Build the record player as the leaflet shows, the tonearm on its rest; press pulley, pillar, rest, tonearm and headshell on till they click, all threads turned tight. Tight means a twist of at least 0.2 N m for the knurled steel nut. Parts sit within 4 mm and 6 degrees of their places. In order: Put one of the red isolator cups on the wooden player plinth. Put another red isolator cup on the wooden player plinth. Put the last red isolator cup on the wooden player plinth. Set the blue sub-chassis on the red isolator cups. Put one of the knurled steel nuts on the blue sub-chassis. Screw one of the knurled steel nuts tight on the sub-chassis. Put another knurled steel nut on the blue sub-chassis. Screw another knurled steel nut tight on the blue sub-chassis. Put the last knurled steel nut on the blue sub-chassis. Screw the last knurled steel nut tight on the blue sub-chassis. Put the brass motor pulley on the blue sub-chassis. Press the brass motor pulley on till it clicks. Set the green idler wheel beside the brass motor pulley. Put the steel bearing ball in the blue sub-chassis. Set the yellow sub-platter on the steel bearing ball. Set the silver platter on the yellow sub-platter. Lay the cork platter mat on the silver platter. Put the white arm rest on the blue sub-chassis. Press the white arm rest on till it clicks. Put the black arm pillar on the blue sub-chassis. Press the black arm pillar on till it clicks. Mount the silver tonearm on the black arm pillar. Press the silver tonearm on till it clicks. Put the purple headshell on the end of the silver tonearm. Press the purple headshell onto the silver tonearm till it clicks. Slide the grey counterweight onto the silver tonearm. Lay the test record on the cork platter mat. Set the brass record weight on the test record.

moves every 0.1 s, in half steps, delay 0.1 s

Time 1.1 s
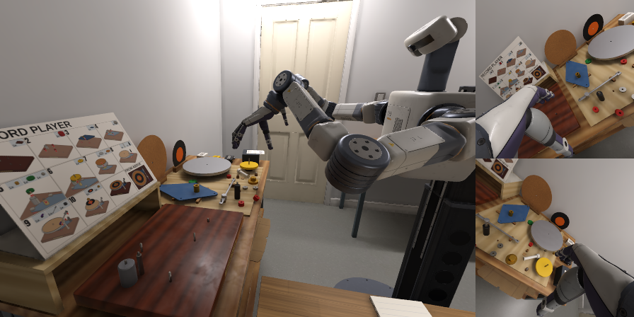C518 R549543533500600500402500522096t515488623i521606624m504606625r487607622l472604602e633533572 L514546433500600500598500478096t515512623i521394624m504394625r487393622l472396602e561536356

hold
B504500495
B516500484
B532501469
B546502454
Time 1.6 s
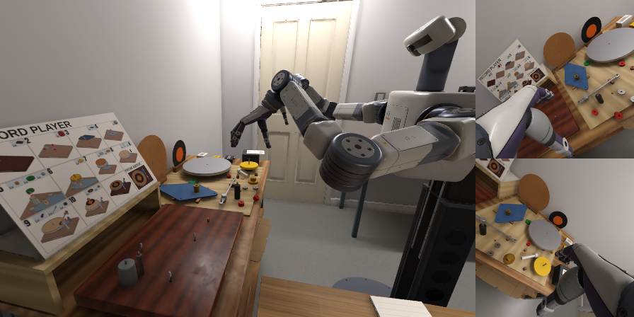C518 R549542539499600500404499526096t515488623i521606624m504606625r487607622l472604602e633533574 L510545440499600501597501474096t515512623i521394624m504394625r487393622l472396602e552536362

B555503445
B559506440
B558508441
B551509447
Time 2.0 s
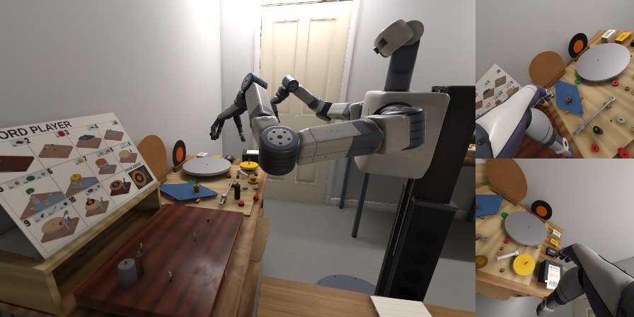C518 R542543563500600500409500542096t515488623i521606624m504606625r487607622l472604602e633533583 L487547472500600500591500458096t515512623i521394624m504394625r487393622l472396602e517536387

B540509458
B526507472
B511504487
hold
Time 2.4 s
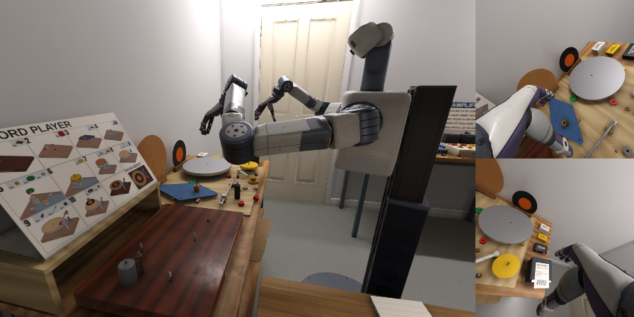C518 R541544574500600500413501550096t515488623i521606624m504606625r487607622l472604602e633533585 L478547489501600500587499450096t515512623i521394624m504394625r487393622l472396602e501536401

hold
hold
hold
hold
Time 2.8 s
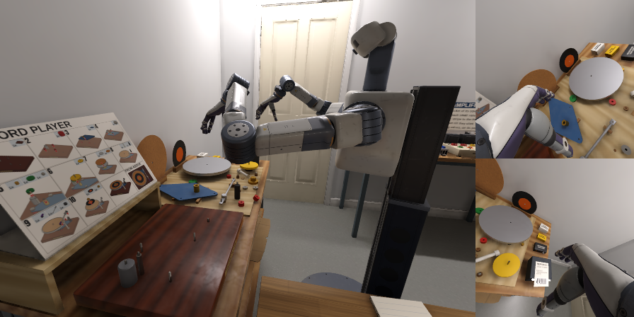C518 R542543573500600500413500550096t515488623i521606624m504606625r487607622l472604602e633533585 L479546488500600500587500450096t515512623i521394624m504394625r487393622l472396602e501536401

hold
hold
hold
hold
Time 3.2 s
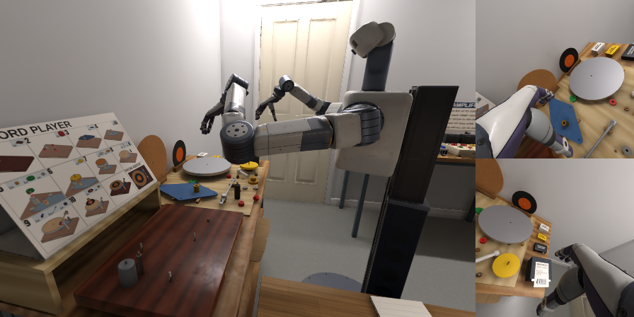C518 R542543573500600500413500550096t515488623i521606624m504606625r487607622l472604602e633533585 L479546487500600500587500450096t515512623i521394624m504394625r487393622l472396602e501536401

hold
hold
Lr500502500
Li501500500m501500500r500520501l501508504
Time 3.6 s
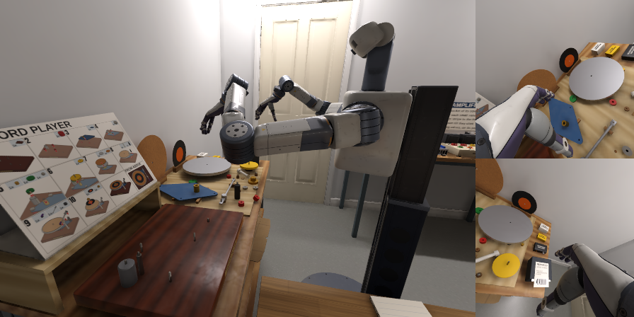C518 R542543573500600500413500550096t515488623i521606624m504606625r487607622l472604602e633533585 L479546488500600500587500450096t515512623i521394624m504394625r488394622l472396602e501536401

Li502500500r501552487l503537506
Li502500500m502500500r502563457l507561486
Lr502543447l506555457
Lr502515460l505527453
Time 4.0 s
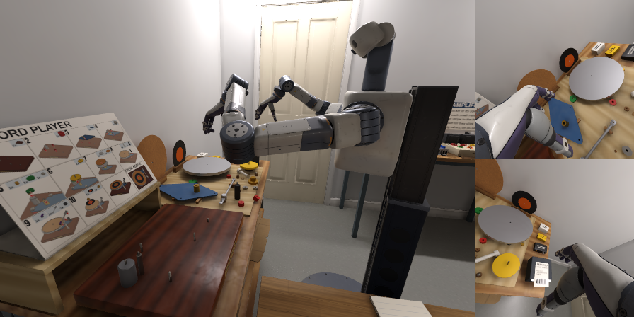C518 R542543573500600500413500550096t515488623i521606624m504606625r487607622l472604602e633533585 L479546488500600500587500450096t515512623i523394624m506394625r489459584l478457590e501536401

Li501500500r501501486
Lr500500498l500499491
L505498494t500495501i500507501m500506500r500500497l500500497
L526488464500502500500t500488501i500515501m500512500
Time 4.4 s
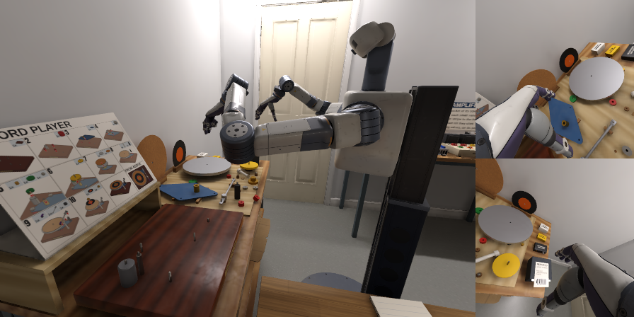C518 R542543573500600500413500550096t515488623i521606624m504606625r487607622l472604602e633533585 L479546487500600500587500450096t515511623i524396625m506395625r490460569l479461561e501536401

L551480430t500488501i500514501m500512500
L568480405500504500500t500487500i500511500m500512500
L575492398500504500500t500488500i500511500m500512500e515488401
L575502401499504499500t500487500i500511500m500512500e521478393
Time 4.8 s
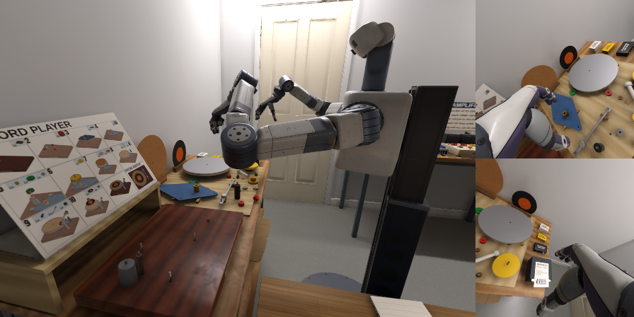C518 R542543573500600500413500550096t515488623i521606624m504606625r487607622l472604602e633533585 L490543472499600500586501448068t515495624i524413626m506411625r490460566l478461560e503536387

L570512407499504499500t500487500i500511500m500512500
L551546433t500489500i500506500m500512500
L530586460t500492500i500505500m500505500
L514614481t500498500i500504500m500505500
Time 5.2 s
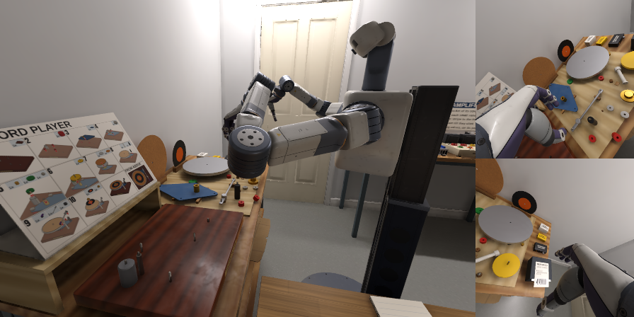C518 R542543573500600500413500550096t515488623i521606624m504606625r487607622l472604602e633533585 L501551458499600500585501447042t515481624i524424626m506425625r490460566l478461560e508537370

L509622487t500502500i500501500m500501500
L508626488500502500500t500494499i500505499m500506499r500500499l500500499
L509624490t500498500i500501500m500501500l501500500
L509626490t500492499i500505499m500504499l501500499
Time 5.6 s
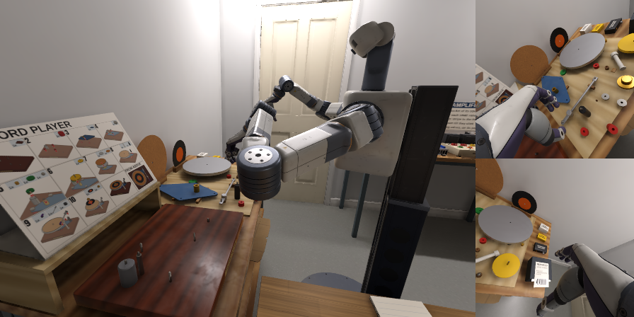C518 R542543573500600500413500550096t515488623i521606624m504606625r487607622l472604602e633533585 L503575456500600500584500446035t515478624i524428625m506429625r490460566l479461559e514546362

L509624490t500501500i500499500m500498500l500500501
L506624490
L506616490
L505578491r500500501
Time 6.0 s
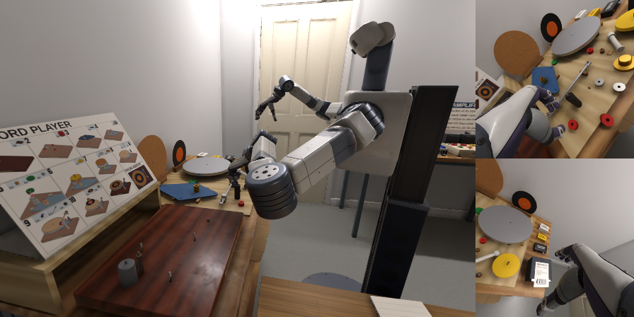C518 R542543573500600500413500550096t515488623i521606624m504606625r487607622l472604602e633533585 L504599454500600500584500446036t515478624i524428625m506427625r490460566l478461560e520553357

L504534496
hold
hold
hold
hold
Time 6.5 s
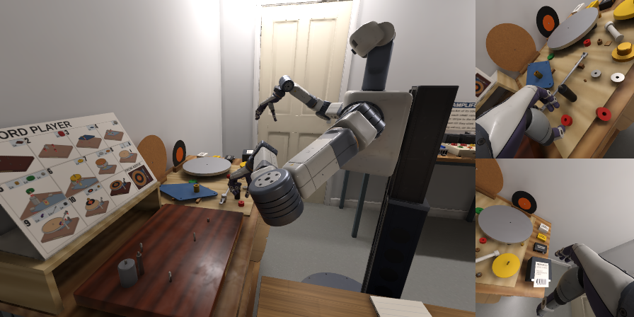C518 R542543573500600500413500550096t515488623i521606624m504606625r487607622l472604602e633533585 L504603454500600500584500446037t515479624i524427625m506427625r490460566l478461560e521555356

L499518501
L499538501
L500554500
L500552500t500496500i500504500m500504500
L500538500
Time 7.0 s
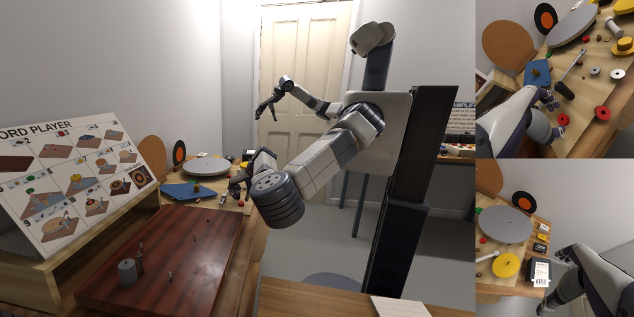C518 R542543573500600500413500550096t515488623i521606624m504606625r487607622l472604602e633533585 L504610454500600500584500446037t515479624i524427625m506427625r490460566l478461560e523558357

L500520500i500504500m500504500
Lt500497500i500504500m500504500
L500502500t500497500i500504500m500504500
Li500504500m500504500
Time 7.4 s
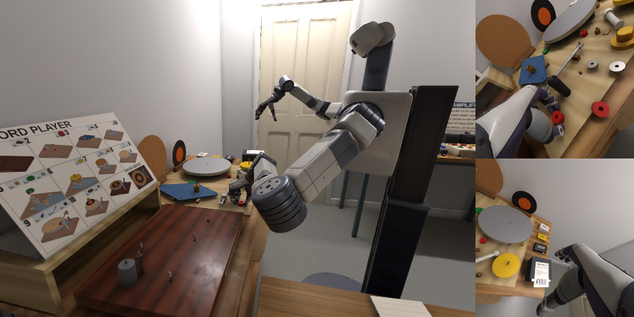C518 R542543573500600500413500550096t515488623i521606624m504606625r487607622l472604602e633533585 L504614454500600500584500446027t515474624i524433625m506432625r490460566l478461560e523559357

Lt500497500i500504500m500504500
Lt500497500i500504500m500504500
Lt500497500i500504500m500504500
Lt500502500i500499500m500504500
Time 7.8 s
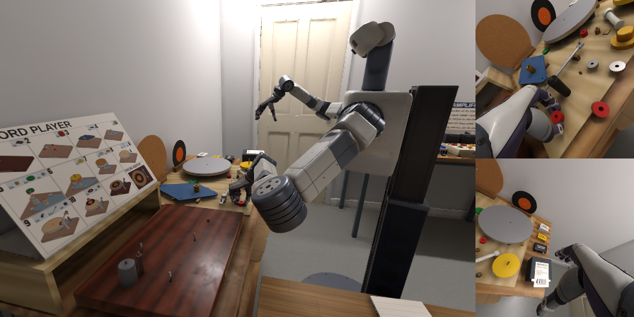C518 R542543573500600500413500550096t515488623i521606624m504606625r487607622l472604602e633533585 L504614454500600500584500446021t515472624i524437625m506437625r490460566l478461560e523559357

L500488500t500499500i500501500m501500500
L500466500t500493498i499503499m500501499r500500499l501500499
L497446497t501487497i499506498m500502498r500500497l501500497
L494436495t501490498i499504499
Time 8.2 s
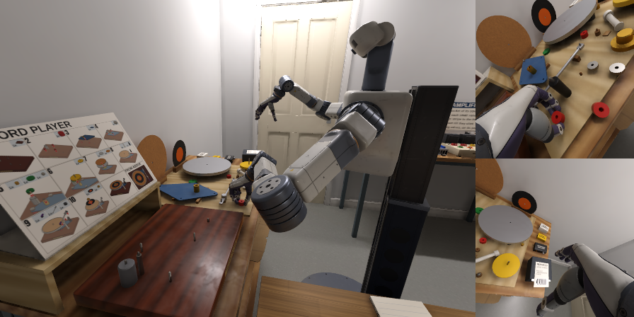C518 R542543573500600500413500550096t515488623i521606624m504606625r487607622l472604602e633533585 L504610454500600500584500446020t515472624i524437625m506438625r490460566l479461560e523557356

L483432480t501491498i499505499m500504499r500500497
L465426461500496500500t501491498m500504499r500500497l501499497
L445438438500494500500i499507498m500505499r500500497
L430458422500492500500t501490498r500500497
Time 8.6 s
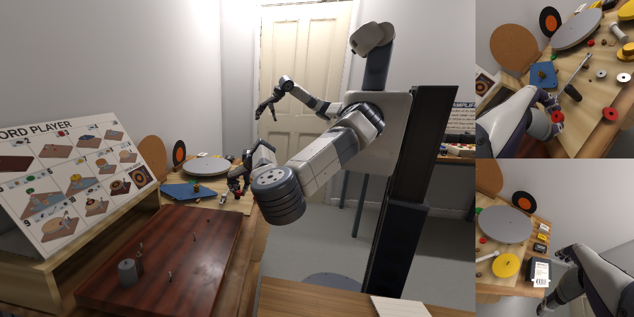C518 R542543573500600500413500550096t515488623i521606624m504606625r487607622l472604602e633533585 L500597449500600500585500447019t515471624i523437626m506438625r490460562l479461556e523548350

L420482413500492500500r500500497l500500498
L415494409500490500500t501489497l500500498
L415500409500490500500t502488497m500505498r500499497l500500498
L415500406500490500500t502487496i499507498l500499498
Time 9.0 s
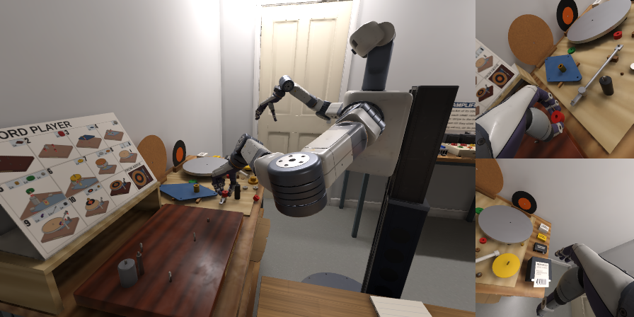C518 R542543573500600500413500550096t515488623i521606624m504606625r487607622l472604602e633533585 L485593432500600500588500452018t515471624i524437625m506438625r491460559l479460553e531537339

L415500406500490500500t502486496i499508498m499506497
L415500406500490500500r499499499
L417500407500490500500l500499499
L415500406500490500500
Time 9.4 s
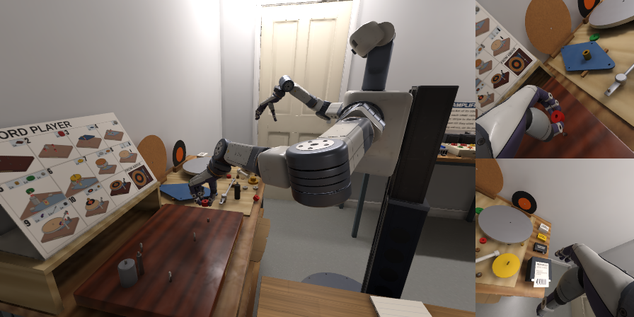C518 R542543573500600500413500550096t515488623i521606624m504606625r487607622l472604602e633533585 L468593414500600500591500458018t515470624i524437626m506439625r490459557l479459552e536530335

L417500407500490500500r500498499
L417500407500490500500
L417500407499490501500
L415500409499490501500
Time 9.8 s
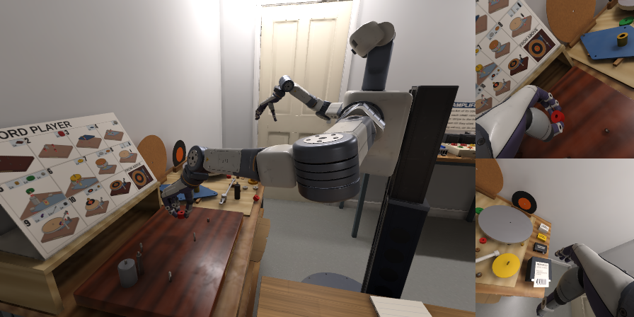C518 R542543573500600500413500550096t515488623i521606624m504606625r487607622l472604602e633533585 L452593396501600500593499464018t515470624i524437626m505439625r490457556l478458551e536529334

L417508410499492501500
L417518410500492500500
L435520429500492500500
L465512461e488508511
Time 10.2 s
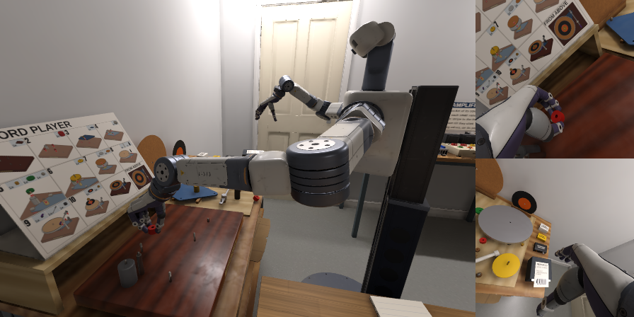C518 R542543573500600500413500550096t515488623i521606624m504606625r487607622l472604602e633533585 L436595378501600500595499470018t515470624i524438626m505439625r490457556l478458551e532534338

hold
hold
L501498501499500501500
hold
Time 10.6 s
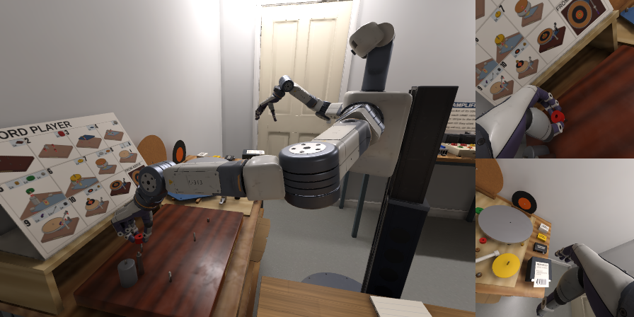C518 R542543573500600500413500550096t515488623i521606624m504606625r487607622l472604602e633533585 L434596376500600500596500471018t515470624i524438626m505439625r490457556l478458551e532534338

hold
L499506499507500501500
L497512497516500500500
L498518496
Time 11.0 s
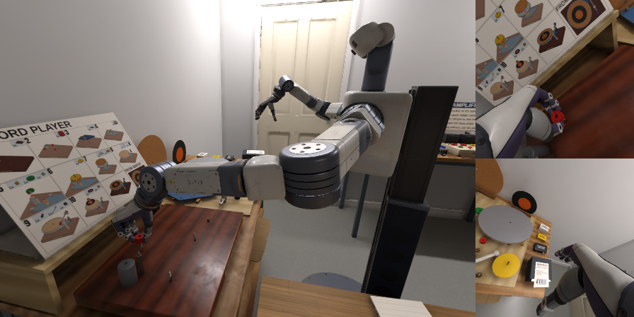C518 R542543573500600500413500550096t515488623i521606624m504606625r487607622l472604602e633533585 L433597376500600502596501471018t515470624i524438626m505439625r490457556l478458551e532534338

L499522499
L500526500t500487496m501505498
L500528500
L500530500
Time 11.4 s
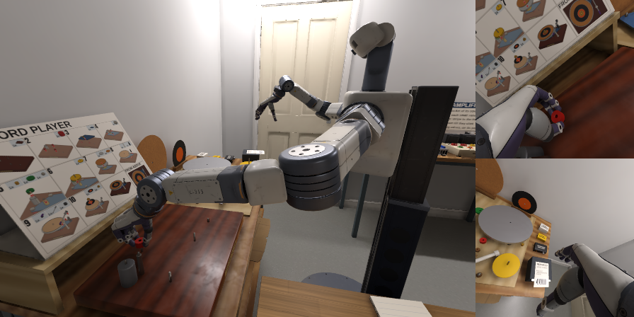C518 R542543573500600500413500550096t515488623i521606624m504606625r487607622l472604602e633533585 L433601375500600507596502471018t515471624i524438626m506439625r490457556l478458551e532535338

L500530500t501490498i499506498m500504499
L500520500t501497499i500502499m500501499
Lt501501500i500499500m500499500
Lt501503500i500496500m500497500
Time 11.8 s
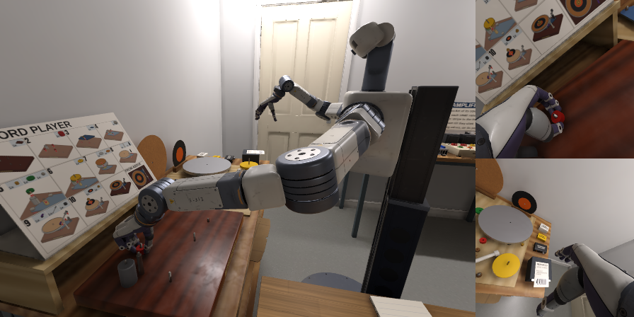C518 R542543573500600500413500550096t515488623i521606624m504606625r487607622l472604602e633533585 L433605375500600507596502471019t515472624i524437625m507438625r490457556l478458551e531536339

Lt500505500i500495500m500495500
Lt500509500i500489500m499489500r500502504l500501504
Lt500510500i499492500m500491500r500501504l500501503
Lt500510501i499495500r500502507l501502506
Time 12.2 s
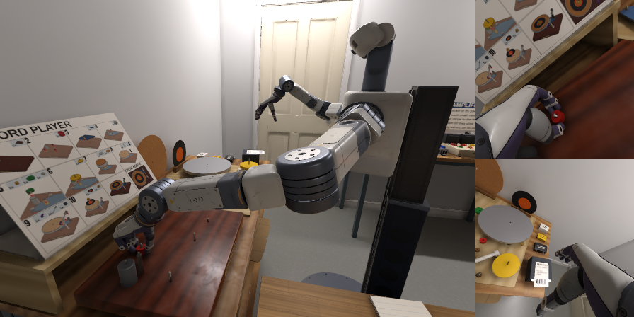C518 R542543573500600500413500550096t515488623i521606624m504606625r487607622l472604602e633533585 L433605375500600507596502471032t515477624i524429626m506430625r490458558l478459553e531536339

Lt500507500m500499500l500500503
Li500501500r500500503l500500503
Lt500503500r500500502l500500502
Lr500500502
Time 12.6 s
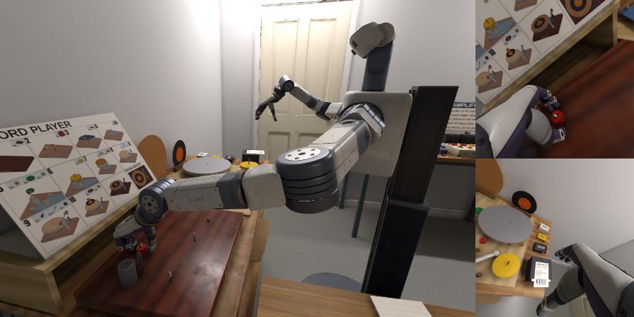C518 R542543573500600500413500550096t515488623i521606624m504606625r487607622l472604602e633533585 L433605375500600507596502471042t515484624i523427626m506427625r490459564l478460557e531536339

Lt500500501
Lr500500502l500500501
Lt500499501
Lt500499500
L500488500t500498500l501501501
L500460500
L503438505501502501500t500497500
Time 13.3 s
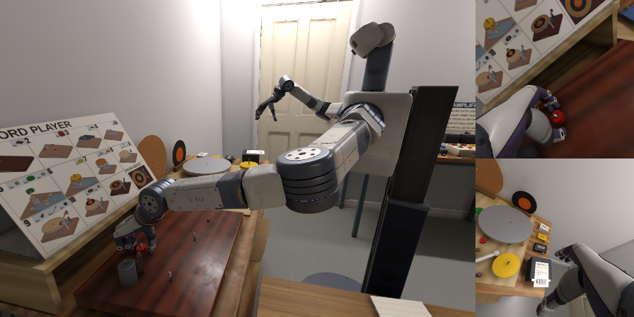C518 R542543573500600500413500550096t515488623i521606624m504606625r487607622l472604602e633533585 L433604375500600506596502471040t515482625i524427626m506427625r490459566l479461560e532535338

L512438513499508501500
L532458534494518500500
L553484555490528502500
L568502574487536502500
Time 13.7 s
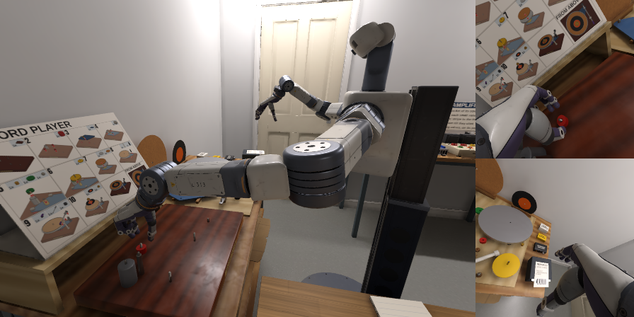C518 R542543573500600500413500550096t515488623i521606624m504606625r487607622l472604602e633533585 L437594379500600504593502464038t515480625i524427626m506427625r490459566l479461560e534531336

L574510579486540504500
L576510581488540505500
L577510579488540505500
L577510579489540506500
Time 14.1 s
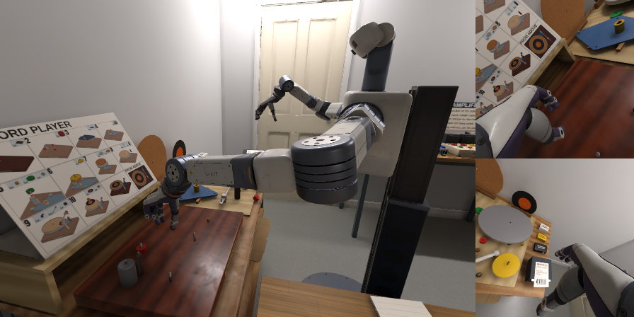C518 R542543573500600500413500550096t515488623i521606624m504606625r487607622l472604602e633533585 L451595394496600496581500441038t515480625i524427626m506427625r490459566l479461560e537529334

L575510578489540506500
L577510579489540506500
L577508579489540509500
L577508579489540509500
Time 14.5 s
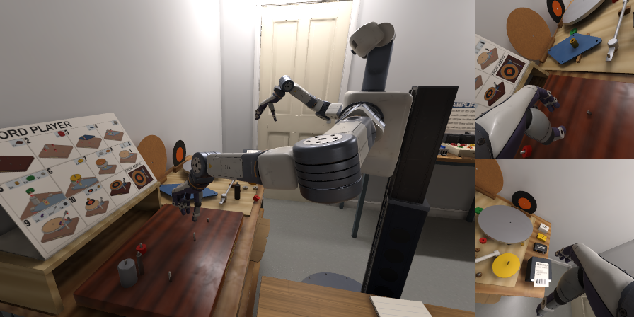C518 R542543573500600500413500550096t515488623i521606624m504606625r487607622l472604602e633533585 L466597409490599489562498422038t515480625i524427626m506427625r490459566l479461560e536529334

L578510578492540509500
L577510576492540509500
L575510575494538510500
L577510579492540512500
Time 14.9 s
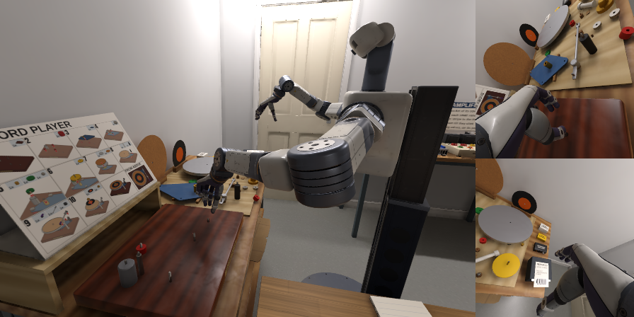C518 R542543573500600500413500550096t515488623i521606624m504606625r487607622l472604602e633533585 L480599424480597487540496408038t515480625i524427626m506427625r490459566l479461560e534534336

L577510576494540513500e477528523
L578510578495540512500
L577510576497540513500
L580512576497540513500
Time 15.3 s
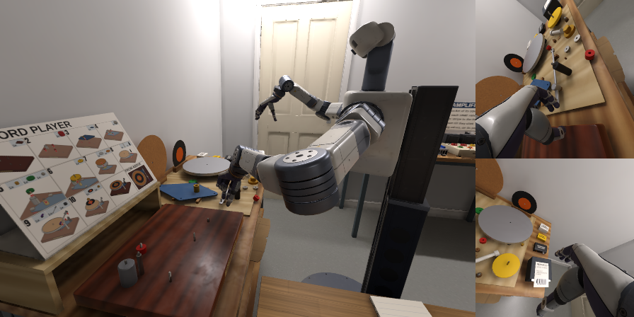C518 R542543573500600500413500550096t515488623i521606624m504606625r487607622l472604602e633533585 L495601439468594490514495401038t515480625i524427626m506427625r490459566l479461560e529540342

L578510575497540513500
L578510575499540513500
L577510576499540513500
L577510573499540513500
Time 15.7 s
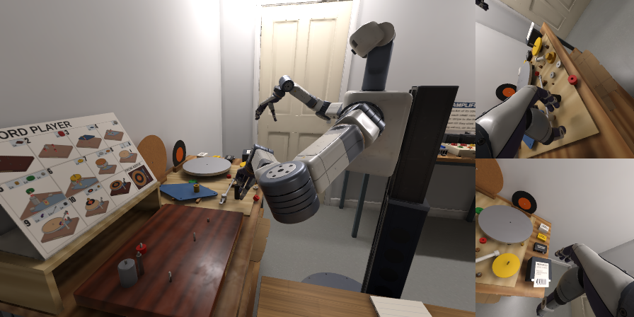C518 R542543573500600500413500550096t515488623i521606624m504606625r487607622l472604602e633533585 L509603454458591499488493401038t515480625i524427626m506427625r490459566l479461560e524551351

L577510573501540514500
L560508559501532511500
L533504532
hold
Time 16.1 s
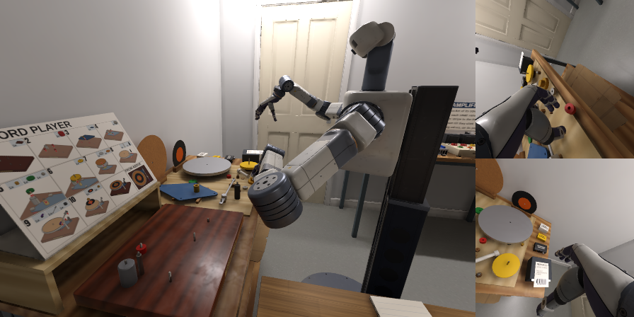C518 R542543573500600500413500550096t515488623i521606624m504606625r487607622l472604602e633533585 L522604467452587509466491406038t515480625i524427626m506427625r490459566l479461560e521559361

hold
hold
L500520500
L500540500
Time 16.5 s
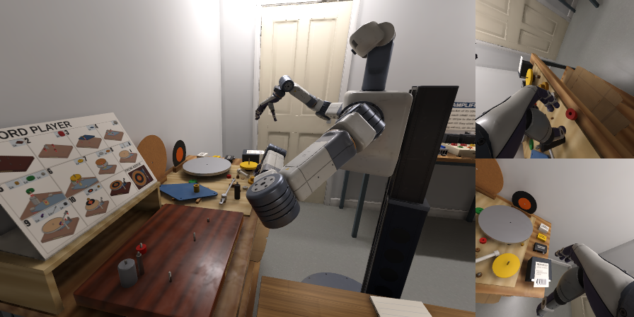C518 R542543573500600500413500550096t515488623i521606624m504606625r487607622l472604602e633533585 L522604467452587510466491407038t515480625i524427626m506427625r490459566l479461560e521560361

L500554500
L500552500t500494500i500506500m500504501
L500538500
L500522500t500494500i500506500m500505501
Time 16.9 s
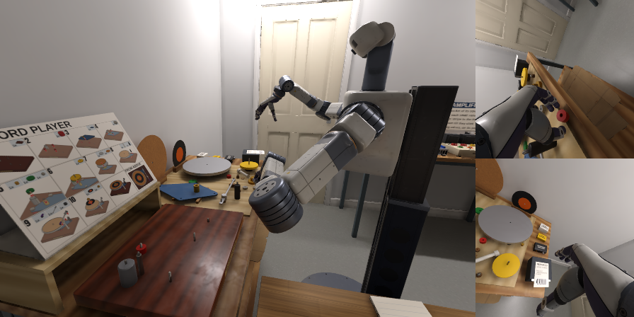C518 R542543573500600500413500550096t515488623i521606624m504606625r487607622l472604602e633533585 L522614468452587509466491406033t515477625i524430626m506429625r490459566l479461560e523563361

Lt500494500i500506500m500506500
L499504499t500494500i500505500m500506500
L499504499500500500500t500495500i500506500m500506500
Lt500500499i500501499m500506499
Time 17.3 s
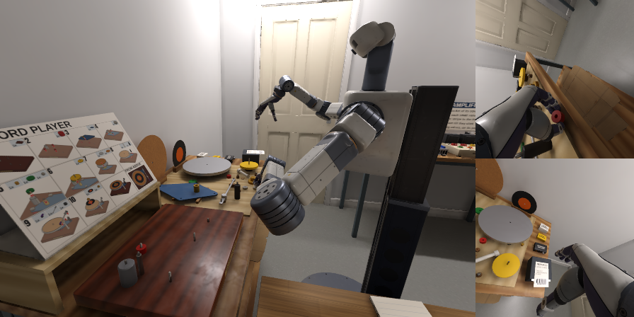C518 R542543573500600500413500550096t515488623i521606624m504606625r487607622l472604602e633533585 L523615468452587510466492407021t515471625i523436626m506436626r490459566l479461560e523564360

Lt500500499m500507499
Lt500492498i500504499m500503499r500500499l500500499
Lt501485497i500507499m500503498r500500497l500500498
L499490499t501480495i499508498m500504497l501500497
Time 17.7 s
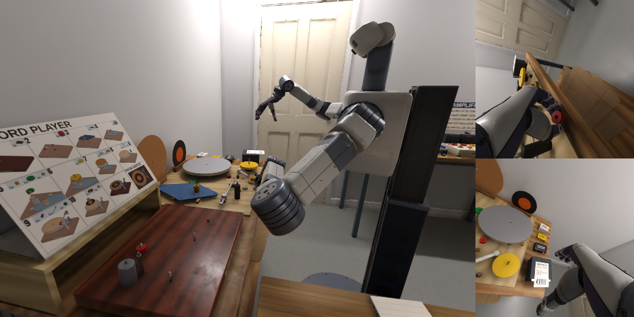C518 R542543573500600500413500550096t515488623i521606624m504606625r487607622l472604602e633533585 L522615468452587510465492407019t515472625i523437625m506439626r490459566l479461559e523564360

L499470499i499508498m500506497r500500497e489482501
L497450497t501486496i499508498r500500497l501499497e484472500
L498440496t502489497i499507498m500506498r500500497
L492430485499496499500r500500497l500500498
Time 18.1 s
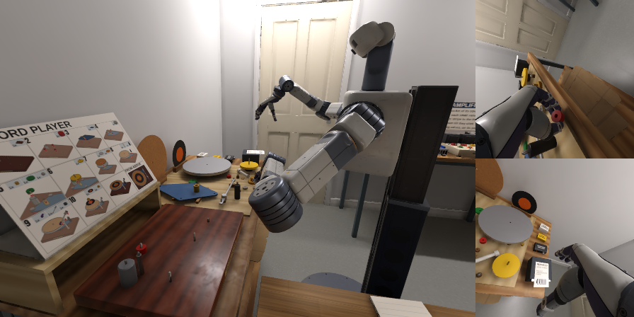C518 R542543573500600500413500550096t515488623i521606624m504606625r487607622l472604602e633533585 L522609467452587510466491406018t515470625i524437626m507438625r490460562l479461556e521560360

L483420468498492496500r500500497l500500498
L468426445498486493500m499505498l500500498
L457452425499480489500t501487497r500499497l500499498
L449476409499474489500
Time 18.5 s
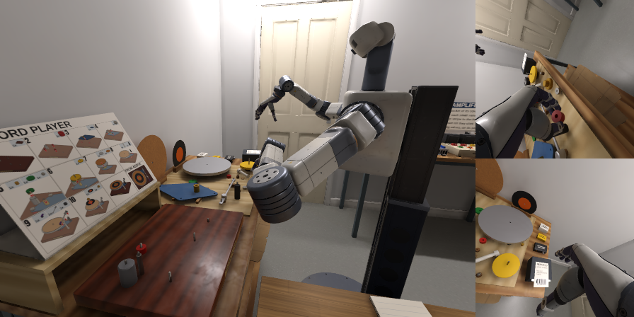C518 R542543573500600500413500550096t515488623i521606624m504606625r487607622l472604602e633533585 L518595460454589506471492405018t515470625i524437626m506438626r491460559l479460553e522548351

L445490400501472487500
L444496397501472487500t502488497r499499498l500499499
L443500396499472486500
L441500394499472486500
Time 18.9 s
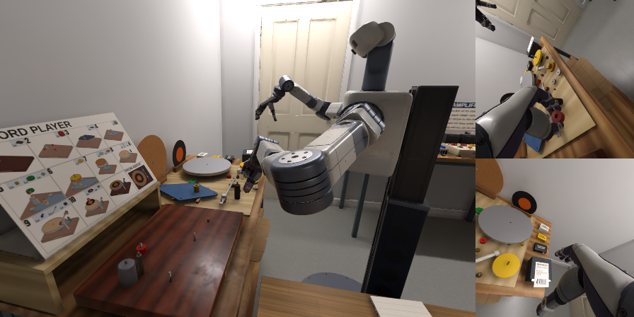C518 R542543573500600500413500550096t515488623i521606624m504606625r487607622l472604602e633533585 L508593441461592499489494401018t515470625i524437626m506438626r490458557l479459552e534532336

L442500397501472487500
L442500397502472489500
L443500396503472487500
L443500396503472487500
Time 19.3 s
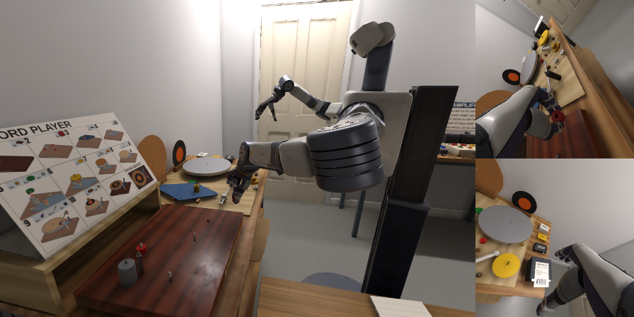C518 R542543573500600500413500550096t515488623i521606624m504606625r487607622l472604602e633533585 L497593420471595493507495400018t515470625i524437626m506438625r490458556l478459551e545518329

L441500394503472487500e543462482
L443500396503472487500
L443498396505472488500
L444498394505472488500
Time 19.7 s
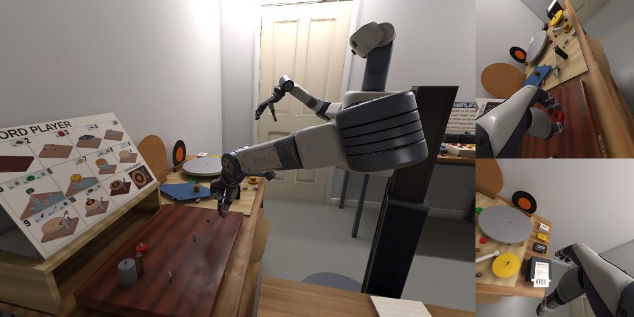C518 R542543573500600500413500550096t515488623i521606624m504606625r487607622l472604602e633533585 L486593400480598491525496403018t515470625i524437626m506438625r490458556l478459551e552512326

L443500393505472488500
L443500393508472488500
L441500394508472488500
L443500393508472488500
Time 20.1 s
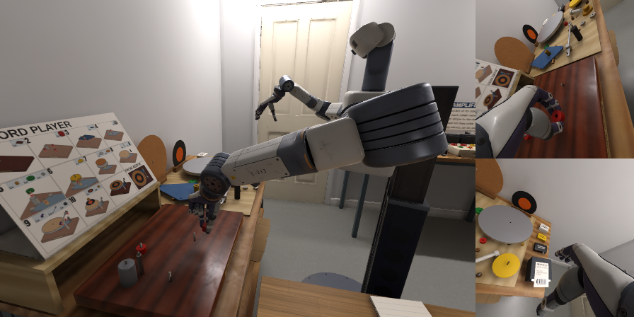C518 R542543573500600500413500550096t515488623i521606624m504606625r487607622l472604602e633533585 L476593379490599493542498409018t515470625i524437626m506438625r490458556l478459551e554512325

L443500396508472491500
L444508394508472491500
L444518397508472491500
L457522419507478493500
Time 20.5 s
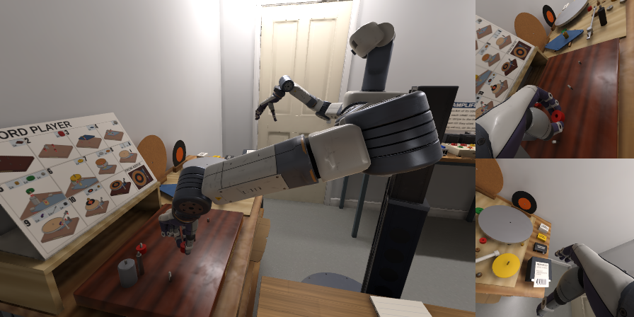C518 R542543573500600500413500550096t515488623i521606624m504606625r487607622l472604602e633533585 L465594359497600498558500419018t515470625i524437626m506438625r490458556l478459551e551516326

L478514456
L492504488t502486496i499508498r500499500l500499499
L500498500t502488497
hold
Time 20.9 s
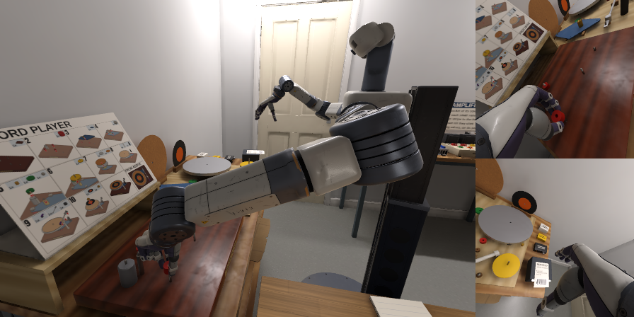C518 R542543573500600500413500550096t515488623i521606624m504606625r487607622l472604602e633533585 L461596351500600500564500423018t515470625i524437626m506438625r490458556l478458551e549518327

hold
L499504499504500498500
L499508499505500497500
L499516499505500497500
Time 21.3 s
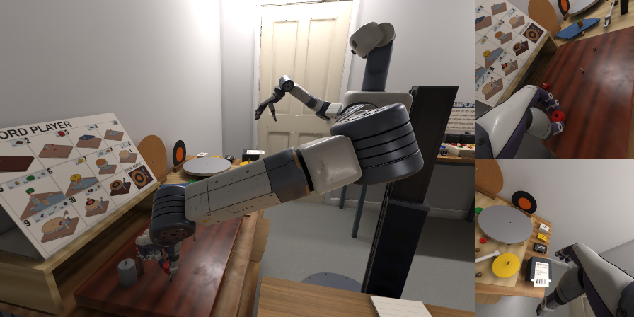C518 R542543573500600500413500550096t515488623i521606624m504606625r487607622l472604602e633533585 L461597351500600501564501423018t515470625i524437626m506438625r490457556l478458551e549518327

L499522501
L500526500
L500528500
L500530500
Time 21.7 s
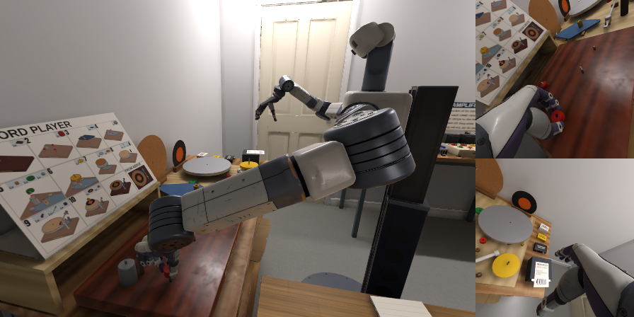C518 R542543573500600500413500550096t515488623i521606624m504606625r487607622l472604602e633533585 L461601351502600503564501423018t515470625i524437626m506438625r490457556l478458551e547520328

L500528500t501491498i499506498m500503499
L500518500t500497499i499502499m500501499
Lt500501500i500499500m500499500
Lt500503500i500497500m500497500
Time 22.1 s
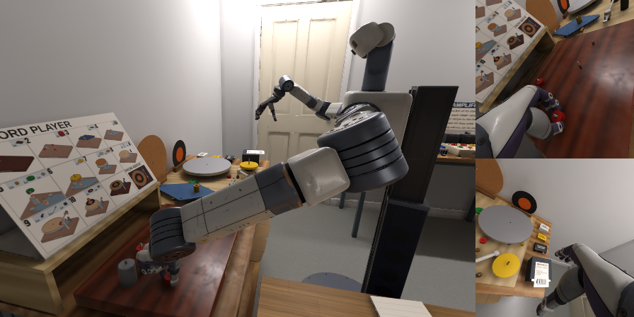C518 R542543573500600500413500550096t515488623i521606624m504606625r487607622l472604602e633533585 L461605351502600503564501423019t515471625i524436626m506438625r490457556l478458551e546521328

L500500500t500505500i500495500m500495500
Lt500510500i500490500m500489500r500501502l500502503
Lt500507500i500492500m500492500r500502506l500501503
Li500496500r500501505l501502506
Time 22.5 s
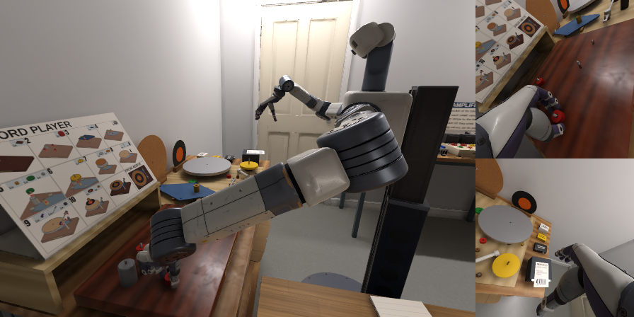C518 R542543573500600500413500550096t515488623i521606624m504606625r487607622l472604602e633533585 L461605351502600503564501423034t515478625i524429626m506430625r490458557l478459552e546521328

Lt500500499r500501503l501501503
Lr500500502
Lr500500502l500500502
Lr500500502
Lr500500502
Lr500500502l500500502
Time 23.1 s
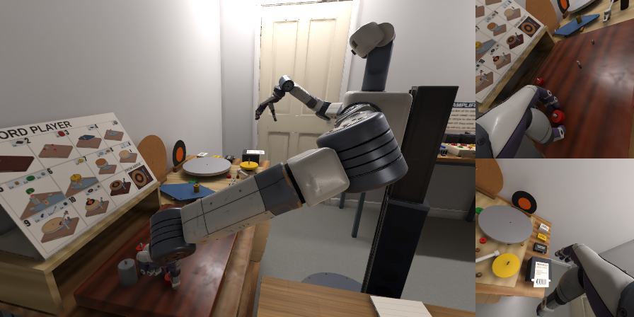C518 R542543573500600500413500550096t515488623i521606624m504606625r487607622l472604602e633533585 L461605351502600503564501423037t515479624i524427626m506427625r490459564l478460558e546521328

Lr500500502
hold
L500486500l501501501
L500458500
L502440507500502500500
L502438518500504500500
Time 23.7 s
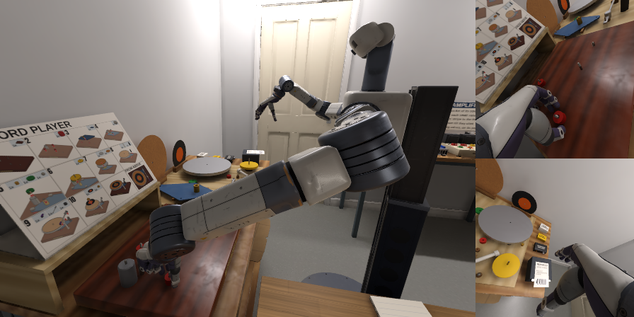C518 R542543573500600500413500550096t515488623i521606624m504606625r487607622l472604602e633533585 L461601351502600503564501423037t515479624i524427626m506427625r490459566l479461560e548519327

L508456548499510501500
L513480581497518503500
L518500609497526503500
L518508621496528504500
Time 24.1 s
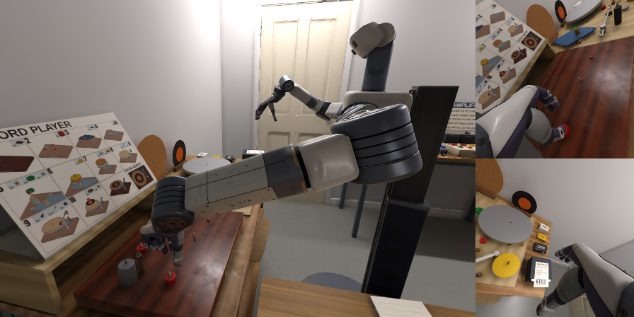C518 R542543573500600500413500550096t515488623i521606624m504606625r487607622l472604602e633533585 L463593362500600502557501418037t515479624i524427626m506427625r490459566l479461560e548518327

L518508621498528506500
L520508619498528506500
L520506619499528504500
L521506618499528504500
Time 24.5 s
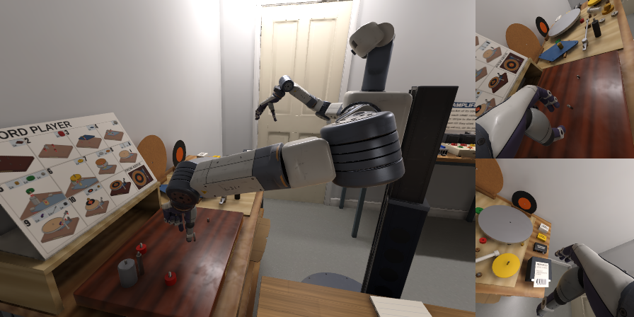C518 R542543573500600500413500550096t515488623i521606624m504606625r487607622l472604602e633533585 L466595385497600500541501409037t515479624i524427626m506427625r490459566l479461560e543522329

L520506616499528504500
L520506619498530506500
L518508621498528506500
L520506619500528506500e451540540
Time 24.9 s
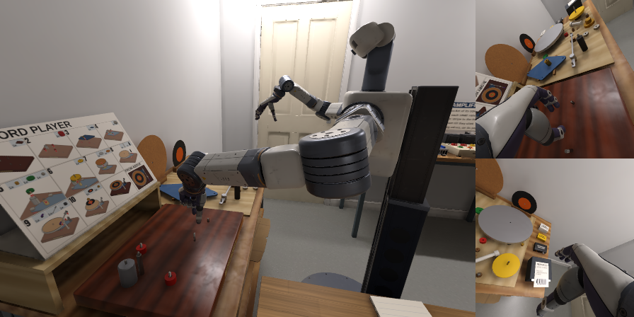C518 R542543573500600500413500550096t515488623i521606624m504606625r487607622l472604602e633533585 L470596408494600499522500403037t515479624i524427626m506427625r490459566l479461560e535530335

L520506619500528506500e448536547
L520506616500528506500
L520508619500528506500
L521508618500528506500
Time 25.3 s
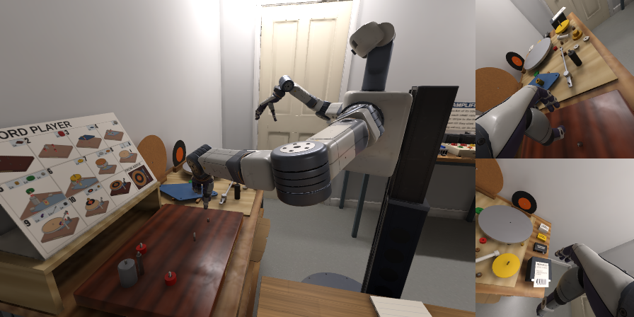C518 R542543573500600500413500550096t515488623i521606624m504606625r487607622l472604602e633533585 L473597431490599500504500400037t515479624i524427626m506427625r490459566l479461560e525537345

L520506619500528506500
L520506616500528506500
L520506619500528506500
L521508618502528507500e456526589
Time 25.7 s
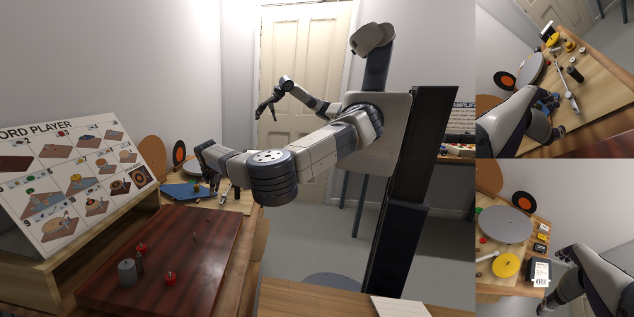C518 R542543573500600500413500550096t515488623i521606624m504606625r487607622l472604602e633533585 L477599454487599502485500401037t515479624i524427626m506427625r490459566l479461560e515545360

L520506619502528507500
L518506618503528505500
L520506616502528504500
L520508616503528505500
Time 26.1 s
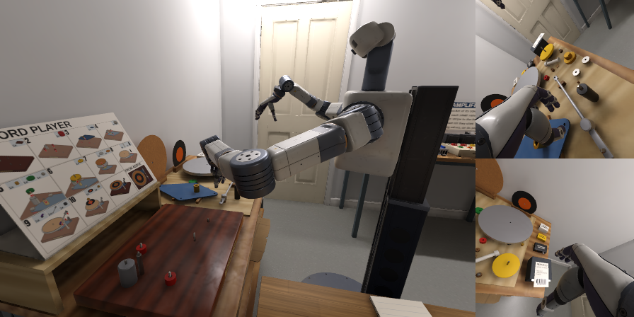C518 R542543573500600500413500550096t515488623i521606624m504606625r487607622l472604602e633533585 L481600477484598506467500406037t515479624i524427626m506427625r490459566l479461560e508549380

L520506616502528507500
L521506618502528507500e487510614
L520506619503528505500e494504615
L520506619503528505500
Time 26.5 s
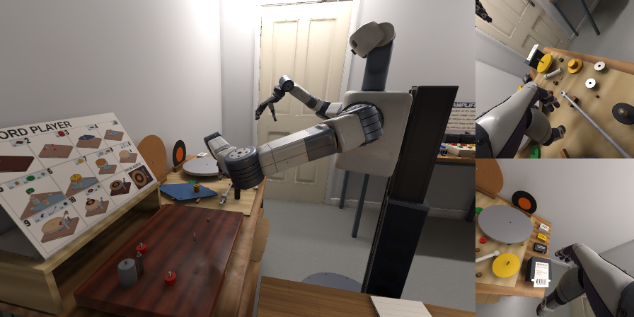C518 R542543573500600500413500550096t515488623i521606624m504606625r487607622l472604602e633533585 L484601500482598510450500414037t515479624i524427626m506427625r490459566l479461560e505552402

L518506618503528505500
L520506616503528505500
L517504593504522504500
L510502552
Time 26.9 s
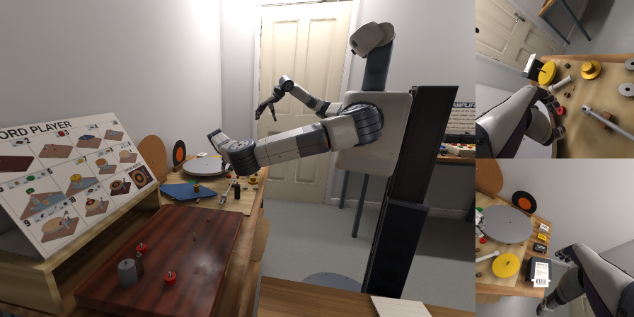C518 R542543573500600500413500550096t515488623i521606624m504606625r487607622l472604602e633533585 L488603522481597516434500425037t515479624i524427626m506427625r490459566l479461560e508552425

hold
hold
hold
hold
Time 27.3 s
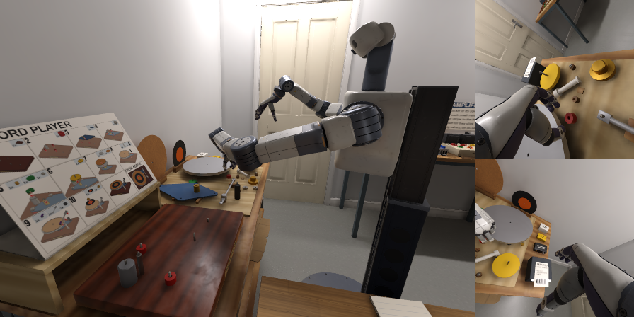C518 R542543573500600500413500550096t515488623i521606624m504606625r487607622l472604602e633533585 L489602526481597518432500426037t515479624i524427626m506427625r490459566l479461560e509552427

hold
L500520500
L500540500
L500556500
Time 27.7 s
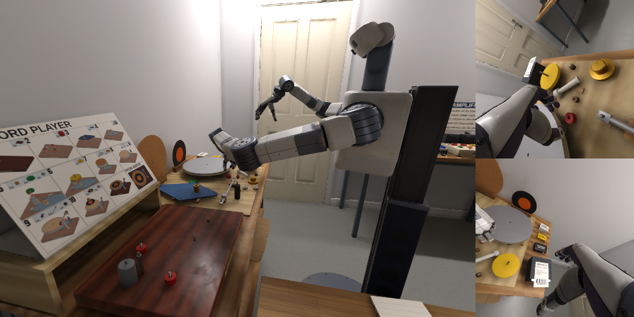C518 R542543573500600500413500550096t515488623i521606624m504606625r487607622l472604602e633533585 L489605526481597517432500426037t515479624i524427626m506427625r490459566l479461560e509554428

L500552503t500496501i499507500m500505500
L499538501
L500520500t500496500i500507500m500505500
L500506500t500494500i500507500m500505500
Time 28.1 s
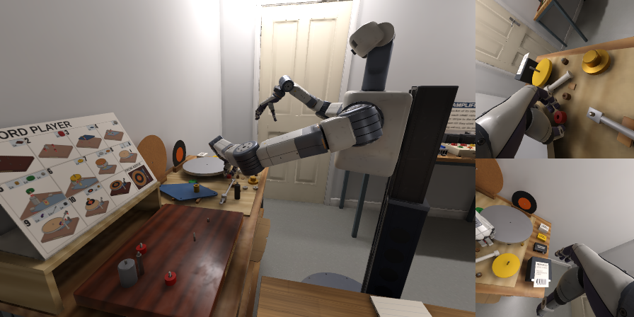C518 R542543573500600500413500550096t515488623i521606624m504606625r487607622l472604602e633533585 L489613527481597517432500426029t515476625i523433626m506432625r490459566l479461560e511557429

Lt500494500i500507500m500505500
Lt500495500i500507500m500505500
Lt500500499i500503499m500505500
Lm500506500
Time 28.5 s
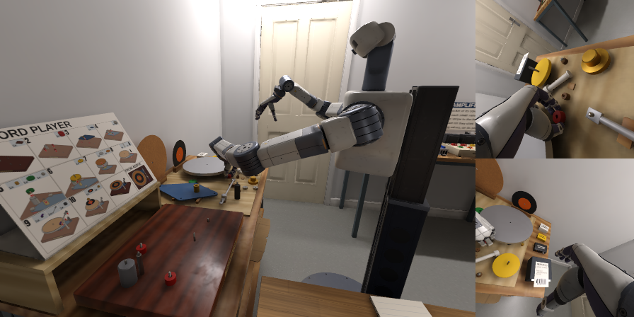C518 R542543573500600500413500550096t515488623i521606624m504606625r487607622l472604602e633533585 L489613527481597518432500426021t515473625i524437627m506437626r490459566l479461560e511558429

Lt500494499i500506498m500501499
Lt501487497i499508498m500501498r500500499l500500498
L500492497t501482496i499510498m500503498r500500497e493488496
L500470497t502482495m500506497l501500497
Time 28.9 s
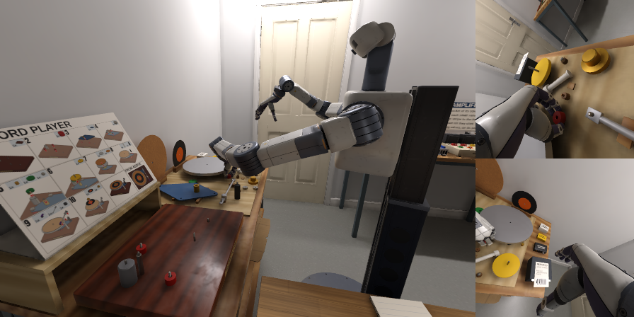C518 R542543573500600500413500550096t515488623i521606624m504606625r487607622l472604602e633533585 L489613527481597518432500426019t514472624i524439626m506438625r490459565l479461559e511557429

L498446496t502485497m500506498r500500497
L498434493t502488497i498508497m500505498r500500497l501499497
L496428478500496500500
L493424454500488500500t503488497r500500497l500500498
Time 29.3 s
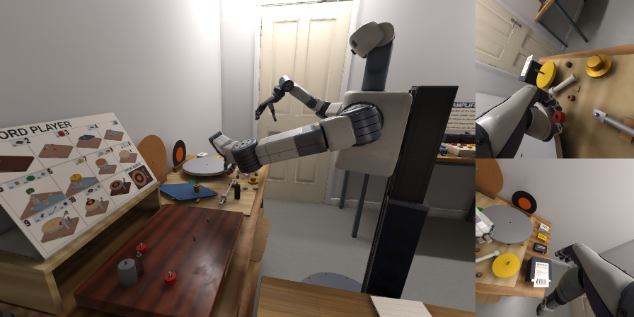C518 R542543573500600500413500550096t515488623i521606624m504606625r487607622l472604602e633533585 L489604526481597518432500426018t514471625i525439626m506438625r490459561l479461556e508552425

L488436423500482500500l500500498
L486460399500476500500r500499497l500500498e478482384
L485486382499472499500t502486497i498509498m499505498l500499498e488488369
L484498379499472499500t502485496i498510497m499506498r500499498l500499498e499492368
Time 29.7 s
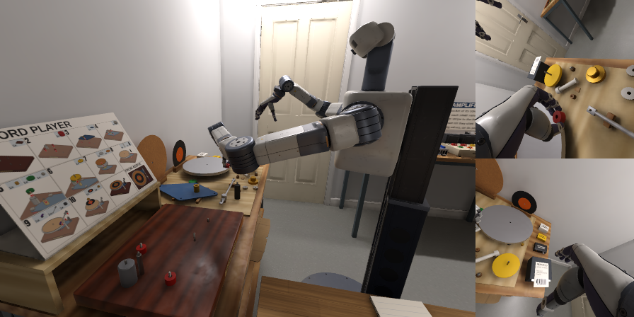C518 R542543573500600500413500550096t515488623i521606624m504606625r487607622l472604602e633533585 L486593510478596515443500418019t515472625i525438626m506438625r490459558l479460553e504548404

L483500378500472500500t503483495i498511497m500507497r500499498e509494372
L482500379500472500500l500499499e518490374
L481500376500472500500r499499499e525486378
L484500376500472497500r499499499l500499499e531482383
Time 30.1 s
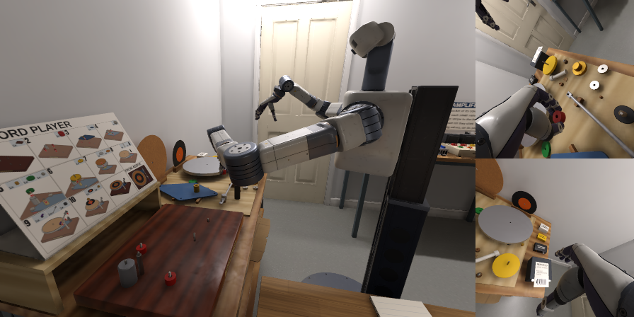C518 R542543573500600500413500550096t515488623i521606624m504606625r487607622l472604602e633533585 L483593486476596511459500409018t515471625i525438626m507438625r490458556l478459551e507546380

L483500378499472499500
L483500378500470500500
L482500379500472500500
L483500378500472500500t502486496i498510497m499505498
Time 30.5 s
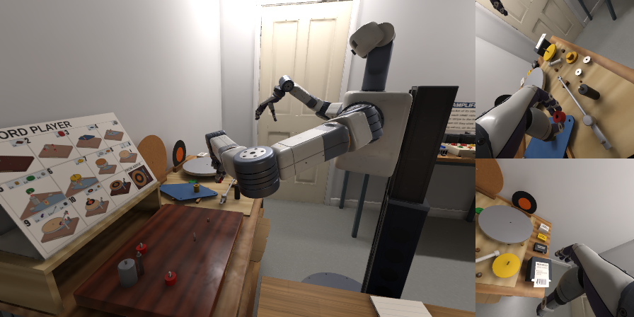C518 R542543573500600500413500550096t515488623i521606624m504606625r487607622l472604602e633533585 L480593462474596506478500403018t516471625i525438626m507438625r490457556l478458551e515542359

L481502376499472499500t502484496m499506498
L482500379499470499500t502488497i498509497m499504498
L480500378500470500500
L483500378500472500500
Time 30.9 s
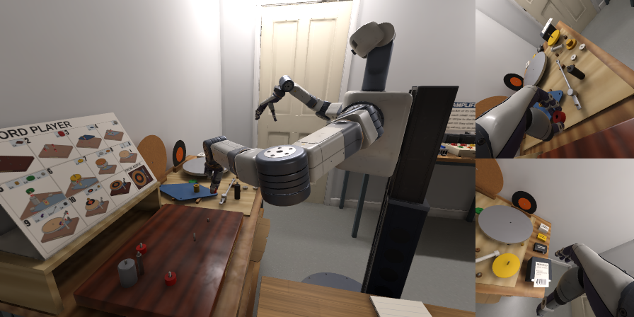C518 R542543573500600500413500550096t515488623i521606624m504606625r487607622l472604602e633533585 L476593439474597501497500400018t515472625i525439626m506438625r490457556l478458551e527535342

L483500375500472500500
L483500378500472500500
L481500376500470500500
L480500378499470499500
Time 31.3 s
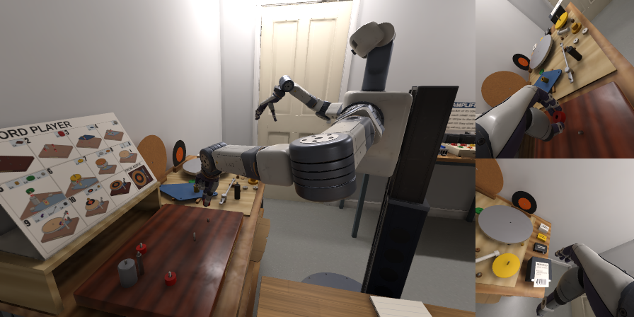C518 R542543573500600500413500550096t515488623i521606624m504606625r487607622l472604602e633533585 L473593415474597496516500401018t515472625i525439626m506438625r490457556l478458551e540525332

L480506378499472499500
L482518379500472500500
L486522404499478501500
L493514448
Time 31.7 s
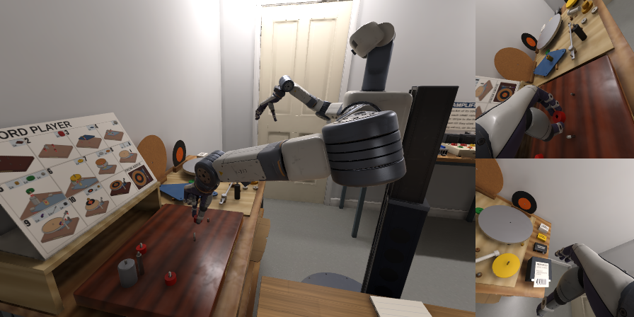C518 R542543573500600500413500550096t515488623i521606624m504606625r487607622l472604602e633533585 L469595391476597491534500406018t515472625i525439626m506438625r490457556l478458551e549517327

hold
hold
hold
L500500500
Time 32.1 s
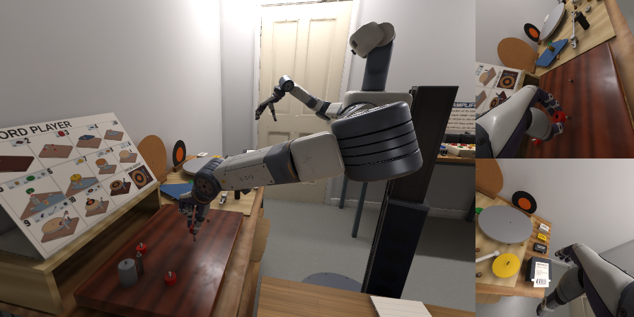C518 R542543573500600500413500550096t515488623i521606624m504606625r487607622l472604602e633533585 L469596387476596490537500407018t515472625i525439626m506438625r490457556l478458551e549517327

hold
L499502499502498494500
L494504500506498487500
L494510500508500485500
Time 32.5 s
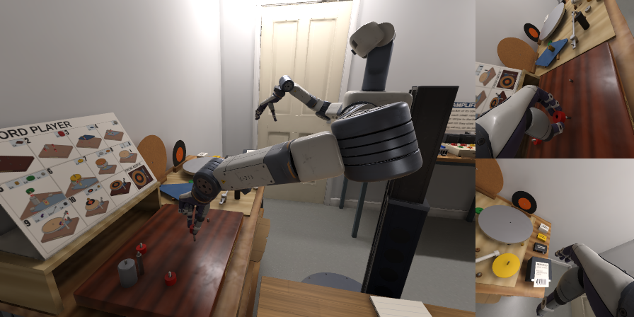C518 R542543573500600500413500550096t515488623i521606624m504606625r487607622l472604602e633533585 L469596387478597491538500407018t515472625i525439626m506438625r490457556l478458551e548518327

L496516502
L500524500503500497500
L500526500
L500528500m501503499
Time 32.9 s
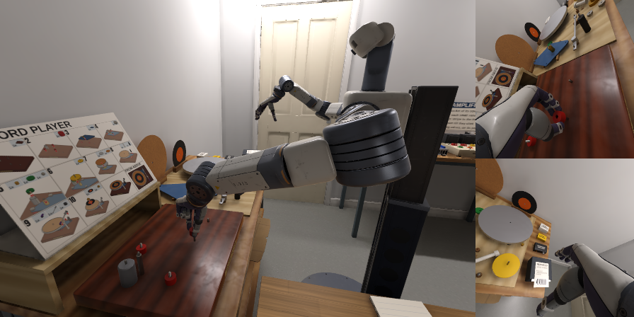C518 R542543573500600500413500550096t515488623i521606624m504606625r487607622l472604602e633533585 L468599387483598494537501407018t515472625i525439626m506438625r490457556l478458551e546520328

L500530500
L500524500t501494499i499505499m500502500
Lt500501500i500501500m499500500
Lt500502500i500498500m499498500
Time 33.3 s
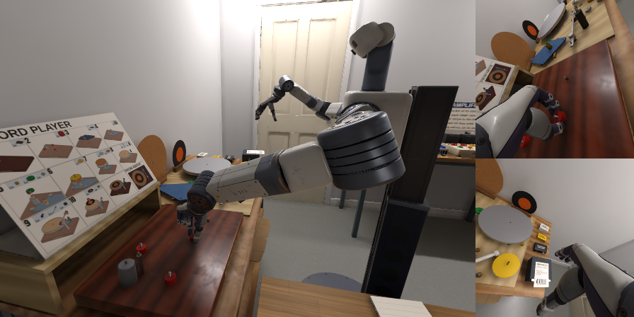C518 R542543573500600500413500550096t515488623i521606624m504606625r487607622l472604602e633533585 L468604387483598494538501407019t515472625i525438627m506438625r490457556l478458551e545521329

Lt500504500i500496500m499496500
Lt500509500i500486499m500490500r500501502l500501501
Lt500507499i499488499r501503503l501502505
Lt500503499i499493499r500502506l500501504
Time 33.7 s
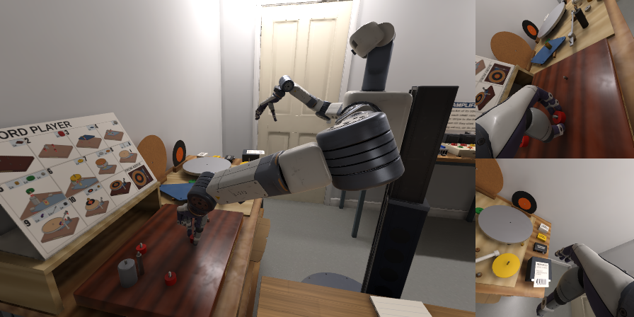C518 R542543573500600500413500550096t515488623i521606624m504606625r487607622l472604602e633533585 L468604387483598494538501407033t515479625i525430626m506431625r490458557l478459551e545521329

Lr500501504l501502504
Li500501500r500500503l501501504
Li500501500r500500502l501501504
Li500501500r500500502
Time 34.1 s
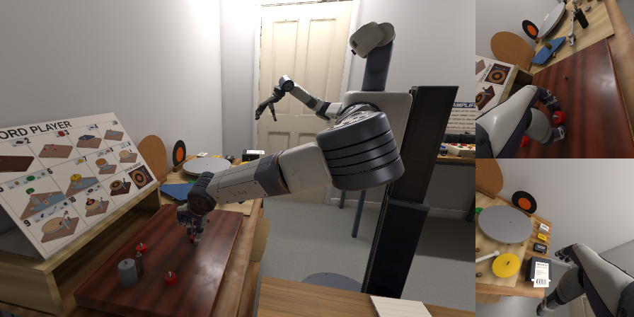C518 R542543573500600500413500550096t515488623i521606624m504606625r487607622l472604602e633533585 L468604387483598494538501407038t515480624i524426626m506427625r490460562l479461557e545521329

Lr500500502
Lr500500502l500500501
Lr500500502
Lr500500502
L500496500
L500472500
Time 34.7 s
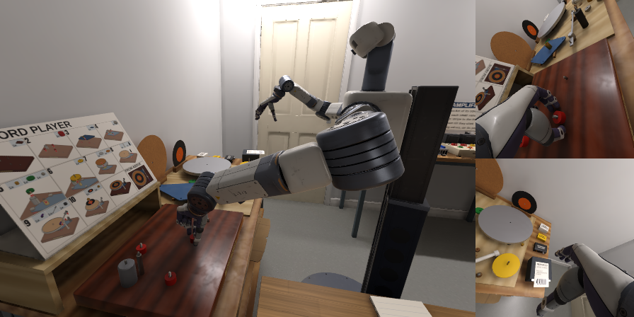C518 R542543573500600500413500550096t515488623i521606624m504606625r487607622l472604602e633533585 L468604387483598494538501407038t515480624i524427626m506427625r490460566l478461559e545521328

L500446503m501499500
L497434516503496500500
L494448537504490498500
L487472574508478500500
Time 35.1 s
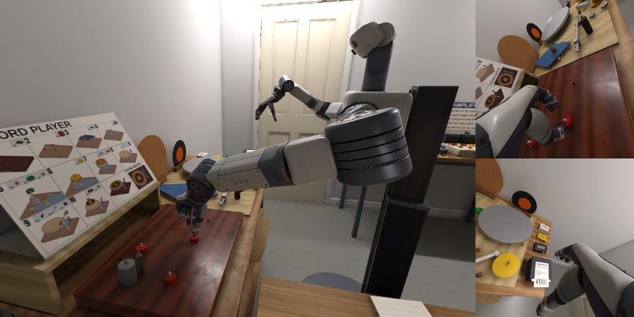C518 R542543573500600500413500550096t515488623i521606624m504606625r487607622l472604602e633533585 L468594390483598495540502408038t515480624i524427625m507427625r490460566l478461559e547519328

L482494604511468499500
L480506622514464499500
L479508626516462500500
L479508626516462503500e435552546
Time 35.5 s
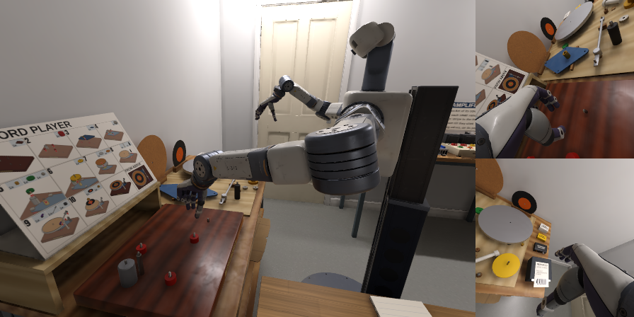C518 R542543573500600500413500550096t515488623i521606624m504606625r487607622l472604602e633533585 L464594412485599499559508420038t515480624i524427626m507427625r490460566l478461559e538527333

L479508626514460505500e433556558
L479504626514462505500
L480508624514460505500
L479506623513462506500
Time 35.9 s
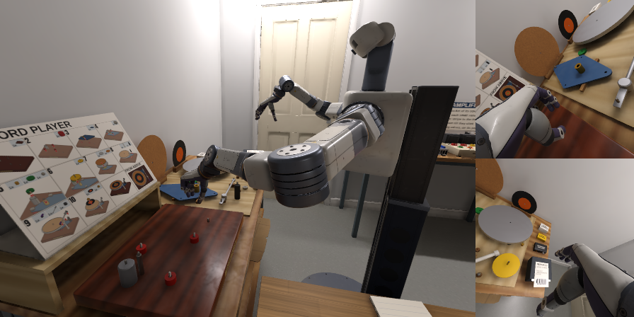C518 R542543573500600500413500550096t515488623i521606624m504606625r487607622l472604602e633533585 L460595436482598504577517438038t515480624i524427625m507427625r490460566l478461559e525539345

L479506623513462509500
L480506624513462509500
L482508626513462509500
L482510626510462509500e460562638
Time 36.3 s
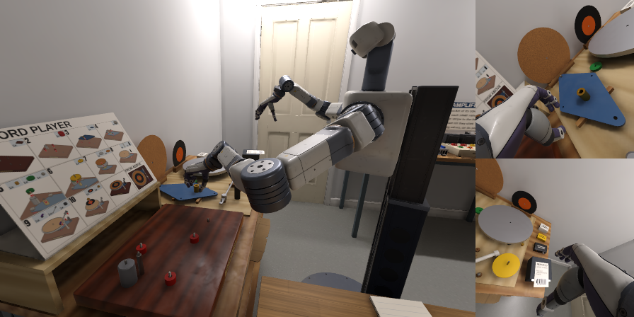C518 R542543573500600500413500550096t515488623i521606624m504606625r487607622l472604602e633533585 L456596460475597508588526461038t515480624i524427625m507427625r490460566l479461559e514553367

L483508619510464509500
L489504579506476508500
hold
hold
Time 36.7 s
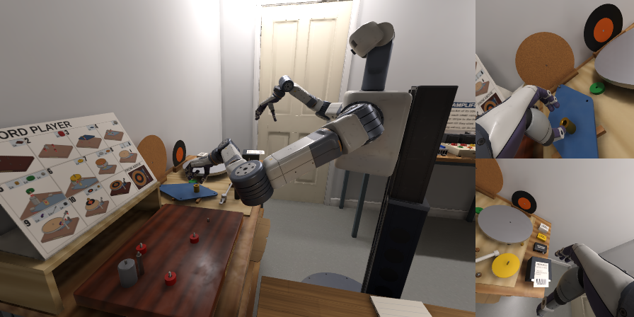C518 R542544574500600500413500550096t515488623i521606624m504606625r487607622l472604602e633533585 L454597477470595507592531478038t515480624i524427625m507427625r490460566l479461559e510560386

hold
hold
hold
hold
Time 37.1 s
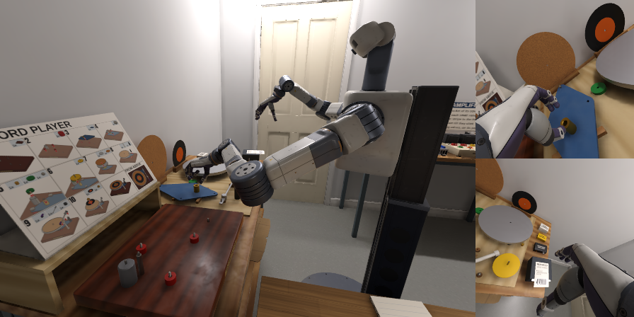C518 R542543573500600500413500550096t515488623i521606624m504606625r487607622l472604602e633533585 L454597476469595507592531478038t515480624i524427625m507427625r490460566l479461559e510560385

L500502500
L500502500
hold
hold
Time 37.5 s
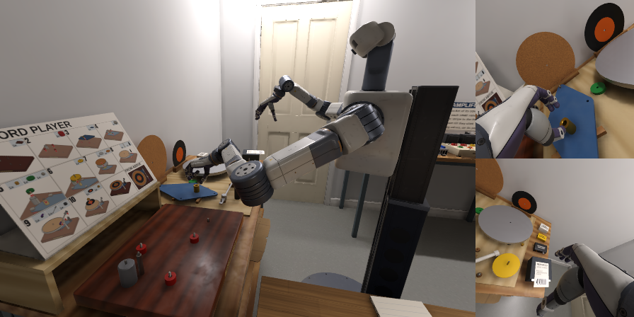C518 R542543573500600500413500550096t515488623i521606624m504606625r487607622l472604602e633533585 L454598476469595507592531478038t515480624i524427625m507427625r490460566l479461559e510560385

L500520500
L500540500
L500554500
L500550500t500496500i500505500m500505500
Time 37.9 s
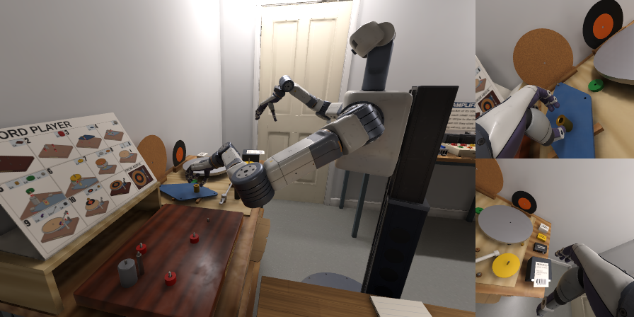C518 R542543573500600500413500550096t515488623i521606624m504606625r487607622l472604602e633533585 L454604476470595507592531478038t515480624i524427626m507426625r490460566l479461559e512563386

L500536500
L500520500t500496500i500506500m500505500
L500508500t500497501i500506500m500505500
Li500506500m500505500
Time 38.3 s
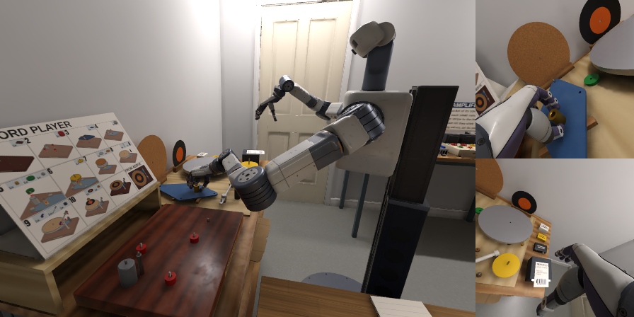C518 R542543573500600500413500550096t515488623i521606624m504606625r487607622l472604602e633533585 L454608477469595508592531478027t515474624i524434626m507432625r490460566l479461559e513565386

Lt500497501i500506500m500505500
Lt500496500i500501500m500505500
Lt500499499i499502499m500501499
Lt500490497i499507498m499505498r500500499l500500499
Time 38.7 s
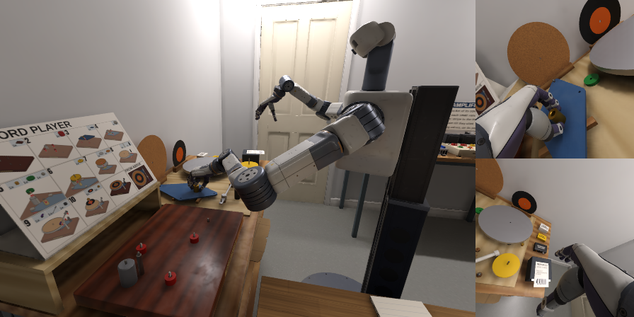C518 R542543573500600500413500550096t515488623i521606624m504606625r487607622l472604602e633533585 L454608477470595508592531478022t515472625i524436626m507436626r490460566l479461559e513565386

Lt501481494i498512496m499509495r500500497l501500497
Lt502476492i498515495m499513495
Lr500500497l501499497
L500492500r500500497l501499497
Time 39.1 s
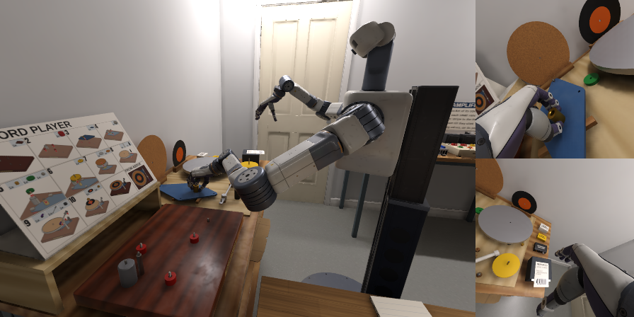C518 R542543573500600500413500550096t515488623i521606624m504606625r487607622l472604602e633533585 L454608477470595508592531478018t515469624i524438625m506436625r490460563l479461557e513565386

L500470500m500512495e491484498
L500446497t503478492r500500497l500500498e487474494
L502430494r500500497l500500498e488470487
L517422478503504505500e496472462
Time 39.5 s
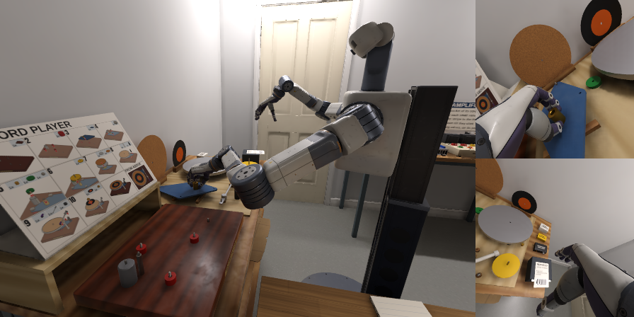C518 R541543573500600500413500550096t515488623i521606624m504606625r487607622l472604602e633533585 L454601476470595507593531478017t515469623i525438625m506436626r490460559l479460554e511561385

L538422454506510511500e508470427
L553420432508514515500m500514493r500499498l500499499e519464397
L561422423509516516500e530456385
L562422421511518518500
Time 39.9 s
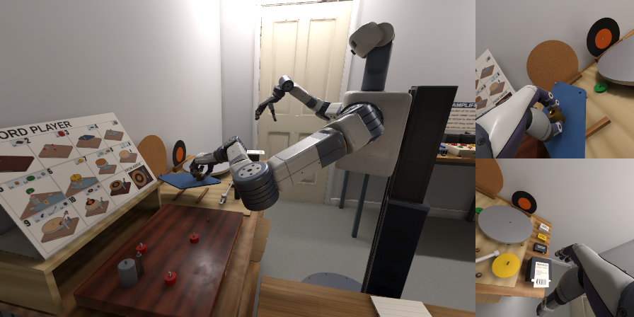C518 R542543573500600500413500550096t515488623i521606624m504606625r487607622l472604602e633533585 L462587465464592514588539472018t515469623i525438625m507436626r491459557l479459552e514555369

L562424418511518518500r499499499l500499499
L559436413511520518500
L554452403508524518500
L546472391505528518500r500498499
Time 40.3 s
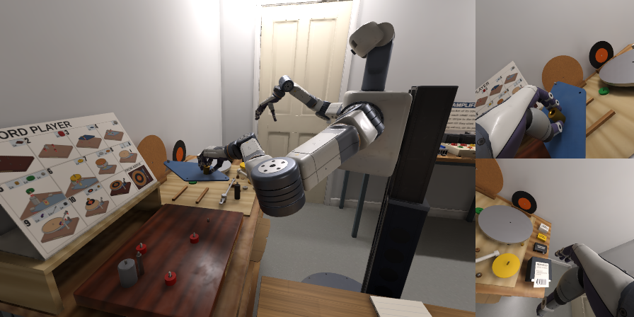C518 R542543573500600500413500550096t515488623i521606624m504606625r487607622l472604602e633533585 L473575449457587525579550464018t515469623i525438625m507436626r490459556l478458551e526542345

L537486383502532518500
L527494385502534515500
L515498396498532511500
L503498406496530507500e587436462
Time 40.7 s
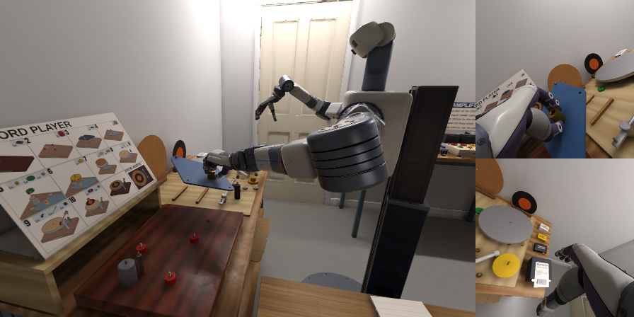C518 R542543573500600500413500550096t515488623i521606624m504606625r487607622l472604602e633533585 L478573428455582535564557449018t515469624i525438625m507436626r490457556l478458551e546517328

L497500425496522504500
L495500445497516503500
L495498463499512501500
L494496468500510503500
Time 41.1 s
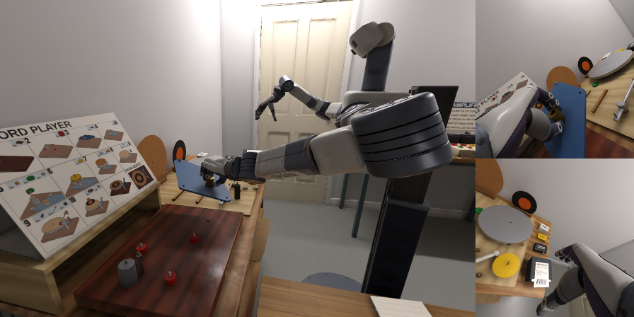C518 R542543573500600500413500550096t515488623i521606624m504606625r487607622l472604602e633533585 L478574417458582538556557440018t515469624i525438625m507436626r490457556l478458551e557515324

L493494469499508504500t504478492i496514495
L494496468497508503500
L494496468499510501500
L489498461499512501500
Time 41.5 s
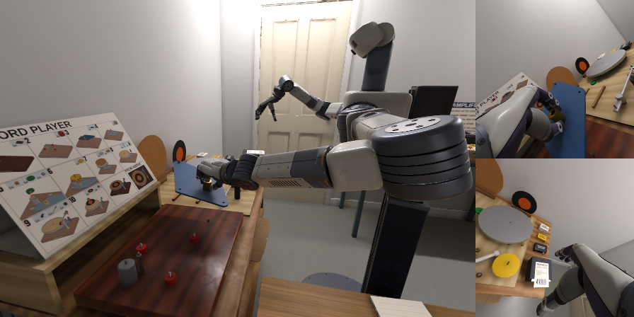C518 R542543573500600500413500550096t515488623i521606624m504606625r487607622l472604602e633533585 L476574410460583539552555435018t516469624i524437626m507436626r490457556l478458551e564524321

L477502445497520500500e523572499
L464506423496526499500e504556504
L452518409494528495500e481542510
L445532405493528493500t501478493e454524515
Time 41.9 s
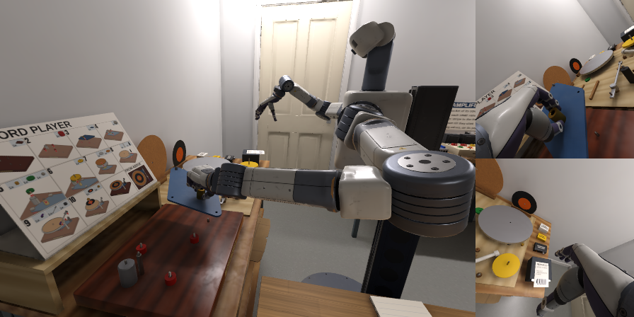C518 R542543573500600500413500550096t515488623i521606624m504606625r487607622l472604602e633533585 L471577397468585541543552426018t517470624i524437626m507437626r490457556l478458551e566535321

L441544407491528492500
L438548407491528489500
L439548409491526489500e388446539
L440546411491526489500e375440560
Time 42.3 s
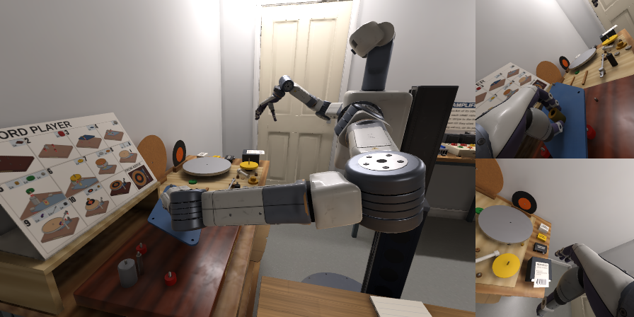C518 R542543573500600500413500550096t515488623i521606624m504606625r487607622l472604602e633533585 L461585381481589541533545417018t516470624i524437626m507437626r490457556l478458551e555534325

L457532440494518495500
L479514473
hold
hold
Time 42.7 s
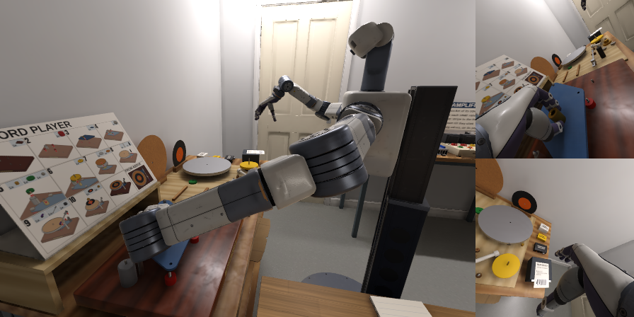C518 R541543573500600500413500550096t515488623i521606624m504606625r487607622l472604602e633533585 L454591371488591539526541412018t516470624i524437626m507437626r490457556l478458551e537526333

L503494500
hold
hold
L501494501
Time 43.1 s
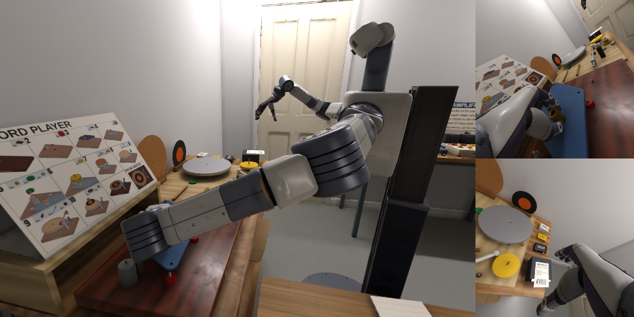C518 R542543573500600500413500550096t515488623i521606624m504606625r487607622l472604602e633533585 L454591371488591539526541412018t516470624i524437626m507437626r490457556l478458551e537526333

hold
hold
hold
hold
L501502499500504500500t501478492
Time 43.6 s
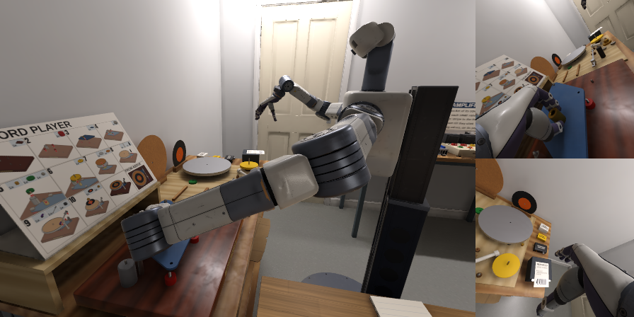C518 R542543573500600500413500550096t515488623i521606624m504606625r487607622l472604602e633533585 L454591371488591539526540412018t516470624i524437626m507437626r490457556l478458551e537526333

L501506499500508500500
L501510499499512499500
L500508500499512499500e476500518
L500504500e488504511
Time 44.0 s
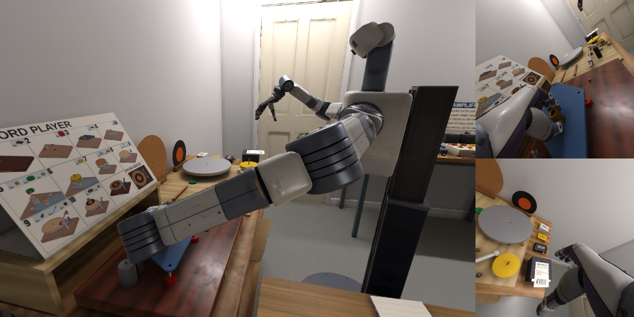C518 R542543573500600500413500550096t515488623i521606624m504606625r487607622l472604602e633533585 L454593371491592538522539410018t516470624i524437626m507437626r490457556l478458551e533525336

hold
hold
hold
hold
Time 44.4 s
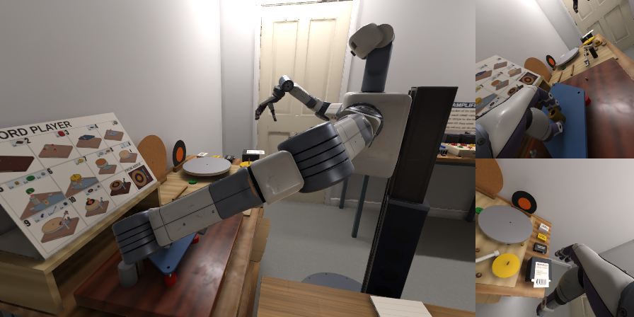C518 R542543573500600500413500550096t515488623i521606624m504606625r487607622l472604602e633534585 L454593371492592537520538410018t516470624i524437626m507437626r490457556l478458551e533526337

hold
Lt500479493
L503496500
hold
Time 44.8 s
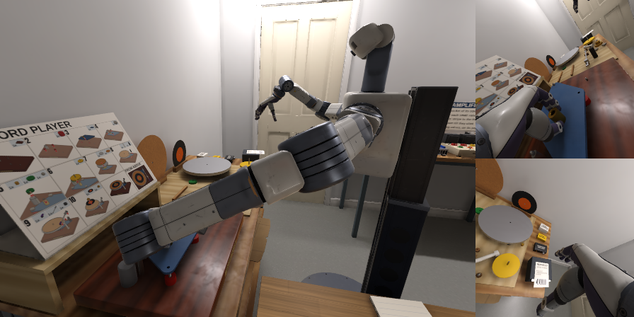C518 R542543573500600500413500550096t515488623i521606624m504606625r487607622l472604602e633534585 L454593371492592537520538410018t515470624i524438626m507437626r490457556l478458551e533526337

L503496500
hold
hold
L503502500501496499500
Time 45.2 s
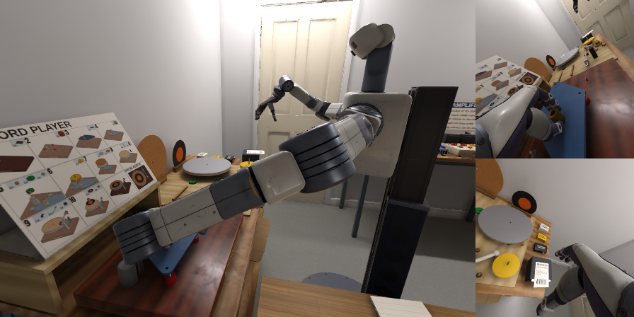C518 R542543573500600500413500550096t515488623i521606624m504606625r487607622l472604602e633534585 L454593371492592538520538410018t514470624i524438626m507436626r490457556l478458551e533526336

L503506500503492497500
L503510500503492497500
L500510500
L500510500
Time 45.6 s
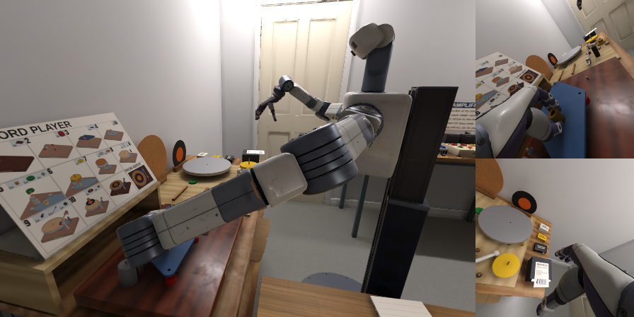C518 R542543573500600500413500550096t515488623i521606624m504606625r487607622l472604602e633534585 L455596371492592538524538411018t514470624i524438626m507436626r490457556l478458551e533526336

L500510500
L503510500e496506504
L503512500500500500500t502483495i498510497m499511495e498510506
L501508501t501494499i499503499m500504499e500508503
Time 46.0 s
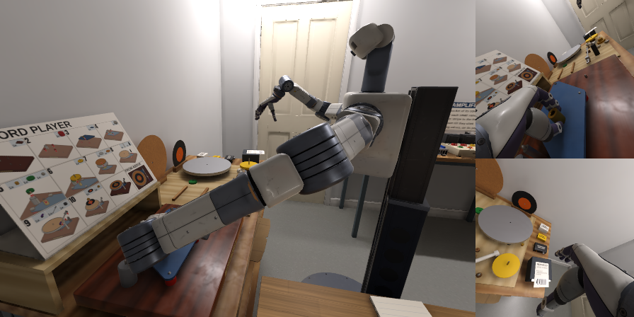C518 R542543573500600500413500550096t515488623i521606624m504606625r487607622l472604602e633534585 L455598371493592537524538411018t514470624i524438626m506436626r490457556l478458551e532527337

Lt500501500i500499500m500499500e500506500
Lt500504500i500497500m501497500
Lt500506500i500495500m501495499
Lt500511500i500489499m500491499r500502504l500500503
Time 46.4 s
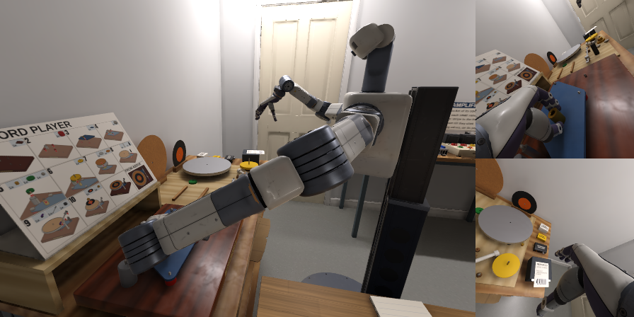C518 R542543573500600500413500550096t515488623i521606624m504606625r487607622l472604602e633534585 L455598371492592537524538411024t514472623i524434626m507433626r490457556l478458551e532528337

Lt500512501i499490499m500491499l500501503
Lt501513501i499495500m499495500r500502507l501502506
Lt501512501m500499500
Lt501512501m500502500r500500504l500500503
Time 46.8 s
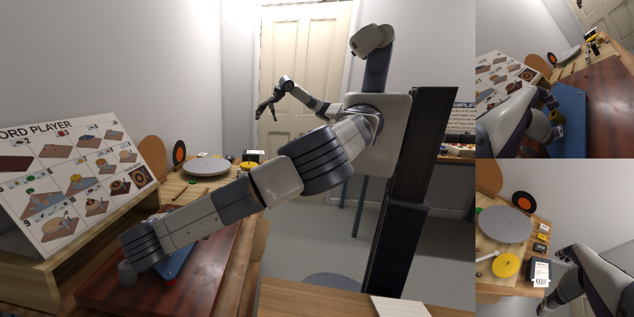C518 R542543573500600500413500550096t515488623i521606624m504606625r487607622l472604602e633534585 L455598371492592538524539411037t515478623i523426626m506425625r490459562l479460557e532528337

L501506496t501511501r500500502l500500502
Lt500511501m500501500r500500502l500500502
Lt500511501r500500502l501501502
hold
Lt500511501
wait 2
L503472500t500510502
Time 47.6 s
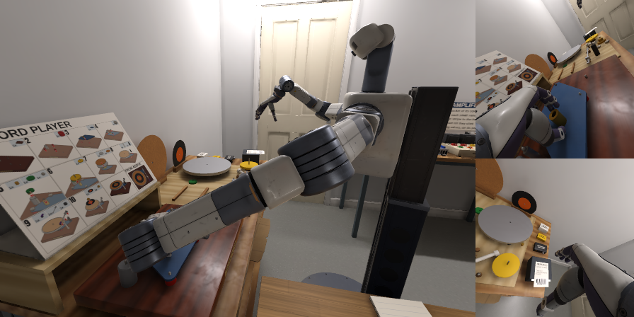C518 R542543573500600500413500550096t515488623i521606624m504606625r487607622l472604602e633534585 L455597371492592538524538411040t515481624i523426626m506427625r490459566l479461560e532528337

L508440509500500503500t500507501i500501500
L521430540505496510500t500492499i500504499m500503499l500500499
L540448573508492518500t501479496i500508498m500507498r500500497l500500498
L551472599511488521500t500494499i501500500m500500501r500501500l500500501
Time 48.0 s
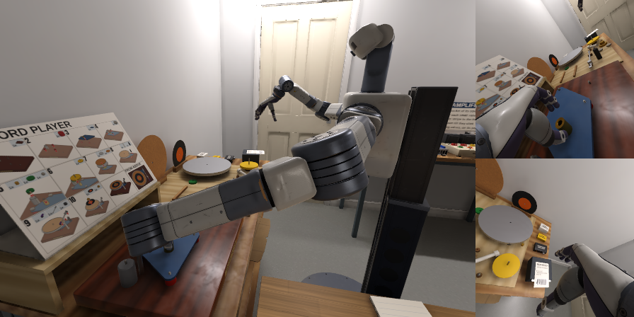C518 R542543573500600500413500550096t515488623i521606624m504606625r487607622l472604602e633534585 L457588375489592539524540412040t515483625i523429625m506428625r490459566l479461559e543528329

L555488610512484519500t500496499i500500501m500501500l500500501
L556500614514484515500t499505501i500495501m500496501r500500502
L556502614513482512500
L556504614512482508500i500498500
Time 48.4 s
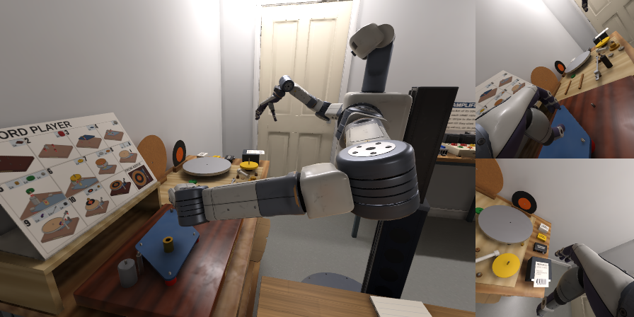C518 R542543573500600500413500550096t515488623i521606624m504606625r487607622l472604602e633534585 L467585397474586543527550418034t515477623i523428626m506429625r490460566l479461560e554531324

L556502614511482502500t500501501
L555500613508482497500
L552500616505482494500
L552500616501482490500
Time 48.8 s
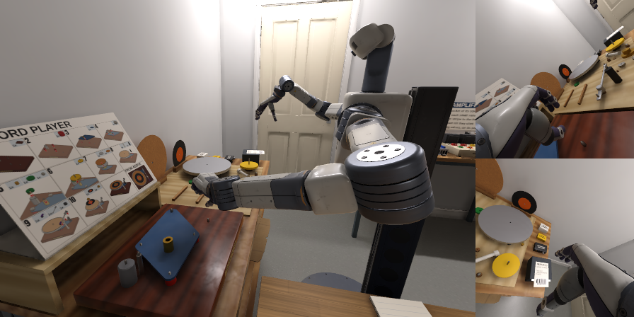C518 R542543573500600500413500550096t515488623i521606624m504606625r487607622l472604602e633534585 L477585419467583545537555425037t515479625i523427626m507427625r490460566l479461560e553530325

L549498616498484487500
L549496616495484485500
L549498616492486482500
Re500502500 L549498616488488481500e390480582
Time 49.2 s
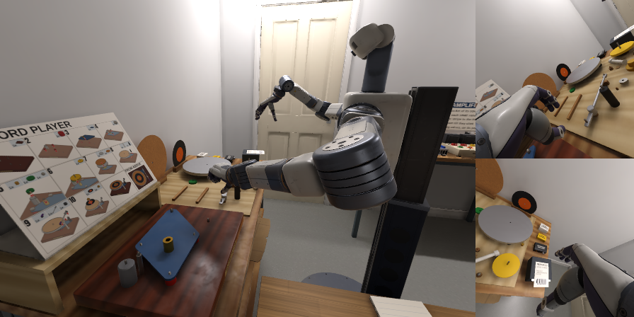C518 R542543573500600500413500550096t515488623i521606624m504606625r487607622l472604602e633534585 L487585441470587540549550429037t515479625i523427626m506427625r490460566l479461560e537528333

L549500616483490480500e383470602
L548498618477492477500e379460628
L548500618475494477500e387450648
L548498618472498478500e403444663
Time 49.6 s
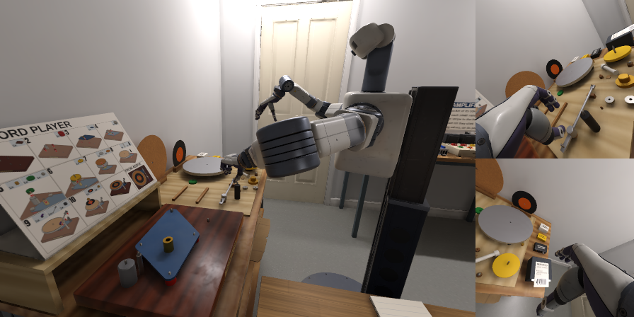C518 R542543573500600500413500550096t515488623i521606624m504606625r487607622l472604602e633534585 L497586463482594528560533427037t515479625i523427626m506427625r490460566l479461560e515521356

L548502615470500479500e424440670
L544522604472504480500e446458660
L538548587474504485500e463482647
L528580565479506487500e476518615
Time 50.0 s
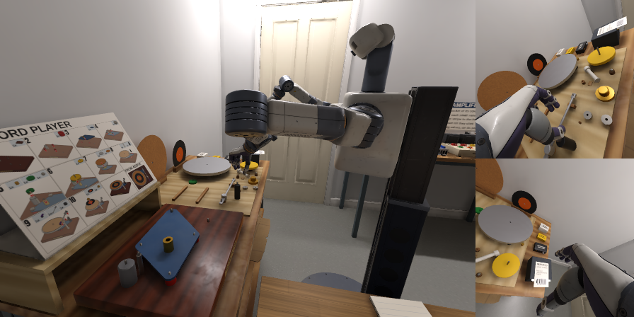C518 R542543573500600500413500550096t515488623i521606624m504606625r487607622l472604602e633534585 L506588483495599509562510423037t515479625i523427626m507427625r490460566l479461560e503513387

L520594547485504492500e484540593
L511572526493504496500
hold
L500504503500500500500
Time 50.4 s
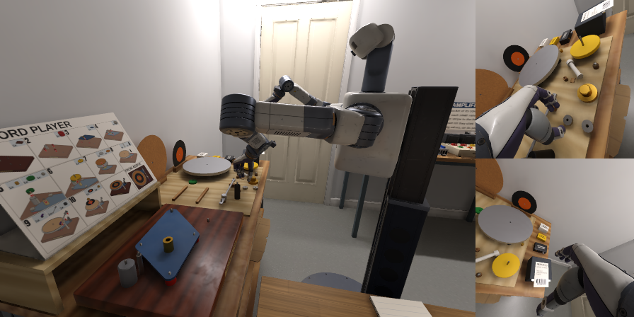C518 R542543573500600500413500550096t515488623i521606624m504606625r487607622l472604602e633534585 L510603491500600500560500420037t515479625i523427626m507427625r490460566l479461560e501518400

hold
hold
L499500499
L499510499
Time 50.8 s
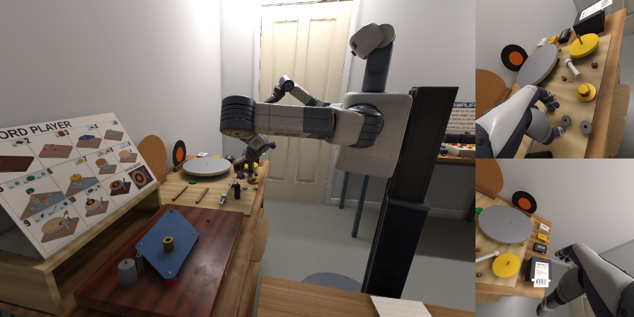C518 R542543573500600500413500550096t515488623i521606624m504606625r487607622l472604602e633534585 L510603492500600500561500421037t515479625i523427626m507427625r490460566l479461560e501518400

L499530499
L500546500
L500552500
L500544500t500494500i500505500m500505500
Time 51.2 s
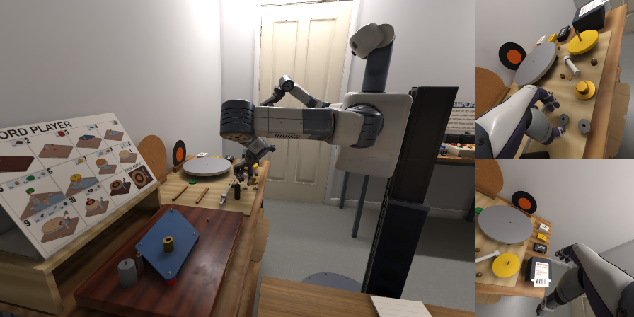C518 R542543573500600500413500550096t515488623i521606624m504606625r487607622l472604602e633534585 L510609491500600500561500421037t515479625i523427626m507427625r490460566l479461560e500524401

L500530500e499514507
L500514500t500494500i500506500m500505500e500506506
Lt500495500i500506500m500505500e500500503
Lt500495500i500506500m500505500
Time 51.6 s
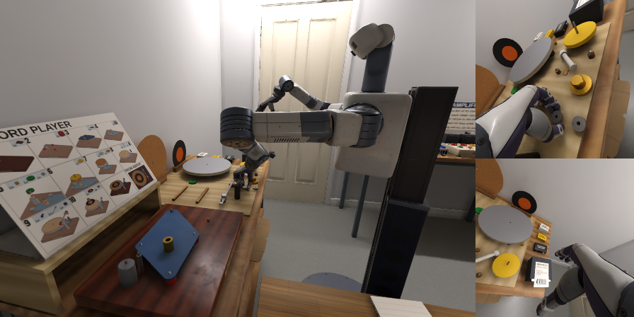C518 R542543573500600500413500550096t515488623i521606624m504606625r487607622l472604602e633534585 L510614491500600500561500420026t515474625i524433626m506432625r490460566l479461560e500526402

Lt500494500i500506500m500505500
Lt500499499i500501499m500505500
Lt500494498i500503499m500501499
Lt501487496i499506498m500503498r500500498l500500498
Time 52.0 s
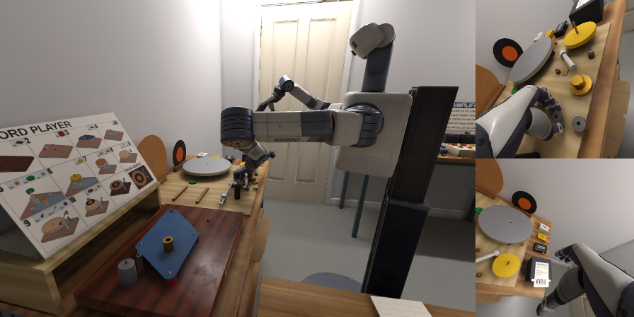C518 R542543573500600500413500550096t515488623i521606624m504606625r487607622l472604602e633534585 L510614491500600500561500420021t515472625i524436626m507437626r490460566l479461560e500526402

Lt502481495i499509498m499506497r500500497l501500497
Lt502481494m499507497
L499502499t501483495i498509497r500500497l501499497
Li498510497m500508497r500500497
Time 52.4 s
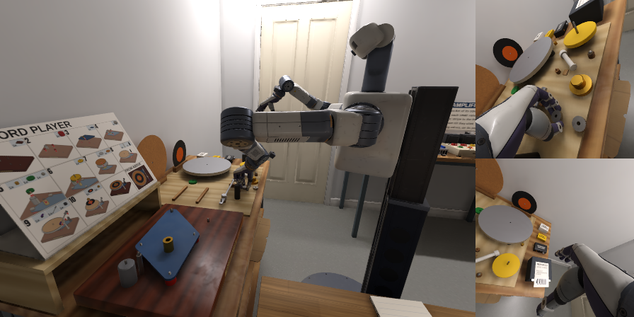C518 R542543573500600500413500550096t515488623i521606624m504606625r487607622l472604602e633534585 L510614491500600500561500421018t515469624i524437626m506436625r490460563l479461557e500526402

Ll500500498
Lr500500497l500500498
hold
Lm500507497r500499497l500499498
L499498499
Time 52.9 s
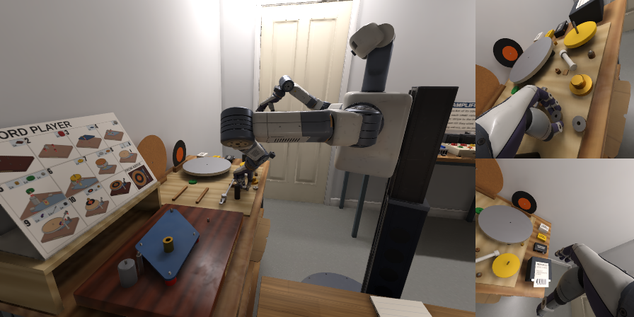C518 R542543573500600500413500550096t515488623i521606624m504606625r487607622l472604602e633534585 L510614491500600500561500420018t515470624i524437626m506437625r490460559l479460554e500526402

L499480499
L499456499r499499498l500499498
L499438499500498500500
L495430490500494500500e503450479
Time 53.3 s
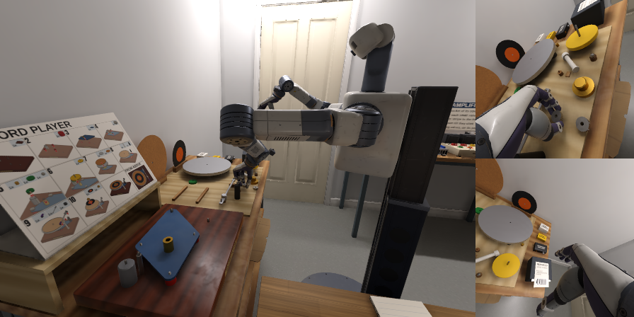C518 R542543573500600500413500550096t515488623i521606624m504606625r487607622l472604602e633534585 L509607491500600500561500421018t515470624i524437626m506437625r490458557l478459551e501522400

L483424471500484500500e506446463
L466420451500472500500r500498499e511448446
L455432433500462500500e513460431
L450452421500456500500e516476431
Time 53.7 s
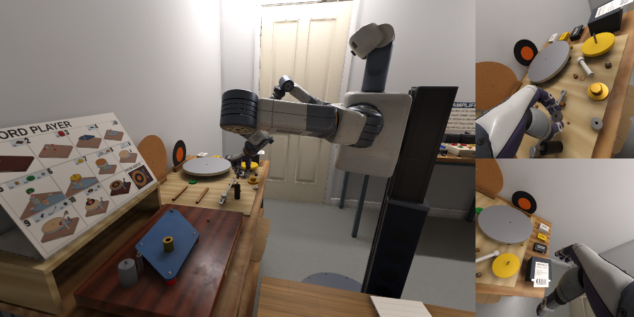C518 R542543573500600500413500550096t515488623i521606624m504606625r487607622l472604602e633534585 L504593483500600500573500432018t515470624i524437626m506437625r490457556l478459551e502513391

L444474413500450500500e516490428
L439488409499448499500e517500432
L436498406499446499500e517506435
L435500405500446500500e519508442
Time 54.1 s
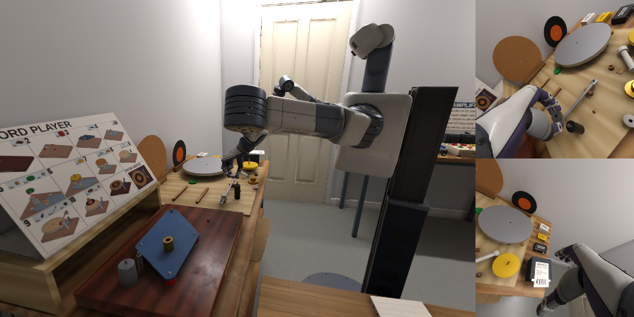C518 R542543573500600500413500550096t515488623i521606624m504606625r487607622l472604602e633534585 L493590466500600500592500460018t515470624i524437626m506437625r490457556l478459551e506512377

L436500403499444501500
L438500404499446501500
L439500406497446500500
L436500406499446499500e520504456
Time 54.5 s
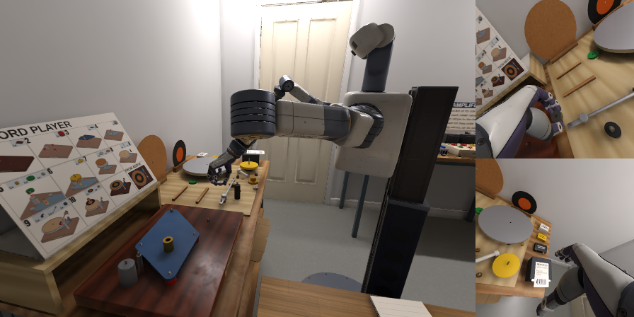C518 R542543573500600500413500550096t515488623i521606624m504606625r487607622l472604602e633534585 L481590447500600500600500495018t515470624i524437626m506437625r490457556l478459551e510514366

L435500405500446500500e519506463
L435500405500446500500e519504463
L438500404499446501500e514506475
L438500404499446501500
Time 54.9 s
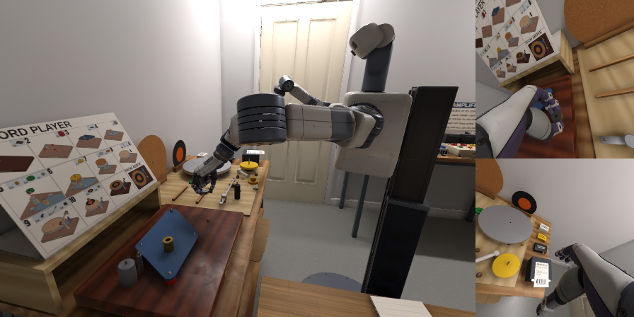C518 R542543573500600500413500550096t515488623i521606624m504606625r487607622l472604602e633534585 L468590429500600501595499531018t515470624i524437626m506437625r490457556l478459551e513515359

L438500404499446501500
L436500406500446500500
L436500406500444500500e503500497
L436500406500446500500
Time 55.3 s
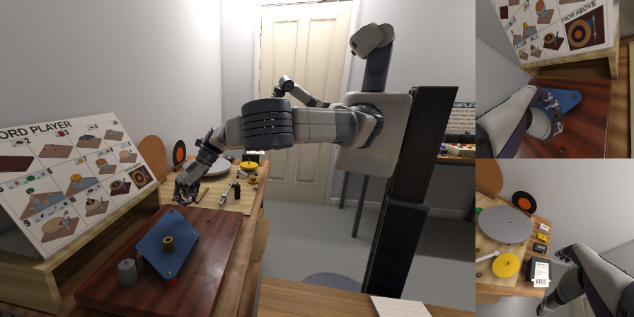C518 R542543573500600500413500550096t515488623i521606624m504606625r487607622l472604602e633534585 L456590410500600501578499563018t515470624i524437626m506437625r490457556l478459551e515517356

L438498404497446500500
L438500404497446500500
L438504404499446501500
L436512406500446500500e482508527
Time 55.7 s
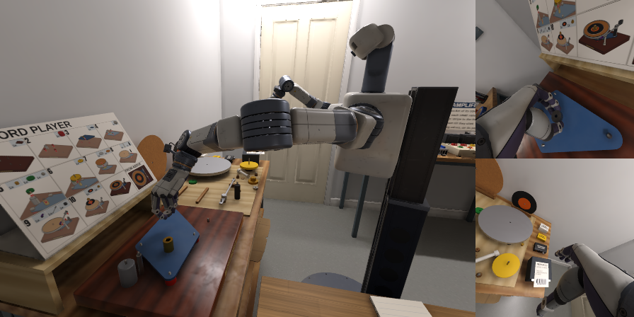C518 R542543573500600500413500550096t515488623i521606624m504606625r487607622l472604602e633534585 L444590392500600500550500587018t515470624i524437626m506437625r490457556l478459551e514518358

L438526407500448500500e478510537
Re504496501 L444538415499452501500
L464532444499468501500
L483510477499486501500
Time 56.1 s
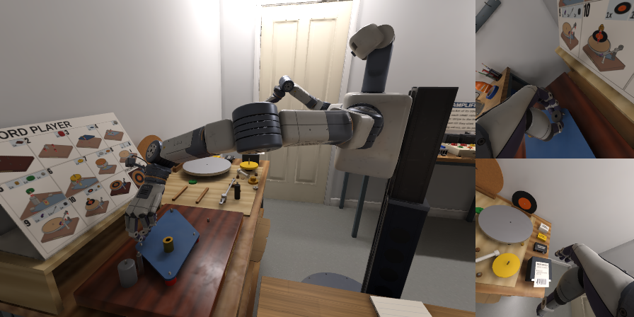C518 R542543573500600500413500550096t515488623i521606624m504606625r487607622l472604602e633533585 L434596376500600500521500598018t515470624i524437626m506437625r490457556l478459551e510520365

hold
hold
hold
hold
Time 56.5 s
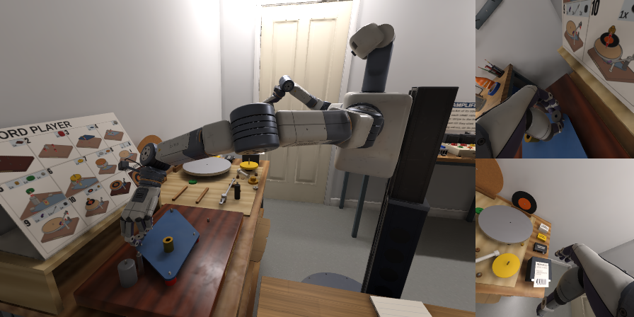C518 R542543573500600500413500550096t515488623i521606624m504606625r487607622l472604602e633533585 L433596375500600500520500598018t515470624i524437626m506437625r490457556l478459551e509520366

L500508503499500504500
L502514504498500509500
L503520503
L501518501499502504500
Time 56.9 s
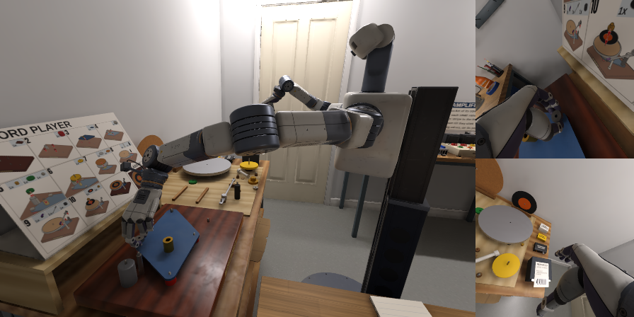C518 R542543573500600500413500550096t515488623i521606624m504606625r487607622l472604602e633533585 L433598376496600499520502598018t515470624i524437626m506437625r490457556l478459551e510521365

L500512500500514500500
L499504499500528500500
L499502499500538500500
L499504499500540500500
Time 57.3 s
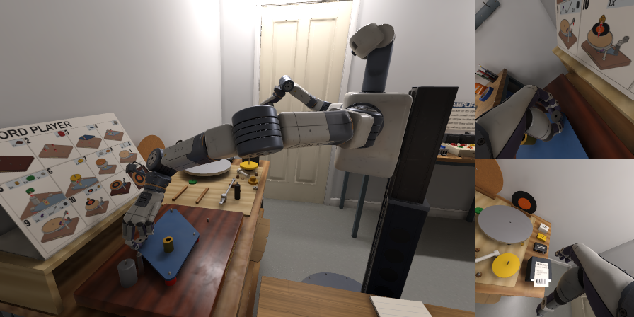C518 R542543573500600500413500550096t515488623i521606624m504606625r487607622l472604602e633533585 L433599376496600499534502594018t515470624i524437626m506437624r490457556l478459551e512521361

L500504500500540500500e523512459
L500504500500540500500
L499504499500540500500
L499502499500538500500t500488497i499508498m500505499
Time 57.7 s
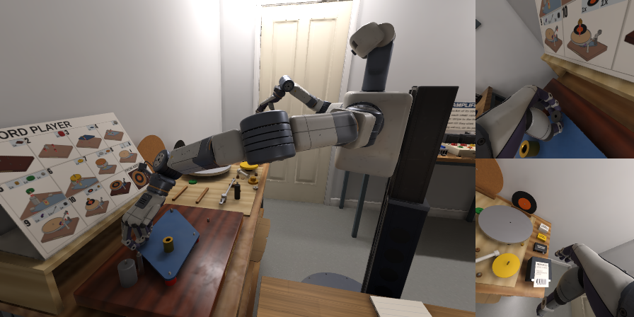C518 R542543573500600500413500550096t515488623i521606624m504606625r487607622l472604602e633533585 L434599376496600500558502582018t515470624i524437626m506437624r490457556l478459551e516523354

L499502499500524500500t500496499i500502499m500502499
Lt500501500i500499500m500499500
Lt500503500i500496500m500497500
Lt500504500i500494500m500494500
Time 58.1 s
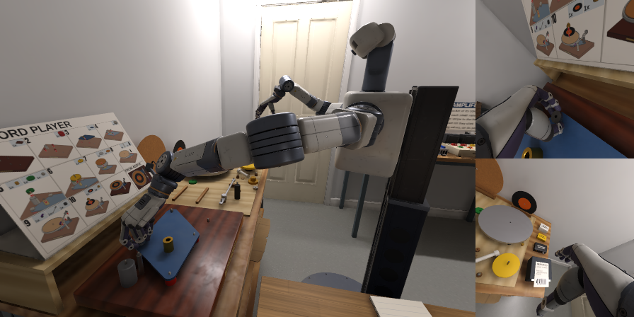C518 R542543573500600500413500550096t515488623i521606624m504606625r487607622l472604602e633533585 L433599376496600501566502575022t515472625i524436626m506436625r490457556l478459551e518523351

Lt500513500i500486500m500485500r500502504l500500503
Lt500511500m500489501l500501503
Lt500508500i500492500r500502507l501502506
Lt500502500r500500504l500501504
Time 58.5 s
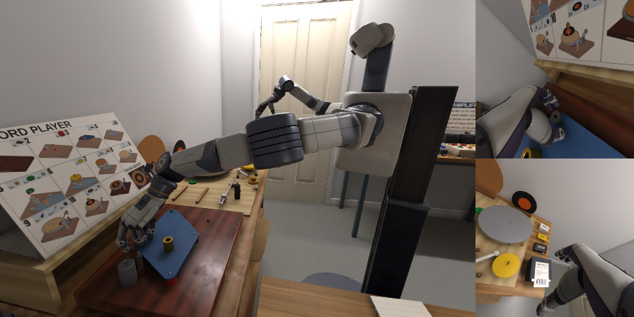C518 R542543573500600500413500550096t515488623i521606624m504606625r487607622l472604602e633533585 L433599376496600501566502575046t515484625i524423626m506423625r490459560l478460554e518523351

Lr500500502l500500503
Lr500500502l500500502
Lr500500502
hold
Lr500500502l501500501
L500500500501502499500
L500498500500502494500
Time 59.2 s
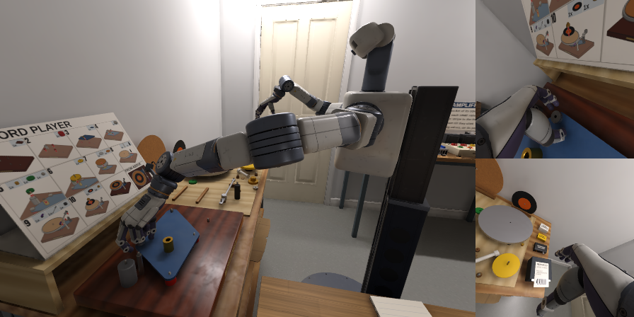C518 R542543573500600500413500550096t515488623i521606624m504606625r487607622l472604602e633533585 L433599376496600501566502575046t515484625i524422626m506423626r490459565l479460559e518523351

L497498500500500492500r500501501l500501501
L499498501498500493500
hold
L500500500
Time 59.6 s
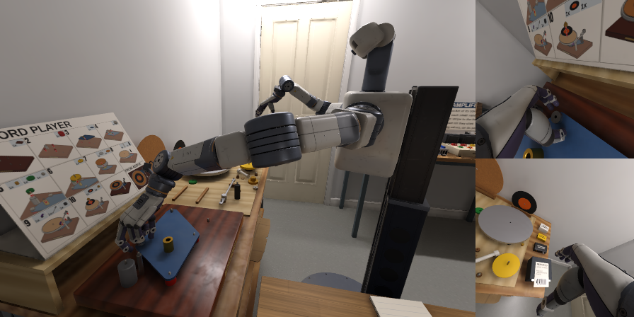C518 R542543573500600500413500550096t515488623i521606624m504606625r487607622l472604602e633533585 L433599376500600500566500575046t515484625i524422626m506423626r490460566l479461560e517523353

hold
hold
L497500473
L491500450
L485500441
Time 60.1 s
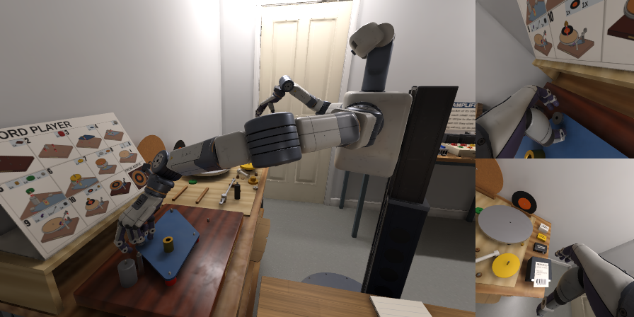C518 R542543573500600500413500550096t515488623i521606624m504606625r487607622l472604602e633533585 L433599372500600500566500575047t515484625i524422626m506423626r490460566l478461560e518523351

L476500457
L465500479
L459500501t503494500
L466500523t505493500
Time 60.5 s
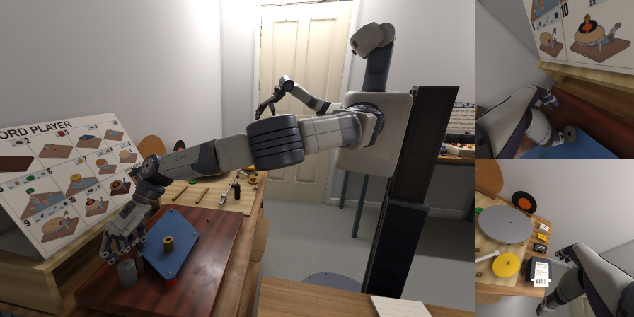C518 R542543573500600500413500550096t515488623i521606624m504606625r487607622l472604602e633533585 L428599366500600500567500575048t509486624i524422626m506423626r490460566l478461560e517524353

L477500538t508495500e477496535
L497500546t508500500e486492522
L517502542t508506501
L534502525t504511501
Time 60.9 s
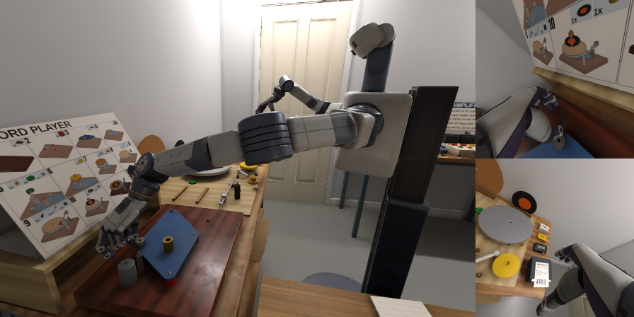C518 R542543573500600500413500550096t515488623i521606624m504606625r487607622l472604602e633533585 L425599371500600500567500575035t517473623i524422626m506423626r490460566l478461560e514523357

L541502505t500513501
L536502481t496512501
L523502465t493509501
L503502460t491503500
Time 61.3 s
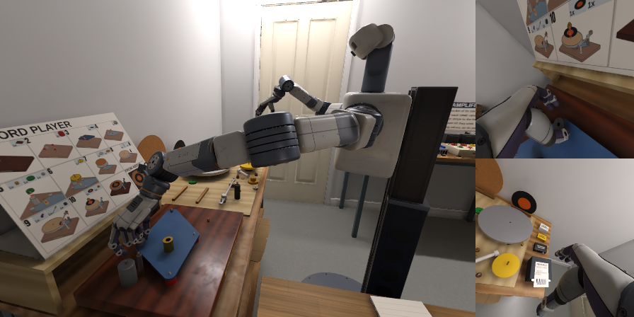C518 R542543573500600500413500550096t515488623i521606624m504606625r487607622l472604602e633533585 L432599371500600500566500575053t521491625i524422626m506423626r490460566l478461560e518523351

L482500466t492497500
L466500481t495494500
L460500499t499492500
L467500522t503491500
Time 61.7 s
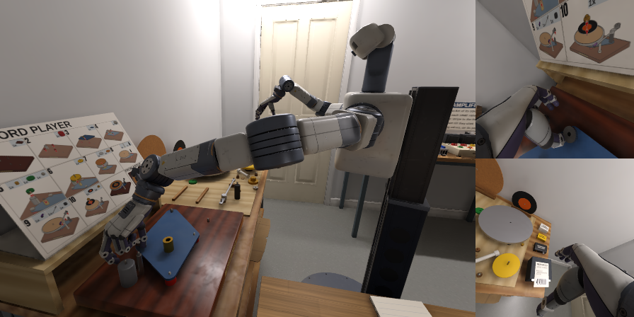C518 R542543573500600500413500550096t515488623i521606624m504606625r487607622l472604602e633534585 L428599366500600500567500575052t507490624i524422626m506423626r490460566l478461560e517524353

L478500537t507492500
L497502546t510496501
L514502545t512503501
L532502531t510510502e505492491
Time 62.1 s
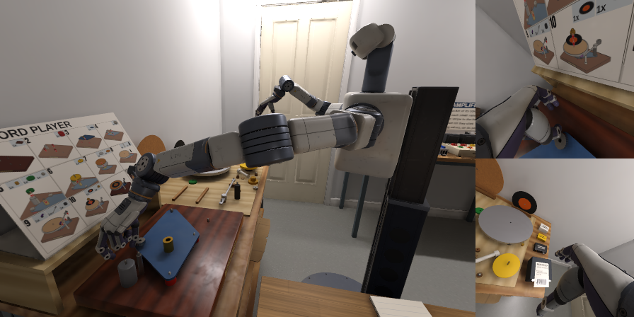C518 R542543573500600500413500550096t515488623i521606624m504606625r487607622l472604602e633533585 L426599371500600500567500575032t515469622i524422626m506423626r490460566l478461560e515524356

L542504510t506516502
L539504486t499519503
L528504466t495516501
L505502459t493509500
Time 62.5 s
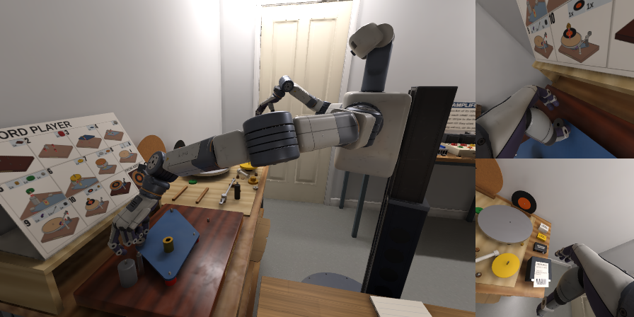C518 R542543573500600500413500550096t515488623i521606624m504606625r487607622l472604602e633533585 L431599371500600500567500575052t524490625i524422626m506423626r490460566l478461560e518523352

L485502463t492501500
L468502479t492494500
L460502497t494488500
L466502518t500484500
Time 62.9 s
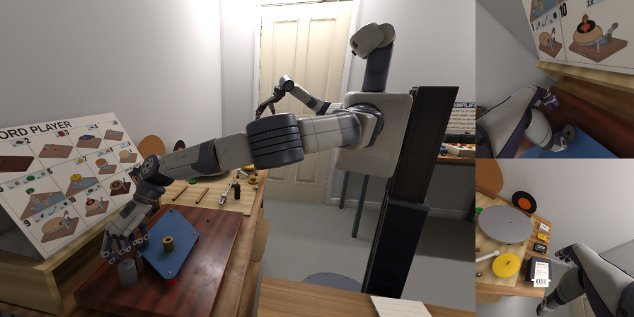C518 R542543573500600500413500550096t515488623i521606624m504606625r487607622l472604602e633533585 L428599366500600500567500575060t506497623i524422626m506423626r490460566l478461560e517524353

L475502534t507483501
L494500546t513487501
L513502546t516495501
L529502534t516505502
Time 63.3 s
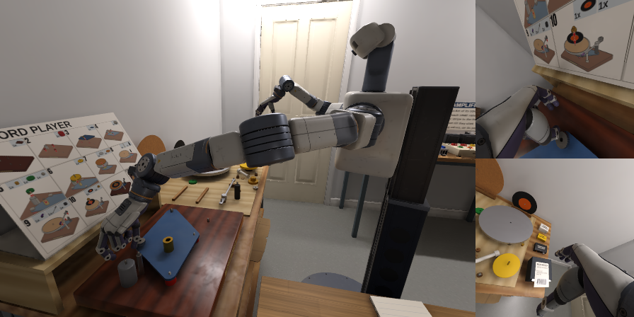C518 R542543573500600500413500550096t515488623i521606624m504606625r487607622l472604602e633533585 L426599371500600500567500574030t511468621i524422626m506423626r490460566l478461560e515524356

L539504513t511514503
L536504489t504521504e520492475
L528504469t496523504e518498473
L509506460t493520502e512502484
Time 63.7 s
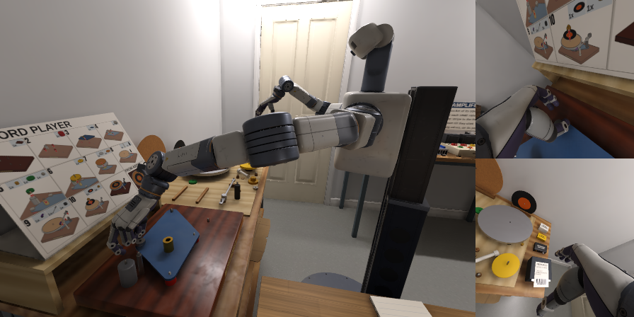C518 R542544574500600500413500550096t515488623i521606624m504606625r487607622l472604602e633533585 L431599372499600501567500574045t531483624i524422626m506423626r490460566l478461560e517523352

L492506458t490511501e503500497
L473504473t489500500e490498515
L463504491t489490501e482502527
L466504508t489481501
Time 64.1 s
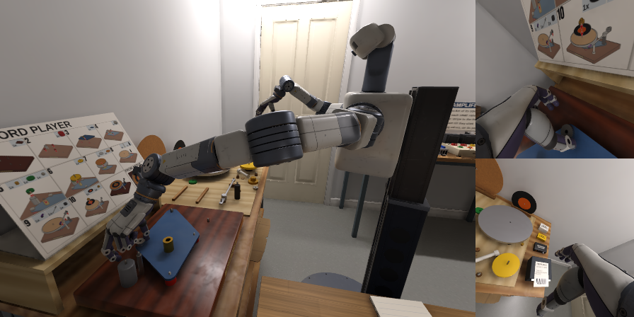C518 R542543574500600500413500550096t515488623i521606624m504606625r487607622l472604602e633533585 L428599368500600501567499574069t520507624i524422626m506423626r490460566l478461560e516523354

L474504517t489475500
L494506522t490471499
L515504522t491471498
L535502509t493476497
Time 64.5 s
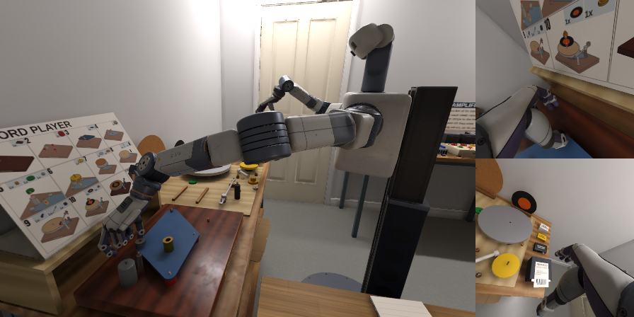C518 R542543573500600500413500550096t515488623i521606624m504606625r487607622l472604602e633533585 L426600373500600501566499575049t515486624i524422626m506423626r490460566l478461560e514523357

L541500493t494483497
L535502472
L526502456t489494498
L507502447t488492498
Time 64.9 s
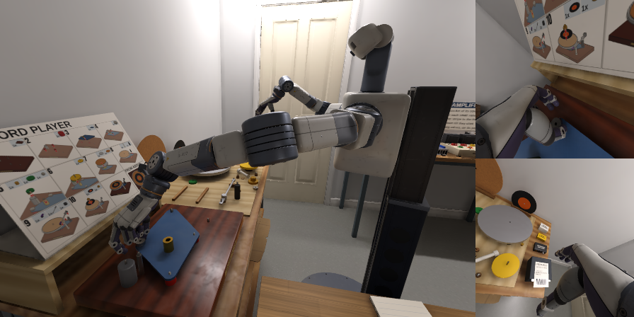C518 R542544574500600500413500550096t515488623i521606624m504606625r487607622l472604602e633533585 L431599373500600501567500575047t516484624i524422626m506423626r490460566l478461560e517523352

L486502450
L465504477t500495500
L462502501t506508502
L469498523t507511502e472498537
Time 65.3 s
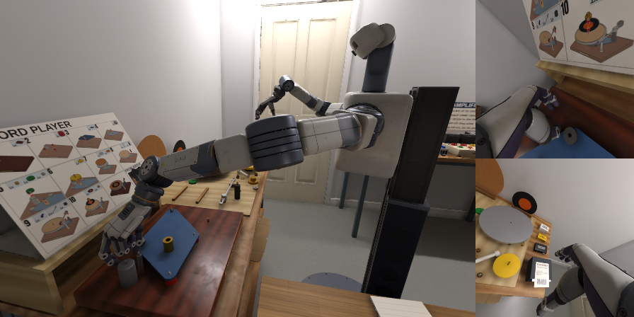C518 R542543573500600500413500550096t515488623i521606624m504606625r487607622l472604602e633533585 L427600366500600500566500575037t509475623i524422626m506423626r490460566l478461560e517524353

L484498534e478496531
L502500537t504507501e488496516
L521502540t505510502e500496500
L542502534t503514502e514492481
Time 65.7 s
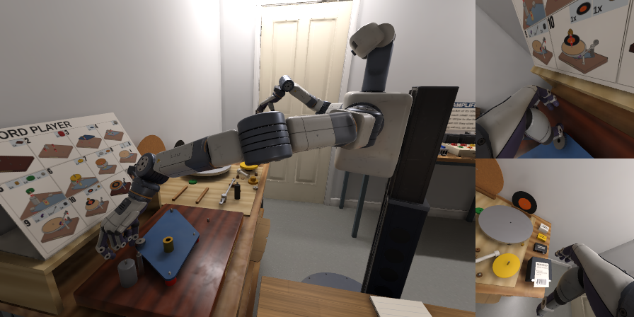C518 R542543573500600500413500550096t515488623i521606624m504606625r487607622l472604602e633533585 L425599372500600500566500575035t518472623i524422626m506423626r490460566l478461560e514523357

L557502526t499518502
L547490510t496514501
L521480503t497503500
L503484500t498496500
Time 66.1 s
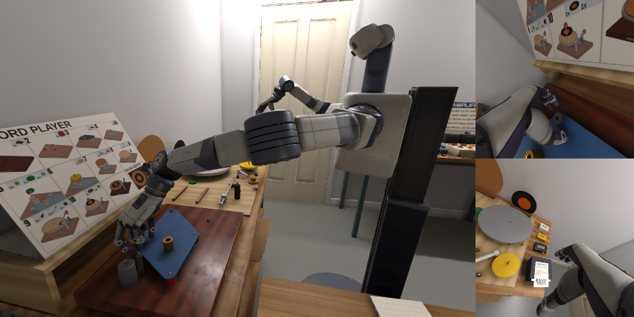C518 R542543573500600500413500550096t515488623i521606624m504606625r487607622l472604602e633533585 L433598375500600500566500575053t516490625i524422626m506423626r490460566l478461560e517522352

Lt499494499
hold
hold
Lt500499500
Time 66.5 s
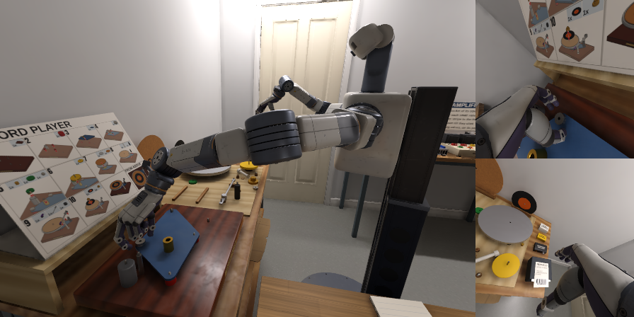C518 R542543573500600500413500550096t515488623i521606624m504606625r487607622l472604602e633533585 L433597375500600500566500575047t515484624i524422626m506423626r490460566l478461560e518522352

hold
L500502500
L501508501
L501514499
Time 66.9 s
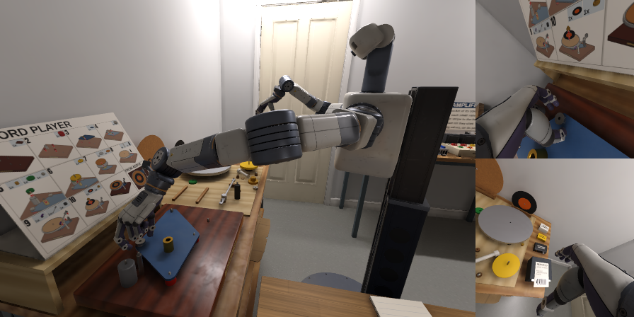C518 R542543573500600500413500550096t515488623i521606624m504606625r487607622l472604602e633534585 L433597375500600500566500575046t515484624i524422626m506423626r490460566l478461560e518522352

L500516476
L493512454
L484506446
L475502459
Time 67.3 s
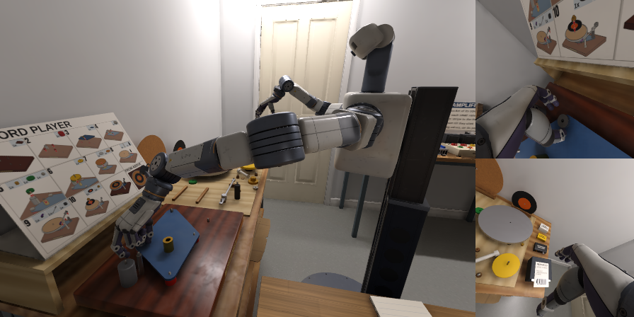C518 R542543573500600500413500550096t515488623i521606624m504606625r487607622l472604602e633534585 L432600369500600500567500575049t514487625i524422626m506423626r490460566l478461560e519523351

L465500479
L459500501t502495500
L464500522
L477500538t506497500
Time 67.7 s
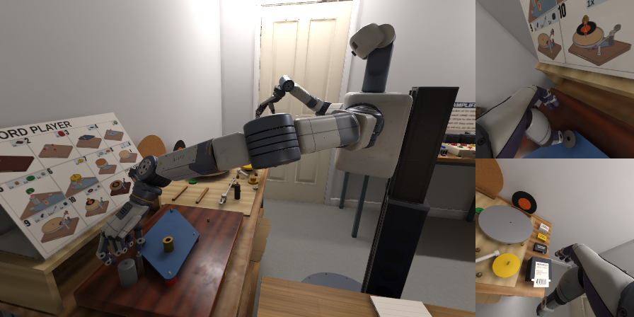C518 R542543573500600500413500550096t515488623i521606624m504606625r487607622l472604602e633533585 L426600366500600500566500575044t510481624i524422626m506423626r490460566l478461560e516524355

L499502547t507501501
L517502544t507506501e496490507
L536504526t505511502
L544502504t500514501
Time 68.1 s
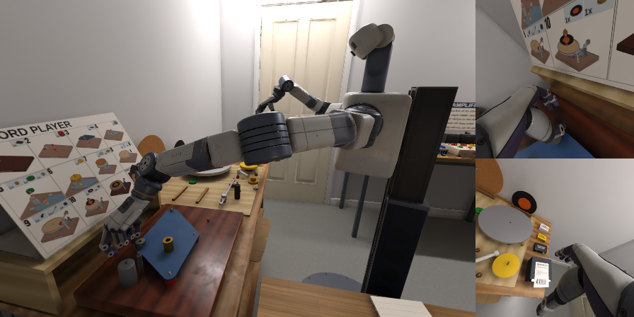C518 R542543573500600500413500550096t515488623i521606624m504606625r487607622l472604602e633533585 L427600374500600500567500574041t520478624i524422626m506423626r490460566l478461560e514523356

L538502478t498510501
L523500465t494507500
L501500460t494502500
L481500464t494498499
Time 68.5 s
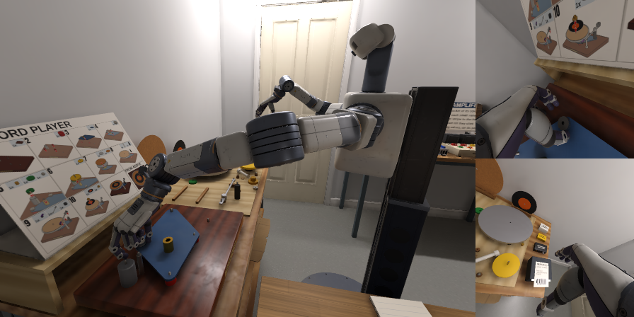C518 R542543573500600500413500550096t515488623i521606624m504606625r487607622l472604602e633533585 L432600368500600500566500575054t517492625i524422626m506423626r490460566l478461560e519523351

L466502481t496495500
L459500501t499493500
L466500523t503492500
L477500538t508492500
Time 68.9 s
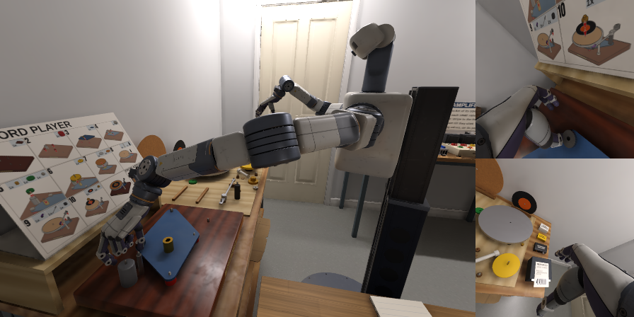C518 R542543573500600500413500550096t515488623i521606624m504606625r487607622l472604602e633533585 L426600366500600500567500575049t505487624i524422626m506423626r490460566l478461560e516524355

L496500547t512494501
L513500549t516499501
L534500546t518506502
L547498544t519514503e516488479
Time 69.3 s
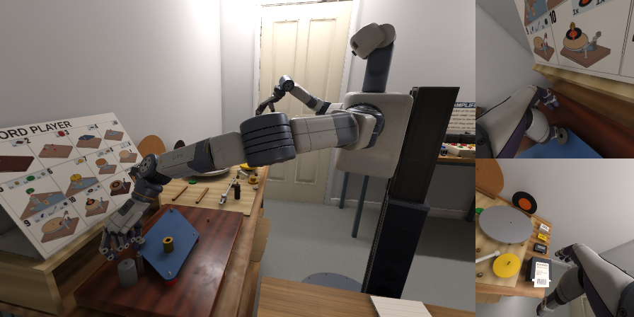C518 R542543572500600500413500550096t515488623i521606624m504606625r487607622l472604602e633533585 L428600370500600499566500575026t507464620i524422626m506423626r490460566l478461560e516523355

L539490537t519523505
L523482534t517534507
L508480534t516543507
L502486534t518546505
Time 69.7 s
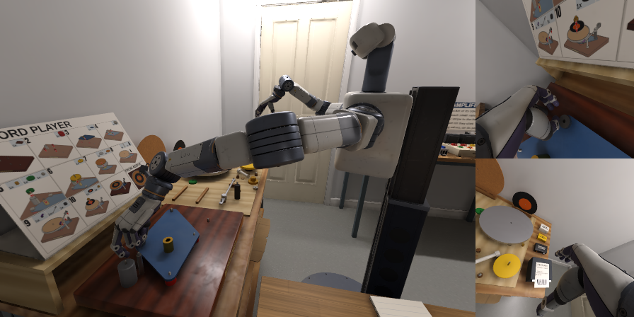C518 R542543572500600500413500550096t515488623i521606624m504606625r487607622l472604602e633533585 L434597373500600500566500575041t518478624i524422626m506423626r490460566l478461560e518522351

Lt510524499
Lt491495500
Lt487485501
Lt489485501
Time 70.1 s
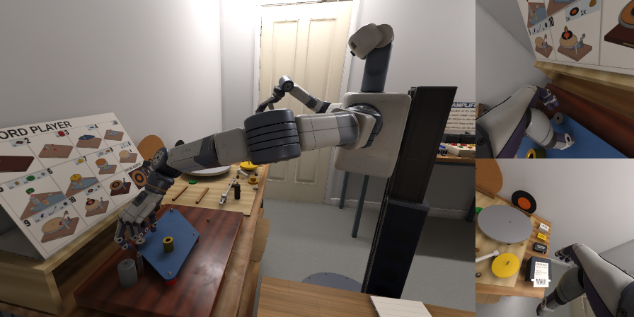C518 R542543573500600500413500550096t515488623i521606624m504606625r487607622l472604602e633533585 L433597375500600500567500575055t520492625i524422626m506423626r490460566l478461560e517522352

Lt495492500
L501496501
L501498499
hold
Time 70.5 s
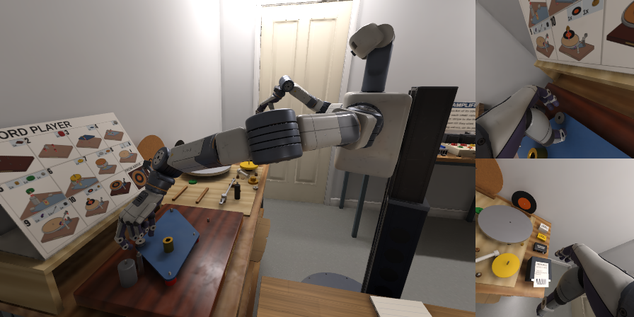C518 R542543573500600500413500550096t515488623i521606624m504606625r487607622l472604602e633533585 L434597375500600500567500575047t515484625i524422626m506423626r490460566l478461560e518522352

hold
hold
hold
L502514504t500491500i500510500m500510500
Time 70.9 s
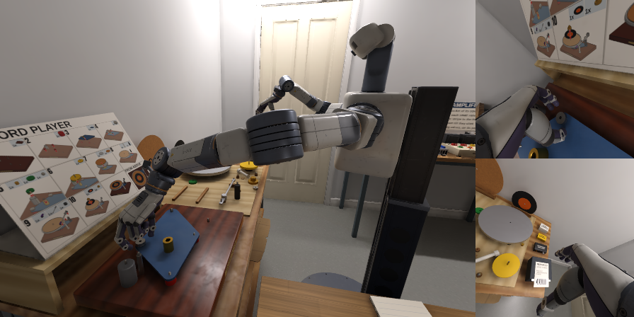C518 R542543573500600500413500550096t515488623i521606624m504606625r487607622l472604602e633533585 L434597375500600500566500575047t515484625i524422626m506423626r490460566l478461560e518522352

L500524506t500488500i500513500m500512500
L500522506t500488500i499513500m500513500
Lt500495500m500506500
Lt500495500m500503500
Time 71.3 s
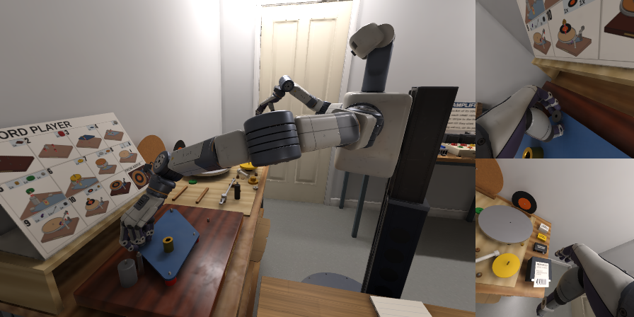C518 R542543573500600500413500550096t515488623i521606624m504606625r487607622l472604602e633533585 L434600376500600500566500575023t515473625i524435626m506435626r490460566l478461560e517522353

Lt501495498i500504498m500503498
Lt501486495i499508497m500508496r500500497l501499498
Lt502481493i499511496m500510495
Lt502481493i498511497m499510496r500500497l501500497
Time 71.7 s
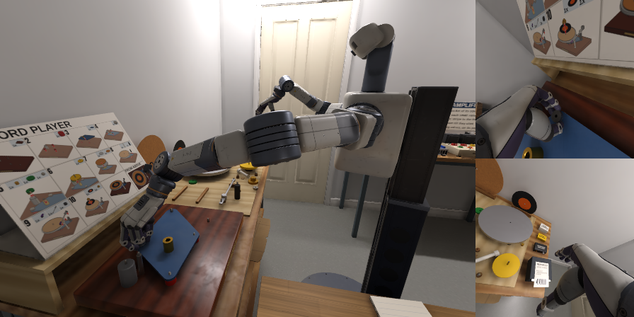C518 R542543573500600500413500550096t515488623i521606624m504606625r487607622l472604602e633533585 L434600376500600500567500575018t515470623i524437625m506437625r490460564l479461558e517522353

Lt502476491i498513496m499512495r500500497l501500497
Lt502476491i497514495r500500497
L500500500500504500500t502478493i498514496r500500497l500500498
L500500500500528500500t502479493i498513496m500511496r500500497l500500498
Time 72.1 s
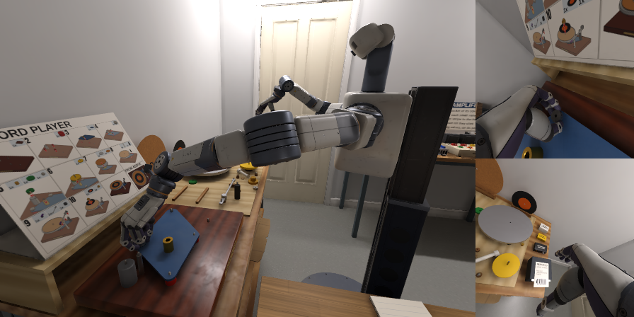C518 R542543573500600500413500550096t515488623i521606624m504606625r487607622l472604602e633533585 L434600376500600500567500574017t515469623i524437625m506437625r490460561l479461555e517522353

L501500499500556500500t502481493i498512496m500510496l500500498
L501500499500574500500t501483495i498511497m500509497r500499497l500499498
L501502499500578500500t501485495i498509497m500508497l500499498
L503502500500578500500t500487496m500507497l500499498
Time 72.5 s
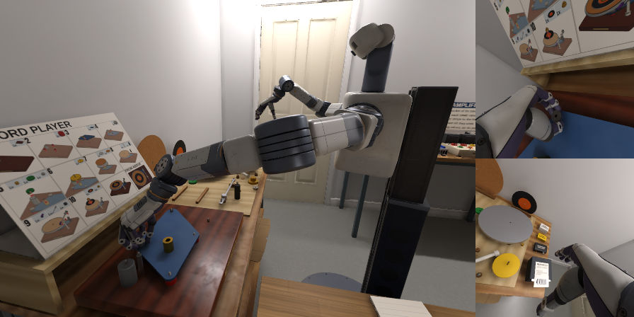C518 R542543573500600500413500550096t515488623i521606624m504606625r487607622l472604602e633533585 L434600376500600500592500540018t516469624i524437625m506437625r490459558l479460553e524524345

L503502500500578500500t500488497m500506498r499499499
L503502500500576500500t500489497i499509498l500499499
L503502500501574499500t500488496i499510497m500507497r500499499
L503502500501572499500r500498499
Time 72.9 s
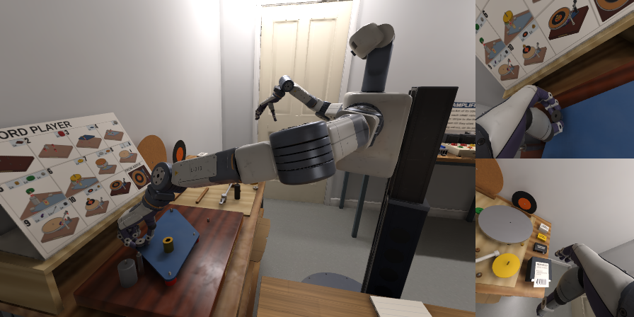C518 R542543573500600500413500550096t515488623i521606624m504606625r487607622l472604602e633533585 L434600376500600499600499491018t516469624i524436626m506437625r490459557l478459551e529525340

L501502501500568500500t499489497
L501502501501568501500t499488497
L503502500500568500500t498485495i498513496m500508497
L503502503501564499500t497484495
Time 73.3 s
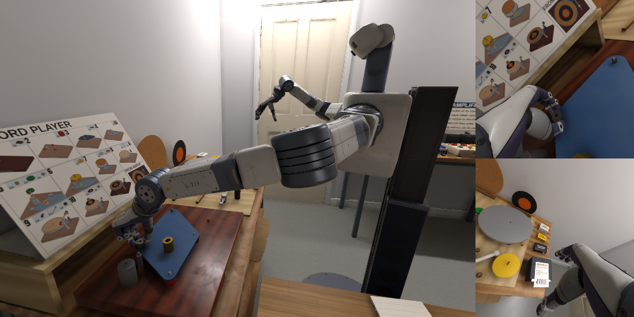C518 R542543573500600500413500550096t515488623i521606624m504606625r487607622l472604602e633533585 L433600375500600499586500449019t519469624i524433626m506438624r490457556l478459551e528526340

L504502504501544499500t495484495m500506498
Lt497485495i499515495
Lt497486496i500515496m500502500
Lt500486495i500514496m500505498
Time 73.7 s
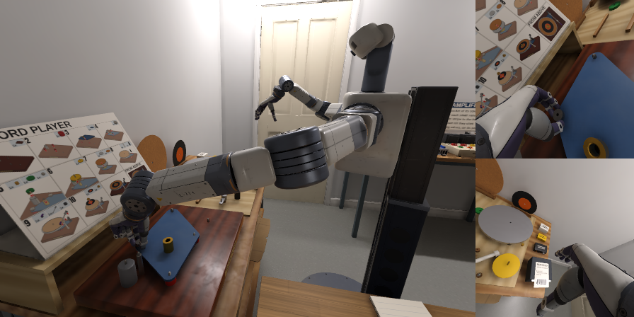C518 R542543573500600500413500550096t515488623i521606624m504606625r487607622l472604602e633533585 L433600374499600500576501435018t517469624i523431626m506440625r490457556l478459551e526527342

hold
Lt499489497i500512497m500503498r500500501
Lt498498499i501506498m500496500r500500503l501501504
Lt497507501i501499499m500490501r500502507l501502507
Lt497509501i501497499m500489501r500502508
Lt498510501i501498499m500491501r500502506
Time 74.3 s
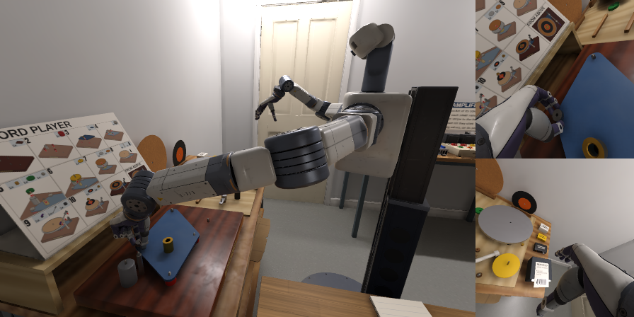C518 R542543573500600500413500550096t515488623i521606624m504606625r487607622l472604602e633533585 L434600375499600500575500434028t515473624i523428626m506432625r490459562l479461557e526527342

Lt499509500m500496500l500500502
Lt500507500m500499500r500500502
Lr500500501l500500501
L500502500500484500500
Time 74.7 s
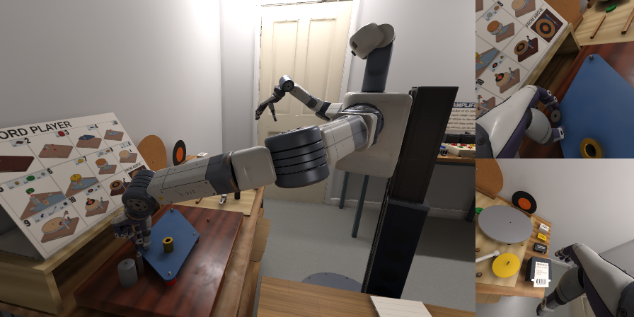C518 R542543573500600500413500550096t515488623i521606624m504606625r487607622l472604602e633533585 L434600376500600500575500434039t515481624i524427625m506428625r490460566l479461559e526527342

L500502500500460500500t501495500i500502500m500502500
L500502500500442500500t501487498i499504499m500505498r500500498l500500498
L500502500500434500500t502480496i499507498m500508497r500500497
L500502503500432500500t500500501i500499500m500498500r500500501l500500501
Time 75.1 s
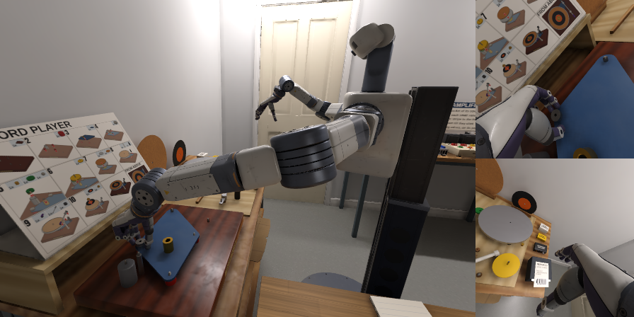C518 R542543573500600500413500550096t515488623i521606624m504606625r487607622l472604602e633533585 L434600375500600500592500461024t515471623i523431624m506432624r490460564l478461558e529526340

L500500503500430500500r500500502
L501500501500426500500t500511502i500495501m500494502
L501502501499426501500t501500501i500502501m500503501
L501502501500446503500t501495500i500511500m500511500
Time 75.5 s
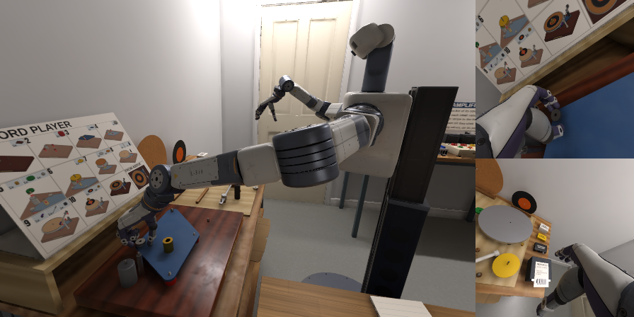C518 R542543573500600500413500550096t515488623i521606624m504606625r487607622l472604602e633533585 L435600376501600500600499507034t514477624i524428625m506428625r490460566l478461560e529526340

Lt501494500i500511500m500511500
L499502499500494500500t501494500i500501500m500500499
Lt500495500m500498499
Lt500498500i500501499m500501499
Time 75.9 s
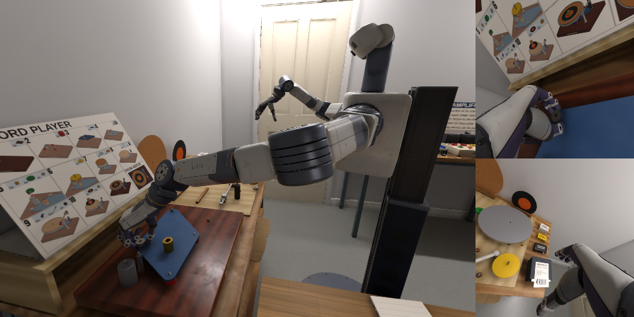C518 R542543573500600500413500550096t515488623i521606624m504606625r487607622l472604602e633533585 L434600376499600500598501518023t515470625i524433626m506432625r490460566l478461560e528526341

Lt501490497i499510498m500509498r500500499l501500499
Lt502479492i498516496m499516495r500500497l501500497
Lt503470486i497520493m499519492
L503502500i497518494m499517493r500500497
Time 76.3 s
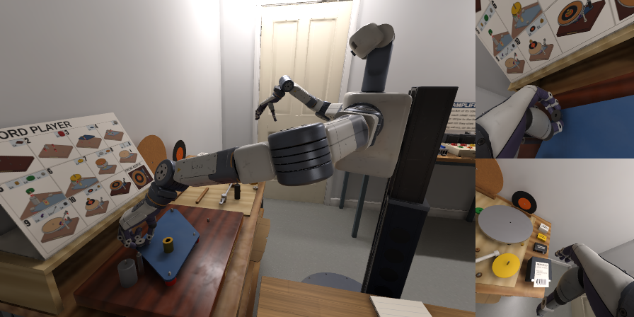C518 R542543573500600500413500550096t515488623i521606624m504606625r487607622l472604602e633533585 L434600376500600500598500518017t516467624i524436625m505436625r490460564l479461557e528526341

Li497519494r500500497l501500498
Ll501500498
Lt502473489r500500497l500500498
Lt502475490i496517494m501514494r500500497l500500498
L503502500501502499500t502478492i496516495m501513495l500500498
L503502500501522499500t501481493i497514496m501512496r500499497l500499498
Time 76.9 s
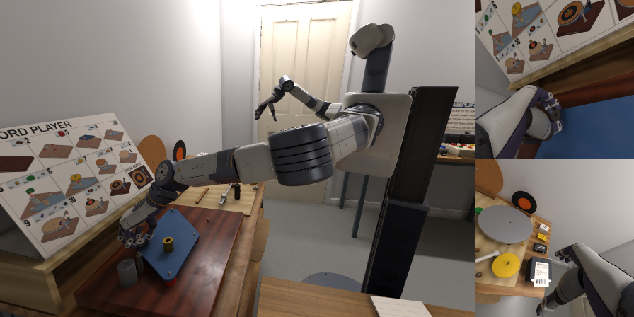C518 R542543573500600500413500550096t515488623i521606624m504606625r487607622l472604602e633533585 L434600376499600500598501518017t516467624i524435626m506436625r490460560l479460554e528526341

L503502500499546499500t501482494i498513496m500511496l500499498
L504502498499564499500t500485495i498512496m500509497l500499498
L503502500499570499500t499487496r499499498
L503502500501570499500t499485495l500499499
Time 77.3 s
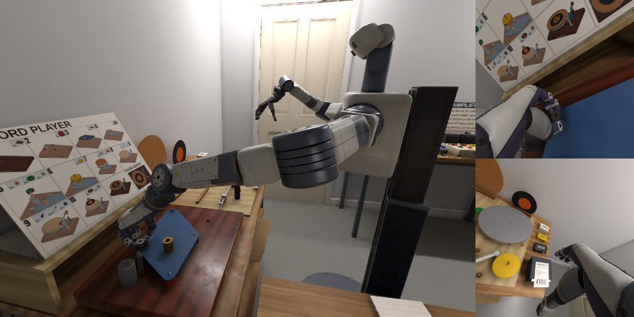C518 R542543573500600500413500550096t515488623i521606624m504606625r487607622l472604602e633533585 L434600375500600500599500489018t517468624i524435626m506436626r490459557l479459552e530526339

L504502498501568499500t499481493i498515495m500512495r499499499
L504502498500568500500t499478492i498517495r500498499
L504502501500568500500t499477491i498519494m500511495
L506502505500550500500i498521493r500499500
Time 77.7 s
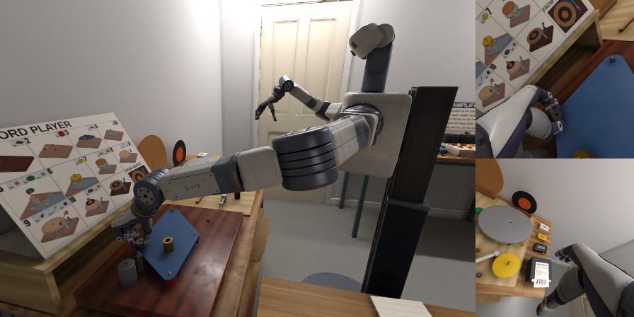C518 R542543573500600500413500550096t515488623i521606624m504606625r487607622l472604602e633533585 L433600374499600500585500448017t517467624i524432627m506439625r490457556l478458551e528527340

L506502508501528499500t498479492i498520494m499508497
Lt502482493m500505498
Lt504482493i499519494m500506497
Lt504483494i499518495
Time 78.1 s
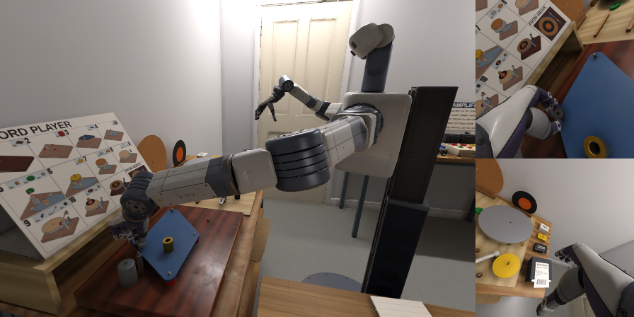C518 R542543573500600500413500550096t515488623i521606624m504606625r487607622l472604602e633533585 L433600374499600500576501435014t513465623i522431627m506442624r490457556l478458551e527528342

Lt502490497i500511498m500504499
Lt500498500i500502500m499500500
Lt499502500i500498500m500498500
Lt500504500i499496500m500496500
Lt500508500i500493499m501491500r500501501l500501501
Lt501510501i501495499m501489501r500501502
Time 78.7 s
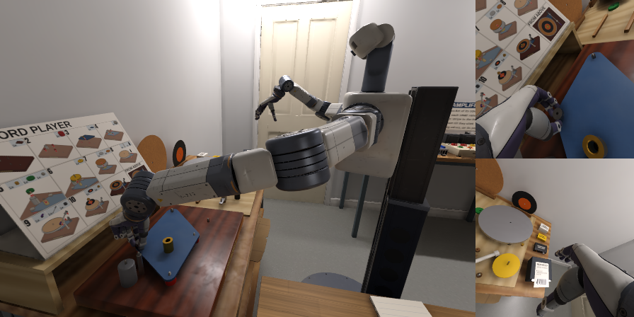C518 R542543573500600500413500550096t515488623i521606624m504606625r487607622l472604602e633533585 L434600374499600500576501435021t513468623i522428627m505437624r490457556l478458551e527528342

Lt501509501i502497498m501490500r500502506l501502505
Lt502508501i501502499m501493501r500501504l501501504
L499502499500490500500t502506501i501503500m500499501l501502504
L501502499500468500500i500504500m500502500r500502503l500500504
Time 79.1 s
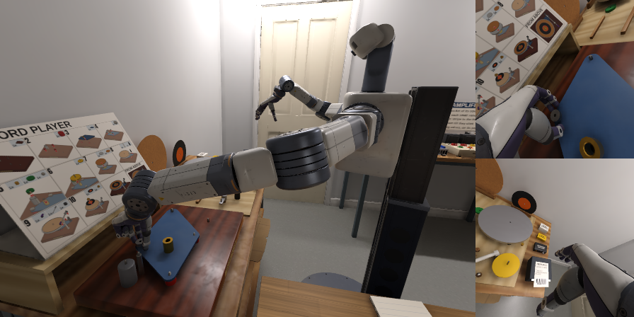C518 R542543573500600500413500550096t515488623i521606624m504606625r487607622l472604602e633533585 L434600375500600500575500434038t514478624i524425625m507426625r490459561l479460555e527528342

L503502500499446499500t501498500i500501500m500501500r500501505
L504502501500436500500t501500500i500501500m500501500r500500502l500500502
L500502503500434500500i500501500r500500502l501500501
Re501500501 L500502503501434501500r500500501e503490497
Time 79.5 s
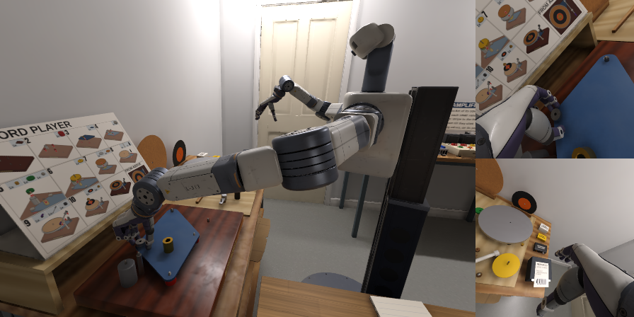C518 R542543573500600500413500550096t515488623i521606624m504606625r487607622l472604602e633533585 L435600375501600500593499463036t515478624i524427626m507427625r490460564l478461559e530527339

L499502504500430500500
L499502504500424503500
L497502503500438503500t501489500i500511500m500511500
L497502500499464501500t501493499i500504499m500504499
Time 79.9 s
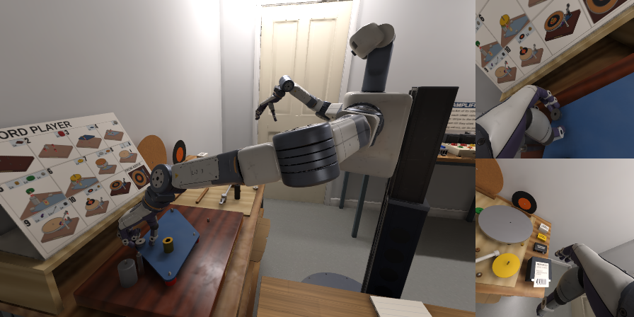C518 R542543573500600500413500550096t515488623i521606624m504606625r487607622l472604602e633533585 L435600376500600500600500509036t514479624i524428626m507428626r490460565l479461559e528525340

Lt502481495i499509497m499509496r500499498l500500498
Lt503474490i498512495m499512494r500500497l500500497
Lt503474490i498514496m499513495r500500497
Lt503475490i498515496m500514495r500500497l501499497
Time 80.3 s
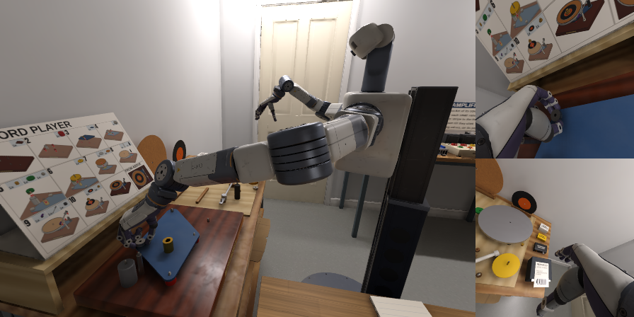C518 R542543573500600500413500550096t515488623i521606624m504606625r487607622l472604602e633533585 L434600376500600500598500518018t515467622i524434624m506434624r490460563l479461557e527525341

Lt503475490i498516496m500515495r500500497
Ll501499498
Lt504474489m499515494r500500497l500500498
Li497515495l500500498
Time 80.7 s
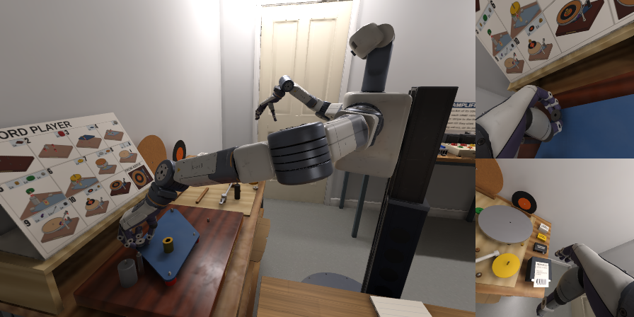C518 R542543573500600500413500550096t515488623i521606624m504606625r487607622l472604602e633533585 L434600376500600500598500518017t515467623i525435625m506435625r490460560l479460554e527525341

hold
Lr500499498l500499498
L501500499500512500500
L501500499501536499500
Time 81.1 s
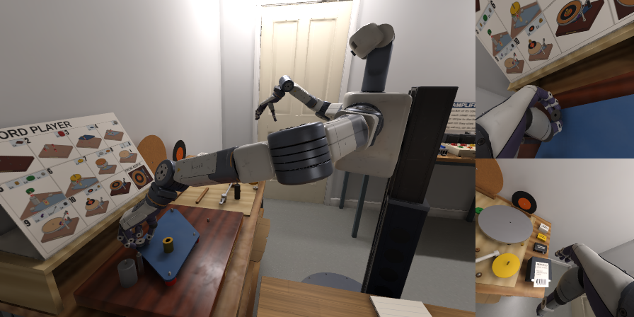C518 R542543573500600500413500550096t515488623i521606624m504606625r487607622l472604602e633533585 L434600376500600500599500516017t515467623i524435625m506435625r490459557l479459552e528525341

L503500497501558499500r499499499l500499499
L503500497500568500500
L501502499500570500500
L501500499500570500500t499475490i497517494m500513495r500498499
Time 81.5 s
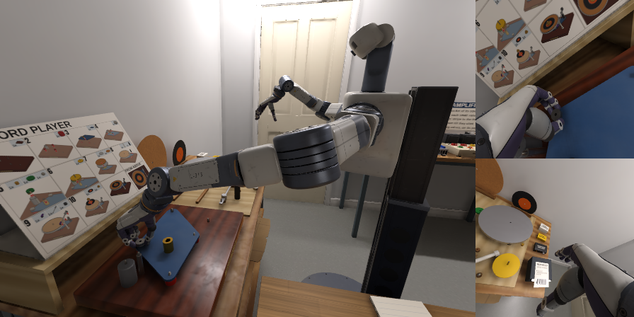C518 R542543573500600500413500550096t515488623i521606624m504606625r487607622l472604602e633533585 L434600375500600500597500476016t521466623i524433625m505437624r490459556l478458551e530526339

L501500501500570500500t496476490i498519494m501512495
L501500501500570500500
L503500503500558500500t491477490i499521493m501509496
L505500507501536499500t488477490i499523492
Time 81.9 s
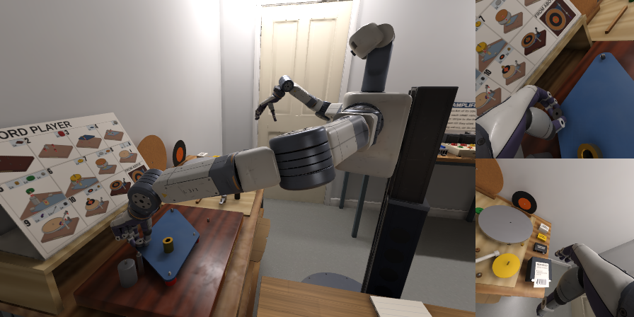C518 R542543573500600500413500550096t515488623i521606624m504606625r487607622l472604602e633533585 L433600374499600500579500439015t526465622i522431626m506440623r490457556l478458551e528527341

L507500507501516499500
Lt485477489i500520493m500506497
Lt484477489
Lt490482493i500516496m500505498
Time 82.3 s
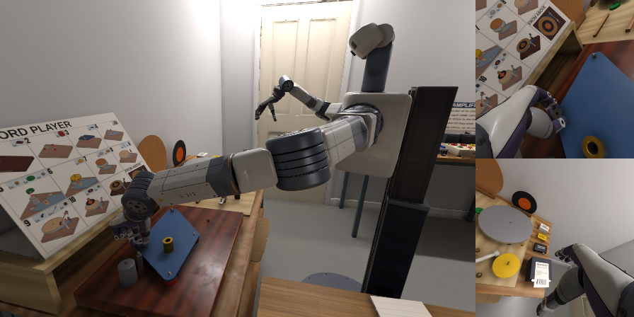C518 R542543573500600500413500550096t515488623i521606624m504606625r487607622l472604602e633533585 L434600374499600500576501435015t526465622i521430626m506439624r490457556l478458551e527528341

L506500508t495494498i501506499m500502499
L503500508t501502500i500499500m501500500
L502500510t501504501i500497500m501498500
Lt500506501i500495500m501496500
L502500510t493511501i502493499m501490500r500502504l500502504
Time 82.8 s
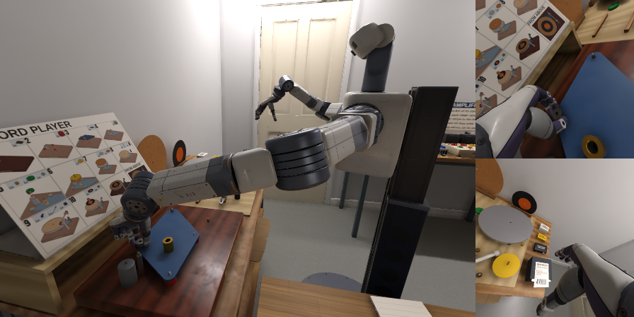C518 R542543573500600500413500550096t515488623i521606624m504606625r487607622l472604602e633533585 L434600374500600500576500435021t527468623i521427626m506437624r490457556l478458551e527528342

L502494510t489514502i502496500m501488501l500501503
L503464508t487513501i502502500r500502507l501502506
L508432512t492506501m500497501r500500504l500501503
L528428535t498500500r500500503l500500503
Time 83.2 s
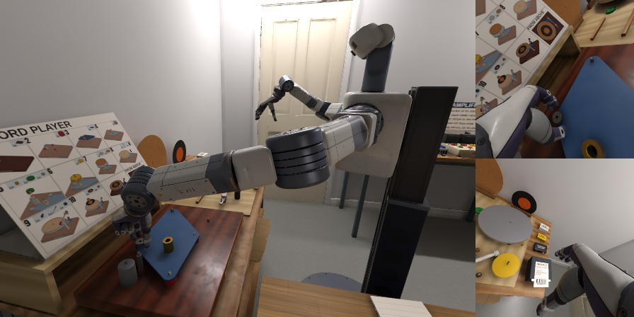C518 R542543573500600500413500550096t515488623i521606624m504606625r487607622l472604602e633533585 L434594376500600500575500434041t514482624i523426626m507426625r490459562l478460556e528527341

L549448562m500501500r500500502l500500502
L566474585t501498500m500501500r500500502
L572490596r500500502
L575498599r500500502l501500501
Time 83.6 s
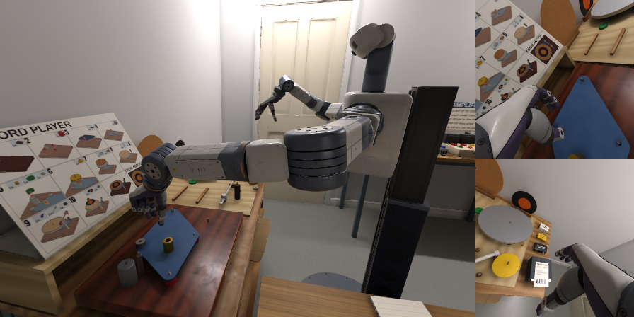C518 R542543573500600500413500550096t515488623i521606624m504606625r487607622l472604602e633533585 L445587391500600500575500434038t515480624i523427626m506427625r490459564l478460558e534526336

L577500600
L577500597r500501501
L577500597l500501501
L577500600500502500500
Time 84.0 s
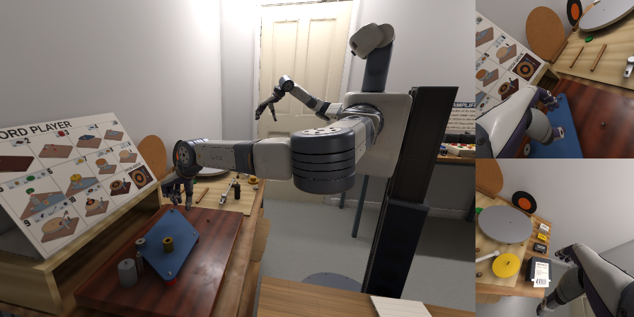C518 R542543573500600500413500550096t515488623i521606624m504606625r487607622l472604602e633533585 L460587410500600500575500434038t515480624i523427626m506427625r490460566l479461559e535526335

L577500600
Re501500501 L577502600e472492523
L577502597501500499500e465490530
L575500596e458490538
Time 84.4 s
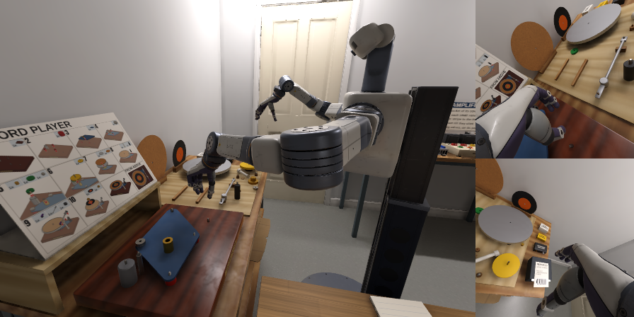C518 R542543573500600500413500550096t515488623i521606624m504606625r487607622l472604602e633533585 L475587429499600500574500433038t515480624i523427626m506427625r490460566l479461560e530525339

L577500597e452494545
L577500600e444496557
L575500599e440494570
L575500599e438494579
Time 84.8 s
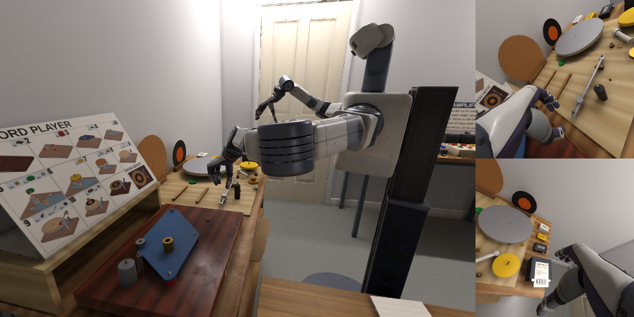C518 R542543573500600500413500550096t515488623i521606624m504606625r487607622l472604602e633533585 L490587448500600500574500433038t515480624i523427626m506427625r490460566l479461560e519524350

L577500597e439496590
L577500597e440498604
L578500599500502500500e443498612
L575500599
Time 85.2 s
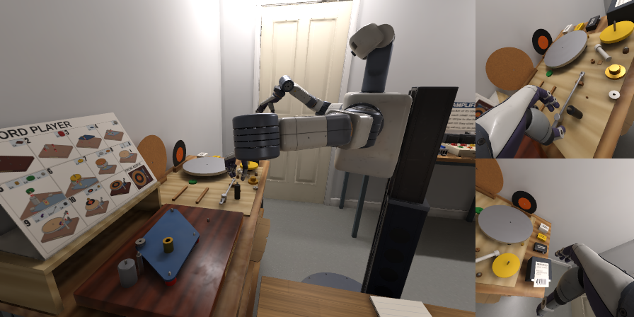C518 R542543573500600500413500550096t515488623i521606624m504606625r487607622l472604602e633533585 L504587467500600500574500433038t515480624i523427626m506427625r490460566l479461560e508523369

L575504596
L568518590
L560542577e480528613
L549574562e489546594
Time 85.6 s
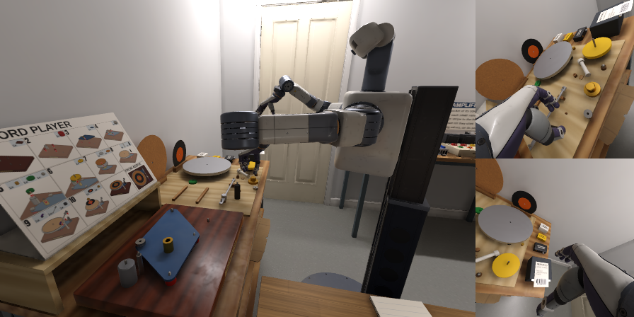C518 R542543573500600500413500550096t515488623i521606624m504606625r487607622l472604602e633533585 L518591484500600500574500432038t515480624i523427626m506427625r490460566l479461560e501527392

L537588546e497554575
L521568527
hold
hold
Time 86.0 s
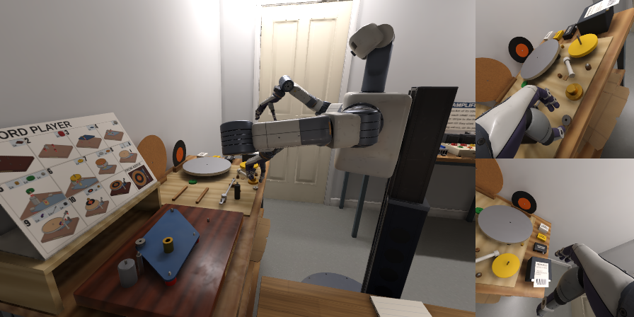C518 R542543573500600500413500550096t515488623i521606624m504606625r487607622l472604602e633533585 L523603491500600500574500432038t515480624i523427626m506427625r490460566l479461560e501534403

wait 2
L500500500
hold
L497502500
hold
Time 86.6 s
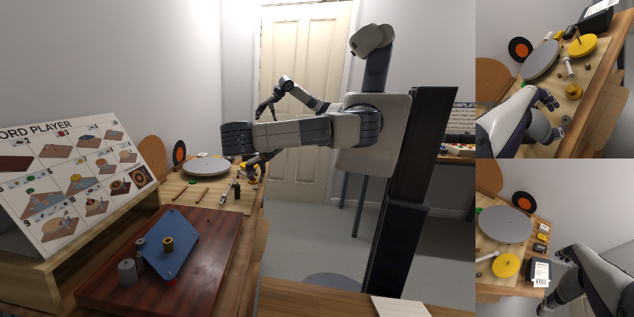C518 R542543573500600500413500550096t515488623i521606624m504606625r487607622l472604602e633533585 L523603490500600500574500432038t515480624i523427626m506427625r490460566l479461560e501534403

L497502500
hold
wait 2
L500520500
L500540500
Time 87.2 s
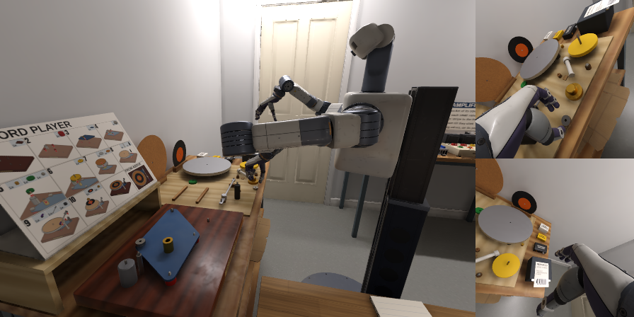C518 R542543573500600500413500550096t515488623i521606624m504606625r487607622l472604602e633533585 L522603490500600500574500432038t515480624i523427626m506427625r490460566l479461560e501535403

L500554500
L500552500t500495500i501507499m500505500e503524505
L500538500e503518505
L501520501t500495500i500506500m500505500
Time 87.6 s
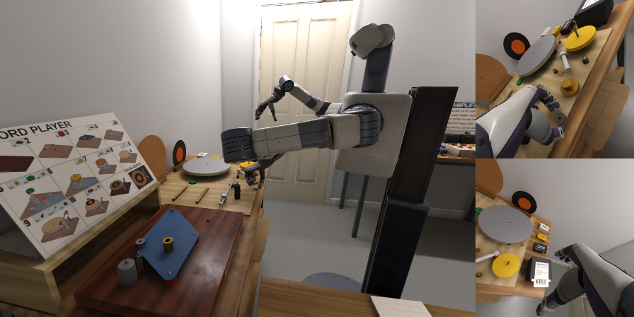C518 R542543573500600500413500550096t515488623i521606624m504606625r487607622l472604602e633533585 L522613490500600500574500432033t515477624i524430625m506429625r490460566l479461560e502540404

Lt500495500i500504500m500505500
L500502500t500496500i500504500m500505500
Lt500495500i500505500m500505500
Lt500495500i500505500m500505500
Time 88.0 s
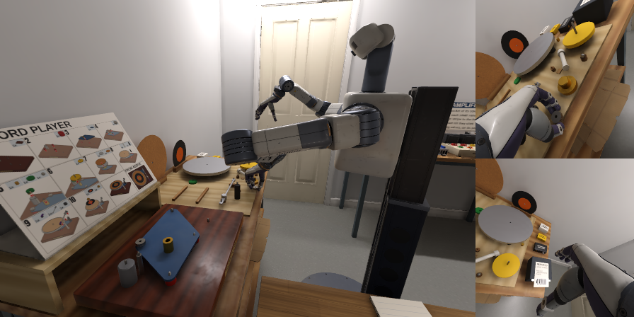C518 R542543573500600500413500550096t515488623i521606624m504606625r487607622l472604602e633533585 L522614491500600500574500432022t515472625i524436625m506435625r490460566l479461560e502541404

Lt500500499i500505500m499500500
Lt500495499i499502499m500502499
Lt501488497i499504498m500505498r500499498l500499498
L501490499t502482495i498507497m500508497r500500497l501500497
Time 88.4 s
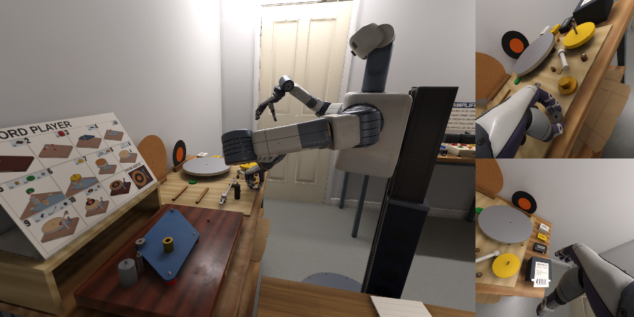C518 R542543573500600500413500550096t515488623i521606624m504606625r487607622l472604602e633533585 L522614491500600500574501432020t515472624i524437626m506436625r490460566l479461560e502541404

L501468499t502482494i499509497l501499497
L499444499m499509496r500500497l501499497
L497434495500498500500r500500497e494456489
L490428478500490500500t501484495r500500497l500500498
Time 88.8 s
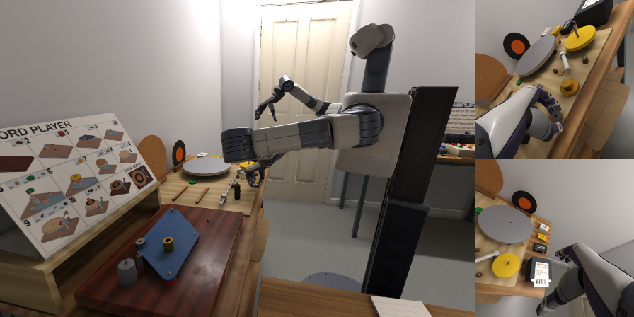C518 R542543573500600500413500550096t515488623i521606624m504606625r487607622l472604602e633533585 L522607490500600500574500432018t515469624i524437625m506437625r490460562l479460556e501536402

L480422456500480500500r500500497l500500498
L471434434500470500500
L462458416500462500500i498509497r500499497l500499498e506474427
L458484406499458499500e511486424
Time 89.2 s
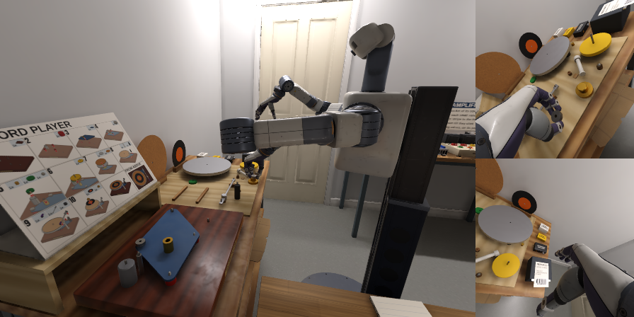C518 R542543573500600500413500550096t515488623i521606624m504606625r487607622l472604602e633533585 L518594481500600500583501444018t515470624i524437625m506437625r490460559l479460554e501529392

L457496403499458499500e515492417
L457498403499458499500m500508497r499499499l500499498e521500419
L457500403500458500500e525498418
L456500402499456501500
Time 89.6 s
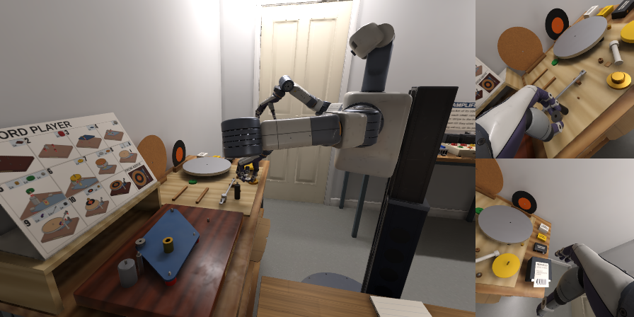C518 R542543573500600500413500550096t515488623i521606624m504606625r487607622l472604602e633533585 L511593465500600500594500466018t515470624i524437625m505437625r490459557l478459552e504528380

L456500402499456501500r500499499
L457502403500456500500
L457500403500456500500
L457500403499456499500
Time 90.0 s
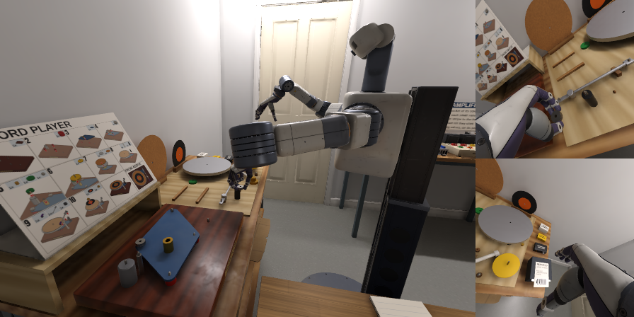C518 R542543573500600500413500550096t515488623i521606624m504606625r487607622l472604602e633533585 L502593444500600501600500498018t515470624i524437625m506437625r490458556l478458551e512529360

L456500402497456500500e540492437
L456500402499456501500e543492439
L457500403499458501500e543490442
L457500403500458500500
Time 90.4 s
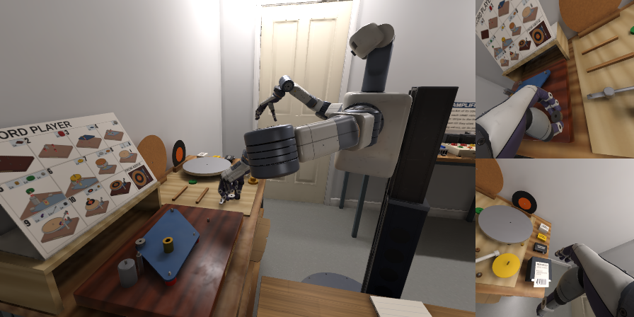C518 R542543573500600500413500550096t515488623i521606624m504606625r487607622l472604602e633533585 L493593425500600500596500527018t515470624i524437625m506437625r490458556l478458551e521527348

L457500403500458500500
L457498403500456500500
L456500402500456500500
L457500403499456499500
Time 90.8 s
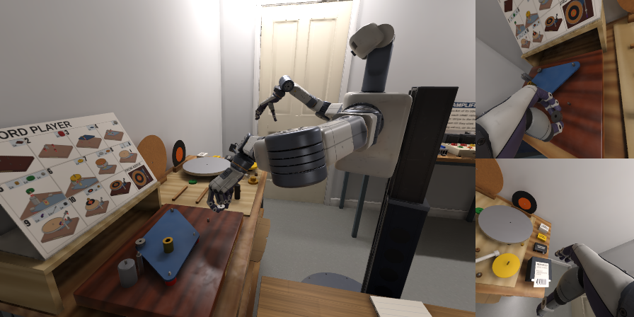C518 R542543573500600500413500550096t515488623i521606624m504606625r487607622l472604602e633533585 L485593406500600501585500553018t515470624i524437625m506437625r490458556l478458551e529527340

L457500403499456501500
L457500403499458501500
L456500402499458501500
L457500403500456500500
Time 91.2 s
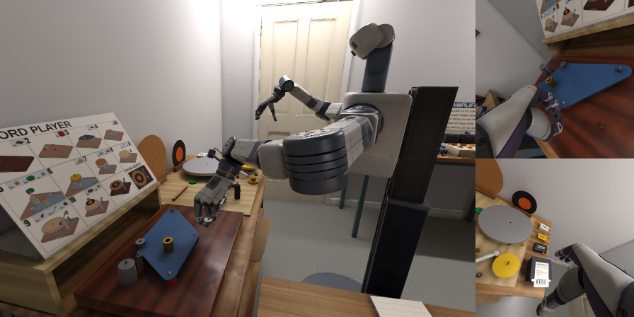C518 R542543573500600500413500550096t515488623i521606624m504606625r487607622l472604602e633533585 L477593387500600500566500575018t515470624i524437625m506437625r490458556l478458551e535527335

L457500403500456500500
L457500403500456500500
L456500402497458500500
L457506403497458500500
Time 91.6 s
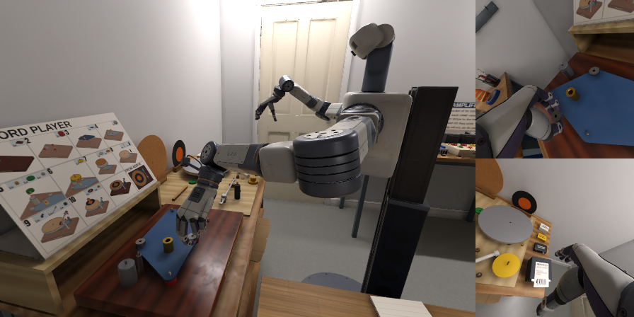C518 R542543573500600500413500550096t515488623i521606624m504606625r487607622l472604602e633533585 L468593368500600501541499591018t515470624i524437625m506437625r490458556l478458551e537527334

L456516405500458500500
L466518424500466500500
L480512456499480501500
L494504489499494501500
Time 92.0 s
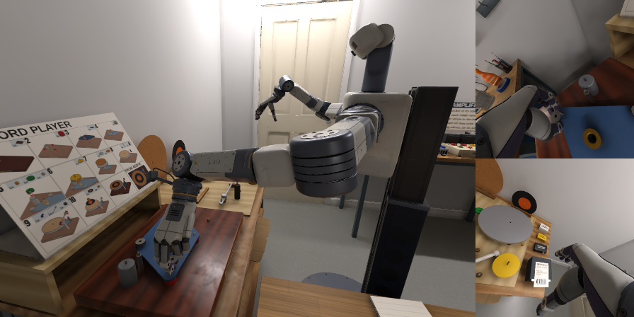C518 R542543573500600500413500550096t515488623i521606624m504606625r487607622l472604602e633533585 L461596351501600500517500599018t515470624i524437625m506437625r490458556l478458551e535527335

hold
hold
hold
hold
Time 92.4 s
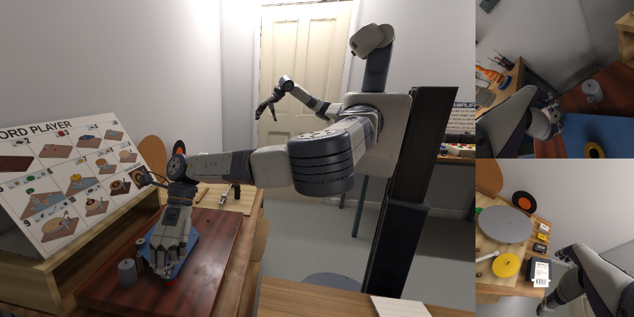C518 R542543573500600500413500550096t515488623i521606624m504606625r487607622l472604602e633533585 L461596351500600500516500599018t515470624i524437625m506437625r490458556l478458551e534527335

L501506501497500500500
L500514503496500499500
L500518503
L499518501497502500500
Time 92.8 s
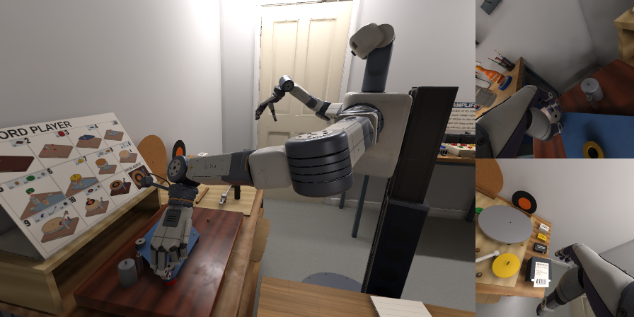C518 R542543573500600500413500550096t515488623i521606624m504606625r487607622l472604602e633533585 L461598351501600498516502599018t515470624i524437625m506437625r490458556l478458551e533528336

L500510500499514501500
L500504500500528500500
L501502499500538500500
L500502500500540500500
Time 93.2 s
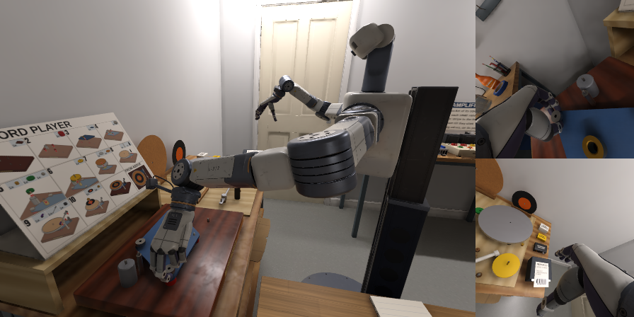C518 R542543573500600500413500550096t515488623i521606624m504606625r487607622l472604602e633533585 L461599351500600497530502595018t515470624i524438625m506437625r490458556l478458551e536527334

L500502500500540500500
L500502500500538500500
L500502500500540500500
L500502500500538500500t501488497i499507498m500506498
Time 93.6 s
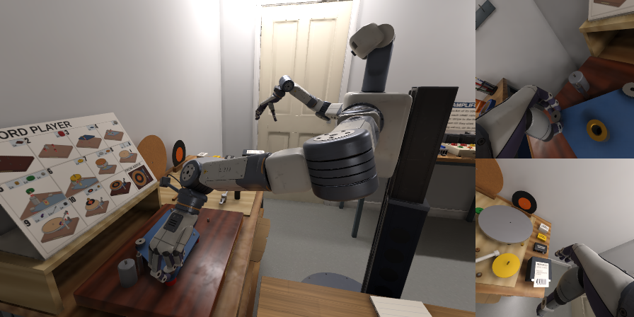C518 R542543573500600500413500550096t515488623i521606624m504606625r487607622l472604602e633533585 L461599351499600497554503584018t515470624i524438625m506437625r490458556l478458551e542526330

L500502500500524500500t500496499i500502499m500502499
L500502500503510500500t500501500i500499500m500499500
Lt500503500i500497500m500497500
L500502500500500500500t500505500i500495500m500495500
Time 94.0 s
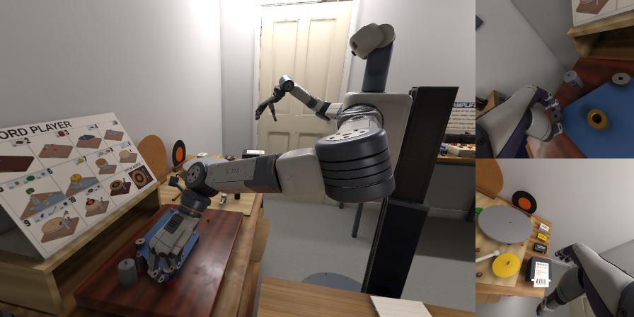C518 R542543573500600500413500550096t515488623i521606624m504606625r487607622l472604602e633533585 L461599351499600498563502578021t515472624i524435625m506436625r490458556l478458551e545526329

Lt500514500i500486500m500486500r500500503l500501504
Lt500511500i500488500r500501504l500501503
Lm501492500r500500505l501502506
Lr500500504l500500503
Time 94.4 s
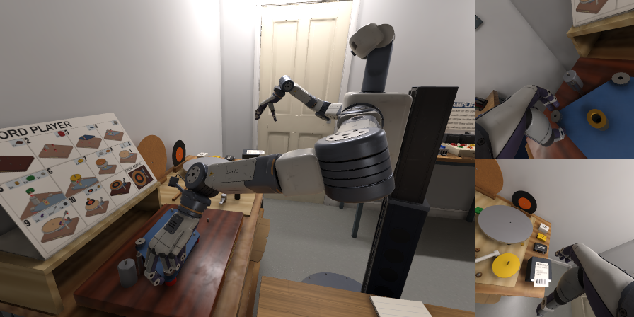C518 R542543573500600500413500550096t515488623i521606624m504606625r487607622l472604602e633533585 L461600351499600498563502578046t515483624i524423625m506422625r490458560l478460554e544526329

Lr500500504l500500503
Lr500500502l500500502
Lr500500502
hold
Lr500501501l501500501
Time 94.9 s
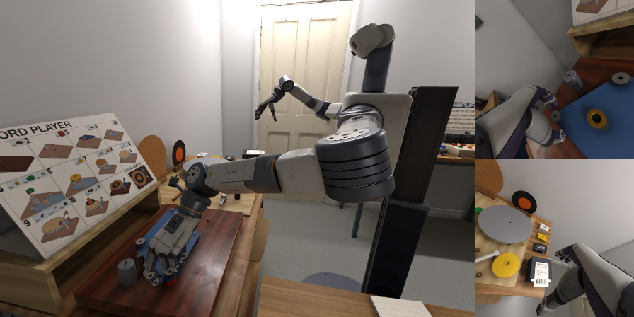C518 R542543573500600500413500550096t515488623i521606624m504606625r487607622l472604602e633533585 L461600351499600498563502578047t515484624i524422625m507422625r490458564l478460558e544526329

Lr500501501
L499498499501490499500
L499498499503482500500r500501501l500501501
L499498499503474500500
L500498500503476500500
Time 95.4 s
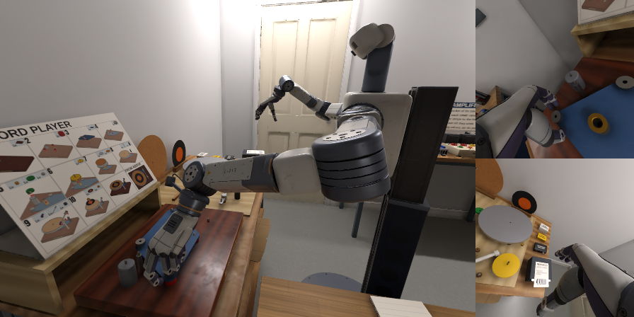C518 R542543573500600500413500550096t515488623i521606624m504606625r487607622l472604602e633533585 L461599351499600499555501583047t515484624i524422625m507422625r490460566l479461559e543526330

L500498500501484499500
hold
hold
hold
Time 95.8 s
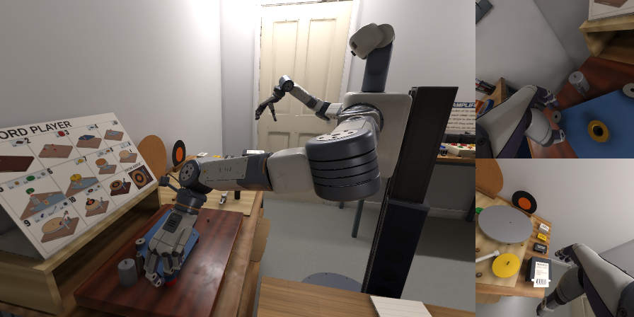C518 R542543573500600500413500550096t515488623i521606624m504606625r487607622l472604602e633533585 L461599351500600500549500587047t515484624i524422625m507422625r490460566l478461559e541526331

L501502474
L501502450
L495500439
L486500453
L471500472t501495500
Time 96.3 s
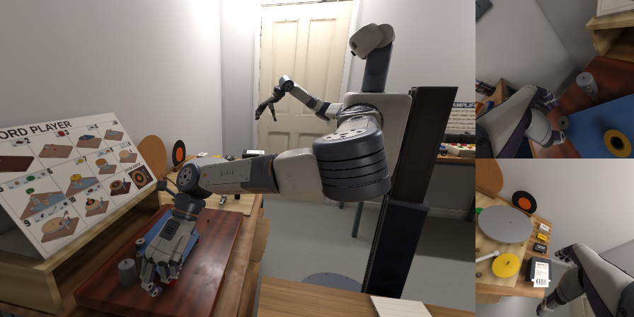C518 R542543573500600500413500550096t515488623i521606624m504606625r487607622l472604602e633533585 L461599343500600500549500587052t514489624i524422625m507422625r490460566l478461559e544526329

L460500491t502493500
L458500514t504492500
L466500532501498501500t508494500
L487500545t509499501
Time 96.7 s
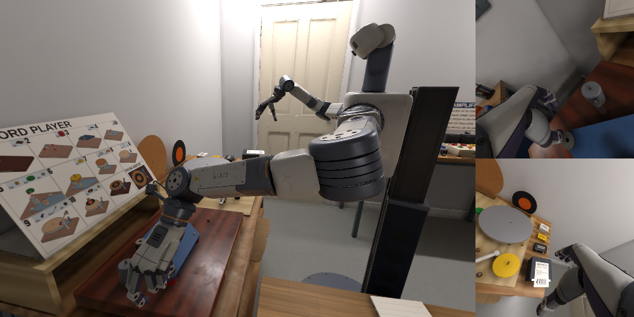C518 R542543573500600500413500550096t515488623i521606624m504606625r487607622l472604602e633533585 L455599341500600500549500587041t510478623i524422625m507422625r490460566l478461559e540527331

L508502545t508505501
L527502532t505509501
L539502513t500512501
L539500489t497510501
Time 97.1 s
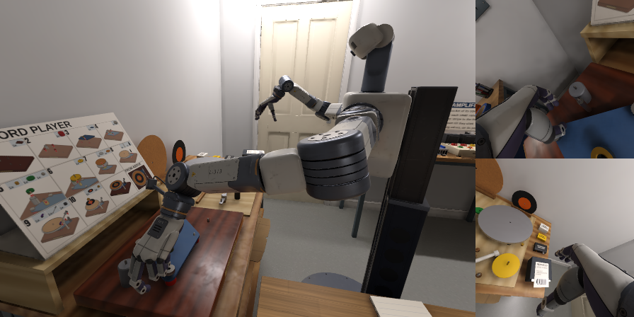C518 R542543573500600500413500550096t515488623i521606624m504606625r487607622l472604602e633533585 L456599348500600500548500587042t522479624i524422625m507422625r490460566l478461559e540527331

L530500473t494507501
L510502461t492503500
L492502461t491497500
L473502470t493492500
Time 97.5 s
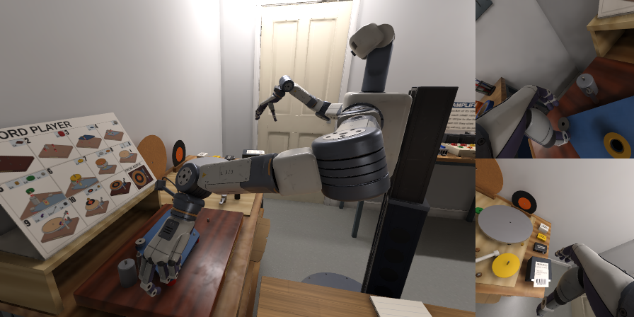C518 R542543573500600500413500550096t515488623i521606624m504606625r487607622l472604602e633533585 L460599344500600500548500587057t517494625i524422625m507422625r490460566l478461559e544526329

L461500487t497489500
L461500511t502488500
L468500530t507490500
L486500543t511494500
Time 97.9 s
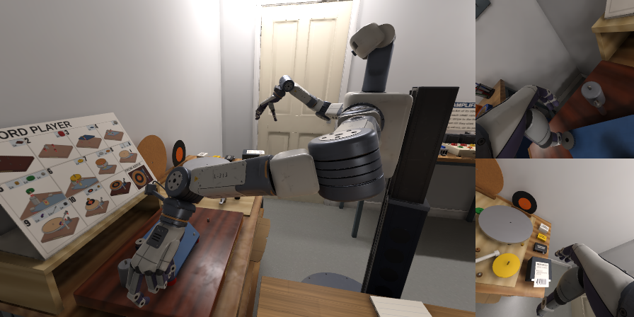C518 R542543573500600500413500550096t515488623i521606624m504606625r487607622l472604602e633533585 L455599341500600500548500587044t504482623i524422625m507422625r490460566l478461559e540527331

L504500547t513501501
L525502535t510508502
L538502518t505515503
L541502493t499518503
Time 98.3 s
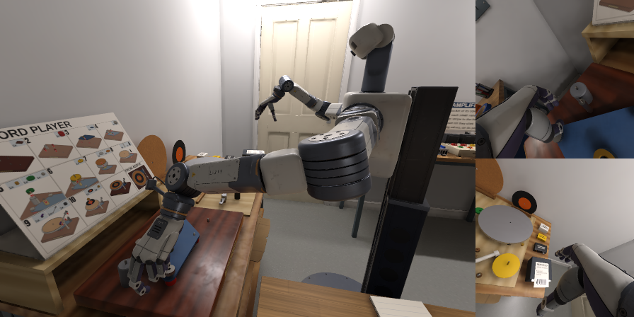C518 R542543573500600500413500550096t515488623i521606624m504606625r487607622l472604602e633533585 L456599348499600500548500587033t522470623i524422625m507422625r490460566l478461559e540527331

L532504473t494516501
L512504460t492510500
L493504459t491502500
L473502470t491495500
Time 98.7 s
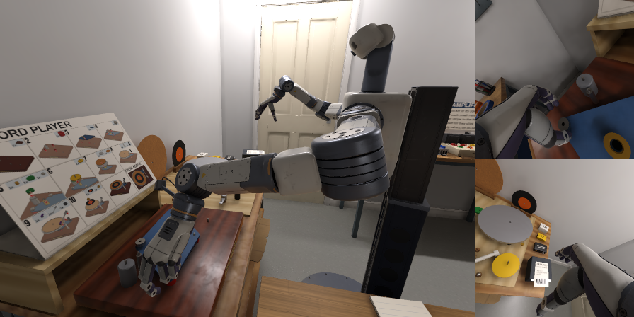C518 R542543573500600500413500550096t515488623i521606624m504606625r487607622l472604602e633533585 L460599344500600500548500587059t520497624i524422625m507422625r490460566l478461559e544526329

L462500485t494488500
L459500509t500484500
L468500527t507483501
L484502542t513486501
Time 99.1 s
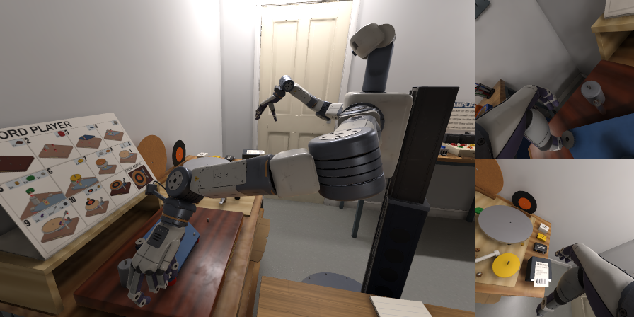C518 R542543573500600500413500550096t515488623i521606624m504606625r487607622l472604602e633533585 L456599341501600500549500587050t502487623i524422625m507422625r490460566l478461559e540527331

L501502547t516494501
L519502539t517504502
L533502524t513513503
L538504499t506521504
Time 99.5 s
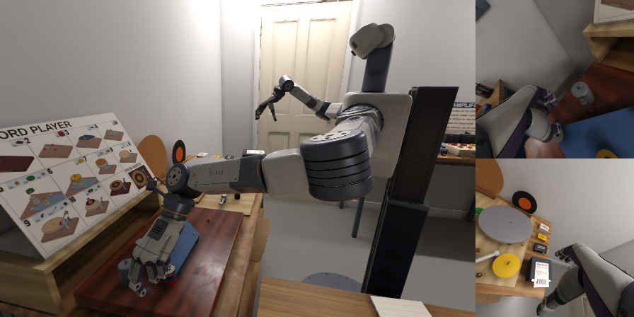C518 R542543573500600500413500550096t515488623i521606624m504606625r487607622l472604602e633533585 L456599347500600500548500587026t520463620i524422625m507422625r490460566l478461559e540527331

L534504480t498525504
L518506465t491525503
L502506462t486523503
L484508467t479514501
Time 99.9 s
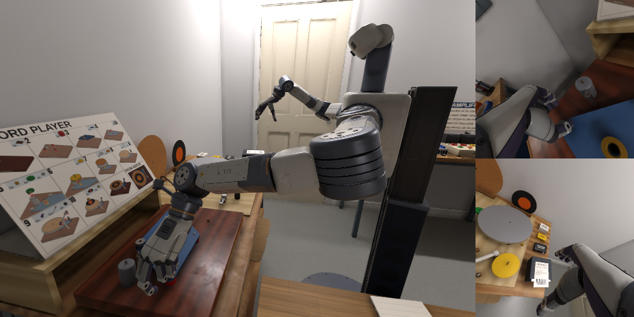C518 R542544574500600500413500550096t515488623i521606624m504606625r487607622l472604602e633533585 L459599345499600501548500588052t536489623i524422625m507422625r490460566l478461559e543526330

L472504480t478501501
L470504500t481490501
L478504513t483484501
L496506523t484480500
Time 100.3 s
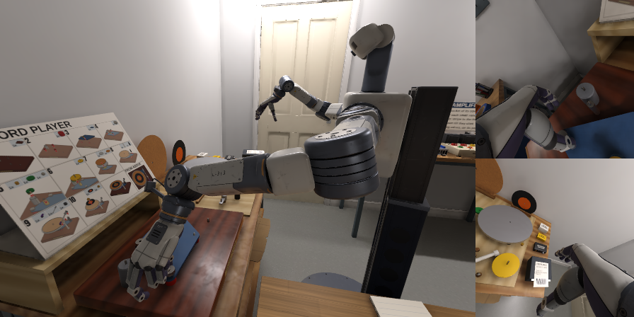C518 R542543574500600500413500550096t515488623i521606624m504606625r487607622l472604602e633533585 L454599344500600501548499588066t521503624i524422625m507422625r490460566l478461559e539527332

L511504526t487478499
L529504518t491479498
L537504503t493483498
L537504482t493488498
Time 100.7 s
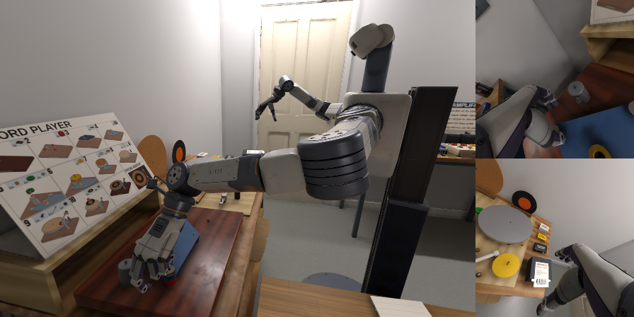C518 R542543573500600500413500550096t515488623i521606624m504606625r487607622l472604602e633533585 L456599349500600501548500588048t513485624i524422625m507422625r490460566l478461559e540527332

L529502464t494489498
L510500455
L489500461t502492499
L470500479t506505501
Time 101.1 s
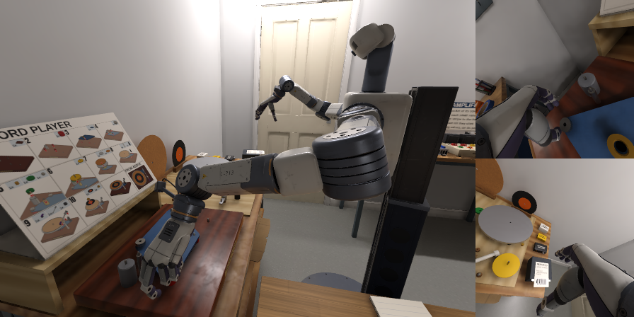C518 R542543573500600500413500550096t515488623i521606624m504606625r487607622l472604602e633533585 L461600343500600500548500588038t507475622i524422625m507422625r490460566l478461559e544525329

L464500495t508508502
L467500513t506509502
L476500527t505507501
L491502540t505507501
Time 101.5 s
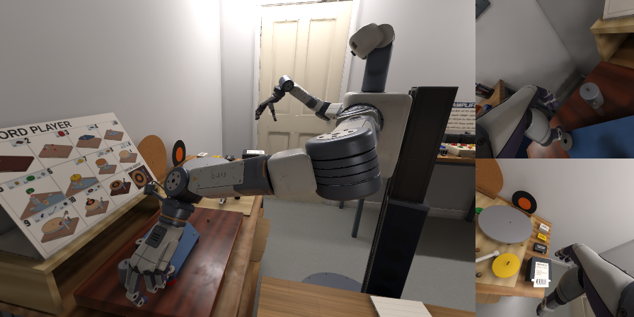C518 R542543573500600500413500550096t515488623i521606624m504606625r487607622l472604602e633533585 L455599341500600500548500588040t511477623i524422625m507422625r490460566l478461559e540527332

L510502546t506510501
L534502546t504514502
L550500537t499516502
L541490517t498510501
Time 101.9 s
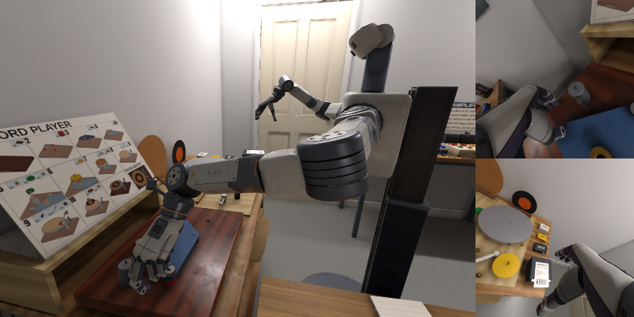C518 R542544573500600500413500550096t515488623i521606624m504606625r487607622l472604602e633533585 L457600349500600500549500587048t519485625i524422625m507422625r490460566l478461559e540527331

L519482506t497499500
L503484500t497495499
Lt498494499
hold
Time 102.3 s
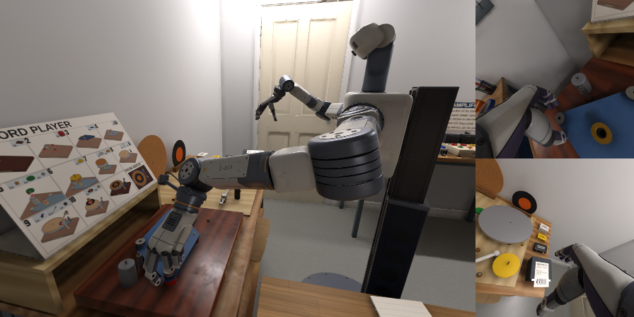C518 R542543573500600500413500550096t515488623i521606624m504606625r487607622l472604602e633533585 L461597351500600500548500588049t515486625i524422625m507422625r490460566l478461559e542526330

L500500500
Lt500499500
L499508501t500489500i499512500m500512500
L500520503
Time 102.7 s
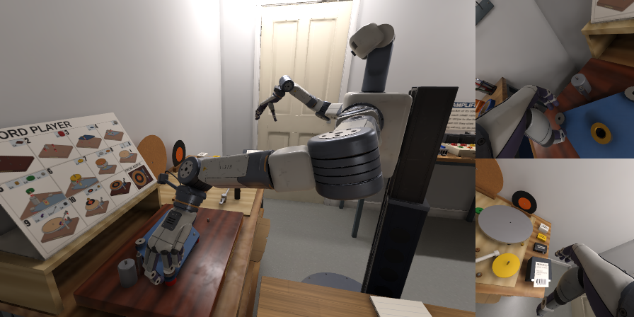C518 R542543573500600500413500550096t515488623i521606624m504606625r487607622l472604602e633533585 L461597351500600500548500588047t515484624i524422625m507423625r490460566l478461559e542526330

L502522504t500489500i500512500m500512500
Lt500492500i500505500
L501504501t500498500i500504500m500503500
Lt500501500i499500500m500501500
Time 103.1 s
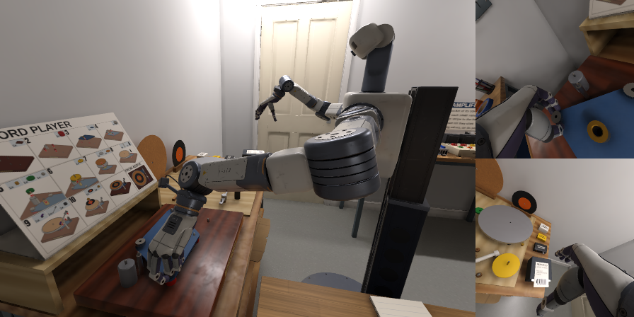C518 R542543573500600500413500550096t515488623i521606624m504606625r487607622l472604602e633533585 L461600351500600500548500587022t515472624i524435625m507435626r490460566l478461559e541526331

Lt501490497i499506498m499507497r500500499l501500499
L500502500t502479493i499511497m499512495r500500497l501500497
Lt502473490i498514496m499514494
Lt502472489i498514495m500514494r500500497
Lt502473490i498514495r500500497l501500497
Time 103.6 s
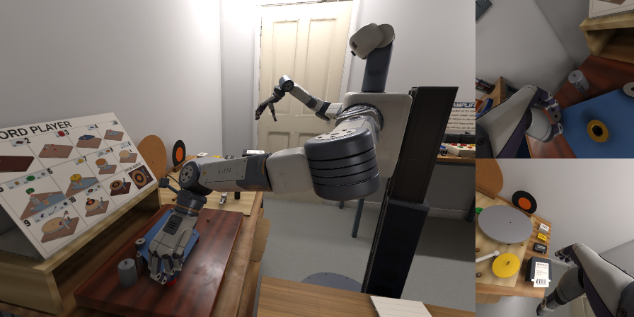C518 R542543573500600500413500550096t515488623i521606624m504606625r487607622l472604602e633533585 L461600351500600500548500588018t516470624i524437625m506438625r490460563l479461557e541526331

Lt501475491i498513495m500513495
L500500500500516500500t501478492i498511496m499512495r500500497
L500500500500544500500t501481494i498510497m499510496r500500497l500500498
L500502500500568500500t501483495i499508498m499509497
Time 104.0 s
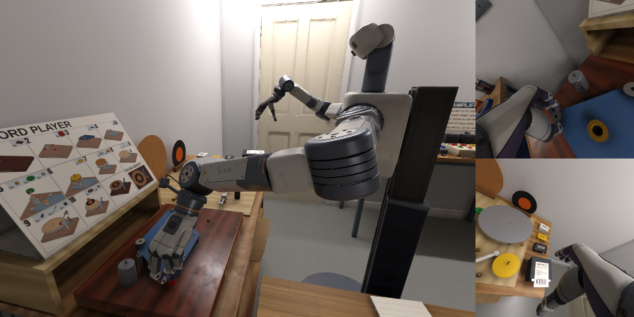C518 R542543573500600500413500550096t515488623i521606624m504606625r487607622l472604602e633533585 L461600351500600500554500584018t515470624i524438625m506438625r490460560l479461554e543525329

L501502499500578500500t500485496i499507498m500508497r500499498l500499498
L501502499500578500500t500490497i499505498m500505498r500499498
L501502499500580500500t500491498i499505499
L501502499500578500500r499499499l500499499
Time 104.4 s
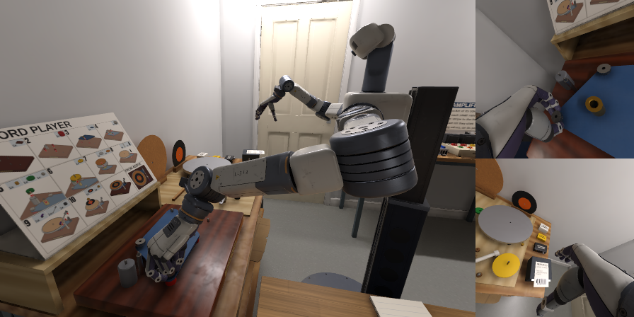C518 R542543573500600500413500550096t515488623i521606624m504606625r487607622l472604602e633533585 L461600351500600500588500548019t515471624i524437625m506437625r491459557l479460552e552521325

L501502499501580499500t500488497i499506498m500507497
L503504500501574499500t500486496i499508498r499498499
L501504499503566500500t499488496l500499499
L501502499501560501500i499507498
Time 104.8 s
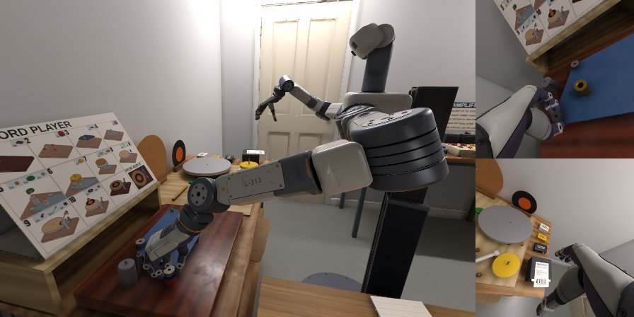C518 R542543573500600500413500550096t515488623i521606624m504606625r487607622l472604602e633533585 L461600351500600500600500499019t515470624i524437625m506437625r490458556l479459551e556518324

L501502499500558500500t500489497
L500502497500558500500
L500502497501554499500t500487496m500508497
L501502499501534499500t500486496i498508498
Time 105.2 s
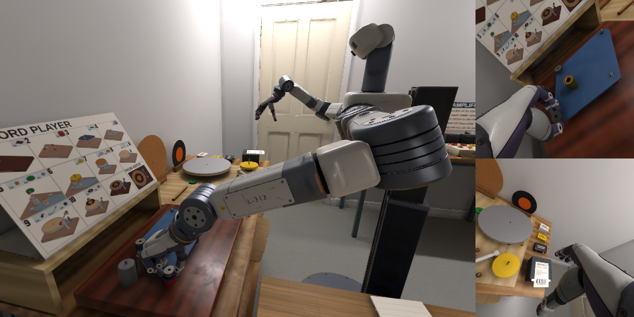C518 R542543573500600500413500550096t515488623i521606624m504606625r487607622l472604602e633533585 L461600351500600500592500461019t515471624i524437625m506437625r490458556l478458551e556520324

L501502499500516500500
hold
hold
Lt500487496
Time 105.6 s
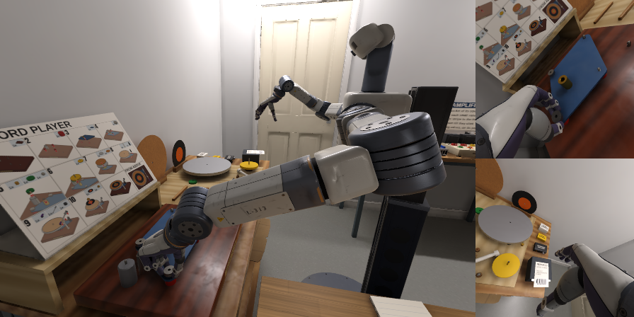C518 R542543573500600500413500550096t515488623i521606624m504606625r487607622l472604602e633533585 L461600351499600500587501451019t515471624i524437625m507437625r490458556l478458551e555520324

Lt500494499i500504499m500504499
Lt500501500i500499500m500499500
Lt500502500i500497500m500498500
Lt500504500i499495500m500496500
Lt500507500i500491500m500492500r500501502l500501502
Lt500505500i500491500m500491500r500501504l500501503
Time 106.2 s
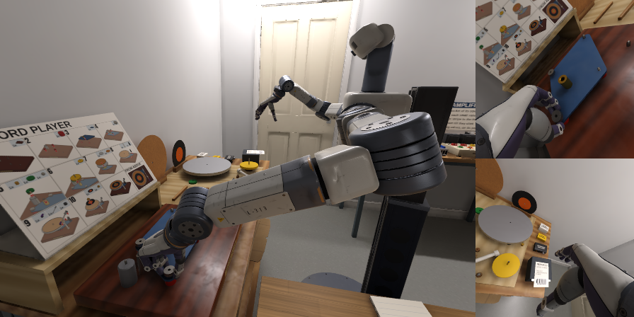C518 R542543573500600500413500550096t515488623i521606624m504606625r487607622l472604602e633533585 L461600351499600500587500451027t516475624i523433625m507433625r490458556l478459551e555520324

Li500492500m499492500r501503505l501502506
Li500495500m499495500r500501506l500500504
L499502501501486499500r500500504l500500502
L500502500500468497500r500499503l500500502e500474503
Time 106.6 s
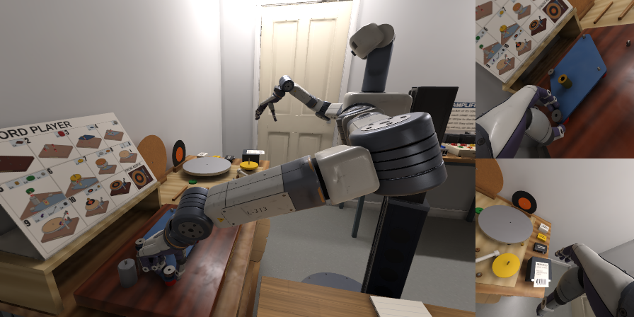C518 R542543573500600500413500550096t515488623i521606624m504606625r487607622l472604602e633533585 L461600351500600500589500453038t515478624i524426625m506425625r490460563l478460556e555520324

L500502500499452499500i500499500r500500502
L501502501499446499500i500501500m500501500r500500502
L500502500500444500500l500500502
L500502500500444500500m501502500r500500501
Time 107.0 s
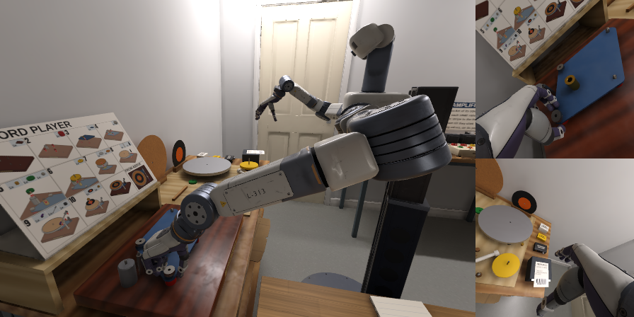C518 R542543573500600500413500550096t515488623i521606624m504606625r487607622l472604602e633533585 L461600351501600500599499485038t515478624i524426625m506426625r490459565l478460558e555515325

L500502500500440500500i500501500m500502500
L501502501500428500500m500502500l501501501
L500502500499424501500t500494500i500506500m500506500
L500502500499446501500t500489500i500511500m500512500
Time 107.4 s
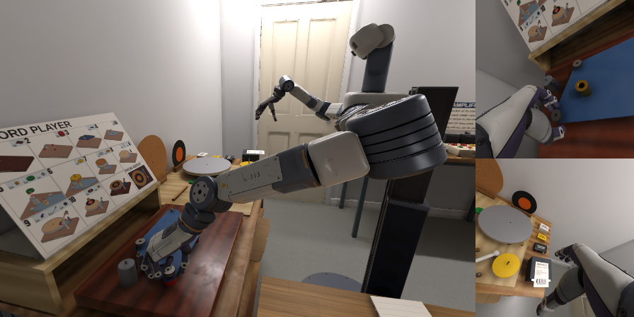C518 R542543573500600500413500550096t515488623i521606624m504606625r487607622l472604602e633533585 L462600351500600500596500528034t516477624i524428625m506429625r490460566l479461560e553516325

Li500511500
L500502500t500496499i499502499m500502499l500500499
Lt501487496i499505498m500505497r500500498l500500498
L501502501t503475490i498511496m499511494r500500497l501500497
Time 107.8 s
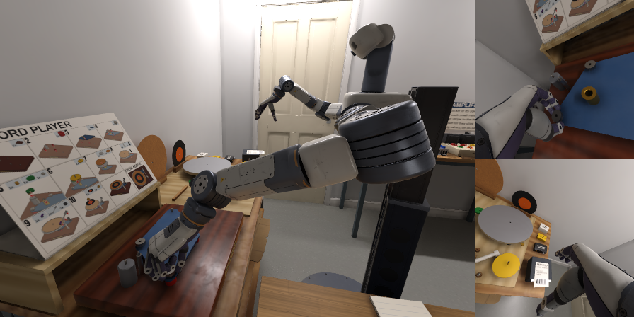C518 R542543573500600500413500550096t515488623i521606624m504606625r487607622l472604602e633533585 L461600351500600500592501538021t515470624i524434625m506434625r490460565l479461559e552517326

Lt503471488i498515495m499515493
Lt504472488i498516495m499515494r500500497l501499497
Lt504472488i497517495r500500497
Ll500500498
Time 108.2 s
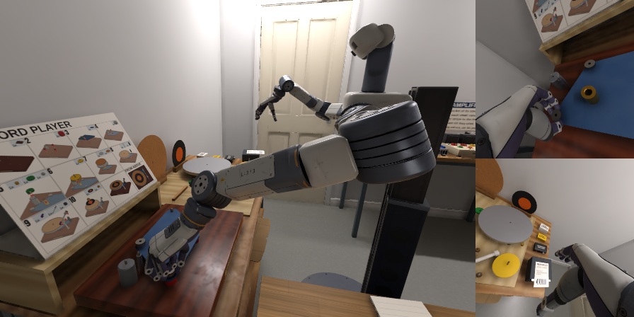C518 R542543573500600500413500550096t515488623i521606624m504606625r487607622l472604602e633533585 L462600351500600500592500538017t515467623i524435625m505437624r490460562l479460555e552517326

Lm501513495r500500497l500500498
hold
L500500500500504500500r500499497l500499498
L500502500501526499500e512496495
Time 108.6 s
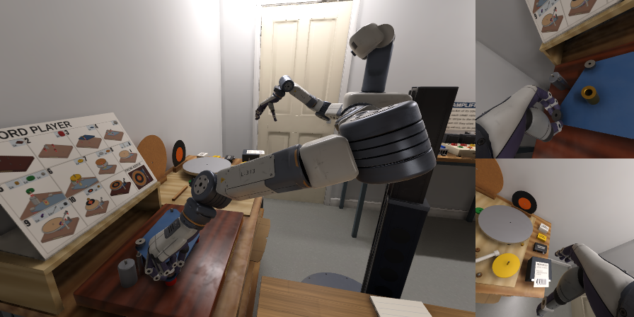C518 R542543573500600500413500550096t515488623i521606624m504606625r487607622l472604602e633533585 L462600351500600500593501538017t515468623i523435625m506437625r490460559l479460553e552517325

L500502500501550499500
L501502501501566499500t503474490i498515495m499511495r499499498l500499498
L501502501500568500500t502477492i499514496m500509496
L501502501500564500500t502475490i499516495m500511495
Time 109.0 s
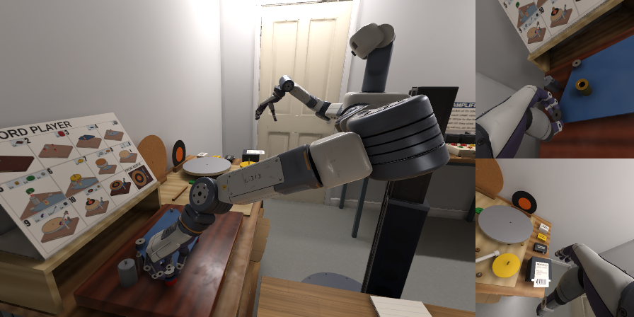C518 R542543573500600500413500550096t515488623i521606624m504606625r487607622l472604602e633533585 L462600351500600500600500501017t516468623i523434625m505437625r490458556l478459551e555514325

L501502501500558500500t503472488i498517494m500512495r500498499l500499500
L500502500500556500500t503473488e500518497
L500502500499556499500t503474489
L500502500500552500500m500511495
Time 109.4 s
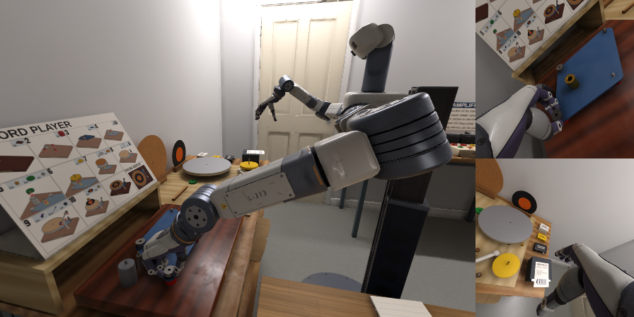C518 R542543573500600500413500550096t515488623i521606624m504606625r487607622l472604602e633533585 L461600350500600500593500464017t516467623i524434625m505438625r490457556l478458551e555516324

L501502501500532500500
L501502501500514500500
hold
hold
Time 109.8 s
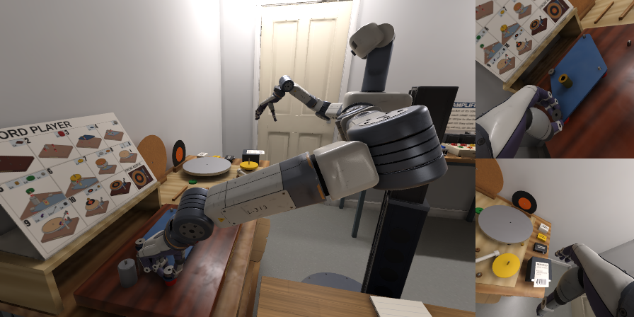C518 R542543573500600500413500550096t515488623i521606624m504606625r487607622l472604602e633533585 L461600350499600500587501452017t516468624i524434625m505438624r490457556l478458551e555518324

Lt501476490i498515495m500510496
Lt500489496i499507498m500505498
Lt500501500i500499500m500499500
Lt500503500i500497500m500497500
Lt500504500i500495500m500496500
Lt500509500i500492500m501493500r500501502l500501501
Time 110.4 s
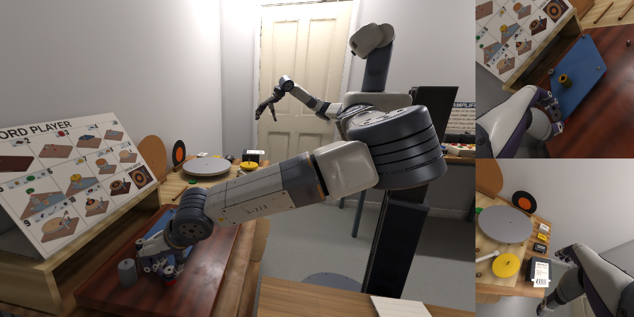C518 R542543573500600500413500550096t515488623i521606624m504606625r487607622l472604602e633533585 L461600351500600500587500451022t516470624i524433625m505435625r490457556l478458551e555518324

Li500492500m501492500r500502506l501502505
Lt499505501i500492501r500502504l500501503
Li500494501m501498501r500503504l501502505
L499502499500486500500r500502504l500500503
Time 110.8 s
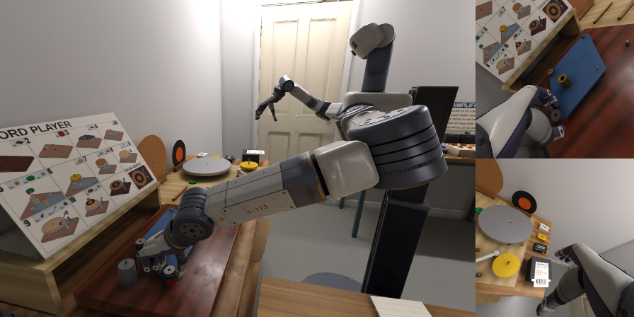C518 R542543573500600500413500550096t515488623i521606624m504606625r487607622l472604602e633533585 L462600351500600500587500451038t515478624i524425625m506427625r490459561l478460555e555518324

L500502500499466499500m500501500
L501502499499452499500m500501500l500500502
L500502500500446500500r500500502
L500502500500446500500i499500500
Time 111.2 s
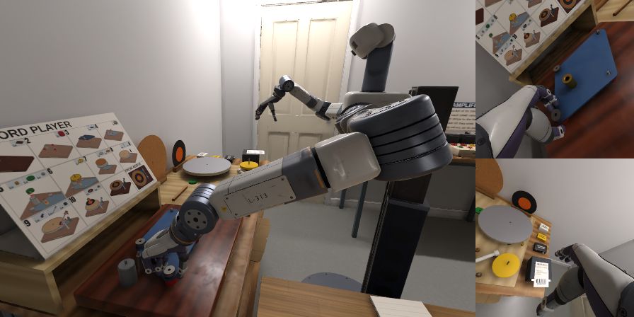C518 R542543573500600500413500550096t515488623i521606624m504606625r487607622l472604602e633533585 L462600351500600500597500476038t515478625i524422626m506428625r490461564l478460558e555514325

L499504501500444500500i499501500r500499501l501500501
L499502501500442500500r500499501
L497502500500430500500i500502500l501501501
L497502500500424500500t500494500i500506500m500506500
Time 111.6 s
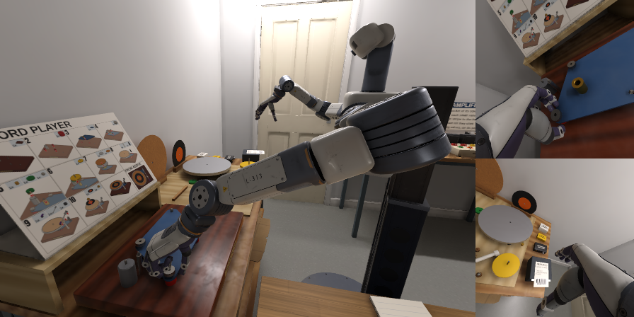C518 R542543573500600500413500550096t515488623i521606624m504606625r487607622l472604602e633533585 L462600351500600501599500514037t515478625i523424625m506428625r490460566l479460559e554514325

L497502500499444501500t500489500i500512500m500511500
L499502499499474499500t500495500i500512500m500505500
L499500499499494499500t500495500i500499500m500501500
L501500501t500495498i500505498m500504498
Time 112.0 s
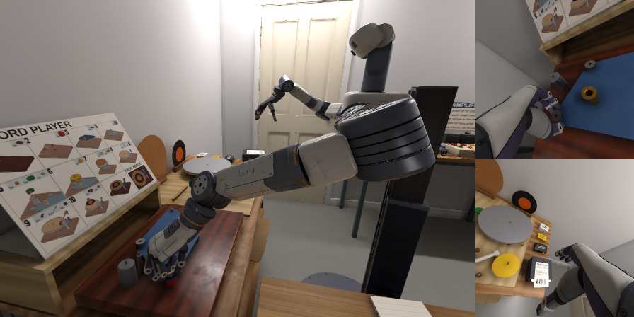C518 R542543573500600500413500550096t515488623i521606624m504606625r487607622l472604602e633533585 L461600351500600500592500539024t515471625i524430626m507435626r490460566l479461560e552516326

Lt502482494i499511497m499510496r500499498l500500498
Lt503472488i498518495m499516493r500500497l500500497
Lt504469486i498519494m499517492l501500497
Li498519494r500500497l501499497
Lr500500497
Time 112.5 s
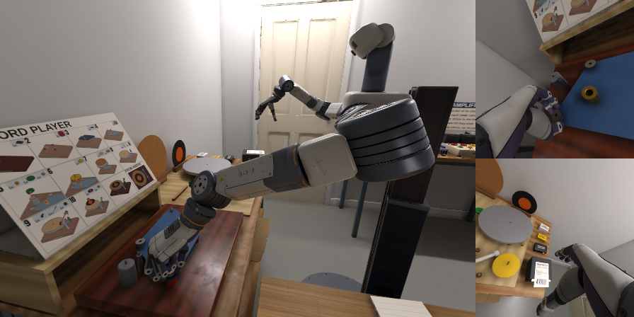C518 R542543573500600500413500550096t515488623i521606624m504606625r487607622l472604602e633533585 L462600351500600500592500539020t515468624i524430626m506436625r490460563l479461557e552516326

Ll500500498
Lr500500497l500500498
hold
Lr500499497l500499498
L499500501501504499500
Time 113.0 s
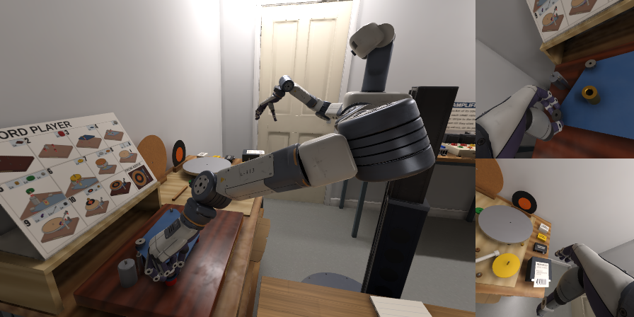C518 R542543573500600500413500550096t515488623i521606624m504606625r487607622l472604602e633533585 L462600351500600499592501539020t516468624i524430626m506436625r490460559l479460553e552516326

L499500501501526499500
L500500500501550499500r499499498l500499499
L500500503501568499500
L500500506501570499500t500470487i498521494m500511496l500499499
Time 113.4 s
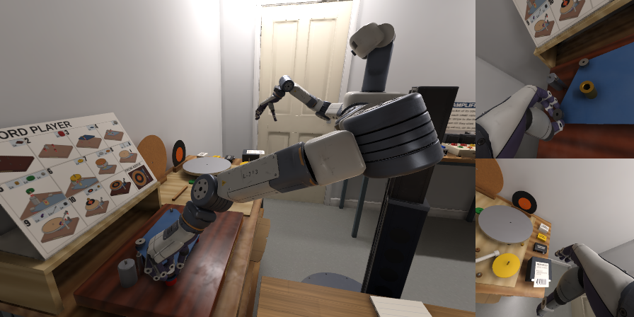C518 R542543573500600500413500550096t515488623i521606624m504606625r487607622l472604602e633533585 L462600350500600499599500515017t519467623i523428626m506442622r490458557l478459552e554514325

L500502508501566499500i498524493m500506498r500498499l500499499
L501502511503560500500t498471487i499523493m500503499
L499502513503558500500
L501502517501560499500t505480491i500524494m500504499e498532496
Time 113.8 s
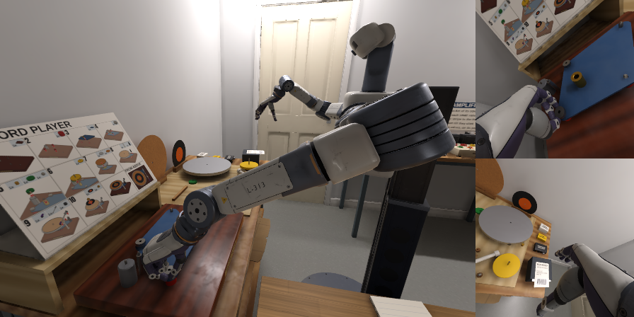C518 R542543573500600500413500550096t515488623i521606624m504606625r487607622l472604602e633533585 L461600348499600499597501477004t511456620i521427626m506446621r490457556l478458551e555512325

L504500520501558499500t506486494i501522494m500505498e496540496
L508500524503542497500t505489495i501520495
L513500525503524497500t504491496i501517495m499504498
Lt503495498i502515496m499502499
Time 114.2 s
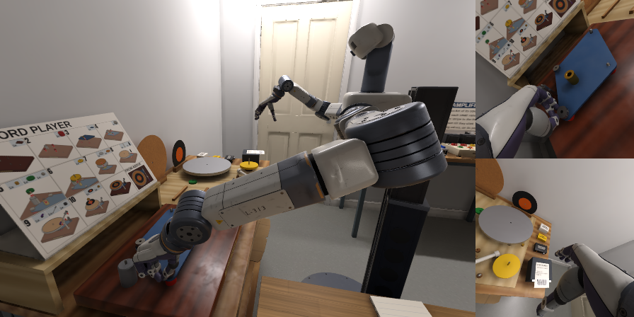C518 R541543572500600500413500550096t515488623i521606624m504606625r487607622l472604602e633533585 L459600347498600499589501454001t514454620i520431626m506446622r490457556l478458551e554517325

Lt503497499i502513497m500501500
Lt503499499i503512497
Lt503501500i502511497m500499500r500500501l500500501
Lt502509503i502506499m500493502r500501502
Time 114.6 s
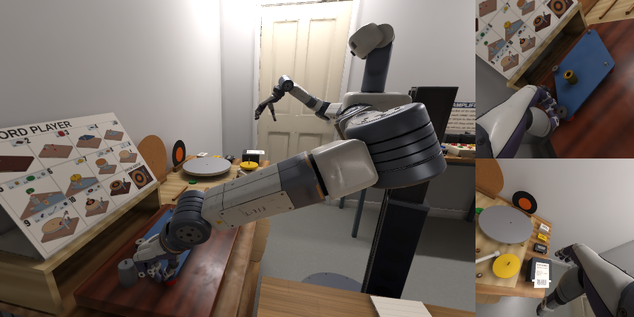C518 R541543572500600500413500550096t515488623i521606624m504606625r487607622l472604602e633533585 L459600347498600499589501454003t514455620i520431626m506445622r490457556l478458551e554517325

Lt501519504i503500499m500486503r500501505l501501504
L516500525t501522504i503498499m501484503r500502505l501502505
Lt501518502i505498499r500501504
Lt500508501
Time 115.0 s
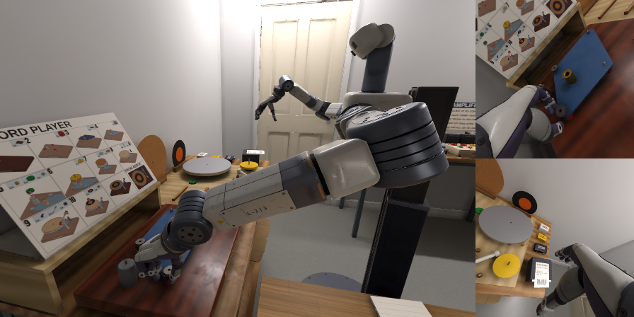C518 R542543572500600500413500550096t515488623i521606624m504606625r487607622l472604602e633533585 L460600347499600499589501453033t515476624i518427625m506430625r490459561l479460556e555517324

Li506501500r500500502l500500502
Li507502500m500499500r500500502
Lr500500502l500500502
Li508503500r500500502
L510498528503496497500
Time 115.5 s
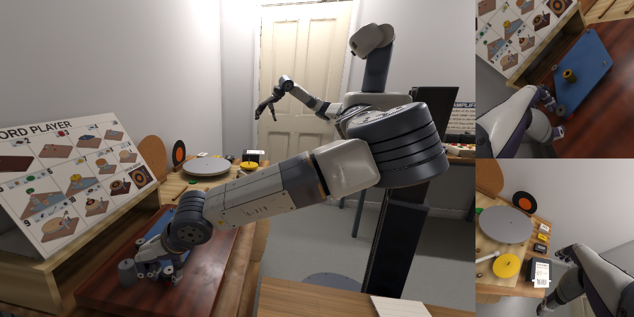C518 R541543572500600500413500550096t515488623i521606624m504606625r487607622l472604602e633533585 L460600347499600498589501454036t515479624i519427625m506428625r490459564l478460558e555517324

L510500528503478497500i508503500r500501501l500501501
L512500529503464497500i507503500r500501501
L512500529504456498500i507504500l501501501
L509500529504456498500i507504500
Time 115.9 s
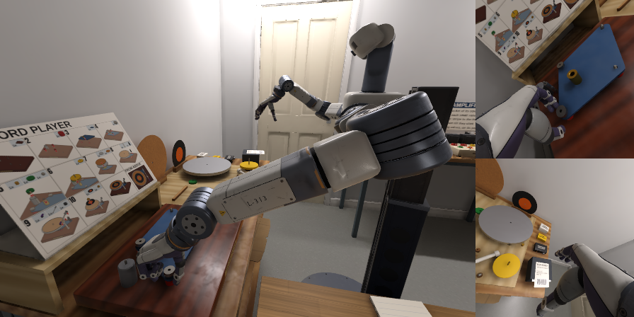C518 R542543573500600500413500550096t515488623i521606624m504606625r487607622l472604602e633533585 L461600347499600498597500475036t515479624i523427626m506428625r490460566l478461560e555513325

L507500528504454498500e486480509
L506500527504456498500i506505499e490494505
L504500525504450498500
L503500524503436500500i503504499
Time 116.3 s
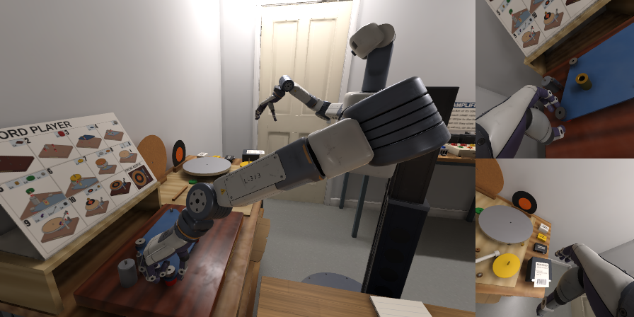C518 R542543573500600500413500550096t515488623i521606624m504606625r487607622l472604602e633533585 L462600348501600499600500509036t515479624i527428626m506428625r490460566l479461560e553511326

L500500521503432503500t500490500i499503500m500509500
L498498517501456501500t501494499i497504499m500503499
Lt502484496i496509498m500506498r500500498l500500498
L500500503t503477491i496515496m500508495r500500497l500500497
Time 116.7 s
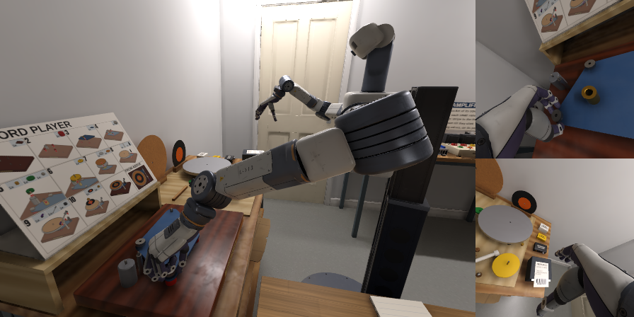C518 R542543573500600500413500550096t515488623i521606624m504606625r487607622l472604602e633533585 L461600351500600500592500539025t515471624i525429625m506433624r490460565l479461559e550514327

Lt503473489i497517495m500511495r500500497l501500497
Li498517495r500500497l501499497
Lt502475490i498520495m499511497r500500497
Lt502474489i498521494l500500498
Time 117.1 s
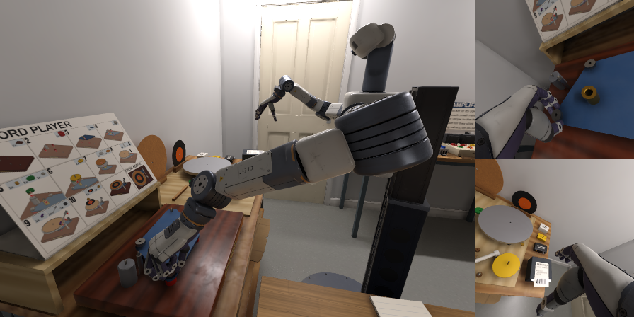C518 R542543573500600500413500550096t515488623i521606624m504606625r487607622l472604602e633533585 L462600351500600500592500539020t516468623i524430625m506436623r490460561l479460556e551514326

Lm499511496r500500497l500500498
Ll500500498
hold
Lr500499498l500499498
L500500500500510500500
L500500500500534500500
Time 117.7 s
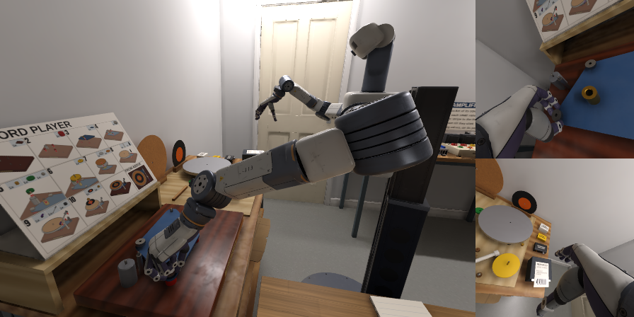C518 R542543573500600500413500550096t515488623i521606624m504606625r487607622l472604602e633533585 L462600351500600500592500539019t516468623i524430626m505437623r490460558l479460553e551514326

L500500500501556499500m500509497r499499499l500499499
L501500501501566499500
L502502504501566499500t498473489i499522493m501506498l500499499
L500502506501560499500t495474489m501503499r500499499
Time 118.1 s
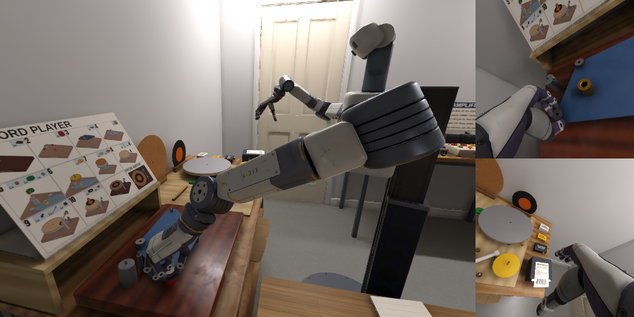C518 R542543573500600500413500550096t515488623i521606624m504606625r487607622l472604602e633533585 L462600350500600499600500507018t521467623i521428626m505442622r490459557l478459551e553510326

L500502508501554499500
L501502511503552500500t500474489i500526493m500506498r500498499
L502502515501556499500e505538491
L507502519503556497500t507486494i500524493m499506498r500499500
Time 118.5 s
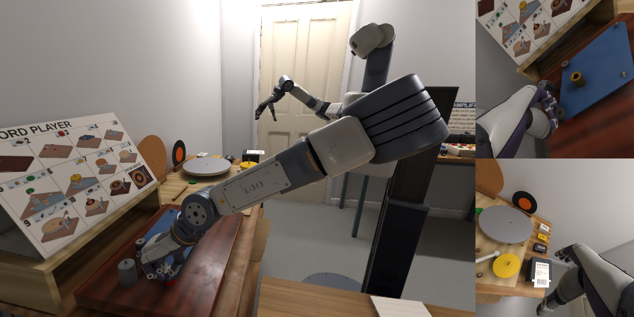C518 R541543573500600500413500550096t515488623i521606624m504606625r487607622l472604602e633533585 L460600348499600499596501473003t511454618i521430626m506444622r490457556l478458551e554511326

L511500523503544497500t506489495m499505497
Lt505493497i501519494m500504498
Lt504498499i501516495m500502499
L521500524t503501501i502514496m500501500r500500499
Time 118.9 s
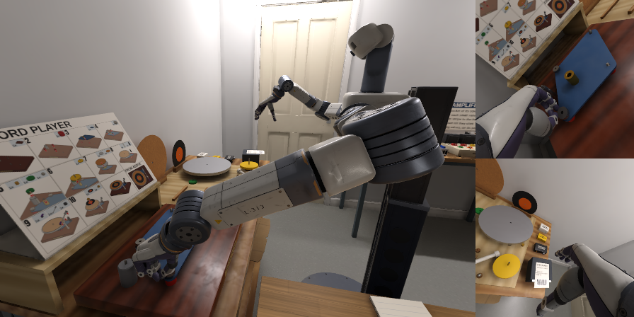C518 R541543572500600500413500550096t515488623i521606624m504606625r487607622l472604602e633533585 L459600347498600499589502454000t514450617i520433626m506443622r490457556l478458551e554516325

Lt502506503i503511497m500498501r500499498l500499499
Lt503502501i502513496m500500499r500500499
L504494504500500500500m500501499
Ll500501501
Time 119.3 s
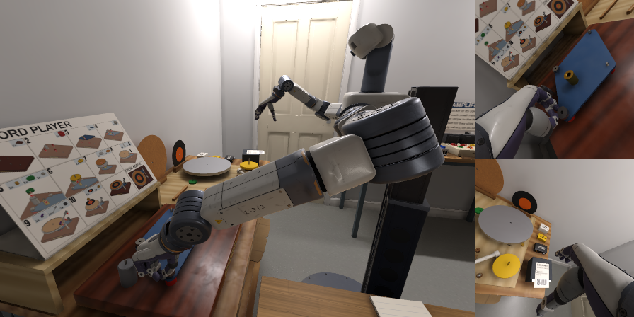C518 R541543572500600500413500550096t515488623i521606624m504606625r487607622l472604602e633533585 L459600347498600499589502454001t513453619i520432626m506442622r490456555l478457550e554516325

Lm500501500
Lt502498500i500511497m500503500r500500501
Lt503497500i500509498l501500500
L506492505t503498500i500508498m500502500
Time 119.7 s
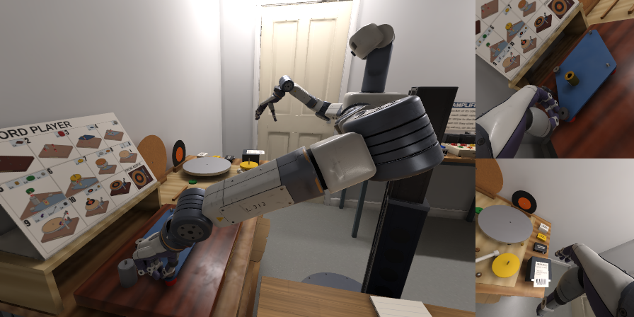C518 R542543573500600500413500550096t515488623i521606624m504606625r487607622l472604602e633533585 L459600347497600498589502454000t514453619i522440624m506443622r490457555l478458551e553516325

L507470504t502506502i500502500m500496501r500502502l501501502
L506448511500502500500t501518504i501493500m500488502r500502504l501502505
L502430528497506503500t500525504i501489500m501485502r500502509l501503506
L493430553495510509500t499520503i501488501l500501506
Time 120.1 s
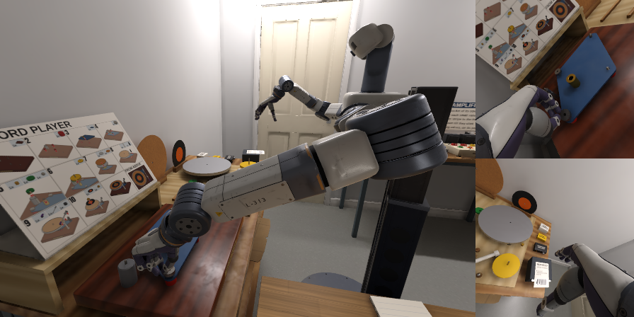C518 R542543573500600500413500550096t515488623i521606624m504606625r487607622l472604602e633533585 L459593349497600498588502453011t516463622i523438625m506437624r490459559l479460554e556513325

L483446579494516513500i500493501m500494501r500501505
L480466600493520517500l500500503
L477484613493522517500r500500501
L479494617493522520500
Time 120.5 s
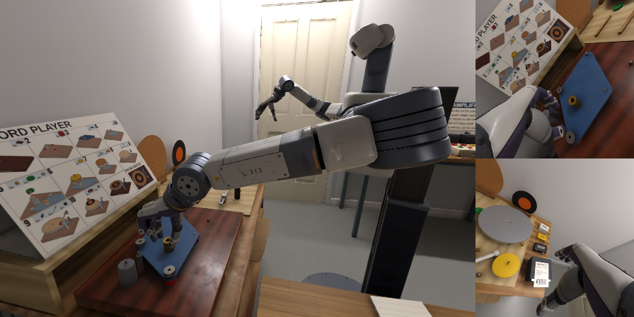C518 R542543573500600500413500550096t515488623i521606624m504606625r487607622l472604602e633533585 L456584364487599494582508444036t515479624i524428626m506428625r490460565l478461559e553513326

L477498619493522520500
L479500617494522522500
L479500617494522522500
L479502617494522522500
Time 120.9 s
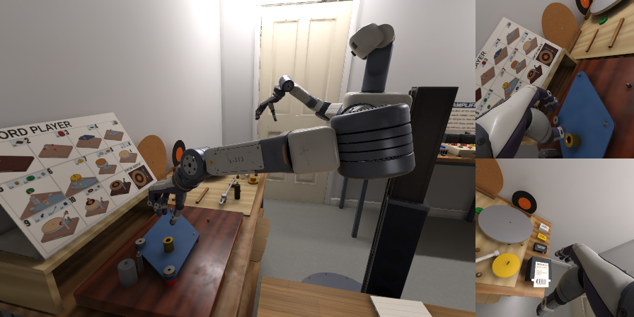C518 R542543573500600500413500550096t515488623i521606624m504606625r487607622l472604602e633533585 L451583387473596493572515432036t515479624i524428626m506428625r490460566l479461560e545520329

L477502619496524523500
L477500616496524523500
L478502615499524523500
L478502615499522523500
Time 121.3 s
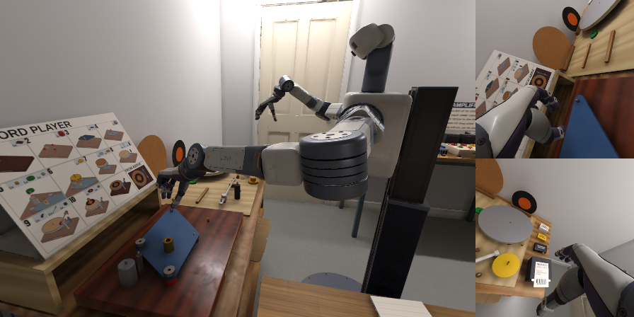C518 R542543573500600500413500550096t515488623i521606624m504606625r487607622l472604602e633533585 L446583409458591495557522421036t515479624i524428626m506428625r490460566l479461560e535531335

L478502615499522523500
L476500615499522523500
L476502615501522523500
L477502616503524524500e454548564
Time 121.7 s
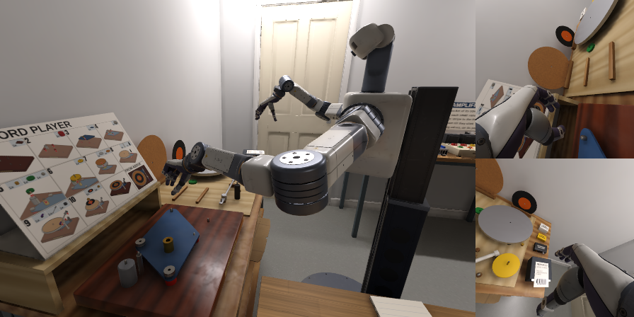C518 R542543573500600500413500550096t515488623i521606624m504606625r487607622l472604602e633533585 L441583432445583501541529414036t515479624i524428626m506428625r490460566l479461560e525543346

L478502615504524522500
L478502615504524522500
L477502613504522522500
L477506610504522522500
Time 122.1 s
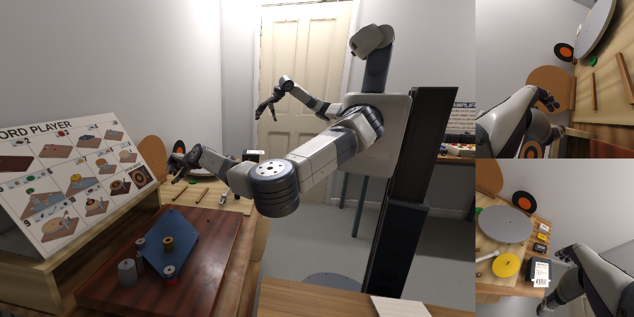C518 R542543573500600500413500550096t515488623i521606624m504606625r487607622l472604602e633534585 L436583455434574513523536409036t515479624i524428626m506428625r490460566l479461560e517551360

L479518605504520520500
L482532596505518518500
L484556582505516515500
L484576569506514514500
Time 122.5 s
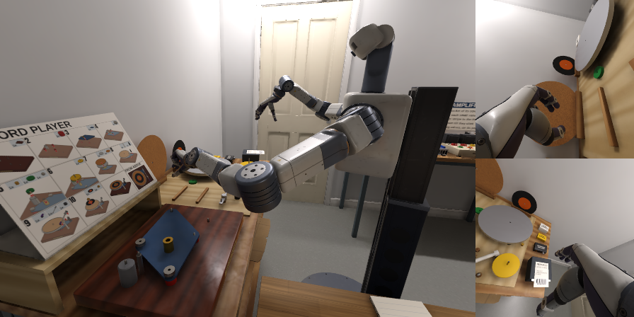C518 R542543573500600500413500550096t515488623i521606624m504606625r487607622l472604602e633534585 L432587475428565524506540409036t515479624i524428626m506428625r490460566l479461560e512558374

L488594559505512512500
L491592546503510508500
L497560527500506506500
L498522509
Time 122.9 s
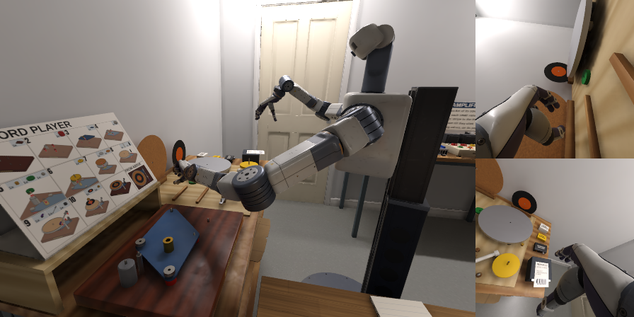C518 R542543573500600500413500550096t515488623i521606624m504606625r487607622l472604602e633534585 L430603486426559531496542409036t515479624i524428626m506428625r490460566l479461560e511564386

hold
hold
L500498500
hold
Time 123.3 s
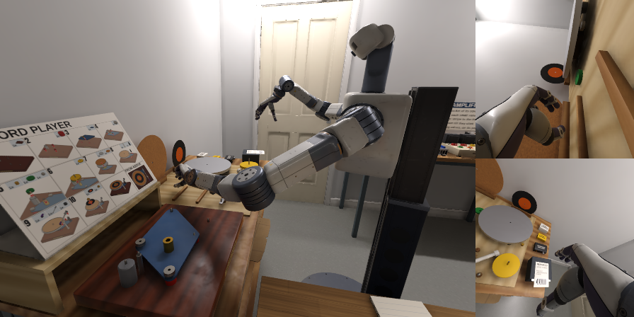C518 R542543573500600500413500550096t515488623i521606624m504606625r487607622l472604602e633534585 L430605486425559531495542409036t515479624i524428626m506428625r490460566l479461560e512564386

hold
L499498501
hold
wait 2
L503462497500504497500
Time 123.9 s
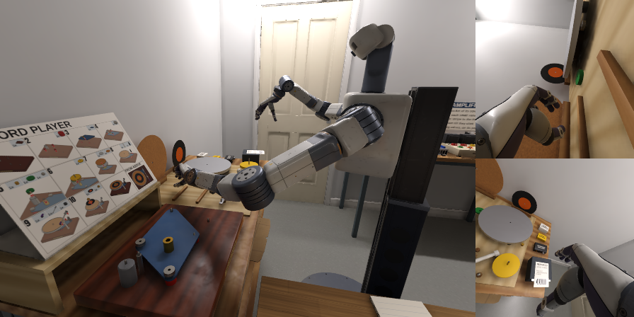C518 R542543573500600500413500550096t515488623i521606624m504606625r487607622l472604602e633534585 L430604487425559531495542410036t515479624i524428626m506428625r490460566l479461560e511564386

L508430497500508497500
L512432492497514495500
L523474489495522490500
L522494485494524489500
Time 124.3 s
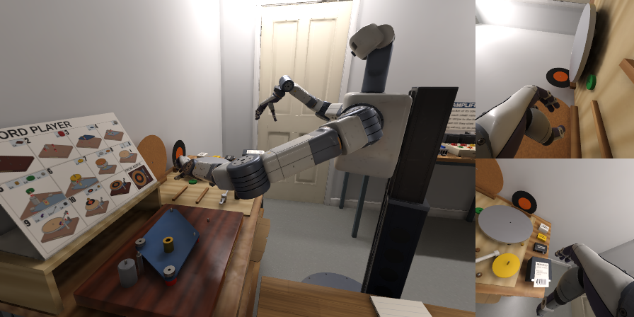C518 R542543573500600500413500550096t515488623i521606624m504606625r487607622l472604602e633534585 L432594486430561537489541410036t515479624i524428626m506428625r490460566l479461560e506548382

L522502482494526489500e480408504
L526502483492530488500e485422514
L540502476486544482500e486422522
L552500471480556480500e489424528
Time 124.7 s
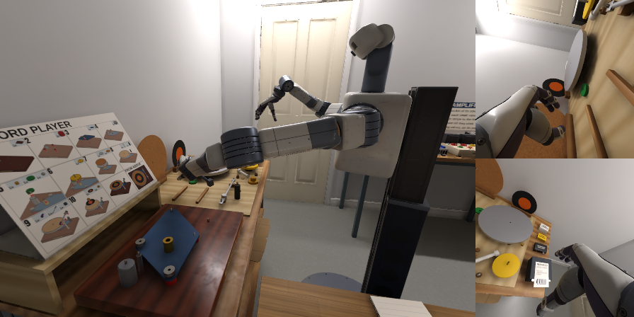C518 R542543573500600500413500550096t515488623i521606624m504606625r487607622l472604602e633533585 L438594483444568547472538412036t515479624i524428626m506428625r490460566l479461560e503531384

L558504468475562477500e492450530
L559504470473564479500e494474534
L561506471471564482500e494496534
L561504471469564486500e492504539
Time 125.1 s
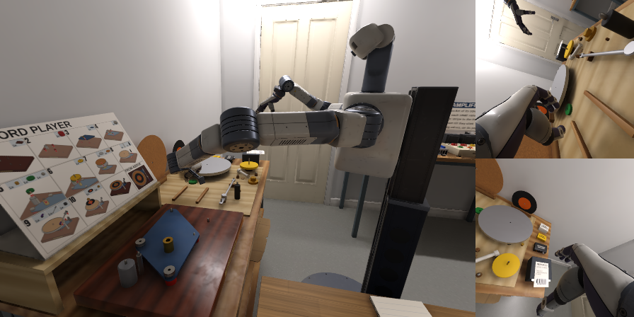C518 R542543573500600500413500550096t515488623i521606624m504606625r487607622l472604602e633533585 L451595477474582551443530424036t515479624i524428626m506428625r490460566l479461560e502525389

L562504472470564489500e493508544
L564504476470566492500e493504553
L564504479469564496500e495498554
L564504479469564499500e497494551
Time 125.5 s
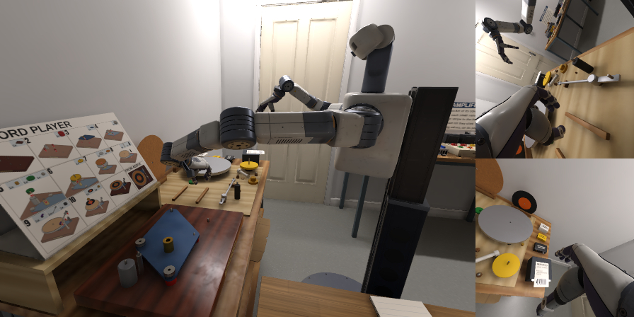C518 R542543573500600500413500550096t515488623i521606624m504606625r487607622l472604602e633533585 L463596471498592539416520449036t515479624i524428626m506428625r490460566l479461560e501525398

L565504478469564502500e501486544
L567504479469564505500e499490537
L568504480471566509500e500484530
L571506480472566513500
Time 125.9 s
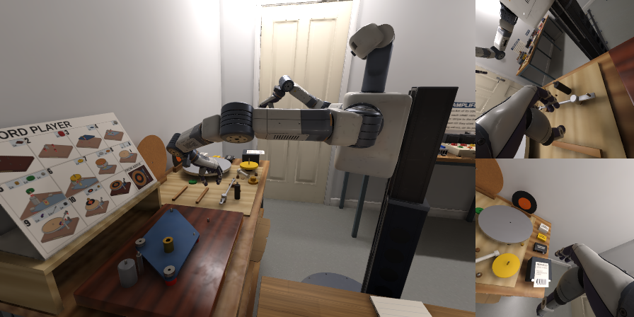C518 R542543573500600500413500550096t515488623i521606624m504606625r487607622l472604602e633533585 L476597465507598517402509484036t515479624i524428626m506428625r490460566l479461560e500522404

L572506479474566514500
L563504481477556514500e503474511
L538502488486536509500e502490504
L514500496495514503500e501500499
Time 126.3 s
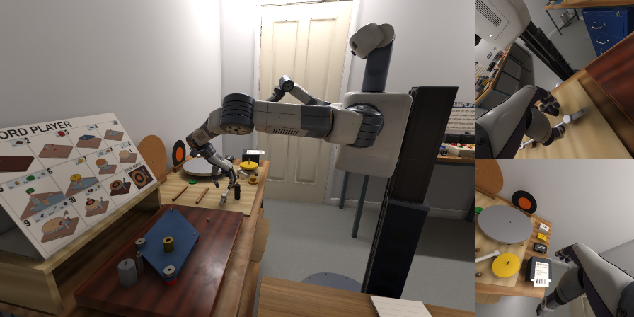C518 R542543573500600500413500550096t515488623i521606624m504606625r487607622l472604602e633534585 L487598461501600501402500520036t515479624i524428626m506428625r490460566l479461560e501517407

Le500504500
L500502500
hold
L500514500
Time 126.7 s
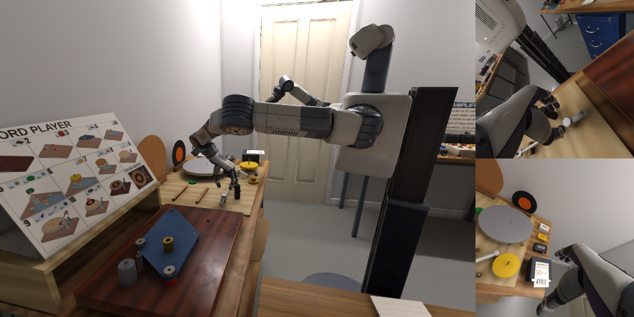C518 R542543573500600500413500550096t515488623i521606624m504606625r487607622l472604602e633534585 L487598461501600500402501521036t515479624i524428626m506428625r490460566l479461560e501518407

L497536500
L496554502
L493558502t500498500i500503500m500503500
L496546502t500495500i500506500m500505500
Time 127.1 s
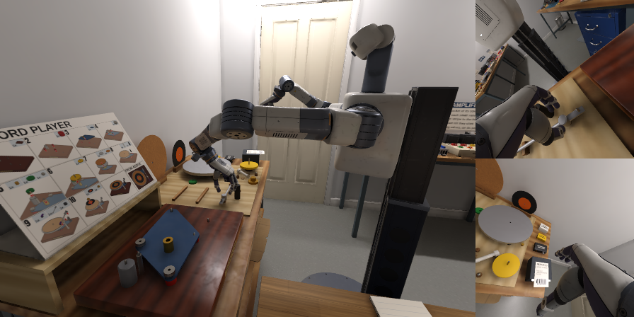C518 R542543573500600500413500550096t515488623i521606624m504606625r487607622l472604602e633534585 L487606461501600500402501521035t515479624i524428626m506428625r490460566l479461560e501523409

L497528500m500505500
L500510500t500496500i500506500m500505500
Lt500496500i500506500m500505500
Li500506500m500505500
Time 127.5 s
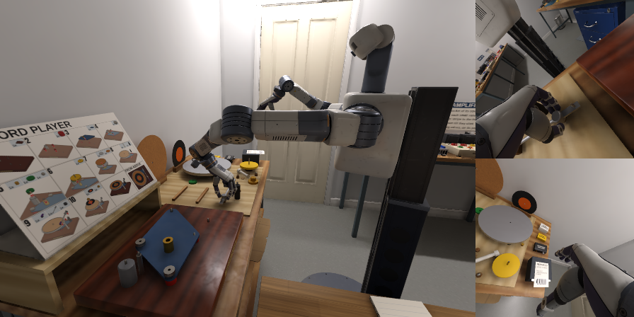C518 R542543573500600500413500550096t515488623i521606624m504606625r487607622l472604602e633534585 L487610461501600500402501521023t515473624i524436626m506435625r490460566l479461560e501525410

L500500500499498501500t500496500i500506500m500505500
Lt500501500i500502500m500505500
Li500501499m500505500
Lm500506500
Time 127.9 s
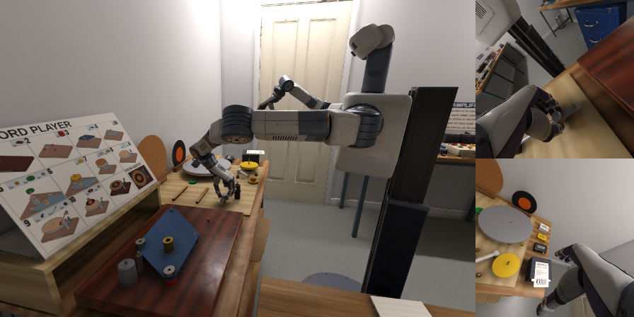C518 R542543573500600500413500550096t515488623i521606624m504606625r487607622l472604602e633534585 L487610461500600500402500520019t515474624i524439626m506440626r490460566l479461560e501525410

Lt501494499i499505499m500502499
Lt501486497i499508498m500504497r500500498l500500498
L499502499t501486497r500500497l501500497
Lt501485496i499508497m500506497
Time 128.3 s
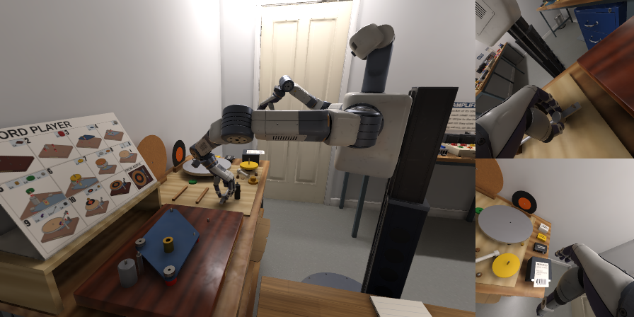C518 R542543573500600500413500550096t515488623i521606624m504606625r487607622l472604602e633534585 L487610461500600500402500520016t515472624i524440626m506441625r490460564l479461558e501525410

Lr500500497l501499497
Lt502486496r500500497
Ll500500498
Lr500500497l500500498
L499494499
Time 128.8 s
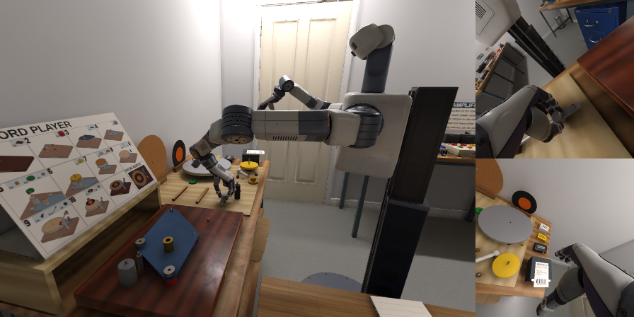C518 R542543573500600500413500550096t515488623i521606624m504606625r487607622l472604602e633534585 L487610461500600500402500520016t514471624i524441625m506441625r491460560l479460555e501525410

L499474499r499499497l500499498
L500452500t503486496i498509497l500499498
L501438501t503485496
L508432509501496501500t502486496r500499498l500499498
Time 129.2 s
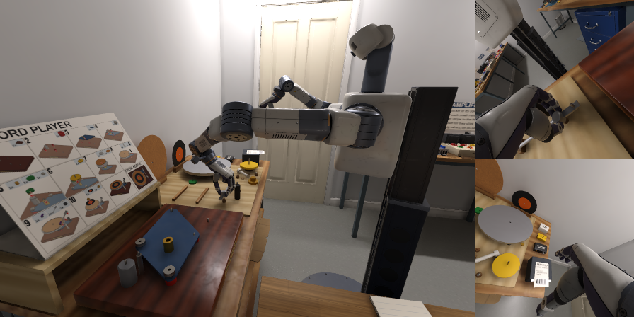C518 R542543573500600500413500550096t515488623i521606624m504606625r487607622l472604602e633534585 L486603461500600500402500520016t515471624i524440625m506441625r490459557l478459552e501521408

L517422523500488506500t502484496i498510497m499507497
L532420539498478509500t502481494i498511496m499508496r500499499l500499499e507440493
L546436557497466513500t502480494i498512496r500498499
L558460570497458513500
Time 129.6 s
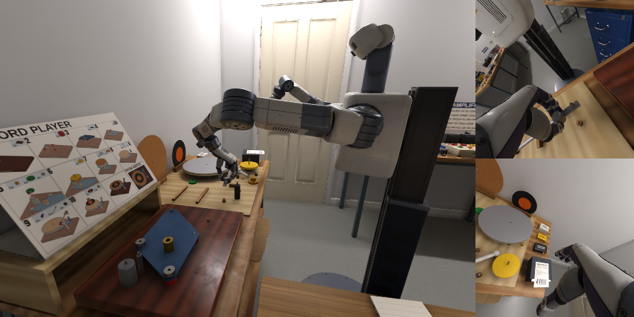C518 R542543573500600500413500550096t515488623i521606624m504606625r487607622l472604602e633533585 L491589467494600499400495507015t515471624i524440626m506442625r490458556l478458551e502511406

L564482578498452514500
L567494584498448511500
L566500585499444510500
L566500585500444506500
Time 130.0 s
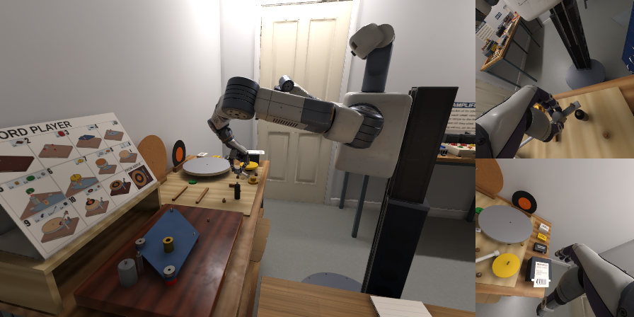C518 R542543573500600500413500550096t515488623i521606624m504606625r487607622l472604602e633533585 L504587483487599493404486474015t515471624i524441626m506442625r490457555l478458551e503506411

L566498585501444501500
L564498584503444497500e514474545
L562500584502444494500e515476546
L560500583502444491500
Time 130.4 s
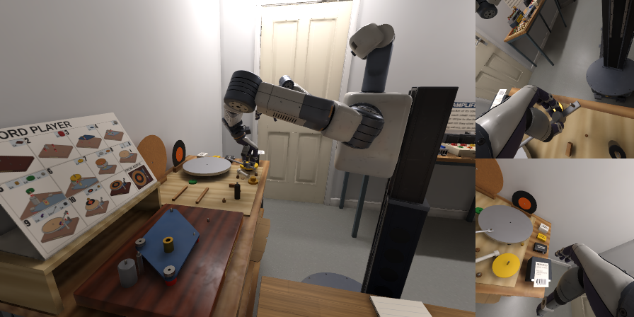C518 R542543573500600500413500550096t515488623i521606624m504606625r487607622l472604602e633533585 L516586499491599489420487441015t515471624i524441626m506442625r490457555l478458551e506501419

L561500581502444489500
L558500579505446486500
L557502577505448483500
L557504577503448481500e515502546
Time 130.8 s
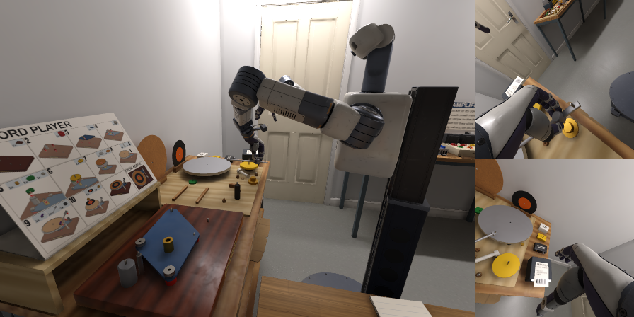C518 R542543573500600500413500550096t515488623i521606624m504606625r487607622l472604602e633533585 L528586514505599490446494416015t515471624i524441626m506442625r490457555l478458551e509499429

L555514576503448481500e517506550
L551520569503454481500
L532516542503470487500
hold
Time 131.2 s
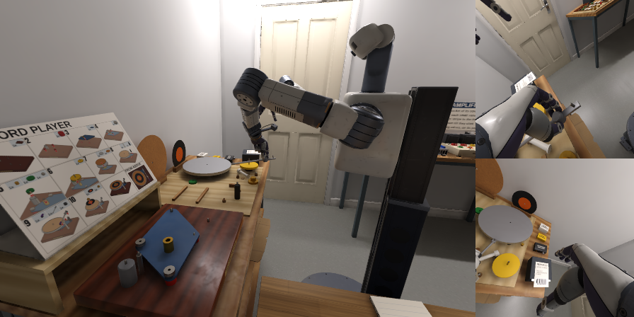C518 R542543573500600500413500550096t515488623i521606624m504606625r487607622l472604602e633533585 L538589527519598494472500404015t515471624i524441626m506442625r490457555l478458551e512500438

Lt503482494m500507497
Lt503487496i498510496m500504498
hold
L499514501500502497500
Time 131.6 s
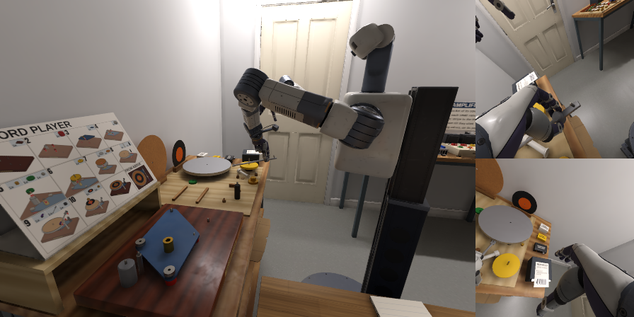C518 R542543573500600500413500550096t515488623i521606624m504606625r487607622l472604602e633533585 L538589527519598495473501404015t515472624i525441625m506442625r490457555l478458551e512500438

L496532502501502493500i497510497
L489544501502502491500
L482542502502500491500
L475530507
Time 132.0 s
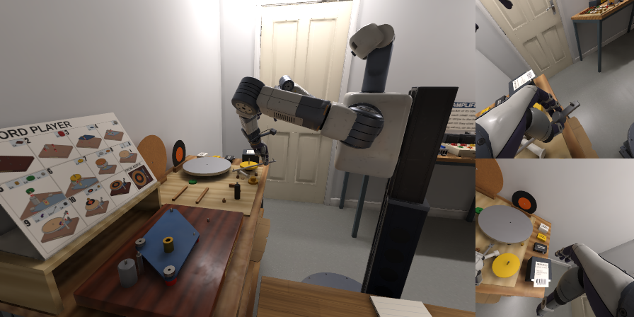C518 R542543573500600500413500550096t515488623i521606624m504606625r487607622l472604602e633533585 L537596528524597496472503404016t516471624i523440626m506442625r490457555l478458551e509509437

L467520510503500500500
L462512512502500504500
L460514512502500507500
L461514511503500508500t501486496
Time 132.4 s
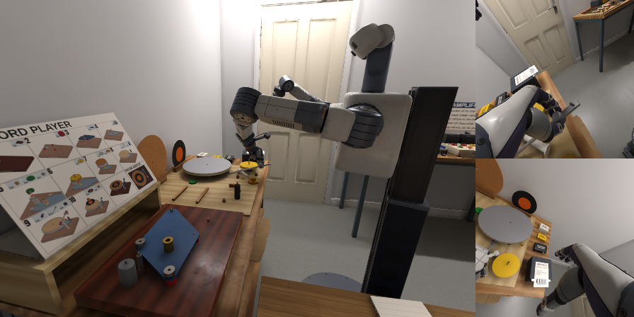C518 R542543573500600500413500550096t515488623i521606624m504606625r487607622l472604602e633533585 L530599530523597497472503404016t516471624i523440626m506442625r490457555l478458551e508514438

L462518509503500508500
L464518511502500510500
L464516511502500510500
L465516509502500510500
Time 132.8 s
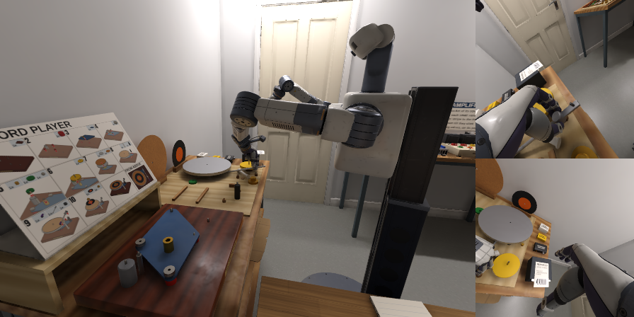C518 R542543573500600500413500550096t515488623i521606624m504606625r487607622l472604602e633533585 L522603532517599498472503404015t515471624i523440626m506442625r490457555l478458551e509518439

L465516509503500508500
L475510507502500507500
L489504503502500504500
L497500495
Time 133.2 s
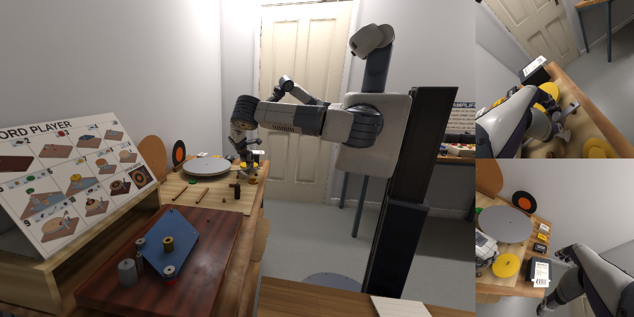C518 R542543573500600500413500550096t515488623i521606624m504606625r487607622l472604602e633533585 L517605533513599500472503404015t515471624i523440626m506442625r490457555l478458551e509520439

L496500486
L492500479
L492500476
L492500476
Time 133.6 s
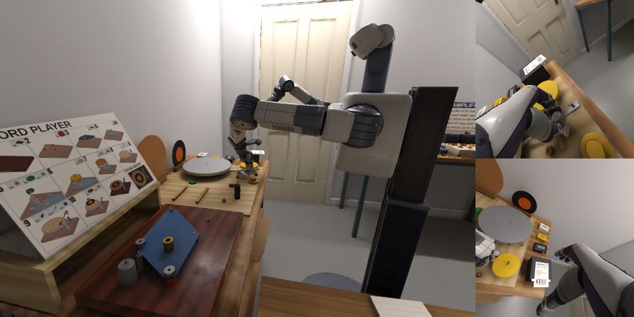C518 R542543573500600500413500550096t515488623i521606624m504606625r487607622l472604602e633533585 L516605530513599500472504404016t514471624i523440626m506442625r490457555l478458551e507519436

L490500475
L489500474
L489500474
L487498472t501487497m501504499
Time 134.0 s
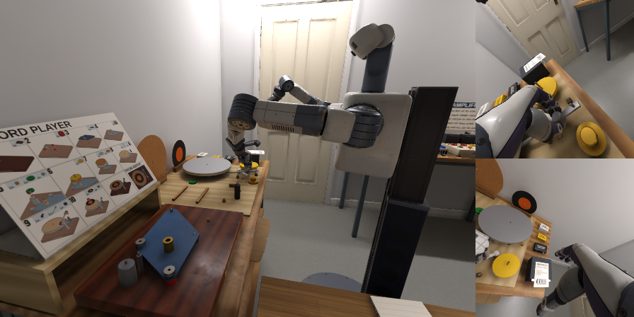C518 R542543573500600500413500550096t515488623i521606624m504606625r487607622l472604602e633533585 L514605525513599500472504404015t514471624i523440626m506442625r490457555l478458551e506518432

L487498472
L484498470
L484500467499500499500
L484500464t503486496m499504498
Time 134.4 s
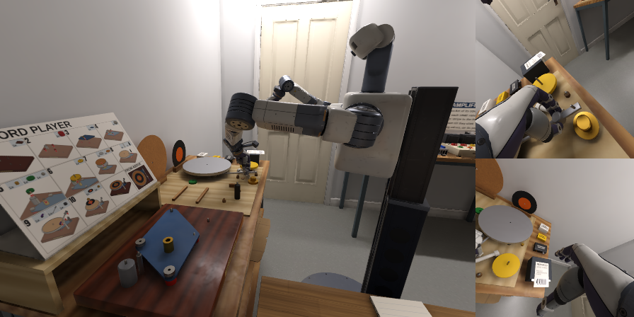C518 R542543573500600500413500550096t515488623i521606624m504606625r487607622l472604602e633533585 L511605519513599500472504404016t513472624i523441626m507441626r490457555l478458551e504518427

L484498464
L484498464
L484498467t505486496
L484498467499500499500
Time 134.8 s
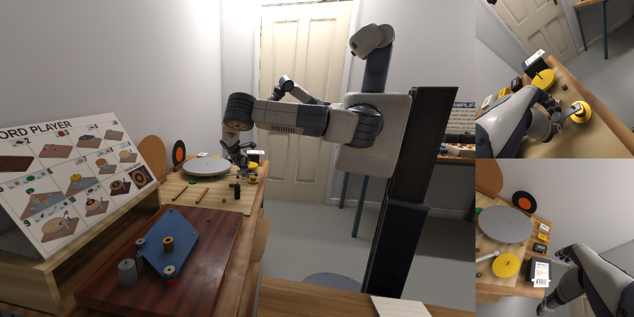C518 R542543573500600500413500550096t515488623i521606624m504606625r487607622l472604602e633533585 L508605512513599500472503404016t513471624i523441626m506441625r490457555l478458551e503517420

L485498465
L484498464500500497500
L482498463
L482498466
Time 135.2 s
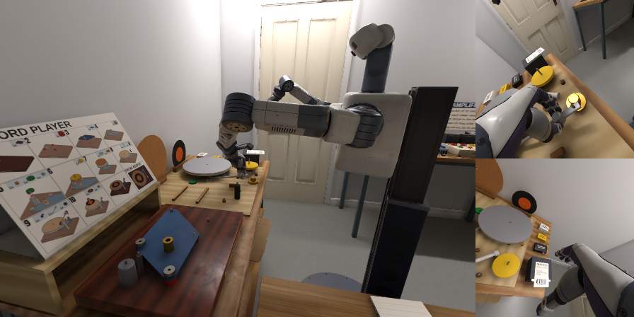C518 R542543573500600500413500550096t515488623i521606624m504606625r487607622l472604602e633533585 L505604506514599500472504404016t514471624i523441626m506441625r490457555l478458551e501518414

L485498465
L500496476
L523494489499500499500
L544490493
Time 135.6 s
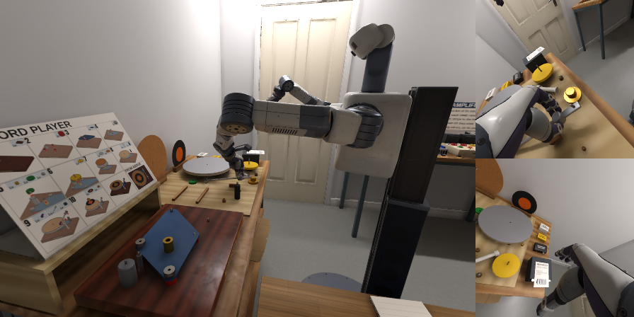C518 R542543573500600500413500550096t515488623i521606624m504606625r487607622l472604602e633533585 L505604501515599499472504404016t514472624i523441626m506441625r490457555l478458551e501516410

L552486490
L551472484500500503500
L546456482502500504500
L532458485502500504500i498511496
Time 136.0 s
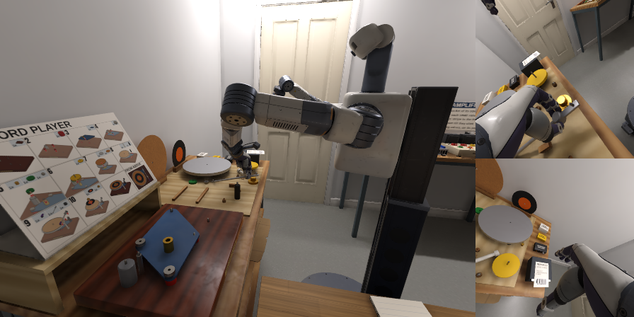C518 R542543573500600500413500550096t515488623i521606624m504606625r487607622l472604602e633533585 L515599498514599499472503404016t515472624i523441626m506442625r490457555l478458551e502508408

L515478492500500503500t503484496i498512495m500504498
Lt503482495i498513495m500505498
Lt503481494i498514494m500506497
hold
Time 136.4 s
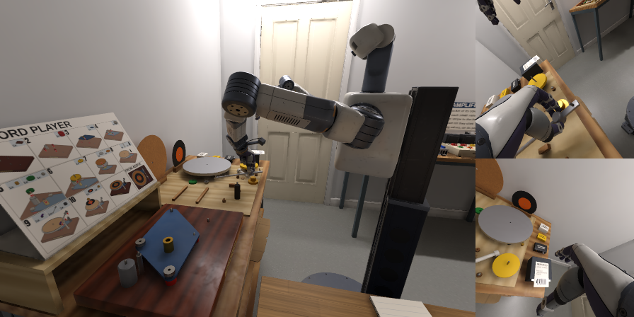C518 R542543573500600500413500550096t515488623i521606624m504606625r487607622l472604602e633533585 L517596497512599500472503404015t515471624i524441625m506442625r490457555l478458551e503504407

L500488500m500505498
L500452500e506476484
L500416500
L499396501
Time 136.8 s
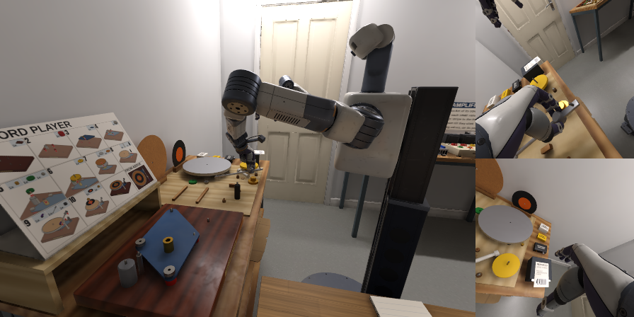C518 R542543573500600500413500550096t515488623i521606624m504606625r487607622l472604602e633533585 L516588497512599500472503404015t515471624i524441625m506442625r490457555l478458551e504500405

L500406500
L501442501
hold
L500500500500500500500
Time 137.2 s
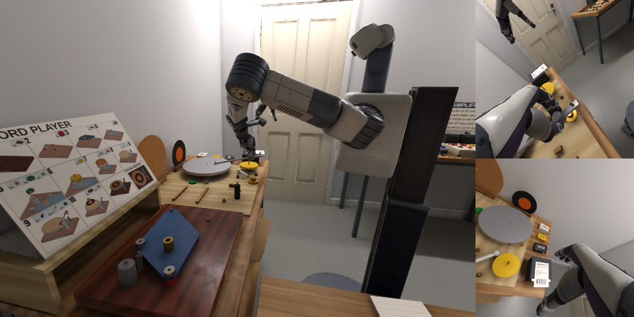C518 R542543573500600500413500550096t515488623i521606624m504606625r487607622l472604602e633533585 L517576497512599500472503404015t515471624i524441625m506442625r490457555l478458551e507493402

hold
hold
B500500493
B500500477
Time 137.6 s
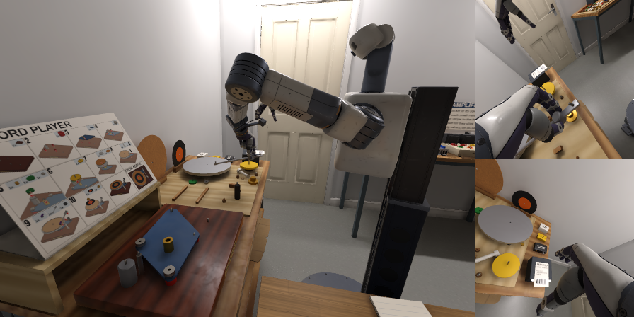C518 R542543573500600500414500550096t515488623i521606624m504606625r487607622l472604602e634533585 L517576498512599500471503404015t515471624i524441625m506442625r490457555l478458551e506493403

B500500460
B500500451
B500500454
B500500469
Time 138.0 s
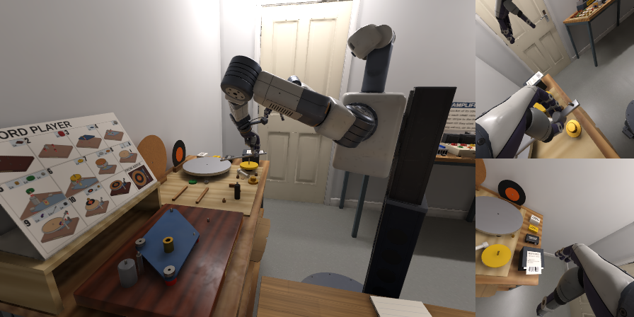C518 R560543584500600500421500561096t515488623i521606624m504606625r487607622l472604602e651533583 L525576512512599498459503409015t515471624i524441625m506442625r490457555l478458551e502494418

hold
hold
hold
hold
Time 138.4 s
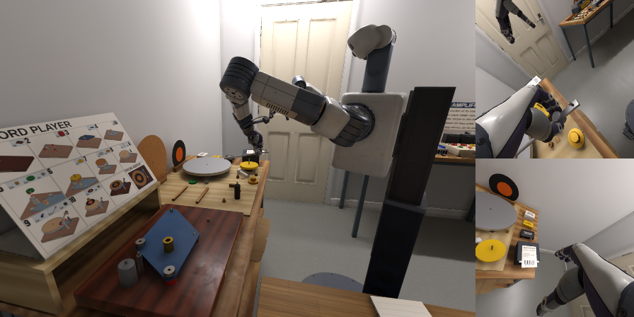C518 R562543585500600500422500562096t515488623i521606624m504606625r487607622l472604602e655534583 L526576514512599498457503410015t515471624i524441625m506442625r490457555l478458551e502493421

hold
hold
hold
hold
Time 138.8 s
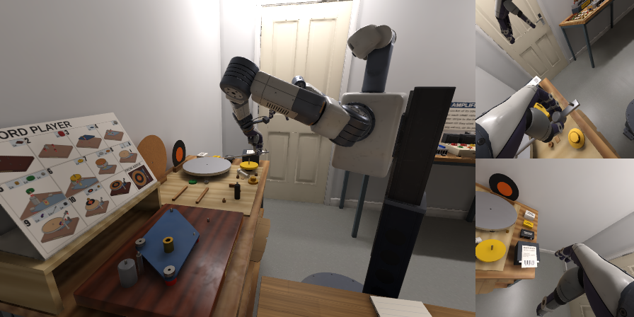C518 R562543585500600500422500562096t515488623i521606624m504606625r487607622l472604602e654533583 L526576514512599498458503410015t515471624i524441625m506442625r490457555l478458551e502494421

L478488470503522503500
L457478443505544507500
L442480424506556508500
L441490418507560507500
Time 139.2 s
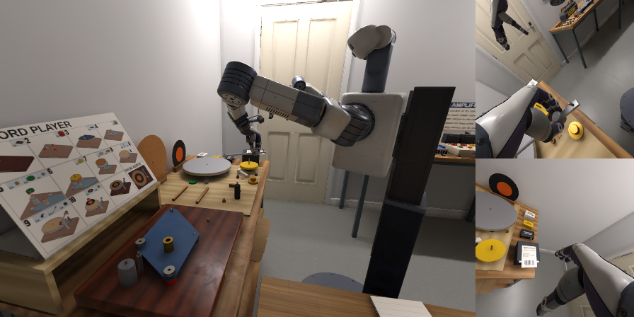C518 R562543585500600500422500562096t515488623i521606624m504606625r487607622l472604602e654533583 L519573505508600498438504421015t515471624i524441625m506442625r490457555l478458551e499499412

L443500420507560507500
L443500423507560507500
L443500423509560505500
L442500421507560504500
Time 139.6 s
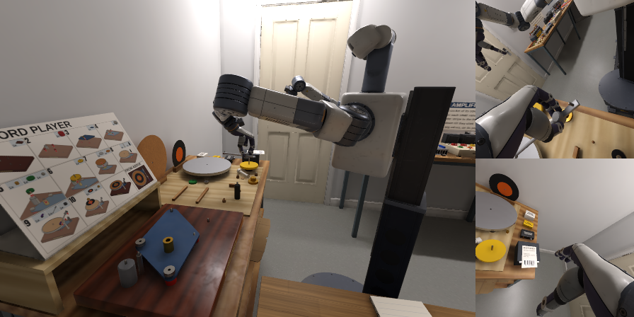C518 R562543585500600500422500562096t515488623i521606624m504606625r487607622l472604602e654533583 L508573490504600502413504451015t515471624i524441625m506442625r490457555l478458551e497506403

L442502421509560502500
L442500421509560502500
L443502423509558502500e499510486
L443506425509556502500e500506492
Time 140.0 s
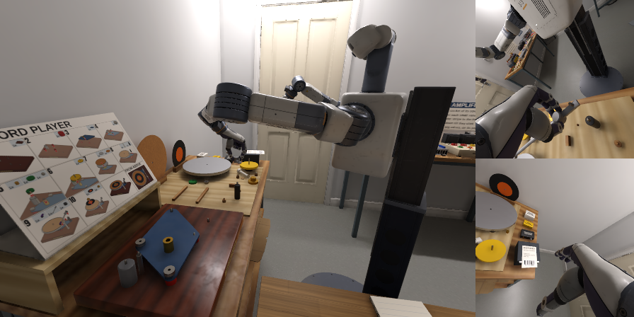C518 R562543585500600500422500562096t515488623i521606624m504606625r487607622l472604602e654533583 L497573475504600507401505489015t515471624i524441625m506442625r490457555l478458551e497510399

L451530438507548501500
L462560450506538500500
L472590465503528500500
L479608473503522500500
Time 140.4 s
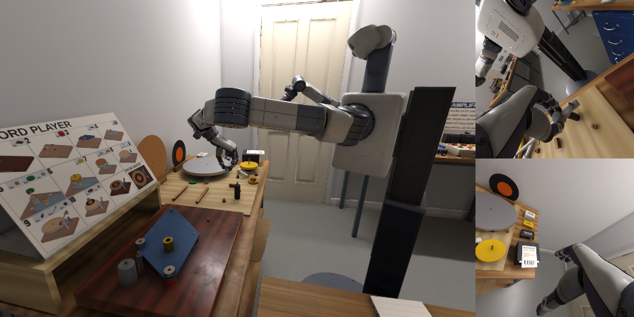C518 R562543585500600500422500562096t515488623i521606624m504606625r487607622l472604602e654534583 L489583465507599511401505516015t515471624i524441625m506442625r490457555l478458551e496515399

L483618477503518500500
L486614480503516500500
L491576486
hold
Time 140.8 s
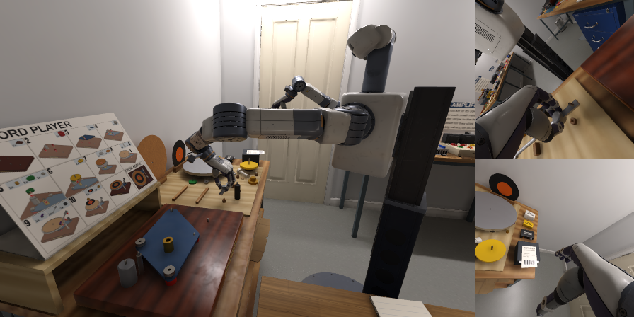C518 R562543585500600500422500562096t515488623i521606624m504606625r487607622l472604602e654534583 L486604461508599511404505527015t515471624i524441625m506442625r490457555l478458551e495524402

hold
hold
hold
hold
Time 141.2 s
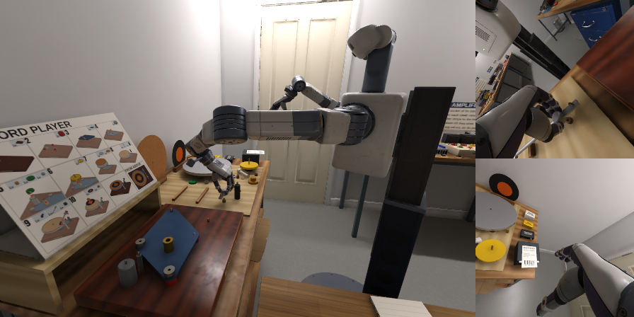C518 R562543585500600500422500562096t515488623i521606624m504606625r487607622l472604602e654533583 L486604461508599511404505527015t515471624i524441625m506442625r490457555l478458551e495525402

L500510500503500497500
L500520500505498494500
L500526500
L500524500e499510507
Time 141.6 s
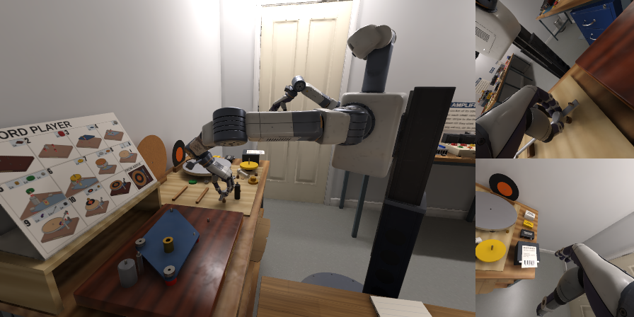C518 R562543585500600500422500562096t515488623i521606624m504606625r487607622l472604602e654534583 L486607461510599514404507526015t515471624i524441625m506442625r490457555l478458551e495527402

L500518500e500500506
L500512500t501486496i498511496m500504498
Lt500495499i499504499m500501499
Lt500501500i500499500m500499500
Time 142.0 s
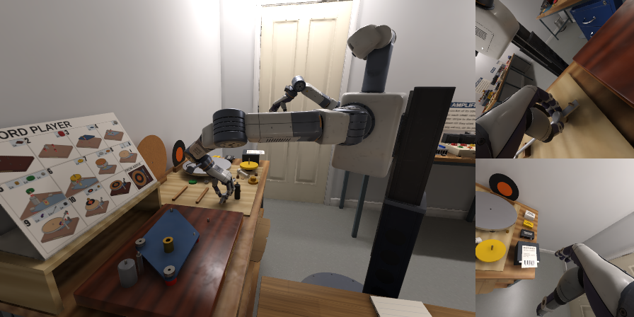C518 R562543585500600500422500562096t515488623i521606624m504606625r487607622l472604602e654534583 L486610461510599514404507526016t515472624i524441625m506442625r490457555l478458551e495527404

Lt500503500i500497500m500497500
Lt501505500i500495500m500495500
L500500500t501510500i500487500m500485500r500502504l500502504
Lt500506500i499489500m500488500l500501503
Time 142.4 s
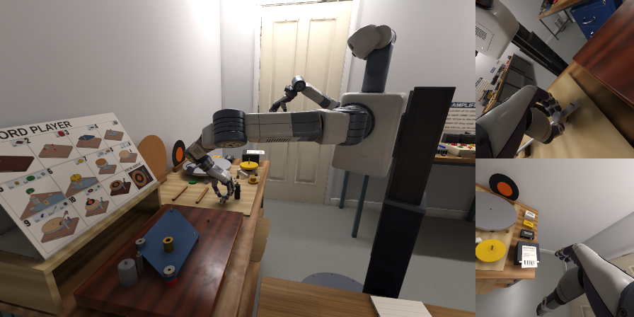C518 R562543585500600500422500562096t515488623i521606624m504606625r487607622l472604602e654533583 L486610461510599514404507526028t515477624i524434626m506435625r490457556l478459551e495527404

Lt500502500i499493500m500492500r500502507l501502506
Lm500499500l501500503
Lt500498500r500500503l500500503
Lr500500502l500500502
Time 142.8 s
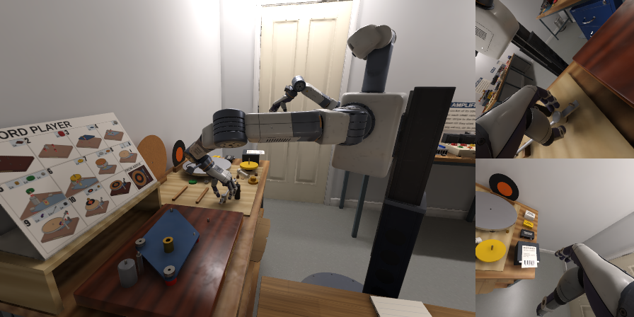C518 R562543585500600500422500562096t515488623i521606624m504606625r487607622l472604602e654534583 L486610461510599514404507526037t515479624i523427626m506428626r490459563l478460557e495527404

Lr500500502
hold
Lr500500502l500500501
hold
Lr500501501
Ll501501501
hold
L500482500
L499450501500504500500
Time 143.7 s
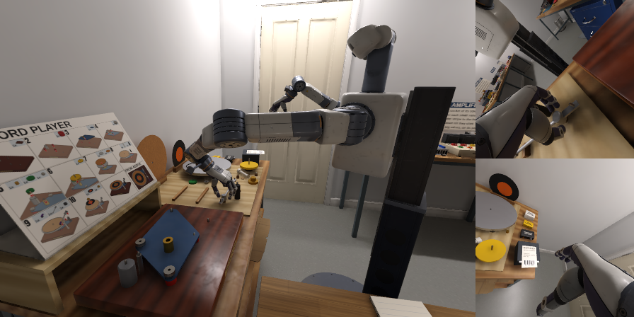C518 R562543585500600500422500562096t515488623i521606624m504606625r487607622l472604602e654534583 L486609461510599514404507526036t515479624i523427626m506428626r490460566l479461560e495527403

L492436512500518500500t500501500m500499500
L486454528499538501500
L478482542497556503500
L475500550496568504500
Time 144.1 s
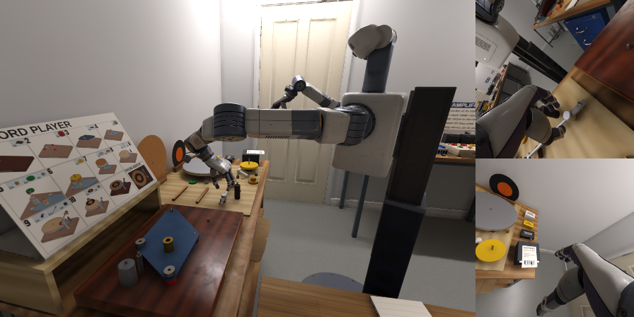C518 R563543585500600500422500562096t515488623i521606624m504606625r487607622l472604602e654533583 L484600465512599511411506546038t515479624i523427626m506427626r490460566l479461560e495523411

L473504551496572504500
L473504551498574506500
L473502548498572506500
L473504548498572506500
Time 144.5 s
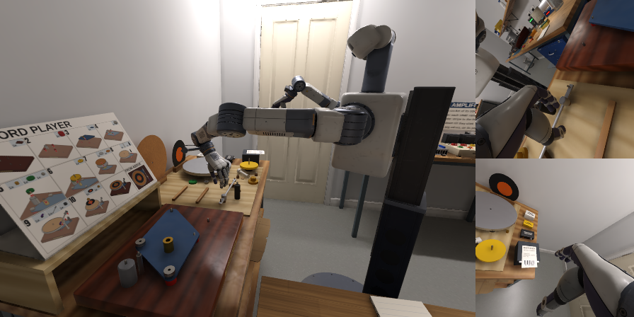C518 R562543585500600500422500562096t515488623i521606624m504606625r487607622l472604602e654533583 L479601474512599503442504582038t515479624i523427626m506427626r490460566l479461560e497525431

L475504550499572507500e523494577
L473506551500572506500e525492565
L473504548502572507500e522486554
L473504548503572505500e518490543
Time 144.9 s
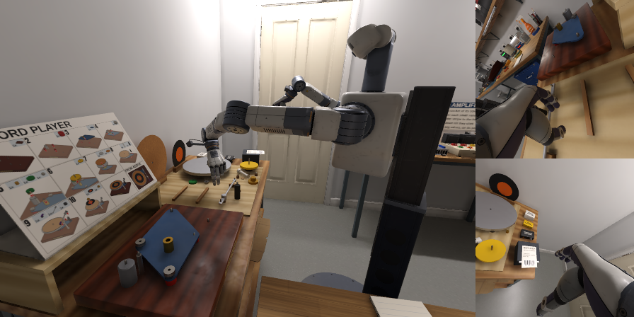C518 R562543585500600500422500562096t515488623i521606624m504606625r487607622l472604602e654533583 L473602484509600498487503599038t515479624i523427626m506427626r490460566l479461560e502524444

L476502548503572505500
L476504548503574505500
L474506547503574505500
L473504548504572504500
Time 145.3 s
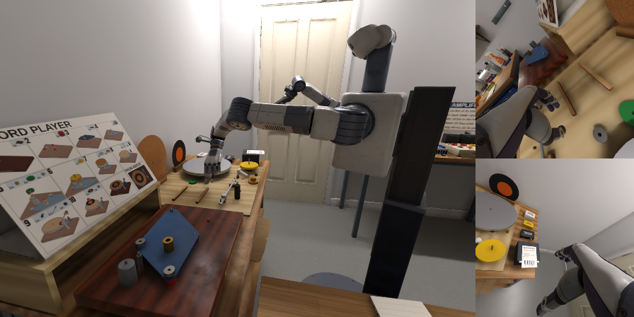C518 R562543585500600500422500562096t515488623i521606624m504606625r487607622l472604602e654533583 L468602493505600497535502594038t515479624i523427626m506427626r490460566l479461560e504521449

L474504547504570504500
L474502547504572504500e494498489
L474504547506572502500
L472504547506572502500
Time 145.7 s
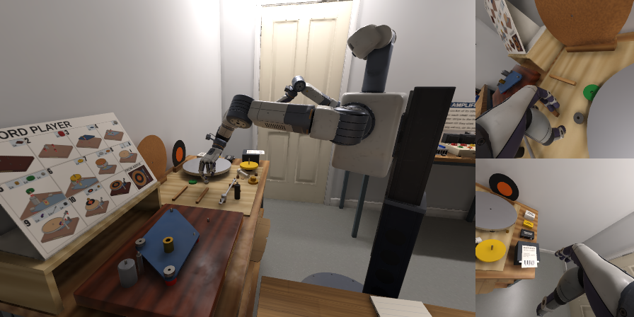C518 R563543585500600500422500562096t515488623i521606624m504606625r487607622l472604602e654534583 L463603502501600498574500567038t515479624i523427626m506427626r490460566l479461560e504520448

L478504537504556501500
L488502519503532503500
hold
hold
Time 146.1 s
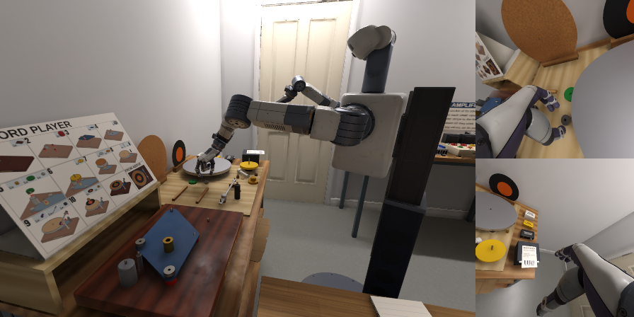C518 R562543585500600500422500562096t515488623i521606624m504606625r487607622l472604602e654534583 L460604507500600500589500545038t515479624i523427626m506427626r490460566l479461560e503519446

hold
L500500500
hold
Re506492500 L500510500
L500530500
L501546499e497538503
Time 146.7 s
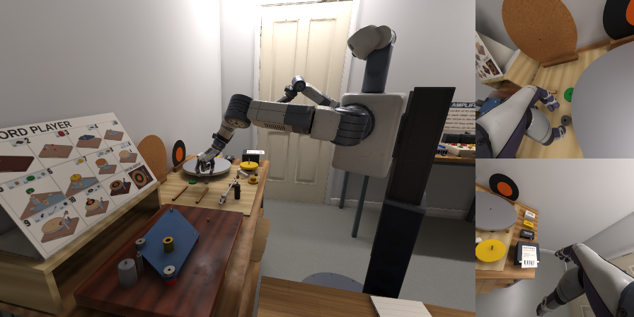C518 R562543585500600500422500562096t515488623i521606624m504606625r487607622l472604602e655533583 L460604507500600500589500546038t515479624i523427626m506427626r490460566l479461560e503520447

L501556499e500548500
L499546499t500495500i500506500m500506500e501538499
L500530500
L501512501i500506500m500506500
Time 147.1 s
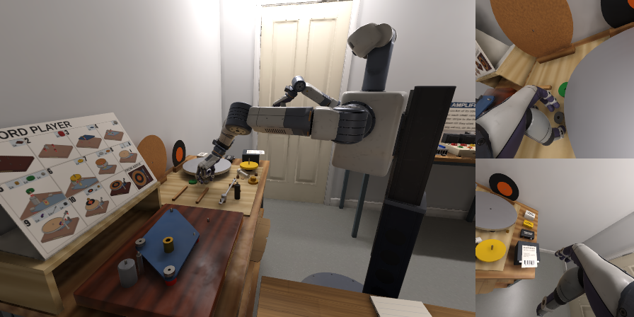C518 R562543585500600500422500562096t515488623i521606624m504606625r487607622l472604602e655532583 L460614507500600500589500546033t515477624i524430626m506430626r490460566l479461560e503528447

Lt500496500i500506500m500506500
Li500506500m500506500
Lt499496500i500506500m500506500
Lt500496500i500506500m500506500
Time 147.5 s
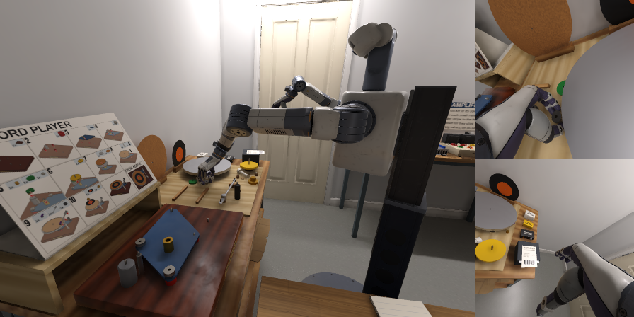C518 R563543585500600500422500562096t515488623i521606624m504606625r487607622l472604602e655532583 L461614507500600500589500546023t515474624i524437626m506436626r490460566l479461560e503528447

Lt500499500i500503500m500501500
Lt500492498i499504498m500503498r500500499l500500499
L500502500t501485496i499506497m499506497r500500497l500500497
L500482500t502481494i499508497m499508496l501500497
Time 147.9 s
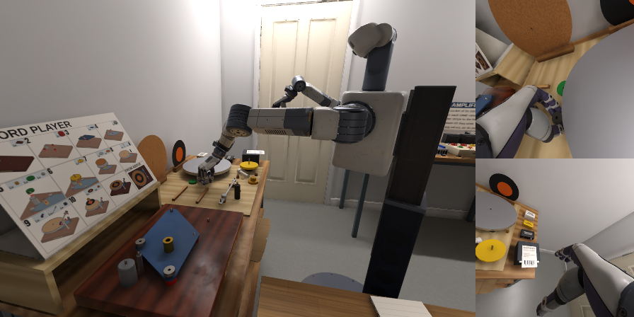C518 R563543585500600500422500562096t515488623i521606624m504606625r487607622l472604602e655532583 L461614507500600500589500546020t515474625i524439626m507438625r490460566l479461559e503528447

L499460499r500500497
L498440496t502482495i498509497m500509496r500500497l501499497
L502434491r500500497
L501424474t502484496i498510497r500500497
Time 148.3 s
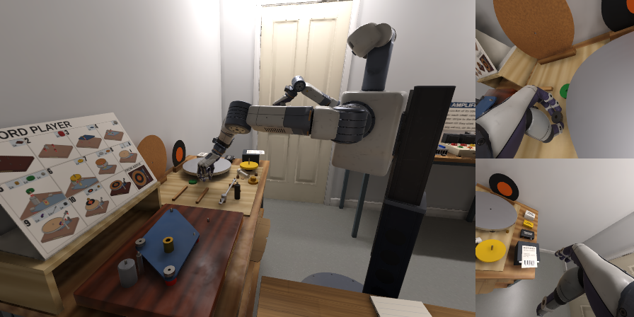C518 R562543585500600500422500562096t515488623i521606624m504606625r487607622l472604602e655532583 L460607506500600500589500546018t515472624i524439625m506438625r490460562l479461555e502522444

L501422453500498497500r500500497l500500498
L504440423500494497500
L505468401500494500500t502482495r500499498l500500498
L507490386500494500500
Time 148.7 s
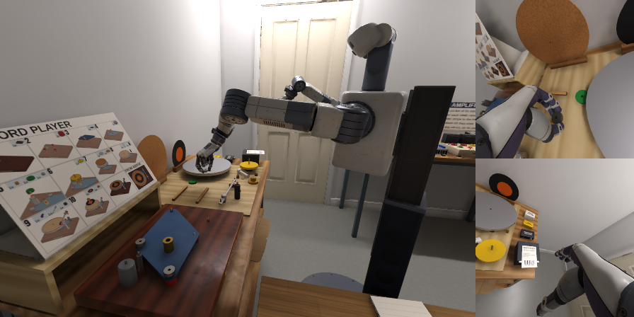C518 R562543585500600500422500562096t515488623i521606624m504606625r487607622l472604602e655532583 L461594499500600500588500547018t515472624i524440625m506439625r491460559l479460553e499514435

L507496381500492500500
L509500382499492499500m499508497r499499499l500499499e491494390
L509502382499492499500e496506384
L507500383499494499500e502512387
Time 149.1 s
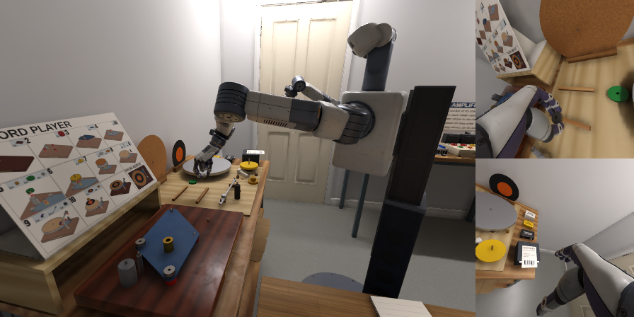C518 R562543585500600500422500562096t515488623i521606624m504606625r487607622l472604602e655533583 L463593473500600500586500552018t515472624i524440625m506439625r490459557l479460552e496510409

L507500381500492500500m500508497r500499499l500499499e510518380
L507500381500492500500e518524377
L507500381500492500500
L507500381499494499500r500499499
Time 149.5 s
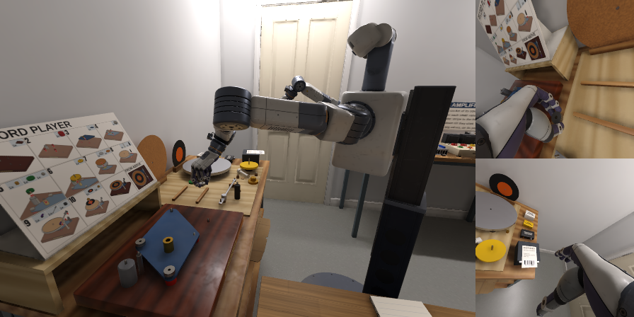C518 R562543585500600500422500562096t515488623i521606624m504606625r487607622l472604602e655532583 L464593451500600501583500556018t515472624i524440626m506439625r490458556l478459551e499514386

L509500382499494499500
L509500382500492500500e553534386
L507500381500492500500
L507500378499492499500
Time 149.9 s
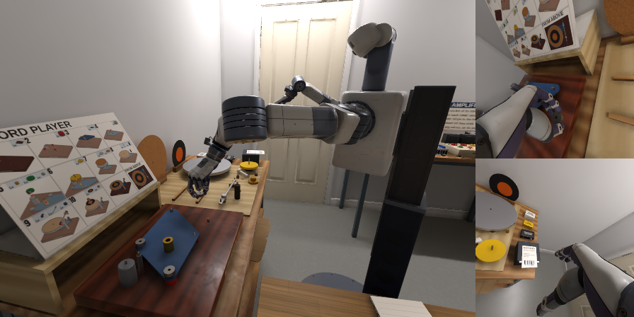C518 R562543585500600500422500562096t515488623i521606624m504606625r487607622l472604602e655533583 L466593428500600501580499560018t515472624i524440626m506439625r490457556l478458551e509520363

L506500382499494499500
L509500382500492500500
L509502382499492501500
L509512385499492501500
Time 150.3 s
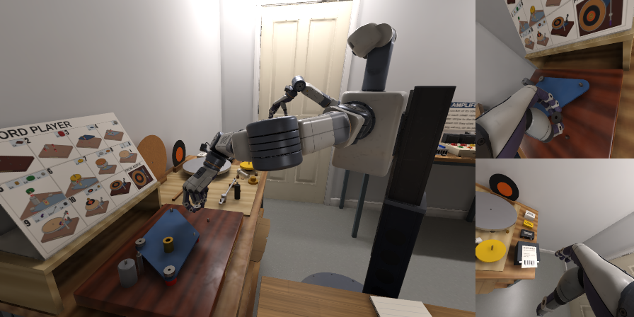C518 R562543585500600500422500562096t515488623i521606624m504606625r487607622l472604602e655533583 L467593407501600500578499563018t515472624i524440626m506439625r490457556l478458551e520525350

L506522393500494500500
L504518429500496500500
hold
L499500499
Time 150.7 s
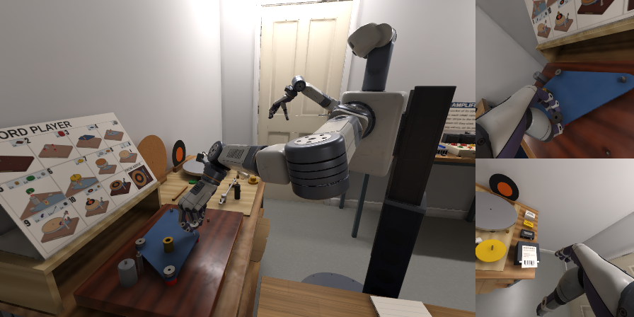C518 R562543585500600500422500562096t515488623i521606624m504606625r487607622l472604602e655533583 L468596387500600500575499566018t515472624i524440626m506439625r490457556l478458551e536530338

hold
hold
L499506499
L499514499499500501500
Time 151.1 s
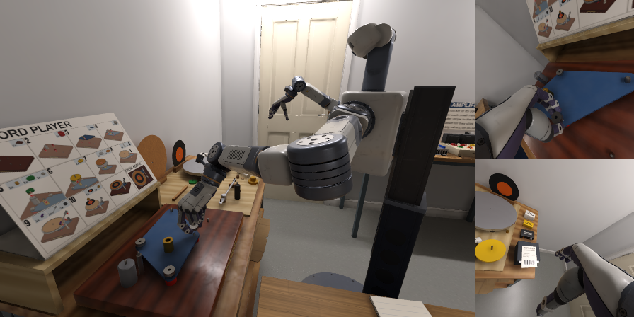C518 R562543585500600500422500562096t515488623i521606624m504606625r487607622l472604602e655533583 L468596387500600500575500566018t515472624i524440626m506439625r490457556l478458551e535530338

L500518500
L500518500500502500500
L500512500501514501500
L500504500501528501500t503482495
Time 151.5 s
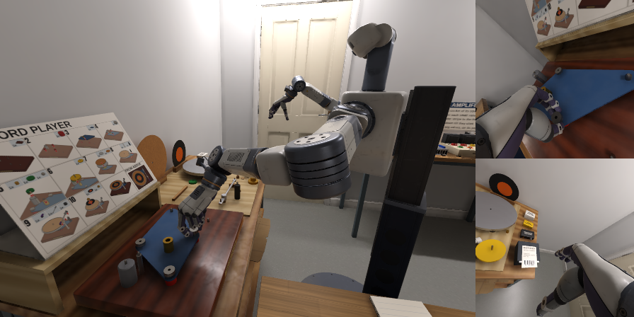C518 R562543585500600500422500562096t515488623i521606624m504606625r487607622l472604602e655533583 L468599387500600500576500565018t515472624i524440625m506439625r490457556l478458551e535530338

L500502500500538500500
L499504501500540500500
L499502501500540500500
L499502501500540500500
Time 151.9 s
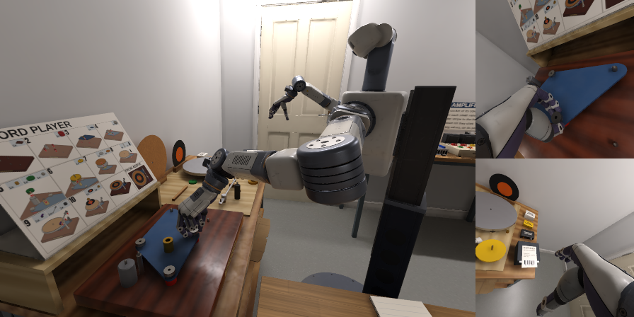C518 R563543585500600500422500562096t515488623i521606624m504606625r487607622l472604602e655533583 L468599387499600500589501546018t516472624i524440625m506439625r490457556l478458551e542531334

L499504501500540500500
L499504501500536500500t502486497i499507498m500506498
L500502500503526500500t500495499i499502499m500502499
Lt500501500i500499500m500499500
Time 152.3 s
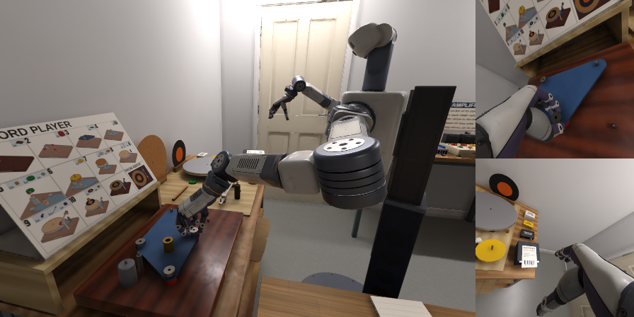C518 R563543585500600500422500562096t515488623i521606624m504606625r487607622l472604602e655533583 L468599387499600500597501523018t516473625i524440626m506439625r490457556l478458551e547530332

Lt500503500i500497500m500497500
Lt500505500i500495500m500495500
Lt500514500i501482500m500483500r500500503l500501504
Lt500510500i500485500m500485500r500501503l500501503
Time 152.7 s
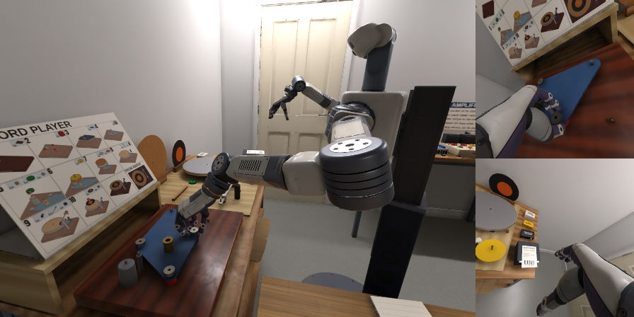C518 R562543585500600500422500562096t515488623i521606624m504606625r487607622l472604602e655533583 L468599387500600501598500520027t516477625i524435626m506435625r490457556l478458551e548530332

Lt499505500i500490500m500490500r500502507l501502506
Lm500498500r500501504l500501503
L499500501r500500504
Lr500500502l500500502
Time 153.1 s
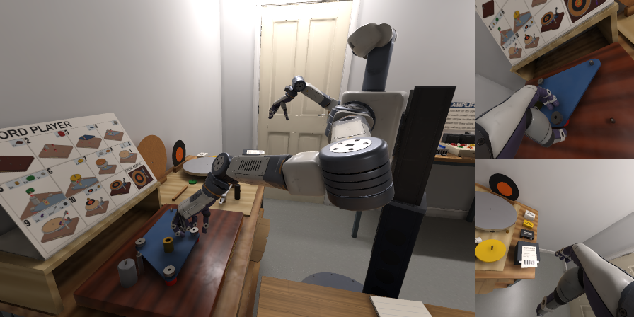C518 R562543585500600500422500562096t515488623i521606624m504606625r487607622l472604602e655533583 L468599387500600501598500520047t515484625i524422626m506422625r490459562l478461556e547530332

Lr500500502
Lr500500502
Lr500500502l501500502
hold
L503498500499500499500r500501501
hold
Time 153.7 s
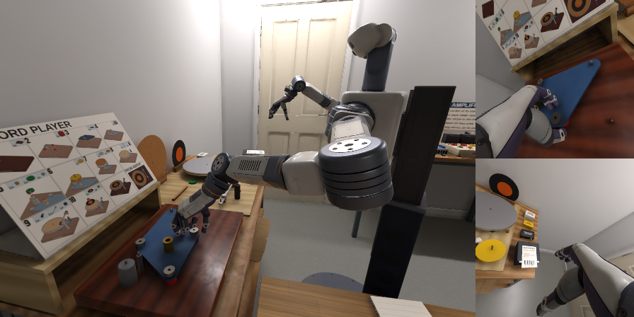C518 R562543585500600500422500562096t515488623i521606624m504606625r487607622l472604602e655533583 L468599387500600501598500520047t515484625i524422626m506422625r490459566l479461559e547530332

L503498500499500499500
hold
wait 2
L482500481
L464500465
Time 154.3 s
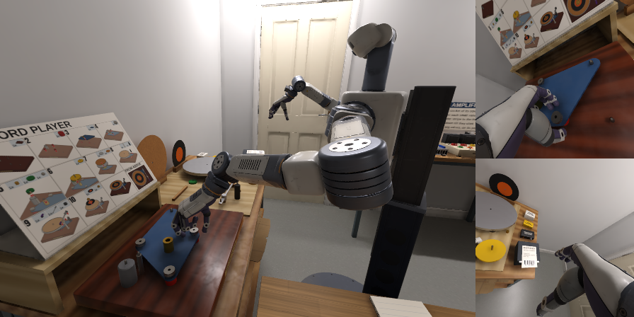C518 R562543585500600500422500562096t515488623i521606624m504606625r487607622l472604602e655533583 L468599387500600500598500520047t515484625i524422626m506422625r490460566l479461559e547530332

L453500466
L456502483e482502508
L461500505t501496500e472504513
L467500525t503494500
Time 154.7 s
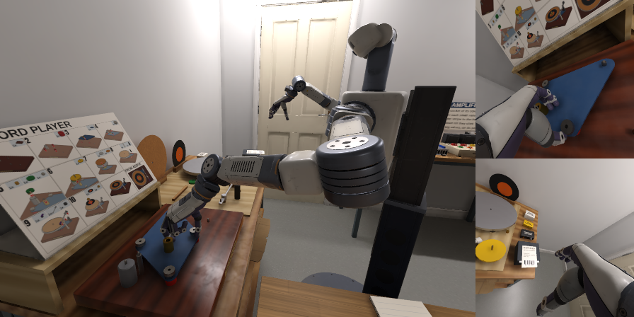C518 R563543585500600500422500562096t515488623i521606624m504606625r487607622l472604602e655532583 L460599382501600500598499520051t512489625i524422626m506422625r490460566l479461559e544530333

L484500539t506493500
L503500545t510494500
L525500538t512500500
L538502523t510507501
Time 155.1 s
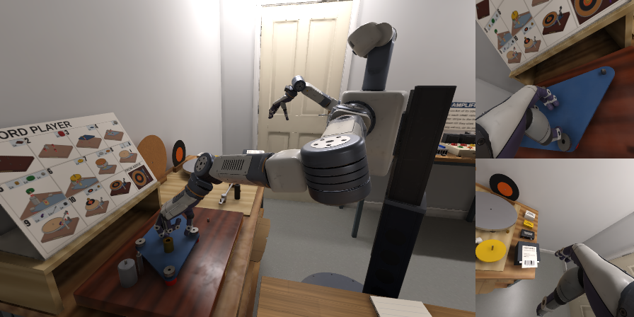C518 R562543585500600500422500562096t515488623i521606624m504606625r487607622l472604602e655532583 L457599388500600500598500519037t513474623i524422626m506422625r490460566l479461559e540529335

L541502496t505509501
L533502475t501508501
L515502465t498506500
L496502462t494505500
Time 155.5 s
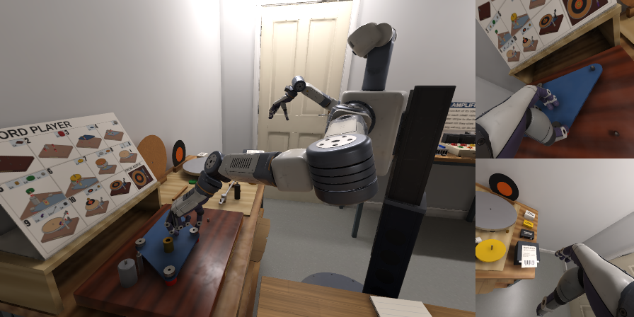C518 R563543585500600500422500562096t515488623i521606624m504606625r487607622l472604602e655532583 L464599387500600500598500520046t524484624i524422626m506422625r490460566l479461559e545530333

L477500469t493501500
L463500481t492497500e486502506
L460500502t493492500e472502513
L464500522t497488500e463498518
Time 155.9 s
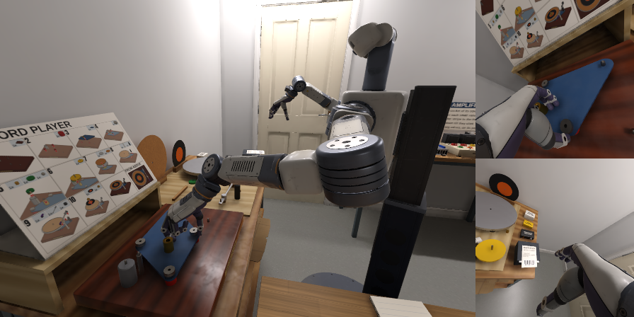C518 R563543585500600500422500562096t515488623i521606624m504606625r487607622l472604602e655533583 L461599382501600500598499520057t513494624i524422626m506422625r490460566l479461559e544530333

L481500537t502486500e467494516
L498500544t508487501e475498513
L521500540t513493501
L534500528t514501502
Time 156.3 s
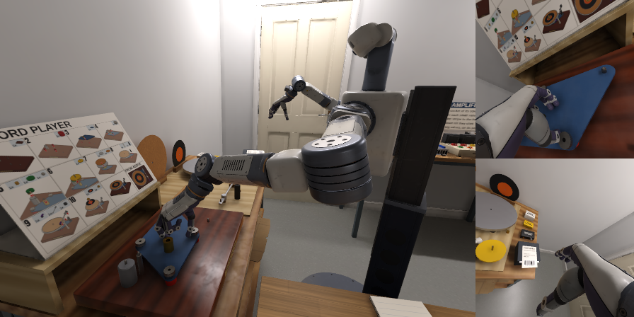C518 R562543584500600500422500562096t515488623i521606624m504606625r487607622l472604602e655532583 L458599387500600500598500519036t506473622i524422626m506422625r490460566l479461559e540530335

L541502502t511509502
L537502479t506514502
L519504463t501516502
L499504459t495514501
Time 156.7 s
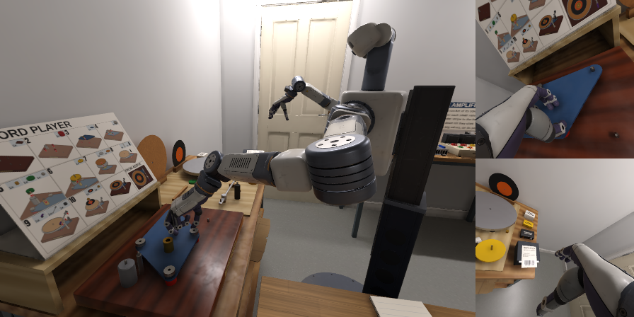C518 R563543585500600500422500562096t515488623i521606624m504606625r487607622l472604602e655532583 L464599388500600500598500520040t526477624i524422626m506422625r490460566l479461559e545530333

L478504464t494509500
L465502479t490501500
L459502501t491494500
L463500521t492487500
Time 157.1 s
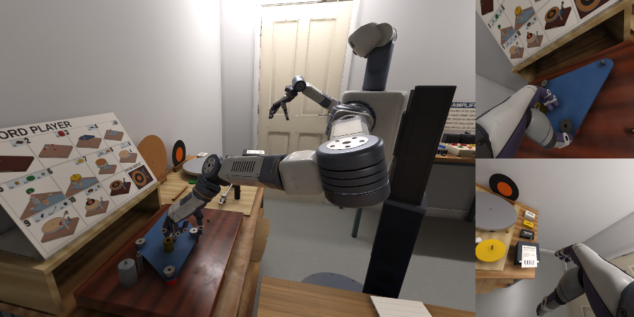C518 R563543585500600500422500562096t515488623i521606624m504606625r487607622l472604602e655532583 L461599382501600500598499520062t517499624i524422626m506422625r490460566l479461559e544529333

L478500537t498483500
L497498543t506481500e474500514
L517498542t514483501e495508503
L532500531t518489501e504506498
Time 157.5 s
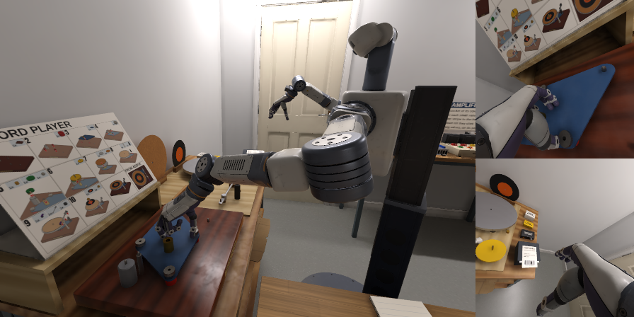C518 R562543584500600500422500562096t515488623i521606624m504606625r487607622l472604602e655532583 L458600386501600499598500519044t498481621i524422626m506422625r490460566l479461559e541529335

L538500512t521501503e522506490
L536502492t517512504
L522502472t512520505
L508504461t504526505
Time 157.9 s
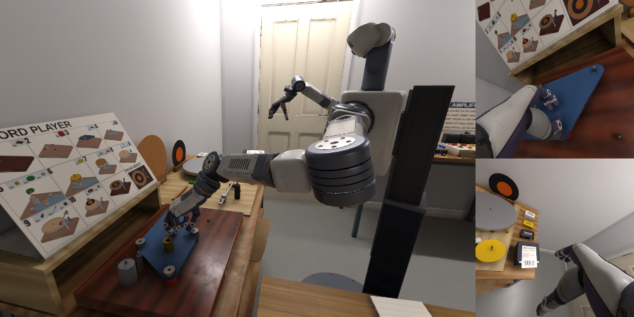C518 R562543585500600500422500562096t515488623i521606624m504606625r487607622l472604602e655532583 L463599388500600500598500519025t524462620i524422626m506422625r490460566l479461559e545530333

L487506464t498529504
L474508475t492530503
L471508493t487528503
L478510510t483523502
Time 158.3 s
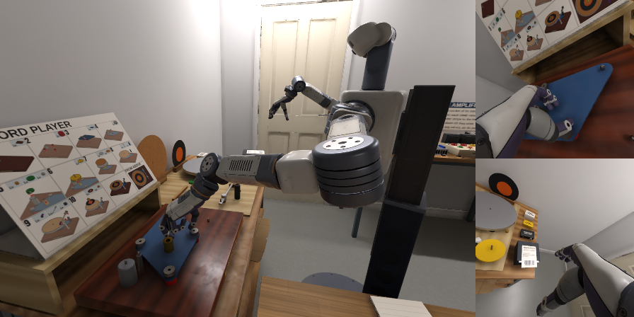C518 R562544585500600500422500562096t515488623i521606624m504606625r487607622l472604602e655532583 L459599384500600501598500520045t538482622i524422626m506422625r490460566l479461559e543530334

L493510523t481517501
L509508529t481512500
L526506525t483507499
L536502513t482501499e515508492
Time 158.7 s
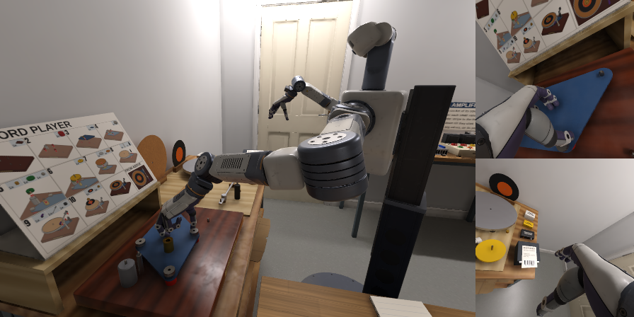C518 R562543585500600500422500562096t515488623i521606624m504606625r487607622l472604602e655532583 L458600388501600500598499520060t521497625i524422626m506422625r490460566l479461559e539529336

L538500494t485495499
L530500478t498488500
L514500467t506487501
L497500465t509490501
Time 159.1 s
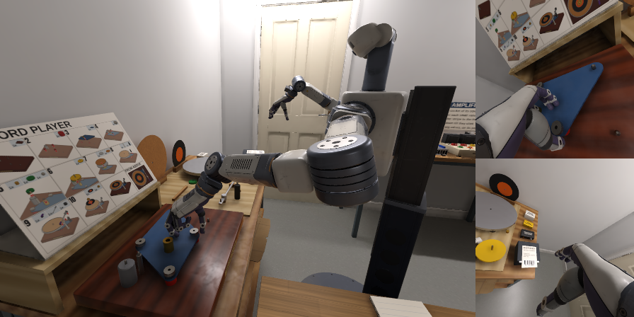C518 R562543585500600500422500562096t515488623i521606624m504606625r487607622l472604602e655532583 L464600387500600500598500520054t507491624i524422626m506422625r490460566l479461559e545530333

L477500472
L465500488t503496500
L462500506t503495500
L467500525t504494500
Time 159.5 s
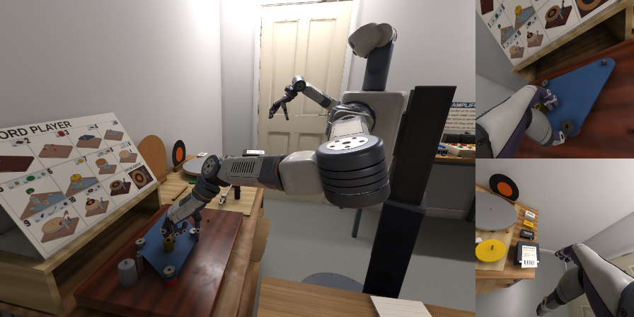C518 R563543585500600500422500562096t515488623i521606624m504606625r487607622l472604602e655532583 L461600382501600500598500520051t512488625i524422626m506422625r490460566l479461559e544529333

L482500538t506495500
L503500545t509496500
L522500538t511501500
L541502523t509507501e512510495
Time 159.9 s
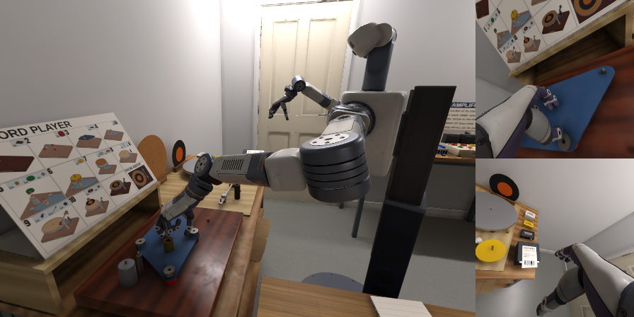C518 R562543585500600500422500562096t515488623i521606624m504606625r487607622l472604602e655532583 L458600388500600500598500519037t514474623i524422626m506422625r490460566l479461559e539529336

L552502498t504510501
L554500484t500509501
L537490485t498506500
L517482493t496501500
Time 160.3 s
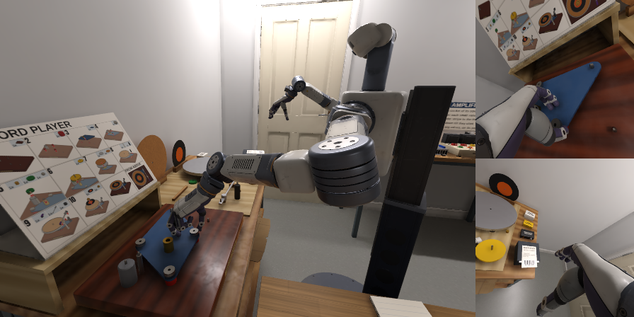C518 R563543585500600500422500562096t515488623i521606624m504606625r487607622l472604602e655532583 L467600387500600500598500520047t520484624i524422626m506422625r490460566l479461559e547530332

L501484501t495499500
L499492501
Lt498499500
hold
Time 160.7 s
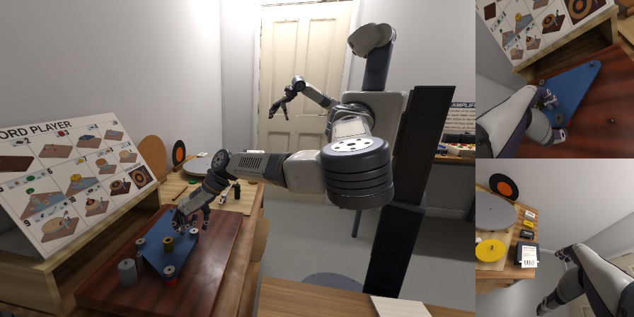C518 R562543585500600500422500562096t515488623i521606624m504606625r487607622l472604602e655532583 L468597387500600500598500520047t515484624i524422626m506422625r490460566l479461559e548530332

hold
L501508501
L500514497
L485516481
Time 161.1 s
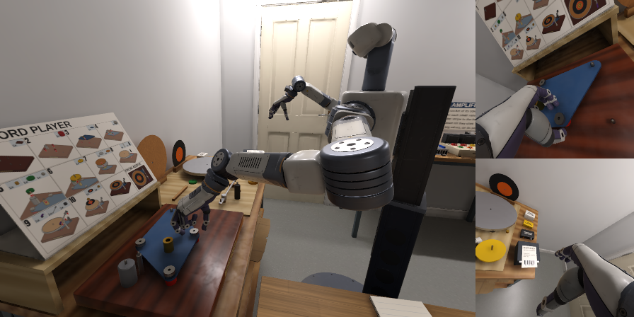C518 R562543585500600500422500562096t515488623i521606624m504606625r487607622l472604602e655532583 L468598387500600500598500520047t515484624i524422626m506422625r490460566l479461559e547530332

L467512465
L456506469e492504503
L456502483
L458500505t501496500
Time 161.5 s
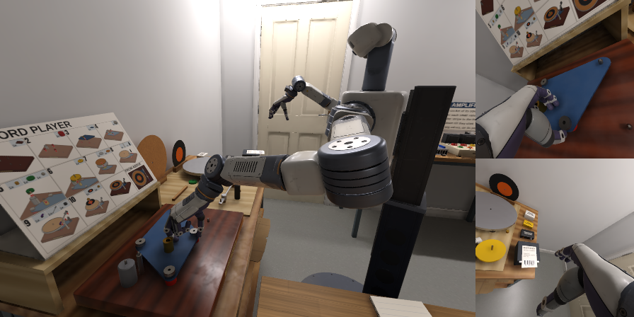C518 R563543585500600500422500562096t515488623i521606624m504606625r487607622l472604602e655532583 L462600382501600500598499520051t514488624i524422626m506422625r490460566l479461559e546530333

L465500525t502494500
L483500541t505493500
L503500545t509494501
L525500538t511500501
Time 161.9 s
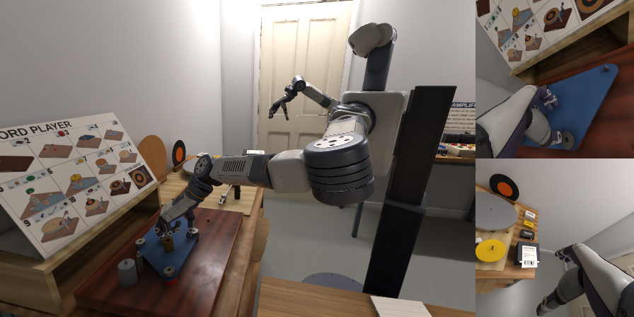C518 R562543584500600500422500562096t515488623i521606624m504606625r487607622l472604602e655532583 L457600385500600500598500519041t509478623i524422626m506422625r490460566l479461559e540529335

L541502523t509506501
L544502496t505509501
L535500475t501509501
L515500462t498507501
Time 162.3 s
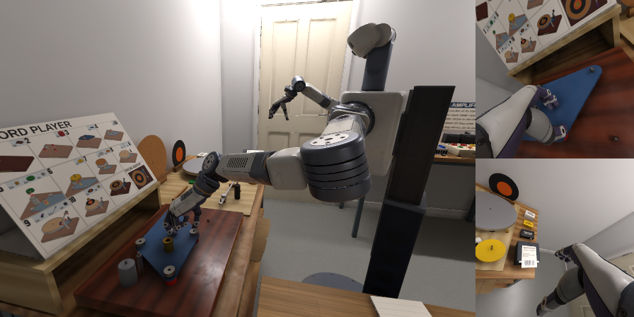C518 R563543585500600500422500562096t515488623i521606624m504606625r487607622l472604602e655532583 L463600389500600500598500520044t522481624i524422626m506422625r490460566l479461559e544529333

L496500459t494505500e525508490
L477502469t494501500e508508497
L464500484t494496499
L459500507t496494499
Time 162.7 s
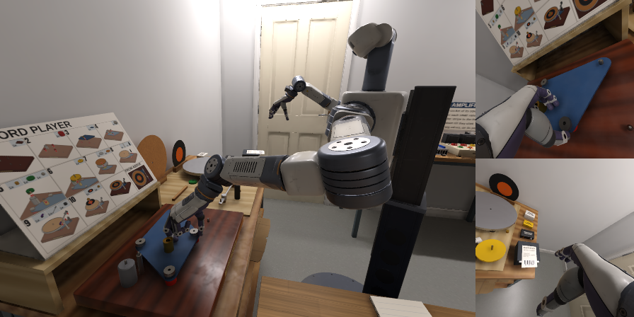C518 R563543585500600500422500562096t515488623i521606624m504606625r487607622l472604602e655532583 L463600382500600500598500520054t516492625i524423626m506422625r490460566l479461559e546530332

L463500523t499491499
L481500539t503491500
L503500545t506493500
L522500541t512494501
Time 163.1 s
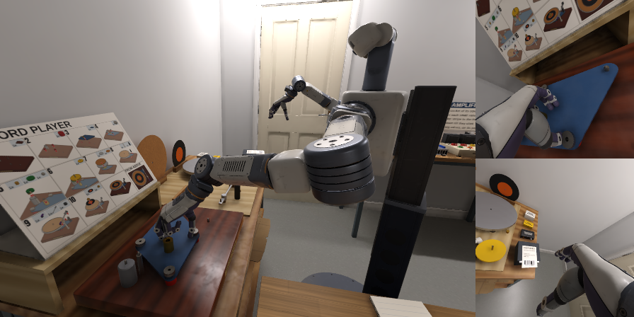C518 R562543584500600500422500562096t515488623i521606624m504606625r487607622l472604602e655532583 L457600384500600499598500520047t503484623i524423626m506423625r490460566l479461559e541529335

L537500533t517497502
L551498518t519503503i500502500
L557496508t520510504e540510482
L547488507t521519505
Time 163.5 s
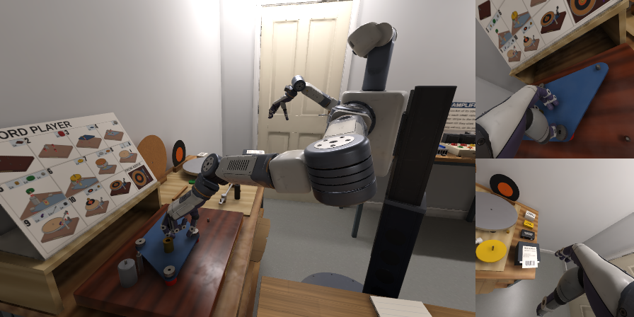C518 R562543584500600500422500562096t515488623i521606624m504606625r487607622l472604602e655532583 L463600386499600499598501519026t503463619i524422626m506423625r490460566l479461559e545530333

L530482511t523525505
L508486509t523518501
L499496501t499504500
Lt491498500
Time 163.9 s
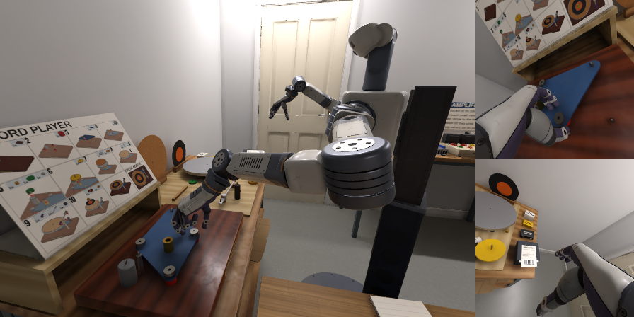C518 R563543585500600500422500562096t515488623i521606624m504606625r487607622l472604602e655532583 L468597388500600500598500519051t528488624i524423626m506423625r490460566l479461559e548530332

Lt488495500
hold
hold
L500500500500462500500t499495500i500505500m500505500
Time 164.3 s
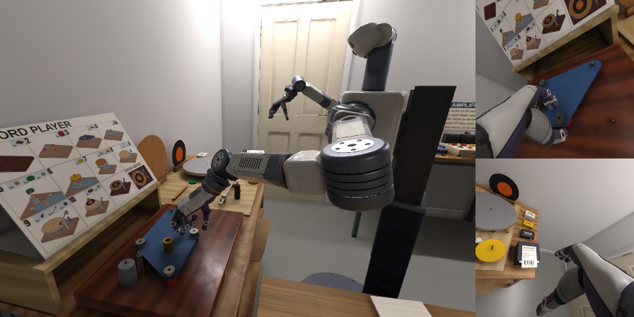C518 R563543585500600500422500562096t515488623i521606624m504606625r487607622l472604602e655532583 L468597387500600500598500520047t516484625i524423626m506423625r490460566l479461559e548530332

L499502499500422500500
L500500500500398500500t499495500m500505500
L500502500499394499500t500496499i500503499m500502499
L501512501499394499500t501488498i499507499m500506499r500500498l500500498
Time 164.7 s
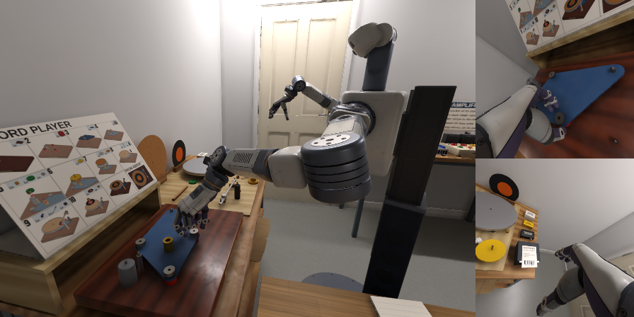C518 R562543585500600500422500562096t515488623i521606624m504606625r487607622l472604602e655532583 L468597387500600501578499563037t515479625i524428626m506428625r490460566l479461559e534528339

L502520504497400500500t500497499i500503499m500502499r499500500l500501500
L502518504497432500500t501489498i499506499m500506499r500500498l500500499
Lt499504501i500503501m500503501r500500501l500500501
Lt499505501i500502501
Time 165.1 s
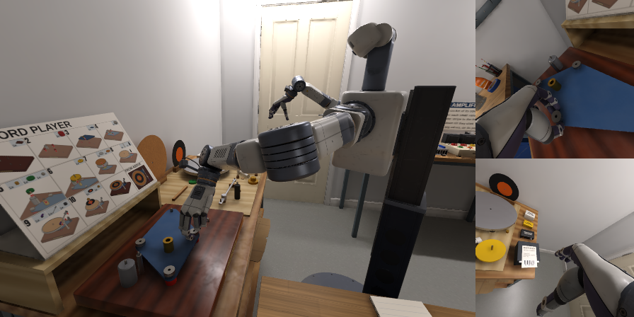C518 R562543585500600500422500562096t515488623i521606624m504606625r487607622l472604602e655532583 L468600388500600500533500595023t516471623i523433624m506433624r490460565l479461559e522526348

Li500502501m500503501
Lt500495499i500502499m500502499
Lt502480495i499508497m500508496r500499498l500500498
L500502500t503469490i498514495m500513494r500500497l501500497
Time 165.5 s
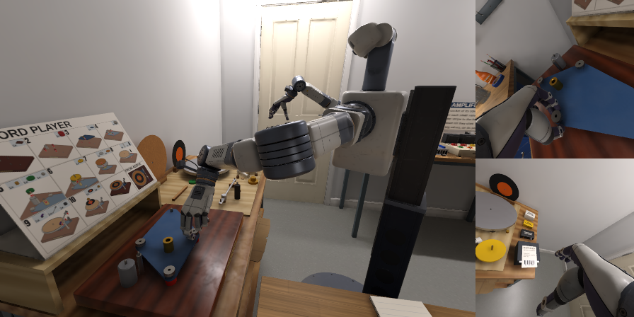C518 R562543585500600500422500562096t515488623i521606624m504606625r487607622l472604602e655532583 L468600387500600500532500595024t515473624i524435625m506435625r490460566l479461559e522526348

Lt503471489i498515495m500514494
Lt503472489i498515495r500500497l501499497
Li498516495m499514494r500500497
Ll500500498
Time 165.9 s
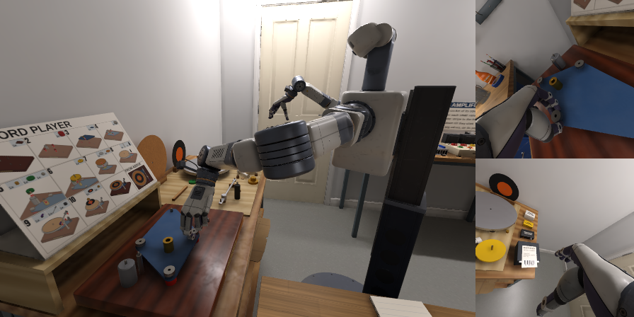C518 R562543585500600500422500562096t515488623i521606624m504606625r487607622l472604602e655532583 L469600388500600500532500595018t515469623i524437625m506436624r490460562l479460556e522526348

Li497515495r500500497l500500498
Lt503475490i497513496m500512495l500500498
Lt502476491i497512496m500511496r500499497l500499498
Lt502478492l500499498
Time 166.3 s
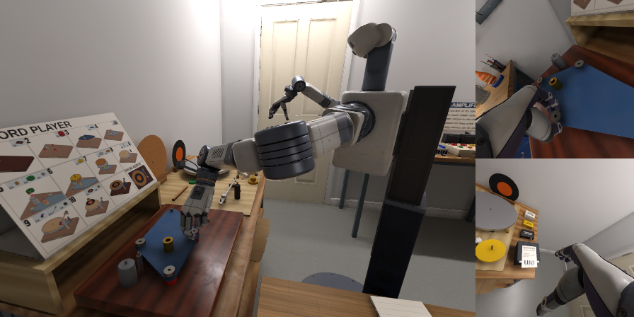C518 R562543585500600500422500562096t515488623i521606624m504606625r487607622l472604602e655532583 L468600388500600500532500595018t515469623i524437625m505437624r490460558l479460553e522526348

Lt502482494i498510497m501509497
Lr499499499l500499499
L501502499500504500500l500499499
L500502500500528500500t501483494i499509497m500508496
L500502500500556500500r500499499
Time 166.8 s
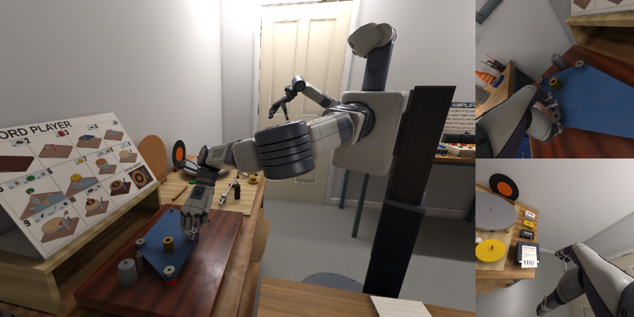C518 R562543585500600500422500562096t515488623i521606624m504606625r487607622l472604602e655532583 L468600387500600500533500594019t515470624i524437625m507436625r490458557l478458551e522526348

L500502500501574499500t501484495m499507497e561514455
L500502500501580499500t501482494i498510497m499508497r500499499
L500502500501578501500t501479493i498511497m499509497
L501502501501580501500t501478492
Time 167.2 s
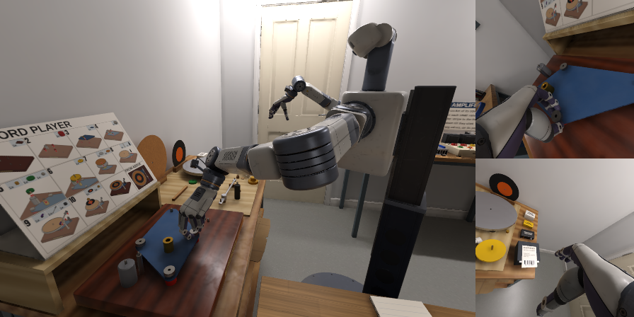C518 R563543585500600500422500562096t515488623i521606624m504606625r487607622l472604602e655533583 L469600387501600500573500568018t516470623i524437625m506437624r490458556l478458551e535529338

L501502501500580500500t501476492i498513496m500511496e574510459
L500502500500580500500t501477492
L500502500501578499500t500479493e562506472
L500502500501578499500t500480493i499512496m500510496
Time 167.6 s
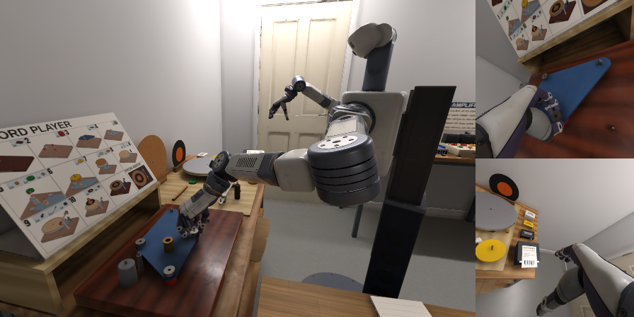C518 R563543585500600500422500562096t515488623i521606624m504606625r487607622l472604602e655533583 L469600387500600499597500522018t516469624i523436625m505437625r490457556l478458551e548530332

L501502499501580499500t499481494m500509497
L501502499501574501500t499482494i499511497e528486490
L500502500501550501500i498510497
Lt500484495m501508497
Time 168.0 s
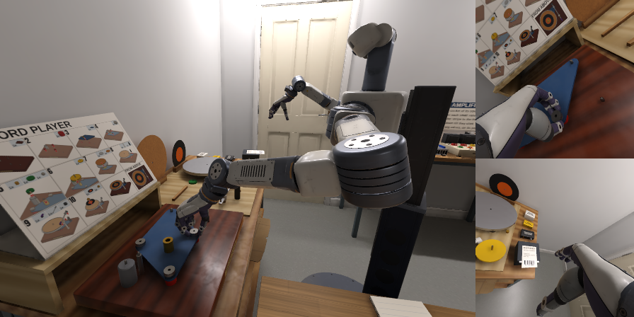C518 R562543585500600500422500562096t515488623i521606624m504606625r487607622l472604602e655532583 L469600387500600500596500473018t515469624i524437625m505437625r490457556l478458551e554528329

Lt500485495i498509497
Lm500507497
Lt500486496i499508498
Lt500493498i499504499m500503499
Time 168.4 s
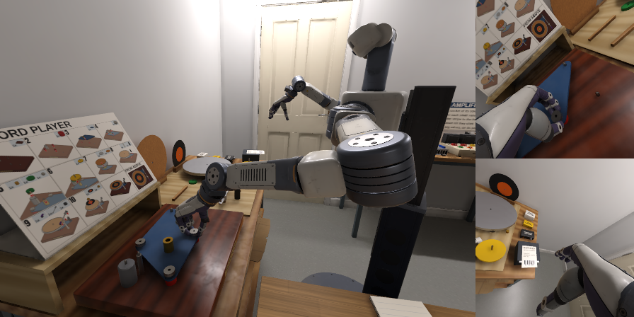C518 R562543585500600500422500562096t515488623i521606624m504606625r487607622l472604602e655532583 L469600387500600500595500469020t515471624i524437625m506436625r490457556l478458551e554528329

Lt500499500i500500501m501500500
Lt500502500i500498500m501498500
Lt500504500i500496500m500496500
Lt500507500i500492500m500492500r500501502l500501501
Li500491500m500492500r500503503l501503503
Li500491500m500492500r500502506l500501504
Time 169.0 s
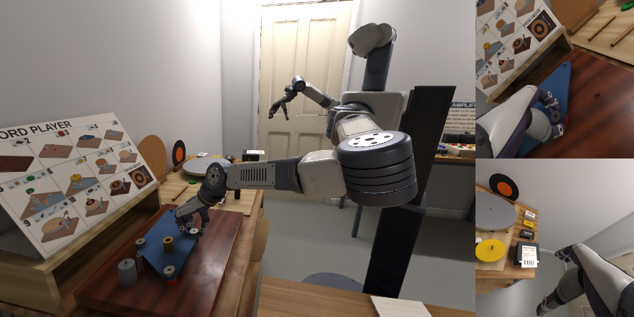C518 R563543585500600500422500562096t515488623i521606624m504606625r487607622l472604602e655532583 L469600387500600500595500469032t515477624i524431625m506430625r490459557l478459552e554528329

Li500493500m500495500r500501504l500501503
L500502500499484499500r500500503l500501506
L500502500499454499500r500500502
L500502500500426500500i500499500r500500502e474516511
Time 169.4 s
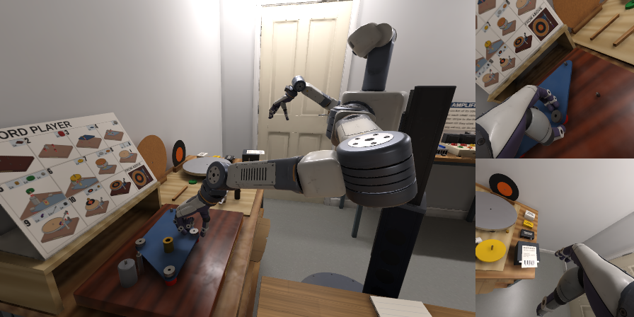C518 R563543585500600500422500562096t515488623i521606624m504606625r487607622l472604602e655532583 L469600387501600500598499479039t515478624i524425625m506425625r490460562l478461558e553528330

L499502501500412500500m500501500r500500502
L497502500500408500500i500501500r500500502
L499502501499406499500m500502501r500500502e425498533
L501502501497422500500t500491500i500509500m500509500r500500502
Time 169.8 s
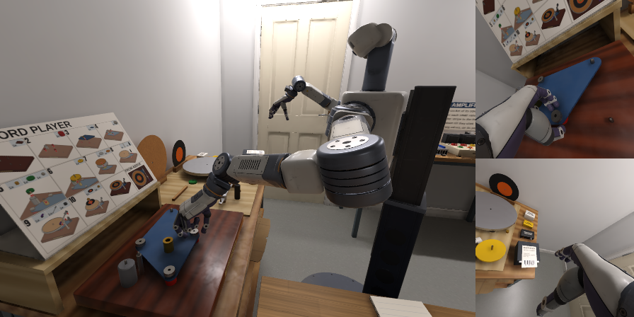C518 R562543585500600500422500562096t515488623i521606624m504606625r487607622l472604602e655533583 L469600387500600501593500537038t515479624i524426625m506426625r490460565l478461559e543529334

L501502501497454500500t500489500i500511500m500511500
L503502500i500511500m500511500
Lt500499500i499500500m500501500
L503502500t501491497i499502499m499504498r500499498l501499499
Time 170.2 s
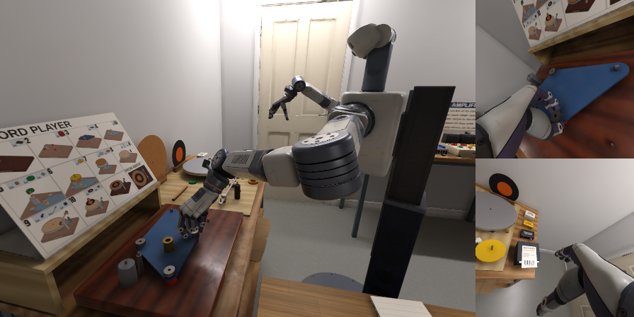C518 R562543585500600500422500562096t515488623i521606624m504606625r487607622l472604602e655533583 L469600388500600500583501555021t515470624i524434626m507434626r490460566l478461559e538529337

Lt502479492i498509497m499510495r500500497l501499497
Lt503472487i498514495m499514493
Lt503475489r500500497
Lt503473489i498516495m500516494r500500497l501500498
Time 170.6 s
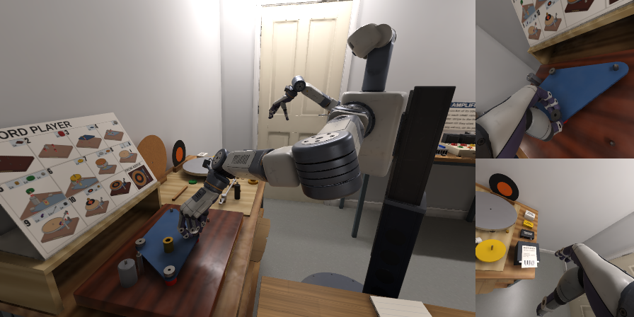C518 R562543585500600500422500562096t515488623i521606624m504606625r487607622l472604602e655533583 L469600388500600499583500555017t516466623i523434625m506435624r490460563l479460557e538529337

L500500500501500499500l501499498
Lr500500497l500499498
Lt502473488l500500498
hold
Lr500499497l500499498
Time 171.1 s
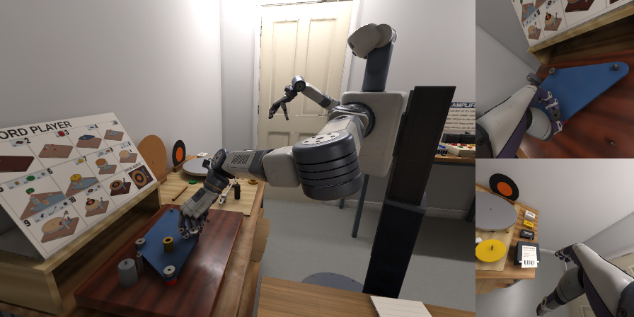C518 R562543585500600500422500562096t515488623i521606624m504606625r487607622l472604602e655533583 L469600388500600500583500555017t516467623i524435625m506435625r490460559l479460553e538529336

L500502500500512500500
L501502499500536500500
L501502499500556500500r499499499l500499499e552510474
L501502499500566500500
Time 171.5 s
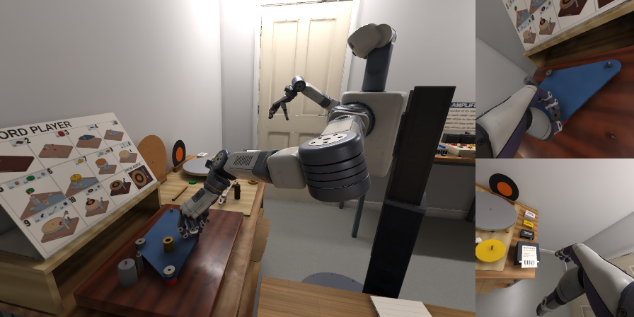C518 R562543585500600500422500562096t515488623i521606624m504606625r487607622l472604602e655533583 L469600387500600500592500538017t516467623i524435625m506435625r490459557l478458552e543530334

L501502499501568499500
L501502499501570499500r500498499
L501502499500570500500e540494485
L501502499500570500500
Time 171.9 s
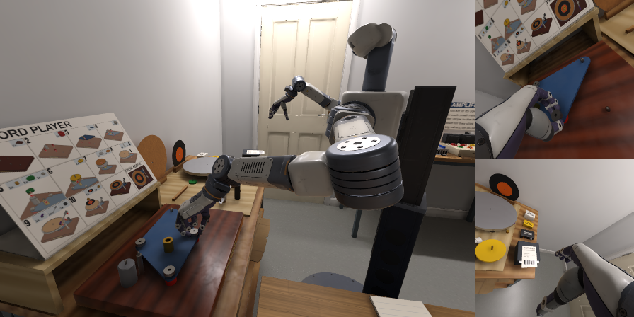C518 R562543585500600500422500562096t515488623i521606624m504606625r487607622l472604602e655533583 L469600387500600499600500494017t517467623i523435625m506436625r490457556l478458551e552529330

L501502499500558500500
L500502500501534499500
Lt499473488m499514494
hold
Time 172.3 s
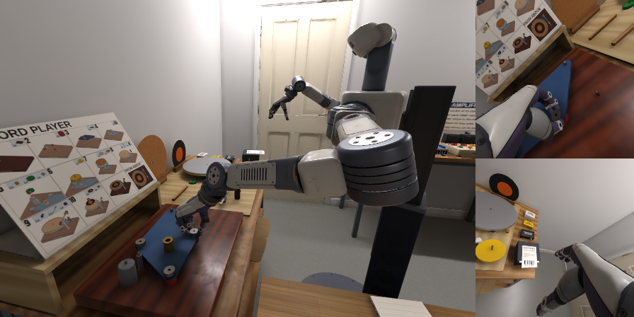C518 R562543585500600500422500562096t515488623i521606624m504606625r487607622l472604602e655532583 L469600387500600500595500469017t518467623i523435625m506436625r490457556l478458551e554527329

hold
Lt499484495i499509498m500508497
Lt500499500i500501500m501501500
Lt500502500i500498500m501498500
Lt500504500i500496500m501496500
Lt499508500i500493500m500493500r500501502l500501501
Lt498509500i500492500m500493500r500502504l500502503
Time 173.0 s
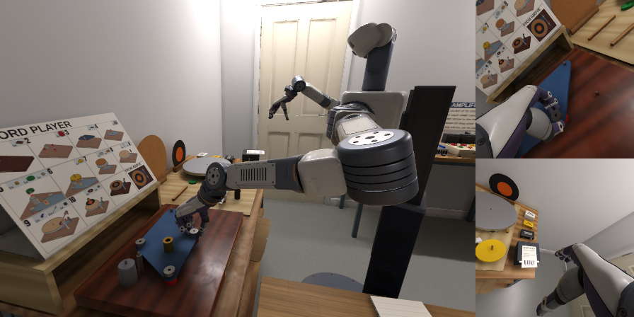C518 R562543585500600500422500562096t515488623i521606624m504606625r487607622l472604602e655532583 L469600387501600500595499469023t518470624i523432625m506433625r490457556l478458551e554527329

Li500491500m500493500r500504505l501502505
Li500493500r500502506l500501503
L500502500500486500500t499501501i501495501m501497501r500500504l500500502
L500502500500456500500m501498501r500499503l500500502e490514505
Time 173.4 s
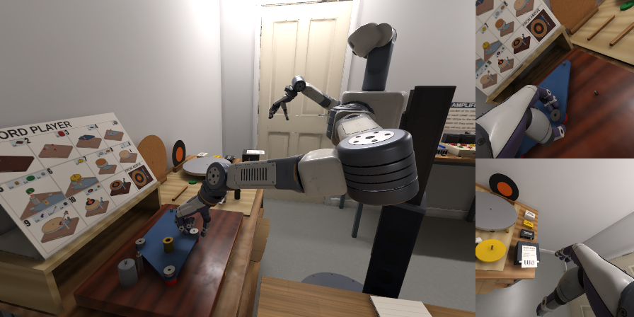C518 R563543585500600500422500562096t515488623i521606624m504606625r487607622l472604602e655532583 L469600387501600500595499469038t516478624i523424625m506426625r490460562l478460556e554527329

L499502501500428500500r500500502
L499502501500412500500m500500501r500500502e457518518
L499502501497408500500i500500501r500500502l501500502
L497504500497408500500i500501500m500501500
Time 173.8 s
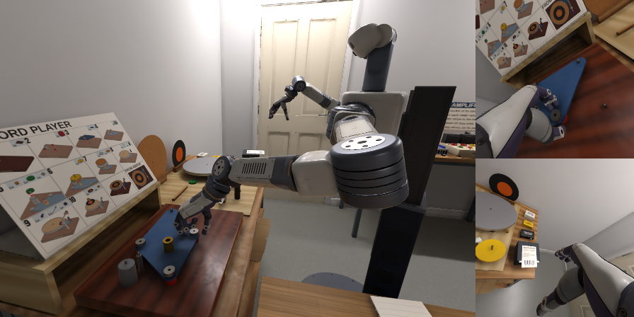C518 R563543585500600500422500562096t515488623i521606624m504606625r487607622l472604602e655533583 L469600388500600501599500514040t516479625i524422626m507425625r490460565l478460557e547530332

L497502500499420499500t499490500i499510500m499509500l501501502
L499502499499450499500t499489500i499514500m499513500
Lt500495500i499514500m500512500
Lt500496499i500508499m500501499
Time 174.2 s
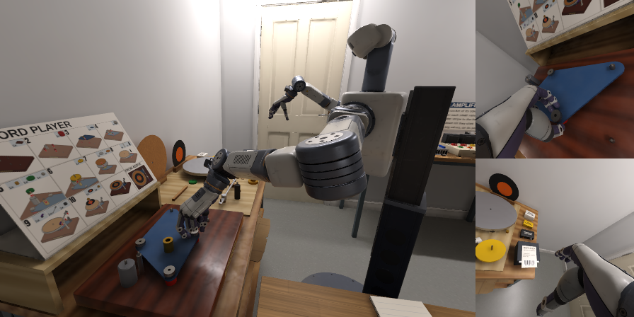C518 R562543585500600500422500562096t515488623i521606624m504606625r487607622l472604602e655533583 L469600388500600500584500555023t515470625i524432626m506434626r490460566l479461560e538529336

L503504500t501495498i500502499m500504498
Lt501482494i499507497m499509496r500500498l500500498
Lt503472489i498514495m499515494r500500497
Lt503468486i497518494m499518492l501500497
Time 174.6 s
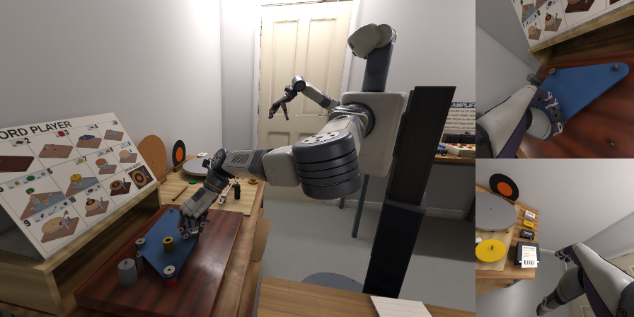C518 R562543585500600500422500562096t515488623i521606624m504606625r487607622l472604602e655533583 L469600388500600500583500555019t515468624i524434625m506434625r490460565l479461559e538529337

Lr500500497
Lt504470487r500500497l501499497
hold
Li498516495r500500497l500500498
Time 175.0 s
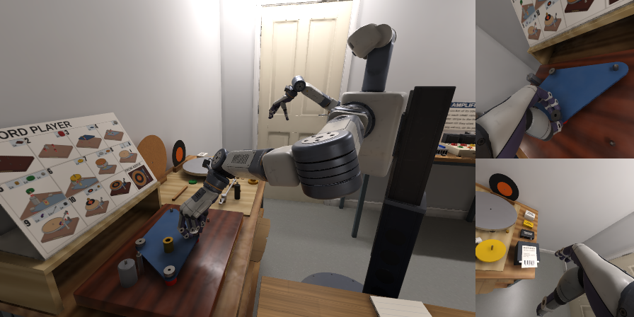C518 R562543585500600500422500562096t515488623i521606624m504606625r487607622l472604602e655533583 L469600388500600500584500555017t514467624i524435625m505435625r490460561l479460555e538529337

Lt505471488m500517493l500500498
Lt504472488i498515495m500516493r500499497l500500498
L500502500500510500500t504473489l500499498
L500502500500532500500t503475490i497514496m500514494r500499498e534512482
L501502499501554499500i497513496r500499498l500499499
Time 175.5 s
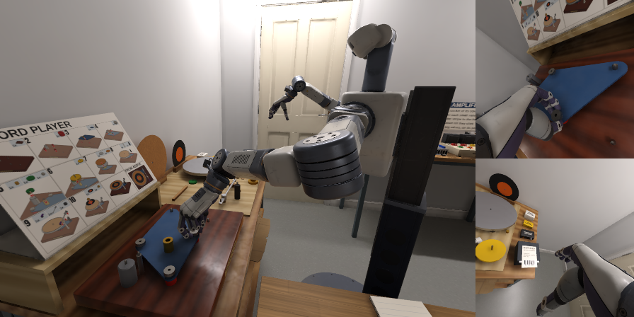C518 R562543585500600500422500562096t515488623i521606624m504606625r487607622l472604602e655533583 L469600387500600499588500548017t516467624i525435625m506436625r490459558l479460552e540529335

L501502499501566499500t502476490l500499499
L501502499501570499500t501476491m500513495r499499499
L501502501500570500500t498477491m500511495r499499499l500499499
L501502501501568501500e542492483
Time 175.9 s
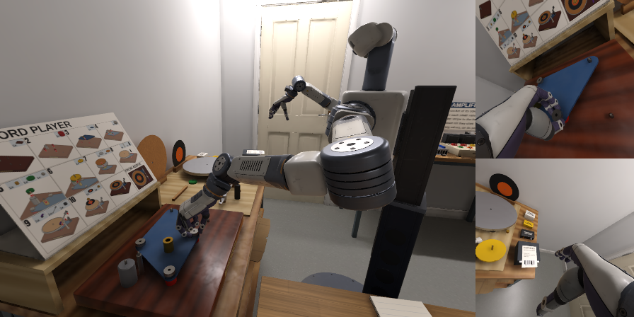C518 R562543585500600500422500562096t515488623i521606624m504606625r487607622l472604602e655532583 L469600387501600499600499507016t520467624i524435625m505437625r490458556l478458551e550530331

L501504501503570500500
L501502501501560499500t495477490r500499500
L501502501500538500500
hold
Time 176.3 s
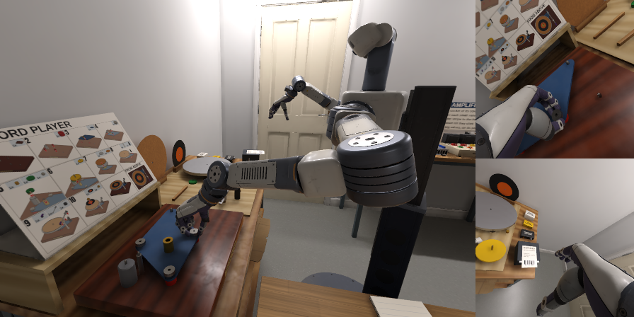C518 R562543585500600500422500562096t515488623i521606624m504606625r487607622l472604602e655532583 L469600387500600500595500470016t520467624i524434625m505437625r490457556l478458551e554527329

Lt494475490i498515495m501511495
hold
Lt496478492i498514496m500510496
Lt497491497i499506498m500504498
Lt500501500i500499500m500499500
Lt500503500i500497500m500497500
Lt499505500i500495500m500496500
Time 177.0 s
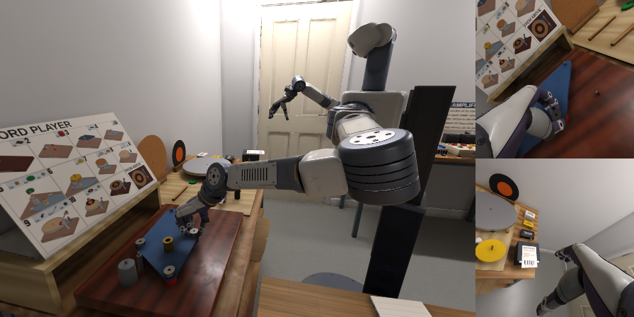C518 R562543585500600500422500562096t515488623i521606624m504606625r487607622l472604602e655532583 L469600387500600500595500468019t521468624i524433625m505436625r490457556l478458551e554527329

Lt497509500i500493500m500492500r500502503l500501503
Lt496508500i500493500m501492500r500501503
Li500493500r500502506l501502506
L499502499500498500500m501499500r500500504l500501503
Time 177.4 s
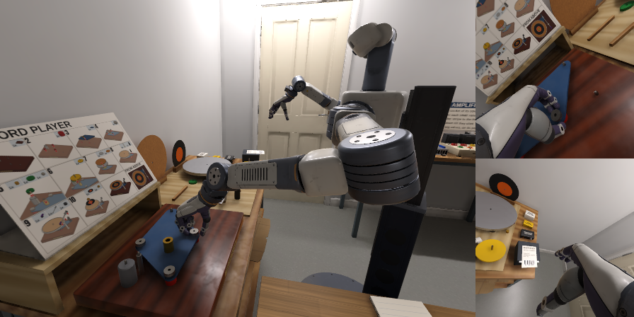C518 R563543585500600500422500562096t515488623i521606624m504606625r487607622l472604602e655532583 L469600387500600500595500468034t517476624i523427625m505428625r490458559l478459553e554527329

L500502500499474499500t498501500r500501503l500500503e495512503
L501502501499442499500r500500502l500500502
L499502501500420500500m500501501r500500502e471522512
L496502502500412500500i500500501r500500502
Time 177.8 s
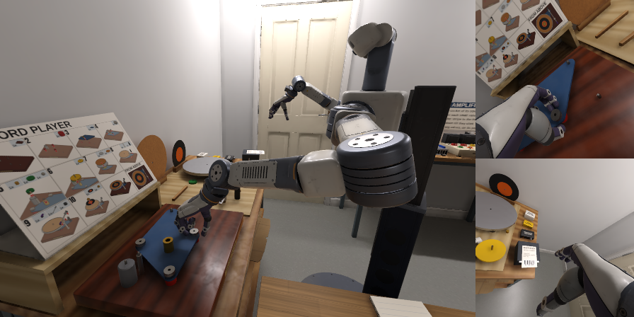C518 R563543585500600500422500562096t515488623i521606624m504606625r487607622l472604602e655532583 L470600387501600500600499491037t515478624i524424625m506428625r490459563l478460557e552529330

L496502502500408500500i501501501r500500502l501500501
L499502501499408499500i501501500m500502500r500501502l501501502
L500502500497432500500t500490501i500513500m500511500
L500502500499464499500i499513500
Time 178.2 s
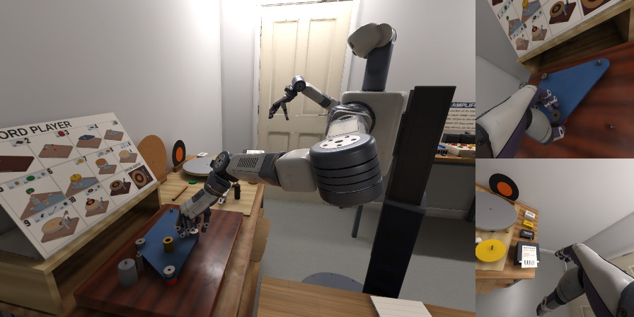C518 R562543585500600500422500562096t515488623i521606624m504606625r487607622l472604602e655533583 L469600388500600500588500547036t515478624i524425626m506429625r490459565l479461559e539529336

Lt500491500i499512500m500505500
Lm500499499
Lt501493498i499505498m500505498l500500499
Lt502485495i498509497m500511496r500500497l500500498
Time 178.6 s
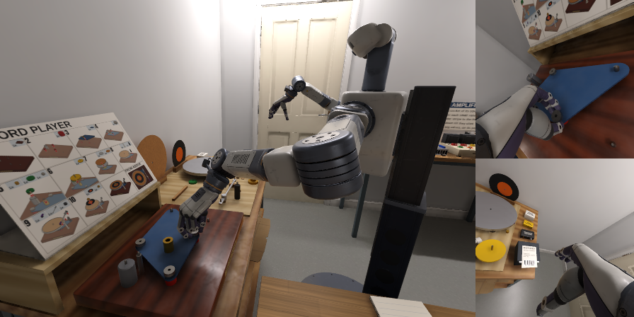C518 R562543585500600500422500562096t515488623i521606624m504606625r487607622l472604602e655533583 L469600387500600500583500555020t515469625i524435626m506434626r490460566l479461560e538529336

Lt502477491i498514495m499515494l501500497
Lt503475490i498515495m499515494r500500497
Lt503473489i498516494m499516493r500500497l501499497
Lr500500497
Li497516495l500500498
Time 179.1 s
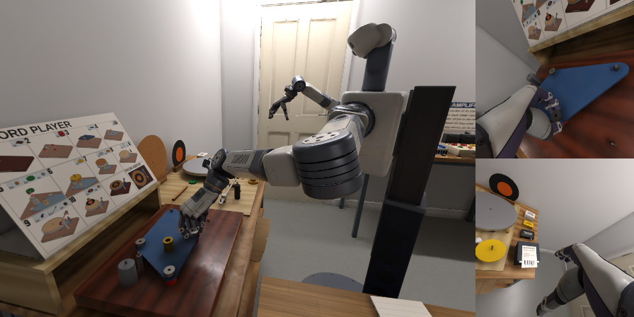C518 R562543585500600500422500562096t515488623i521606624m504606625r487607622l472604602e655533583 L469600387500600500583500555017t515468624i525436625m506436625r490460561l479460555e538529336

Lt503475490i497515495m500515494r500500497l500500498
hold
Lt503477491i497514495m500514494r500499497l500499498
L503502500500518500500t503479492i497513496m499514495l500499498e519508490
L503502500500542500500m499513495
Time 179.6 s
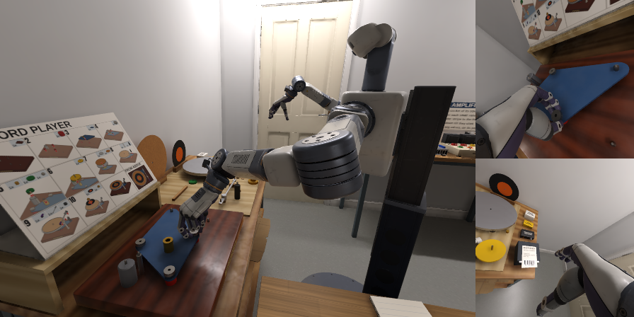C518 R562543585500600500422500562096t515488623i521606624m504606625r487607622l472604602e655533583 L469600387500600500583500555017t515468624i525436625m506436625r490460558l479460553e538529336

L503502500501562499500t502480492i498512496r500499499l500499499
L503502500501568499500t501480493l500499499e559506472
L503502500501570499500t498481493i498513496m500511496r499499499
L501502501500570500500t496480493i498515496r499499499
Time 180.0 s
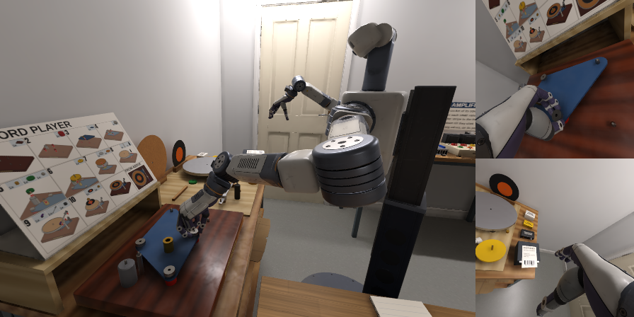C518 R562543585500600500422500562096t515488623i521606624m504606625r487607622l472604602e655532583 L469600387500600500598500520016t520468624i524435626m505438625r490459557l478459551e549530331

L503502503500572500500
L503504503500570500500t492480493i498514496m501508497r500499499e525486490
L503504503501554499500
Lt490483494i499513496m501507497
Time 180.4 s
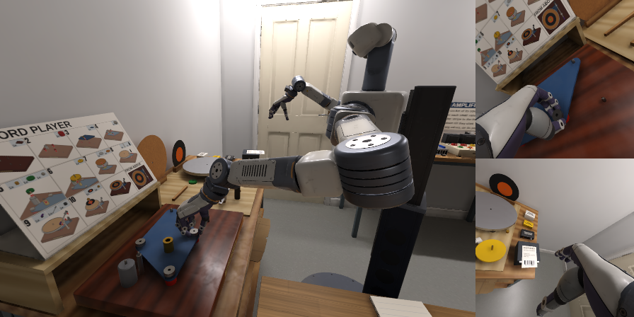C518 R562543585500600500422500562096t515488623i521606624m504606625r487607622l472604602e655533583 L469600386500600499597500476016t522467624i523434626m505439625r490458556l478458551e554528329

Lt488484494m501506497
L504504504500504500500t487484494i499513496
Lt489484494i499512497m501505498
Lt497486495m500504498
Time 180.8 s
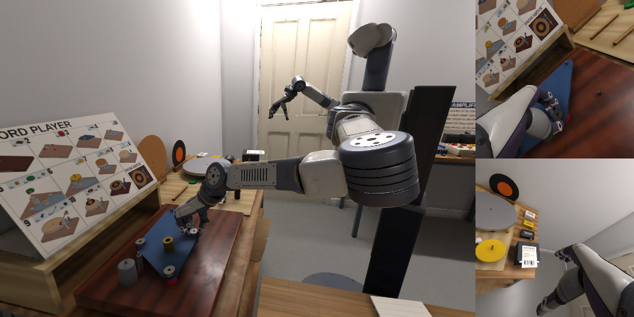C518 R562543585500600500422500562096t515488623i521606624m504606625r487607622l472604602e655532583 L469600386500600500595500470015t511466623i524434626m506440625r490457556l478458551e554527329

Lt503493498i499508498m500502499
L506502508t504500501i500502500m500501500
Lt503503501i500498500m500498500
Lt502505501i500496500m500496500
Lt502508501i500493500m500492500r500500501l500500501
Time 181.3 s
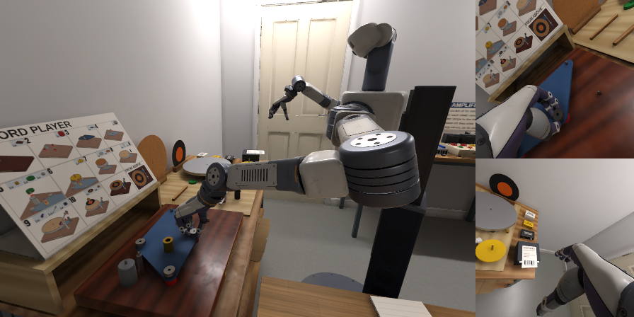C518 R562543585500600500422500562096t515488623i521606624m504606625r487607622l472604602e655532583 L469600386500600500595500469018t510468624i524432626m506438625r490457556l478458551e554527329

Lt503510501i500492500m501488500r500500503l500501504
Lt503508501m501489500r500503505l500501503
Lt503505500i499495499m500494500r500502506l501502505
Lm500500501r500501503l501500503
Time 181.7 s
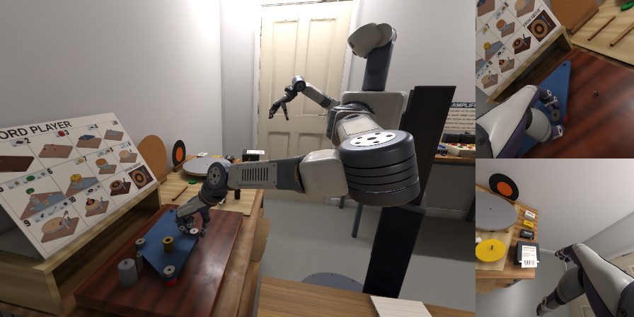C518 R563543585500600500422500562096t515488623i521606624m504606625r487607622l472604602e655532583 L469600387500600500595500469037t514477625i524425625m506425625r490460561l478460555e554527329

Lm500503500r500500502l500500503
L500502500500492500500i500502500r500500502l500500502
L500504500500462497500i500504501m500502500r500501503
L500502503500434497500r500500502e481518507
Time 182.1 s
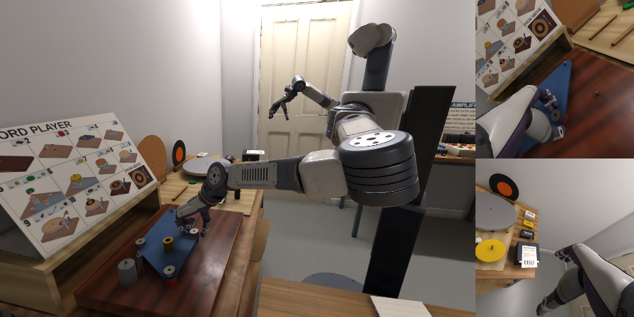C518 R562543585500600500422500562096t515488623i521606624m504606625r487607622l472604602e655532583 L469600387500600500597500476037t514478624i523425625m506428625r490460564l478460558e554528329

L499502501500414500500i500503500r500500502l501500501
L497504500499408501500i500502500
L497504500497408500500
L499502501499416499500t501494500i500507500m500507500l500501501
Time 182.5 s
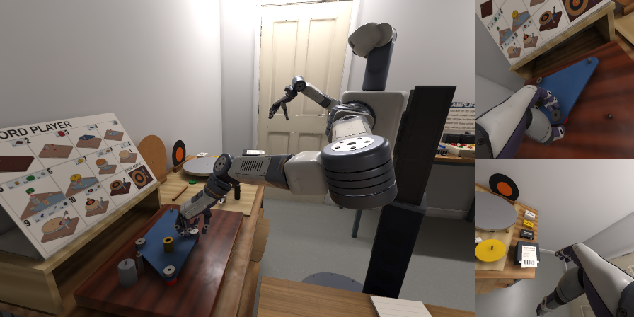C518 R563543585500600500422500562096t515488623i521606624m504606625r487607622l472604602e655532583 L469600387500600500594500533034t514478624i524429625m506429625r490460566l479460559e544529333

L500502500499444499500t501497500i500501500m500502500
Lt502486497i499506499m500507498r500500498l500500499
L501502499t502475492i499512496m499511495r500500497l501500497
Lt503469488i498516495m499515494
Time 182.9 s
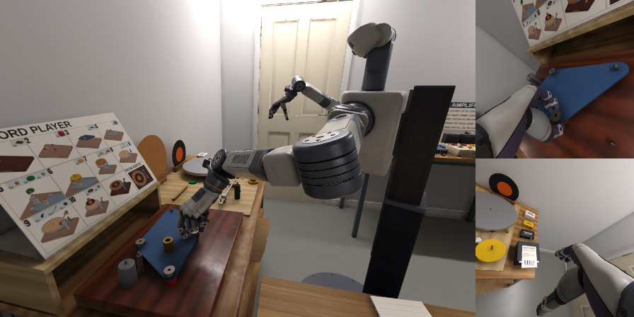C518 R562543585500600500422500562096t515488623i521606624m504606625r487607622l472604602e655532583 L469600387500600500583500555019t516468623i523434625m506435624r490460564l479461558e538529336

Lr500500497l501500497
Li498516495m500513495r500500497
Lt502474489m500514495l500500498
Lr500500497l500500498
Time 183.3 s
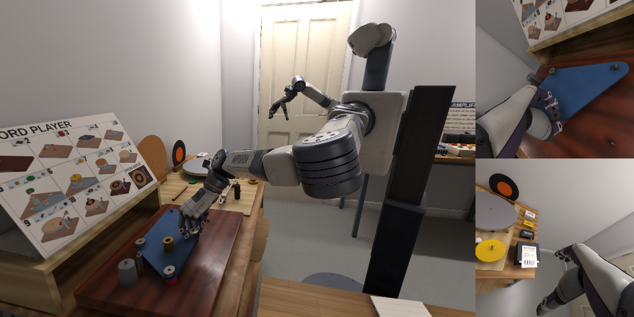C518 R562543585500600500422500562096t515488623i521606624m504606625r487607622l472604602e655532583 L469600387500600500583500555017t516467623i524435625m506436624r490460560l479461555e538528336

Ll500499498
hold
Lr500499498l500499498
L500500500500506500500e510510495
L500500500500528500500
L500502500500550500500r500499499l500499499
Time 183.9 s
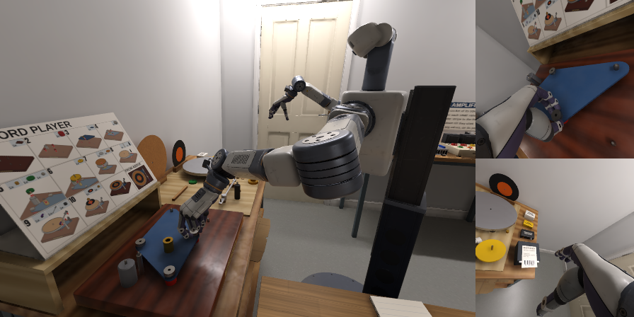C518 R562543585500600500422500562096t515488623i521606624m504606625r487607622l472604602e655532583 L469600387500600500585500553017t517467623i524435625m506436624r490460557l479459552e540530335

L501502499500564500500
L501502499503568500500
L501502501501570499500t496473488m500510495r499499499e551500479
L500502503500570500500
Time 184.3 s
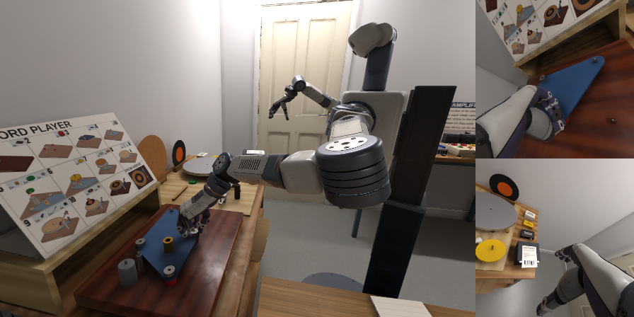C518 R562543585500600500422500562096t515488623i521606624m504606625r487607622l472604602e655532583 L469600386500600500599500515016t521467623i524434625m506439624r490459557l478458551e550530331

L502502504500570500500
L502502504501564499500
L502502504501542499500t493474489i498518495m500509497r500499500
hold
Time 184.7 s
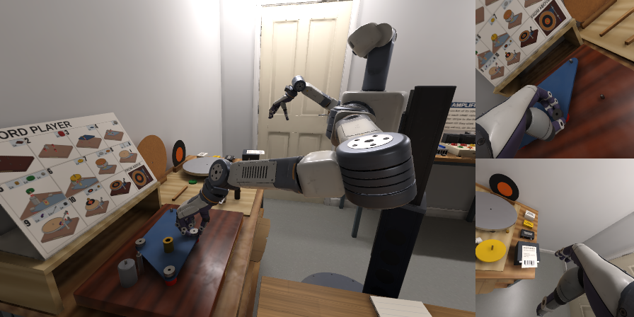C518 R562543585500600500422500562096t515488623i521606624m504606625r487607622l472604602e655532583 L469600386500600499596500473015t524466622i524433625m505440623r490458556l478458551e554527329

Lt490475489i498519494m500507497
L503502505501504499500
Lt489474488m501508496
Lt488475488
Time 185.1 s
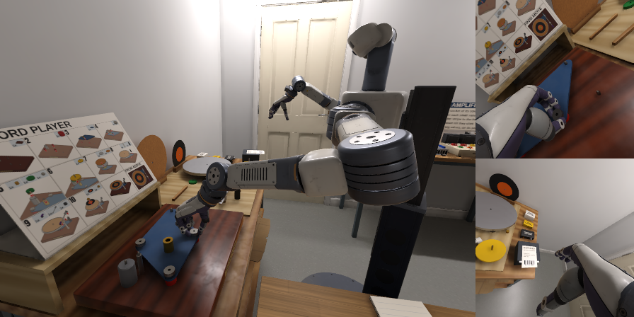C518 R562543585500600500422500562096t515488623i521606624m504606625r487607622l472604602e655532583 L469600386500600500595500469015t523466623i524433625m505440623r490457556l478458551e554527329

Lt491476489i498518494m501507497
L502502504t494488496i499509498m500504499
L500502506t501500500i500499500m499500500
Lt500502500i500497500m500498500
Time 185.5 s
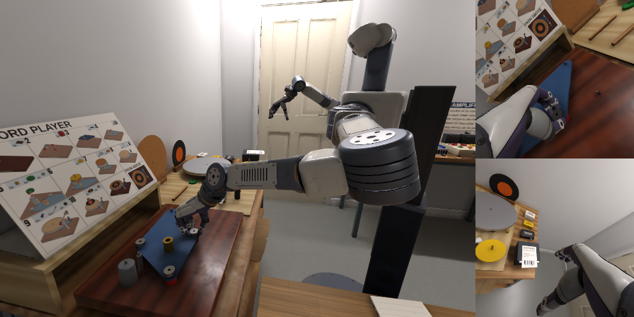C518 R562543585500600500422500562096t515488623i521606624m504606625r487607622l472604602e655532583 L469600386500600500595500469016t523467623i524433625m505439624r490457556l478458551e554527329

Lt500504500i500495500m500496500
Lt497509501i500493500m501491501r500501502l500501501
Lt493511501i500492500m501490501r500503503l501503503
Lt494507501i499493500m502490501r500502506l501502505
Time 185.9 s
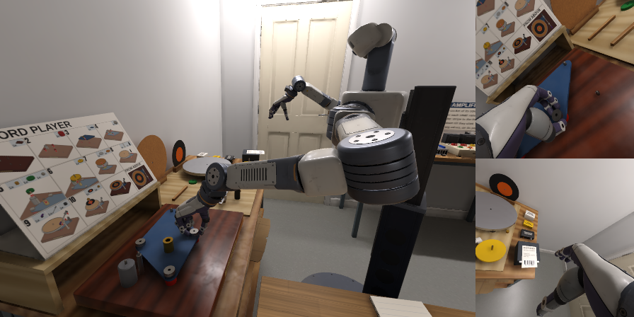C518 R562543585500600500422500562096t515488623i521606624m504606625r487607622l472604602e655532583 L469600387500600500595500468028t522473623i524428625m505433624r490458557l478459552e553526329

Lt495503501m501496501r500501504l500501503
Lm501500500r500500503l500500502
L497502500t498500500r500500502l500500502
Li500501500r500500502
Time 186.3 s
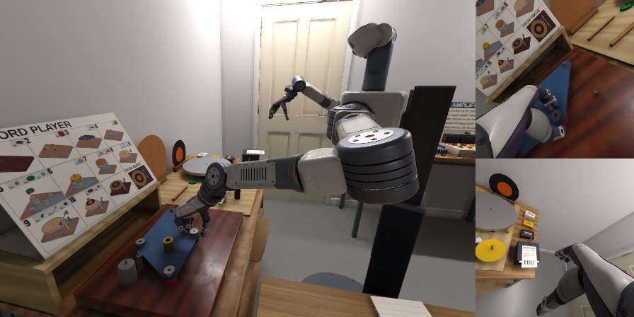C518 R562543585500600500422500562096t515488623i521606624m504606625r487607622l472604602e655532583 L469600387500600500595500468039t516479625i523423625m506427625r490460562l478461556e553526329

L497502500i501502500r500500502
L497480500r500500502l501500502e508506497
L500446500i501502500r500500502e514508496
L500410500i500503500r500500502e522504493
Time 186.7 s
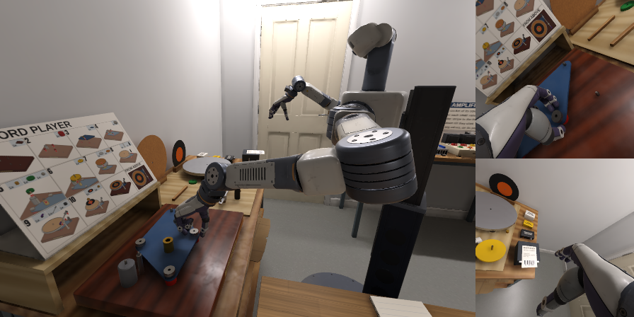C518 R562543585500600500422500562096t515488623i521606624m504606625r487607622l472604602e655532583 L468598387501600500595499468037t515478624i524425625m506428625r490460565l479461558e554527329

L500394500l500500501e519500493
L500414500
L500456500
hold
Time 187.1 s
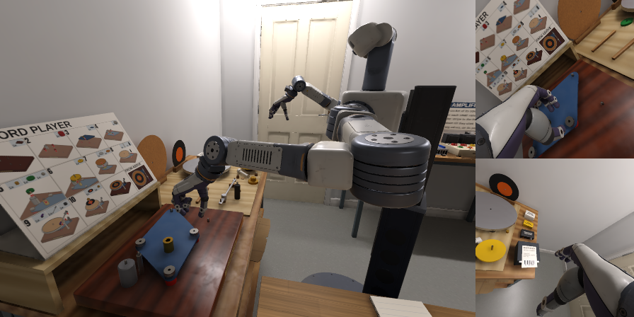C518 R563543585500600500422500562096t515488623i521606624m504606625r487607622l472604602e655532583 L469581387500600500595500468036t515478624i524427625m506428625r490460566l479461559e557527328

hold
hold
L500500500 B500500499
B500500491
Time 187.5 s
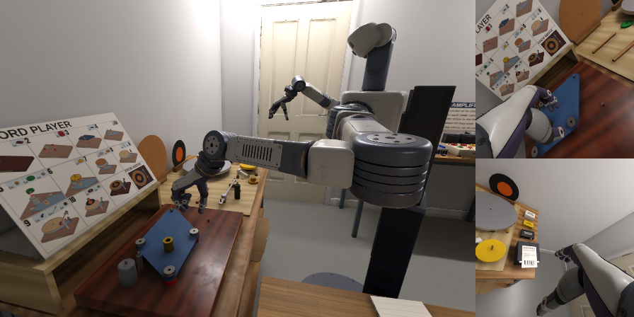C518 R562543585500600500422500562096t515488623i521606624m504606625r487607622l472604602e655532583 L469580387501600500595499468036t515478624i524427625m506428625r490460566l479461560e557527328

B500500476
B500500460
B500500446
B500500436
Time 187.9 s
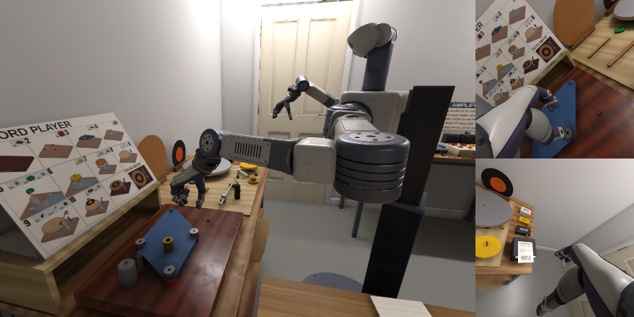C518 R574543590500600500427500569096t515488623i521606624m504606625r487607622l472604602e669532579 L464580400501600500592499460036t515478624i524427625m506428625r490460566l479461560e545527336

B500500429
B500500426
B500500429
B500500435
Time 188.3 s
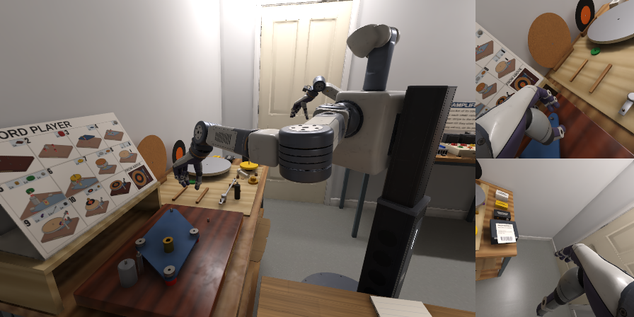C518 R605543598500600500443500582096t515488623i521606624m504606625r487607622l472604602e697532568 L459580435501600500582499442036t515478624i524427625m506428625r490460566l479461560e525527356

L500500500 B500500445
B500500458
B500500472
B500500488
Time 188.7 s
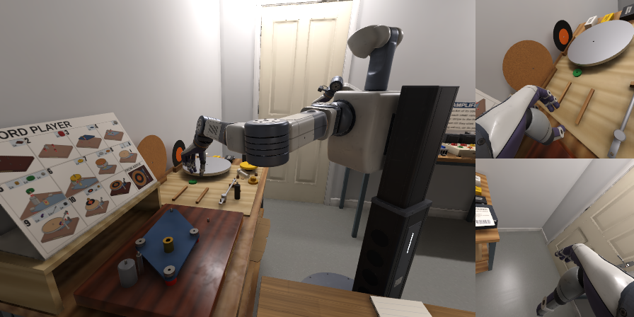C518 R629543600500600500456500590096t515488623i521606624m504606625r487607622l472604602e712532558 L460580460501600500572499431036t515478624i524427625m506428625r490460566l479461560e514527371

hold
hold
hold
hold
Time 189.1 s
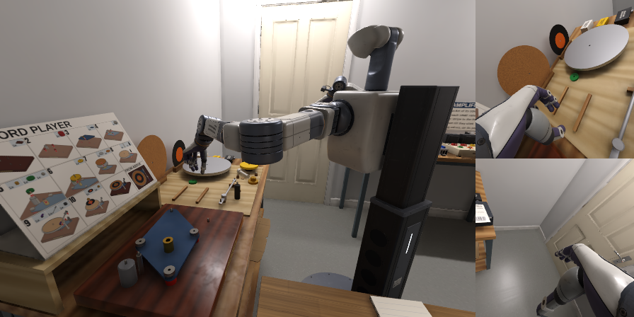C518 R630543599500600500457500590096t515488623i521606624m504606625r487607622l472604602e713532558 L460580462501600500572499430036t515478624i524427625m506428625r490460566l479461560e514527371

hold
L514488542497502503500t500498500i500501500m500501500
L525478584496506504500t501487497i499506499m500506498r500500498l500500498
L534482616493508507500t500497500i500501500m500501500r500500499l501500500
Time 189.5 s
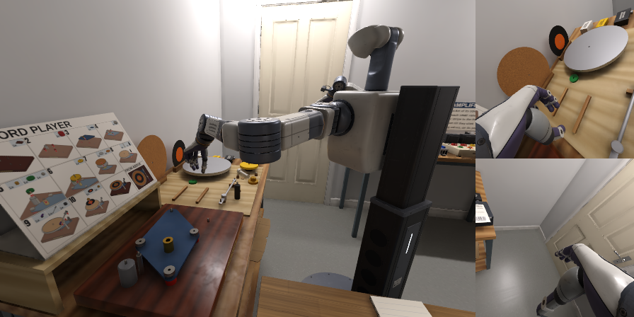C518 R630543599500600500457500590096t515488623i521606624m504606625r487607622l472604602e713532558 L462578469499600499570500429031t515475624i524429625m506429625r490460566l478461559e510526375

L535492620493508507500t501486497i499507499m500507499r500500498l501500499
L538500620493508507500t499504502i500501501m500500502r500500501l500500501
L537500618493508507500t500493498i500504499m500504499r500499500l500500499
L537500618493508507500t499507502i501498501m500498501r500500501l500500501
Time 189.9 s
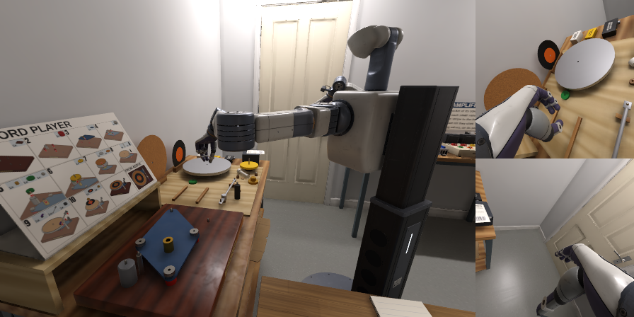C518 R630543600500600500457500590096t515488623i521606624m504606625r487607622l472604602e713532558 L469577491494600494567500425022t515470624i523433625m506433625r490460565l479461559e496525393

L537500618493508507500r500500501
L537500618493506507500
Re500502500 L538500620495506506500e465492627
L538498620496508507500
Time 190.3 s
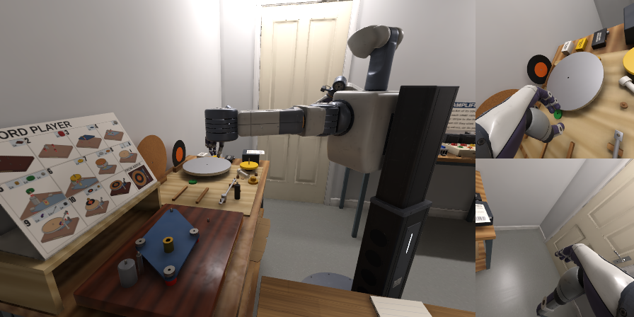C518 R630543600500600500457500590096t515488623i521606624m504606625r487607622l472604602e713532558 L476578514489599490563499422028t515474625i524432626m506432625r490460566l479461560e487524417

L535498617495508509500
L535500617495508509500
L537502618495508509500
L537502618495508509500
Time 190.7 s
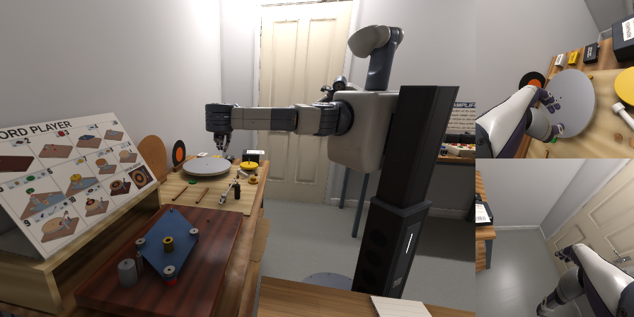C518 R630543600500600500457500590096t515488623i521606624m504606625r487607622l472604602e713533558 L482577537483598487559499419028t515474625i524432626m506432625r490460566l479461560e486523442

L538500617495508509500
L537500618495508509500e533488623
L537502615496508507500e539492615
L535514606496506507500
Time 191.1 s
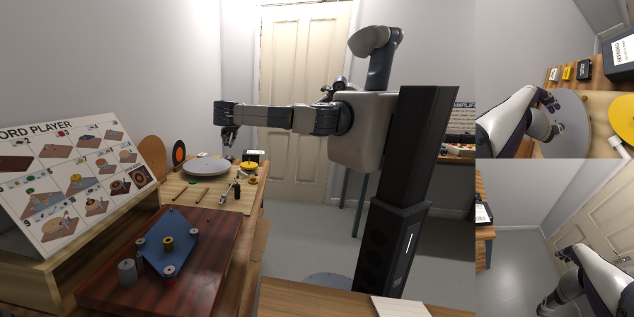C518 R630543600500600500457500590096t515488623i521606624m504606625r487607622l472604602e712533558 L489578560477596484555499416028t515474625i524432626m506432625r490460566l479461560e491522466

L529534590496506507500
L519568565
L514596545500504503500
L509614529500502503500
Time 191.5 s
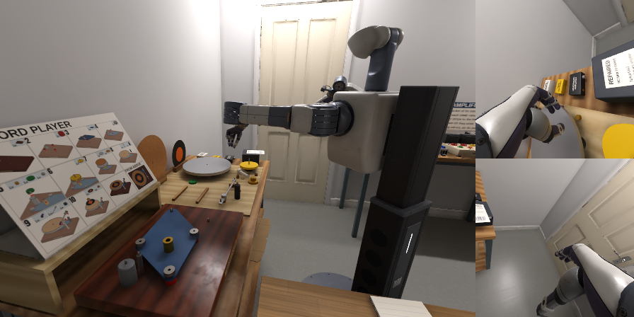C518 R630543600500600500457500590096t515488623i521606624m504606625r487607622l472604602e712533558 L494589574474595483552499415028t515474625i524432626m506432625r490460566l479461560e499527481

L508612524
L505576515
L503532505
hold
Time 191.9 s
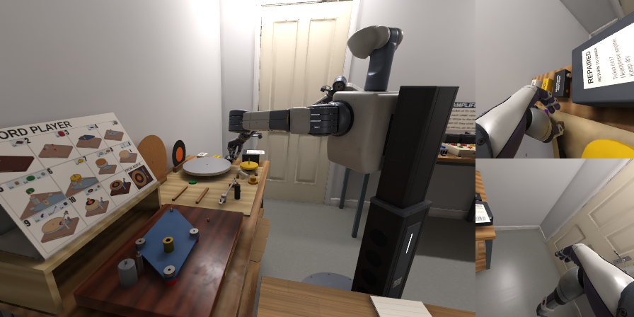C518 R630543600500600500457500590096t515488623i521606624m504606625r487607622l472604602e712533558 L495604577473595483552499414028t515474625i524432626m506432625r490460566l479461560e503535486

hold
hold
hold
L494524500
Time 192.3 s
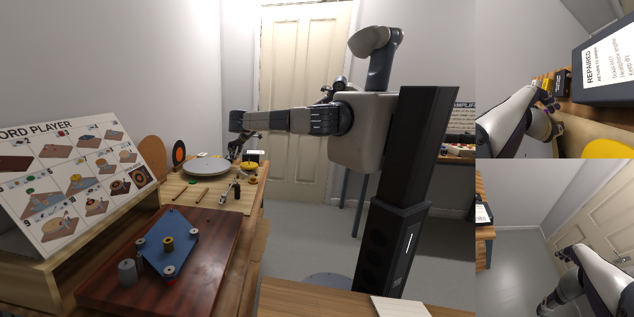C518 R630543600500600500457500590096t515488623i521606624m504606625r487607622l472604602e712533558 L495604577473595483552499414028t515474625i524432626m506432625r490460566l479461560e503535485

L490544499
L481554494
L474542490
L463528481
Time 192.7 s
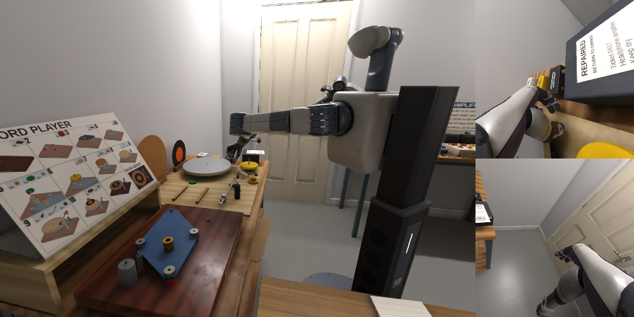C518 R630543600500600500457500590096t515488623i521606624m504606625r487607622l472604602e712533558 L492612576473595483552499414028t515474625i524432626m506432625r490460566l479461560e504539485

L457512476t500493500i500506500m500505500
L466504481
L479506484i499507500m500505500
Lt500494500i499507500m500505500
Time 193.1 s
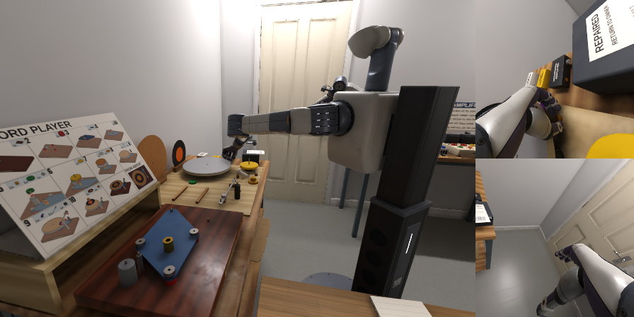C518 R630543599500600500457500590096t515488623i521606624m504606625r487607622l472604602e713533558 L486613573473595484552500414017t515468625i524437626m506436625r490460566l479461560e501539482

L496506496t500495500i500506500m500505500
Lt500495500i500507500m500505500
Lt500500499i500508499m500500499
Li500508499m500500499
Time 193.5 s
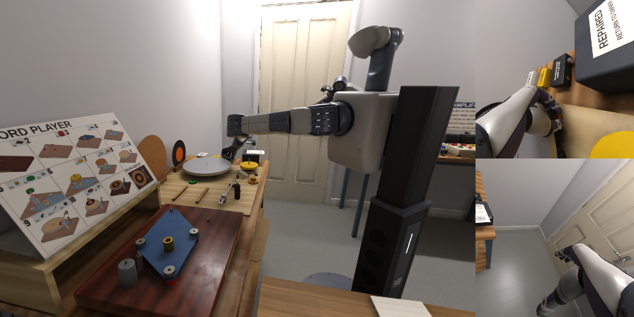C518 R630543599500600500457500590096t515488623i521606624m504606625r487607622l472604602e713533558 L485613573473595484552500414010t515466625i524443626m506439626r490460566l479461560e501539481

Lt500494498i499503499m500503499
Lt501487497i499503499m500506499r500500498l500500499
L510502504t502482495i498505498m499508498r500500497l501500497
L526494513t502482494i499506497m499509496
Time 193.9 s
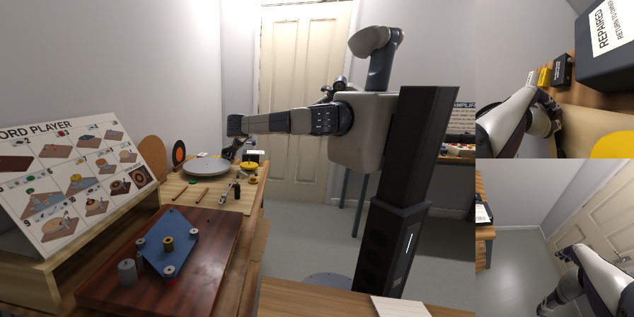C518 R630543599500600500457500590096t515488623i521606624m504606625r487607622l472604602e712533558 L485613573473595483552500414007t515464624i524445626m507439626r490460565l479461558e501539482

L535472518t502484495i499507497r500500497l501499497
L531440514t501487496i499505498r500500497l501500497
L527416497t500493498m500506497
L531402477m500507497r500500497l500500498
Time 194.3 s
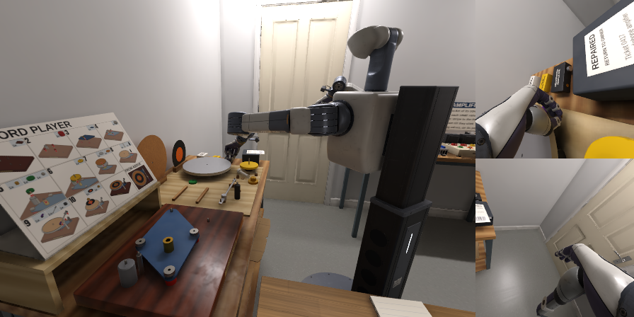C518 R630543600500600500457500590096t515488623i521606624m504606625r487607622l472604602e712533558 L491604575473595483552500414000t516459623i523448624m506439626r490460561l479461555e501534483

L540400464m500508496l500500498
L542400459t501492497m500509496r500499497
L535422467t501491497i499503499l500499498
L519456482t501489496m500510495r500499498
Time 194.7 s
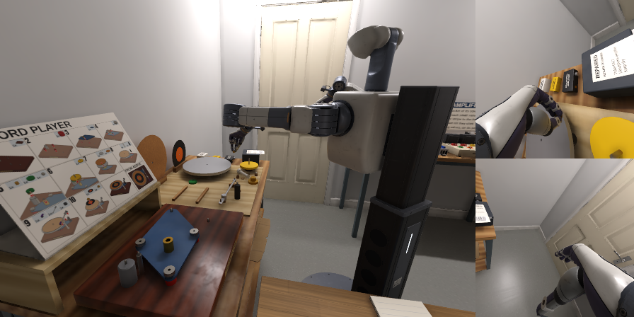C518 R630543600500600500457500590096t515488623i521606624m504606625r487607622l472604602e712533558 L499586568472595484551500414000t515459623i523448624m506439626r491459558l479461553e496525477

L507486493
L500500500t501494498i499501499m500508496r499499499l500499499
Lr499499499
Ll500499499 B500500501
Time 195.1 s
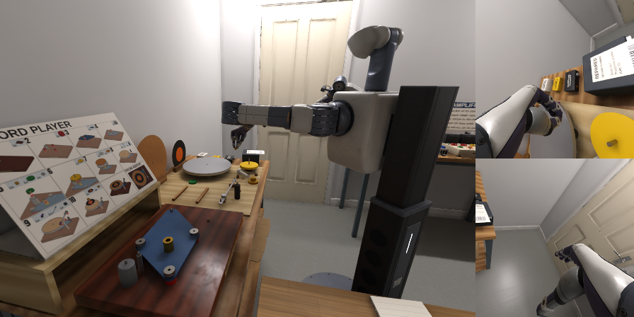C518 R630543600500600500457500590096t515488623i521606624m504606625r487607622l472604602e712533558 L499584567473595483552500414000t515459623i523448624m506439626r490458557l478459551e496524476

Lr500499499 B500500506
B500500517
B500500529
B500500542
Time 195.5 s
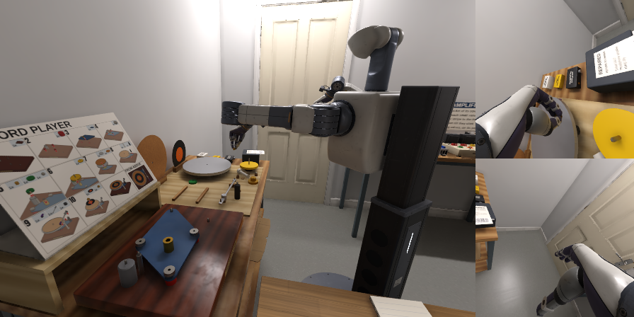C518 R624543600500600500453500588096t515488623i521606624m504606625r487607622l472604602e707533561 L494584561473595482555500417001t515459623i523447624m506439626r490458556l478459551e495524471

B500500552
B500500561
B500500568
B500500575
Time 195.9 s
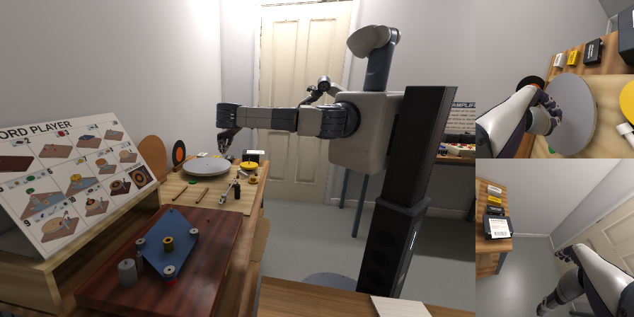C518 R597543596500600500438500579096t515488623i521606624m504606625r487607622l472604602e686533573 L476584536477595478569500427001t515459623i523448624m506439626r490458556l478459551e492524447

B500500578
B500500580
B500500580
B500500578
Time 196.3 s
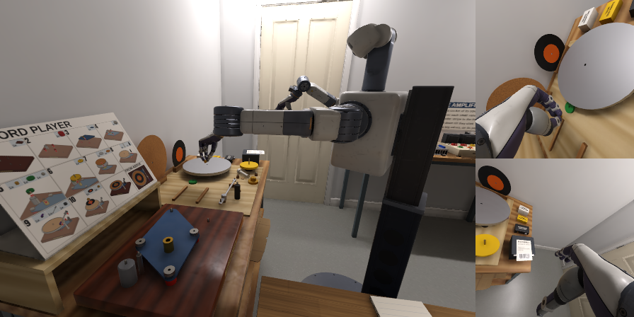C518 R562543585500600500422500562096t515488623i521606624m504606625r487607622l472604602e655533583 L459584499483595473584500445001t515459623i523448624m506439626r490458556l478459551e495524416

B500500574
B500500568
B500500559
Lt500494498i500501500m500509496r500499500 B500500550
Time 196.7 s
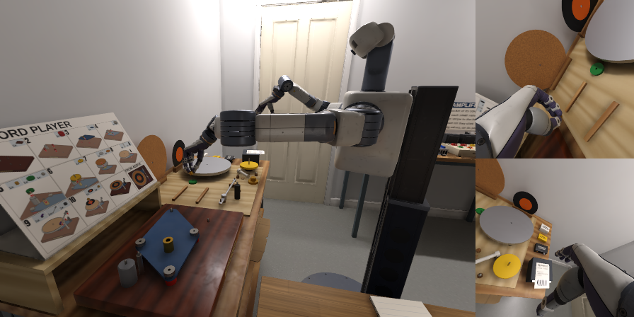C518 R535543569500600500411500545096t515488623i521606624m504606625r487607622l472604602e626533585 L451584463489595470593500463001t515459623i523448624m506439626r490458556l478459551e503525389

B500500540
B500500528
B500500516
hold
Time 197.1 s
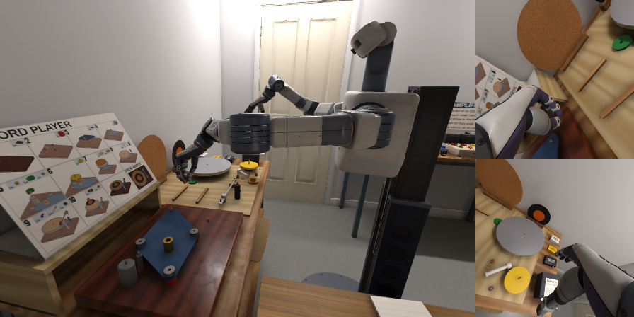C518 R524543560500600500407500537096t515488623i521606624m504606625r487607622l472604602e613533584 L450584447491595469596500471000t515459623i523448624m507439626r490457556l478459551e509525378

hold
hold
hold
hold
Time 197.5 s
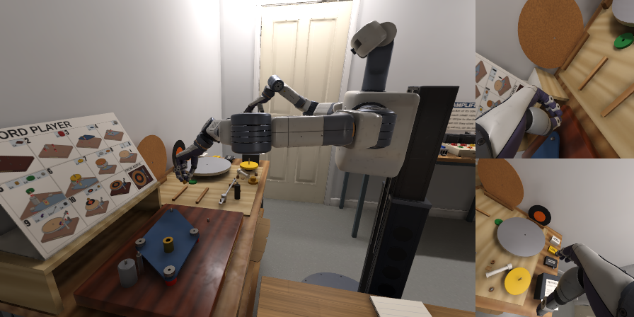C518 R525543560500600500407500537096t515488623i521606624m504606625r487607622l472604602e614533584 L450584448491595469596499471000t515459623i523448624m507439626r490457556l478459551e509524379

L493490459500496500500
L488480420500492500500
L482480388500490500500m499510495
L485490385500490500500
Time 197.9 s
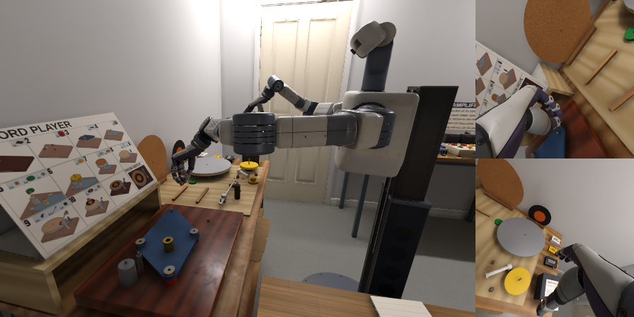C518 R525543560500600500407500537096t515488623i521606624m504606625r487607622l472604602e613533584 L448581435492595469597500475000t515459623i523448624m507439626r490457556l478459551e511523369

L483498386500490500500
L482500388500490500500
L482500388500490500500i500499500
L483502386500490500500
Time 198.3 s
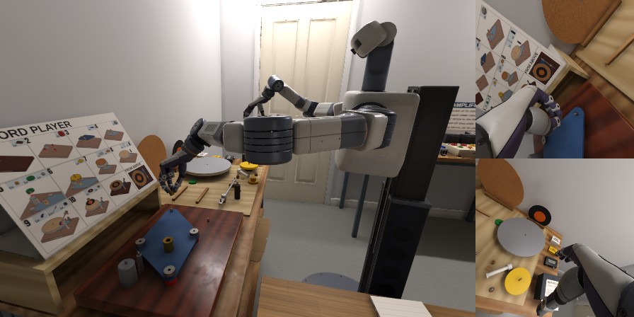C518 R525543560500600500407500537096t515488623i521606624m504606625r487607622l472604602e613533584 L445581414494595468598500482000t515459623i523448624m506439626r490457556l478459551e518523355

L485502385500490500500
L483502386500490500500
L483500386499490499500
L482500388499488499500
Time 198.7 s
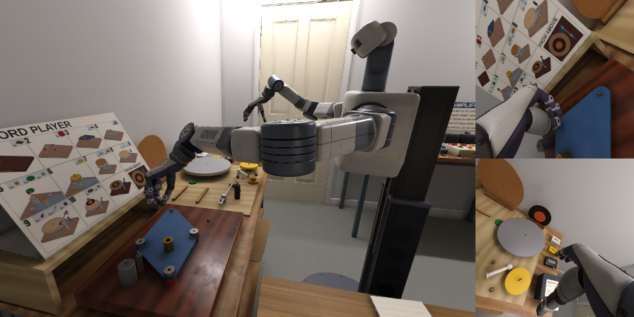C518 R525543560500600500407500537096t515488623i521606624m504606625r487607622l472604602e613533584 L442581391497595468599499488001t515459623i523447624m506439626r490457556l478459551e525524344

L482500385500488500500
L482500388500490500500
L482502388499490501500
L482506391499490501500
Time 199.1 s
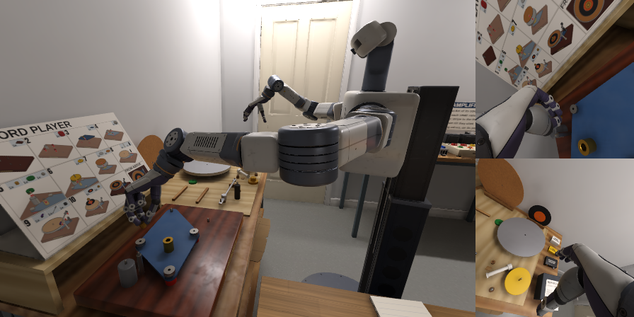C518 R525543560500600500407500537096t515488623i521606624m504606625r487607622l472604602e613533584 L438582370500595468600499496001t515459623i523447624m506439626r490457556l478459551e531525337

L484524395500490500500
L487536406500492500500e515502484
L492532440
Lt499495498i500501500
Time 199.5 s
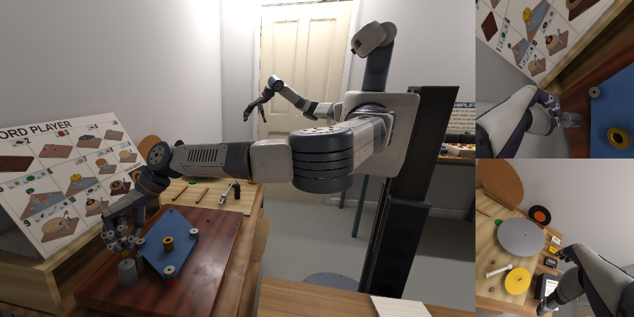C518 R525543560500600500407500537096t515488623i521606624m504606625r487607622l472604602e613533584 L436587352501595468600499501001t515459623i523447624m506439626r490457556l478459551e535525334

Lt500494498
Lt499495498
hold
hold
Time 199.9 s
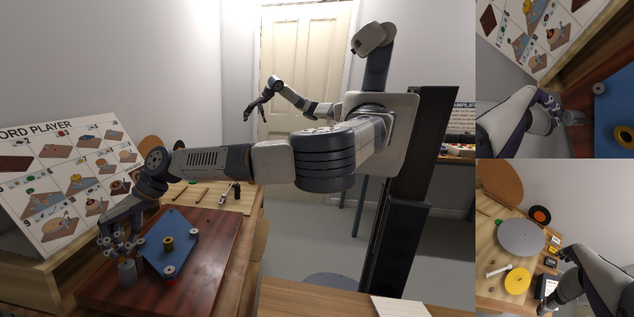C518 R525543560500600500407500537096t515488623i521606624m504606625r487607622l472604602e613533584 L436587351501595468600499501001t515459623i523448624m506440626r490457556l478459551e535525334

L499500501496486504500
L500498503493472507500
L499496507489464509500
L498496506488464511500
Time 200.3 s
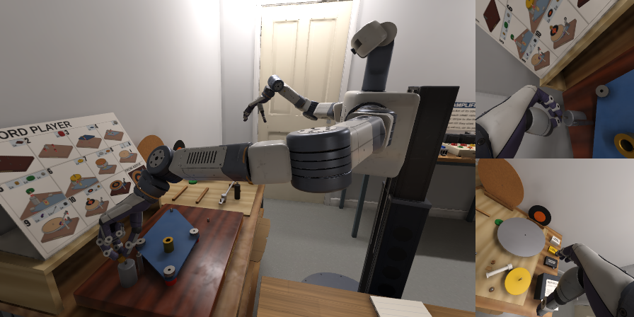C518 R525543560500600500407500537096t515488623i521606624m504606625r487607622l472604602e613533584 L436587351502593464599503516001t515459623i523448624m506440626r490457556l478459551e533526336

L498496506488466511500
L500498503488464511500
L500498503489464509500
L499500504489464509500
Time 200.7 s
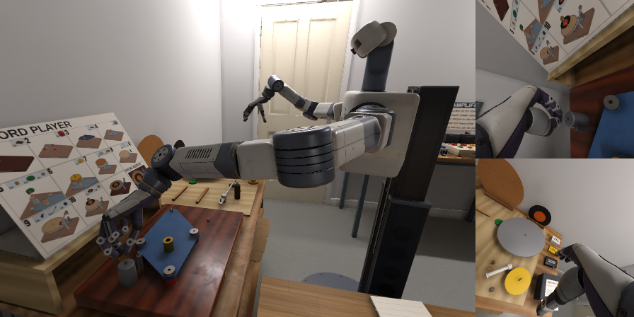C518 R525543560500600500407500537096t515488623i521606624m504606625r487607622l472604602e613533584 L436586352505591458592512538001t515459623i523448624m506440626r490457556l478459551e527526342

L496500504489466509500
L496502504486466509500
L497504503486464509500
L499504504489464509500
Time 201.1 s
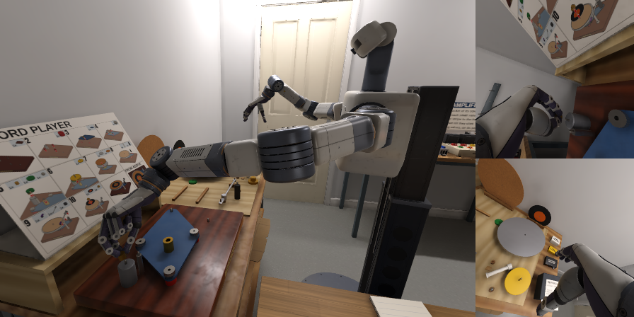C518 R525543560500600500407500537096t515488623i521606624m504606625r487607622l472604602e613533584 L435586353510588453580522556001t515459623i523448624m506440626r490457556l478459551e521528350

L499504504489464509500
L497504503489464509500
L497506503488464511500
L496506502488464511500
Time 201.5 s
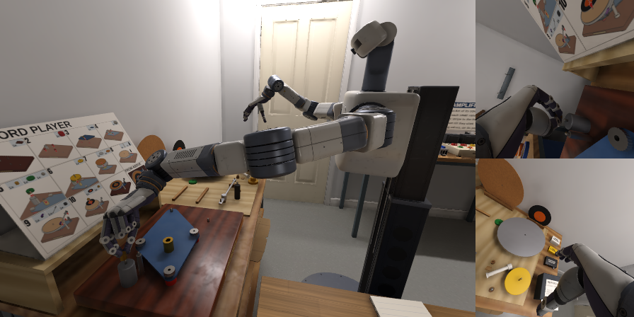C518 R525543560500600500407500537096t515488623i521606624m504606625r487607622l472604602e613533584 L435587353516585450562531572001t515459623i523448624m506440626r490457556l478459551e516531360

L499506501489466509500
L499504501489468509500
L499502501492478506500
L499502501
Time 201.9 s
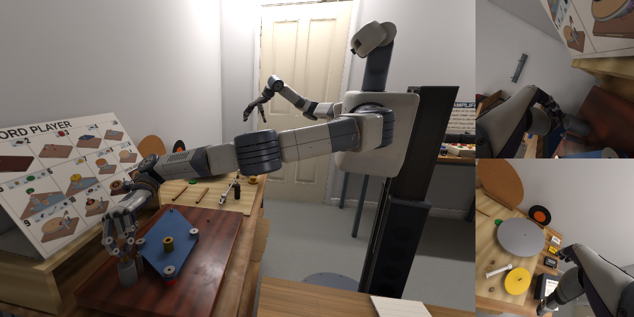C518 R525543560500600500407500537096t515488623i521606624m504606625r487607622l472604602e613533584 L435588353521583448544539581001t515459623i523448624m506440626r490457556l478459551e511534371

hold
hold
L503500503500500506500
L506502505499500510500
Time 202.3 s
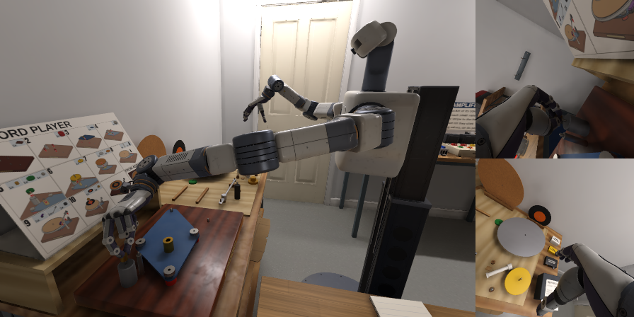C518 R525543560500600500407500537096t515488623i521606624m504606625r487607622l472604602e613533584 L435588353521583448543540581001t515459623i523448624m506440626r490457556l478459551e511534371

L504506504499500510500
L501510501
L500512500
L500512500
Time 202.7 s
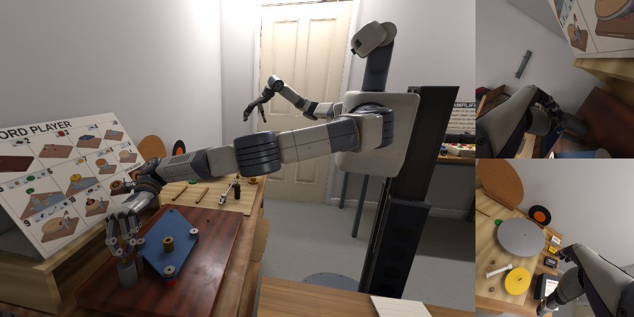C518 R525543560500600500407500537096t515488623i521606624m504606625r487607622l472604602e613533584 L436590354517583448541542581001t515459623i523448624m506440626r490457556l478459551e512535370

L500512500
L500510500
hold
hold
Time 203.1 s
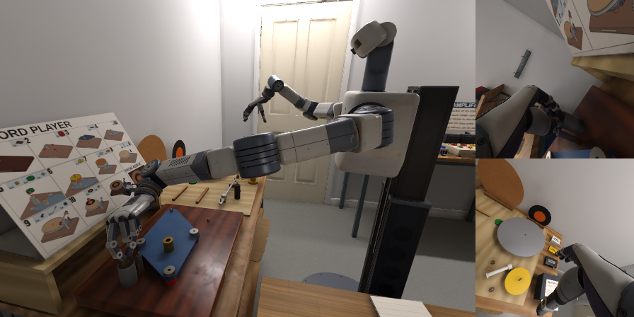C518 R525543560500600500407500537096t515488623i521606624m504606625r487607622l472604602e613533584 L435591354517583448541542581001t515459623i523448624m506439626r490457556l478459551e512536370

Lt500496499m500507497
Lt500499500m500503499
Lt500501500i500499500m500499500
Lt500503500i500497500m500497500
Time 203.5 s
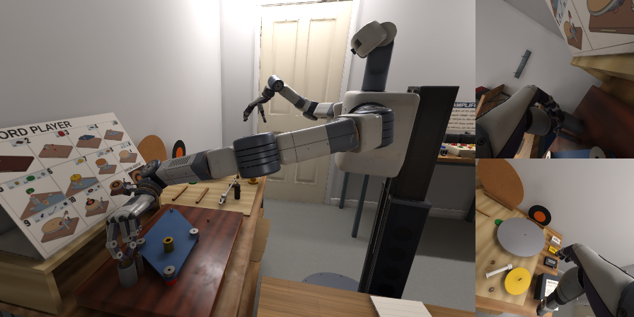C518 R525543560500600500407500537096t515488623i521606624m504606625r487607622l472604602e613533584 L435591354517583448542542581002t515460623i523447625m506439626r490457556l478459551e512536370

Lt500506500i500494500m500495500
Lt500514500i500484500m500489499r500502503l500501504
Lt500514501i501483500r500503504l500501503
Lt500515501i500488500m500497499r500502506l501502506
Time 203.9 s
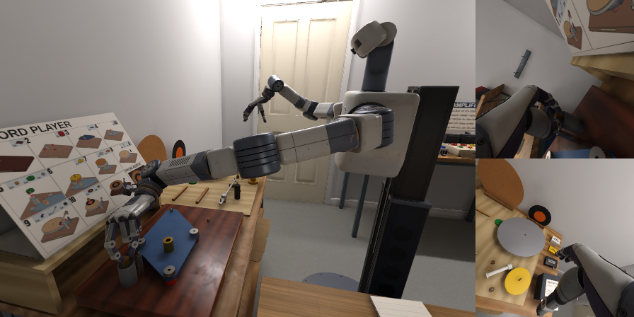C518 R525543560500600500407500537096t515488623i521606624m504606625r487607622l472604602e613533584 L436591354518583448541542581024t515470623i524434624m506429625r490459559l478459553e512536370

Lt500505501i500497501m500502500l500501503
Li500502501l500500503
Lr500500502l500500502
Lr500500502
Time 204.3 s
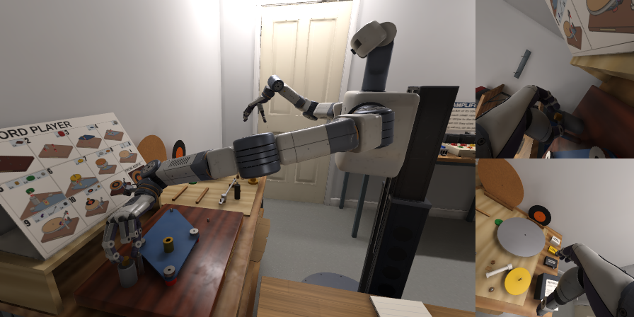C518 R525543560500600500407500537096t515488623i521606624m504606625r487607622l472604602e613533584 L436592354517583448541542581029t516475624i524432625m506431625r490460563l478460558e512536370

Lt499500500r500500502l501500502
Lr500500502
hold
Ll500501501
Lt499499500r500500501
Lt498499500
L501488499
L501466499503500500500
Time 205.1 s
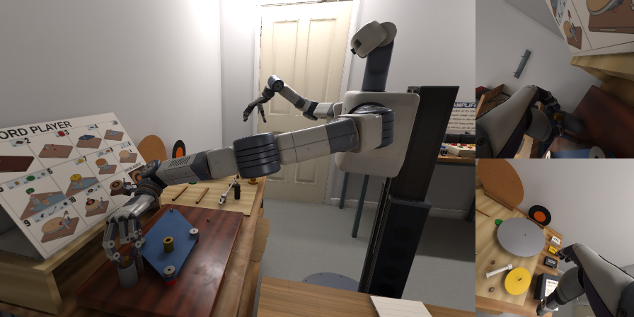C518 R525543560500600500407500537096t515488623i521606624m504606625r487607622l472604602e613533584 L436591354517583448541542581028t515474624i524432625m506431625r490460566l479461560e512536370

L500456492511506502500t498505500i500496500m500496500
L496464483526514507500t500505500
L494482473539520510500t501504500
L494492468549524511500
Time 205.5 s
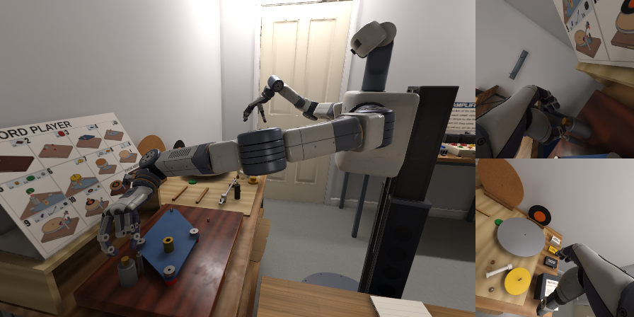C518 R525543560500600500407500537096t515488623i521606624m504606625r487607622l472604602e613533584 L435585352511591459546532583036t514479624i524428625m506428625r490460566l479461560e516530359

L492498466553526510500
L492500466554528508500
L493506472548524506500
L495518479536518505500
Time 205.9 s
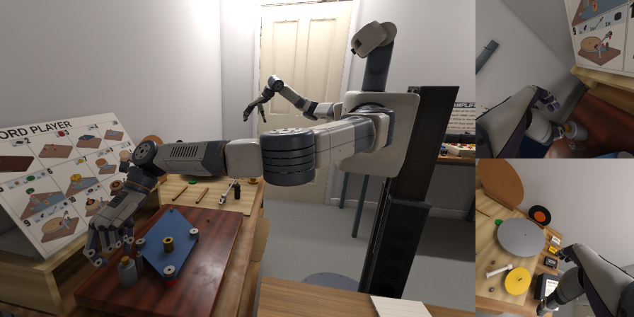C518 R525543560500600500407500537096t515488623i521606624m504606625r487607622l472604602e613533584 L433585347502600491559506580037t515479624i524428625m506427625r490460566l479461560e526528344

L495522488521510503500
hold
hold
hold
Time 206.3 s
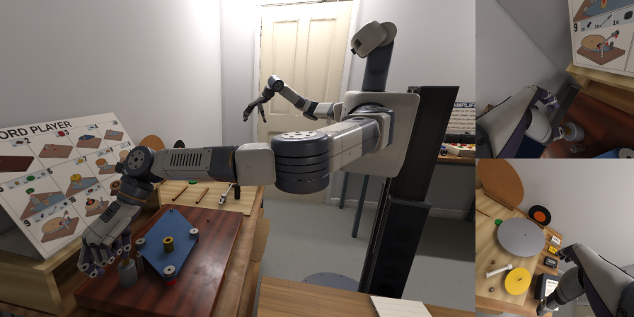C518 R525543560500600500407500537096t515488623i521606624m504606625r487607622l472604602e613533584 L432588346500600500563500578037t515479624i524428625m506427625r490460566l479461560e528529341

hold
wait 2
L499506501
L499512501
L499522501
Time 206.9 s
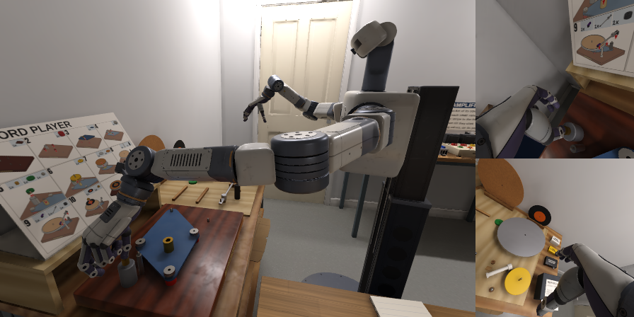C518 R525543560500600500407500537096t515488623i521606624m504606625r487607622l472604602e613533584 L432589346500600500563500578037t514479624i524428625m506427625r490460566l479461560e528529341

L500532500
L500546497
L498554496
L496556496t502501501
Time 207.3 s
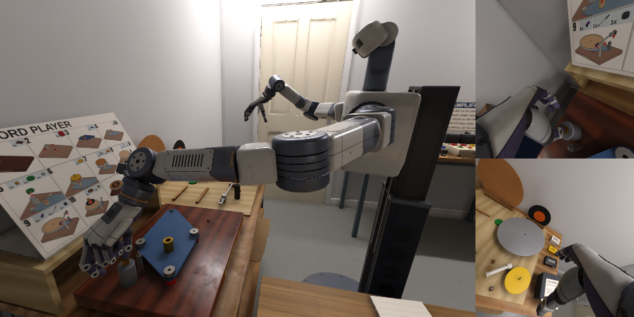C518 R526543560499600500407500537096t515488623i521606624m504606625r487607622l472604602e614533584 L432589347499600502563499578034t513476623i524428625m506427625r490460566l479461560e527530342

L493556493t502503502
L495554490t503504502
L499554489t504504503
L502554491t505504503
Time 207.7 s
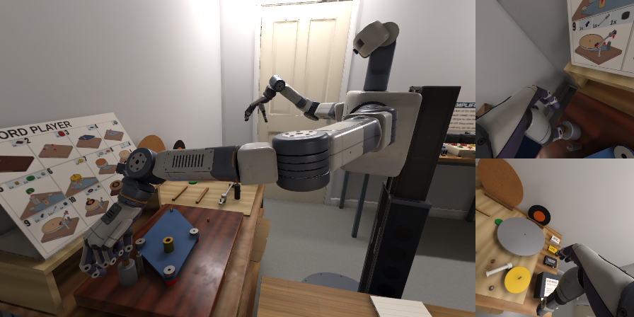C518 R526543561499600500407500537096t515488623i521606624m504606625r487607622l472604602e614533584 L432589347499600503563498578034t513476623i524428625m506427625r490460566l479461560e527530342

L501550496t504505503
L497526497
L494500498t501501502i500504500m500505500
L505496512t499500500i500503499m500503499r500500499l500500499
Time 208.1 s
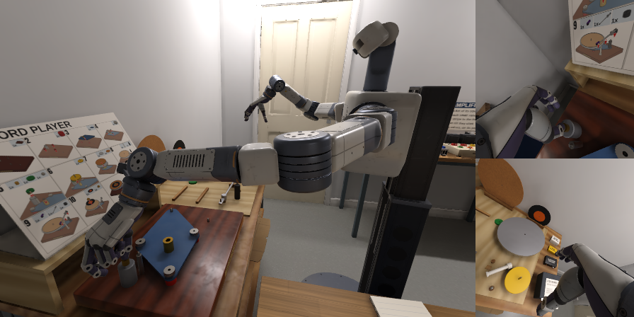C518 R525543560500600500407500537096t515488623i521606624m504606625r487607622l472604602e614533584 L433589346500600502563498578033t516476625i524429625m506428625r490460566l479461560e528530341

L522500530t500492498i499506499m500505499r500500497l501499498
L527514532t500499499i500502500m500502500r499500500l501500500
L520526520r500500501l500500501
L506524505t500503501l500500501
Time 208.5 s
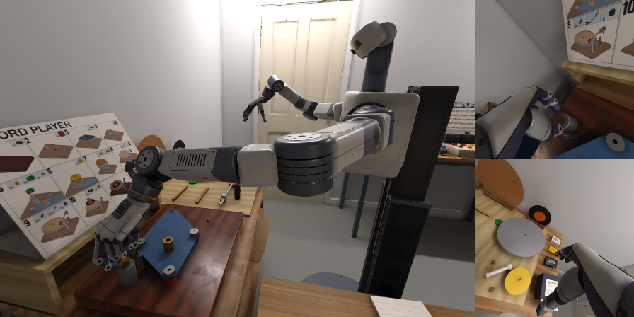C518 R525543560500600500407500537096t515488623i521606624m504606625r487607622l472604602e613533584 L437591351500600500563500578026t515473624i524433625m506432625r490460565l479461559e529530340

hold
Lt500503501
Lt500497500i500505500m500505500
Lt500496500
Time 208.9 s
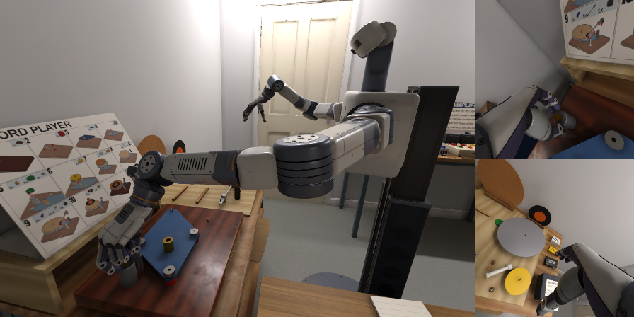C518 R524543560500600500407500537096t515488623i521606624m504606625r487607622l472604602e613533584 L436592351500600500563500578023t515471624i524433625m506433625r490460566l479461560e529530340

Li500505500m500505500
Lt500497500i500505500m500505500
Lt500497500i500505500m500505500
Lt500497500i500505500m500505500
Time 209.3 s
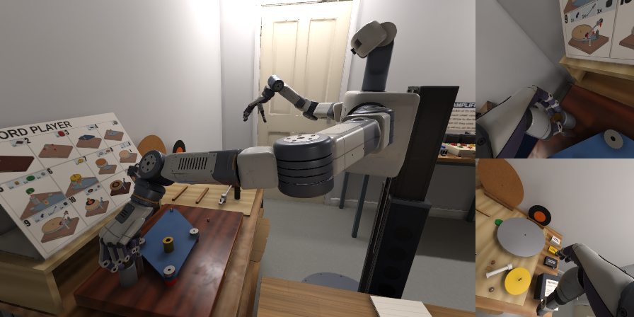C518 R525543560500600500407500537096t515488623i521606624m504606625r487607622l472604602e613533584 L436592351500600500563500578013t515468624i524440626m506440625r490460566l479461560e529530340

L500502500t500501500i500501500m500505500
Lm500505500
Li499500499m500505500
Lt500498499i499502499m500501499
Lt500493499i499504499m500502499r500500499l500500499
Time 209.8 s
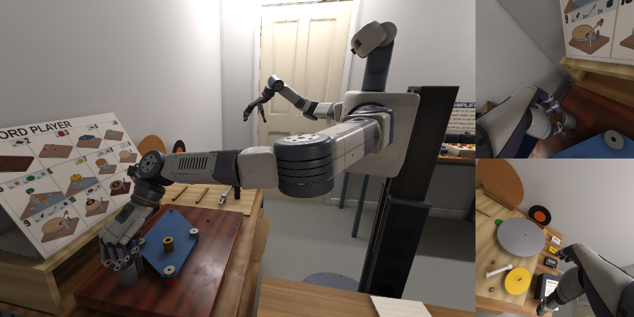C518 R525543560500600500407500537096t515488623i521606624m504606625r487607622l472604602e613533584 L436592351500600500563500578011t515469624i523441625m506445626r490460566l479461560e529530340

Lt501489498i499506499m500503498r500500497l500500497
Lt500492498i500504499l501500497
Lt501492498i500504499m500504498r500500497
Li499505498r500500497l501499497
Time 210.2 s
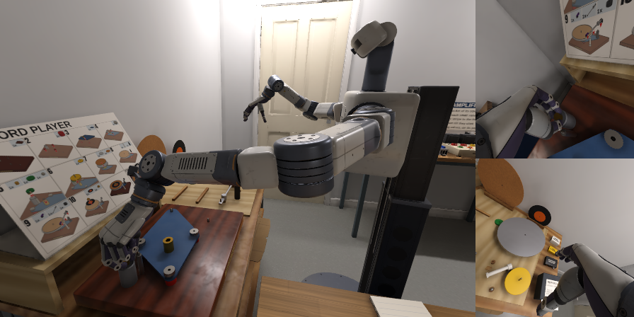C518 R525543560500600500407500537096t515488623i521606624m504606625r487607622l472604602e613533584 L436592351500600500563500578008t515466624i524443625m506445625r490460563l479461557e529530340

Lt501491497m500505497
Lt501490497i499505498r500500497
L500500500r500500497l500500498
L500498500m499505498l500500498
L500496500r500499497l500500498
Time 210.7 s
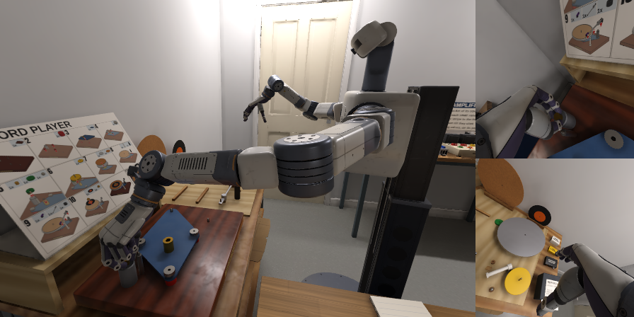C518 R525543560500600500407500537096t515488623i521606624m504606625r487607622l472604602e613533584 L436592351500600500563500578008t515466624i524443625m507445625r491460559l479460553e529530340

L500494500
hold
L500494500m500504498r499499499l500499499
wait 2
Lt500495498i499503499m500502499
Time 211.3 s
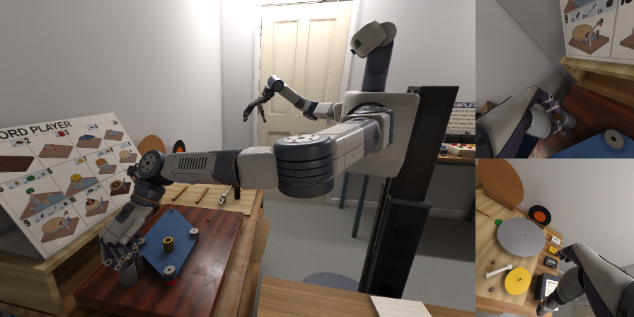C518 R524543560500600500407500537096t515488623i521606624m504606625r487607622l472604602e613533584 L436592351500600500563500578009t515467624i524442625m506445625r490458556l478459551e529530340

L500496500t500499500i500499500m499500500r501500500l500501500
L500498500t500502500i500498500m500498500
L500494500t500504500i500496500m500496500
L500468500t500508500i500491500m500487500r500501502l501500502
L500442500t500508500m500488500r500503503l501501503
L500448500t500503500m500492500r499501506l500501503
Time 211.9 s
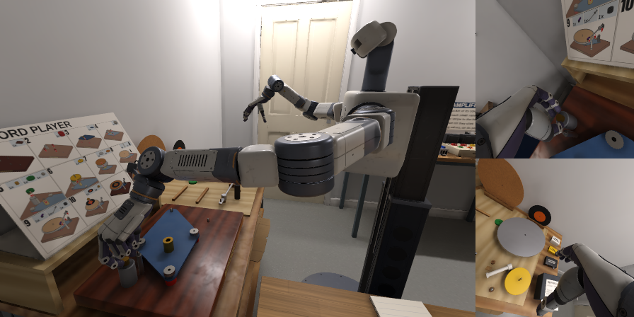C518 R524543560500600500407500537096t515488623i521606624m504606625r487607622l472604602e613533584 L436586351500600500563500578025t515474624i524435625m506435625r491460558l479460553e530528339

L501476501l500501505
Lr500500503
Lr500500502
Lr500500502l500500502
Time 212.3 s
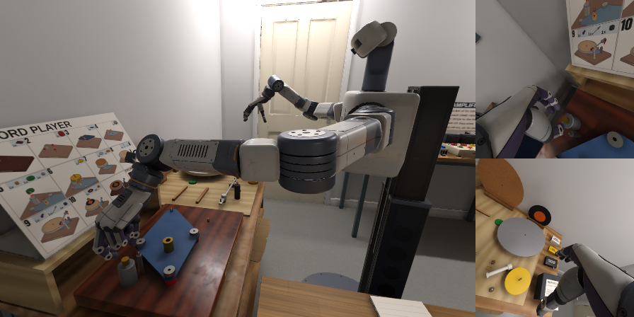C518 R525543560500600500407500537096t515488623i521606624m504606625r487607622l472604602e613533584 L436583351500600500563500578027t515474624i524433625m506432625r490460563l479461558e530528339

Lr500500502
Lr500500502l500500502
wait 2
Lt500501500i500498501
Lt500509502i499488503m500507496
L501500501t500522502i497475502m499521477
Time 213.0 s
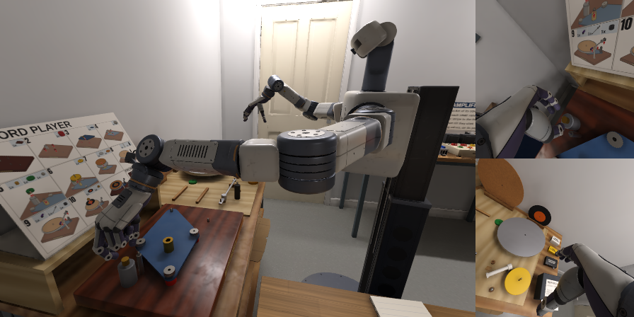C518 R525543560500600500407500537096t515488623i521606624m504606625r487607622l472604602e613533584 L436583351500600500563500578028t515475624i524431626m506432625r490460566l478461560e530528339

Lt500532500i495468499m500523461
Lt500529497i494474496m499513460
Lm500504476
Li496495498m501502490
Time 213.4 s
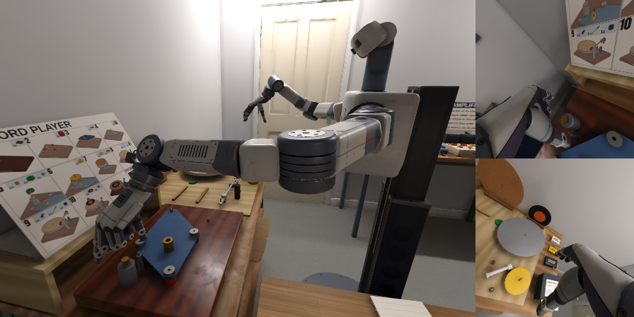C518 R525543560500600500407500537096t515488623i521606624m504606625r487607622l472604602e613533584 L436583351500600500563500578066t515508624i518398625m505456583r490460566l478461560e530528339

Lm501501494
hold
L501494523501504501500t500489501i499511501
L502484564503512503500e492488506
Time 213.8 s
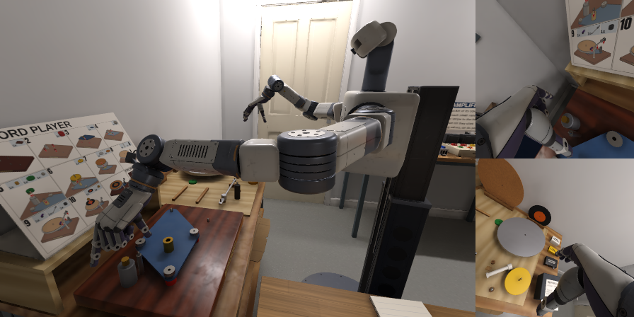C518 R525543560500600500407500537096t515488623i521606624m504606625r487607622l472604602e613533584 L437583351500600500563500578071t515512623i515395624m506456575r490460566l478461560e530528339

L503478602503518503500t500486501i500513501
L504484619503520503500t500488500i500512500
L506494623504520504500t500488500i500511500
L506500620504520504500t500496500i500505500m500500499l501500499
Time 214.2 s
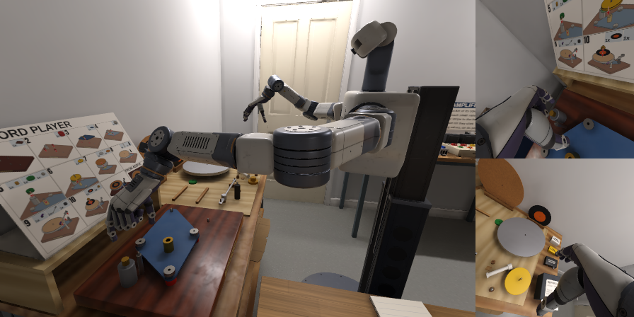C518 R525543560500600500407500537096t515488623i521606624m504606625r487607622l472604602e613533584 L437580370498600502571500570045t515495625i515413625m506456575r490460566l478461560e527526343

L506500620504520504500t500496500i500503500l501500500
L506500620506522502500i500504500
L504500624506522502500t500493500i500508500m500500498r500499498l500499498
L504500622506520502500t500499500i500502500m500500501r500500501l500499500
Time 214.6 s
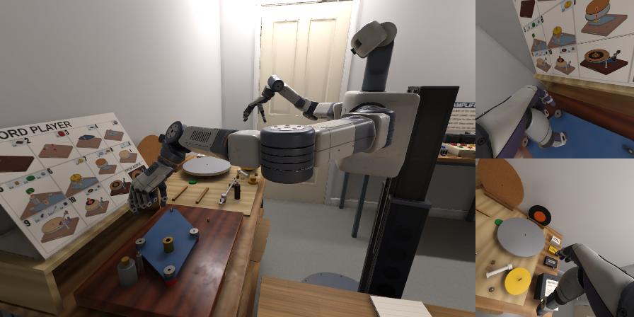C518 R525543560500600500407500537096t515488623i521606624m504606625r487607622l472604602e613533584 L438580393496600506580500560037t515489625i515419625m506456574r490460566l479461560e521527350

L504500622504520504500i500498500m500500501r500500501l500500501
L506500620506520502500l500501501
L506500620506522502500
L506500620506522502500
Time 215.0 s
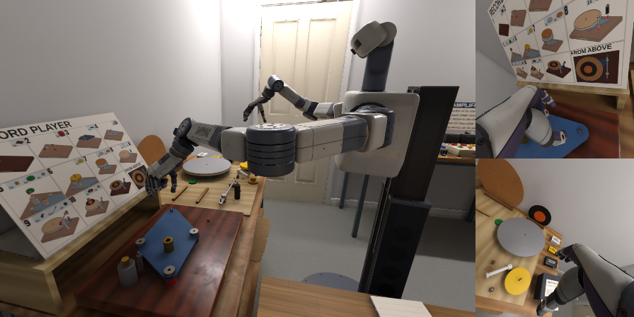C518 R525543560500600500407500537096t515488623i521606624m504606625r487607622l472604602e613533584 L439580417495599510588499548036t515489625i515419625m506456574r490460566l479461560e515528360

L504500619506520502500
L504498619506520502500e474500568
L504498619506520502500e476500572
L506498620506522502500e480498571
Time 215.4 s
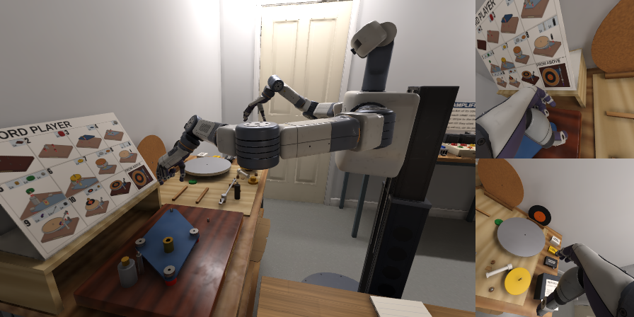C518 R525543560500600500407500537096t515488623i521606624m504606625r487607622l472604602e613533584 L440580441496599514593499535037t515489625i515418625m506456574r490460566l479461560e510528373

L506500620506520502500
L504500619506520502500
L503498620506520502500
L503500620507520501500
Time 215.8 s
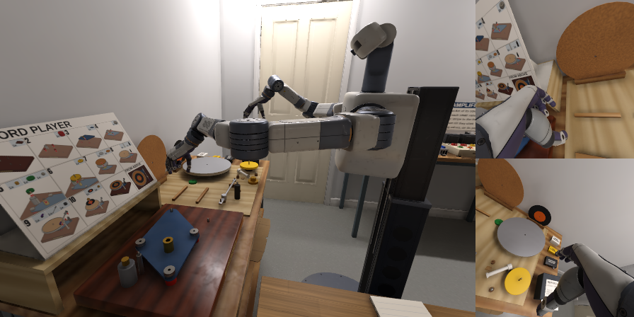C518 R525543560500600500407500537096t515488623i521606624m504606625r487607622l472604602e613533584 L441580464496598518597499522037t515489625i515418625m506456574r490460566l479461560e507529389

L504500622507520501500
L506500620507520501500
L505504617506520502500
L505514609506520502500
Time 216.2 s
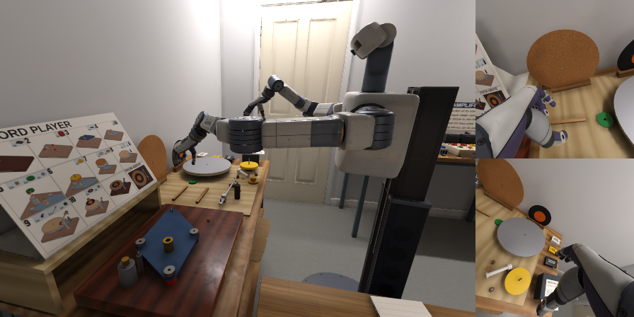C518 R525543560500600500407500537096t515488623i521606624m504606625r487607622l472604602e613533584 L442580487499597523600499509037t515489625i515418625m506456574r490460566l479461560e507530407

L503538593504516501500
L501566571504512501500
L500592554504510501500
L501608544503508500500
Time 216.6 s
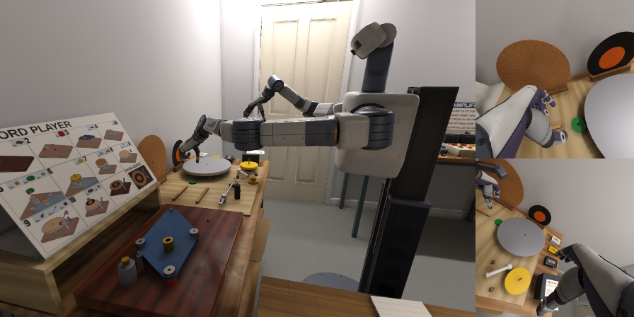C518 R525543560500600500407500537096t515488623i521606624m504606625r487607622l472604602e613533584 L442589505501597525600499498037t515489625i515418625m506456574r490460566l479461560e511536422

L502592531
L501552517501502501500
hold
hold
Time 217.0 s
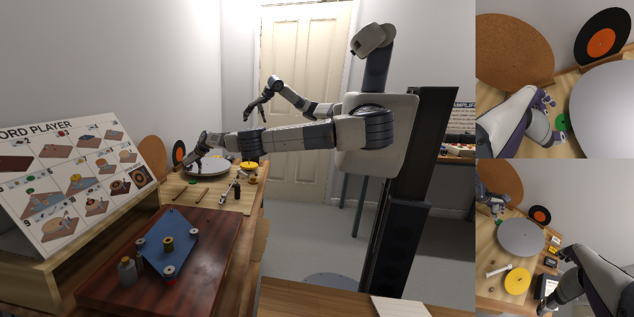C518 R524543560500600500407500537096t515488623i521606624m504606625r487607622l472604602e613533584 L443603510502596526600499495037t515489625i515418625m506456574r490460566l479461560e514543428

hold
hold
hold
L500520500
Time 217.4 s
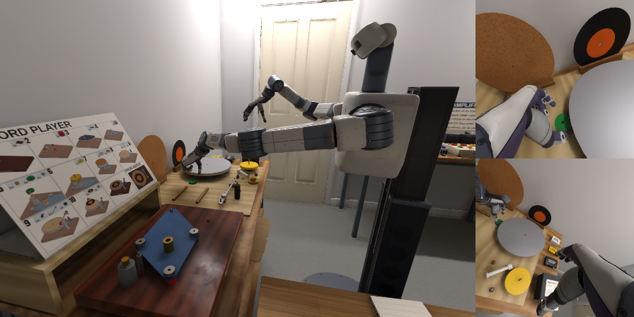C518 R525543560500600500407500537096t515488623i521606624m504606625r487607622l472604602e613533584 L443603510502596527600500495037t515489625i515418625m506456574r490460566l479461560e514543428

L500540500
L500556500
L500554500t500494500i500505500
L500540500
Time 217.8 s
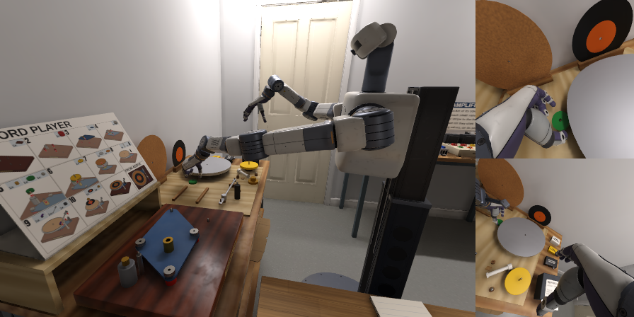C518 R525543560500600500407500537096t515488623i521606624m504606625r487607622l472604602e613533584 L442610510502596526600500495037t515489625i515418625m506456574r490460566l479461560e516547431

L500524500i500505500
Lt500496500i500505500
Lt500496500i500505500
Li500505500
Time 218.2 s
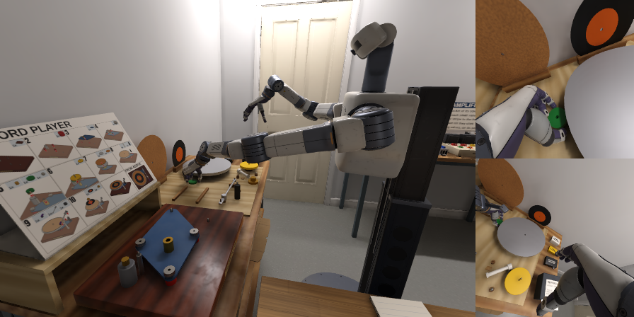C518 R525543560500600500407500537096t515488623i521606624m504606625r487607622l472604602e613533584 L443614510502596527600500495028t516484625i515425625m506456574r490460566l479461560e517548432

Lt500495500i500505500
Lt500499500i500501500
Lt500493499i501505499m500500499r500500499
Lt500488498i501510498m500500497r500500497l501499498
L500492500t500484497i501514497
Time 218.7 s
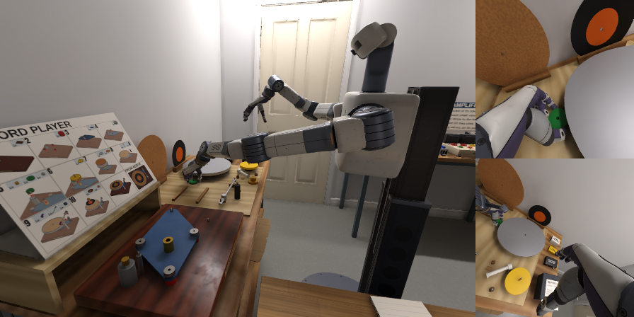C518 R525543560500600500407500537096t515488623i521606624m504606625r487607622l472604602e613533584 L443614510502596527600500495026t516483625i516428625m506456574r490460566l479461560e517548432

L500470500m500500497r500500497l501500497
L499446499m500500497r500500497l500500497
L498432496t501492499i501508499m500500497r500500497
L501422487t501493499i501507499m500500497r500500497l500500498
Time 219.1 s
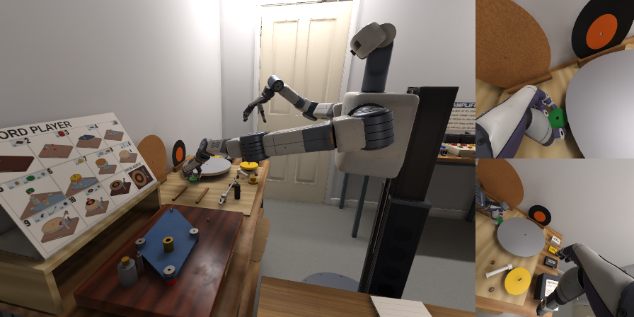C518 R524543560500600500407500537096t515488623i521606624m504606625r487607622l472604602e613533584 L442608510501596526600500495024t515481624i515428625m506456570r490460562l479461556e514544429

L500408473m500500497r500500497l500499498
L499400459m500500497r500499498
L500404443499498499500i501508499
L500428425t500491499i501510498m500499498r499499499l500499498
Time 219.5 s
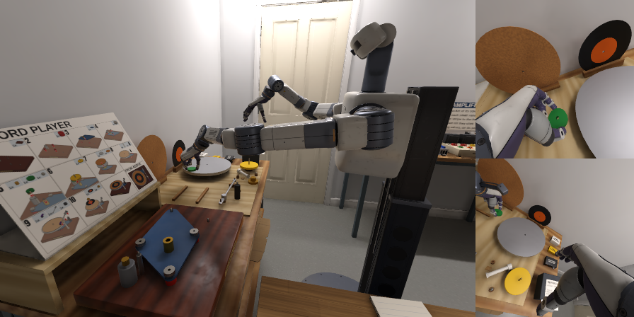C518 R525543560500600500407500537096t515488623i521606624m504606625r487607622l472604602e613533584 L442590504501596526600500495025t515482624i515428625m506456566r491460559l479460554e509535417

L499460402t500489499i501511498m500499498r499499498
L498488385500498500500t500488498i501513497m500499498
L498500375t501486497i502514497r500499498l500499499e498504375
L500502374t501485497i502515497m500500499r500499499
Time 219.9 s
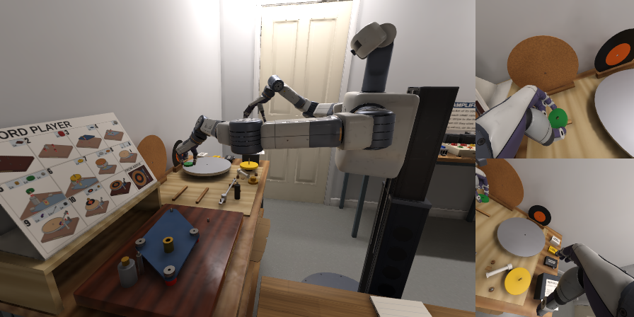C518 R525543560500600500407500537096t515488623i521606624m504606625r487607622l472604602e613533584 L442583485500597526600500497025t515482625i514428625m506455564r490459557l478459552e507532395

L500502377500498497500t501489498i502511498
L500500380t500493499i501507499r500499500
L499500378500498500500m500500501
L500502377500498500500r500500501l501501501
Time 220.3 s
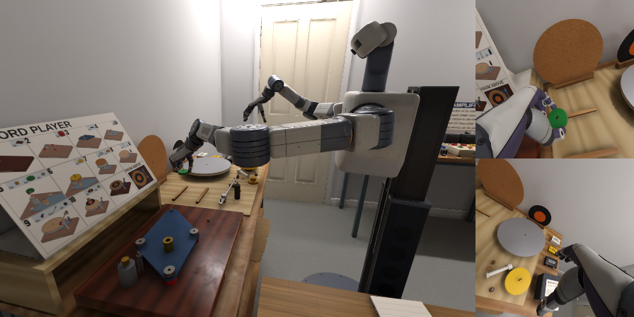C518 R525543560500600500407500537096t515488623i521606624m504606625r487607622l472604602e613533584 L442583461501596526600500498025t515482624i515428625m506455563r490458556l478458551e510532374

L498502375m500500502
L500500377499498499500
L498500375500496500500
L499500378
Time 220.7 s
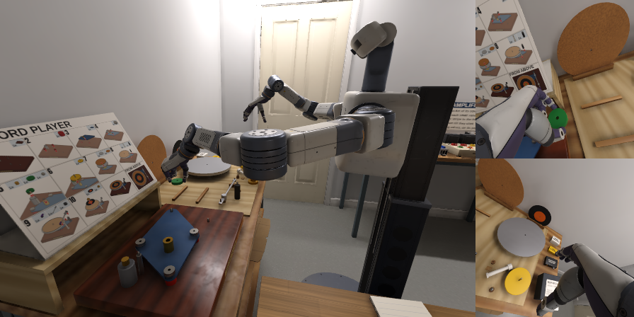C518 R525543560500600500407500537096t515488623i521606624m504606625r487607622l472604602e613533584 L442583437500597526600500500025t515482624i515428626m506455565r490458557l479459552e518532355

L499500378
L500500377499498499500
L500500377
L498500375499496499500
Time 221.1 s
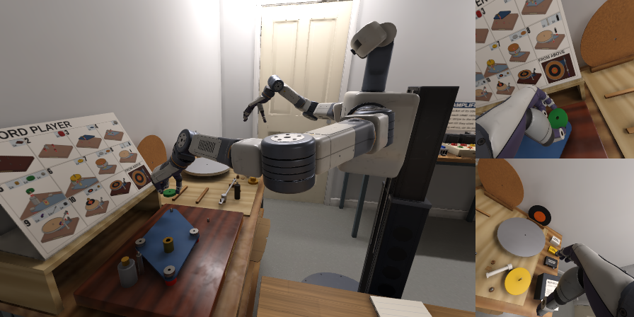C518 R525543560500600500407500537096t515488623i521606624m504606625r487607622l472604602e613533584 L442583413500597526600500502025t515482624i515428626m506455565r490458557l479459552e528531342

L498500375
L498500375
L500500377500498500500
L500500377
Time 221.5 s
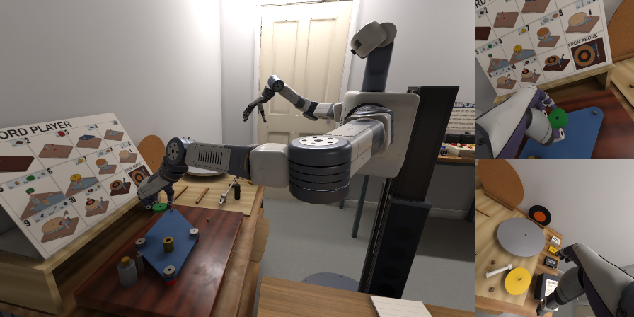C518 R525543560500600500407500537096t515488623i521606624m504606625r487607622l472604602e613533584 L442583390500597526600500503025t515482624i515428626m506455565r490458557l479459552e538529332

L500500377500496500500
L499506378
L499518378
L500522404500498500500t501492499i501508498
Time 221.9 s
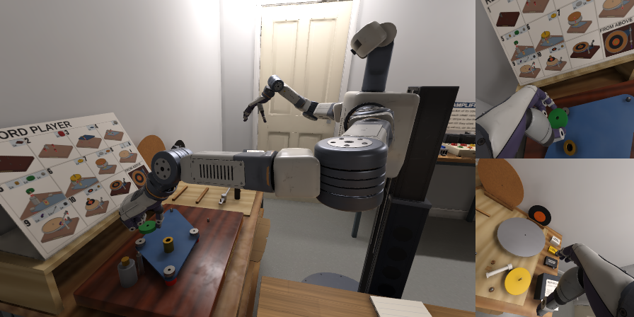C518 R525543560500600500407500537096t515488623i521606624m504606625r487607622l472604602e613533584 L442584366499597526600499505025t515482624i515428626m506455565r490458557l479459552e545529327

L500514446t501493499
Lt501492499i501509498
Lt501493499i501507499
hold
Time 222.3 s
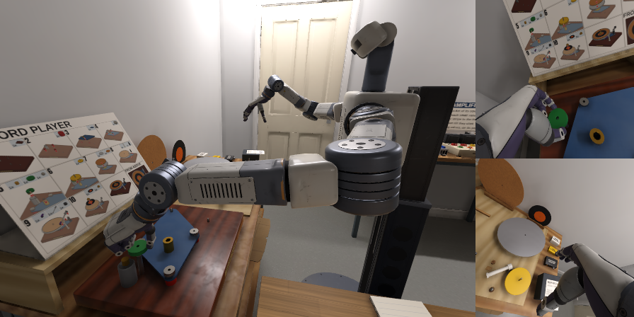C518 R525543560500600500407500537096t515488623i521606624m504606625r487607622l472604602e613533584 L441586356499597526600500506025t515482624i515428625m506455565r490458557l479459552e546529326

hold
hold
L497508503499500501500
L498514506
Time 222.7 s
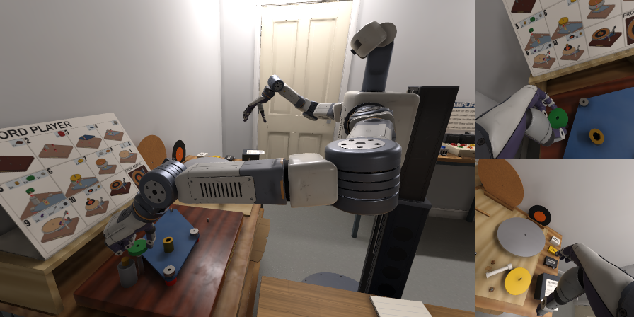C518 R525543560500600500407500537096t515488623i521606624m504606625r487607622l472604602e613533584 L441586356499597526600500506026t516482624i515428625m506455565r490458557l479459552e546529326

L498520506499500501500
L499522501
L499518499
L501514499t500495499i500506499
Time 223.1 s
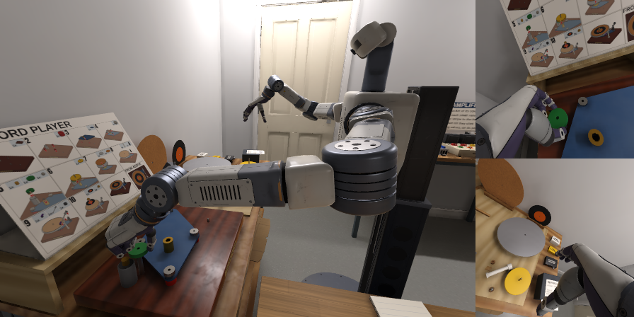C518 R525543560500600500407500537096t515488623i521606624m504606625r487607622l472604602e613533584 L441590357498597525600501506026t516482624i515428625m506455565r490458557l479459552e545529326

L500506500t500498500i500502500
Lt500501500i500499500
Lt500503500i500497500
Lt500505500i500495500
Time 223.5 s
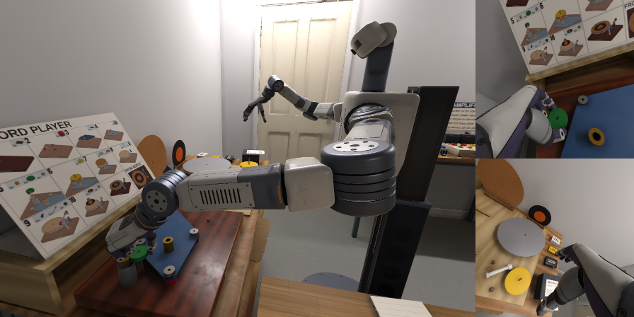C518 R525543560500600500407500537096t515488623i521606624m504606625r487607622l472604602e613533584 L441591357498597525600501506027t515483624i515427625m506455565r490458557l479459552e545530326

Lt500508500i500491500m500501504r500501504l500501503
Lt500504500m500500506l500501504
Lm500500506l500501503
Li500499500m500500505r500500502
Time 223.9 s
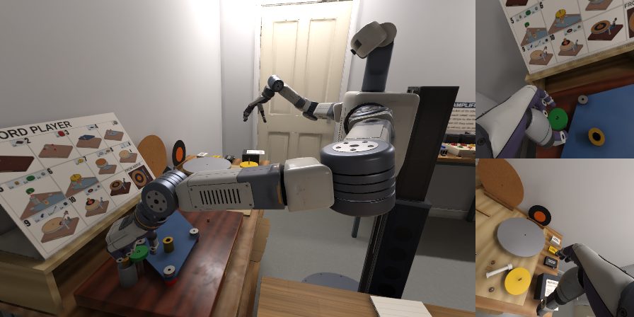C518 R525543560500600500407500537096t515488623i521606624m504606625r487607622l472604602e613533584 L441591357498597525600501506038t515489624i515418625m506456570r490459561l478460555e545530326

Lr500500502l500500502
Lm500501502
Lr500500502
Lm500500501r500500502l500500502
Lr500500502
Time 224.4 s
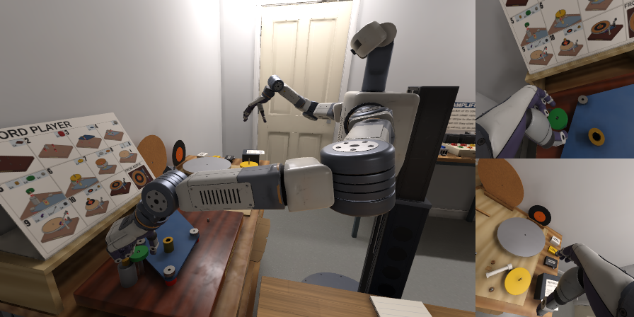C518 R525543560500600500407500537096t515488623i521606624m504606625r487607622l472604602e613533584 L441591357498597525600501506037t515489624i515418625m506456574r490459565l478460559e545530326

hold
Lr500501501l501501501
L501484501r500501501
L503458503
L511442523500502500500t499488500i500512500
L526448555497506500500
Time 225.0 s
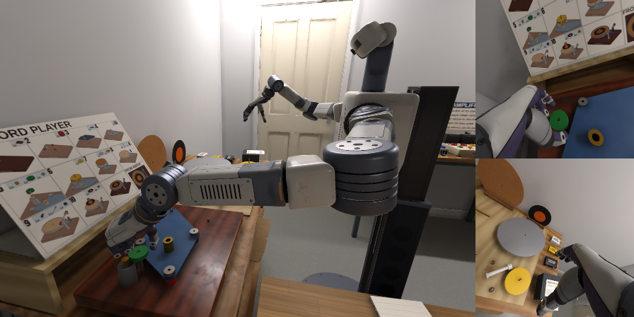C518 R524543560500600500407500537096t515488623i521606624m504606625r487607622l472604602e613533584 L442585358498597525600501506034t515487624i515420626m506456574r490460566l479461560e546528326

L542466588497510500500t500489500i500512500
L549484605496512499500t500492500e504490496
L552496610496512499500t500498500i500505500e497494500
L553500612496512499500t500497500e490496505
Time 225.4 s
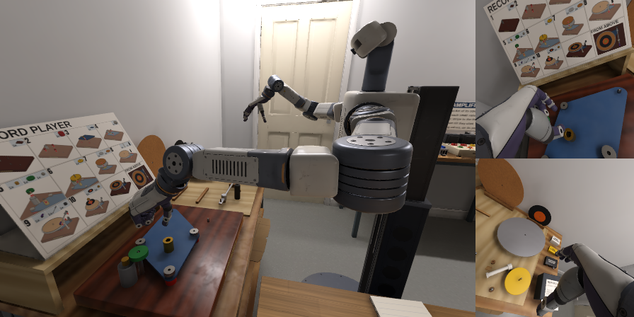C518 R525543560500600500407500537096t515488623i521606624m504606625r487607622l472604602e613533584 L450581376500597522600501499016t515475624i515432626m506456574r490460566l479461560e547527325

L555502613497512500500i500504499
L553498614497512500500t501493498i501508498m500500498r500500498l500500498
L553500612496510499500t500499500i500499500m500501500r499500500l500499500
L553500612496510499500i500498500m500500501r500500501l500500501
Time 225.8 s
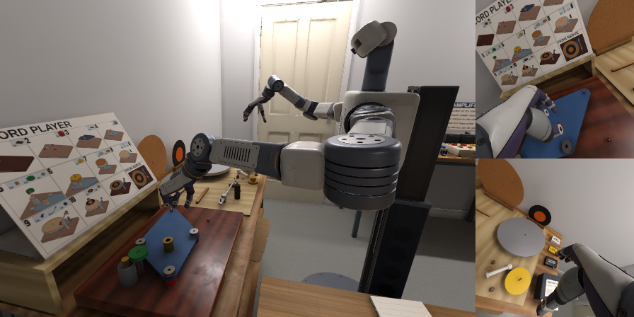C518 R525543560500600500407500537096t515488623i521606624m504606625r487607622l472604602e613533584 L461581398501598520600501492009t515471623i516438624m506456573r490460565l479461559e544527327

L552500610494512500500i499496501m500500501r500500501l500500501
L553500612494512500500e452502535
L553498612496512502500
L553498612497512500500
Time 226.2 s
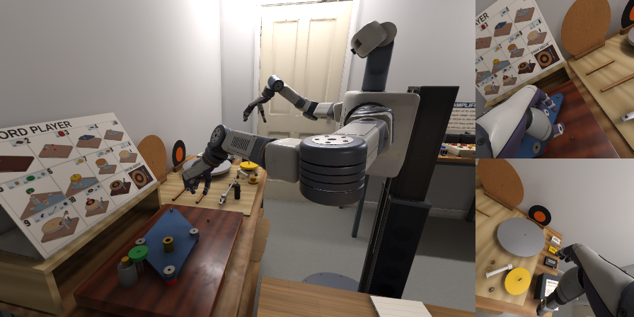C518 R525543560500600500407500537096t515488623i521606624m504606625r487607622l472604602e613533584 L471581419502599516599501484013t515473624i515434625m507456574r490460566l478461560e535528334

L555500613496512499500
L553502612496512499500
L552500613494512500500
L552500613496512502500
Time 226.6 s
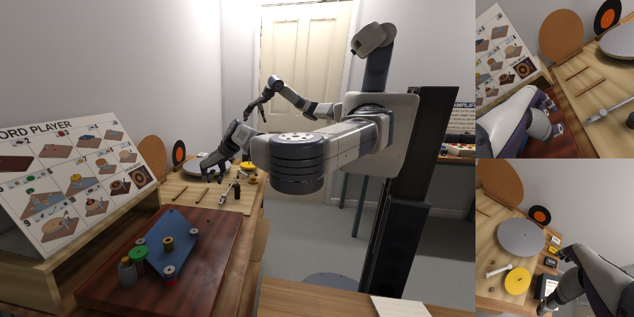C518 R525543560500600500407500537096t515488623i521606624m504606625r487607622l472604602e613533584 L481581440503599513597500476013t515473624i515434625m507456574r490460566l478461560e524530347

L555498613496512502500
L555500613497510500500
L555498613497512500500
L553500612496512502500
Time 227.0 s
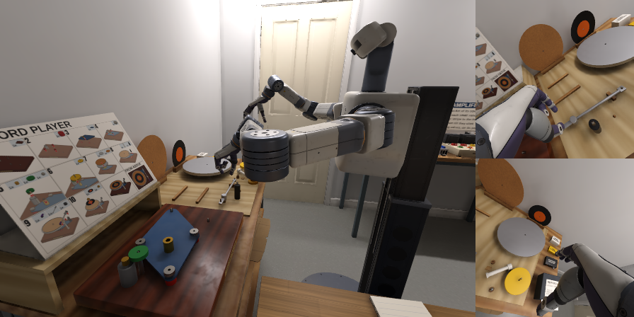C518 R525543560500600500407500537096t515488623i521606624m504606625r487607622l472604602e613533584 L492580462503599510595500469013t515473624i515434625m507456574r490460566l478461560e513533365

L553500612496512502500
L555500613496510502500
L553498612496510502500
L555500610496512502500
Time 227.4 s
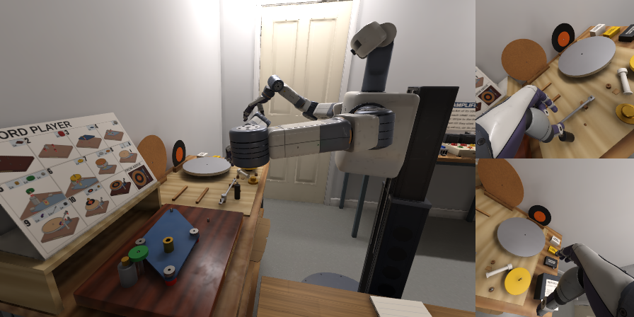C518 R525543560500600500407500537096t515488623i521606624m504606625r487607622l472604602e613533584 L502580484503600507593500462013t515473624i515434625m507456574r490460566l478461560e507533389

L555500610496512502500
L555500610496512502500
L552498610496512502500
L553498612496512502500
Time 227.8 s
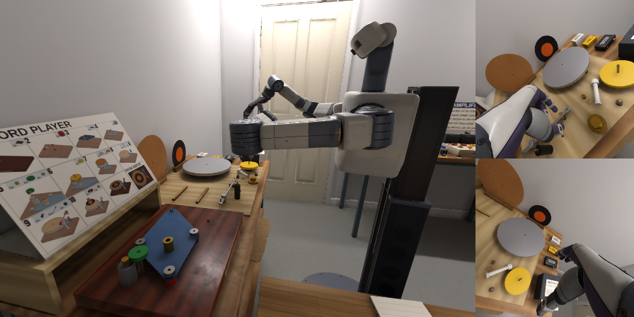C518 R525543560500600500407500537096t515488623i521606624m504606625r487607622l472604602e613533584 L513580505502600504589500455013t515473624i515434625m507456574r490460566l478461560e508533412

L553502609497510503500
L551508605497510503500
L545524594499510501500
L537550576499508501500
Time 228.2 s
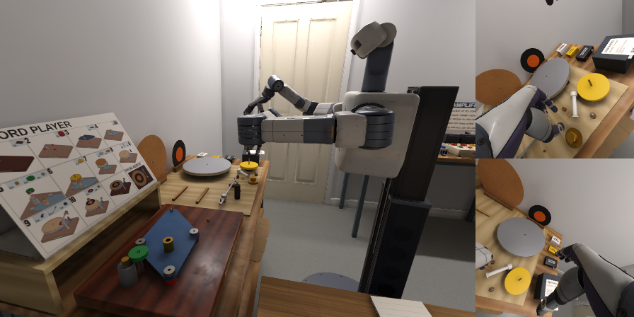C518 R525543560500600500407500537096t515488623i521606624m504606625r487607622l472604602e613533584 L522582525501600501586500449013t515473624i515434625m507456574r490460566l478461560e514532433

L527580554499506501500
L518602537e529556534
L511590523500502500500e525564520
L506554511
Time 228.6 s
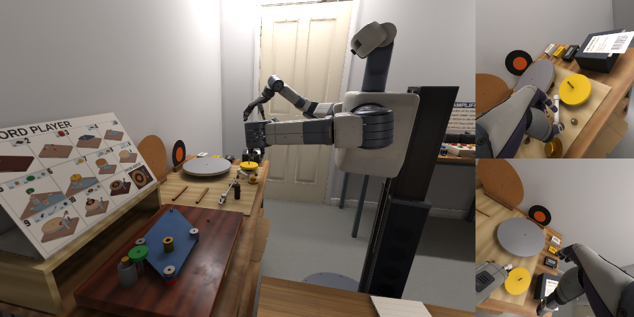C518 R525543560500600500407500537096t515488623i521606624m504606625r487607622l472604602e613533584 L527599534501600500584499446013t515473624i515434625m507456574r490460566l478461560e520542441

hold
hold
hold
hold
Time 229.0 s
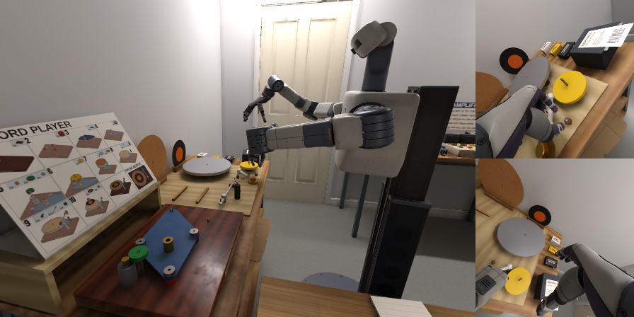C518 R525543560500600500407500537096t515488623i521606624m504606625r487607622l472604602e613533584 L527601534501600500584500446013t515473624i515434625m507456574r490460566l478461560e521544442

hold
L499498499
hold
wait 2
L500522500
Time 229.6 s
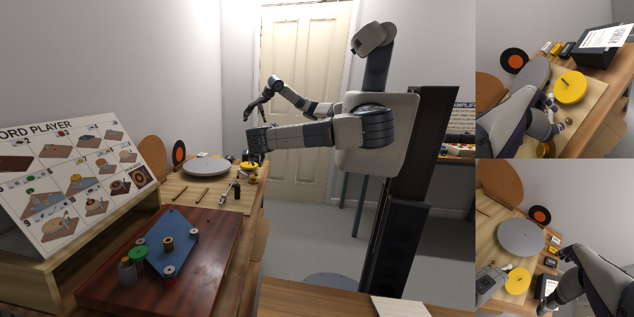C518 R525543560500600500407500537096t515488623i521606624m504606625r487607622l472604602e613533584 L527600534501600500584500446013t515473624i515434625m507456574r490460566l478461560e521543441

L500542500
L500558500e513544498
L500554500t500494500i500505500e515554495
L501540499e512544495
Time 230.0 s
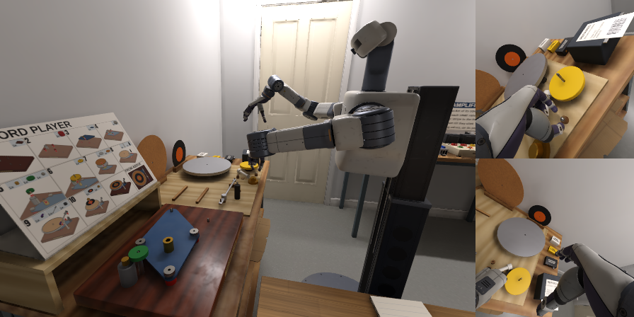C518 R525543560500600500407500537096t515488623i521606624m504606625r487607622l472604602e613533584 L527609534501600500584499446012t515472624i515434625m507456574r490460566l478461560e523550441

L500522500t500494500i501505500
Lt500495500i501506500
Lt500495500
Lt500499500i500502500
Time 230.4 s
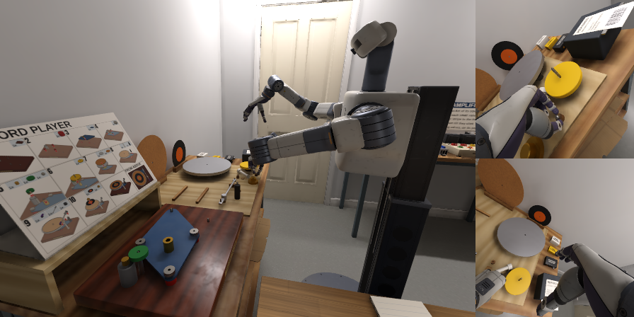C518 R525543560500600500407500537096t515488623i521606624m504606625r487607622l472604602e613533584 L527612534500600500584500446003t515466625i516440626m507456574r490460566l478461560e524553441

Lt501496498i501505498m500500499r500500499l500500499
Lt501493497i501507497m500500497r500500497l501500497
hold
Lt500493498i501507498m500500497r500500497
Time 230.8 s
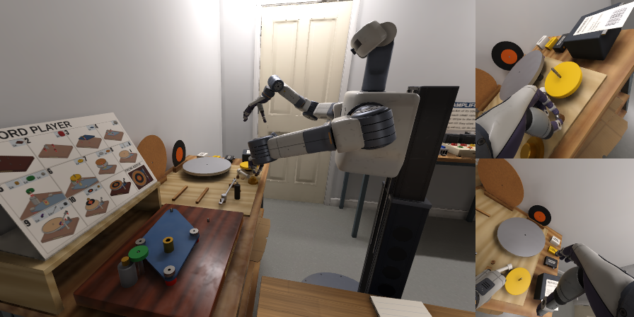C518 R525543560500600500407500537096t515488623i521606624m504606625r487607622l472604602e613533584 L527612534500600500584500446001t515465624i516442625m507456572r490460564l479461557e524553441

L500490500t500492498i501508498m500500497r500500497l501500497
L500468500m500500497
L499448499m500500497r500500497
L498436496t501492498m500500497r500500497l500500498
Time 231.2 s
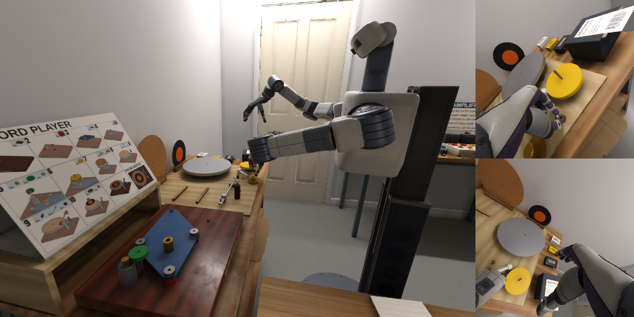C518 R525543560500600500407500537096t515488623i521606624m504606625r487607622l472604602e613533584 L527607534500600500584500446000t515464624i516442625m507456568r490460561l479461555e523550441

L493428483
L484416467500498500500i501508497m500500497r500499498l500499498e473464470
L476418446500496500500
L467432428500492500500m500500497r500499498
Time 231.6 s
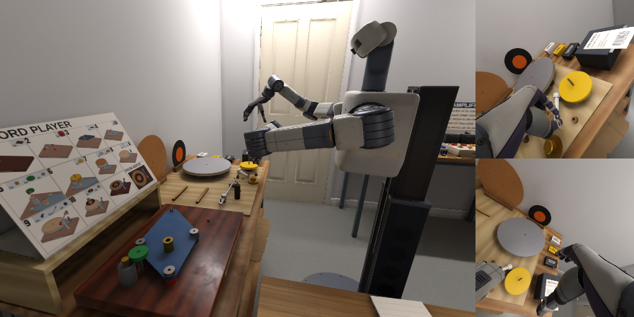C518 R525543560500600500407500537096t515488623i521606624m504606625r487607622l472604602e614533584 L524592528500600500585500447000t515464624i516442625m507456565r490460558l479460552e518543435

L461456412500492500500
L454478401499490499500m500499498r499499499l500499499
L451494392499490499500
L450500391500490500500e475504392
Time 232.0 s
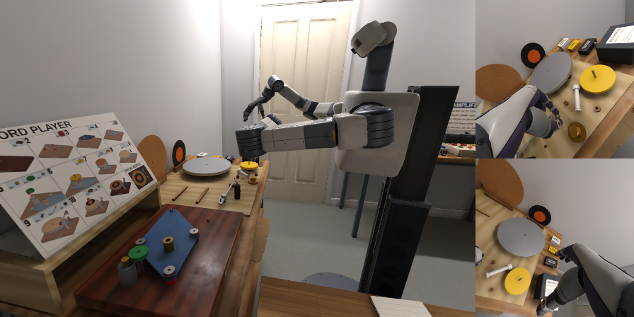C518 R525543560500600500407500537096t515488623i521606624m504606625r487607622l472604602e614533584 L516586510500600501588500452001t515465624i516442625m507455563r490459557l479459552e510540419

L451502390500490500500i501508498r500498499l500499499e482506391
L451502390499490499500
L451502390499490499500
L451502390500490500500
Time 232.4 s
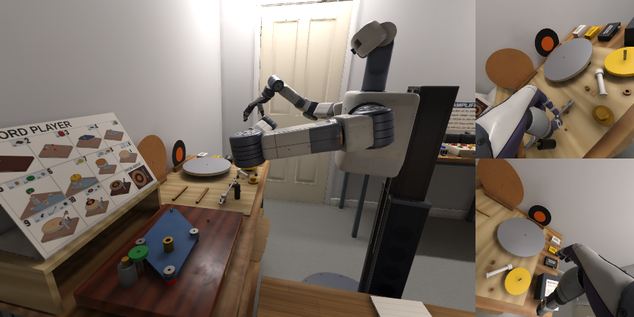C518 R525543560500600500407500537096t515488623i521606624m504606625r487607622l472604602e613533584 L506586489501600501591500458001t515464624i516442626m507455563r490457556l478458551e508540397

L453502391499490501500
L451500390497490500500
L451500392499492499500
L451500390500490500500
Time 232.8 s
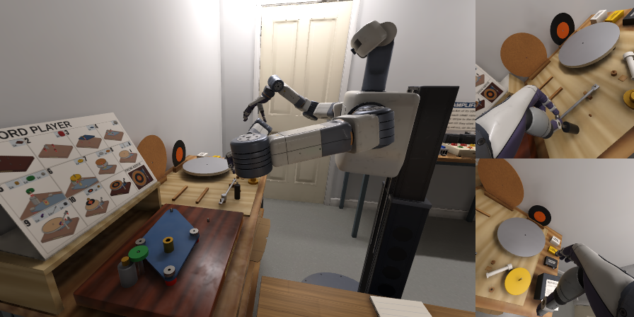C518 R525543560500600500407500537096t515488623i521606624m504606625r487607622l472604602e614533584 L497587468500600500593500464001t515464624i516442626m507455563r490457556l478458551e511538375

L451500390500490500500
L451500390500490500500
L450500388499490499500
L451502390499490499500
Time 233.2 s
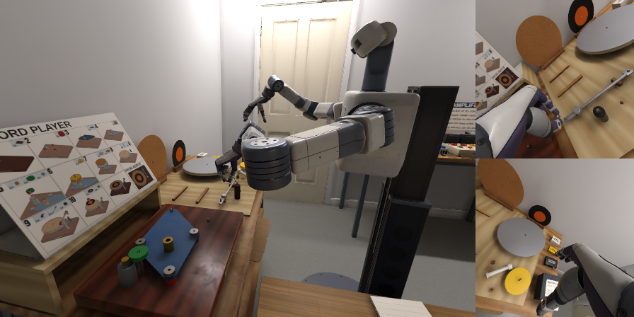C518 R525543560500600500407500537096t515488623i521606624m504606625r487607622l472604602e613533584 L488587446500600500596500471001t515464624i516442626m507455563r490457556l478458551e519536355

L451500390500490500500
L450500391500490500500
L450500388500490500500
L451500390500490500500
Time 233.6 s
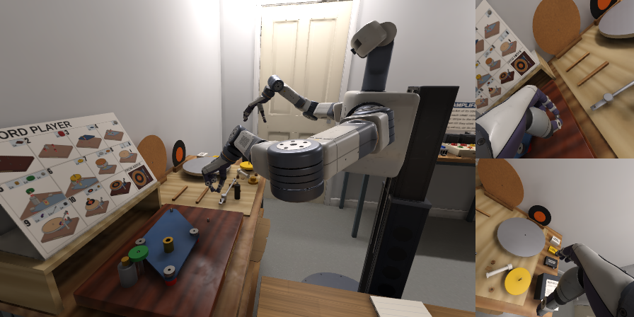C518 R525543560500600500407500537096t515488623i521606624m504606625r487607622l472604602e613533584 L478587425501600500597499477001t515464624i516442626m507455563r490457556l478458551e530533340

L453500391500490500500
L451500390499490501500
L451502392499490501500
L451502392500490500500
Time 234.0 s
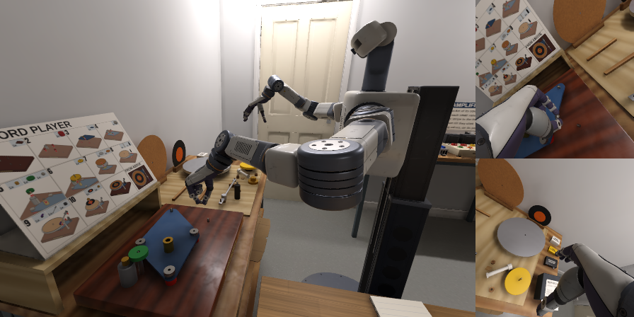C518 R525543560500600500407500537096t515488623i521606624m504606625r487607622l472604602e613533584 L469587404500600500599500483001t515464624i516442626m507455563r490457556l478458551e540530330

L451500390500490500500
L450500388500490500500
L451508390499490501500
L451518392499490501500
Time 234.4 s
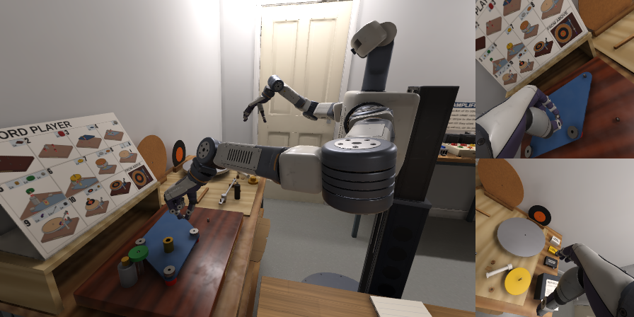C518 R525543560500600500407500537096t515488623i521606624m504606625r487607622l472604602e613533584 L459587382501600500599499490001t515464624i516442626m507455563r490457556l478458551e546528326

L462520413500492500500
L479512454
L494504486
hold
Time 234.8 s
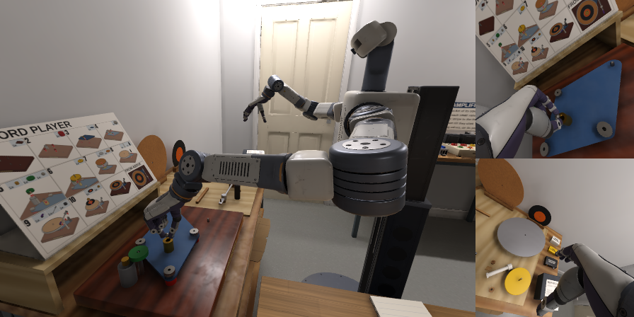C518 R525543560500600500407500537096t515488623i521606624m504606625r487607622l472604602e613533584 L454590371501600501600499493001t515464624i516442626m507455563r490457556l478458551e547528325

L501500501499500501500
hold
hold
L501506501
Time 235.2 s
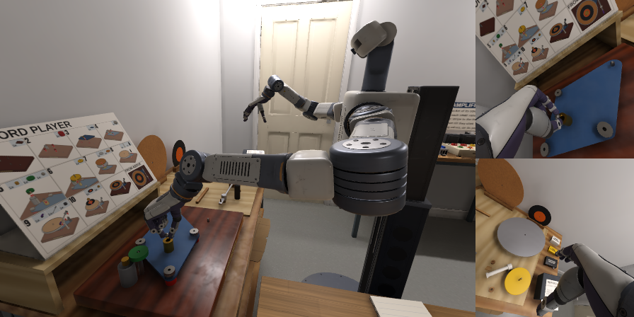C518 R525543560500600500407500537096t515488623i521606624m504606625r487607622l472604602e613533584 L454590371500600500600500493001t515464624i516442626m507455563r490457556l478458551e548528325

L501512501
L501514501t502492498
L500512500t502494499i501506498
Lt500498499i500502499
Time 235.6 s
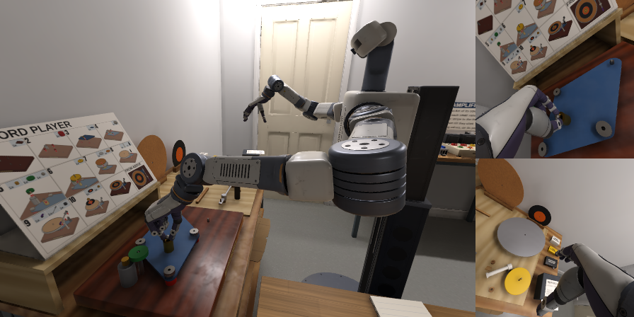C518 R525543560500600500407500537096t515488623i521606624m504606625r487607622l472604602e613533584 L454592371500600500600500493001t515465624i516442625m507455563r490457556l478458551e547529325

Lt500501500i500499500
Lt499503499i499496500
Lt499504500i499494500
Lt500507500i499491500m500501505r500502504l500502504
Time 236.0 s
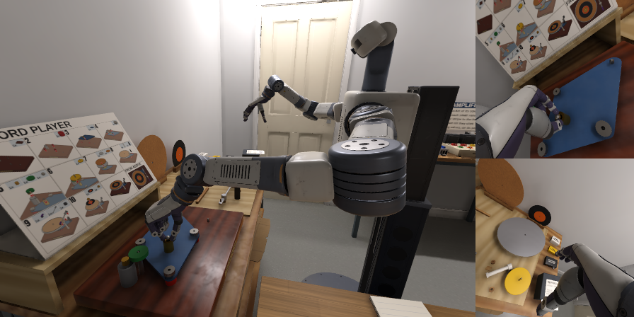C518 R525543560500600500407500537096t515488623i521606624m504606625r487607622l472604602e613533584 L454592371500600500600500493005t515468624i516440625m507455563r490457556l478458551e547529325

Lt500505500i499491500m500501504r500501504l500501503
Li500496500m499501508r500502507l501502506
Lt500501500i500501500m499500504l500500503
Li500502500m500499504r500500504l500500503
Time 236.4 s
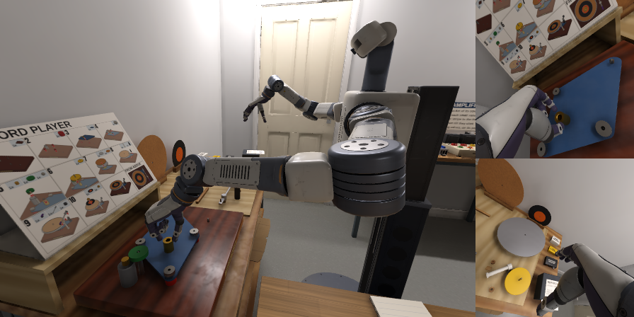C518 R525543560500600500407500537096t515488623i521606624m504606625r487607622l472604602e613533584 L454593371500600500600500493014t515473624i515432625m506456570r490459562l478460556e547529325

Lm500500502r500500502l500500502
Lm500500502r500500502
Lm500500502
Lm500500502r500500502l500500501
L500490500m500500502
L500470500
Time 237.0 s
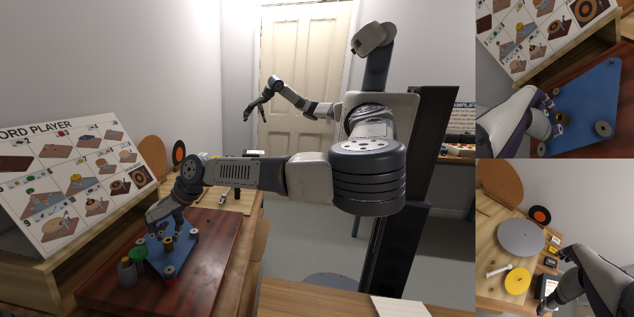C518 R525543560500600500407500537096t515488623i521606624m504606625r487607622l472604602e613533584 L454592371500600500600500493013t515473624i515433625m506456573r490459566l478460559e547529325

L500462500
Ll501501501
L500492500
hold
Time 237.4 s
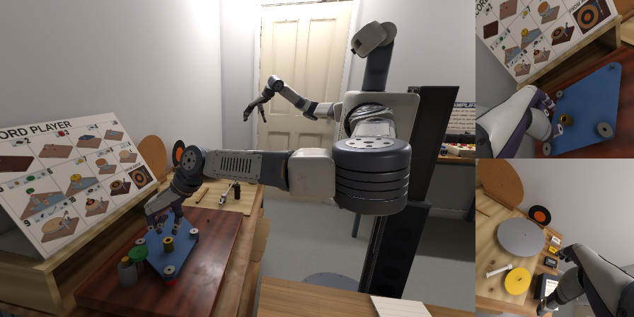C518 R525543560500600500407500537096t515488623i521606624m504606625r487607622l472604602e613533584 L454587371500600500600500493013t515473624i515433625m506456574r490459566l479461560e548528325

hold
Lt500502501i500497501m500500502
Lt500516502i500480500m499498508r500501505l500500501
Lt499537498i501459494m498474534r498492527l500500515
Lt500552488i501451487m496435539r495457547l497480540
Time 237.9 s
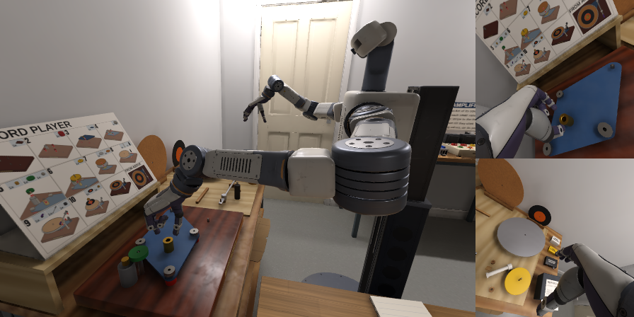C518 R525543560500600500407500537096t515488623i521606624m504606625r487607622l472604602e613533584 L454587371500600500600500493040t515488626i515414625m505453586r491460575l479462563e548528325

Lt500546483i503461485m498420524r495419535l492438539
Lt499529484i503479489m500441502r497425514l490416509
Lt501512490i505487491m501473493r502454494l490434486
Lt501505495m501489495r503482492l498469479
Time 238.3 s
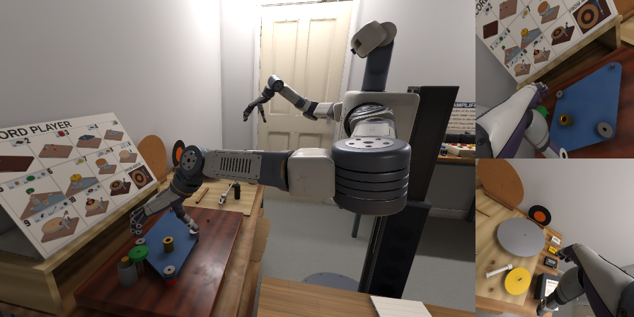C518 R525543560500600500407500537096t515488623i521606624m504606625r487607622l472604602e613533584 L454587371500600500600500493096t514533610i518376611m504377612r485383612l470392599e548528325

Lt501502497i502496497r502490494
L507494522500504500500t500493507i501511510m500509509r501502504l504503503
L522482562500510500500t500488509i500512510r500509508l503509510
L534478600500516500500
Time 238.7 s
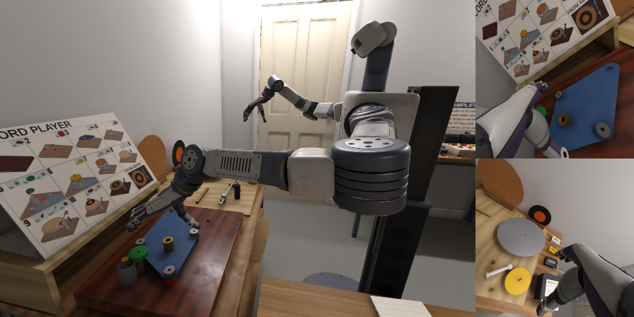C518 R525543560500600500407500537096t515488623i521606624m504606625r487607622l472604602e613533584 L456586376500600500600500491096t515530612i521378615m504379616r487376611l471380590e547528325

L541486617500518500500t500496503i500505503l501504504e471502517
L541496619500518500500t500502499l500502502e466504523
L541500619501518499500t500503498e459502528
L543500621501520499500t500501499e455512535
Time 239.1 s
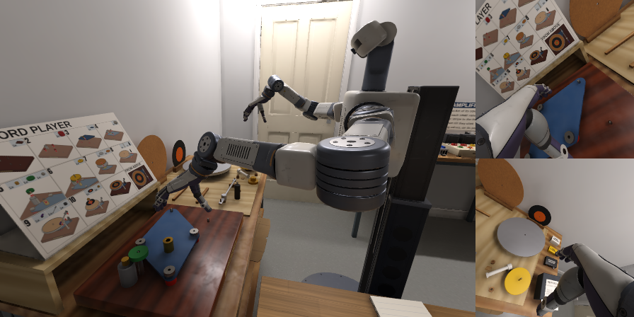C518 R525543560500600500407500537096t515488623i521606624m504606625r487607622l472604602e613533584 L464584398500600500598500479096t515527615i521383618m504382619r487382615l472385594e541529329

L541500619500520500500t500497501e451510540
L543500621500520500500t500498502e449512546
L543500621500518500500t500497501i500502501m500502500
L541498619501518499500t500500501i500499500m500500499
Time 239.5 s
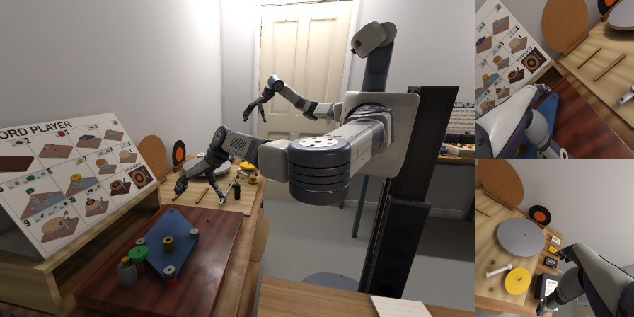C518 R525543560500600500407500537096t515488623i521606624m504606625r487607622l472604602e613533584 L472584422500600500594500466096t515524616i521384618m504383619r487382615l472386595e531531338

L541500619501520499500t500499501i500499500m500499500
L541500619500520500500m500499500
L543500621500520500500
L543500621500518500500
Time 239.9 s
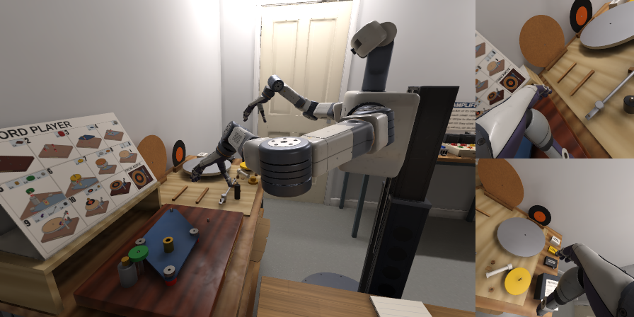C518 R525543560500600500407500537096t515488623i521606624m504606625r487607622l472604602e613533584 L480584445500600500589500455096t515523617i521383618m504382619r487382615l472386595e521534352

L543500621500520500500
L541500619501518501500
L540498618501518501500
L543498621501520499500
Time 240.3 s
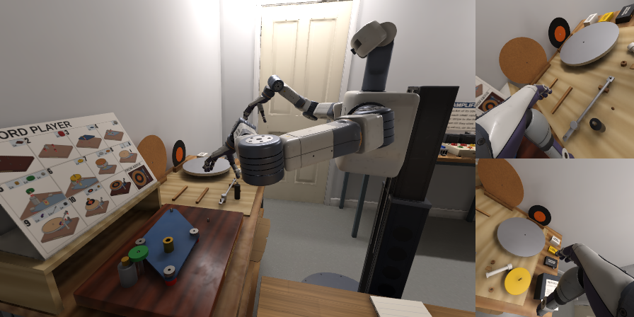C518 R525543560500600500407500537096t515488623i521606624m504606625r487607622l472604602e613533584 L488584468500600500583500444096t515523617i521383618m504382619r487382615l472386595e512537370

L541498619500520500500
L542500618500520500500
L541500619501518501500
L542500618500518500500
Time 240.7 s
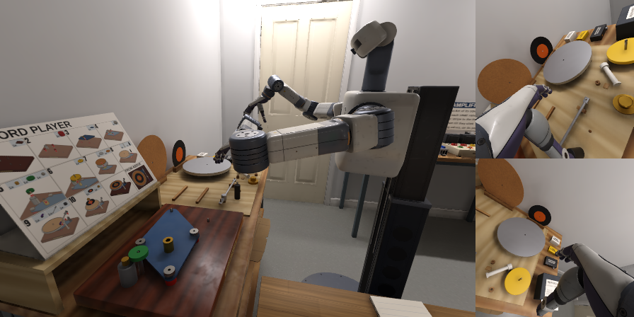C518 R525543560500600500407500537096t515488623i521606624m504606625r487607622l472604602e613533584 L496584491500600500575500433096t515523617i521383618m504382619r487382615l472386595e508538391

L543500621500518500500
L543500621500520500500
L541500619501520501500
L541498619503520500500
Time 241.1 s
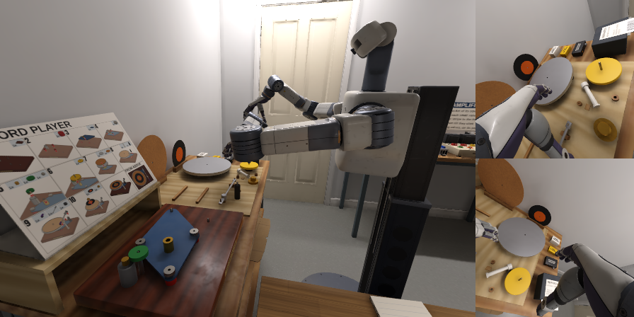C518 R525543560500600500407500537096t515488623i521606624m504606625r487607622l472604602e613533584 L504584514501600499565499424096t515523617i521383618m504382619r487382615l472386595e509538413

L541498619503518500500
L542498618501518501500
L542500618501518501500
L541508614501518501500
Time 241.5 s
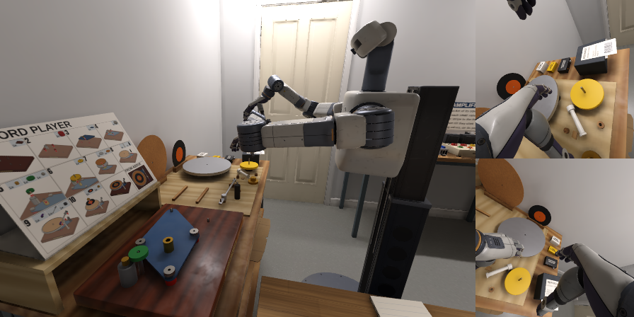C518 R525543560500600500407500537096t515488623i521606624m504606625r487607622l472604602e613533584 L512584537500600500555500417096t515523617i521383618m504382619r487382615l472386595e515537434

L536522604501516501500
L529550585501514501500
L522582565500510500500
L512582540500506500500
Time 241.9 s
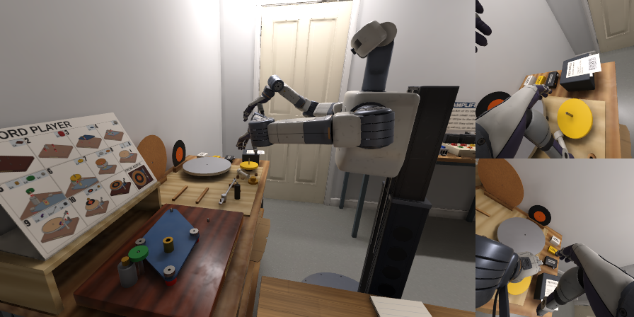C518 R525543560500600500407500537096t515488623i521606624m504606625r487607622l472604602e613533584 L518592555500600499547499412096t515523617i521383618m504382619r487382615l472386595e526540450

L505550518
hold
L498502496503500500500
hold
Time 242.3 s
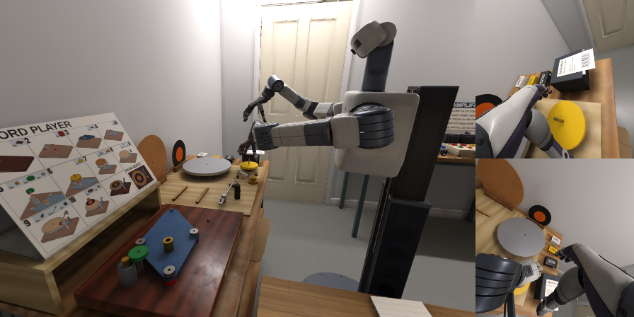C518 R525543560500600500407500537096t515488623i521606624m504606625r487607622l472604602e613533584 L519598557500600500546500411096t515523617i521383618m504382619r487382615l472386595e529543452

hold
L499522501
L499542501
L500556500
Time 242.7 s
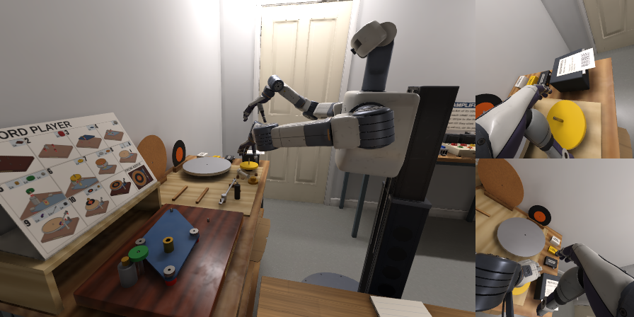C518 R525543560500600500407500537096t515488623i521606624m504606625r487607622l472604602e613533584 L519602557501600500546500411096t515523617i521383618m504382619r487382615l472386595e529545452

L500552500t500496502i500507504m500505503r500504503l500505504
L500538500t500495503
L500522500i500507504m500505503r500505503l500505504
L500508500i500506503m500505503r500505503l500505503
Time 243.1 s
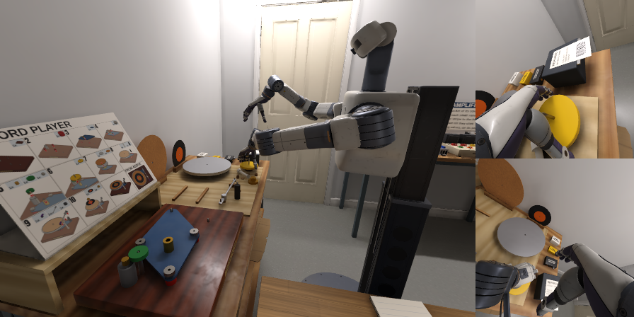C518 R525543560500600500407500537096t515488623i521606624m504606625r487607622l472604602e613533584 L519610557501600500546500411096t515519620i521389622m504387622r487386617l472390599e531548453

Li500506503m500504503r500505503l501507505
Lt500494503i500505503m500505503r500505503
Lt500494503i499500500m500505502r500505502l500503502
Lt500494503i500500499m500506501r500505501
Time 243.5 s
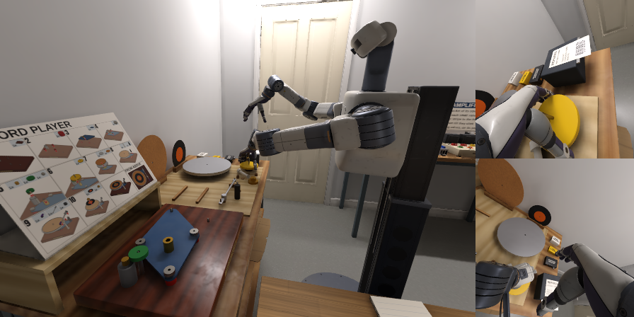C518 R525543560500600500407500537096t515488623i521606624m504606625r487607622l472604602e613533584 L519610557500600501546500411096t515517621i521392624m504393625r487392621l472397603e531549453

Lt500499500m500505500r500505501l500501501
Lt500492503i500505502m500501501r500506500l500503501
Lt500479506i500511504m500504501
Lt500467506i499516504m500507501
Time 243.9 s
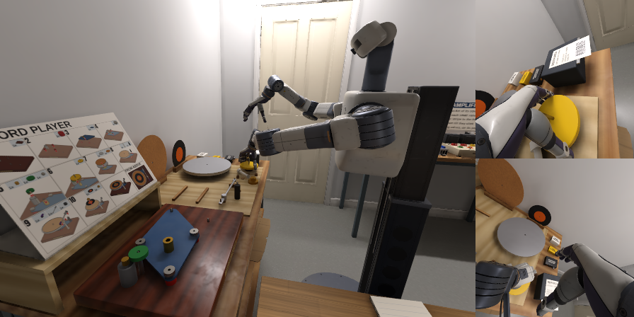C518 R525543560500600500407500537096t515488623i521606624m504606625r487607622l472604602e613533584 L519610557500600501546500411096t515516621i521393624m504394626r487398621l473402605e531548453

L499490499t501463506i499517504m500509501r500505501
L499470499m500510501r500507501
L499446499t500467505i499519505m500511501e485480492
L500430497
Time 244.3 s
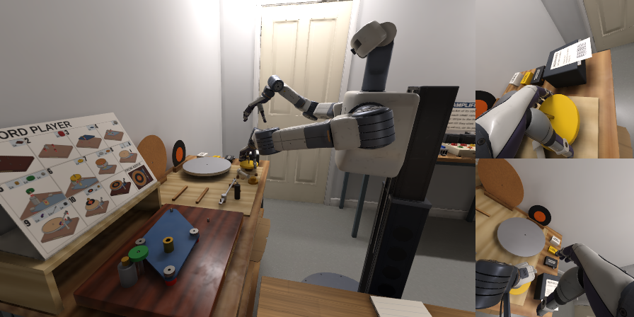C518 R524543560500600500407500537096t515488623i521606624m504606625r487607622l472604602e613533584 L519605557501600500546500411096t516513623i521393624m504394625r487398621l473403606e530546452

L497418489500498500500t498467505r501507501
L492402476500496500500t498467505r501505501
L483404456500494500500
L476426433500490500500
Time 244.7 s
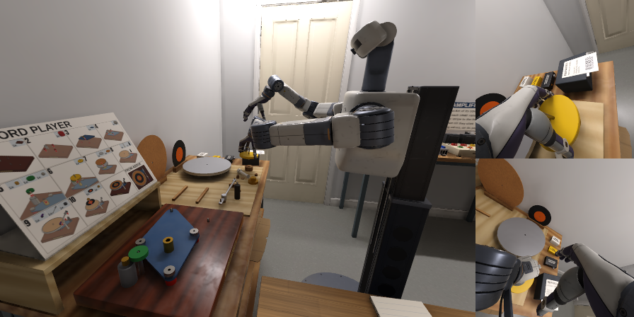C518 R525543560500600500407500537096t515488623i521606624m504606625r487607622l472604602e613533584 L517588553500600501548500412096t516514622i521394624m503395625r487399621l473403606e524538447

L469456411499488499500
L463480395499484499500e448498405
L458494385499484499500
L459502381499482499500t498466505i499518504m501510501r501506501
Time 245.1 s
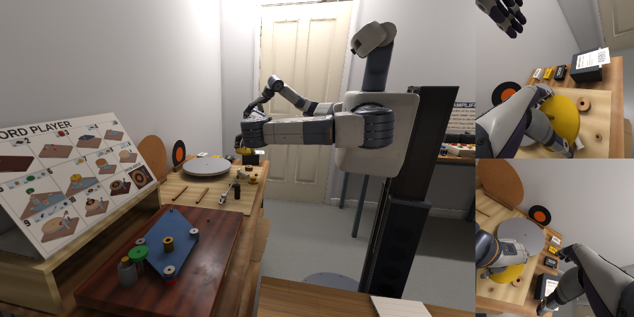C518 R525543560500600500407500537096t515488623i521606624m504606625r487607622l472604602e613533584 L511582534500600501556500417096t515514622i521394624m503395625r487399621l473403606e514536430

L457500379500482500500
L457502379500482500500
L457502379499484499500i499516504m501508501r501504501
L457502379499484499500
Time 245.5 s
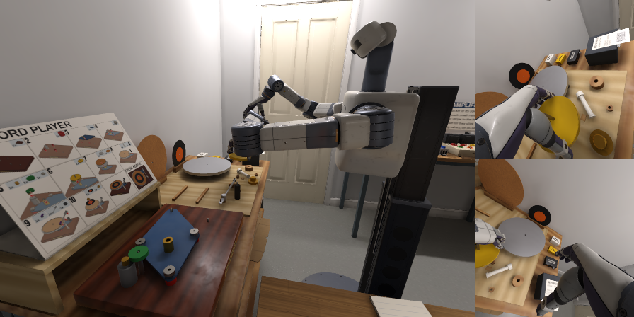C518 R525543560500600500407500537096t515488623i521606624m504606625r487607622l472604602e613533584 L502582511500600501565501424096t514516622i521395624m504396626r487400621l473403606e508536408

L459500381499482499500
L459500383499482499500
L459500381499482499500
L459500381499484499500
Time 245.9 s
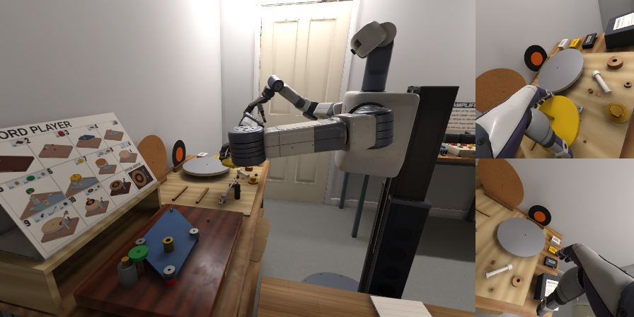C518 R525543560500600500407500537096t515488623i521606624m504606625r487607622l472604602e613533584 L495583488501600501574500433096t513516622i522395624m504396626r487399622l473403606e508536387

L459500381499482501500t501465506i498515504r501505501
L459500383499482501500
L459498383500482500500
L458498382499484499500
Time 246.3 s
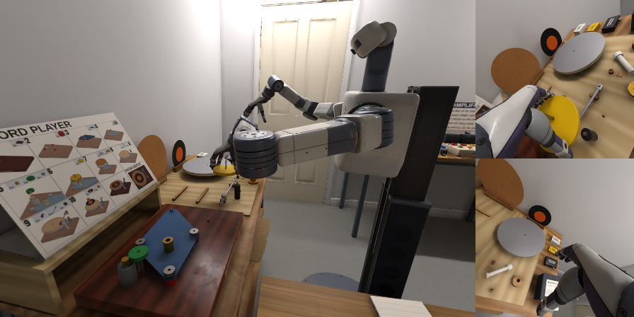C518 R525543560500600500407500537096t515488623i521606624m504606625r487607622l472604602e613533584 L486583465500600501581500442096t514515622i521395624m504396626r487399622l473403606e513535366

L458498382499484499500
L459500381500482500500t502465506
L459500381500482500500
L459500381500482500500
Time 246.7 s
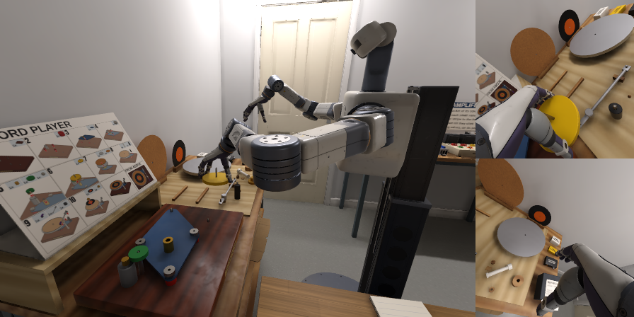C518 R524543560500600500407500537096t515488623i521606624m504606625r487607622l472604602e613533584 L478583442501600501588500452096t515515622i521394624m504395626r487399622l473403606e522533349

L458498382497482500500
L457498379497482500500
L459500381500482500500
L459500381500482500500
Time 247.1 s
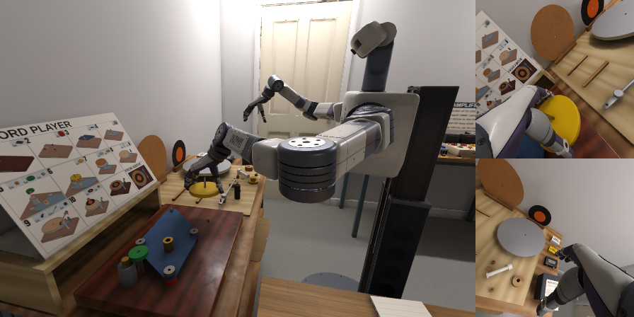C518 R524543560500600500407500537096t515488623i521606624m504606625r487607622l472604602e613533584 L470583419501600500593500462096t516515622i521394624m504395626r487399622l473403606e533531336

L459500383500482500500
L459498383499484501500t499465505i498516504
L458500382499484501500
L459500381499482501500
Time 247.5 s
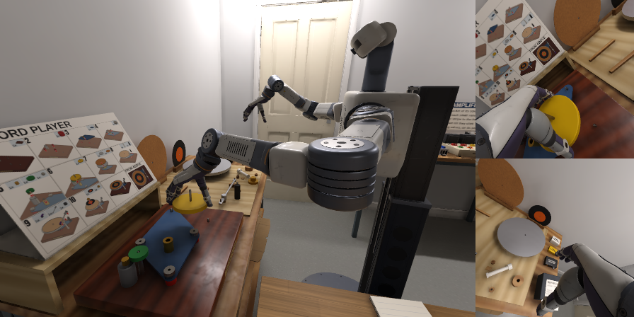C518 R525543560500600500407500537096t515488623i521606624m504606625r487607622l472604602e613533584 L462583396500600500596500473096t515514622i521394624m504395626r487399622l473402606e543529328

L459506383500482500500
L461516388500482500500
L468518410500486500500
L484512451
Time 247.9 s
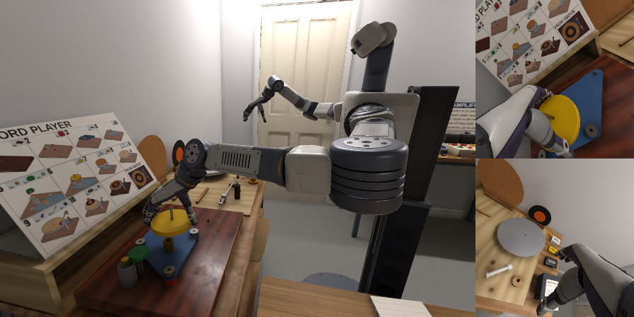C518 R525543560500600500407500537096t515488623i521606624m504606625r487607622l472604602e613533584 L455586375501600501599500484096t515514622i521394624m504395626r487399622l472402606e548528325

hold
Lt498467505
hold
hold
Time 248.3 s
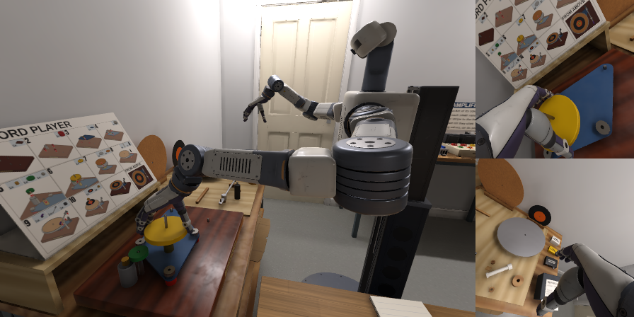C518 R525543560500600500407500537096t515488623i521606624m504606625r487607622l472604602e613533584 L455586373500600500599500485096t515514622i521394624m504395626r487399622l472402606e548528324

hold
L499504501
L497508503501500499500
L497516503
L499520501
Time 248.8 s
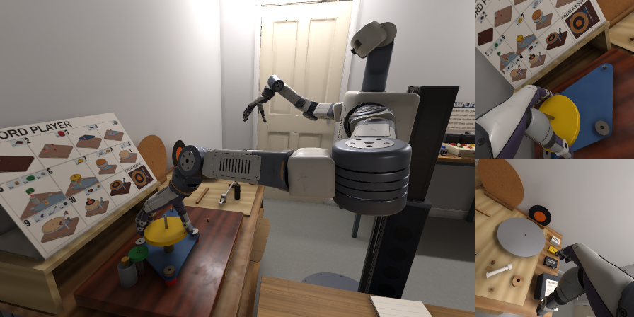C518 R525543560500600500407500537096t515488623i521606624m504606625r487607622l472604602e613533584 L454587373501600501599499485096t515515622i521394624m504395626r487399622l472402605e548528325

L500528500
L501532499t499475505i499512503m501507500r501504501
L500524500t500492502i500504501m500502500r500501500l500499500
L500510500t500501499i500499499m500499499r500499500
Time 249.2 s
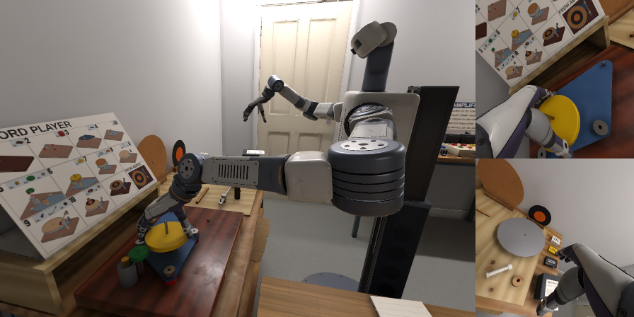C518 R524543560500600500407500537096t515488623i521606624m504606625r487607622l472604602e613533584 L454593373501600501599499485096t515515622i521394624m504395626r487399622l472401605e547529325

Lt500503498i500496498m500497498r500497500l500498499
Lt500505497i500494497m500495497r500496500l500496498
Lt500510494i500489493m500489493r500486494l500487491
Lt498506496i500492495m500491495r500488494
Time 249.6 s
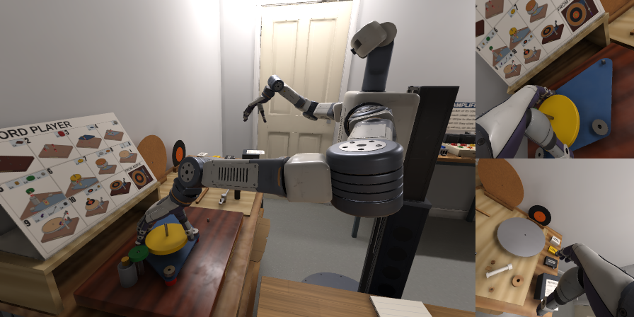C518 R525543560500600500407500537096t515488623i521606624m504606625r487607622l472604602e613533584 L454593373501600501599499485096t515519619i521390622m504391623r487395622l472398604e547529325

Lt499503498i500495497r500490494
Lt503499500
Lm500499500
Lt505500500l499496497
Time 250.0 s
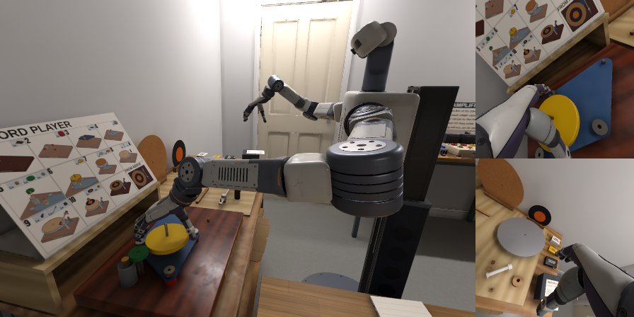C518 R525543560500600500407500537096t515488623i521606624m504606625r487607622l472604602e613533584 L454593373501600501599499485096t515524617i521383618m504383619r487383615l473391599e547529325

Lt499500500
Ll499496497
Ll499497497
hold
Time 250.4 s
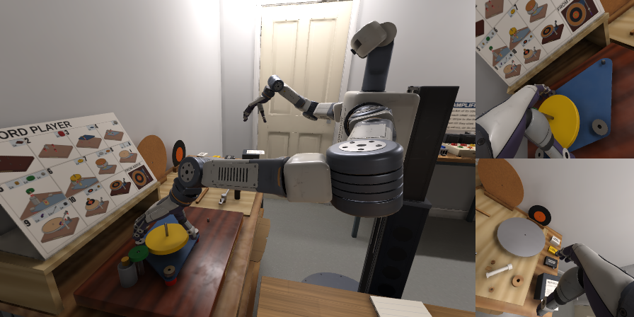C518 R525543560500600500407500537096t515488623i521606624m504606625r487607622l472604602e613533584 L454593373501600501599499485096t516523617i521383618m504383619r487383615l472387596e547529325

hold
L500472500
L500444500
L500422500
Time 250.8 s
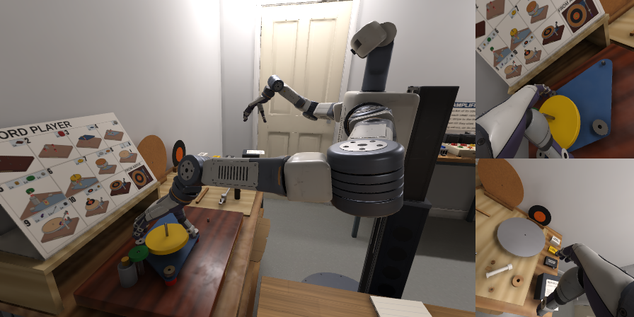C518 R524543560500600500407500537096t515488623i521606624m504606625r487607622l472604602e613533584 L454589373501600501599499485096t515523617i521383618m504383619r487383615l472388597e547528325

L500420500
L500410500
L499404499
L500430500
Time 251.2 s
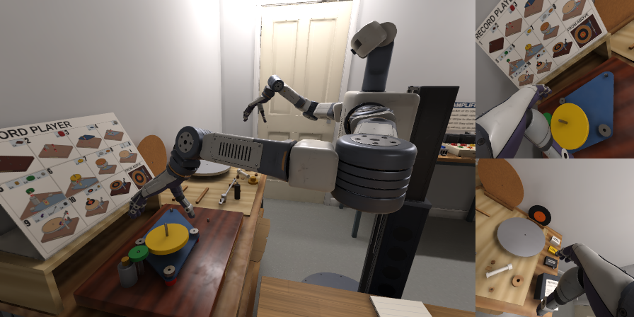C518 R525543560500600500407500537096t515488623i521606624m504606625r487607622l472604602e613533584 L454572373501600501599499485096t515523617i521383618m504383619r487383615l472388597e548526324

L500468500
hold
hold
hold
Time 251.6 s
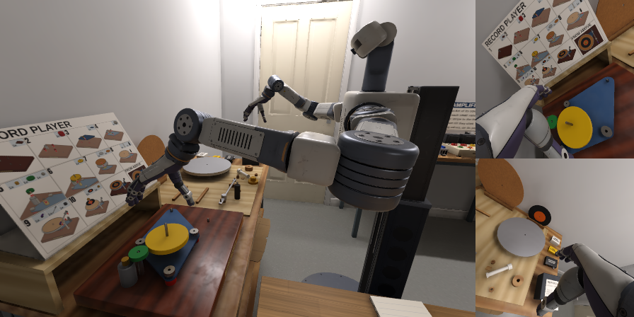C518 R525543560500600500407500537096t515488623i521606624m504606625r487607622l472604602e613533584 L454568373501600501599499485096t515523617i521383618m504383619r487383615l472388597e548526325

hold
B500500495
B500500480
B500500462
B500500450
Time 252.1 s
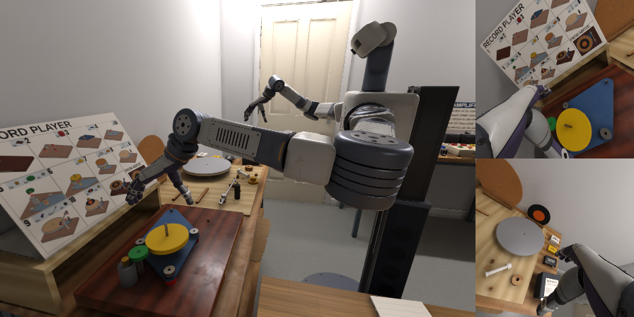C518 R529543563500600500409500541096t515488623i521606624m504606625r487607622l472604602e621533585 L452568379501600501598499482096t515523617i521383618m504383619r487383615l472388597e542526329

B500500450
B500500461
B500500479
hold
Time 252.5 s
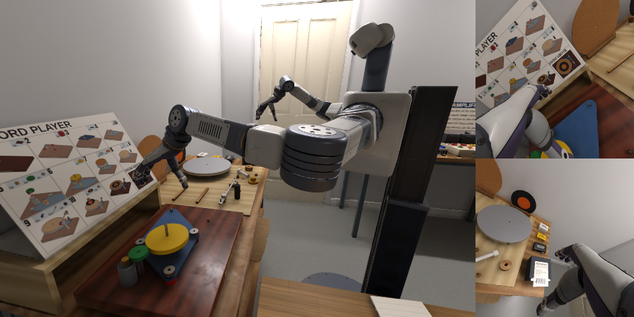C518 R545543576500600500415500552096t515488623i521606624m504606625r487607622l472604602e637533585 L445567403501600501595499469096t515523617i521383618m504383619r487383615l472388597e529526340

hold
hold
hold
hold
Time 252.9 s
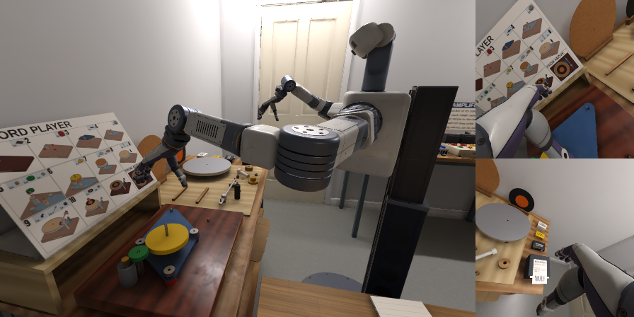C518 R545543575500600500415500552096t515488623i521606624m504606625r487607622l472604602e637533585 L445568402501600501595499469096t515523617i521383618m504383619r487383615l472388597e530526339

hold
hold
hold
Lt500499501i500501501
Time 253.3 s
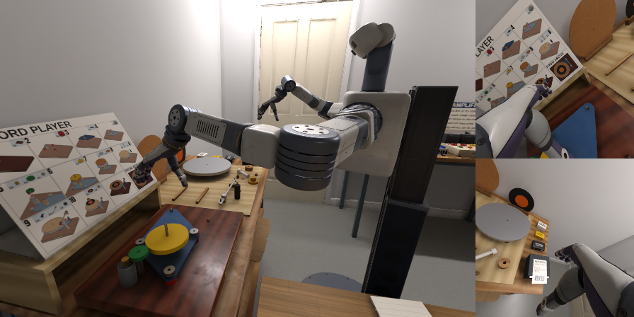C518 R545543575500600500415500552096t515488623i521606624m504606625r487607622l472604602e637533585 L445568402501600501595499469096t515523617i521383618m504383619r487383615l472388597e530526339

Lt500497502i500504503m500503501r500501501
Lt500493505i500508505m500507504r500504503l500500501
Lt500490505i500510505m500509505r500508505l500504503
Li500508504m500508505r500509505l500507505
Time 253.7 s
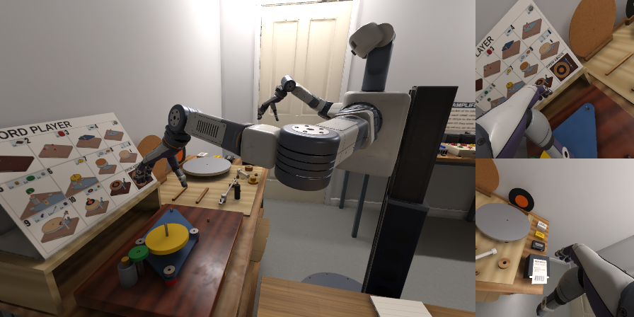C518 R545543575500600500415500552096t515488623i521606624m504606625r487607622l472604602e637533585 L445568403501600501595499469096t515519620i521388621m504387621r487385617l472388597e529526340

Lm500505503r500507504l499504503
Lt500498501l500504503
hold
R499502501500502500500t500503501i500497501m500496500r500497500l500498501 L500500503500498500500t500494501i500503501m500504500r500505500l501504503
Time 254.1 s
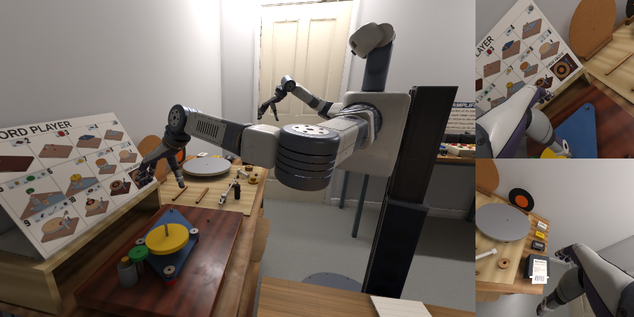C518 R545543575500600500415500552096t515488623i521606624m504606625r487607622l472604602e637533585 L445568403501600501595499469096t515512623i521394624m504393625r487393621l472394601e529526340

R480514504495520493500t500512501i500488501m500488500r500488500l500491505 L495508530498482490500t500484501i500512501m500512500r500512500l501510505
R458530508488542484500m500488500r500488500l500492504 L490516566496462480500t500485501m500512500r500512500
R438542512480558480500t500513500i500488500m500488500r500489500l500493503 L484524593497448473500t500487500i500512500m500512500r500512500l500506503
R433550515478562480500t500511500i500490500m500488500r500488500l501489503 L480528600497442470500t500488500i500511500m500512500r500512500l500506503
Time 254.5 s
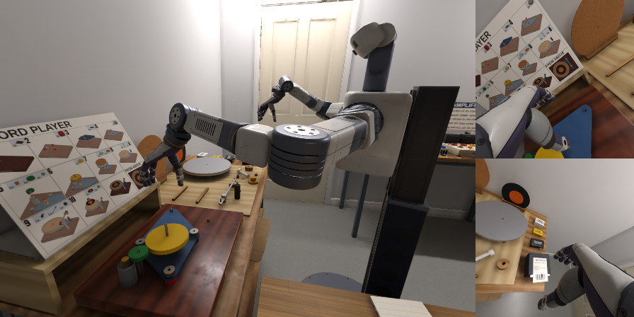C518 R541546576506600494425508566080t515499624i521594626m504595625r488595622l472596607e626533583 L444569410509600501598491484077t515498624i521406625m504405625r487405621l473403606e520528349

R439548515476564482500t500513500i500488500m500488500r500488500l500487502e419480479 L483526597500440470500t500488500i500512500m500512500r500512500l500517503
R444546515476564484500t500514500i500489500m500488500r500488500l500488501e428468479 L487524596502442470500t500488500i500512500m500512500r500512500l500514503
R446542516475564489500t500512500i500489500m500488500r500488500e432466477 L489522594507442471500t500489500i500511500m500512500r500512500l500513500
R444546515474564490500t500510500i500488500m500488500r500488500l500493499e432484471 L487524593508442473500t500491500i500512500m500512500r500512500l500510499
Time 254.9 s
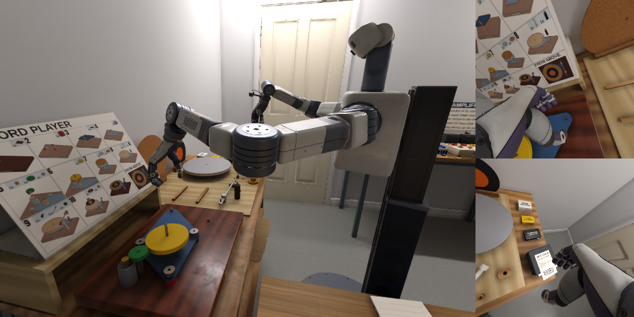C518 R529556578511596474461528588051t515514624i521580626m504580625r488581622l473580610e610529579 L442574429528596509593471523049t515484624i521420625m504419625r487420622l473419610e506531372

R441546515473562495500t500501500i500498500m500499500r500494500l500496499e434496468 L486526592510442474500t500498500i500503500m500501500r500505500l500505500
R443548513471564496500t501516497i500491498m500496499r500495500l500495500 L487528593513442474500i500502500m500502500r500502500l500502500
R447548514470564500500t500503500i500497500m500497500 L490526593517442475500t500498500i500503500m500502500r500502500l500502500
R448548513470564503500t500502500 L491526591520442478500t501486497i500510498m500507499
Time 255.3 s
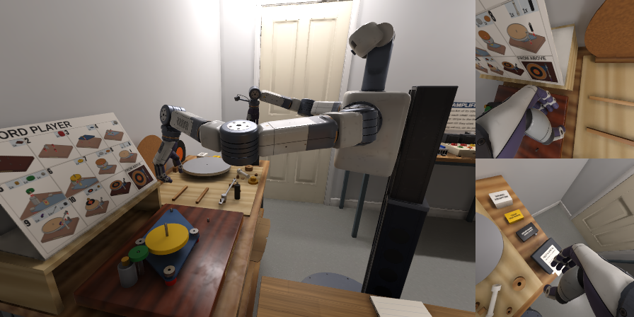C518 R517564580499589454501546589032t515526624i521571625m504573625r488572622l473574609e597529572 L440579448537588529571453552039t515480624i521427626m504425625r487427622l472425609e501533393

R448548513472564507500t501512497i500493499m500495499l500499500 L491526591522442482500t500499500i500501500m500501500
R448548510474564509500t500498500i500501500m500499500 L491528591523442483500t501490498i500506499m500503499
R450548511475564513500i500502500 L493528590525442484500t499505501i500497501m500500501
R450548509475564516500t499492502i500504501 L494526591528440487500t500503501
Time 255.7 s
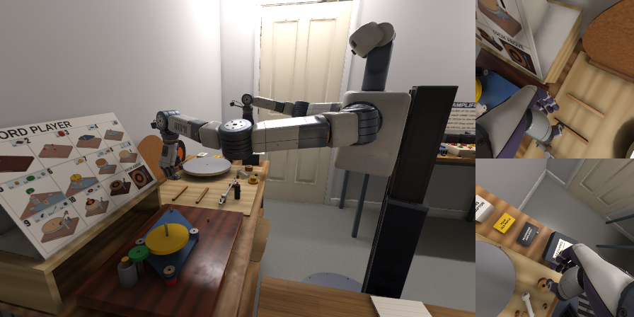C518 R506573582473578443533563571023t516530623i521567625m504569625r488570622l473572609e589533566 L438584467532577555540437566025t516471623i521433625m504430625r487430622l472428609e500535409

R450548509477564520500 L494526591528440490500
R449546506479562521500 L496528592528442493500
R451548507480564522500 L496528592529442494500
R449548506484564524500 L497528594531442498500
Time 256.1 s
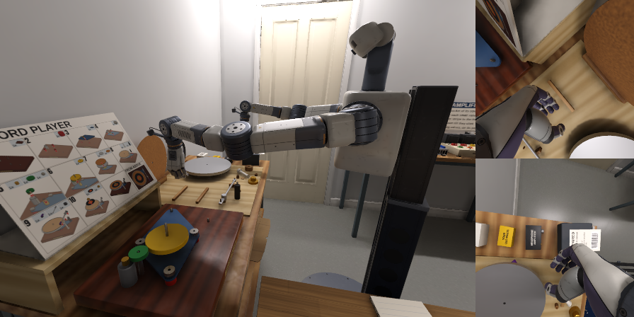C518 R495582583441564450548577542031t515524624i521570626m504569625r488570622l473572609e588539564 L436589485511563577510423563031t515476624i521431625m504430626r487430622l472428609e502540417

R448548504486564525500 L497526594530442502500
R448548502489562528500 L498528592529442504500
R451550501492558527500 L499530585527448505500
R456550501494552524500 L500534572523456504500
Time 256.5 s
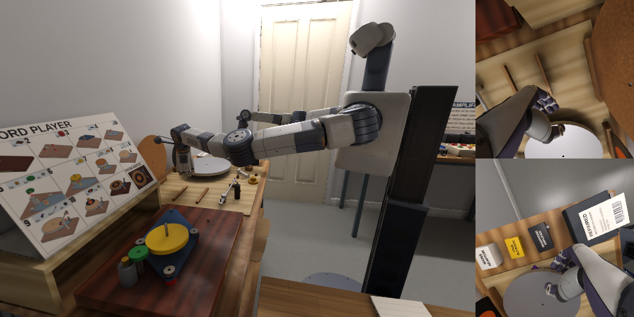C518 R484591585416548476546588514031t515524624i521570626m504569625r488570622l473572609e590548562 L434593504478547586489412546031t515476624i521431625m504430626r487430622l472428609e504548421

R469554499497536516500 L500542548514472505500
R484556497498518509500 L500550524506486502500
R494558498500506503500 L500554506
R499556499 L501554501
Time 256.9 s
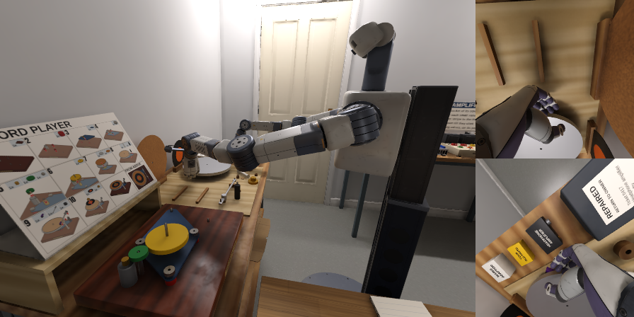C518 R479601586408539493539592502031t515524624i521570626m504569625r488570622l473572609e589554559 L433601512463539584484408536031t515476624i521431625m504430626r487430622l472428609e507552425

R500542497 L501538501
hold
L500502500
hold
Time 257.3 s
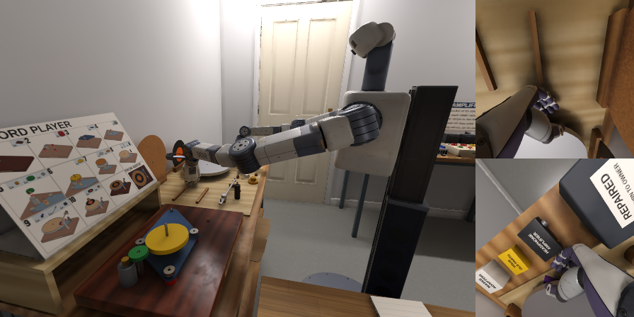C518 R478608585408539494539592503031t515524624i521570626m504569625r488570622l473572609e588556558 L434608512463539584484408536031t515476624i521431625m504430626r487430622l472428609e508554427

hold
hold
R492500488 L508500512
R484500475 L516500525m500500499
R478498464 L522500536
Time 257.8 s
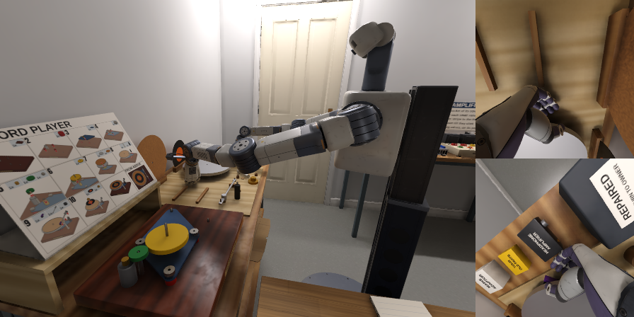C518 R478608584408539494539592503031t515524624i521570626m504569625r488570622l473572609e588556557 L435608514463539584484408536031t515476624i521431625m504430626r487430622l472428609e508554428

R477498466 L520500534
R480498466 L522500536
R480500469 L520498531
R486498477 L514498523m500499501
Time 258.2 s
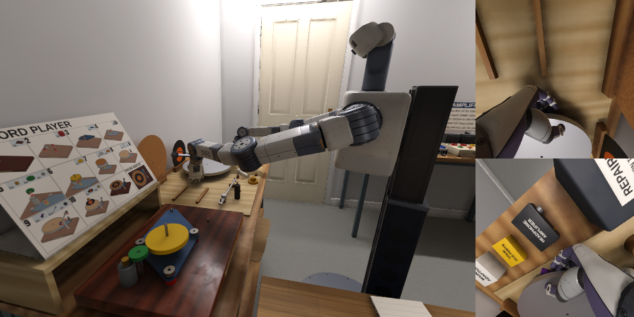C518 R474608578408539494539592503030t515524624i521570626m504569625r488570622l474574609e585556554 L438608520463540584485408537030t515476625i521431625m504431625r487430622l473427609e509554431

Rl498497500
Rm500502500
Rt500506500i500494500m500496500r500495500l497500500 Lt500495500i500505500m500505500r500505500l498501501
hold
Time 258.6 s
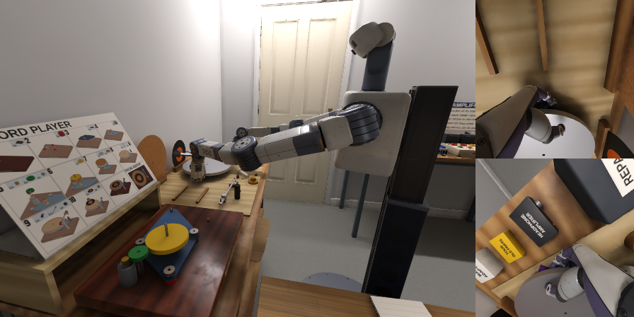C518 R473608577408539493539592504030t515524624i521569626m504568625r488570622l475575609e585556554 L439608521463540584485408537030t515476625i521431625m504431626r487430622l475425609e510554432

Ri500494500m500496500r500494500 Lt500495500i500506500m500506500r500505500
Rt500505500i500494500m500495500r500494500 Lt500495500i500506500m500505500r500505500l498500500
Rt500504500i500494500m500495500r500494500 Lt500496500i500506500m500505500r500505500
Rt500504500i500494500m500495500r500494500 Lt500496500i500506500m500506500r500505500
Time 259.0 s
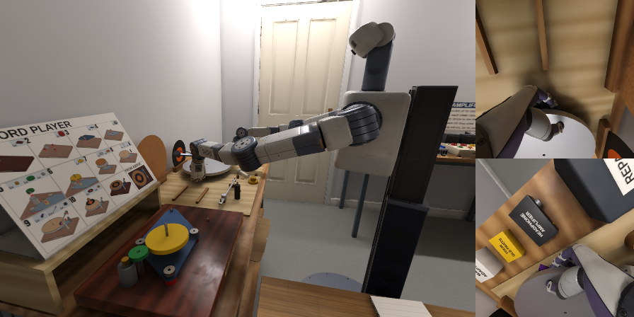C518 R473608577408539493539592504017t515531625i521562626m504563625r488563622l474577609e585556554 L440608521464540584485408537017t515469625i521438626m504438626r487436622l474423609e510554432

Rt500500499i500498499m499500500r500499499 Lt499500500i500502500m500501500r500506500
Rt502518494i499489496m500496498r500496498l499497500 Lt501482494i500510496m500505497r500503499l499502500
Rt504535483i499481491m500491495r500494498 Lt504465483i499519491m500509494r501506498l500503500
Rt506545473i499474487m501487493r501493498l499495500 Lt507454473i499526487m500513493r501508497l500504500
Rt506543474m501488494r501493497 Lt506456474i499525488l500505500
Rt506542475i499474487r501492497 Li499526488m501514494
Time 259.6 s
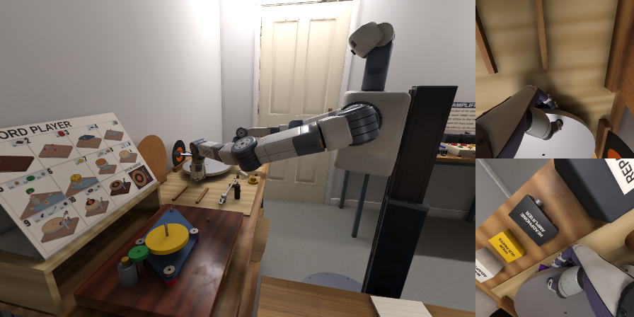C518 R473608576408539493539592504010t515535623i520559625m504560625r488561622l473576608e585556554 L440608522464539584486408537010t515465624i520441625m503440625r487439622l473424609e510554432

Rl500495501 Lr501508497
Rm500487494 Li499526487
Ll499504501
hold
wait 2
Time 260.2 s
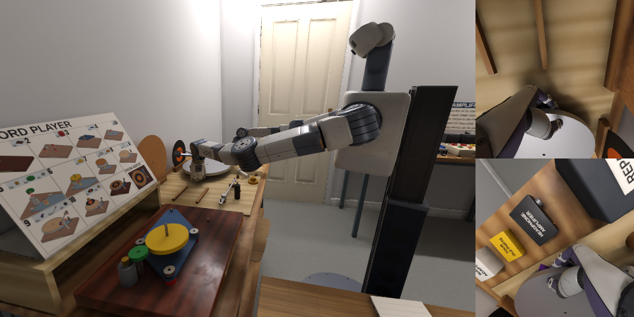C518 R473608576408538493538592505010t515535623i520559625m504560625r488561622l473575609e585556554 L440608522464539585486408536010t515465624i520441625m504440625r488439622l473425609e510554432

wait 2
R495486493 L503486505
R495476493 L503476505
R497458495 L502458504
R498442493 L504442504
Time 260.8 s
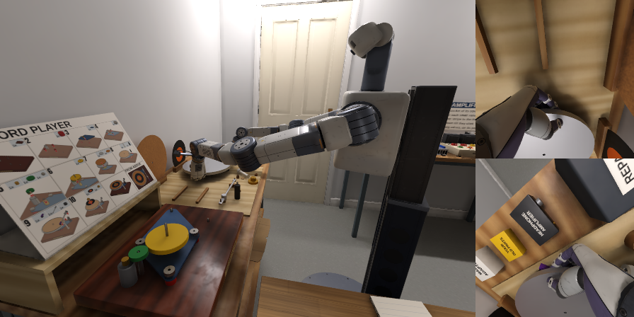C518 R473606576408540493539592504009t516536623i520560626m504560625r488561622l474573609e585556555 L439607522464540584485408537009t516464623i520439626m504440625r488439622l473427609e509554431

R504428490t505540476i499472486e509488516 L510428498t505460476i499528486m501515493l501503500
R515424484t504537478i499469486l499498500 L521424492503498500500t504462477i499530485l500503500
R531424477 L534424482
R544428472 L545426476
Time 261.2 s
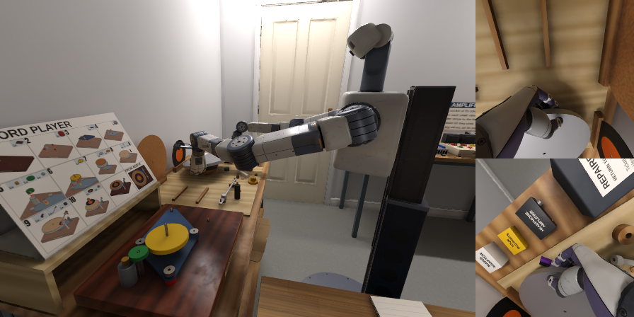C518 R475596575409540494540592503008t517538623i522562626m504561625r488560621l473570609e589554559 L442596520463540584484409537008t518462623i522438626m504440625r488440621l473431610e506551425

R553434464t502537478i498469485l500497500 L556434470l500503499
R559440461 L560438465
R560440460 L563440465
R560440460i499469484l500497499 L562438467t502463478m501515492l500502500
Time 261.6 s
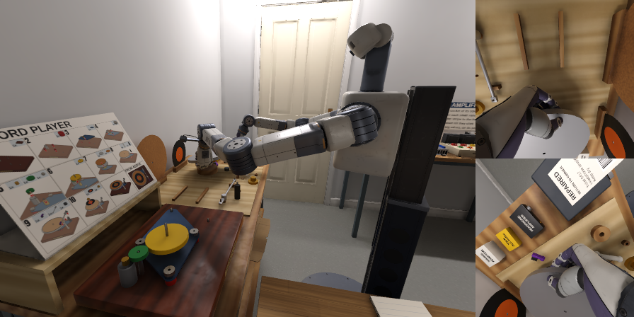C518 R485587569409540494540592503008t517538623i520562626m504561625r488560621l472567609e599555567 L452587514463541584484409537008t518462623i522438626m504440625r488440621l473434609e504550412

R560440460 L563440465
R560440460 L563438465
R560440460 L563440465
R556444461 L559442467
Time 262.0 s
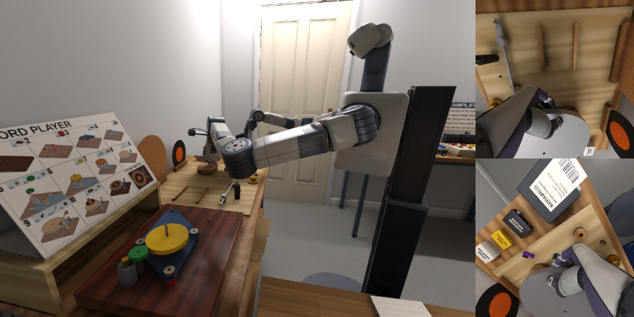C518 R496578562409540494540592503008t517538623i521562626m504561625r488560621l472564608e608554572 L463578507463540584484409537008t518462623i522438626m505440625r488441621l473435609e503548402

R538458472t502537479l500499500 L541456478t501463478i497531485m500515493r500507497l500501500
R518474486
hold
hold
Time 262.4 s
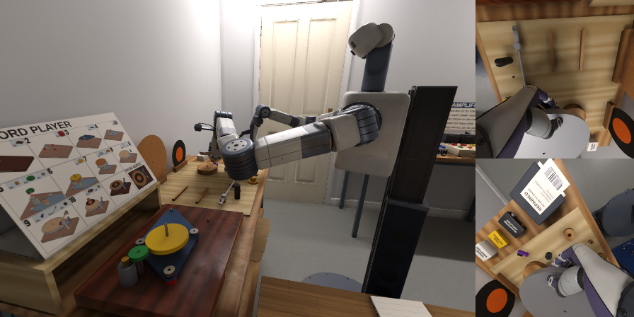C518 R501574559409540494540592503008t517538623i521562626m504561625r488560621l472563608e611554574 L468575504463540584484409537008t518462623i521438626m505440625r487441621l473436609e503547398

Ll500501500
Rt501536479l500499500 B500500502
L508482500 B500500509
B500500519
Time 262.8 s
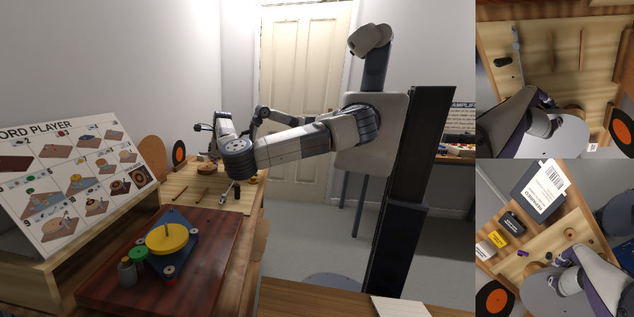C518 R500574558409540493540592503008t517538623i521562626m504561625r488560621l472563608e609554574 L467575503462541583483409537008t518462623i521438626m505440625r487441621l473437609e503547397

B500500530
B500500540
Lt500463479r501507497l500501500 B500500550
B500500558
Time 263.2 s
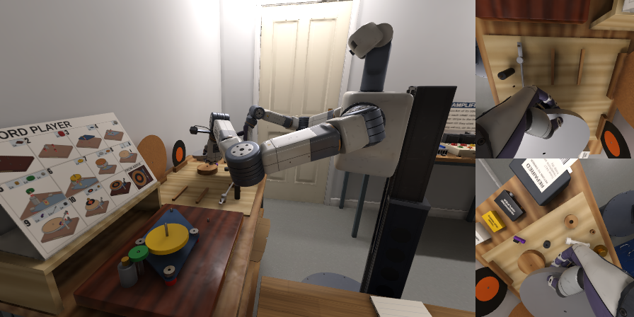C518 R488575543410540483540592507008t517538623i521562626m504561625r488560621l472562608e595554571 L461575485453541579479409535008t517462623i521438626m505440625r487441621l473437609e509547383

B500500565
Rt500536479m501486493l500499500 B500500571
B500500576
B500500580
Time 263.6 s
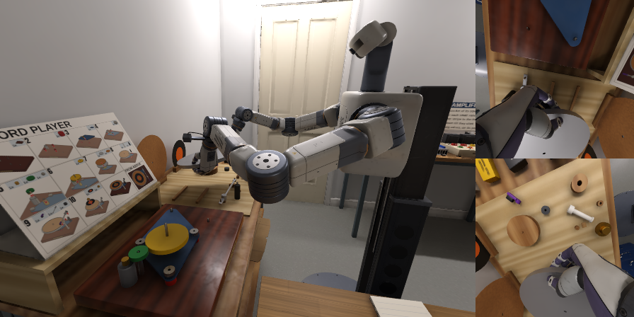C518 R471575513415540465537592515008t517538623i521562626m504561625r488560621l472562608e570554561 L456575451438541567473409530008t517462623i521438626m505440625r487441621l473438609e523547360

B500500583
B500500584
B500500583
Lt499464479i498531484l500501500 B500500582
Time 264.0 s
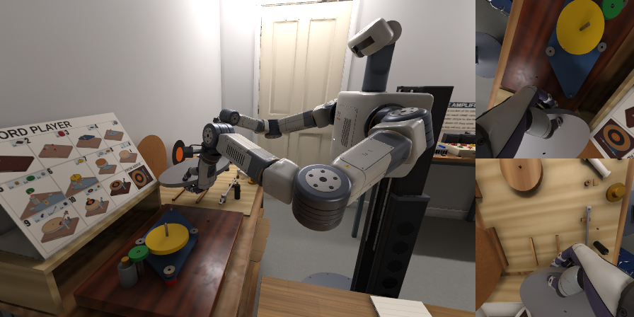C518 R458575472426540446533592524008t517538623i521562626m504561625r488560621l472562608e543554543 L460575408424540551466409522008t517462623i521438626m505440625r487441621l473438609e547547337

Rt499536479i498468484l501499500 B500500578
B500500574
B500500568
B500500562
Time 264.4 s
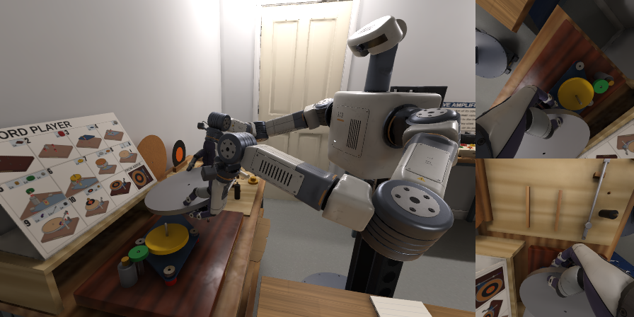C518 R456575435439540431527591530008t516538623i521562626m504561625r488560621l473562609e524554523 L471575373415540533462409515008t517462623i521438626m505440625r487441621l473439609e571547322

B500500555
B500500546
B500500536
Rt498535480l499499500 B500500526
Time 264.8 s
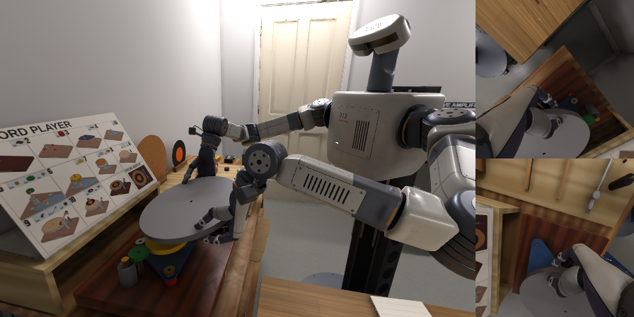C518 R459575411450540424522591534008t516538623i521562626m504561625r488560621l473562609e514554507 L483575351411540521461409509008t517462623i521438626m505440625r487441621l473439609e589547315

B500500515
hold
Lt498464480r501507497l500501500
Rl501498500
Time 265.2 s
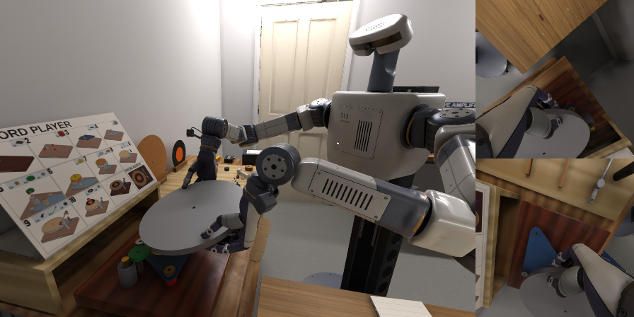C518 R460575406452540422521592534008t516538623i521562626m504561625r488560621l472561609e512554504 L485575348410541518460409508008t517462623i521438626m505440625r487441621l473439609e592547314

hold
hold
R497490500498500506500 L499490499498500506500
R489490498495500512500 L490488496495500512500
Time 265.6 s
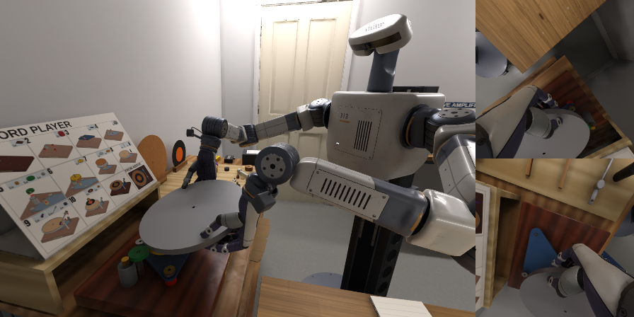C518 R460575406451540422521592534008t516538623i521562626m504560624r488560621l472561609e512554505 L485575348410540518461408509009t517462623i521438626m505440625r488441621l473439609e592547314

R480488496494500516500 L480488496494500516500
R477486493493500517500 L477484493493500517500
R475488492492500515500 L475488492494500516500i498532484m500516492l501502500
R473494492492500515500 L474492490494500516500
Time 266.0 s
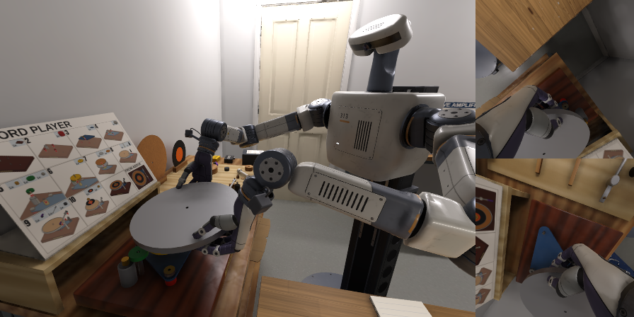C518 R455574405448532421512595530008t516538623i521562626m504560624r488560621l472561609e512555504 L480574346407532517470406513009t517462623i521438626m505440625r488441621l473439609e592549315

R468496491494500513500 L468498491494500513500
R464502489495500512500 L464502489495500512500
R460504488495500509500 L459504485496500510500
R458506487495500509500 L459506485496500510500
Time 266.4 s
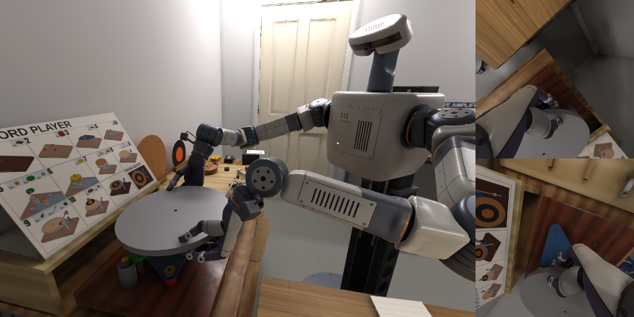C518 R447576402446525420505596527008t516538623i521562626m504560624r488560621l472561609e512556501 L472576343405525516477404515009t517463623i522439626m505440625r488441621l473440609e589550318

R474500493 L475500492
R493494499499500504500
hold
Ri498468483l501497499
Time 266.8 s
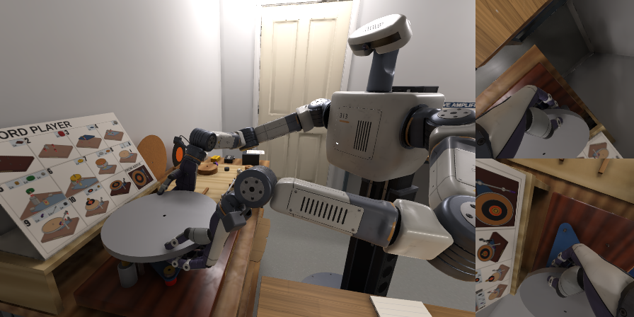C518 R443577401446523419502596526008t516538623i521562626m504560624r488560621l472561609e512556499 L468577342404523515479404517009t517463623i522439626m505440625r488441621l473440609e587551319

hold
hold
R501496501 L503496500
R503500503 L501498501t498464480l501502499
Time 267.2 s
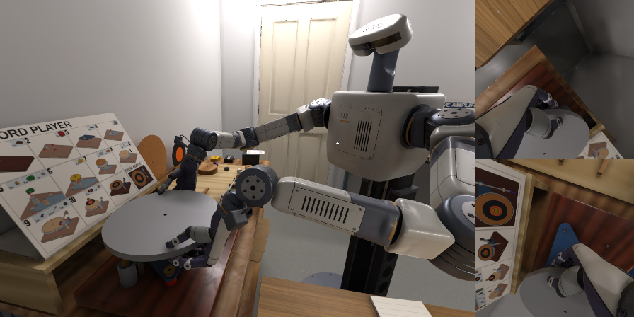C518 R443577401446523419502597526008t516538623i521561626m504560624r488559621l472560609e512556499 L468577342404523515479404517009t517463623i522439626m505440625r488441621l473440609e587551319

R503502503499500501500 L503502503
R503502503 L504502501
R503504503 L504504501
R506506502 L504506501
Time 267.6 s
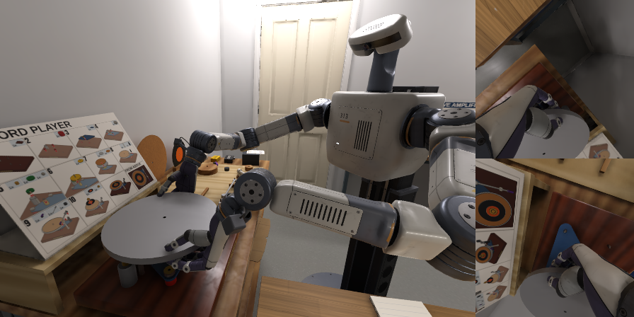C518 R442579401446523419502597526008t516538623i521561626m504560624r488559621l472560609e513557499 L467579342404523515479404517009t517463623i522439626m505440625r488441621l473440609e586552320

R504508504 L506510502
R504508504 L509508502
L507502501
R506496502
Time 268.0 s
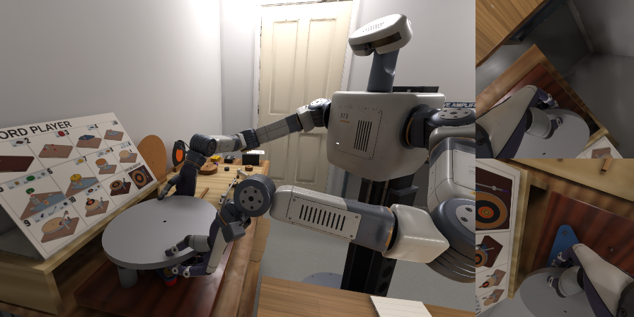C518 R442583401446523419502597526008t516538623i521561626m504560624r488559621l472560609e513559499 L467583342404523515479404517009t517463623i521439626m505440625r488441621l473440609e587553320

hold
hold
hold
hold
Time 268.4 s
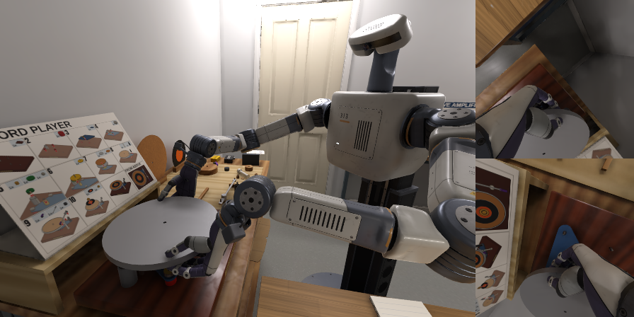C518 R442583401446523419502597526008t516538623i521561626m504560624r488559621l472560609e513559499 L467583342404523515479404517009t517463623i521439626m505440625r488441621l473440609e587553320

hold
R506502502 L507502501
R507514504 L507514501499502501500
R507524504499500501500 L507524501
R504522504 L506524502499500501500
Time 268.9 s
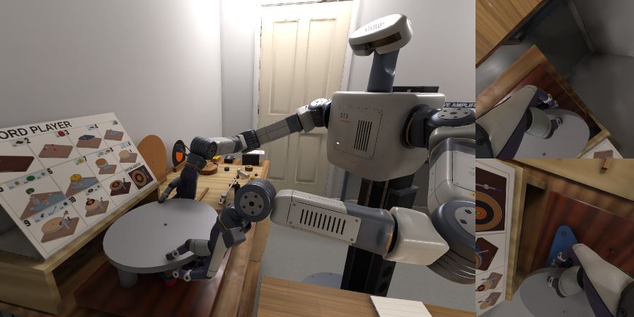C518 R442586401446522419502597526008t516538623i521561626m504560624r488559621l472560609e514560499 L467586342404523516480404517009t517463623i521439626m505440625r488441621l473440609e587555321

R504516504 L506516502
R504512504 L507510501
L506500500i498532483m500515493r501506498l502501500
hold
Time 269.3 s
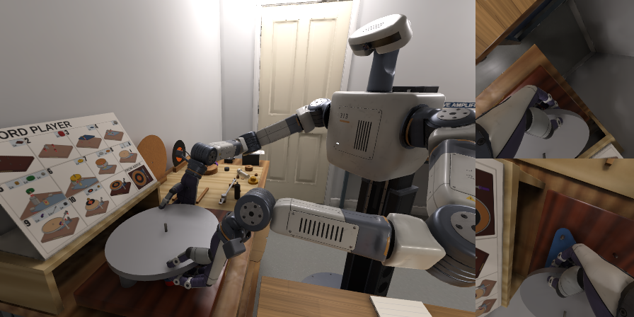C518 R442590401445522419502597525008t516537623i521561626m504560624r488559621l472560609e515562499 L467590342404523515480404517009t516463623i521439626m505440625r488441621l474440609e588556321

hold
hold
hold
R504500501t498528486i498475488m501490496r500497499 L504498501t498472486i499525489m501511495r500504498
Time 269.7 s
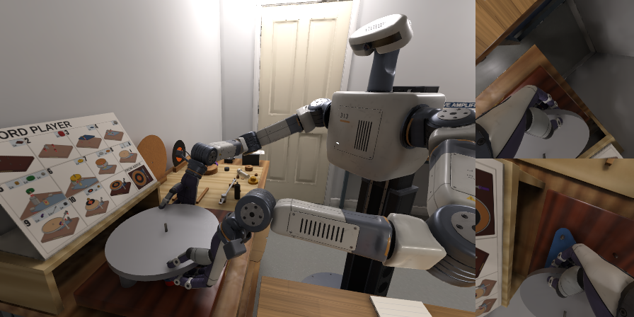C518 R442590401445522419502597525008t516537623i521561626m504560624r488559621l472560608e515562499 L468590342404523515480404517008t516463623i520439626m504441625r488441621l475440609e588556321

Rt499510497i499491497m500497499r500499500l500499500 Lt499490496i500509497m500504498r500501500l500500499
Rt500499500i499501500m500501500r500501500l500501500 Lt500501500i499499500m500499500r500499500l500499500
Rt499498500i499504500m500504500r500504500l499504500 Lt499503500i499497500m500497500r500496500l500496500
Rt499496500i500505500m500505500r500505500l499505500 Lt499504500i499495500m500495500r500495500l499495501
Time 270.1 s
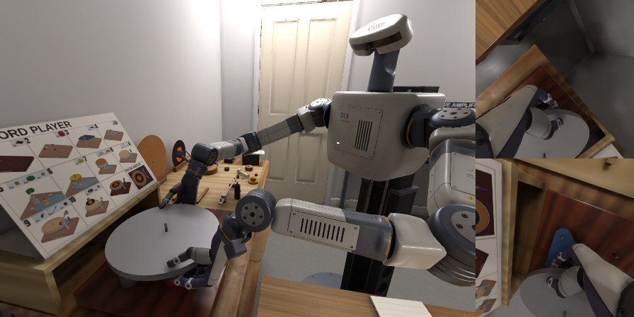C518 R442590401445521419501597525013t516535623i521564626m504562625r488561621l472561609e515562499 L468589342404522515480403517013t517465624i520436626m504438625r488440621l475439609e587556321

Rt499488500i500509499m500511500r500511500l500511500 Lt499512500i500491499m500490499r500489500l499490501
Rr500508500 Lt499510501i500491499m500491500r500492500
Rt500493501i500504500m500504501 L501504501i501496500m500495501l499494500
Ri500499500 Li501501500
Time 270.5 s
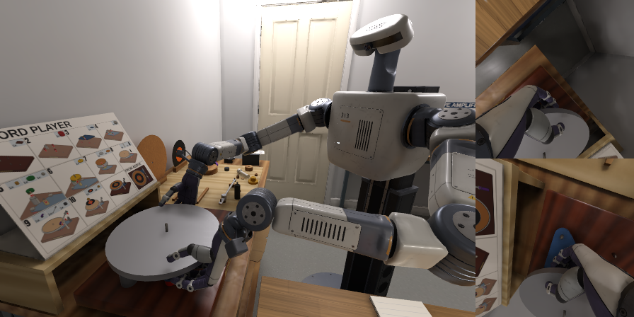C518 R443589401445521419501597525033t515524624i521572625m504572625r488570621l472571609e515562499 L468589342404522515480404517033t515476624i521427625m504429625r488430621l473429610e588556321

Rl500501501 Lm500501500l499498500
Rm500499500 Li500502500
hold
hold
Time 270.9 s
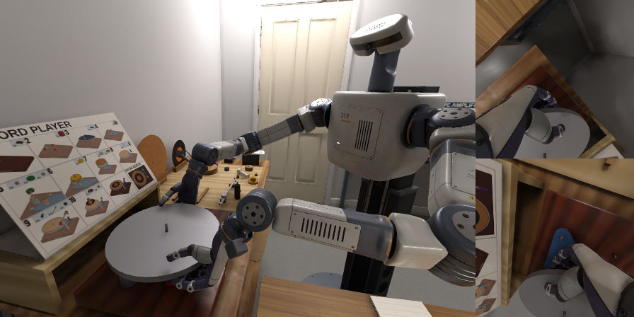C518 R443590401445522419501597525031t515524625i521570625m504570625r488570621l472572610e515562499 L468590342404522515480404517032t515476624i521430625m504430625r488430621l473427610e588556321

hold
R497500503 L500500497
R493500517 L506500484
R486498533 L515498468
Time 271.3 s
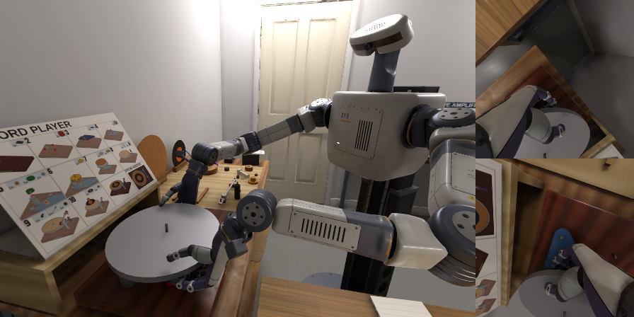C518 R442590402445522419501597525031t515524625i521570625m504570625r488570621l472572610e515562500 L468590341404523515480404517032t515476624i521430625m504430625r488430621l472427610e588556321

R483498544 L520498456
R481494542 L520494456
R484482536 L516482464
R488464529 L511464472
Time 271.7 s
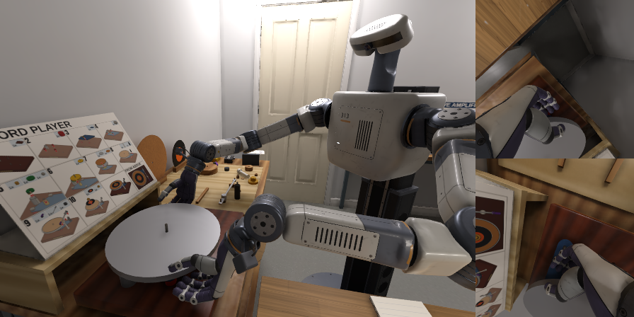C518 R439589410445522419502597525031t515524625i521570625m504570625r488570621l472572610e515561505 L472589333404523515480404517032t515476624i521430625m504430625r488430621l472427610e593555317

R494440516 L506440484
R496430507 L502430491
R500446500 L501446499
hold
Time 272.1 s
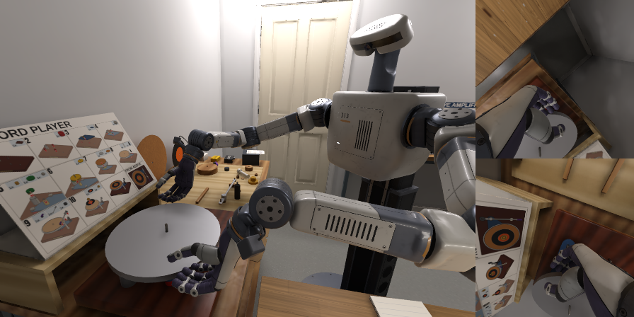C518 R438577412445521419501597525031t515524625i521570625m504570625r488570621l472572610e514556507 L473577331404522515480404518032t515476624i521430625m504430625r488430621l472427610e593551315

hold
hold
hold
L500500500
R499492501501500501500t500504500i500496500m500495500r500496500l500496500 L504498498499504499500
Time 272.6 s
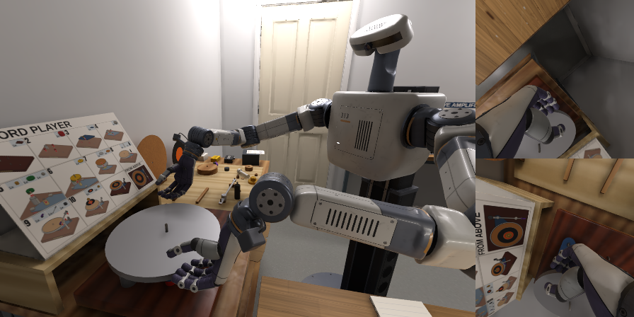C518 R438577412445522419501597525031t515524625i521570625m504570625r488570621l472572610e513556507 L473577331404523515480404517032t515476624i521430625m504430625r488430621l472427610e593550315

R495456509504496504500t500511498i500495499m500497499 L531488493496522486500
R490414515509492508500t500504500i500496500m500496500 L562476488493542475500
R490382520509490511500t501513497i500494499m500496499 L581466484490554467500
R491380522512490511500t500497501i500500501m500499501 L584464487487558467500
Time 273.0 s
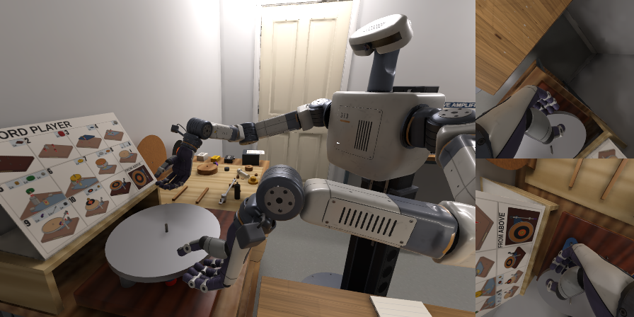C518 R437564414448523418496596529018t515532624i521564625m504565625r488566621l472569610e511550508 L483574330413536534472408527032t515476624i521430625m504430625r488430621l472427610e597545311

R486390528515488513500 L583464488481560467500
R479408535521484516500m500501500 L582466490480560469500
R473434548527478521500 L582468490476560470500
R470456561533472526500 L582468490474558472500
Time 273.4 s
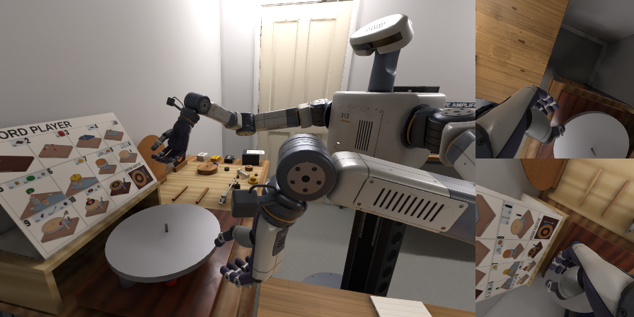C518 R434546421454529416483590540022t515529625i521565626m504565625r488566621l472568610e509539509 L499568329441557557469419550032t515476624i521430625m504430625r488430621l472427610e601537308

R463476574540466530500 L582468492472560475500
R459486582546464533500 L580466494469560478500
R458494583549462533500 L580468494468560482500
R457494585551462532500 L582468492465558485500
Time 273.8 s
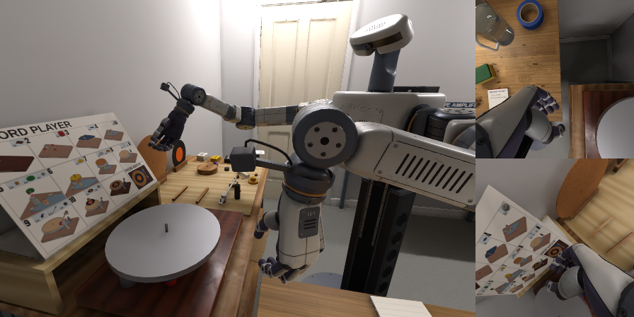C518 R428543434465542416458573554022t515528625i521565626m504565625r488566621l472568610e510535514 L514563328470573561480433571032t515476624i521430625m504430625r488430621l472427610e603532306

R458494583553464531500 L582470495465558488500
R458492583554464529500 L583470497463558491500
R458496583555464525500 L584470499464558495500
R458494583557466524500 L584470499463558499500
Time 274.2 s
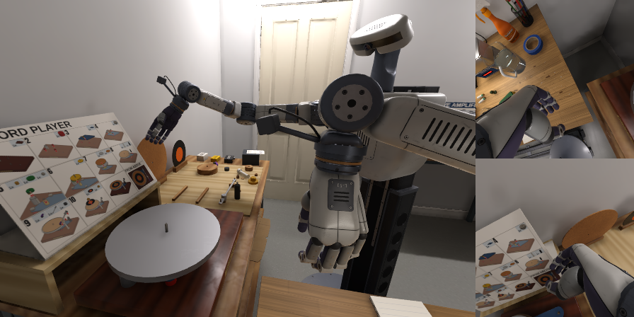C518 R419542453475566430429537560022t515528625i521565626m504565625r488566621l472568610e511529519 L533557326499589545512456589032t515476624i521430625m504430625r488430621l472427610e613526302

R458494583558468522500 L585470498465558503500
R458494583559468521500 L588470498465558506500
R459494582560468516500 L586472499467558510500
R459496582562470515500 L588472501468558512500
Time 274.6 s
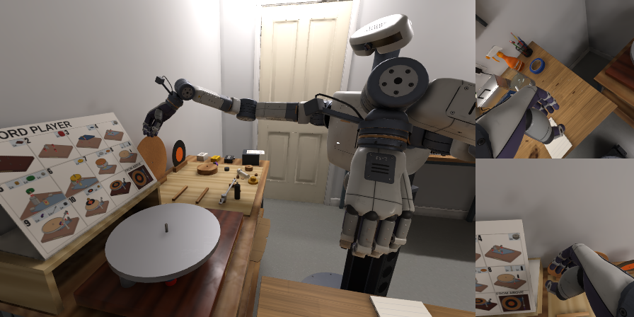C518 R411542470477586455414504551022t515528625i521565626m504565625r488566621l472568610e512525520 L550552325508598520548478585032t515476624i521430625m504430625r488430621l472427610e630524300

R458496583564472512500 L588472498470558516500
R457500585566472510500 L585474498471554517500
R457510585566474507500 L558482498481536512500
R461518580561476506500
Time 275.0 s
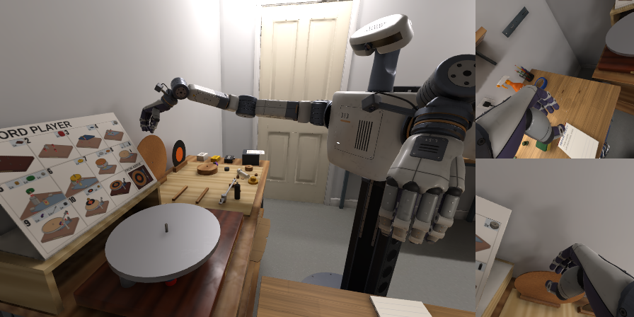C518 R403542488476597490407480530022t515528625i521565626m504565625r488566621l472568610e511521518 L566547324501600499575500566032t515476624i521430625m504430625r488430621l472427610e654523302

R472520553541484505500
L494502500
R496504504
R503496500500500500500
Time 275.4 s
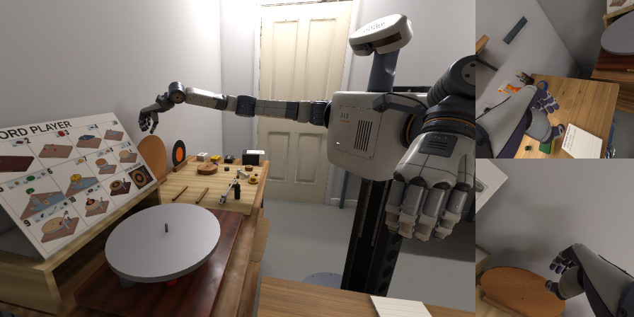C518 R398545495475597506405474519022t515528625i521565626m504565625r488566621l472568610e511521517 L565547324501600499576499565032t515476624i521430625m504430625r488430621l472427610e655523302

hold
hold
hold
hold
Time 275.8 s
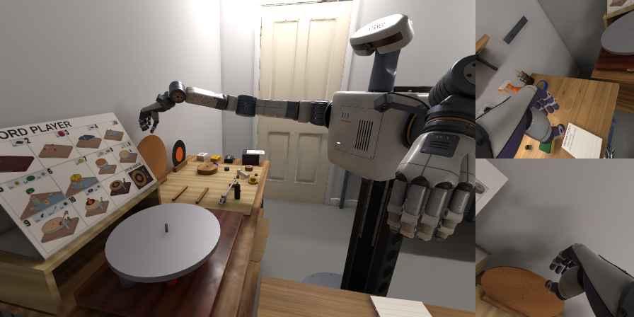C518 R399545495475597506405474519022t515528625i521565626m504565625r488566621l472568610e511521517 L566547324501600499576499565032t515476624i521430625m504430625r488430621l472427610e655523302

R500518500
R501534501
R500548503
R499546501t500506500i500494500m500496501r500496500l500494500
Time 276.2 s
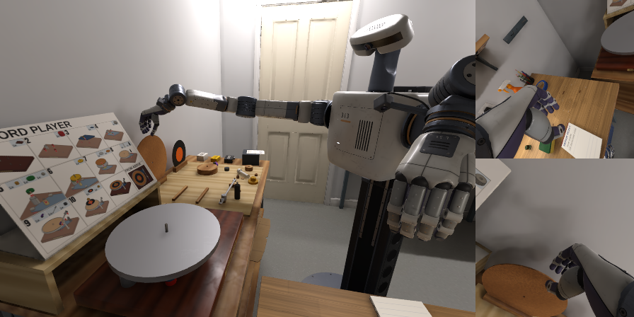C518 R399550495475597506405474519022t515528625i521565626m504565625r488566621l472568610e511523518 L566547324501600499576499565032t515476624i521430625m504430625r488430621l472427610e654523302

R497536500
R500520500t500506500i500493500m500495500r500496500l500494500
R501506499t500505500i500493500m500494500r500496500l500494500
Rt500505500i500493500m500494500r500496500l500494500
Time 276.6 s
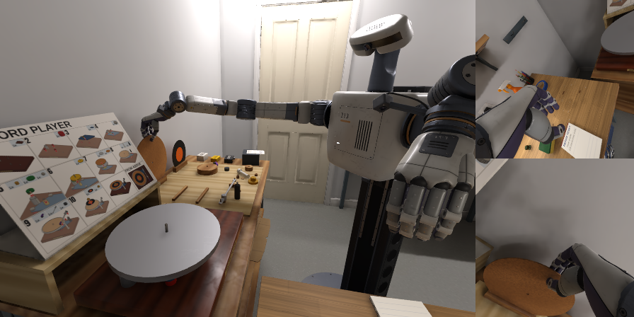C518 R399555495475597506405474519009t515535625i521558626m504560626r488562621l472561610e511525519 L566547324501600499576499565032t515476624i521430625m504430625r488430621l472427610e654523302

R500500500t500505500i500493500m500494500r500496500l500494500
Rt500505499i500495499m500494499r500496500l500494499
Rt500502499m500499499r500492500l500493500
Rt501509496i499493497m500498498r500490500
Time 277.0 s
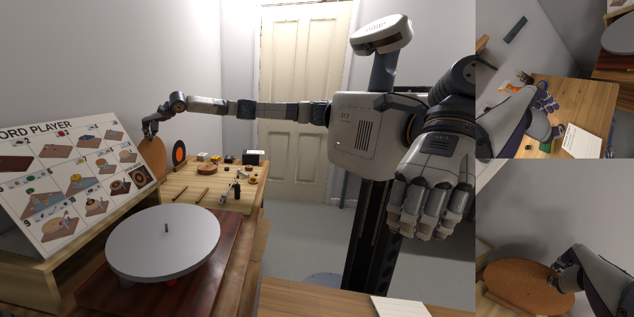C518 R399555495475597506405474519001t515538625i521553626m504554625r488556621l472553609e511525519 L566547324501600499576499565032t515476624i521430625m504430625r488430621l472427610e654523302

Rt501517493i499490496m501497498
Rt502523491i499488495m501495498r501497499
Rt502522491r501495498
R500488500
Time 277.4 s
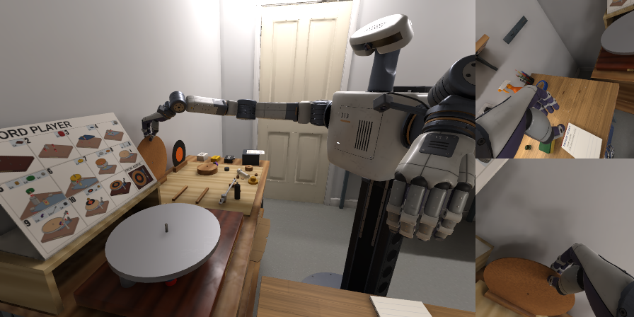C518 R399555495475597506405474519000t515539624i522552626m505553625r487553623l472550610e511525519 L566547324501600499576499565032t515476624i521430625m504430625r488430621l472427610e654523302

R500466500
R501446499
R507438498r501494497
R525448493
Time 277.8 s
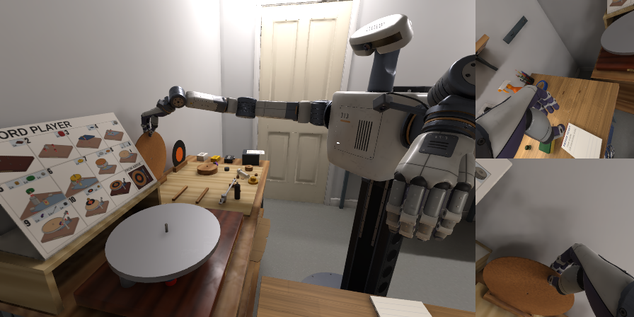C518 R399547495475597506405474519000t516540624i522552626m505553625r487552623l472550610e511522518 L566547324501600499576499565032t515476624i521430625m504430625r488430621l472427610e654523302

R553462488
R578478484500502500500
R594484482
R600480474497508495500
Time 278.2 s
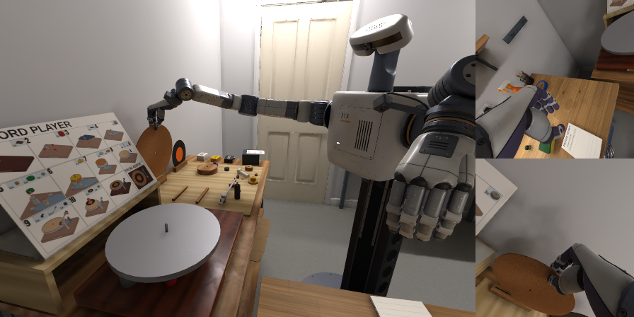C518 R412541492474596506406474520000t516539624i522552626m505552624r487550622l472550610e516521529 L566547324501600499576499565032t515476624i521430625m504430625r488430621l472427610e654523302

R603474463492516488500
R603468453489526479500
R605466449489530477500
R606464447487532475500
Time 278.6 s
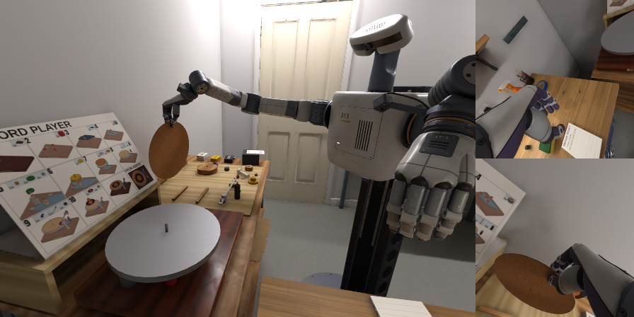C518 R432536484485599503407485535000t516539624i522552626m505552624r487550622l472550610e518519532 L566547324501600499576499565032t515476624i521430625m504430625r488430621l472427610e654523302

R606462447487534475500
R607462448489534474500e488468471
R606462447489534474500e493454472
R604464446486534474500e503428479
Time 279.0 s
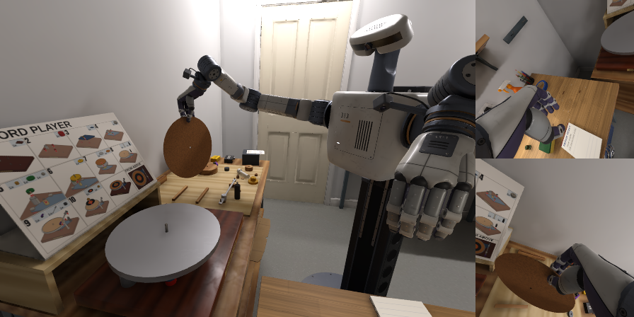C518 R453529475500600497416502555000t516539624i522552626m505552624r487550621l472550610e516512527 L566547324501600499576499565032t515476624i521430625m504430625r488430621l472427610e654523302

R604466446486534474500e516406485
R606474444483538474500e523398486
R603482442479540473500e525412484
R601490435473544473500e520432483
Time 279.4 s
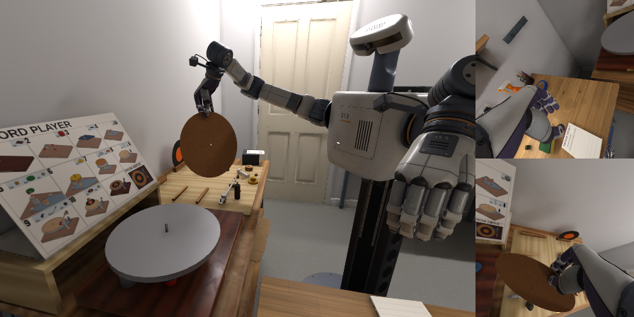C518 R474524463513598484434521572000t516539624i522552626m505552624r487550621l472550610e519495524 L566547324501600499576500565032t515476624i521430625m504430625r488430621l472427610e654523302

R595496429469548475500e521446489
R589500424465552477500t501520492i497487494e516458491
R582502420460556478500e510478495
R573502418458556481500e501494499
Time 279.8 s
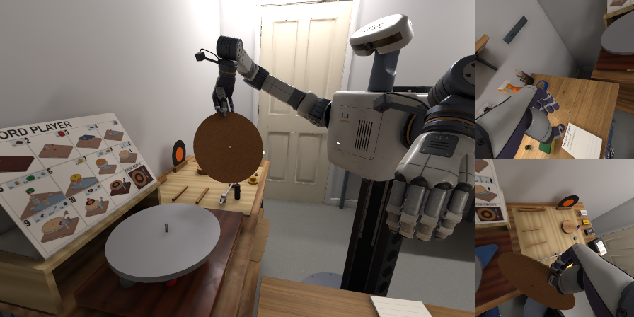C518 R491523448517589457464546581000t516539624i520553626m505552624r488549621l472550610e522487523 L566547324501600499576499565032t515476624i521430625m504430625r488430621l472427610e654523302

R561504413454558486500e499504501
R547504411453558490500e499506504
R533506412452558494500e497508503
R517508411453558499500e496506499
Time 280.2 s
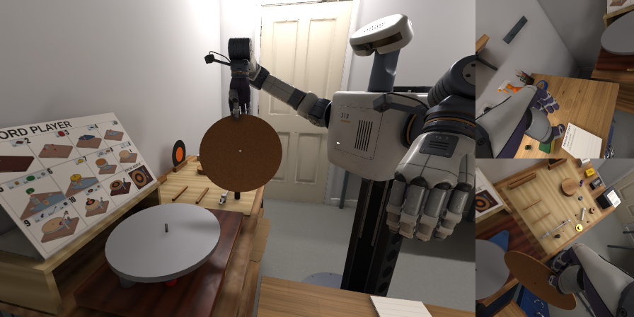C518 R500523431500571430497570571000t516539624i519553626m505551624r488548621l472550610e522488523 L566547324501600499576499565032t515476624i521430625m504430625r488430621l472427610e654523302

R501514412453556504500e494504492
R485528414455554508500
R468548418460550512500
R457570422464546516500
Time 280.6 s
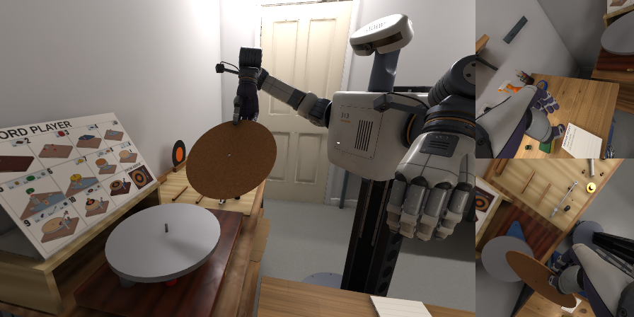C518 R497528414469549418514587547000t515539624i519553626m505551624r488548621l472550610e520489520 L566547324501600499576499565032t515476624i521430625m504430625r488430621l472427610e654523302

R450584426468544517500
R449590428468542517500
R446594428470542519500
R446594428470540519500
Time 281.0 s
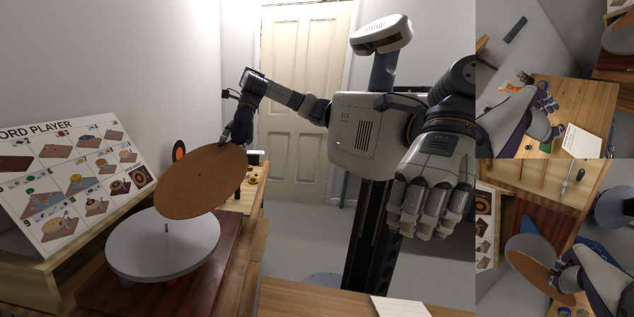C518 R486543401442528423514596524000t515539624i519553625m505551624r488548621l472550610e514493509 L566547324501600499576499565032t515476624i521430625m504430625r488430621l472427610e654523302

R445594427470542519500
R457576440475532516500e470556417
R475544465485518511500r500499500e484534449
R492512488493506505500
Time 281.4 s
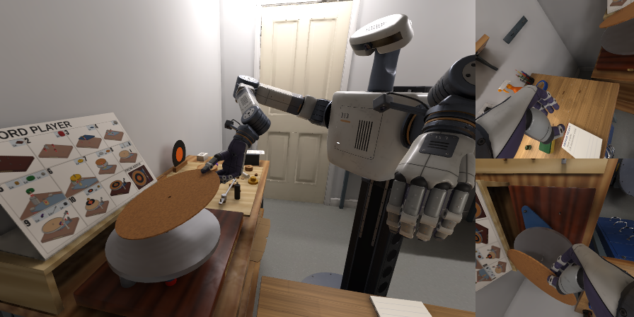C518 R477557390425510435507599508000t515539624i519553625m505551624r488548621l472550610e509502494 L565547324501600499576499565032t515476624i521430625m504430625r488430621l472427610e654523302

hold
hold
R496530502506498505500
R492560503512496511500
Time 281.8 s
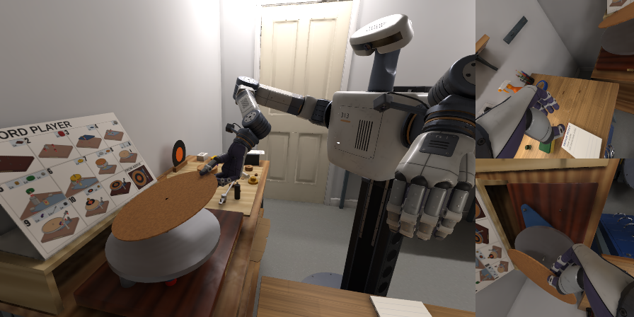C518 R477558390425509435506600507000t515539624i519552625m505551624r487548621l472550610e508503493 L566547324501600499576500565032t515476624i521430625m504430625r488430621l472427610e654523302

R490580505515494513500e492532476
R492572503515494510500
R495552503517496502500
R499532501521498492500
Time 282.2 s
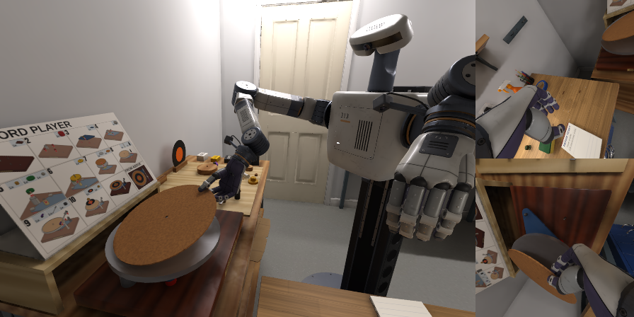C518 R476572391427512433499598518000t515539624i519552625m505551624r487548621l472550610e507508489 L566547324501600499576499565032t515476624i521430625m504430625r488430621l472427610e654523302

R497516500523500483500
R499510499521500479500
R499506499515500484500
R500502500
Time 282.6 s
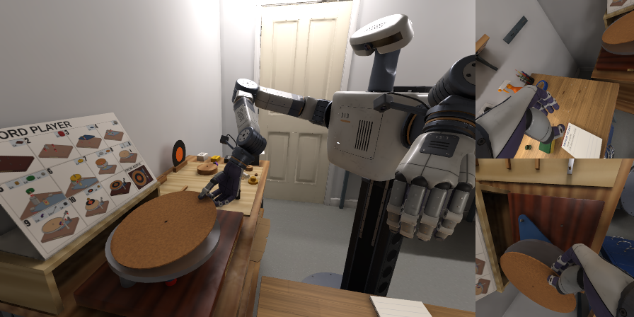C518 R476575391429529436510595531000t515539624i519553625m505552624r487549621l472550610e508505485 L566547324501600499576499565032t515476624i521430625m504430625r488430621l472427610e654523302

hold
hold
Rt501520492i501487495r501497499
R499500501
R499506501501500499500
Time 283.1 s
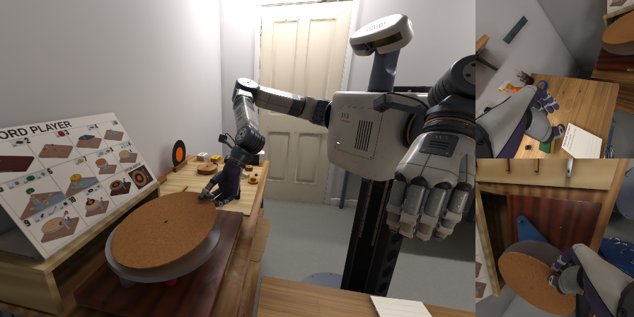C518 R476575391429530436511594532000t516540624i521553626m505552624r488549622l472550610e508505485 L566547324501600499576499565032t515476624i521430625m504430625r488430621l472427610e654523302

R499512501504500496500i498488495
R500516500505500494500
R500516500507500493500
R500514500512500489500e502494486
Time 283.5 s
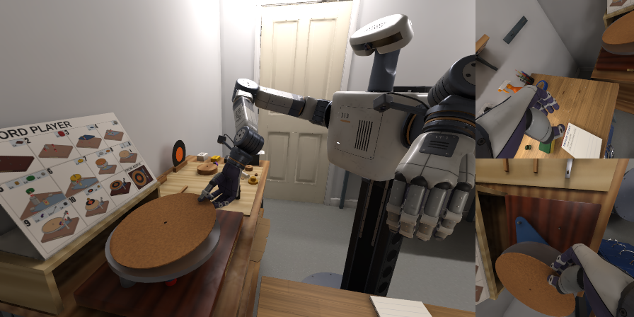C518 R476578391430533437513593534000t516540624i521553626m505552624r488549622l472550610e508506484 L566547324501600499576499565032t515476624i521430625m504430625r488430621l472427610e654523302

R497510500516500485500e504488477
R499508499519500482500e504492474
R499510499519500479500
R499510499519500479500t500518492i499486494r501496498
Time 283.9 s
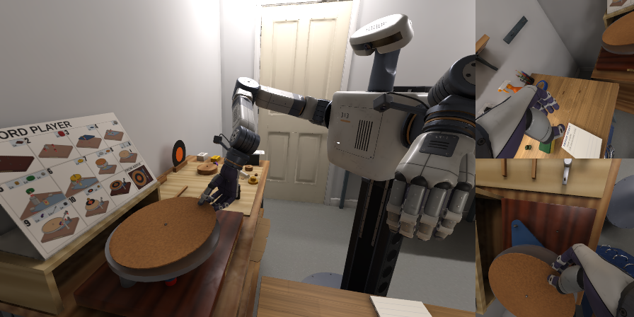C518 R475580392434546441522587543000t516540624i521554626m505552624r488549622l472550610e508504480 L566547324501600499576499565032t515476624i521430625m504430625r488430621l472427610e654523302

R499510499519500482500t500514495i500489496m500497499r500497498
R499506499513500488500t500505499i500496499m500499500r500499499
R500502500t500499500i500501500m500501500r500501500l500501500
R500498500t500498500i499502500m500503500r500502500l500504500
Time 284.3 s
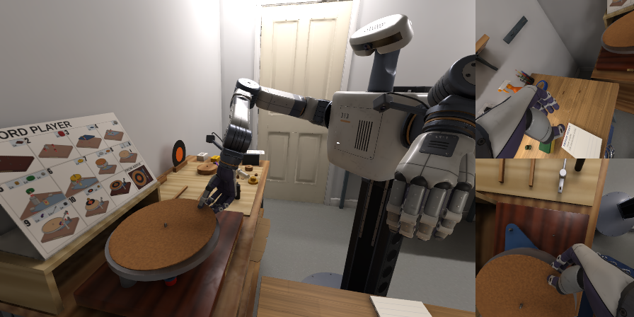C518 R475582392439558446531580552001t516538625i522556627m505553625r487551622l472550610e509505477 L566547324501600499576499565032t515476624i521430625m504430625r488430621l472427610e654523302

Rt500496499i499503499m500505499r500504500l500505500
R499498499t499495500i500505499m500507500r500508500l500510500
R500498500t499495500i500504499r501509499
R509498508t499498500i500502499m499505501r500506499
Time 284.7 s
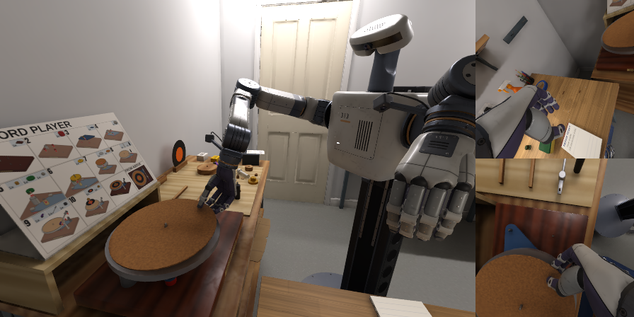C518 R475582392440559446531580552010t516534624i521560626m505559625r487557622l472558610e509505477 L566547324501600499576499565032t515476624i521430625m504430625r488430621l472427610e654523302

R517498517m499501500l500504500
R523498523i500499500
R523498523m500499500
R521494521
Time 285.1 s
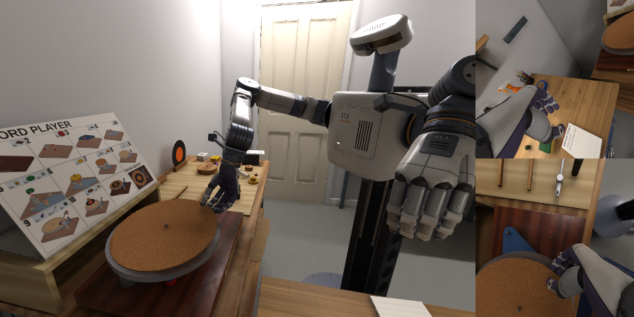C518 R479581395439559446531580552013t515533624i521561625m504561625r487561621l472563610e509504480 L566547324501600499576499565032t515476624i521430625m504430625r488430621l472427610e654523302

R520486520i500499500
R515466516
R512454511
R506464505
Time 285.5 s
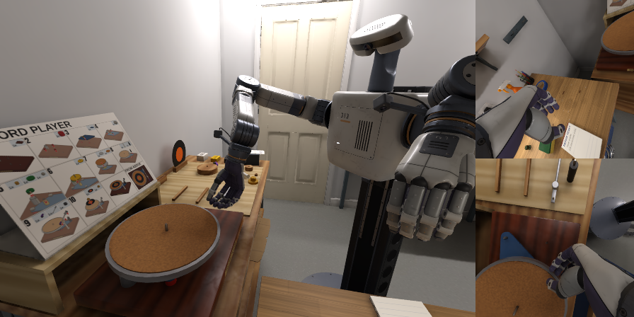C518 R482577398439559446531580552013t515533624i521560625m504560625r487561621l472563610e509500484 L566547324501600499576499565032t515476624i521430625m504430625r488430621l472427610e654523302

hold
hold
R499500499
hold
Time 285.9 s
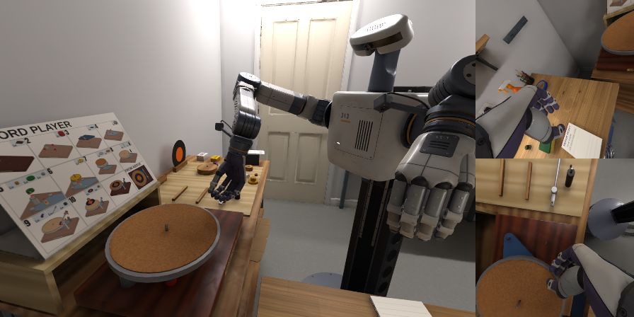C518 R483574399440559446531580552012t515533624i521560625m504560625r487561621l472563610e509499485 L566547324501600499576499565032t515476624i521430625m504430625r488430621l472427610e654523302

R500490500
R500472500
R500464500e507478504
hold
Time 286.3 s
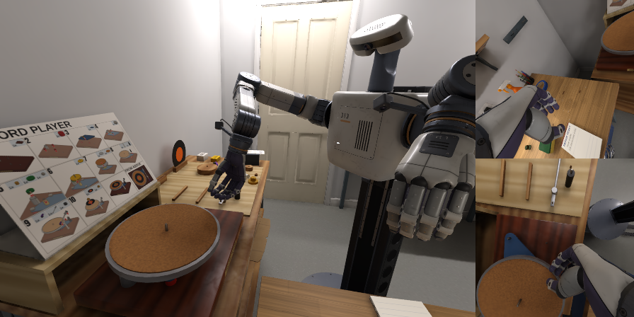C518 R483571399440559446531580552012t515533624i521560625m504560625r487561621l472563610e510497485 L566547324501600499576499565032t515476624i521430625m504430625r488430621l472427610e654523302

hold
hold
hold
hold
hold
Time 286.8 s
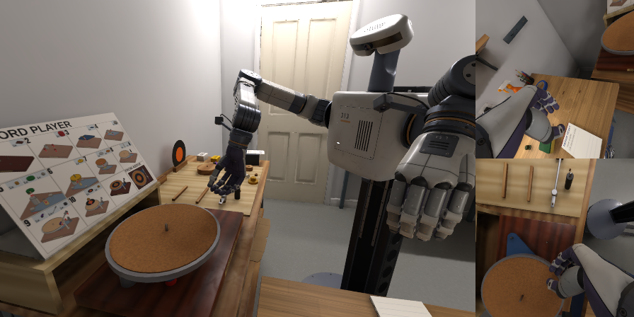C518 R483569399440559446531580552012t515533624i521560625m504560625r487561621l472563610e510496485 L566547324501600499576499565032t515476624i521430625m504430625r488430621l472427610e654523302

Rt500496502i501507502m500503501r500499500
Rt499482503i501522503m500514503r501489492l502495497
Rt500467501i502535501m501530503r502478474l506481486
Rt500462498i502534498m502535501r503480457l508475468
Rt501471496i502525496m502532497r501492458l505481459
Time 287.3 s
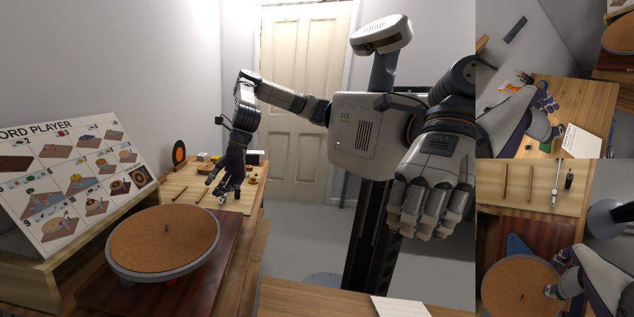C518 R483569399440559446531580552072t515504626i523593628m505587629r489540595l478544595e510496485 L566547324501600499576499565032t515476624i521430625m504430625r488430621l472427610e654523302

Rr500500474l501495468
Rt500494498r500502488l500501484
Rr500501496l500501495
Rr500500498l500500498
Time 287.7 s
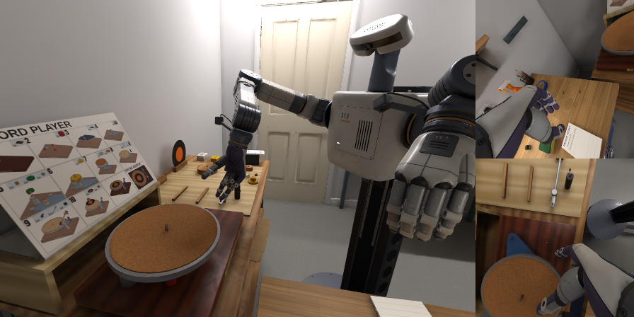C518 R483569399440559446531580552096t515488623i524605625m506606625r490540568l479538563e510496485 L566547324501600499576499565032t515476624i521430625m504430625r488430621l472427610e654523302

Rr500500498l500500498
Rl500500498
R500500506498502496500t500510502i500494501m500494500l500501498
R505506534485508478500t500517502i500488501m500488500
R511516569471516461500t500516501i500489500m500488500
R513522594460524449500t500512500m500488500
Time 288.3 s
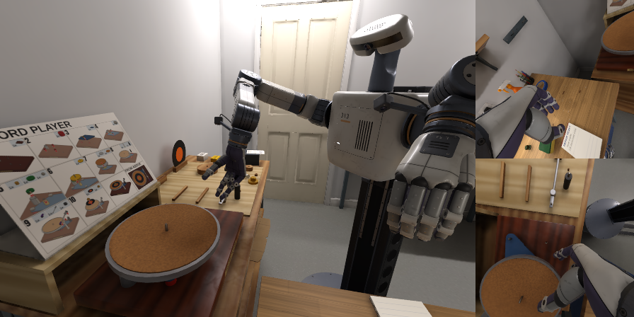C518 R483570402443561445539579546082t515500625i524595627m506598625r490540566l478539560e510500495 L566547323501600500576499565032t515476624i521430625m504430625r488430621l472427610e655523302

R514522601459526447500t500510500i500493499m501488500
R516522597459530450500t500515500i500489500m501488500
R518524594460532451500t500514500i500488500m500488500
R518524591460536451500t500510500i500488500m500488500
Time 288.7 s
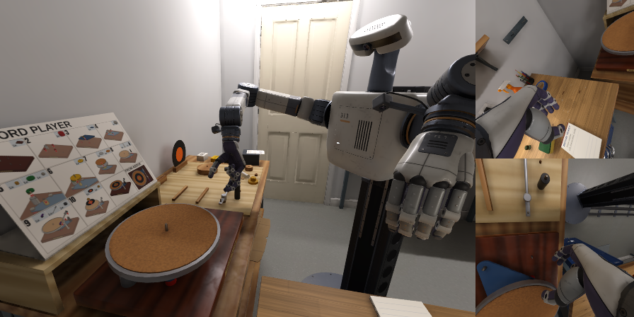C518 R487574421453562438571569515054t515515625i524584626m507583625r490540566l478539560e514512524 L566547324501600499576499565032t515476624i521430625m504430625r488430621l472427610e655523302

R517522593462538455500t500507500i500488500m500488500
R518524594463542457500t500502500i500490500m500495500
R518524594464544460500t500503500i500495500m500495500
R520524592465548461500t500502499
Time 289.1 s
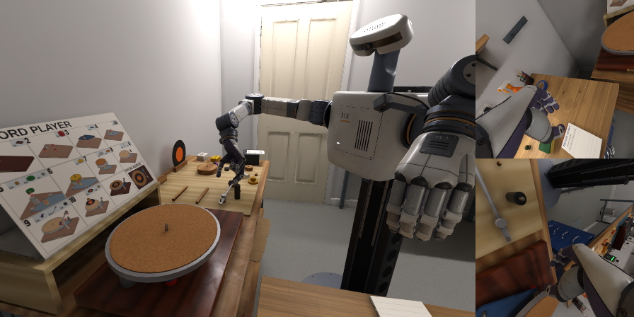C518 R490579439454560434587544479033t515523625i524570626m506572625r490540566l478539560e528523546 L566547324501600499576499565032t515476624i521430625m504430625r488430621l472427610e655523302

R520522592468550464500t501510498i500496499m500494499r500500498l500500498
R522524592470554465500t500504499i500497499m500498499r500500499l500500499
R522524592472556465500t501509498i499494499m500496499r500500498l501500498
R521524591475558467500t499495501i500501501m500502501r500500501l501500501
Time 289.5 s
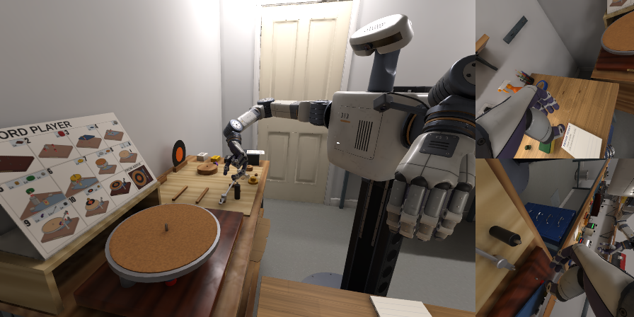C518 R494583457446558439581514443023t515529623i524567625m506567624r490540565l478539559e548527562 L566547324501600499576499565032t515476624i521430625m504430625r488430621l472427610e655523302

R521522591478560470500
R521522588481560473500e607498542 Le500498500
R521520588483562474500
R521520588484564475500i500501500
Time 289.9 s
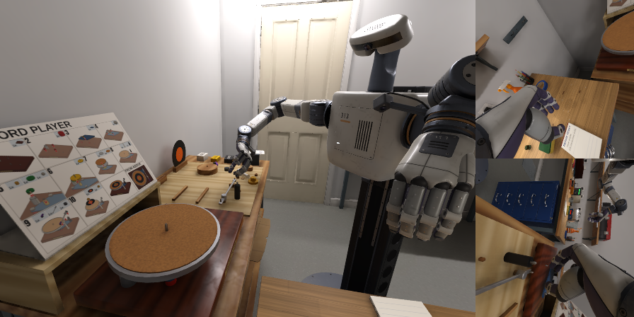C518 R497587475437562454552490415028t515525624i524568626m506569625r490540566l479539560e569526571 L566547324501600499576499565032t515476624i521430625m504430625r488430621l472427610e655523302

R521522588489566477500
R521522588493566478500
R519522587496566478500
R516520587499568480500
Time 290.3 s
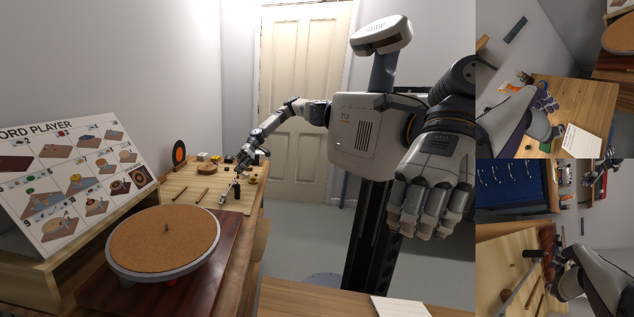C518 R501592493432570479508479403029t515524624i524569626m506569626r490540566l479539560e587524573 L566547324501600499576499565032t515476624i521430625m504430625r488430621l472427610e655523302

R516522587502570480500
R516522587505568483500
R516522587509568484500
R515522588512568484500e504464496
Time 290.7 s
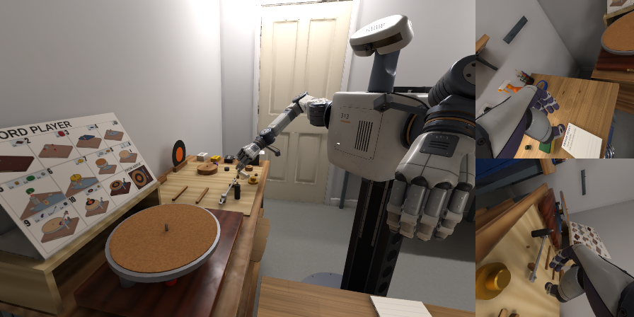C518 R505596511439579510462482409029t515524624i524569626m506569626r490540566l479539560e596518573 L566547324501600499576499565032t515476624i521430625m504430625r488430621l472427610e655523302

R514522587515568484500e489468498
R512522589518568486500
R512522583519562488500
R507514555514542491500
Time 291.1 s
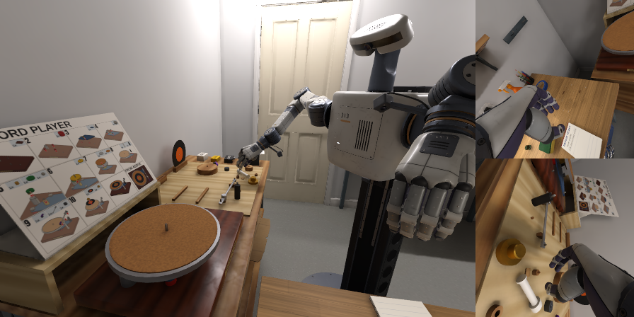C518 R508600527456582538428493431029t515524624i524569626m506569626r490540566l479539560e595514573 L566547324501600499576499565032t515476624i521430625m504430625r488430621l472427610e655522302

R503506524
hold
hold
hold
hold
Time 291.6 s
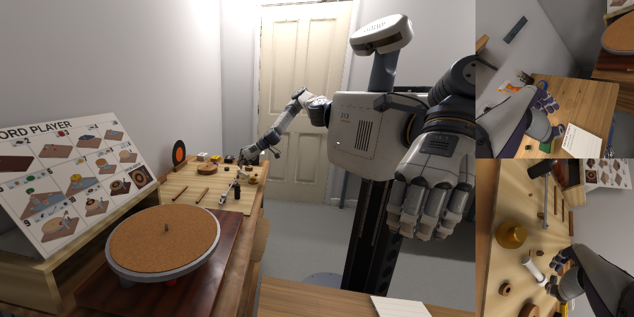C518 R509602535467581549417500445029t515524624i524569626m506569626r490540566l479539560e592514573 L566547324501600499576499565032t515476624i521430625m504430625r488430621l472427610e655522302

R497522500
R496542499
R494554500
R496552502t500505500i500494500m500494500
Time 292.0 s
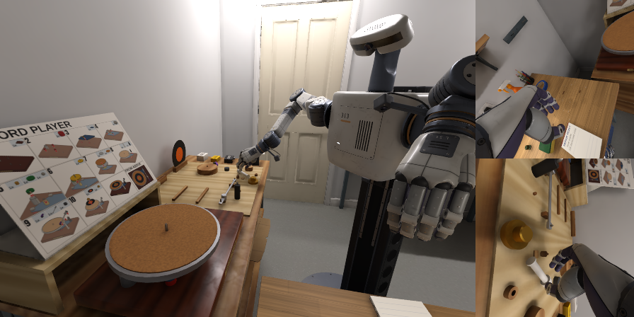C518 R509608535467581549417500445029t515524624i524569626m506569626r490540566l479539560e588517573 L566547324501600499576499565032t515476624i521430625m504430625r488430621l472427610e655522302

R499538501
R500522500t500505500i500494500m500494500
R500508500t500504500i500493500m500494500
Rt500504500i500494500m500494500
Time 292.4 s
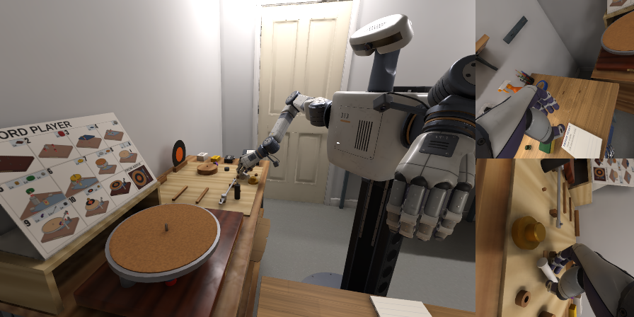C518 R508613535467580549417499445017t515530624i523562626m506562626r490540566l479539560e584519573 L566547324501600499576499565032t515476624i521430625m504430625r488430621l472427610e655522302

Rt500504500i500493500m500494500
Rt500504500i500492499m500494499
Rt501500500m500499499
Rt501508498i500494498m500496498l500500499
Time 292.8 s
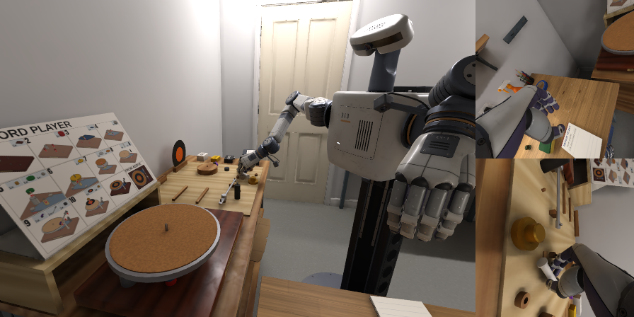C518 R508613534466580549417499445012t515531625i524558627m507557626r490540566l479539560e584520573 L566547324501600499576499565032t515476624i521430625m504430625r488430621l472427610e655522302

Rt502517495i499492497m499494497r500500497l500500497
R503494503t502523492i498490496m499491496
R503472503r500500497
R500448500t503522492i498488495m499490496r500500497l501501498
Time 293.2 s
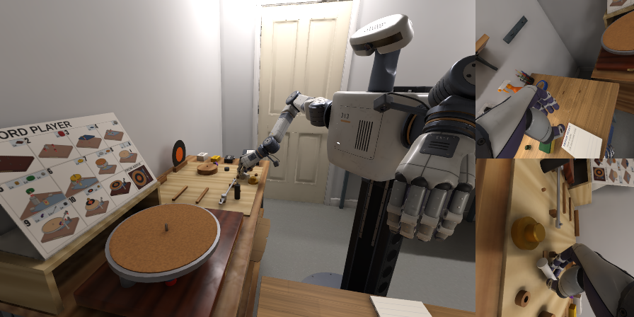C518 R508611535467581549417500445009t514533624i524557626m506556625r490540563l479539557e586518573 L566547324501600499576499565032t515476624i521430625m504430625r488430621l472427610e655522302

R498434496t502515495i498491496m500493497l501501498
R496422486497502497500r500500497l501501498
R491408471491502492500i498491497r500500497l500500498
R484410451484504488500l500500498
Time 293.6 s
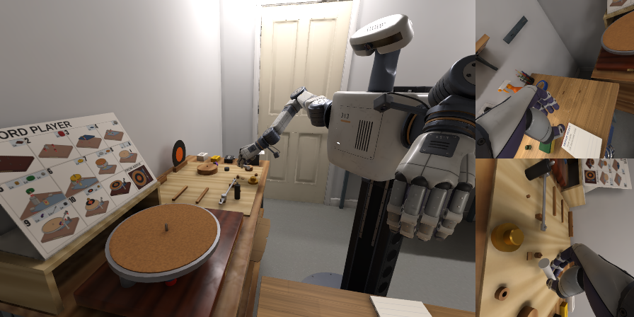C518 R508597532469582548416500446009t514533624i524557626m507556625r490540560l479540554e592511572 L566547324501600499576500565032t515476624i521430625m504430625r488430621l472427610e655522302

R478430432478504486500r500501497l500500498
R472458414472506483500t503517495m499493497l500501498e446514500
R467482399466508481500t503519494i498490496m499492496
R465494394465508479500t503517495i498491497m499493497r500501499l500501499
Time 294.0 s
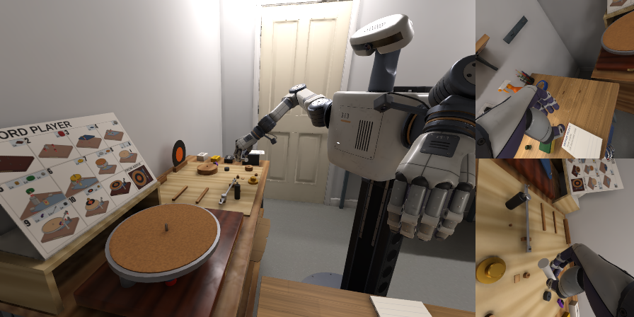C518 R503587516480592533414500449009t515533624i524557626m506556626r490541557l478541552e583511572 L566547324501600499576500565032t515476624i521430625m504430625r488430621l472427610e655522302

R465498392462508480500t503516495l500501499
R465498394462508480500r499501499
R465500394463508481500r499501499
R465500394463508481500
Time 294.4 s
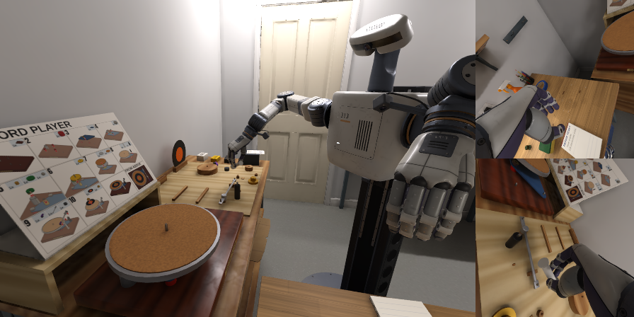C518 R497587495495599510412500453009t515533625i524558626m506556626r490542556l478542551e565520569 L566547324501600499576499565032t515476624i521430625m504430625r488430621l472427610e655522302

R467500393461508481500
R467500393461508481500
R467502393462508482500
R467502393461508484500
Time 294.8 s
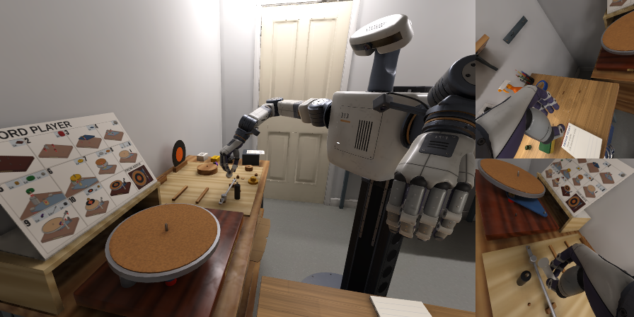C518 R491587473508599485409501458009t515533625i524558626m506556626r490542556l478542551e550527563 L566547324501600499576499565032t515476624i521430625m504430625r488430621l472427610e655522302

R468502394461508484500
R467502396461508484500t502517494i498490496r500501500
R468504394462508485500t503519494i498489496m500492497e441532452
R468504394461508487500t503521493i497488496m500491496
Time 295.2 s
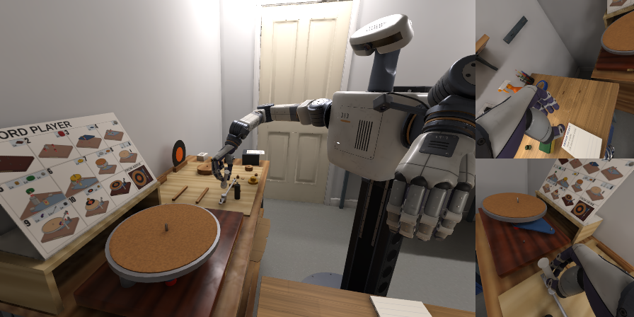C518 R485587451517590460407501463009t515533624i524557626m506556626r490543556l478542551e537535554 L566547324501600499576499565032t515476624i521430625m504430625r488430621l472427610e655522302

R468504394461508487500t503522492i497488495
R468504394459510485500m499490495
R468504394459510485500t503521492i498487495
R468510394460508488500
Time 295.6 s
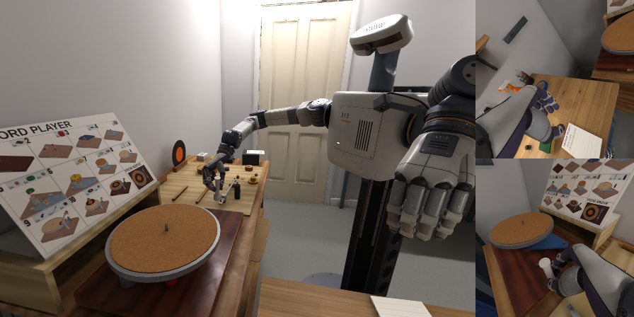C518 R479588430522574437405501468008t515533624i524557626m507556626r490543556l478542551e528543543 L566547324501600499576499565032t515476624i521430625m504430625r488430621l472427610e655522302

R470522396460508488500
R477528418468508491500
R487518454
R495504488494502500500
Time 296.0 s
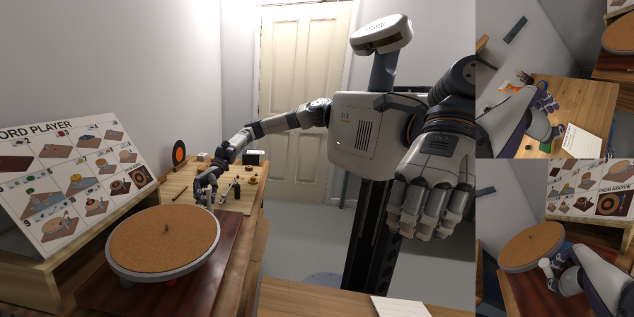C518 R475591413524558422404501472008t515533624i524557626m507556626r490543556l478542551e523553532 L566547324501600499576499565032t515476624i521430625m504430625r488430621l472427610e655522302

R499498501t503515495i498490496m499493496
hold
R499502501501500501500t503516495m499493497
R499508501512500505500i497491497m499494497
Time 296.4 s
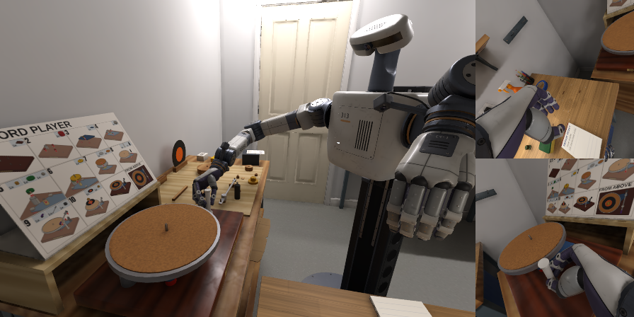C518 R475591413523558422404500472009t515532624i525557626m507556625r490543556l478542551e523553532 L566547324501600499576499565032t515476624i521430625m504430625r488430621l472427610e655522302

R497514503520500507500
R497518503516500506500
R499522501509500502500
R500522500e498502496
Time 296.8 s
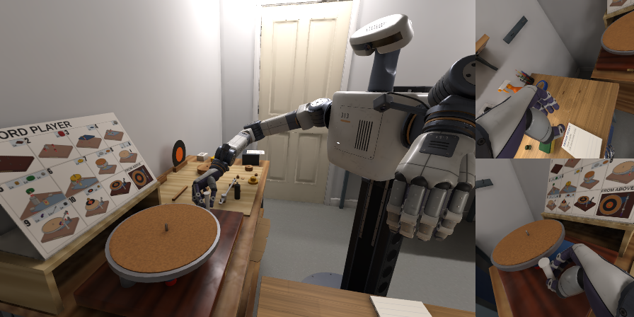C518 R474594414521566427404499472009t515533624i524557626m506556625r490543556l478542551e522554530 L566547324501600499576499565032t515476624i521430625m504430625r488430621l472427610e655522302

R500518500t502512496i499493497m500495498e499500499
Rt501504499i500498499m500498499
Rt500499500i500501500m500501500
Rt500497500i499503500m500503500
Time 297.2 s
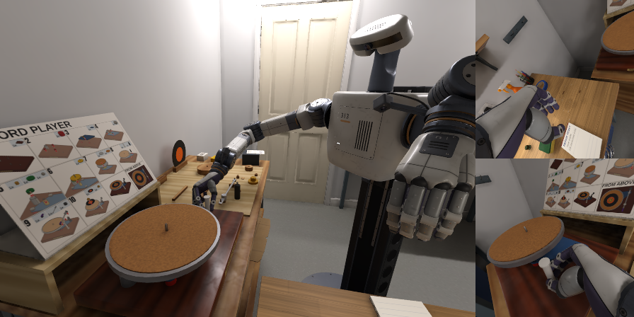C518 R474597414521566428404500472011t515532625i524558626m506556625r490543556l478542551e522554530 L566547324501600499576499565032t515476624i521430625m504430625r488430621l472427610e655523302

Rt500495500i500505500m500506500
Rt500490500i500513499m500513500r500498503l501498503
Rt500494500i500510500m500511500r500498506l500499503
Rt500498500i500505500m500507500r500499504l500499504
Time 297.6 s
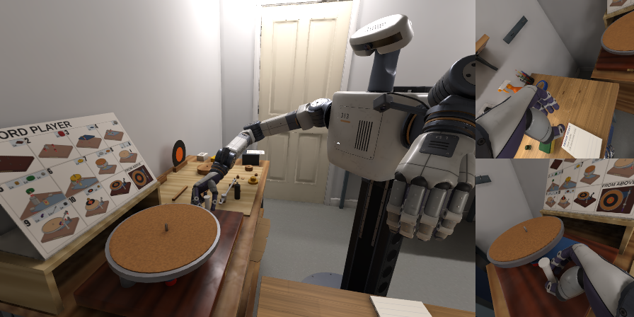C518 R474597414521566428404500472030t515524625i524569626m506567625r490541559l478541553e522554530 L566547324501600499576499565032t515476624i521430625m504430625r488430621l472427610e655523302

Rr500500503l500499502
Rr500500502l501498504
Rl501499504
Rr500500502l501499503
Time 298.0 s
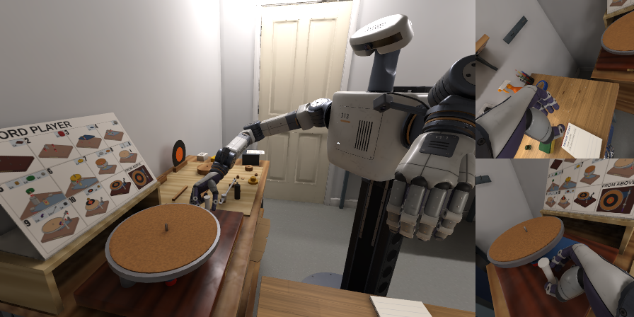C518 R474597414521566428404500472029t515525625i524569626m506569625r490541562l479539557e522554530 L566547324501600499576499565032t515476624i521430625m504430625r488430621l472427610e655523302

Rr500500502l500500502
Rr500500502
Rr500500502
hold
R496492510r500499501
R492474527
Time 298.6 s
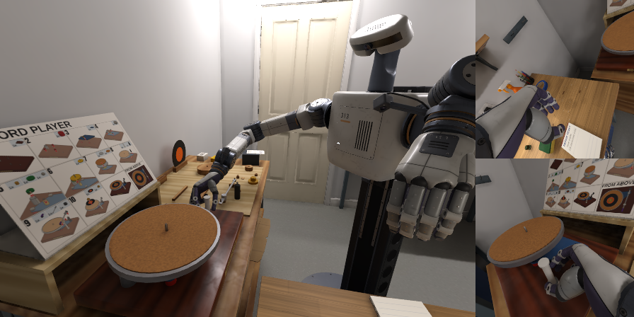C518 R474596414521566428404500472029t515525625i524569626m506569625r490541565l478539559e522554530 L566547324501600499576499565032t515476624i521430625m504430625r488430621l472427610e655523302

R487458545
R486452552
R485454553
R486454552
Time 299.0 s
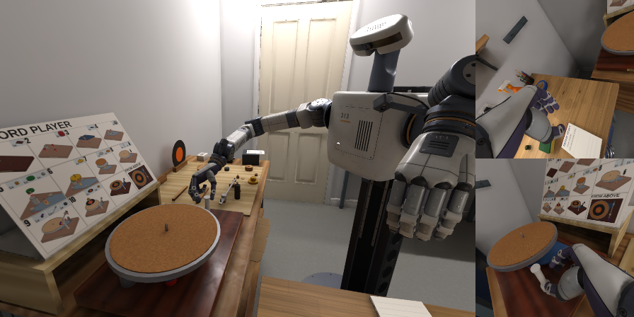C518 R472588423521566428404499472029t515525625i524569626m506569625r490540566l478539559e524546537 L566547324501600499576500565032t515476624i521430625m504430625r488430621l472427610e655523302

R487456542506500502500t500497500i500503500m500503500
R490460523514504505500
R496470496532506507500t500497500
R499480465547510510500
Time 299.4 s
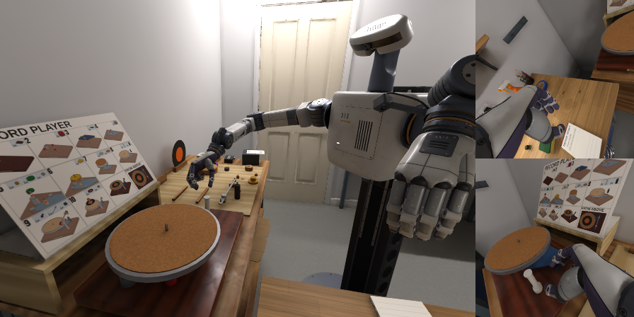C518 R470581429518573434403500474035t515522625i524572626m506572625r490540566l478539559e525541540 L566547324501600499576500565032t515476624i521430625m504430625r488430621l472427610e655523302

R500484443560514513500e438482413
R499488435565516515500e430472387
R498488436566516513500
R499490435569516510500
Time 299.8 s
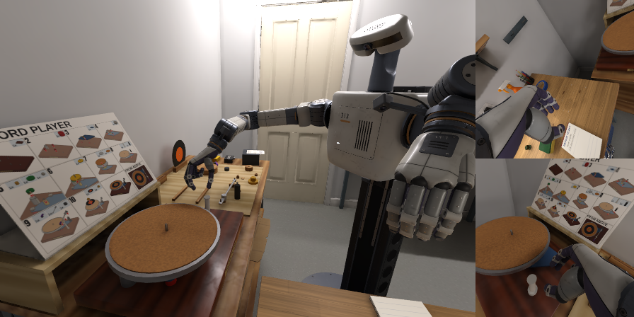C518 R469579419506594467401500483035t515522625i524572626m506572625r490540566l478539559e513537520 L566547324501600499576499565032t515476624i521430625m504430625r488430621l472427610e655522302

R501498442561514509500
R501512453546510506500
R501520474529506504500
R501514490
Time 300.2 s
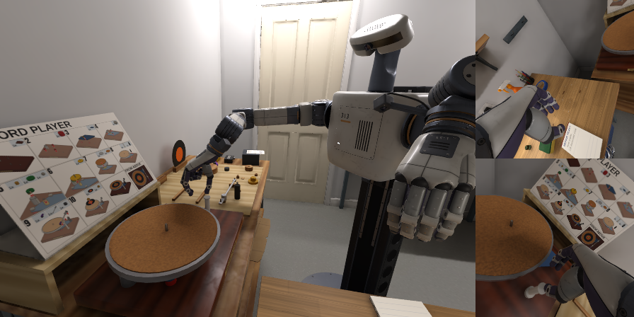C518 R469580411500600498400500491035t515522625i524572626m506572625r490540566l478539559e506533498 L566547324501600499576499565032t515476624i521430625m504430625r488430621l472427610e655522302

R500504500504502501500
hold
hold
R499506499
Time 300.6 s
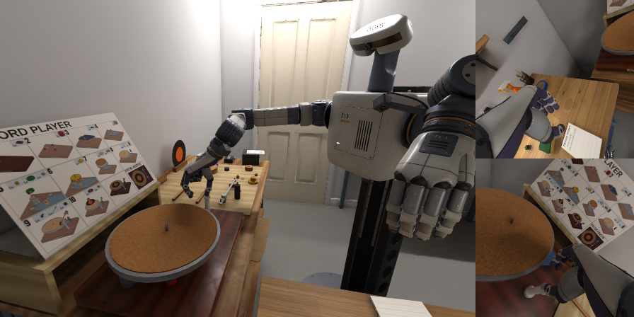C518 R469581411500600500400500491035t515522625i524572626m506572625r490540566l478539559e506533496 L566547324501600499576499565032t515476624i521430625m504430625r488430621l472427610e655522302

R499512499
R499524501
R501534501
R500548503501500499500
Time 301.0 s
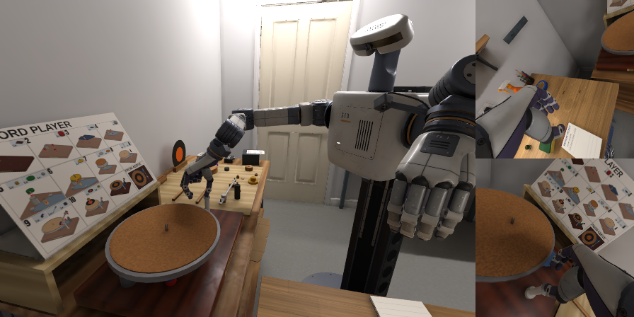C518 R469582411499600499400499491035t515522624i524572626m506572625r490540566l478539559e506534496 L566547324501600499576500565032t515476624i521430625m504430625r488430621l472427610e655522302

R497558503e503520500
R493558505t499497501e501514501
R492558506e501516499
R495558503t501497502
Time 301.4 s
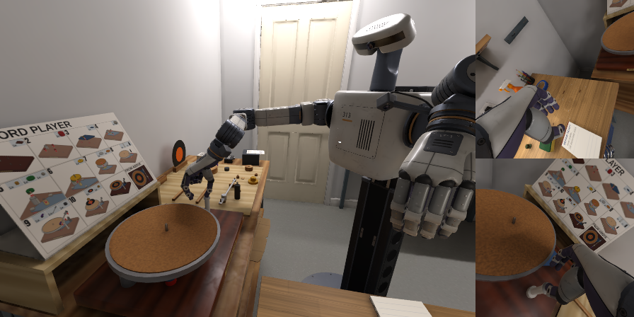C518 R469582410500600498400500491035t514522623i524572626m506572625r490540566l478539559e506534496 L567547324501600499576500565032t515476624i521430625m504430625r488430621l472427610e655523302

R500556500
R502556504
R502552510t503497502
R498526509
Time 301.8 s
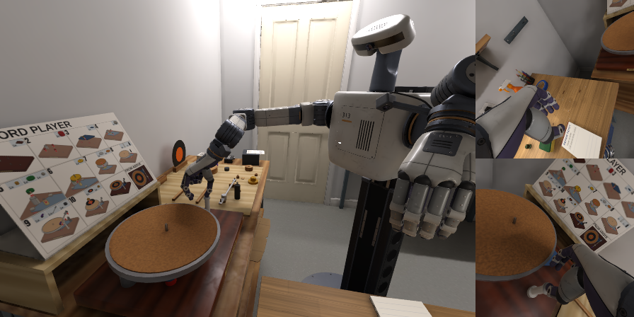C518 R469582410501600499400501491033t514524623i524572626m506572625r490540566l478539559e506534496 L567547324501600499576500565032t515476624i521430625m504430625r488430621l472427610e655523302

R499502504t502500502i500496500m500496500
R519498503t500498501i500498500m500499500
R543506503t500503499i500495499m500497499
R544526504t500508498i499494498m500494498r500500497l501500497
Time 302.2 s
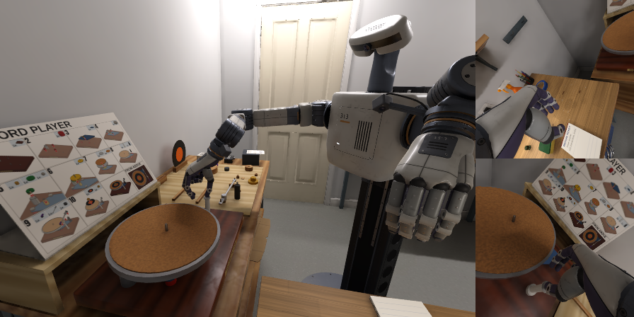C518 R472582411501600500400501491028t516526624i524569626m506570625r490540566l478539559e506534497 L565547324501600499576499565032t515476624i521430625m504430625r488430621l472427610e654523302

R526544504t499500501i500499500m500498500r500500501l501500500e503518505
R504538501t499499501r500500501e501510501
Rl500500502
hold
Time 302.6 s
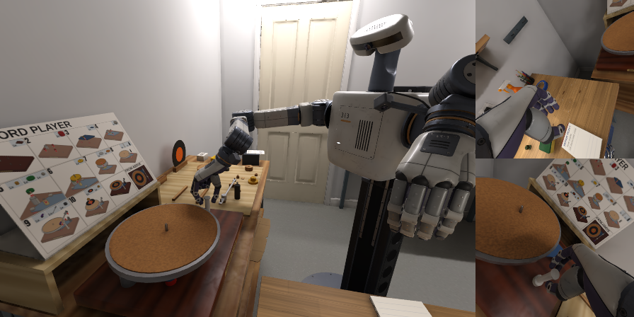C518 R475588412500600500400500491026t515527625i524568626m506568625r490540566l479539559e507536497 L566547324501600499576499565032t515476624i521430625m504430625r488430621l472427610e655523302

R503498500t500505500i500494500m500495500
Rt500506500
Rt500506500i500494500m500495500
Rt500505500i500494500m500495500
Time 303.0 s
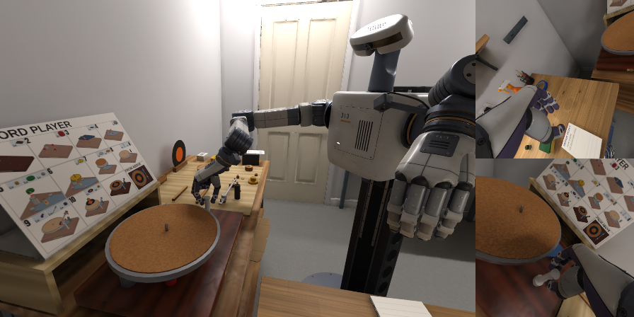C518 R476588412500600500400500491016t515532625i524562626m506563625r490540566l479539560e507536497 L566547324501600499576500565032t515476624i521430625m504430625r488430621l472427610e655522302

Rt500505500i500494500m500495500
Rt500500499i500494500m500495500
Rt500499500i500495500m500495500
Ri500499499m500497500
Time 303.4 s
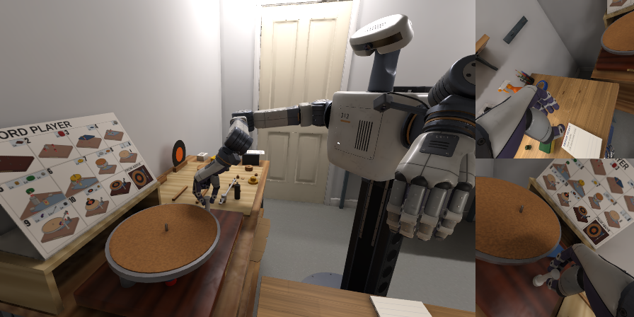C518 R475588412500600500400500491011t515532625i524557627m506558626r490540566l479539560e507536497 L566547324501600499576499565032t515476624i521430625m504430625r488430621l472427610e655522302

Rt501507499i499496499m500499499l500500499
Rt501513497i499495498m500498498r500500497l500500498
Rt501514496i499494498m500497498l501500497
Rt501510497m500497498r500500497
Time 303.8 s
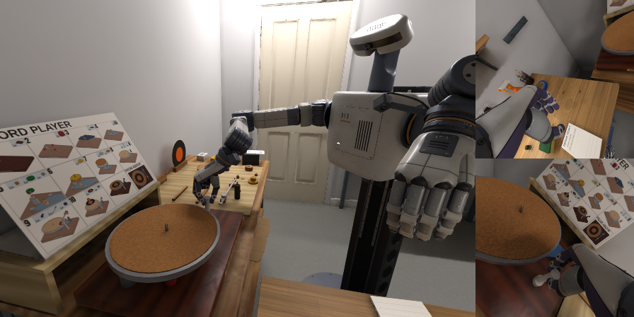C518 R476588412500600500400500491008t515534625i525557626m506558625r490540564l479539558e507536497 L566547324501600499576499565032t515476624i521430625m504430625r488430621l472427610e655522302

Rr500500497l501501497
Rr500500497
Rr500500497l500500498
R500498500r500500497l500500498
R500496500
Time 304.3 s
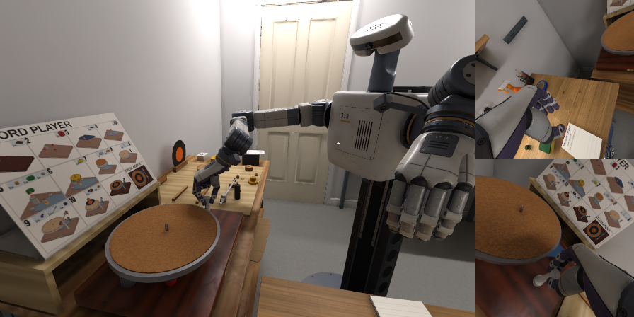C518 R475588412500600500400500491008t515534624i525557626m506558625r490540560l479540555e507536497 L566547324501600499576499565032t515476624i521430625m504430625r488430621l472427610e655522302

R499494499r500501498l500501498
hold
R500494500t501511497i498494498m500496499r500501498l500501498
R500494500t501512496i498493497r500501498
Rt501513496m500495498l500501499
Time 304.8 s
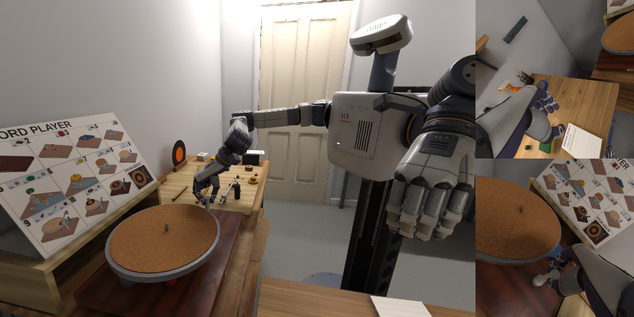C518 R475588412500600501400500491008t515534625i524557626m507558625r490541557l478541552e507536497 L566547324501600499576499565032t515476624i521430625m504430625r488430621l472427610e655523302

Rr499501499
Rr499502499
Rt501506498i499497499m500498499r500501500
R500496500t500500499i500500501m499500500r501499500
Rt500498500i500502500m500502500
R500500500t500496500i500504500m500504500r500499500
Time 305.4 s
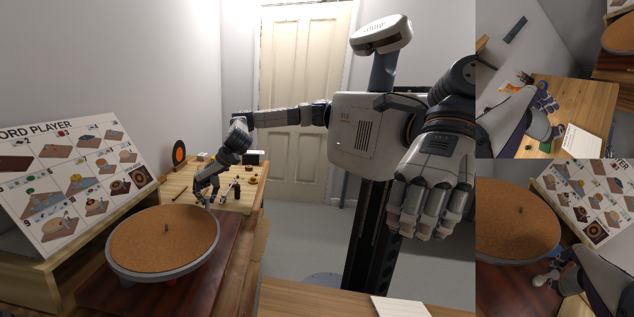C518 R475587412500600500400500491011t515532624i524558626m506558625r491541556l478542551e507536497 L566547324501600499576499565032t515476624i521430625m504430625r488430621l472427610e655522302

R501484501t500492500i500511499m500510500r500499502l500499502
R501452501t500492500r500499504l500499503
R507440517500498500500t500492500i500510500m500510500r500499507l501498505
R520460544500494500500t500494500i499508500m500508500l500499503
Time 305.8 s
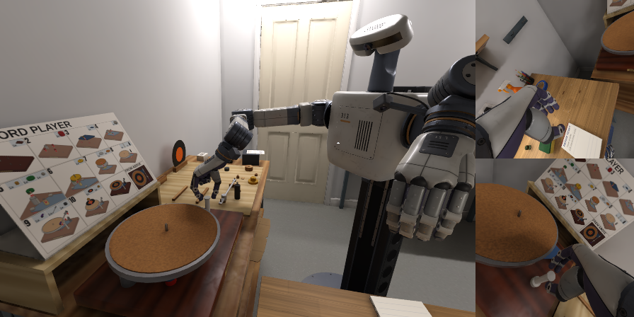C518 R476580412500600500400500491030t515524625i524568625m506568625r491540560l478540554e506533498 L566547324501600499576499565032t515476624i521430625m504430625r488430621l472427610e655522302

R534496576501492499500l500500503
R541518595500490500500r499500503l500500502e524502602
R544528604499490499500i500501500e533500610
R544530604499490499500l501499503
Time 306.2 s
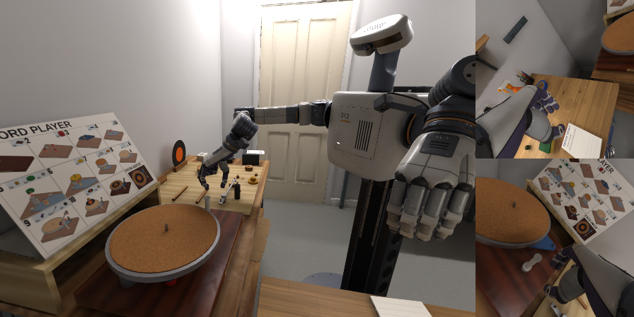C518 R483581429499600500401499485039t515520625i523574625m506574625r490540565l478540558e511532516 L566547324501600499576499565032t515476624i521430625m504430625r488430621l472427610e655523302

R546530602501488499500l500500501
R546530602501488499500l500500501
R546530602501490499500
R544530604501490499500
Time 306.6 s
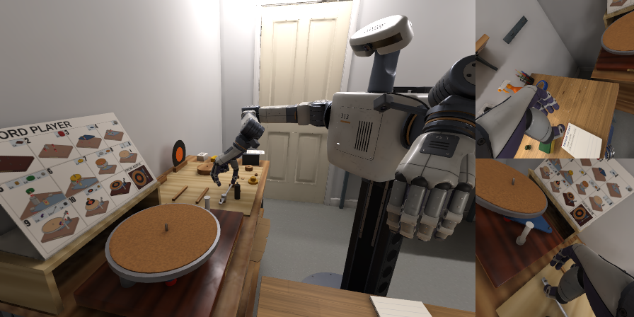C518 R491587448500600500403500478039t515520625i524574625m506574625r490540566l478540559e522533538 L566547324501600499576499565032t515476624i521430625m504430625r488430621l472427610e655523302

R546530602500490500500
R544530601500488500500
R537524581
R520512544
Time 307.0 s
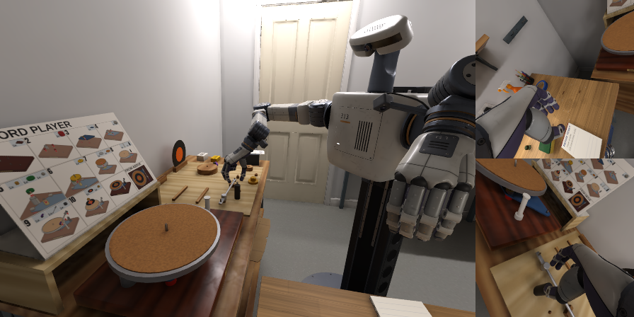C518 R500592467500600500404500471039t515520625i524574625m506574625r490540566l478540559e539531556 L566547324501600499576499565032t515476624i521430625m504430625r488430621l472427610e655523302

R505504512500498500500
hold
hold
hold
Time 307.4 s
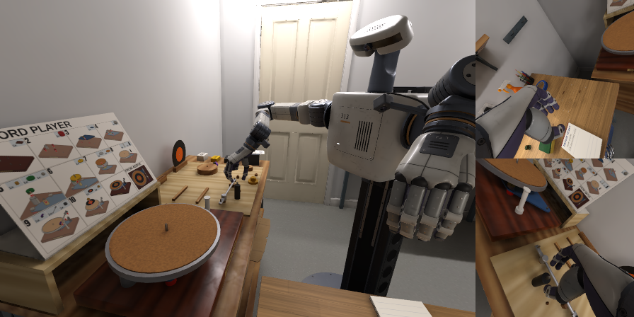C518 R500593469500600500405500470039t515520625i524574625m506574625r490540566l478540559e541531557 L566547324501600499576499565032t515476624i521430625m504430625r488430621l472427610e655523302

hold
R499520501
R499540501
R499554501
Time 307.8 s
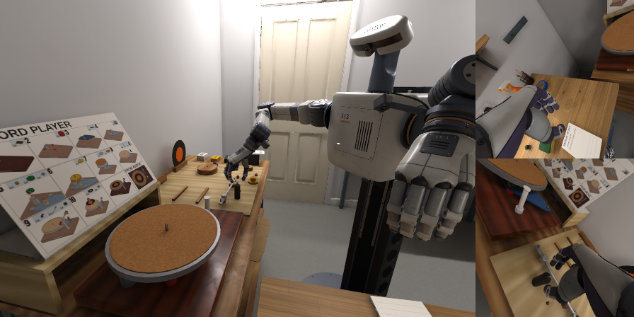C518 R500596469500600501405500470039t515520625i524574625m506574625r490540566l478540559e541532557 L566547324501600499576499565032t515476624i521430625m504430625r488430621l472427610e655523302

R499550501t500506500i500495500m500495500
R500538500
R500522500i500495500m500495500
R500508500t500505500i500495500m500495500
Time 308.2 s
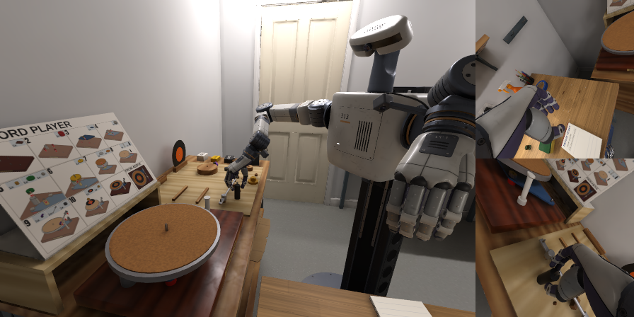C518 R500604469500600500405500470029t515525625i524569625m506569625r490540566l478540559e540534556 L566547324501600499576499565032t515476624i521430625m504430625r488430621l472427610e655523302

Rt500504500i500495500m500495500
Rt500505500i500495500m500495500
Rt500505500i500494500m500495500
Rt500501500i500499500m500499500
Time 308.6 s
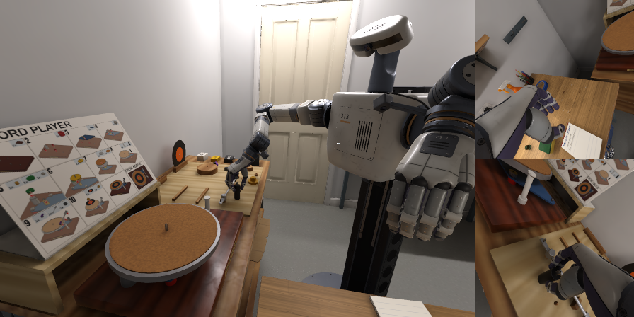C518 R500604469500600500405500470021t515528625i524564626m506564626r490540566l478540559e540534556 L566547324501600499576499565032t515476624i521430625m504430625r488430621l472427610e655523302

Rt501508497i499496498m500496498r500501499
Rt502517494i499493497m499493496r500500497l501500498
R500488500t502521493i499490497m499491496e500492500
R500466500r500500497l501501497e503484503
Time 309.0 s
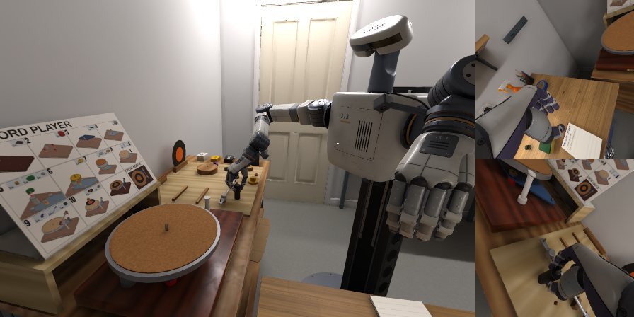C518 R500604469500600500405500470018t515530624i524564625m506563625r490540563l479540558e540534556 L566547324501600499576499565032t515476624i521430625m504430625r488430621l472427610e655523302

R499444499i498489497r500500497
R498434496l501500498
R486426485r500500497l500500498
R469416472
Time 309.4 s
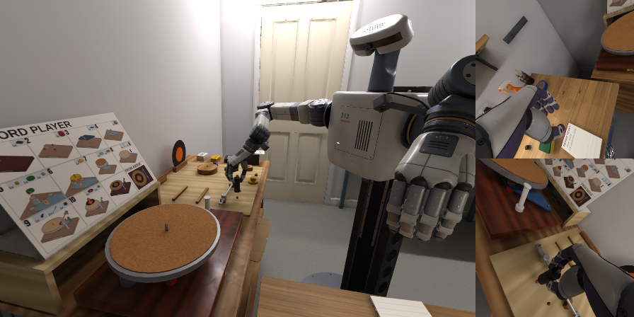C518 R499592468500600500404500470018t515531624i524564626m506563625r490540561l479540555e540530557 L566547324501600499576500565032t515476624i521430625m504430625r488430621l472427610e655522302

R449422455r500501497l500500498
R431444439
R418472427r500501498l500501498e425500428
R410490423e426502418
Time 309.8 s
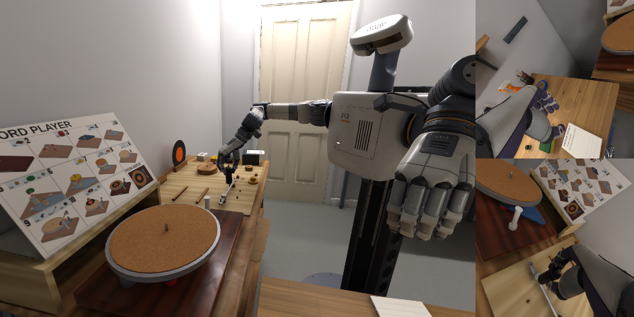C518 R487581458500600500405500470018t515531624i524564626m506563625r490541558l478540553e529530547 L566547324501600499576500565032t515476624i521430625m504430625r488430621l472427610e655522302

R407498420500500500500e430500413
R409500419r500501499l500501499
R409500419
R407498418
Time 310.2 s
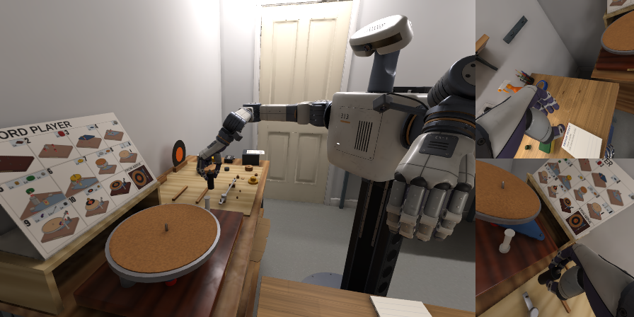C518 R470580442501600501405501470018t515531624i524564626m506563625r490542557l478542551e516530530 L566547324501600499576499565032t515476624i521430625m504430625r488430621l472427610e654523302

R407502418r500502499
R406502419
R406508419e467502396
R409518422e474502394
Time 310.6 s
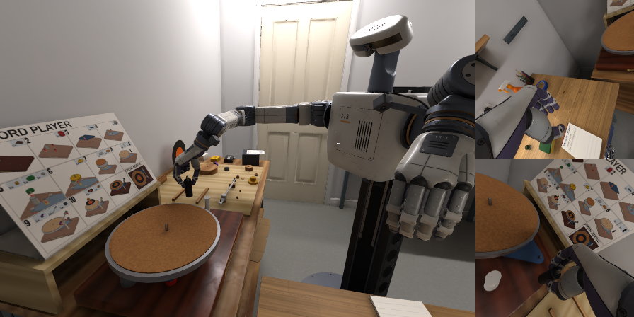C518 R452581426501600501405501470018t515531624i524564626m506563625r490543556l478542551e509532510 L566547324501600499576499565032t515476624i521430625m504430625r488430621l472427610e654523302

R430520438
R463514467
hold
hold
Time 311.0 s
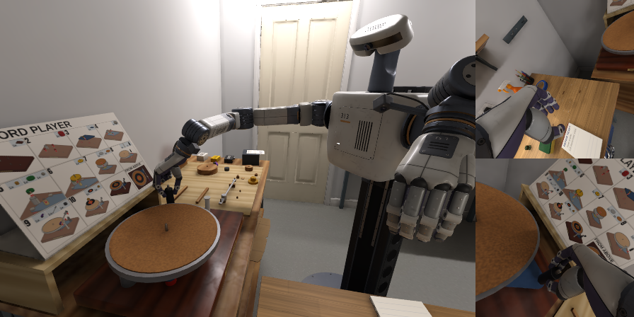C518 R442584418501600501405501470018t515531624i524564626m506563625r490543556l478542551e506532498 L566547324501600499576499565032t515476624i521430625m504430625r488430621l472427610e655523302

hold
hold
hold
R500508503497500503500
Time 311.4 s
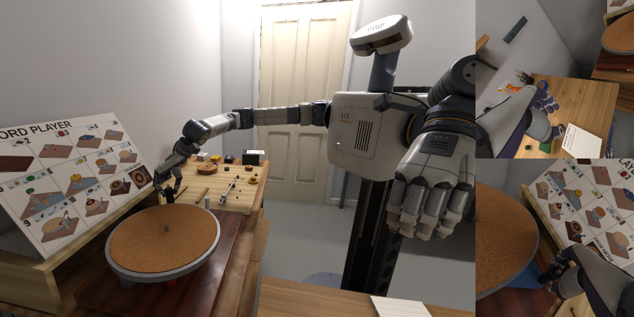C518 R442584418500600500405500470018t515531624i524564626m506563625r490543556l478542551e506532499 L566547324501600499576499565032t515476624i521430625m504430625r488430621l472427610e655523302

R503516505495500506500t502518494i498488496
R504522504
R503522500
R501520499
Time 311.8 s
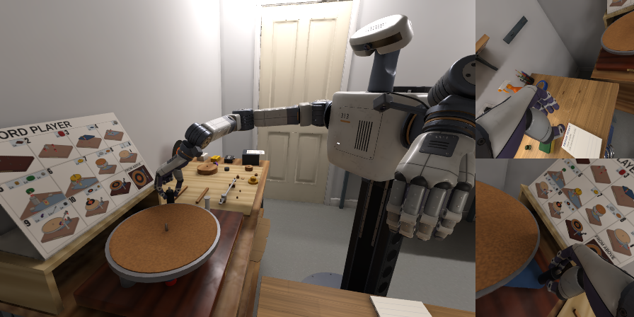C518 R443587419498600498405497470018t514531624i524564625m506563625r490543556l478542551e507535501 L566547324501600499576500565032t515476624i521430625m504430625r488430621l472427610e655523302

R499518499t502514496i498491497m500495498
Rt501505499i499497499m500498499
Rt500499500i500501500m500501500
Rt500497500i500503500m500503500
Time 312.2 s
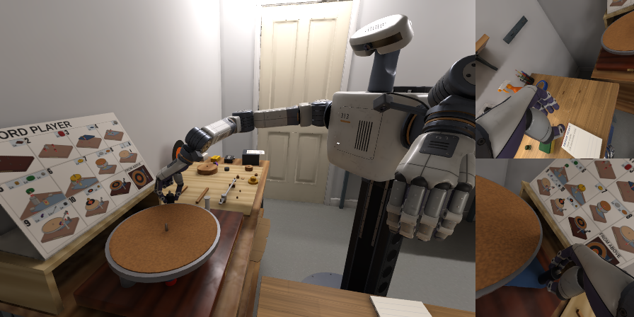C518 R443590419497600498405497470020t515529624i524565625m505563625r490543556l478542551e507536501 L566547324501600499576499565032t515476624i521430625m504430625r488430621l472427610e655523302

Rt500495500i500505500m500505500
Rt500490500i500510500m500510500r500498504l501498503
Rt500492500i500507500l500499503
Rt500495500m501505500r500498507l500499504
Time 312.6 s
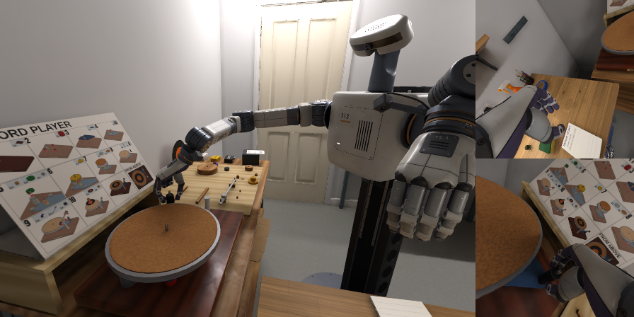C518 R443589419497600498405497470037t514521624i524574626m506572625r490542559l478541553e507536501 L566547324501600499576499565032t515476624i521430625m504430625r488430621l472427610e655523302

Rr500500504
Rr500500504l501498504
hold
Rr500500502l501499503
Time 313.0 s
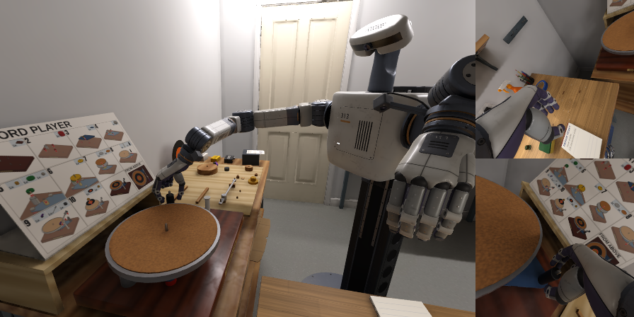C518 R443589419497600498405497470040t514519624i524574625m506574625r490541564l479539558e507536501 L566547324501600499576499565032t515476624i521430625m504430625r488430621l472427610e655523302

Rr500500502
hold
Rr500499501l500500501
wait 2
R500476500
R500452500t501501500i500499500
R497438497500496500500t501506500i500497500m500498500l500500499
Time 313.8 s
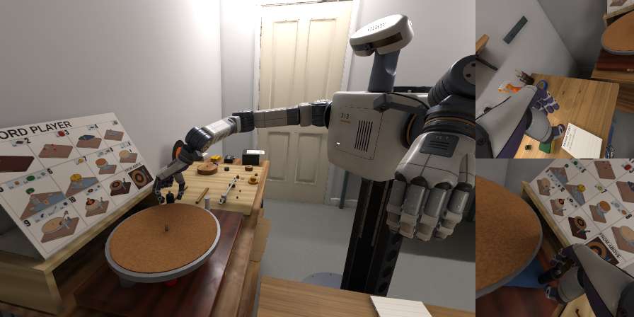C518 R443587419498600498405497470040t514519624i524574625m506574625r490540566l479539560e507534501 L566547324501600499576499565032t515476624i521430625m504430625r488430621l472427610e655523302

R496446496500490500500t501501500i500499500m500501500l501500500
R487462491501480499500t501508499i500496499m500497499r500500499l500500499
R481478486503470497500t500499500i500501500m500500501r499500500l500500501
R476490482503464497500i500501500
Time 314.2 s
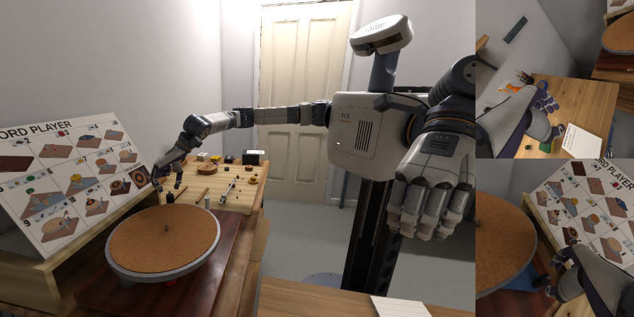C518 R441578418498600498408498462032t516524624i524571625m506572624r490540565l479539559e506531500 L566547324501600499576500565032t515476624i521430625m504430625r488430621l472427610e655523302

R478494483503464497500r500500501e497496476
R482506487501470499500e497500479
R488518492503480500500t500499500e501502487
R496520496501490501500e498508490
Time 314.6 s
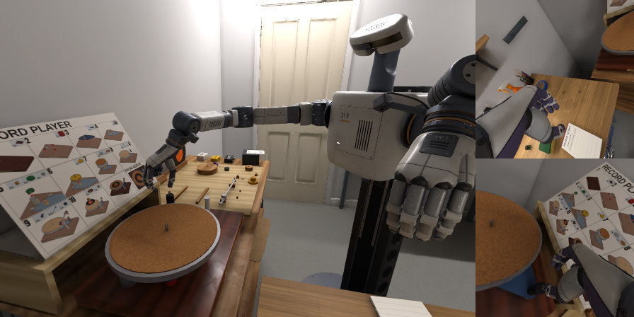C518 R437577414500600500418500443036t515522624i524573625m506573626r490540566l478539560e506531495 L566547324501600499576500565032t515476624i521430625m504430625r488430621l472427610e655522302

R499510499500496500500
hold
hold
hold
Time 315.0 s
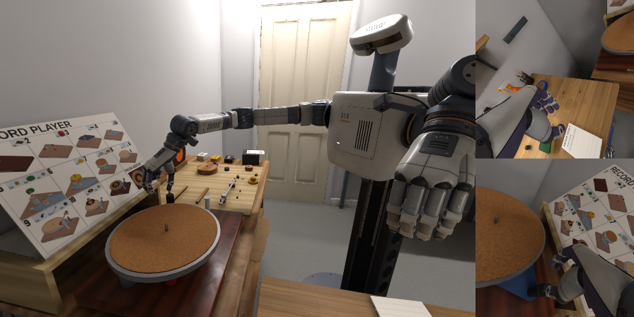C518 R437579414500600500420500440036t515522624i524573625m506573626r490540566l478539560e506532495 L566547324501600499576499565032t515476624i521430625m504430625r488430621l472427610e655522302

R499502501
R497508503
R497520503
R499532501
R499546501
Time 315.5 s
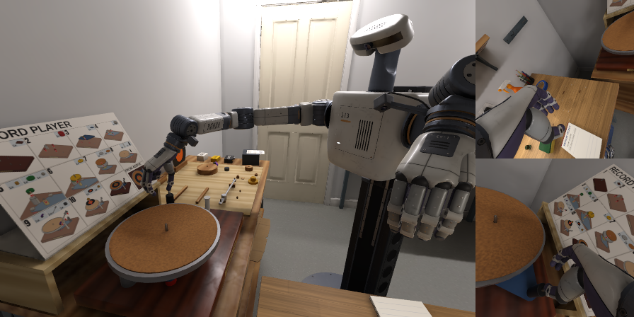C518 R437580414500600500420500440035t515523624i524573625m506573626r490540566l478539560e506532495 L566547324501600499576500565032t515476624i521430625m504430625r488430621l472427610e655522302

R499554501t500498501
R495552503
R492552503
R493552502t502498502
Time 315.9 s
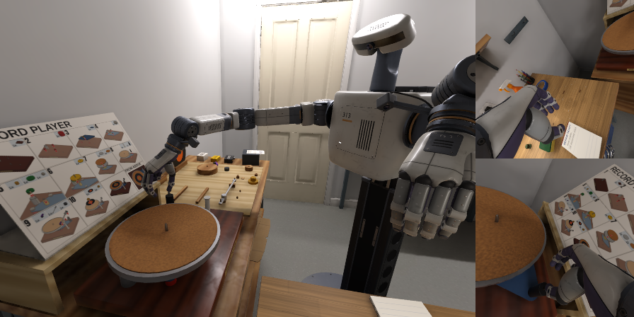C518 R437580414500600500420500440036t514522623i524573625m506573626r490540566l478539560e506533494 L567547324501600499576500565032t515476624i521430625m504430625r488430621l472427610e655522302

R497552500
R499552504t503499502
R498548509
R495522509t505498502
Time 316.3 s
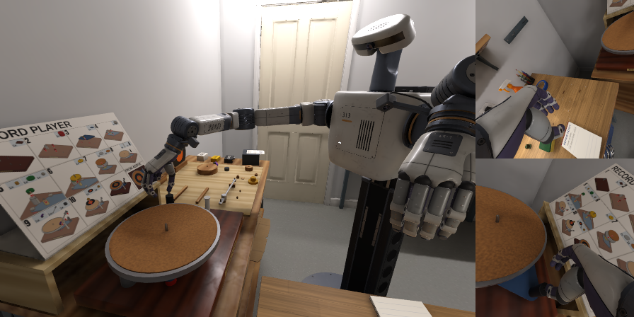C518 R438580414500600500420500440035t513523623i524573625m506573626r490540566l478539560e506533494 L567547324501600499576500565032t515476624i521430625m504430625r488430621l472427610e655522302

R495498506t504496502
R509492514t503495502
R528496522t502496501e506492551
R534510525
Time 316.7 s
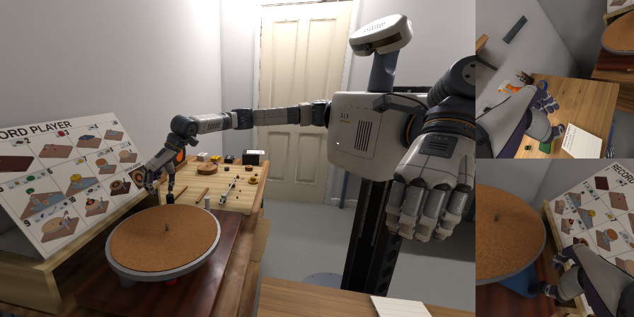C518 R439580417501600501420501440038t517519626i524573625m506573626r490540566l478539560e506532499 L565547324502600500576499565032t515476624i521430625m504430625r488430621l472427610e655523302

R524524516t498501499
R509540505
R499546499
R499534499
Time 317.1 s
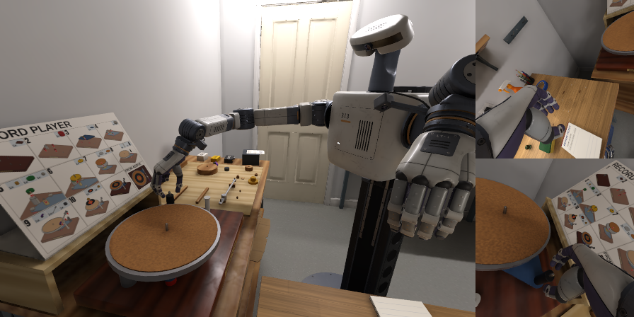C518 R442586419500600500420500440037t515520625i524573625m506573626r490540566l478539560e507535503 L566547324501600499576499565032t515476624i521430625m504430625r488430621l472427610e655523302

hold
hold
Rt500506500i500495500m500494500
hold
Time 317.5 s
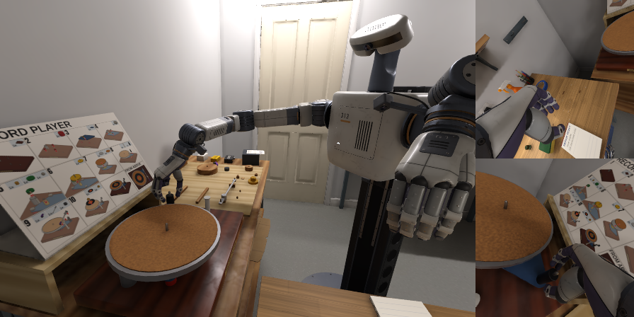C518 R442588419500600500420500440036t515521625i524572625m506572626r490540566l478539560e507536502 L566547324501600499576500565032t515476624i521430625m504430625r488430621l472427610e655523302

Ri500495500m500494499
Rt500505500i500495500m500494499
Rt500505500i500495500m500494500
Rt500505500i500495500
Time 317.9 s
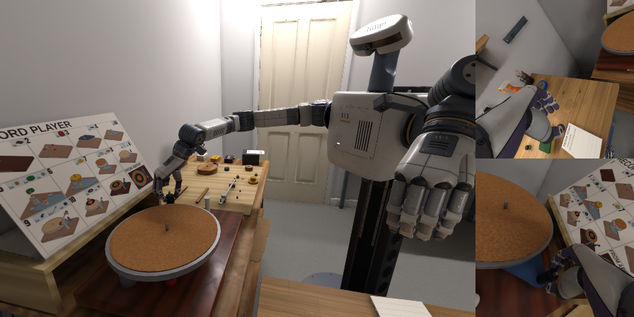C518 R442588419500600500420500440022t515528625i524565625m506564625r490540566l478539560e507536502 L566547324501600499576499565032t515476624i521430625m504430625r488430621l472427610e655523302

Rt500501500i500499500m500499500
Rt500505498i499498499m500498498r500500499l500500499
Rt500509497i499496499m500496498r500500497l501500497
Rt501512496i499495498m499494497
Rr500500497
Ri499494498r500500497l501500497
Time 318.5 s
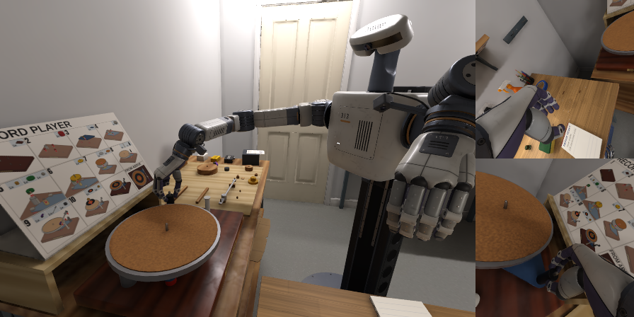C518 R442588419500600500420500440019t515530624i524564625m506563625r490540563l479539557e507536502 L566547324501600499576499565032t515476624i521430625m504430625r488430621l472427610e655523302

Rr500500497
Rr500500497
Rt500507498i500496499m500496499r500500497l500500498
R500496500l500500498
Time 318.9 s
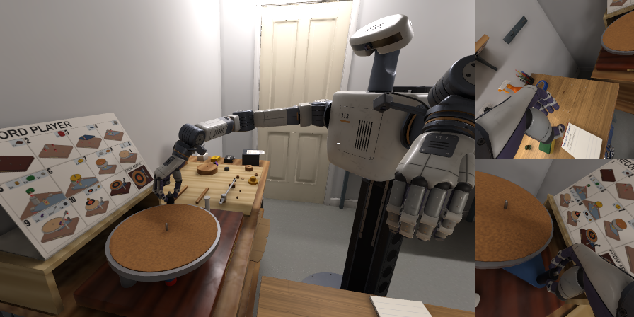C518 R442588419500600500420500440019t515530624i524564625m506563625r490540560l479539554e507536502 L566547324501600499576499565032t515476624i521430625m504430625r488430621l472427610e655523302

Rr500501498
R500494500l500501499
R500492500
Rr499501499l500501499
Rt501509498l500501499
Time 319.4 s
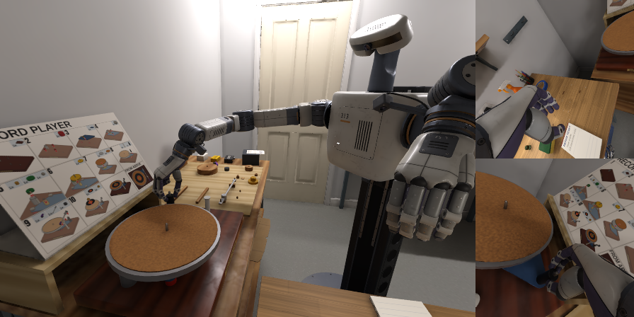C518 R442588419500600500420500440019t515529624i524564625m506563625r491541558l479540553e507535502 L566547324501600499576499565032t515476624i521430625m504430625r488430621l472427610e655523302

Rt501510498i499495499m500495498r499501498
Rt501511497l500501499
Rr500501499
Rt500506499i499497499m500497499
R500496500t500499500i500500499m500501500r500500501l500499501
R500498500t500498500i500502500m500502500
R500500500t500496500i500505500m500505500
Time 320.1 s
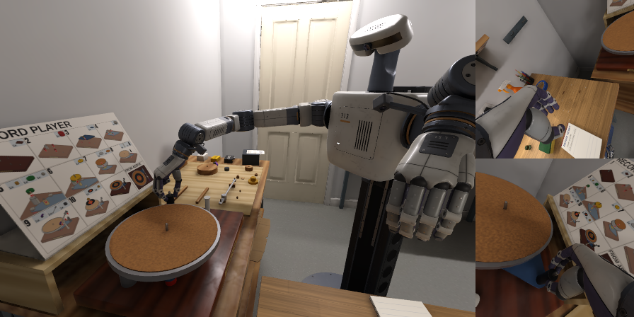C518 R442587419500600500420500440021t515528625i524564625m506563625r490542557l478541552e507535502 L566547324501600499576499565032t515476624i521430625m504430625r488430621l472427610e655522302

R500482500t500493500i500509501m500509500r500500502l501500502
R500448500t500493500i500507500l501498503
R507422507500490500500t500496500i500503500r500499506l501499505
R521424519500472500500
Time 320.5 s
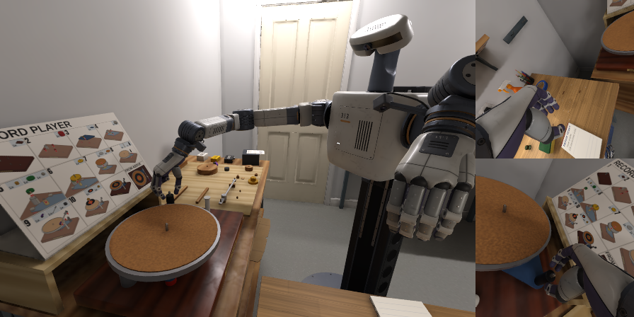C518 R442581419500600500420500440036t515521624i524572625m506572625r490542559l478539554e507532503 L566547324501600499576499565032t515476624i521430625m504430625r488430621l472427610e655523302

R533448532501454499500r500500504l500500503e508480545
R541470542501438499500r500500502l500500502
R547488547501430499500r500500502
R548498548500426500500l501500502
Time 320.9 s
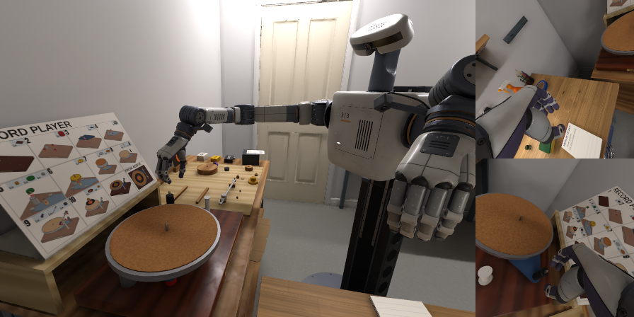C518 R448571425500600501443501418036t515521624i524572625m506573625r490541564l478539558e509530512 L566547324501600499576500565032t515476624i521430625m504430625r488430621l472427610e655522302

R549500547499426499500
R549502547500426497500r500499501
R549502547501426499500
R550502549501426499500
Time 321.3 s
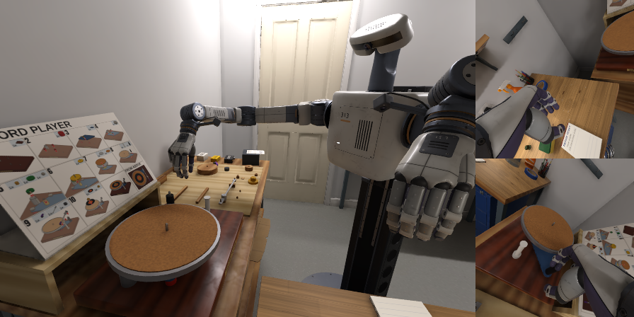C518 R458571434500600501488501401036t515521624i524572625m506573625r490540566l479539560e511534518 L566547324501600499576499565032t515476624i521430625m504430625r488430621l472427610e655522302

R551502548501426499500e503504508
R551502548500426497500e502496507
R549502547500426497500e502496504
R548502548501426499500
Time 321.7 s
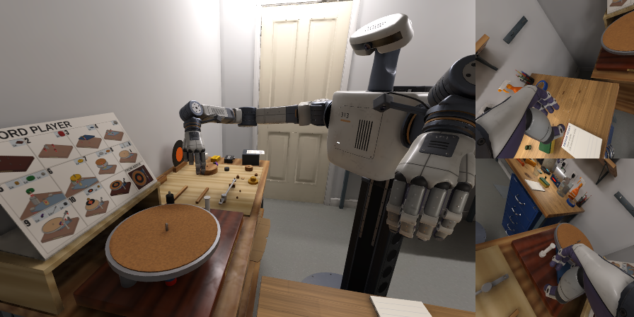C518 R468571443499600500537500407036t515521624i524572625m506573625r490540566l479539560e512534521 L566547324501600499576499565032t515476624i521430625m504430625r488430621l472427610e655523302

R549500547501426499500
R551502548501426499500
R548512545501430499500
R542532540503438500500
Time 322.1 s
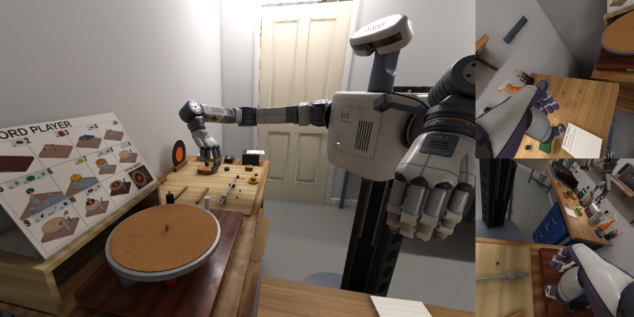C518 R477571452499600499576500435036t515521624i524572625m506573625r490540566l479539560e513535521 L566547324501600499576499565032t515476624i521430625m504430625r488430621l472427610e655523302

R535560533503448500500
R529588528501458499500e504530501
R524608524501464499500e506536500
R521618521501470499500e507540498
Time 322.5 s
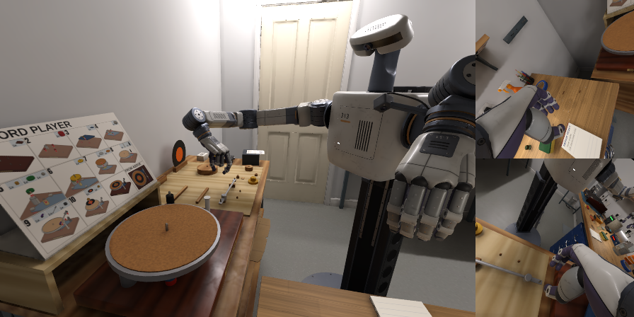C518 R484583458499600500593501464036t515521624i524572625m506573625r490540566l479539560e514540522 L566547324501600499576499565032t515476624i521430625m504430625r488430621l472427610e655522302

R515596516501478499500e505532497
R509554508500488500500
hold
hold
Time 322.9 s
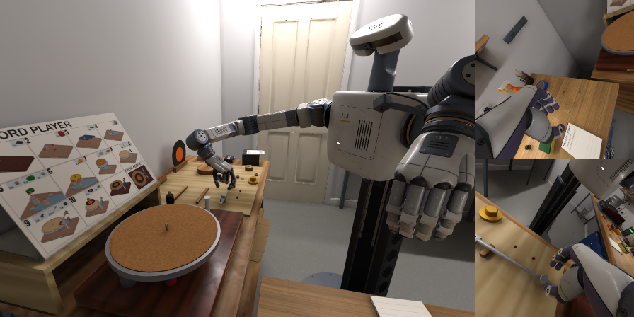C518 R486599461500600500597500477036t515521624i524572625m506573625r490540566l479539560e515544522 L566547324501600499576499565032t515476624i521430625m504430625r488430621l472427610e655522302

hold
R497518500
R499538499
R499554499
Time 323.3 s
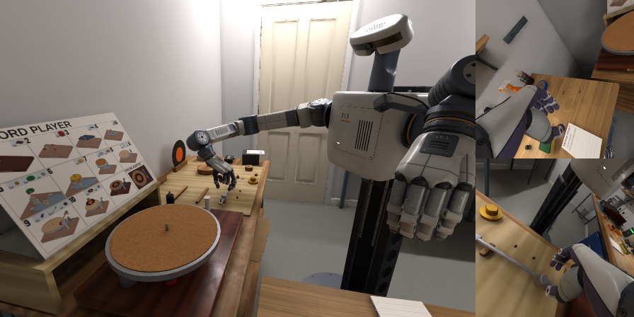C518 R486601461499600500597501477036t515521624i524572625m506573625r490540566l479539560e515545521 L566547324501600499576500565032t515476624i521430625m504430625r488430621l472427610e655522302

R499552499t500505500i500496500m500495500
R500538500
R500522500t500505500i500496500m500495500
Rt500505500i500495500m501495500
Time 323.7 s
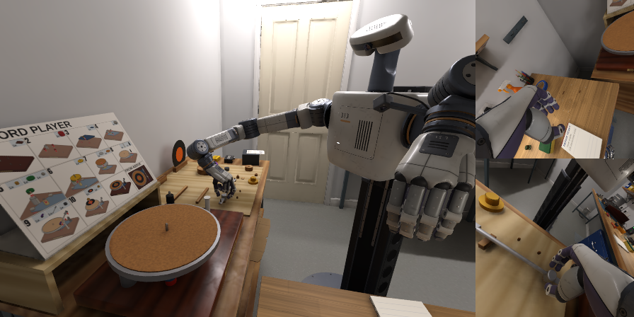C518 R486609461499600500597501477029t515525624i524568625m506568625r490540566l479539560e515549520 L566547324501600499576499565032t515476624i521430625m504430625r488430621l472427610e655522302

Rt500504500m501495500
Rt500504500i500495500m500495500
Rt500504500i500495500m500495500
Rt499500500i500495500m500497500
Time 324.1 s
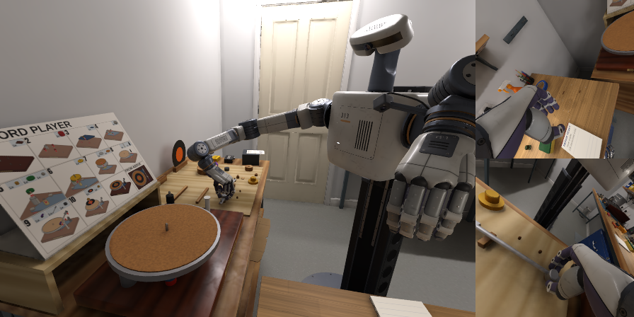C518 R486610461499600500597501477019t515529625i524563625m506563626r490540566l479539560e515549520 L566547324501600499576499565032t515476624i521430625m504430625r488430621l472427610e655522302

Rt500502500i500499500m500499500
Rt501510497i499497499m500496498r500500499l500500499
R500488500t501518495i498494498m499493497r500500497l500500497
R500466500t502522493i498491497m499490496
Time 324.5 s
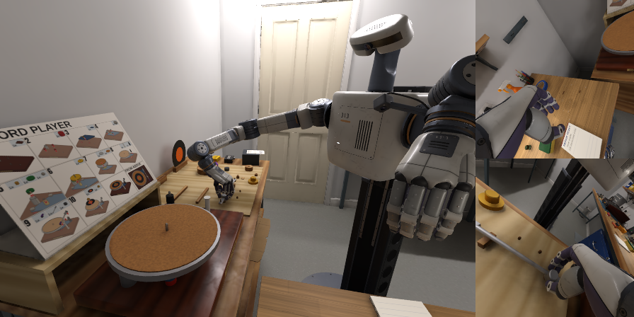C518 R486610461499600500597501477017t515530625i524562626m507562626r490540566l479539559e515549520 L566547324501600499576499565032t515476624i521430625m504430625r488430621l472427610e655522302

R499444499t502520493m499490495r500500497l501500497
R499434499t502520493i499489496m500489495r500500497l501501497
R494422495501506499500e493464505
R489404488503512500500m500490496r500500497l500500498
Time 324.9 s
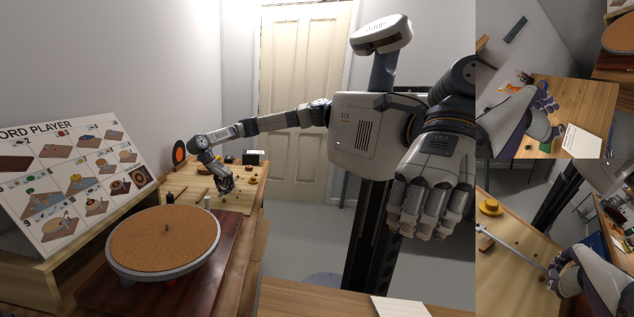C518 R486599460499600500597501477015t516531624i524562625m506561625r490540562l479540556e514544521 L566547324501600499576499565032t515476624i521430625m504430625r488430621l472427610e655522302

R482392481503518500500t501520493r500501497l500500498
R477388477503522500500
R470404471501532499500r500501498l500501498
R458432460503542497500
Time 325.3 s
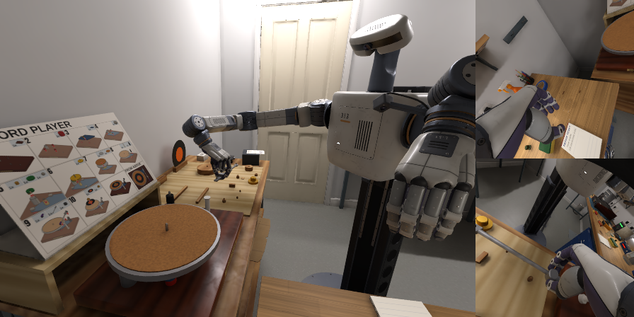C518 R482579457499600501593501464015t516531624i524561625m507561625r490541558l479540553e512537519 L566547324501600499576499565032t515476624i521430625m504430625r488430621l472427610e655522302

R446462447503556497500
R435486437505564497500r500501499l500501499e483484453
R430498435505568497500
R427500432504572496500
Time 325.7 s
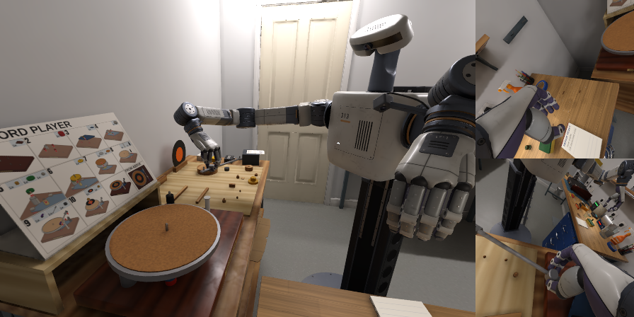C518 R472572447503600504574500433015t516531624i524561625m507561625r490541557l478541552e509533510 L566547324501600499576500565032t515476624i521430625m504430625r488430621l472427610e655522302

R428502433503572497500r499501499l500501499
R429502432503572497500
R428502433503570497500
R428502433501572496500
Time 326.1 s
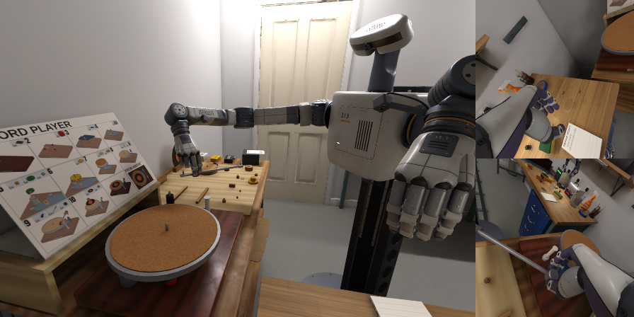C518 R458572434508600504535500406015t516531624i524561625m507561625r490542556l478542551e507533499 L566547324501600499576500565032t515476624i521430625m504430625r488430621l472427610e655522302

R428508433500572497500e494490452
R430518435500572497500
R443522447500558497500
R467516471500532500500
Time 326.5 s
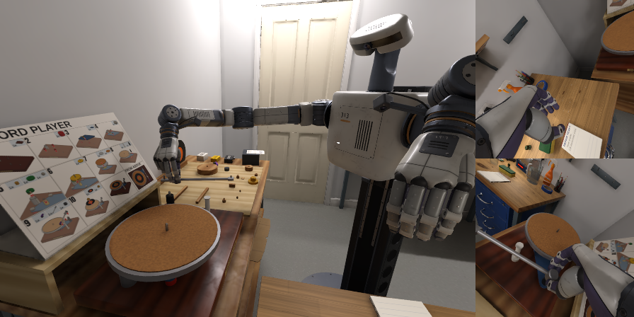C518 R445574421513599499488501401015t516531624i524561625m507561625r490542556l478542551e506532489 L566547324501600499576500565032t515476624i521430625m504430625r488430621l472427610e655522302

hold
hold
hold
hold
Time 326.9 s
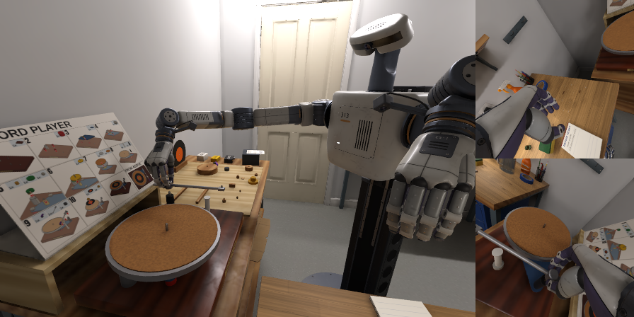C518 R442575419512599498480500402015t515531624i524561625m507561625r490542556l478542551e506532488 L566547324501600499576499565032t515476624i521430625m504430625r488430621l472427610e655522302

hold
R500508500500498503500
R501516501500498506500
R500524503
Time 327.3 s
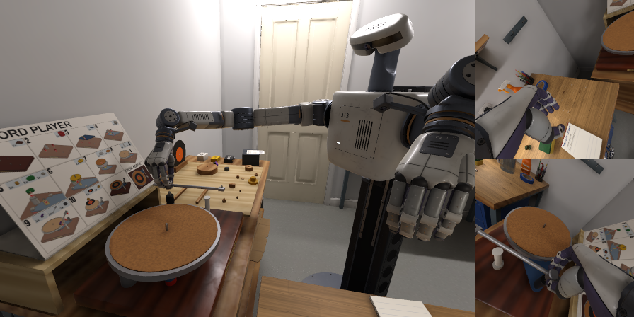C518 R442576419511599498480500402015t515531624i524561625m507561625r490542556l478542551e506533489 L566547324501600499576499565032t515476624i521430625m504430625r488430621l472427610e655522302

R500524500
R500524500
R500518497t501516495i498492497m499493497r500501500
R500514500t500505499i499497499m500497499
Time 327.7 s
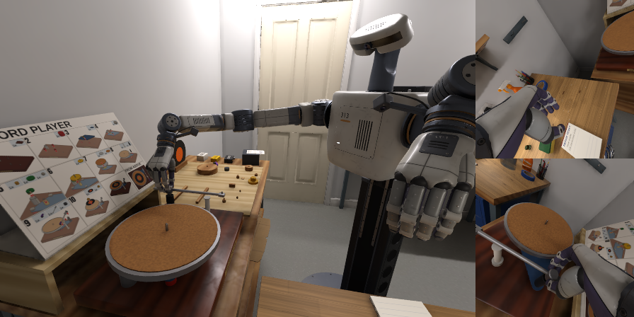C518 R442581419509600498481500402015t515531624i524561625m507561625r490542556l478542551e506535490 L566547324501600499576499565032t515476624i521430625m504430625r488430621l472427610e655522302

Rt500499500i500501500m500501500r500499500
Rt500497500i500503500m500503500r500499500
Rt500495500i500505500m500505500
Rt500490500i500511500m500511500r500499504l501498502
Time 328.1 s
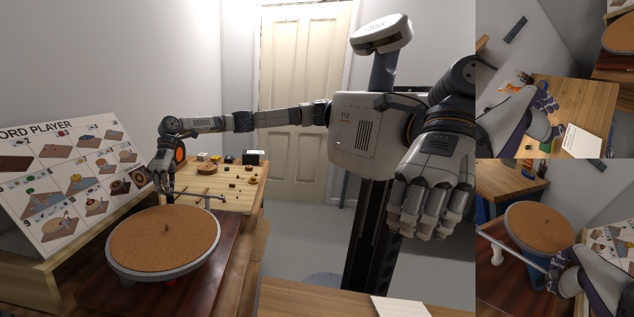C518 R442582419509600498481500402020t515528625i524564625m506564625r490542556l478542551e506535489 L566547324501600499576499565032t515476624i521430625m504430625r488430621l472427610e655522302

Rt500493500i500508500m500509500l501497504
Rt500496500m500505500r500499507l500498504
Rl500499503
Rr500500504
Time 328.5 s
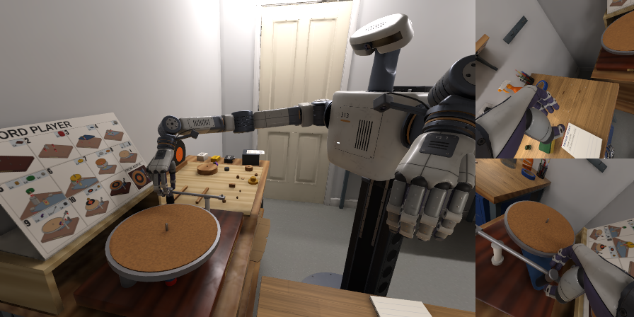C518 R442582419510600498481500402037t515521625i524572625m506573625r490540562l478540555e506535489 L566547324501600499576499565032t515476624i521430625m504430625r488430621l472427610e655522302

Rr500500502l501500502
Rr500500502
Rr500500502l500500502
Rl500500502
hold
Rl501500502
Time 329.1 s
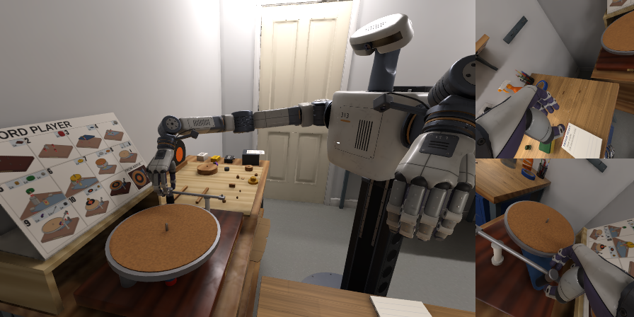C518 R442582419510600498481500402037t515521625i524572625m506572625r490540566l479539559e506535489 L566547324501600499576499565032t515476624i521430625m504430625r488430621l472427610e655522302

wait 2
R500472500
R500446497500500503500
R499444480500500508500
R499470465504502514500
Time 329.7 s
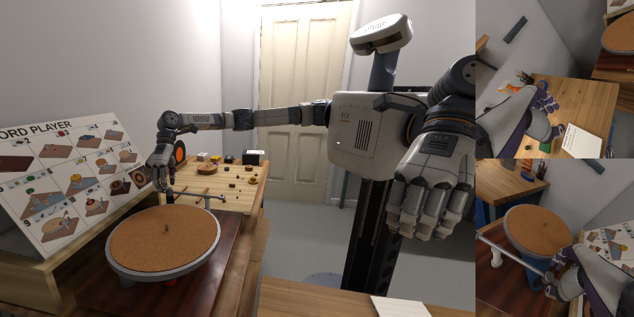C518 R442574418507600498481500402037t515521625i524572625m506572625r490540566l479539560e506532490 L566547324501600499576499565032t515476624i521430625m504430625r488430621l472427610e655522302

R498504460504502514500
R497522470503502511500e500500492
R496524486
R498510496
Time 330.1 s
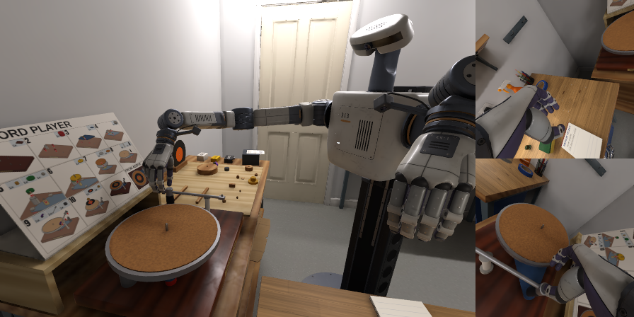C518 R441577412500600501479501402037t515521625i524572625m506572625r490540566l479539560e506532487 L566547324501600499576499565032t515476624i521430625m504430625r488430621l472427610e655523302

hold
hold
hold
R499506501
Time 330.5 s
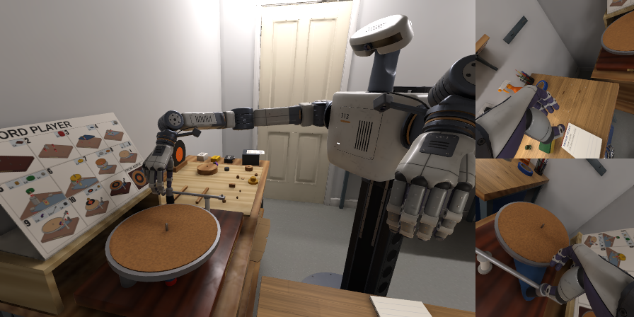C518 R441577412500600500479500402037t515521625i524572625m506572625r490540566l479539560e506532487 L566547324501600499576499565032t515476624i521430625m504430625r488430621l472427610e655523302

R499512501
R499520501
R499534501
R497546500
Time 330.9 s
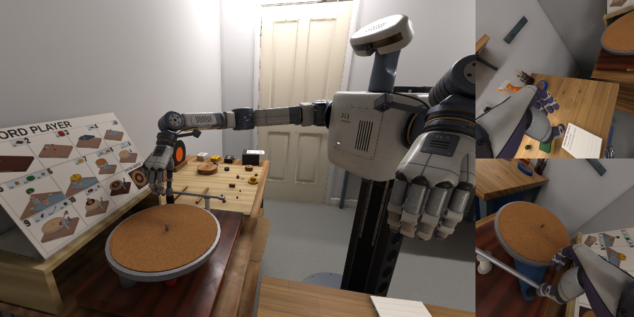C518 R441577412499600500479500402037t515521624i524572625m506572625r490540566l479539560e506532487 L566547324501600499576500565032t515476624i521430625m504430625r488430621l472427610e655523302

R497558500
R493558502t500501500
R492558503
R492556500t502501501
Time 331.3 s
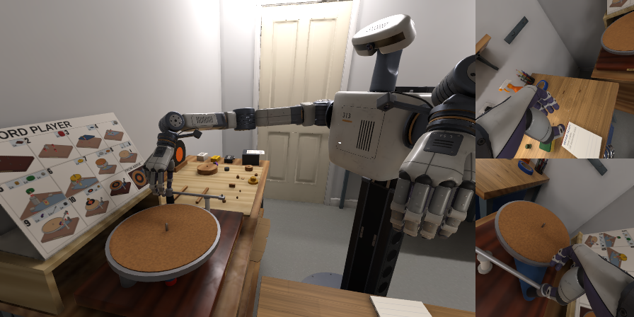C518 R441578412499600501479501402037t514521623i524572625m506572625r490540566l479539560e506533485 L567547324501600499576500565032t515476624i521430625m504430625r488430621l472427610e655523302

R497556497
R499556501
R499550507t502502502
R495526509t504503502
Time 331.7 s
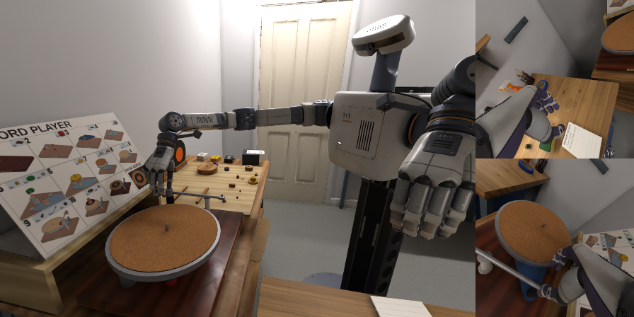C518 R442578412499600502479502402037t513521623i524572625m506572625r490540566l479539560e506533486 L567547324501600499576500565032t515476624i521430625m504430625r488430621l472427610e655523302

R493502507t503502502i499499500
R497496521t503501501i499497500m500497500r500500499l500500499
R505502539t501498500i500499500m500499500r500499500l500499500
R508516542r500499500l500499500
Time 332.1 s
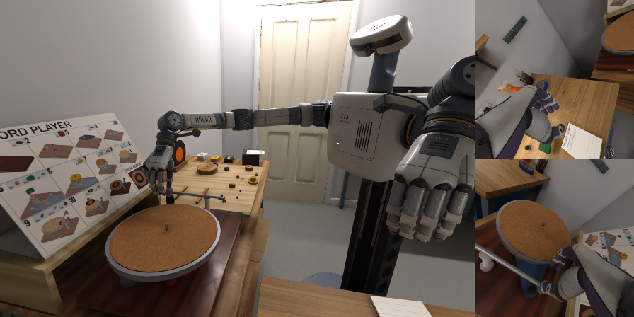C518 R441578415500600502480502402031t516524625i523571625m506571625r490540566l479539559e506533491 L565547323501600500576499565032t515476624i521430625m504430625r488430621l472427610e655523302

R506530527t500496500i500501500m500501500r500500501l500500501e503512530
R502526507t500499500r500501500
R499514499
R500504497
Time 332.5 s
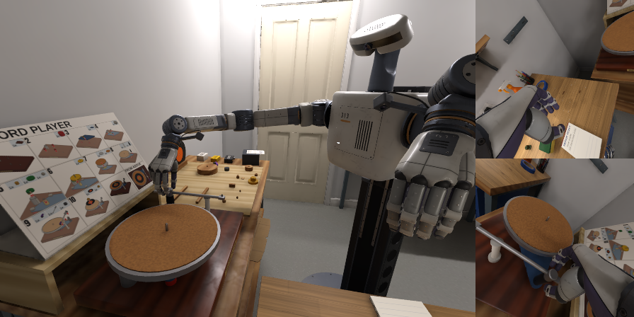C518 R442582418500600501479501402035t515521625i524571625m506572625r490540566l479539560e506535495 L566547324501600499576499565032t515476624i521430625m504430625r488430621l472427610e655522302

Rt500506500i500495500m500495500
hold
Rt500506500i500495500m500495500
Rt500505500i500495500m500495500
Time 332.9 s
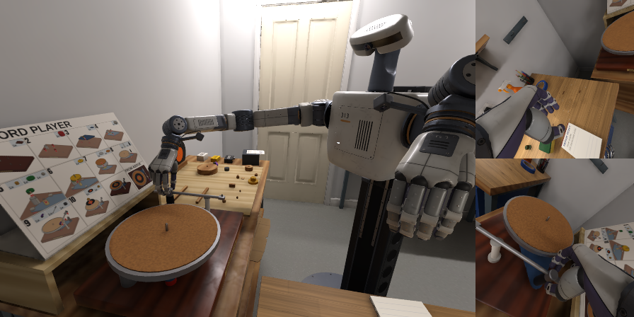C518 R442582419500600500479500402025t516527625i524567625m506567625r490541566l479539560e506535495 L566547324501600499576500565032t515476624i521430625m504430625r488430621l472427610e655522302

Rt499505500i500495500m500495500
Rt499505500i500495500m500495500
Rt500499500i500495500m500495500
Rt500504499i500499499m500499499l500500499
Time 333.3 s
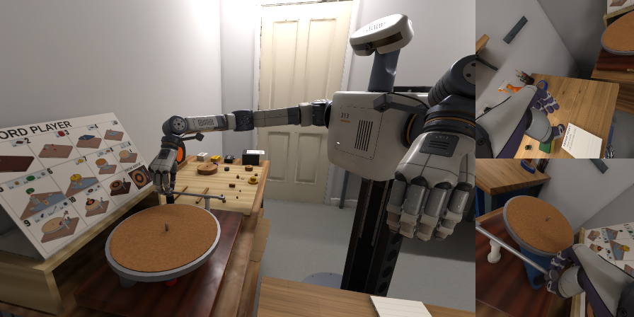C518 R442582419500600500479500402019t515529625i524563626m506563626r490541566l479539560e506535495 L566547324501600499576499565032t515476624i521430625m504430625r488430621l472427610e655522302

Rt501508497i499497498m500497498r500500498l500500498
Rt501514496i499496498m500496497r500500497l501500497
Ri499495499m500495498
Rr500500497l501501497
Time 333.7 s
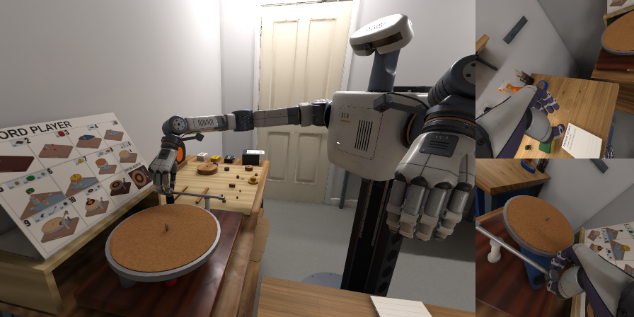C518 R442582419500600501479501402017t515531624i524563625m507563625r490540564l479539557e506535495 L566547324501600499576499565032t515476624i521430625m504430625r488430621l472427610e655522302

Rr500500497
Rl500500498
Rr500500497l500500498
R500498500
R500496500r500501497l500501498
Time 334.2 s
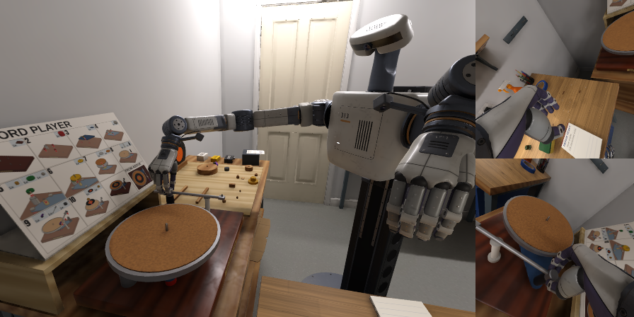C518 R442582419500600500479500402017t515531624i524562625m507563625r490540560l479540554e506535495 L566547324501600499576499565032t515476624i521430625m504430625r488430621l472427610e655522302

R500494500
R500492500r500501498l500501498
hold
Ri499494498r500501498l500501498
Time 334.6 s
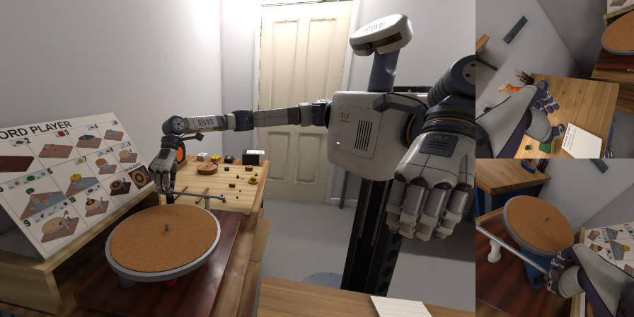C518 R442582419500600501479501402017t516531624i524563626m507563625r490542557l478541552e506535495 L566547324501600499576499565032t515476624i521430625m504430625r488430621l472427610e655522302

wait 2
Rt500506499i500497499m500497499
R500496500t500501500i500501500m500501500r500500501l500500501
Rt500498500i500502500m500502500
R501492499t500496500i500504500m500504500
R501466499t500492500i500509500m500509500r500499502l501499502
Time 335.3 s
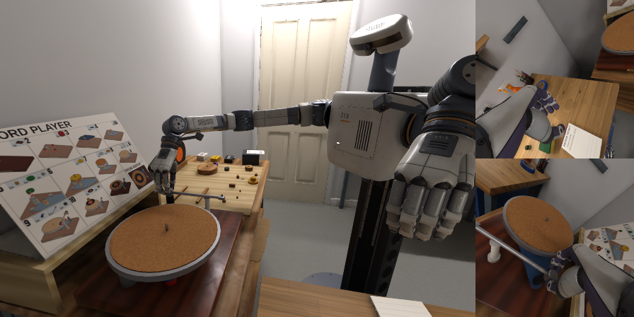C518 R442581419500600500479500402021t515529625i524565626m507564626r490542557l478542552e506534495 L566547324501600499576499565032t515476624i521430625m504430625r488430621l472427610e655522302

R500440500t500492500i500508500m500507500r500497503l501498503
R500446500t500495500i500505500r500499506l501498505
R501474501t500499500i500501500l500499504
Rr500500503l500500503
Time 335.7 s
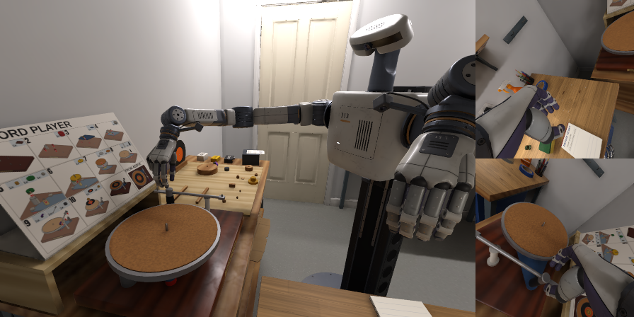C518 R442572418500600500479500402036t515521625i524572626m507572626r491540562l479540556e506530495 L566547324501600499576499565032t515476624i521430625m504430625r488430621l472427610e655522302

Rr500500502l500500502
Rr500500502l500500502
R500502500
Rr500500502
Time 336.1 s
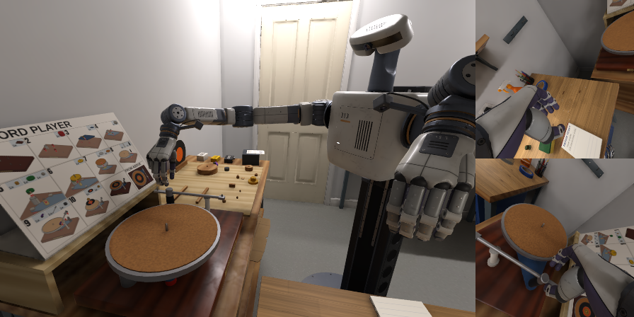C518 R442572419500600500479500402035t515522625i524572626m507572626r490540565l478540559e506530495 L566547324501600499576499565032t515476624i521430625m504430625r488430621l472427610e655522302

R500502500
hold
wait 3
Rt499496500i499505501m499496498
Rt499486501i497516502m498483487
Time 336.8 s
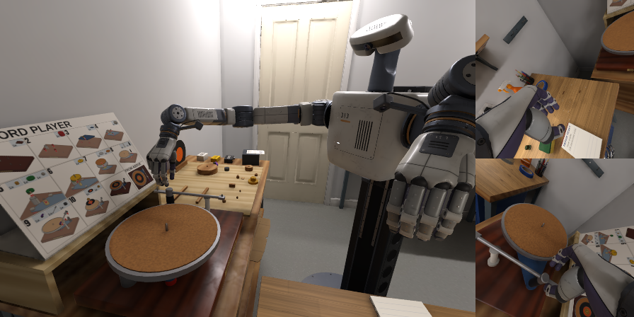C518 R442572419500600500479500402035t515522625i524572626m507572625r491540566l478540559e506531495 L566547324501600499576499565032t515476624i521430625m504430625r488430621l472427610e655522302

Rt500475500i494526500m499474469
Rt500471498i493527497m500477460
Rt501478497i494518496m501489468
Rm501497482
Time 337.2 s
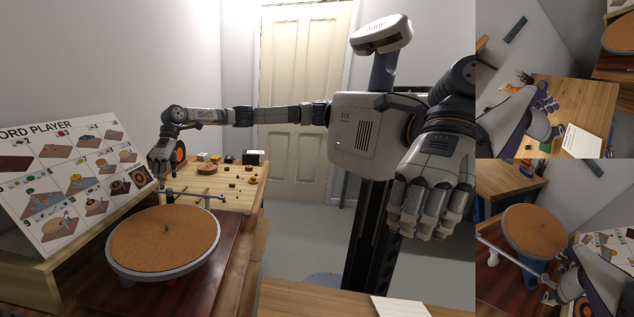C518 R442572418500600500479500402063t515495625i517601625m505544589r491540566l478540559e506531495 L566547324501600499576499565032t515476624i521430625m504430625r488430621l472427610e655522302

Rt500496499m501498492
Rm500500494
R502502507t500510502i500495502
R505510545500508500500t500517502i500489502
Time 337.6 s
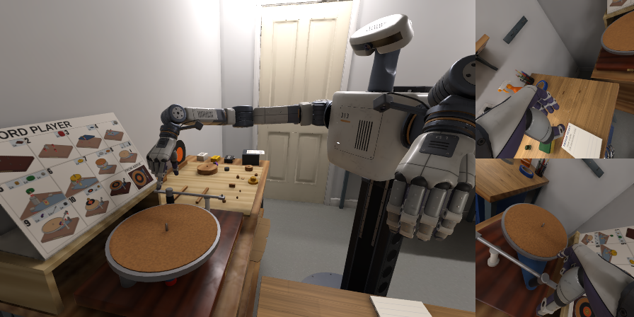C518 R442572419500600500479500402071t515488623i515606624m506543576r491540566l478540559e506531495 L566547324501600499576499565032t515476624i521430625m504430625r488430621l472427610e655522302

R511518587500516500500i500489501
R515522618500522500500t500511500i500488500l501499501e527506626
R517520622497520500500t500509499i500489499
R517522619499520499500t500510499i500488500
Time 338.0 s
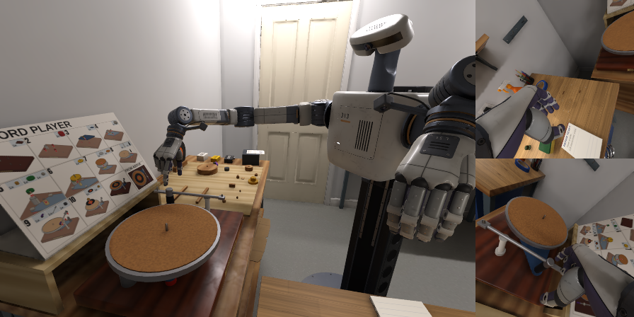C518 R444575435500600501469500405047t515506625i515591625m506544574r491540566l479539560e510532516 L566547324501600499576499565032t515476624i521430625m504430625r488430621l472427610e655523302

R518522615499522499500t500512500i500487500
R517524617500522500500t500511500i500487500
R517524619500522500500t500499500i500499500
R517522619500520500500t500503500i500496500m500500499r499500499l500501499
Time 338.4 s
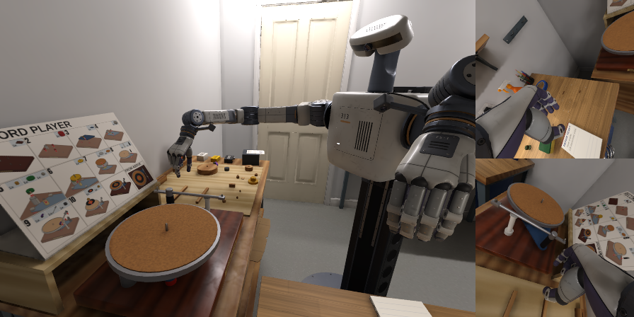C518 R448580458499600500456500410026t515519624i515575625m506544574r491540566l479539560e520534535 L566547324501600500576499565032t515476624i521430625m504430625r488430621l472427610e655523302

R515522618500522500500i500496500m501500500r499500500e560492577
R515522618500522500500i500495500e558486570
R515524618500522500500t500504500i500496500m500500501
R518524618500520500500t500504499i500497499m499500500
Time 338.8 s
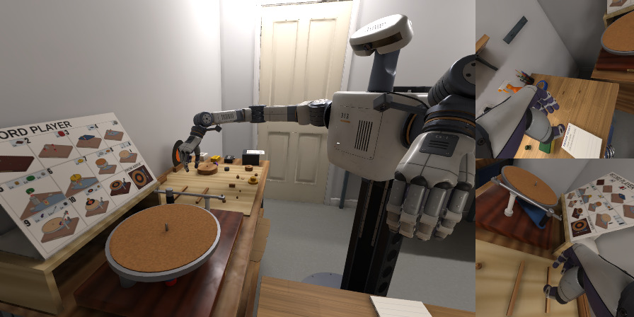C518 R451584481499600500443499418023t515520624i515572625m507543574r490540566l479540559e532532549 L566547324501600499576499565032t515476624i521430625m504430625r488430621l472427610e655523302

R517522619500522500500t500502500i500499500l500499501
R518522618500522500500t500503500i500497500m500500499l500499500
R515524618500522500500t500499500i500502500m501500500
R515524618500520500500t500504499i500496499r500500499
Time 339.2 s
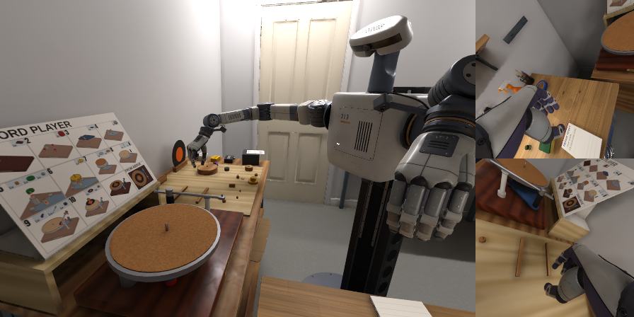C518 R454589504499600500432499427018t515523624i516570625m506543574r490540566l479539559e543530559 L566547324501600499576499565032t515476624i521430625m504430625r488430621l472427610e654523302

R517524619500520500500t499499500i499501500m500500501r501500500
R517522619500522500500
R517522619500522500500t500498501
R516524621500522500500
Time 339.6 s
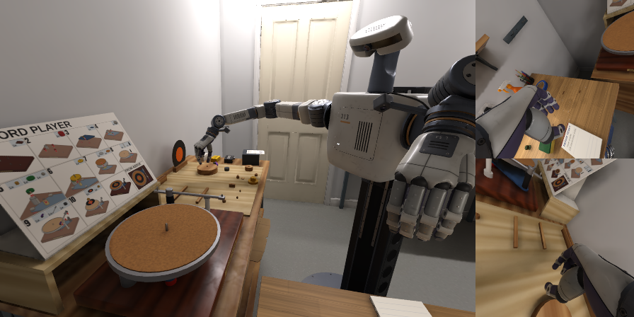C518 R457593527499600499422499437019t515523624i515570625m506543574r491540566l479539559e553527565 L566547324501600499576499565032t515476624i521430625m504430625r488430621l472427610e654523302

R517524617500522500500r499500500
R515522618500522500500
R517522619500522500500
R515524618501522501500
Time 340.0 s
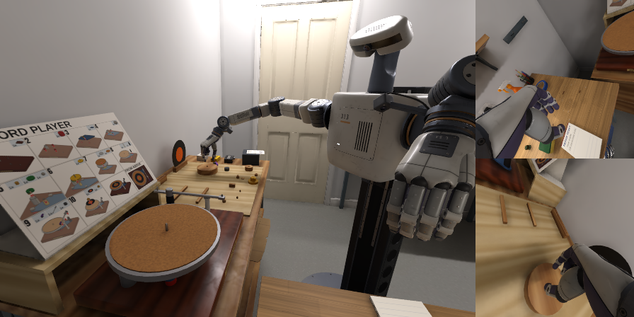C518 R460597550499600499414498449019t515523625i515571625m506543574r490540566l479539559e558524567 L566547324501600499576499565032t515476624i521430625m504430625r488430621l472427610e654523302

R515524618501522501500
R517524617500520500500
R515522612500520500500
R510514573
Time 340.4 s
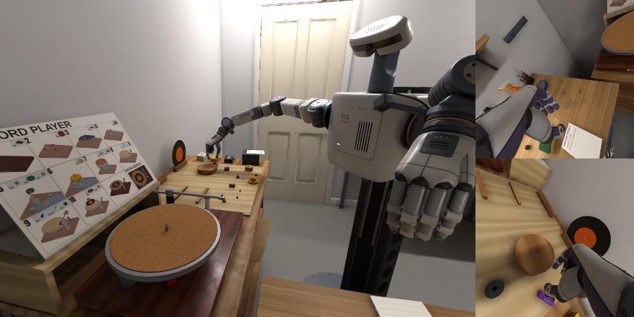C518 R463601570498600499408498460019t515523625i515571625m506543574r490540566l479539559e559524567 L566547324501600499576499565032t515476624i521430625m504430625r488430621l472427610e654523302

R503506532503506500500
hold
hold
R501498499500500500500
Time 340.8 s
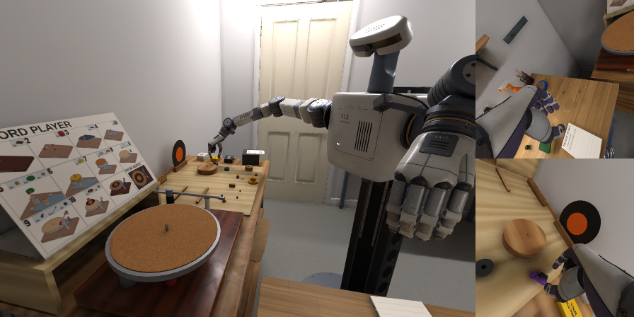C518 R464603579498600500406498466019t515523625i515571625m506543574r490540566l479539559e558525567 L566547324501600499576499565032t515476624i521430625m504430625r488430621l472427610e654523302

R500510500
R500530500
R499548499
R500554497
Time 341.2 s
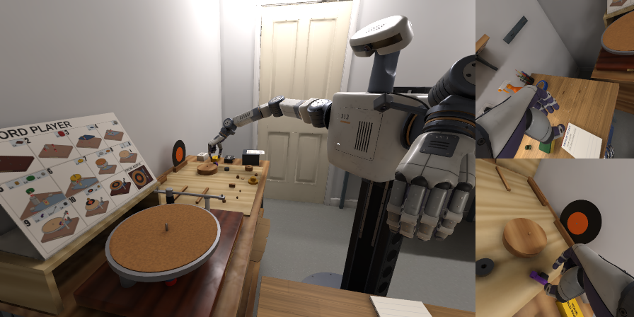C518 R464606579498600500406498466019t515523625i515571625m506543574r490540566l479539559e557526566 L566547324501600499576500565032t515476624i521430625m504430625r488430621l472427610e654523302

R499546499t500506499i500496500
R501530501
R501514501t500506500i500496500
Ri500496500
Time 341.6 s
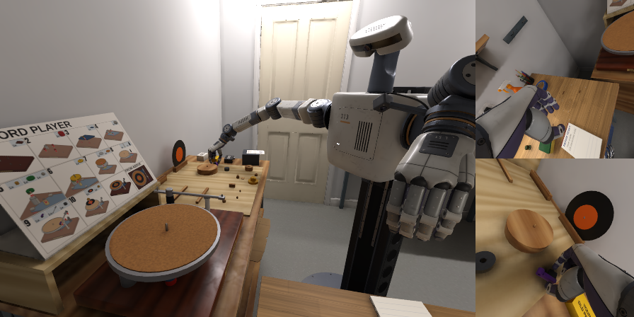C518 R464614579498600500406498466013t515527624i515568625m506543574r490540566l479539559e554528565 L566547324501600499576499565032t515476624i521430625m504430625r488430621l472427610e654523302

Rt499503500i500496500
R499504499t500504500i500496500
Rt500504500i501495500
Rt500501500i500499500
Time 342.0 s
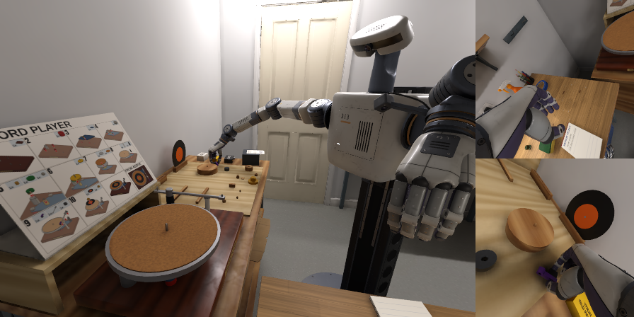C518 R465614579498600500406499466010t515529625i515564626m506543574r490540566l479539559e554528565 L566547324501600499576500565032t515476624i521430625m504430625r488430621l472427610e654523302

Rt500506498i500495498m500500499r500500499
R499502499t501511497i501491497m500500497r500500497l501501498
R499482499t501514496i502488496
R499458499m500500497r500500497l501501497
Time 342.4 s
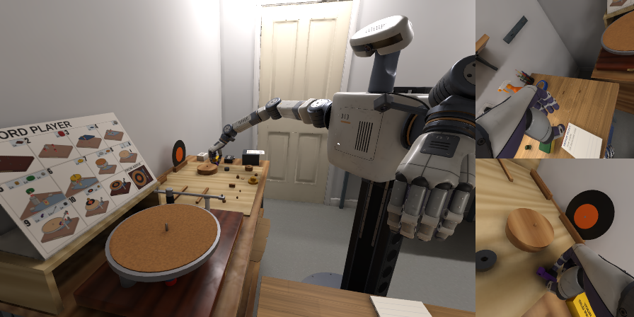C518 R465614579499600500406499466008t515530624i515563625m506543573r490540564l479539558e554528565 L566547324501600499576499565032t515476624i521430625m504430625r488430621l472427610e654523302

R499436499500498500500m500500497r500500497
R502426494500496500500m500500497l500500498
R503412484503492500500m500500497r500500497l500500498
R505398473507486501500m500500497l500500498
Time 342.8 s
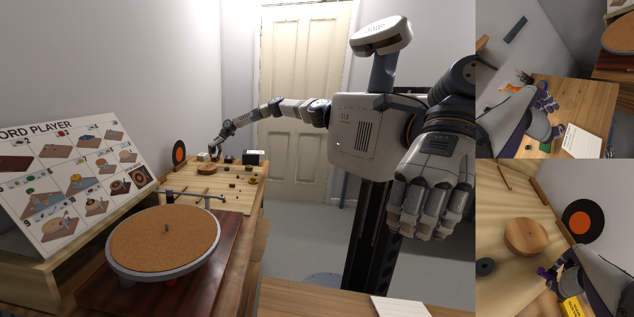C518 R465602578498600500407499464008t515531624i516563625m506544569r490540561l479540555e560524568 L566547324501600499576499565032t515476624i521430625m504430625r488430621l472427610e654523302

R505388464509482502500m500500497r500501497l500501498
R507388458510478501500
R509404444513472501500m500500497r500501498l500501498
R513428428516462503500e523496507
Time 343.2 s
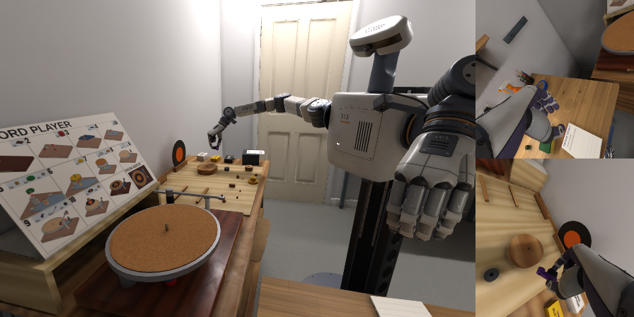C518 R466581572497600507412500453008t515531624i516563625m507544566r490541558l478541553e567519570 L566547324501600499576499565032t515476624i521430625m504430625r488430621l472427610e654523302

R517462408522450506500m500501498r500501498l500501498e517496505
R521484393526440510500e513494503
R526502381528436511500e509498502
R526502381528434514500m500501499r500502499e504500501
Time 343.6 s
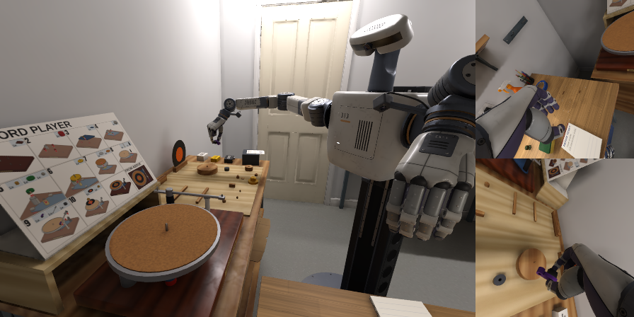C518 R469574554488597520433506426008t515531624i516563625m507545564r490541556l478542551e570518571 L566547324501600499576500565032t515476624i521430625m504430625r488430621l472427610e655522302

R526504384526434515500
R526504387527434518500
R525502388525436520500
R526502387524434521500
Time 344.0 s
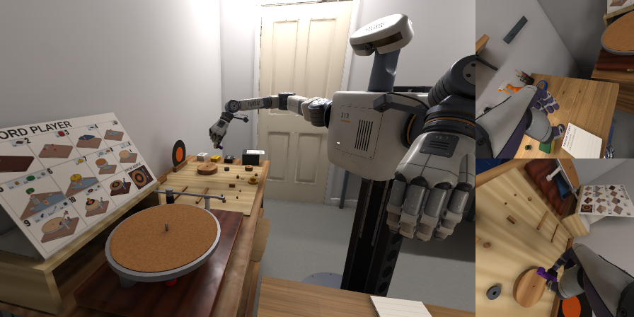C518 R473574532466590527469517407008t515531624i516563625m507545563r490543556l478542551e569518570 L566547324501600499576499565032t515476624i521430625m504430625r488430621l472427610e655522302

R526504389523436523500
R526504392521436524500
R526504395523436526500
R525504397521436527500
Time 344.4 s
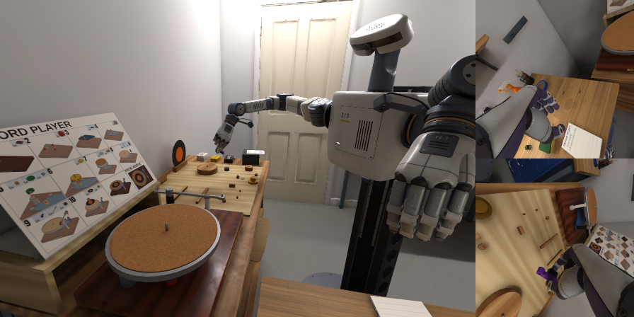C518 R477574510442579521507530405008t515531624i516563625m507545563r490543556l478542551e566519569 L566547324501600499576499565032t515476624i521430625m504430625r488430621l472427610e655522302

R522504397519438530500
R522504397517438532500
R522504400517438532500
R522506400517438532500
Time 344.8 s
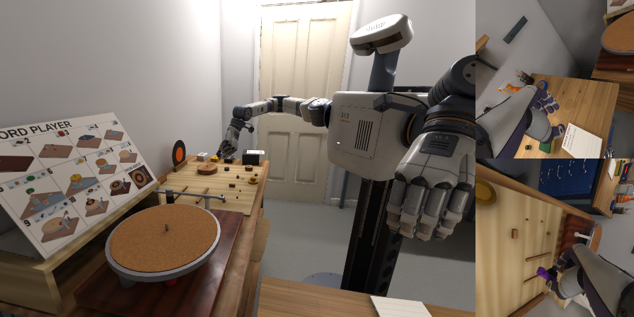C518 R481574490422563502536547419008t515531624i516563625m507545563r490543556l478542551e559522567 L566547324501600499576499565032t515476624i521430625m504430625r488430621l472427610e655522302

R521506401518438534500
R521506401515438537500
R520504403514438539500
R518504404512440538500
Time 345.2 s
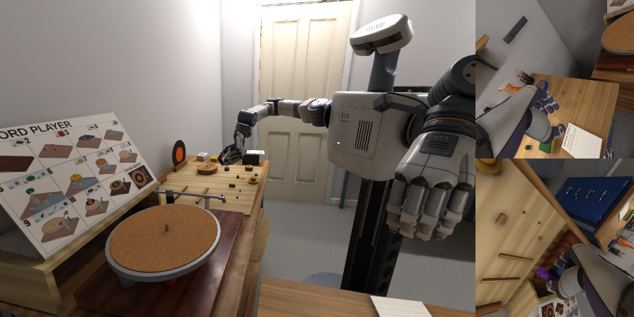C518 R485575469414544474551566444008t515531624i516563625m507545563r490543556l478542551e550527563 L566547324501600499576499565032t515476624i521430625m504430625r488430621l472427610e655522302

R516504404512440538500
R515506401512440540500e445532462
R514506403511442542500e445528456
R515504401508442542500
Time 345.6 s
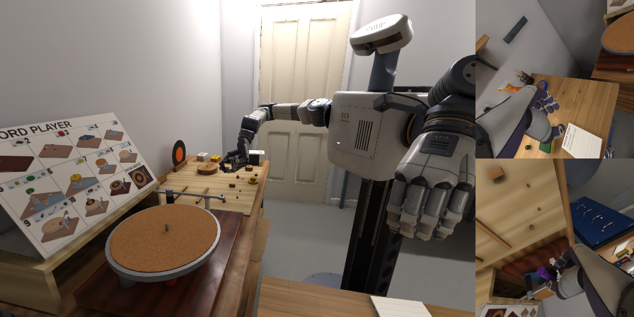C518 R488575449422526443548583471008t515531624i516563625m507545563r490543556l478542551e540533556 L566547324501600499576499565032t515476624i521430625m504430625r488430621l472427610e655522302

R514504403508442542500
R514504403507440544500
R511506403507442544500
R511506400504442544500
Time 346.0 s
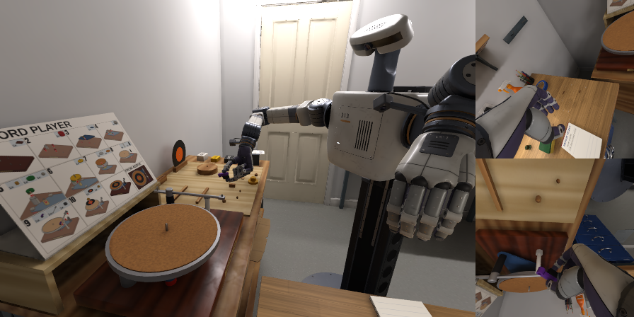C518 R492575429445510417530595492008t515531624i516563625m507545563r490543556l478542551e530539546 L566547324501600499576500565032t515476624i521430625m504430625r488430621l472427610e655522302

R511514400504442544500
R511522406502446542500
R508518437500464530500t502513496
R503508473501484514500
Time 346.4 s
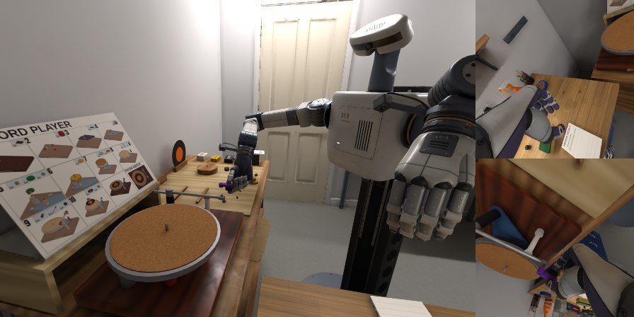C518 R495578410476501403503600500008t515531624i516563625m507545563r490543556l478542551e522544535 L566547324501600499576499565032t515476624i521430625m504430625r488430621l472427610e655522302

hold
hold
hold
hold
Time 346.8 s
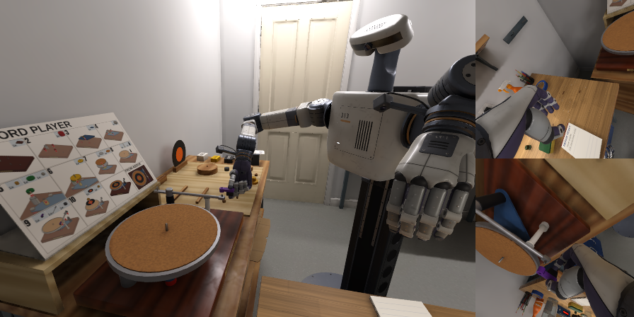C518 R495578409480500402500600500008t516531624i516563625m507545563r490543556l478542551e521544534 L566547324501600499576500565032t515476624i521430625m504430625r488430621l472427610e655522302

hold
hold
hold
R499506501501498501500
R499514501503498503500
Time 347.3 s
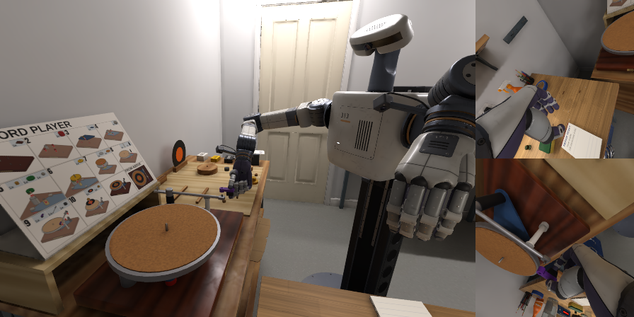C518 R495578409480501402500600501008t516531624i516563625m507545563r490543556l478542551e521544534 L566547324501600499576499565032t515476624i521430625m504430625r488430621l472427610e655522302

R499520501
R501522501t501509498i501491498
Rt500503499i500497499
R500506500t500499500i500501500
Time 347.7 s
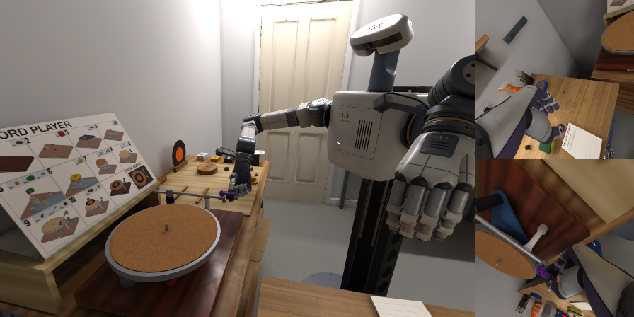C518 R495582409481501402499600502009t516531624i515564625m507545563r490543556l478542551e522545534 L566547324501600499576499565032t515476624i521430625m504430625r488430621l472427610e655522302

Rt500497500i500503500
Rt500495500i500505500
Rt500493500i500506500m500498503r500498504l501498504
Rm500498507l500499503
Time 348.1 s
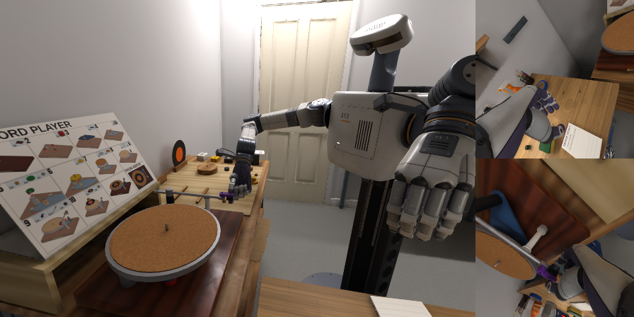C518 R495582409481501402499600502016t516526624i515569625m507545563r490543556l478541551e522545534 L566547324501600499576499565032t515476624i521430625m504430625r488430621l472427610e655522302

Ri500502500m500499508r500498507l501498506
Rm500499507r500500504
Rm500500505r500500502l500500503
Rm500500502r500500502l500500502
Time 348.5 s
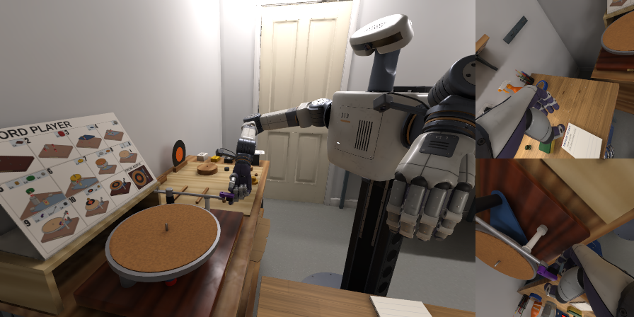C518 R495582409481501402499600502019t516523624i515571625m507543572r490541563l479539557e522545534 L566547324501600499576499565032t515476624i521430625m504430625r488430621l472427610e655522302

Rm499501502l500500502
Rr500500502
Rr500500502
hold
Rr500499501
Lt500501500i500498500
Lt500508501i500489502m500494501r500505498l500502499
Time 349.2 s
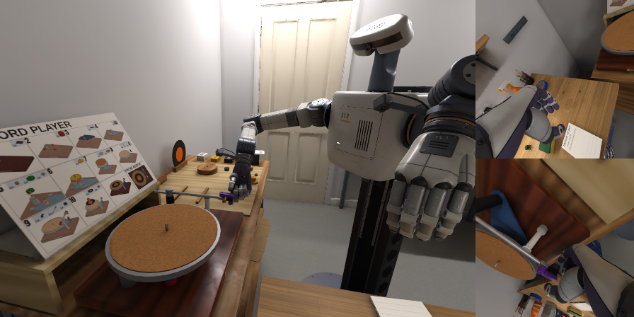C518 R495582409481501402499600502020t516523624i515571625m506544574r490540566l478539559e522545534 L566547324501600499576499565032t515476624i521430625m504430625r488430621l472427610e655522302

Lt500521502i501478502m501483502r500518487l503514495
Lt500530500i502470499m502471501r502529467l506529481
Lt500528497m502471499r502523456l506530463
Li502485497m501480498r502512463l503518458
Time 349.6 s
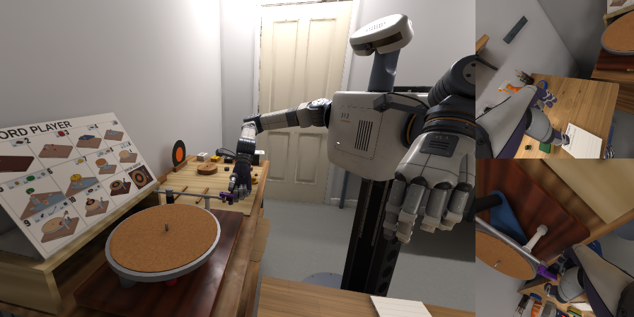C518 R495582409481501402499600502020t516523624i515571625m506544574r490540566l478539559e522545534 L566547324501600499576499565088t515505625i523400626m506403627r490459589l478456590e655522302

Ll501505470
Lr500500494l500500487
Lr500499495l500500496
Lr500500498
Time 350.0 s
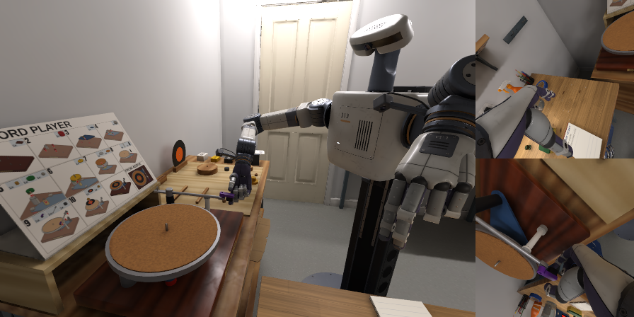C518 R495582409481501402499600502020t516523624i515571625m506544574r490540566l478539559e522545534 L566547324501600499576499565096t515512623i524394624m506394625r490460569l479461561e655522302

Lr500500498
R500500503 L499502501500498500500t500492502i500506501m500505500r500500498
R504500525 L483506519500476500500t500483502i500515501m500512500
R510500552e522466544 L467512540500452500500t500484501i500514501m500512500
R511500569e527444554 L454514555500438500500t500489500i500512500m500512500
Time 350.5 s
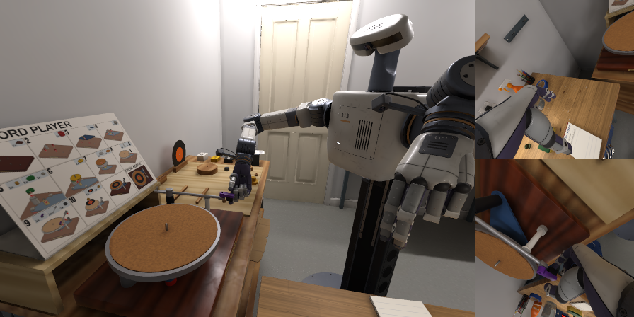C518 R496582411481502402499600502020t516523624i515571625m506544574r490540566l478539559e524543538 L564548326501600500569499572083t515501625i524405626m506402625r490460566l478461560e645522300

R508498569t500499500i500501500e524424548 L451516558499436499500t500491500i500511500m500512500e346472499
R504488552501508493500e518434534 L454516555499438499500t500487500i500511500m500512500e359432517
R495470533502520483500 L455514554497436500500t500487500i500511500m500512500e373398532
R484458512501532472500 L456512552499434501500t500490500i500510500m500512500e384390546
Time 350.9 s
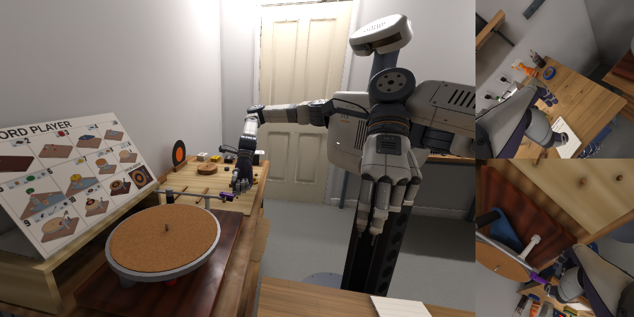C518 R497581423477502403501600502021t516522624i515572625m506544574r490540566l478539559e527531545 L555551337502600500534499594055t515487625i524419626m506416625r490460566l478461560e618512302

R470450498499544462500 L455514554499430501500t500498500i500505500m500505500e383406559
R462454488499550456500 L452516557500428500500t500498500i500504500m500505500e385426569
R458466484497554455500 L450518557500428500500t500499499m500502499e393432579
R458482484496556453500 L448518558500428500500t501487497i499508498m500507498r500499498l501499498e402436587
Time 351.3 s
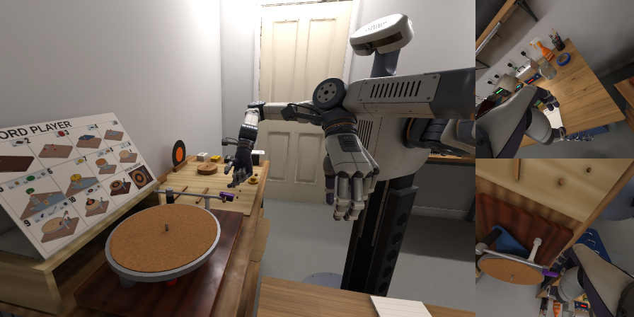C518 R490572423452511413527596498021t516522624i515572625m506544574r490540566l478539559e524529541 L546554347501600500489501599041t515481625i524426626m506425625r490460566l478461560e596495315

R459490485493558454500 L451518558499428501500t500496499i500503499m500502499r500499500l501500500e413436594
R459494485493558454500 L452516559499430501500t501488498i499506499m500506499r500500498l500500498e422442599
R458496484492556455500 L452516559499430501500t499505501i500496501m500498501r500500501l500500501e432452600
R458496481490556457500 L450516560500430500500e434480589
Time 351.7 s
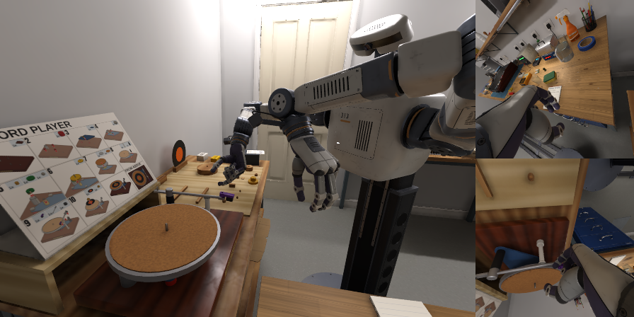C518 R482571421429527435551584479021t516522624i515572625m506544574r490540566l478539559e518528533 L537557358501600499444502583025t516472623i523432624m506431624r490460565l479461559e580484334

R456496483489556455500 L451516558500430500500e438510570
R456494483489556455500 L451516558501430501500t500503501e442538547
R456496483489556455500 L452518557501430501500e447548539
R456496483488556457500 L452518557501430501500
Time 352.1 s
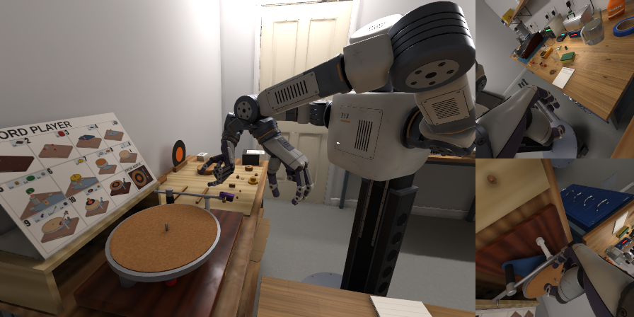C518 R473571419420546462560564453021t516522624i515572625m506544574r490540566l478539559e513528524 L527560370501600499412502548036t515479624i523428625m506428625r490459566l479461560e568489345

R455496484486556458500 L451518558499430501500
R454496486485554457500 L451518558499430501500
R452496487486554455500 L451518558499430501500
R451494486486554455500e485492454 L451516558501430501500
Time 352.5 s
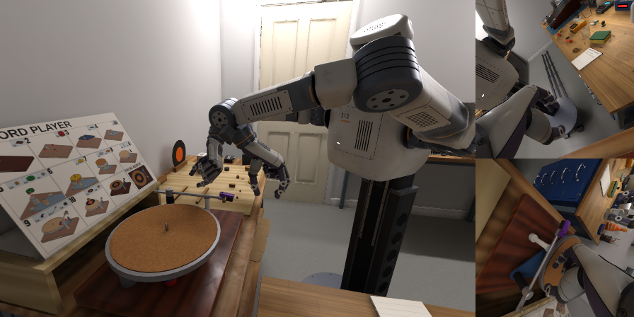C518 R464571417427567485553542426021t516522624i515572625m506544574r490540566l478539559e510528515 L518564381502600499400502502036t515479625i523428625m506428625r490459566l479461560e560497354

R451494486485554457500 L452516557501430501500
R451494486485552457500 L452516557500430503500
R450496487483552456500 L451518558499430501500e484542515
R450498487485552454500 L450518560499430501500e486550506
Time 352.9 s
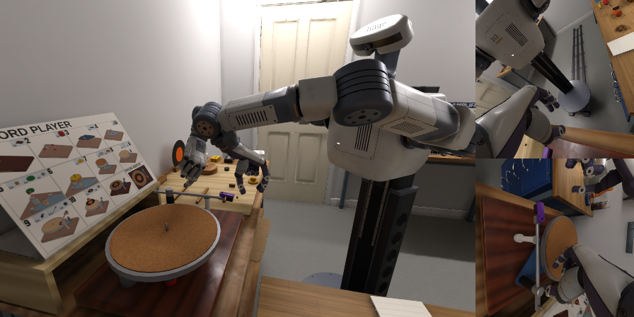C518 R455571415448586501532520408021t516522624i515572625m506544574r490540566l478539559e507528506 L508567392501600499410501457036t515479625i523428625m506428625r490459566l479461560e556505359

R448502489485554454500 L451518558500430500500e490554499
R448506489486552453500 L452518557499428501500e493550493
R447510490486552453500 L452518557499428501500e495542493
R453518493486546458500 L451516558500430503500e498534493
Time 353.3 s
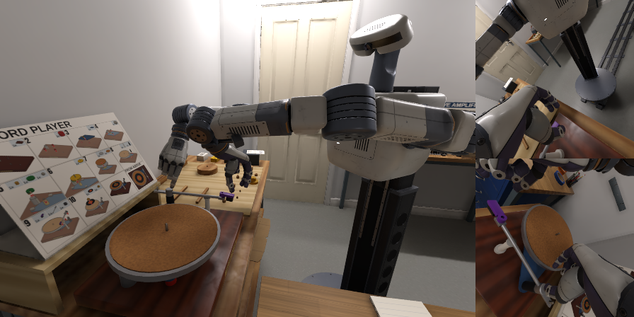C518 R447572413479598504502505400021t516522624i515572625m506544574r490540566l478539559e506529495 L499571404502600499440501420036t515479625i523428625m506428625r490459566l479461560e554514359

R463528497491536468500 L450516557500430503500e500528494
R476530497495524479500 L457514548500440503500
R489520498 L476508527500466503500
R497506500499504499500 L492502509500488503500
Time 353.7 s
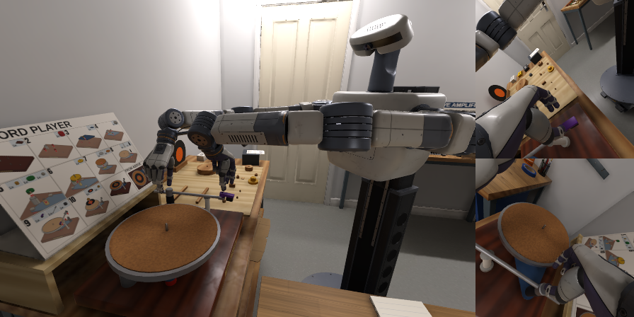C518 R441577412500600501480501402021t516522624i515572625m506544574r490540566l478539559e506531487 L490573414502600500478500402036t515479625i523428625m506428625r490459566l479461560e554518359

hold
hold
L500508503499502501500
L500514506500502503500
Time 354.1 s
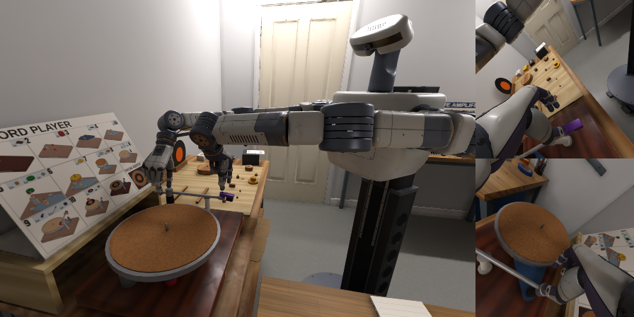C518 R441577412500600500479500402021t516522624i515572625m506544574r490540566l478539559e506531487 L490573414501600500481500402036t515479625i523428625m506428625r490459566l479461560e554518359

L500514506
hold
R500500500
hold
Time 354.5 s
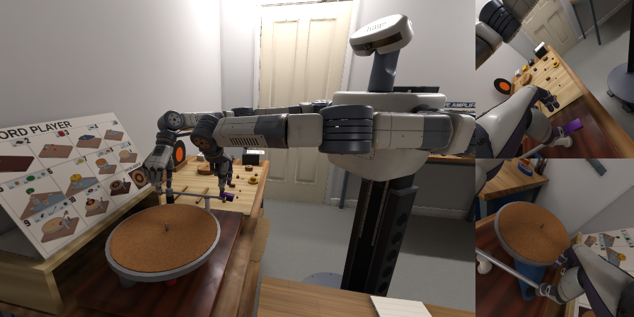C518 R441577412500600501480500402021t516522624i515572625m506544574r490540566l478539559e506531487 L490575415500600500480500402036t515479625i523428625m506428625r490459566l479461560e554519359

hold
R499518499 L499506501e500510500
R499532499 L499510501e497522500
R500530500 L499518501e501526499
Rt500500501 L497524500e503524497
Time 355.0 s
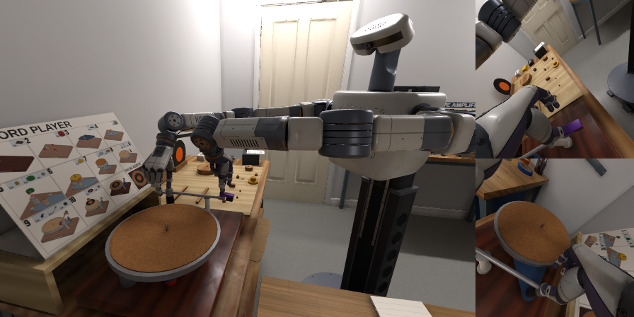C518 R441578412499600500479500402021t514522624i515572625m506544574r490540566l478539559e506532486 L490576416500600500480500402036t515479625i523428625m506428625r490459566l479461560e554522359

R497530500 L494532498
L494540498
L494550498t501500500
Rt503499501e502514504 L494556498e500536500
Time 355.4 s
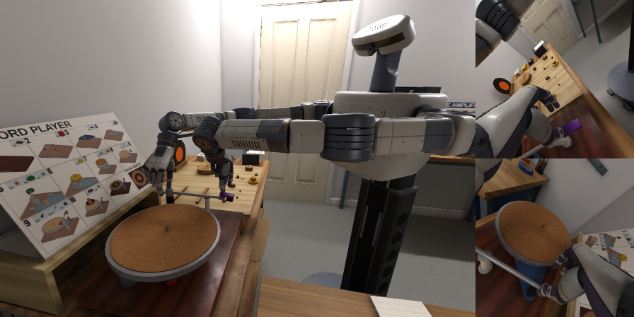C518 R442578412499600501480501402021t512522624i515572625m506544574r490540566l478539559e506532486 L490577416498600499480498402036t514479624i523428625m506428625r490459566l479461560e554523359

Rt504498501 L491558498e501540501
Rt505498501 L490556499t502500502e500544503
Rt506497501 L493556496
L497556495
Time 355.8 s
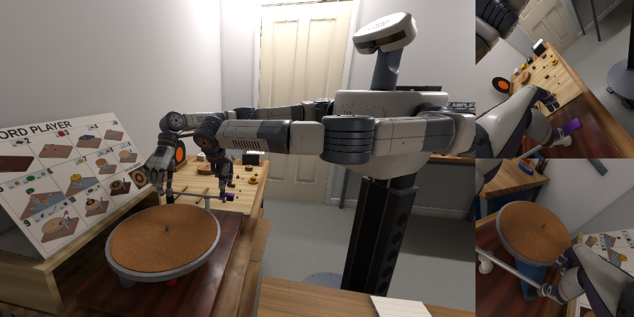C518 R442577412499600501480501402020t512523624i515572625m506544574r490540566l478539559e506532486 L490577416498600497480497402037t515479623i523428625m506428625r490459566l479461560e553524359

Rt507497501 L498556496
Rt507496501 L497550497
Rt508496501 L496524499t502500503
L493498493t502498502i500505500m500504500
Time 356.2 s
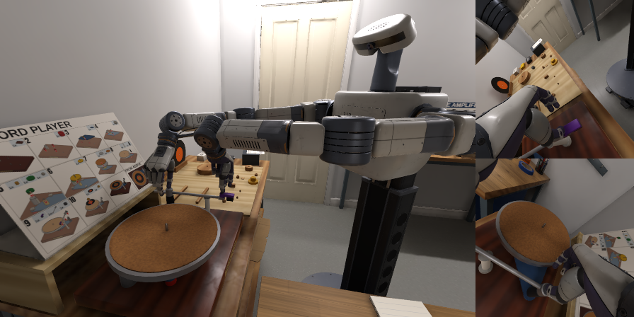C518 R442578412499600501480501402021t513522624i515572625m506544574r490540566l478539559e506532486 L491577416498600496480496402037t513479624i523428625m506428625r490459566l479461560e554524359

Rt508496501 L489494474t502496500
L487498454t501496499i500501500m500501500
L490516457t501491498i500502499m500503499r500500499l500500499
L493530475t501488498i500504499m500504499r500500497l500500497
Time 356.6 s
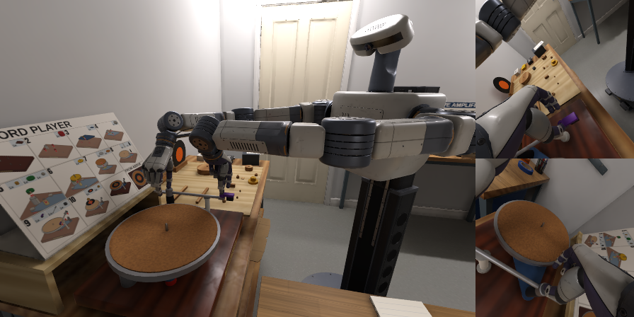C518 R441578412499600501480501402022t516521624i515572625m506544574r490540566l478539559e506532486 L489577410500600500480500402029t515474624i523431625m506431625r490460566l479461560e555525356

L494530492t500499500i500501500m500501500r500501500l500501500
Lt500498499i500502500m500502500r500500499l501500500
Rt505498502 Lt499507501i500498501m500499501r500500502l500500502
Lt499499501i500503501m500503501l500500501
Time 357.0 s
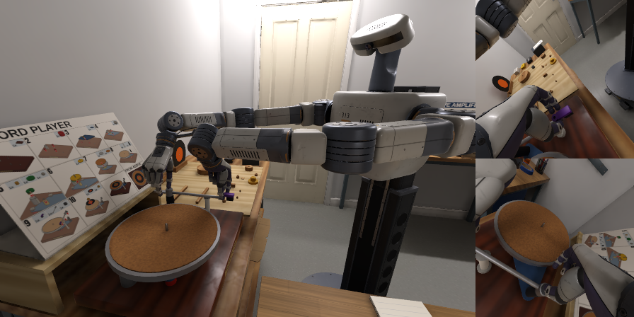C518 R441578412499600501480501402022t516521624i515572625m506544574r490540566l478539559e506532486 L489580409500600500480500402022t516470623i523434625m506433625r490460565l479461559e555527356

Rt504498502 Lm500503501
Lt500496500i500505500m500505500
Lt500495500i500507500m500505500
Rt504498500 Lt500495500i500506500m500505500
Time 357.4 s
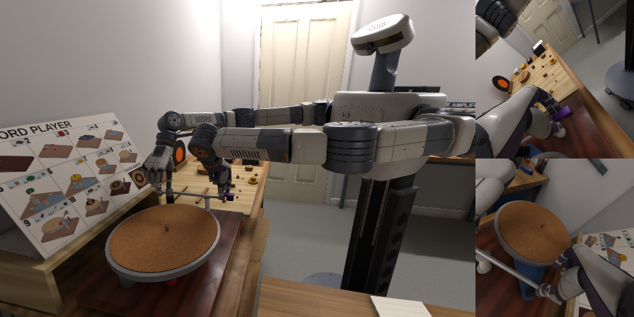C518 R441577411499600501480501402022t515521625i515572625m506544574r490540566l478539559e506532486 L489580409500600500480500402015t515468624i523438626m506438625r490460566l478461560e555527356

Li500506500m500505500
Lt500501500i500501499m500505500
Rt504498500 Lt500496499i500504499m500501499
Lt501491497i499506498m500502498r500500498l501500499
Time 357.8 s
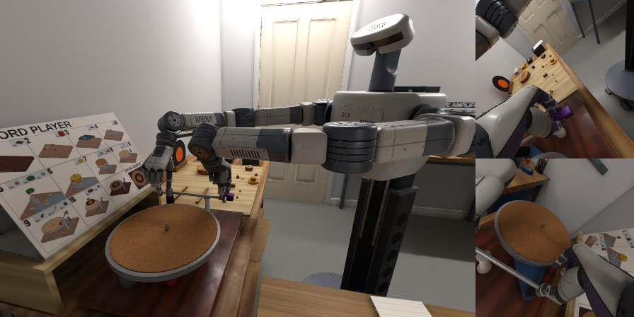C518 R441577412499600501480501402022t515521624i515572625m506544574r490540566l478539559e506532486 L489580409500600500480500402013t515468625i524440626m506441626r490460566l478461560e555527356

Lt501486496i499508498m500504498r500500497l501500497
Lt501486496m500505498
Li498508497r500500497l501500497
Lt502488496r500500497l501500497
hold
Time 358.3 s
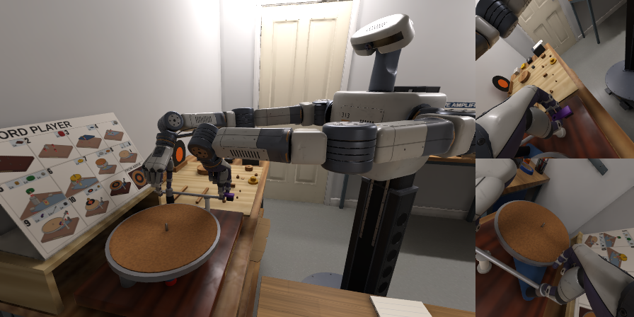C518 R441578412499600501480501402022t515521624i515572625m506544574r490540566l478539559e506532486 L489580409500600500480500402011t514466624i524440626m506441625r490460562l479461556e555527356

Lr500500497l500500498
L496502499l500500498
Rt503499501 L496498499r500499497
hold
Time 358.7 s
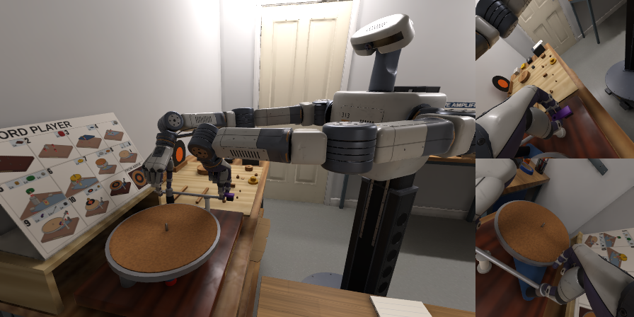C518 R441578412499600501480501402022t515521624i515572625m506544574r490540566l478539559e506532486 L489580409500600500480500402011t515466624i523440626m506441625r491460559l479461553e555527356

L496496499l500499499
hold
Lr499499499l500499499
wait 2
R499504501 Lt501494499i500504499m500503499
R499478501 L496500499t499500500i500501500m500501500r501500500
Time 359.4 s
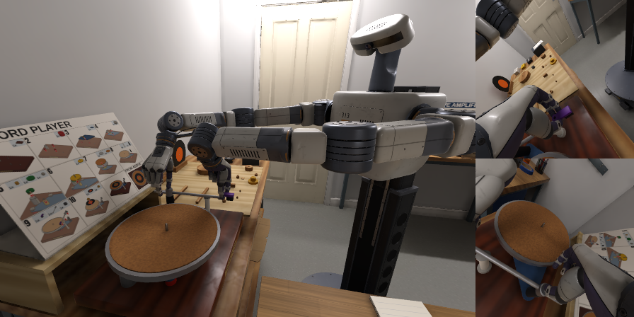C518 R441578412500600501480501402022t515521624i515572625m506544574r490540566l478539559e506532486 L489580409500600500480500402011t515466624i523440626m506441625r490459557l479460552e555526356

R500452500 L497502500t500502500i500498500m500498500
R500436500t499500500 L500496500t499504500i499496500m500496500
R503454500t497501500 L503468497499502501500t500508499i500491499m500491499r500501502l500500502
Re500484503 L507440493499508501500t500506500i500493499r499500504
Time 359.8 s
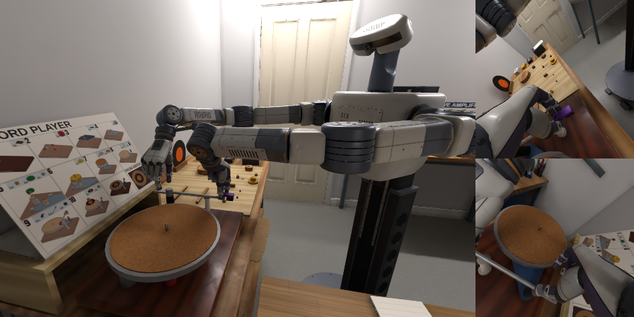C518 R441569412500600501480501402023t517520625i515572625m506544574r490540566l478539559e505528487 L489579409500600500480500402017t515469625i523437626m506438626r491459557l479460552e555525356

R500500500 L520442478500530500500i500496499m500495500r499501503l500501505
Rt499501499 L536464462500552497500r500501506l500501503
L545482449500566497500i500501500
L549486445499570499500r500500504l500500502
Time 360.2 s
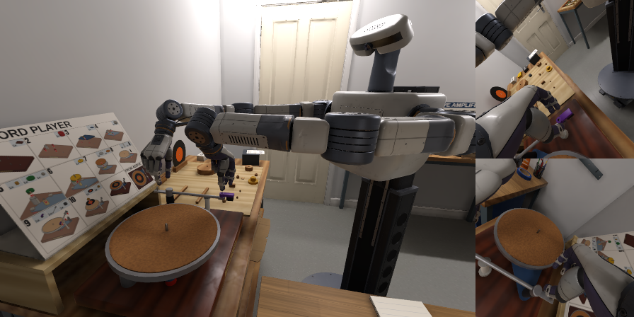C518 R441568412500600501480501402022t515521625i515572625m506544574r490540566l478539559e505527487 L493569404500600500458500409028t515474624i524432625m506432625r490460563l478461556e555521356

L550486443500572500500
L552486445500572500500
L552486445499572499500r500500501l501500502
L551488446499572499500e512464481
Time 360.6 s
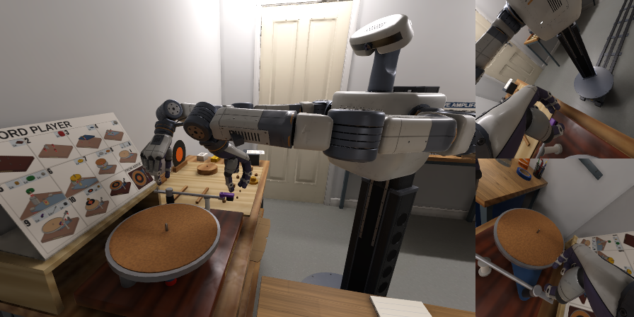C518 R441568412500600500480500402021t515522624i515572625m506544574r490540566l478539559e505527487 L503566393499600500422499438028t515475624i524432625m506432625r490460565l478461558e556519352

L551486446500572497500e514446481
L550486443500572497500e519436479
R500500500 L552486445499570499500e524434476
L550486443499572499500e528436474
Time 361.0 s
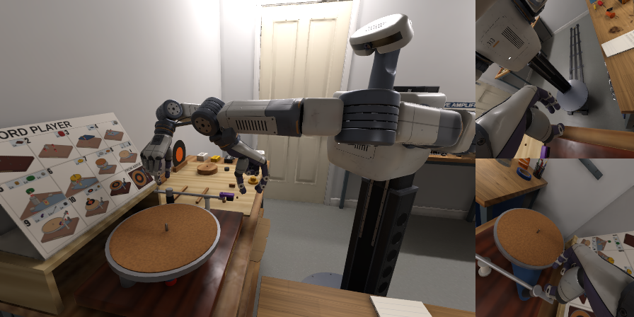C518 R441568412500600500480500402021t515522624i515572625m506544574r490540566l478539559e505527487 L512563383499600500402499481028t515475624i524432625m506432625r490460566l479461559e560507348

L549484445499570499500e533434475
L551486446500570497500e537444471
L551486446499570499500e544440469
L551484446499572499500e548430476
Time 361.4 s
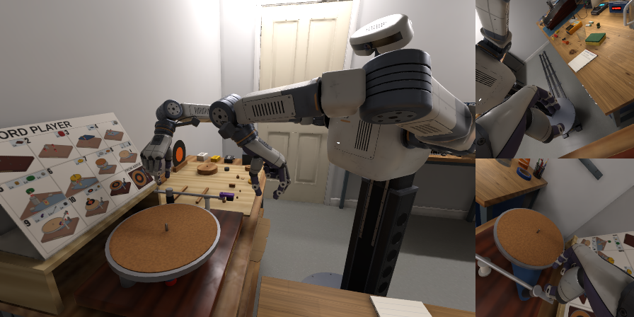C518 R441568412500600500480500402021t515522624i515572625m506544574r490540566l478539559e505527487 L522561372500600500404500528028t515474624i524432625m506432625r490460566l479461559e567496342

L549484445499570499500e555426477
L549484448500570497500e559444467
L551486446500570497500
L549486445500570500500
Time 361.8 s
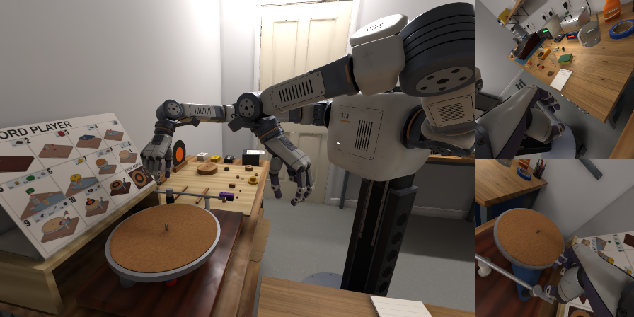C518 R441568412500600500480500402021t515522624i515572625m506544574r490540566l478539559e505527487 L532558362500600500428500569028t515474624i524432625m506432625r490460566l479461559e579484335

L549486445500570500500
L549484448500570500500
L549484448499572499500e593490441
L551484446499572499500e604496437
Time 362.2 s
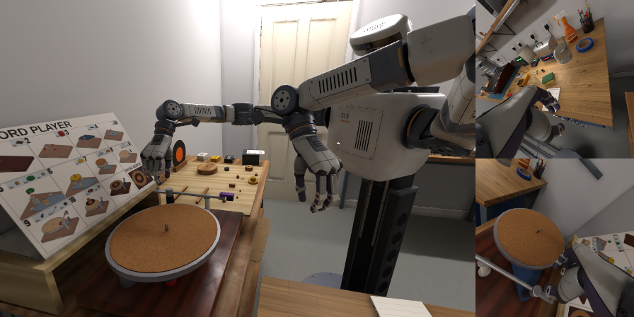C518 R441568412500600500480500402021t515522624i515572625m506544574r490540566l478539559e505527487 L541555351500600500467500594028t515474624i524432625m506432625r490460566l479461559e595482323

L551484446499570499500e615508437
L551486446500570500500e625526435
L549486445501570499500e636550434
L549484445500570500500e646570438
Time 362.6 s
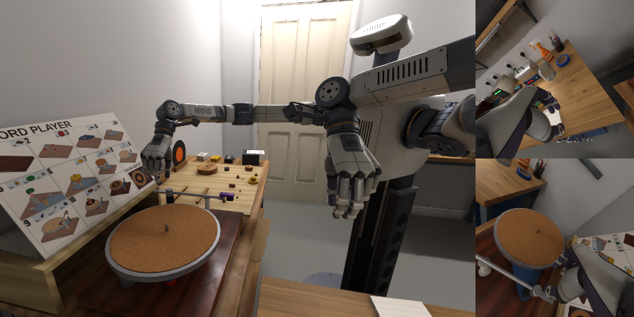C518 R441568412500600500480500402021t515522624i515572625m506544574r490540566l478539559e505527487 L551552341500600500514500599028t515474624i524432625m506432625r490460566l479461559e619486311

L551486446499570499500
L551486446499570499500
L551486446499572499500
L548486449500566500500
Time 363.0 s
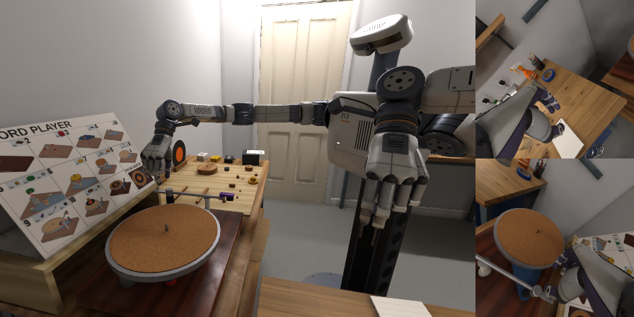C518 R441568412500600500480500402021t515522624i515572625m506544574r490540566l478539559e505527487 L561549330500600500557500582028t515475624i524432625m506432625r490460566l479461559e648505303

L532492464500546500500
hold
hold
hold
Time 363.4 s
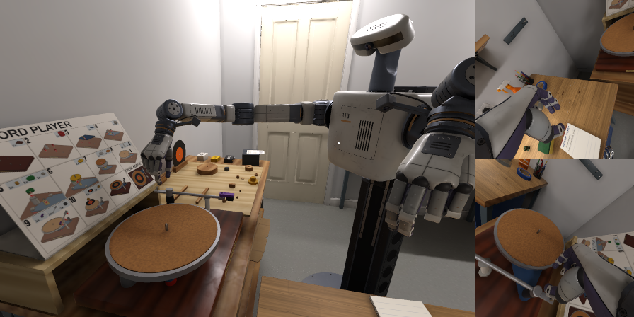C518 R441568412500600501480501402021t515522624i515572625m506544574r490540566l478539559e505527487 L566547324500600500577500564028t515474624i524432625m506432625r490460566l479461559e658516303

hold
hold
hold
R501498499 L503500500
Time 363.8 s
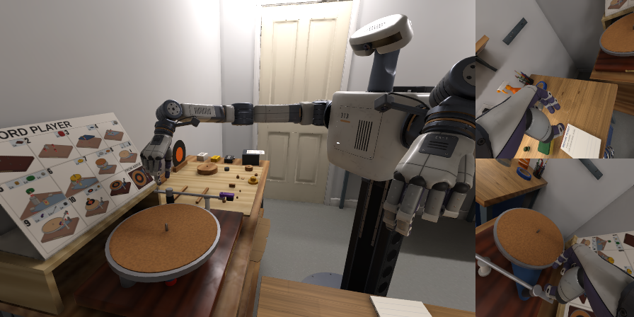C518 R441568412500600501480501402021t515522624i515572625m506544574r490540566l478539559e505527487 L566547324500600500576500564028t515474624i524432625m506432625r490460566l479461559e658516303

hold
hold
hold
Rt500499501i500502501m500500501
Rt500492502i501510502m500501512
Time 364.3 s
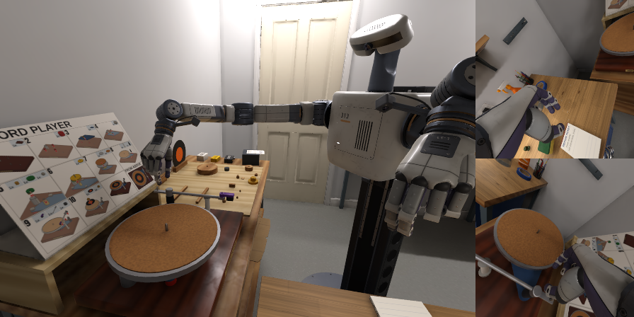C518 R441568411500600501480501402022t515521624i515573626m506544574r490540566l478539559e505527487 L566547324500600500576500565028t515474624i524432625m506432625r490460566l479461559e659516304

Rt500480501i503521501m499511532
Rt500472499i503527499m498539547
Rt500474498i506521498m501559538
Ri506513497m501546518
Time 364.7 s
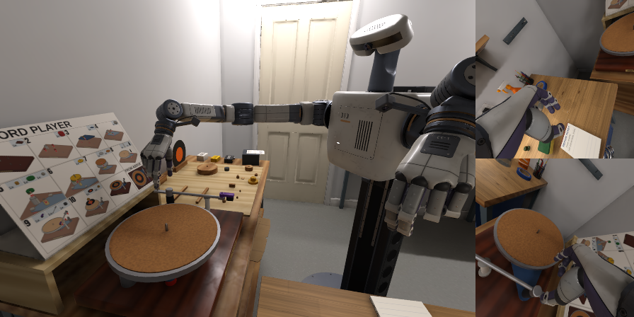C518 R441568412500600501480500402079t515495625i519601626m504577623r490540566l478539559e505527487 L566547324500600500576500565028t515474624i524432625m506432625r490460566l479461559e659516304

Rm502528502
Rm501511499
hold
hold
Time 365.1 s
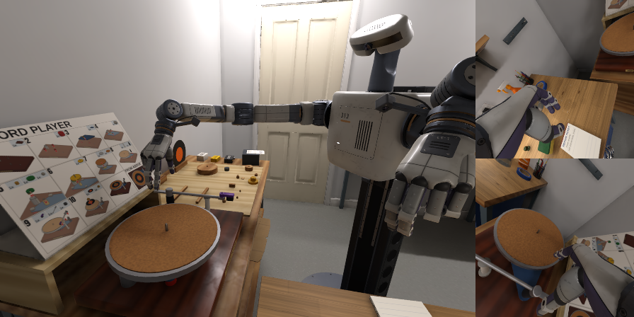C518 R441568412500600501480500402096t515488623i523602626m506606625r490540566l478539559e505527487 L566547324500600500576500565028t515474624i524432625m506432625r490460566l479461559e659516304

hold
R514510542500504500500t500510501i500497500m500494500
R526520585500508500500t500516501i500490500m500488500
R534528618500512500500t500515501m500488500
R537528621499512499500t500512500m500488500
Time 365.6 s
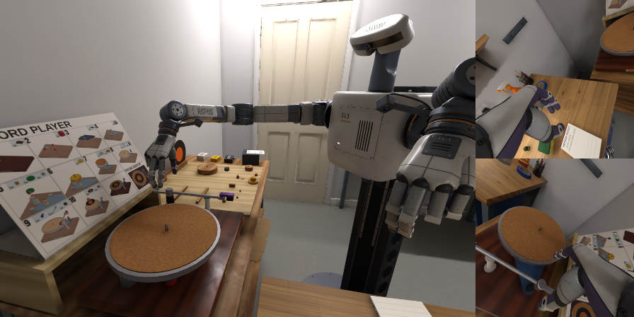C518 R444570421500600501476501403081t515500624i523594627m506598625r490540566l478539559e507529504 L566548324500600500576500565028t515474624i524432625m506432625r490460566l479461559e659516304

R537528615499512499500t500513500i501494499m500488500e539510628
R535528611500512500500t500514500i500490500m500488500
R535526611501512499500t500505500i500489500m500488500
R535528614501512499500t500503500i500489500m500494500
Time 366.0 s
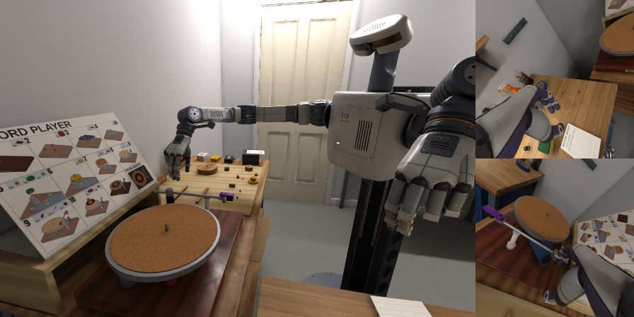C518 R451575443499600500468500405054t515515624i524584626m506583625r490540566l478539559e515531527 L566547324500600500576500565028t515474624i524432625m506432625r490460566l479461559e659516304

R534528616499512499500t500502500i500496500m500495500
R534528616500512500500i500496500m500496500
R535526614500512500500t500499500m500499500
R535526611501512499500t500504499i500495499m500497499r500500499
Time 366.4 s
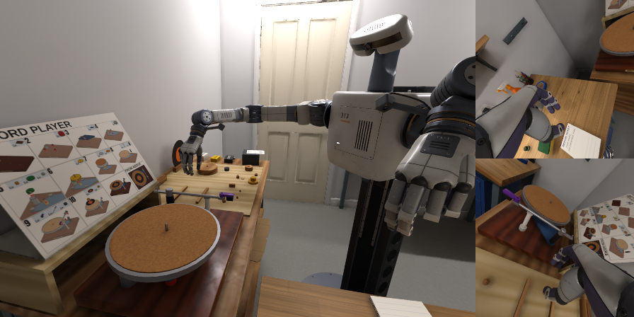C518 R457581466499600500461500408045t515517625i524577626m506576625r490540566l478539559e527532545 L566547324500600500576500564028t515474624i524432625m506432625r490460566l479461559e659516304

R534526613500512497500t500499500i500499500m500499500r500500501
R534528613500512500500t500505500i500498500m500498500r500501500
R535528614500514500500t500500501i500501500m500500501r500500501
R535528614500514500500
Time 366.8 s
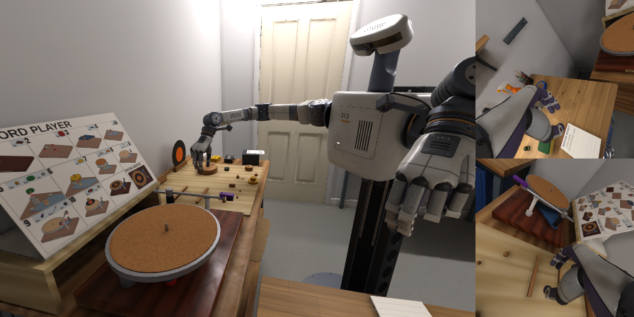C518 R464586487500600500453500412041t515519624i524574626m506575625r490540566l478539559e542530558 L566547324500600500576500565028t515474624i524432625m506432625r490460566l479461559e659516304

R535526614501512499500t500499500
R535528614501512499500
R535528614500512500500
R534528613500512500500
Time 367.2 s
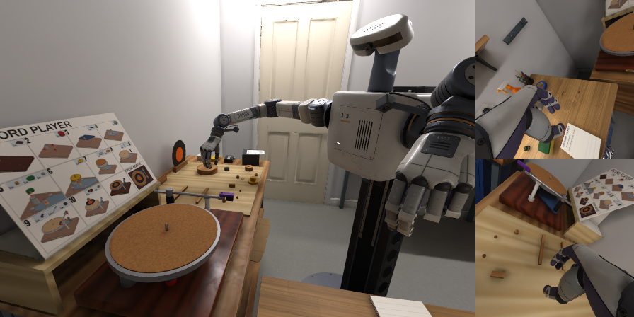C518 R471591509500600500446500416042t515519625i524575625m506575626r490540566l478539559e555525566 L566547324500600500576500565028t515474624i524432625m506432625r490460566l479461559e659516304

R532526614500512500500
R534528613500512500500e554484521
R534526613500512500500
R534526613500512500500
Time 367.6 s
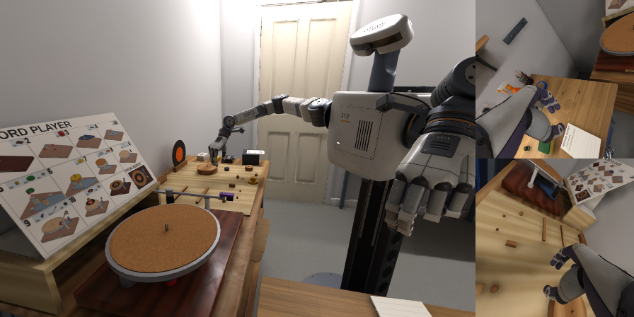C518 R477596532500600500439500421042t515519625i524575625m506575626r490540566l478539559e566521570 L566547324500600500576500565028t515474624i524432625m506432625r490460566l479461559e659516304

R535528614501512499500
R533526607501512499500
R523516571
R510506531500504500500
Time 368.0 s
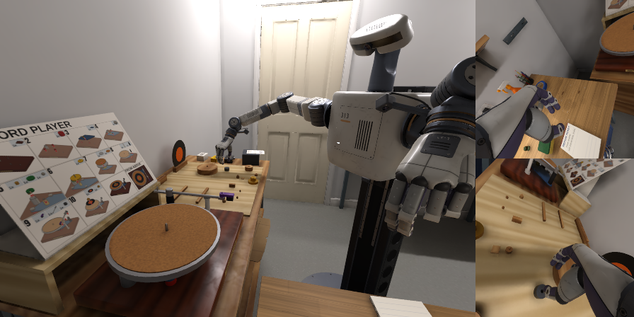C518 R484601553500600500433500426042t515519625i524575625m506575626r490540566l478539559e572520571 L566547324500600500576500565028t515474624i524432625m506432625r490460566l479461559e659516304

R500502503
hold
hold
R499522499
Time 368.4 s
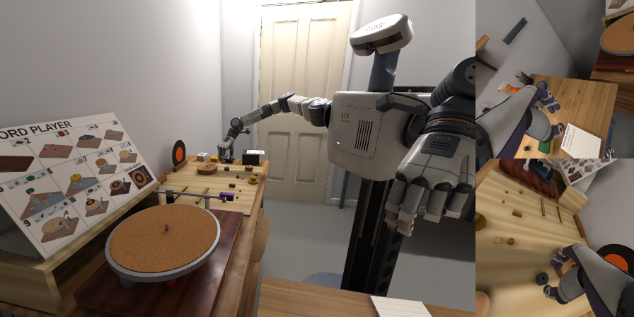C518 R484602554500600500432500427042t515518625i524575625m506575626r490540566l478539559e572520571 L566547324500600500576500565028t515474624i524432625m506432625r490460566l479461559e659516304

R499542499
R499556499
R497554500t500506500i500495500m500494500
R500540500
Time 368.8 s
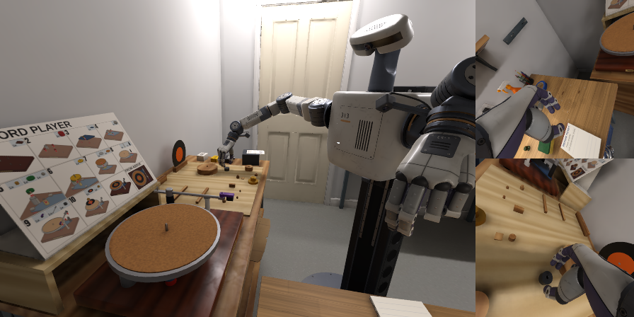C518 R484610554500600500432500426042t515519625i524575625m506575626r490540566l478539559e568522570 L566547324500600500576500565028t515474624i524432625m506432625r490460566l479461559e659516304

R500522500m500494500
Rt500505500i500495500m500494500
R500502500t500504500m500494500
R500500500t500505500i500495500m500494500
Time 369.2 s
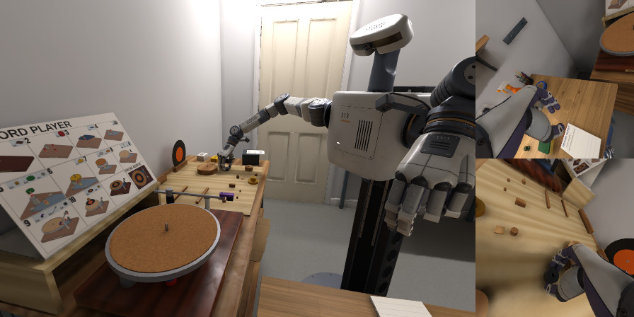C518 R484614554500600500432500426027t515525625i524568625m506567626r490540566l478539559e567522570 L566547324500600500576500565028t515474624i524432625m506432625r490460566l479461559e659516304

Rt500505500i500495500m500494500
Rt500500499i500495500m500499499
Rt500507498i500498499m500496498r500500499
Rt501514496i499496498m500494497r500500497l501500498
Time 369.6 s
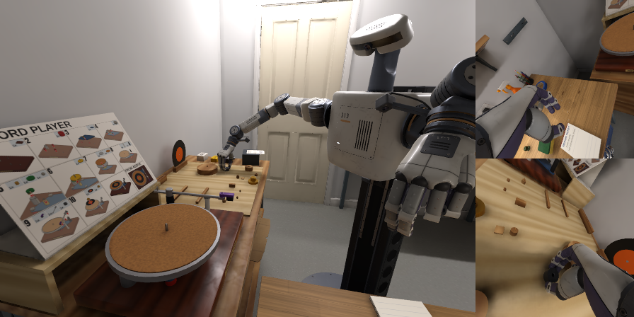C518 R484614554500600500432500426024t515526625i524565626m506564626r490540566l478539559e567522570 L566547324500600500576500565028t515474624i524432625m506432625r490460566l479461559e659516304

Rt502518495i499496498m500493497
Rt502516496i499494498r500500497l501500497
R499500501m499492497r500500497
Rt501515496i499493498l500500498
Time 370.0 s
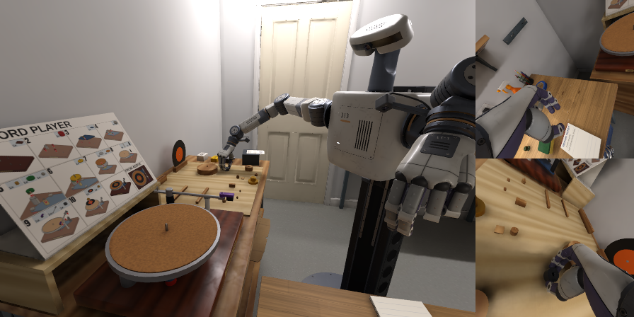C518 R484614554500600500432500426021t515528624i524566625m507563625r491540563l479539556e566522570 L566547324500600500576500565028t515474624i524432625m506432625r490460566l479461559e659516304

Rr500500497l500500498
hold
Rr500500497l500501498
hold
R500488500r499501498l500501498
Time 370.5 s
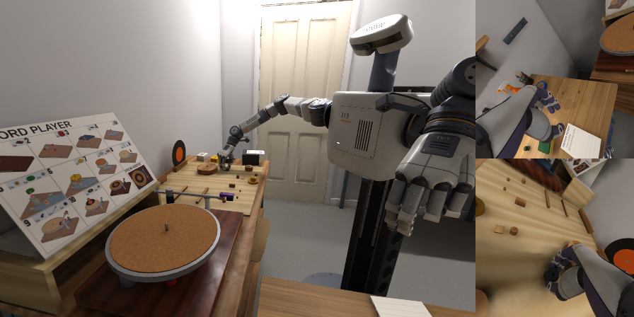C518 R484614554500600500432500426021t515528624i524566625m506563625r491540559l479540553e566523570 L566547324500600500576500565028t515474624i524432625m506432625r490460566l479461559e659516304

R500466500
R500444500
R500432497r500501499l500501499 L501500499
R497418492t501517495i499492498
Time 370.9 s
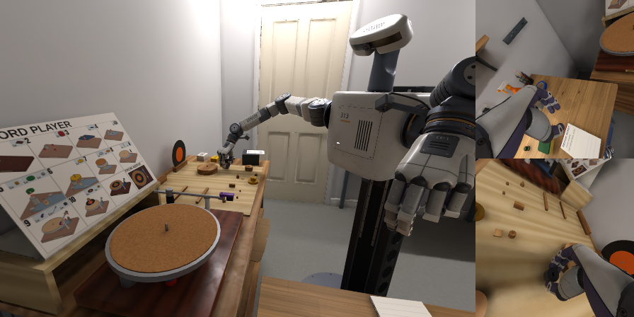C518 R484607554500600500432500426021t515528624i524566625m506563625r490540558l479541552e570520571 L566547324500600500576500565028t515474624i524432625m506432625r490460566l479461559e659516304

R493402483r500501499l500501499
R493386478r500501499
R491380474
R488386468
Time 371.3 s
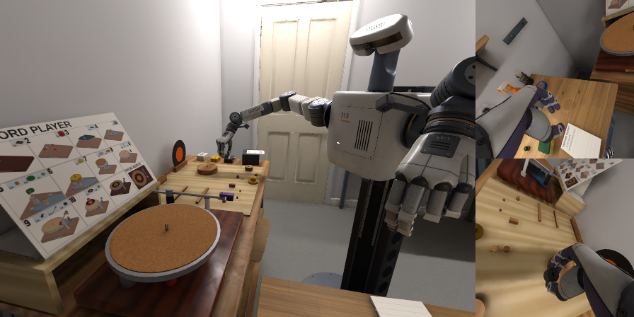C518 R483587551500600501432500427021t515529624i524566625m506563625r490542556l478542551e575517572 L566547324500600500576500565028t515474624i524432625m506432625r490460566l479461559e659516304

R483400458r500502499
R475428438500502500500
R464462411
R457488392500502500500
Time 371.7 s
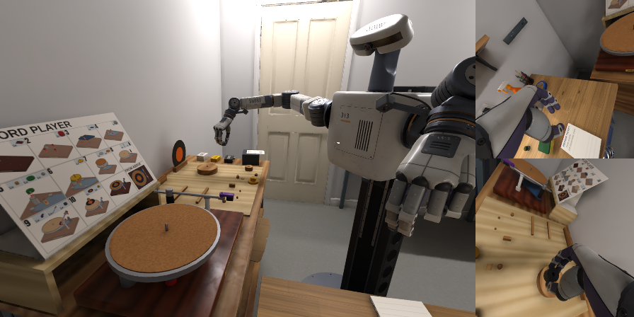C518 R479570542500600501432500427021t515529624i524565625m506563625r490543556l478542551e572516571 L566547324500600500576500565028t515474624i524432625m506432625r490460566l479461559e659516304

R454500384499502499500
R453500381500504500500
R453500381
R455500382499504501500
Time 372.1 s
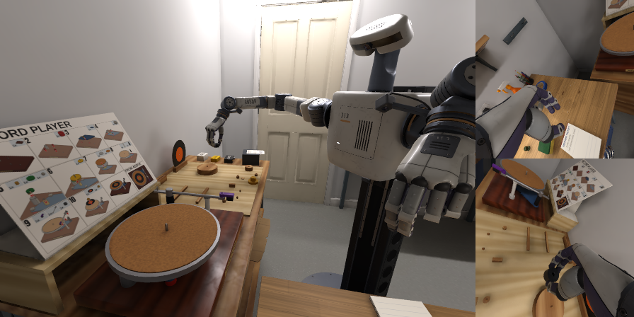C518 R470570520500600501430501428021t515529624i524565625m506563625r490543556l478542551e559521567 L566547324500600500576500565028t515474624i524432625m506432625r490460566l479461559e659516304

R455500382
R455500382
R453500381500502500500e413532447
R452500382500504500500e416530438
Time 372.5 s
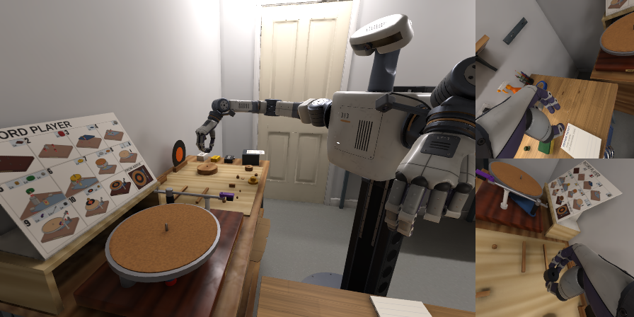C518 R461570497500600500429500429021t515529624i524565625m506563625r490543556l478542551e543529559 L566547324500600500576500565028t515474624i524432625m506432625r490460566l479461559e659516304

R454498384e417524431
R456500384500502500500
R456500384501502501500
R454500384500504503500
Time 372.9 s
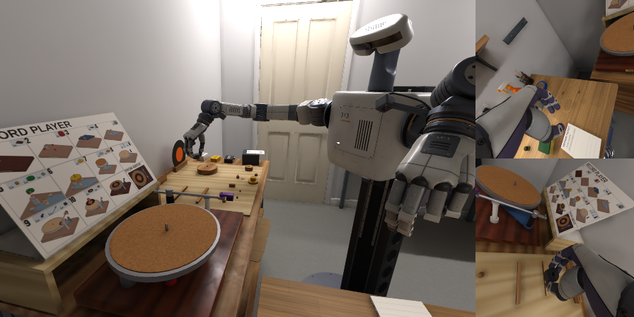C518 R452570474501600500428501431021t515529624i524566625m506563625r490544556l478542551e527534544 L566547324500600500576500565028t515474624i524432625m506432625r490460566l479461559e659516304

R455500382
R456500384500504500500
R455500382
R454498384e450496391
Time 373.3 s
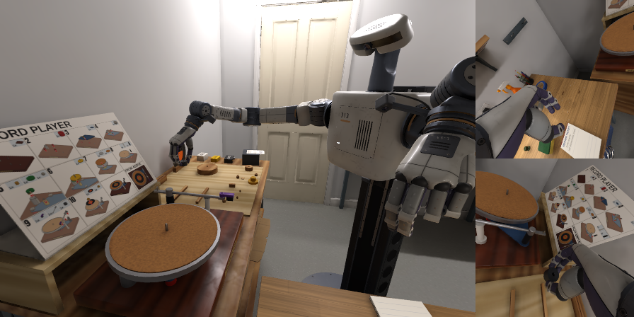C518 R444570452501600501426501432021t515529624i524566625m506563625r490544556l478542551e514536525 L566547324500600500576500565028t515474624i524432625m506432625r490460566l479461559e659516304

R454498384499502501500i498491497e458490391
R455504385499504501500
R456516386
R466522411
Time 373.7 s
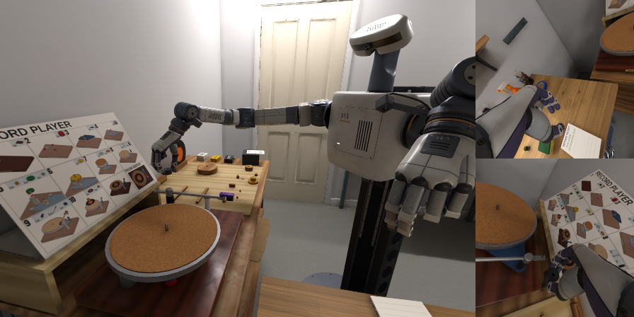C518 R435570429501600500425501434021t515529624i523565625m506563625r490544556l478542551e507535502 L566547324500600500576500565028t515474624i524432625m506432625r490460566l479461559e658516304

R482514452500502503500
hold
hold
hold
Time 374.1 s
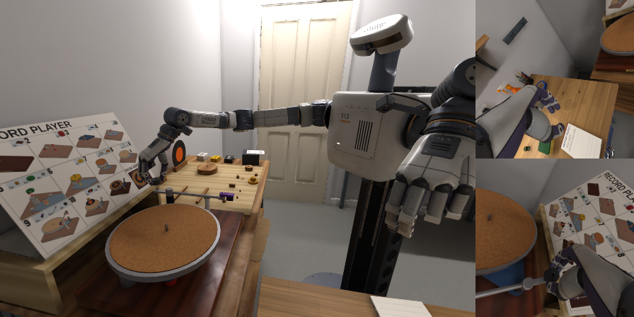C518 R431573420500600500424500435021t515529624i523565625m506563625r490544556l478542551e506535495 L566547324500600500576500565028t515474624i524432625m506432625r490460566l479461559e659516304

hold
hold
R500500497
R500500500
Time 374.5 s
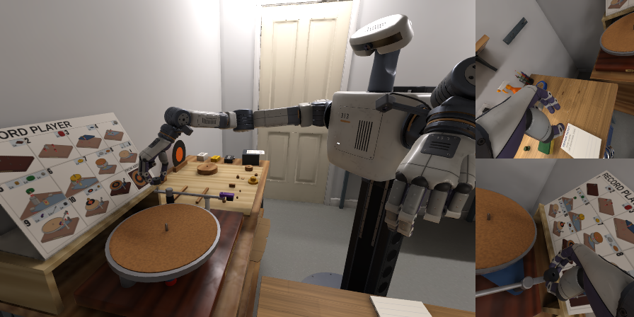C518 R431573420500600500424500435021t515529624i523565625m506563625r490544556l478542551e506535495 L566547324500600500576500565028t515474624i524432625m506432625r490460566l479461559e659517304

R500500500
hold
hold
R499510501501500501500
R500518503
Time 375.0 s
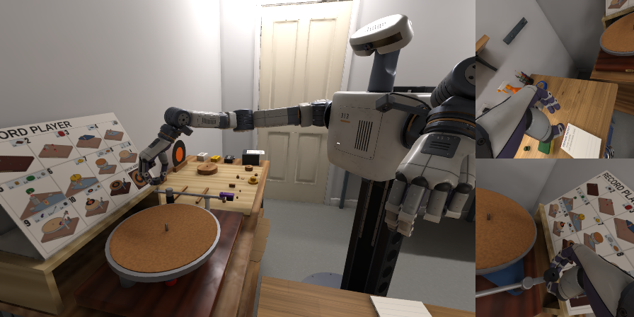C518 R431573420500600500424500435021t515529624i523565625m506563625r490544556l478542551e506535495 L566547324500600500576500565028t515474624i524432625m506432625r490460566l479461559e659517304

R502524504501500501500
R500522503
R500522500
R500522500t500512497i499493498m501494498
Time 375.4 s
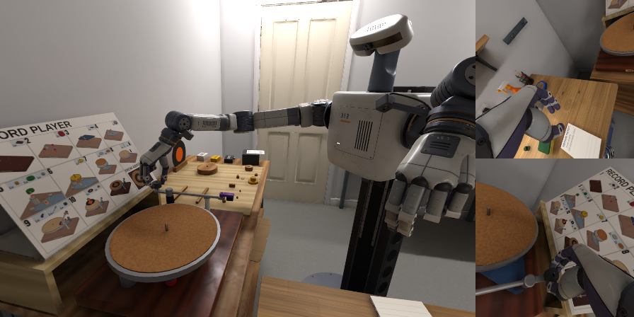C518 R431577421499600501424500435021t515529624i523565625m506563625r490544556l478542551e507537495 L566547324500600500576500565028t515474624i524432625m506432625r490460566l479461559e659517304

R500514500t500504499i500498499m500498499
Rt500499500i500501500m500501500
R500500500t500497500i500504500m499503500
Rt500495500i500505500m500505500
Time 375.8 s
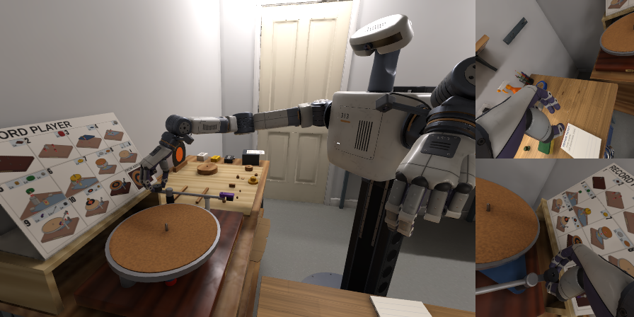C518 R431580421499600501424500435024t515527624i524566625m506564625r490544556l478542551e507538495 L566547324500600500576500565028t515475624i524432625m506432625r490460566l479461559e659516304

Rt500490500i500510501m500513500r500498504l501498502
Rt500493500i500506501m500510500l500499503
Rm500506500r500498507l501498506
Rr500499504l500499504
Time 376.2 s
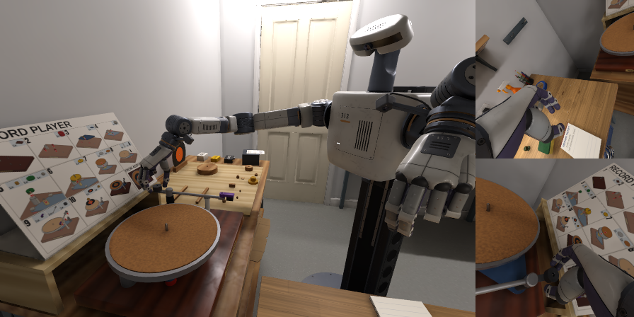C518 R431580421499600501424500435042t515519624i524575626m506575626r490542559l478541553e507538495 L566547324500600500576500565028t515474624i524432625m506432625r490460566l479461559e659517304

Rm501500500
Rr500500502l500500502
hold
Rr500500502
Rr500500502l500500502
hold
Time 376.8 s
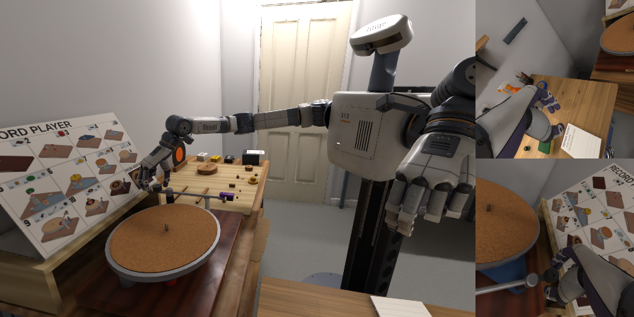C518 R431580421499600501424500435042t514518624i524575626m507575625r490540566l478539560e507538495 L566547324500600500576500565028t515474624i524432625m506432625r490460566l479461559e659516304

Rr500499501
hold
hold
R500500503
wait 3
R500482500
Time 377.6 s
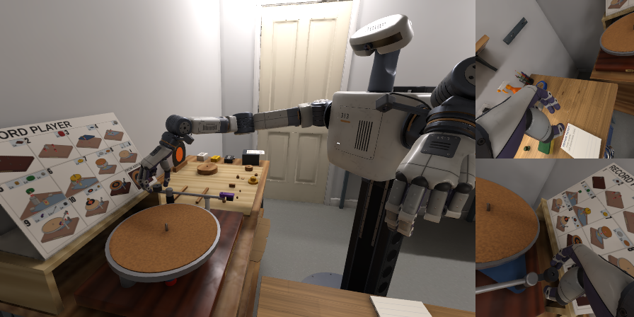C518 R431580421499600501424500435042t514518624i524575626m507575625r490540566l478539560e507538496 L566547324500600500576500565028t515474624i524432625m506432625r490460566l479461559e659516304

R500466500
R500452500
R501458499
R500470500
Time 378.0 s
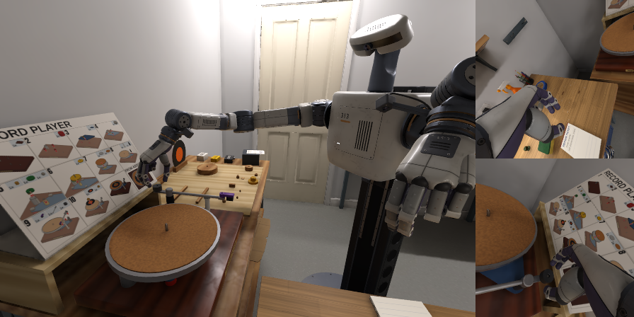C518 R431573421499600501424500435042t514518624i524575626m507575625r490540566l478539560e506535496 L566547324500600500576500565028t515474624i524432625m506432625r490460566l479461559e659516304

hold
R500500500
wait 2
Rt500499500i500502500
Rt500493501i500510501m500505500r500499505l501499501
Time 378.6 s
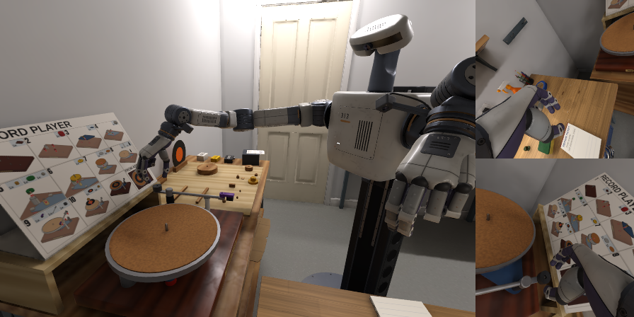C518 R431571421499600501424500435042t514518624i524575626m507575625r490540566l478539560e506535495 L566547324500600500576500565028t515474624i524432625m506432625r490460566l479461559e659516304

Rt500482501i499520501m499515501r499502526l501497515
Rt501475500i498526499m498525501r497529551l499510539
Rt501477498i497518498m498525499r496556550l494543546
Ri498511497r498557530l492565527
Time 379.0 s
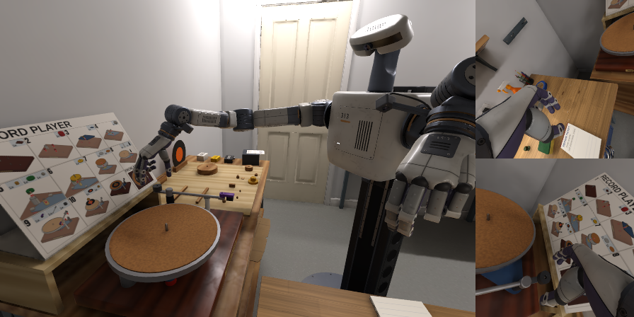C518 R431571421499600501424500435091t515494625i522601626m505599627r488563616l478549599e506535495 L566547324500600500576500565028t515474624i524432625m506432625r490460566l479461559e659516304

Rr500542506l492554505
Ri500503499r501519498l499526494
Rr500510498l500509495
R497486519499502501500t500511501i500484501m499487500r500491499l502490504
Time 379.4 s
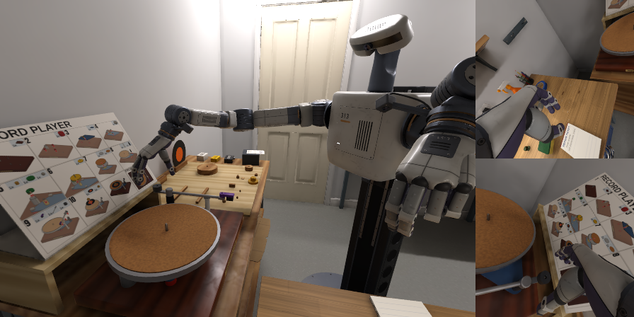C518 R431571421499600501424500435096t515488623i521606624m505606625r488605622l472600605e506535495 L566547324500600500576500565028t515474624i524432625m506432625r490460566l479461559e659516304

R493464550499508501500l500489505e505480545
R488454586497516503500t500514500i500486500m500487500r500489500l500488504
R488466607496520504500t500512500i500488500m500488500r500489500l500488501
R488488615496520504500t500513500i500487500m500488500r500488500l500490500
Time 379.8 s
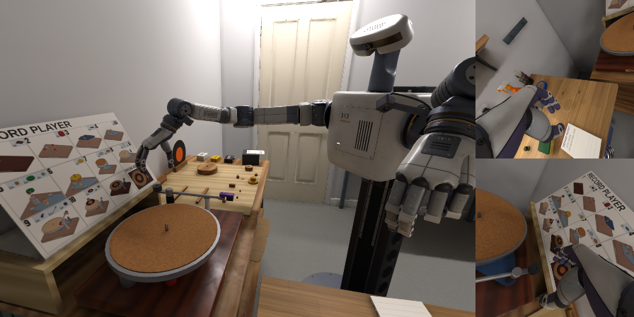C518 R430564434497600500419497441070t515504624i521587625m504590625r487592622l473585610e508532506 L566547324500600500576500565028t515474624i524432625m506432625r490460566l479461559e659517304

R487498617496520504500t500514500i500487500m500488500r500489500l500490499
R484500617496522504500t500512500i500488500m500488500r500488500l500490500
R484500617498522506500t500510500i500488500m500488500r500488500l500490500
R486500616498522506500t500509500i500494500m500488500r500488500l500495500e533496572
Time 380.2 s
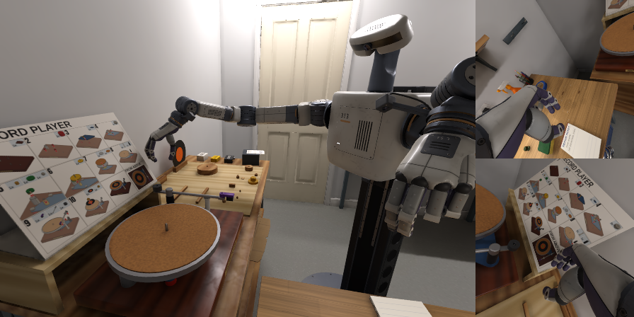C518 R427564457493600498412493453039t515519624i521571625m504574625r487576622l473571609e513533522 L566547324500600500576500565028t515474624i524432625m506432625r490460566l479461559e659517304

R486500616498522506500t500509500i500495500m500495500l500497500
R486500616498522506500t500503500m500495500r500494500
R486500616498520506500t500503500r500496500
R486500616498520506500m500499500l500499500
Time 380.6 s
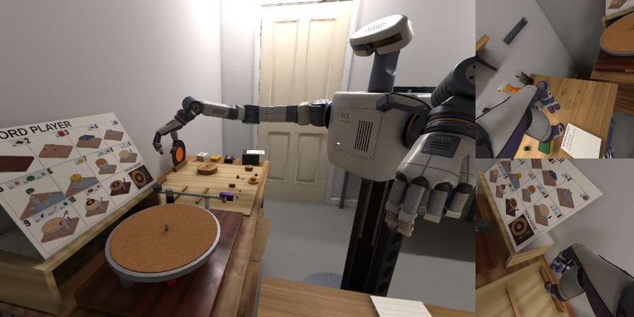C518 R424564479489599497406488467026t515525624i521566625m504566625r487567622l473568609e519533534 L566547324500600500576500565028t515474624i524432625m506432625r490460566l479461559e659517304

R486500616498522506500t500507498i500496499m500499499
R487500617499522504500t500503500i500498500m500499500
R487500617500522506500t500508498i500496499m500497499
R486500616499520507500t501512497i500494498m500496499e528488535
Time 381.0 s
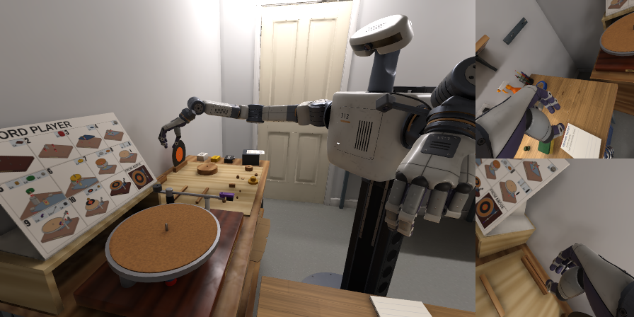C518 R421564502485599498403485481019t515530624i521563625m504565625r488566622l472568609e525533543 L566547324500600500576500565028t515474624i524432625m506432625r490460566l479461559e659517304

R486500616499522507500t500498501i500502501m500500501
R486500616499522507500i500504501m500502501
R486500616500522506500
R486500616500522506500
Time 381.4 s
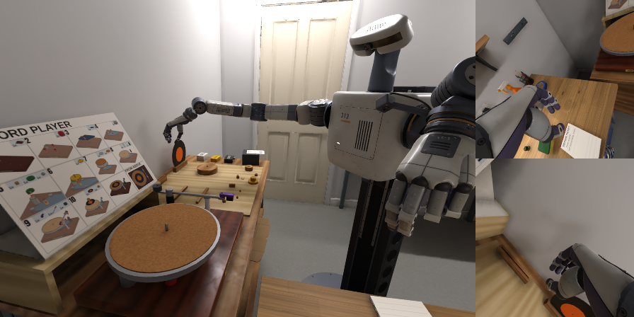C518 R418564524480598500402480495020t515529624i521564625m504565625r488566622l472568609e530531548 L566547324500600500576500565028t515474624i524432625m506432625r490460566l479461559e659517304

R486500616499522507500
R486500616499522507500
R487500617502522507500
R487506611502520507500
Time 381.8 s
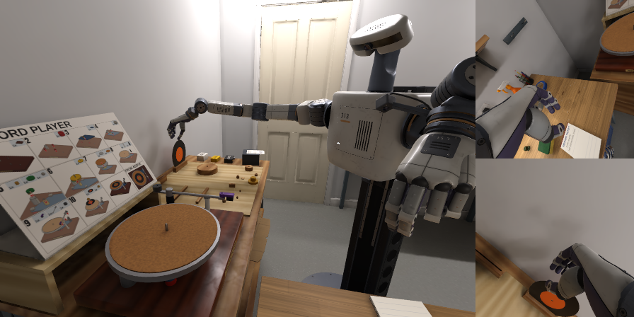C518 R415564547476597502403476509022t515529625i521565625m504566625r488566622l472568609e532531549 L566547324500600500576500565028t515474624i524432625m506432625r490460566l479461559e659517304

R487518611502520507500
R490522587500516506500
R494514548
R497504513
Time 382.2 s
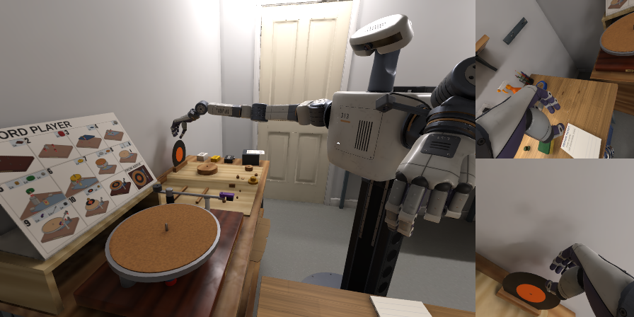C518 R413567564473596505406473519022t515529625i521565625m504566625r488566622l472568609e530532548 L566547324500600500576500565028t515474624i524432625m506432625r490460566l479461559e659517304

hold
hold
hold
hold
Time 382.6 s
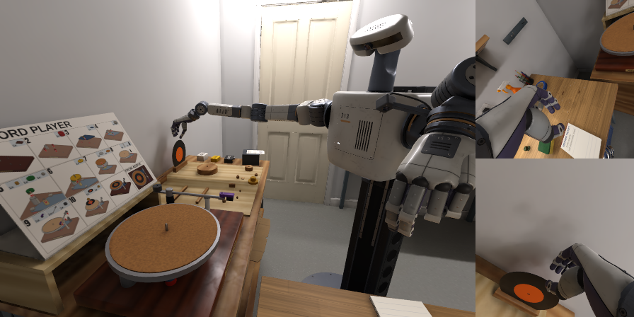C518 R413567564473596506406473519022t515529625i521565625m504566625r488566622l472568609e530532548 L566547324500600500576500565028t515474624i524432625m506432625r490460566l479461559e659516304

R499518501
R500534500
R500548500
R500546500t500506500i500496500m500495500r500494500l500495500
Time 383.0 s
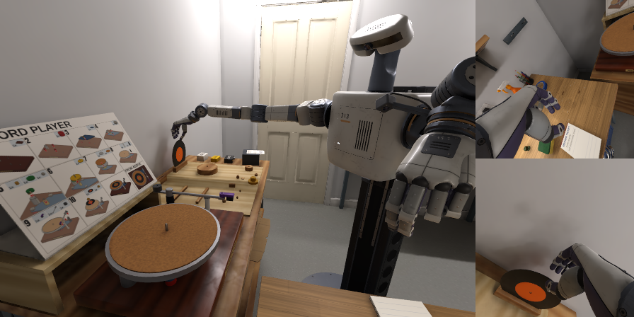C518 R413572564473596506406473519022t515529625i521565625m504566625r488566622l472568609e530534548 L566547324500600500576500565028t515474624i524432625m506432625r490460566l479461559e659516304

R499534501
R500520500t500506500i500495500m500495500r500494500l500494500
Rt500505500i500495500m500495500r500494500l500494500
Rt500505500i500495500m500495500r500494500l500494500
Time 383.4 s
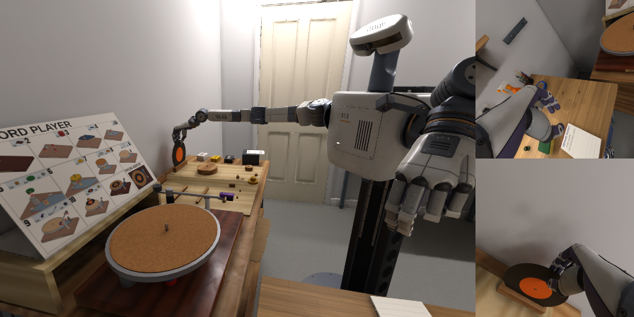C518 R412577564473596505406473519010t515535625i521560625m504560625r487559622l472561609e530536547 L566547324500600500576500565028t515474624i524432625m506432625r490460566l479461559e659516304

Rt500505500i500495500m500495500r500494500l500494500
Rt499505500i500495500m500495500r500494499l500494500
Rt499505500i500495500m500495500
Rt500503499i500497500m500499500r500498499l500496500
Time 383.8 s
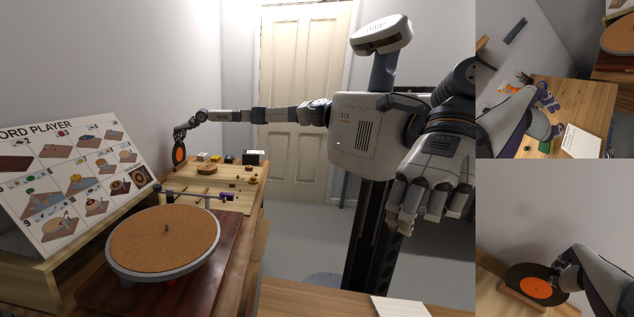C518 R413577564473596506406473519000t515539625i521554626m504554626r487553622l472554610e530536547 L566547324500600500576500565028t515474624i524432625m506432625r490460566l479461559e659516304

Rt501511496i500497498m500499499r501498499
Rt502519492i500493496m500497497r501497499
Rt502523490i499490495m501495497r501496498
R500488500t502521491
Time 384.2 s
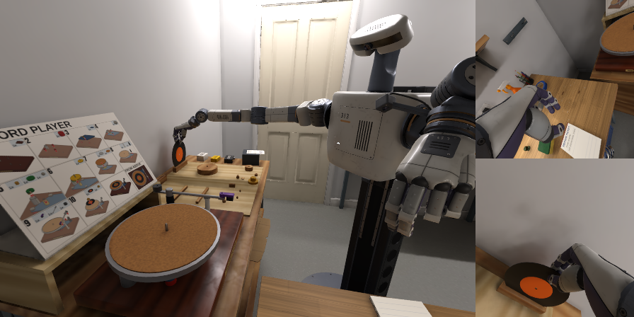C518 R413577564473596506406473519000t515542624i521554625m504554625r487554622l472552610e530536547 L566547324500600500576500565028t515474624i524432625m506432625r490460566l479461559e659516304

R500466500r501495498e500484503
R501446501m500494497e503478505
R506440500500502500500e503478508
R521450495e524480524
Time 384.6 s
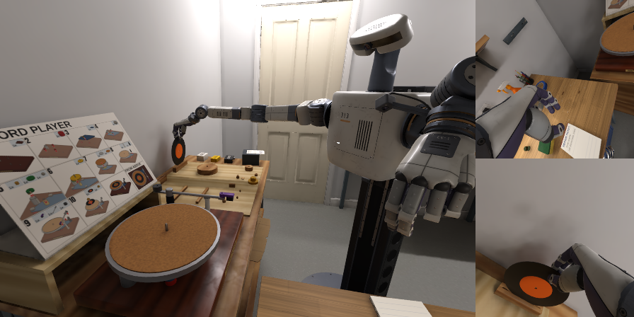C518 R413569564473596506406473519000t515542624i520554625m504553625r488553622l472551610e531533548 L566547324500600500576500565028t515474624i524432625m506432625r490460566l479461559e659516304

R546464490
R573478487i500488495m500496498r500499499
R591486482
R586490461505490497500
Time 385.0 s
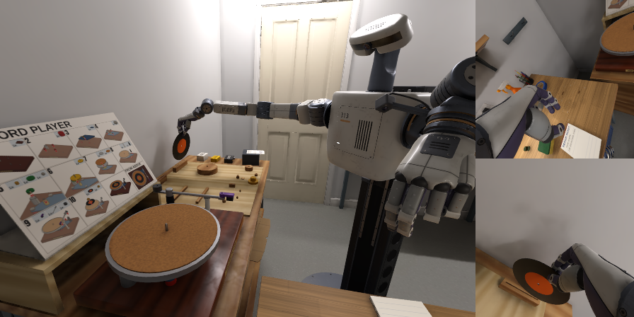C518 R425563562473596506406473520000t516542624i521554625m504553624r488551621l472551610e543528559 L566547324500600500576500565028t515474624i524432625m506432625r490460566l479461559e659516304

R565494432515476492500
R544498403525462487500
R530500385533452484500
R524500380537448485500
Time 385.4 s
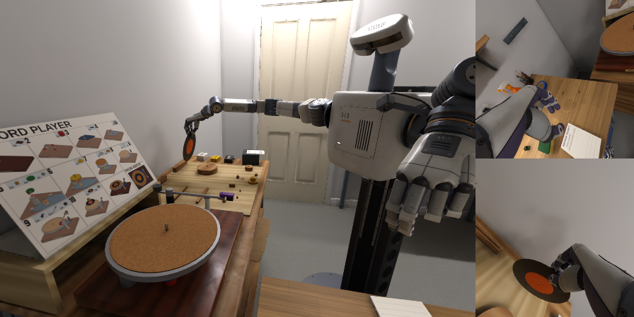C518 R435563546477596515403478496000t516542624i521554625m504553624r488551621l472551610e549526563 L566547324500600500576500565028t515474624i524432625m506432625r490460566l479461559e659516304

R524500377538446488500r499500500
R526500381536448489500
R526500381536448492500
R526502381536446492500
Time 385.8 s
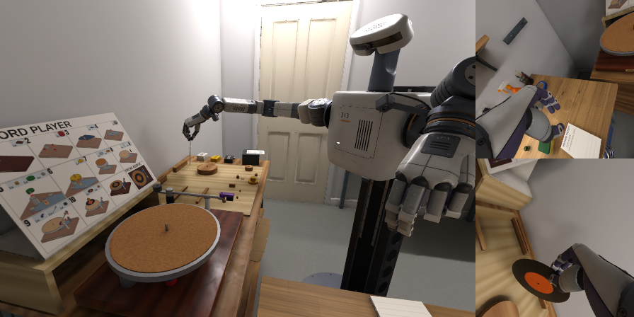C518 R440562523476592531410491458000t516542624i521554625m504553624r487552621l472551610e544528560 L566547324500600500576500565028t515474624i524432625m506432625r490460566l479461559e659516304

R527502382537446495500
R527502385537446498500e460504473
R529500384537446498500
R527500385537446501500
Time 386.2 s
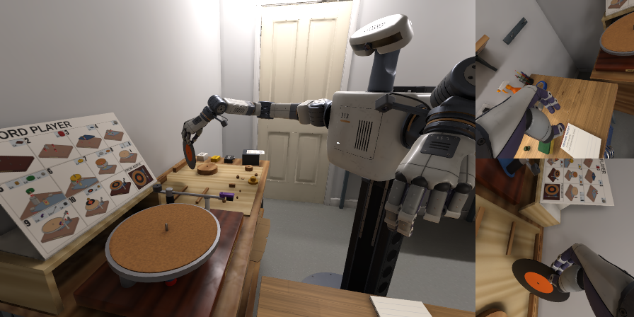C518 R445562501464583543431507428000t516542624i521554625m504553624r487552621l472551610e537529555 L566547324500600500576500565028t515474624i524432625m506432625r490460566l479461559e658517304

R529502384537446501500t501519492i499488495r501498500
R529504386537446503500
R528504391537446503500
R529504392537446506500
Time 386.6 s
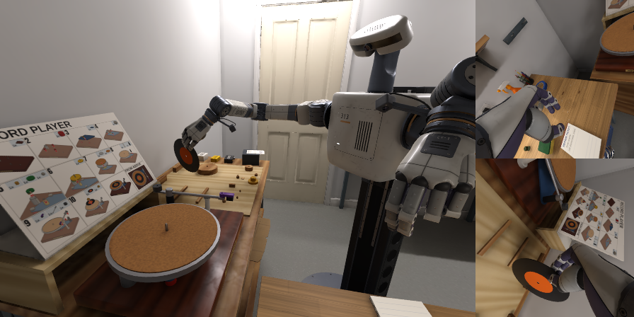C518 R450562479446571546460527412000t516542624i521554625m504553624r488551622l472551610e528531546 L566547324500600500576500565028t515474624i524432625m506432625r490460566l479461559e658517304

R529504392536446508500
R529504392536446511500
R528502394536448511500
R528502394538448512500
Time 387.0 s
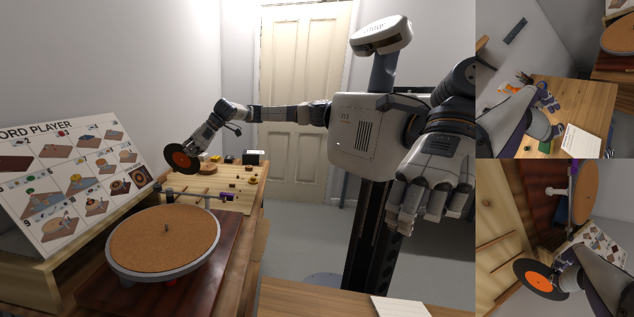C518 R455563458426556539490547412000t516542624i521554625m504553624r488551622l472551610e520533535 L566547324500600500576500565028t515474624i524432625m506432625r490460566l479461559e658517303

R526502395536448513500e461492433
R526504395536446516500
R527502398536448516500
R527504398536448516500
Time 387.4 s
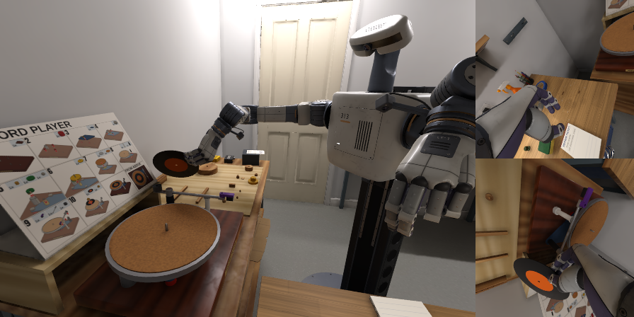C518 R459563438411540522512568427000t516542624i521554625m504553624r488551622l472551610e513532522 L566547324500600500576500565028t515474624i524432625m506432625r490460566l479461559e658517304

R525502397535448518500
R525504399535448521500
R524502401535450521500
R524502401537450522500t500519492i499487495r500498499
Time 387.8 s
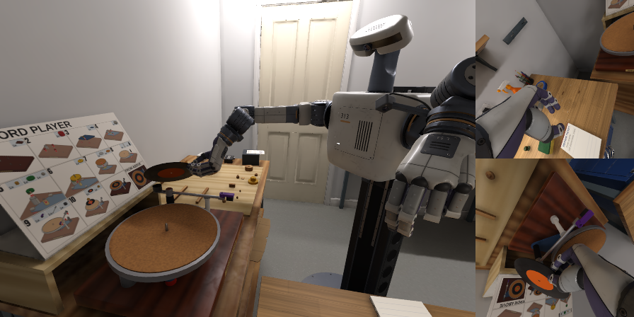C518 R464563417403525497524585453000t516542624i521554625m504553624r488551622l472551610e508531507 L566547324500600500576500565028t515474624i524432625m506432625r490460566l479461559e658517304

R522502400537450522500
R522502400535450523500
R523502402534450525500e493476427
R521502401536450526500
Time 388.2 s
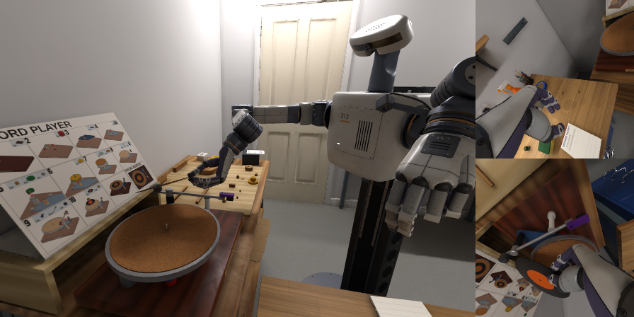C518 R468563396406514470520596482000t515542624i521554625m504553624r487551621l472551610e506528492 L566547324500600500576500565028t515474624i524432625m506432625r490460566l479461559e658517303

R520500403536452526500
R517500421527462521500
R509500457516478512500
R502500489
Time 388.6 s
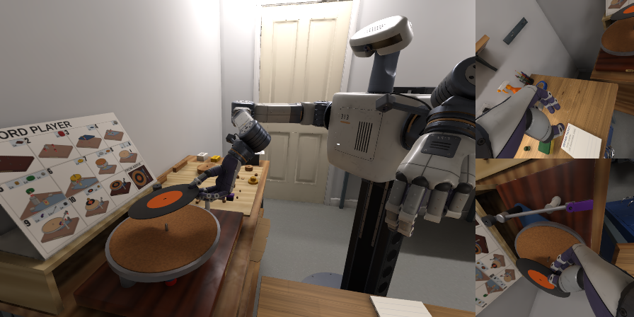C518 R471563380414509449508600505000t515542624i521554625m504553624r487551621l472551610e506524481 L566547324500600500576500565028t515474624i524432625m506432625r490460566l479461559e658517304

hold
hold
hold
hold
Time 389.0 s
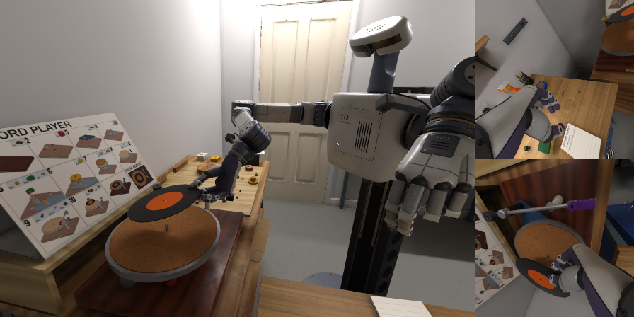C518 R471563381415509449508600505000t515542624i521554625m504553624r487551621l472551610e506524480 L566547324500600500576500565028t515474624i524432625m506432625r490460566l479461559e658517304

R499516499507500495500
R497534500515498492500
R496546502521498489500
R494546500521496489500
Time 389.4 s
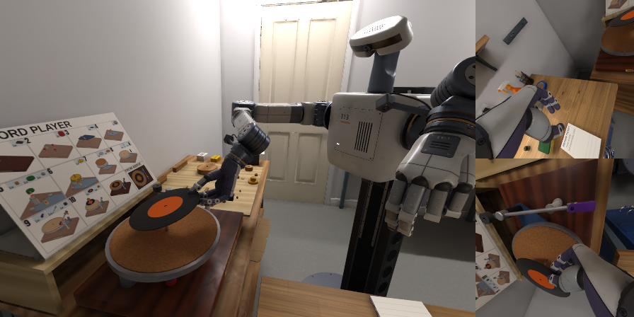C518 R471568381416517449512598513000t515542624i521554625m504553624r487551621l472551610e506525478 L566547324500600500576500565028t515474624i524432625m506432625r490460566l479461559e658517304

R494544500521496489500
R494542500519498490500e501498477
R497528500512498492500e502496486
Rt499519492m501497499e501496493
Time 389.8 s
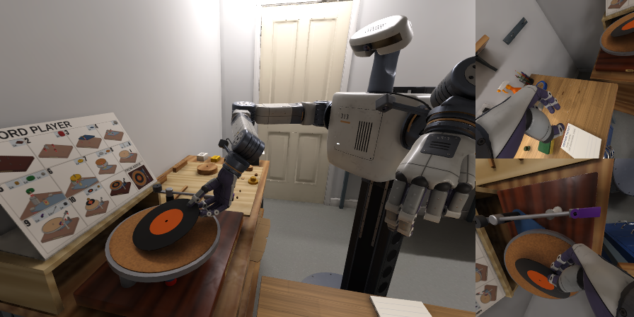C518 R470576381418528450518595525000t515542624i521554625m504553624r487551621l472551610e507525474 L566547324500600500576500565028t515474624i524432625m506432625r490460566l479461559e659516304

R501504501501500499500
hold
hold
R497500500
hold
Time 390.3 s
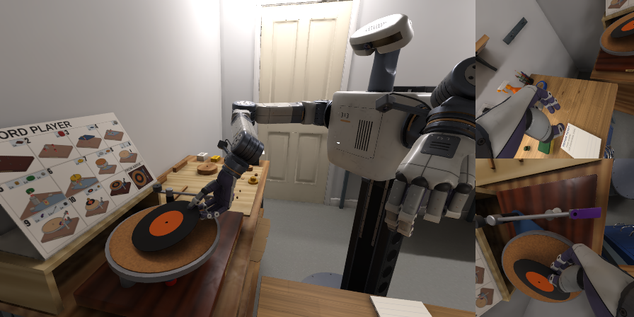C518 R470577381418529450518595526000t515542624i521554625m505553625r487551621l472551610e507525474 L566547324500600500576500565028t515474624i524432625m506432625r490460566l479461559e659516304

R496506502501500499500
R497512500504500496500
R497516500504500493500
R500516500505500491500
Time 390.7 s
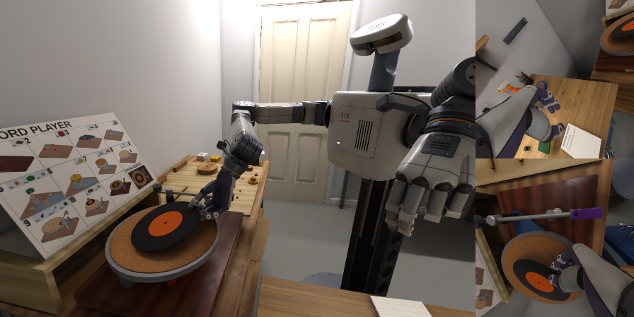C518 R470578381419531450519594527000t515542624i521554625m505553625r487551621l472551610e507525474 L566547324500600500576500565028t515474624i524432625m506432625r490460566l479461559e659516304

R500512500509500487500
R499506499513500482500
R497502497514500478500
R497504497516500476500
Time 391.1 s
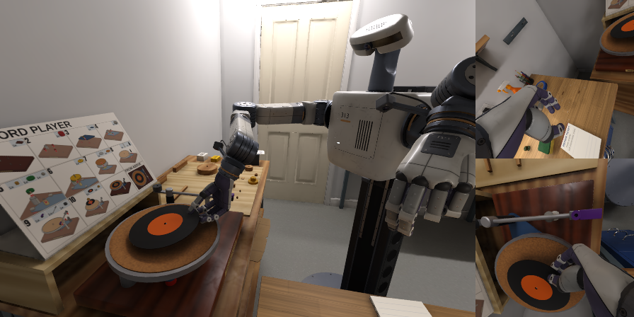C518 R470580381422542453529590533000t515542624i521554625m505553625r487552622l472551610e507525471 L566547324500600500576500565028t515474624i524432625m506432625r490460566l479461559e659516304

R497504500516500476500
R497504500514500478500t500514495i499489496m500497499
R497502500510500485500t500505499i500496499m500499500r500499500
R499500499t500499500i500501500m500501500r500501500l500501500
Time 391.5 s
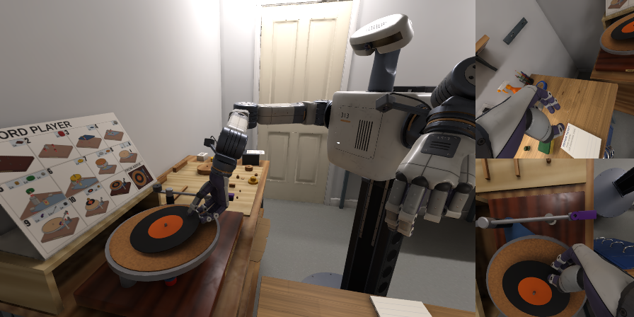C518 R469581381430557458541581541000t515541624i521555626m505553625r487552622l472551610e508525467 L566547324500600500576500565028t515474624i524432625m506432625r490460566l479461559e659516304

R500498500t500497500i500503500m500503500r500503500l500504500
Rt500495499i500504499m500505499r500505500l499506500
R500498500t499493499i500505499m500507499r500508499l500510500
R501498501t499494500m500506500l501507500
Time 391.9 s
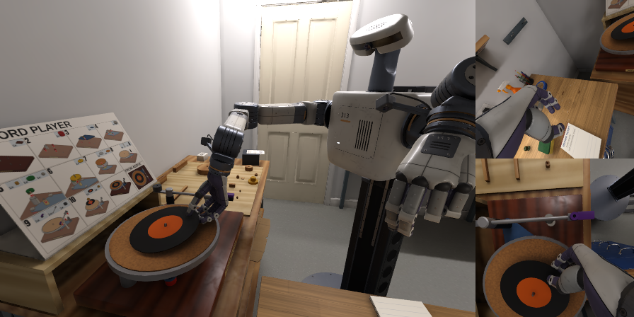C518 R470581381431559458542580542005t516538624i521559625m505557625r487556622l471556610e508525466 L566547324500600500576500565028t515474624i524432625m506432625r490460566l479461559e659516304

R510498506t500497500i500502500m500505500r500503500l501505500
R519498514m500500501
R527500518i500499500
R527498518
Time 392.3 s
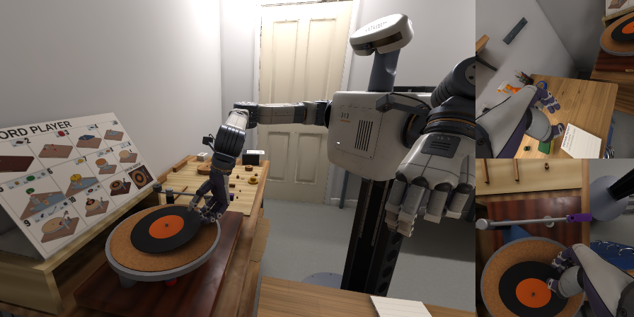C518 R472581383430559458542580542013t515534624i521562625m504562625r487561622l472562610e508525469 L566547324500600500576500565028t515474624i524432625m506432625r490460566l479461559e659516304

R525494517
R522484514i500499500
R518468510
R512454508
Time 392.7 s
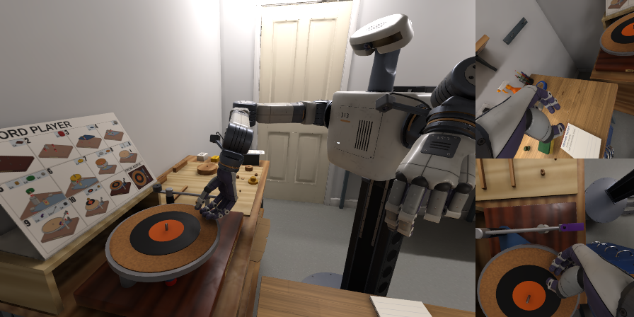C518 R477579386430559458542580542012t515534624i521561625m505561626r487561622l472562610e507523472 L566547324500600500576500565028t515474624i524432625m506432625r490460566l479461559e659516304

R506462505
hold
hold
hold
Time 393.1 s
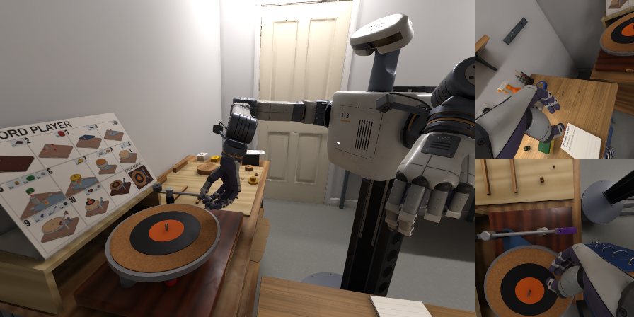C518 R478573387430559458542580542012t515534624i521560625m505561626r487561622l472562610e507521473 L566547324500600500576500565028t515474624i524432625m506432625r490460566l479461559e659516304

hold
hold
R500480500
R500464500
R500466500
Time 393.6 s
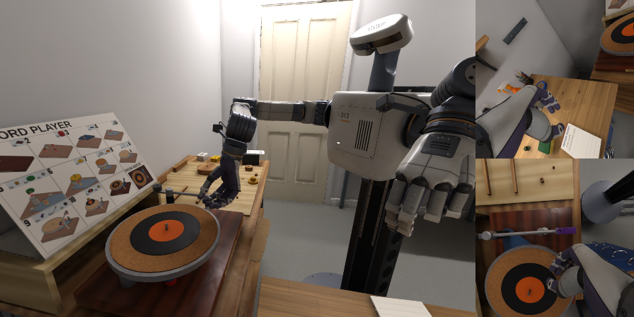C518 R478570387430559458542580542012t515534624i521560625m505561626r487561622l472562610e507519473 L566547324500600500576500565028t515474624i524432625m506432625r490460566l479461559e659516304

hold
hold
R499500499
hold
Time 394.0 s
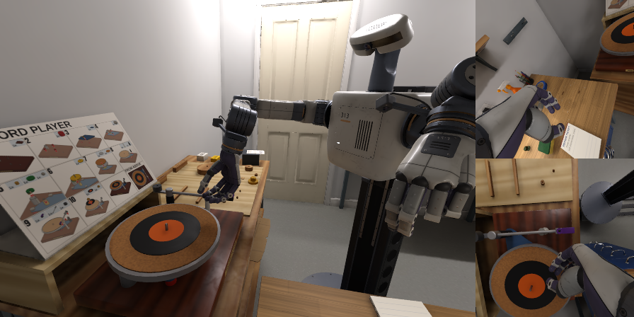C518 R478568387430559458542580542012t515534624i521560625m505561626r487561622l472562610e507518473 L566547324500600500576500565028t515474624i524432625m506432625r490460566l479461559e659516304

Rt500498501i500502501
Rt499489503i501513503m499507502r501496497l501499499
Rt499473503i502529503m500522503r502483483l504489494
Rt500462500i502535500m501533502r503477462l507478478
Rt501465496i502532496m502534499r502485457l506477461
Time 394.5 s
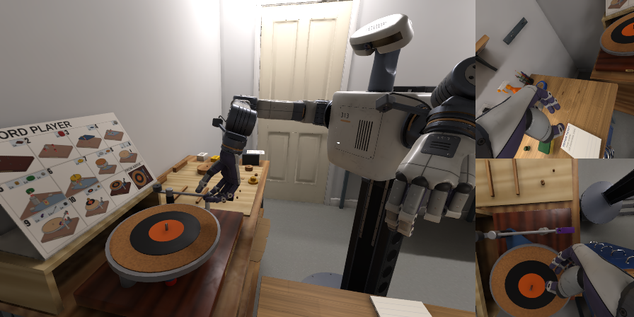C518 R478568387430559458542580542046t514516627i523581629m504574628r489549611l475556606e507518473 L566547324500600500576500565028t515474624i524432625m506432625r490460566l479461559e659516304

Rm502526497r501497464l503489461
Rr500503481l500499476
Rr500502493l499503490
Rm500502499r500500497l500501496
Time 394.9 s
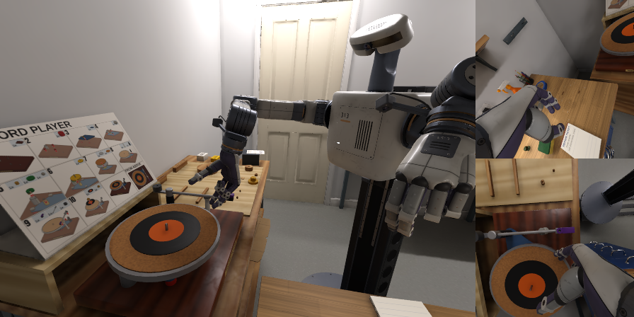C518 R478568387430559458542580542096t515488623i524604625m506605626r490540568l479539564e507518473 L566547324500600500576500565028t515475624i524432625m506432625r490460566l479461559e659516304

Rl500500496
Rl500500498
Rl500500499
R505496512494508498500t500515502i500490501m500490500
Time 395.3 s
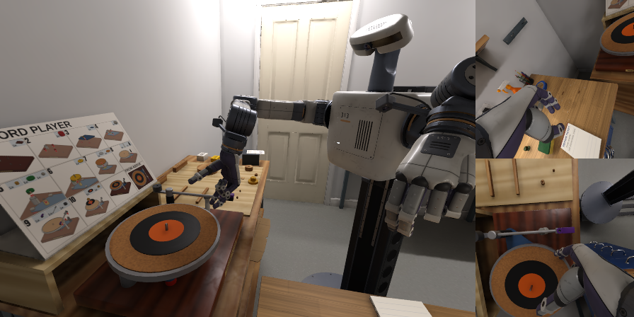C518 R478568387430559458542580542096t515488623i524605625m506606625r490540566l478539560e507518473 L566547324500600500576500565028t515474624i524432625m506432625r490460566l479461559e659516304

R515486540483530493500t500517501i500488500m500488500e493496547
R525480568474550487500t499515501i500488500m500488500e492496573
R532484582468558485500t499511499i500490499m500488500e494500588
R533494583469560483500t500513500i500488500m500488500
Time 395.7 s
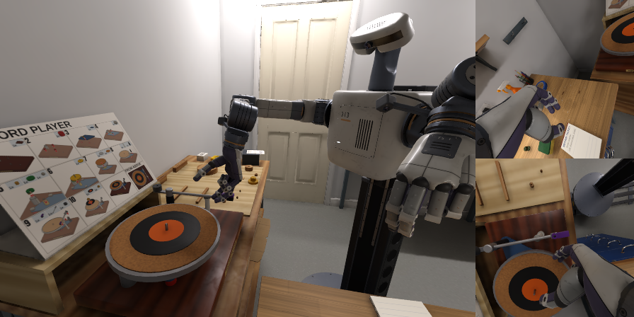C518 R481566396425558467554581522074t515504624i524591625m506594625r490540566l478540560e506518485 L566547324500600500576500565028t515474624i524432625m506432625r490460566l479461559e659516304

R530498580469562483500t500513500i500487500m500488500
R529500579471562485500t500505500i500493500m500488500
R529500582471562485500t500503500i500495500m500495500
R529498585472562483500t500502500i500496500m500495500
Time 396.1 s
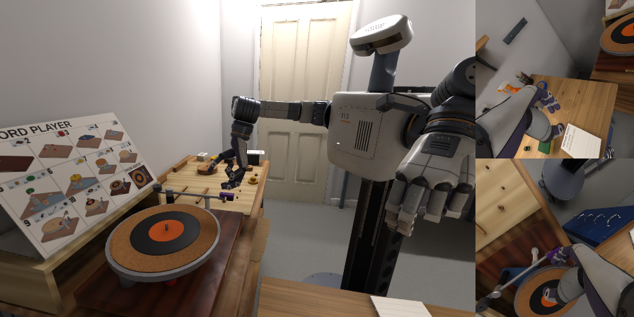C518 R487565412422561486563576481048t515516624i524579625m506579625r490540566l478540560e507521502 L566547324500600500576500564028t515474624i524432625m506432625r490460566l479461559e659517304

R529498585471562482500i500498500m500499500l500500499
R529498585472562483500t500501500i500498500m500498500
R529498585473564482500t500505500i500497500m500497500r500500499
R529498585473564482500t500501500i500499500m500499500r500501500
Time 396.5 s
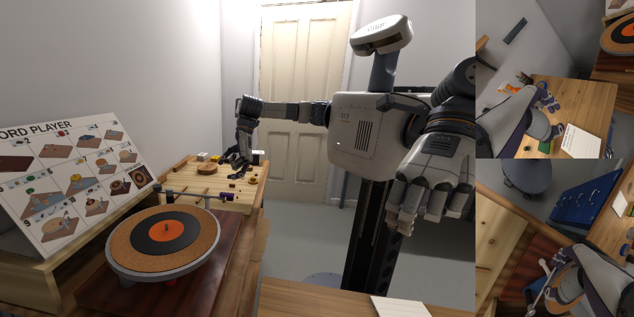C518 R493565429428569505554562443043t515518624i524576625m506576625r490540566l478540559e512524520 L566547324500600500576500564028t515474624i524432625m506432625r490460566l479461559e659517304

R529498588473564482500e547502598
R529498590473564482500t500498500
R528498592473564482500i500501500
R528500592473562482500r500499500
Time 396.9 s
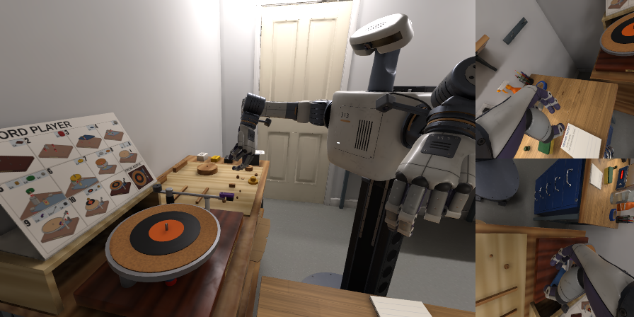C518 R499565447442579520530543415042t515519624i524575625m506575625r490541566l478540559e522525539 L566547324500600500576500565028t515474624i524432625m506432625r490460566l479461559e659516304

R528498595475564483500
R528496595475562483500
R531498597473562482500
R530498602472562483500
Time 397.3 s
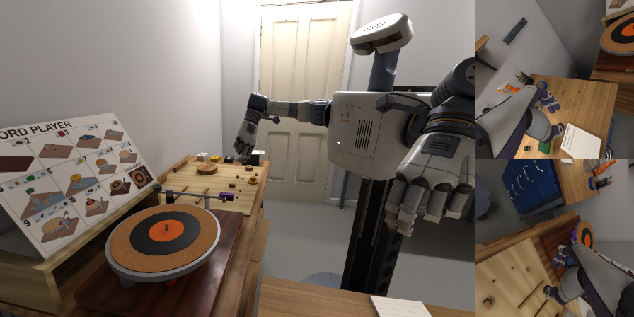C518 R505565465462589525495525403042t515518624i524575625m506576625r490540566l478539559e542525558 L566547324500600500576500565028t515474624i524432625m506432625r490460566l479461559e659516304

R532498606472564483500
R533498607472562483500
R533498610472562483500e670490550
R532502609472560483500
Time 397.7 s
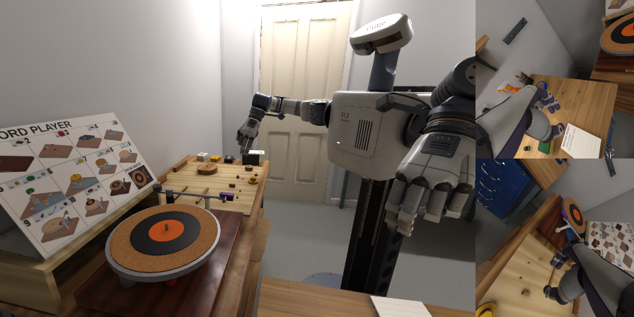C518 R512565485482596519458510410042t515518624i524575625m506576625r490540566l478539559e572522571 L566547324500600500576500564028t515474624i524432625m506432625r490460566l479461559e659516304

R530512604474556485500
R527532591478548486500
R521564567485534490500e595496496
R512592543490522494500e555498495
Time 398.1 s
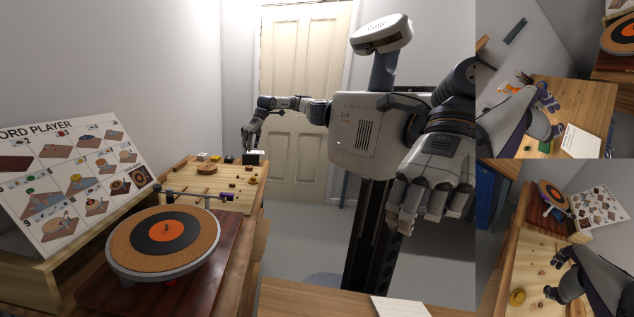C518 R518569504496600506429502429042t515518624i524575625m506576625r490540566l478539559e599521573 L566547324500600500576500565028t515474624i524432625m506432625r490460566l479461559e659516304

R509610529494514498500e525500496
R506616524494512498500e506498500
R508618521494510498500e493502502
R508600518497508497500e485508502
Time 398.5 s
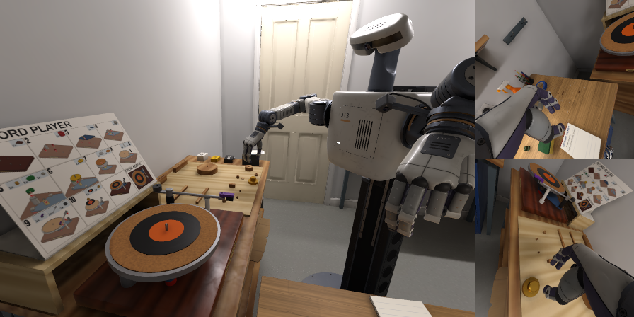C518 R520590509499600501422500437042t515518624i524575625m506576625r490540566l478539559e601521573 L566547324500600500576500565028t515474624i524432625m506432625r490460566l479461559e659516304

R506562511499504499500e490506502
Re494500500
hold
hold
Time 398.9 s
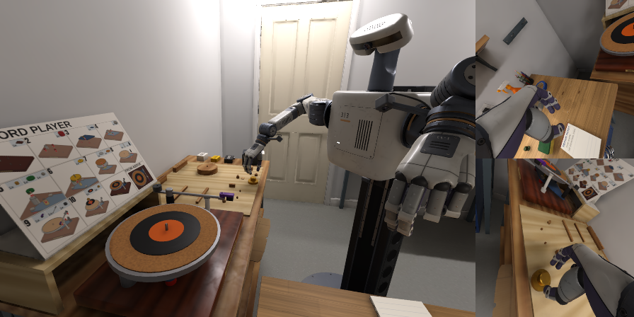C518 R521600511500600500421500439042t515518624i524575625m506576625r490540566l478539559e600521573 L566547324500600500576500565028t515474624i524432625m506432625r490460566l479461559e659516304

hold
hold
R499520501
R497540500
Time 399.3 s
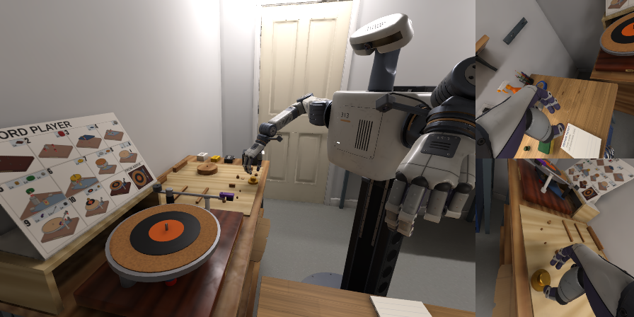C518 R521601511500600500421500439042t515518624i524575625m506576625r490540566l478539559e600521573 L566547324500600500576500565028t515474624i524432625m506432625r490460566l479461559e659516304

R497552500
R497550500t500505500i500495500m500495500
R499536501
R500520500t500505500i500495500m500495500
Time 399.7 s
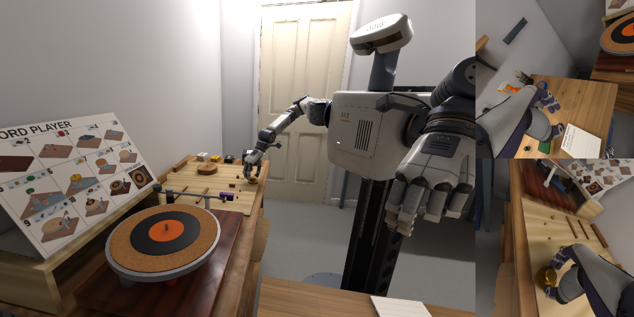C518 R521610511500600500421500439036t515521624i524572625m506572625r490540566l478539559e595523573 L566547324500600500576500565028t515474624i524432625m506432625r490460566l479461559e659516304

R500508500t500504500i500495500m500495500
Rt500504500i500495500m500495500
Rt500499500i500495500m500495500
Rt500499500i500495500m500495500
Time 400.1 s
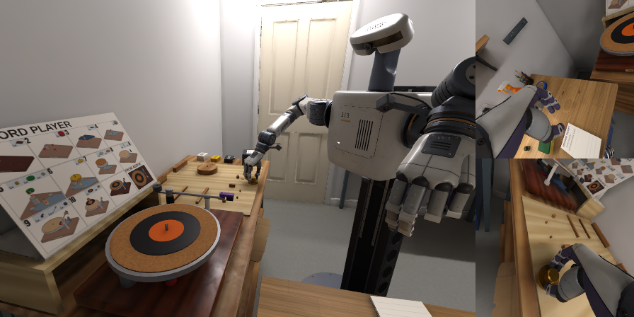C518 R521611511500600500421500439028t515524625i524567625m506566625r490540566l478539559e594524573 L566547324500600500576500565028t515474624i524432625m506432625r490460566l479461559e659516304

Ri500495500m500495500
Ri500495500m500495500
Ri500494500m500495500
Rt501507499i499498499m500498499
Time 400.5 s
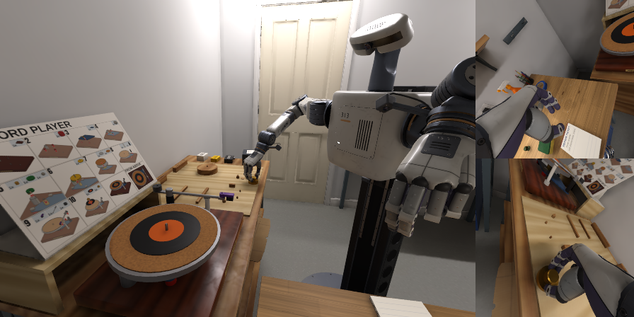C518 R520611511500600500421500439026t514521625i524563626m506562626r490540566l478539559e594524573 L566547324500600500576500565028t515474624i524432625m506432625r490460566l479461559e659516304

Rt502518496i499494498m500495497r500501498l501500499
R501490501t502526493i498490496m500491495r500500497l501500497e511504499
R501468501t502526492i498487495m500489494r500500497
R500446497t502525492i497486495m499487494r500500497
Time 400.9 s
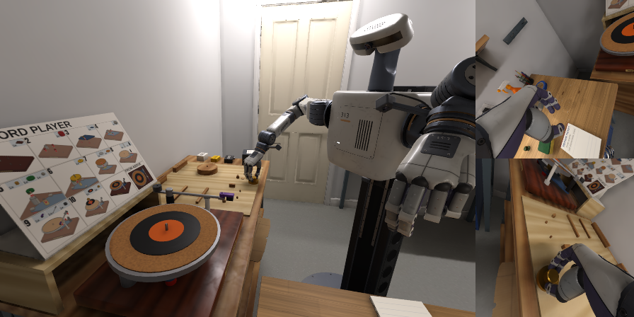C518 R521609511500600500421500439021t515525624i524562625m507561625r490540564l479540557e596524573 L566547324500600500576500565028t515474624i524432625m506432625r490460566l479461559e659516304

R500432497r500500497l500500498
R498416490r500500497l500501498
R492400485t502525492i498486495m500488495r500500497l501501498e524490497
R489388477r500500497l500501498e513502498 Le500502500
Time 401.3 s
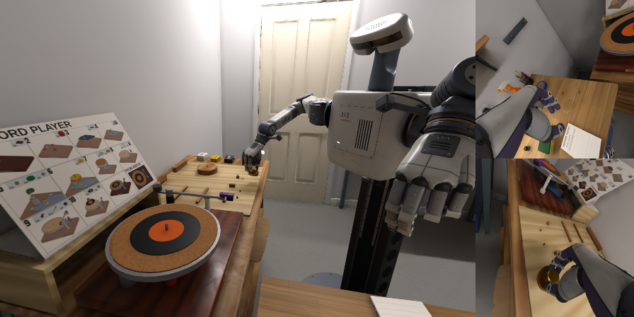C518 R520594510500600500421500439021t515525624i523562625m506560625r490540560l479540554e600520573 L566547324500600500576500565028t515474624i524432625m506432625r490460566l479461559e659516304

R487382472e503508500
R484388464r500501498l500500498e475506501
R477404453500498500500e448508504
R468434434
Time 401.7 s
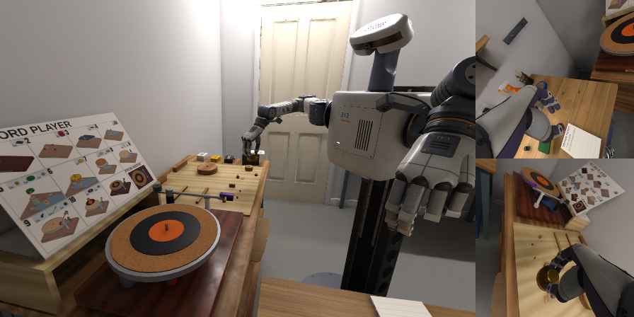C518 R517573503500600500421500439021t515525624i524561625m506561625r491541558l479541552e597521573 L566547324500600500576500565028t515474624i524432625m506432625r490460566l479461559e659516303

R458466412500498500500r499501499l500501499
R450488394500498500500
R447498386500496500500
R447498386r500501499
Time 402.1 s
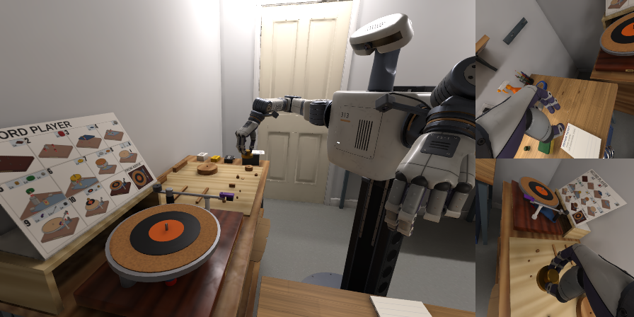C518 R508569485500600500422500437021t515525624i524561625m506561625r490541557l478542551e570522571 L566547324500600500576500565028t515474624i524432625m506432625r490460566l479461559e659516304

R448498387500498500500
R448498387499498501500
R448498387499496501500
R448498387e379508411
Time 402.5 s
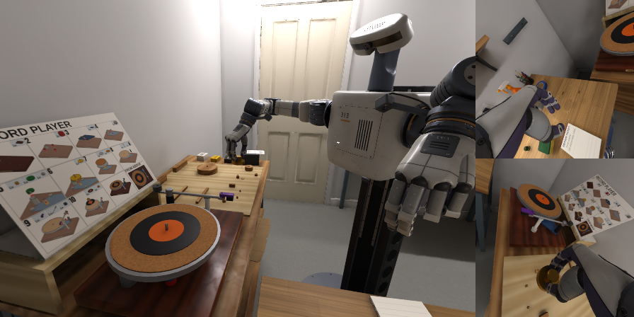C518 R498569463500600500423500436021t515525624i524561625m506561625r490542556l478542551e542526558 L566547324500600500576500565028t515474624i524432625m506432625r490460566l479461559e659516304

R448498387500496500500e391502406
R448498390
R450498388
R450498388500498503500
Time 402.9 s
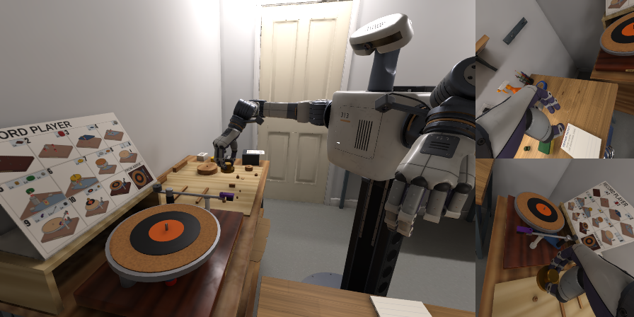C518 R488569441501600500424501435021t515525624i524561625m506561625r490542556l478542551e522527539 L566547324500600500576500565028t515474624i524432625m506432625r490460566l479461559e659516303

R450496388499496501500
R448496390499496501500
R448496390500496500500e453496391
R448498390e461496390
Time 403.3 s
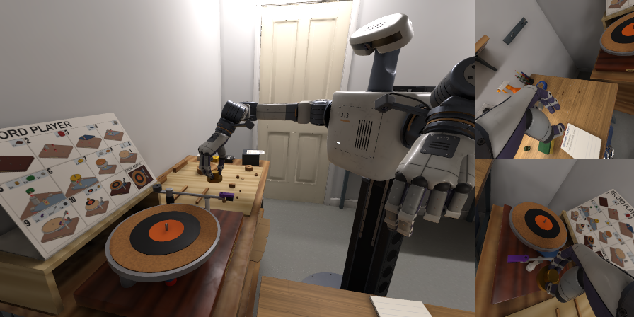C518 R478569420501600500426501433021t515525624i524561625m506561625r490542556l478542551e511527518 L566547324500600500576500565028t515474624i524432625m506432625r490460566l479461559e659516303

R448496390499496501500e469496390
R448496387e476496385
R447496388
R448498390499498501500
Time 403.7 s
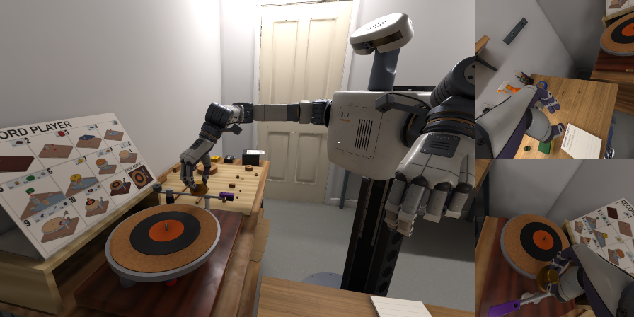C518 R468570398501600500427501432021t515525624i524561625m506561625r490542556l478542551e506527495 L566548324500600500576500565028t515474624i524432625m506432625r490460566l479461559e659516304

R447496388499496501500
R448504390
R448514393500496503500
R460518416
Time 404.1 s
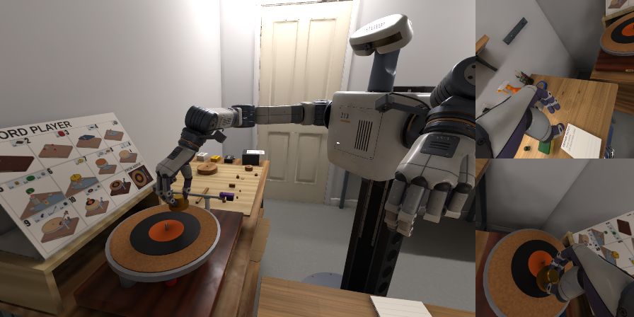C518 R458571377501600501429501430021t515525624i524561625m506561625r490542556l478542551e508528470 L566547324500600500576500565028t515474624i524432625m506432625r490460566l479461559e658516303

R477510453
hold
hold
hold
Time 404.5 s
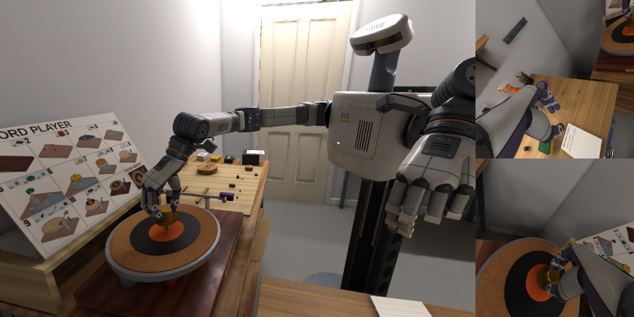C518 R455572370500600501429500429021t515525624i524561625m506561625r490542556l478542551e510528461 L566547324500600500576500565028t515474624i524432625m506432625r490460566l479461559e659516304

hold
hold
R497506500499500499500
R493516502497500497500
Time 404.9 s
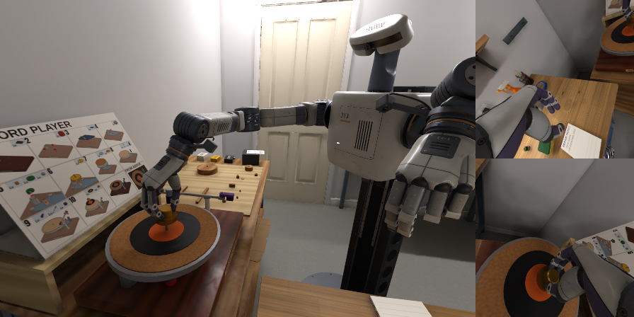C518 R455573370500600500429500429021t515525624i524561625m506561625r490542556l478542551e510529461 L566548324500600500576500565028t515474624i524432625m506432625r490460566l479461559e659516303

R495522503
R499522499499500499500
R501526499
R501530499t501519495i498490497m499491496r500501500
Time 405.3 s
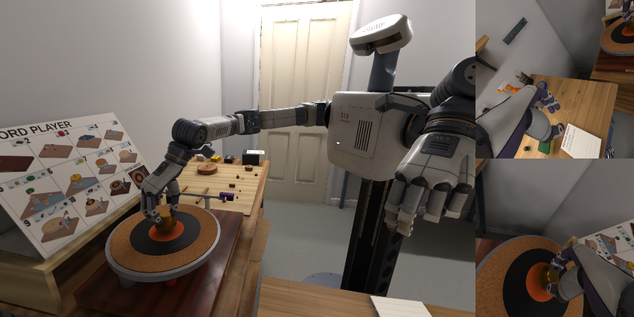C518 R454578370501600499429500429021t515525624i524561625m506561625r490542556l478542551e510531461 L566547324500600500576500565028t515474624i524432625m506432625r490460566l479461559e659516304

R501524501t500507499i500497499m500497499
Rt500499500i500501500m500501500r500499500
Rt500497500i500503500m500504500r500499500
Rt500496500i500505500m500505500
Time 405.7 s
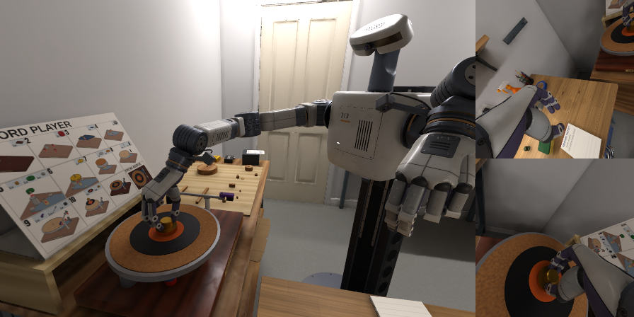C518 R454581371501600499429500429025t514523625i524563625m506562625r490542556l478542551e510533461 L566547324500600500576500565028t515474624i524432625m506432625r490460566l479461559e659516303

Rt501491500i500514500m500515500r500500503l500499501
Rt501494500i500512500m500513500r500499504l501498505
Rt500498500i499507500m500509500r500499508l500499504
Rm500502500r500499506l500499503
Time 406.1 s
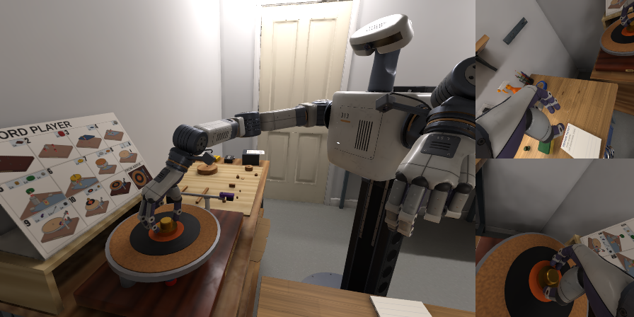C518 R454581371501600499429500429045t515516625i524576625m506576625r490541561l479540555e510533461 L566547324500600500576500565028t515474624i524432625m506432625r490460566l479461559e659516303

Rt500502500l500500502
Rr500500502
Rl500500502
Rr500500501
Rl500500502
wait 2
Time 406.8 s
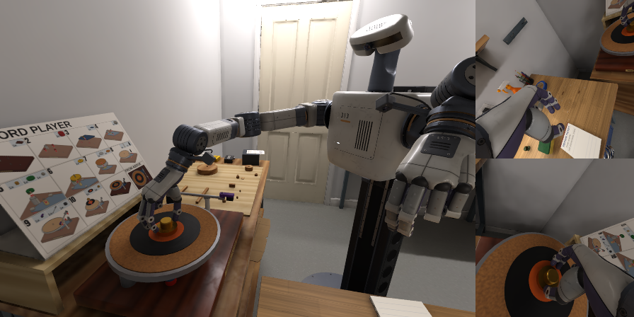C518 R454581371501600499429500429043t515518625i523575625m506576625r490540566l478540559e510533461 L566547324500600500576500565028t515474624i524432625m506432625r490460566l479461559e659516304

R500476500e499482501
R500452503t500496500i500504500m500504500l501499501e496468504
R505434512
R513440528m500503500
R521444551
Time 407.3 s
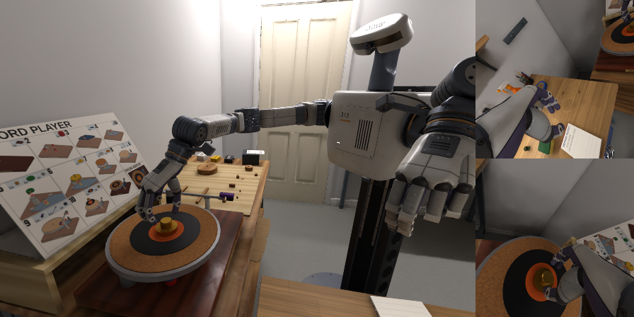C518 R455572372501600499429500429049t515515625i523579625m506579625r490540566l479539560e509527465 L566547324500600500576500565028t515474624i524432625m506432625r490460566l479461559e659516304

R528448573
R532452587
R535452590
R536452589e496476598
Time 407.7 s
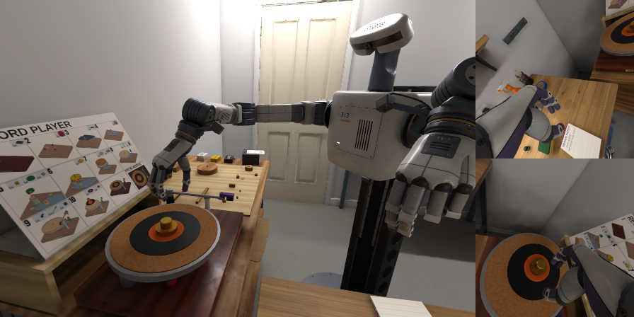C518 R460562386501600499429499430050t515514625i523579625m506579625r490540566l479539560e506524483 L566547324500600500576500564028t515474624i524432625m506432625r490460566l479461559e659516304

R538452587
R538452587
R535456582
R522470557
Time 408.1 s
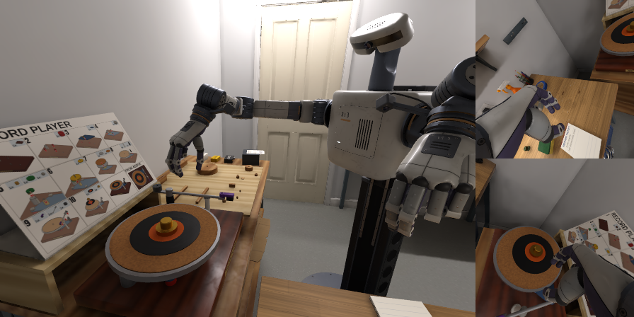C518 R466554400501600499429499430050t515514625i523579625m506579625r490540566l479539560e506521497 L566547324500600500576500565028t515474624i524432625m506432625r490460566l479461559e659516304

R510488525
hold
hold
hold
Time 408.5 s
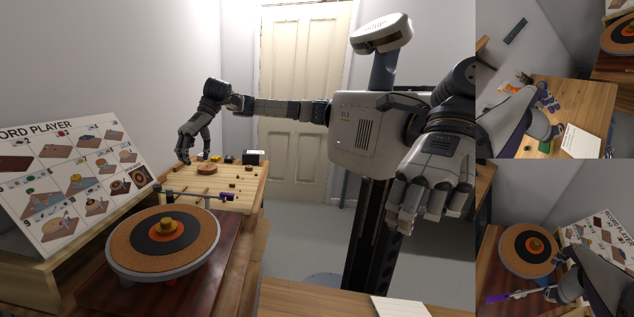C518 R469550408501600499429500429050t515514625i523579625m506579625r490540566l479539560e507520504 L566547324500600500576500565028t515474624i524432625m506432625r490460566l479461559e659516304

hold
hold
hold
hold
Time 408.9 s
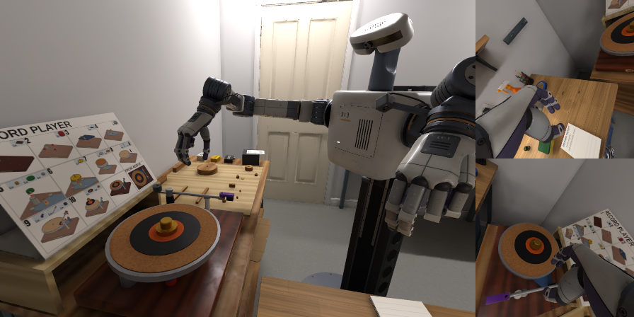C518 R469550408501600499429500429050t515514625i523579625m506579625r490540566l479539560e507520504 L566547324500600500576500565028t515474624i524432625m506432625r490460566l479461559e659516304

hold
hold
hold
hold
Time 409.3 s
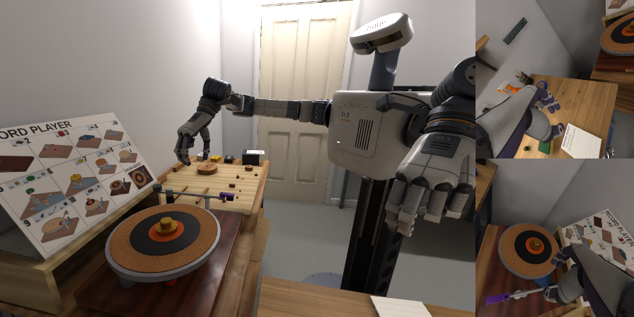C518 R469550408501600499429500429050t515514625i523579625m506579625r490540566l479539560e507520504 L566547324500600500576500565028t515474624i524432625m506432625r490460566l479461559e659516304

hold
hold
hold
hold
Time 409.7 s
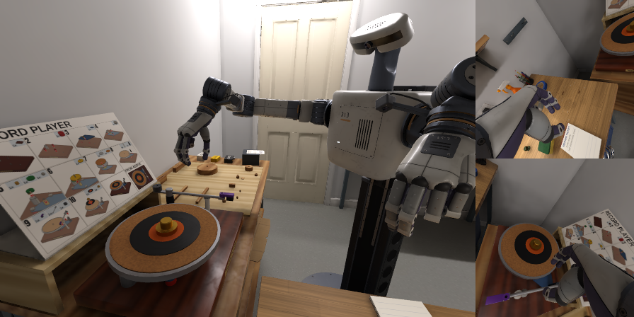C518 R469550408501600499429500429050t515514625i523579625m506579625r490540566l479539560e507520504 L566547324500600500576500565028t515474624i524432625m506432625r490460566l479461559e659516304

done
